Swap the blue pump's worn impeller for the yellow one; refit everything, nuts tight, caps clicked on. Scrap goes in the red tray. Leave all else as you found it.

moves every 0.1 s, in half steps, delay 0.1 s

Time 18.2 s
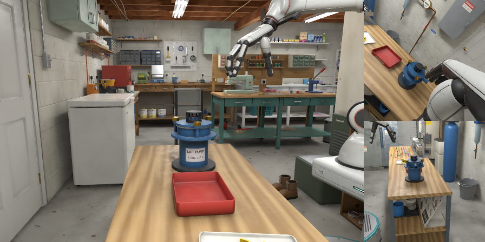C510 R569499514501600499404500473136t521485675i530648677m506649678r482650673l460647646e681450465

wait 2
Ri501500500m501500500r500485502l500497502
Ri503500500m502500500r501441491l502469509
Rm503500500r502417458l509424494
Ri502501500r503433425l510416454
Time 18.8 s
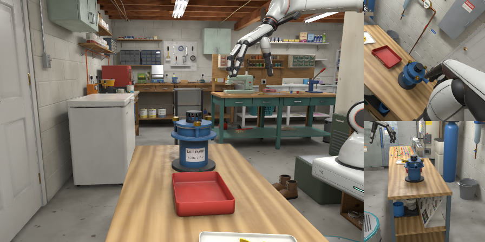C510 R569499514501600499404500473136t521485675i532648677m507649678r483604669l462624654e681450465

Rr502472437l506449436
Rr501495469l501488453
Rr501500493l500501483
Ri501499500r501500497l501501493
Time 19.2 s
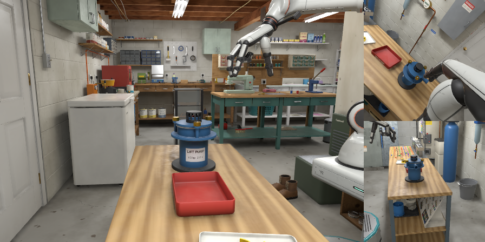C510 R569499514501600499404500473136t521484675i533648677m509649678r485557596l469554590e681450465

R496488498t500506502i501494501m500494500l501501495
R492472496501502502500t500511501i500490500m500488500
R470474486501504502500t500511501i500494499m500488500
R439492471498508501500t500511500i500496498m500488500
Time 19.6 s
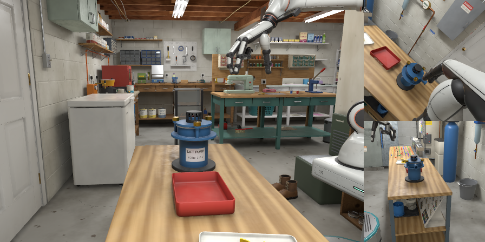C510 R568495513500600500403500474123t522493677i533636680m509640678r486557594l470555585e681450466

R412512462498510501500t500511500i500494499m500488500
R397526456498512504500t500512500i500489500m500488500
R390532451497514505500t500511500i500489500m500488500
R390534451497514505500t500511500i500489500m500488500
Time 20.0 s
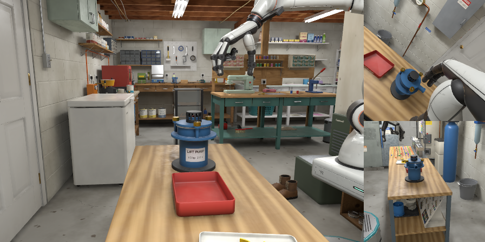C510 R548499504501600499402500482097t522507677i533626678m509624678r486557594l470555585e674449473

R390534451498516507500t500510500i500489500m500490500
R392534450496516508500t500508500i500496500m500495500
R403536454496512508500t500502500i500495500m500497500
R416540463499510508500t500502500
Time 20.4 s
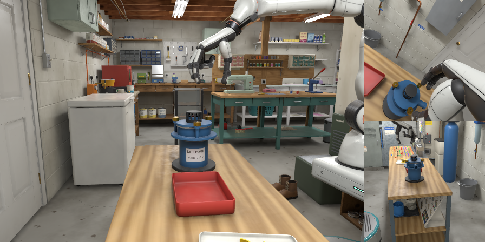C510 R524507494499600497400499494074t522519677i533616678m509613678r486557594l470555585e660448479

R444542474498508507500t500503500m500497500r499500499
R474542488500504506500t500514498i500493499m500493498r499500496l500501497
R492530496t500503500i500498500m500499500r499500500l501500500
R500512500t500497500i500501500m500503500r500500501l500500501
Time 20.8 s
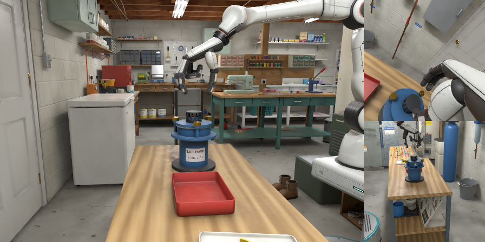C510 R513516489497600497400497498060t522527676i533609678m509608677r486557592l469556583e651449480

R503502500
hold
Rl501500500
Rt500499500
hold
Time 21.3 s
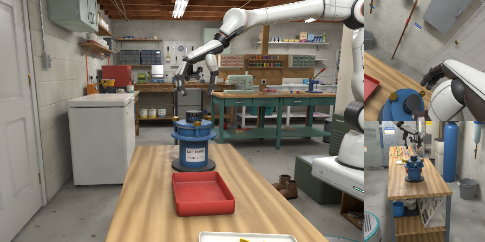C510 R513517489496600497400496498070t521521676i533612678m509612678r486557593l470556585e651449480

R503498500
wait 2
R501500502
R498514504
R495532504
R494544502
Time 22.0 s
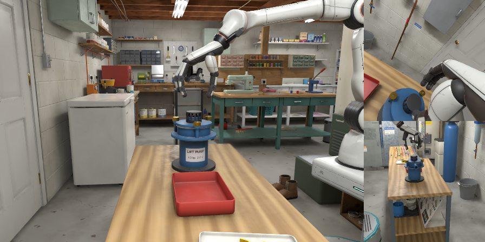C510 R513519489496600497400496498070t521521676i533612678m509612677r486557593l470556585e651449480

R495546504
R498554501
R500558500
R502550499
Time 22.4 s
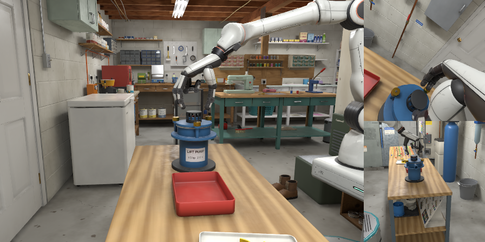C510 R512531490496600497400496498070t521521676i533612678m509612677r486557593l470556585e649449481

R503536500
R503524500
R501516502
hold
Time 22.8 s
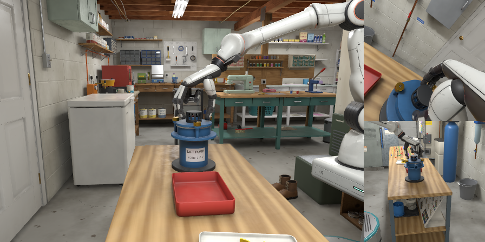C510 R512539490496600497400496498070t521521676i533612678m509612677r486557593l470556585e647450481

hold
R503498500
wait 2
R502500499
R502502499
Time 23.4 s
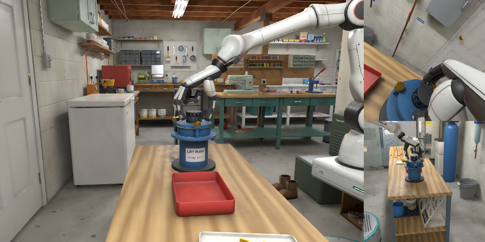C510 R512539490496600497400496498070t521521676i533612678m509612677r486557593l470556585e647450481

hold
R501500502
hold
hold
R502500499
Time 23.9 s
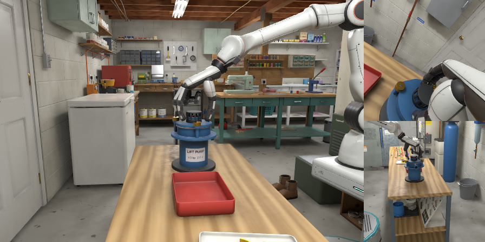C510 R512540490496600497400496498070t521521676i533612678m509612677r486557593l470556585e647450481

R502502499
hold
R501502502
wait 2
R498502501
R497502503
hold
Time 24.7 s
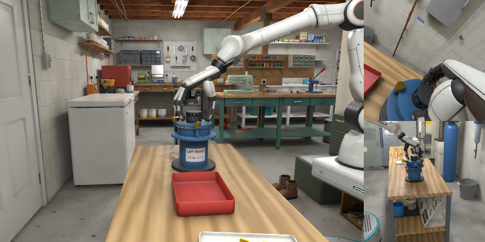C510 R512540490496600497400496498071t522520676i533612678m509612677r486557593l470556585e646450481

hold
Rt499502500
hold
Rt499504500i500497500m500498500
Rt499505500i500495500m500496500
Rt499505500m500496500
Rt500505500i500495500m500496500
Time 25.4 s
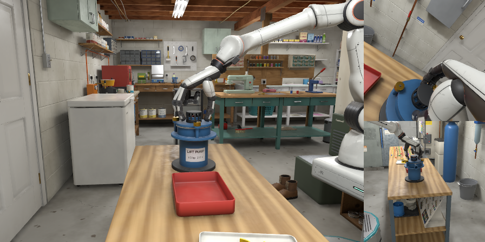C510 R511540490496600497400496498067t522521677i533609678m509610677r486557593l470556585e646450481

Ri500495500m500496500
Rt500504500i500495500m500496500
R500502500t500504500i500501500m500496500
Rt500505500i500501500m500501500
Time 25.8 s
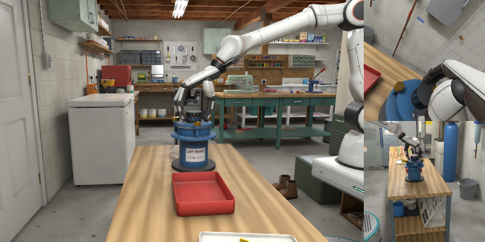C510 R511540490496600497400496498059t522525677i533604678m509606678r486557593l470556585e646450481

hold
Rt499505500
Rt499505500
Rt500505500
Rt500501500i500499500
Rt501517496i499491498m500492498r500501498l500500498
Rt503535490i498482496m500484495r500500496l500500496
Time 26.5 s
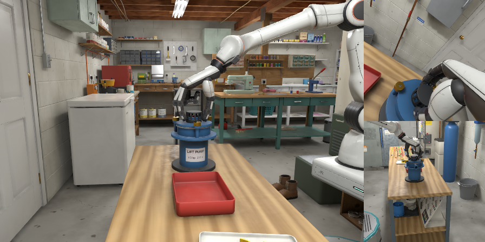C510 R511540490496600497400496498055t522529677i533605678m509606678r486557593l470556584e646450481

Rt504546484i498477494m500479493r500500496l501501496
R500500500t504545485i498478495r500500496l501501496
R500490500t504545485i498477495m499479494r500501496l501501497
R500478500r500501496l501501497
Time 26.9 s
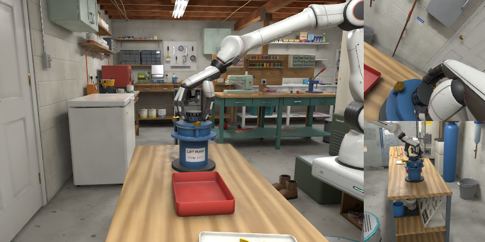C510 R512540490496600497400496498049t522533676i534603677m509604677r486557588l470557579e646450481

R499466498r500501496l500501497
R499464498
R488456489500504500500r500501496l500501497
R472448476500508500500
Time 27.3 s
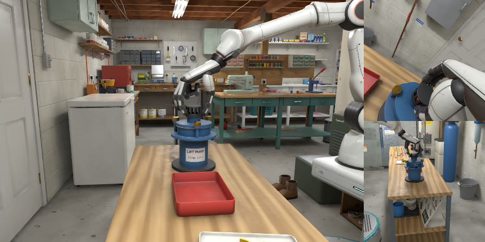C510 R511533490496600497400496499049t522533676i534602678m508604677r486558584l469558576e647450481

R448462455500512500500r499501497l500501497
R429488437500516500500
R413510425500522500500r499502498
R411526423498524501500
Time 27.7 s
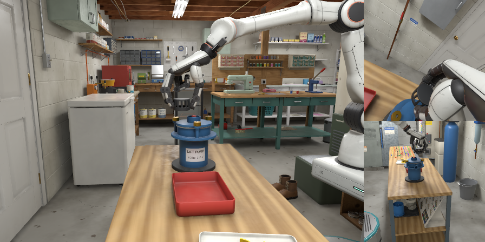C510 R498527479496600497401497510049t521533676i534602678m508604677r486559580l469559573e639452480

R421554428500526503500
R434582441500526503500
R450604456500524503500
R464612470501524504500
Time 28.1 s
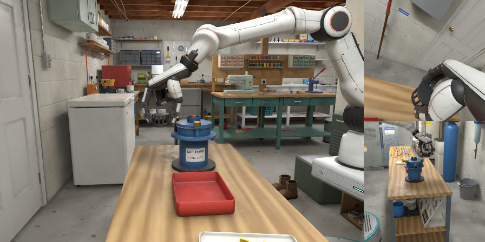C510 R481541465497600498404497529049t521533676i534602678m508604678r485560579l469559572e620460474

R472618474501524504500
R474616475500520503500
R480604480500516503500
R487592488500512503500
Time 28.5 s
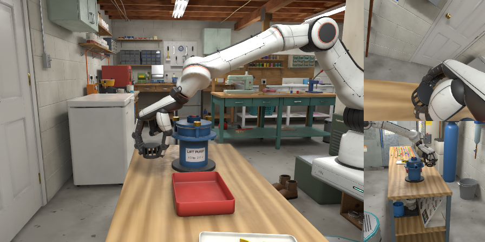C510 R475567459496600499411497545049t521533676i534602678m508604678r485560579l469559572e608469468

R495570494
R499554498501502502500
R500534500
R501522502
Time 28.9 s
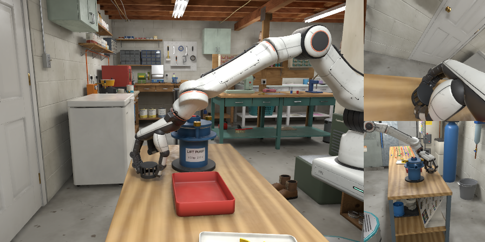C510 R473581458495600500413496548049t521533676i534602678m508604678r485560579l469559572e601475465

hold
R503502500
hold
hold
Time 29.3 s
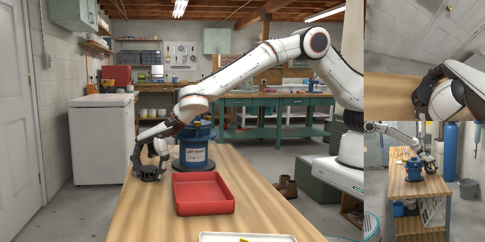C510 R473583458494600500413495548049t521533676i534602678m508604678r485560579l469559572e601476465

Ri497477494m500478493r500501500
R501500502
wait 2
Rt503534490i497483496m500483495
Rt501512498i499494499m500494499
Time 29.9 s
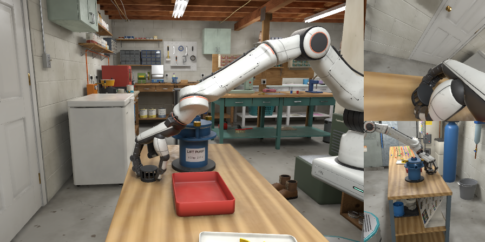C510 R473583458494600500413495548049t521533676i534602678m508604678r486561580l469559572e600476465

Rt500499500i500501500m500501500
Rt500499500m500501500
Rt500499500i500502500m500502500
Rt500498500i500502500m500502500
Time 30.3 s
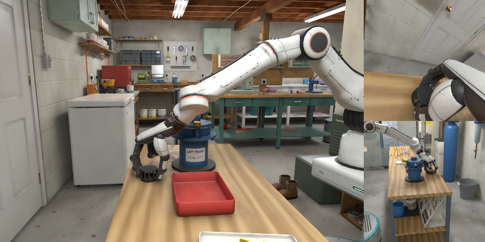C510 R473583458494600500413495548054t521530676i534605678m508607678r486561580l469559572e600476465

Rt500493500i500505500m500505500r500499502l500499502
Rt500487500i500510500m500509500r500500505
Rt500487500i500507500m500506500r500498505l501497507
Rt500490500i499502500m500501500r500497509l501499504
Rt500494500m500497500r500498507l501498507
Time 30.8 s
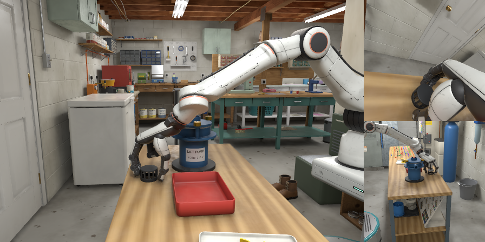C510 R473583458495600499413496548072t522521676i534614678m508615678r486560584l469557576e600476465

R503486500r500499507l501499506
R503472500t500498500i500499500r500500503l501498504
R500462500t500503500r500500502l501500502
R500464500t500505500r500500501
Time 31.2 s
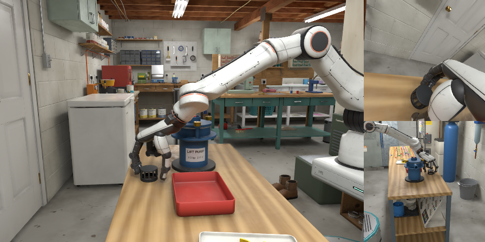C510 R473582458495600500413496548076t521515676i533613678m508612678r486557592l469555583e601475465

R501478502
hold
hold
hold
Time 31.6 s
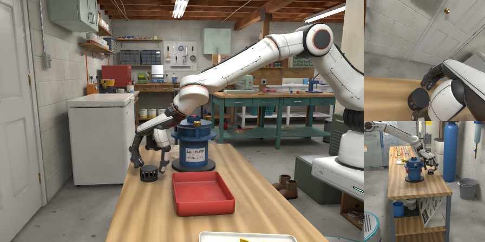C510 R473576458494600500413495548071t522520676i533612678m508612678r486557594l470555584e603474466

R503482500t500503500i500497500m501497500
R506464500500502500500t500508500i500492500m501491500
R515444506t500511500i500488500m500488500
R527430511499502498500t500511500i500488500m500488500
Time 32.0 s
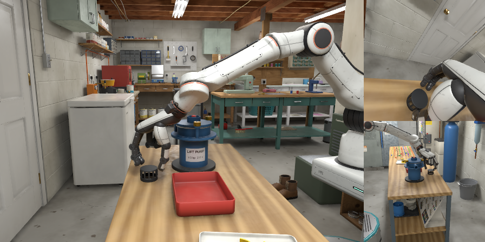C510 R473573458494600500413495549064t522523676i533609678m509608678r486557594l470555584e604473466

R541420515500504497500t500509500i500488500m500489500
R552416518500506497500t500509500i500495500m500494500
R559412520500508497500t500501499i500498499m500498499
R563408522499508496500t501515497i499491498m499491497r500500497l500500498
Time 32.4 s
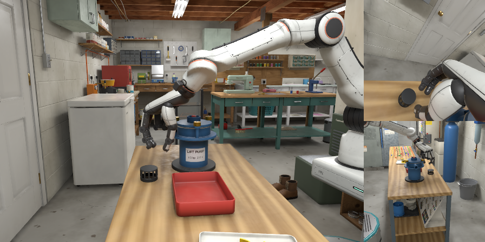C510 R481556461495600500414496551036t522536676i534594678m509594678r486557594l470555584e614464468

R563410522500508494500t499502500i500498500m500499500r500499500l500500501
R566412522500508494500r500500501l500500501
R573422524500508494500t500504500i500498500m500499500r500501500l501500500
R580436529500506494500t500499501i500501501m500501501r500500501l501500500
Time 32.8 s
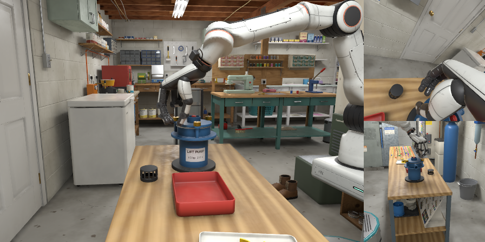C510 R495537465496600499418497557028t521542676i533591678m509591677r486557593l470555584e629456471

R577468529502506496500
R568504524502506496500m500503501r500500501l500500501
R541528515i500501500m500501500
R516530507
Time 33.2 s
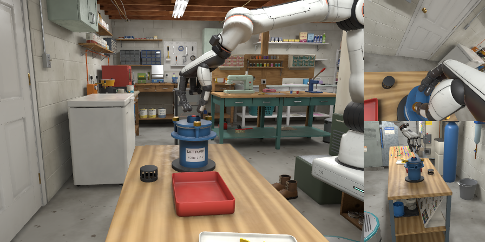C510 R511529471497600500420498560029t521541677i533592679m509592678r486557594l470555585e644451474

R504522502
R501508502
hold
hold
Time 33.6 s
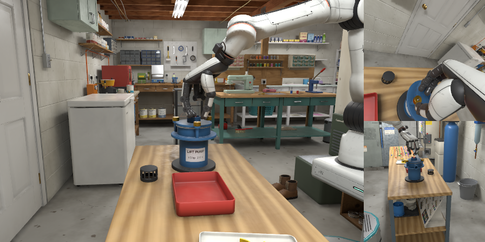C510 R513534472499600500421499561030t521541677i533592678m509592678r486557594l470555585e644450474

R501506502
R501516502
R501520502
R501518502
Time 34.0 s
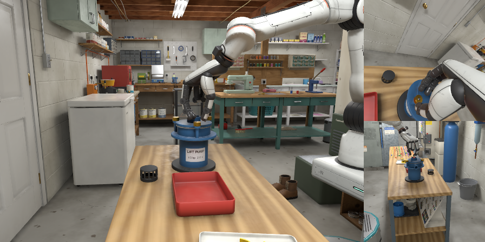C510 R513536472499600500421499561030t521541677i533592678m509592678r486557594l470555585e644451474

R501516502
R501512502
hold
hold
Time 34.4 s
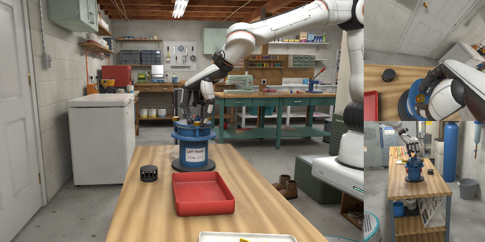C510 R513540472499600500421499561030t521541677i533592678m509592678r486557594l470555585e643451474

hold
Rt500506500i500494500m500494500
hold
Rt500505500i500494500m500494500
Rt500500499i500494500m500494500
Rt500499500i500493500m500494500
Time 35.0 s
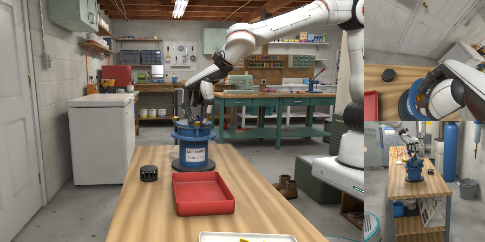C510 R513540472499600500421499561020t521545677i533586679m509586678r486557594l470555585e643451474

Rt500502499i500498499m500499499
Rt501515496i499494497m500495497r500500497l500500498
Rt503527491i498488495m499490494r500500496l501500496
Rt504534488i497483494m499485493r500500496l501501496
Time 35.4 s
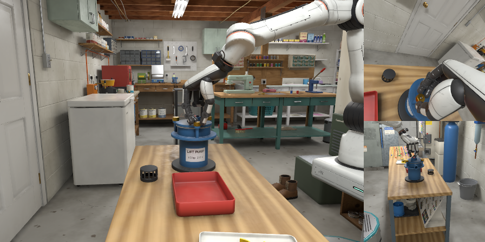C510 R513540472499600500421499561017t521545676i534584678m509583678r486557594l470555584e643451474

Rr500500496l501501496
R500498500500486500500r500500496l501501496
R500500500500462500500t503525492i497486495m500489495r500500496
R501500502500448500500r500501496l500501497
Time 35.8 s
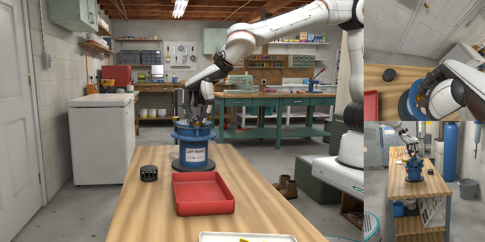C510 R513540472499600500418499557014t521548676i534584678m508582677r486557588l470557579e643451474

R503500500500450500500t504528490i497484494m499488495r500501496l500501497
R503500500498456501500t504532488i497482493m499487494r500501496l500501497
R503500500498458501500r499501496l500501497
R503500500498458501500i496482493r499501497
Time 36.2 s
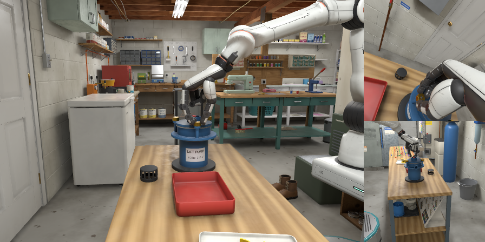C510 R513540472500600500403500523014t522548676i534584678m508582677r486558583l470558575e647450477

R503500500498458501500r499502498l500501498
R503500500498456501500
R503500500500456500500
R503500500499456498500r500502499
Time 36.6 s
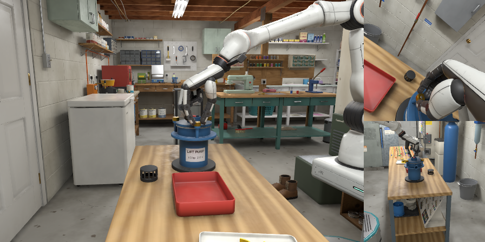C510 R513540472499600500400499491014t522548676i534584678m509582677r486560580l469559572e647450478

R503500500497456500500
R503500500497456500500
R503500500499448498500
R503502500499444498500
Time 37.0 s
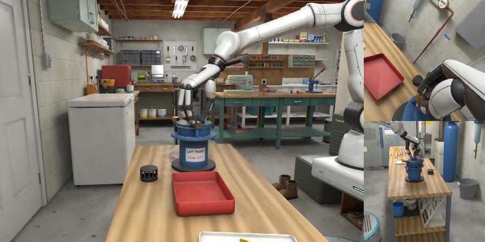C510 R513539472499600500409499458014t522548676i534584678m509582677r486561579l469559572e642451480

R503502500499442498500
R503502500499442498500
R503502500499440498500
R504502502499452498500
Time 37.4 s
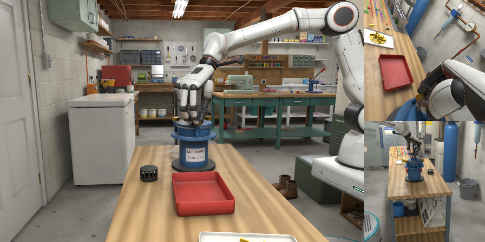C510 R513539472499600500436499423014t522548676i534584678m509582677r486561579l469559572e631455484

hold
hold
R506502500500500497500
hold
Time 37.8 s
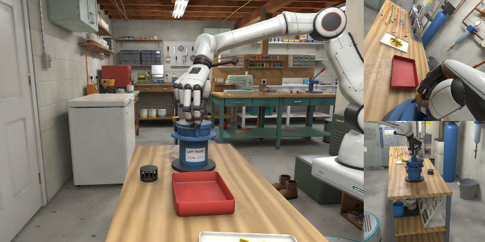C510 R513539472499600499454499411014t522548676i534584678m509582677r486561579l469559572e624458486

hold
R506500500t501516495i498490497m500493497
Rt500501500i500499500m500499500
Rt500499500i500501500m500501500
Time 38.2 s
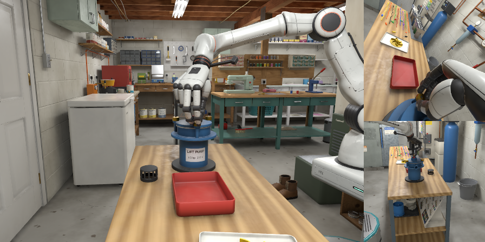C510 R513539472500600499454499411015t522548676i534585679m509583678r486561579l469559572e624458486

Rt500499500i500502500m500501500
Rt500499499m500502499
Rt500498500i500502500m500502500
Rt500494500i500505500m500507500r500498505l501498505
Rt500495500i500505499m500508500l500498504
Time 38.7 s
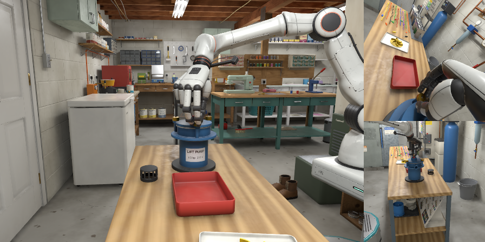C510 R513540472500600499454499411021t521545676i534588679m509586678r486561579l469559572e624458486

Rt500498500m500505500r500497509l501497508
Rm500501500r500499506l501499504
R502498496i499500500r500500505
R500496487m500499500r500500503l500500502
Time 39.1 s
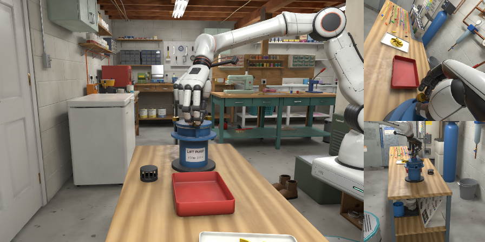C510 R513540472501600499454499411030t521541676i534592678m509593678r486558589l470556580e624458486

R496496485r500500503
R491498492r500500503l500500502
R487498498t500502500r500499502l501500503
R486498499t499504500r500499502
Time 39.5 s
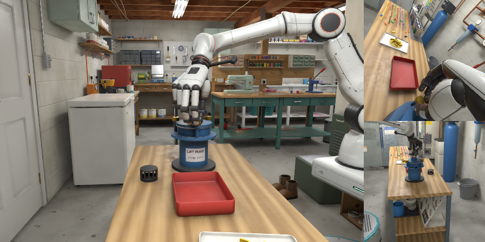C510 R512539470501600499454500411033t522538677i533592678m509592678r486558593l469556582e623459485

R487498498t499506499
R489500496t499507499
R489498493t499508499
R491498492t500509498
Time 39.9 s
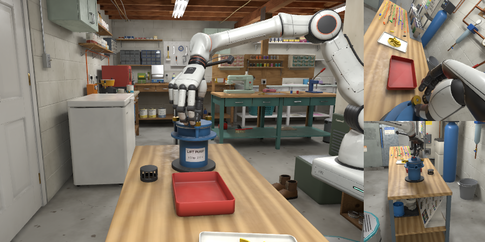C510 R509539470501600499454500411034t521537677i533592678m509592678r486557594l470556584e620460486

R491498489t501509498
R494498487t502510498
R496498485
R498498486t505508499
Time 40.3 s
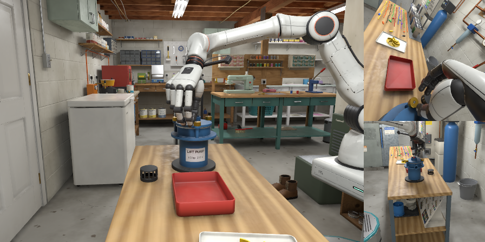C510 R506539468501600499454500411030t517541676i533592678m509592678r486557594l470556584e618461485

R501498483t506507499
R504498483t507505499
R506498485t507502500
R508498488t507499500
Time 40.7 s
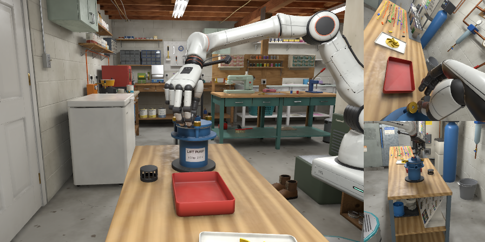C510 R506539465501600499454500411022t519548675i533592678m509592678r486557594l470556584e618461484

R511500488t506496501
R514500488t506495501
R515498493t506492502
R513498497t504491502
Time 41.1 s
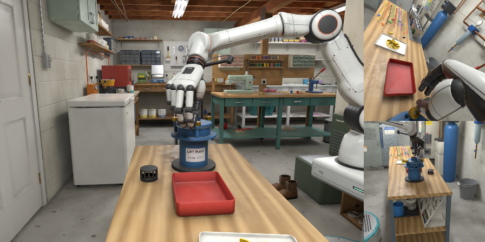C510 R507539463501600499454499411022t524548675i533592678m509592678r486557594l470556584e619460483

R514500498t502491502
R516500500t500490502
R515500503t499489502
R515500506t498488502
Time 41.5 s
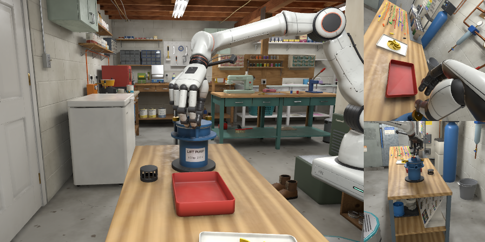C510 R510539462500600499454499411024t525547675i533592678m509592678r486557594l470556584e622459483

R515500508t498488503
R512500511t497487503
R512500514t495489502
R509500516t494492501
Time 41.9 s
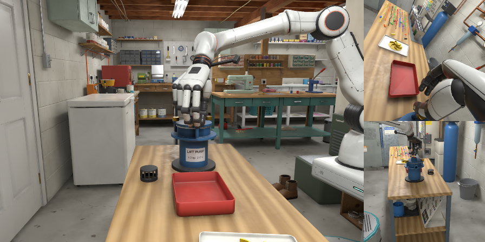C510 R513539462501600499454499411031t526540677i533592678m509592678r486557594l470556584e624458483

R506500516t493494500
R506500516t493496500
R503498516t493498500
R500498516t494501499
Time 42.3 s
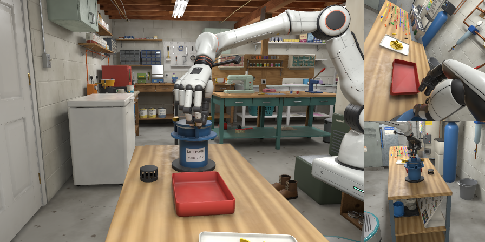C510 R514539465501600499454499411036t523535678i533592678m509592678r486557594l470556584e625457483

R497498515t495503499
R496498514t495504499
R495498512t495505499
R492498512t496506499
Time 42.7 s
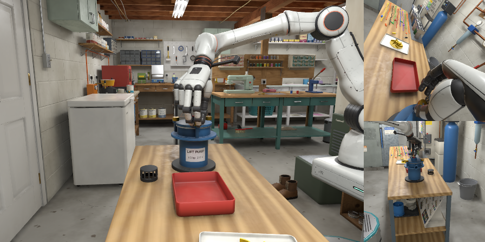C510 R514539468501600499454499411035t520535677i533592678m509592678r486557594l470556584e625458484

R489498509t497506499
R488498508t498507499
R488498505t499508498
R488498502
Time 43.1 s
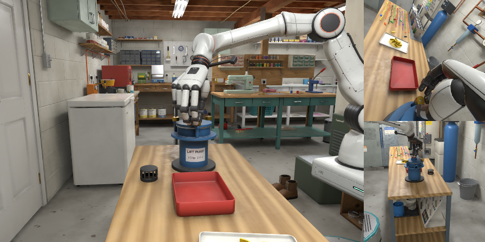C510 R512539470501600499454500411034t519537677i533592678m509592678r486557594l470556584e623459485

R489498499t500508498
R489496496
R489496493t501508499
R491498489t502508499
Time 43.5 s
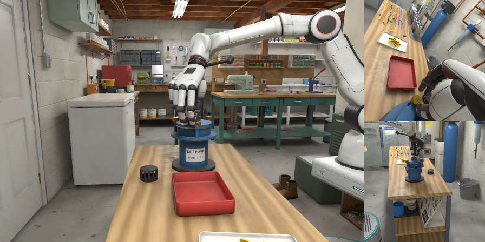C510 R509539470501600499454500411031t518539676i533592678m509592678r486557594l470556584e620460486

R492498488t503508499
R494498487t505508499
R497498487
R498498486t506506499
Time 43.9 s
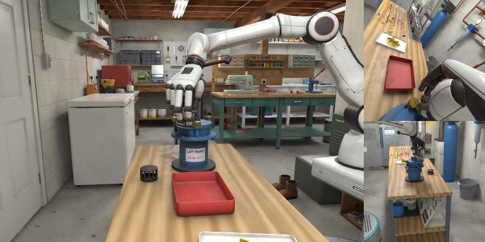C510 R506539468501600499454500411028t517543676i533592678m509592678r486557594l470556584e618461485

R501498483t507504499
R504498483t507502499
R507498486t507500500
R510498487t507498501
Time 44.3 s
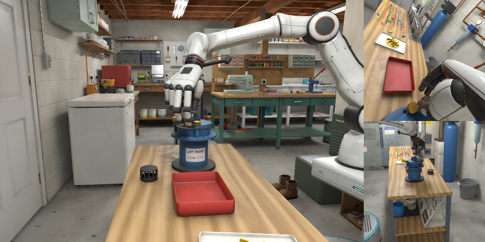C510 R506539465500600499454500411023t519547675i533592678m509592678r486557594l470556584e618461484

R512498487t508497501
R515498487t509496501
R516498491t509493502
R515498496t506491502
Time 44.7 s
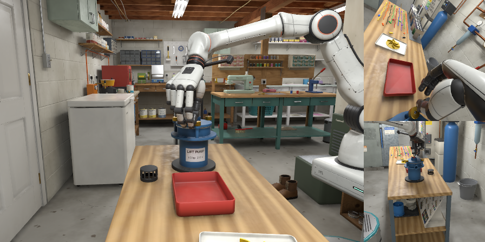C510 R507539463500600499454499411022t524548675i533592678m509592678r486557594l470556584e619460483

R514500498t503491502
R516500500t501491502
R515500503t499490502
R515500506t497490502
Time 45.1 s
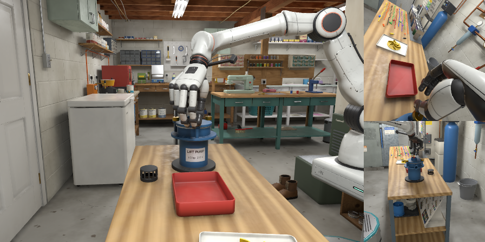C510 R510539462501600499454499411025t527545676i533592678m509592678r486557594l470556584e622459483

R513500510t496490502
R512500511t495491502
R510500512t494492501
R507500515t493493501
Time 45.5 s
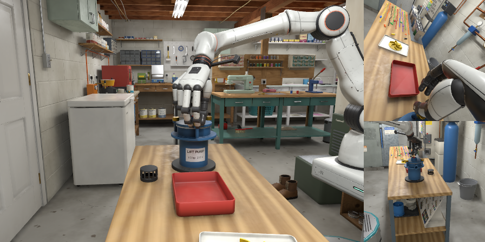C510 R513539462501600499454499411030t526540677i533592678m509592678r486557594l470556584e624458483

R506500516t493494500
R504500517t493496500
R503498519t493498500
R501498517t493500500
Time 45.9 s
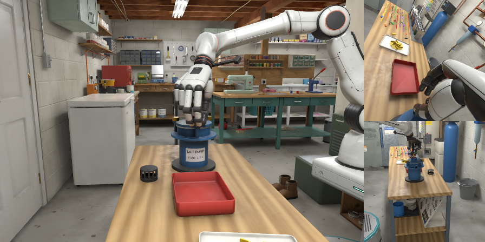C510 R514539465501600499454499411035t524536678i533592678m509592678r486557594l470556584e625457483

R499498514t493502499
R496498514t494503499
R493498514t495504499
R491498511t497505499
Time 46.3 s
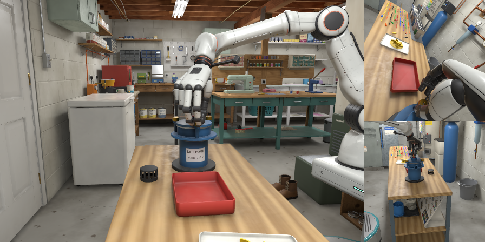C510 R514539468501600499454499411035t519536677i533592678m509592678r486557594l470556584e625457484

R489498509t498506499
R490498506t499507499
R488498505t499508499
R488498502
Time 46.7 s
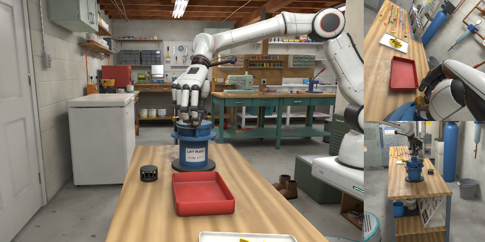C510 R511539470501600499454500411033t519537677i533592678m509592678r486557594l470556584e623459485

R492498499t500508498
Rt501508498
Rt502508498
Rt503508498
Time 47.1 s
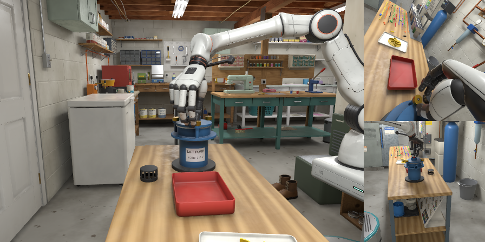C510 R510540470501600499454500411031t518540677i533592678m509592678r486557594l470556584e621460486

hold
R499496496t504508498
R494496492
R491496489
R491496489t504510498
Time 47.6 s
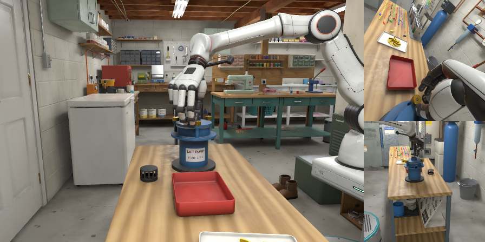C510 R508540470501600499454500411032t520539677i533592678m509592678r486557594l470556584e620460486

R492496488
R496498485
R499498483t505510498
R500496482
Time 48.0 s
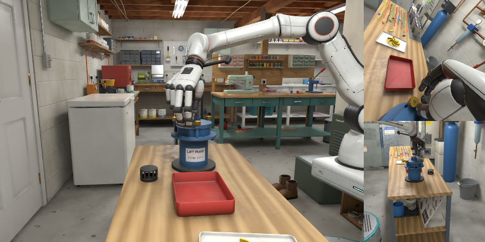C510 R506540469501600500454500411029t518541676i533592678m509592678r486557594l470556584e618461485

R501496483t508508499
R503498485
R507498484t507502500
R510498484t507501501
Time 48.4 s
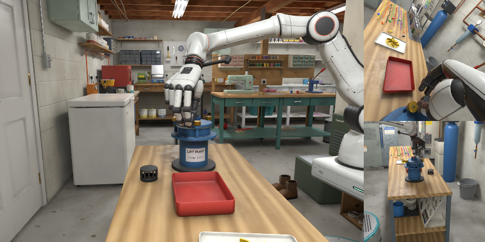C510 R506539466500600500454500411023t519547675i533592678m509592678r486557594l470556584e618461484

R512498487t508498501
R513498491t507495502
R512498490t505493502
R508500485t502491502
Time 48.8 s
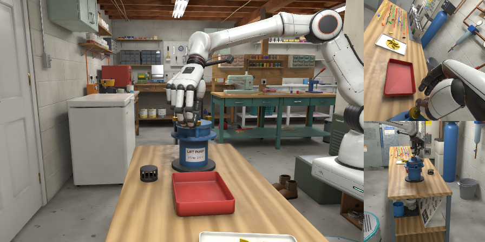C510 R507539463500600499454499411021t525549676i533592678m509592678r486557594l470556584e620460483

R515500484t500491501
R525500486t498493501
R534496497t497497500
R537498516t496501499
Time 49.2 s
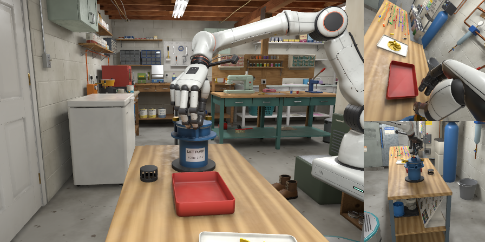C510 R511540460501600499454500411031t526540677i533592678m509592678r486557594l470556584e623458482

R532498531
R519498541t498501500
R502500546
R482498544
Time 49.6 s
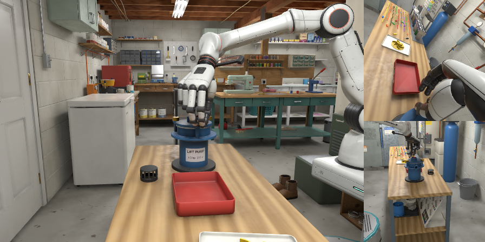C510 R517539467500600499454499411030t522541677i533592678m509592678r486557594l470556584e628456483

R476498534500514500500
R489500515500538500500
R501498502500554500500
R504496499501558502500
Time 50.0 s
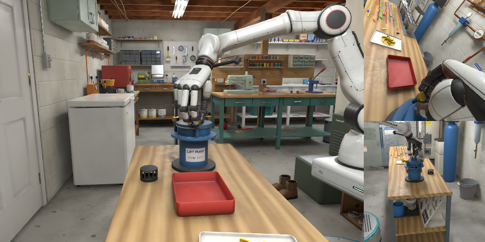C510 R513540472501600498438499421030t522541677i533592678m509592678r486557594l470556584e628456485

R503496497501558502500
R503496497501560502500
R504496499503554503500
R503496497501548504500
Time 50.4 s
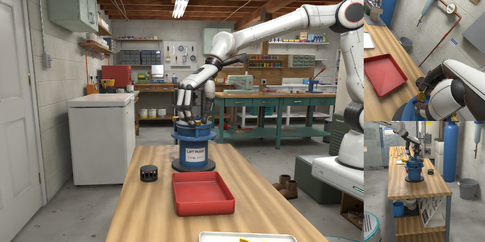C510 R513540472501600498410501456030t522541677i533592678m509592678r486557594l470556584e639452481

R503496497503544503500
R502498499501542502500
R500496497501542502500
R502498496501542502500
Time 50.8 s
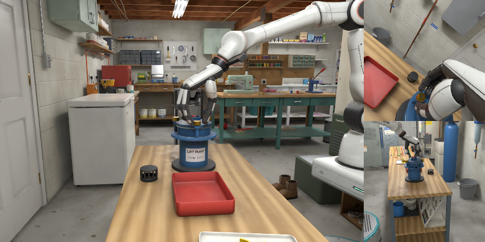C510 R513540472500600498401500489030t522541677i533592678m509592678r486557594l470556584e646450479

R502496496501544502500
R502498499501544502500
R502498499503542500500
R502498499503542500500
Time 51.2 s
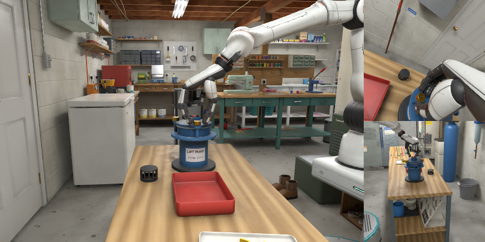C510 R513539472499600498402500522030t522541677i533592678m509592678r486557594l470556584e648450477

R500498497503548500500
R500498497500554500500
R499498498501540502500
hold
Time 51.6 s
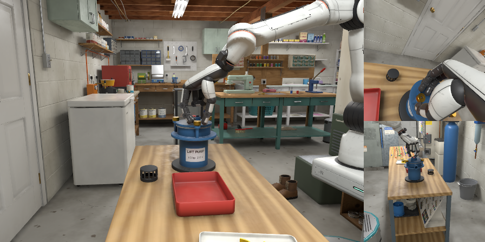C510 R513539472498600499417499556030t522541677i533592678m509592678r486557594l470556584e645450475

R502498499502502499500
hold
hold
R503500500t500502500i500499500m500499500
R501500502500498500500t500506500i500496500m500496500
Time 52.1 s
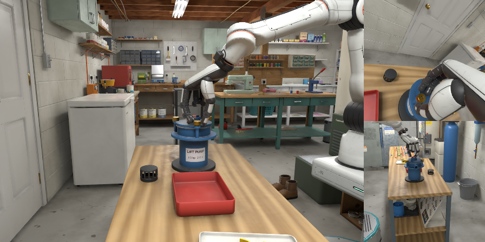C510 R513539472499600500419499558030t522541677i533592678m509592678r486557594l470556584e643451474

R501500502m500496500
R503500500500498500500t499505500i500496500m500495500
R503498500500498500500t499500500i500496500m500495500
R501498502500496500500i500496500m500495500
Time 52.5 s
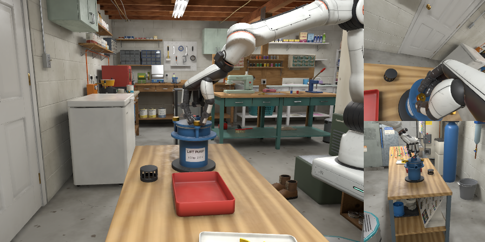C510 R513540472499600500418499557020t522546677i533588678m509587678r486557594l470556584e644451474

R501498502500494500500i500498500m501500500
R501498502500488500500t501510498i500497499m500497499r500500498l500500499
R503498500500472500500t502518495i499494498m500494497r500500496l500500496
R503498500500456500500t502524492i498490496m499490495r500500496l501500496
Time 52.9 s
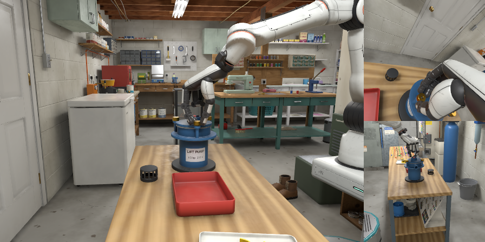C510 R513540472499600500415499552017t521546677i533585678m509585678r486557594l470556584e644450475

R501498502498452501500r500500496l501501496
R501496502498454501500i498489497m500490496r500500496l501501497
R501496502498456501500t501521493r500500496l501501497
R501496502498458501500r500501496l500501497
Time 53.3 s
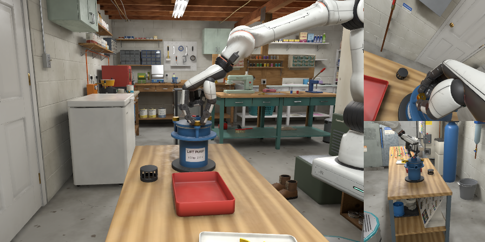C510 R513540472500600500403500525014t522549676i533585677m508584677r486557589l470557579e647450477

R503498503498456501500m499489495r500501496l500501497
R503498503498456501500
R501498502498458501500r499501496l500501497
R501498502499456498500
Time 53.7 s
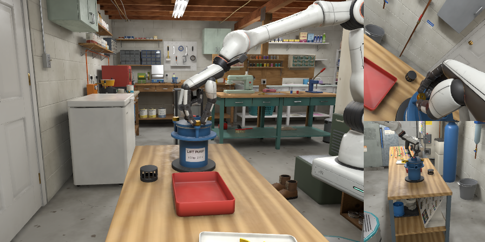C510 R513539472499600500401500487014t521549676i533585678m508584678r486558583l470558575e647450478

R500498503499456498500
R500500503497452500500r500502499l500501499
R501498502497446500500
R501498502497440500500
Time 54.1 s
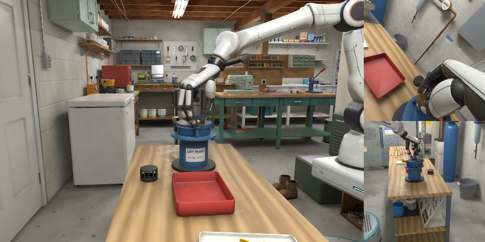C510 R513539472500600500411500454013t521549676i533584678m508584677r486559580l469559573e641451481

R501498502499436498500i498489496r499502499
R501500502499428498500
R501500502499418496500
R500500500499416496500
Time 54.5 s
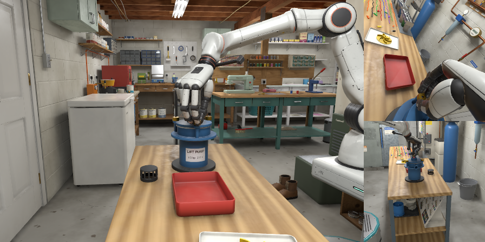C510 R513539472499600500444499417013t521549676i533584678m508584677r485561579l469560572e629456485

R500500500499418496500
R501500502499422496500
R503500500500432494500
R502498499500448494500
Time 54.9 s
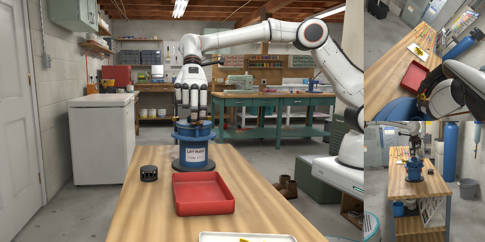C510 R513539472499600499504499400013t521549676i533584678m508584677r485561579l469560572e609468488

R502490499500472494500
R503482500
R504478499
R503480500
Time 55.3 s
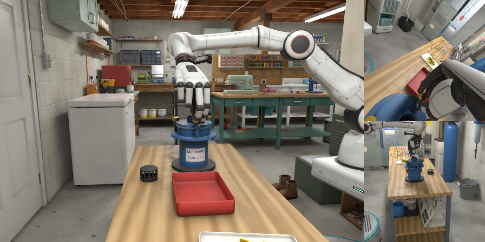C510 R513537472500600499529499404013t521549676i533584678m508584677r485561579l469560572e601476488

R503488500502500499500
hold
hold
R502496499
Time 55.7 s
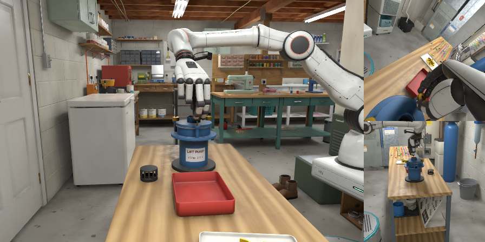C510 R513535472501600500528499404013t521549676i533584678m508584677r485561579l469560572e600476488

R503480497
R509466492500504500500
R527470470500512500500
R543484448500520500500
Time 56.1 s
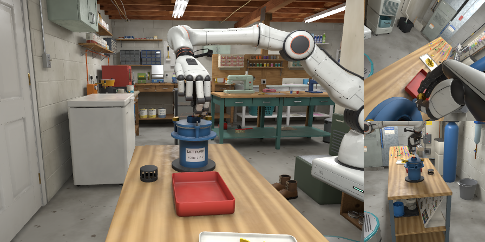C510 R514531471501600499527499404013t521549676i533584678m508584677r485561579l469560572e601475487

R551506436500526500500
R551532436498530501500
R551552436498532501500
R552570438498536501500
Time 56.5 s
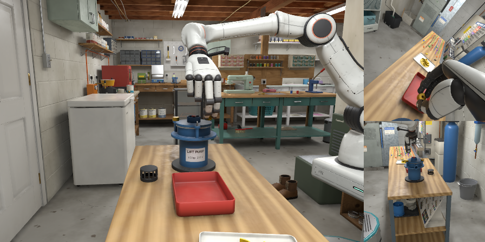C510 R523533459502600500509500400013t521549676i533584678m508584677r485561579l469560572e617462482

R552586438497538503500
R552594438498538504500
R550594439498538504500
R550594439498538504500
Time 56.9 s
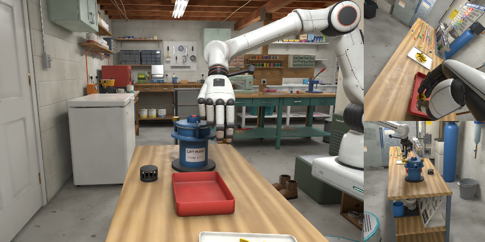C510 R534551445502600500481500402013t521549676i533584678m508584677r485561579l469560572e632454478

R547590444498534504500
R538584455498528504500t501520494m500490496
R527578470497520503500
R515562484498510501500
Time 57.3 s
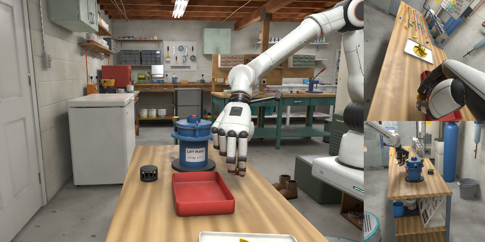C510 R543571433501600500457500410013t521549676i533584678m508584677r485561579l469560572e639452475

R507548496500504503500
R503530500
R503518500
R501506502
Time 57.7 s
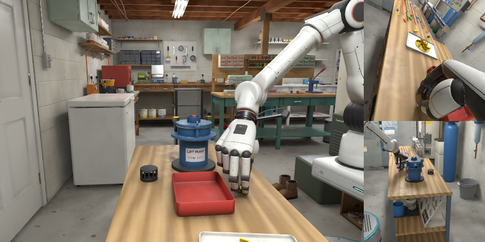C510 R545583431501600500453500412014t520549676i533584678m508584678r485561579l469560572e635453474

hold
hold
Rt501515495i499492497m500493497
Rt500504499i500498499m500498499
Rt500499500i500501500m500501500
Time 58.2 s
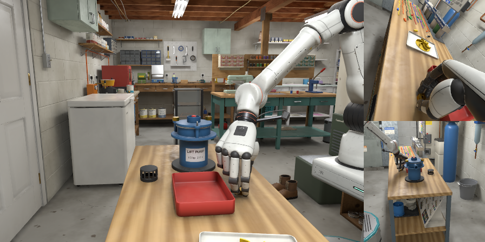C510 R545583431500600499453500412014t521549676i534584678m509584678r485561579l469560572e635453474

Rt500498500i499501500m500501500
Rt500497500i499501500m500501500
Rt500497500i500502500m500502500
Rt500492501i500506500m500506500r500499502l500499502
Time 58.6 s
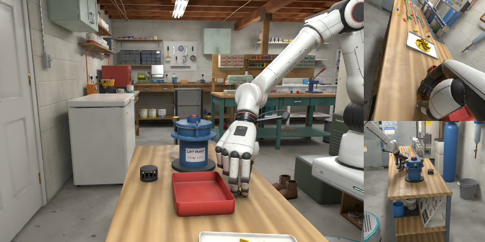C510 R545583430500600499453500412017t521548676i533587678m509587678r485561579l469560572e635453474

Rt500490501i500507500m500507500r501496505l501497504
Rt501490501i500504500m500504500r500497509l501497508
Rt501492501r500500506l501499504
Rt501494500i500499500r500500504l500500502
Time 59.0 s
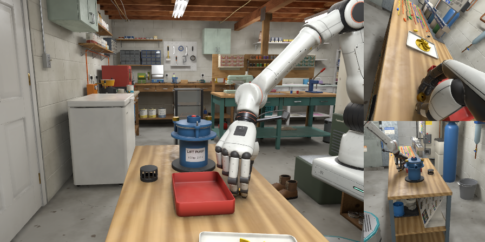C510 R545583431500600499453500412031t521541676i533593678m509593678r486558585l469557577e635453474

Rr500500503l500500502
R503500500
Rr500500503l501500502
R501494502t500499501r500500503l501500502
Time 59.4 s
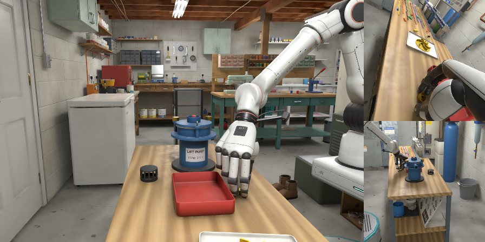C510 R545583431500600500453500412034t522537676i533593678m509593678r486558590l469557581e635453474

R501482502t500500501l501500502
R501466502498502501500t500503501r500499502l500500502
R500446506500510500500t500504500l500499502
R499434514500520500500
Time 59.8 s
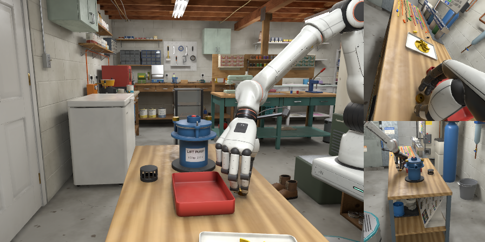C510 R545580431500600499452499412035t522537677i533593678m509593678r486558593l469557583e638452474

R495438522500536500500l501499501
R493446529500550500500
R495452531500552500500
R496462527500546500500
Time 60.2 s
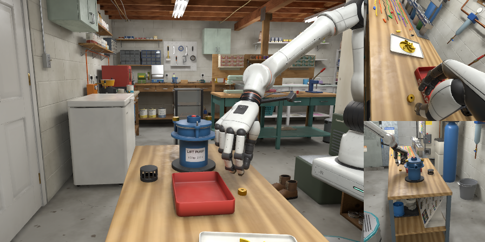C510 R544567435500600499431499428032t522540677i533592678m509593678r486557594l470555585e651449476

R495470522502540499500
R494472521503536500500
R494472521501534502500
R496472520501536502500
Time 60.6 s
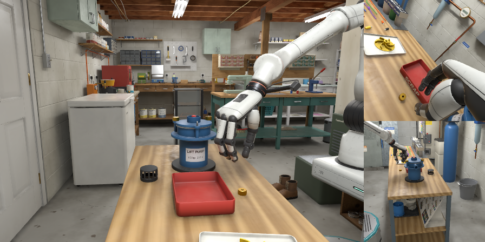C510 R542559440500600498411499454032t522540677i533592678m509593678r486557594l470555585e660448477

R497474521503536500500
R495472522503536500500
R495472522502538499500
R494472521502538499500
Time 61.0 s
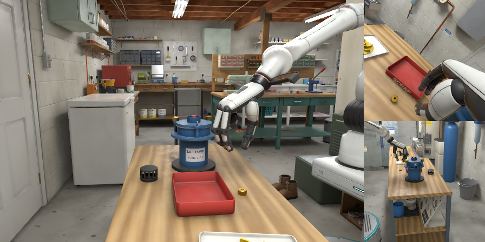C510 R541553445499600498402499480032t522540677i533592678m509593678r486557594l470555585e666448478

R493472522503536500500
R492468525503540500500
R493460532502554499500
R488450539502568499500
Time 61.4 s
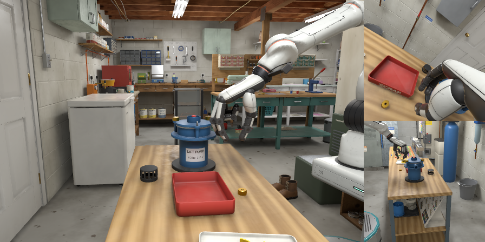C510 R540547450499600498400499510032t522540677i533592678m509593678r486557594l470555585e668448479

R486446546503576500500
R484448553504584499500
R482450560503590497500
R479456568502598496500
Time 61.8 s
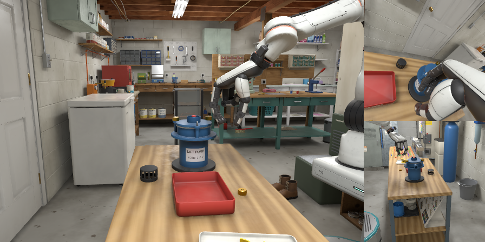C510 R537536460498600499422499562032t522540677i533592678m509593678r486557594l470555585e663448478

R478466576502602496500
R476478583502602496500
R476488586502600496500
R476496589502598496500
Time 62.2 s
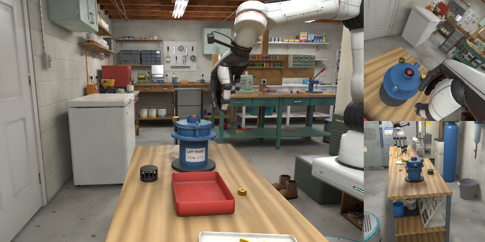C510 R533527476498600499486500599032t522540677i533592678m509593678r486557594l470555585e643451472

R476504586502594496500
R478516582502588496500
R480526572500578497500
R487534550500552497500
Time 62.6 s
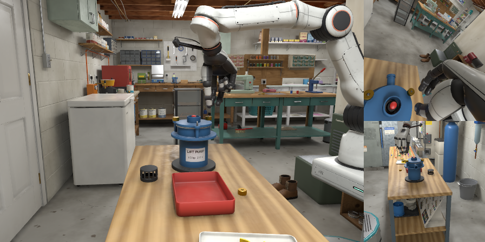C510 R527527494499600501554500584032t522540677i533592678m509593678r486557594l470555585e618461473

R495538522500522497500
R500524506
R501508502500502500500
hold
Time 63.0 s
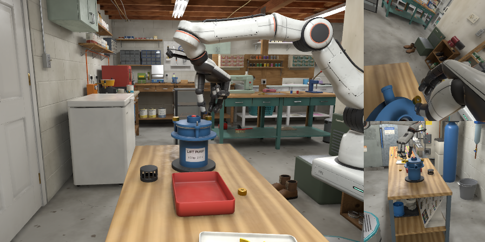C510 R525534501501600501573499568032t522540677i533592678m509593678r486557594l470555585e608468476

hold
R503508500
R502516499
R502520499
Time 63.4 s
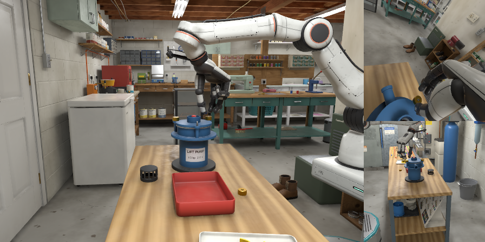C510 R526535501500600501574499568032t522540677i533592678m509593678r486557594l470555585e608468477

R503520500
R503516500
R503510500
hold
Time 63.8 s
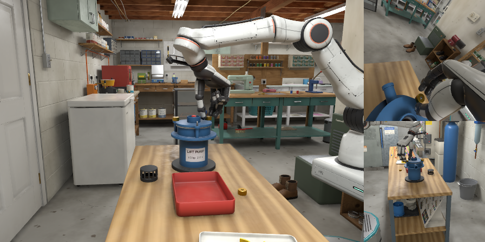C510 R526539501500600501574499568032t522540677i533592678m509593678r486557594l470555585e608468476

hold
hold
Rt500504500i500497500m500497500
Rt500506500i500495500m500495500
Rt500506500i500495500m500495500
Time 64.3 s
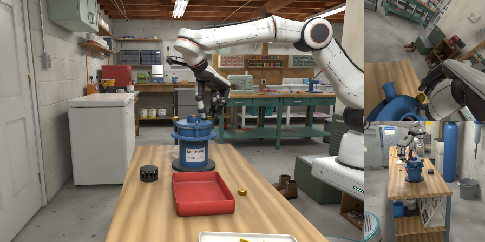C510 R526540501500600501574499568030t522541677i533592678m509593678r486557594l470555585e608468476

Rt500506500i500495500m500494500
Rt500500499i500495500m500495500
R501500502i500495500m500494500
Rt500503499i500499499m500499499
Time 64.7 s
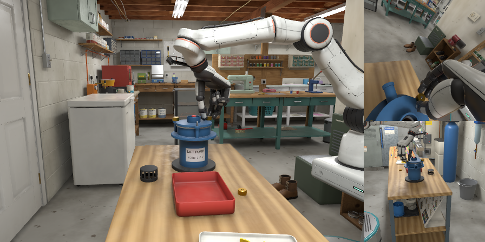C510 R526540501500600501574499568019t522545677i534585678m509585678r486557594l470555585e608468476

Rt501516496i499495498m500495497r500500498l500500498
Rt502528492i498490496m500490495r500500496l501500496
Rt503531489i498487495m500487494r500500496
R503498500500496500500t503531489i497486495m499486494r500500496l501501496
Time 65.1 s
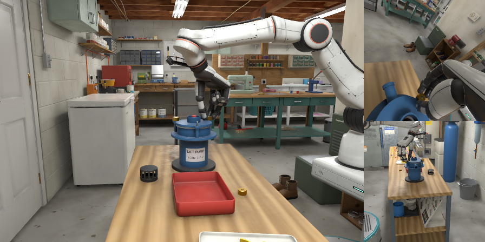C510 R526540501500600501574499568015t522548676i534584678m509584678r486557592l470555583e608468476

R504498502500474500500t503533488i497485495m499485493r500500496l501501496
R504498502500448500500r500500496
R504498502501428502500r500501496l500501497
R504498502501416502500r500501496l500501497
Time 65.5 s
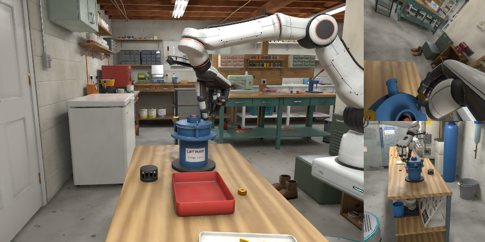C510 R526540501501600501559499581014t521548676i534583678m509584677r486557587l471556578e613464475

R504498502501412502500
R504498502501408502500t505533487r499501496l500501497
R504498502501408502500
R504498502501408502500
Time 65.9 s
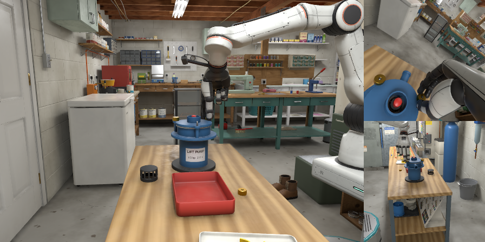C510 R526540501500600500496500600013t520548676i534583678m509584677r486558582l470558574e633454476

R504498502501406502500r500502499l500501499
R504498502501418504500
R504498502500430506500
R503496503501456504500i497485494r499502499
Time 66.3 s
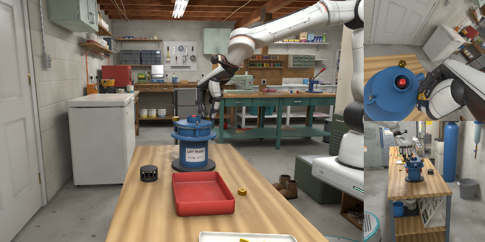C510 R526540501501600500434500575013t521549676i534583678m509584677r486559580l469559572e652449478

R503496503500482503500
hold
hold
Rt505529490i497486495m499487494
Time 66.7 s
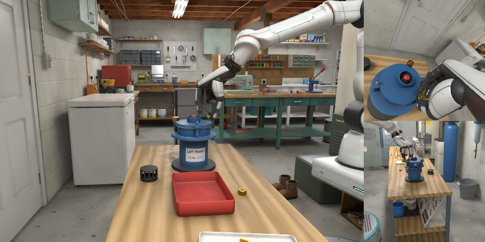C510 R526540501499600500420499560013t521549676i534583678m509584677r485561580l469559572e656448479

R500496500500502500500t502513496i498494498m500494497
R500496500500506500500t500499500i500501500m500501500
R500496500500512500500i500501500
R501496502500516500500t500499500i500502500m500502500
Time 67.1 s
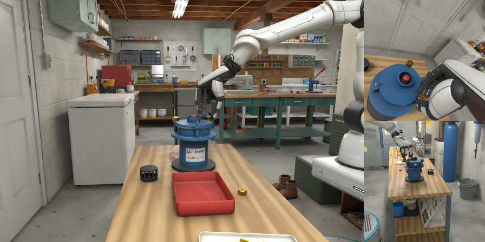C510 R526540501499600500423499563016t521547677i534585678m509585678r485561580l469559572e656448479

R500498500500518500500t500499500i500502500m500502500
R502498499500520500500t501497500i500504500m500504500
R500498500500518500500t501495500i500505500m500505500r500498506l501498505
R494500505500512500500r500498505l500498504
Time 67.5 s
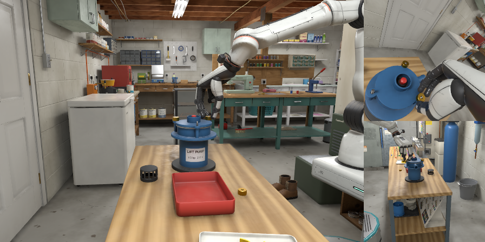C510 R526539501499600500432499574023t521544677i534588678m509588678r485561580l469559572e654449478

R489500509t500498500i499502500r500498509l501497508
R495500512r500499507l500499505
R502498514r500499507l500500504
R504500515m500501500r500500503l501500502
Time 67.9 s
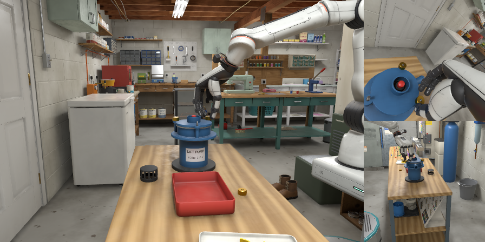C510 R525539503499600500435500576032t522538677i533591678m509591678r486558590l469556581e651449478

R506500516t499505499r500500502l501499503
R506498516t498507499l501500502
R503498516t498508498r500499501l501500502
R500498516t499509498
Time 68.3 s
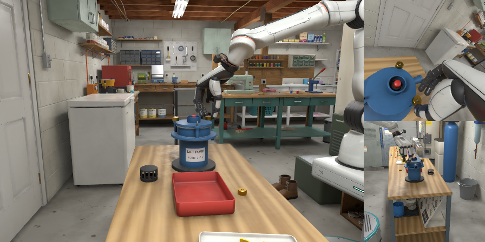C510 R526539505499600500435500576034t522536678i533591678m509592678r486558593l469556583e652449479

R497500515t501510498
R494498515t502510498
R492498512t503510498
R489498509t504509498
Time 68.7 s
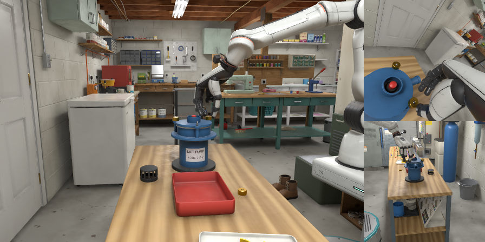C510 R525539508499600500435500576029t518541676i533591678m509592678r486557594l470556584e652449479

R490498506t505507499
R488498505t506504500
R487500503t506501500
R488500502t505498501
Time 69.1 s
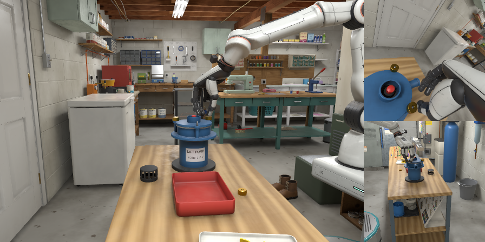C510 R523539510499600500435500576022t520548675i533591678m509592678r486557594l470556584e649449479

R489500499t505496501
R488498495t504495501
R488500492t505494501
R491500489t505493502
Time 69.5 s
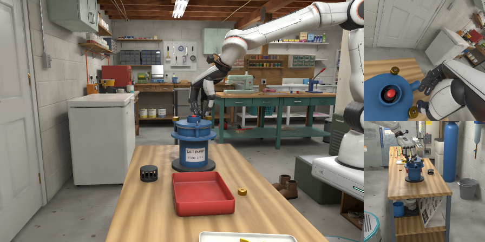C510 R520539510499600500435499576023t521548675i533591678m509592678r486557594l470556584e647450480

R492498488t503492502
R494498487t502491502
R497502487t501491502
R501502486500500500500t500490502
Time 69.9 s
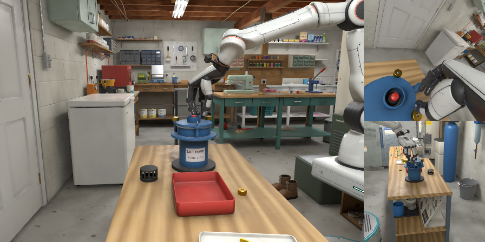C510 R518539508499600500435499576025t524546676i533591678m509592678r486557594l470556584e645450479

R501502483t500489502
R504504483t499488502
R507504484t499486503
R511504485t497486503
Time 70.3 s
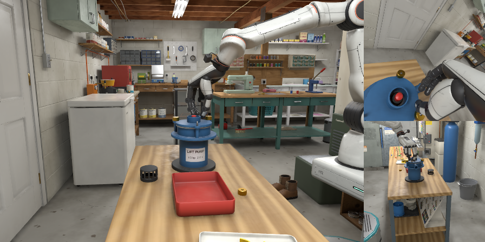C510 R517539506499600500435499576024t526546676i533591678m509592678r486557594l470556584e645450479

R512504487t495487502
R513504491t493491501
R515502493t493494500
R516500494t493498500
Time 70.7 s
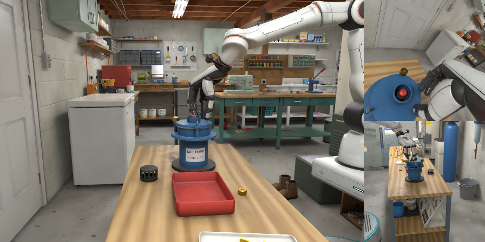C510 R519539503499600500435499576036t524534678i533591678m509592678r486557594l470556584e646450478

R516498497t494501499
R516500500t495504499
R515500503t497506499
R514498504t499507499
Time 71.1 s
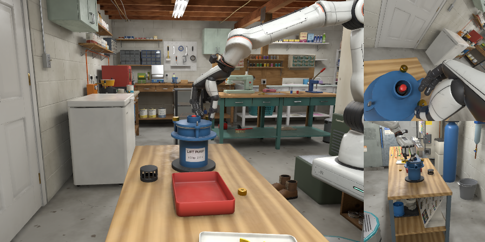C510 R522540502499600500435499576037t519533678i533591678m509592678r486557594l470556584e649449478

R512498505t499508499
R512498508t499508499
R512498511t500508498
R509498513t500508498
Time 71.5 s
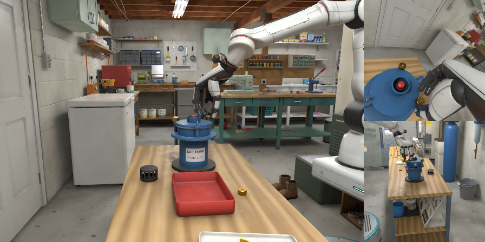C510 R524539503499600500435499576033t520537678i533591678m509592678r486557594l470556584e651449478

R504498515t500508498
R503498516t500509498
R503498516t501510498
R500498516t502511498
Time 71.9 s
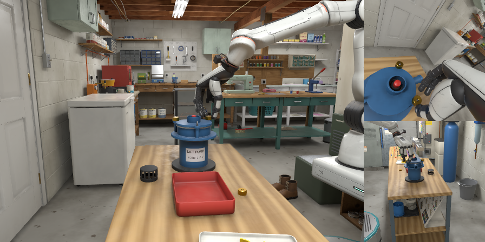C510 R526540506499600500435499576032t518538677i533591678m509592678r486557594l470556584e652449479

R496498514
R493498514t504509498
R492498512t505508499
R489496509
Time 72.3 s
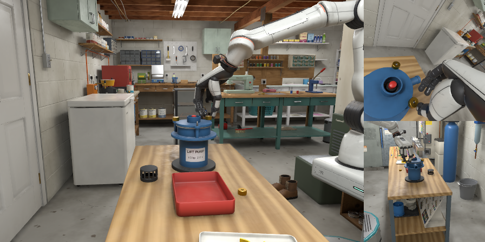C510 R525540509499600500435499576027t518544676i533591678m509592678r486557594l470556584e652449479

R487496506t506504500
R487498503t505502500
R488500502t505499500
R487500500t505497501
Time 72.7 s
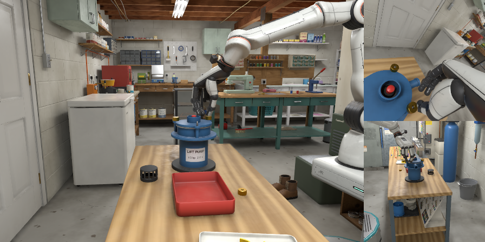C510 R523539510499600500435499576022t520548675i533591678m509592678r486557594l470556584e649449479

R487498498t505495501
R488498495t505495501
R488500492t506494501
R489500491t505492502
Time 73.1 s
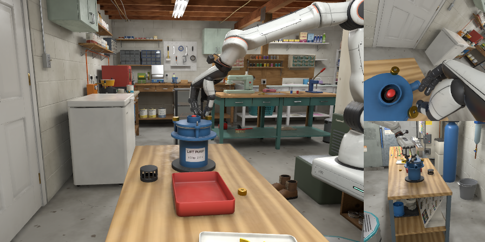C510 R520539510499600500435499576023t522548675i533591678m509592678r486557594l470556584e647450480

R492498488t503491502
R496500485t502490502
R497500484t501490502
R500502484t500489502
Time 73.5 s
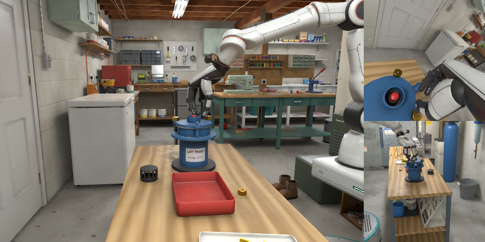C510 R518539508499600500435499576024t524547675i533591678m509592678r486557594l470556584e645450479

R501502483t500487503
R503502482t499485503
R509502482t498484503
R511502485t495484502
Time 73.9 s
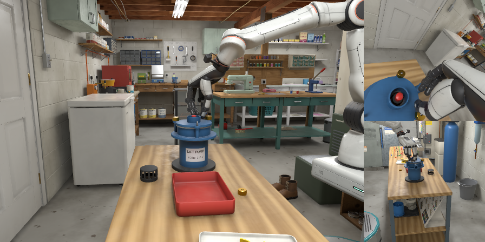C510 R517539505499600500435499576027t527544676i533591678m509592678r486557594l470556584e645450479

R512502490t493488501
R513502491t493493501
R515500493t493498500
R515498496t494501500
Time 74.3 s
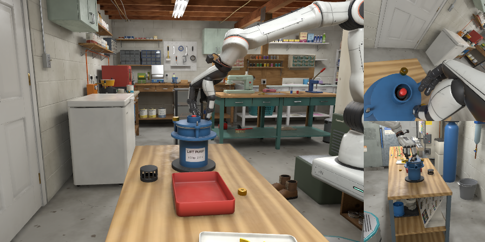C510 R519539503499600500435499576039t523531678i533591678m509592678r486557594l470556584e646450478

R514498498t495504499
R516500500t496505499
R514500501t497507499
Rt497507499
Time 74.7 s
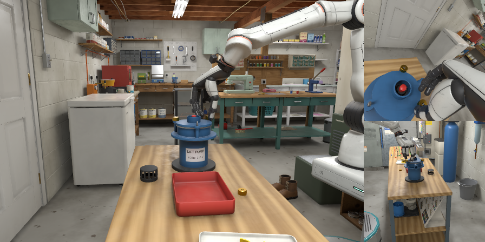C510 R522540502499600500435499576036t521534678i533591678m509592678r486557594l470556584e649449478

R504498502t497508499
Rt497508498
Rt498509498
Rt498509498
R505498506t498510498
R511498509t498510498
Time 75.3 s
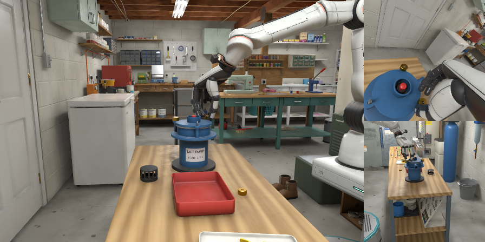C510 R523540502499600500435499576033t521537677i533591678m509592678r486557594l470556584e649449478

R512498511t498511497
R512498514t498511497
R507498515t498512497
R504496517
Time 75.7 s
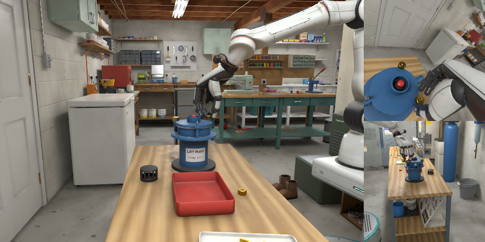C510 R525540503499600500435499576032t520539677i533591678m509592678r486557594l470556584e651449478

R501496517
R501498517t501512498
R497498515t503511498
R496498514t505509498
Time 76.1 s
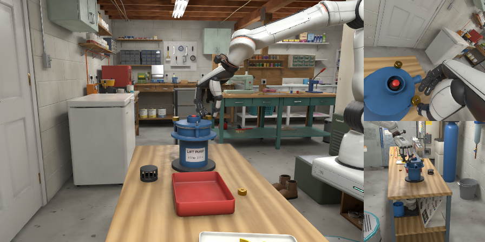C510 R526540506499600500435499576027t516544676i533591678m509592678r486557594l470556584e652449479

R493498511t506507499
R491496511t506504499
R489496509t506502500
R490498506t506499500
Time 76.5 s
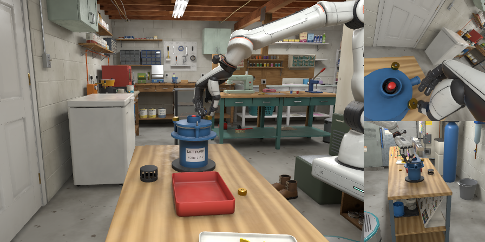C510 R525539509499600500435499576022t519549675i533591678m509592678r486557594l470556584e651449479

R488498505t505498501
R487498503t505497501
R486500499t505496501
R486500496t505495501
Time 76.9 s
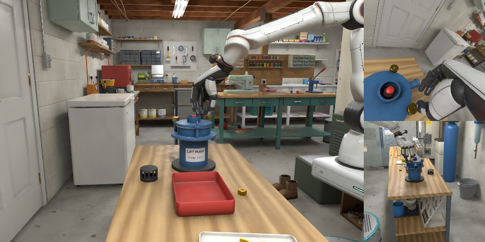C510 R522539510499600500435499576023t521547675i533591678m509592678r486557594l470556584e649449479

R486500493t505494502
R488500492t505493502
R486500493t505492502
R483500496t505491502
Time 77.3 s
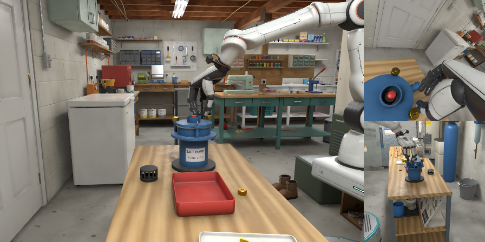C510 R519539510499600500435499576024t522546676i533591678m509592678r486557594l470556584e646450480

R481500487t503491502
R481500474t501493501
R493500464t498496500
R509500461t496502499
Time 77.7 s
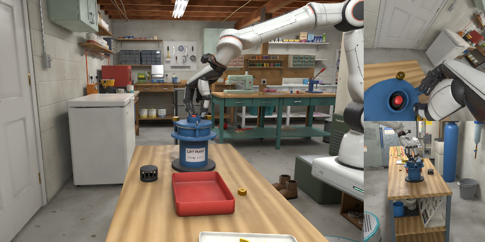C510 R515539506499600500435499576033t526537678i533591678m509592678r486557594l470556584e642451479

R526498465t496504499
R537498476
R546498492t499502500
R548498507
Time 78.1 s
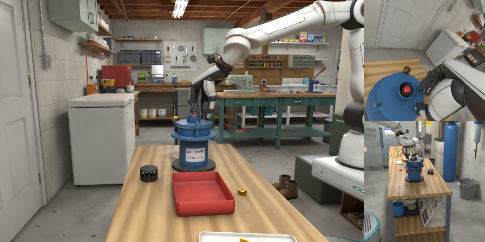C510 R521540500499600501435499576030t522540677i533591678m509592678r486557594l470556584e647450478

R530498511
hold
hold
hold
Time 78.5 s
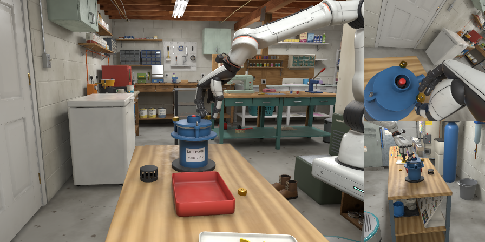C510 R526539501499600500435499576029t521541677i533591678m509592678r486557594l470556584e653449478

Rt500503500i500497500m500498500
R502498499500498500500t500505500i500495500m500495500
Rt500505500i500495500
Rt500505500i500495500m500495500
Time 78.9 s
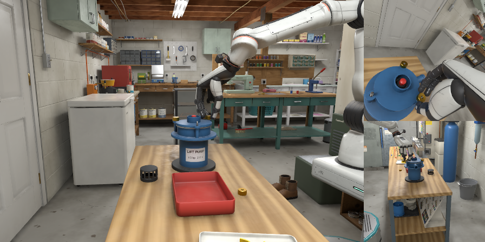C510 R526539501499600500434499575022t522545677i533588678m509589678r486557594l470556584e653449478

R501500502500498500500t500505500i500495500m500495500
R501500502500496500500t499500500i500499500m500495500
R503500500500494500500t500505498i500497499m500499499
R503500500500488500500t501514496i499494498m500496498r500501497l500500497
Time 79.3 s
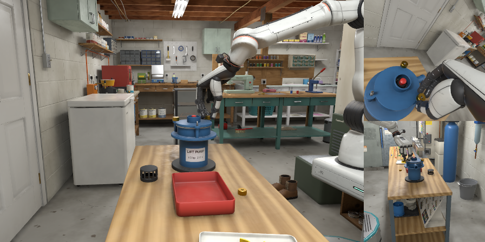C510 R526539501499600500433499574017t522546677i534585679m509584678r486557594l470556584e653449478

R503498500500472500500t501520493i498490496m500493496r500500496l501500496
R501498502500456500500t501518495r500500496
R501498502500452500500t501519494i498490497m500492496r500500496l501501496
R501498502498456501500t502521493i498489496m500491496r500500496
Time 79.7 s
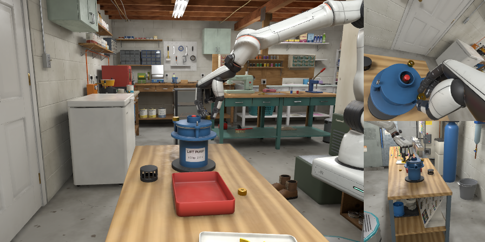C510 R526540501500600500419500559014t522549676i534584678m509584677r486557590l470556581e656448479

R501498502498458501500r500501496l501501497
R501498502498458501500r500501496l500501497
R501498502500458503500i498489497m499491496r500501496l500501497
R501498502500458503500
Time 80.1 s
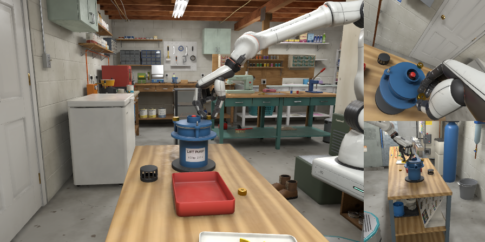C510 R526540501500600500403500525014t522549676i534584678m509584677r486558584l470558576e658448479

R501496502500458500500r500501497l500501497
R498498501499458498500
R498498501498458501500r499502498l500501498
R500498500498456501500
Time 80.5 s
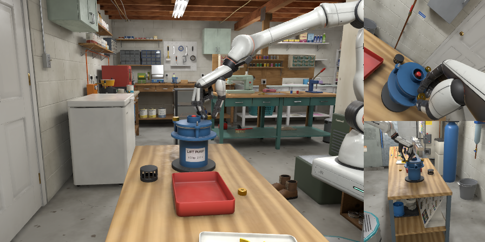C510 R526539501500600500400500493013t522549676i534584678m508584677r486558581l469559573e656448480

R500498500498452501500
R498498501497446500500r500502499
R498498501499442498500
R500498500499436498500
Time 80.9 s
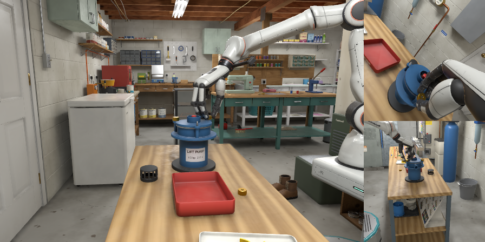C510 R526539501499600500410499455013t522549676i534584678m508584677r486561580l469559572e649449484

R500498500499426498500
R498498501499418498500
R500498500499414496500
R500500500499410496500
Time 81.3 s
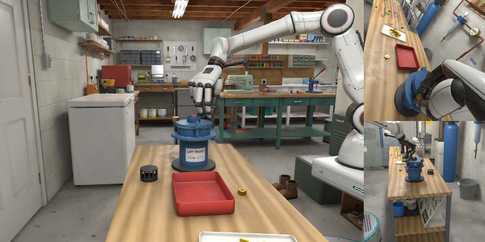C510 R526539501499600500449499414013t522549676i534584678m508584677r486561580l469559572e635454491

R499500498499420496500
R499500498499438496500
R500492497499462496500
R502484499
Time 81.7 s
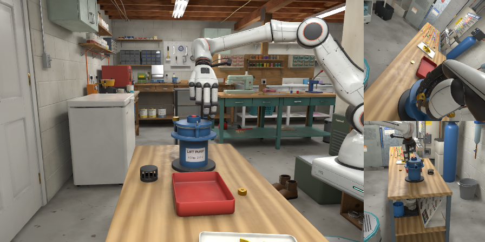C510 R525539501499600500501500400013t522549676i534584678m508584677r486561580l469559572e618464497

R502478499
R502478499500500497500
R503484497
hold
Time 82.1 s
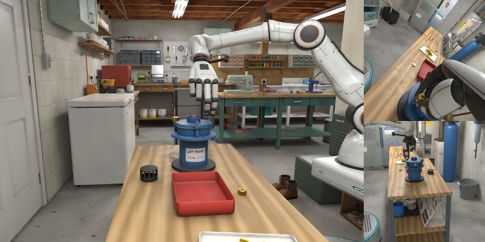C510 R525535501500600499505499400013t521549676i534584678m508584677r486561580l469559572e615465497

R503496500i497488496m500492497
hold
hold
R506484500
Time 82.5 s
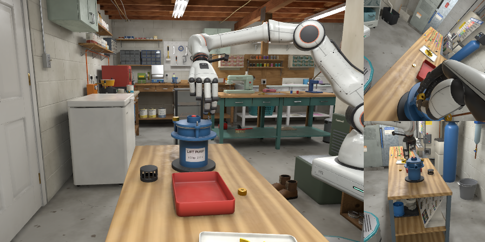C510 R526535501501600499505499400013t521549676i534584678m508584677r486561580l469559572e615466497

R508466504500504500500
R528468518500522500500
R557486536500544500500
R567518542498558501500
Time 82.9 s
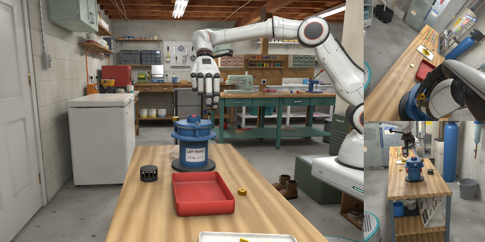C510 R529530504501600499493499400013t521549676i534584678m508584677r486561580l469559572e619463497

R559554536498564501500
R549580530500566500500
R542600525501570502500
R538612523503572503500
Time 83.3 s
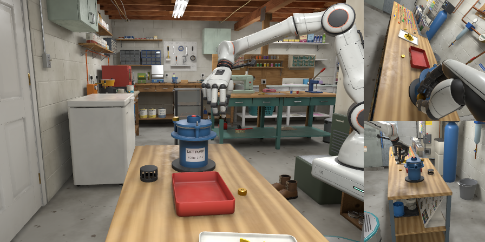C510 R541543512501600498447499416013t521549676i534584678m508584677r486561580l469559572e638453493

R535616520503570503500
R531612518503564503500
R526602515503552503500
R519586510503536503500
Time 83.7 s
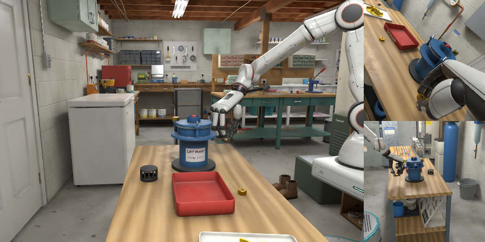C510 R548568516501600498412500452013t521549676i534584678m508584677r486561580l469559572e648450489

R511566504504518502500
R504548502504506502500
R500530500
R502518499501500502500
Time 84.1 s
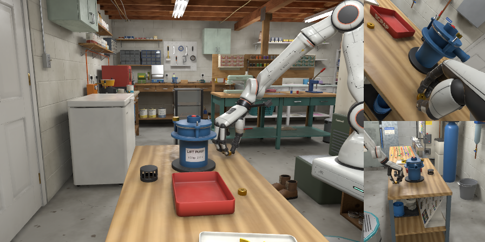C510 R550582517500600499407500464013t521549676i534584678m508584677r486561580l469559572e646451491

R502508499
hold
hold
Rt502513496i498492497m500495498
Rt500503499i500498499m500499499
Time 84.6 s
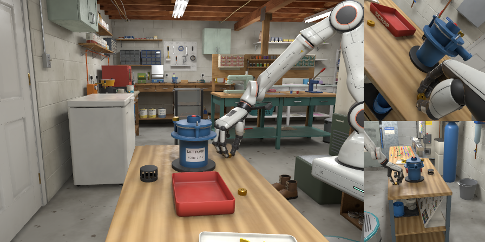C510 R550583517500600499407499464013t521549676i534584678m508584677r486561580l469559572e645451491

Rt500499500i500501500m500501500
Rt500499500i500501500m500501500
Rt500498500i500502500m500502500
Rt500497500i500502500m500502500
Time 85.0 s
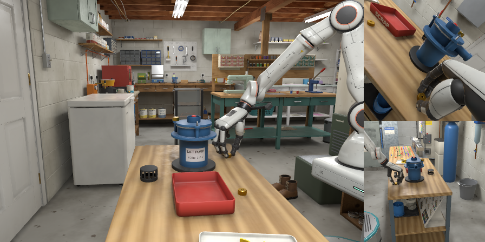C510 R550583517500600499407499464017t521548676i534586678m508586677r486561580l469559572e645451491

Rt500493500i499508500m500507500r500499502l500499502
Rt500491500m500508500r500500505l501496504
Rt500491501i500507500m501504501r500498505l501497507
Rr500497509l501499504
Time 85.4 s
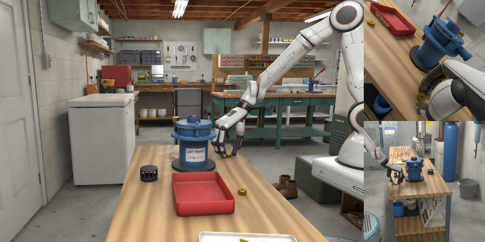C510 R550583517500600499407499464031t521541676i533593678m508594677r486560583l469556575e645451491

Rm501500500r500498507l501500508
Rt501502500i500498499m500499499r500499507
R502498499t501508499i500495499m499497499r500500501l501500502
Rt501513497i499493498m499495498r500500496l501500496
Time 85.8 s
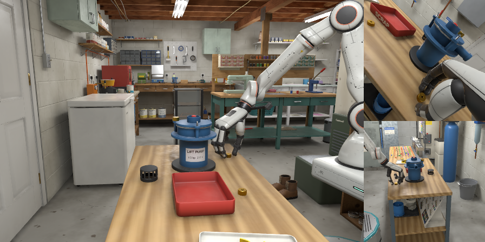C510 R550583517500600499407500464032t521540676i534594678m509593678r486558593l470556584e645451491

R500494500t501515496i499492499m500493498l501500496
R500480500t499494501i500502501m500502501r500500503l500500503
R500464500500502500500t499489503m500504502r500500503l499500504
R499444498500508500500t499489503i501505501m500505502r500500503l500500503
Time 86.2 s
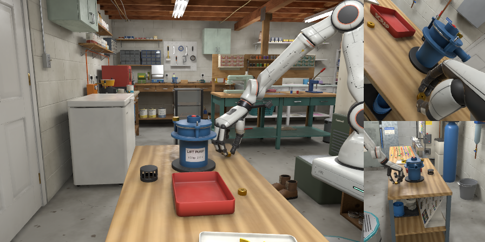C510 R550580517500600499407499464023t521546675i533590677m509590677r486557591l470555583e646451491

R495432497500516500500t500496501i501502500m500502500r500500502
R486428493500528500500t501500500l501500501
R482432491500538500500t500501500i500499500m500499500
R482438491500540500500t500501500
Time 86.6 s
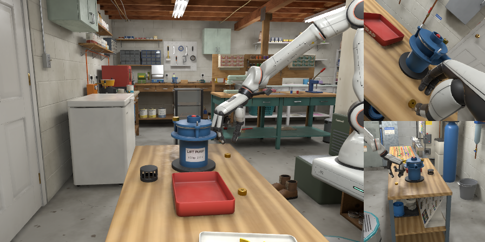C510 R548566516499600499402499480032t521540677i534593678m509593678r486557594l470555585e654449484

R484450493500536500500
R484456493500534500500
R485456492500532500500
R485454492500532500500
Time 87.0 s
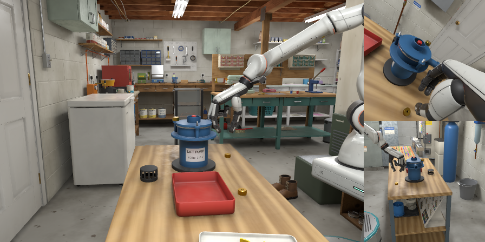C510 R544555515500600499400500508031t521540677i534592678m509592678r486557594l470556585e663448479

R484454493501532502500
R484458493501532502500
R482458491500534500500
R482458491500534500500
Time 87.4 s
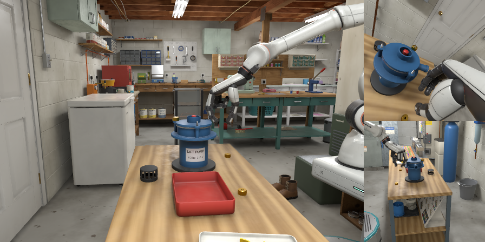C510 R540546513499600499405499532031t521540677i534592678m509592678r486557594l470556585e667448477

R484458493500532500500
R478458493500538500500
R466458487500548497500
R457458484500552497500
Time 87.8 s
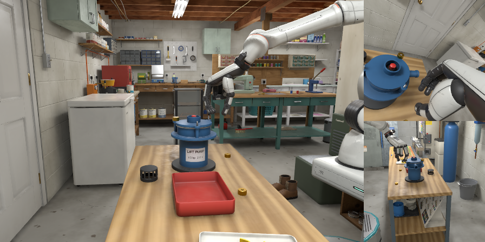C510 R536536512498600500418499558031t521540677i534592678m509592678r486557594l470556585e667448478

R452458483500556500500
R443468480500558500500
R434480475500560497500
R427490473500560497500
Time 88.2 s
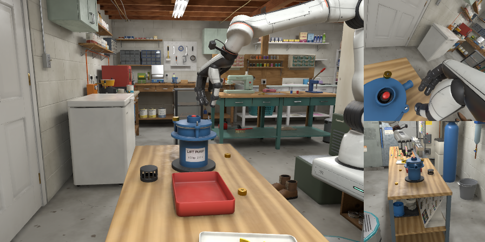C510 R524528508498600500450499587031t521540677i534592678m509592678r486557594l470556585e652449479

R430496473499556498500
R438502476499548498500
R446502480499542498500
R446504480497542497500
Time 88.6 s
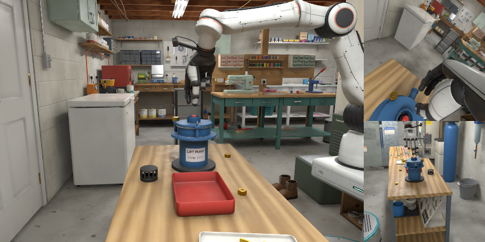C510 R509526503498600502489498599031t521540677i534592678m509592678r486557594l470556585e626457476

R453510482497536497500
R460516484499530498500
R467516486499526498500
R467516486499526498500
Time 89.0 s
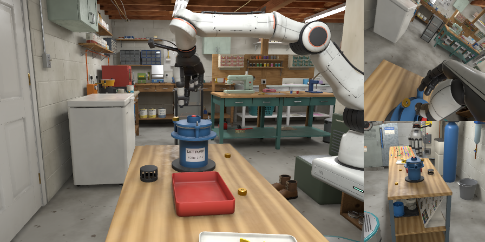C510 R499527499499600502516498599031t521540677i534592678m509592678r486557594l470556585e605471473

R475526489497520500500
R486536493497510500500
R496528498497504500500
hold
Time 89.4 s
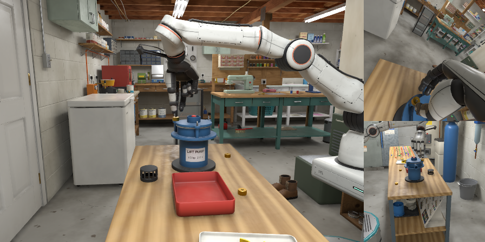C510 R494533497499600502528498596031t521540677i534592678m509592678r486557594l470556585e593485472

R503502500499500498500
hold
hold
R500506500
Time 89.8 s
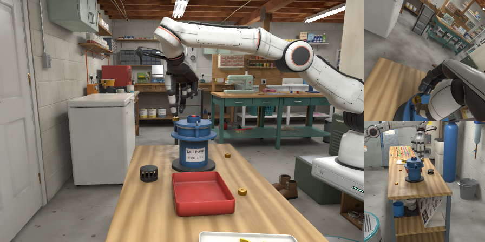C510 R494534497500600501528499596031t521540677i534592678m509592678r486557594l470556585e592486472

R499514498
R499520498
R502518499
R503514500
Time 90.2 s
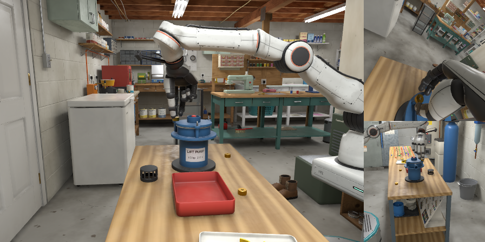C510 R493538497500600501528499596031t521540677i534592678m509592678r486557594l470556585e592486472

R503508500
R503504500
hold
hold
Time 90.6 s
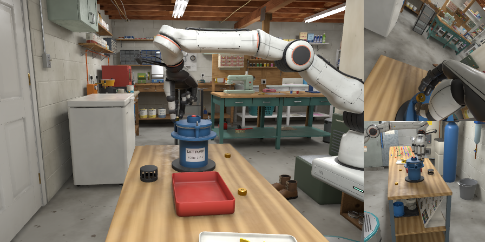C510 R494540497500600501528499596031t521540677i534592678m509592678r486557594l470556585e592485472

Rt500504500i500497500m500497500
Rt500506500i500495500m500494500
Rt500506500i500495500
Rt500505500i500495500m500494500
Rt500505500i500495500m500494500
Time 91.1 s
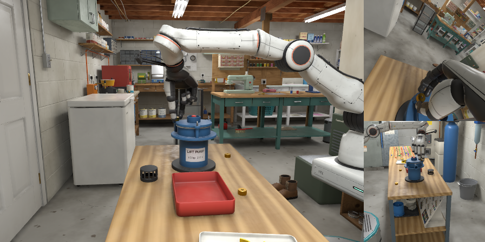C510 R494540497500600501528499596021t521546677i534588678m509587678r486557594l470556585e592485472

Rt500501500i500495500m500499500
R502500499t500507498i499497499m500496498l500500499
Rt502519493i498492497m500490495r500500496l500500497
Rt502525491i498490496m499487494l501500496
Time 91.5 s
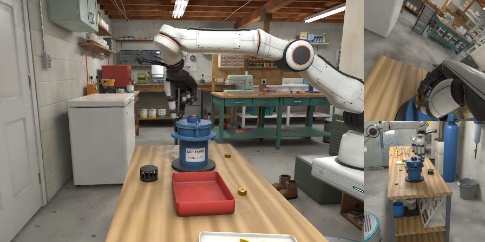C510 R494539497500600501528499596016t521547677i534584678m509585679r486557594l470556585e592485472

Ri498489496r500500496l501501496
R501498502500496500500r499500496l501501496
R503498503500478500500r499500496l501501496
R503498503500456500500r500501496l500501497
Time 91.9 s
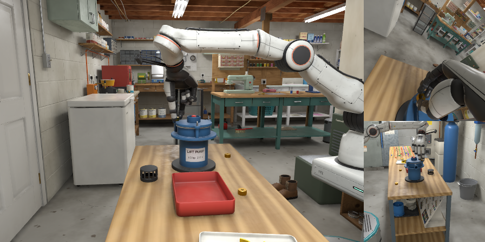C510 R494540497500600501527499596013t521550676i534584678m508584678r486557588l470556580e592485472

R504498502501442502500t503525491i498488496m500487494r500501496l500501497
R504498502500436503500t503529489i497487495m500486493r500501496l500501497
R503498503500434503500t503532488i497485495m500484493r500501496l500501497
R503498503501428502500l500501497
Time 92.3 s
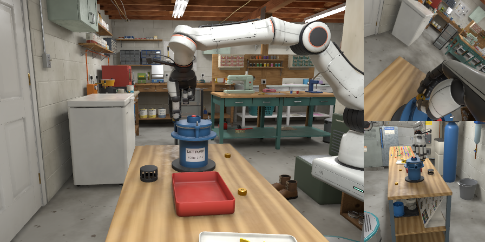C510 R494540497500600501487499599012t522550676i534583678m508584678r486558583l470558575e607470473

R503498503501420502500r499502498l500501498
R503498503500416503500t503533487
R503498503498426504500
R503498503498438504500r500502499
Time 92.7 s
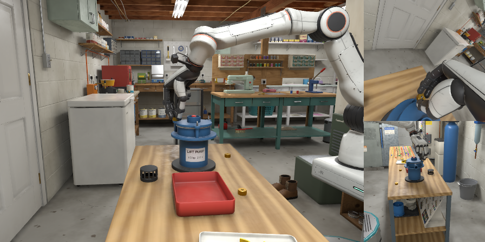C510 R494540497501600500434500575012t522550676i534583678m508583678r486560580l469559572e622459477

R503500503500444503500
R501500502500444503500
R501498502500446503500
R501500502500450503500
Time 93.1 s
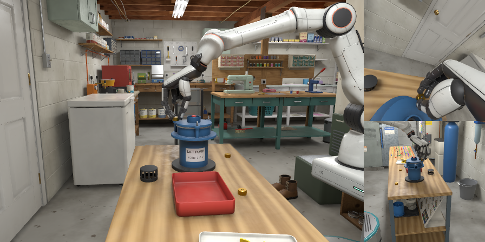C510 R494540497501600500409500542012t522550676i534583678m508584678r486561580l469559572e628456481

R500500503500462503500
hold
hold
R500498503498500501500
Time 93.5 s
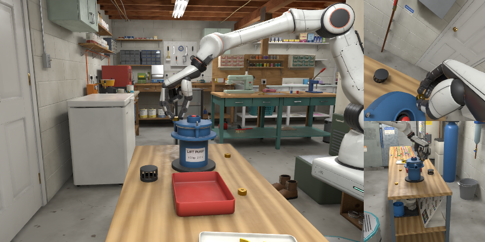C510 R494540497500600500401500511012t522550676i534583678m509583678r486561579l469559572e629456483

hold
hold
Rt501517495i498493498m500492497
R500498500500502500500t500501500i500500501m500499500
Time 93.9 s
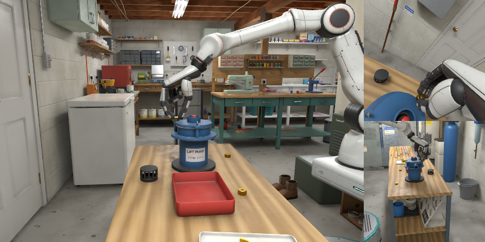C510 R494540497500600500401500511012t522550676i534583678m509583678r486561579l469559572e629456484

R500498500500506500500t500499500i500501500m500501500
R501500502498512501500t500499499i500501499m500501499
R501500502500524503500t500499499i500502499m500502499
R502498499501536502500t500499500i500503500m500503500
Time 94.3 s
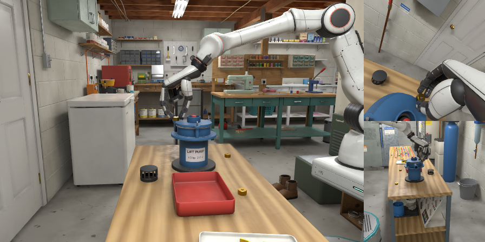C510 R494540498499600499402499518017t522546676i534585678m509585678r486561579l469559572e629455483

R502498499502546499500t500494500i500507500m500507500r500497504l501498504
R502498499502552499500t500494500i499507500r500498504l500498504
R502498499502556499500t500496500i499504500r500497509l501498508
R502496499502568499500t500499500r500499506l501498506
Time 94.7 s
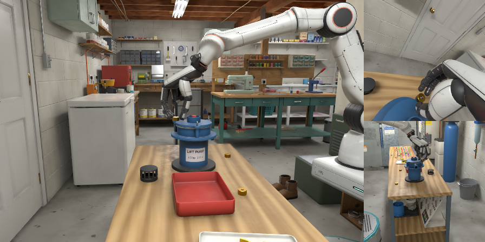C510 R494540497499600499412500547029t521541676i534591678m509591678r486559583l469557575e628456480

R499496498502580499500t500501500i500499500l500500504
R499498498502572499500r500500503l500500502
R500498500502550499500r500499504l501500503
R497498505502528499500r500500503l501500502
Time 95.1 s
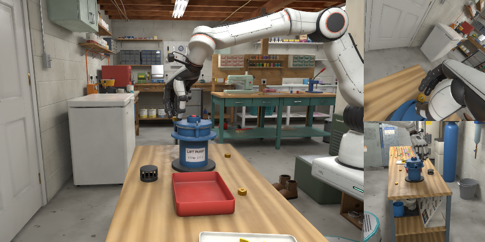C510 R494539497498600499452500588030t521541676i533592678m509592678r486558590l469556582e619460476

R493498511503510497500r500500503l501500502
R499500514
R504498515
R509500513t500503500
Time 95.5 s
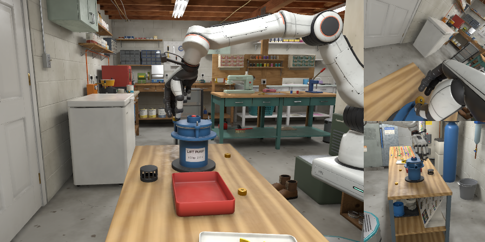C510 R493539499499600501460499592033t522538677i533591678m509592678r486557594l470556584e615463475

R512500514t499505499
R510500515t499507499
R507498515t499508499
R506498516t499509498
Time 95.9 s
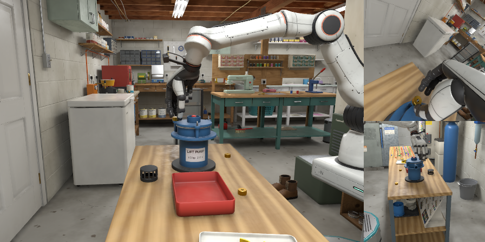C510 R495539501499600501460499592035t522536678i533591678m509592678r486557594l470556585e616462476

R504500517t500510498
R500500518t501511498
R497500515t503511498
R496500514
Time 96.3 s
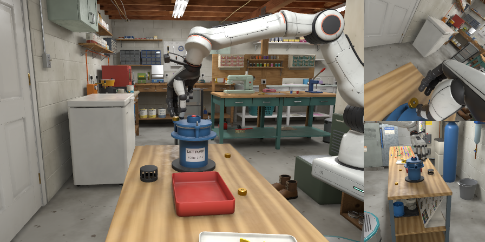C510 R495539505499600501460499592031t517540677i533591678m509592678r486557594l470556585e617462477

R493498511t505508499
R491498511t505505499
R491500508t506502500
R491500505t505499500
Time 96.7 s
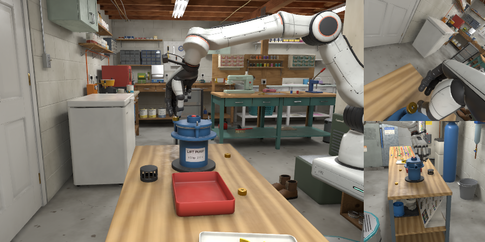C510 R493539507500600501460499591021t520549675i533591678m509592678r486557594l470556585e615463478

R490498503t504496501
R487498500t505495501
R487498498t505494502
R489498493t504494502
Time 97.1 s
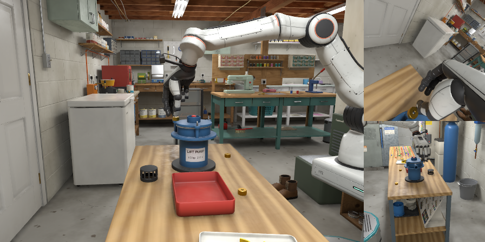C510 R491539508500600501460499591023t522547675i533591678m509592678r486557594l470556585e613464478

R492498491t502493502
R494500490t501493501
R494500490t500492501
R494500487t500491501
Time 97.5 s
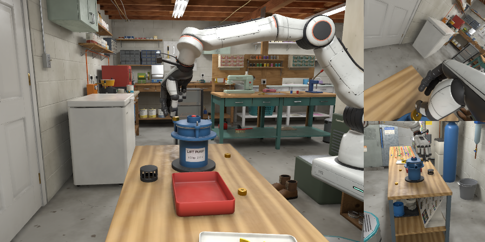C510 R488539507499600501460499592025t524546676i533591678m509592678r486557594l470556585e611466478

R497500484
R499500483t499490502
R501500483t499489502
R506502482t498488503
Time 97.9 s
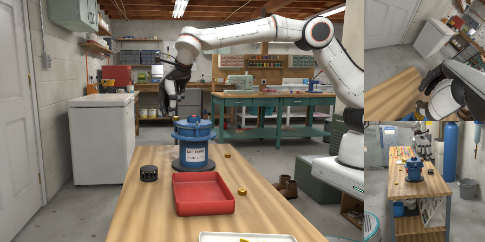C510 R487539505499600501460499592025t524545675i533591678m509592678r486557594l470556585e610467477

R509502482t497488502
R510502487t495489502
R511502488t493491501
R513502491t493495501
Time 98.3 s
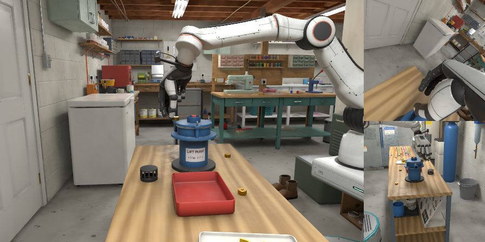C510 R488539501499600501460499592034t525536678i533591678m509592678r486557594l470556585e610467476

R515500493t493498500
R516500494t494501499
R516498497t495504499
R516498500t497506499
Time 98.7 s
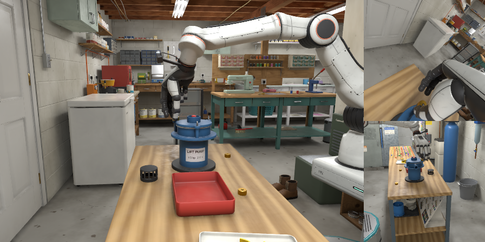C510 R490539500499600501460499592037t520533678i533591678m509592678r486557594l470556585e612465476

R514498501t497507499
R515498503t498507499
R516498507t498508498
R513498510t498508498
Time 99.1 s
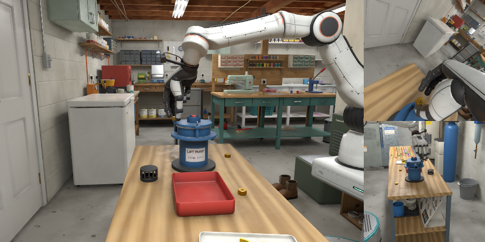C510 R493539500499600501460499592034t520536678i533591678m509592678r486557594l470556585e614463476

R510498512t499509498
R509498513
R509498516t501510498
R506498516
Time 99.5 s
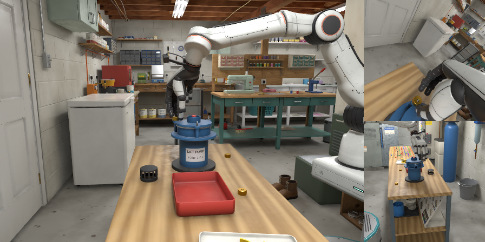C510 R495539501499600501460499592033t518537677i533591678m509592678r486557594l470556585e616462476

R501498517t503511498
R499498517
R497498515t505510498
R495498512t506508499
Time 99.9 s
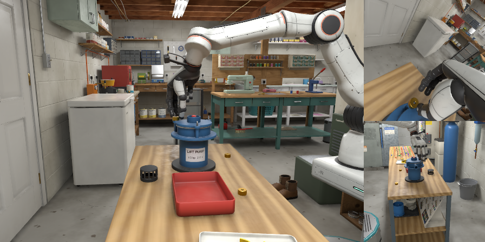C510 R495539505499600501460499592028t517543676i533591678m509592678r486557594l470556585e617462477

R493498511t507505499
R492498509t507502500
R492498506t506499500
R490498503t505497501
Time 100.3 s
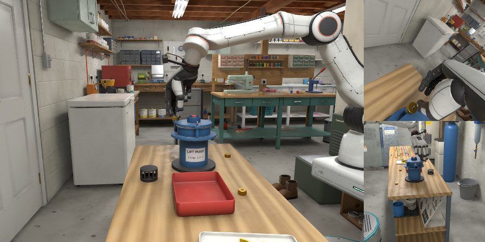C510 R494539507500600501460499591022t520549675i533591678m509592678r486557594l470556585e615463478

R488498502t504496501
R489498499t505495502
R489498496t504493502
R489498493t503492502
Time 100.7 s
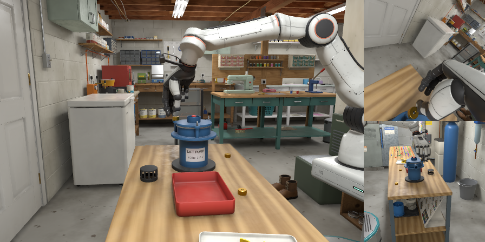C510 R491539508500600501460499591023t523547675i533591678m509592678r486557594l470556585e613464478

R491500492t502492502
R494500490t501492502
R495500488t500492501
R496500485t500491501
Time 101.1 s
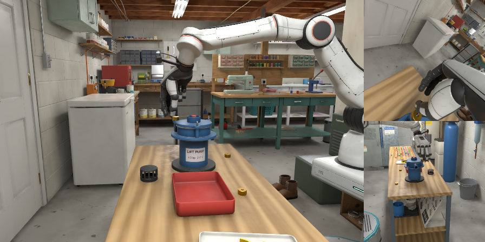C510 R488539507499600501460499592025t524546676i533591678m509592678r486557594l470556585e611466478

R497500484t499490502
R499500483t499488502
R503500482t498487502
R506500482t497486502
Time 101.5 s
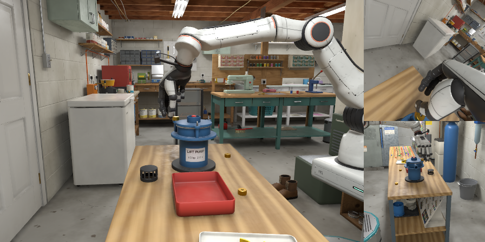C510 R487539505499600501460499592025t525545676i533591678m509592678r486557594l470556585e610467477

R509500482t495488502
R511500485t493490502
R512500490t493493501
R509498495t493498500
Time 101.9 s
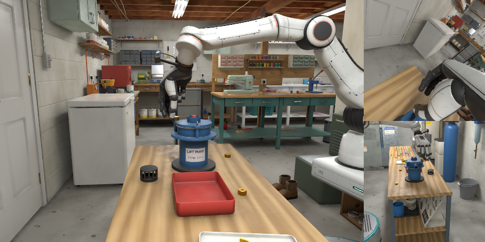C510 R488539501499600501460499592037t524534678i533591678m509592678r486557594l470556585e610467476

Rt494501499
Rt495503499
Rt495505499
R506498500t495506499
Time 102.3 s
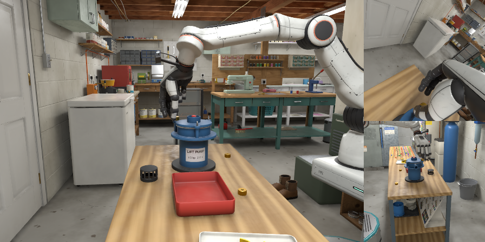C510 R488539501499600501460499592037t522533678i533591678m509592678r486557594l470556585e611466476

R507498499t495507499
R512498498t495508498
R514498498t495508498
R517498499t494508498
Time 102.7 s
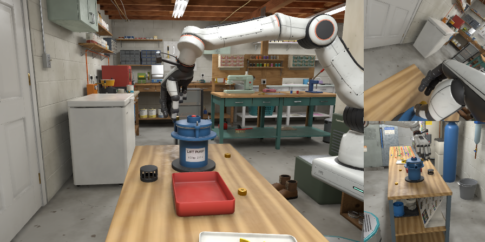C510 R489539500499600501460499592033t522537677i533591678m509592678r486557594l470556585e611466476

R518498503t494508498
R518498506
R515496508t494509498
R515496511
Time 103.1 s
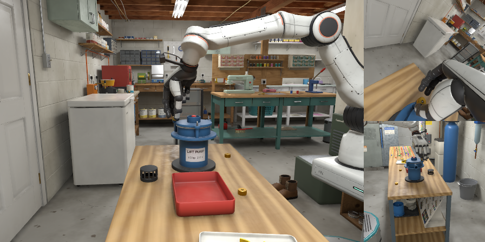C510 R492539499499600501460499592032t521538677i533591678m509592678r486557594l470556585e614464475

R512498514t496510498
R510498515
R509498516t500511498
R509498516t503510498
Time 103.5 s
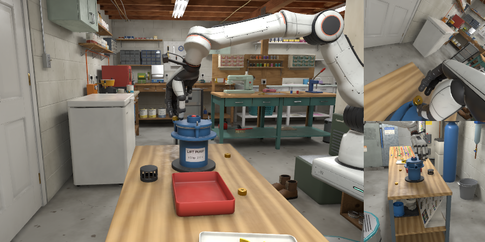C510 R494539501499600501460499592031t515540677i533591678m509592678r486557594l470556585e616462476

R506498516t505510498
R500498516t506508498
R499498514t507506499
R498496513t508504499
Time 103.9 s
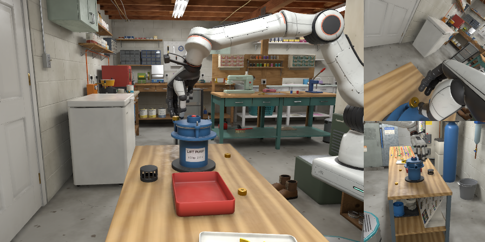C510 R495539504499600501460499592025t516545675i533591678m509592678r486557594l470556585e617462477

R495496512t508503500
R493498511t507501500
R491500508t507499500
R491498505t506497501
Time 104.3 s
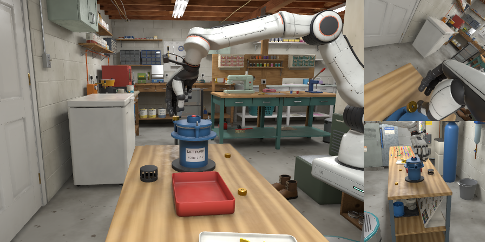C510 R494539507500600501460499591023t520548675i533591678m509592678r486557594l470556585e616462478

R490498503t506496501
R490498501t506495502
R487498498t506494502
R488498495t506493502
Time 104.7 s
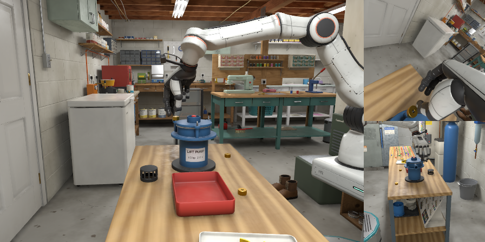C510 R492539508500600501460499591023t522547675i533591678m509592678r486557594l470556585e614464478

R487500498t504492502
R486500502t502492502
R480500496t500492501
R476498484t499494501
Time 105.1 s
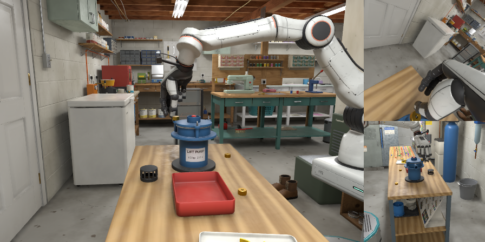C510 R488539508499600501460499592029t526541677i533591678m509592678r486557594l470556585e611466478

R481498471t498497500
R495498463t497502499
R512498458t497504499
R527496464
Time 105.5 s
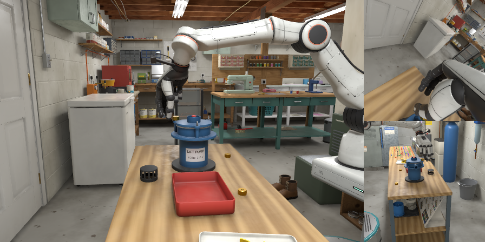C510 R485539501499600501460499592032t523539677i533591678m509592678r486557594l470556585e607469476

R542498478498504501500
R549498493500506500500
R534498500499506498500
R514498501499502498500
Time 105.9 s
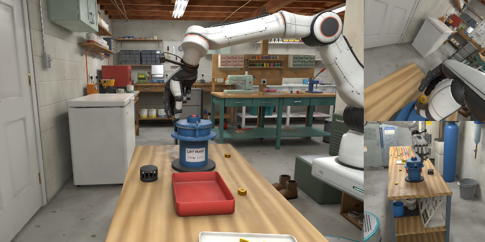C510 R492539497498600501462498593029t522541676i533591678m509592678r486557594l470556585e614464475

hold
hold
Rt499501500i500499500m500499500
Rt499504500i500496500m500495500
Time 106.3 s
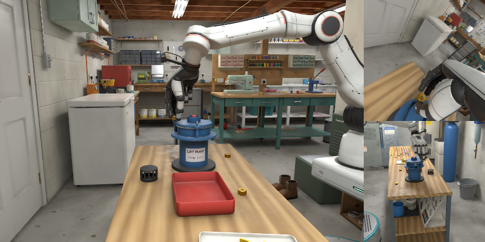C510 R494539497499600501463499593029t522541676i533591678m509592678r486557594l470556585e615463475

R501498502500498500500
Rt500504500i500496500m500495500
R503498500500498500500t500504500i500496500m500495500
R502498499500498500500t500501500i500496500m500495500
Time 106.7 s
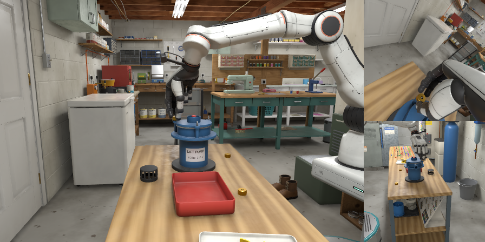C510 R494539497499600501462499593020t521545677i534587678m509586678r486557594l470556585e615463475

R502498499500494500500t500499500i500495500m500495500
R503500500500488500500t500505499i500499500m500498499r500500499
R503500500500472500500t501513496i499496498m500495497r500500496l500500497
R503498500500452500500t502521494i498493497m500492496
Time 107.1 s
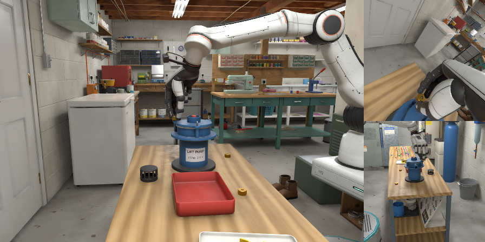C510 R494539498499600501458499591017t521545677i534584678m509583678r486557594l470556585e616462475

R503498500498438501500t502523493i498491497m500491496r500500496l501501496
R501496502498432501500m500490496r500500496l501501496
R501496502500432503500i499490497r500500496
R501498502500440503500t501521493r500501496l500501497
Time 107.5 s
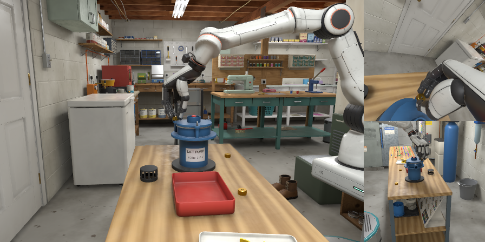C510 R494539497501600500419500558014t522548676i533584678m509583678r486557588l470557579e625457479

R501498502500448503500r500501496l500501497
R501496502497452503500
R501496502497454503500r499501496l500501497
R501498502498452501500
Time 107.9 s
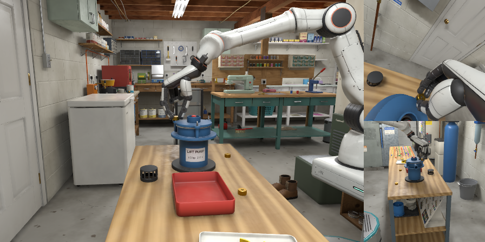C510 R494539498500600500402500522014t522548676i534583678m509583678r486558583l470558576e629455482

R501498502498452501500t502521493m499490495r499501497l500501497
R501498502498452501500
R501498502498450501500r500502499
R501496502497448500500
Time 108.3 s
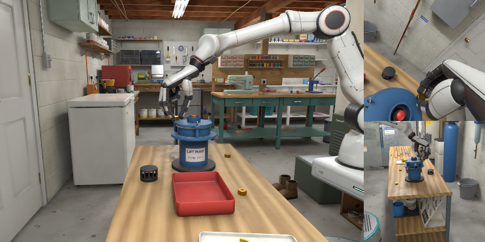C510 R494539498500600501401500485013t522549676i534583678m509583677r486559580l469559572e627457486

R501496502497444500500
R500498500497440500500
R500498500497436500500
R500496500499432498500
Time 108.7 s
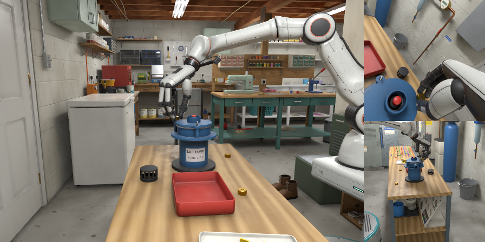C510 R494539498500600500417500445013t522548676i534583678m509583677r486560580l469559572e619461491

R501498502499428498500
R501498502497428497500
R500498500497436497500
R502496499497452497500
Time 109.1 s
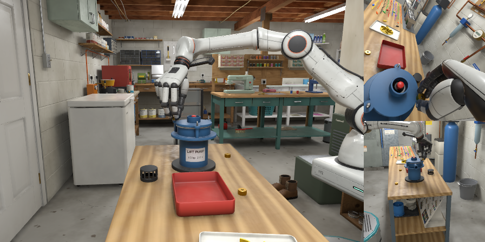C510 R494539498499600500451500413013t522549676i534583678m509583677r486560580l469559572e605474498

R503488500499476498500
R502480499
R503476497
R504482499t501519494m500491497r500501499
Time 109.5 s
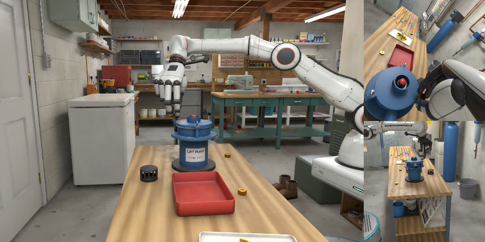C510 R494536498499600499472499404013t522549676i534583678m509583677r486560580l469559572e596484500

R504490499t500514496i498493498m500494498
hold
hold
Ri498493497
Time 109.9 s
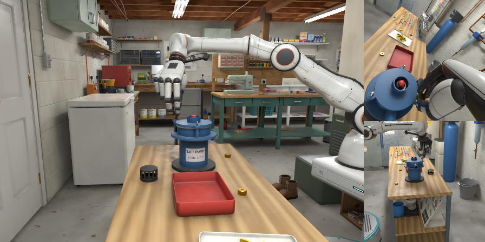C510 R494535498500600499472499404014t521548676i534584678m509583678r486561579l469559572e596485500

hold
hold
R502496499
hold
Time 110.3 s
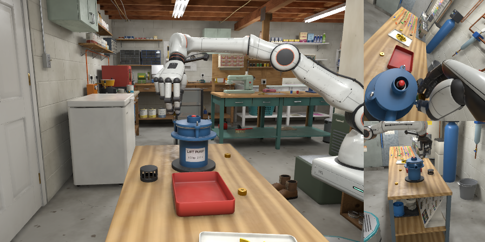C510 R494535498500600499472499404014t521548676i534584678m509583678r486561579l469559572e596485500

hold
R504480502500502500500
R506464510500504500500
R511466541500516500500
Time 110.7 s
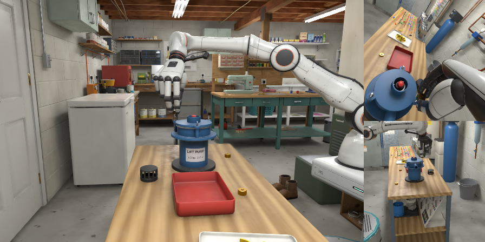C510 R494532498500600499471499404014t521548676i534584678m509583678r486561579l469559572e596485500

R516486568500530500500
R517516582500540500500t501516495i498492497m500492496
R516544581500544500500t502519494i498491497m500491496
R516570578500546500500t502521493i498490497m500490496
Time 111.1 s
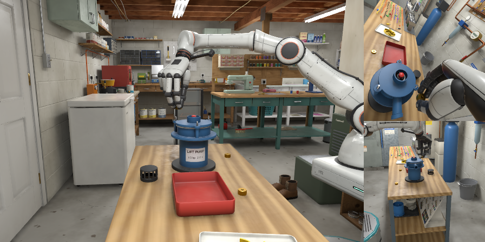C510 R497532513501600499449499414014t521548676i534584677m509583678r486561579l469559572e602479504

R517584575501546502500
R517592572503546503500
R515596571503548503500
R517594570503548503500
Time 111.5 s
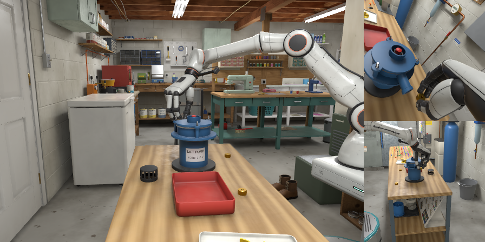C510 R500551529501600498423500437014t521549676i534584678m509583678r486561579l469559572e611472506

R516592568503546503500
R512588558503540503500
R509582542503530503500
R508570525503518503500
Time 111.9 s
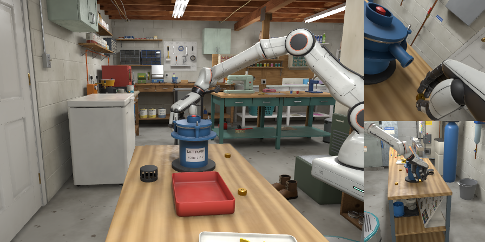C510 R502571543500600498407500464013t521549676i534584678m509583678r486561579l469559572e614471509

R506552510504508502500
R504536502
R502524499
R502510499501500502500
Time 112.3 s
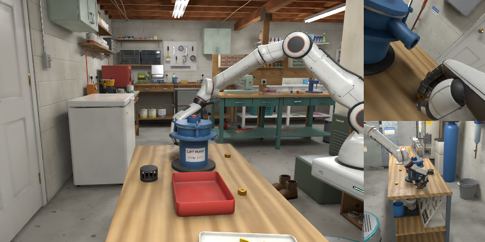C510 R503582545500600499405500470013t522549676i534584678m509583678r486561579l469559572e612473511

R502502499t501513496i498492497m499493497
hold
hold
Rt501510497i499494498m500495498
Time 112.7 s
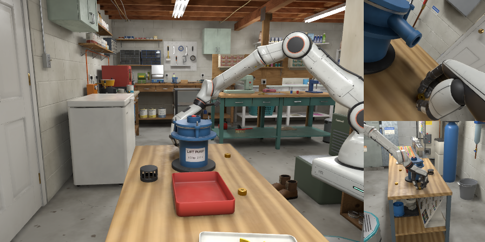C510 R503583545500600499405499470014t521549676i534584678m508583678r486561579l469559572e612473511

Rt500503499i500498499m500499499
Rt500499500i500501500m500501500
Rt500499500i500501500m500501500
Rt500498500i500502500m500502500
Rt500498500i500502500m500503500
Rt500494500i499506500m500508500r500499502l500499502
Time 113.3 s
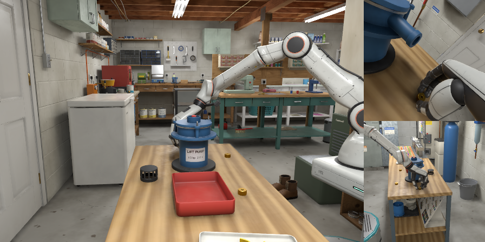C510 R503583545500600499405499470019t521546676i534587678m508585678r486561579l469559572e612473511

Ri499506500m501508500r500498506l500498505
Rt500495500i500504500m501505500r500495507
Rm500501500r500498508l501498507
Rl501500505
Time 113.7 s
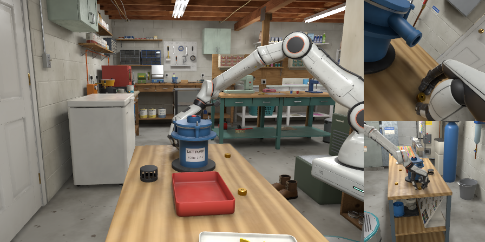C510 R503583545500600499405499470031t521541676i534593678m509593678r486557586l469557577e612473511

R502496499r500501505l500501504
Rr500500503l500500502
R502494499r500500503l500499502
R502492499
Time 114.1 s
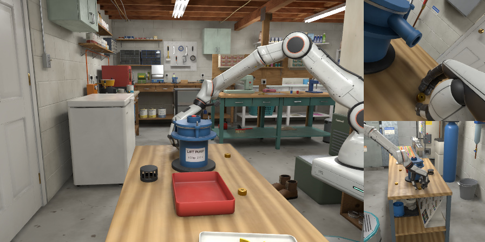C510 R503583545500600499405499470032t521540676i534593678m509593678r486557592l469557582e612473511

R502486499r500500501l501499501
R503480500l501499501
R503476500
R502478499
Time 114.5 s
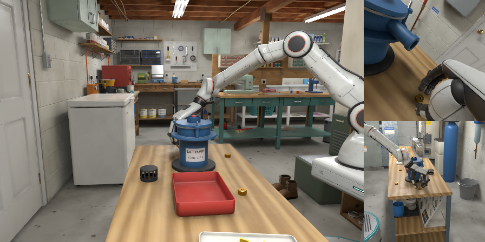C510 R503580545499600499405499470032t521540676i534593678m509593678r486557593l470555584e613472511

R502486499
hold
hold
R502480496t500495500i500505500m500504500
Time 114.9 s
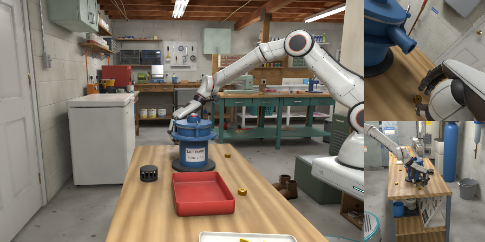C510 R503578545499600499405499470032t521540676i534593678m509593678r486557594l470555584e613472510

R505458490500502500500t500490500i500510500m500510500
R506434476500504500500t500487500i500514500m500514500
R509420458498506501500
R511412438498510501500
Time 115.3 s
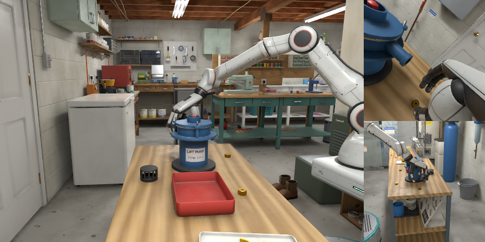C510 R503568542499600499404499472055t521529676i534605678m509605678r486557594l470555584e617468508

R513406426498512501500
R515400419498512501500
R515400419497512500500
R515402419497512500500
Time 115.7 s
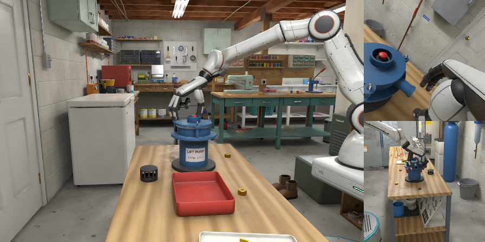C510 R506547526497600498402497481061t521526676i534608678m509608678r486557594l470555584e628458496

R515406416497514500500
R518416406497514500500
R520432399498512501500
R518464401500512500500
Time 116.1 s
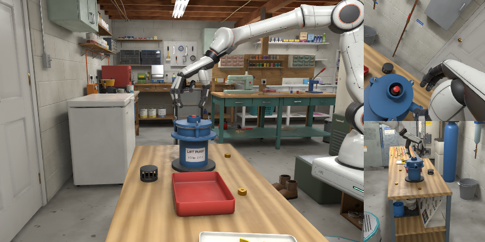C510 R509528506496600497400496492061t521526676i534608678m509608678r486557594l470555584e641452486

R516496408497510500500
R509524440
R505532478
R502524496499500498500
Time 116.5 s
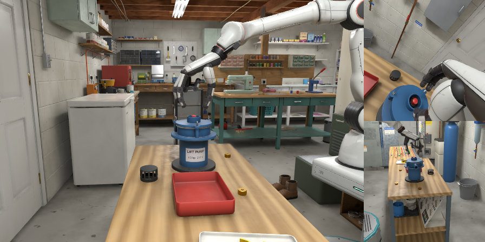C510 R511529490496600497400496498061t521526676i534608678m509608678r486557594l470555584e649449481

hold
R501500502
hold
hold
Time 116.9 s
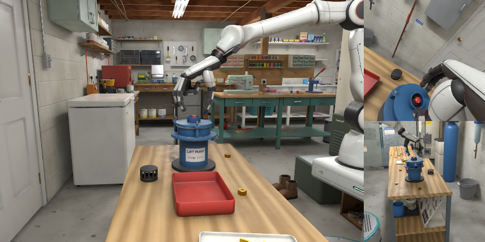C510 R511531490496600497400496498061t521526676i534608678m509608678r486557594l470555584e648450481

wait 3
R500498500
hold
R501500502
hold
R501504502
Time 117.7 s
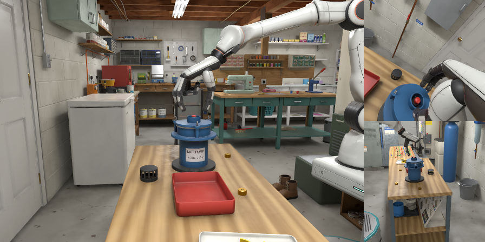C510 R511531490496600497400496498061t521526676i534608678m509608678r486557594l470555584e648450481

R500514500
R500526500
R502530499
R502526499
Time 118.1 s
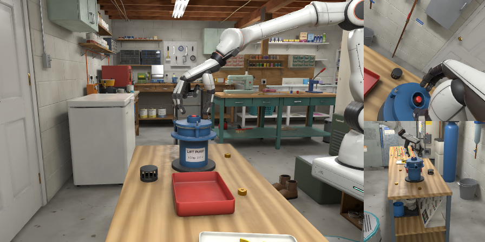C510 R511534490496600497400496498061t521526676i534608678m509608678r486557594l470555584e647450481

R502520499
R501512502
R501504502
hold
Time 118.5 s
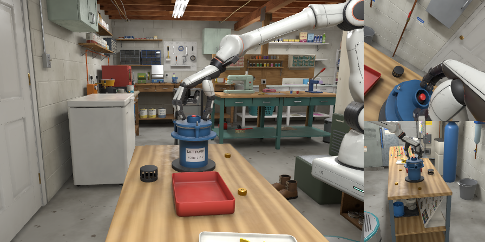C510 R511539490496600497400496498061t521526676i534608678m509608678r486557594l470555584e646450481

hold
Rt500505500i500495500m500495500
hold
Ri500495500m500495500
Rt500503500i500496500m500495500
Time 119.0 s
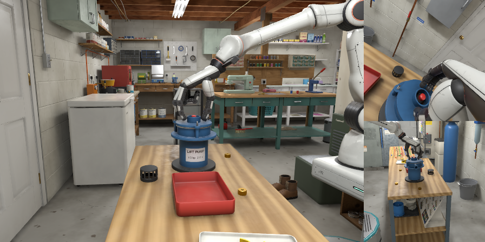C510 R511539490496600497400496498053t521530676i534604678m509604678r486557594l470555584e646450481

Ri500496500m500495500
Rt500502500i500496500m500495500
Rt500503500i500496500m501500500
Rt500504500i499498500m500497499
Rt501518496i498492498m500491497r500500497l500501498
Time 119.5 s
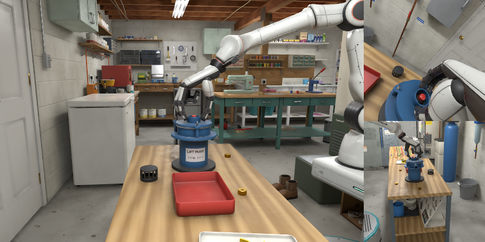C510 R511539490496600497400496498046t521532676i534599678m509599678r486557594l470555584e646450481

Rt503531491i498485496m499484494r500500496l501501496
R503492500t503535489i498483495m499483493r500500496
R503482500t503535489i498481495m499482493r500500496l501501496
R500472500m500482494r500500496l501501497
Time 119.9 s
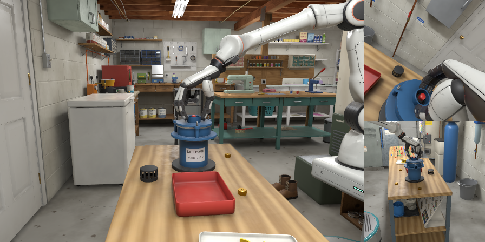C510 R511539490496600497400496498041t521535676i534598678m508597677r486557589l470556580e646450481

R500466500r500501496l501501497
R503454500r499501496l500501497
R504440505
R512440524r499501496l500501497
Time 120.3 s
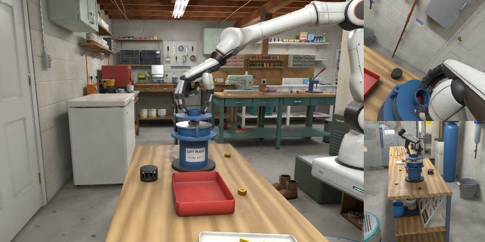C510 R511531490496600497400496498041t521535676i534598678m509597678r486558584l470558576e647450481

R524456550500496500500
R536474577500494500500r500501497l500501497
R542486596500494500500
R547496607500494500500r500502498
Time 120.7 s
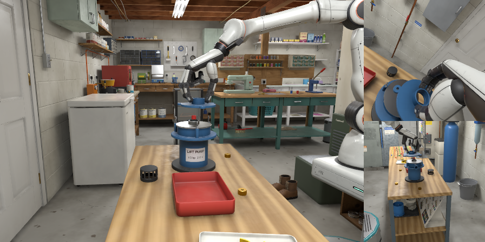C510 R517523503496600497400495495041t521535676i534598678m509597678r486559580l469559573e651449482

R548500609499492498500
R548512606500492497500
R544530602502492499500
R537558587502492499500
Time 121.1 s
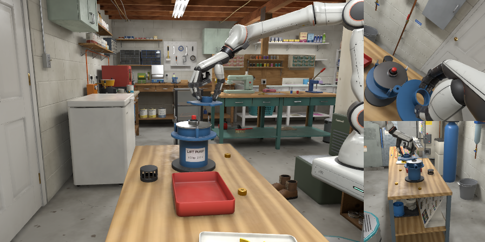C510 R527525527495600496401495489041t521535676i534598678m509597678r486560579l469559572e651449485

R527584563500492497500
R519604541500492497500
R513612528502492499500
R510608518503494500500
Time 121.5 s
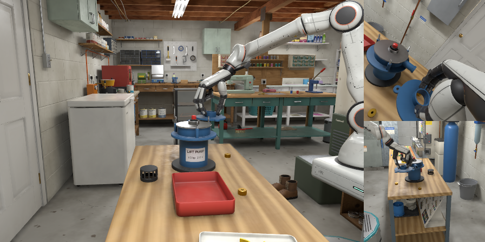C510 R532542539496600495402496483041t521535676i534597678m509597678r486560579l469559572e646451492

R510608518502494499500
R507598515500494500500
R506588510501496502500
R505572506
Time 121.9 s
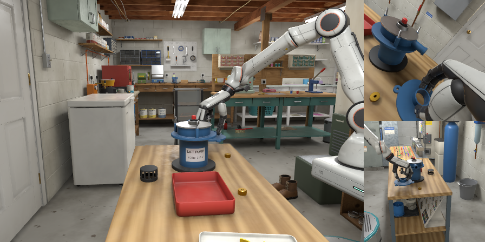C510 R534569543497600495403496477041t521535676i534597678m509597678r486560579l469559572e638455500

R504550502
R502532499
R502518499
R503508497
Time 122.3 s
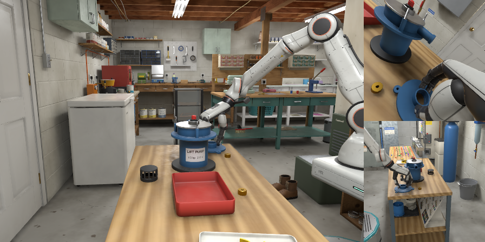C510 R534580544497600496403496477041t521535676i534597678m509597678r486560579l469559572e633458504

R502500499
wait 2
R502500499t502518496i499491498m500491497
Rt500499500i500499500m500499500
Ri500501500m500501500
Rt500499500i500502500m500501500
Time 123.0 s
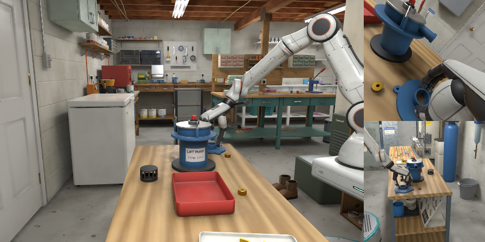C510 R534580544496600496403496477043t521534676i534598678m509598678r486560579l469559572e633458505

Rt500499500i500502500m500502500
Rt500498500i500502500m500502500
Rt500492500i500508500m500509500r500500504l501498505
Rt500493500i499507500m500508500r500498505l500498505
Rm500505500r500497510l501497508
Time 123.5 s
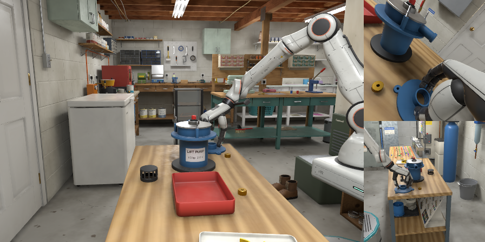C510 R534581544496600496403496477049t521531676i534601678m509601678r486560579l469559572e633458505

Rt501499500r500498507l500499505
Rr500500505l500500504
Rr500500503l501500502
R502496499r500500503l501499503
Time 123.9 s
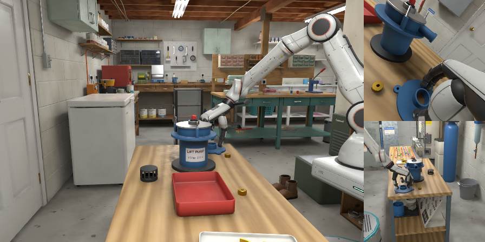C510 R534581544496600496403496477062t521525676i533608678m509608678r486558590l469556581e633458505

Rr500500503l501500502
R502488499r500500502l500500502
R502476499
R502466499
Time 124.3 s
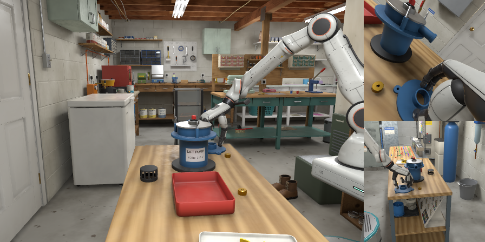C510 R534580544496600496403496478062t522525676i533608678m509608678r486558594l470556584e633458504

R502464499
R502472499
hold
R500498500
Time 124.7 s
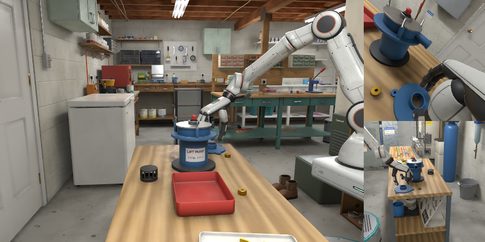C510 R534573544496600496403495478062t522525676i533608678m509608678r486557594l469556584e636456502

hold
R502498499
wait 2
R500498497
hold
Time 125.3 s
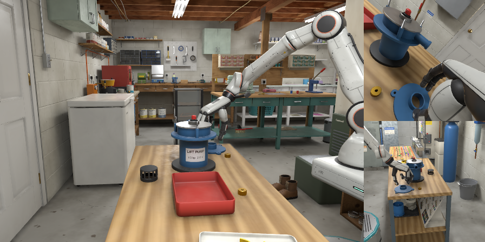C510 R534573544496600496403496477062t522525676i533608678m509608678r486557594l469556584e636456502

hold
hold
R503482497t500504500i500496500m500496500
R500464494t500508500m500496499r500500499l501500499
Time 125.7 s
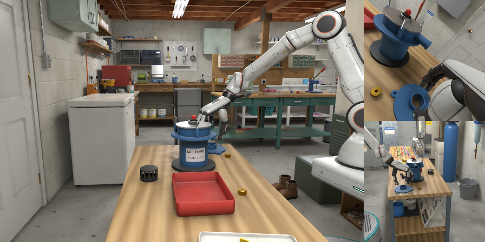C510 R534572544497600496403496477061t522525676i533608678m509608678r486557594l469556584e636456502

R494444484500502500500t500501500i500499500m500498500r500499500l501500500
R490430472t500503500i500498500m500497500
R484418459502506499500t501514498i499492499m500492499r500500497l500500498
R480412446502508499500t500502500i500498500m500499500r500501500l500499500
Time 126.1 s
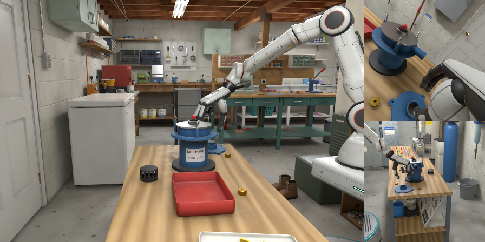C510 R533560540496600496402496479052t522530676i533603678m509603678r486557594l470556584e640454498

R478408440502508499500t499496500i500502500r500500501l500500501
R477408438500508497500t499492502m500504501
R473408434499508498500t500496501
R472414430500508500500
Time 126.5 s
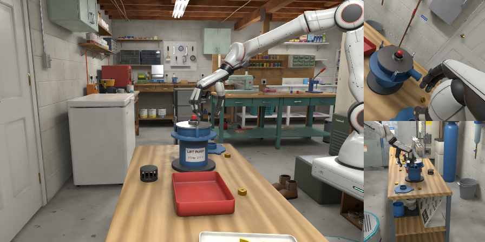C510 R528542528498600497401497485051t521531676i533603678m509603678r486557594l470556585e647450489

R468430422502508499500
R463444410502510499500
R460466403500510500500
R459482399500508500500
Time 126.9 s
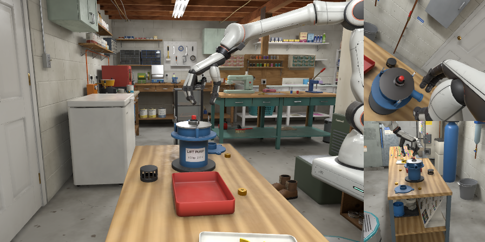C510 R519526509499600499400499493053t521529677i533603678m509603678r486557594l470556585e650449483

R463504413500506500500
R470520428500506500500
R482532457
R494530484
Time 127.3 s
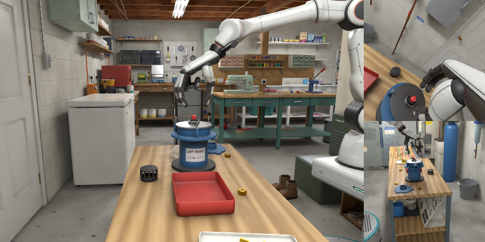C510 R512527492500600500400500498053t521529677i533603678m509603678r486557594l470556585e647450481

R502520499
R503506500
hold
hold
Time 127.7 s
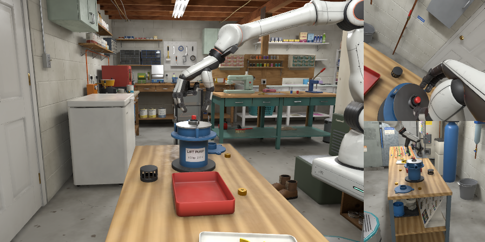C510 R511531490500600500400500498053t521529677i533603678m509603678r486557594l470556585e646450481

hold
hold
R501498502
hold
R501498502
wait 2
R503512500
R503528500
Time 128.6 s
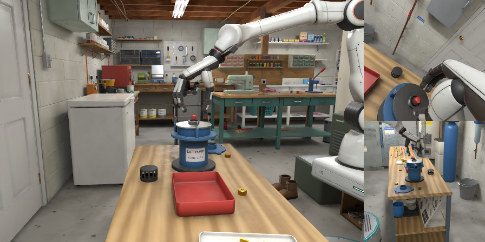C510 R511531490499600500400499498053t521529677i533603678m509603678r486557594l470556585e646450481

R503540500
R502542499
R500534500
R501522502
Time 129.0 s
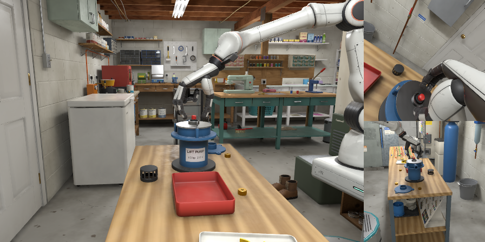C510 R511539490500600500400500498053t521529677i533603678m509603678r486557594l470556585e644450481

hold
R503500500
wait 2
Rt500506500i500496500m500495500
hold
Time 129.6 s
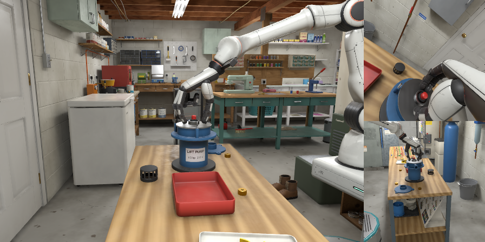C510 R511542490500600500400500498052t521530677i533603678m509603678r486557594l470556585e644450481

Rt500506500i500496500m500495500
Rt500505500i500496500m500495500
Rt500505500m500495500
Rt500505500i500496501m500499500
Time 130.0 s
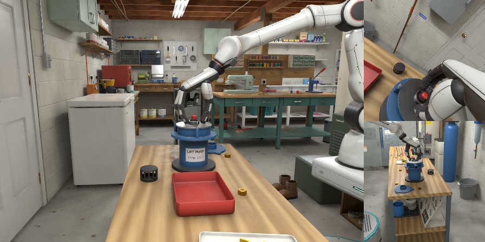C510 R511542490500600500400500498040t521536677i533597678m509597678r486557594l470556585e644450481

Rt500505499i500496500
Rt500501500i500495500
Rt500507498i500497499m500495498r500500499l500500499
Rt501518495i499492497m500489496r500501496l500500497
Rt502530491i498486496m499485495r500500496l501500496
Rt503531490i498485495m499485494r500500496l501501496
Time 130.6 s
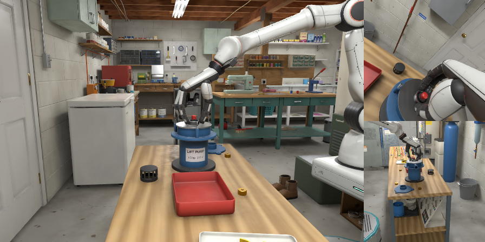C510 R511542490500600500400500498034t522539676i534595678m509595678r486557592l470556583e644450481

R502494499i498485496r500500496l501501496
R500484500r500500496l501501497
R501472502m500486495r499501496l501501497
R501464502r499501496l500501497
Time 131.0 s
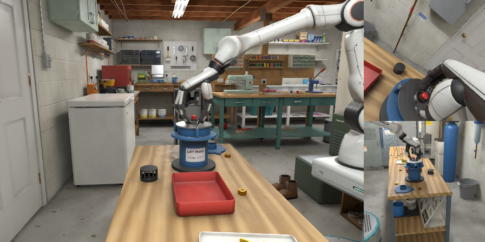C510 R511541490500600500400500498032t522541676i534594678m508594677r486557587l470557578e644450481

R504452499
R506436495r500501496l500501497
R521436482500504500500
R546454461500510500500r500502498l500501498
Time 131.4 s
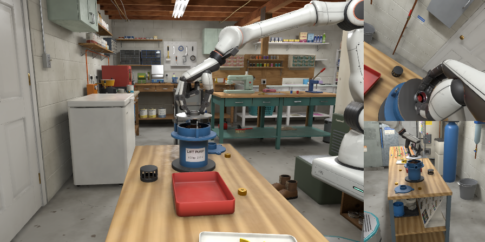C510 R512531490499600500400499498032t522541676i534594678m508594677r486558583l469558575e647450481

R570476440500512500500
R588490428500514500500r499502499
R596502421499518498500
R596514418499518498500
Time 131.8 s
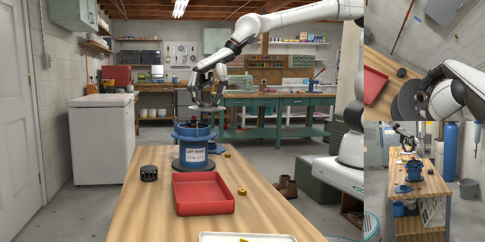C510 R525525478498600500400498507032t521541676i534594678m508594677r486560580l469559573e663448478

R586540425500520497500
R570574440500520497500
R549602459497520497500
R529618473497518497500
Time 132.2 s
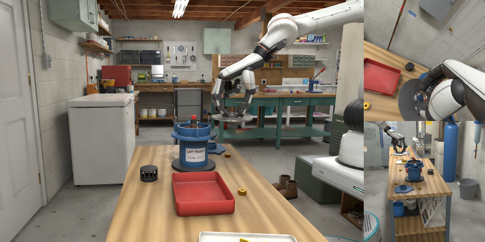C510 R543534463498600500403498523032t521541676i534594678m508594677r485560580l469559573e678449481

R517620483499516496500
R517620486499516496500
R514612488499514498500
R511598491498510501500
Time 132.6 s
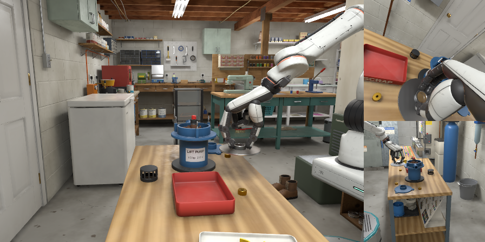C510 R549560458500600500407500536032t521541676i534594678m508594677r485560580l469559573e669448480

R508582494498506501500
R505558496
R503540500
R501524502
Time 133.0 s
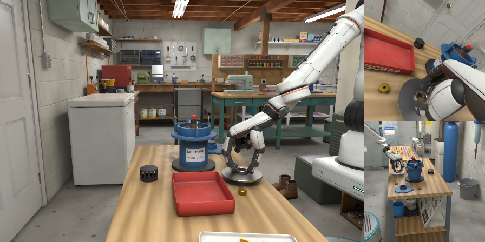C510 R550578456500600499409500541032t521541676i534594678m508594677r485560580l469559573e658448476

R501514502
hold
hold
R501502502t502522494i498488497m500489497r500501499
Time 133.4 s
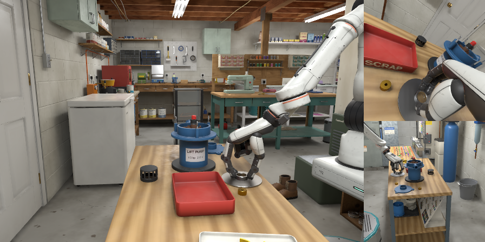C510 R550582456499600499409500541033t521540676i534595678m508595678r486560580l469559573e656448475

Rt501508498i499496499m500496499r500500499
Rt500499500i500501500m500501500r500499500
Rt500499500i500501500m500501500r500499500
Rt500499500i500502500m500502500
Rt500498500i500502500m500502500r500501500
Rt500493500i500506500m500506500r500500502l500499502
Rt500489500i500507500m500508500r500497504l500500504
Rt500488501i500505500m501505500r500498508l501497507
Rt500490501r500499506l501499505
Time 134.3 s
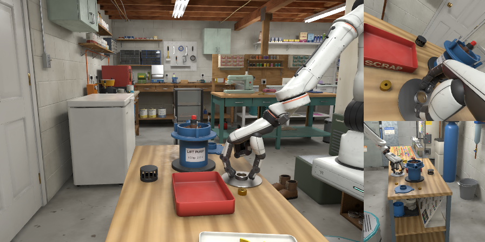C510 R550582456499600499409500541046t521534676i534602678m508602678r486559582l468559575e655448475

R501500502t500492501r500500504l502497505
R501490502503502500500r500500503l501498504
R501478502r500500503l501499504
R500470500500500500500t500502500r500500503
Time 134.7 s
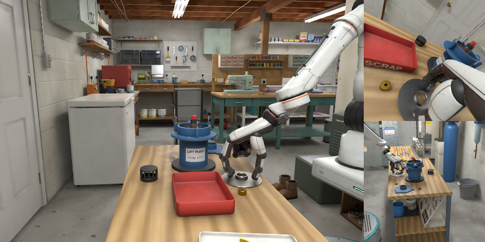C510 R550581457499600500409500541058t521524677i534604678m509604678r486557589l470555582e656448475

R501470502t500505500r500500503
R501480502500500497500t500505500
hold
hold
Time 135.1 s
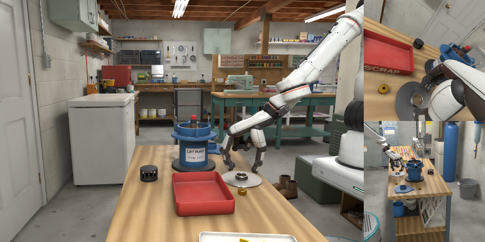C510 R550576457500600500409500542055t521528677i534604678m509604678r486557593l470555584e660448476

hold
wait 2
R500500500
R498500501
hold
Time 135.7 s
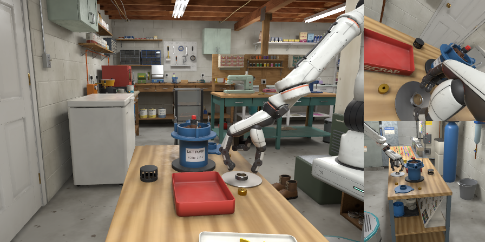C510 R550576456501600500409500542054t521529677i534604678m509604678r486557593l470555584e659448476

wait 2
Rt500499500i500502501m500499500
Rt500490502i498513503m499488495
Rt500474502i494529502m498469471
Rt500466500i491532499m499462444
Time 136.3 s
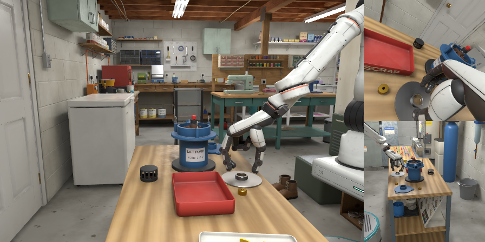C510 R550576457501600500409500542061t521522678i533613681m508595674r486557593l470555584e659448476

Rt500468496i492528495m501475440
Ri493516496
Rm501497489
Rm500500496
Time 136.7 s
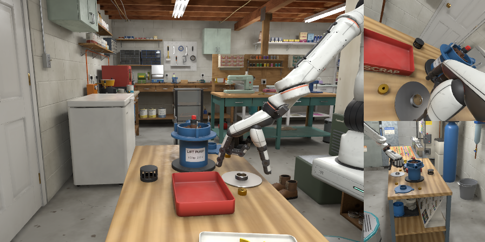C510 R550576457500600500409500542098t521486675i522648676m509561608r486557593l470555584e659448476

hold
hold
R501484502t500510501i500489502
R501462502t500515501i500483502
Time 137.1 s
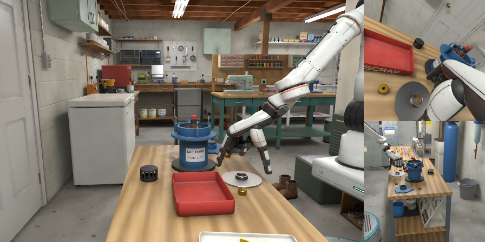C510 R550576457501600500409501542099t521485675i521648676m509562606r486557593l470555584e659448476

R501436502t500516501i500484501
R501418502t500513500i500488500
R500408500t500514500i500488500
R500406500t500514500i500488500
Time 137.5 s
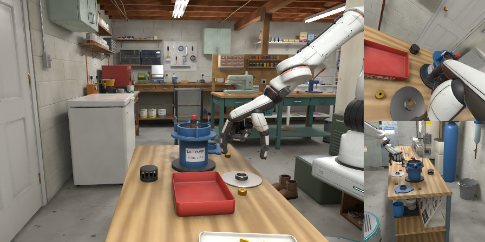C510 R550561457500600500409500542068t521505676i521626678m509562606r486557593l470555584e667448479

R500406500t500512500i500488500
R501408502t500511500i500488500
R501406502t500510500i500488500
R497410503500498500500t500509500i500488500
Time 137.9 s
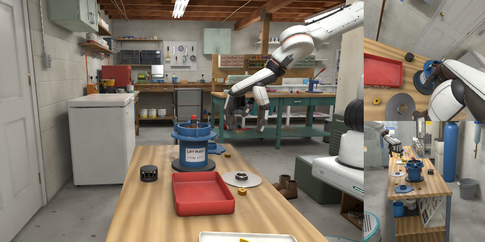C510 R550540457500600500409500542043t521521676i521610678m509562606r486557593l470555584e676449482

R483422514500494500500t500509500i500494500
R468438530502490499500t500509500i500495500
R445466549502482499500t500501500i500495500
R427488562501476502500t501509498i502485497m500500497r500500497l500500498
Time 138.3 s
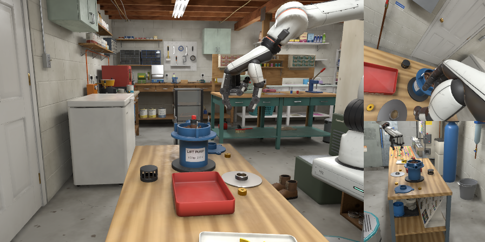C510 R545525461500600500407500536028t521532677i521601678m509561605r486557593l470555584e678449482

R417498573501474504500t500503500i500498500m500501500r500500501l500500501
R414498575501474504500t501508499i501493499m500501499r500500499l500500499
R413498577500474506500t500497501i499505501m500500502r500500502l500500501
R414500575501474507500t500498501
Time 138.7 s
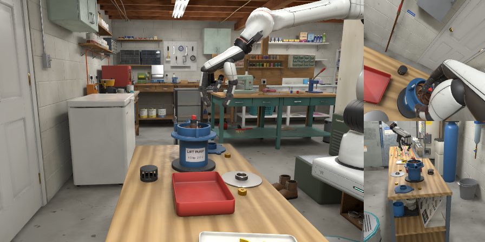C510 R527525476500600500401500516018t522538676i523593677m509562604r486557593l470556584e666448478

R425510569501476507500
R442522555500482506500
R466532534501490504500
R486532514501496504500
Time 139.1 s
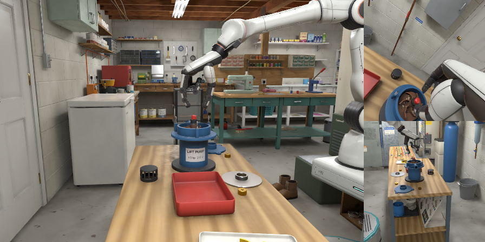C510 R513527488498600500400498500023t522535677i522597678m509561605r486557594l470555585e649449480

R497520503
hold
hold
hold
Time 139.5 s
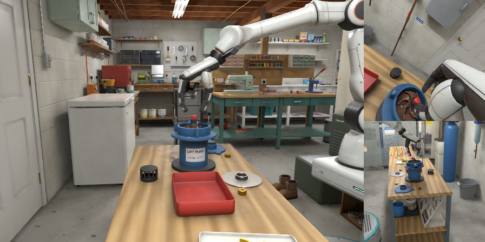C510 R511532490497600500400497498023t522535677i522597678m509561605r486557594l470555585e647450481

hold
hold
R504498499
hold
R502498499
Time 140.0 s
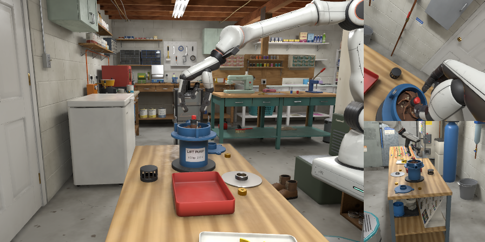C510 R511532490496600500400496499023t522535677i522597678m509561605r486557594l470555585e647450481

hold
hold
R501508502
R500518500
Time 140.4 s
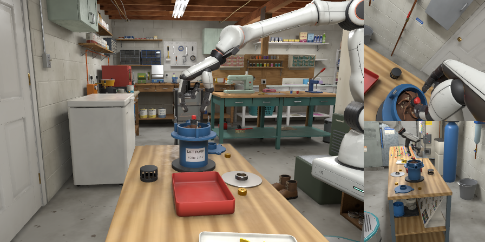C510 R511532490496600500400496499023t522535677i522597678m509561605r486557594l470555585e647450481

R500524500
R503522500
R503518500
R501514502
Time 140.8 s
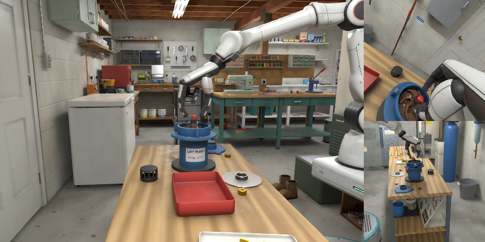C510 R511537490497600500400497499023t522535677i522597678m509561605r486557594l470555585e646450481

hold
R503502500
hold
R502498499
Rt500504500i500499500
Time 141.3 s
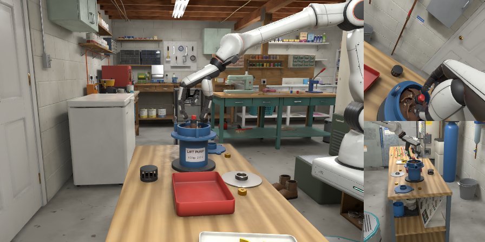C510 R511539490497600500400497499023t522535677i522597678m509561605r486557594l470555585e646450481

Rt500506500i500496500
Rt499506500i499496500
Rt499505500i499496500
Rt500505500i500496500
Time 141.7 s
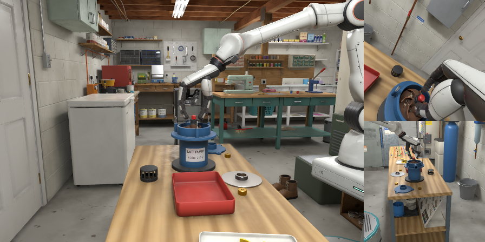C510 R511538490497600500400497499015t521541677i522594678m509561605r486557594l470555585e646450481

Rt500505500i500495500
Rt500505500i500495500
Rt500505500i500495500
Rt500505500i500495500
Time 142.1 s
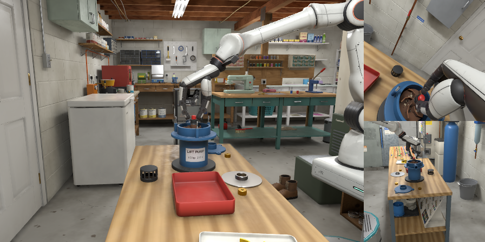C510 R511538490497600500400497499007t521547677i522589678m509561605r486557594l470555585e646450481

Rt500500499i500495500
Rt500499499i501495500
Ri500497500
Rt502519495i503485495m500500498r500500498l501500498
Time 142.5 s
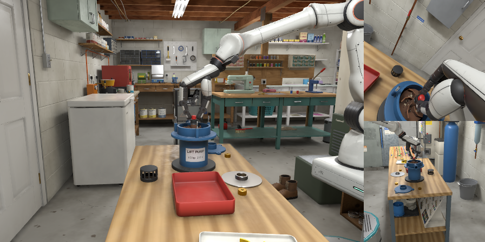C510 R511538490496600500400496499005t521546677i522584679m509561605r486557594l470555585e646450481

Rt504536487i506470486m500500495r500500496l501500496
Rt505547479i508458478r500500496
Rt505545479m500500495r500500496l501501496
Rt508543480i496468482m500500496r500500496l501501496
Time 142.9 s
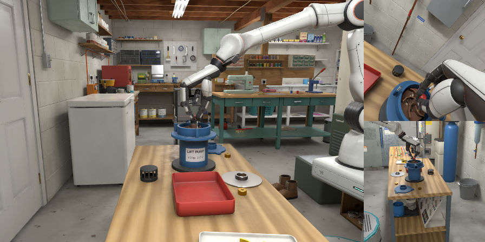C510 R511539489497600499400497499000t517553675i531576676m509561601r486557590l470556581e646450481

R496492514t511541481i502465480m500500496r500500496
R497488521t505535482m500500496r500501496l500501497
R497486521m500500496r500501496l500501497
R497484518t500499502i497505502m500500510r499500508l500499508
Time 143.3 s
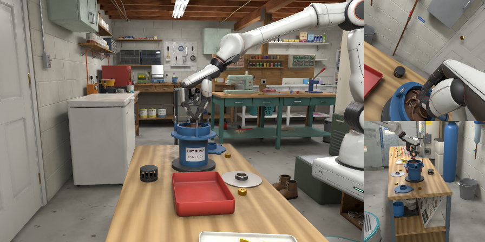C510 R511539487497600499400497498000t521559674i526573675m509562595r486557585l470557576e646450480

R497484518t502515495i500489495m500500508r499500507l500498506
R499484517t504532486i503473486m500501501r499501501l500500501
R500488516t502540480i506466481m500500495r500500496l501501496
Rm500500496r500501496
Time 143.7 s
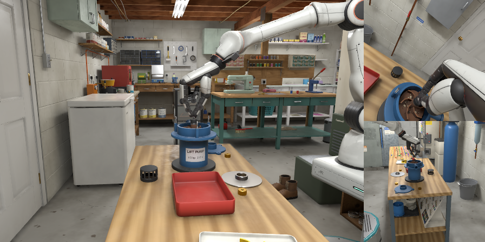C510 R511536490497600500400496499000t525563674i525575676m509562600r486558589l469556580e646450481

R501494502i506464480m500500496r500501496l501501497
R502492499t496496503i499503502m500500508r500500507l500499506
R502492499t496497503r500499508
R503494500i499500501
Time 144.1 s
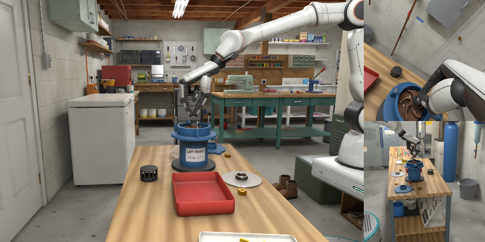C510 R511536490497600500400497499000t524561675i523578678m509561602r486557590l470556581e646450481

R501494502i500496500
R501494502
Rt500506498i501495498
Rt501514495i502487495m500499495r500500496l501500496
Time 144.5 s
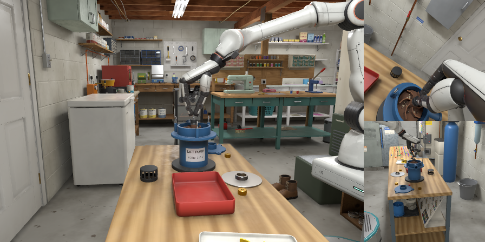C510 R511535490497600500400497499000t522558677i523577678m509562606r486557594l470556584e646450481

Rt500506498i501496498l501501496
Rt500504499i501497499
R503494500t500499500i500501500
R502488499t500487501i499510501m500501502r500500502l500499502
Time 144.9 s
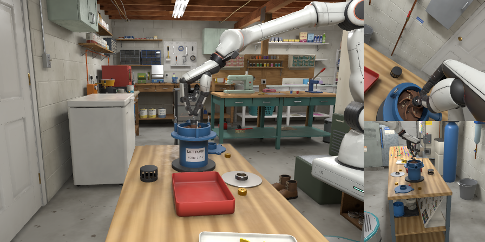C510 R511535490497600500400497499000t522560677i523577678m509561601r486557590l470557580e646450481

R500482500t499477500i498519500m500500503r500500503l500500502
R502482499t500478500i498519500m500500503r500500503l500500503
R503488500m500501503r500500502l500500502
hold
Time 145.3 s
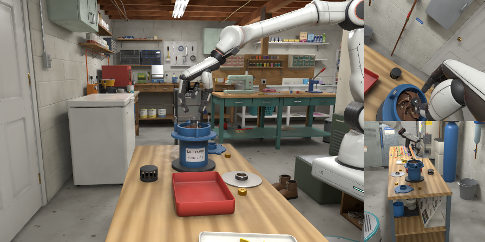C510 R511532490496600500400496499020t521537677i522596678m509561604r486557593l470556583e647450481

hold
hold
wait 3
R500498500500500497500
R500498500499500493500
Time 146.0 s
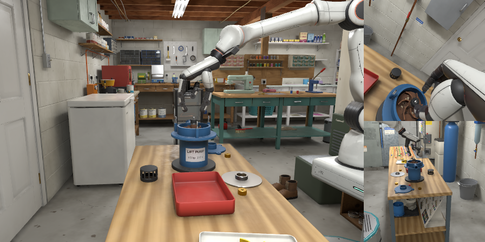C510 R511531490497600500400497499025t522535677i521599678m509562606r486557594l470556584e647450481

R500498500500500494500
hold
hold
hold
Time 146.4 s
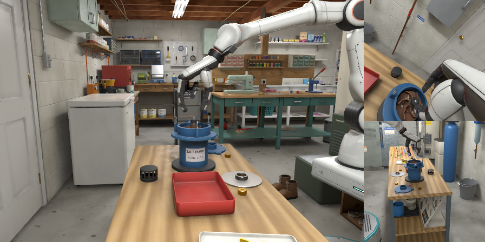C510 R511531490500600500400500499025t522535677i521599678m509562606r486557594l470556584e645450481

Rt500499500i500503501m500500501
Rt499488502i501515503m499501515r500498507l501499502
Rt499471502i502531502m498513544r499503537l502496521
Rt500460500i505539498m495553564r495539571l499513554
Rt501465497i503531496m498582551r495576567l491559565
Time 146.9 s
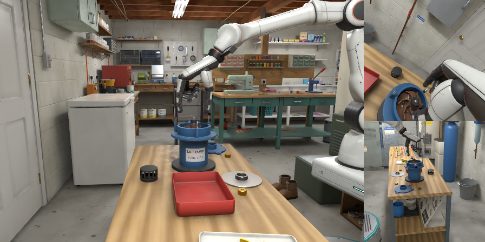C510 R511531490500600500400500499048t521521679i522617681m508563627r486554608l471553591e645450481

Rt501479496i503516497m499568523r496585534l488589536
Ri504506499m501530502r501553505l490571504
Rm500510499r501522497l500529493
Rl501510495
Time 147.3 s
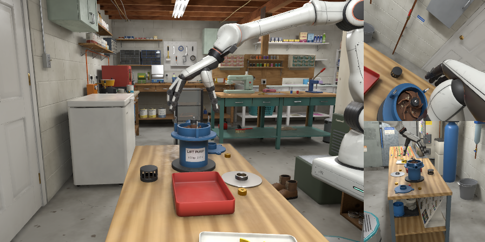C510 R511531490500600500400500498136t522485675i528648677m506645678r482646673l459641649e645450481

Rt500499500
hold
hold
hold
hold
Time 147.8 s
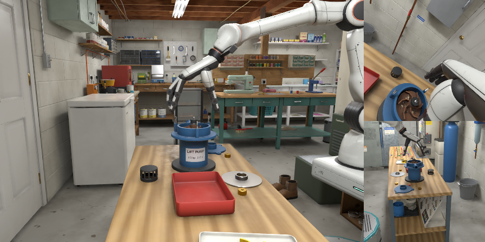C510 R511531490500600500400500499136t522484675i529647677m505649678r482649672l460647646e645450481

Rt501498499i501503499m500493501r500495501l499496502
Rt502503501i502499500r499493502l498495503
Rt502515504i502494502m499493501r497493502l498495503
Ri501494502m497493500r497493501l498494503
Rt501515503i500494502m499493500r497493501l498494503
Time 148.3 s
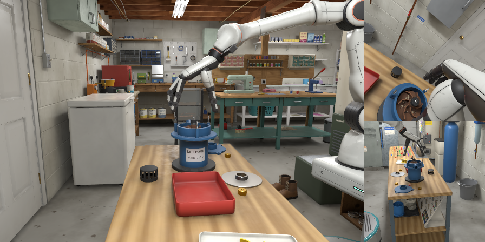C510 R511531490500600500400500499127t524493678i531642679m505641679r480642674l458641649e645450481

Rt501515502i500494501m501494500r498493501l498494503
Rt501515502i500493502m502494500r498493501l499494502
Rt502514501i500493501m502494500r498493501l499494502
Rt502513501i500493501m501494500r499493501l499494502
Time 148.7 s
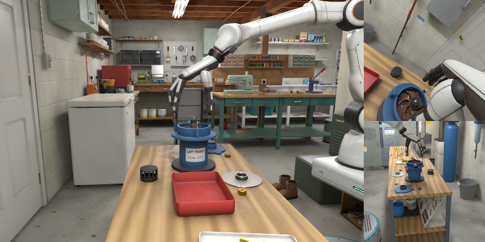C510 R511531490500600500400500499100t525512681i531634681m505632679r477632675l456632653e645450481

Rt502513501i500495501m500494500r500493500l499494502
Rt501511500i500494501m500494500r500494500l499494502
Rt501506500i500496501m500494500r500494500l499494502
R503496500i500499500m500494500r501494500l499494502
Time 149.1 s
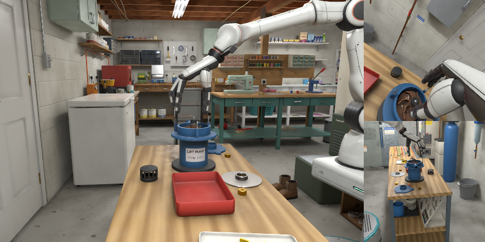C510 R511531490500600500400500499076t527527681i531625682m506624679r476624676l454624656e645450481

R503482503t500502499i500502499m500494499r501494500l499494501
R508466512500504500500i500503499m500494499r501494500l499494501
R520466538500512500500t500502500i500499500m500494499r501494500l500494501
R530476566500520500500t501504500i499495501m500494499r501494500l500494501
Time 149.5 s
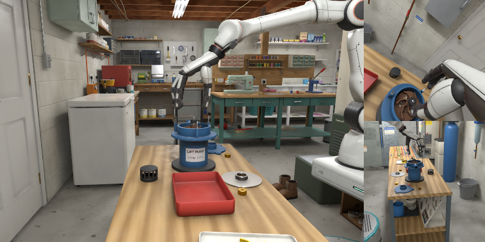C510 R512527492500600500400500501070t527530680i531627682m506616678r477616676l453616658e646450481

R539494590500528500500t501505500m500494499r501494499l500494501
R546518600500534500500t500503500i500499500m500494499r501494499l500494501
R544544599500536500500t500501500i500502500m500494499r501494499l500494501
R539566590502536499500m500494499r501494499l500494500
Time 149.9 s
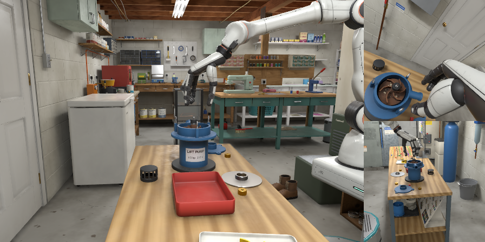C510 R520528512499600499403499523060t528534681i531623682m506609677r478608675l453608659e652449481

R535584575502534499500m500494499r500494499l501494500
R531594568502534499500i500503499m500494498r500494499l502495500
R529598562502534499500m500494498r501494499l502495500
R524596556504530499500i500501500m501494498r501494499l502495500
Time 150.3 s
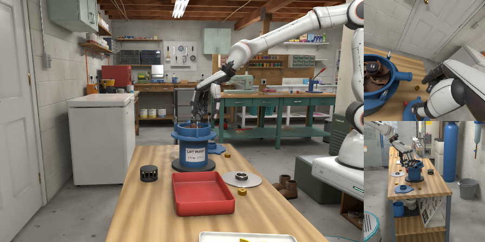C510 R528547528500600498412501548058t528534681i530626682m506601675r479600674l454601659e652449483

R520590546504526499500t500501499i500496500m501494498r501494498l502495500
R516580534503520500500i500496500m500494498r501494498l502495500
R511566519t500502499i500499500m500494498r501494498l502495500
R505546506503504500500t501504499i500497500m500494498r501494498l502495499
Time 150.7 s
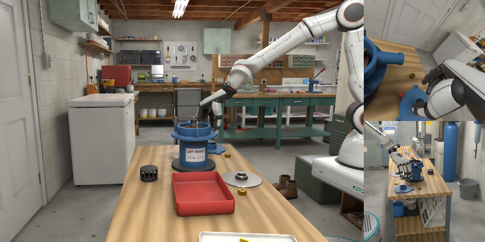C510 R532566538500600499422501563051t528535680i530623682m506593672r480592671l457594659e645450486

R501522502t501505499m500494497r501494498l502495499
R502508499t501505499i500498500m500495497r501494498l502495499
Rt500504499i500498500m500495497r501494498l502495499
Rt500504499i500498500m500495497r500494498l502495499
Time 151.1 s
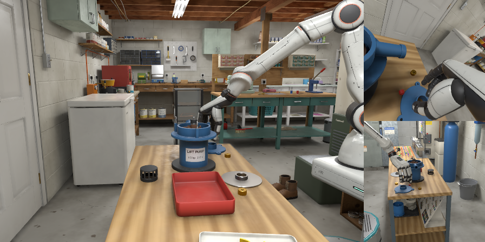C510 R532570538500600500423500564041t529541679i530621682m507585669r482584669l459587658e643451487

Rt500504499m500495497r500494498l502495499
Ri500498500m500495497r501495497l502495499
Rm500495497r501495497l502495499
Rm500495497r501495497l502495499
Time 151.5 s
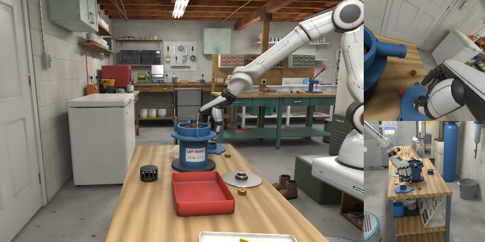C510 R532570538500600500423500564032t529545677i530618682m507579665r482577666l462581657e643451487

Ri500499500m500495497r501495497l502495498
Rm500495497r501495497l502495498
Rm500495497r501495497l502495498
Ri500499500m500495497r500495497l502495498
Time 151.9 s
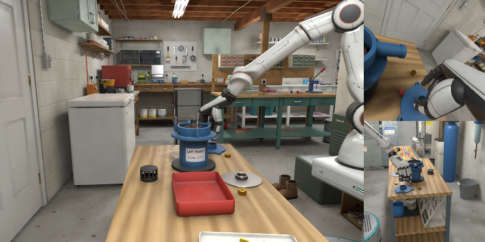C510 R532570538500600500423500564028t529545677i530617682m507572661r484570662l465574654e643451487

Rm500495497r500495497l502495498
Rm500496497r501495497l502496498
Rm500496497r501495497l502496498
Rm501496497r501495497l502496498
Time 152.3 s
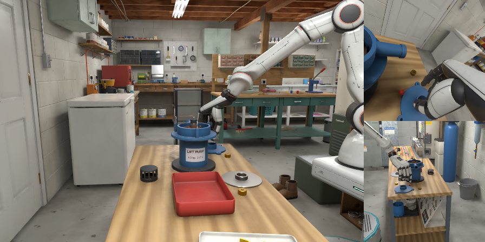C510 R532570538500600500423500564024t529546677i530616682m507566657r484564658l467568652e643451487

Rm501496497r500495496l502496498
Rm501496496r501495496l502496498
Rm501496496r501496496l503496497
Rm501496496r502496496l504496497
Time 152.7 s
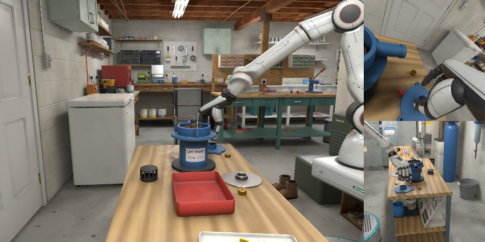C510 R532570538500600500423500564022t529546677i530616682m508561652r485558653l468561649e643451487

Rm501496496r502496496l504496497
Rm501496496r501496496l504496497
Rm500496496r501496496l504496497
Rm500496496r501496496l504496497
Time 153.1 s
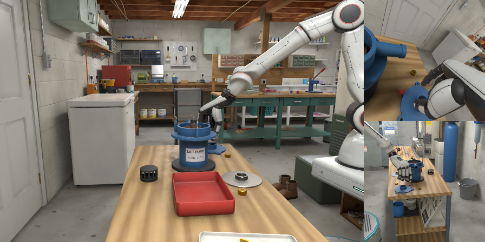C510 R532570538500600500423500564019t529546677i530616682m509556647r487552648l470556645e643451487

Rm500496496r501496496l503496497
Rm500497496r501496496l504496497
Rm500497496r501496496l504497497
Rm500497496r500496496l503497497
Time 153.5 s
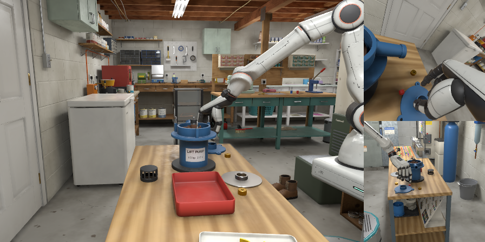C510 R532570538500600500423500564017t529546677i530616682m509551642r488547643l472550641e643451487

Rm500497496r500496496l504497497
Rm500497496r500497496l504497497
Rm499497496r500497496l504498497
Rm499497496r500497496l503499498
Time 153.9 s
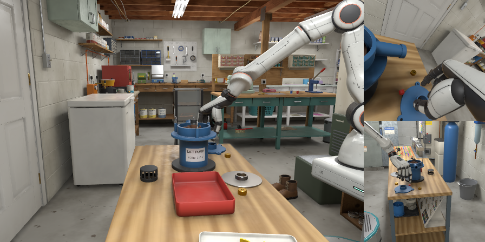C510 R532570538500600500423500564015t529546677i530616682m509548637r488543639l473546638e643451487

Rm499497496r500497495l503500498
Rm500497496r500497495l503500498
Rm500497496r500497495l504500498
Rm500498496r500497495l504500498
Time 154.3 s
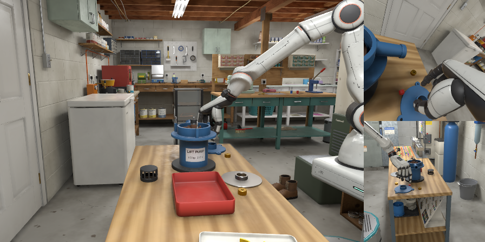C510 R532570538500600500423500564013t529545677i530616682m508543631r489539633l473543634e643451487

Rm500498496r500497495l504500498
Rm500498496r500497495
Rm500498496r500497495l504500498
Rm500498496r500497495
Ri500503499m500498495r500497495l504500498
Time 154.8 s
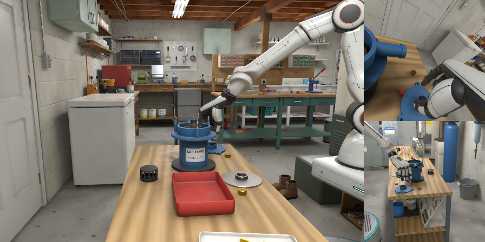C510 R532570538500600500423500564012t529545677i530616682m508540625r489536628l474541631e643451487

Ri500499500r500497495
Ri500498500m500499497r500498495l504501499
Ri500496500m500500498r500498495l504501499
Ri500499500l504501499
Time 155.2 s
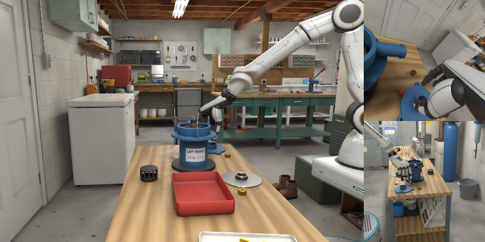C510 R532570538500600500423500564010t529545677i530616682m508538620r489534624l474540628e643451487

Ri500499500m500501499r500498496l504501499
Rm500501499l504501499
Rm500501498l504501499
Rr500499497l504501499
Rm500500498l504501499
Rm500500498l504501499
Rr499500498l504501499
Rm500501499r499500498l504501499
R501500502m500501499r499500498l504501499
R500504516m500501499r500500497l504501499
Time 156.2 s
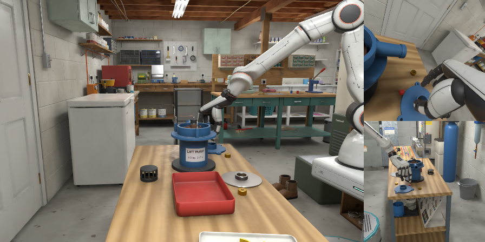C510 R532570538500600500423500564010t529545677i530614682m508540615r489533618l474539623e643451487

R499508533m500500498l504501499
R499512545m500500498l504501498
R500516550m500501498r499500497
R500522537l504501498
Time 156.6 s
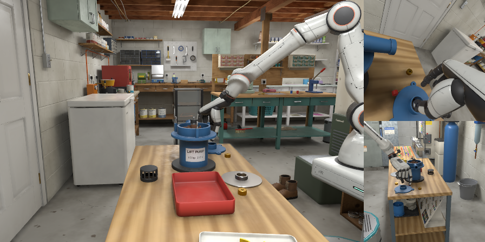C510 R532572546500600500423500563011t529545677i530614682m508541613r489534616l474538621e640452490

R501530520m500501499l504501498
R503528510m500501498r500500498
R508520509r500500498l504500498
R512510511m500501498r500500498l504500498
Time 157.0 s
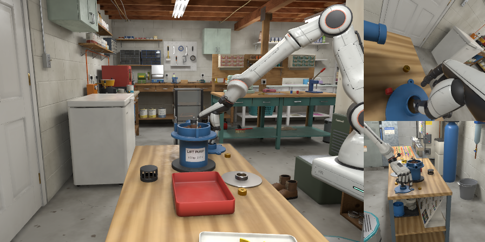C510 R532579550500600500423500563011t529545677i530614682m508542610r489534613l474539619e636454493

R514502514m500501498r500500498l504500498
R517498517r499500498l504501498
R517498517t497500500m500501498l504501498
R514498517t497498500m500501498r499501498l504501498
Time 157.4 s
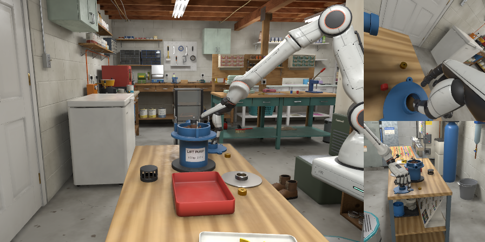C510 R535580553500600500423500564012t530546677i530614682m508543608r489534611l474538617e636454494

R514498517t497496500m500501498l504500498
R513498515t497495500m500501498r500501498l504500497
R511494509t498497500m500501498
R504486502t499501499m500501498r500501498
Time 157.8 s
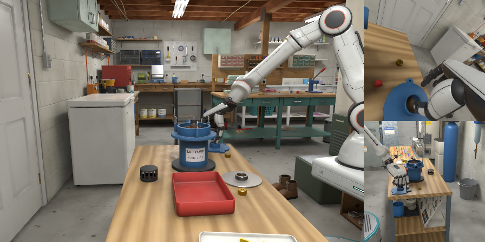C510 R537580557500600500423500564016t527542677i530614682m508545605r489535608l474538615e637454495

R498474494t500506499m500501498l504500498
R493464485498508501500t500509498m500501498r499501498
R492460478497516503500t502505499m500501498l504501498
R491472468495526504500t502500500r499501498l504501498
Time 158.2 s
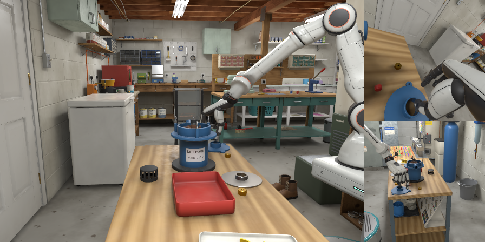C510 R536574555499600499426500567010t528548676i530614682m508546603r489536606l474538613e639453493

R489486462494532505500t502498501m500501499l504501498
R485494458494534505500m500501499r499501498l504501498
R481494453494538508500t500499501m500501499l504500498
R483498452493538511500m500501498r499501498l504500498
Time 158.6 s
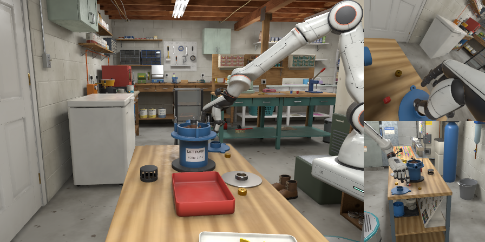C510 R533571547494600496444500583012t529547677i530614682m508547601r489537603l475538611e641452489

R485504455492534515500t500499500l504500498
R488510458491530518500t500499500m500501498r499501498
R489514459493528519500l503501498
R489516462494524521500m500501499r499501498
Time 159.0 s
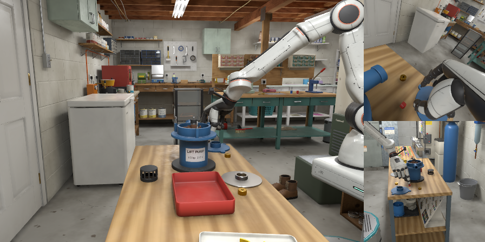C510 R529572537480598494468500595014t529546677i530614682m508549599r488538601l475538610e640452486

R490516464493524522500m500501499l503501498
R491516465494522521500m500501499r500501498l504501498
R493514470496520517500m500501499l504501498
R493510477496516514500m500501499r499501498l504501498
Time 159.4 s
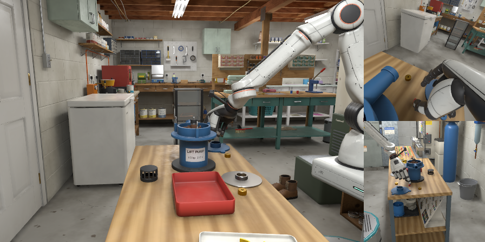C510 R526575529464593495485499599015t529546677i530614682m508550598r488539599l474538608e638452484

R498506486m500501499l503501498
Rm500501499l503501498
Rm500501499r499501499l503501498
Rm500501499r500501499l503500497
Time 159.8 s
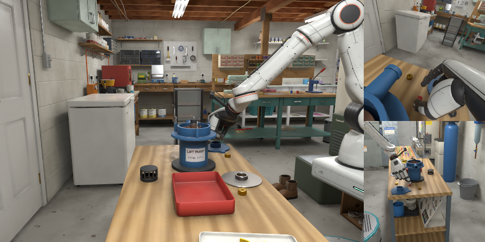C510 R525576527460591496490500600015t529546677i530614682m508551596r488540597l474539606e637452483

Rm500501499r500501499
Rm500501499r499501499l503501497
Rm500501499r499501499l503501498
Rm500501499r499501499l503501498
Rm500501499r500501499l503501498
Rm500501499r499501499l503501498
Rm500501499r499501499l503501498
Rm500501499r499501499l503501497
Rm500501499r500501499
Rm500501499r500501499l503501497
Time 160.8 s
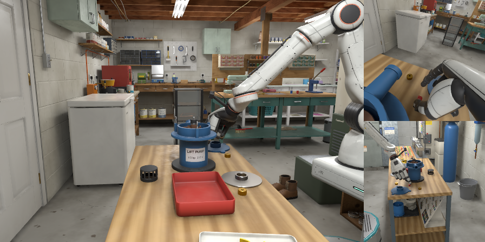C510 R525576527460591496490500600017t529546677i530614682m508554593r488544592l474540601e637452483

Rm500501499r499501499
Rm500501499r499501499l502500497
Rm500501499r499501499l502500497
Ri500498500m500501499r499501499l503501498
Ri501493500m500501499r499501499l503501498
Rr500501499
Ri500493500r500501499l502501498
Ri500494499r499501499l502501498
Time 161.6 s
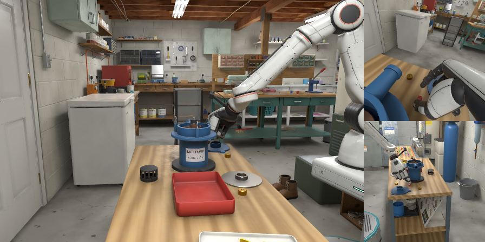C510 R525576527460591496490500600015t529546677i531608682m508557591r487547589l474541596e637452483

Ri500494499r499501499l502501498
Ri500494499r499501499l502501498
Ri499494499r500501499l502501498
Ri499494499r500501499l502501498
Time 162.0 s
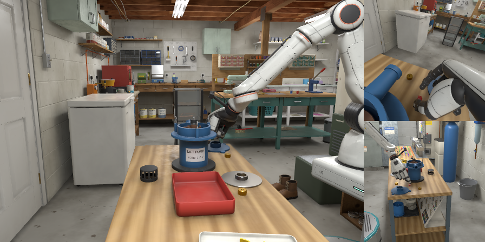C510 R525576527460591496490500600012t529546677i531600681m508557591r487548587l474541594e637452483

Ri499494499r499501499l502501498
Ri500494499r499501499l502501498
Ri500494499r499502499l502501498
Ri500496499l502501498
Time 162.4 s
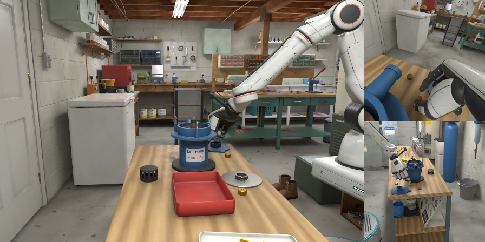C510 R525576527460591496490500600008t529546677i530592679m508557591r487549586l473542592e637452483

R500500503l502501498
R501506510r500502499l502501498
R502514514
R502520509l502501498
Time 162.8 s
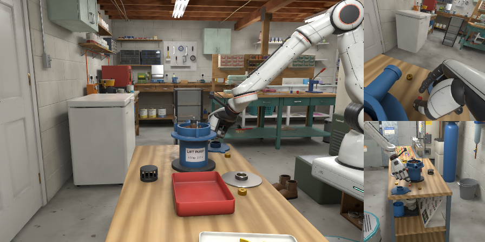C510 R525577528460592496490500600006t529546677i530588678m508557591r487551584l473543590e636453483

R503520503r499501499
R501520502l501501498
R500516500r499501500
R502512499l501501498
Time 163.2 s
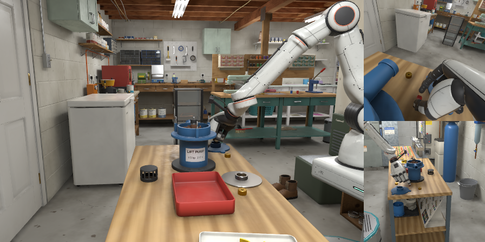C510 R525581529460591496490500600006t529546677i530588678m508557591r486553583l473544589e633454484

R502508499
Rl502501498
hold
hold
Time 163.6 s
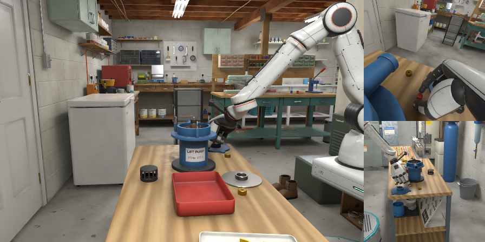C510 R525584529460591496490500600006t529546677i530588678m508557591r486554583l472545587e632454485

Rt500506500i501497500l501501498
hold
Rt500507499i500496499
Rt501509498i500495499l501501498
Rt500510498
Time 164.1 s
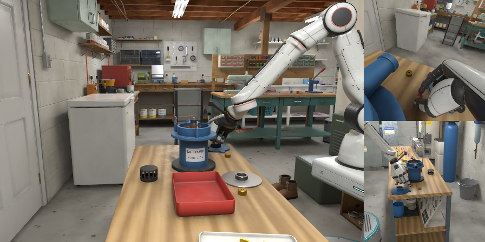C510 R525584529460591496490500600000t530551677i531586678m508557591r486554583l472546586e632454484

hold
Rt499507498i499494498l501501499
hold
Rl501501499
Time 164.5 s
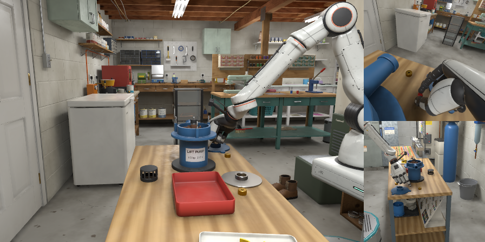C510 R525583529460591496490500600000t529555677i531586679m508557591r486554583l472547584e632454484

Rl501501498
hold
hold
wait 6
R501496502
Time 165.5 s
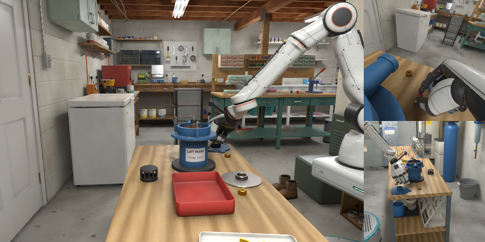C510 R525583529460591496490500600000t529555676i531586679m508557591r486554583l471548582e632454484

R501490502
R500480500
R502474499
R502474499
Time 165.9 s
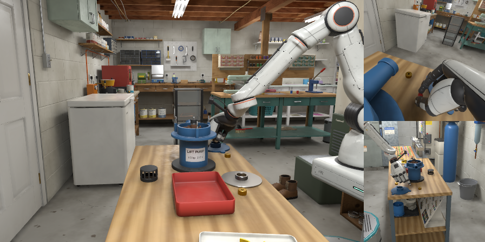C510 R525581529460591496490500600000t528555676i531586679m508557591r486554583l471548582e633454484

R502478499
R500486500
Rl501501499
hold
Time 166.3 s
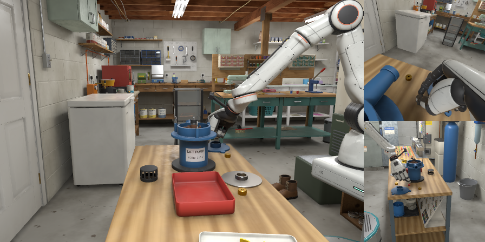C510 R525577529460591496490500600000t529560675i530580677m508557591r486554583l471548582e636453484

Rl501501499
Rl501501499
R503498500
R506488508l501501499
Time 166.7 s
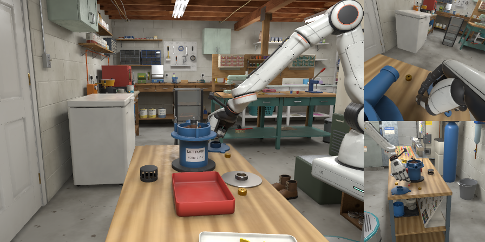C510 R525577529460591496490500600000t529560675i530580677m508557591r486554583l471549581e636453484

R510478515l501501499
R512468521l501501499
R515466524l501501499
R515466524l501501499
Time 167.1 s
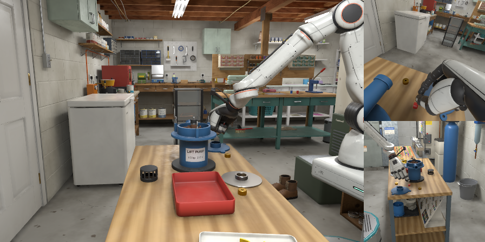C510 R527573532460591496490500600000t529560675i530580677m508557591r486554583l471550580e640452484

R513474518l501501499
R508484509l501501499
Rl501501499
R500500500l501501499
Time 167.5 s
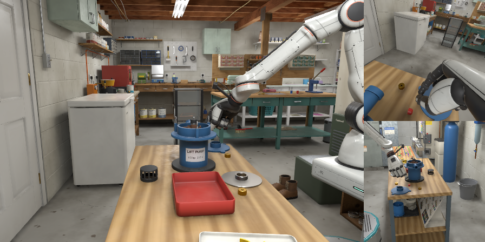C510 R529568536460591496490500600000t529560675i530580677m508557591r486554583l471551579e644450484

Rl501501499
Rl500501499
Rl500501499
Rt500498501i500503501
Rt498483505i499520505m500501503r500500501
Rt495456506i496544505m501502507r500500502l501501501
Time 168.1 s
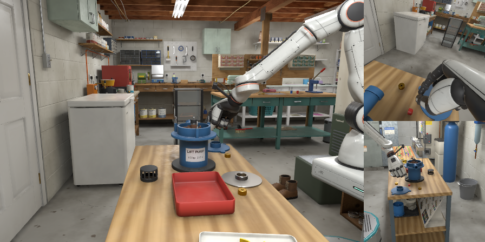C510 R529568536460591496490500600000t529560675i530581677m508557591r486554583l470552578e644451484

Rt494442502i495556499m501502510r500501505l501502504
Rt495445495i493544494m501501508r500503508l501501503
Rt497466494m500503507r500502507l500502505
Rm500503505
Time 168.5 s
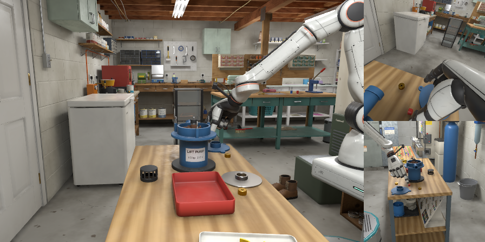C510 R529568536460591496490500600079t522500679i524641679m509559601r486555589l470554581e644451484

Rr500501502l500501502
Rr500501501
Rt500505501i499494501
Rt500511501i499489501
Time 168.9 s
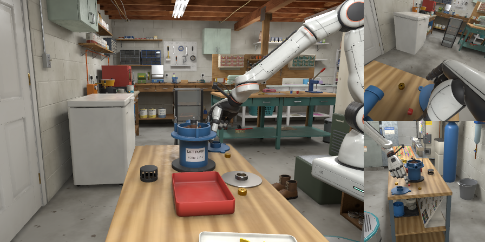C510 R529568536460591496490500600099t521484675i522647677m509562605r486557593l470555584e644451484

Rt500515501i500488500
Rt500513500i500492499
Rt500512500i500491499
Rt500513500i500488500
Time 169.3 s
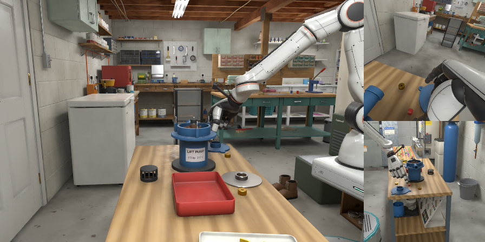C510 R529568536460591496490500600076t521500677i521632678m509562605r486557593l470555584e644451484

Rt500513500i500487500
Rt500512500i500486498
Rt500509497i500487491
Rt500509491i501488483
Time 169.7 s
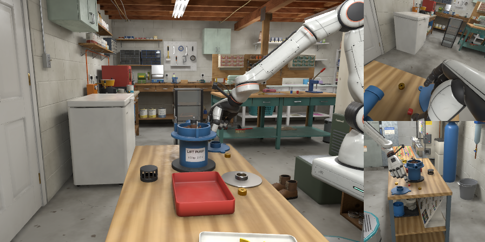C510 R529568536460591496490500600052t521516676i521616677m509562605r486557593l470555584e644451484

Rt501510483i502489482
Rt500506488i502490489
Rt501504491i502490496
Rt502507493i501497499
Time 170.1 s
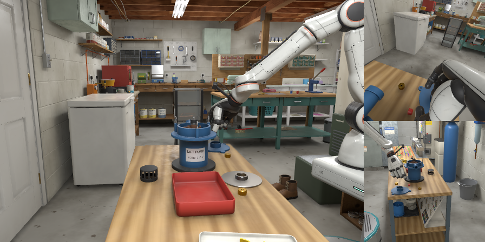C510 R529568536460591496490500600030t522529661i523599657m509562605r486557593l470555584e644451484

Rt502509496
Rt500501500i500498499m500500499r500500499l500500499
Rt500497499i500498500m500500501r500500501l500500501
Rt500502498i500498500m500500501
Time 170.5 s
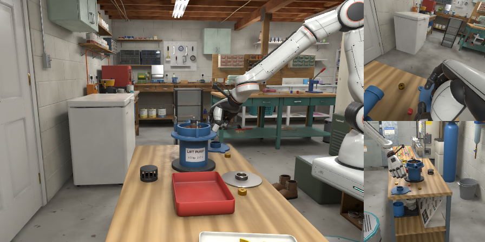C510 R529568536460591496490500600021t524536656i524595656m509562605r486557593l470555584e644451484

Rt500498499i500500501m500500501r500500501l501500501
Rt500503499i500496500m500500497r500501498l501501498
Rt501506500i500499500m500500499r500501500l501500500
Rt500505499i500498499m500500499r500500499l500500499
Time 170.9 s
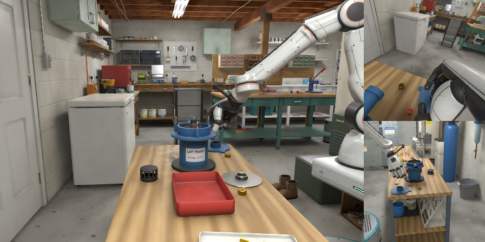C510 R529568536460591496490500600022t523534655i524593657m509562605r486557594l470555584e644451484

Rt500502500i500501500m500500502r500500501l500500501
Ri500499500m500500501
Rt500502499i500497499m500500498r499500498l500500498
Rt501502500i500501500m500501500r499500500l501500500
Ri500501500r500500501l500500501
Rt500500501m500500502l500500501
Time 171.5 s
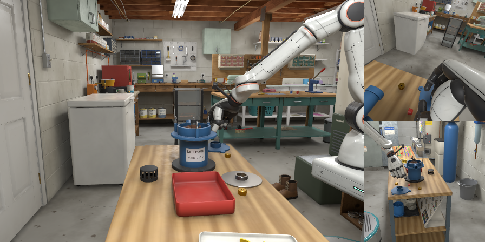C510 R529568536460591496490500600014t524541654i525591656m509562604r486557592l470556583e644451484

hold
hold
R495508494502500496500
R487520485502500490500
R479532478501498486500
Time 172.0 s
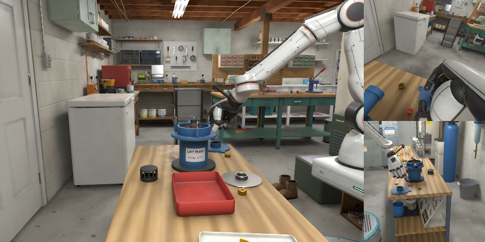C510 R529568535461592496490500600015t524541655i525592656m509562605r486557594l470556585e643451484

R476538475501498483500
R479540478501498483500
R483538480501498486500
R490534488
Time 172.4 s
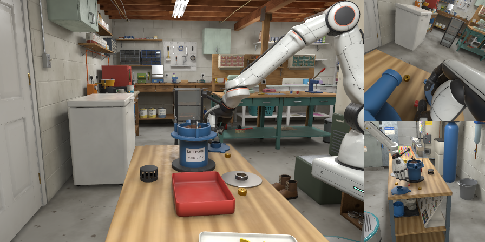C510 R524577531472596497489500599015t524541655i525592656m509562605r486557594l470556585e632454484

R496532495500500497500
R502530499
R502528499
R500520500
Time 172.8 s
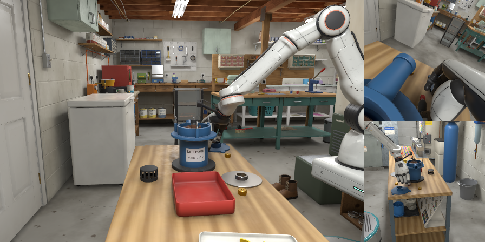C510 R523585529476597497489500599015t524541655i525592656m509562605r486557594l470556585e626457485

R500514500
R503510500
R503508500
R502504499
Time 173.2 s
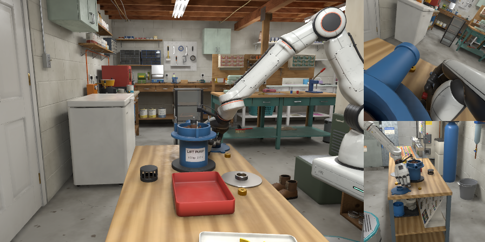C510 R523589529476597497489500599015t524541655i525592656m509562605r486557594l470556585e623458485

hold
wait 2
R501500502t500505500i500496500
hold
Ri500496500
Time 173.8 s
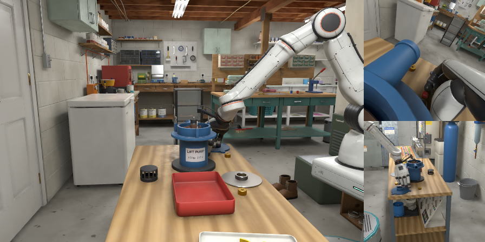C510 R523589529476597497489500599013t524542654i525592656m509562605r486557594l470556585e623458485

Rt500502500i501495500
hold
Rt500502500i501495500
Rt500502500i500495500
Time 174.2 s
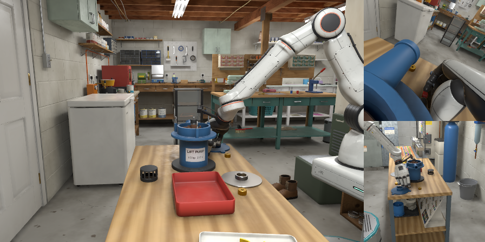C510 R523589529476597497489500599005t525547654i526586656m509561605r486557594l470556585e623459485

Rt500503500i500495500
Rt500499500i500500499
Rt500502499i500498498m500500497r500500497l501500497
R502500499m500499495r500500496l501501496
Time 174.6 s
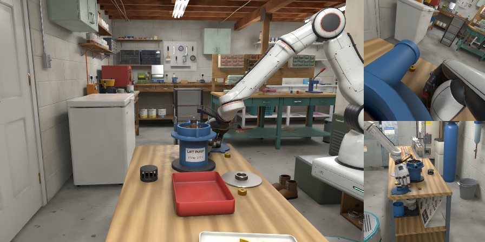C510 R523589529476597497489500599003t525548655i526583657m509561605r486557594l470556585e623458485

Rt500503499i500496499r500500496
Rm500500495r500500496l501501496
Rt500503499m500500495r500500496
R501496502m500500496r500500496l500501497
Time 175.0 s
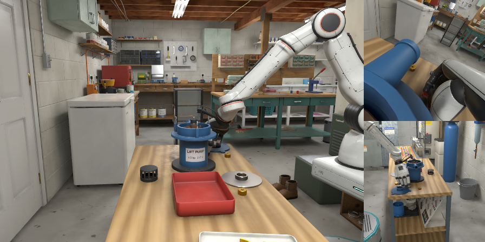C510 R523589529476597497489500599002t525548654i526582656m509561600r486557589l470557580e623459485

R501492502m500500496r500501496l500501497
R502488499m500501497l500501497
R502484499m500501497r499501497l500501497
R502482499
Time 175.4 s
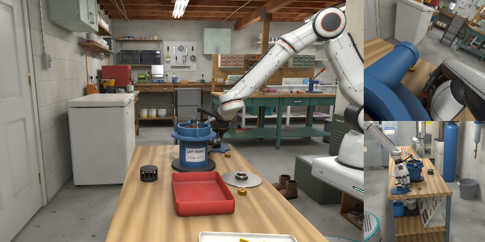C510 R523588529476597497489500599002t524548654i526582656m509561594r486558584l470558576e624458485

R500482500m500502498r499502498
R500484500
R503484500
R503488500
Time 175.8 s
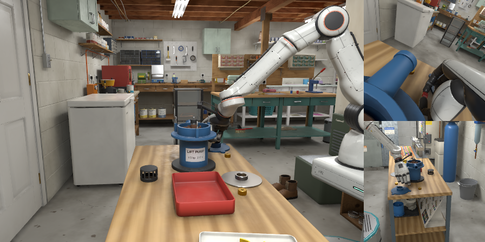C510 R523585529476597497489500599003t524548654i526582656m509563591r486559581l469559574e626457485

hold
hold
R502486499
R506476495
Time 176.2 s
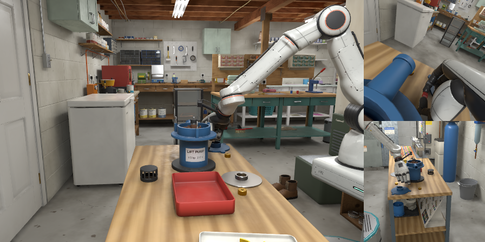C510 R523583529476597497489500599003t524548654i526582656m509564591r486560581l469559574e627457485

R520476480500498500500
R535484467500496500500
R544490460500494500500
R546494456500494500500
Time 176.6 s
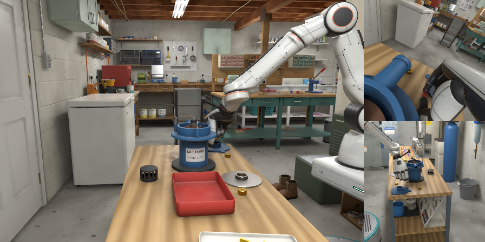C510 R527579525476597497487500599003t524548654i526582656m509564591r486560581l469559574e633454483

R546498453500494500500
R544498450499494498500
R541498447499492496500
R537498442499488496500
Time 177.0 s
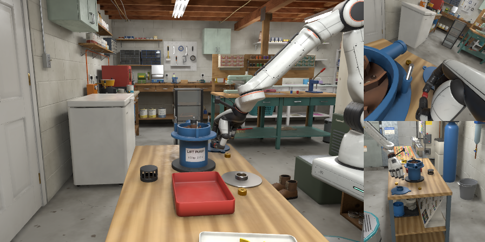C510 R537578515476597497483499599003t524548654i526582656m509564591r486560581l469559574e642451479

R532500439500484494500
R528500434501482492500
R524500430499480490500
R519500429501480492500
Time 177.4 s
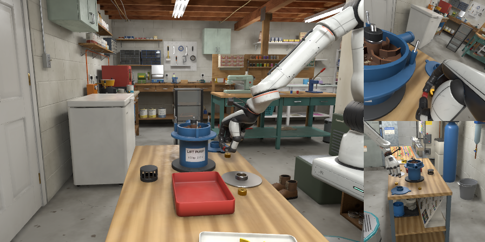C510 R544578501480598496473499596003t524548654i526582656m509564591r486560581l469559574e650449477

R519500429501480492500
R517500428501476489500
R514500427502472487500
R511502430504470486500
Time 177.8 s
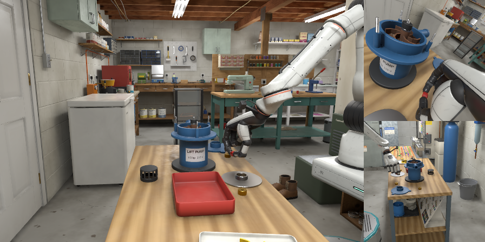C510 R549578485487599495458499591003t524548654i526582656m509564591r486560581l469559574e654449476

R507500431507466484500
R503500432510460481500
R500502432514456480500
R500502435517454480500
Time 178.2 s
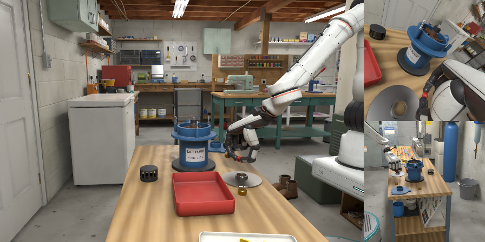C510 R551578470499600501436499577003t524548654i526582656m509564591r486560581l469559574e653449474

R497502432521450482500
R497502432523448483500
R497502432524450485500
R497502432527450488500
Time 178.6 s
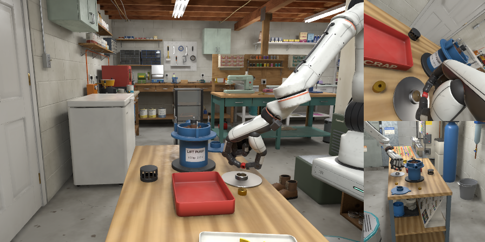C510 R551579457510598519412499548003t524548654i526582656m509564591r486560581l469559574e648450470

R498504433528448492500
R498502433526448494500
R500502432526450496500
R500504432527450501500
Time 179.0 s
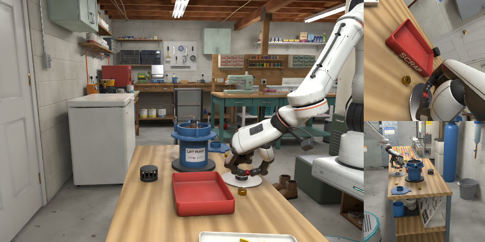C510 R550579443505590544401500511003t524548654i526582656m509564591r486560581l469559574e644452463

R501504433528450505500
R502504435526450506500
R502502435526450509500
R502504435526450512500
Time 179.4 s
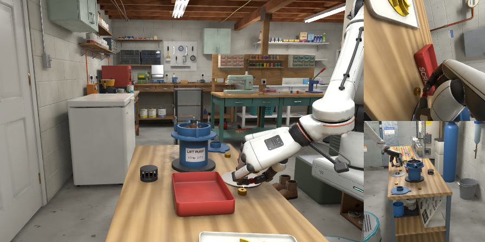C510 R549579428483578561404500472003t524548654i526582656m509564591r486560581l469559574e643453456

R501504436524450513500
R502506441523452515500
R502510453514462514500
R503520466509470511500
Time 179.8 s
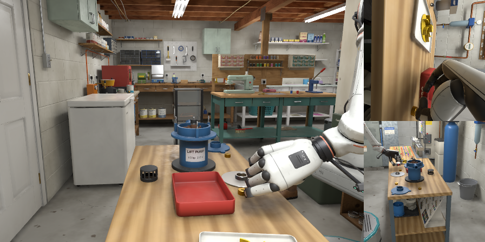C510 R547579414452562563421501439003t524548654i526582656m509564591r486560581l469559574e643455450

R500524484505482506500
R499524498
hold
R501504504
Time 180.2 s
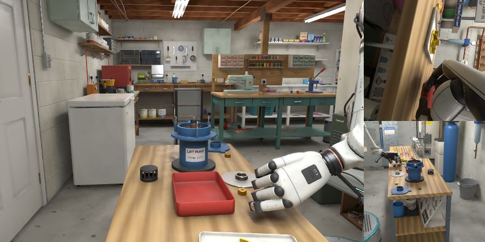C510 R547584409441555558430501428003t524548654i526582656m509564591r486560581l469559574e641458445

hold
hold
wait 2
R500498503
R498498504
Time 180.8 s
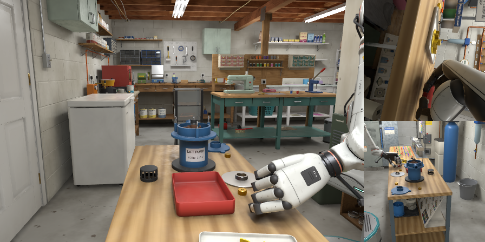C510 R547584409441556558430500428003t524548654i526582656m509564591r486560581l469559574e640458445

hold
hold
hold
R501504502
R501510502
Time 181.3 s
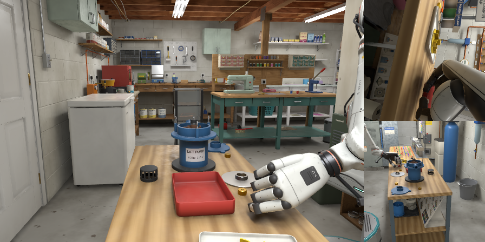C510 R547584409441556558430500428003t524548654i526582656m509564591r486560581l469559574e640458445

R501512502
R500508503i501496498
R500504503
hold
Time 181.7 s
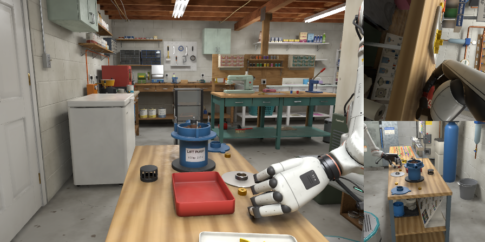C510 R547587409441556558430500428003t524548654i526582656m509564591r486560581l469559574e639459443

hold
Rt500501500i500498499
R501498502t499500500i500499500
Rt500499500i500501500
Rt500498500i500502500
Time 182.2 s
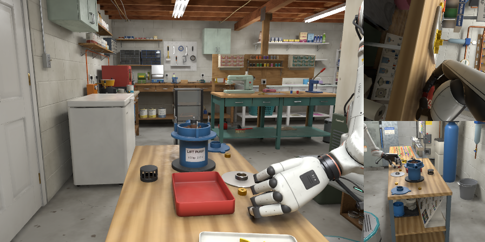C510 R547587409441556558430500428004t524547654i526582657m509564591r486560581l469559574e639459443

Rt501498500i500503500
Rt501497500i500503500
Rt500493500i499509500m500499505r500498503l500499502
Rt500492501m500498509r500498506l500500505
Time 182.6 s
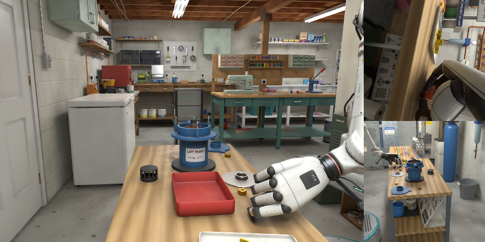C510 R547587409441556558430500428009t524545654i526586657m509564591r486560581l469559574e639459443

Rt500492502m500498510r500499505l500500505
Rt500497501m500500508r500500503l500500504
Rt500499500r500500503l501497505
R501496504m499500503r500500503l501497505
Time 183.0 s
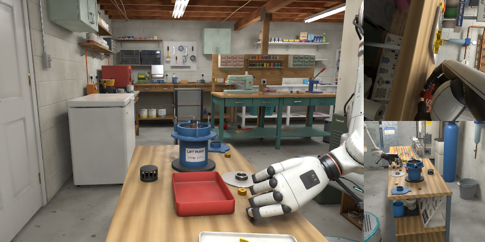C510 R547587409441556558430500428019t524537655i525593657m509562603r486558588l469558580e639459443

R501490504r500500503
R501482502t501502500m500500501r500500503
R501476502t501503500r500500503
R501472502t500502500
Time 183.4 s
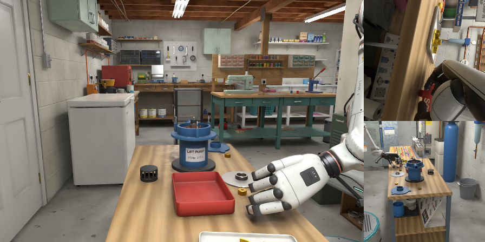C510 R547585409441556558430500428019t524538655i525594657m509562605r486557591l469555584e640458445

R500472503500502500500
R500476500496508498500
R500482500492516494500
R498486501485528489500
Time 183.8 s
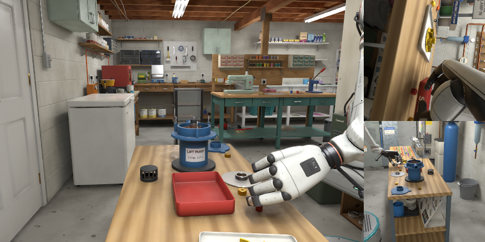C510 R547579409444558559427500431017t524539655i525594657m509562605r486557593l469555584e643456448

R497488503479540484500
R497490503472550482500
R498490501465560483500
R500490503459568485500
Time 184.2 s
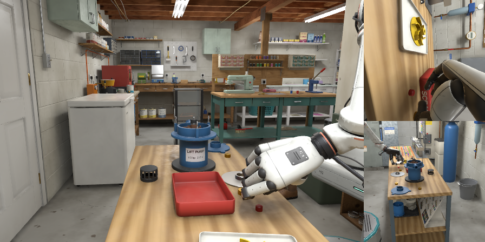C510 R548578410472574561409499459017t524539655i525594657m509562605r486557593l469555584e642456448

R500492506454572489500
R500496506453574498500
R501496504453578503500
R502498506458576509500
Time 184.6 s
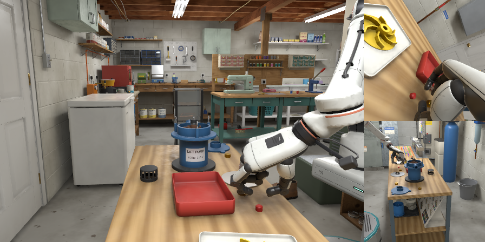C510 R550578409505593537401499515017t524539655i525594657m509562605r486557593l469555584e638457448

R502500506462574514500
R504504505469570516500
R505506503477562517500
R504508502486554514500
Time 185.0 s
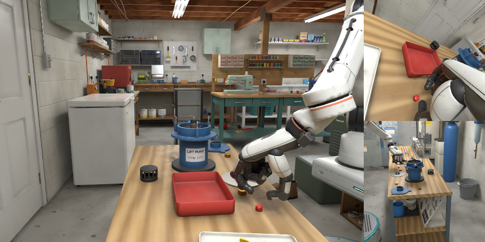C510 R551579408506600506424500565017t524539655i525594657m509562605r486557593l469555584e636458449

R503508500492544509500
R503508500498532504500
R501506502500520500500
hold
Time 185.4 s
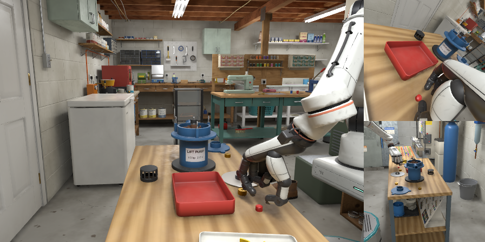C510 R551581407500600500447500585017t524539655i525594657m509562605r486557593l469555584e633460445

R500500503500502500500
hold
hold
R500506503504498502500
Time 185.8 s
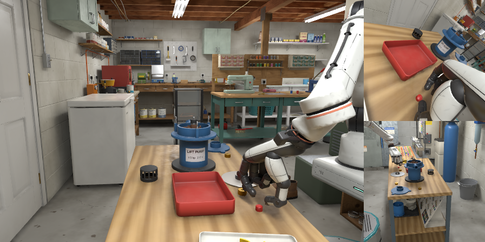C510 R551582407500600500450500586017t524539655i525594657m509562605r486557593l469555584e632461444

R498516507507498505500
R498522504505500503500
R500522503
R501518502
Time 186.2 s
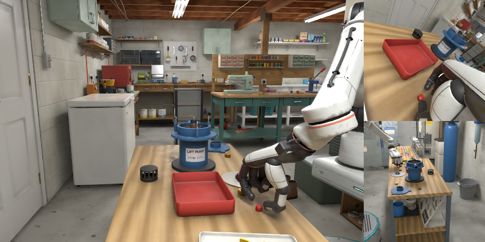C510 R550585408498600504449496586017t524539655i525594657m509562605r486557593l469555584e631463442

R503512503
R501510502
R501508502
hold
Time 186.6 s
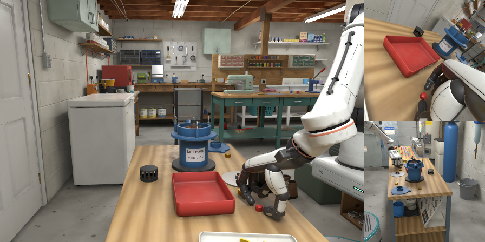C510 R550589408498600504449495586017t524540655i525594657m509562605r486557593l469555584e630464441

hold
Rt500501500i500497500
Rt500504500i500495500
Ri500495500
Ri500495500
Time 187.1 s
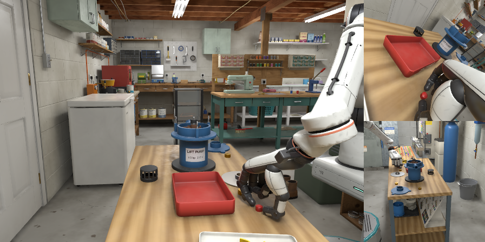C510 R550589408498600504449496586013t524542654i525590657m509562605r486557593l469555584e630464441

Rt500502500i500495500
Rt500502500i500495500
Rt500503500i500495500
Rt500503500i500495500
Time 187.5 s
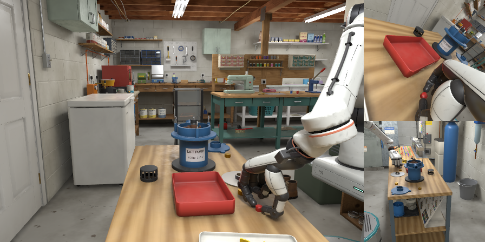C510 R550589408498600504449496586007t524545654i525585656m509562605r486557593l469555584e630464441

Rt500504500i500495500
Rt501500500i500499500
Rt501502498i501498498m500500497r500500497l501501498
Rm500499495r500500496l501501496
Rt500504499i500496499r500500496
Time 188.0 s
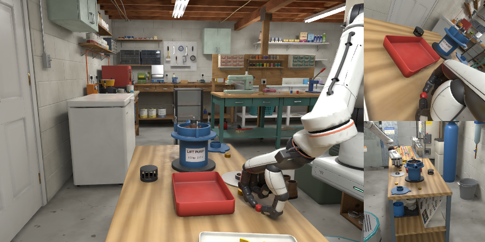C510 R550589408498600504449496586005t525546654i526582656m509562605r486558593l469556584e630464441

Rm500500495r500500496l501501496
R500498503m500500495r500501496l501501497
Rm500500496r500501496l501501497
Rm500500496r500501496l500501497
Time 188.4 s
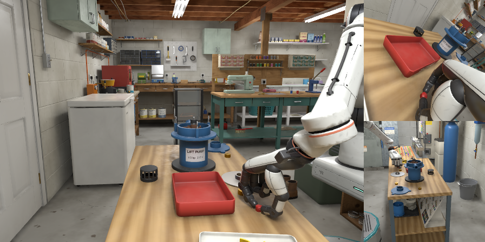C510 R550589408498600504449496586004t524547654i526581656m509561598r486558587l470557578e630464440

R501496502
R501490502m500501497r499501497l500501497
R501486502
R500482503m500502498r500502498
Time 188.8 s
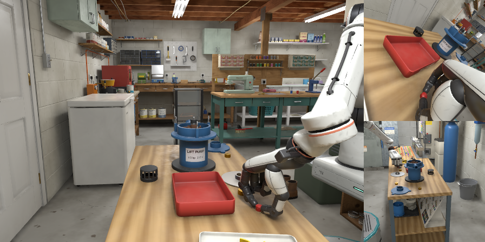C510 R550588408498600504449496586004t524547654i526582657m509562593r486559583l469558575e630464441

R500482503
R501482502
R501484502
R501486502
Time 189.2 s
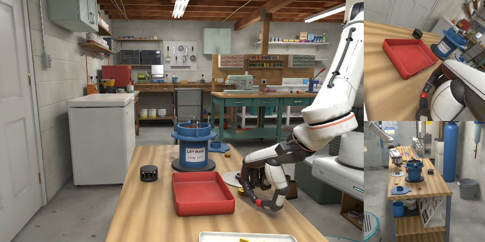C510 R550585408498600504449496586005t524547654i526582657m509564591r486560581l469559574e631463442

R500490503
hold
hold
hold
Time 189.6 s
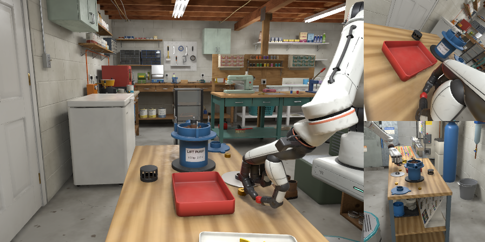C510 R550583408498600504449496586005t524547654i526582657m509564591r486560581l469559574e632462443

R503484503
R503468503
R501454504
R498448507500498500500
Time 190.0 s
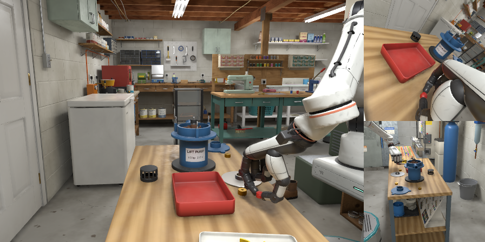C510 R550579408498600504449496586005t524547654i526582657m509564591r486560581l469559574e633461444

R493442519500496500500
R486440533500492500500
R478438548500490500500
R473440557500486500500
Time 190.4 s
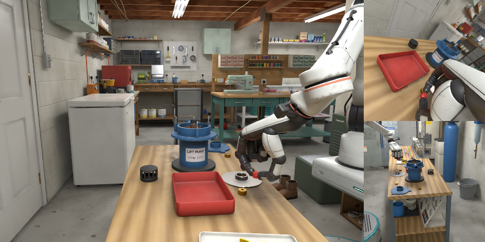C510 R548568412498600504446496584005t524547654i526582657m509564591r486560581l469559574e637457450

R471444561501484502500
R469442563501486502500
R469442563501486502500
R468442561501486502500
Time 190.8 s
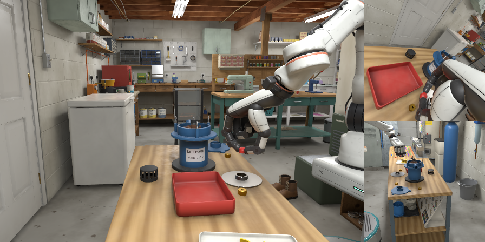C510 R541554426498600503436496577005t524547654i526582657m509564591r486560581l469559574e643452460

R469440563501484502500
R471442561501484502500
R469448563501486502500
R468456564501486502500
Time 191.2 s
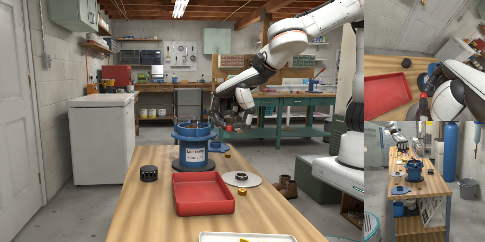C510 R534541439497600503427496568005t524547654i526582657m509564591r486560581l469559574e649450469

R465466564501486502500
R463476565501488502500
R462488566501488502500
R461496565500488503500
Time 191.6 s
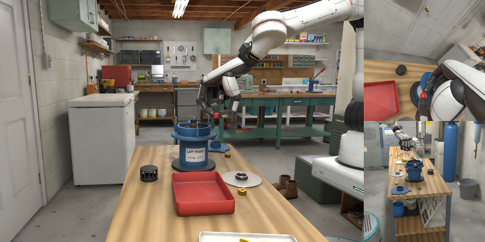C510 R525535453498600503420497560005t524547654i526582657m509564591r486560581l469559574e651449473

R462500564500488503500
R462504564500490503500
R464508559500490503500
R469514550503492503500
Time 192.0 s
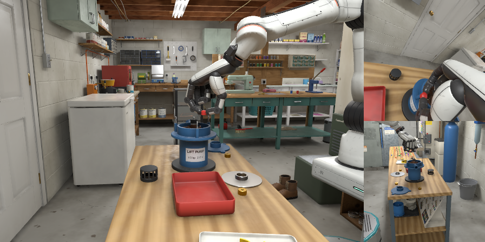C510 R517535467497600502415497552005t524547654i526582657m509564591r486560581l469559574e649449474

R482520531503494503500
R495524512
R500516503
hold
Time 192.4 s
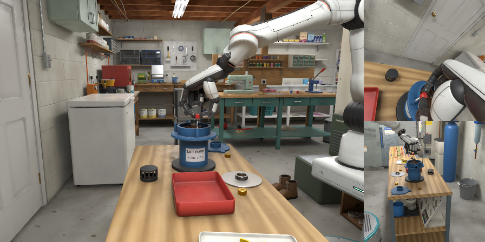C510 R513540473497600502413496549005t524547654i526582657m509564591r486560581l469559574e646450475

hold
hold
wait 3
R503500500
hold
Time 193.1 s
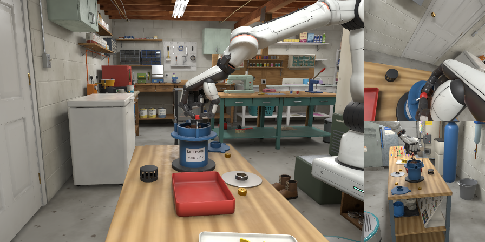C510 R513540473496600503413495549005t524547654i526582657m509564591r486560581l469559574e646450475

hold
hold
R502502499
R502504499
R500508500
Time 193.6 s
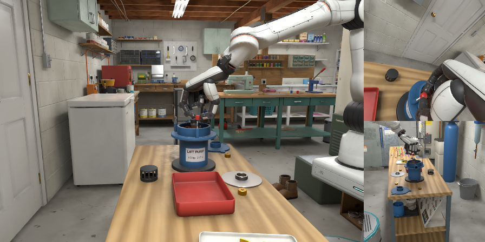C510 R513541473496600503413495549005t524547654i526582657m509564591r486560581l469559574e646450475

R500508500
R501506502
R503504500
hold
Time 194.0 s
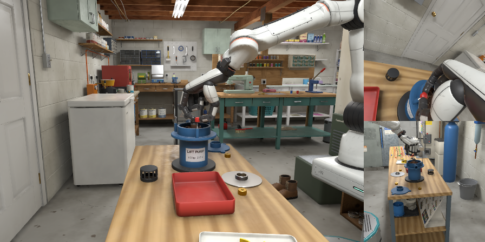C510 R513542473496600503413495549005t524547654i526582657m509564591r486560581l469559574e645450475

hold
hold
R500502500
R500504500
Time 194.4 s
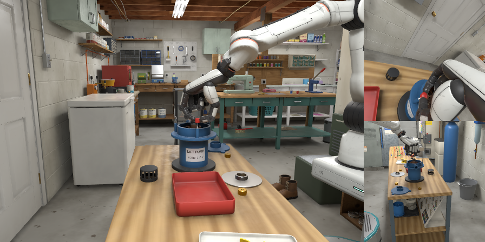C510 R513543473496600503413495549005t524547654i526582657m509564591r486560581l469559574e645450475

R501506502
R503504500
R503502500
hold
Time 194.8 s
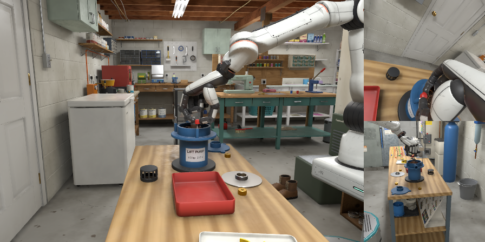C510 R513544473496600503413495549005t524547654i526582657m509564591r486560581l469559574e645450475

hold
Rt500502500i500498499
Rt500499500i500499500
Ri500501500
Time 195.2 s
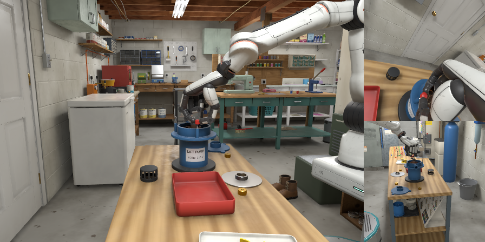C510 R513544473496600503413495549005t524547654i526582657m509564591r486560581l469559574e645450475

Rt500498500i500502500
Rt500498500i500502500
Rt500497500i499503500
Rt500494500i499509499m500499505r500499502l500499502
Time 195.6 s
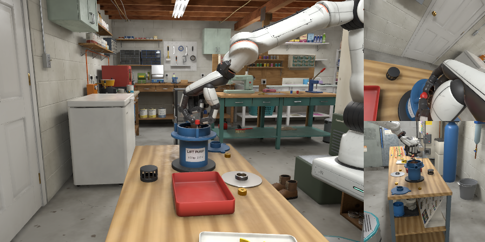C510 R513544473496600503413495549008t524545655i525584657m509564591r486560581l469559574e645450475

Rt500496500i499508499m500499508r500500505l500499505
Rt500498500m499500509r500499506l500498504
Ri500501500m499499508l500499503
Rr499500503l501497505
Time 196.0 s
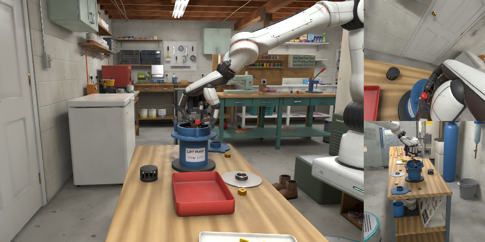C510 R513544473496600503413495549016t524540654i524593656m509563599r486560586l469557578e645450475

Rm500500503r499500503
R501494502m500500502r500500503
R501484502499500498500r500500503l501501502
R501468502m500500501r500499502
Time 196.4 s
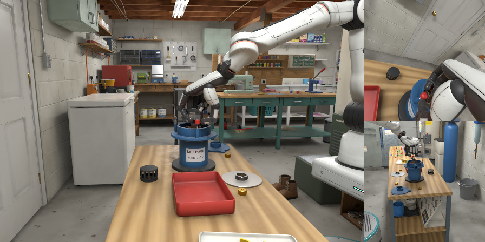C510 R513544473496600503413495549016t524540654i524593656m509562604r486559590l470554583e645450475

R501452502497500497500r500499502l500501502
R503446500498500494500l500500501
R501452502498500494500r500499501
R500468500r500499501
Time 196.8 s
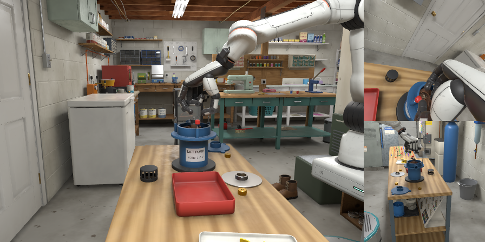C510 R513535473499600501413498549016t524540654i524593656m509561605r486558593l470555585e646450475

R500484500
hold
hold
hold
Rt501497506i499505507m500500506
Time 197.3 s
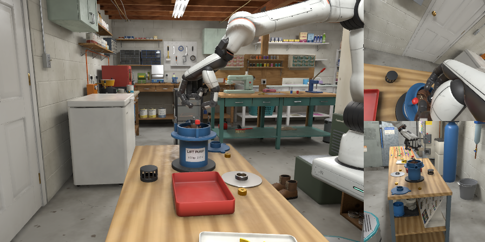C510 R513531472500600500413500549016t524540654i524593656m509561605r486557594l470555585e646450475

Rt500482518i497523519m499507532
Rt501466522i504541521m497540562
Rt499456514i509543511m499572560
Rt498466503i510527501m501574534
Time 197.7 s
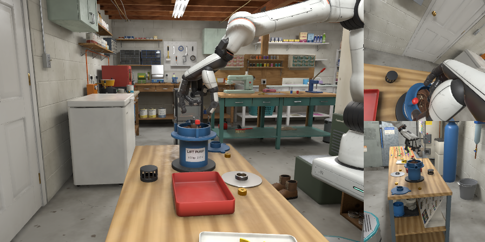C510 R513531472500600500413500549073t524513677i525629679m505585659r486557594l470555585e646450475

Rt497482498i506512498m503546508
Rt498492498m502520500
hold
hold
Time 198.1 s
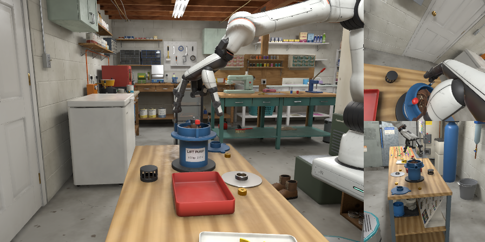C510 R513531472500600500413500549136t522486676i533648677m509648678r486557594l470555585e646450475

R501486504500508500500t500505501i500496501m500497500
R502474509500522500500t500511501i500490501m500491500
R500476518500548500500t500515501i500487501m500489500
R498486528500574500500t500512500i500489500m500489500
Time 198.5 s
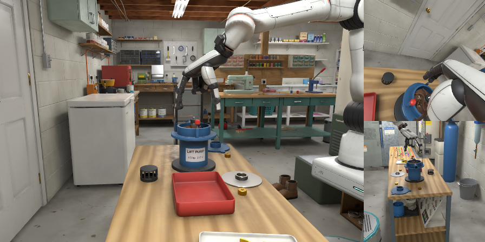C510 R513528474500600500420500560126t522494677i533640679m509643678r486557594l470555585e645450475

R496496535500590500500t500511500i500490500m500488500
R497500537500594500500t500512500i500490500m500488500
R496504535500590497500t500513500i500490500m500488500
R496506532502586496500t500511500i500490500m500488500
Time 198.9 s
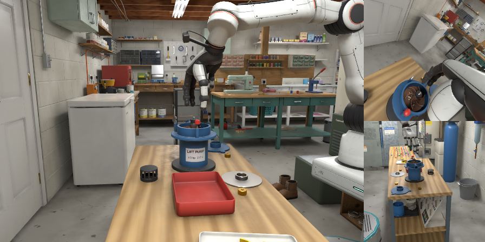C510 R512526481498600499475500597095t522510677i533625679m509627678r486557594l470555585e631455471

R496512532502582496500t500510500i500490500m500488500
R497516531500578497500t500509500i500490500m500488500
R498520528500568497500t500509500i500489500m500488500
R498526520500546497500t500509500i500488500m500488500
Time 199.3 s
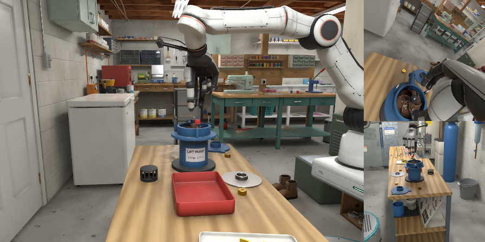C510 R511528488498600501535500594068t522523677i533612679m509611678r486557594l470555585e610467469

R501530510500524497500t500509500i500487500m500488500
R504518505500510497500t500509500i500487500m500488500
R503504503t500510500i500493500m500494500
Rt500500499i500497499m500499499
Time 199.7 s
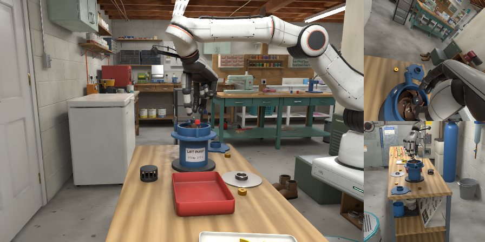C510 R511533490500600501551499586040t522534677i533596679m509596678r486557594l470555585e602474470

Rt500503499i500496499m500496499r500500498l500501498
Rt500502500i500499500m500498500r500499500l501500500
Rt500502500i500499500m500499500r500499500l501500500
Rt500505499i500498499m500499499r500501497l501500497
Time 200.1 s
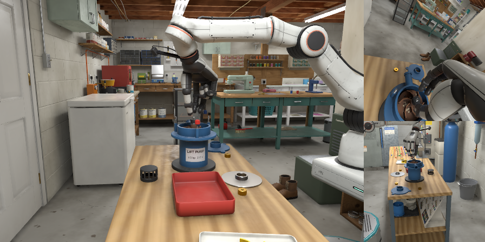C510 R511533490500600501550499586033t522538676i533593678m509593678r486557593l470555584e601475470

Rt499501500i500501500m500500501r500501501l500500501
Rt500501500i500499500m500499500r500500501l500500501
Rt500503500i500498500m500498500r500500498l500501498
Rt500500501i500501500m500501500r500500501l500500501
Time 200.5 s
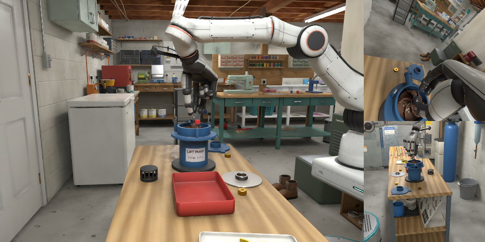C510 R511533490500600501550499586031t521540676i533592678m509592678r486557593l470555584e601475470

R501502502l500500501
R501512502
R501522502
R501530502
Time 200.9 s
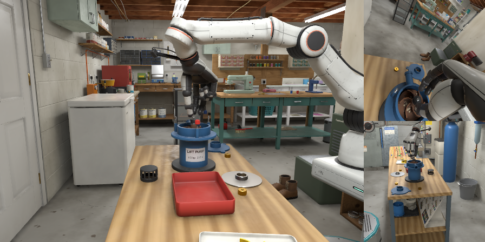C510 R511535490500600501550499586032t521540677i533593678m509593678r486557594l469556584e601475470

R501530502
R501524502
R503514500
R503506500
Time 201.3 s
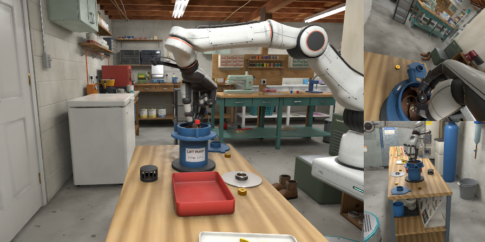C510 R511542490500600501550499586032t521540677i533593678m509593678r486557594l470556584e601475470

hold
hold
Rt500505499i500498500m500497500
Rt500507499i500496500m500495500
Rt500506500i500496500m500495500
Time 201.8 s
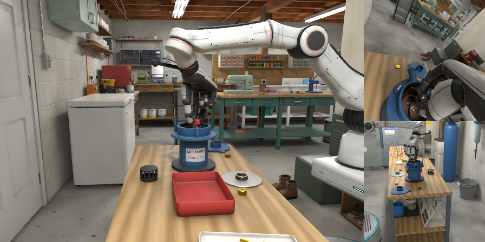C510 R511542490500600501550499586028t521542677i533592678m509592678r486557594l470556584e601475470

Ri500496500m500495500
Rt500498500i500496500m500495500
Ri500496500m500495500
Ri500496500m500499500
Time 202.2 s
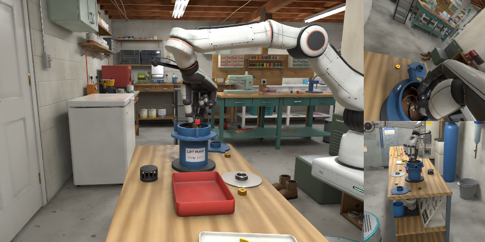C510 R511542490500600501550499586020t521545677i533587678m509586678r486557594l470556584e601475470

Ri500496500
Ri500495500
Rt500507498i500497499m500496498r500500499
Rt502519495i498492497m499490496r500500496l501500497
Rt503530490i497487494m499485493l501501496
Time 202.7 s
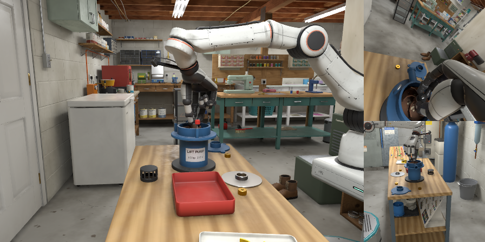C510 R511542490500600501550499586017t521545676i534583678m509584678r486557593l470556584e602475470

R502498499500494500500t502522493i498489496m499489495r500500496
R503498500500472500500r500500496l501501496
R503496500500448500500r500500496
R503496500500432503500t502522493i498488496m500489496r500501496l500501497
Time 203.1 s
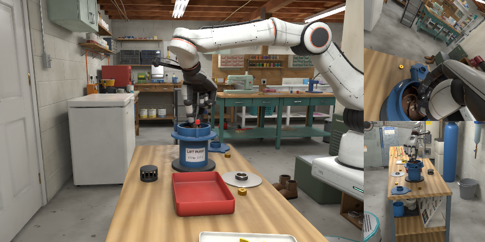C510 R511542490501600501537499593014t522548676i534583678m508583677r486557588l470557579e604472470

R503496500500424503500t502525491i497487495m500488495r500501496l500501497
R503496500501418502500t503530489i497485494m500485494r500501496l500501497
R503496500501416502500r499501496l500501497
R503496500500412503500l500501497
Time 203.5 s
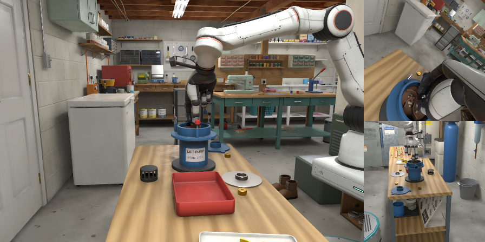C510 R511542490501600501479499598013t522548676i534582677m508582677r486558583l470558575e621459472

R503496500500412503500r499502498
R503496500500418503500
R504496502498422504500
R506498500498430504500r500502499
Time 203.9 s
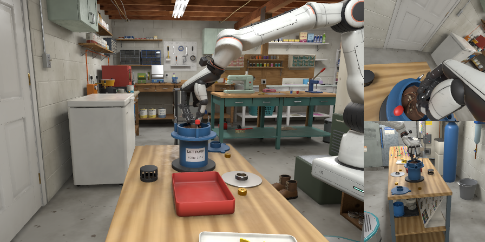C510 R511542490501600501424500565013t522548676i534582677m508582678r485560580l469559573e638452476

R503498500500442503500
R503496500500466503500
hold
hold
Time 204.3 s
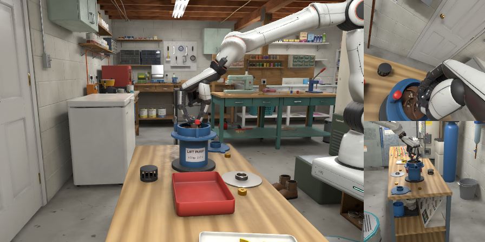C510 R511542490500600501406499534013t522548676i534582677m508583678r486561580l469559572e644450479

hold
R503496500498502501500t501516495i498491497m500491496
Rt500502500i500499500m500499500
R503496500500506500500t500499500i500501500m500501500
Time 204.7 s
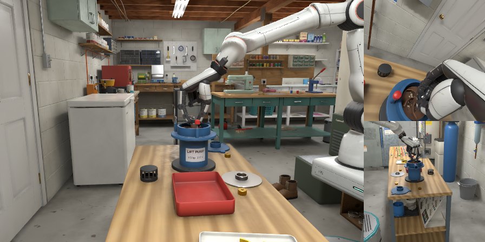C510 R511542490499600500406499535014t522548676i534583678m509583678r486561580l469559572e645450479

R502496499500512500500t500499500i500501500m500501500
R502498499500526500500t500498499i500501499m500501499
R502498499499542498500t500498499i500502499m500502499
R502496499500560500500t500495500i499506500m500507499r500499502l500499502
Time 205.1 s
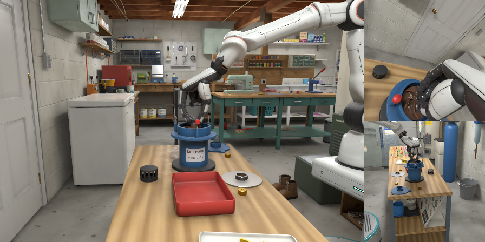C510 R511542490499600500413499549019t521545676i535585678m509586678r486561580l469559572e644450478

R500494500500576500500t500497501i499507501m500507500r500500505l501497507
R500496500500584500500t500498501i499506500m500504500r500498505l500499506
R498496501502588499500i500502500r500497509l500499503
R500498500502578496500i500499500m500499500l501498504
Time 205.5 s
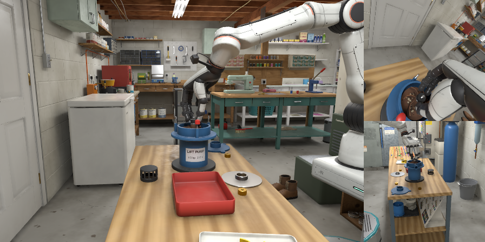C510 R511541490498600499454500589030t521541676i534593678m509593678r486559585l469557578e635453475

R499500498500558497500r500499507l502498504
R498500504500534497500r500500503l501499504
R498498513500514497500r500500502
R500498516l500500502
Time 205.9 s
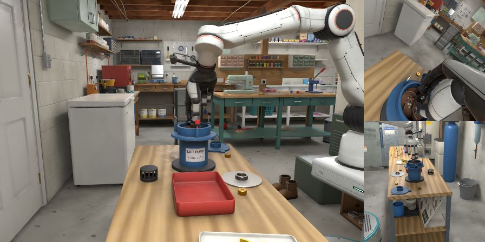C510 R511540491498600500490499599029t521541676i534591678m509592678r486557593l470555583e622459472

R507500515
R513500512
R515500511t499504499
R512500511t499506499
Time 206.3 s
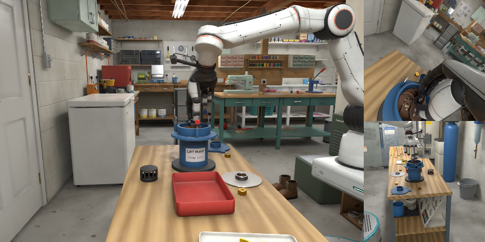C510 R512541493499600500490500599033t522537677i534591678m509592678r486557594l470555584e622459473

R512498514t499507499
R510498515t499508499
R507498515t500510499
R504498517t501510498
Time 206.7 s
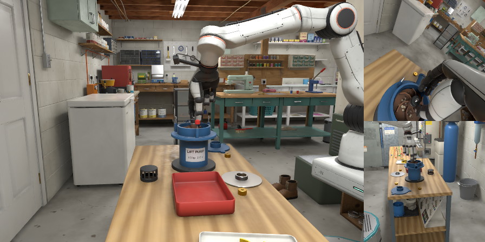C510 R514541494499600500490500599034t519537677i534591678m509592678r486557594l470555584e624458473

R501498517t503510498
R499498517t504510498
R497498515t506509498
R494498515t507508499
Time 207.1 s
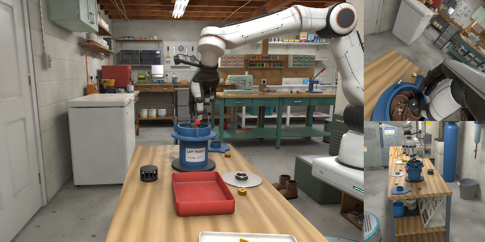C510 R514541497499600500490500599028t517542676i534591678m509592678r486557594l470555584e625457474

R493498514t507505499
R491498511t507501500
R490500506t506498501
R490500503t505495501
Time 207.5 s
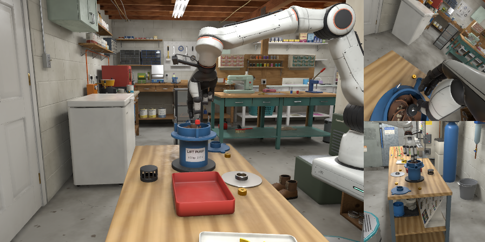C510 R513541500499600500490500599020t521550675i534591678m509592678r486557594l470555584e624458475

R488498502t504493502
R487498500t503492502
R489498499t502491502
R490500495t501491502
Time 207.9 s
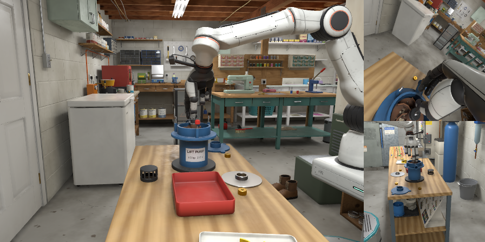C510 R510540501499600500490500599023t524547675i534591678m509592678r486557594l470555584e621459475

R491500492t500490502
R491500489t499490502
R492500488t498489502
R496500485t497488502
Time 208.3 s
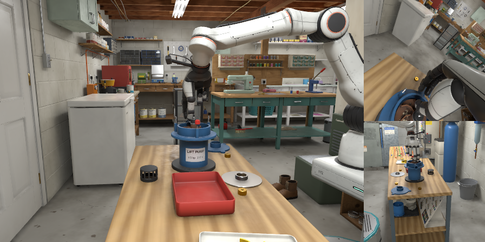C510 R507540500499600501490499600024t525546676i534591678m509592678r486557594l470555584e619460475

R499500483500500500500t497487502
R501500483t495487502
R504500483t493489502
R506500485t492491501
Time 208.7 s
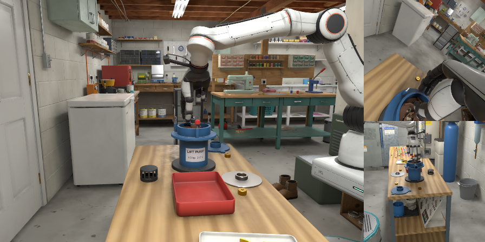C510 R506540497499600501490499600030t526540677i534591678m509592678r486557594l470555584e618461474

R507500486t492493501
R510502487t492496500
R512500490t492499500
R513500491t493502499
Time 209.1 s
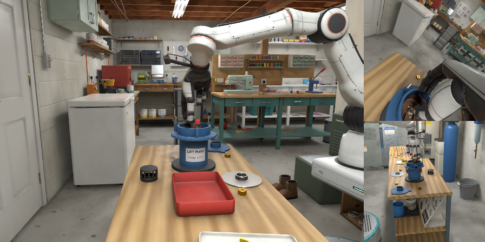C510 R507541494499600501490499600037t522533678i534591678m509592678r486557594l470555584e618461473

R513498494t495505499
R513498494t496507498
R516498497t498508498
R516500500t498508498
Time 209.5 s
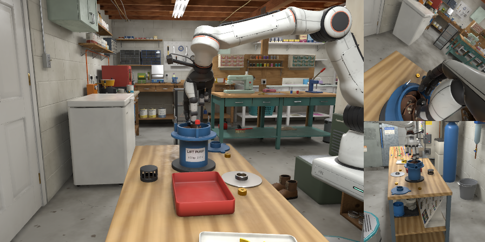C510 R509541493499600501490499600035t519535677i534591678m509592678r486557594l470555584e620460472

R515498503t499508499
R514498507t499508499
R513498510t500508499
R512498511t501509498
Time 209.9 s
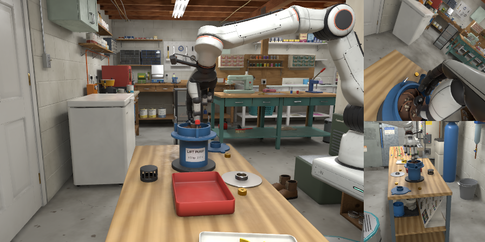C510 R512541493499600501490499600033t518537677i534591678m509592678r486557594l470555584e622459473

R512498514
R510498515t502510498
R507498515t503510498
R503498516t504510498
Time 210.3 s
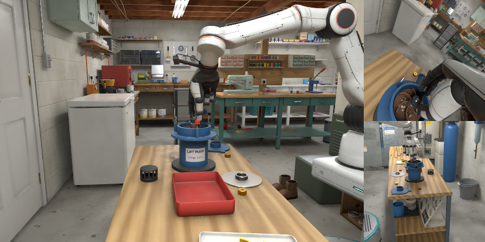C510 R514541495499600500490499600031t517539677i534591678m509592678r486557594l470555584e624458473

R501498517t505509498
R499498517t506509498
R497496515t507507499
R493496514
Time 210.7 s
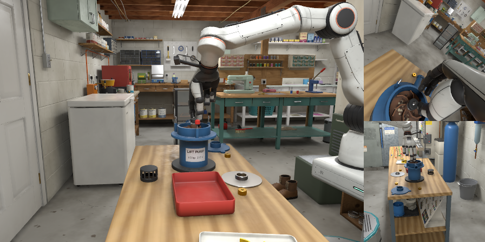C510 R514541498500600500490499599025t518545675i534591678m509592678r486557594l470555584e625457474

R492498512t507502500
R491500511t507499501
R491500508t506496501
R490500503t504494502
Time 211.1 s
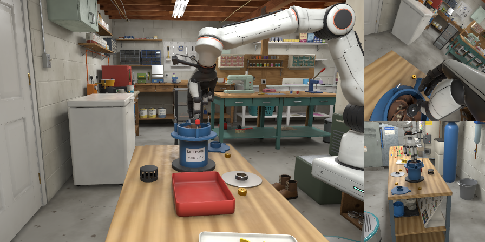C510 R513541500500600501490499599020t522550675i534591678m509592678r486557594l470555584e624458475

R488498502t503493502
R489498499t502491502
R489500496t502491502
R489500493t501490502
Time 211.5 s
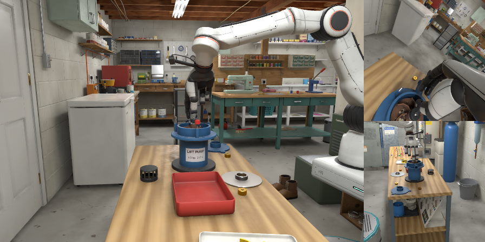C510 R510540501499600501490499600023t524547676i534591678m509592678r486557594l470555584e621459475

R491500492t500489502
R491500489t499489502
R492502488t498488502
R496502485
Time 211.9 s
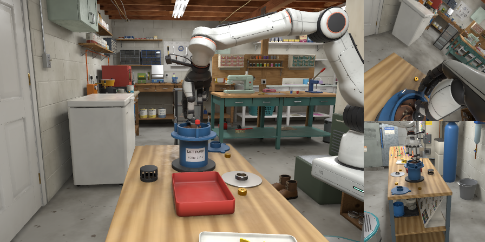C510 R508540500499600501490499600025t525546676i534591678m509592678r486557594l470555584e619461475

R499500483t497487502
R500500482t495487502
R504500483t493489501
R507500484t492492501
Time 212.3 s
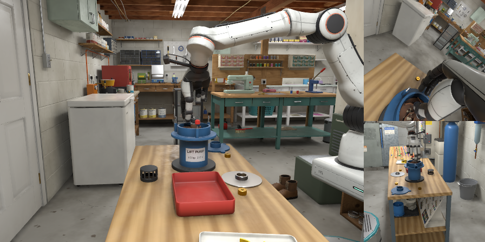C510 R506540497499600501490499600032t526538677i534591678m509592678r486557594l470555584e617461474

R507500486t492495500
R508500491t492499500
Rt494502499
Rt495504499
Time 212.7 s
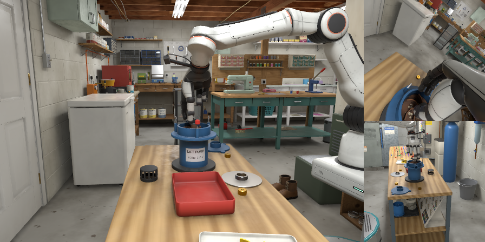C510 R507540495499600501490499600038t521532678i534591678m509592678r486557594l470555584e618461473

Rt495506499
Rt495507499
Rt495508498
Rt495509498
R509500498t495510498
R512498495t495511498
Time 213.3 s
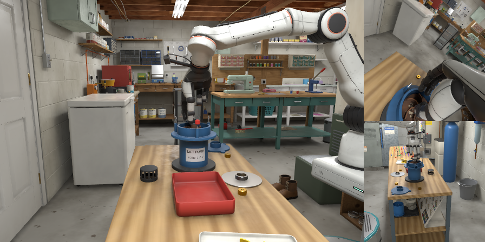C510 R507541494499600501491499600035t521535677i534591678m509592678r486557594l470555584e618461473

R515498496t495511498
R517498499
R517498501t494510497
R518498503
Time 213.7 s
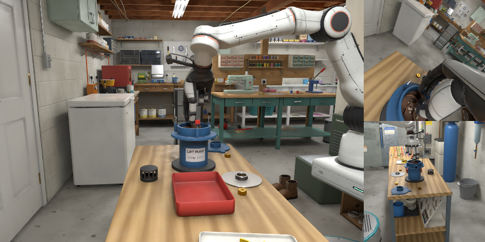C510 R509541492499600501491499600032t522539677i534591678m509592678r486557594l470555584e620460472

R518498506t494511497
R516498510
R513500512t498512497
R512498514
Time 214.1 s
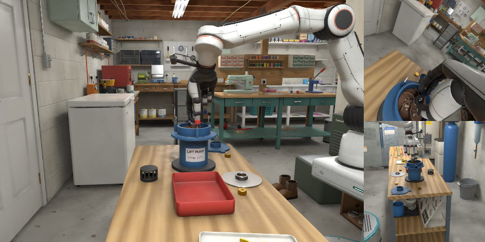C510 R512541493499600501490499600030t516540676i534591678m509592678r486557594l470555584e622459473

R512498514t503511498
R509498513t505510498
R504498515t506508498
R503498516t507506499
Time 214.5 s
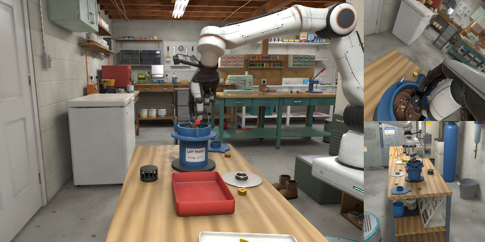C510 R514541495499600501490499600025t515545675i534591678m509592678r486557594l470555584e624458473

R503498516t508504499
R499498514t508503500
R496496514t508501500
R493496514t508499501
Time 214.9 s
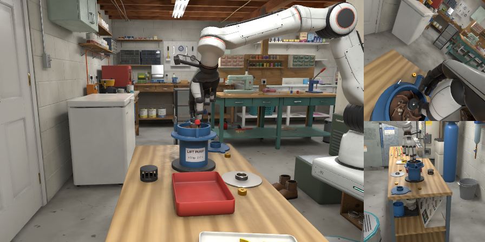C510 R514541498500600500490499599023t518547675i534591678m509592678r486557594l470555584e625457474

R492498512t508499501
R491500511t508497501
R490500506t507495502
R488500505t506493502
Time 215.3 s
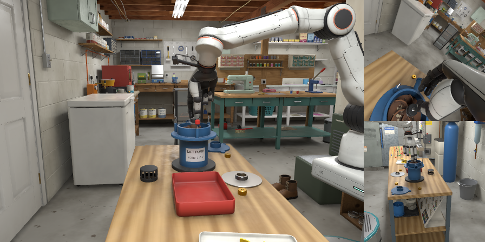C510 R513540500500600501490499599022t522548675i534591678m509592678r486557594l470555584e624458475

R487500500t505492502
R487500498t504491502
R489500496t503489502
R489502496t501488502
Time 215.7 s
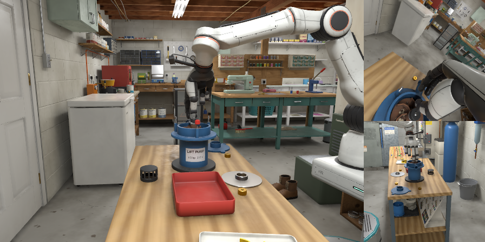C510 R510540501499600501490499600023t526547676i534591678m509592678r486557594l470555584e621459475

R487502500t499488502
R482502500t498489502
R478500490t497491502
R479500476t496494501
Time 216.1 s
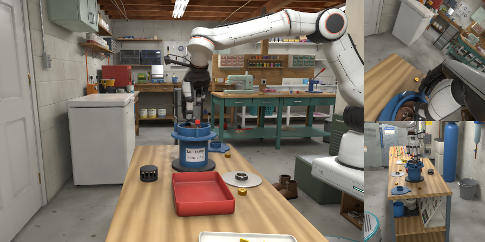C510 R506541501500600500490500600033t526538677i534591678m509592678r486557594l470555584e618461475

R490498464t497502499
R505498459t498506499
R521498463t499506499
R531498471
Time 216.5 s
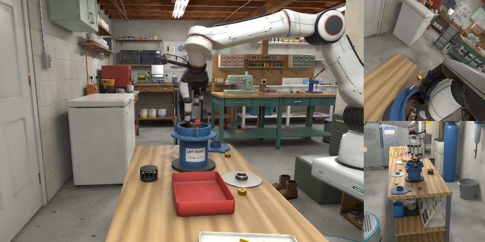C510 R505541493499600501490499600032t522539677i534591678m509592678r486557594l470555584e615463472

R534496484
R529496494
hold
R506498500
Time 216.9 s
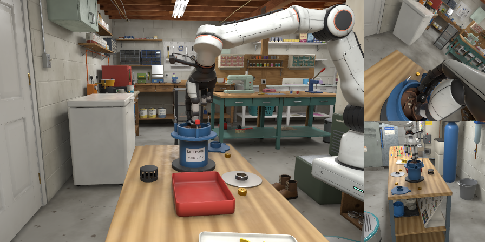C510 R510540490499600501490499599030t522541677i534591678m509592678r486557594l470555584e621459472

hold
hold
R501498502t500505500i500496500m500496500
Rm500495500
R501498502500498500500t500505500i500495500m500495500
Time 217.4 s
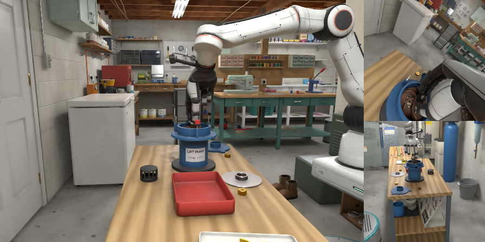C510 R511540490499600501490499600025t522543677i534589678m509590678r486557594l470555584e621459472

Rt500502500i500495500m500495500
R503498500500498500500t500500499i500495500m500495500
R503498500500496500500i500498500m500499500
R502498499500494500500t500510497i499497498m500497498r500500499l500501499
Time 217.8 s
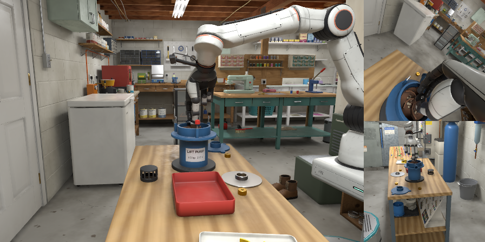C510 R511540490499600501489499599019t522544677i534585678m509585679r486557594l470555584e622459472

R502498499500488500500t501519495i498493497m500494496r500500496l501501497
R503498500500472500500t502524493i498490496m500490495l501501496
R501496502501452502500i498489497r500500496l501501496
R503496503500432503500r500500496l501501496
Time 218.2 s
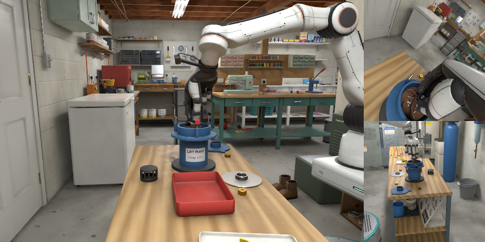C510 R511540490500600501472499596016t522547676i534585678m509585677r486557590l470556581e625457472

R503496503498416501500m499490496r500500496l501501497
R503496503500420503500r500501496l500501497
R504496502500432503500r500501496l500501497
R504498502500438503500
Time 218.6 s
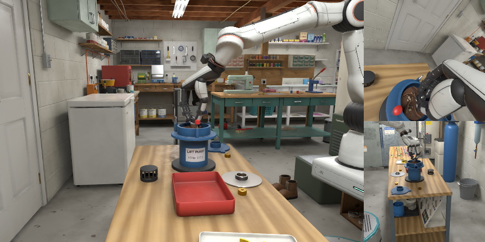C510 R511540490500600500424500565016t522548676i533585678m509584677r486558585l470558576e639452476

R503498503500442503500r499501496l500501497
R503498503498450501500
R501498502498456501500
R503498503498458501500r500502498l500501499
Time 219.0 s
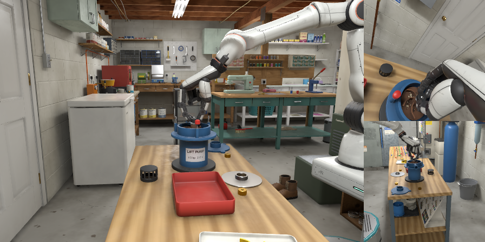C510 R511540490500600500404500528016t522548676i533585678m509585678r486559581l469559573e645450479

R503498503498458501500
R503498503498458501500
R501498502498456501500
R500498503497454500500
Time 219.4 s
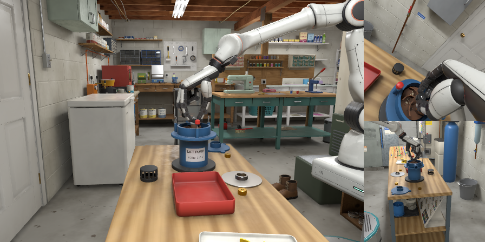C510 R511540490500600501400500495016t522548676i533585678m509585678r486560580l469560572e644450481

R500498503497454500500
R501498502497454500500
R501498502498448501500
R500498503497440500500
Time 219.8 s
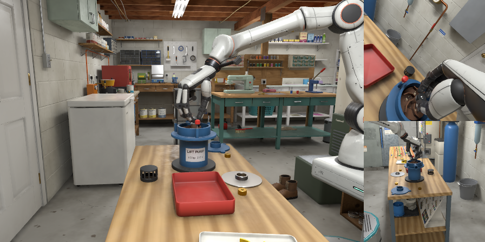C510 R511540490499600500408500460016t522548676i533585678m509585678r486560580l469560572e639452484

R500498503499434498500
R501500502499438498500t501521494i498488496r500501500
R501500502499442498500
R501494502497460497500
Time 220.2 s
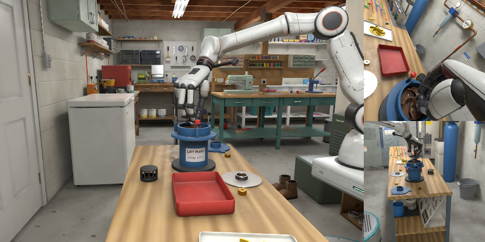C510 R511540490499600500437499423016t522548676i534585678m509585678r486561580l469560572e628456489

R501486502
R503480500
R502476499
R502478499
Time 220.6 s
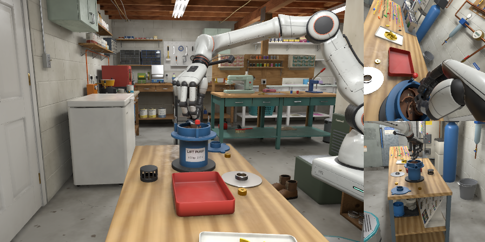C510 R511537491500600499446499416016t522548677i534585678m509585678r486561580l469560572e623459491

R503480500
R503486500
hold
hold
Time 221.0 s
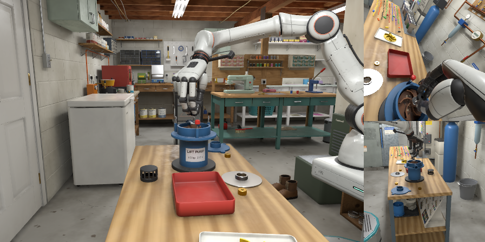C510 R511534491500600499446499416016t522548677i534585678m509585678r486561580l469560572e623459491

R498482501500504500500
R490468506500512500500
R468470514498534501500
R447486524496556501500
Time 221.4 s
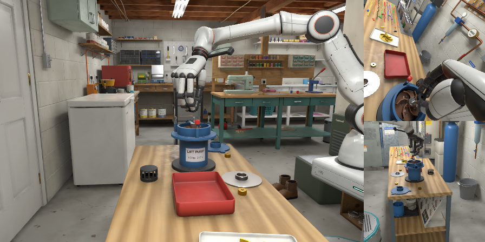C510 R510530491500600499443499418016t522548677i534585678m509585678r486561580l469560572e623459491

R435500529497568503500
R438512526498564504500
R459522516500544506500
R481528508501522504500
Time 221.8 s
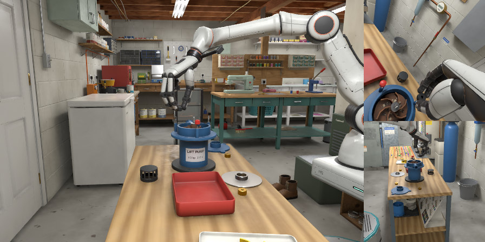C510 R496531497500600496411498455016t522548677i534585678m509585678r486561580l469560572e622460490

R497518503
hold
hold
hold
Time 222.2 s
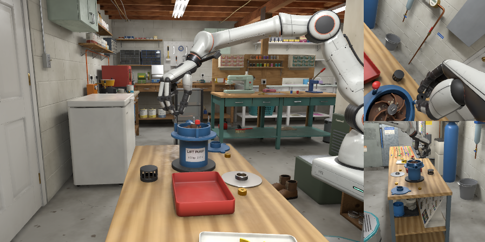C510 R494534498499600496408497460016t522548677i534585678m509585678r486561580l469560572e623459490

R503504500
R504510502
R504512502
R503510500
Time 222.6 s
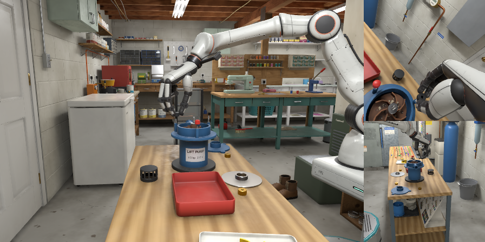C510 R494536498498600497408497460016t522548677i534585678m509585678r486561580l469560572e623459490

hold
hold
hold
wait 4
R503502500
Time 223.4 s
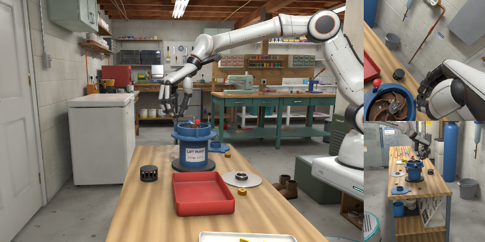C510 R494537498498600497408497460016t522548677i534585678m509585678r486561580l469560572e623459490

R503508500
R502512499
R502512499
R503510500
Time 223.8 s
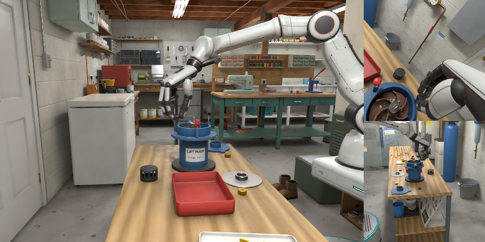C510 R494539498498600497408497460016t522548677i534585678m509585678r486561580l469560572e622459490

R503510500
R503510500
R503510500
hold
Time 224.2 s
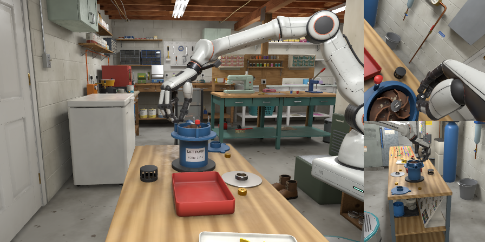C510 R494542498499600497408497460016t522548677i534585678m509585678r486561580l469560572e622460490

hold
Rt500515495i499491496m500493497
Rt500505499i500497499m500498499
Rt500499500i500501500m500501500
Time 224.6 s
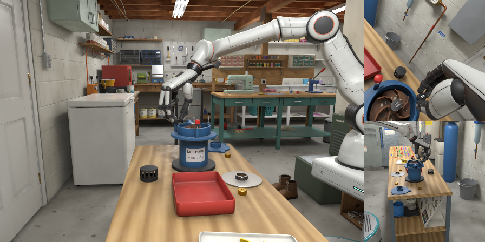C510 R494543498498600497408497460016t521547677i534584678m509585678r486561580l469560572e622460490

R502498499i499502501m500501500
Rt500499500i499502500m500502500
Rt500498500i500503500m500502500
Rt500495500i500506500m500506500r500499502l500499502
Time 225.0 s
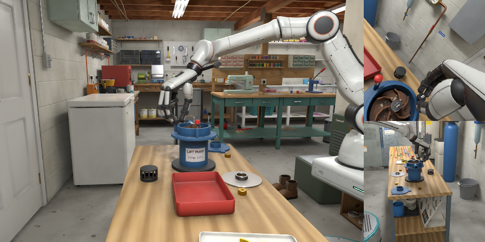C510 R494543498498600497408497460021t521545677i533587678m509587678r486561580l469560572e622460490

Rt500494500i500506500m500506500r500498506l500500504
Rt500496500m500504500r500498505l500498505
Rt500499500i500501500r500498509l501497508
hold
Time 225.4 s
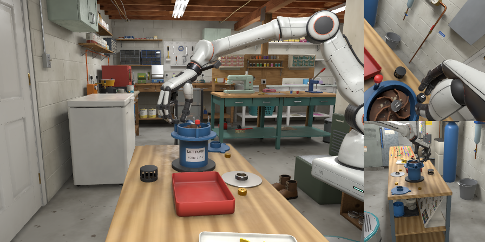C510 R494543498498600497408497460032t521540677i533593678m509593678r486559585l469558577e622460490

R503496500r500499506l501500502
Rl501500502
Rr500500502
R503494500
R503480500l500499502
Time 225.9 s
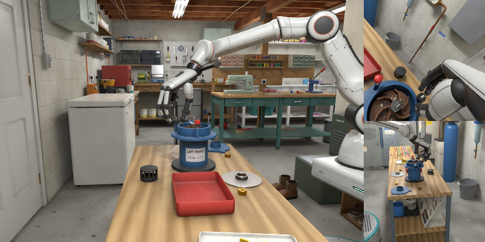C510 R494543498498600497408497460032t521540677i533593678m509593678r486557593l470556583e622460490

R503466500
R504454499500502500500
R509448495500506500500
R530452485498520501500
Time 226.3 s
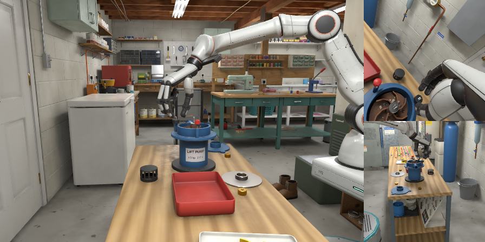C510 R495536498498600497408497461032t521540677i533593678m509593678r486557594l470555585e623459490

R554464477498534501500
R571480469498542501500
R569498467500544500500
R550516476500532500500
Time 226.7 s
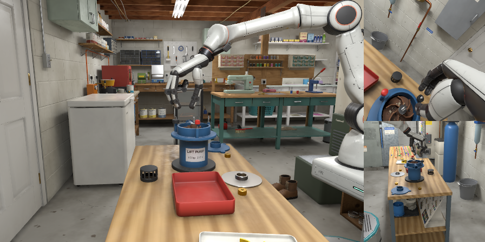C510 R504529494496600496402496483032t521540677i533593678m509593678r486557594l470555585e639452484

R527526488500516500500
R510524497
R503510497502500499500
hold
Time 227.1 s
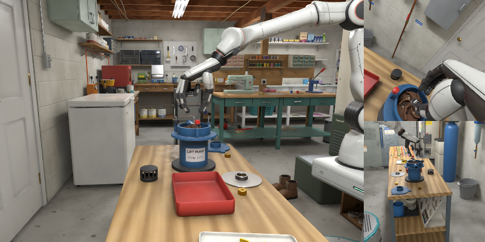C510 R511533490495600496400495499032t521540677i533593678m509593678r486557594l470555585e648450481

hold
R501512502
R500528500
R500542500
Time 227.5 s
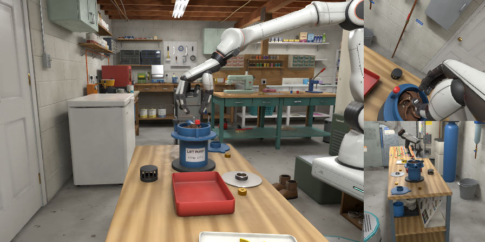C510 R511534490496600497400496498032t521540677i533593678m509593678r486557594l470555585e647450481

R502546499
R503536500
R503522500
R501508502
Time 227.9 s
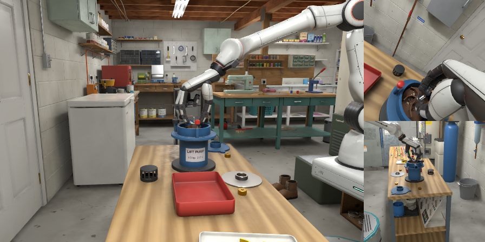C510 R511543490496600497400496498032t521540677i533593678m509593678r486557594l470555585e645450481

hold
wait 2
Rt500506500i500494500m500495500
hold
Rt500505500i500494500m500495500
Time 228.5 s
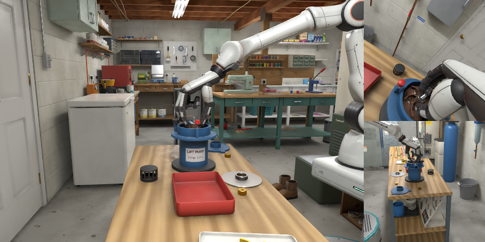C510 R511544490496600497400496498029t521541677i533592678m509592678r486557594l470555585e645450481

Rt500505500i500494500m500495500
Rt500505500i500494500m500495500
Rt500500499i500497500m500495500
Rt500504499i500498499m500499499
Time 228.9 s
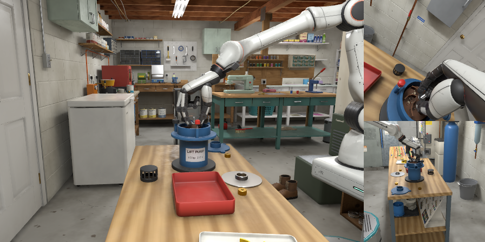C510 R511544490496600497400496498017t521546677i534584679m509586678r486557594l470555585e645450481

Rt501509497i499497498m500498498r500500498l501500498
Rt501513497i499496498m500497498r500500496l501501496
Ri499495498r500500496
R502494499m500495498r500500496l501501496
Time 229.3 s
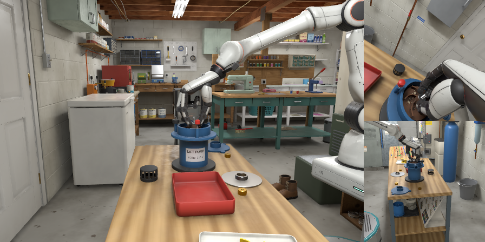C510 R511544490496600497400496498016t521547677i534584678m509585678r486557591l470556583e645450481

R502484499t502510497r500500496l501501497
R503476500i499495499r499500496l501501497
R501470502r499501496l500501497
R498466501
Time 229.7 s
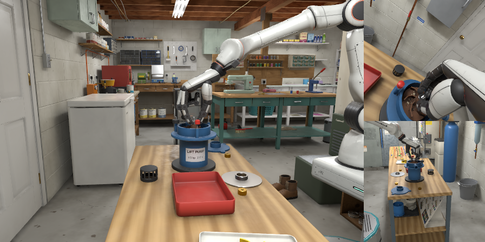C510 R511542490496600497400496498015t521548676i534584678m509585678r486557586l470557578e646450481

R497456503r500501496l500501497
R479456510
R454468520r500501497l500501497
R438490529
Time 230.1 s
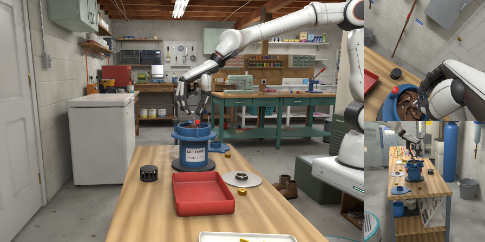C510 R509533491495600497400495498015t521548676i534583678m509585678r486558582l469559574e645450481

R433504533r500502498
R448516526
R472526513
R490522503r499502499
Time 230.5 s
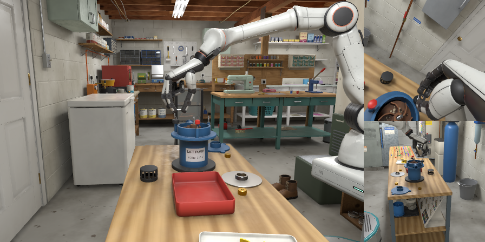C510 R496534497497600497400497498015t521548676i534583678m509585678r486560580l469559573e632455485

R500508500
R503500500
hold
hold
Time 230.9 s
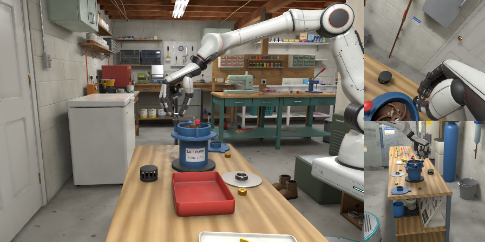C510 R494537498496600497400496498015t521548676i534583678m509585678r486561579l469559572e630455485

hold
R504502499
R504508499
R502510499
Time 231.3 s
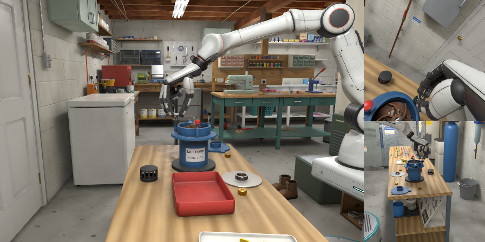C510 R494538498496600497400496498015t521548676i534583678m509585678r486561579l469559572e630455485

R502508499
hold
hold
hold
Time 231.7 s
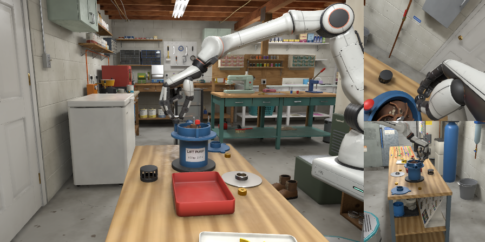C510 R494539497496600497400496498015t521548676i534583678m509585678r486561579l469559572e630455485

R503504500
R503510500
hold
hold
hold
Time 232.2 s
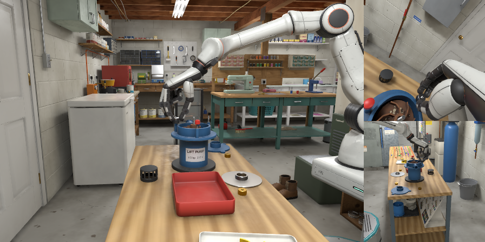C510 R495541497496600497400496498015t521548676i534583678m509585678r486561579l469559572e630455485

Rt501505499i499497499m500498499
Rt500501500i500499500m500499500
Rt500499500i500501500m500501500
Rt500499500i500502500m500502500
Rt500498500i500503500m500502500
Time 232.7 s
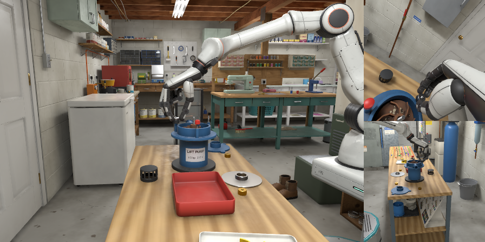C510 R495541498496600497400496498018t521546677i534584678m509586678r486561579l469559572e630455485

Rt500498500i500503500m500503500
Rt501494500i500508500m500506500r500498505l501498503
Rl501497505
Ri500504500r500497509l501497507
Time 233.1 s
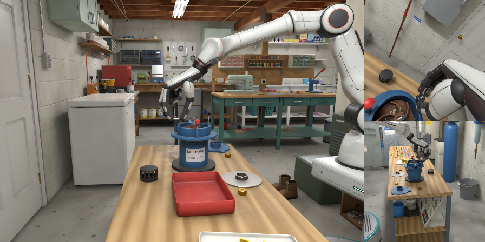C510 R495541497496600497400496498025t521543677i534589678m509590678r486560580l469559573e630455485

Rt500499500r500499506l500499505
R500492500r500500505
R502480499r500500503l501500502
R504464499r500500503l501499503
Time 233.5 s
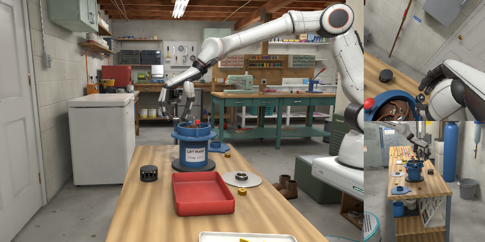C510 R494540498496600497400496498032t521539677i534593678m509593678r486558589l469556580e630455485

R507450499r500500503l501500502
R520452493r500499502l500500502
R545460482r500499502
R563478473
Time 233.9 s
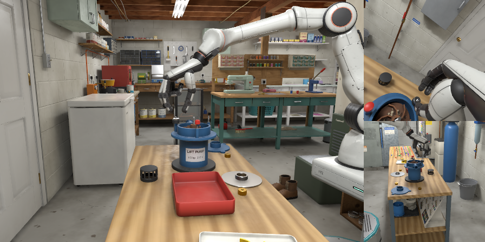C510 R496532497495600497400495498033t521539677i534593678m509593678r486558593l470556583e633454484

R571492469l501500501
R560510475
R535524486
R513526494
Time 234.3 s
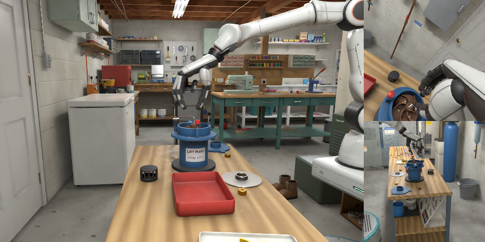C510 R510529491495600497400494498033t521539677i534593678m509593678r486557594l470555585e647450481

R504514499
hold
hold
hold
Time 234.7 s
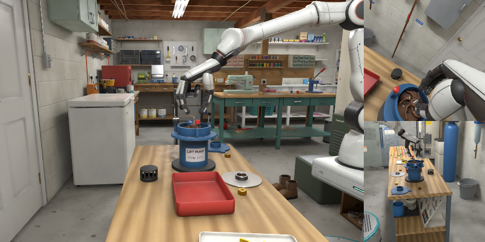C510 R511533490496600497400495498033t521539677i534593678m509593678r486557594l470555585e648450481

R502506499500508500500t500503500i500498500m500499500
R502516499500516500500t500506499i499496499m500497499r500500498l500500498
R502530499500514500500t500502500i500498500m500499500r500500499l500500499
R501540502500508500500m500499500l500500501
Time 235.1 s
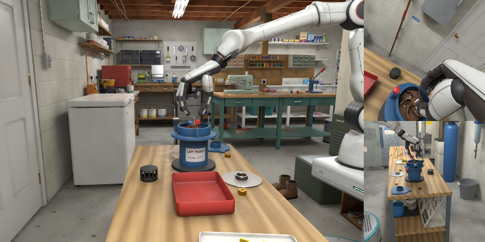C510 R511536490495600497400496506026t521543676i533590678m509591677r486557593l470555584e648450481

R501542502r500500501l500500501
R502534499
R502524499
R500516500
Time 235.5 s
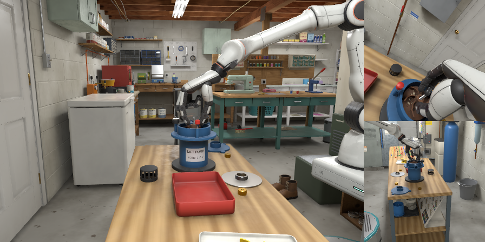C510 R511544490496600497400496508027t521542677i534591678m509591678r486557594l469555585e646450481

hold
hold
R503498500
hold
Rt500503500i500496500m500498500
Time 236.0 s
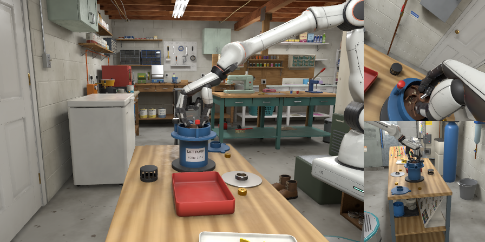C510 R511546490496600497400496508027t521542677i534591678m509591678r486557594l469555585e645450481

Rt500505500i500494500m500495500
Rt500505500i500494500
Rt500505500i500500499m500495500
Rt500502500m500495500
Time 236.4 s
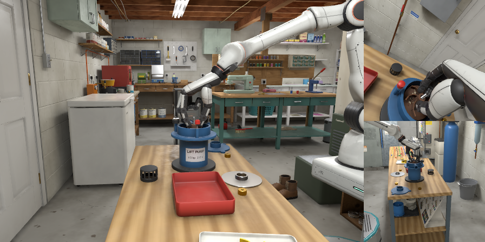C510 R511546490496600497400496508018t521546677i534585679m509587678r486557594l469555585e645450481

Ri500498500m500500499
Rt501514495i499491498m499495497r500500498l501500498
Rt503527490i498485496m499489495r500500496l501501496
Rr500500496
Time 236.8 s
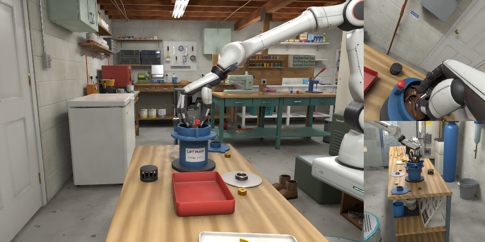C510 R511546490496600497400496508014t521549676i534583678m508585677r486557593l470555583e645450481

Rt503526491i497487496m500489496r500500496l501501496
Rt503529489i496486495m500488495r500500496l501501497
Rt504532487i496484494m499487494r500501496l501501497
Rt505534486i497483493m499486493r500501496l500501497
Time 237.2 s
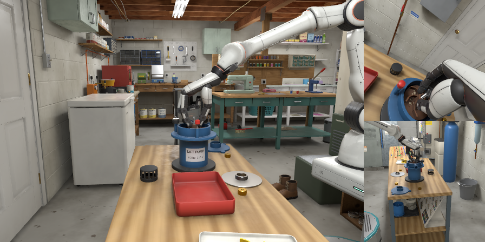C510 R511546490496600497400496508012t521550676i534583678m509583677r486557587l470557578e645450481

Rr500501496l500501497
R501488502r500501496l500501497
R501478502
R500470500r499501497l500501498
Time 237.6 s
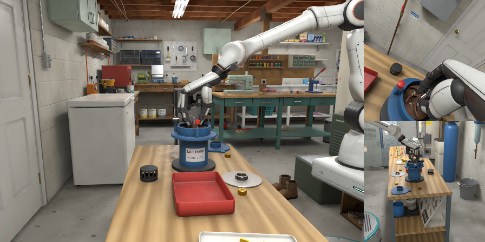C510 R511544490496600497400496508010t521551676i535582678m508583677r486558582l470558574e645450481

R500466500
R500452500r499502498
R502436499
R504426489
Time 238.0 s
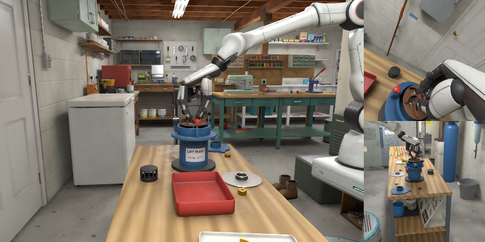C510 R511536490495600497400496508010t521551676i535582678m508583677r486560580l469559573e647450480

R504428471500502500500
R503450442500504500500
R503476414500506500500
R504496394500506500500
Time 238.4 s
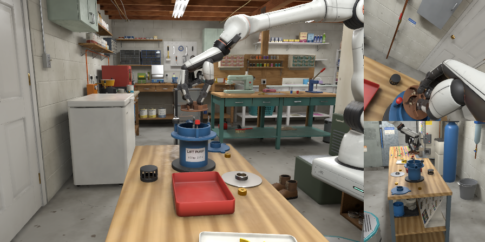C510 R511524483495600497401495509010t521551676i535582678m508583677r486560580l469559573e651449479

R505500385500506500500
R506504380499506498500i495482493r500501499l500500499
R504514384499506498500
R505536391497506500500
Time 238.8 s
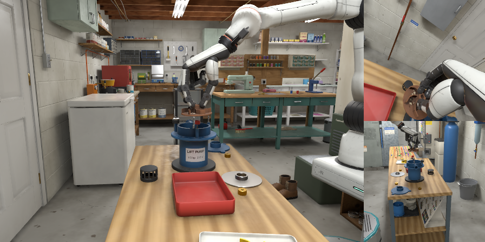C510 R512524455495600498401496515010t520551676i534583678m508583677r486561579l469559572e651449476

R504556402498506501500
R504578418498508501500
R503592432497508500500
R503598442497506500500
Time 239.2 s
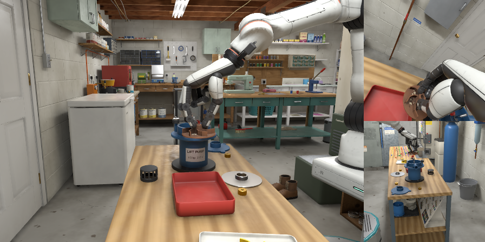C510 R513538435495600499402495521011t520551676i533583678m508583677r486561579l468559572e645450471

R503598448497506500500
R503588458
R503580469498504501500
R503560485
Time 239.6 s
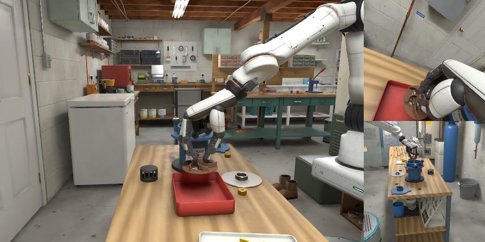C510 R513559424495600498403496525011t520551676i533583678m508583677r486561579l468559572e636454464

R502542496
R501518502
hold
R501496502500500500500
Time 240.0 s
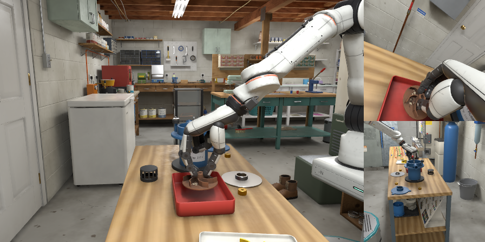C510 R513567423495600498404496526011t520551676i533583678m508583677r486561579l468559572e632456462

hold
hold
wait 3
R501498504
hold
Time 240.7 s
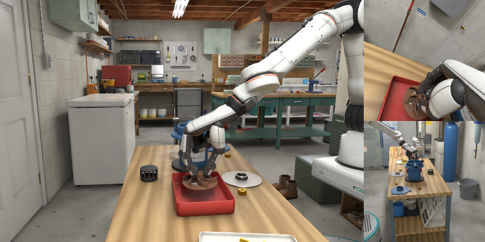C510 R513567423495600498404496526011t520551676i533583678m508583677r486561579l468559572e632456462

hold
Rt506532487i497480492m500487494
hold
R501502502
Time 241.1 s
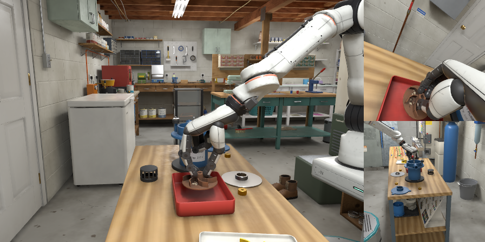C510 R513567423495600498404496526010t520551676i534582678m508583677r486561579l468559572e632456462

R504512505
R505524506
R505530506
R504532505
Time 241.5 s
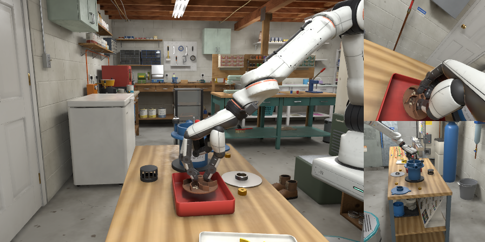C510 R513571424495600498404496526010t520551676i535582678m508583677r486561579l468559572e631456461

R503530503
R501522502
R501514502
R501508502
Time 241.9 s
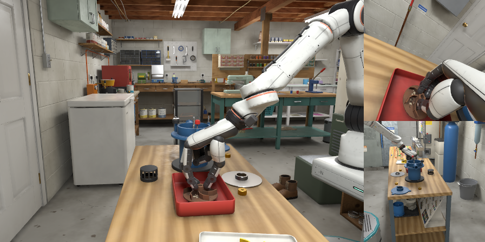C510 R513578424495600498404496526010t520551676i535582678m508583677r486561579l468559572e628458460

hold
hold
Rt505525491i496485494m500490496
Rt502509498i498495499m500497499
Rt500499500i500501500m500501500
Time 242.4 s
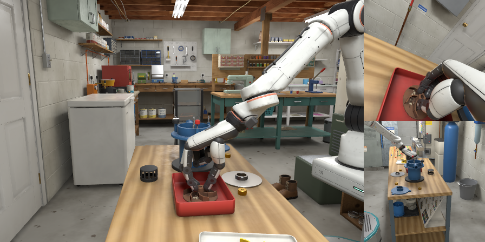C510 R513578424495600498404496526010t520551676i535582677m508583677r486561579l468559572e628458460

Rt500499500i500501500m500501500
Rt500499500i500502500m500502500
Rt500499500i500502500m500502500
Rt501495500i500507500m500506500r500499502l500499502
Rt501493500i500508500m500508500
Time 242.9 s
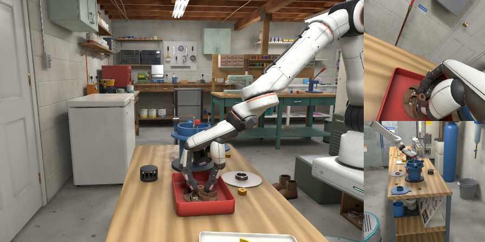C510 R513578424495600498404496526016t520548676i535584678m508586677r486561579l468559572e628458460

Rt501495500i499508500m501505501r500499507l501497507
Ri499504500r500499505l501499504
Ri499500500r500498509l501498507
Rt501501500i500501500r500498509l501499507
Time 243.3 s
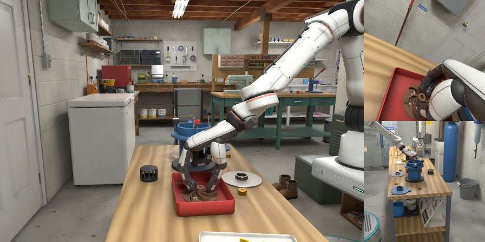C510 R513578424495600498404496526029t520542676i534593678m509592677r486559584l469557577e628458460

R501498502t501506499i500499500m500499499r500499505l501499504
R501496502t502511498i499496499m500496499r500501497l501501498
R501494502t501512497i499494499m500495498r500500496
R501482502t501509498m500496499r500500496l501501496
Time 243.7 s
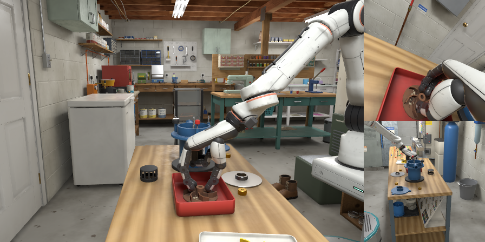C510 R513578424495600498404496526022t522548675i533592677m509590677r486558591l470556582e628458460

R503470500t499489502i501502501m500503501r500500503l500499504
R503454497t499485503m500504502r500500503l500498504
R504446489t499489503
R513454463500498500500t500498501r500500502l501500501
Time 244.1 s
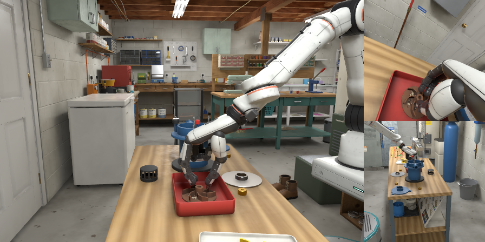C510 R514573424495600498404496526025t521544676i534591678m509590677r486557591l470555583e630457461

R522470434500496500500
R527482409500494500500
R530492399502494499500
R532498392500494500500
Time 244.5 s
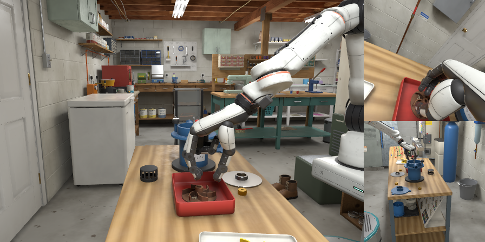C510 R517565410495600498403495524028t521542677i534591678m509591678r486557593l470555584e633456458

R533498391499492498500
R534496392499492498500
R535496389497494500500
R533496393497494500500
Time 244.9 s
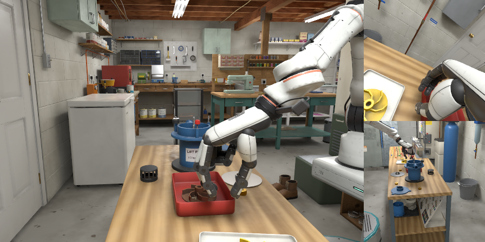C510 R524565386495600498402495519028t521542677i534591678m509591678r486557593l470555584e632459449

R531498395499492498500
R527508409500494500500
R523518425498494501500
R513528457
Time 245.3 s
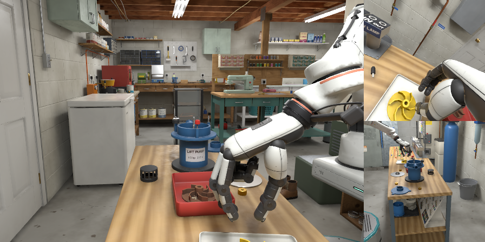C510 R531566363495600499401495515028t521542677i534591678m509591678r486557593l470555584e630465438

R506530485
R502520499
R501504502
hold
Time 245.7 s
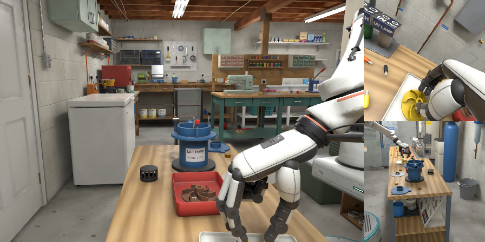C510 R533572357495600498401495513028t521542677i534591678m509591678r486557593l470555584e629468434

hold
R502502509499512498500
R503506513499522498500
R502518509500516500500
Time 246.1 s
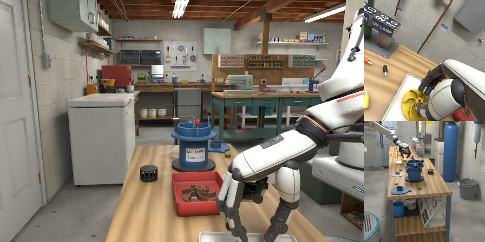C510 R533572357495600498401495514028t521542677i534591678m509591678r486557593l470555584e629469433

R500526506501508502500
R501526504
R503518503
R501506502
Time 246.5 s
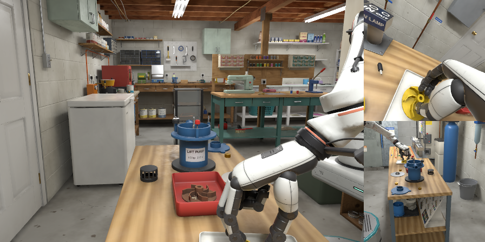C510 R533577358495600498403495525028t521542677i534591678m509591678r486557593l470555584e628471431

hold
hold
Rt500507500i500496500m500495500
hold
Rt500507500i500495500m500495500
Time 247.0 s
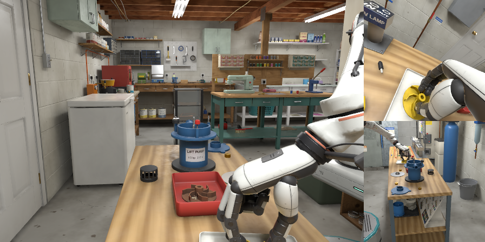C510 R533578358495600498403495525026t521543677i534590678m509590678r486557593l470555584e628471431

Rt500506499i500495500m500495500
Rt500501499i500495500m500499500
Rt500500499i500495500
Rt501509498i499497499m500495498
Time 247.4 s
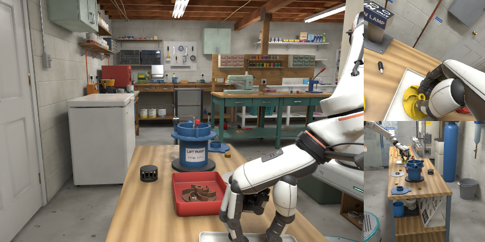C510 R533578358495600498403495525016t521548677i534584678m509586679r486557593l470555584e628471431

Rt502524493i498492497m499489496r500500497l500501497
Rt503530490i498490496m499487495r500500496l501500496
Ri498489495m499487494r500500496l501501496
Ri498488495m500486494r500500496l501501496
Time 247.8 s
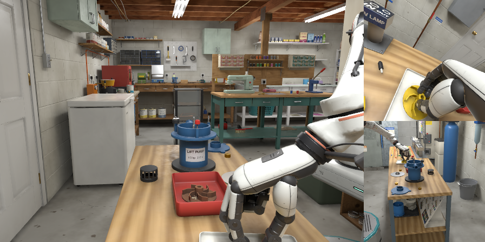C510 R533578358495600498403495525013t521550677i534583678m509585678r486557590l470556582e628471431

Ri497487495r500500496
Rt503527490r500501496l500501497
Rt503528490m499486494r499501496l500501497
Rt503529489i497486495r499501496l500501497
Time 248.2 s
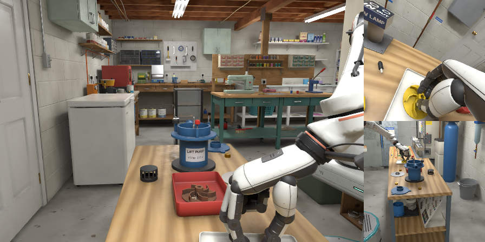C510 R533578358495600498403495525012t521551676i534583677m509585678r486558586l470557577e628471431

R501492502t504530488m499485493r499501496l500501497
R500480503i497485495m499484493l500501497
R501462510t504531488r500502498l500501498
R498444523
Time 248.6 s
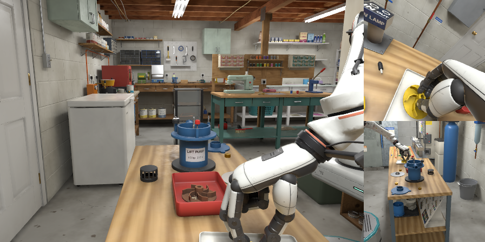C510 R533577358495600498403495525011t521552676i534584678m509585678r486559581l469559573e628471431

R493438545499498498500t504532487i496484494m500483492r500502499
R490442569499496498500t505535485i496482493m500482491
R487448590500494500500
R485446602500494500500
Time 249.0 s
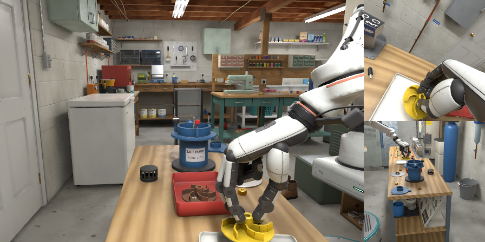C510 R532566365495600498403496524011t521552676i534583678m509585678r486560580l469559572e631464440

R484446605500494500500
R484446608502494499500
R484444611502494499500
R484444608501494502500
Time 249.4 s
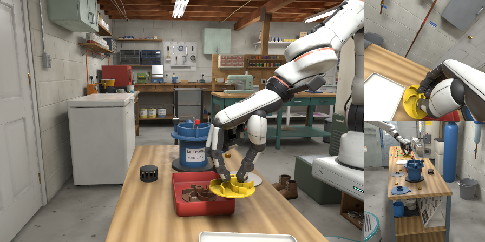C510 R528553390495600497402496518011t521552676i534583678m510585678r486561580l469559572e638455455

R483444609501494502500
R484446608502496499500
R486446607502496499500
R484444608503494500500
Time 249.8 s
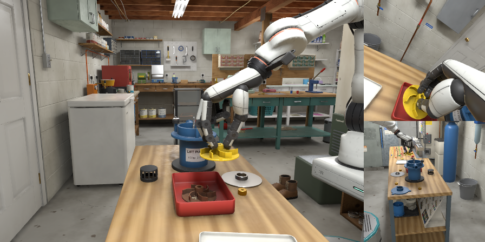C510 R524542413495600497401496513011t521552676i534583678m510585678r486561580l469559572e646450467

R483444609501494502500
R483448606501494502500
R484452611503494500500
R482458612503496500500
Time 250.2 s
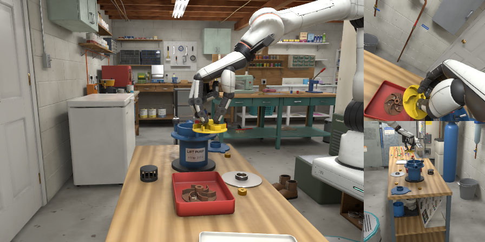C510 R520530437495600496400496508011t521552676i534583678m510585678r486561580l469559572e653449474

R482468615503496500500
R483480619502494499500
R482490618500494500500
R480494619501494502500t506535486
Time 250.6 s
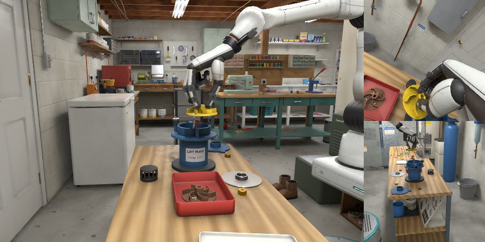C510 R516523462496600497400496504011t521552676i534583678m510585678r486561580l469559572e655449477

R484504611503494500500
R487514595503496500500
R490524569
R496532535501500502500
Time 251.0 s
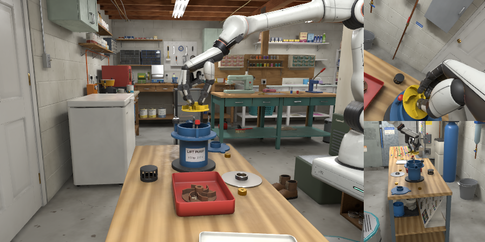C510 R512524486496600496400496499011t521552676i534583678m510585678r486561580l469559572e650449480

R499528511
R501514502
hold
hold
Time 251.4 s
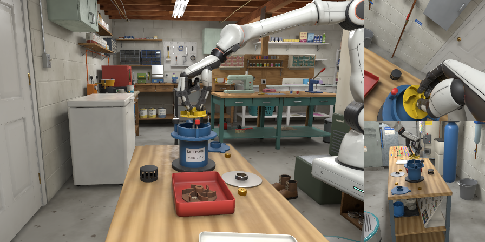C510 R511530491496600496400496499011t521552676i534583678m510585678r486561580l469559572e648450481

hold
hold
R503500497500498500500
hold
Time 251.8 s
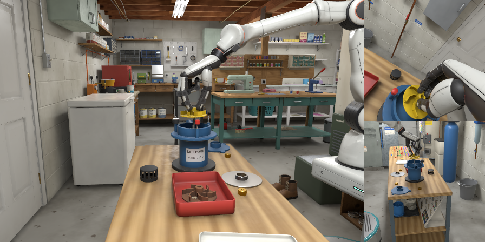C510 R511530490496600497400496499011t521552676i534583678m510585678r486561580l469559572e648450481

R502498499
hold
hold
R504504502t507535485i496481492m498481491
R504508502
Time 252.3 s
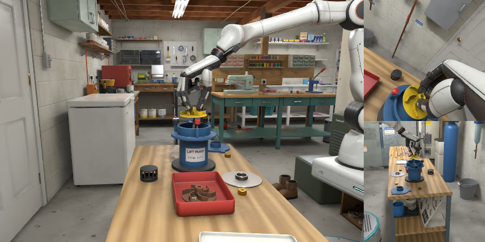C510 R511530490496600497400496498011t521552676i534583678m509585678r486561580l469559572e648450481

R503510503
R501508502
R503504500
hold
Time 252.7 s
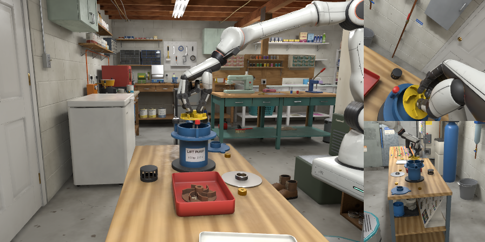C510 R512532491496600497400496498010t521552676i534583678m508584678r486561580l469559572e648450481

hold
hold
R502504499
R502510499
R501516502
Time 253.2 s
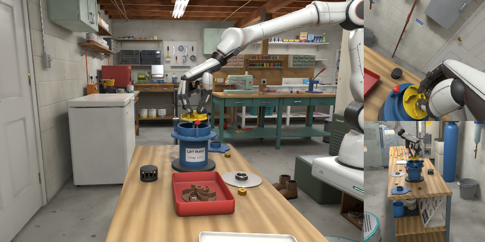C510 R512533490496600497400496498010t521552676i534583678m508584678r486561580l469559572e648450481

R501516502
R501520502
R502524499
R502526499
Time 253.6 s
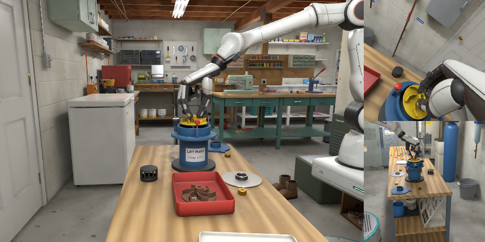C510 R512538490496600497400496498010t521552676i534583678m508584678r486561580l469559572e647450481

R503524500
R501522502
R501520502
R500518500
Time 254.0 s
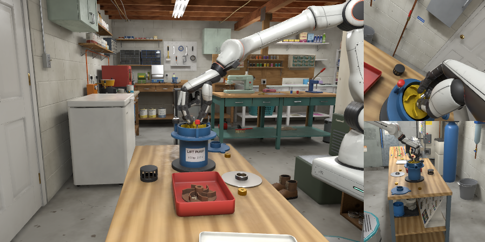C510 R512544490496600497400496498010t522552676i534583678m508584678r486561580l469559572e645450481

R501512502
R503506500m500484492
hold
hold
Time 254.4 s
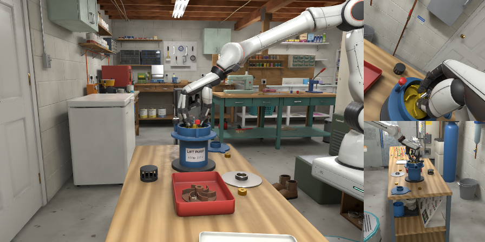C510 R512546490496600497400496498010t522552676i535583678m508583677r486561580l469559572e645450481

Rt503518494i497490497m500491497
Rt499500500i499500500m499500500
Rt500499500i500501500m500501500
Rt500499500i500501500m500501500
Rt500499500i500502500m500502500
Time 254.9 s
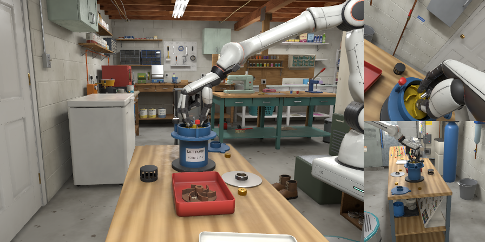C510 R512546490496600497400496498014t521550677i534585678m508585678r486561580l469559572e645450481

Rt500498500i500502500m500503500
Rt500490500i500509500m500509500r500500504l501498504
R500500500i499510500m501511500r500499506l500498504
Rt500494500i499510500m501510501r500495507l501497508
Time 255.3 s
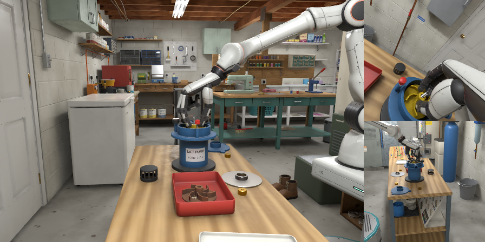C510 R512546490496600497400496498027t522543677i535591678m508591677r486560582l469558574e645450481

Ri499505500m501507501r500498507l500499505
Rt500498500i500498500r500501505l500500504
Ri500498500m500501500r500500506l501500505
R503498500t500499500i500499500l501499504
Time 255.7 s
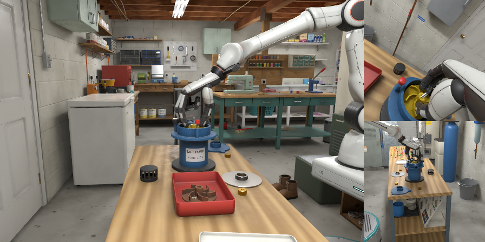C510 R512546490496600497400496498035t521541676i534596678m509598678r486558590l469556581e644450481

Rt501507498i500499499m500497499r500499501l501499501
R500490500t501516496i499494498m499493498r500500496l501500496
R500478500t502524493i499490497m499489496
R503466500t502521494i499490498m499490497r500500496l501501496
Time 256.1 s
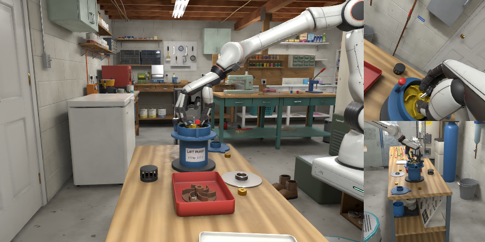C510 R512545490496600497400496498020t522551674i533592676m509593676r486557591l470556582e645450481

R503456500t501509497i499495499m500495499r500500496l501501496
R494444502t498477506i501507503m501506504r500500503l500500503
R488432505t498472506r500500503l499501504
R473444512t498479504l499500504
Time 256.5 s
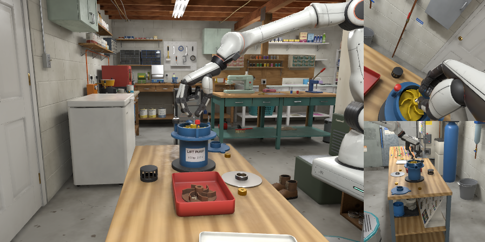C510 R511535491496600497400496498020t522548675i533590677m509590677r486557590l470556581e647450481

R450466521t500497500r500500503l500500502
R435492529t500504499
R435508529l501499501
R450518521t500502500l501499501
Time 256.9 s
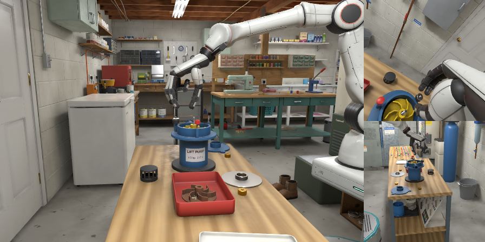C510 R500529495497600497400497498033t521538676i533593678m509593678r486557593l469556584e638452483

R475526511
R493522504
hold
hold
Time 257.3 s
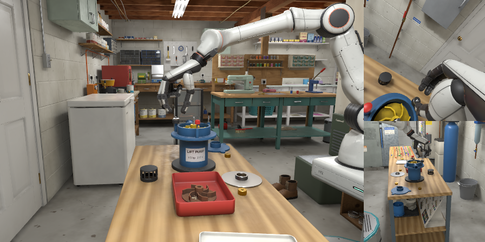C510 R494534498496600497400496498032t521540677i533593678m509593678r486557594l470555585e630455485

hold
R504510499
R504520499
R504526499
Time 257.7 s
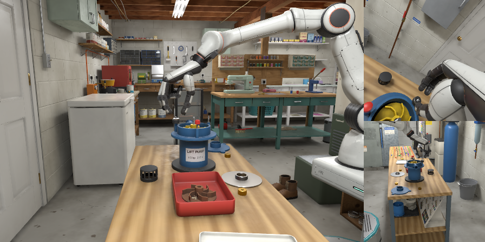C510 R494536498496600497400496498032t521540677i533593678m509593678r486557594l470555585e631455485

R504524499
R502520499
R500514500
hold
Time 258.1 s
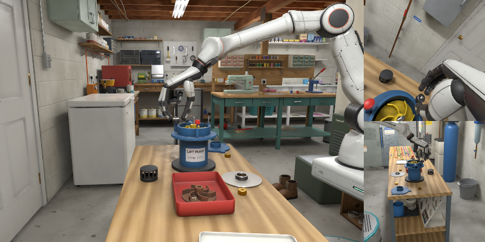C510 R494541497496600497400496498032t521540677i533593678m509593678r486557594l470555585e630455485

hold
R503498500
hold
Rt500503500i500497500m500497500
Rt500505500i500495500m500495500
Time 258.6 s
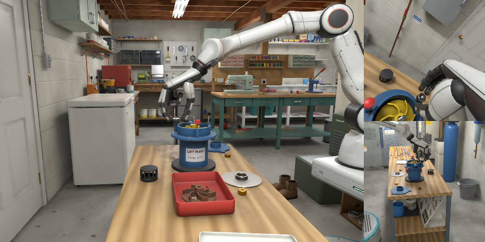C510 R494542497496600497400496498032t521540677i534593678m509593678r486557594l470555585e630455485

Ri500495500m500495500
Rt500504500i500495500m500495500
Rt500504500i500495500m500495500
Rt500504500i500495500m500495500
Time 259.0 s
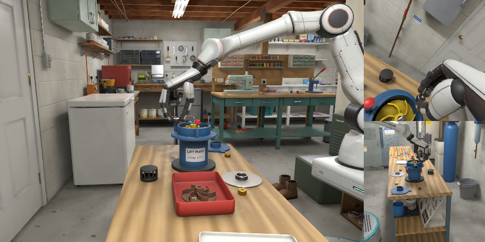C510 R494542497496600497400496498020t522545677i534586678m509587678r486557594l470555585e630455485

Rt500499500i500495500m500499500
Rt500503499i500499499m500498499
Rt500507498i499498499m500497498r499501498l500500498
Rt501509498m500496498r500500496l501500496
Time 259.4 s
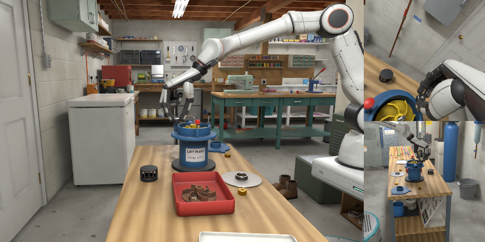C510 R494541497496600497400496498017t521546677i534583678m509585678r486557594l470555585e630455485

R503496500r500500496
R503490500i500497499r500500496l501501496
R503484500r500500496l501501496
R503486500i499496499r500500496
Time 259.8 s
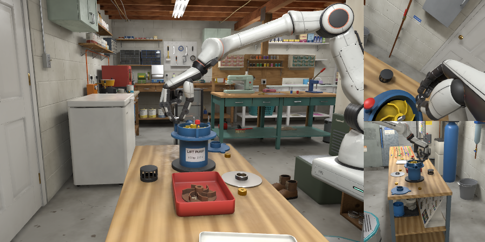C510 R495540497496600497400496498015t522547676i534584678m509584678r486557588l470556579e630455485

Rr500501496l500501497
Rr499501496l500501497
Rr499501496l500501497
R502496499l500501497
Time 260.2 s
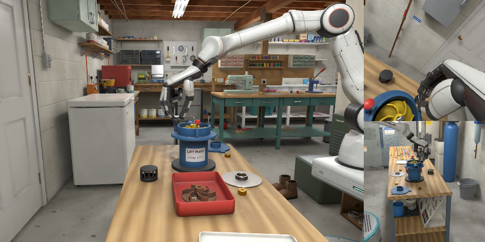C510 R495539497496600497400496498015t522547676i533584678m509584678r486557583l470557575e630455485

R502484499r500502498l500501498
R506472498
R526462491r500502498l500501499
R548462480
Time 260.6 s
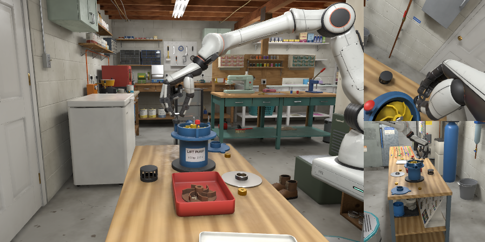C510 R495537497496600497400496498015t522547677i533584678m509584678r486559581l469559573e631455485

R568476471r499502499
R573498469t501508498m499496499
R553518479t501509497i499495498m499495498
R529528488
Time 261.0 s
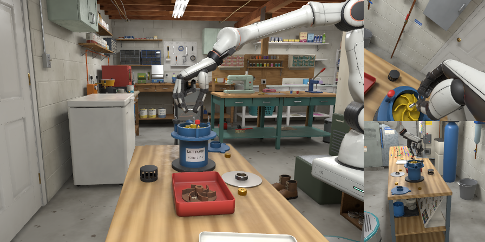C510 R509533491495600497400495499015t522548676i533584678m509584678r485561580l469559572e644450482

R510522497
Rt500506499i500497499m500498499
hold
hold
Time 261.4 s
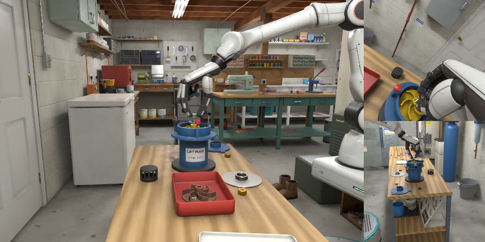C510 R511536490496600497400496498015t521547676i534583678m508584678r485561580l469559572e647450481

R503504500
R504510499
R503512497
R502508499
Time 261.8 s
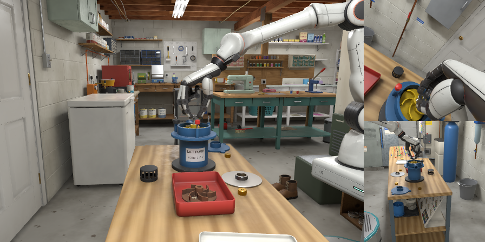C510 R512538490496600497400496498015t521547677i534583678m508584678r485561580l469559572e647450481

hold
Rt501507498i499496499m500497499
hold
hold
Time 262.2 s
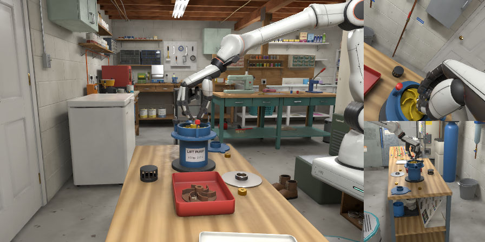C510 R511539490496600497400496498015t521548676i534584678m509584678r485561580l469559572e646450481

R502504499m500496499
R502510499
R501514502
R501514502t502507498i499495498
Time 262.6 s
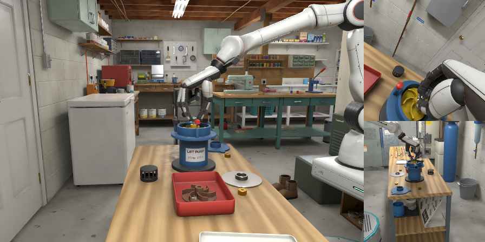C510 R511540490496600497400496498015t521548676i534584678m509584678r485561580l469559572e646450481

R503514500
R502514499
R502514499t501506499i499496499m500497499
R502510499
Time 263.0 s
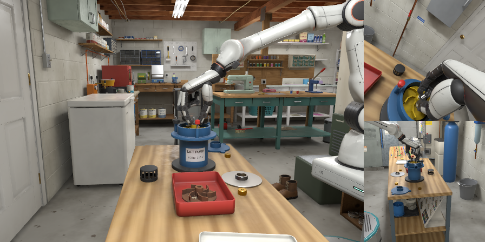C510 R511544490496600497400496498015t521548676i534583678m509584678r485561580l469559572e645450481

R503506500
Rt501506498
hold
Rt501507498
Rt501506499i499496499
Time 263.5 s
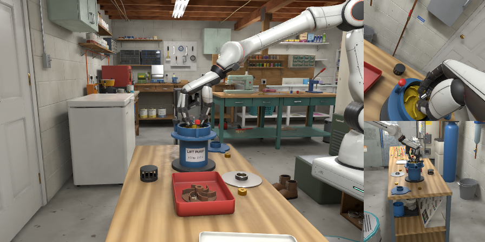C510 R511545490496600497400496498016t521547677i534585678m509585678r485561580l469559572e645450481

Rt500502500i500499500m500499500
Rt500499500i500501500m500501500
Rt500499500i500501500m500501500
Rt500498500i500502500m500502500
Rt500497500i500502500m500503500
Rt500494500i500506500m500507500r500499502l500499502
Ri500507500m500509500r500500505
Rt500496500i500505500m500505500r500498505l501497507
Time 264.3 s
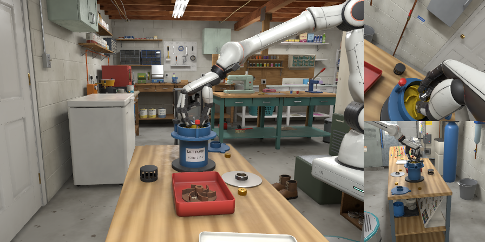C510 R512545490496600497400496498024t521544677i534588678m509589678r485561580l469559573e645450481

Rm500501500r501495506l501499504
R500496500r500497506l501498507
R500486500r500498505l501499506
R503472500l501499505
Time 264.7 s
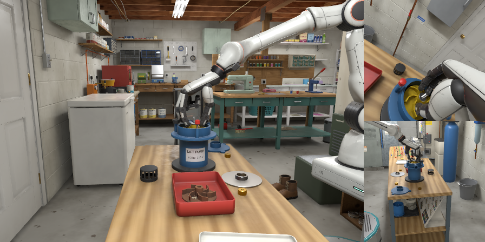C510 R511545490496600497400496498032t521540677i534593678m509594678r486556588l469556579e645450481

R503460500r500500503
R501452502
R493446504500492500500r500501502
R481442508502480499500
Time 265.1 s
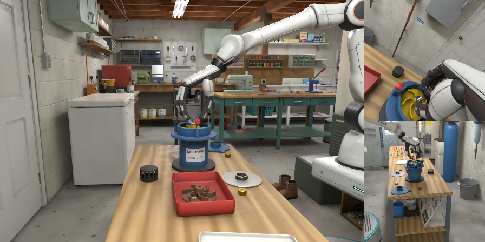C510 R511537490496600497400496498032t521540677i534593678m509593678r486556592l470555584e647450481

R465458517503466497500
R451482523503454497500
R443498525502448496500
R441508526500446497500
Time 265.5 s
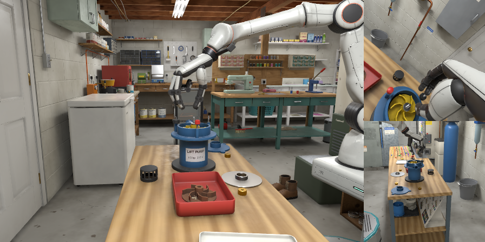C510 R504529493498600498403497474032t521540677i534593678m509593678r486557593l470555584e637453484

R453520522502456499500
R475526514500476500500
R493522504498492501500
R501510502
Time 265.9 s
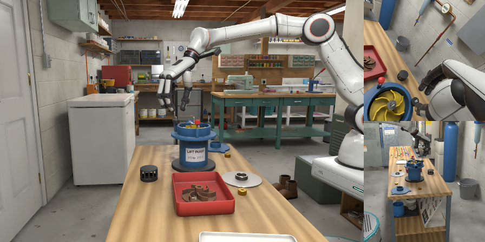C510 R494533497500600499416500445032t521540677i534593678m509593678r486557593l470555584e619462491

hold
hold
hold
R502510499
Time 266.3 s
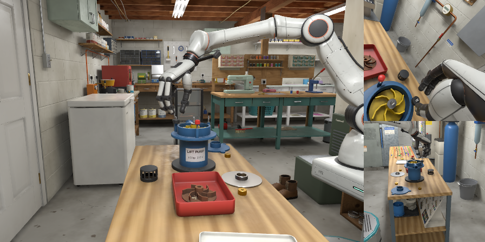C510 R494534498500600499417499445032t521540677i534593678m509593678r486557593l470555584e619462492

R503522497
R503530497
R504530499
R503524500
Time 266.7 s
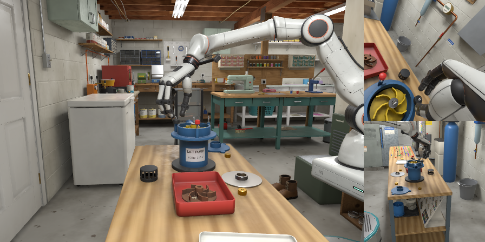C510 R494538497500600499416499445032t521540677i534593678m509593678r486557593l470555584e618462492

R503516500
hold
hold
hold
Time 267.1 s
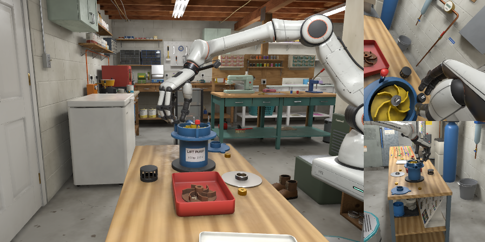C510 R494543497500600499416499445032t521540677i534593678m509593678r486557593l470555584e618462492

R502498499
Rt500503500i500496500m500497500
Rt500505500i500494500m500495500
Ri500494500m500495500
Rt500504500i500494500m500494500
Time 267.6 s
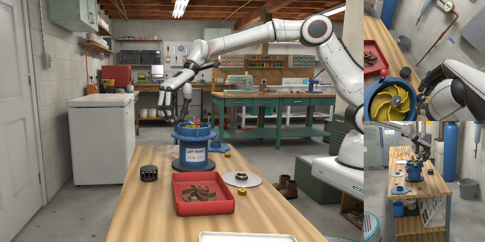C510 R494543497500600499416499445024t521543677i534588678m509590678r486557593l470555584e618462492

Rt500504500i500494500m500495500
Rt500504500i500494500m500494500
Rt500501499i499498499m500499499
Rt501508498i499496498m500497498r500501499l500500499
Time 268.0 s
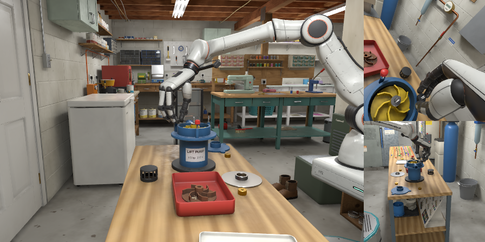C510 R494543497500600499416499445018t521545677i535584679m509585679r486557593l470555584e618462492

Rt502516495i498493497m500494497r500500496l501500496
Rt502520494i498491497m500492497r500500496l501501496
R503496500i498491497r500500496l501501496
R503488500t501517495i498490497m500491496r500500496l501501496
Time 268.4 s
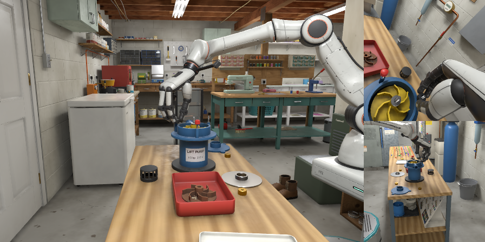C510 R494543497500600499416499445014t522548676i534583678m509584678r486557589l470556580e618462492

R502478499r500501496
R502472499r500501496l500501497
R503470500500498500500r500501496l500501497
R504462499500494500500
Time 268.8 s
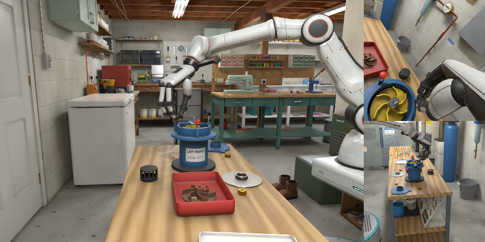C510 R494539497500600499416499445014t522548676i534583678m509584678r486558585l470557577e618462492

R510456497500484500500t500517495r499501497l500501497
R526464491500458500500
R538476486499432498500r499502498l500501498
R543486482497420497500
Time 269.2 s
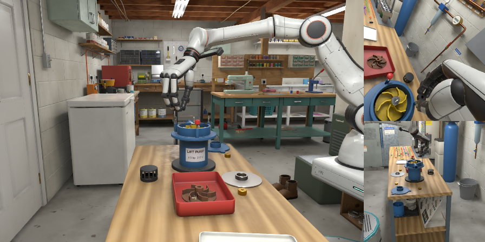C510 R497531496499600499427499432014t522548676i534582678m509584678r486558581l469559573e617463493

R544492481497416497500
R543502482499420496500r500502499
R541510484498424494500
R534518484496440493500
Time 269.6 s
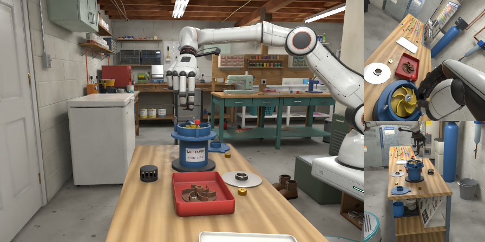C510 R507529492499600498486498401014t522548676i534582678m509584678r486561580l469559572e607471496

R519526489498466491500
R510524494499484493500
hold
hold
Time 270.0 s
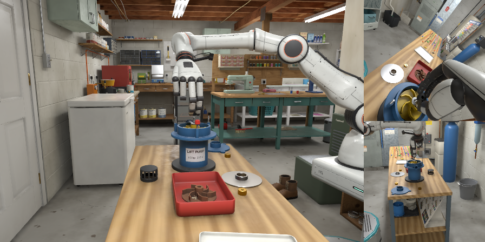C510 R511534490502600497510497401014t522548676i534582678m509584678r486561580l469559572e600478496

hold
hold
R504504502
R505508503
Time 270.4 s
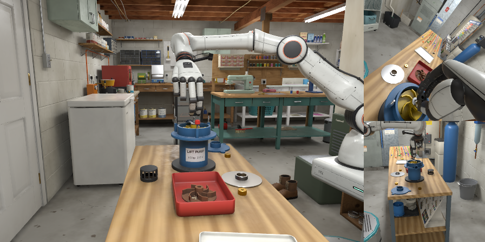C510 R511534490503600497510497401014t522548676i534582678m509584678r486561580l469559572e600479497

R504506502
R504504502
R503502500
R500502500
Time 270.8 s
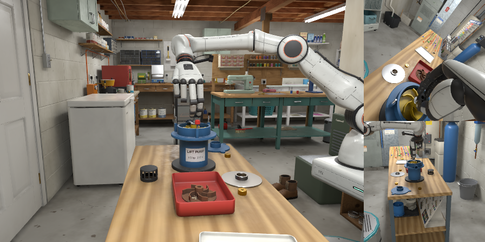C510 R511536491503600497510497401014t522548676i534582678m509584677r486561580l469559572e600478497

R500502497
hold
R504498499
R506498500
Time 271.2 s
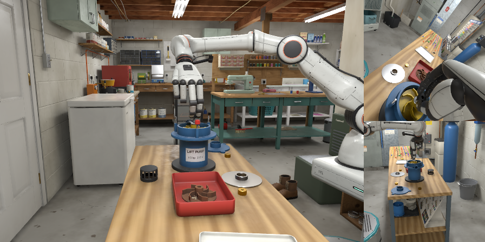C510 R511536491503600497510497401014t522548676i534582678m509584677r486561580l469559572e600479497

R503500500
R503502500
R503502500
hold
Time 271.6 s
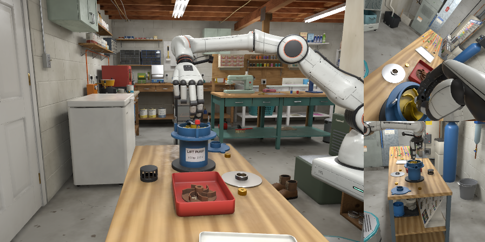C510 R511537491503600497510497401014t521548676i534582678m509584677r486561580l469559572e600478497

hold
R503506500
R503514500
R503518500
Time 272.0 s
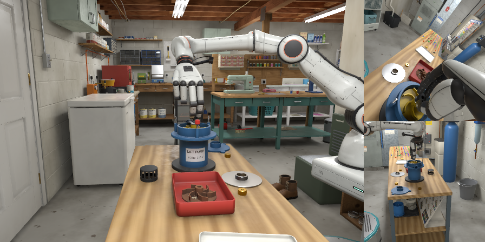C510 R511537491503600497510497401014t521548676i534582678m509584677r486561580l469559572e600478497

R503516500500504500500
R503508500500524500500
R506500500501548502500
R506502500500564503500
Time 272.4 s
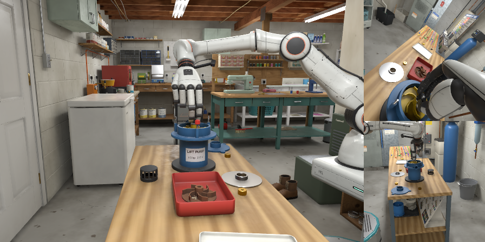C510 R511540491503600497497497400014t521548676i534582678m509584678r486561580l469559572e603476496

R506500500500576503500
R506500500500580503500
R504500499500582503500
R504500499501586504500
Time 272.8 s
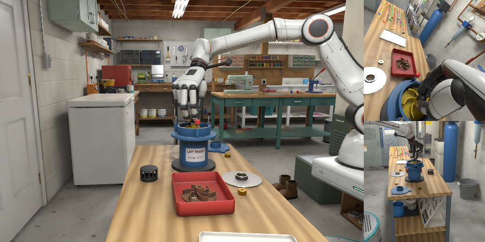C510 R511540490502600496444498417014t521548676i534582678m509585678r486561580l469559572e619462493

R506500498501576504500
R506500498501564504500
R504500499501558504500
R504500499503554503500
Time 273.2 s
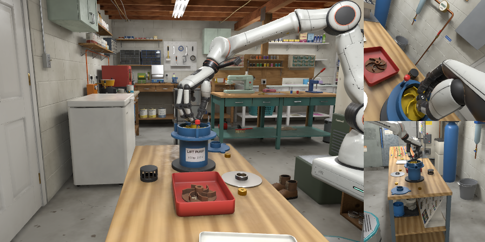C510 R511540490499600496409498459014t521548676i534582678m509585678r486561580l469559572e636453486

R504500499501550502500
R503500497501546502500
R503500497501536502500
hold
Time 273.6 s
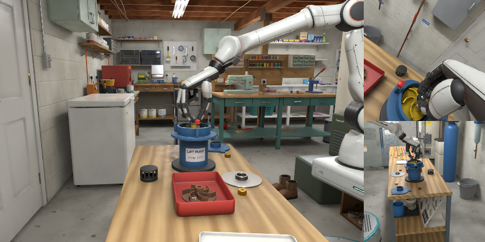C510 R511541490497600497400497494014t521548676i534583678m509585678r486561580l469559572e644450482

R502500499503504500500
hold
hold
R503498500t500509497i499495498m500495498
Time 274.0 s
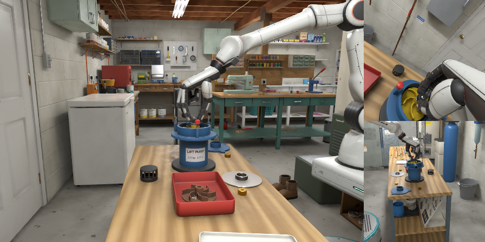C510 R511541490497600498400497499014t521548676i534583678m509585678r486561580l469559572e645450481

R503498500500498500500t500501500i500499500m500499500
R503498500500494500500t500499500i500501500m500501500
R503498500500488500500t500498500i500501500m500501500
R503500500500480500500t500498500i499502500m500502500
R500500500500472500500t500497500i499502500m500502500
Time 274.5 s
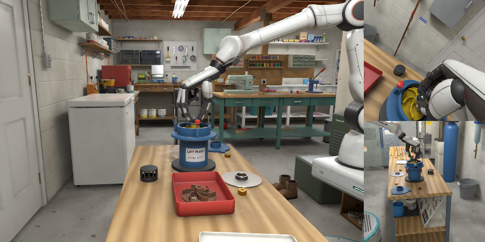C510 R511540490497600498400497495017t521547676i535585679m509586678r486561580l469559572e645450481

R501500502499458498500t500496500i499508499m500505499r500499502l500499502
R501498502499448498500i500507499m500505499r500500505l501497508
R498498501500448500500i500504500r500498505l500499506
R498498501500456500500m500501500r500497509l500499503
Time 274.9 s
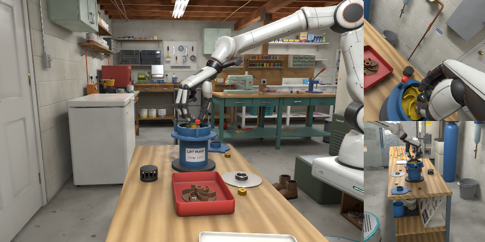C510 R512541490498600498407498464028t521542676i534592678m509592677r486560582l469557575e640452484

R500500503499468498500i500499500m500499500l501498504
R493500498500482497500r500501505l501498506
R488498495502494499500r500500503l501499504
R491498489l501500502
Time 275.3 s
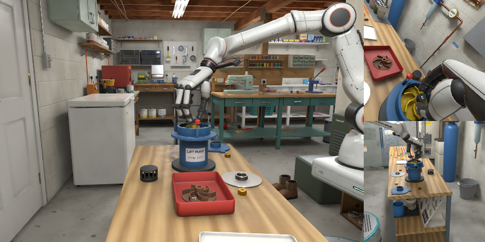C510 R510541490499600498419498442029t521542676i534592678m509592677r486558591l470555582e632454487

R497498487t501501500
R501498486t501504500r500499501
R503498485l500501501
R503500485t502508499
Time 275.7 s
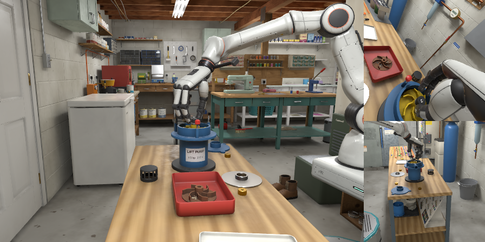C510 R509541488500600499419499441034t520536677i534591678m509592677r486557593l470555584e632455487

R501500486t503509498
R498498486t503511498
R497498487t502512498
R494498487t500512498
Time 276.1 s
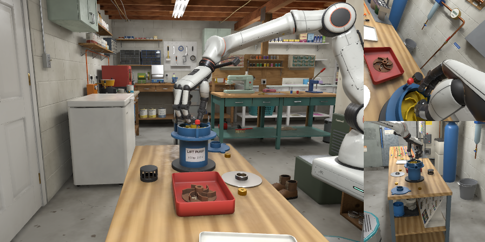C510 R510541486500600499419499441034t523536677i534591678m509592677r486557594l470556585e632454486

R492498488t498512497
R491498492
R490498495t496507498
R489496496t495504499
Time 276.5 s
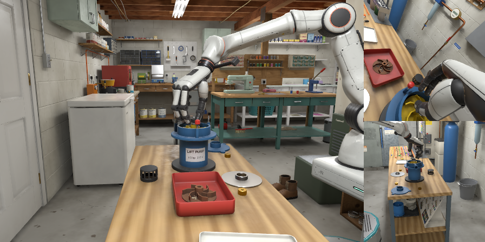C510 R508541483500600499419499442025t525545676i534591678m509592677r486557594l470556585e631455485

R489496499t494501500
R490498501t494498500
R490500503t494496501
R490500506t494494501
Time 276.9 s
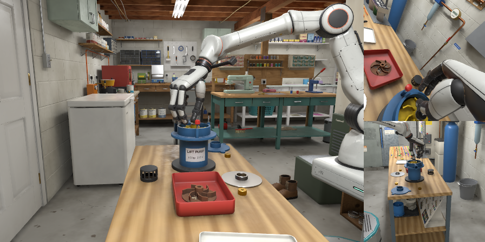C510 R506540482500600498419499442021t524549675i534591678m509592677r486557594l470556585e629456485

R491500508t495493501
R492498509t495492502
R493498511t496491502
R495500512t496490502
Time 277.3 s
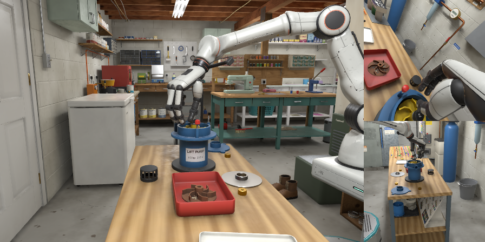C510 R504541482500600498419499442023t521548675i534591678m509592677r486557594l470556585e627457486

R496502514t496490502
R499502517t496489502
R501502517t497488502
R503502516t498487502
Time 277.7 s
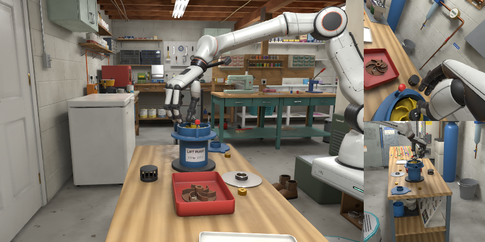C510 R502540484500600498419499442024t520547676i534591678m509592677r486557594l470556585e626457487

R504502517t499485502
R507502515t500484502
R510502512t502485502
R512502511t504488502
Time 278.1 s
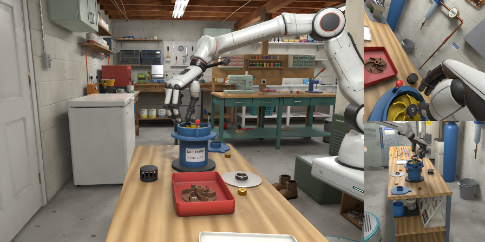C510 R501540487499600499419498441028t516542676i534591678m509592677r486557594l470556585e625458488

R511502509t506492502
R512500508t507496501
R515500506t507500500
R514498504t506503500
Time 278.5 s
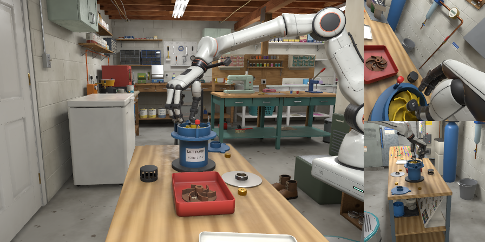C510 R503541490499600499419499441038t518532678i534591678m509592677r486557594l470556585e626457488

R514498501t505504500
R514498498t505505500
R516498497t505506499
R515498496t505506499
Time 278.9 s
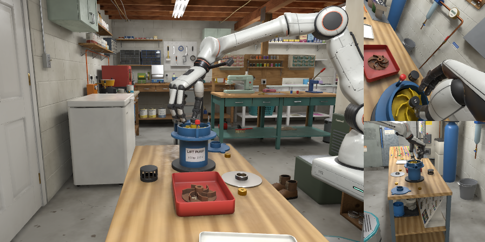C510 R505541491499600499419499441035t520535678i534591678m509592677r486557594l470556585e628456488

R513498494t505507499
R513498491t505507499
R514498488t505507499
R511496485t505508499
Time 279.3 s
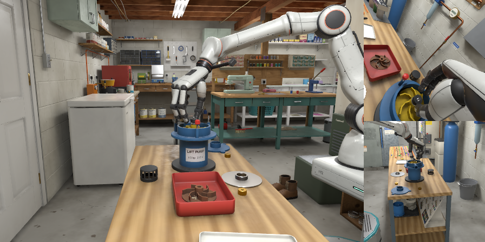C510 R507541490499600499419499441033t521537677i534591678m509592677r486557594l470556585e630456488

R508496485
R506498485t504510498
R506498485
R503498485t502511498
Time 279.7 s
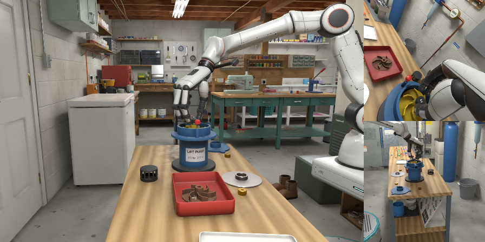C510 R509541488499600499419499441033t523537678i534591678m509592677r486557594l470556585e631455487

R500496484t501512498
R498496486t500512498
R495498488t498511498
R494498490t496509498
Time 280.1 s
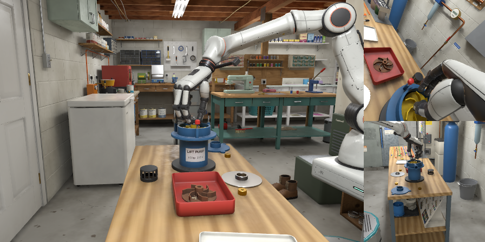C510 R510541485500600499419499441029t526541677i534591678m509592677r486557594l470556585e632454486

R492498491t495507498
R492496494t494504498
R490496495t494502499
R490496498t494499499
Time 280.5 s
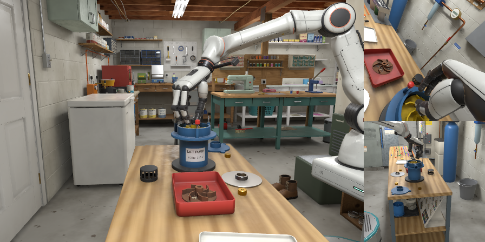C510 R508541483500600498419499442022t525548676i534591678m509592677r486557594l470556585e631455485

R489498499t493497500
R490498501t493496500
R490498503t493495501
R490498506t493494501
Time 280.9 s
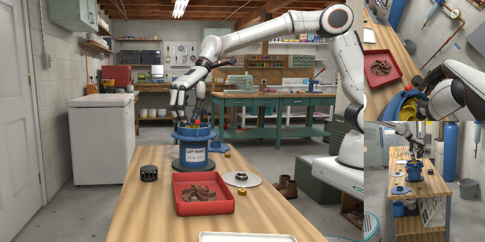C510 R506541482500600498419499442023t523548675i534591678m509592677r486557594l470556585e629456485

R491498508t493493501
R492498509t493492501
R492498512t494491502
R496500514t496490502
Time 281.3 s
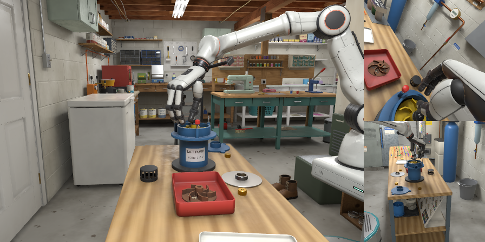C510 R503540482500600498419499442024t520547675i534591678m509592677r486557594l470556585e627457486

R497502515t497490502
R497502515t498489502
R499502517t498488502
R503502516t498487503
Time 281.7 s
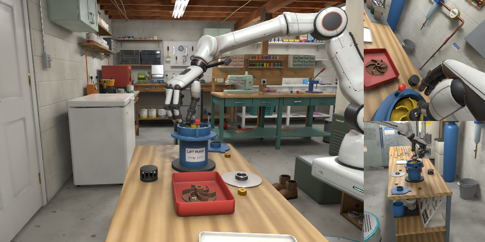C510 R502540484500600498419499441024t519546675i534591678m509592677r486557594l470556585e625457487

R506500516t499486503
R507500515t501485503
R509502513t504487502
Rt505489502
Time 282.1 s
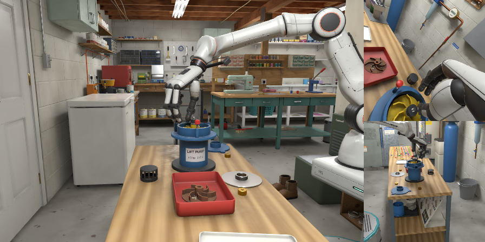C510 R501540487499600499419498441029t515541677i534591678m509592677r486557594l470556585e625458488

Rt506493501
Rt507496501
Rt508498500
R507500499t509500500
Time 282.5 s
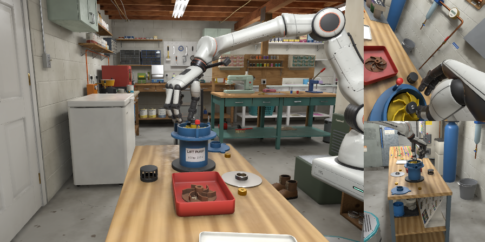C510 R502540488499600499419499441036t516535678i534591678m509592677r486557594l470556585e625458488

R508500501t509501500
R511500504t510501500
R514500504t510501500
R515500503t510500500
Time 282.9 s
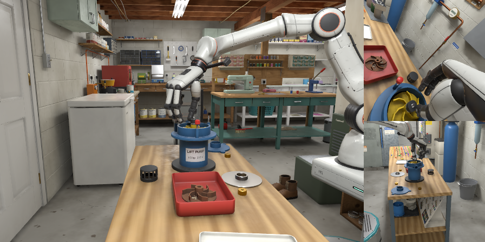C510 R502541489499600499419499441032t518538677i534591678m509592677r486557594l470556585e625458488

R517498501t510500501
R517498499
R517498496
R516500494t510501500
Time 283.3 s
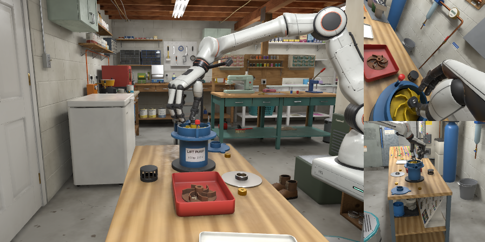C510 R504541491499600499419498441031t520539677i534591678m509592677r486557594l470556585e627457488

R516500491
R515498490t508504499
R514498488t507506499
R511498488t505508499
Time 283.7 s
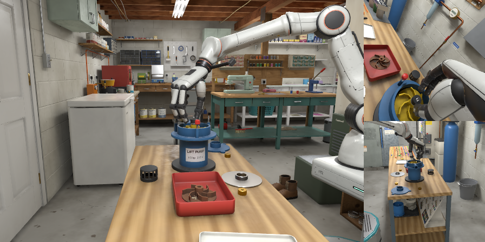C510 R507541490499600499419499441035t525535678i534591678m509592677r486557594l470556585e629456488

R510498487t503509499
R508498488t500510498
R507498486t499510498
R504498486t498510498
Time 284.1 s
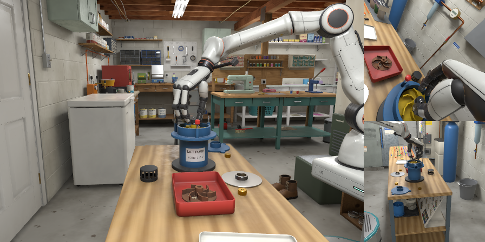C510 R509541489499600499419499441033t527537678i534591678m509592677r486557594l470556585e631455487

R503496485t498511498
R501496486
R498496486t498511497
R495496488t497511497
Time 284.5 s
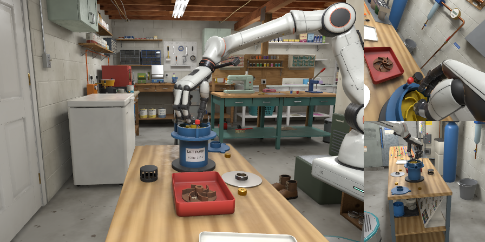C510 R510541486500600499419499441031t525539677i534591678m509592677r486557594l470556585e632454486

R494498490t496511497
R492496491t495509498
R491496492t494507498
R490496495t494504499
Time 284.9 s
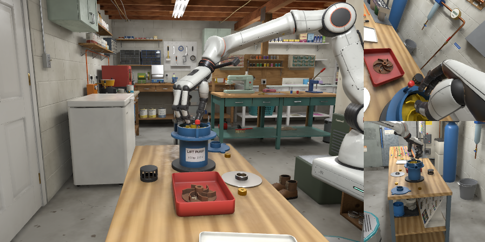C510 R509541483500600498419499442024t525546676i534591678m509592677r486557594l470556585e632455486

R490498498t494501499
R489498499t494497500
R488498502t494495501
R490498503t493494501
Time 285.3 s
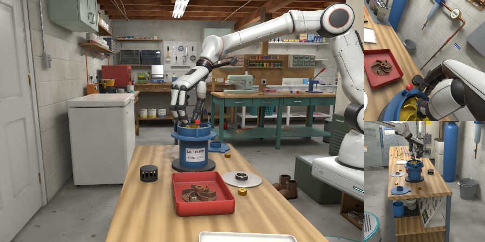C510 R507541482500600498419499442021t523549675i534591678m509592677r486557594l470556585e630455485

R490498506t493494501
R491498508t493493501
R492498509t494491501
R493498511t496490502
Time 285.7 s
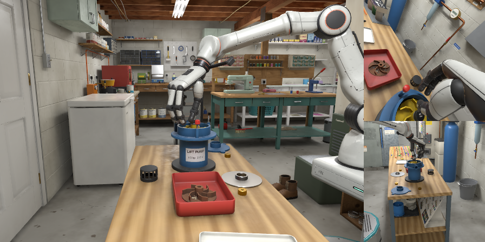C510 R504541482500600498419499442023t520548675i534591678m509592677r486557594l470556585e628456486

R495500512t497490502
R496500514t498490502
R497502515t498489502
R500502516t498488502
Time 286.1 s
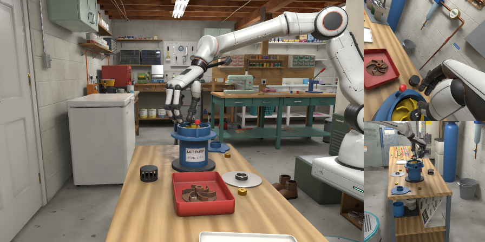C510 R502540483500600498419499442025t519546675i534591678m509592677r486557594l470556585e626457487

R503500519t498487502
R506500519t498486503
R507500518t499485503
R509500513502500499500t501485503
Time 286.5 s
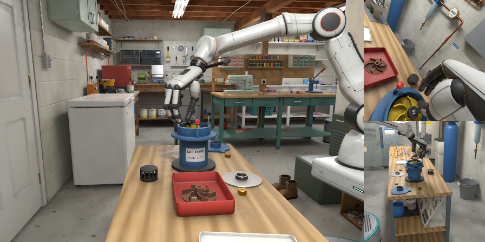C510 R501540486499600498419498442025t518545676i534591678m509592677r486557594l470556585e625458487

R512502511t504487502
R512502508t506490501
R512502508t507494501
R514500507t507496501
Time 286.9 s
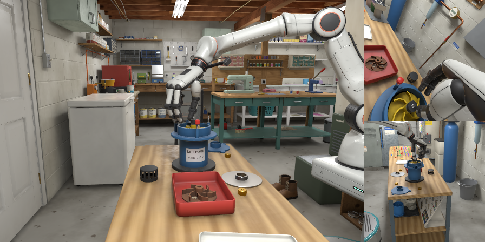C510 R502540489499600499419499441035t516535677i534591678m509592677r486557594l470556585e626458488

R517500504t508498501
R514498501t506503500
R513498500t505505499
R514498498t504507499
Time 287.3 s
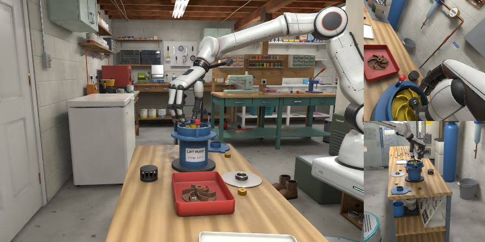C510 R505541490499600499419499441038t521532678i534591678m509592677r486557594l470556585e627457488

R516498497t504507499
R515498493t504507499
R513498491t505507499
R514498488t505507499
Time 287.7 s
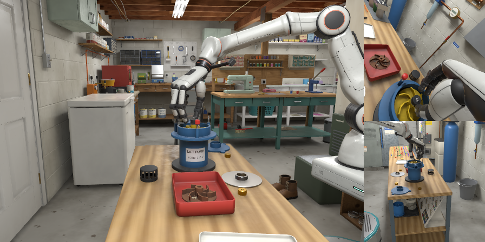C510 R507541491499600499419499441034t520537677i534591678m509592677r486557594l470556585e629456488

R511498488t505508499
R508496488t504509498
R510498494
R514498498t504510498
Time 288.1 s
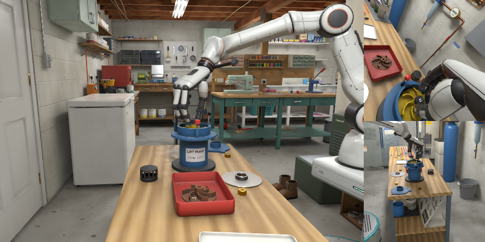C510 R509541489500600499419499441033t522537677i534591678m509592677r486557594l470556585e631455487

R511502504
R508506506t502507499
R505506506
Rt499503500
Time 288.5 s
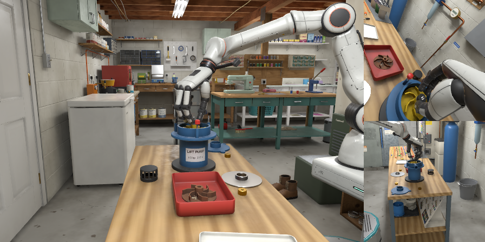C510 R511542490500600499419499441026t525545676i534592678m509592677r486557594l470556585e633454487

Rt498501500
Rt497500500
Rt497499500i500498500m500498500
Rt497498500i500496500m500496500
R501498502500502500500i500496500
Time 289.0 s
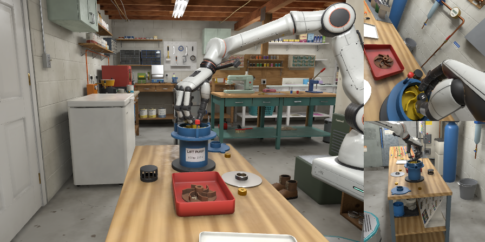C510 R511542490500600499419499442024t522545676i534590678m509591677r486557594l470556585e633454487

Ri500495500m500496500
Rt500499500i500495500m500496500
R502500499500502500500i499500500m500496500
R502500499500504500500i500501500m500496501
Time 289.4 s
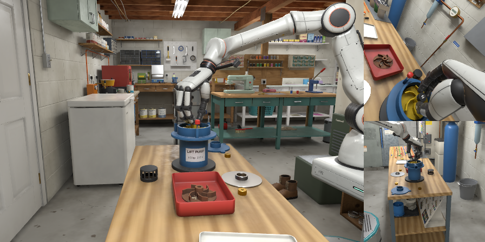C510 R511542490500600499418499442021t521543676i534586678m509585677r486557594l470556585e633454487

R503498500500506500500i500499499m500501500
R503498500500512500500t501507499i500494499m500498499r500500498l500500499
R503498500500532500500t502517495i498489497m500493496r500500496l500500496
R504498499500552503500t503527491i497485495m499487494r500500496l501500496
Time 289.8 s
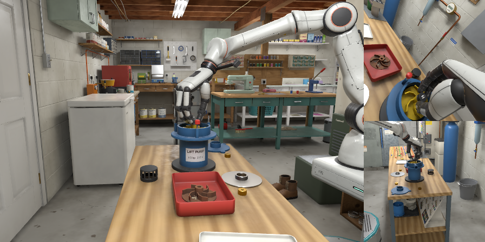C510 R511542490500600499414500450018t521546676i534585678m509584678r486557593l470556584e634454486

R504496499500554503500t503527491i497485495m499487494r500500496l501501496
R503496500501548502500t504527491i497484495m499487494r500500496l501501496
R503496500503544500500r500500496
R503496500503544500500r500501496l500501497
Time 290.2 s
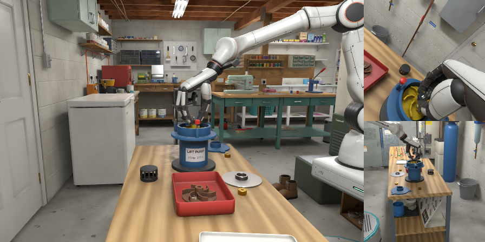C510 R511542490500600498402499482015t520548675i534584678m508584677r486557588l470557579e641451483

R501496502501542502500i497484494m500486494r500501496l500501497
R503496500501542502500
R503496500502544499500t506525491i497485494m499487494r499501497l500501497
R503498500502544499500t507525491l500501497
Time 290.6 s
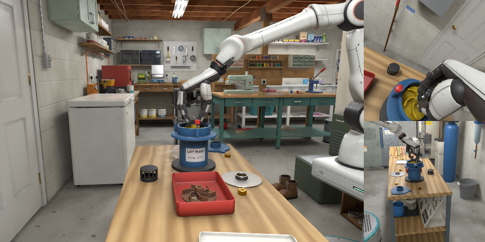C510 R511542490499600499402499518015t518548675i534583678m509585678r486558583l470558575e645450480

R501498502502544499500t508527490m499485493r499502498l500501498
R501496502502544499500t509524492i498487495m500486494
R501496502502552499500t510522493i498488496m500487494r500502499l500501499
R501496502500566500500t510518495i498491497m499489495r500502499
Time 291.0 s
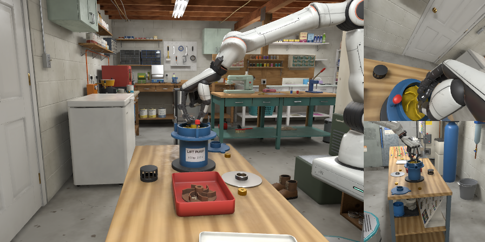C510 R511542490499600499414500550014t517548675i534582677m509584678r486559580l469559573e644450478

R500496500501572502500t511521493i497489496m499488495r500502499
R500498500502572499500t510524492i496488496m499487495
R501498502500568497500t510527490i496487495m499486493
R501498502500548497500t511527490
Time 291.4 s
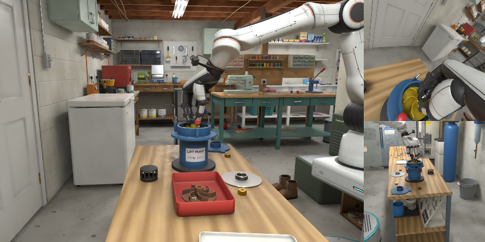C510 R511542490498600500450499587013t518548675i534581677m509584678r486561579l469560572e635453475

R503498500500522497500i497488495
R504496502500506497500t514527490
hold
Rt514525491
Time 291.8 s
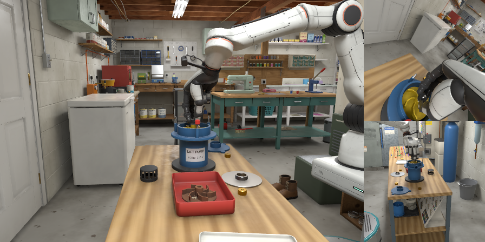C510 R511542490498600501464499593012t516549675i534580677m508584677r486561579l469560572e629455473

Rt507512497i498495498m500493497
Rt500499500i500501500m500499500
Rm500501500
Rt500499500i500501500m500501500
Rt501499500i500502500m500502500
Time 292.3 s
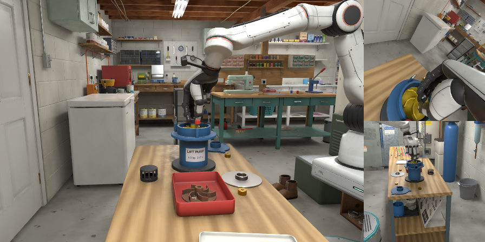C510 R511542490499600501465499594017t516546675i535582678m508586678r486561579l469560572e629455473

Rt501498500i500503500m500503500
Rt503493500i500509500m500506500r500500504l500499502
Rt504494501i499510500r500499506l501497507
Rt503497501i499507500r500495507l502495507
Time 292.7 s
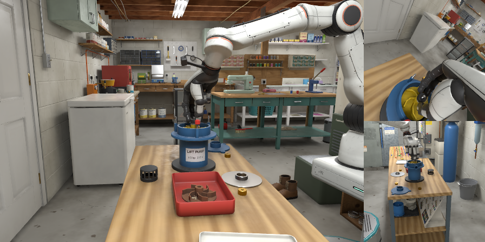C510 R511542490499600501465499594028t518541676i535589678m508591678r486561582l468559573e629456473

Rt502500501i499502500r500497508l501499505
Ri500499500r500501505l500500504
Rt501500500m501501500r500501505l500501504
R501496502l501499504
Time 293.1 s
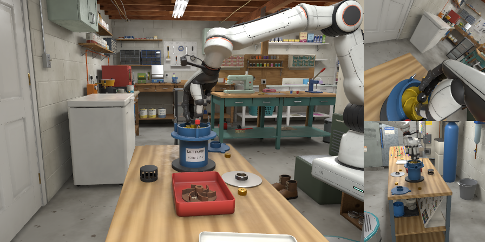C510 R511542490499600500465499594032t520540677i534593678m508592678r486559590l469556581e629456473

Rl501500502
R503486500r500499501l501499501
R503472500
R503456497500496500500
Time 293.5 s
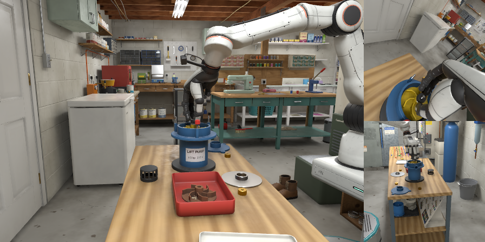C510 R511540490499600500465499594032t521540677i534593678m509593678r486558593l470555584e629456473

R505446493500490500500
R506450474501466502500
R510464447503430503500
R513480432502410506500
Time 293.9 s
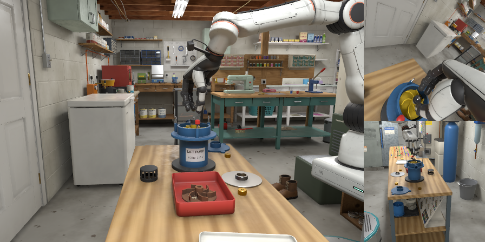C510 R511531487499600501454499589032t521540677i534593678m509593678r486557594l470555584e634453474

R513494432500408506500
R510510447498428507500
R507524471497460505500
R504524489495484504500
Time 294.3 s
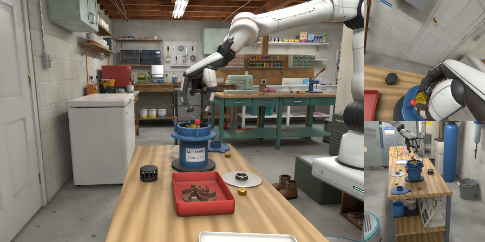C510 R513530473496600500409496541032t521540677i534593678m509593678r486557594l470555584e649449476

R502510499497496503500
hold
hold
R503502500i500501500m500499500
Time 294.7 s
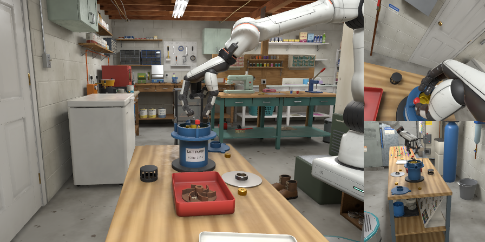C510 R513533472495600499407495537032t521540677i534593678m509593678r486557594l470555584e651449476

R502510499t501502499i499500500
R503518497t501509498i499497499m499495498r500500498l500501498
R503524497t500501500i500501500m500499500r499500500l500500501
R502524499t501507499i500497500m500496499r500500498l500500499
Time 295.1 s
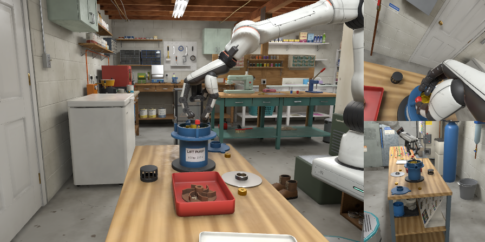C510 R513536471495600499407495537025t522545675i533591677m509590677r486557592l470556583e650449476

R500520500t501514496i499493498m500493497r500500496l501501497
R501514502t500497501i500500501m500501501r500500501l500500501
Ri501502501m500504502
Rt499489503m500505502
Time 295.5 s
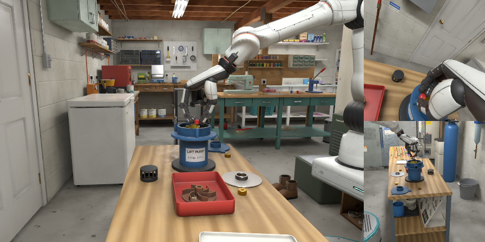C510 R513540471495600499407495537020t522548675i533590677m509588677r486557592l470556583e649449476

Rt499496501
Rt500499500
hold
R500498503
R497498505
hold
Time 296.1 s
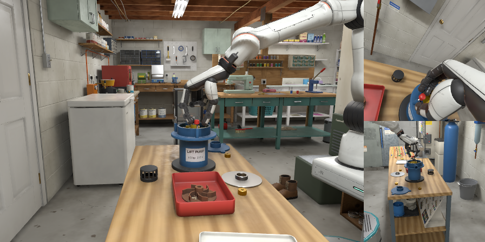C510 R513540472494600499407495537028t521542677i534591678m509591678r486557594l469555585e649449476

hold
hold
Rt500505500i500495500m500495500
hold
Rt500505500i500495500m500495500
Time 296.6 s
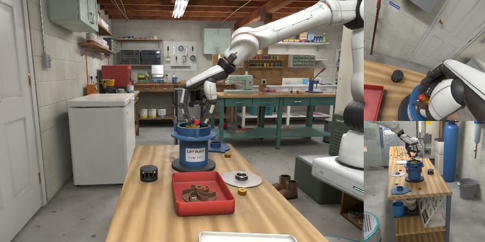C510 R513540472495600499407495537026t521543677i534590678m509590678r486557594l469555585e649449476

Rt500504500i500495500m500495500
Rt500504500i500495500m500495500
Rt500504500i500495500m500495500
Rt500499500i500495500m500495500
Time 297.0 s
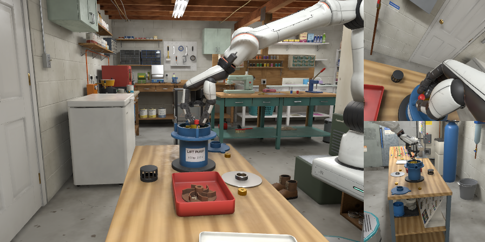C510 R513540472495600499407495537012t522549677i534582678m509582678r486557594l469555585e649449476

Ri500495500m500495500
Rt500504499i499499499m500499499
Rt501512497i499498498m500499498r500500497l501501498
Rt501518495i499496498m500496497r500500496l501501496
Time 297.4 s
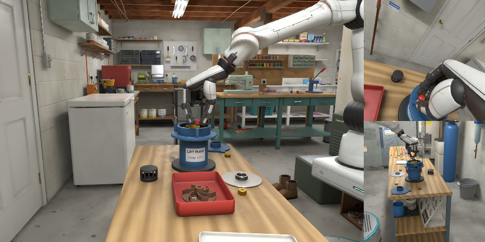C510 R513540472494600499407495537010t521548677i534579678m509579678r486557594l469555585e649449476

Ri498493498m499494497r500500496
R501494502i498493498r500500496l501501496
R500484500r500500496l501501497
R501472504500498500500r500501496l501501497
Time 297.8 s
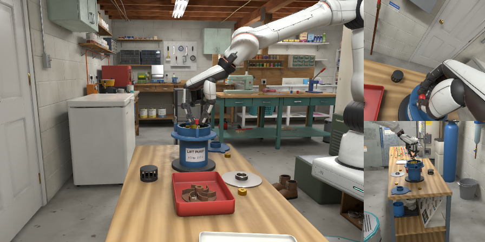C510 R513539472495600499407495537007t521551676i533579678m508579677r486557588l470557580e649449476

R501460510500494500500r500501496l500501497
R500462521500486500500
R498474541499476498500r500501496l500501497
R497486555499468498500
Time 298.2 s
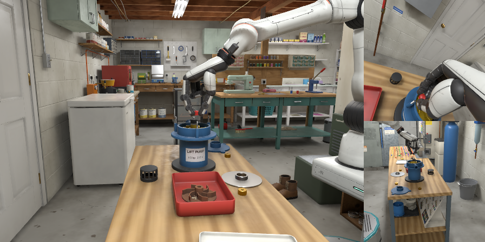C510 R513532475495600499405496529007t521551676i533579678m508579677r486558584l470558576e651449477

R495494559500466500500r499501497l500501497
R497504558500466500500
R497512549498470501500r499502498
R497520531500482503500
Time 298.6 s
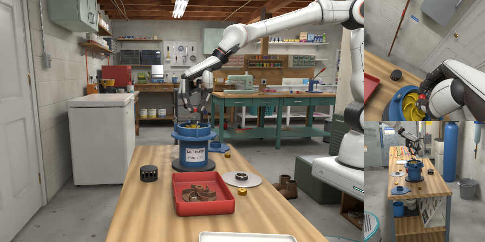C510 R512532487497600497400497504007t521551676i533579678m508579677r486559580l469559573e649449480

R500524516
R501514504500498500500
hold
hold
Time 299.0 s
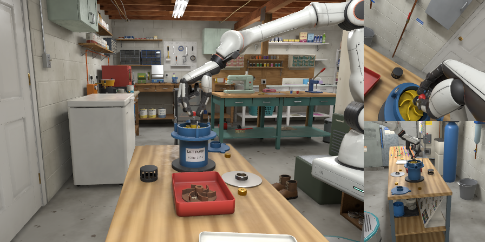C510 R511535490496600497400496498007t521551676i533579678m508579677r485560580l469559572e647450481

R504502499
R506506498
R506506498
R504504499
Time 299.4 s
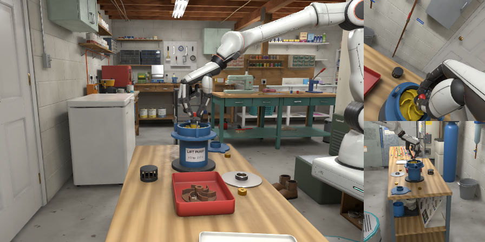C510 R512536490496600497400496498007t521551676i533579678m508579677r485560580l469559572e647450481

R503502500
R500500503
hold
R498502501
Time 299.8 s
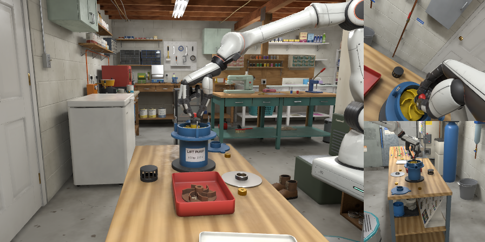C510 R512537490496600497400496498007t521551676i533579678m508579677r485560580l469559572e647450481

R499502498
R500502497
R503500497
R503500500
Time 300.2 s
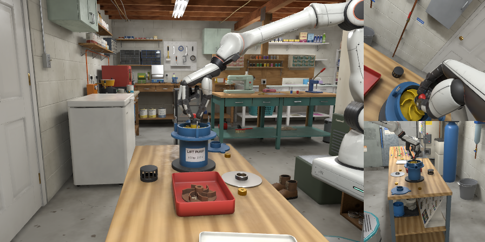C510 R511537490496600497400496498007t521552676i533579678m508579677r485560580l469559572e646450481

R503500500
R503500500
hold
hold
R503500500
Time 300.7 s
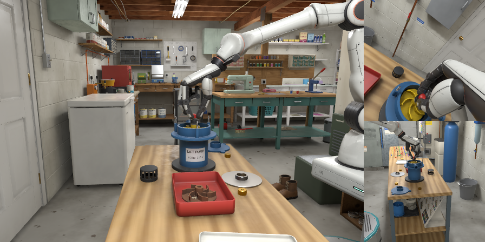C510 R512538490496600497400496498006t521552676i533579678m508579677r485560580l469559572e647450481

R503502500
R502502499
hold
hold
Rt501510497i499494498m500496499
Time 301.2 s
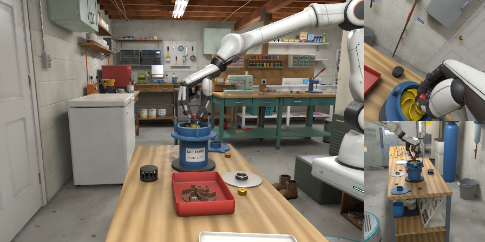C510 R511538490496600497400496498006t521552676i533579678m508579677r485560580l469559572e646450481

Rt500503499i500498499m500499499
Rt500499500i500501500m500501500
Rt500499500i500502500m500501500
Rt500498500i500502500m500502500
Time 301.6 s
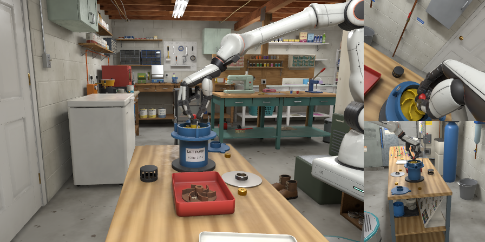C510 R511538490496600497400496498009t521550676i534581678m508581677r485560580l469559572e647450481

Rt500498500i500502500m500502500
Rt500496500i500506500m500506500r500499502l500499502
Rm500506501r501496504l500500504
Rm501506501r500498508l501497507
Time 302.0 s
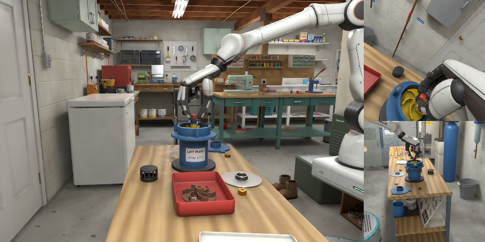C510 R512538490496600497400496498015t521548676i534584678m508583677r485560580l469559573e647450481

Rm501502500r500499506l501499504
R501496502r500500504l501498506
R501488502m500499500r500500503l501498504
R503480500r500500503l501498504
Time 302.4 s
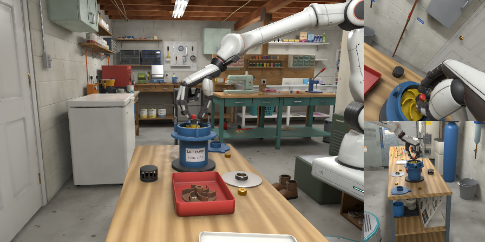C510 R512538490496600497400496498021t521546676i534588678m509588677r486557588l469556581e647450481

R504474502r500500503l501500502
R504476502r500500503l500500502
Rr500500503
R501496502
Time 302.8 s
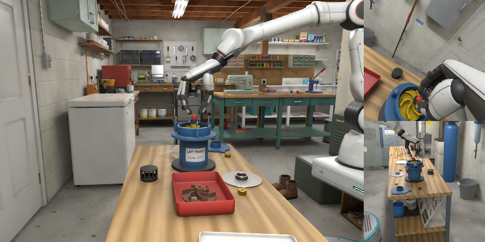C510 R512533490496600497400496498021t521546676i534588678m509588678r486557592l470555585e648450481

hold
Rl501500500
Rt501502500i500497500m500498500
Rt501504500i500495500m500495500
Ri500495500
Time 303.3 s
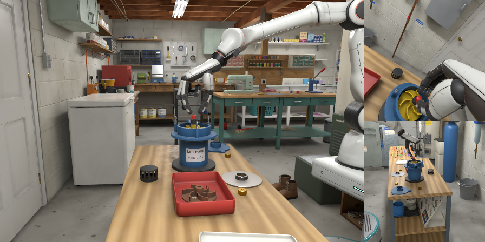C510 R512533490496600497400496498018t521547676i534586678m509587678r486557594l470555585e648450481

Rt500503500i500495500m500495500
Rt500503500i500495500m500495500
Rt500503500i500494500m500495500
Rt500503500i500494500m500495500
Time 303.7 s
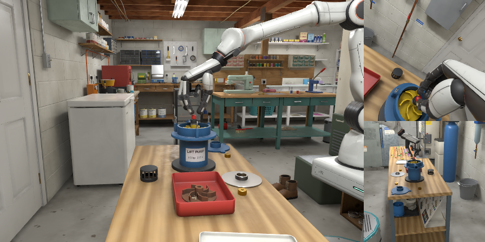C510 R512533490496600497400496498007t522551676i534579678m509580678r486557594l470555585e648450481

Rt500503501i500495500m500495500
Rt500503501m500496500
Rt500504500
Rt500502500
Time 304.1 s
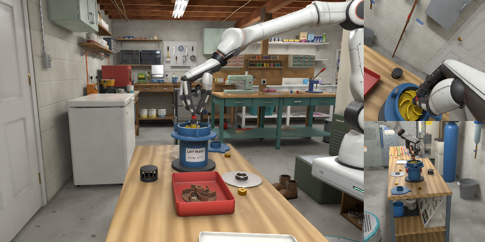C510 R512533490496600497400496498000t522555677i534574678m509574678r486557594l470555585e648450481

R500504500t500510497i498495498m499495498r500500498l500500498
R500508500t502521492i497489496m499490495r500500496l501500496
R502512499t504532486i496484493m499485492r500500496
R503512500t503526489i497488495m499489494r500500496l501501496
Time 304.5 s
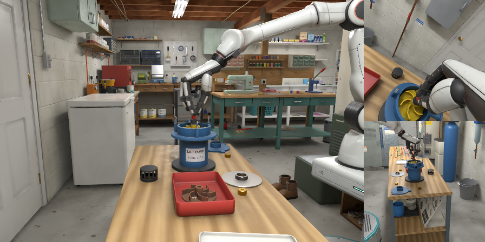C510 R512535490496600497400496498000t522560676i533571678m509571677r486557591l470555582e647450481

R503516500i496487494r500500496l501501496
R502518499t503533485i495485493m498487493r500501496
R502516499m499487493r500501496l500501497
Rr500501496l500501497
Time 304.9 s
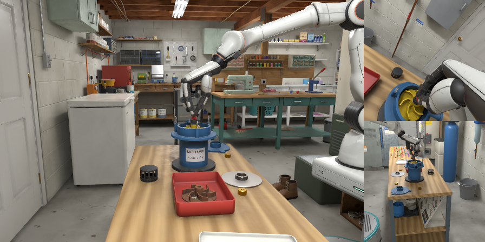C510 R512535491495600497400495498000t523561675i534571678m510569675r486557586l471556578e647450481

Ri494482492r499501496l500501497
Rr499501497l500501497
Rt503532485i495482492
R502506499t502521490i498489495m498495496r500500502l501499501
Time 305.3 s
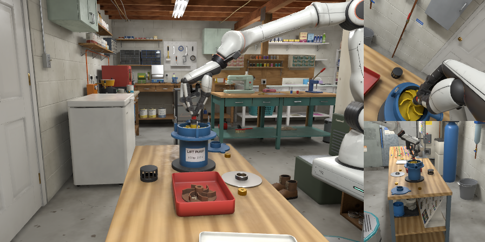C510 R512535490495600497400495498000t523561676i532573678m510569675r486558581l469558574e647450481

R502496499t500499498i501505499m500509500r500499503l500499505
R502492499t499484501i502516500m500517502r500499508l501498510
R500488500t499482502i502516501m501518503
R500490500i500511500m499512502l501499506
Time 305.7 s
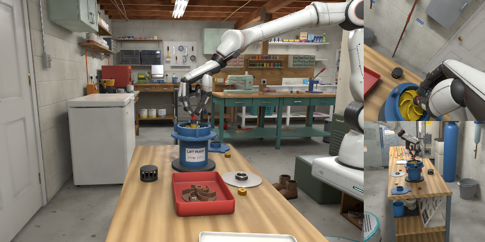C510 R512534490496600497400496498009t522552675i534583678m510582676r486557588l470556581e647450481

R500494500i499504500m499505501r500500503
R500498500r500500503l500500501
R500502500r500500503
R500510500r500500502
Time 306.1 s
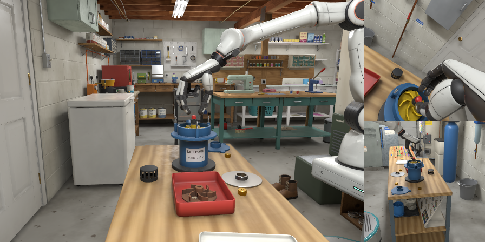C510 R511534490496600497400496498026t521543676i533590678m509590678r486557592l470555585e647450481

R500518500
R500520500
R503516500
R503508500
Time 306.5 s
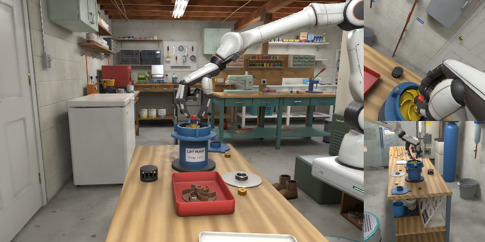C510 R511538490496600497400496498026t521543676i533590678m509590678r486557593l470555585e646450481

hold
hold
Rt500502500i500498500m500497500
Rt500505500i500495500m500495500
Rm500495500
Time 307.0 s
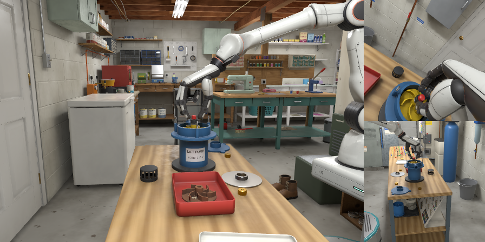C510 R511538490496600497400496498023t521544676i533589678m509588678r486557593l470555585e646450481

Rt500504500i500495500m500495500
Rt500504500i500495500m500495500
Rt500504500i500495500m500495500
Rt500499500i500495500m500498500
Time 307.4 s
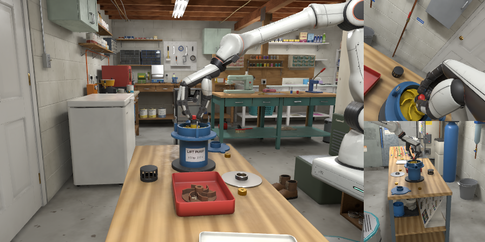C510 R511538490496600497400496498012t522549677i534582678m509582679r486557593l470555585e646450481

Ri500495500m500499499
Rt500505499i500498499m500496498
Rt501513497i499496498m500493497r500501497l500500497
Rt501517495i498494497m499491496r500500496l501500496
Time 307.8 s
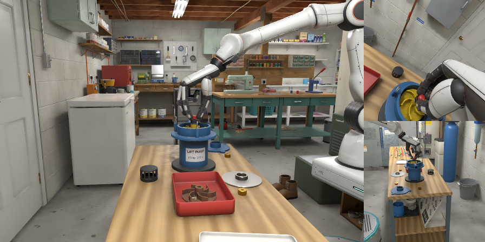C510 R511538490496600497400496498010t521549677i534579678m509582678r486557593l470556585e646450481

Rt501515495r500500496l501501496
Rr500500496l501501496
Rm500490496r500500496l501501496
Rt502516495i499493497m500489495r500501496
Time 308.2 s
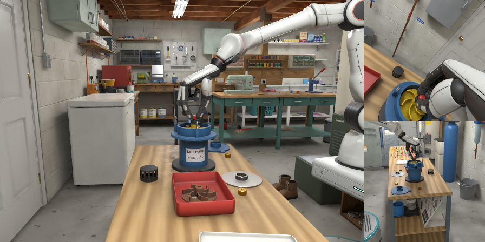C510 R511538490496600497400496498009t521550676i533579678m509582679r486557588l470557579e646450481

Rt502517495r500501496l500501497
R503496500r500501496l500501497
R503494500t502518495m499488495r499501496l500501497
Rt502519494i498492497m499487494l500501497
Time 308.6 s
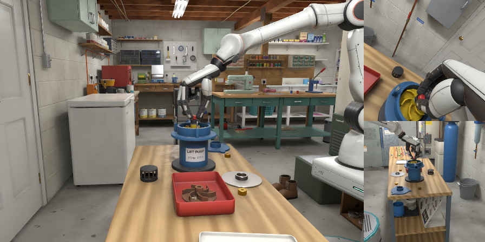C510 R511538490496600497400496498009t521551676i534579677m509582679r486558583l470558575e646450481

Rr499502498
Rl500501499
Rr500502499
Rt501514495i499494498m499490495
Rt500505499i499498500m500497499r500499500
Rt500499500i500501500m500501500
R501494502t500499500i500501500m500502500
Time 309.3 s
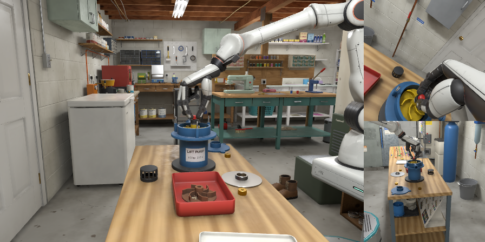C510 R511538490496600497400496498010t521550677i534580678m509582679r486560580l469559572e646450481

Rt500498500i500502500m500503500
Rt500498500i500502500m500503500
Rt500495500i500506500m500506500r500500502l500499502
R502500499t500494500i500508500m500507500r500497504l501498505
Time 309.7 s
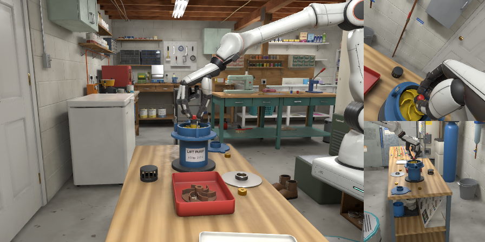C510 R511537490496600497400496498016t521547677i534582678m509586679r486559580l469559573e646450481

Ri500507500m500505499r500498508l500499505
Rr500499506l500499505
Rr500500504l500500504
Rr500500503
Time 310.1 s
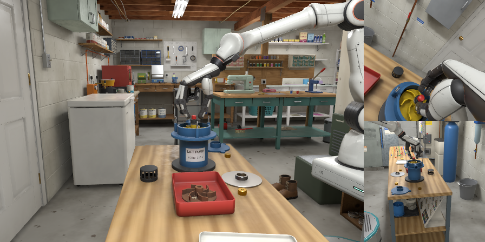C510 R511538490496600497400496498028t521542677i534590678m509592678r486557588l469557579e646450481

R503496500r500500503l501500502
R503486500r500500503l501500502
R501474502r500500503
R501470502l500499502
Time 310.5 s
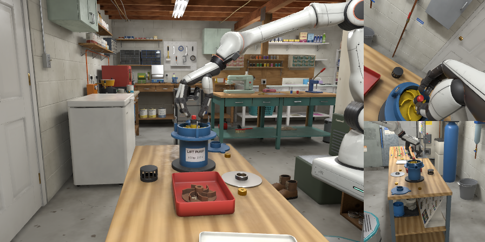C510 R511536490496600497400496498028t521542677i534590678m509592678r486557592l469557582e647450481

R503472500
R502482499
R502494499l501499501
hold
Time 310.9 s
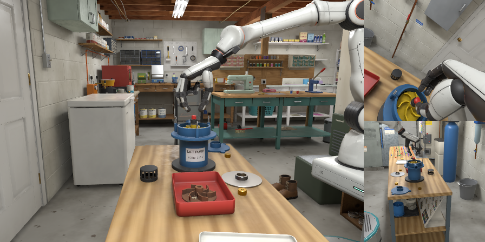C510 R511531490496600497400496498028t521542677i534590678m509592678r486557593l469556584e648450481

hold
R504482499t501498500i500503500m500502500
R510468494500502500500t501492500i500509500m500508500
R531464474500506500500t500488500i500512500m500512500
R552472456500510500500m500509500
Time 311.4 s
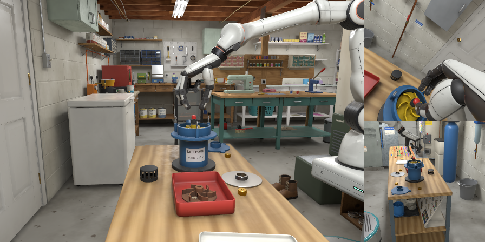C510 R512528490496600497400496499034t521539677i534594678m509595678r486557593l470556585e649449481

R572482439502514499500
R584498429502516499500
R587518426500518497500
R582538430499520496500
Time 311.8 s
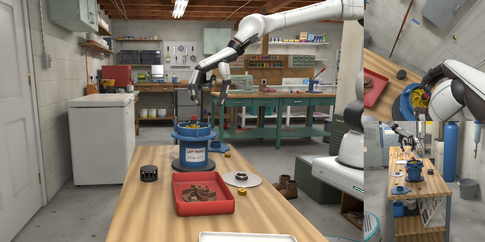C510 R524524479495600498400496507052t521530677i534603678m509604678r486557593l470556585e665448478

R567566440500520494500
R555588451500520494500
R541602462500518494500
R531608471500518497500
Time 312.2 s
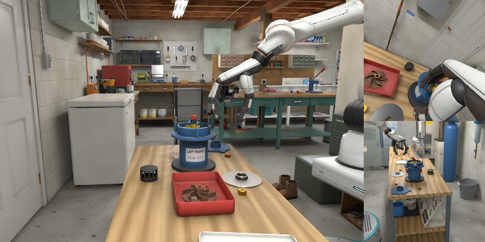C510 R541537464496600499403497525053t521529677i534603678m509604678r486557593l470556584e676449480

R526608475500516497500
R526604475499514496500
R521594482499512498500
R515582487499510498500
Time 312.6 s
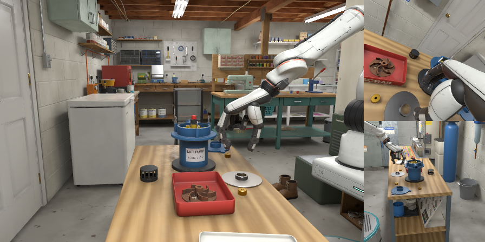C510 R548561458499600500407499537053t521529677i534603678m509604678r486557593l470556584e668448479

R509562492
R504544499500502500500
R503520500
hold
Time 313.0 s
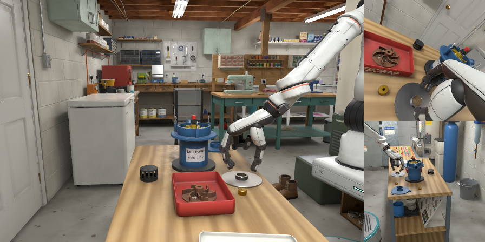C510 R550575456499600500409499541053t521529677i534603678m509604678r486557593l470556585e660448476

R500498500
hold
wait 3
R500498503
hold
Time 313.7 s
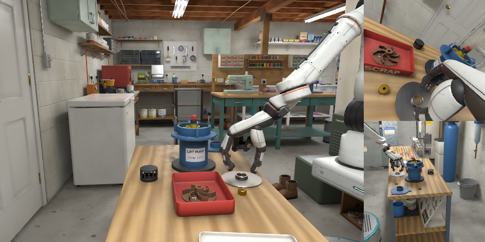C510 R550576456499600500409499541053t521529677i534603678m509604678r486557593l470556585e659448476

hold
hold
R500508500
R502518499
R503522500
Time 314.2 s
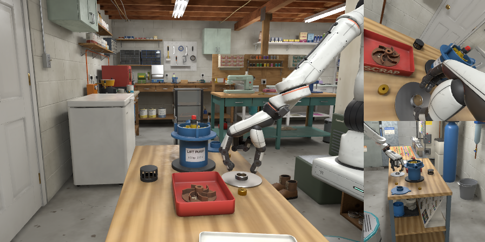C510 R550577456499600500409499541053t521529677i534603678m509604678r486557593l470556585e659448476

R501520502
R501516502
R500514500
hold
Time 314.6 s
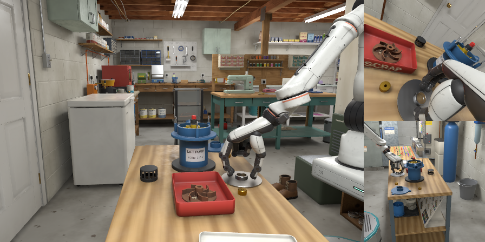C510 R550581456499600500409499541053t521529677i534603678m509604678r486557593l470556585e656448475

Rt501500500
hold
R501502502
Rt501503500i500498500m500497500
Rt501505500i500495500m500495500
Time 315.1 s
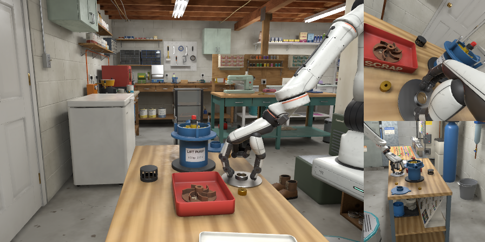C510 R550582456499600500409499541053t520529677i534603678m509604678r486557593l470556585e655449474

Rm500495500
Rt501505500i500495500m500495500
Rt501505500i500496500m500495500
Rt501505500i500496500m500495500
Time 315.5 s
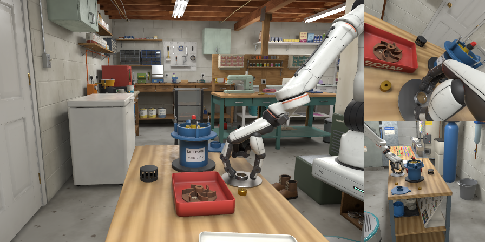C510 R550582456499600500409500541045t521531677i534598678m509598678r486557593l470556585e655449475

Rt500506500i500496500m500499500
Rt500506500i500495500m500501500
Rt500506500i499500500
Rt500507500
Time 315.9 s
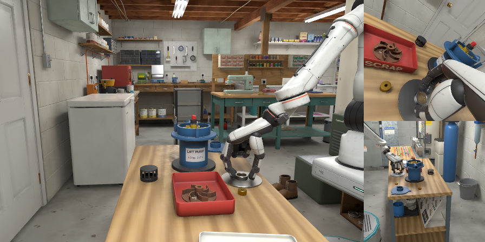C510 R550582456499600500409500541038t521535677i534593678m509596678r486557593l470556585e655449475

Rt500507500i500501500
Rt500508499
Rt501513497i500494499m500494498r500501499l500500499
Rt502524493i498488497m499488496r500500496l501500496
R500502503t503532489i497483495m499484494r500500496
R500492503t503532489r500500496l501501496
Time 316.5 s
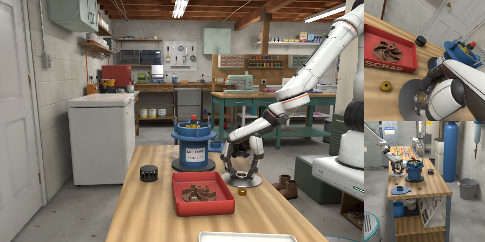C510 R550582456499600499409500541033t521540677i534594678m509596678r486557592l470556583e655449475

R500476503t503532489i498483495m500484494r500500496l501501496
R500450503r500501496
R498428504500496500500r500501496l500501497
R495412507500492500500r500501496l500501497
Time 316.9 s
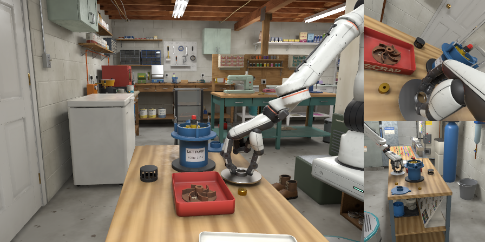C510 R550577457499600500409499541032t521541677i534593678m509596678r486557586l470557578e659448476

R492404509500490500500
R489392512498486501500r499501497l500501497
R488386513498484501500
R485378516500484500500r499502498l500501498
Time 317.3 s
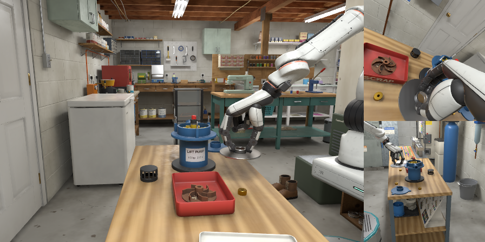C510 R548557458498600499406499534032t521541677i534593678m509596678r486558582l470558574e672448480

R480382520500482500500
R465396533500482500500
R445412549500480503500r500502499
R428444564500480503500
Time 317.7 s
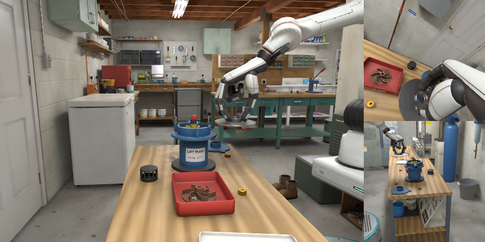C510 R543532463498600499402498521032t521541677i534593678m509596678r486560580l469559573e678449481

R419472574501482502500
R411488581500484503500
R413498577500486503500
R425510569500488503500
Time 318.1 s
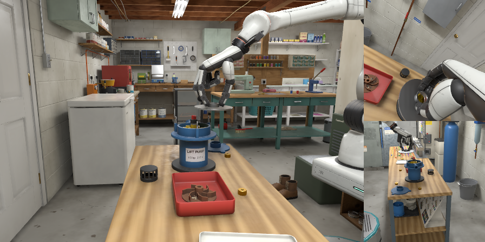C510 R525524478498600498400498506032t521541677i534593678m509596678r486561580l469559572e663448478

R440522556501490504500
R464530535501494504500
R486532514
R497518503
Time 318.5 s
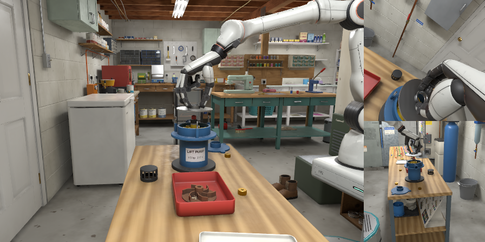C510 R512528490498600497400498498032t521541677i534593678m509596678r486561580l469559572e648450481

R502506499
hold
hold
R503496500
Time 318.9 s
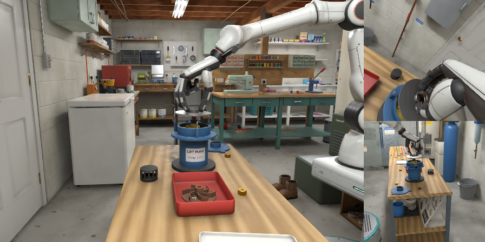C510 R511531490497600497400497498032t521541677i534593678m509596678r486561580l469559572e647450481

hold
R503496500
Rt505531490i497483495
hold
hold
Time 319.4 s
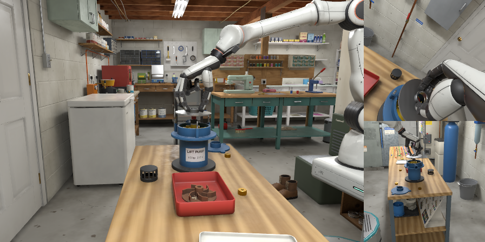C510 R511531490497600497400497499032t521541677i534593678m509595678r486561580l469559572e647450481

R506500498
R507504496
R506510498
R503516500
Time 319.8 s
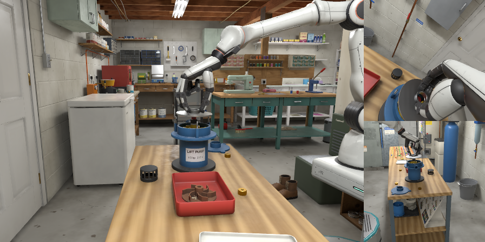C510 R512532490497600497400496499032t522541677i534593678m509595678r486561580l469559572e648450481

R501524502
R501526502
R503526500
R503524500
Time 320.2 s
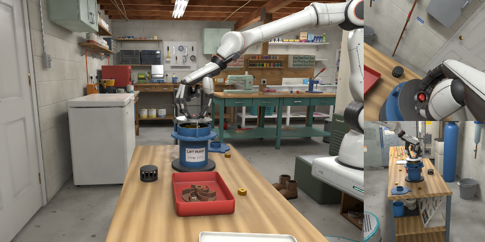C510 R512537490497600497400497498032t522541677i534593678m509595678r486561580l469559572e647450481

R500518500
R503512500
R503506500
hold
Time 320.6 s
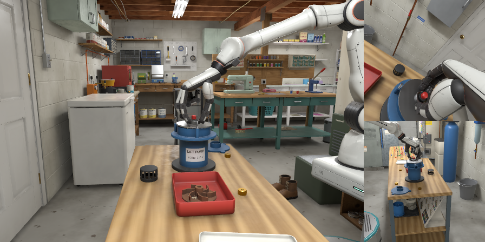C510 R512542490497600497400497498032t522541677i534593678m509595678r486561580l469559572e646450481

Rt503531490
hold
R502500499t502524493i498486496m500488496
Rt501508498i499495499m500496499
Rt500499500i500501500m500501500
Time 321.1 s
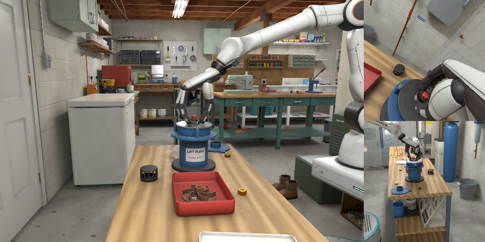C510 R512542490497600497400497499032t522541677i534593678m509596678r486561580l469559572e646450481

Rt500499500i500501500
Rt500498500i500502500m500501500
Rt500498500i500502500m500502500
Rt500493500i500505500m500505500r500499502l500499502
Rt500488500i500508500m500509500r500498506l501497504
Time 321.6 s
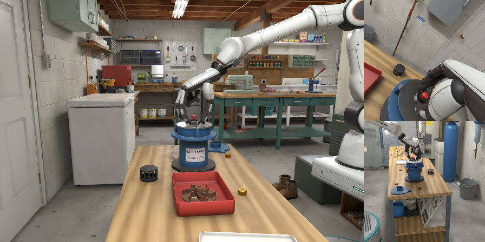C510 R512542490497600497400497499038t522538677i534596678m509598678r486561580l469559572e646450481

Rt500488500i500506500m500506500r500498504l501498507
Rt500491499m500501499r500498509l501499505
hold
Rr500499507l500500502
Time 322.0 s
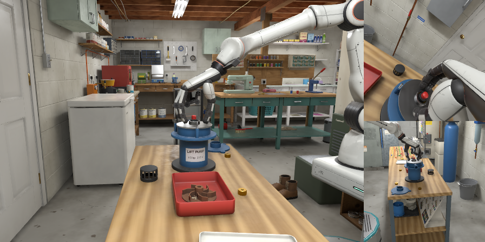C510 R512542490497600497400497499057t521526677i534604678m509605678r486558586l469556579e646450481

R501498502t500499500m500499500l500500502
Rt500501500l500500502
Rt500502501l500500502
R502496499t500504501l501500502
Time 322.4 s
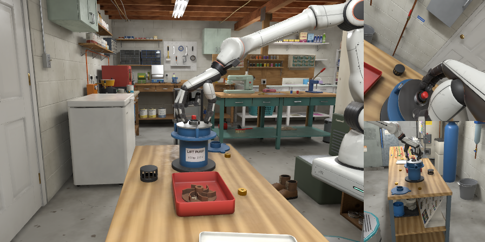C510 R512542490497600497400497499057t521525676i534604678m509604678r486557593l469556582e646450481

R502494499t500504500l501500502
R501486502t500503500
R501476502l500499501
R503468500
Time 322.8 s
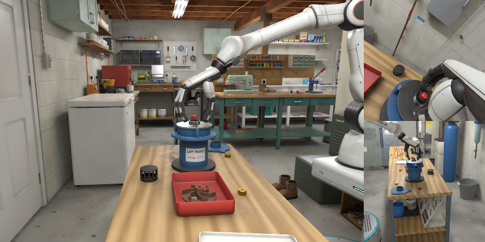C510 R512540490497600497400497499053t522529677i534604678m509603678r486557594l470556584e646450481

R503462500
R500464500
R502472499
R503486500
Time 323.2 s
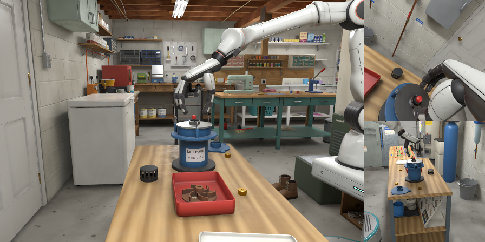C510 R512533490496600497400496499053t522529677i534604678m509603678r486557594l469555584e648450481

hold
hold
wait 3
R500500500
hold
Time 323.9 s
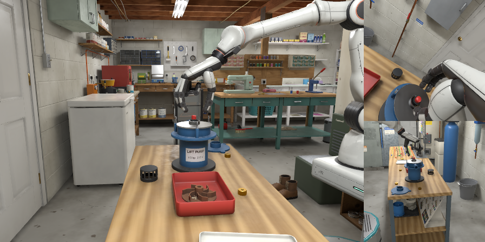C510 R512532490497600497400497499053t522529677i534604678m509603678r486557594l469555584e648449481

hold
hold
R503482503t500496500i499504500m500504501
R508466512500498500500
R518464537500496500500m500503500
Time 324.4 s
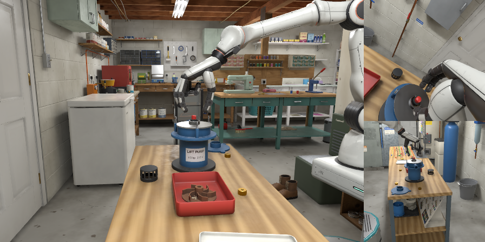C510 R512531490497600497400497499055t522529677i534605678m509604678r486557594l469555584e648450481

R532472565500496500500
R544486589500494500500
R549502600500492500500
R550524605499490498500
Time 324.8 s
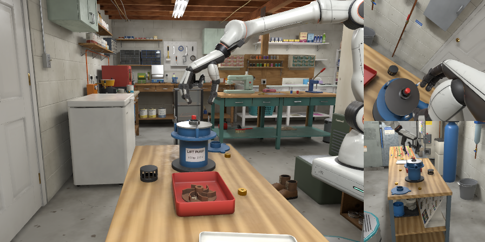C510 R518525503496600498400496495061t522526677i533608678m509607678r486557594l469555584e652449482

R549540600499490498500
R544562592500492500500
R539576583502492499500
R536588577502492499500
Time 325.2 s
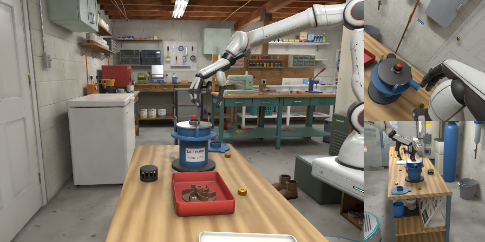C510 R528533524495600496401495488061t522526677i533608678m509607678r486557594l469555584e651449486

R534592571502492499500
R533590567502492499500
R530588563502492499500
R524582550502494499500
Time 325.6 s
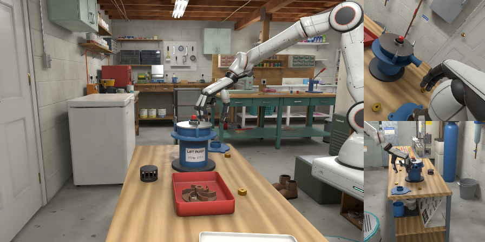C510 R536553540496600496402495481061t522526677i533608678m509607678r486557594l469555584e645452494

R518574537502496499500
R510558521
R505542509
R503520500501500502500
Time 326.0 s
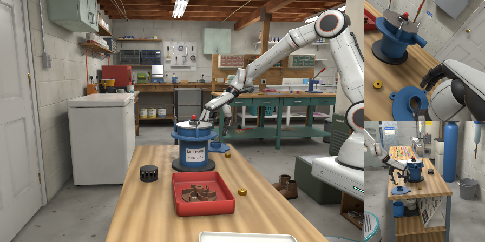C510 R540570549497600495403496477061t522525677i533608678m509607678r486557594l469555584e638456503

R502504499
hold
R502498499
R502500499
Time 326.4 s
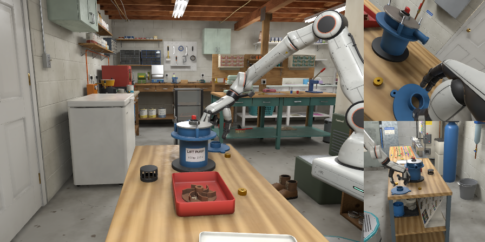C510 R540572550496600496403495477061t522525677i533608678m509607678r486557594l469555584e638456504

R502510499
R502520499
R502528499
R502530499
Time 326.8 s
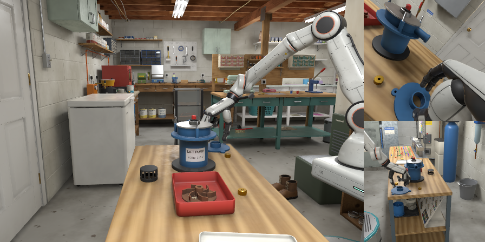C510 R540576550496600496403495477061t522525677i533608678m509607678r486557594l469555584e637457504

R502522499
R500514500
hold
R502500499
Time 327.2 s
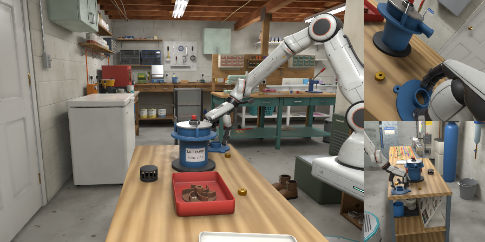C510 R540581550496600496403495477061t522525677i533608678m509607678r486557594l469555584e635458506

R502498499
hold
Rt500504500i500496500m500497500
Rt500506500i500494500m500495500
Ri500494500m500495500
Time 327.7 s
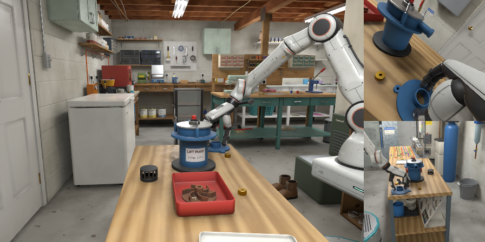C510 R540581550496600496403495477059t522526677i533607678m509607678r486557594l469555584e635458506

Rt500504500i500494500m500495500
Rt500504500i500494500m500495500
Ri500493500m500495500
Rt500499500i500499499m500499500
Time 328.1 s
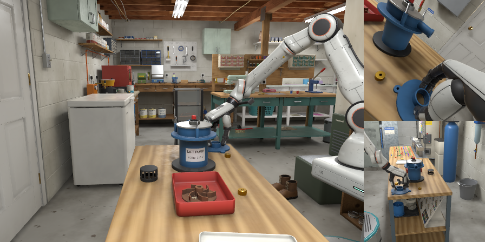C510 R540581550496600496403495477046t522532677i533599679m509600678r486557594l469555584e635458506

Rt500513497i499492498m500495498r500500498l501500499
Rt502528493i499486496m499489496r500500496l501501496
Rt503538489i498480495m499483494r500500496
R502496499r500500496l501501496
R502484499t503537488i497479494m500483494r500500496l501501497
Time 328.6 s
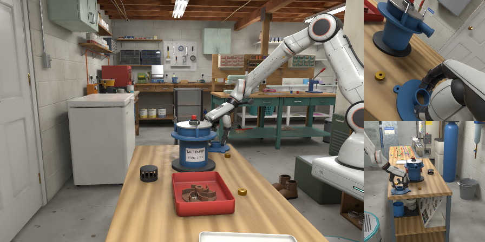C510 R540581550496600496403495477042t522534676i534597678m508597677r486557590l470556581e635458506

R500470497r500501496l501501497
R498444494r500501496l500501497
R495420488500502500500r500501496l500501497
R492404478500504500500
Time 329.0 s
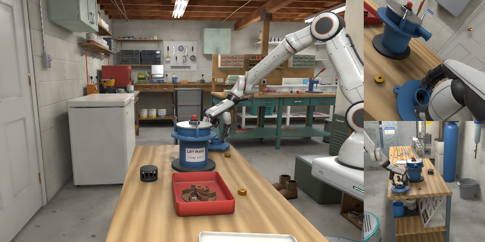C510 R540575549496600496403495477041t521535676i534597678m509597677r486558585l470558577e637456504

R487398466500506500500r499501497l500501497
R482390460500506500500
R482386457499508498500r499502498
R480380454499508498500
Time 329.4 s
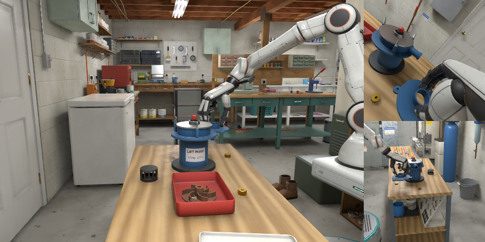C510 R537553543496600496402495482041t521535676i534597678m509597677r486559581l469559573e645452495

R477386448500508500500
R470400434500508500500t505536488r500502499
R464420418500508500500
R456448401498508501500
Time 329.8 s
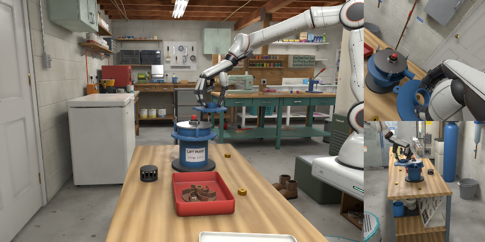C510 R531530531496600496401496488041t521535676i534597678m509597677r486560580l469559573e651449487

R449472391498508501500
R447488388498508501500
R448494389500508503500
R454506400500508503500
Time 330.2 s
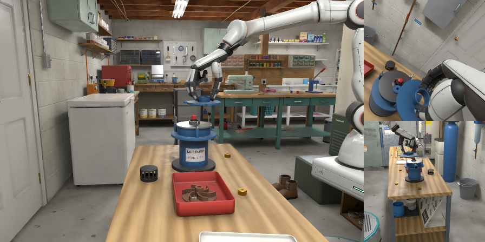C510 R520523508497600497400497495041t522535676i534597678m509597677r486561580l469559573e652449482

R463516419498506501500
R476526450
R490532479
R499522496498500504500
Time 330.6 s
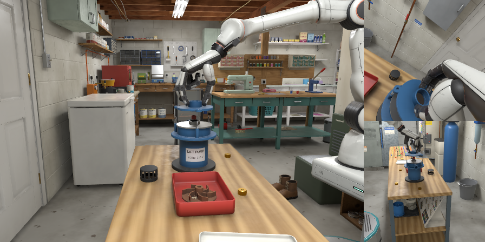C510 R511526491497600497400497499041t522535676i534597678m509597677r486561580l469559573e648449481

R503506500
hold
hold
R501500502500502500500
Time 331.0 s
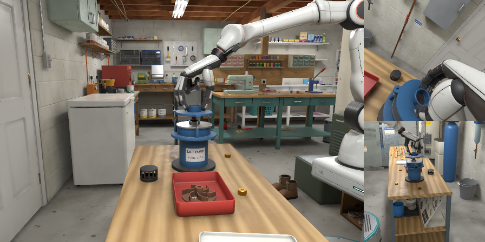C510 R511530490495600497400495500041t522535676i534597678m509597677r486561580l469559573e648449481

R503502503500504500500
R504502502500504500500
R503498500
hold
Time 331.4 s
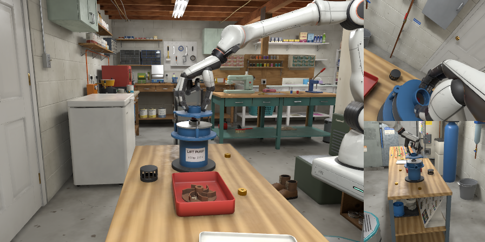C510 R511531490495600497400495502041t522535676i534597678m509597677r486561580l469559573e649449481

hold
R501500502
R501506502
R503508500
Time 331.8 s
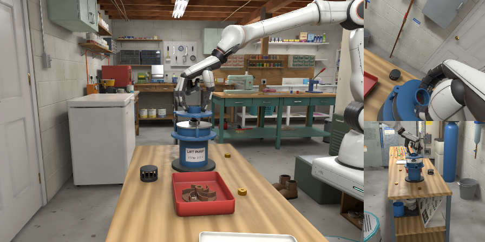C510 R511531490495600497400495502041t522535676i534597678m509597677r486561580l469559573e648449481

R503506500
R503502500
R504502499
R503500500
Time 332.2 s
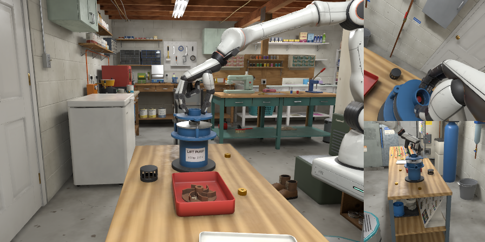C510 R511533490496600497400496502041t522535676i534597678m509597677r486561580l469559573e648450481

R501498502
hold
R498496501
R499496498
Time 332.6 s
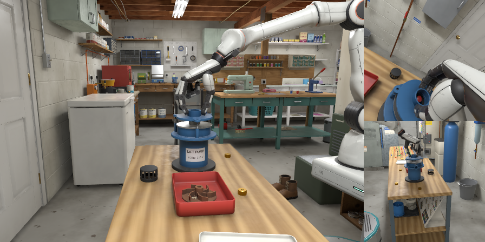C510 R511534490496600497400496502041t522535676i534597678m509597677r486561580l469559573e648450481

R500498497
R504498499
R504500502
hold
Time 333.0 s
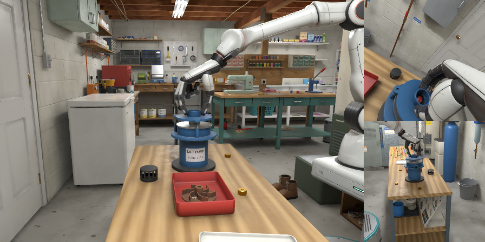C510 R511534490496600497400496502041t522535676i534597678m509597677r486561580l469559573e648450481

hold
hold
R503500500
R503504500
R500506500
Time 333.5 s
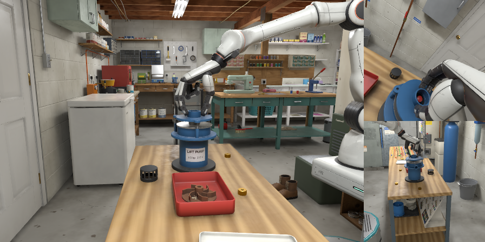C510 R511535490495600497400495502041t522535676i534597678m509597677r486561580l469559573e648450481

hold
R502498499
R506496498
R506498500
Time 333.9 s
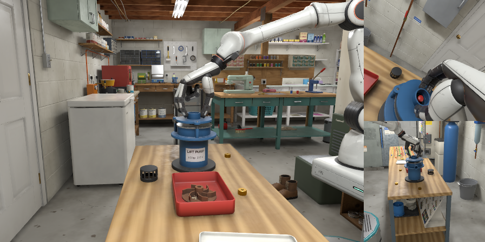C510 R511536490496600497400496502041t522535676i534597678m509597677r486561580l469559573e647450481

R505498503
R503498503
R500498503
R500504503
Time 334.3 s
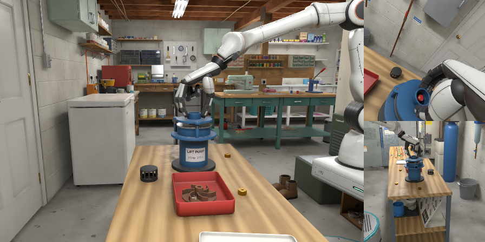C510 R511536490495600497400495502041t522535676i534597678m509597678r486561580l469559573e647450481

R501510502
R502514499
R503518497
R503520497
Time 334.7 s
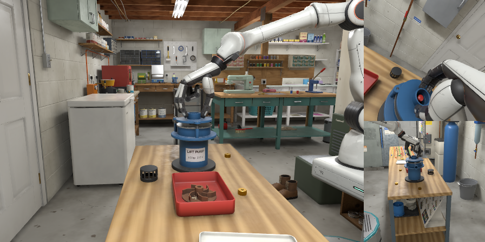C510 R511537491495600497400495502041t522535676i534597678m509597677r486561580l469559573e647450481

hold
Rt503536489
hold
R503516500
R503504500
R504492499
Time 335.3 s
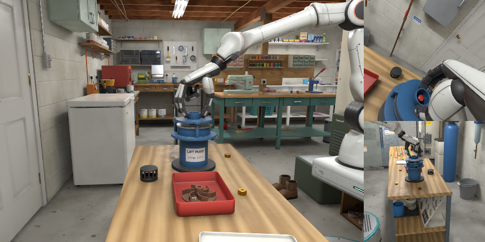C510 R511537490496600497400496502041t521535676i534597678m509597678r486561580l469559573e647450481

R505488496
R505490496
R503498497
R504504499
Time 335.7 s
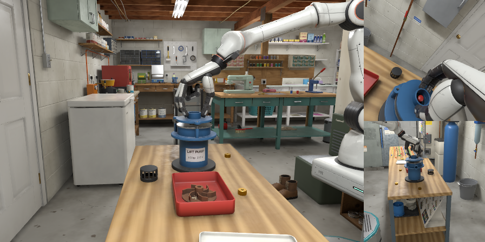C510 R511536490496600497400496502041t521535676i534597678m509597678r486561580l469559573e647450481

R501502502
R500500506
R500494506
R501490502
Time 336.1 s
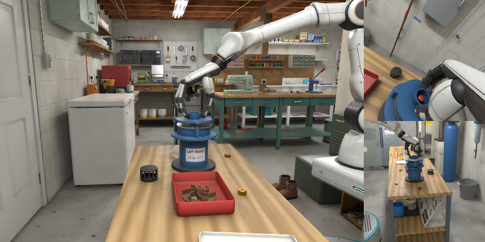C510 R511537490496600497400496502041t521535676i534597678m509597678r486561580l469559573e647450481

R503490497
R506492495
R505498496
R503504497
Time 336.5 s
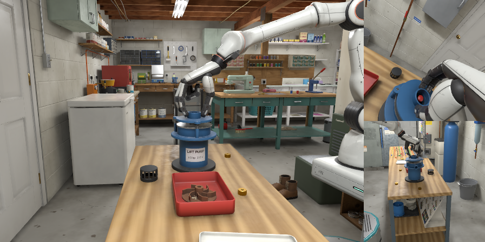C510 R511536490495600497400495502041t521535676i534597678m509597678r486561580l469559573e648450481

R503508500
R503510500
R501514502
R501518502
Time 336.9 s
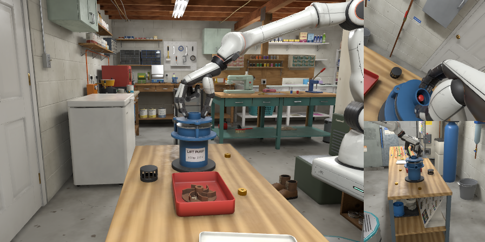C510 R511537490495600497400495502041t521535676i534597678m509597678r486561580l469559573e647450481

R501520502
hold
hold
R503504500
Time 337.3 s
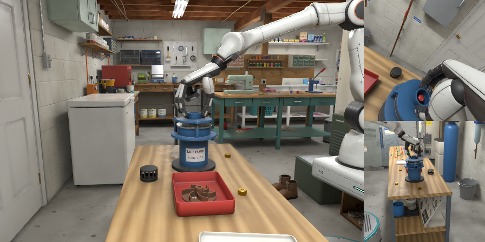C510 R511537490495600497400496502041t521535676i534597678m509597678r486561580l469559573e647450481

R503492500
R504488499
R506490498
R506498498
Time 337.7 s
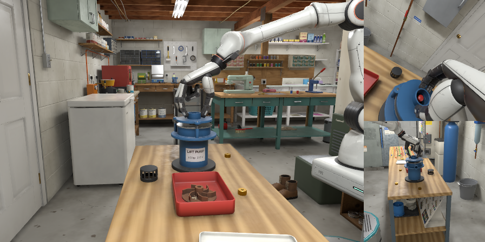C510 R511536490496600497400496502041t521535676i534597678m509597678r486561580l469559573e647450481

R504504499
R501504502
R498500504
R497494503
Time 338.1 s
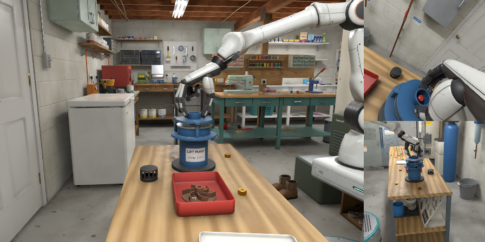C510 R511536490495600497400495502041t521535676i534597678m509597678r486561580l469559573e647450481

R500490500
R504490499
R509492498
R507500496
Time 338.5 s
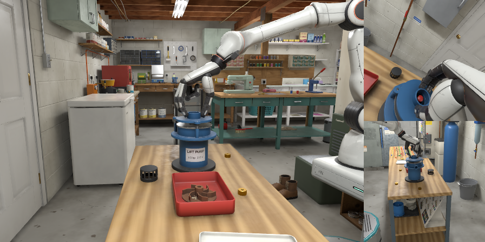C510 R511536490496600497400496502041t521535676i534597678m509597678r486561580l469559573e647450481

R504504499
R503508500
R503510500
R503514500
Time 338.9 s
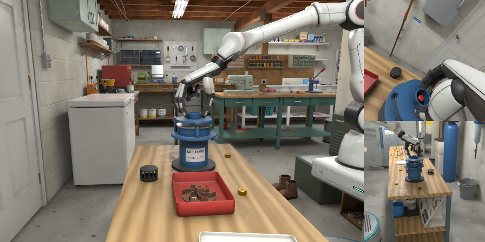C510 R511537490495600497400495502041t521535676i534597678m509597678r486561580l469559573e648450481

R501512502
R501504502
hold
hold
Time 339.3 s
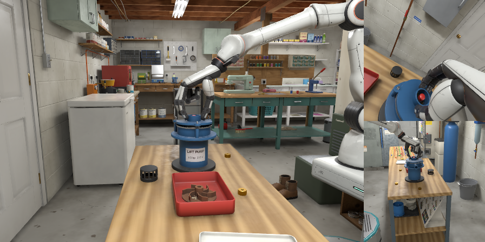C510 R511539490495600497400495502041t521535676i534597678m509597678r486561580l469559573e647450481

R502496499
R502490499
R503490497
R503492497
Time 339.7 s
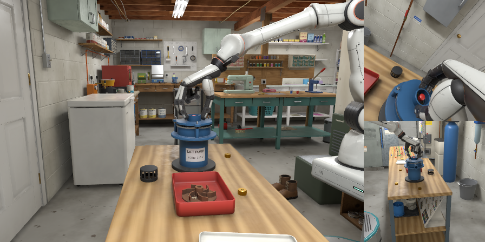C510 R511538490496600497400496502041t521535676i534597678m509597678r486561580l469559573e647450481

R503496497
R503498497
R503498500
R501498502
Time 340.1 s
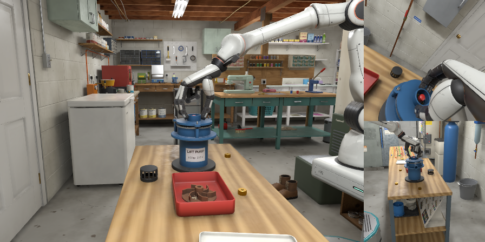C510 R511538490495600497400495502041t521535676i534597678m509597678r486561580l469559573e647450481

R501498504
R501498504
R501498502
R502498499
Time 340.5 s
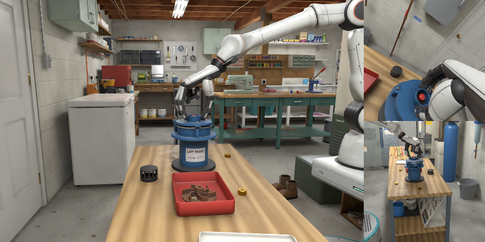C510 R511539490496600497400496502041t521535676i534597678m509597678r486561580l469559573e647450481

R502500499
R503500500
hold
R503496500
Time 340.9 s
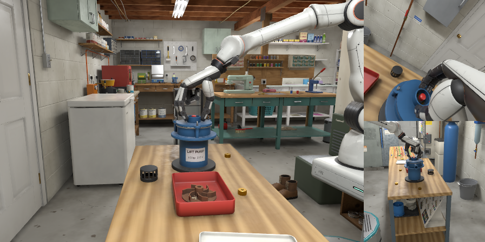C510 R511540490495600497400496502041t521535676i534597678m509597678r486561580l469559573e646450481

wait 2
R503498500t502519496i499490498m500491497
Rt500499500i500499500m500499500
Ri500501500m500501500
Rt500499500i500502500m500502500
Rt500499500i500502500m500502500
Rt500498500i500502500m500502500
Rt500493500i499508500m500508500r500497504l500499502
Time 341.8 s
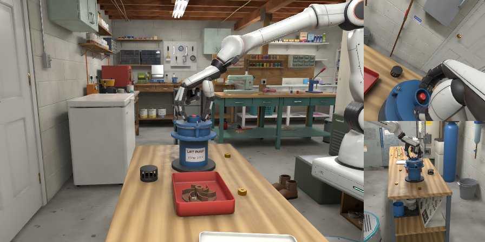C510 R511539490495600497400495502047t521532676i534600679m509600678r486561580l469559573e647450481

Rr500496505l501497508
Rr500498509l500499506
Rt500499500r500499507l500499503
Rr500500506l500500502
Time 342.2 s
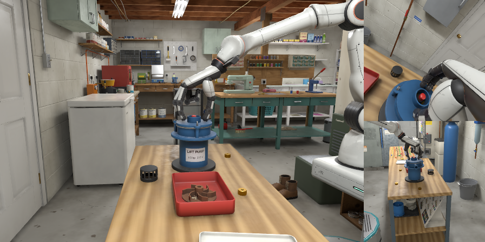C510 R511540490495600497400495502061t521525676i534608679m509608678r486558586l469557579e647450481

Rl501500502
Rr500500503l501500502
Rl500500502
R502496499l500500502
Rl500500502
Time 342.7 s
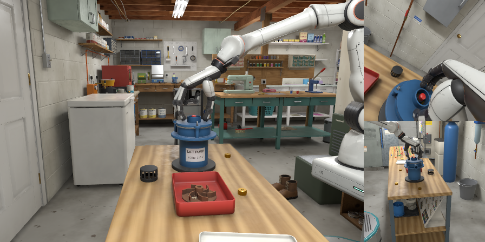C510 R511540490495600497400495502061t521525676i534608679m509608678r486557593l469557582e646450481

R501488502
R501476502l501499501
R503466500l501499501
R503462500
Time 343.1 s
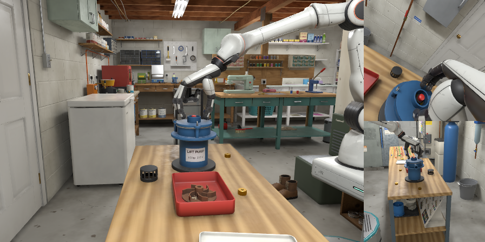C510 R511537490495600497400495502061t521525676i534608679m509608678r486557593l469556584e647450481

R501472502
R500488500
hold
hold
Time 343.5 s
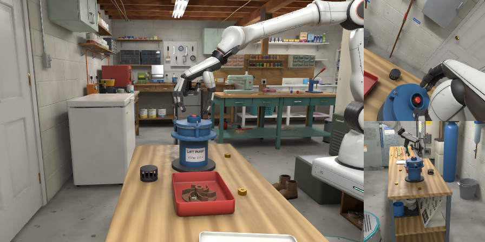C510 R511531490495600497400495502061t521525676i534608679m509608678r486557594l470556584e648449481

hold
R505482496500498500500t500505500i500493499m500494500
R509466489500494500500t500511500i500487499m500489500
R523464465500478500500t500511500i500487500m500488500
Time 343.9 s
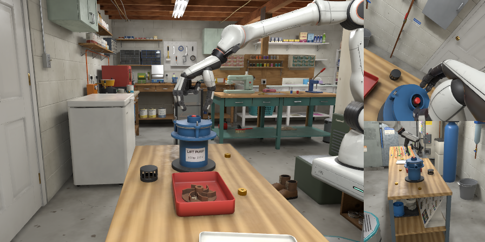C510 R512529490495600497400495501055t521528676i534603678m509604678r486557594l470556584e649449481

R536478438502460499500t500510500i500496500m500495500
R547502416502444499500t500502500i500497500m500495500
R555528404500434497500t500502500i500498500
R553554405500432497500t500502499m500498499
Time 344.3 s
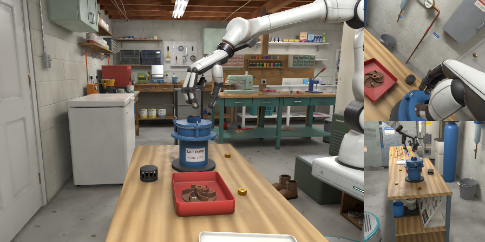C510 R520527475497600497406496467035t521538676i534594678m509594678r486557594l470556584e653449480

R548570415500432497500t501513497i499493498m500494497r500500497l500500497
R545582417499430496500t500501500i500499500m500499500r500500501l501500500
R542584420497432497500t501505499i500497499m500496499r500500499l500500499
R543586421499434498500t500495502i501503501m500503502r500500502l500500502
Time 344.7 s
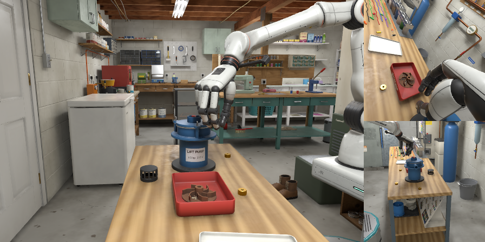C510 R529540458499600499429498429023t522546675i533589677m509590676r486557592l470556583e649449479

R545586423499436498500
R545586423499436498500i500503501m500503501
R540582427499438498500
R535578439499448498500
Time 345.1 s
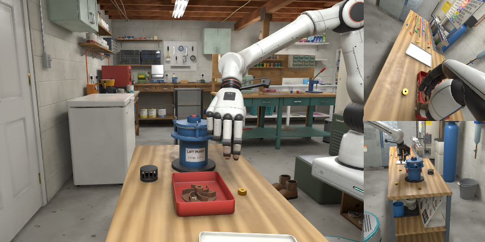C510 R539561439500600499478499403030t522541677i534592678m509593678r486557594l470556585e638452477

R526574454499462498500
R516562473499478498500
R508544488499490498500
R504522499
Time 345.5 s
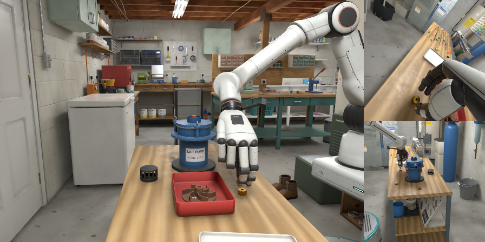C510 R544576430501600500503500400031t522541677i533593678m509593678r486557594l470556585e626457474

R503506500
hold
R501500502
hold
R503508500
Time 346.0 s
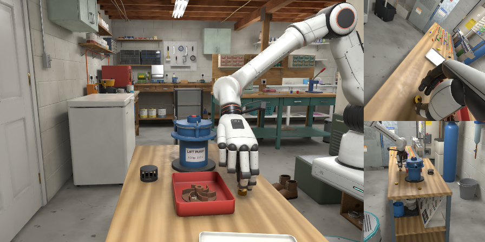C510 R544578430501600499503499400031t522541677i533593678m509593678r486557594l470556585e624458474

R502514499
R502518499
R502518499
R503516500
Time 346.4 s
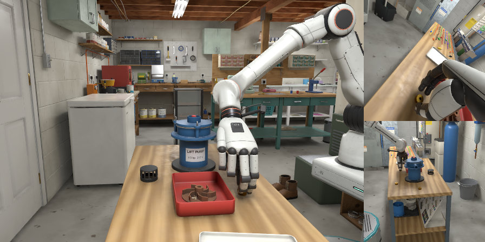C510 R544581430501600499503499400031t522541677i533593678m509593678r486557594l470556585e623458473

R501512502
hold
hold
Rt499499500
hold
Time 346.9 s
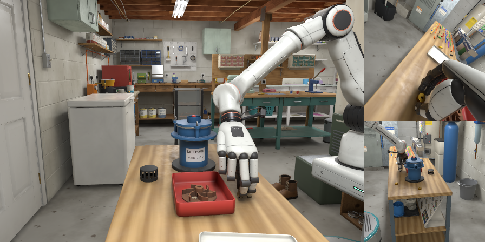C510 R544583430501600500503500400030t522541677i533593678m509593678r486557594l470556585e622459473

Rt499503500i500497500m500497500
Rt499505500i500495500m500495500
Ri500494500m500495500
Rt500506500i500494500m500495500
Rt500506500i500494500m500495500
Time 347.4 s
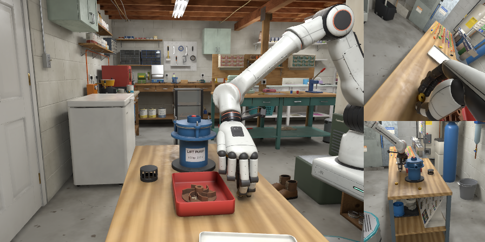C510 R544583430501600500503500400022t521544677i534587678m509588678r486557594l470556585e622459473

Rt500506500i500494500m500495500
Rt500502499i500500499m500495500
Rt500507498i499496499m500498499r500500499
Rt501515496i499493498m500496498r500500496l501500497
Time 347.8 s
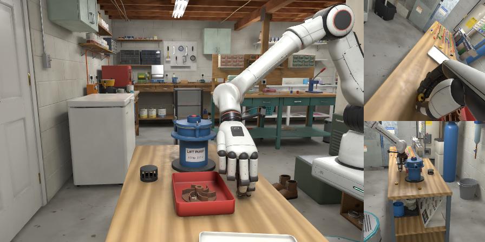C510 R544583430501600500503500400018t522544678i534584678m509583679r486557594l470556585e622459473

Rt501522494i498490497m499494496l501501496
Rt502523493i498490496m499493496r500500496
R503492500i498489496m500492496r500500496l501501496
R501478502m500492497r500500496
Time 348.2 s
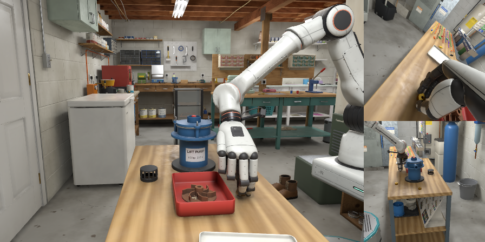C510 R544583430501600500503500400014t522548677i534583678m508583677r486557589l470557581e622459473

R497452505t501520494r500501496l500501497
R492434515500498500500r500501496l500501497
R482424528500494500500
R473422539499492498500r499501496l500501497
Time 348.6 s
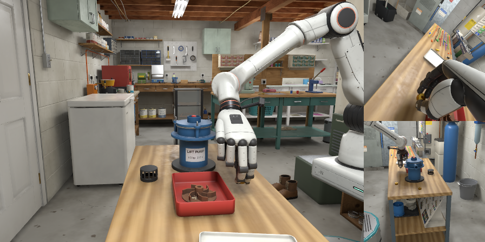C510 R543572432500600499504499400014t522548677i534583678m508583678r486558584l470558576e625457474

R463414549499490498500
R460412558500488497500r499501497l500501497
R457408560500488497500
R457408560500490497500t500519494r500502499
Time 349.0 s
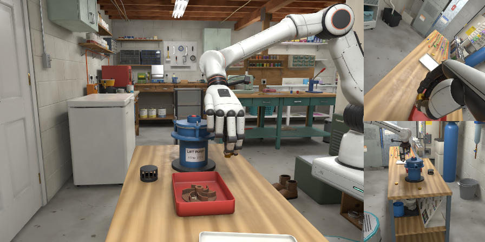C510 R535553443501600498513498401014t522548677i534583678m508583678r486559580l469559573e624458477

R455410562500490497500
R457416563502488496500
R452428567502488496500r499502499
R447444571502490499500
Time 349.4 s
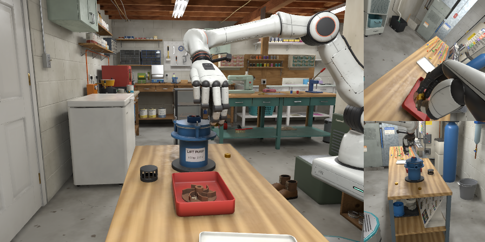C510 R525534456502600497521497402014t522548677i534583678m508583678r486560580l469559572e616462481

R449472572502490499500
R453502566502492499500
R468526543502494499500
R486534520
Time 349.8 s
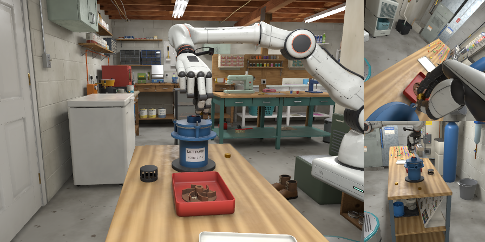C510 R514530471502600497528496404014t522548677i534583678m508583678r485561579l469559572e601475487

R498524507
R501508502
hold
hold
R503502500
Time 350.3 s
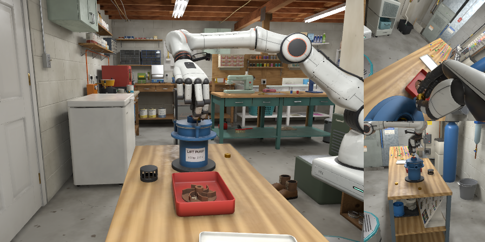C510 R513535472503600497529497404014t522548677i534583678m508583678r485561579l469559572e599478488

R503506500
R503506503
R503502503
R501500502
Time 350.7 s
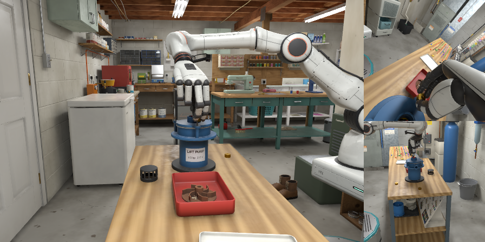C510 R513536472503600498529497404014t522548677i534583678m508583678r485561579l469559572e599478488

R500500500
R500502497
hold
R504500499
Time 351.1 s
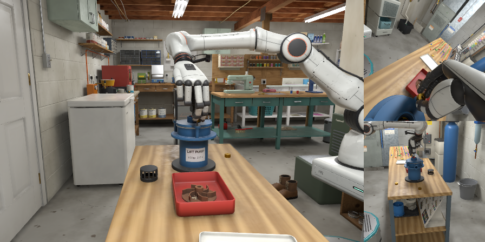C510 R512536472503600498529497404014t522548677i534583678m508583678r485561579l469559572e599478488

R506498500
hold
R501500502
hold
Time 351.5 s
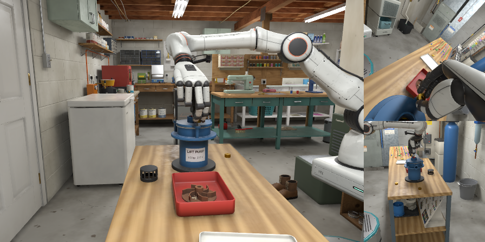C510 R513537472503600498529497404014t522548677i534583678m508583678r485561579l469559572e599477488

hold
hold
R503504500
R503508500
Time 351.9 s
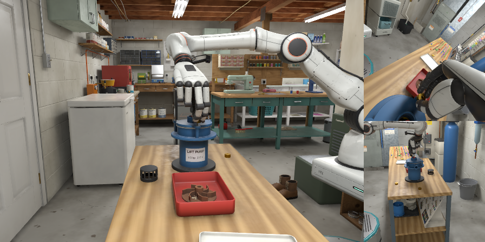C510 R513537472503600498529497404014t522548677i534583678m508583678r485561579l469559572e599478488

R503510500
R500508500500504500500
R503504500500524500500t499519494i497488496m500491496
R504500502500546500500
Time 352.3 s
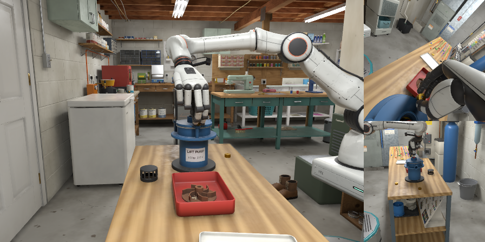C510 R513539472503600498525497403014t522548677i534583678m508583678r485561579l469559572e599477488

R504500502500564500500
R504500502500576503500
R504500502498582504500
R504500502498586504500
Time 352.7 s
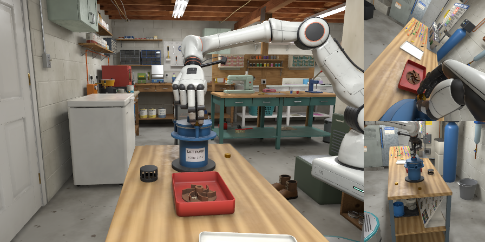C510 R513539472503600497475498403014t521548677i534583678m509583678r485561579l469559572e613465488

R506500500501586504500
R506498500501580504500
R506498500501566504500
R506498500501560504500
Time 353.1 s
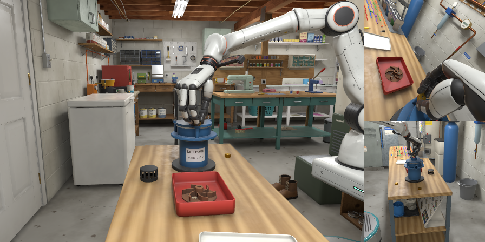C510 R513539472501600496424498435014t521548677i534583678m509584678r485561579l469559572e633454484

R504500499501556504500
R504498499503552503500
R503498500501546502500
R503498500501530502500t502518495m500490496
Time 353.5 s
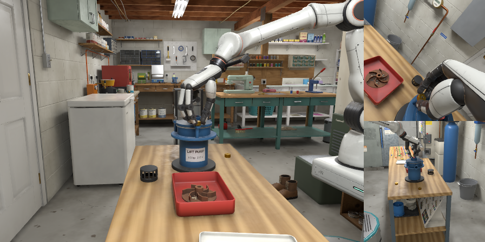C510 R513539472498600496404497471014t521548677i534583678m509584678r485561579l469559572e644450480

hold
hold
hold
Rt500511497i498493498m500494498
R503498500500498500500t500502500i500499500m500499500
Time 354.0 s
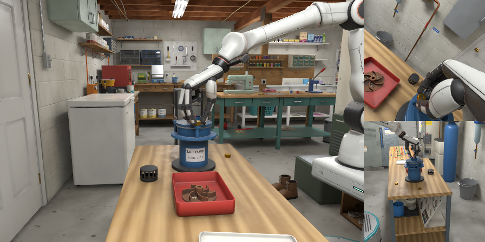C510 R513539472498600497402497480014t521548677i534583678m509584678r485561579l469559572e647450479

R503498500500494500500t500499500i500501500m500501500l500500501
R501500502500488500500t500499500i500501500m500501500l500500501
R501500502500472500500t500498499i500501499m500502499l501500500
R501500502500456500500t500497500i500502500m500502500l501500500
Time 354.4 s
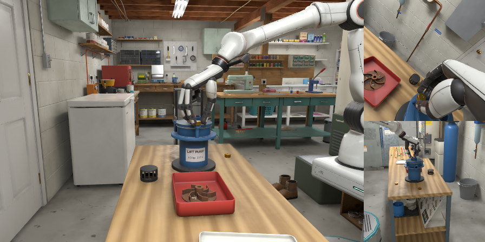C510 R513539472498600497403497475017t521547677i534585679m509586678r485561579l468559573e646450479

R500500500500446500500t500494500i499507500m500507500r500498503l501498503
R500498500500438500500i499507499m500507500r500498504l500499505
R498498501502434499500t500498500i499504500r501497509l500499504
R498498501500436497500m501500500r500499506l501498507
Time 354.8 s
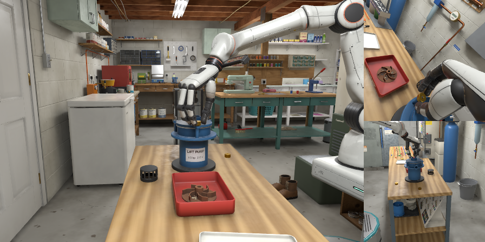C510 R513539472498600498421497439029t521541677i534591678m509592678r485560582l469558575e637452482

R500500500500436497500i500499500m500498500r500500505
R499500498499446498500r500500503l501499505
R495500494500470497500r500500503
R492498488r500500503l501500502
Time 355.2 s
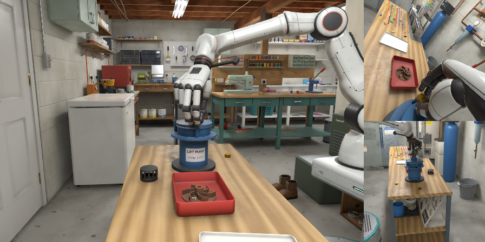C510 R513539472499600498457498410029t521541677i533592678m509592678r486558590l469556582e624458486

R498498486r500499502
R507498486
R510498487r500499501
R510498487t502505499
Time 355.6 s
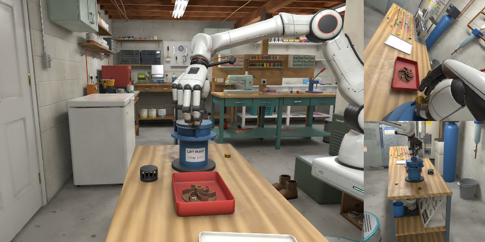C510 R512539470501600499460499408033t520538677i533592678m509592678r486558593l470556584e622459485

R510500487t502507498
R508500488t503509498
R507498486t503510498
R504498486t502511498
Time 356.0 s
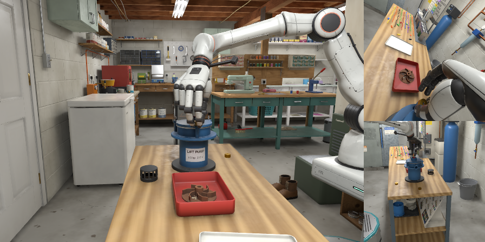C510 R514540468501600499460499408035t521536677i533592678m509592678r486557593l470556584e623459485

R501498486t501512498
R498496486t499512498
R497496487t497511498
R495498488t496508498
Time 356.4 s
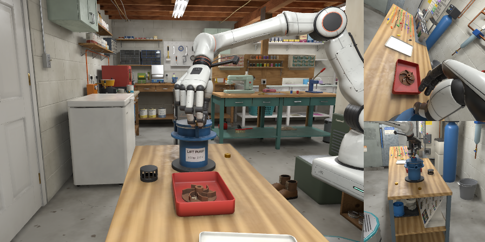C510 R514540465501600499460499408029t526542677i533592678m509592678r486557593l470556584e623458484

R494498490t495504498
R494498492t494501499
R492498496t495498500
R490498498t495496501
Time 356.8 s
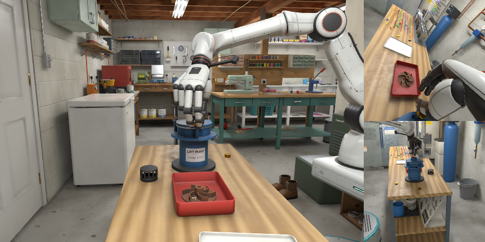C510 R513539462501600499460499408021t524549675i533592678m509592678r486557593l470556584e623459483

R489498499t494495501
R490498501t494494501
R490498503t495493501
R490498503t496492501
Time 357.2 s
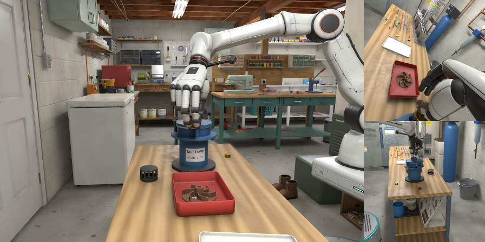C510 R511539461501600498460499408023t521548675i533592678m509592678r486557593l470556584e620460483

R490500506501500502500t496492502
R491500511t496491502
R492500512t496491502
R493502514t497489502
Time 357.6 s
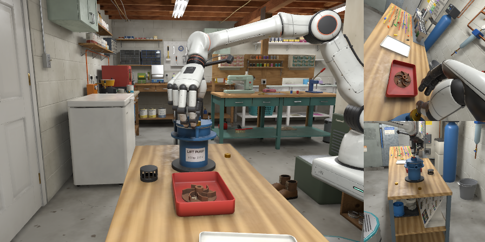C510 R508539462501600499460499408024t521546676i533592678m509592678r486557593l470556584e618461483

R494502515t497488502
R496500517t497487502
R500500518t498486502
R501500517t501486502
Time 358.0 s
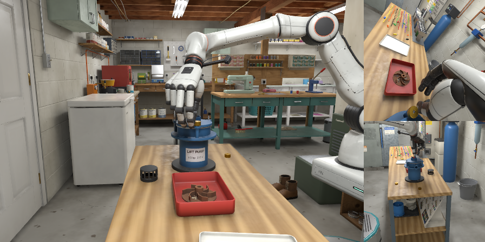C510 R506539463500600499460499408025t518545676i533592678m509592678r486557593l470556584e617462484

R503502516t503487502
R504502515t505490502
R508500512t506494502
R509498511t506498501
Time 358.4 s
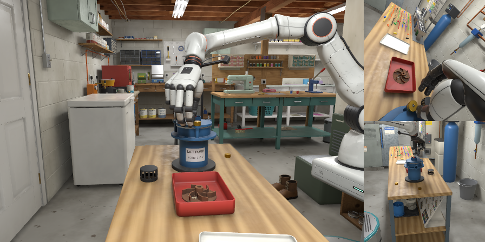C510 R506539467500600499460499408036t517534677i533592678m509592678r486557593l470556584e616462485

R511498509t506501500
R512500508t506503500
R512500508t505505500
R512498505t505506500
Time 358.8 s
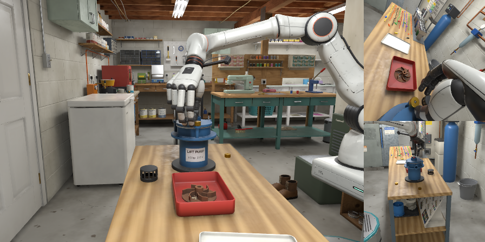C510 R508539469500600499460499408037t520533678i533592678m509592678r486557593l470556584e618462486

R514498501t505506499
R516498500t505506499
R514498498t505506499
R515498496t505507499
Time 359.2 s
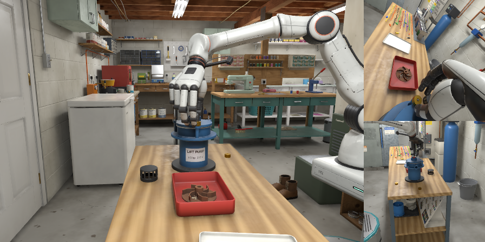C510 R510540470500600499460499408033t521537678i533592678m509592678r486557593l470556584e620461486

R515498493t504507498
R513498491t504508498
R512498490t503509498
R511496488
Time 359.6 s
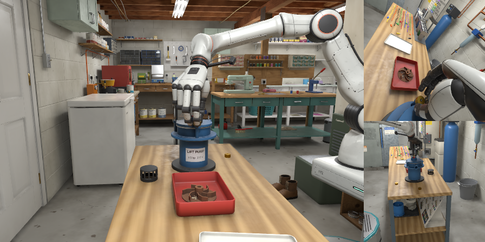C510 R512540470500600499460499408033t523538677i533592678m509592678r486557593l470556584e622459485

R510496487t502510498
R508498485t501510498
R506498485t500511498
R504496486t498511498
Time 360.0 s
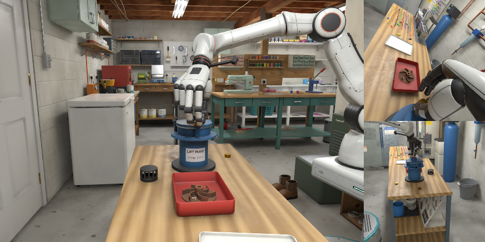C510 R514540468500600499460499408032t525539677i533592678m509592678r486557593l470556584e623458485

R501496486t497510498
R500498487t496508498
R495498488t494506498
R494498490t494503499
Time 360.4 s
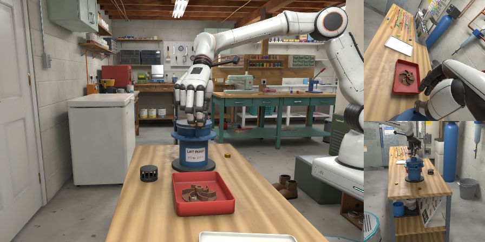C510 R514539465501600499460499408024t526546676i533592678m509592678r486557593l470556584e624458484

R495498491t494501499
R494498492t493500500
R490498495t492499500
R487498498t492498500
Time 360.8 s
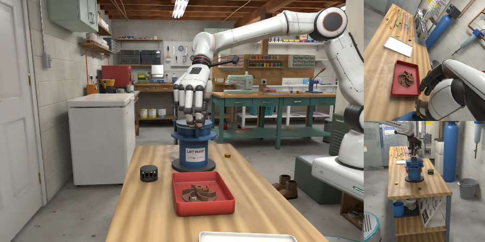C510 R513540462501600499460499408024t525547675i533592678m509592678r486557593l470556584e623458483

R487498500t492496500
R488498502t492494501
R490496503t494493501
R491498505t496492501
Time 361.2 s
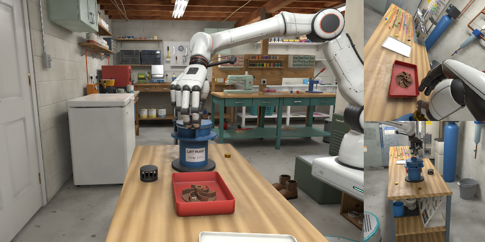C510 R511540461501600499460499408023t520548675i533592678m509592678r486557593l470556584e621460483

R491500508t497491501
R492500509t498491502
R492500512t498490502
R493500514t498489502
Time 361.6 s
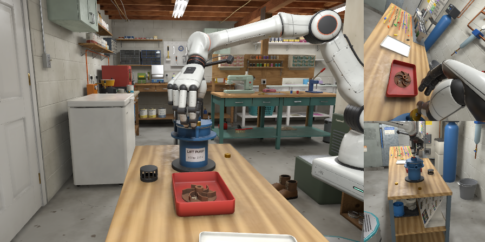C510 R508539462501600499460499408024t519546675i533592678m509592678r486557593l470556584e619461483

R494500515t498488502
R496500517t498487502
R497500518t499485503
R500500516t501486503
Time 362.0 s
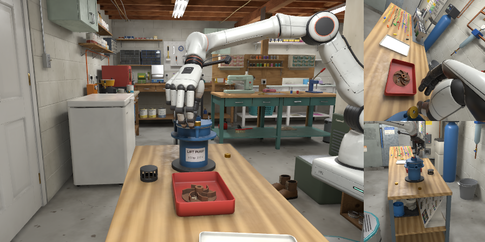C510 R507539463500600499460499408025t518545675i533592678m509592678r486557593l470556584e617462484

Rt503487502
Rt505490502
R505500503t506493501
Rt508495501
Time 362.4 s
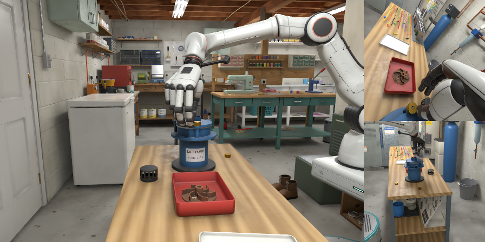C510 R506539465500600499460499408034t516537677i533592678m509592678r486557593l470556584e616462485

Rt509496501
Rt509497501
R505500503t510498501
R506500508t511499501
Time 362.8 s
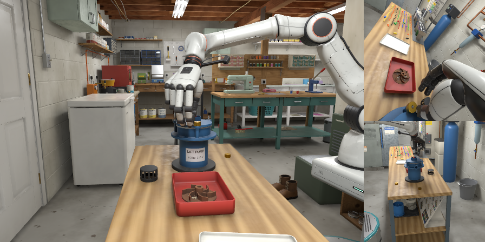C510 R506539466500600499461499408034t517537677i533592678m509592678r486557593l470556584e616462485

R509500511t511499500
R512500511t511499500
R513500510
R515500508t511497501
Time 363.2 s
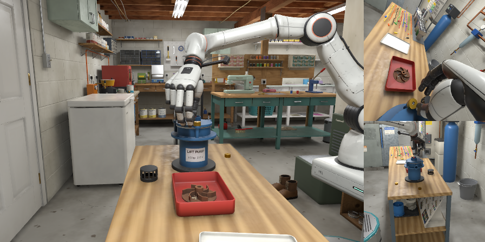C510 R506539468500600499461499408029t519541676i533592678m509592678r486557593l470556584e617462485

R515500506
R517500504t511499501
R517500501t510502500
R516500500t508505499
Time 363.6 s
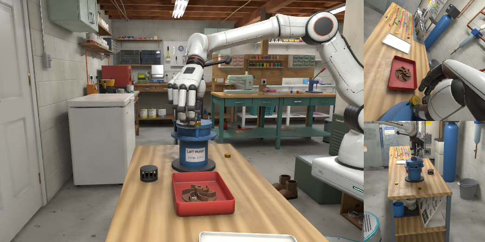C510 R509539470500600499461499408036t525534678i533592678m509592678r486557593l470556584e618461486

R514498498t504507499
R515498496t502508499
R513498494t500509499
R512498492t499509498
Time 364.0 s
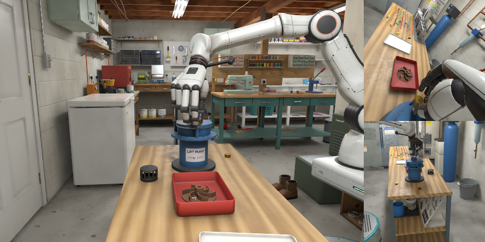C510 R511540470500600499460499408034t528537678i533592678m509592678r486557593l470556584e620460486

R512498490t498509498
R512498490t498509498
R511496488t498509498
R508498485t498510498
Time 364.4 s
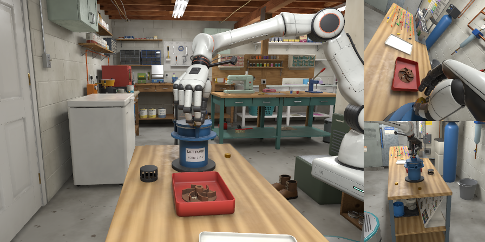C510 R513540469500600499460499408032t524538677i533592678m509592678r486557593l470556584e622459485

R506498485t498510498
R504496486t498511498
R501496486t497511497
R500498484t496511497
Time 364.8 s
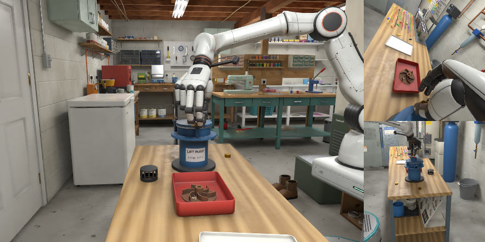C510 R514540467501600499460500408031t524539677i533592678m509592678r486557593l470556584e624458484

R498498486t495511497
R495498488
R492498491t495504499
R491498492t494501500
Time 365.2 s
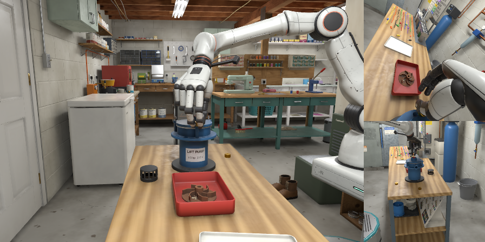C510 R514539464501600499460499408023t524548675i533592678m509592678r486557594l470556584e624458483

R492498494t494500500
R492498496t493498500
R489498499t494496501
R489498499t495494501
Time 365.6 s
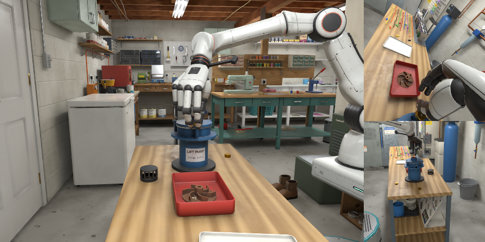C510 R512539462501600499460499408021t521549675i533592678m509592678r486557594l470556584e622459483

R488498502t496492501
R490498503t497492501
R491498505t498492501
R492500506t498492502
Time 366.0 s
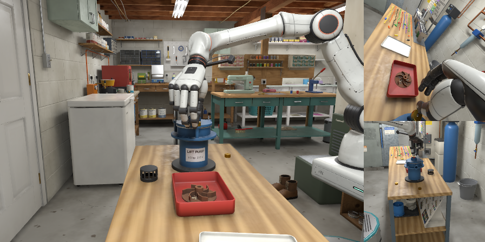C510 R509539461501600499460499408024t519546675i533592678m509592678r486557594l470556584e620460483

R491500511t499491502
R492500512t498491502
R494500515t498490502
R496500517t497489502
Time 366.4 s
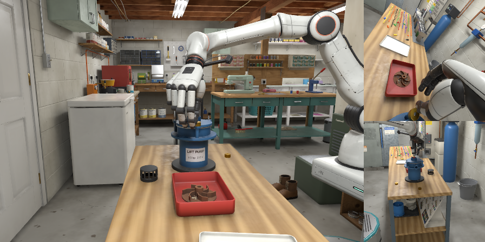C510 R508539462501600499460499408025t522546676i533592678m509592678r486557594l470556584e618461484

R496500520t496487502
R498500520t496485502
R501500520t498484502
R503500516t502486502
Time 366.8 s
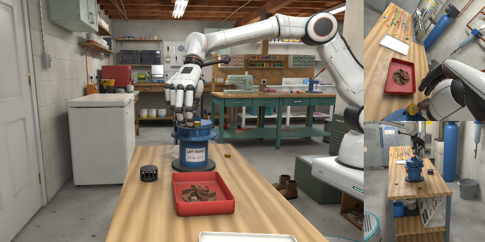C510 R506539465500600499460499408027t517543676i533592678m509592678r486557594l470556584e617462484

R506502513t504488502
R508500512t505492501
R509500511t506498501
R511498509t504503500
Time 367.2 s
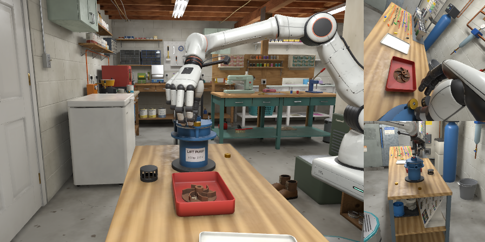C510 R507539468500600499460499408040t519530678i533592678m509592678r486557594l470556584e617462485

R512498508t504505500
R512498505t504506499
R511498504t504507499
R513498502t503508499
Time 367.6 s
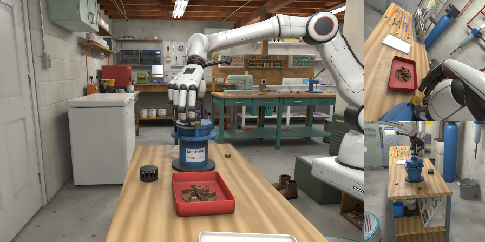C510 R509539470500600499460499408036t521534678i533592678m509592678r486557594l470556584e618461486

R514498498t503508499
R513498497t503508499
R513498494t503508499
R513498494t503509499
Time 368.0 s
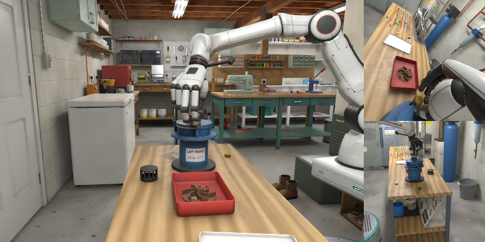C510 R511540470500600499460499408033t521537677i533592678m509592678r486557594l470556584e620460486

R513498497
R511498504t504509498
R506498508t504509498
R503500510
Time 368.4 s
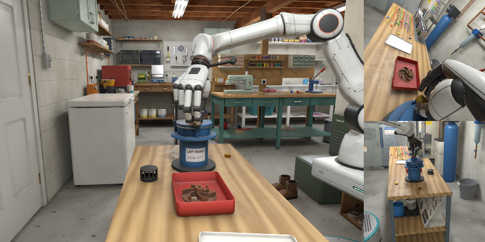C510 R513540471500600499460499408029t521541677i533592678m509592678r486557594l470556584e622459486

R501500507
Rt501503499
R503498500t500501500
Rt499500500
Rt499499500
Rt499498500
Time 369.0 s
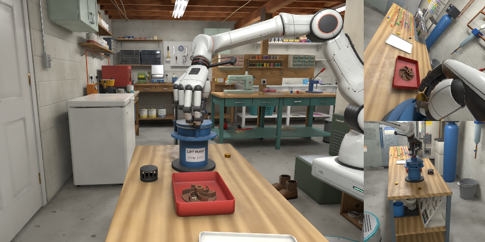C510 R513540472500600499460499408025t524546676i533592678m509592678r486557594l470556584e622459486

Rt499498500i500496500m500496500
Rt498498501i500495500m500495500
Rt499498501i500495500m500495500
R503498500500502500500i500495500m500495500
Ri500495500m500495500
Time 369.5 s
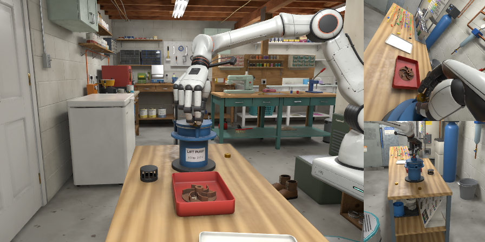C510 R513540472500600499460499408023t522542677i534586678m509586678r486557594l470556584e622459486

R503498500500502500500i500499500m500499500
R501498502500504500500t500508498i499497498m500498498r500500499
R501498502500508500500t501518495i499493497m500493496r500501496l500500497
R501498502501518502500t502527491i498488495m499488494r500500496l501500496
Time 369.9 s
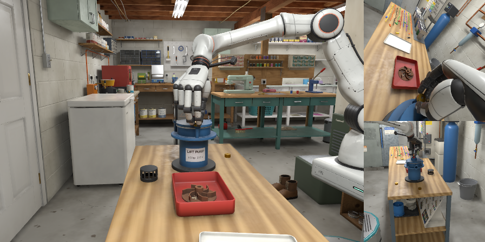C510 R513540472501600499457499410017t522546676i533584678m509584678r486557593l470556584e622459486

R503496500500538503500t503528490i497486495m499486494r500500496l501501496
R503496500498556501500i497486495r500500496l501501496
R503494500498560501500r500501496
R502494499501560502500r500501496l500501497
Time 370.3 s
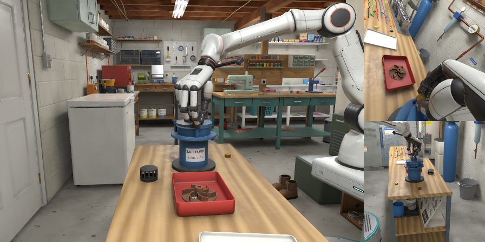C510 R513540472501600498431499428014t522548675i533583677m508583677r486558587l470557579e630455484

R502496499503560503500r500501496l500501497
R503494500501556504500
R503494500501550502500r499501496l500501497
R503496500501544502500
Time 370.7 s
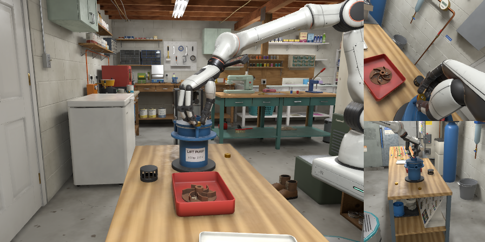C510 R513540472500600498407499464014t521548675i534583677m508584677r486558583l470558575e642451480

R503496500501542502500
R503496500501542502500t504523492i498487495m500488494r500502498l500501498
R501496502501544502500t504518494i498490496m500489495
R501496502501544502500i498490497r500502499
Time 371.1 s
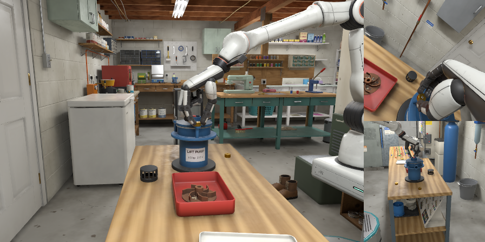C510 R513540472499600498400499496014t520548675i534583677m509584677r486560579l469559572e647450478

R502496499502544499500t504517495i497491497m499490496
R502496499502544499500t505518495
R501496502500544500500t507521493i497489496m499487494
R503496503500548500500t508523493m499486494
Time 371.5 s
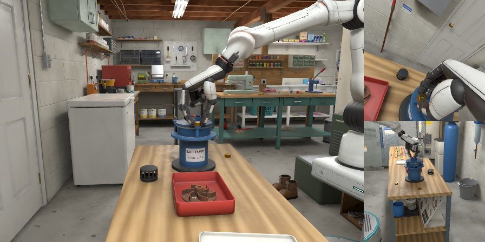C510 R513540471499600499404499529015t518547676i534583677m509585678r486561579l469560572e647450477

R503496503502556499500t509526491i498488496m499485493
R501496502502552499500t510527490i497487495m499484492
R503496500503528500500
R503496500503508500500
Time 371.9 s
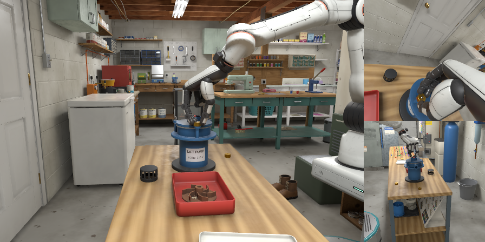C510 R513540472499600499421499561014t517548675i534582677m509585677r486561579l469560572e643451474

hold
R501496502
Rt507516495i498492497m499490496
Rt501503499i500499499m500498499
Rt500499500i500501500m500501500
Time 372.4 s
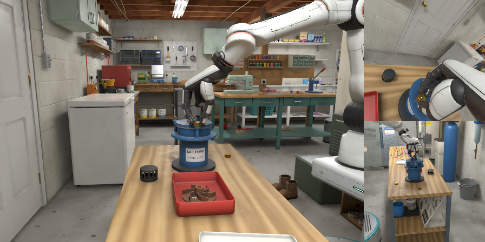C510 R513540471499600501421499562015t517548675i534582677m509585678r486561579l469560572e642451474

Rt500499500i500502500m500501500
Rt500499500i500502500m500501500
Rt500498500i500502500m500502500
Rt500496500i500504500m500504499
Rt500497500i500503500
Rt502499500i500504500r500498506l501498505
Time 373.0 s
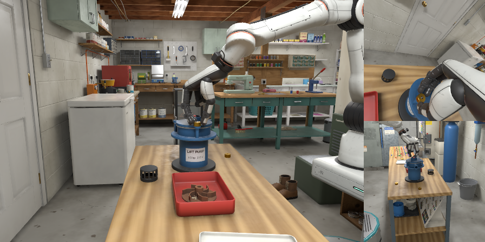C510 R513540472499600501422499562023t517544676i534586677m509589678r486561579l469560572e642451474

Rt503500501i500503501r500498505l500498504
Rt503499501m500501501r500497510l501497508
Rr500499506l501499503
R501496502i500501500r500500505l501500502
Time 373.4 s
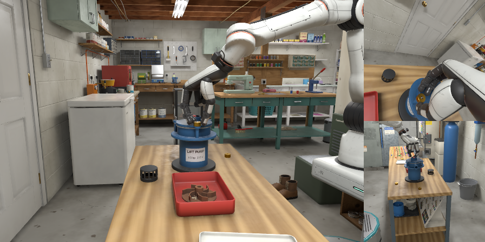C510 R513540472499600501422499562028t520542676i534591678m509591678r486558586l469557577e642451474

Rt501500500r500500503l500500502
R503490500r500500503
R503478500r500500503l500500502
R504462505r500499502l501500502
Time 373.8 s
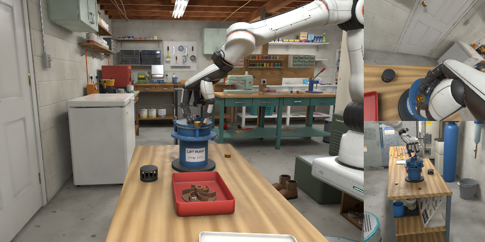C510 R513539472499600501422499562029t521541676i534592678m509592678r486558591l469556581e643451474

R510448512499498498500l501500502
R523446527499492498500l501500502
R544464552500484500500l500499502
R561486574500478500500
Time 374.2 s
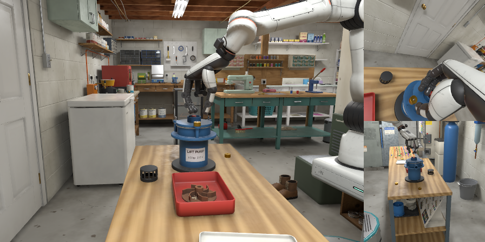C510 R515529474499600500420499560029t521541676i534592678m509592678r486557594l470556583e647450475

R572496588500474500500
R576500593500472500500
R572504588500472500500l501500500
R564512582500474500500
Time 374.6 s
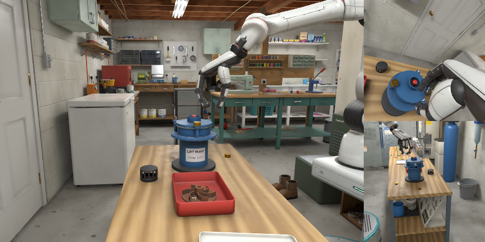C510 R530528492499600500410499543029t521541676i534592678m509592678r486557594l469555585e666448478

R557530570502474499500
R546548558502474499500
R539566549502472499500
R528586536502472499500
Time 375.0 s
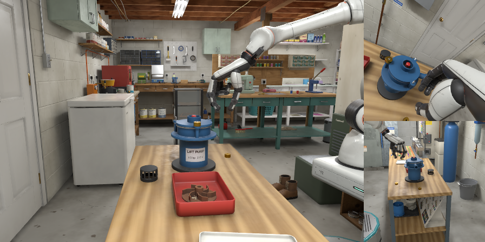C510 R543534508499600499403499523029t521541676i534592678m509592678r486557594l470555585e674448475

R520602527502474499500
R518610521502474499500
R516608518500474500500
R512602514500478500500
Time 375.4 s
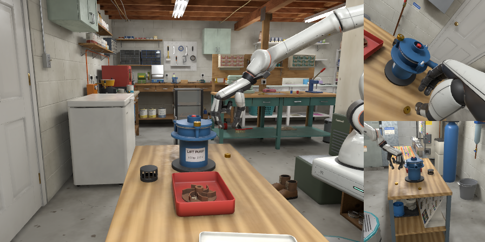C510 R548555515500600499400500503029t521541676i534592678m509592678r486557594l470555585e666448477

R508590509501484502500
R504568505501490502500
R503548500
R500524500
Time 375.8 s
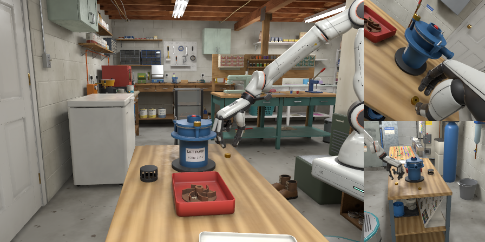C510 R550574517500600499401499489029t521541676i534592678m509592678r486557594l470555585e654449484

hold
R502498499
hold
hold
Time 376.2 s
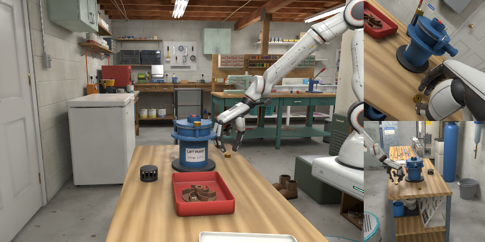C510 R550577517499600499401499489029t521541676i534592678m509592678r486557594l470555585e653449485

hold
hold
R499498498
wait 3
R499508498
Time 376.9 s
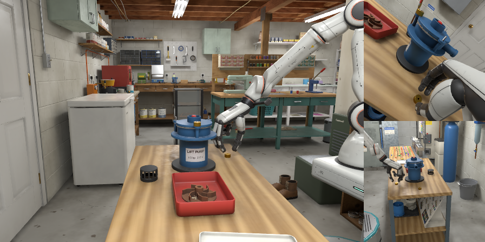C510 R550577517499600499401499489029t521541676i534592678m509592678r486557594l470555585e653449485

R496516498
R497520500
R500520500
R502516499
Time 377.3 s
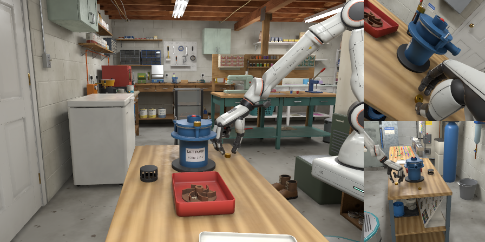C510 R549580517499600499401499489029t521541676i534592678m509592678r486557594l470555585e650449486

R500512500
hold
hold
R502502499
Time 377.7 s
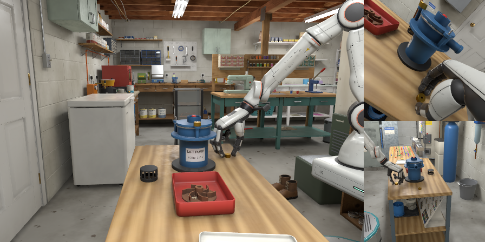C510 R549583517499600499401499489029t521541676i534592678m509592678r486557594l470555585e648450487

hold
Rt500502500i500497500m500496500
Rt500504500i500495500m500494500
Ri500495500m500494500
Rt500505500i500494500m500494500
Rt500505500i500494500m500494500
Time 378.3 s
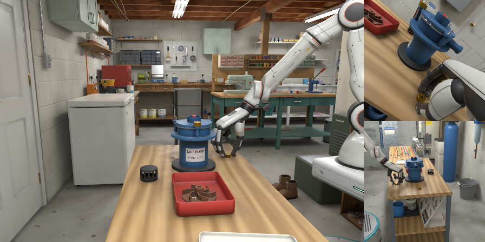C510 R549583517500600499401500489023t521542677i534587678m509586678r486557594l470555585e649450487

Rt500506500i500494500m500494500
Rt500503499i499499499m500498499
Rt501510497i499497498m499496497r500501498l500500498
Rt501517495i498494497m499494496r500500496l501500496
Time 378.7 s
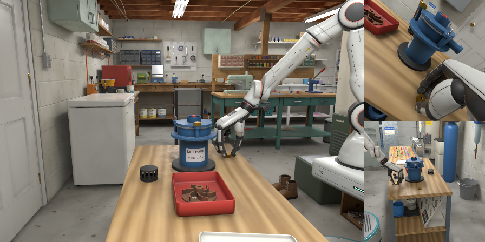C510 R549583517500600499401500489018t521543678i534583679m509582679r486557594l470555585e649450487

Rt502522493i498491497m499492496r500500496
R500500500t502520494r500500496l501501496
R500490500r500500496l501501496
R500476500t501518495r500500496
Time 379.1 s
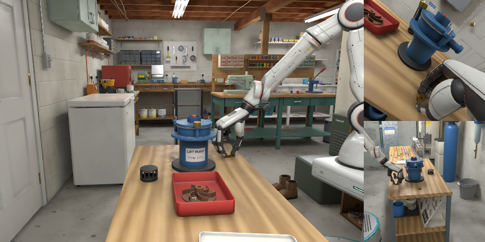C510 R549583517500600499401500489015t522546676i533583678m509581677r486557589l470556580e649450487

R497454497498496501500t500518495r500501496l500501497
R495434494500492500500r499501496l500501497
R491420492500484500500
R485410489500476500500r499501497l500501497
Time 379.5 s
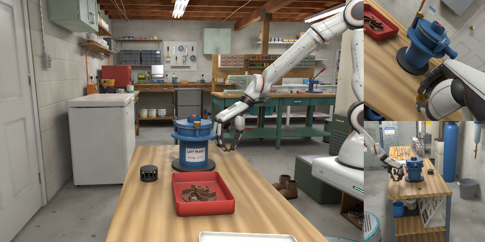C510 R548574516499600499401499486014t522546676i533583678m508581677r486557584l470557576e653449484

R478402487499470498500
R474392482497466500500
R473390481497464500500t499518495r500502498l500501499
R469390479497462500500
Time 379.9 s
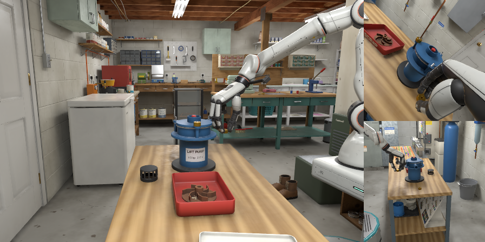C510 R544553513498600499406498465014t522547676i533583678m508581677r486558581l469558573e657448483

R458398472496460498500
R446412464496458498500r500502499
R438454458497464497500
R441498458497472500500
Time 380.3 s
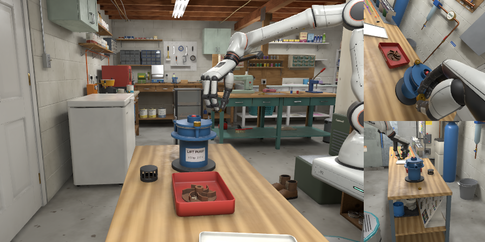C510 R535531507498600498421497439014t521547677i533583678m508581678r486560580l469559572e649450486

R462524474497482500500
R487530490
R499520496
hold
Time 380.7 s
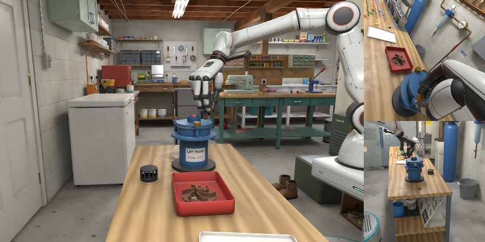C510 R526534502500600497430498428014t521547677i533583678m508581678r486561579l469559572e639453490

hold
hold
R501502502
R501504502
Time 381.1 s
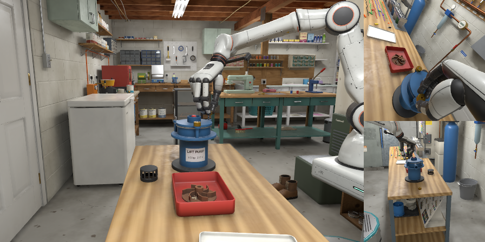C510 R526535501500600496430497429014t521547677i533583678m508581678r486561579l469559572e639453489

R503504500
R504504499
R503502500
R500500500t499517494m500492497
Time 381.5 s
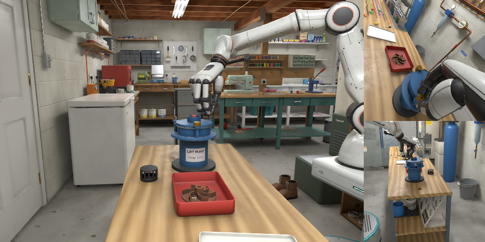C510 R526536501500600496430497429014t521547677i533583678m508582678r486561579l469559572e639453490

hold
R499500498
R500500497
R503500497
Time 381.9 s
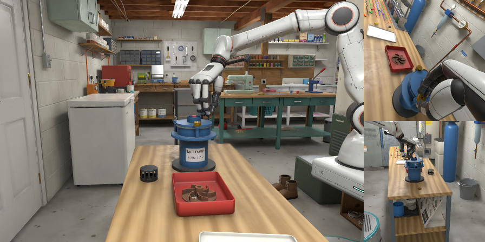C510 R526536501500600496430497429014t521547676i533583678m509582678r486561579l469559572e638453490

R504500499
R503502500
R501502502
hold
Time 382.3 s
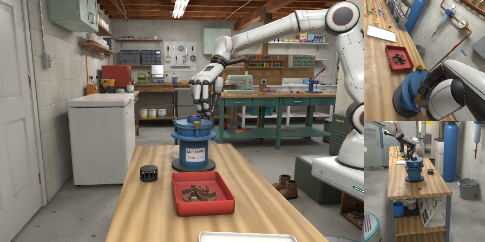C510 R526537501500600496430497429014t521547676i533583678m509582678r486561579l469559572e638453490

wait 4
R503496500
hold
hold
hold
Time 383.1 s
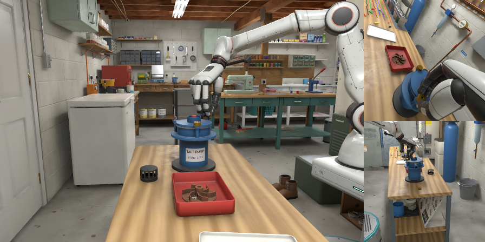C510 R526537501500600496430497429014t521547676i533583678m509582678r486561579l469559572e638453490

R503502500
R503508500
R503510500
R503510500500504500500
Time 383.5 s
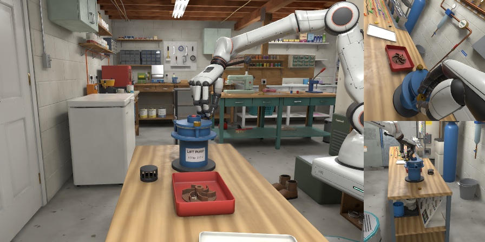C510 R526538501500600496430497429014t521547676i533583678m509582678r486561579l469559572e638453490

R503504500500524500500
R503500500500546500500
R504498502501554502500
R504498502501554502500
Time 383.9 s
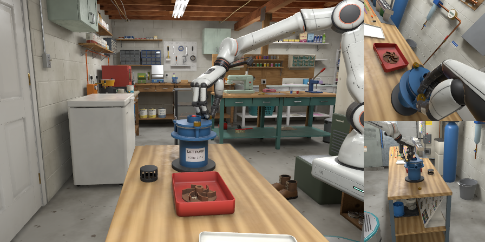C510 R526539501499600496416497447014t520547676i534583678m509582678r486561579l469559572e643451487

R503498500501554502500
R504498499501554502500
R504498499501548502500
R503498500501542502500
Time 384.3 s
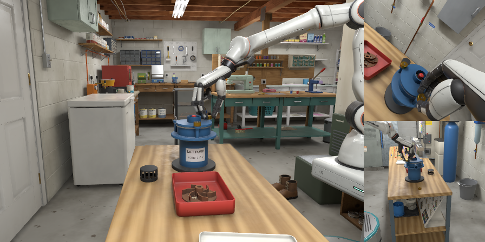C510 R526539501498600497401497484014t520547676i534583678m509583678r486561579l469559572e653449482

R503498500501540502500
R503498500501540502500
R503498500502540499500
R503498500502540499500
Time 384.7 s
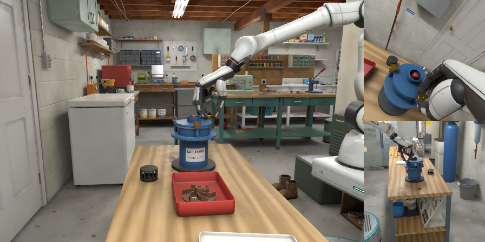C510 R526539501497600497401497515014t520547676i534583678m509583678r486561579l469559572e659448480

R503498500500540500500
R503498500500540500500
R502498499502540499500t500516496i498490497m500490496
R502498499502540499500
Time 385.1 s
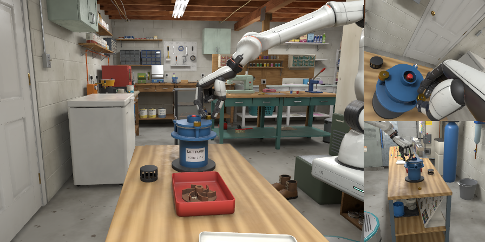C510 R526539501496600498410497544014t520547676i534583678m509582678r486561579l469559572e660448479

R503498500502544499500
R503498500502550499500
R502498499502542499500
R502498499502522499500
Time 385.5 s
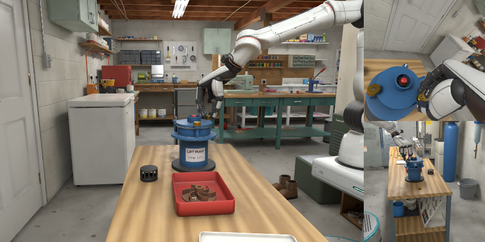C510 R526539501496600500431497572015t520547676i534583678m509583678r486561579l469559572e656448478

hold
R503498500500500500500
hold
Rt502516495m499490495
Rt501509497i499494498m499494497
R503498500500500497500t500501500i500499500m500499500
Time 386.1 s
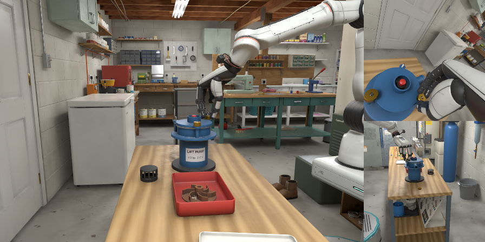C510 R526539501496600501435497576015t520547676i534583678m509582678r486561579l469559572e654449478

R501498504499500496500t499499500i500501500m500501500
R496498511t499499500i500502500m501502500
R493498514500500497500t500498500i499502500m500502500
R489498509t500499499i500503500m500503500
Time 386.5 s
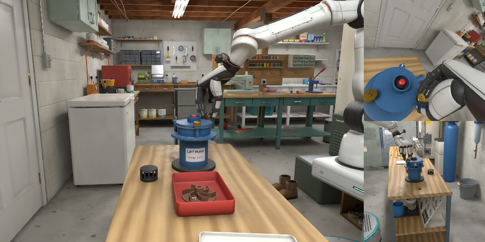C510 R526539502498600500435498576018t520544677i534584678m509583678r486561579l469559572e653449478

R487500503t500498499i500506500m500508500r500499502l500499502
R486498499t501501499r500497509l501497508
R487498498t503503499m500504500r500498506l501498505
R487498498t504506499r500496506l502497505
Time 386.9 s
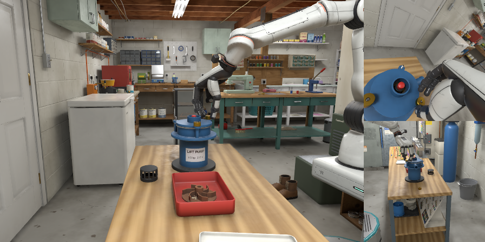C510 R523539503499600500435499576035t518535677i534590678m509591678r486559583l469557575e650449478

R487498500t505507499r500497505l501498504
R488498502t504509499
R488498505t503510499r500500503l500500502
R490498506t501511498r500501502l500501502
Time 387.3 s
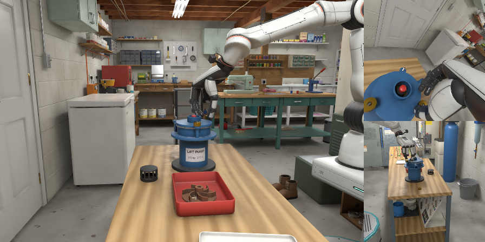C510 R521539502499600500435499576036t522534677i534591678m509592678r486556590l470554581e648450478

R491498511t499511498
R492498512r500501502l500501502
R495498512t496509498
R498498513t495506499
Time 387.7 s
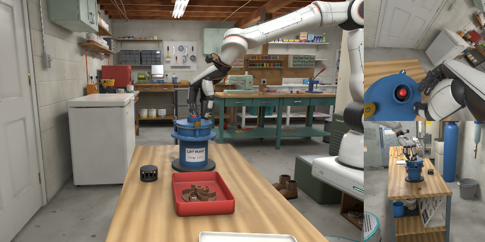C510 R519539503499600500435499576030t526541677i534591678m509592678r486557593l470555584e645450479

R499498514t493504499
R500500516t492501500
R503500516t491501499
R506498516t490499500
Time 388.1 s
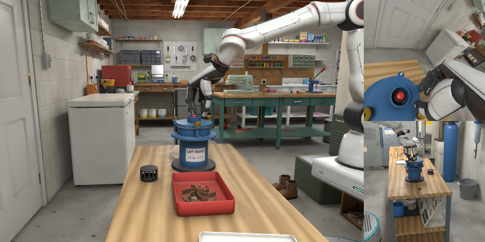C510 R517539505499600500435499576025t527545676i534591678m509592678r486557594l470556585e644450479

R509498513t490495500
R509498511t492493501
R511498509t494491501
R512500508t496490502
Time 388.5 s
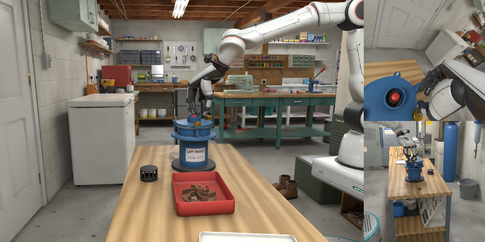C510 R518539508499600501435499576023t519547675i534591678m509592678r486557594l470556585e645450479

R514502507t498489502
R514502504t498489502
R514500501t499488502
R514500498t501487502
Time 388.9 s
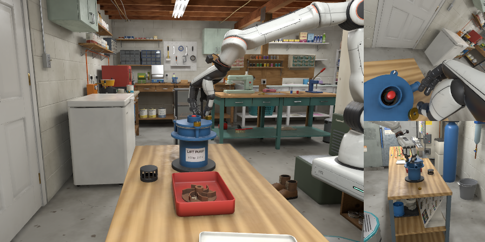C510 R520539510499600501435499576025t518545675i534591678m509592678r486557594l470556585e647450480

R516500497
R515500496t504489502
R512500492t505490502
R511500491t505493502
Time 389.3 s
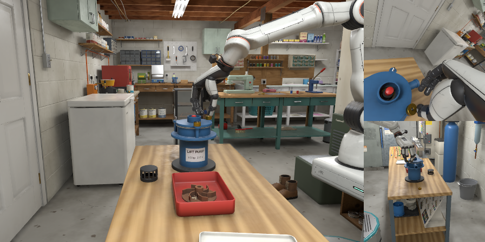C510 R523539511499600501435499576033t517538676i534591678m509592678r486557594l470556585e649449479

R509500489t506495501
R509500489t506497501
R508500488t506500500
R505500488t506501500
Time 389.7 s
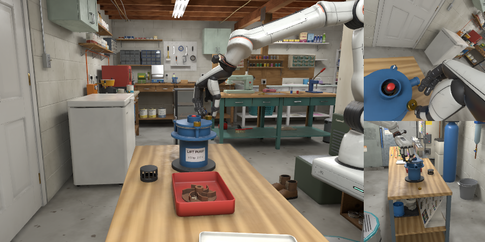C510 R525539509499600501435499576037t519533678i534591678m509592678r486557594l470556585e651449479

R504498486t505503500
R501498486t505503500
R500498487t505504499
R498498488t505504499
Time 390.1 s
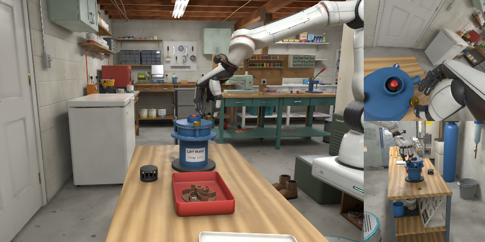C510 R526539507499600501435499576035t521535678i534591678m509592678r486557594l470556585e652449479

R497498487t505505499
R494498487t504505499
R491498489t504506499
R489498491
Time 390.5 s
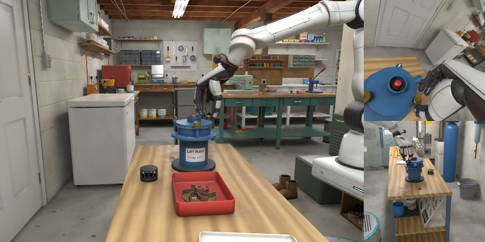C510 R525539504499600501435499576034t522536677i534591678m509592678r486557594l470556585e652449478

R489496493t504507499
R488498495t503508499
R489498496
R489498499t501509499
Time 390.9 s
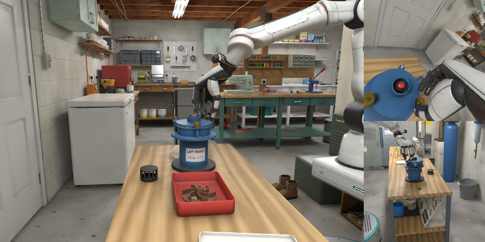C510 R523539503499600501435499576034t523536677i534591678m509592678r486557594l470556585e650449478

R488498502t500509499
R487498503t499510498
R488498505
R488498508t498511498
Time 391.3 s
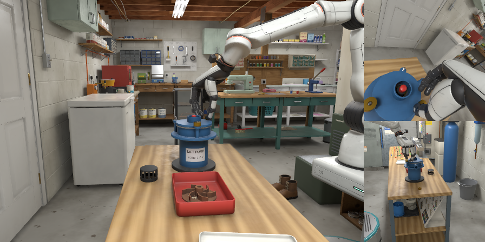C510 R521539502499600500435499576033t525537677i534591678m509592678r486557594l470556585e648450478

R491498511t497510498
R492498512t496509498
R495498512t495505498
R498498513t494502499
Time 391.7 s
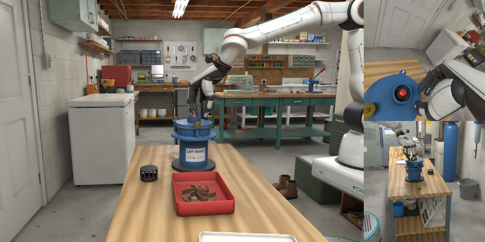C510 R518539503499600500435499576026t525545676i534591678m509592678r486557594l470556585e645450479

R499498514t493501499
R503498516t492500500
R504498517t491500500
R506498516500498500500t489498500
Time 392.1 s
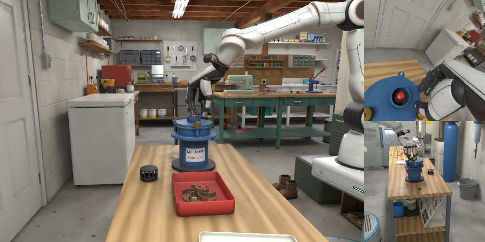C510 R517539505499600500435499576025t526545676i534591678m509592678r486557594l470556585e644450479

R509498513t489495500
R510498512t491492501
R511498509t495491501
R511500507t497490501
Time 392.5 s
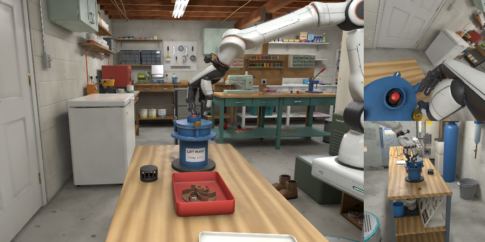C510 R518539509499600500435499576024t518547675i534591678m509592678r486557594l470556585e645450479

R512500505t497489502
R514500504t498488502
R515500503t499487502
R516500500t501487502
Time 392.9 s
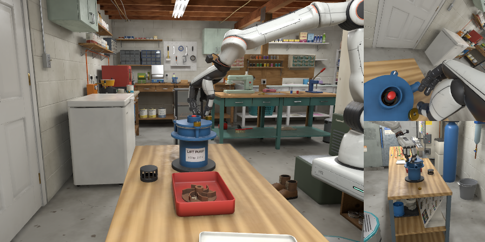C510 R520539510499600500435499576025t517545675i534591678m509592678r486557594l470556585e647450480

R516500497t502488502
R515500496t504490502
R512500492t505491502
R511500491t506494502
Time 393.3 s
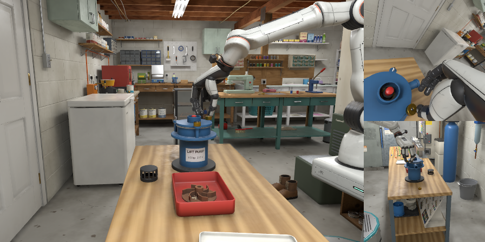C510 R523539511499600500435499576033t516537676i534591678m509592678r486557594l470556585e649449479

R511500491
R509500489t506497501
R508500488t506500501
R505500488t506501500
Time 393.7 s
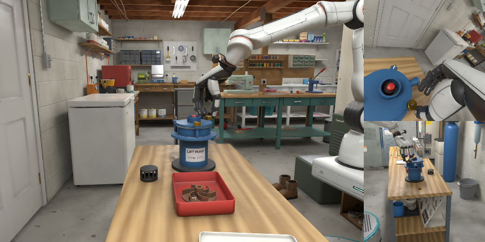C510 R525539509499600500435499576037t519533678i534591678m509592678r486557594l470556585e651449479

R502500487t505502500
R501498486t505503499
R501498489t505504499
Rt505504499
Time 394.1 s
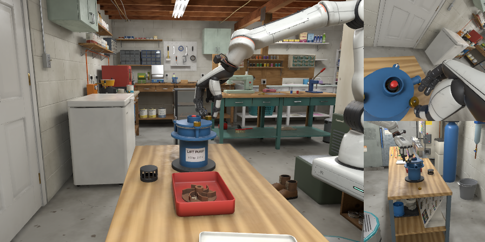C510 R526539507499600500435499576036t521535678i534591678m509592678r486557594l470556585e652449479

R499498496t505505499
hold
Rt504505499
Rt504506499
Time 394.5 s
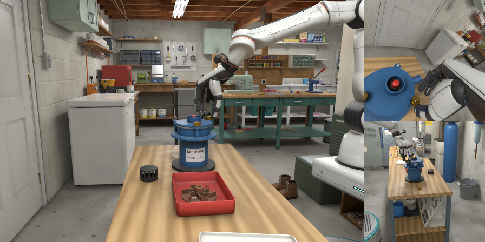C510 R526539506499600500435499576034t521536677i534591678m509592678r486557594l470556585e652449479

hold
R498498494t505507499
R495498491
R492496488t505507499
R491496489t505508499
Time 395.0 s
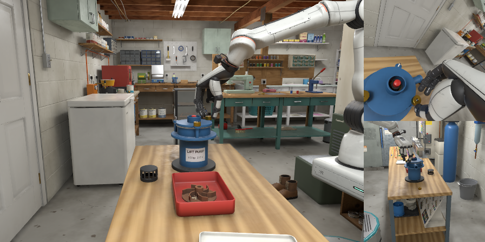C510 R526539505499600500435499576033t521537677i534591678m509592678r486557594l470556585e652449479

R489496491
R488498492t505509499
R488498495
R487498498
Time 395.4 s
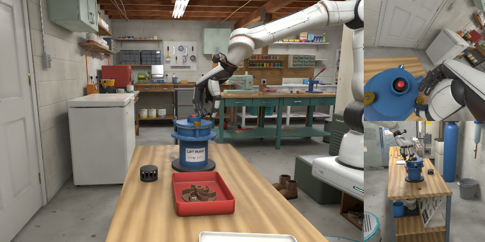C510 R524539503499600500435499576033t522537677i534591678m509592678r486557594l470556585e651449478

R486498499t503510498
R487500500t501511498
R487500503
R488498505t498510498
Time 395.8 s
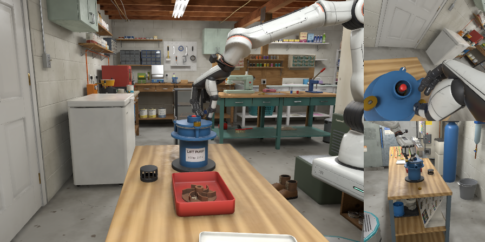C510 R522539502499600500435500576031t526539677i534591678m509592678r486557594l470556585e648449478

R491498508
R492498509t496507498
R492498512t495506498
R493500514t494504499
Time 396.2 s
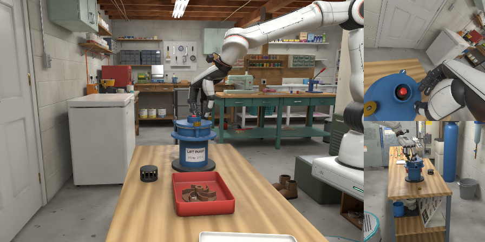C510 R519539503499600500435500576027t526544676i534591678m509592678r486557594l470556585e646450478

R496500514t493502499
R499500514t493500500
R502500514t492500500
R503502516t491501499
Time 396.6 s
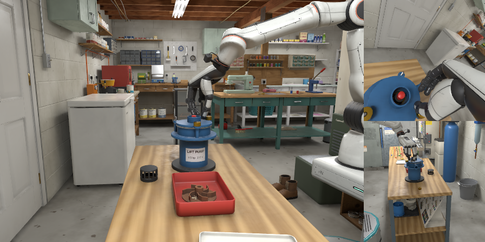C510 R517539505499600500435500576028t526542677i534591678m509592678r486557594l470556585e645450479

R504502517t489502499
R508502519t488502499
R511502519t486502499
R513502518t484500499
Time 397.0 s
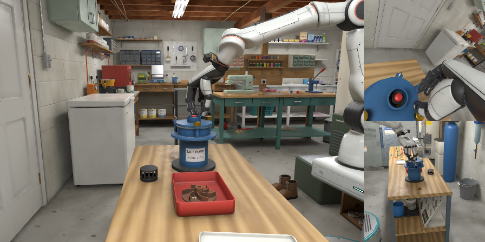C510 R517539507499600500436499577026t528544676i534591678m509592678r486557594l470556585e644450479

R512502511t489495500
R511502507t495493500
R515502506t497492501
R514500504t501492501
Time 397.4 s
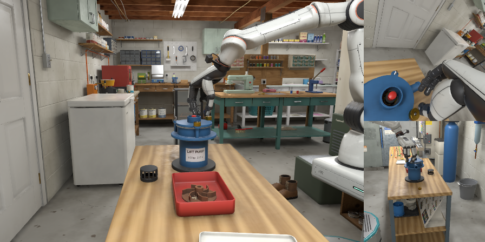C510 R519539510499600500435499576026t513544675i534591678m509592678r486557594l470556585e646450480

R513498502t504494502
R513498500t506495502
R513500497t507496502
R510500497t507497501
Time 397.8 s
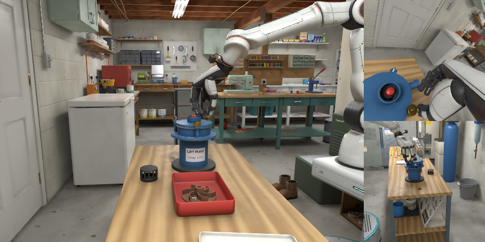C510 R522539510499600500435499576030t516540676i534591678m509592678r486557594l470556585e648449479

R510500494t506496501
R512500492t506495501
R509498489t506495501
R508500488t506494501
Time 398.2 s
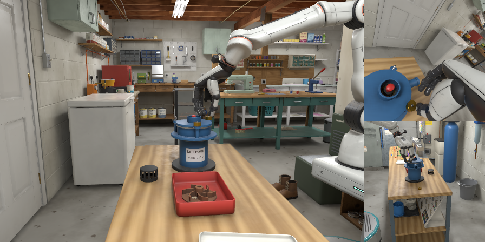C510 R524539510499600500435499576029t520542676i534591678m509592678r486557594l470556585e651449479

R507500486
R504500483
R501500483t506492502
R500500484
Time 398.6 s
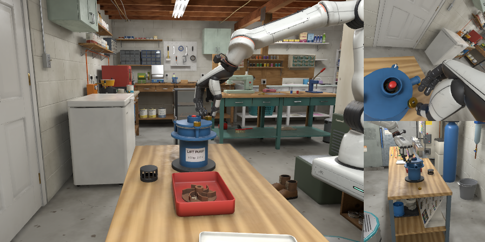C510 R526539508499600501435499576029t519541676i534591678m509592678r486557594l470556585e652449479

R500502484
R497502484t508496501
R495500488t504501500
R494498490t502503500
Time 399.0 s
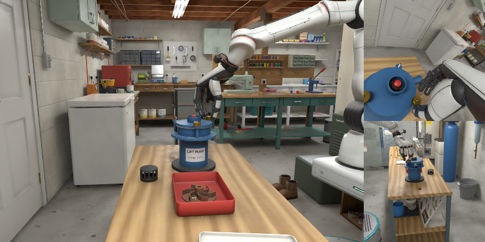C510 R525539505499600500435499576037t525533678i534591678m509592678r486557594l470556585e652449479

R494498492t500504499
R494498492t499505499
R501498492t498505499
R507498489t498505499
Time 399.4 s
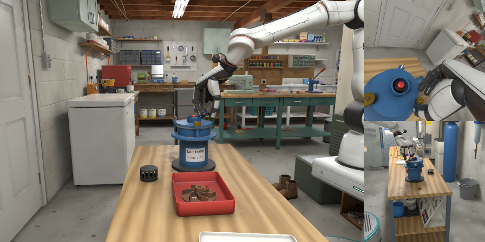C510 R524539503499600500435499576034t525536677i534591678m509592678r486557594l470556585e651449478

R512500492t498504499
R513500494500496500500t498502500
R509500498500482500500
R504500499500468500500t499501500
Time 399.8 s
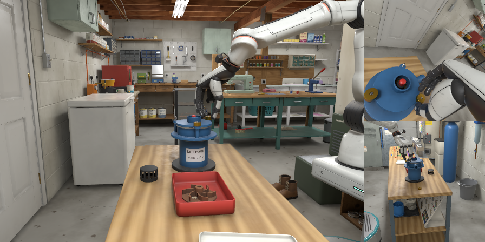C510 R526539501499600500432499574030t522541677i534591678m509592678r486557594l470556585e653449478

R501500502500462500500
R503498503500466500500
R501498502498480501500
hold
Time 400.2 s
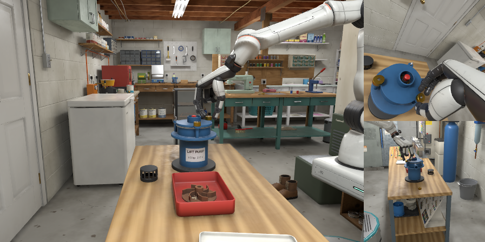C510 R526540501500600501417499556029t522541677i534591678m509592678r486557594l470556585e657448479

hold
R501498502i500498500m500498500
Rt499505500i500494500m500494500
Ri500494500
R502500499500502500500i500493499m500494499
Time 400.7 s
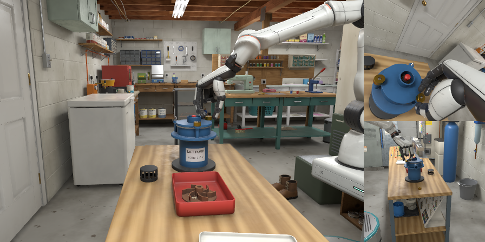C510 R526540501499600500416499554025t522543677i534589679m509589678r486557594l470556585e657448479

Rt500504500i500498499m500494499
R501500502500502500500t500499500m500498500
R501500502500502500500t501510497i498493498m499495498r500500498l501500498
R503500500500506500500t502520494i498489497m499492496r500500496l501500496
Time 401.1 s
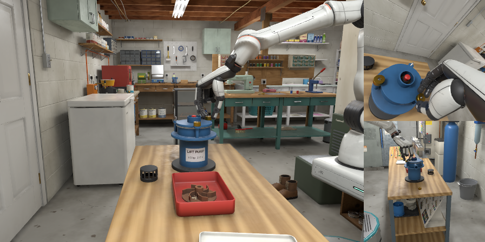C510 R526540501499600500416499555018t521546677i534586678m509584678r486557594l470556585e657448479

R502500499500514500500t502522493i498488497m499491496r500500496
R502498499500532500500t503521493i498488496m499491496r500500496l501501496
R502500499500554500500r500500496l501501496
R500500500500574500500t505523492i497486495m500489495r499500496
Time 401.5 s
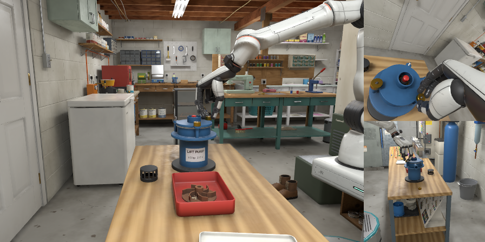C510 R526540501499600500424499565014t520548676i534584678m509584678r486557589l470556580e656448478

R500500500499588498500t505526491i497485495m500487494r499501496l500501497
R500500500500592497500t506529489i497484494m499486493r500501496l500501497
R499500498500594497500r500501496l500501497
R498500501500594497500r500501497l500501497
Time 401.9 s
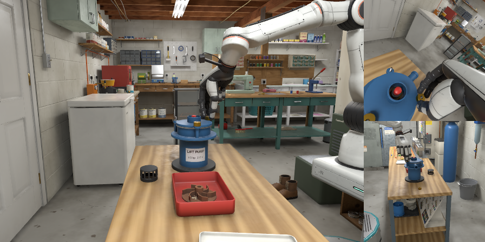C510 R526540501498600500477499597014t518548676i535583678m509583677r486557584l470558576e641451476

R498500501499594496500t509529490m500488495r499502498
R500500503497592497500
R500500503497582497500t512529490i496486495r499502499l500501499
R501502502497570497500
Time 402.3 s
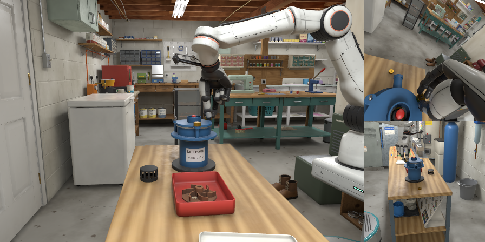C510 R526539501499600501538499593011t515549675i535581677m508582677r486559581l469559573e619461475

R503506500499546498500t508523491i497490496m500488494r500502499
R502512499499518498500
hold
Rt506518493i498492497m499488494
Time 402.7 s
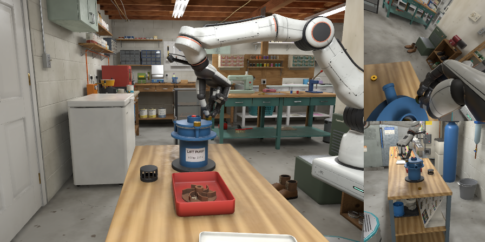C510 R526538501499600502573499568000t518559673i533577676m508582677r486561580l469560572e609467476

hold
R502510499t505513495i498495498m500491495r500499501l501499501
R503510500t504499500i500504500m501500498r500498506l501497504
Rt503486503i501513502m501508501r500497511l502496508
Rt503482504i501515503m500510502r500498507l501498506
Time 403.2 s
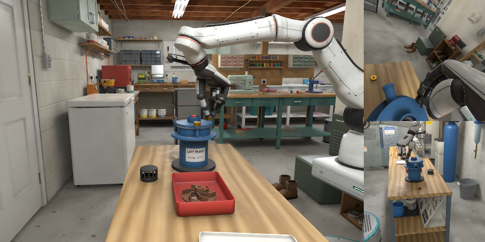C510 R526538501499600502573499568000t518558672i533577675m509582676r486559584l469557575e609468476

Rt504479505i501516504m500509502l500499504
R499508498499500498500t504478505i500506501r500500503l500500502
Rt505476506i499500500m500501500l500500502
Rt505475506r500500503l501500503
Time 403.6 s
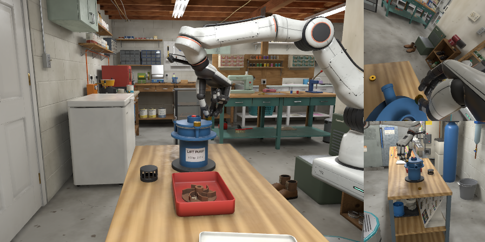C510 R526538501500600501574499568025t521546675i534593678m509592678r486558591l470556581e609468477

Rt501496501r500500502
Rt499505499l500500502
R503496500t498506499l500500501
Rt498506499
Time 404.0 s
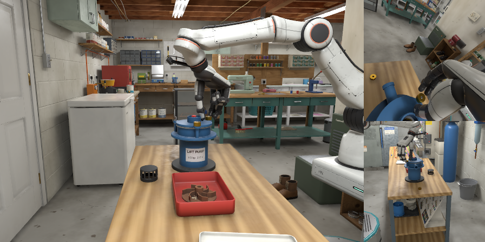C510 R526540501500600501573499568034t523537677i533592678m509592678r486558593l470555584e608468476

R503486500
R501472502
R498454507500498500500
R493444519500492500500
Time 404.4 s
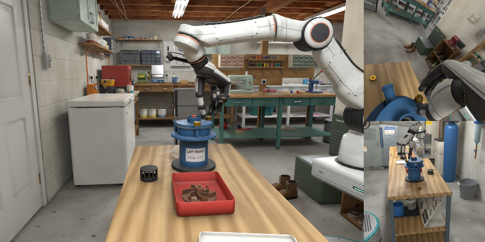C510 R526535501500600501573499568030t521541677i533592678m509592678r486558593l470555584e608468476

R479454544500480500500
R464476572500468500500
R453498593500456500500
R448510602501450502500
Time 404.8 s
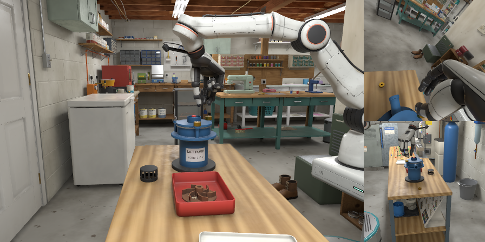C510 R520528513501600501560499580029t521541677i533592678m509592678r486558593l470555584e607469479

R449528598501446502500
R458550583503446503500
R465572567502446506500
R473590549502448506500
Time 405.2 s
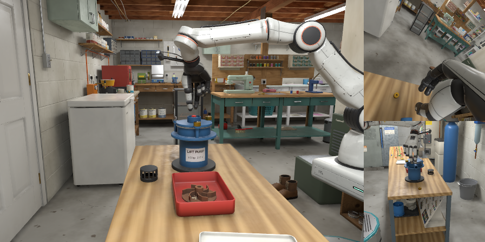C510 R509537533502600500523499597029t521541677i533592678m509592678r486558593l470555584e608469485

R478604539502450506500
R482608534502452506500
R485606531502456506500
R489600525501464504500
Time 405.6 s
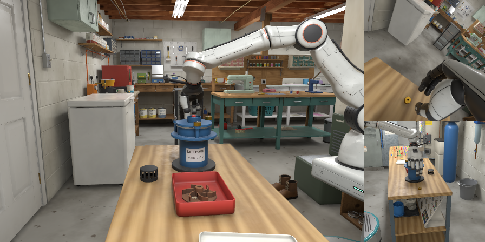C510 R504559542502600501486500599029t521541677i533592678m509592678r486558593l470555584e611466488

R494582515500476506500
R498562507500488506500
R500540503501494504500
R500520500
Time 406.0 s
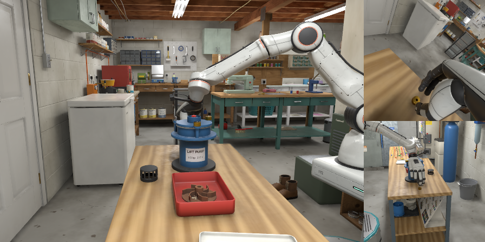C510 R503576545500600500470500595029t521541677i533592678m509592678r486558593l470555584e610468492

hold
hold
R503506497
R503514497
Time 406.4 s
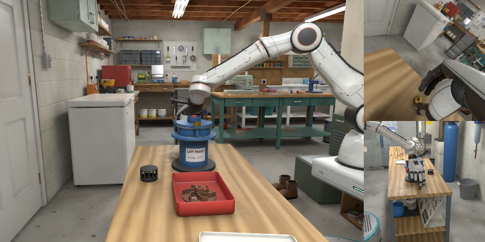C510 R503578545499600501470499595029t521541677i533592678m509592678r486558593l470555584e609469492

R502520499
R500518500
R502514499
R502508499
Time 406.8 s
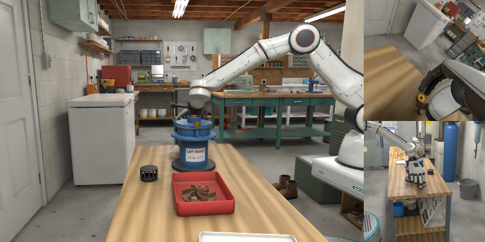C510 R502582545499600501470499595029t521541677i533592678m509592678r486558593l470555584e608470492

R503504500
hold
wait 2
Rt500505500i500494500m500495500
hold
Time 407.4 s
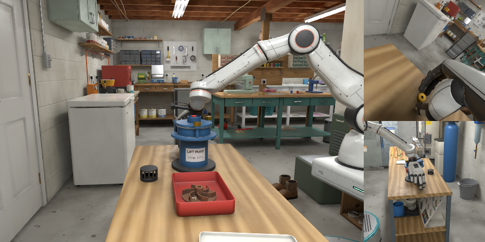C510 R503583545499600501470499595029t521541677i533592678m509592678r486558593l470555584e607470492

Rt500505500i500494500m500495500
Rt500505500i500494500m500495500
Rt500505500i500496500m500495500
R502498499t500503499i500497499m500498499
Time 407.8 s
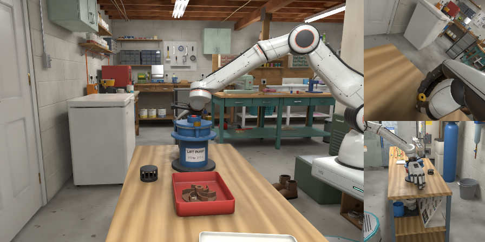C510 R503583545499600501470499595018t521546677i533585679m509586678r486558593l470555584e607470492

Rt501510496i499495497m500496497r500500498l501500498
Rt502517494i499492496m500493496r500500496l501501496
R502492499i499492497r500500496
R502480499r500500496l501501496
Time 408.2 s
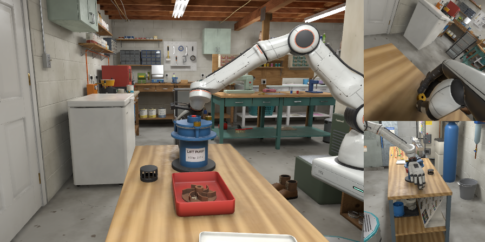C510 R503583545499600501470499595015t521548676i534584678m509585677r486558591l470556582e607470492

R500462497500494500500i498492498r500500496l501501497
R502442493500484500500r500501496l500501497
R500428484501468502500r500501496l500501497
R499422474501446502500
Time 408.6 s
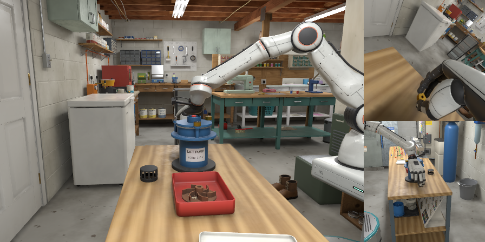C510 R502576544499600501464499593014t521549676i534584678m509585677r486558586l470557578e611467491

R498428470500438500500t502517495i498490497m499492497r499501496l500501497
R499440474498442501500r499501496l500501497
R500454479498452501500
R500456482498456501500r500502498
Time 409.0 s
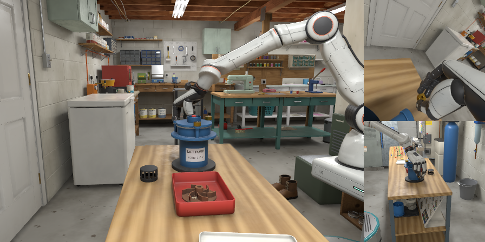C510 R501562538499600501429499571014t521549676i534583678m508584677r486559581l469559574e622460490

R499456480498456501500
R499458480498456501500
R499458480497456500500
R499456480496456501500
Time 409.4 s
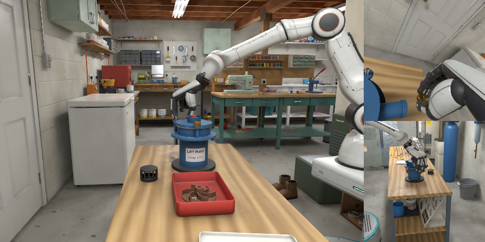C510 R501553534499600501410498543014t521549676i534583678m508584677r486560580l469559573e628457491

R499456480497456503500
R498456476498454501500
R497456471497448500500
R495454470496444501500
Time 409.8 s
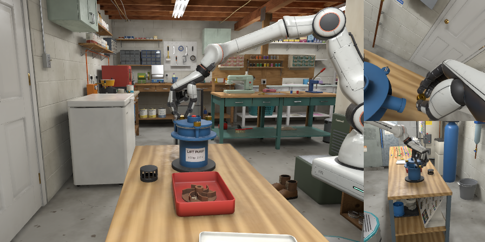C510 R500543529498600501400498510014t521549676i534583678m508584677r486560580l469559573e629457493

R496452467496440501500
R494454455496430498500
R491458442496418498500
R488470437496420498500
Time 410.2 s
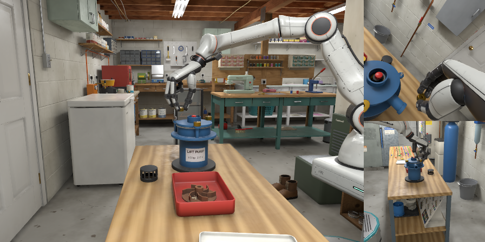C510 R499534523498600499405498470014t521549676i534583678m508584677r486560580l469559573e623460497

R488478434496424498500
R490488432495428497500
R490506432496432495500
R489522438496442495500
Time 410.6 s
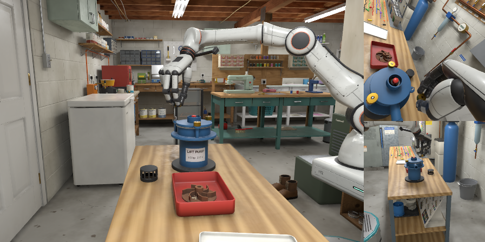C510 R496528507499600498443498418014t521549676i534583678m508584677r486560580l469559573e607473501

R494530455496460495500
R500534479497480497500
R504522492
hold
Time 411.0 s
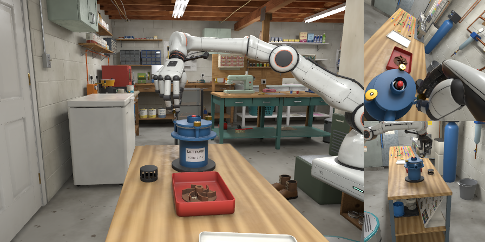C510 R494534498501600497471498404014t521549676i534583678m508584677r486561580l469559573e595486501

hold
hold
R504504499
R506508500
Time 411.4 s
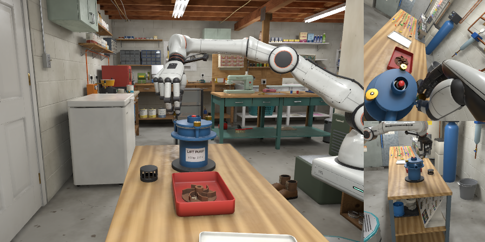C510 R494535498501600497472497404014t521549676i534583678m508584677r486561580l469559573e595487501

R504506502
R504502502
R503500500
R500500500
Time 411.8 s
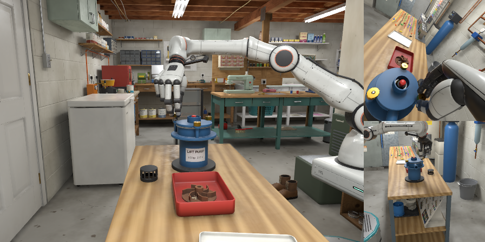C510 R494536498501600496472497404014t521549676i534583678m508584677r486561580l469559573e595486501

R499500498
R502498496
R505498496
hold
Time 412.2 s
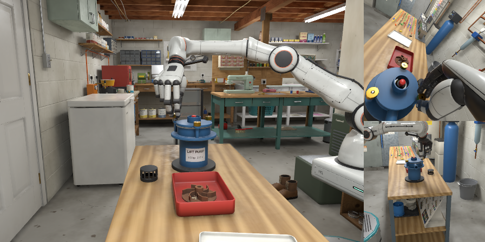C510 R494537498501600496472497404014t521549676i534583678m508584677r486561580l469559573e595486501

R503500500
R503502500
Ri498489496m500493497l500501499
hold
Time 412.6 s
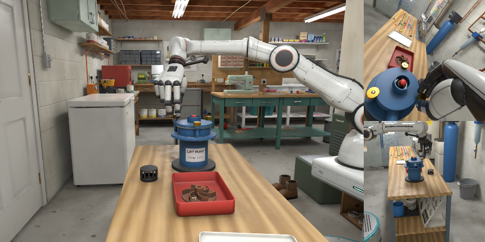C510 R494537498501600496472497404014t521549676i534583678m508584677r486561580l469559573e595486501

hold
R503502500
R502506499
R502508499
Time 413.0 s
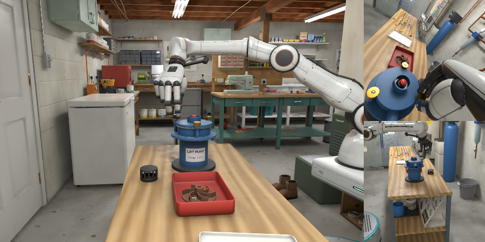C510 R494538498501600496472497404014t521549676i534583678m508584677r486561580l469560572e595486501

R503508497500502500500
R504504499500520500500
R504500499500540500500
R504500499498556501500
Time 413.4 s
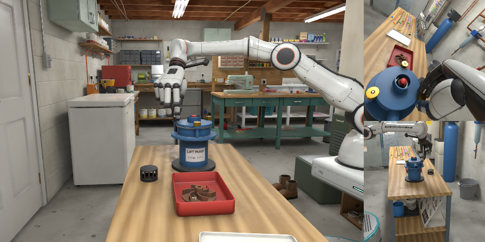C510 R494539498502600496466497406013t520549676i534582678m508584677r486561580l469560572e598482500

R504500499500568503500
R504500499500574503500
R504500499500572503500
R504500499503566503500
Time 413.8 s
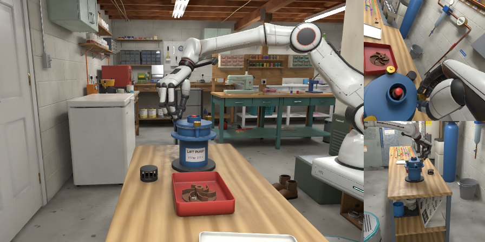C510 R494540498501600495426497432013t520549676i534582678m508584677r486561580l469560572e613466495

R504500499503564503500
R504500499503560503500
R504500499501552502500
R503500497501548502500
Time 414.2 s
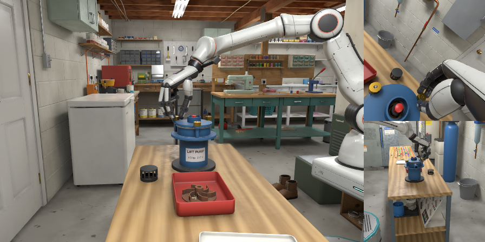C510 R494540498498600496403497475013t520549676i534583678m508584677r486561580l469560572e625458488

R503500497501546502500
R503500497503546500500t504517495
R503500497503544500500
R503500497503544500500
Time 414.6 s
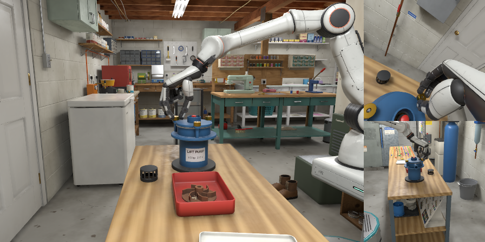C510 R494540497497600497401497511013t520549676i534583678m508585677r486561580l469560572e630455484

R503498497501540502500
R502498499501522502500
R502498499502506499500
hold
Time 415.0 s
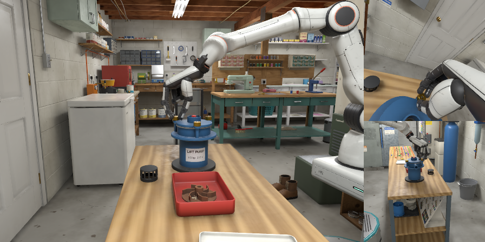C510 R494540497496600498407497536013t521549676i534583678m508585677r486561580l469560572e631454481

hold
R503498500502498499500t503511497i498493498m500495498
R501498502502494499500t501503500i499498500m500499500
R494498505500492497500t500499500i500501500m500501500
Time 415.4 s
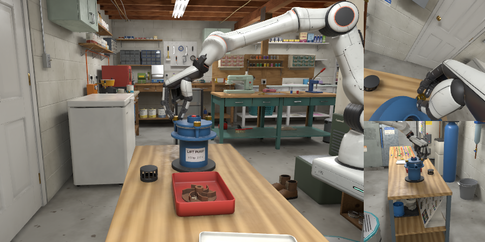C510 R494540497497600499407497536014t521549676i534583678m508585677r486561580l469560572e631455481

R488498508500494497500t500499500m500502500
R485498504t500500499i500502500m500503500
R487498498t500502499i500503500m500503500
R488498495t500501499i500507500m500505500r500499502l500499502
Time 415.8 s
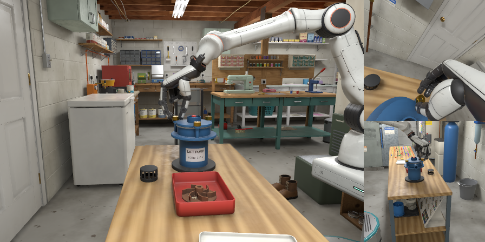C510 R493539498499600499405499532023t521541677i534584678m508587678r486561580l469560572e628456482

R491500492r500498506l501496504
R491500492t503505498r500498505l500498506
R489500493r500498509l501497505
R488498495t503508498l501499507
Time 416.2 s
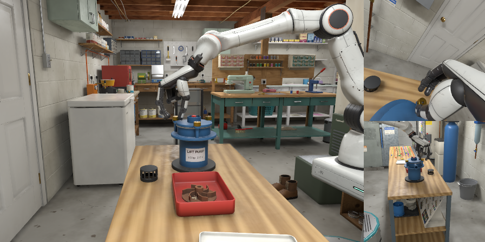C510 R491539497499600499405499532033t519536677i534591678m509591678r486559584l469557575e626457482

R489496496t502509498r500499506l501499506
R490496501t501510498
R490498503r500500502
R488498505t499509499
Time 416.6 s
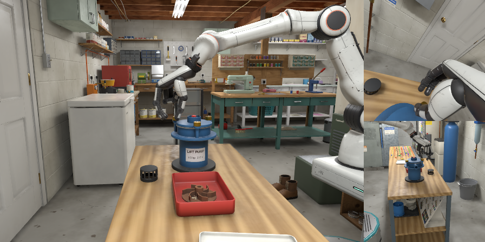C510 R488540495499600499405499532032t524538676i534591678m509592678r486557592l469555584e624458481

R490496506t497507499
R492496509l501500501
R493496511t495503500
R493498511t495502500
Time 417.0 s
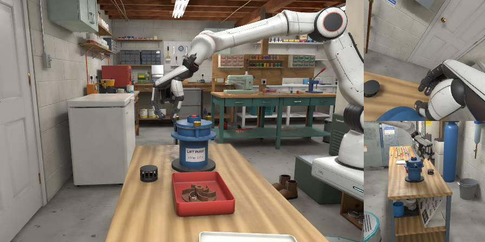C510 R486540496499600499405499532025t525545676i534591678m509592678r486557593l470555584e622459482

R493498514t494501500
R496498517t493501499
R500498518t492499499
R503498519t491497500
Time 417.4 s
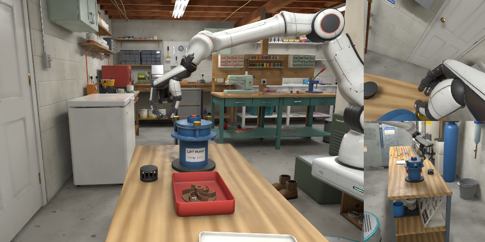C510 R484540497499600499405499532024t526546676i534591678m509592678r486557593l470555585e620460482

R503496516t491494501
R505498512502498499500t493492501
R508500512t495491501
R509502511t497490502
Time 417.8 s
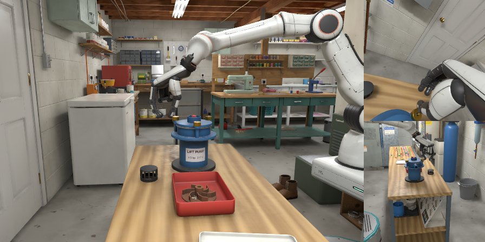C510 R484539500499600500405499532022t519548675i534591678m509592678r486557593l470555585e620460483

R512500511t497488502
R513500510t498487502
R515500508t499486503
R514500504t502487503
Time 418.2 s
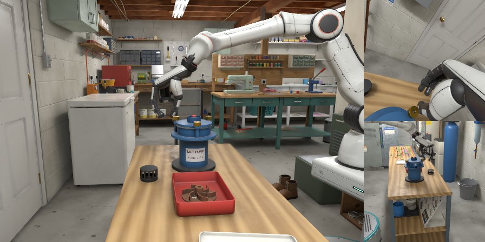C510 R485539503499600500405499531025t516545675i534591678m509592678r486557593l470555585e621460484

R513500500t504489502
R514502498t505492501
R516502497t506495501
R513500494t506498501
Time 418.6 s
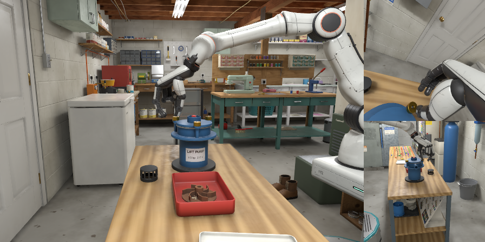C510 R487539504499600500405499531034t516536677i534591678m509592678r486557593l470555585e623458484

R512498492t506500500
R512498492t506502500
R512498490t506503500
R511498488t506504500
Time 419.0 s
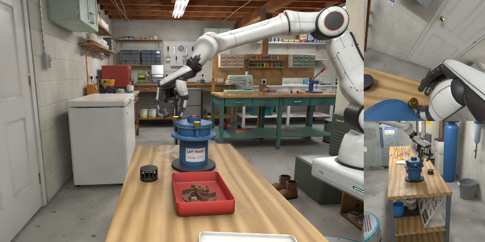C510 R490540503499600500405499531035t519535677i534591678m509592678r486557593l470555585e625457484

R508496488t506504500
R505496488t506504499
R504498486t506505499
R503498485
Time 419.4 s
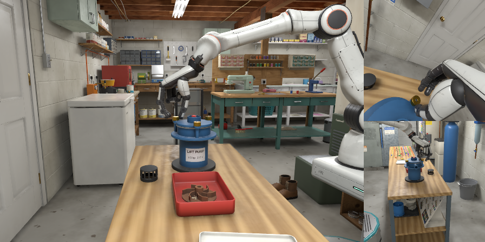C510 R492540501499600500405499531033t521537677i534591678m509592678r486557593l470555585e627457483

R500496484t505506499
R498496486t505507499
R495498488t504508499
R494498490t503509499
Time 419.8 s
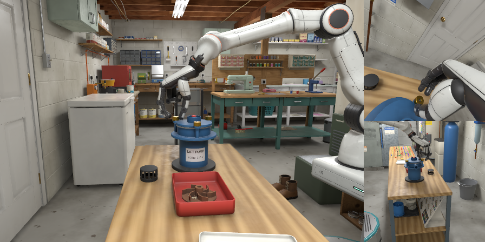C510 R492540499499600500405499531033t523537677i534591678m509592678r486557593l470555585e627456482

R494498490t502509498
R492498491t500509498
R490498495t499509498
R489496496
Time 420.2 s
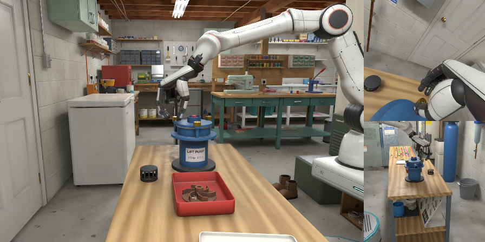C510 R491540496500600500405500531030t525540677i534591678m509592678r486557593l470555585e626457482

R489496499t498508498
R490496501t497507498
R490496503t496506498
R488496505t495505499
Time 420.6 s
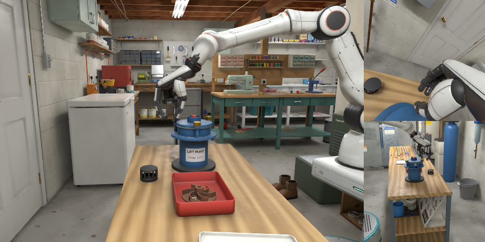C510 R488540495500600500405500531028t525543676i534591678m509592678r486557593l470555585e624458481

R490498506t495504499
R492498509t494502500
R493498511t494501500
R493498514t493501500
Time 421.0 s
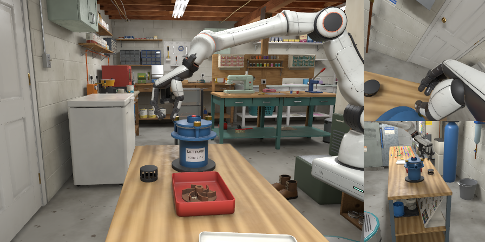C510 R486539496499600500405500532025t524545676i534591678m509592678r486557593l470555585e622459482

R494498515t493501499
R497498518t492501499
R500498518t491499499
R503498519t490496500
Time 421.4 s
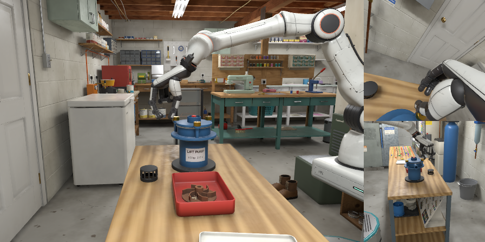C510 R484539497499600499405500532024t525546676i534591678m509592678r486557593l470555585e620460482

R504498517t490494501
R506498513t494492501
R506500510t496491502
R509500511500500500500t497489502
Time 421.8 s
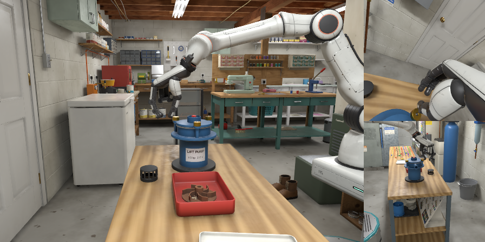C510 R484539501499600500405499532022t518548675i534591678m509592678r486557593l470555585e620460483

R512500511t498488502
R513500510t499487502
R514500507t501486503
R514498504t503488502
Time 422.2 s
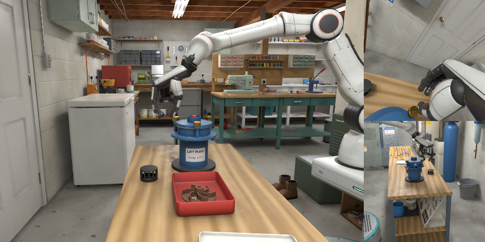C510 R485539503499600500405499532026t516544675i534591678m509592678r486557593l470555585e621460484

R516500500t504490502
R516502497t505492502
R515500496t506495501
R512500495t507497501
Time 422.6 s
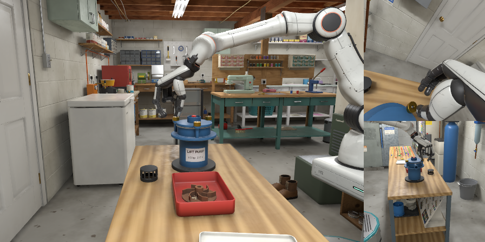C510 R488539504499600500405499531034t516536677i534591678m509592678r486557593l470555585e623458484

R513500494t507499500
R513500491t507500500
R512498490t507501500
R508498488t506503500
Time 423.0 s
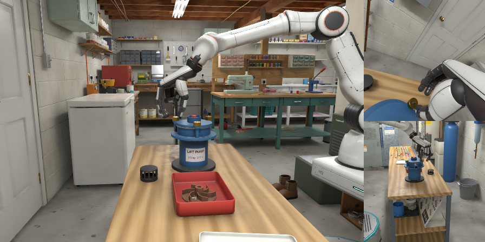C510 R490540503499600500405499531035t520535677i534591678m509592678r486557593l470555585e625457484

R508498488t506504500
Rt505505500
Rt505505500
Rt505506499
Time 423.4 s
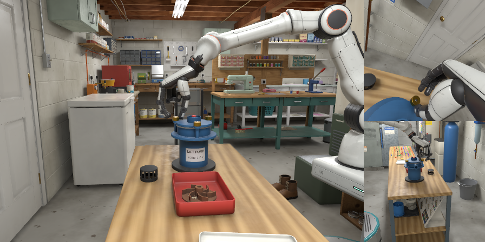C510 R492540502499600500405499531034t521536678i534591678m509592678r486557593l470555585e627457483

Rt505507499
R499498496
R501496492t505508498
R502496487
R501498486t505509498
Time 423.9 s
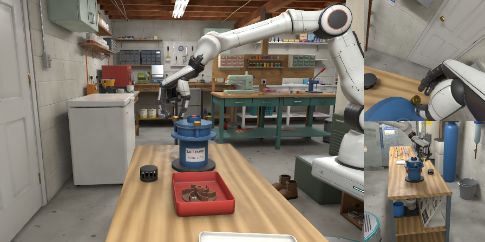C510 R492540501499600500405500531032t521538677i534591678m509592678r486557593l470555585e627457483

R498496486
R496496485t505509498
R494496487t505510498
R492496488
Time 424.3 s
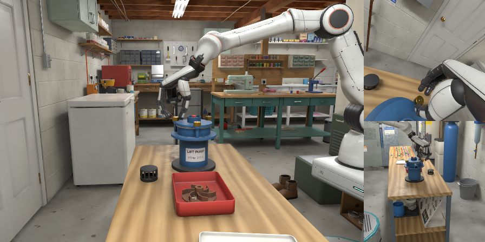C510 R492540498499600500405500531032t522538677i534591678m509592678r486557593l470555585e627456482

R491498489t504511498
R491498492t502511498
R490498495t500511498
R490498498t498509498
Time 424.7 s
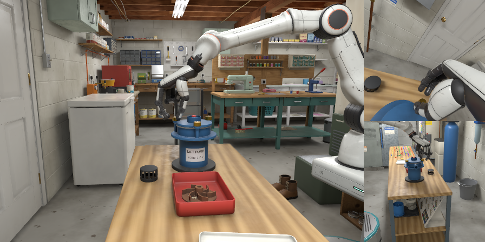C510 R490540496499600500405500531029t526541677i534591678m509592678r486557593l470555585e626457482

R489498499t497508498
R490498501t496506498
R490498503t495505499
R491498505t495503499
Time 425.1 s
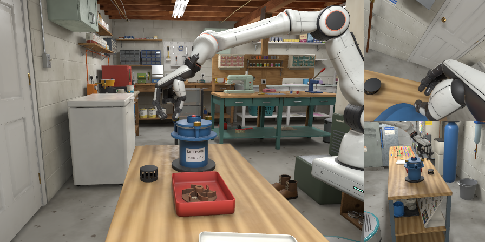C510 R488540495499600499405500532024t526546676i534591678m509592678r486557593l470555585e624458481

R490498506t494501500
R491498508t494500500
R493498511t494498500
R495498512t493499500
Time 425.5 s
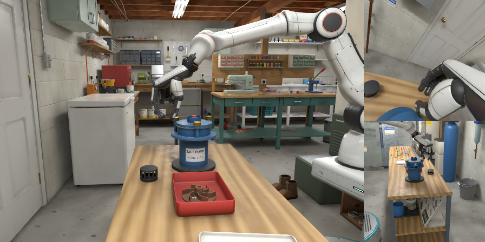C510 R486539496499600499405500532025t524546676i534591678m509592678r486557593l470555585e622459482

R494500515t493499500
R497500518t492500499
R498500520t491500499
R501500520t489500499
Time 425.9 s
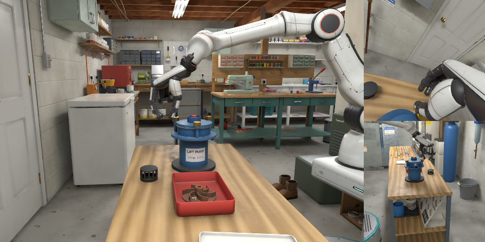C510 R484539497499600499405500532026t526544676i534591678m509592678r486557593l470555585e620460482

R504498520t488497500
R507498518t489493501
R508500512t494492501
R509502511t496491501
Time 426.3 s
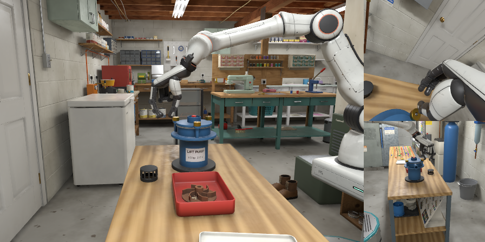C510 R484539501499600499405499532023t517547675i534591678m509592678r486557593l470555585e620460483

R510502512t497490502
R513502512t498488502
R515504508t498487503
R516504507t498486503
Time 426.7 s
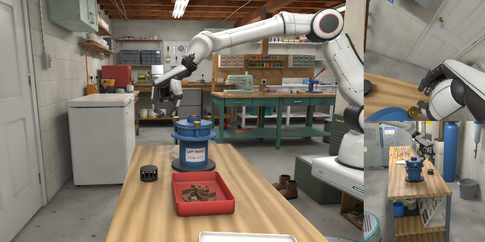C510 R485539503499600500405499532023t519547675i534591678m509592678r486557593l470555585e621460484

R517504504t497484503
R518504503t497482503
R517502499t501486502
R515502496t503491501
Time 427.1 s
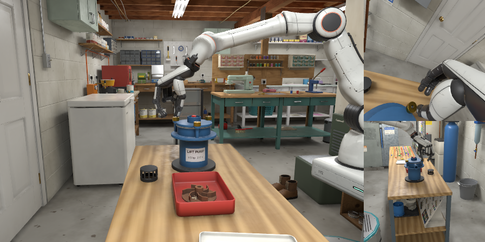C510 R488539504499600500405499532035t516535677i534591678m509592678r486557593l470555585e623458484

R512498495t504498500
R510498494t504502500
R510498494t504505500
R511498491t504507500
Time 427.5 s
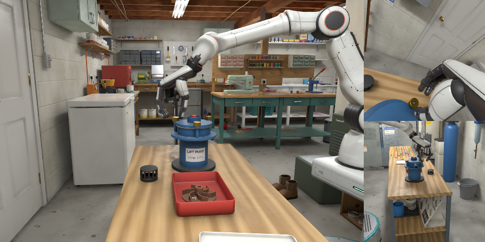C510 R490540503499600500405499531039t519531678i534591678m509592678r486557593l470555585e625457483

R511498491t503507499
R508496491t503507499
R505496490t503507499
R502498487t503507499
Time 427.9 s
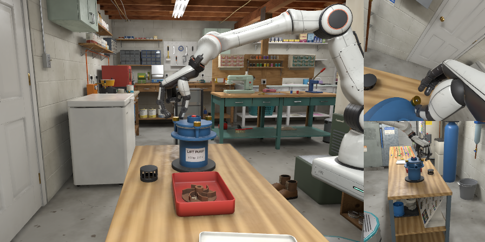C510 R492539501499600500405499531034t520536677i534591678m509592678r486557593l470555585e627456483

R501500489t504507499
R498498488
R498498486t507507499
R504500486
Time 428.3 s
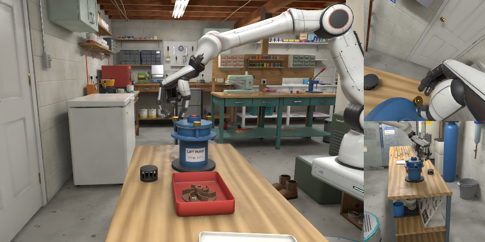C510 R492539499499600500405499531032t517538677i534591678m509592678r486557593l470555585e627456482

R508500488t509508499
R512500495t506507499
R514498501500498500500
R511498504500484500500t501502499
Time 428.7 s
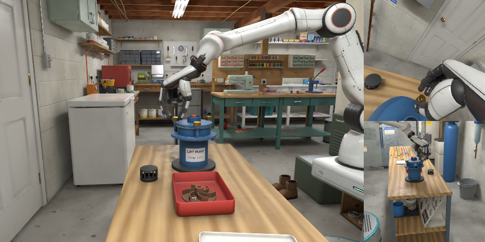C510 R494539497499600500405499531025t526545676i534591678m509592678r486557593l470555585e629456482

R505500503500470500500t496498500
R501500502500462500500t495496501
R501500502498462501500t496496501
R501498502498476501500
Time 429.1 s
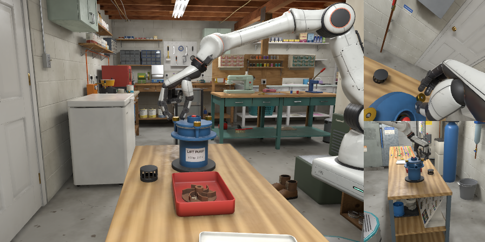C510 R494540497499600500400499509027t522543676i534591678m509592678r486557593l470555585e629455483

hold
hold
hold
Rt500505500i500494500m500496500
R503500500500502500500
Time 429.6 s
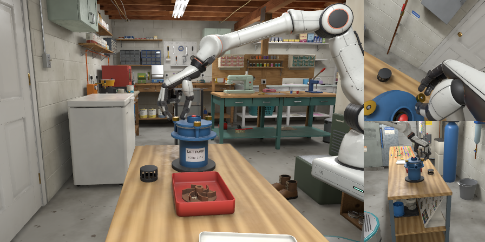C510 R494540497499600500400499502028t522542677i534591678m509592678r486557593l470555585e629456484

Rt500505500i499494500m500495500
R502498499500502500500t499500500i499494500m500495500
Ri500499500
R503498500500502500500i500500499m500499500
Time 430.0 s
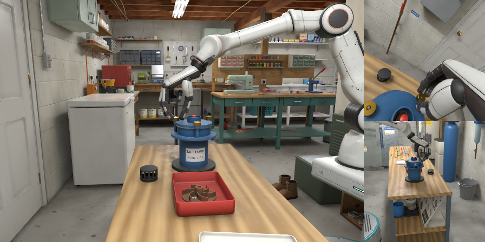C510 R494540497499600499400499503019t521545677i534585679m508586678r486557593l470555585e629456484

R503498500500506500500t501513497i499493498m500496498r500500499l500500498
R503498500500512500500t502524493i498487496m500491496r500500496l500500496
R503498500500526500500i498487496m500490496l501500496
R503498500500540500500t503523492i497487495m500490495r500500496l501501496
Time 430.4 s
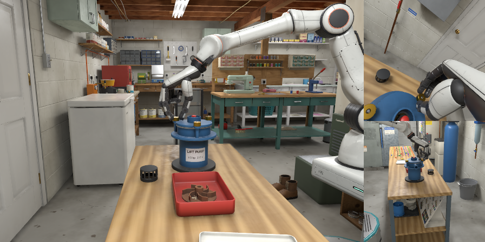C510 R494540497499600499400499509016t521547677i534584678m509585678r486557592l470555583e629456484

R502498499500548500500t504527490i497485495m499487494r500500496l501501496
R502498499500552500500t506530489i497484494m499485493r500500496
R503498500502554499500i497485495m499484493r500501496l500501497
R503496500502556499500t509528490r499501496l500501497
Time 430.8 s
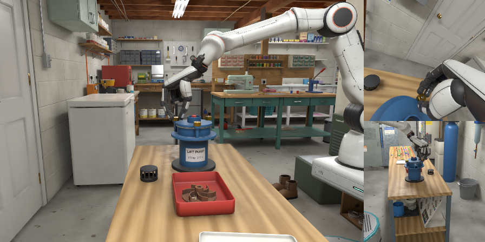C510 R494540497499600499409500542013t517549676i535581678m509586678r486557586l470556578e629455481

R501496502502560499500t511528490r499501496l500501497
R501498502502572499500
R501498502502582499500r500502498l500501498
R501498502502582499500
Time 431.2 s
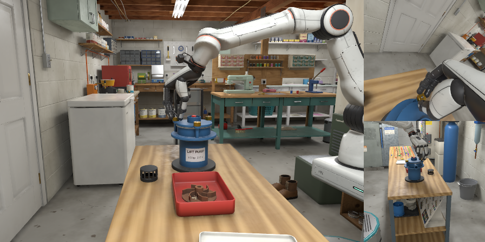C510 R494540497498600499439500579012t517550676i535581678m509585678r486558582l470558574e622459477

R501498502500576497500t512527490r500502498l500501498
R504498502500574497500
R504498502500570497500t514527490m498484493r499502499
R505502503499564496500
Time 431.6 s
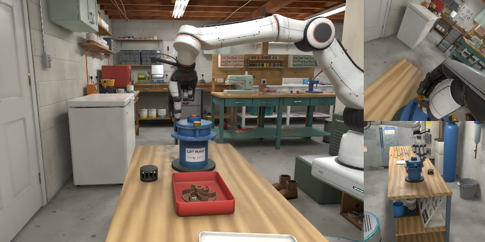C510 R494539497498600501494499600011t516551675i535580678m509585678r486560580l469559572e606470473

R503512500499548496500t503518493i498492497m499489495
R503512500499524496500t504520492i497493497
hold
R504512499
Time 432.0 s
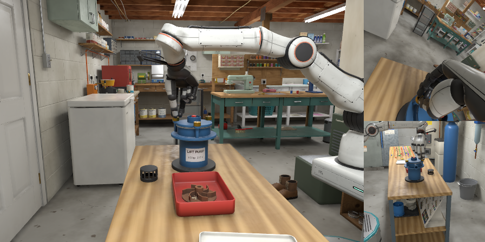C510 R494538498498600502529498596000t518558674i533574676m508582677r485561580l469559572e594483472

hold
R506512498497498497500t506517493i499494497m500491495l500500501
Rt504505498i500502500m501497498r500499502l501498503
R504512499497496497500t503490502i501512501m501506500r500497509l501498506
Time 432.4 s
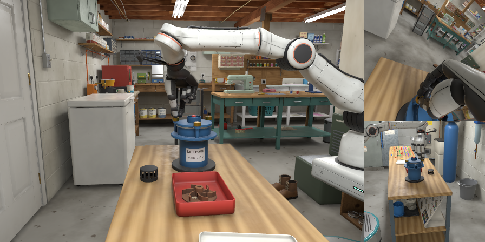C510 R494538498498600502528498596000t519558673i533575676m508582677r485561580l469559572e593484472

R504512499497492497500t502484503i502516502m501509501r500497512l501497510
R503510500499478498500t502481504i501516503m500509502r500498510
R502510499500456497500t502479504i500507501m500504501r500498504l501499506
R503510495500440497500t502479504i499501500r500499502
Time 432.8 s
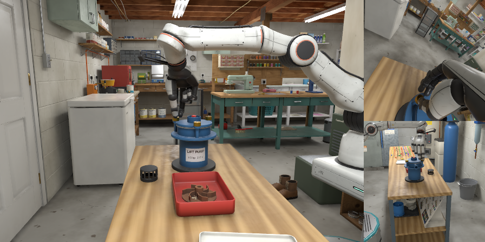C510 R494538498499600502521499598016t520554673i534591678m509591678r486558592l469556582e596480472

R504512492499430498500t501479505r500500501
R505510493498426501500t500482504i500499500
R504496499500422503500t499503500
R504498499500416503500t499508499
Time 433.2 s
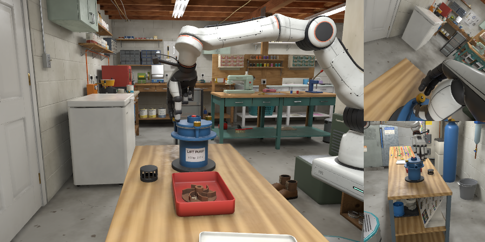C510 R494540497500600501472499596039t522532678i533592678m509592678r486557594l470555585e611466474

R503498500500414503500t499509499
R503496500498424504500t500505499
R503498500498438504500
R503498500497444503500
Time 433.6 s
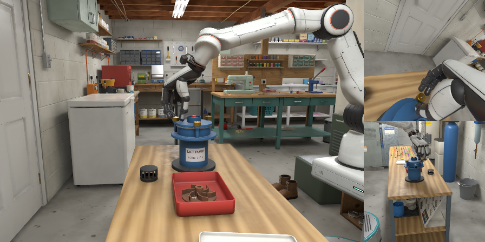C510 R494540497500600501422500563030t522540677i534592678m509592678r486557594l470555585e625457479

R503498500498446501500
R503496503500450503500
R503496503498450504500
R503496503497450503500
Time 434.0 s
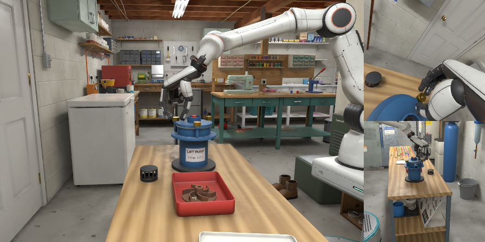C510 R494540497501600501404500527029t522541677i534592678m509592678r486557594l470555585e629455482

R501496502497466503500
hold
hold
R501498502
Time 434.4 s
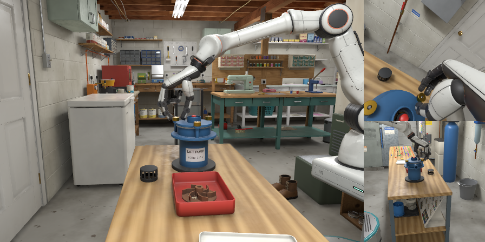C510 R494540497500600500400500503029t522541677i534592678m509592678r486557594l470555585e628456484

hold
hold
Rt499503500i500496500m500496500
Rt499504500i500495500m500495500
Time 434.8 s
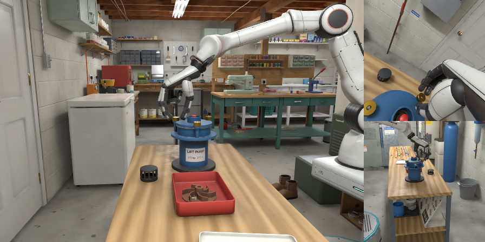C510 R494540498499600499400499503029t522541677i534591678m509592678r486557594l470555585e629456484

Rt500504500i500495500m500495500
Rt500504500i500495500m500495500
R502496499500502500500t500504500i500495500m500495500
R502496499500504500500t500504499i499498499m500498499
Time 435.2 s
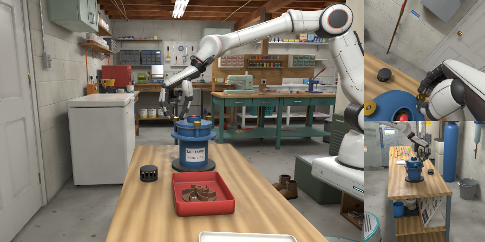C510 R494540498499600499400499503019t521546677i534586678m509586678r486557594l470555585e629456484

R503498500500506500500t502516495i498493497m499493496r500501497l500501497
R503498500501512502500t503527490i498488495m499488493r500500496l501500496
R503498500501526502500t504530489i498486495m499486493r500500496l501501496
R502496499500540500500i498486495m499485493r500500496l501501496
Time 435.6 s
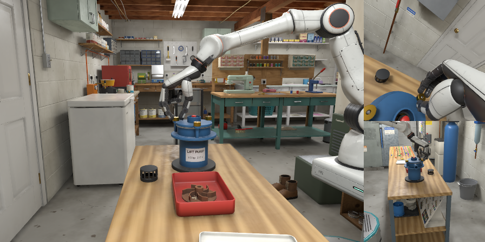C510 R494540497499600499400499509016t521548676i533584678m509585678r486557591l470556582e629456484

R502496499500550500500r500500496
R502496499500554500500r500501496l501501497
R500496500502554499500m500486494r500501496l500501497
R500496500503554500500
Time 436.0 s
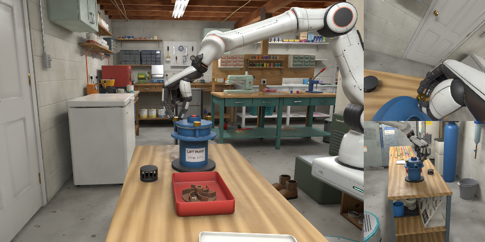C510 R494540497499600498412500547012t516550675i534582677m508585677r486558586l470557577e629455481

R501496502503562500500t511527490m500485493r500501496l500501497
R501496502502574499500
R501498504500584497500t514526490m499483492r500501497l500501497
R503498503500582497500t515526491m498482492r499502498
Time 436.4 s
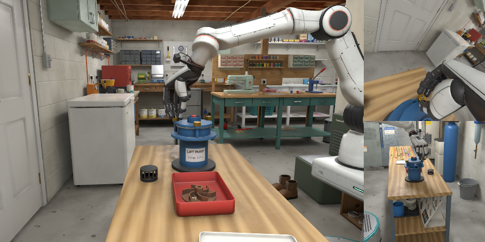C510 R494539497498600500445499584009t514552674i534579676m509586678r486559581l469559574e622459477

R502508499500576497500t506517494i498494498m499487495
R500510497500572497500t506519493i498493498r499502499
R499510498499566496500
R499510498499560496500
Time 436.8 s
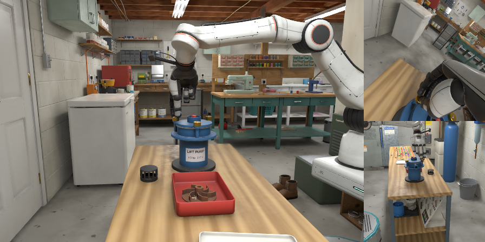C510 R494538498497600501500499600000t515559673i533576676m509581677r485560580l469559572e606470473

R500510497499548496500
R500510497497524497500
R503510497497508497500
hold
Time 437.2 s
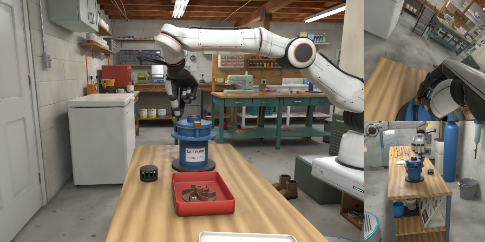C510 R494538498498600502528498596000t512559672i533575675m509581677r485561579l469559572e594483472

hold
Rt512517494
Rt511507498i499502500m499495497r500499502l501498503
Rt510491503i501511502m500505500r500498505l501498504
Rt509483504i501516503m500510501r500499509l501498507
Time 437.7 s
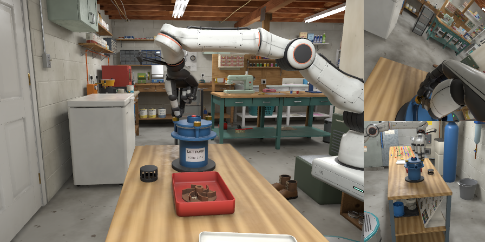C510 R494538498499600502528498596000t513559672i532576675m509582677r486560581l469558574e593484472

Rt508481504i501516503m500510501r500498507l501498506
Rt506479504i500508501m500506501r500499503l500499503
R500506500t504486502i500502500r500500503l500500502
Rt500498500i500499500r500500503l501500502
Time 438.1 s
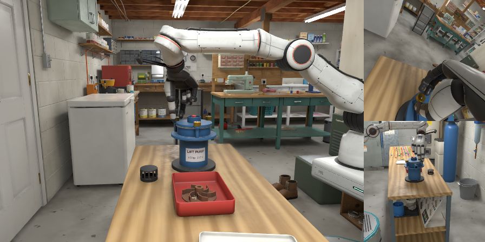C510 R494540497500600502529498596033t523538677i533593678m509592678r486558589l469556580e593485472

Rt498504500l501500502
Rr500500503l501500503
R503498500t499503500r500499502
R503496500r500499502
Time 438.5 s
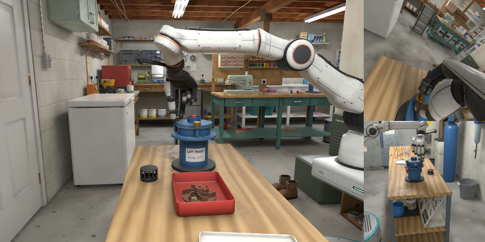C510 R494540497500600502528499596030t521540677i533592678m509592678r486558593l470556584e593485472

R502492499
R502478499
R506464500500496500500
R515450503500486500500
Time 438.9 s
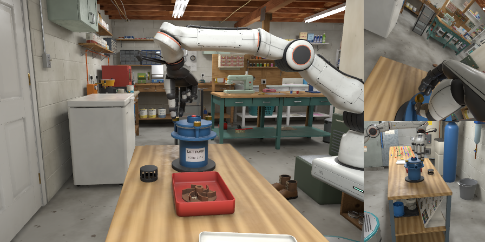C510 R494536497500600501528499596030t521541677i533592678m509592678r486557594l470556584e592485472

R527448504500474500500
R532462504500464500500
R535484504500462500500
R537494503498462501500
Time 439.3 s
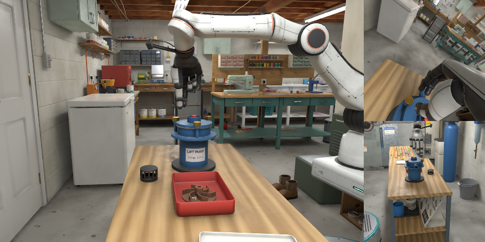C510 R499528498500600501506499600030t521541677i533592678m509592678r486557594l470556584e603473473

R538494505498460501500
R541494505501458502500
R548496504501448502500
R556496505501438502500
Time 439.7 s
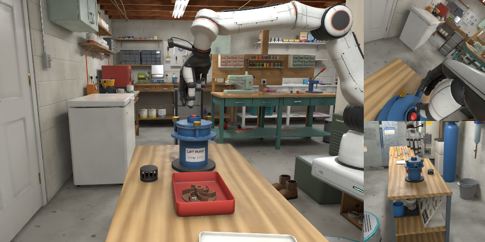C510 R507527499500600501474499597030t521541677i533592678m509592678r486557594l470556584e622459475

R562496508500434503500
R566504510498430501500
R569514510500426500500
R553522507500444503500
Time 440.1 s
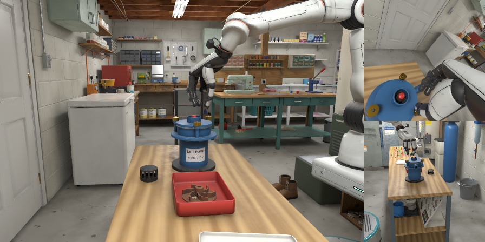C510 R521529500500600500429500570030t521541677i533592678m509592678r486557594l470556584e648450478

R528530505500470503500
R510526502
R503512500499498498500
hold
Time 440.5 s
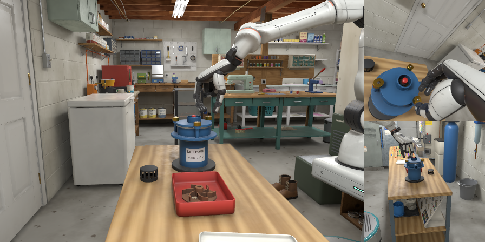C510 R526534501499600500415499553030t521541677i533592678m509592678r486557594l470556584e659448478

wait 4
R501500502
hold
hold
hold
R500508500
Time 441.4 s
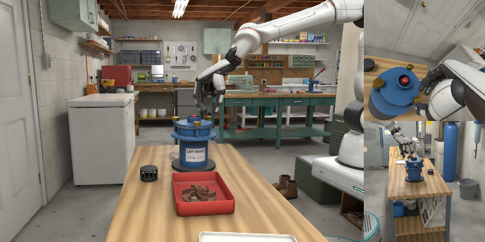C510 R526534501499600500416499554030t521541677i533592678m509592678r486557594l470556584e658448479

R502516499
R502520499
R502518499
R500516500
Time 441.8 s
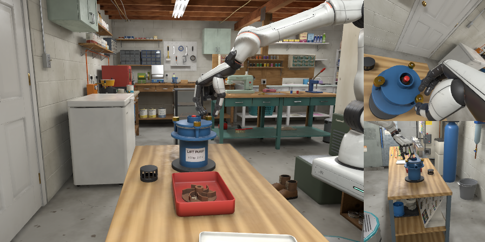C510 R526538501500600500416500554030t521541677i533592678m509592678r486557594l470556584e658448479

R500512500
hold
hold
hold
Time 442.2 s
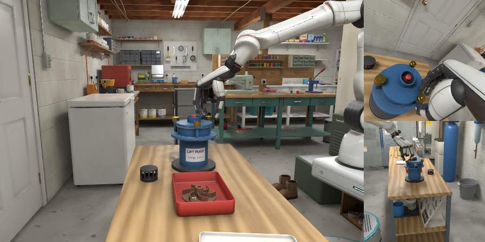C510 R526540501499600500416499554030t521541677i533592678m509592678r486557594l470556584e657448479

Rt500505500i500495500m500495500
hold
Rt500505500i500495500m500495500
Rt500505500i500495500m500495500
Rt500505500i500495500m500495500
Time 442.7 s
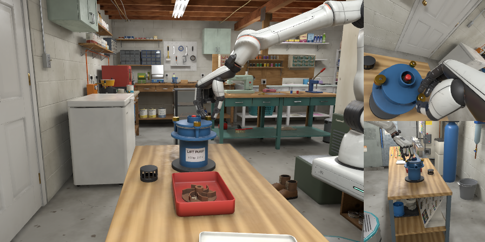C510 R526540501499600500416499554019t522546677i533586678m509587678r486557594l470556584e657448479

Rt500499500i500494500m500500499
Rt500507498i499497499m500497498r500500499
Rt502519494i498493497m499491496r500501496l500500497
Rt502524492i498491496m499489496r500500496l501500496
Rr500500496l501501496
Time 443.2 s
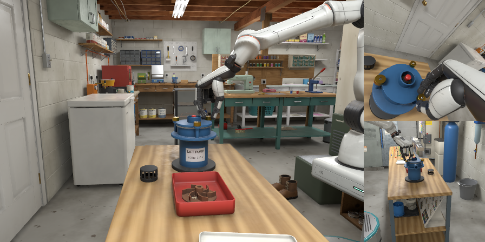C510 R526540501499600500416499554015t521548677i533583678m509585678r486557592l470556584e657448479

R501500502500514500500t503524492i498489496m500489496r500500496l501501496
R501498502498538501500t502522493i498490497r500500496
R500500500500562500500t503525492i498489496m500488495r500501496l500501497
R500500503500584500500t505523492m499488495r500501496l500501497
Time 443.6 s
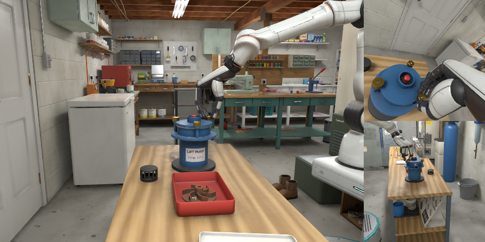C510 R526540501499600499423499564014t520549676i534583678m509585678r486557587l470557578e656448478

R500500503500596500500t506524492r500501496l500501497
R501500502500596497500t508527491i497489496m499486494r500501496l500501497
R501500502499596496500t510531488i497488495m499484492l500501497
R503500503499584496500t512531489m499483492r499502498l500501498
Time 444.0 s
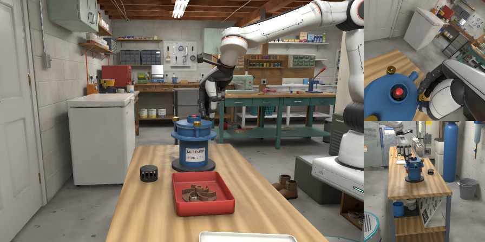C510 R525540500498600500480499598013t516549676i534581677m509586678r486558582l469558574e640452476

R505500503499566496500m499481492
R504500502500540497500t516531489r499502499
R503502500500514497500i497488496m500485494
hold
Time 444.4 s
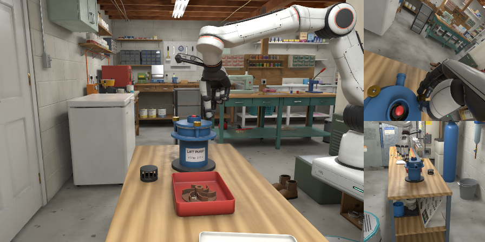C510 R525539501498600502529499596010t516550676i534580677m508584678r486560580l469559572e624458475

Rt509522492i497492497m499487493
Rt502516493m499489494
R501506502497500497500t501509496i499498498m500493495r500499502l501499502
R501500502t501495501i500506501m501501499r501496505l502497504
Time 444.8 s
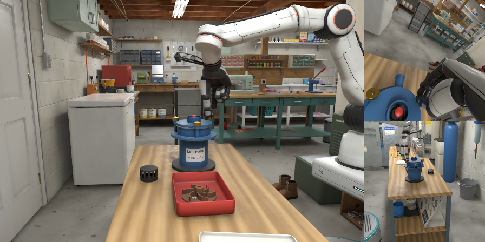C510 R525538501498600502530499595000t522559674i533577676m508583678r485561580l469559572e624458475

R501498502497498497500t500484503i501513502m501508500r501496509l501498507
Rt500482504i501514503m500509501r500499510l500498505
Rt499481503l500499503
Rt500492501r499501505l500500502
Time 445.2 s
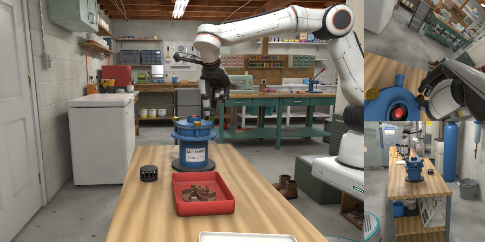C510 R525538501500600500530500595022t522546676i534589678m509590678r486556589l470557579e623458475

R503502500496500501500t500499500l500500502
R504506502491500502500t500503500l500500502
R504508505490500503500l501500502
R503508503491500505500l501500502
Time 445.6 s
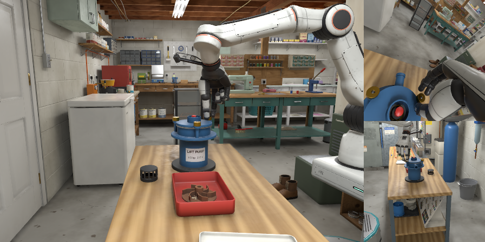C510 R525539501500600498530502595031t521539677i534592679m509592678r486557594l469556581e623458475

R501506502494500502500l501500502
Ri500499500
hold
hold
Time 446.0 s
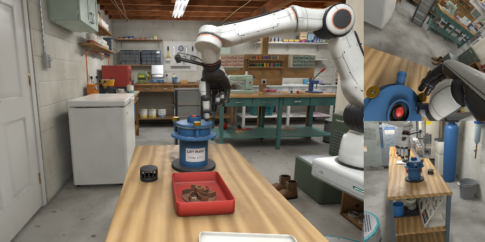C510 R525541501498600492530508595029t521542677i534592679m509592678r485557594l470556584e624458476

Rt500506500i500494500m500495500
Ri500493500
Rt500506500i500493500m500495500
Rt500506500i500493500m500495500
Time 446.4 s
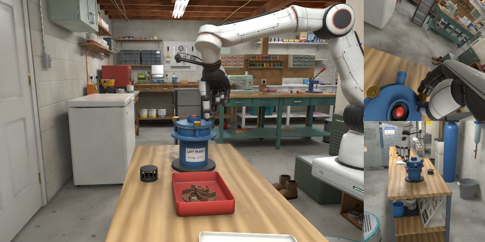C510 R525540501498600492530508595020t521546677i534586679m509588678r485557594l470556584e624458476

Rt500506499i500498499m500494499
R503500500i499495498m500498499
Rt502517494i498490496m500493496r500500496l500500498
Rt503528490i497485495m499488494l501500496
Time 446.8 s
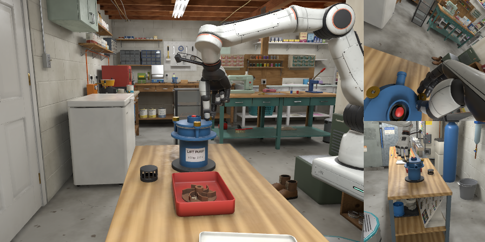C510 R525540501498600492530508595016t521547677i534583678m509586678r485557594l470556584e624457476

R503500500500504500500t503532488i496483494m499486493r500500496
R504500502500512500500m499486493r500500496l501501496
R504500502500524500500t504531488m500486494r500500496
R504500502500538500500r500501496l501501497
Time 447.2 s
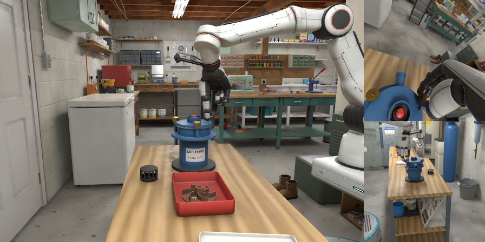C510 R525541501497600493536508593013t519549677i534582678m508585677r486557588l470557579e624458476

R506500500500546500500r500501496l500501497
R506500500499550498500
R506500500499550498500t511531488i497486495r500501496l500501497
R506500498499544498500
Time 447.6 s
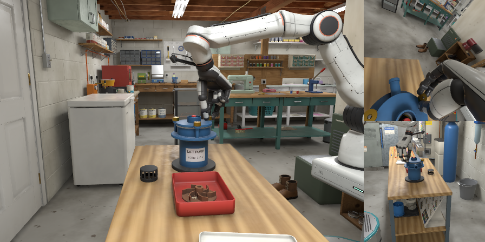C510 R525541501494600495564508576013t514549676i534579678m509586678r486558584l469558575e616462477

R507500496497534500500t515532489i497489496m499483493r500501497l500501497
hold
Rt517532488m498481492r499502498
R506500495499504498500t518533488
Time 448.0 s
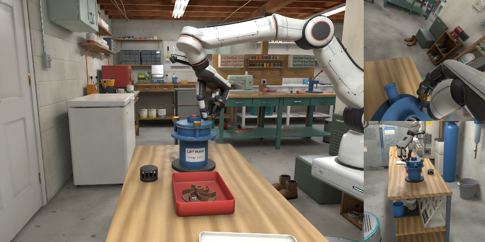C510 R525541502493600495577508564013t513549676i534578677m510587678r486559580l469559572e611466478

hold
Rt520533488r500501499
Rt511519495i498494498m499489496r500501500
Rt495501499i500499500m500499500r500499500
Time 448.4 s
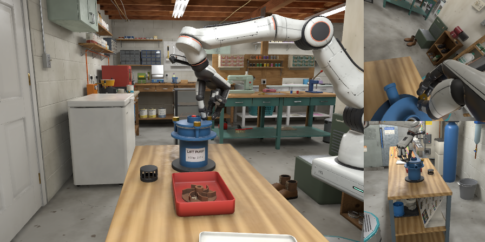C510 R525541502494600495577508563012t521549677i534578677m509587678r486561579l469559572e610466478

R509498495t491498499i500501500m500501500r500499500
Rt493498499i500502500m500501500
Rt496499500i500502500m500502500
Rt498499500i500502500m500503500
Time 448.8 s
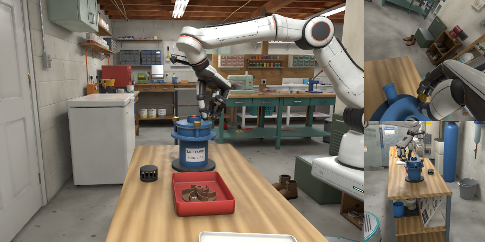C510 R526541501494600495578508562018t514545676i535581678m509589678r486560580l469559572e610466479

Rt502495500i500510500m500507500r500499502l500499502
Rt505495500i500512499m500504500r500498508l501497507
Rt506497500i498509499m500501499l501498505
Rt505500500i499502500m500497499l502497505
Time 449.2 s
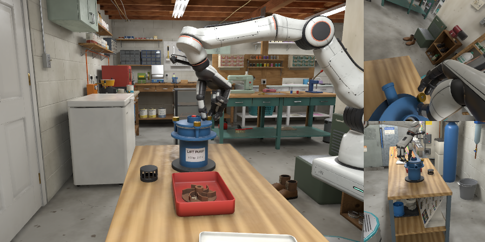C510 R526541501494600495578508562031t517540676i535592677m509594678r486558585l469557577e610466478

Rm500498500r500500503l501499506
Rt502501500r500500503
Rr500500503l500501504
R500496500r500500503l500500502
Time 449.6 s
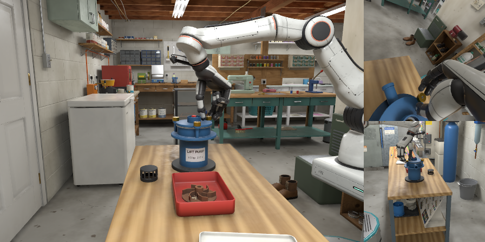C510 R526541501494600495578508562030t521541676i534592678m509592678r486558590l470555583e610466478

R500490500502500499500r500500503
R502482499505500496500
R502478499505500493500
R500476500506500492500
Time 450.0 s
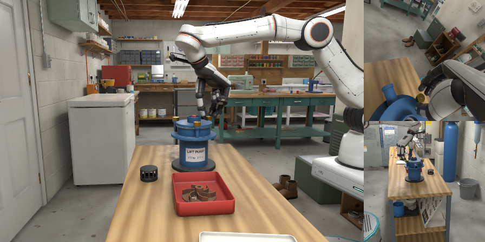C510 R526538501495600497578506562029t521541676i534592678m509592678r486557593l470555584e609467478

R500482500505500493500
R500490497
R502498499502500499500
hold
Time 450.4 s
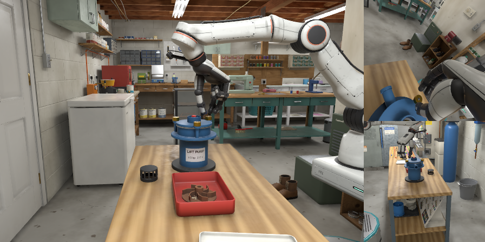C510 R525535501500600500578500562029t521541676i534592678m509592678r486557593l470555584e607469477

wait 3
R503498500
hold
hold
R500480497500498500500t500497500i500502500m500502500
R492464491500490500500t500492500i500508500m500508500
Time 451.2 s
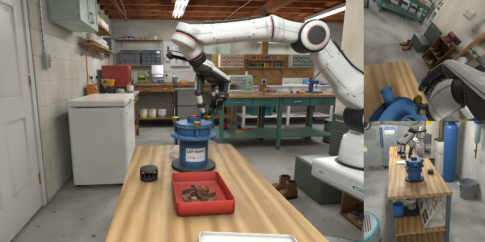C510 R525535501500600500578500562029t521541676i534592678m509592678r486557593l470555584e607469477

R468462472500472500500t500487500i500513500m500513500
R444476453503454500500t500484500i500516500m500516500
R423488434503438500500t500487500i500512500m500512500
R413494425504426502500
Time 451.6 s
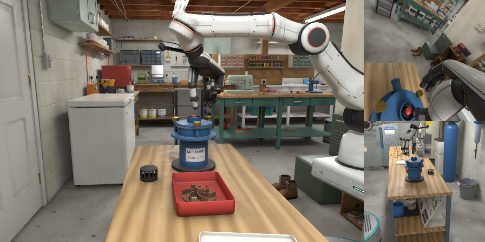C510 R516528493501600501559499580061t521526677i534608678m509608678r486557593l470555584e604472473

R406500420503420503500
R406504420501420504500
R414520429501422507500
R422534435501422507500
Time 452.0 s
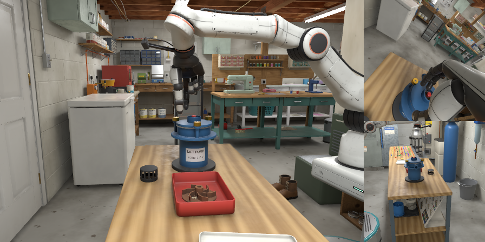C510 R496529477502600503505497600070t521521677i534612678m509612678r486557593l470555584e600477465

R433550446499426508500
R447564456498432510500
R455576459498432510500
R459582464498432510500
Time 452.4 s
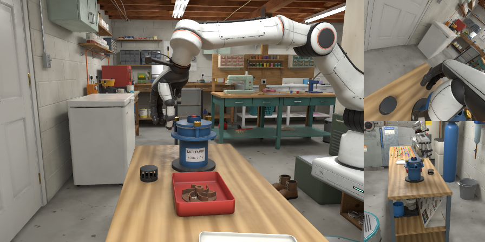C510 R483543466499600503452497587070t521521677i534612678m509612678r486557593l470555584e604474463

R462588467496434508500
R467588473495444507500
R473582478497454505500
R485566489497472505500
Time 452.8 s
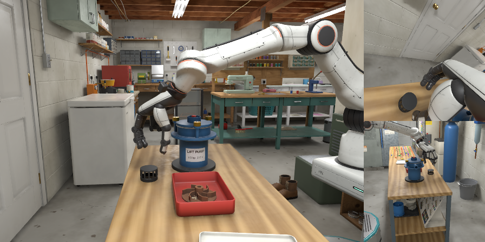C510 R474562459497600501418497557070t521521677i534612678m509612678r486557593l470555584e605472465

R493550495497488505500
R499526498
hold
R504500502
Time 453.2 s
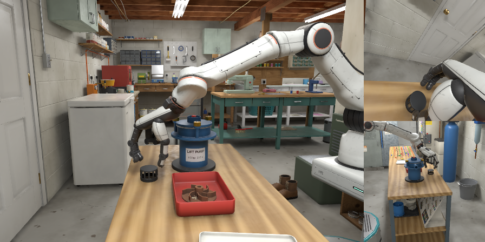C510 R472571458495600500413496549070t521521677i534612678m509612678r486557593l470555584e603473466

hold
R501500502
R500508503
R500520503
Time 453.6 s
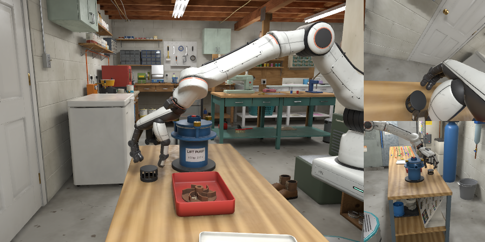C510 R473571458495600499413496549070t521521677i534612678m509612678r486557593l470555584e604473466

R501528502
R501530502
R501524502
R501518502
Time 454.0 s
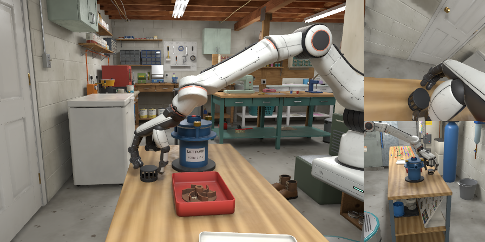C510 R473578458495600499413496549070t521521677i534612678m509612678r486557593l470555584e602475466

hold
hold
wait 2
Rt500504500i500498500m500497500
Rt500507500i500495500m500495500
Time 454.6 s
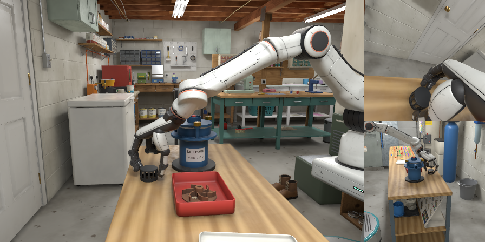C510 R472579458495600499413496549070t521521677i534612678m509612678r486557593l470555584e601476466

Rm500495500
Rt500504500i500495500m500495500
Rt500503500i500495500m500495500
Rt500503500i500495500m500495500
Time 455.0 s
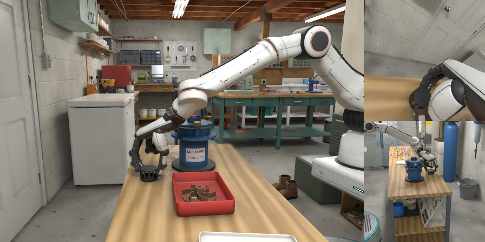C510 R472579458495600499413496549057t521528677i534606678m509606678r486557593l470555584e601476466

Rt500499500i500495500m500499500
Ri499500500
Rt501510498i499497499m500495498r500500499l501500499
Rt502521496i499493498m500490497r500500496l501501496
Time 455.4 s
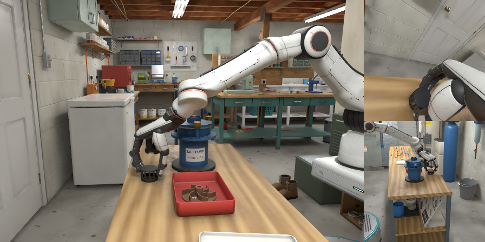C510 R472579458495600499413496549055t521527677i534602678m509604678r486557593l470555584e601476466

Rt502529494i499488498m499486496
R503488500i499488498r500500496l501501496
R503472500i499488498m500485496r500500496l501501496
R504448502500496500500r500501496
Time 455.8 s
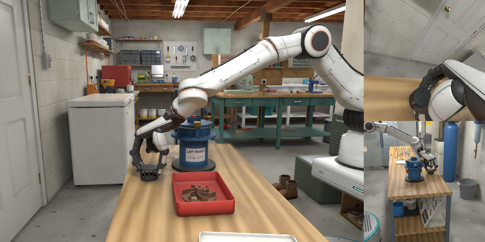C510 R473578458495600499413496549050t522531676i534601678m508603678r486557588l470556580e602475466

R508426506500494500500r500501496l500501497
R516410515500490500500r500501496l500501497
R521400519500484500500
R527390522500480500500r499501497l500501497
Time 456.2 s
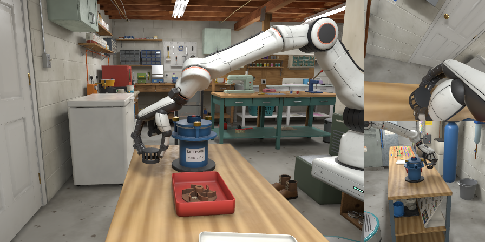C510 R475561460494600499410495543050t522530676i534601678m509603678r486558583l470558575e607470468

R531382524500480500500
R536382530499478498500r499502498l500501498
R541384533500476497500
R556400547500476497500
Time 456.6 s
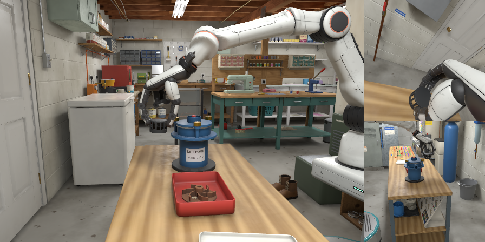C510 R481536466494600498404495528050t522530676i534601678m509603678r486560580l469559573e619460473

R573422561499474498500
R586452574499474498500
R593478579499476498500
R588502572499480498500
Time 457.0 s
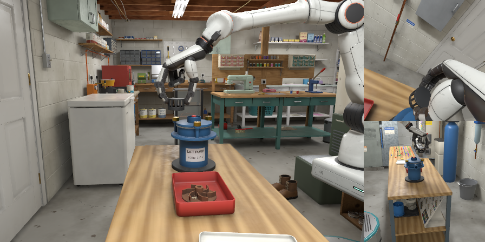C510 R497522479494600498401495509050t522530676i534601678m509603678r486560580l469559572e636453478

R576518562500484497500
R549530542500490497500
R521536519499496496500
R508528506
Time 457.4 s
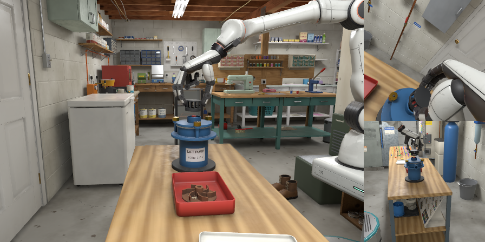C510 R511526490494600497400494499050t522530676i534601678m509603678r486560580l469559572e649449481

hold
hold
hold
R500504500
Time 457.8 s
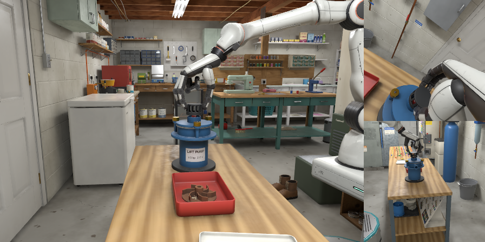C510 R511529490496600497400496499050t522530676i534601678m509603678r486560580l469559572e648450481

R502508499
R503510497
R504504499
R504500502
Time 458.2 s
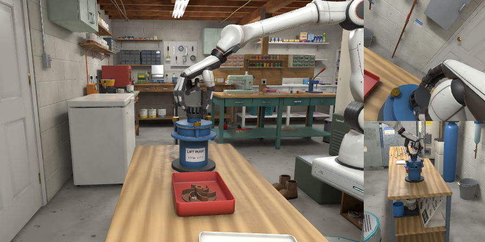C510 R511531490496600497400496499050t522530676i534601678m509603678r486560580l469559572e648450481

R501500504
hold
R497500500
hold
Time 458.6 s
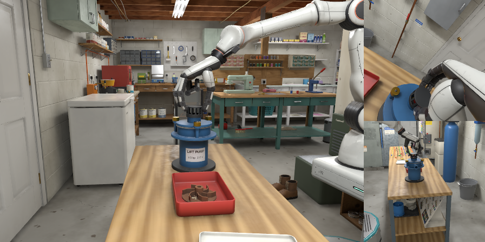C510 R511531490496600497400496499050t522530676i534601678m509603678r486560580l469559572e648450481

R500500497
R503500497
R503502500
hold
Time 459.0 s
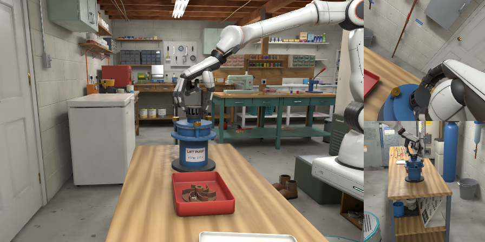C510 R511531490496600497400496499050t521530676i534601678m509603678r486560580l469559572e647450481

hold
hold
R503502500
R503506500
R500506500
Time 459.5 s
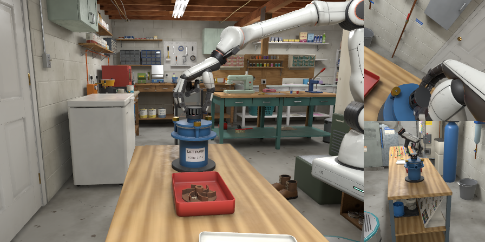C510 R511532490496600497400496499050t521530676i534601678m509603678r486560580l469559572e647450481

R499504498
hold
R503500497
R506500500
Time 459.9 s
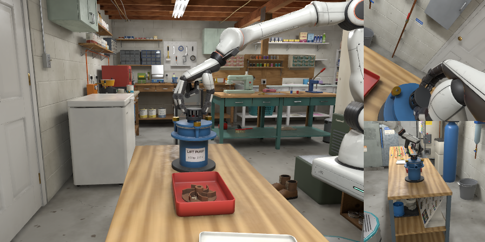C510 R511533490496600497400496499050t521530676i534600678m509602678r486560580l469559572e647450481

hold
R501500504
R498500504
R498504501
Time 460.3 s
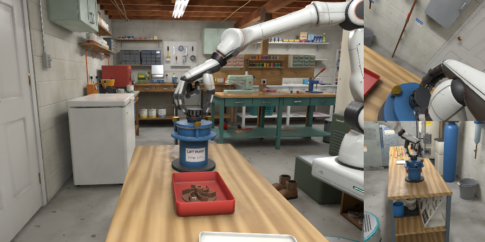C510 R511534490496600497400496499050t521530676i534600678m509602678r486560580l469559572e647450481

R502506499
hold
R502500499
hold
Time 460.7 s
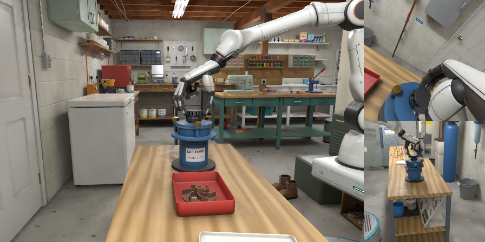C510 R511535490496600497400496499050t521530676i534600678m509603678r486560580l469559572e647450481

hold
R503504500t501532492i498486497m499484495r500501499
R501508502t503544486i497480495m499478492
R500512500t503545485m499477492
R500514500t504547484i497478494m499476492
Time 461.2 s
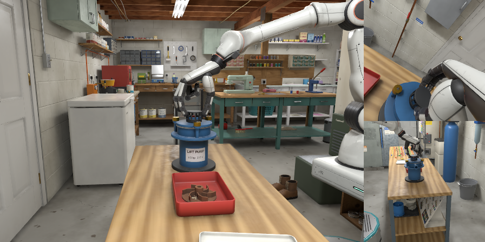C510 R511536490496600497400496499049t521530676i534600678m509602678r486561580l469559572e647450481

R501520502
R501524502
R501528502
R500530500500498500500
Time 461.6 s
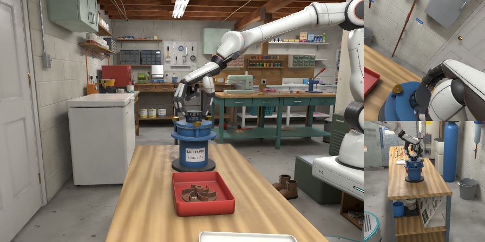C510 R511536490495600497400495499048t521531676i534599677m508602677r486561580l469559572e647450481

R500530503
hold
Rt502545485
hold
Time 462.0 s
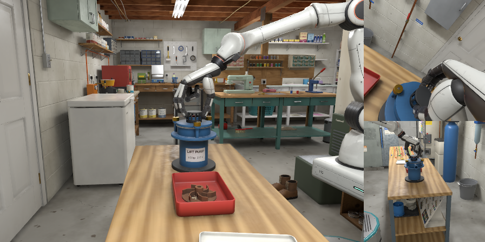C510 R511537490494600496400494499046t524532676i534598677m508601677r486561580l469559572e647450481

R501524502
R501518502
R503508503
R503500503
R503492503
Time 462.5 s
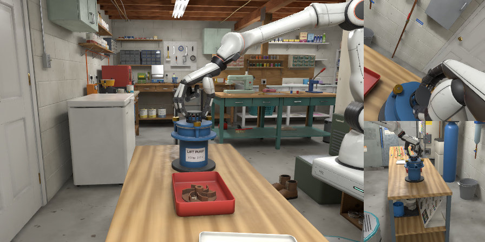C510 R511537490495600496400495498046t525532676i534598677m508601677r486561580l469559572e647450481

R503492503
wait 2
Rt500524495i498489498m500488497
Rt500499500i500499500m500499500
Ri500501500m500501500
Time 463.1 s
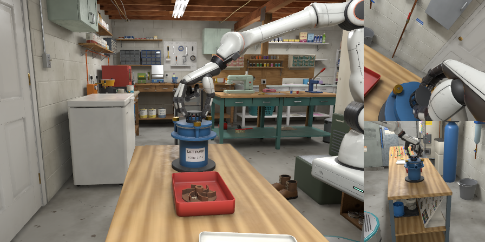C510 R511536490495600497400495498048t525531677i534599678m508602678r486561580l469559572e647450481

Rt500499500i500501500m500501500
Rt500499500i500502500m500501500
Rt500498500i500502500m500502500
R501496502t498491500i499509500m500509500r500497504l501498504
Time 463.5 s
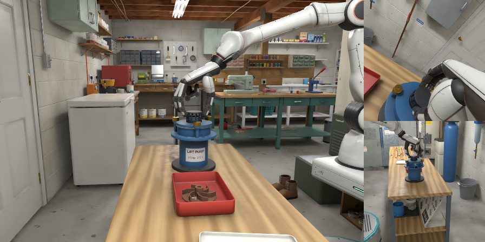C510 R511536490496600497400496498053t525529677i535602678m508604678r486561580l469559572e647450481

Rt497486500i499516500m501514500r500496505l500498504
Rt497489500i499515500r500498508l501497508
Rt498495500i500506500m501504500r500499505
Rl500500504
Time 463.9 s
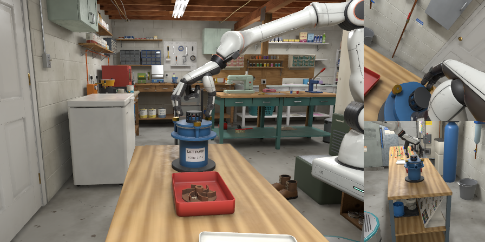C510 R511536490496600497400495498081t522516677i533618678m509618678r486557587l469556579e647450481

Rr500500503l500500503
R503492500r500500503
R503478500r500500503l501500502
R502462499r500500503l501500502
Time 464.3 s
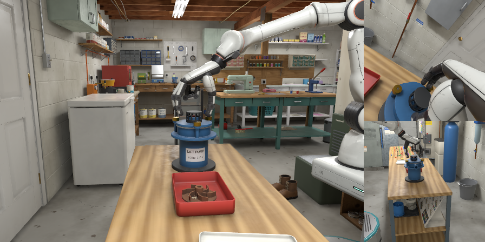C510 R511535490496600497400496498081t522515677i534618678m509617678r486557591l469556583e647450481

R500450500
R507442499
R516438500
R530440498
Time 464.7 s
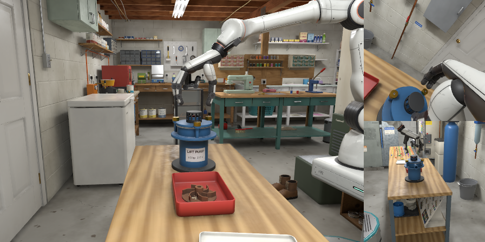C510 R512523490495600497400495498081t522515677i534618678m509617678r486557593l470556585e649449481

R546440498
R557442496
R559446495
R551452496
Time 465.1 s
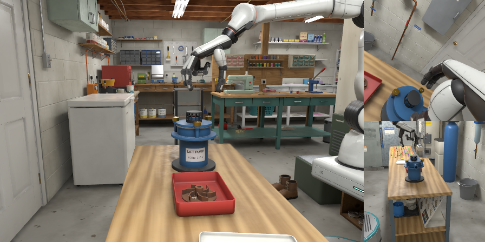C510 R522511489495600497400495498081t522515677i534618678m509617678r486557593l470556585e659448479

R537466497
R521482500500500497500
R508494501
hold
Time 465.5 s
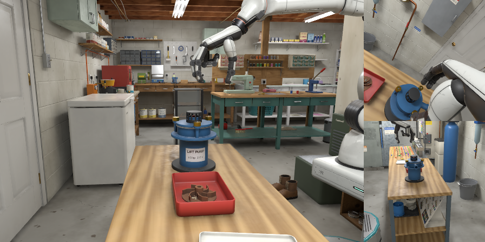C510 R529504489495600497400495498081t522515677i534618678m509617678r486557593l470556585e667448478

hold
hold
hold
hold
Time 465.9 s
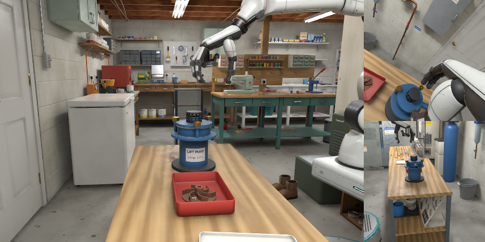C510 R529504489496600497400496498081t522515677i534618678m509617678r486557593l470556585e666448478

hold
hold
hold
hold
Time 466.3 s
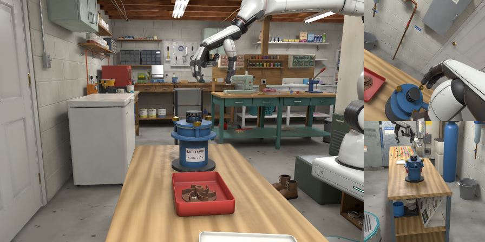C510 R529504489496600497400496498081t522515677i534618678m509617678r486557593l470556585e666448478

hold
hold
hold
hold
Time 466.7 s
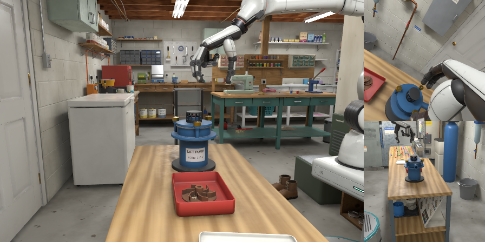C510 R529504489496600497400496498081t522515677i534618678m509617678r486557593l470556585e666448478

done
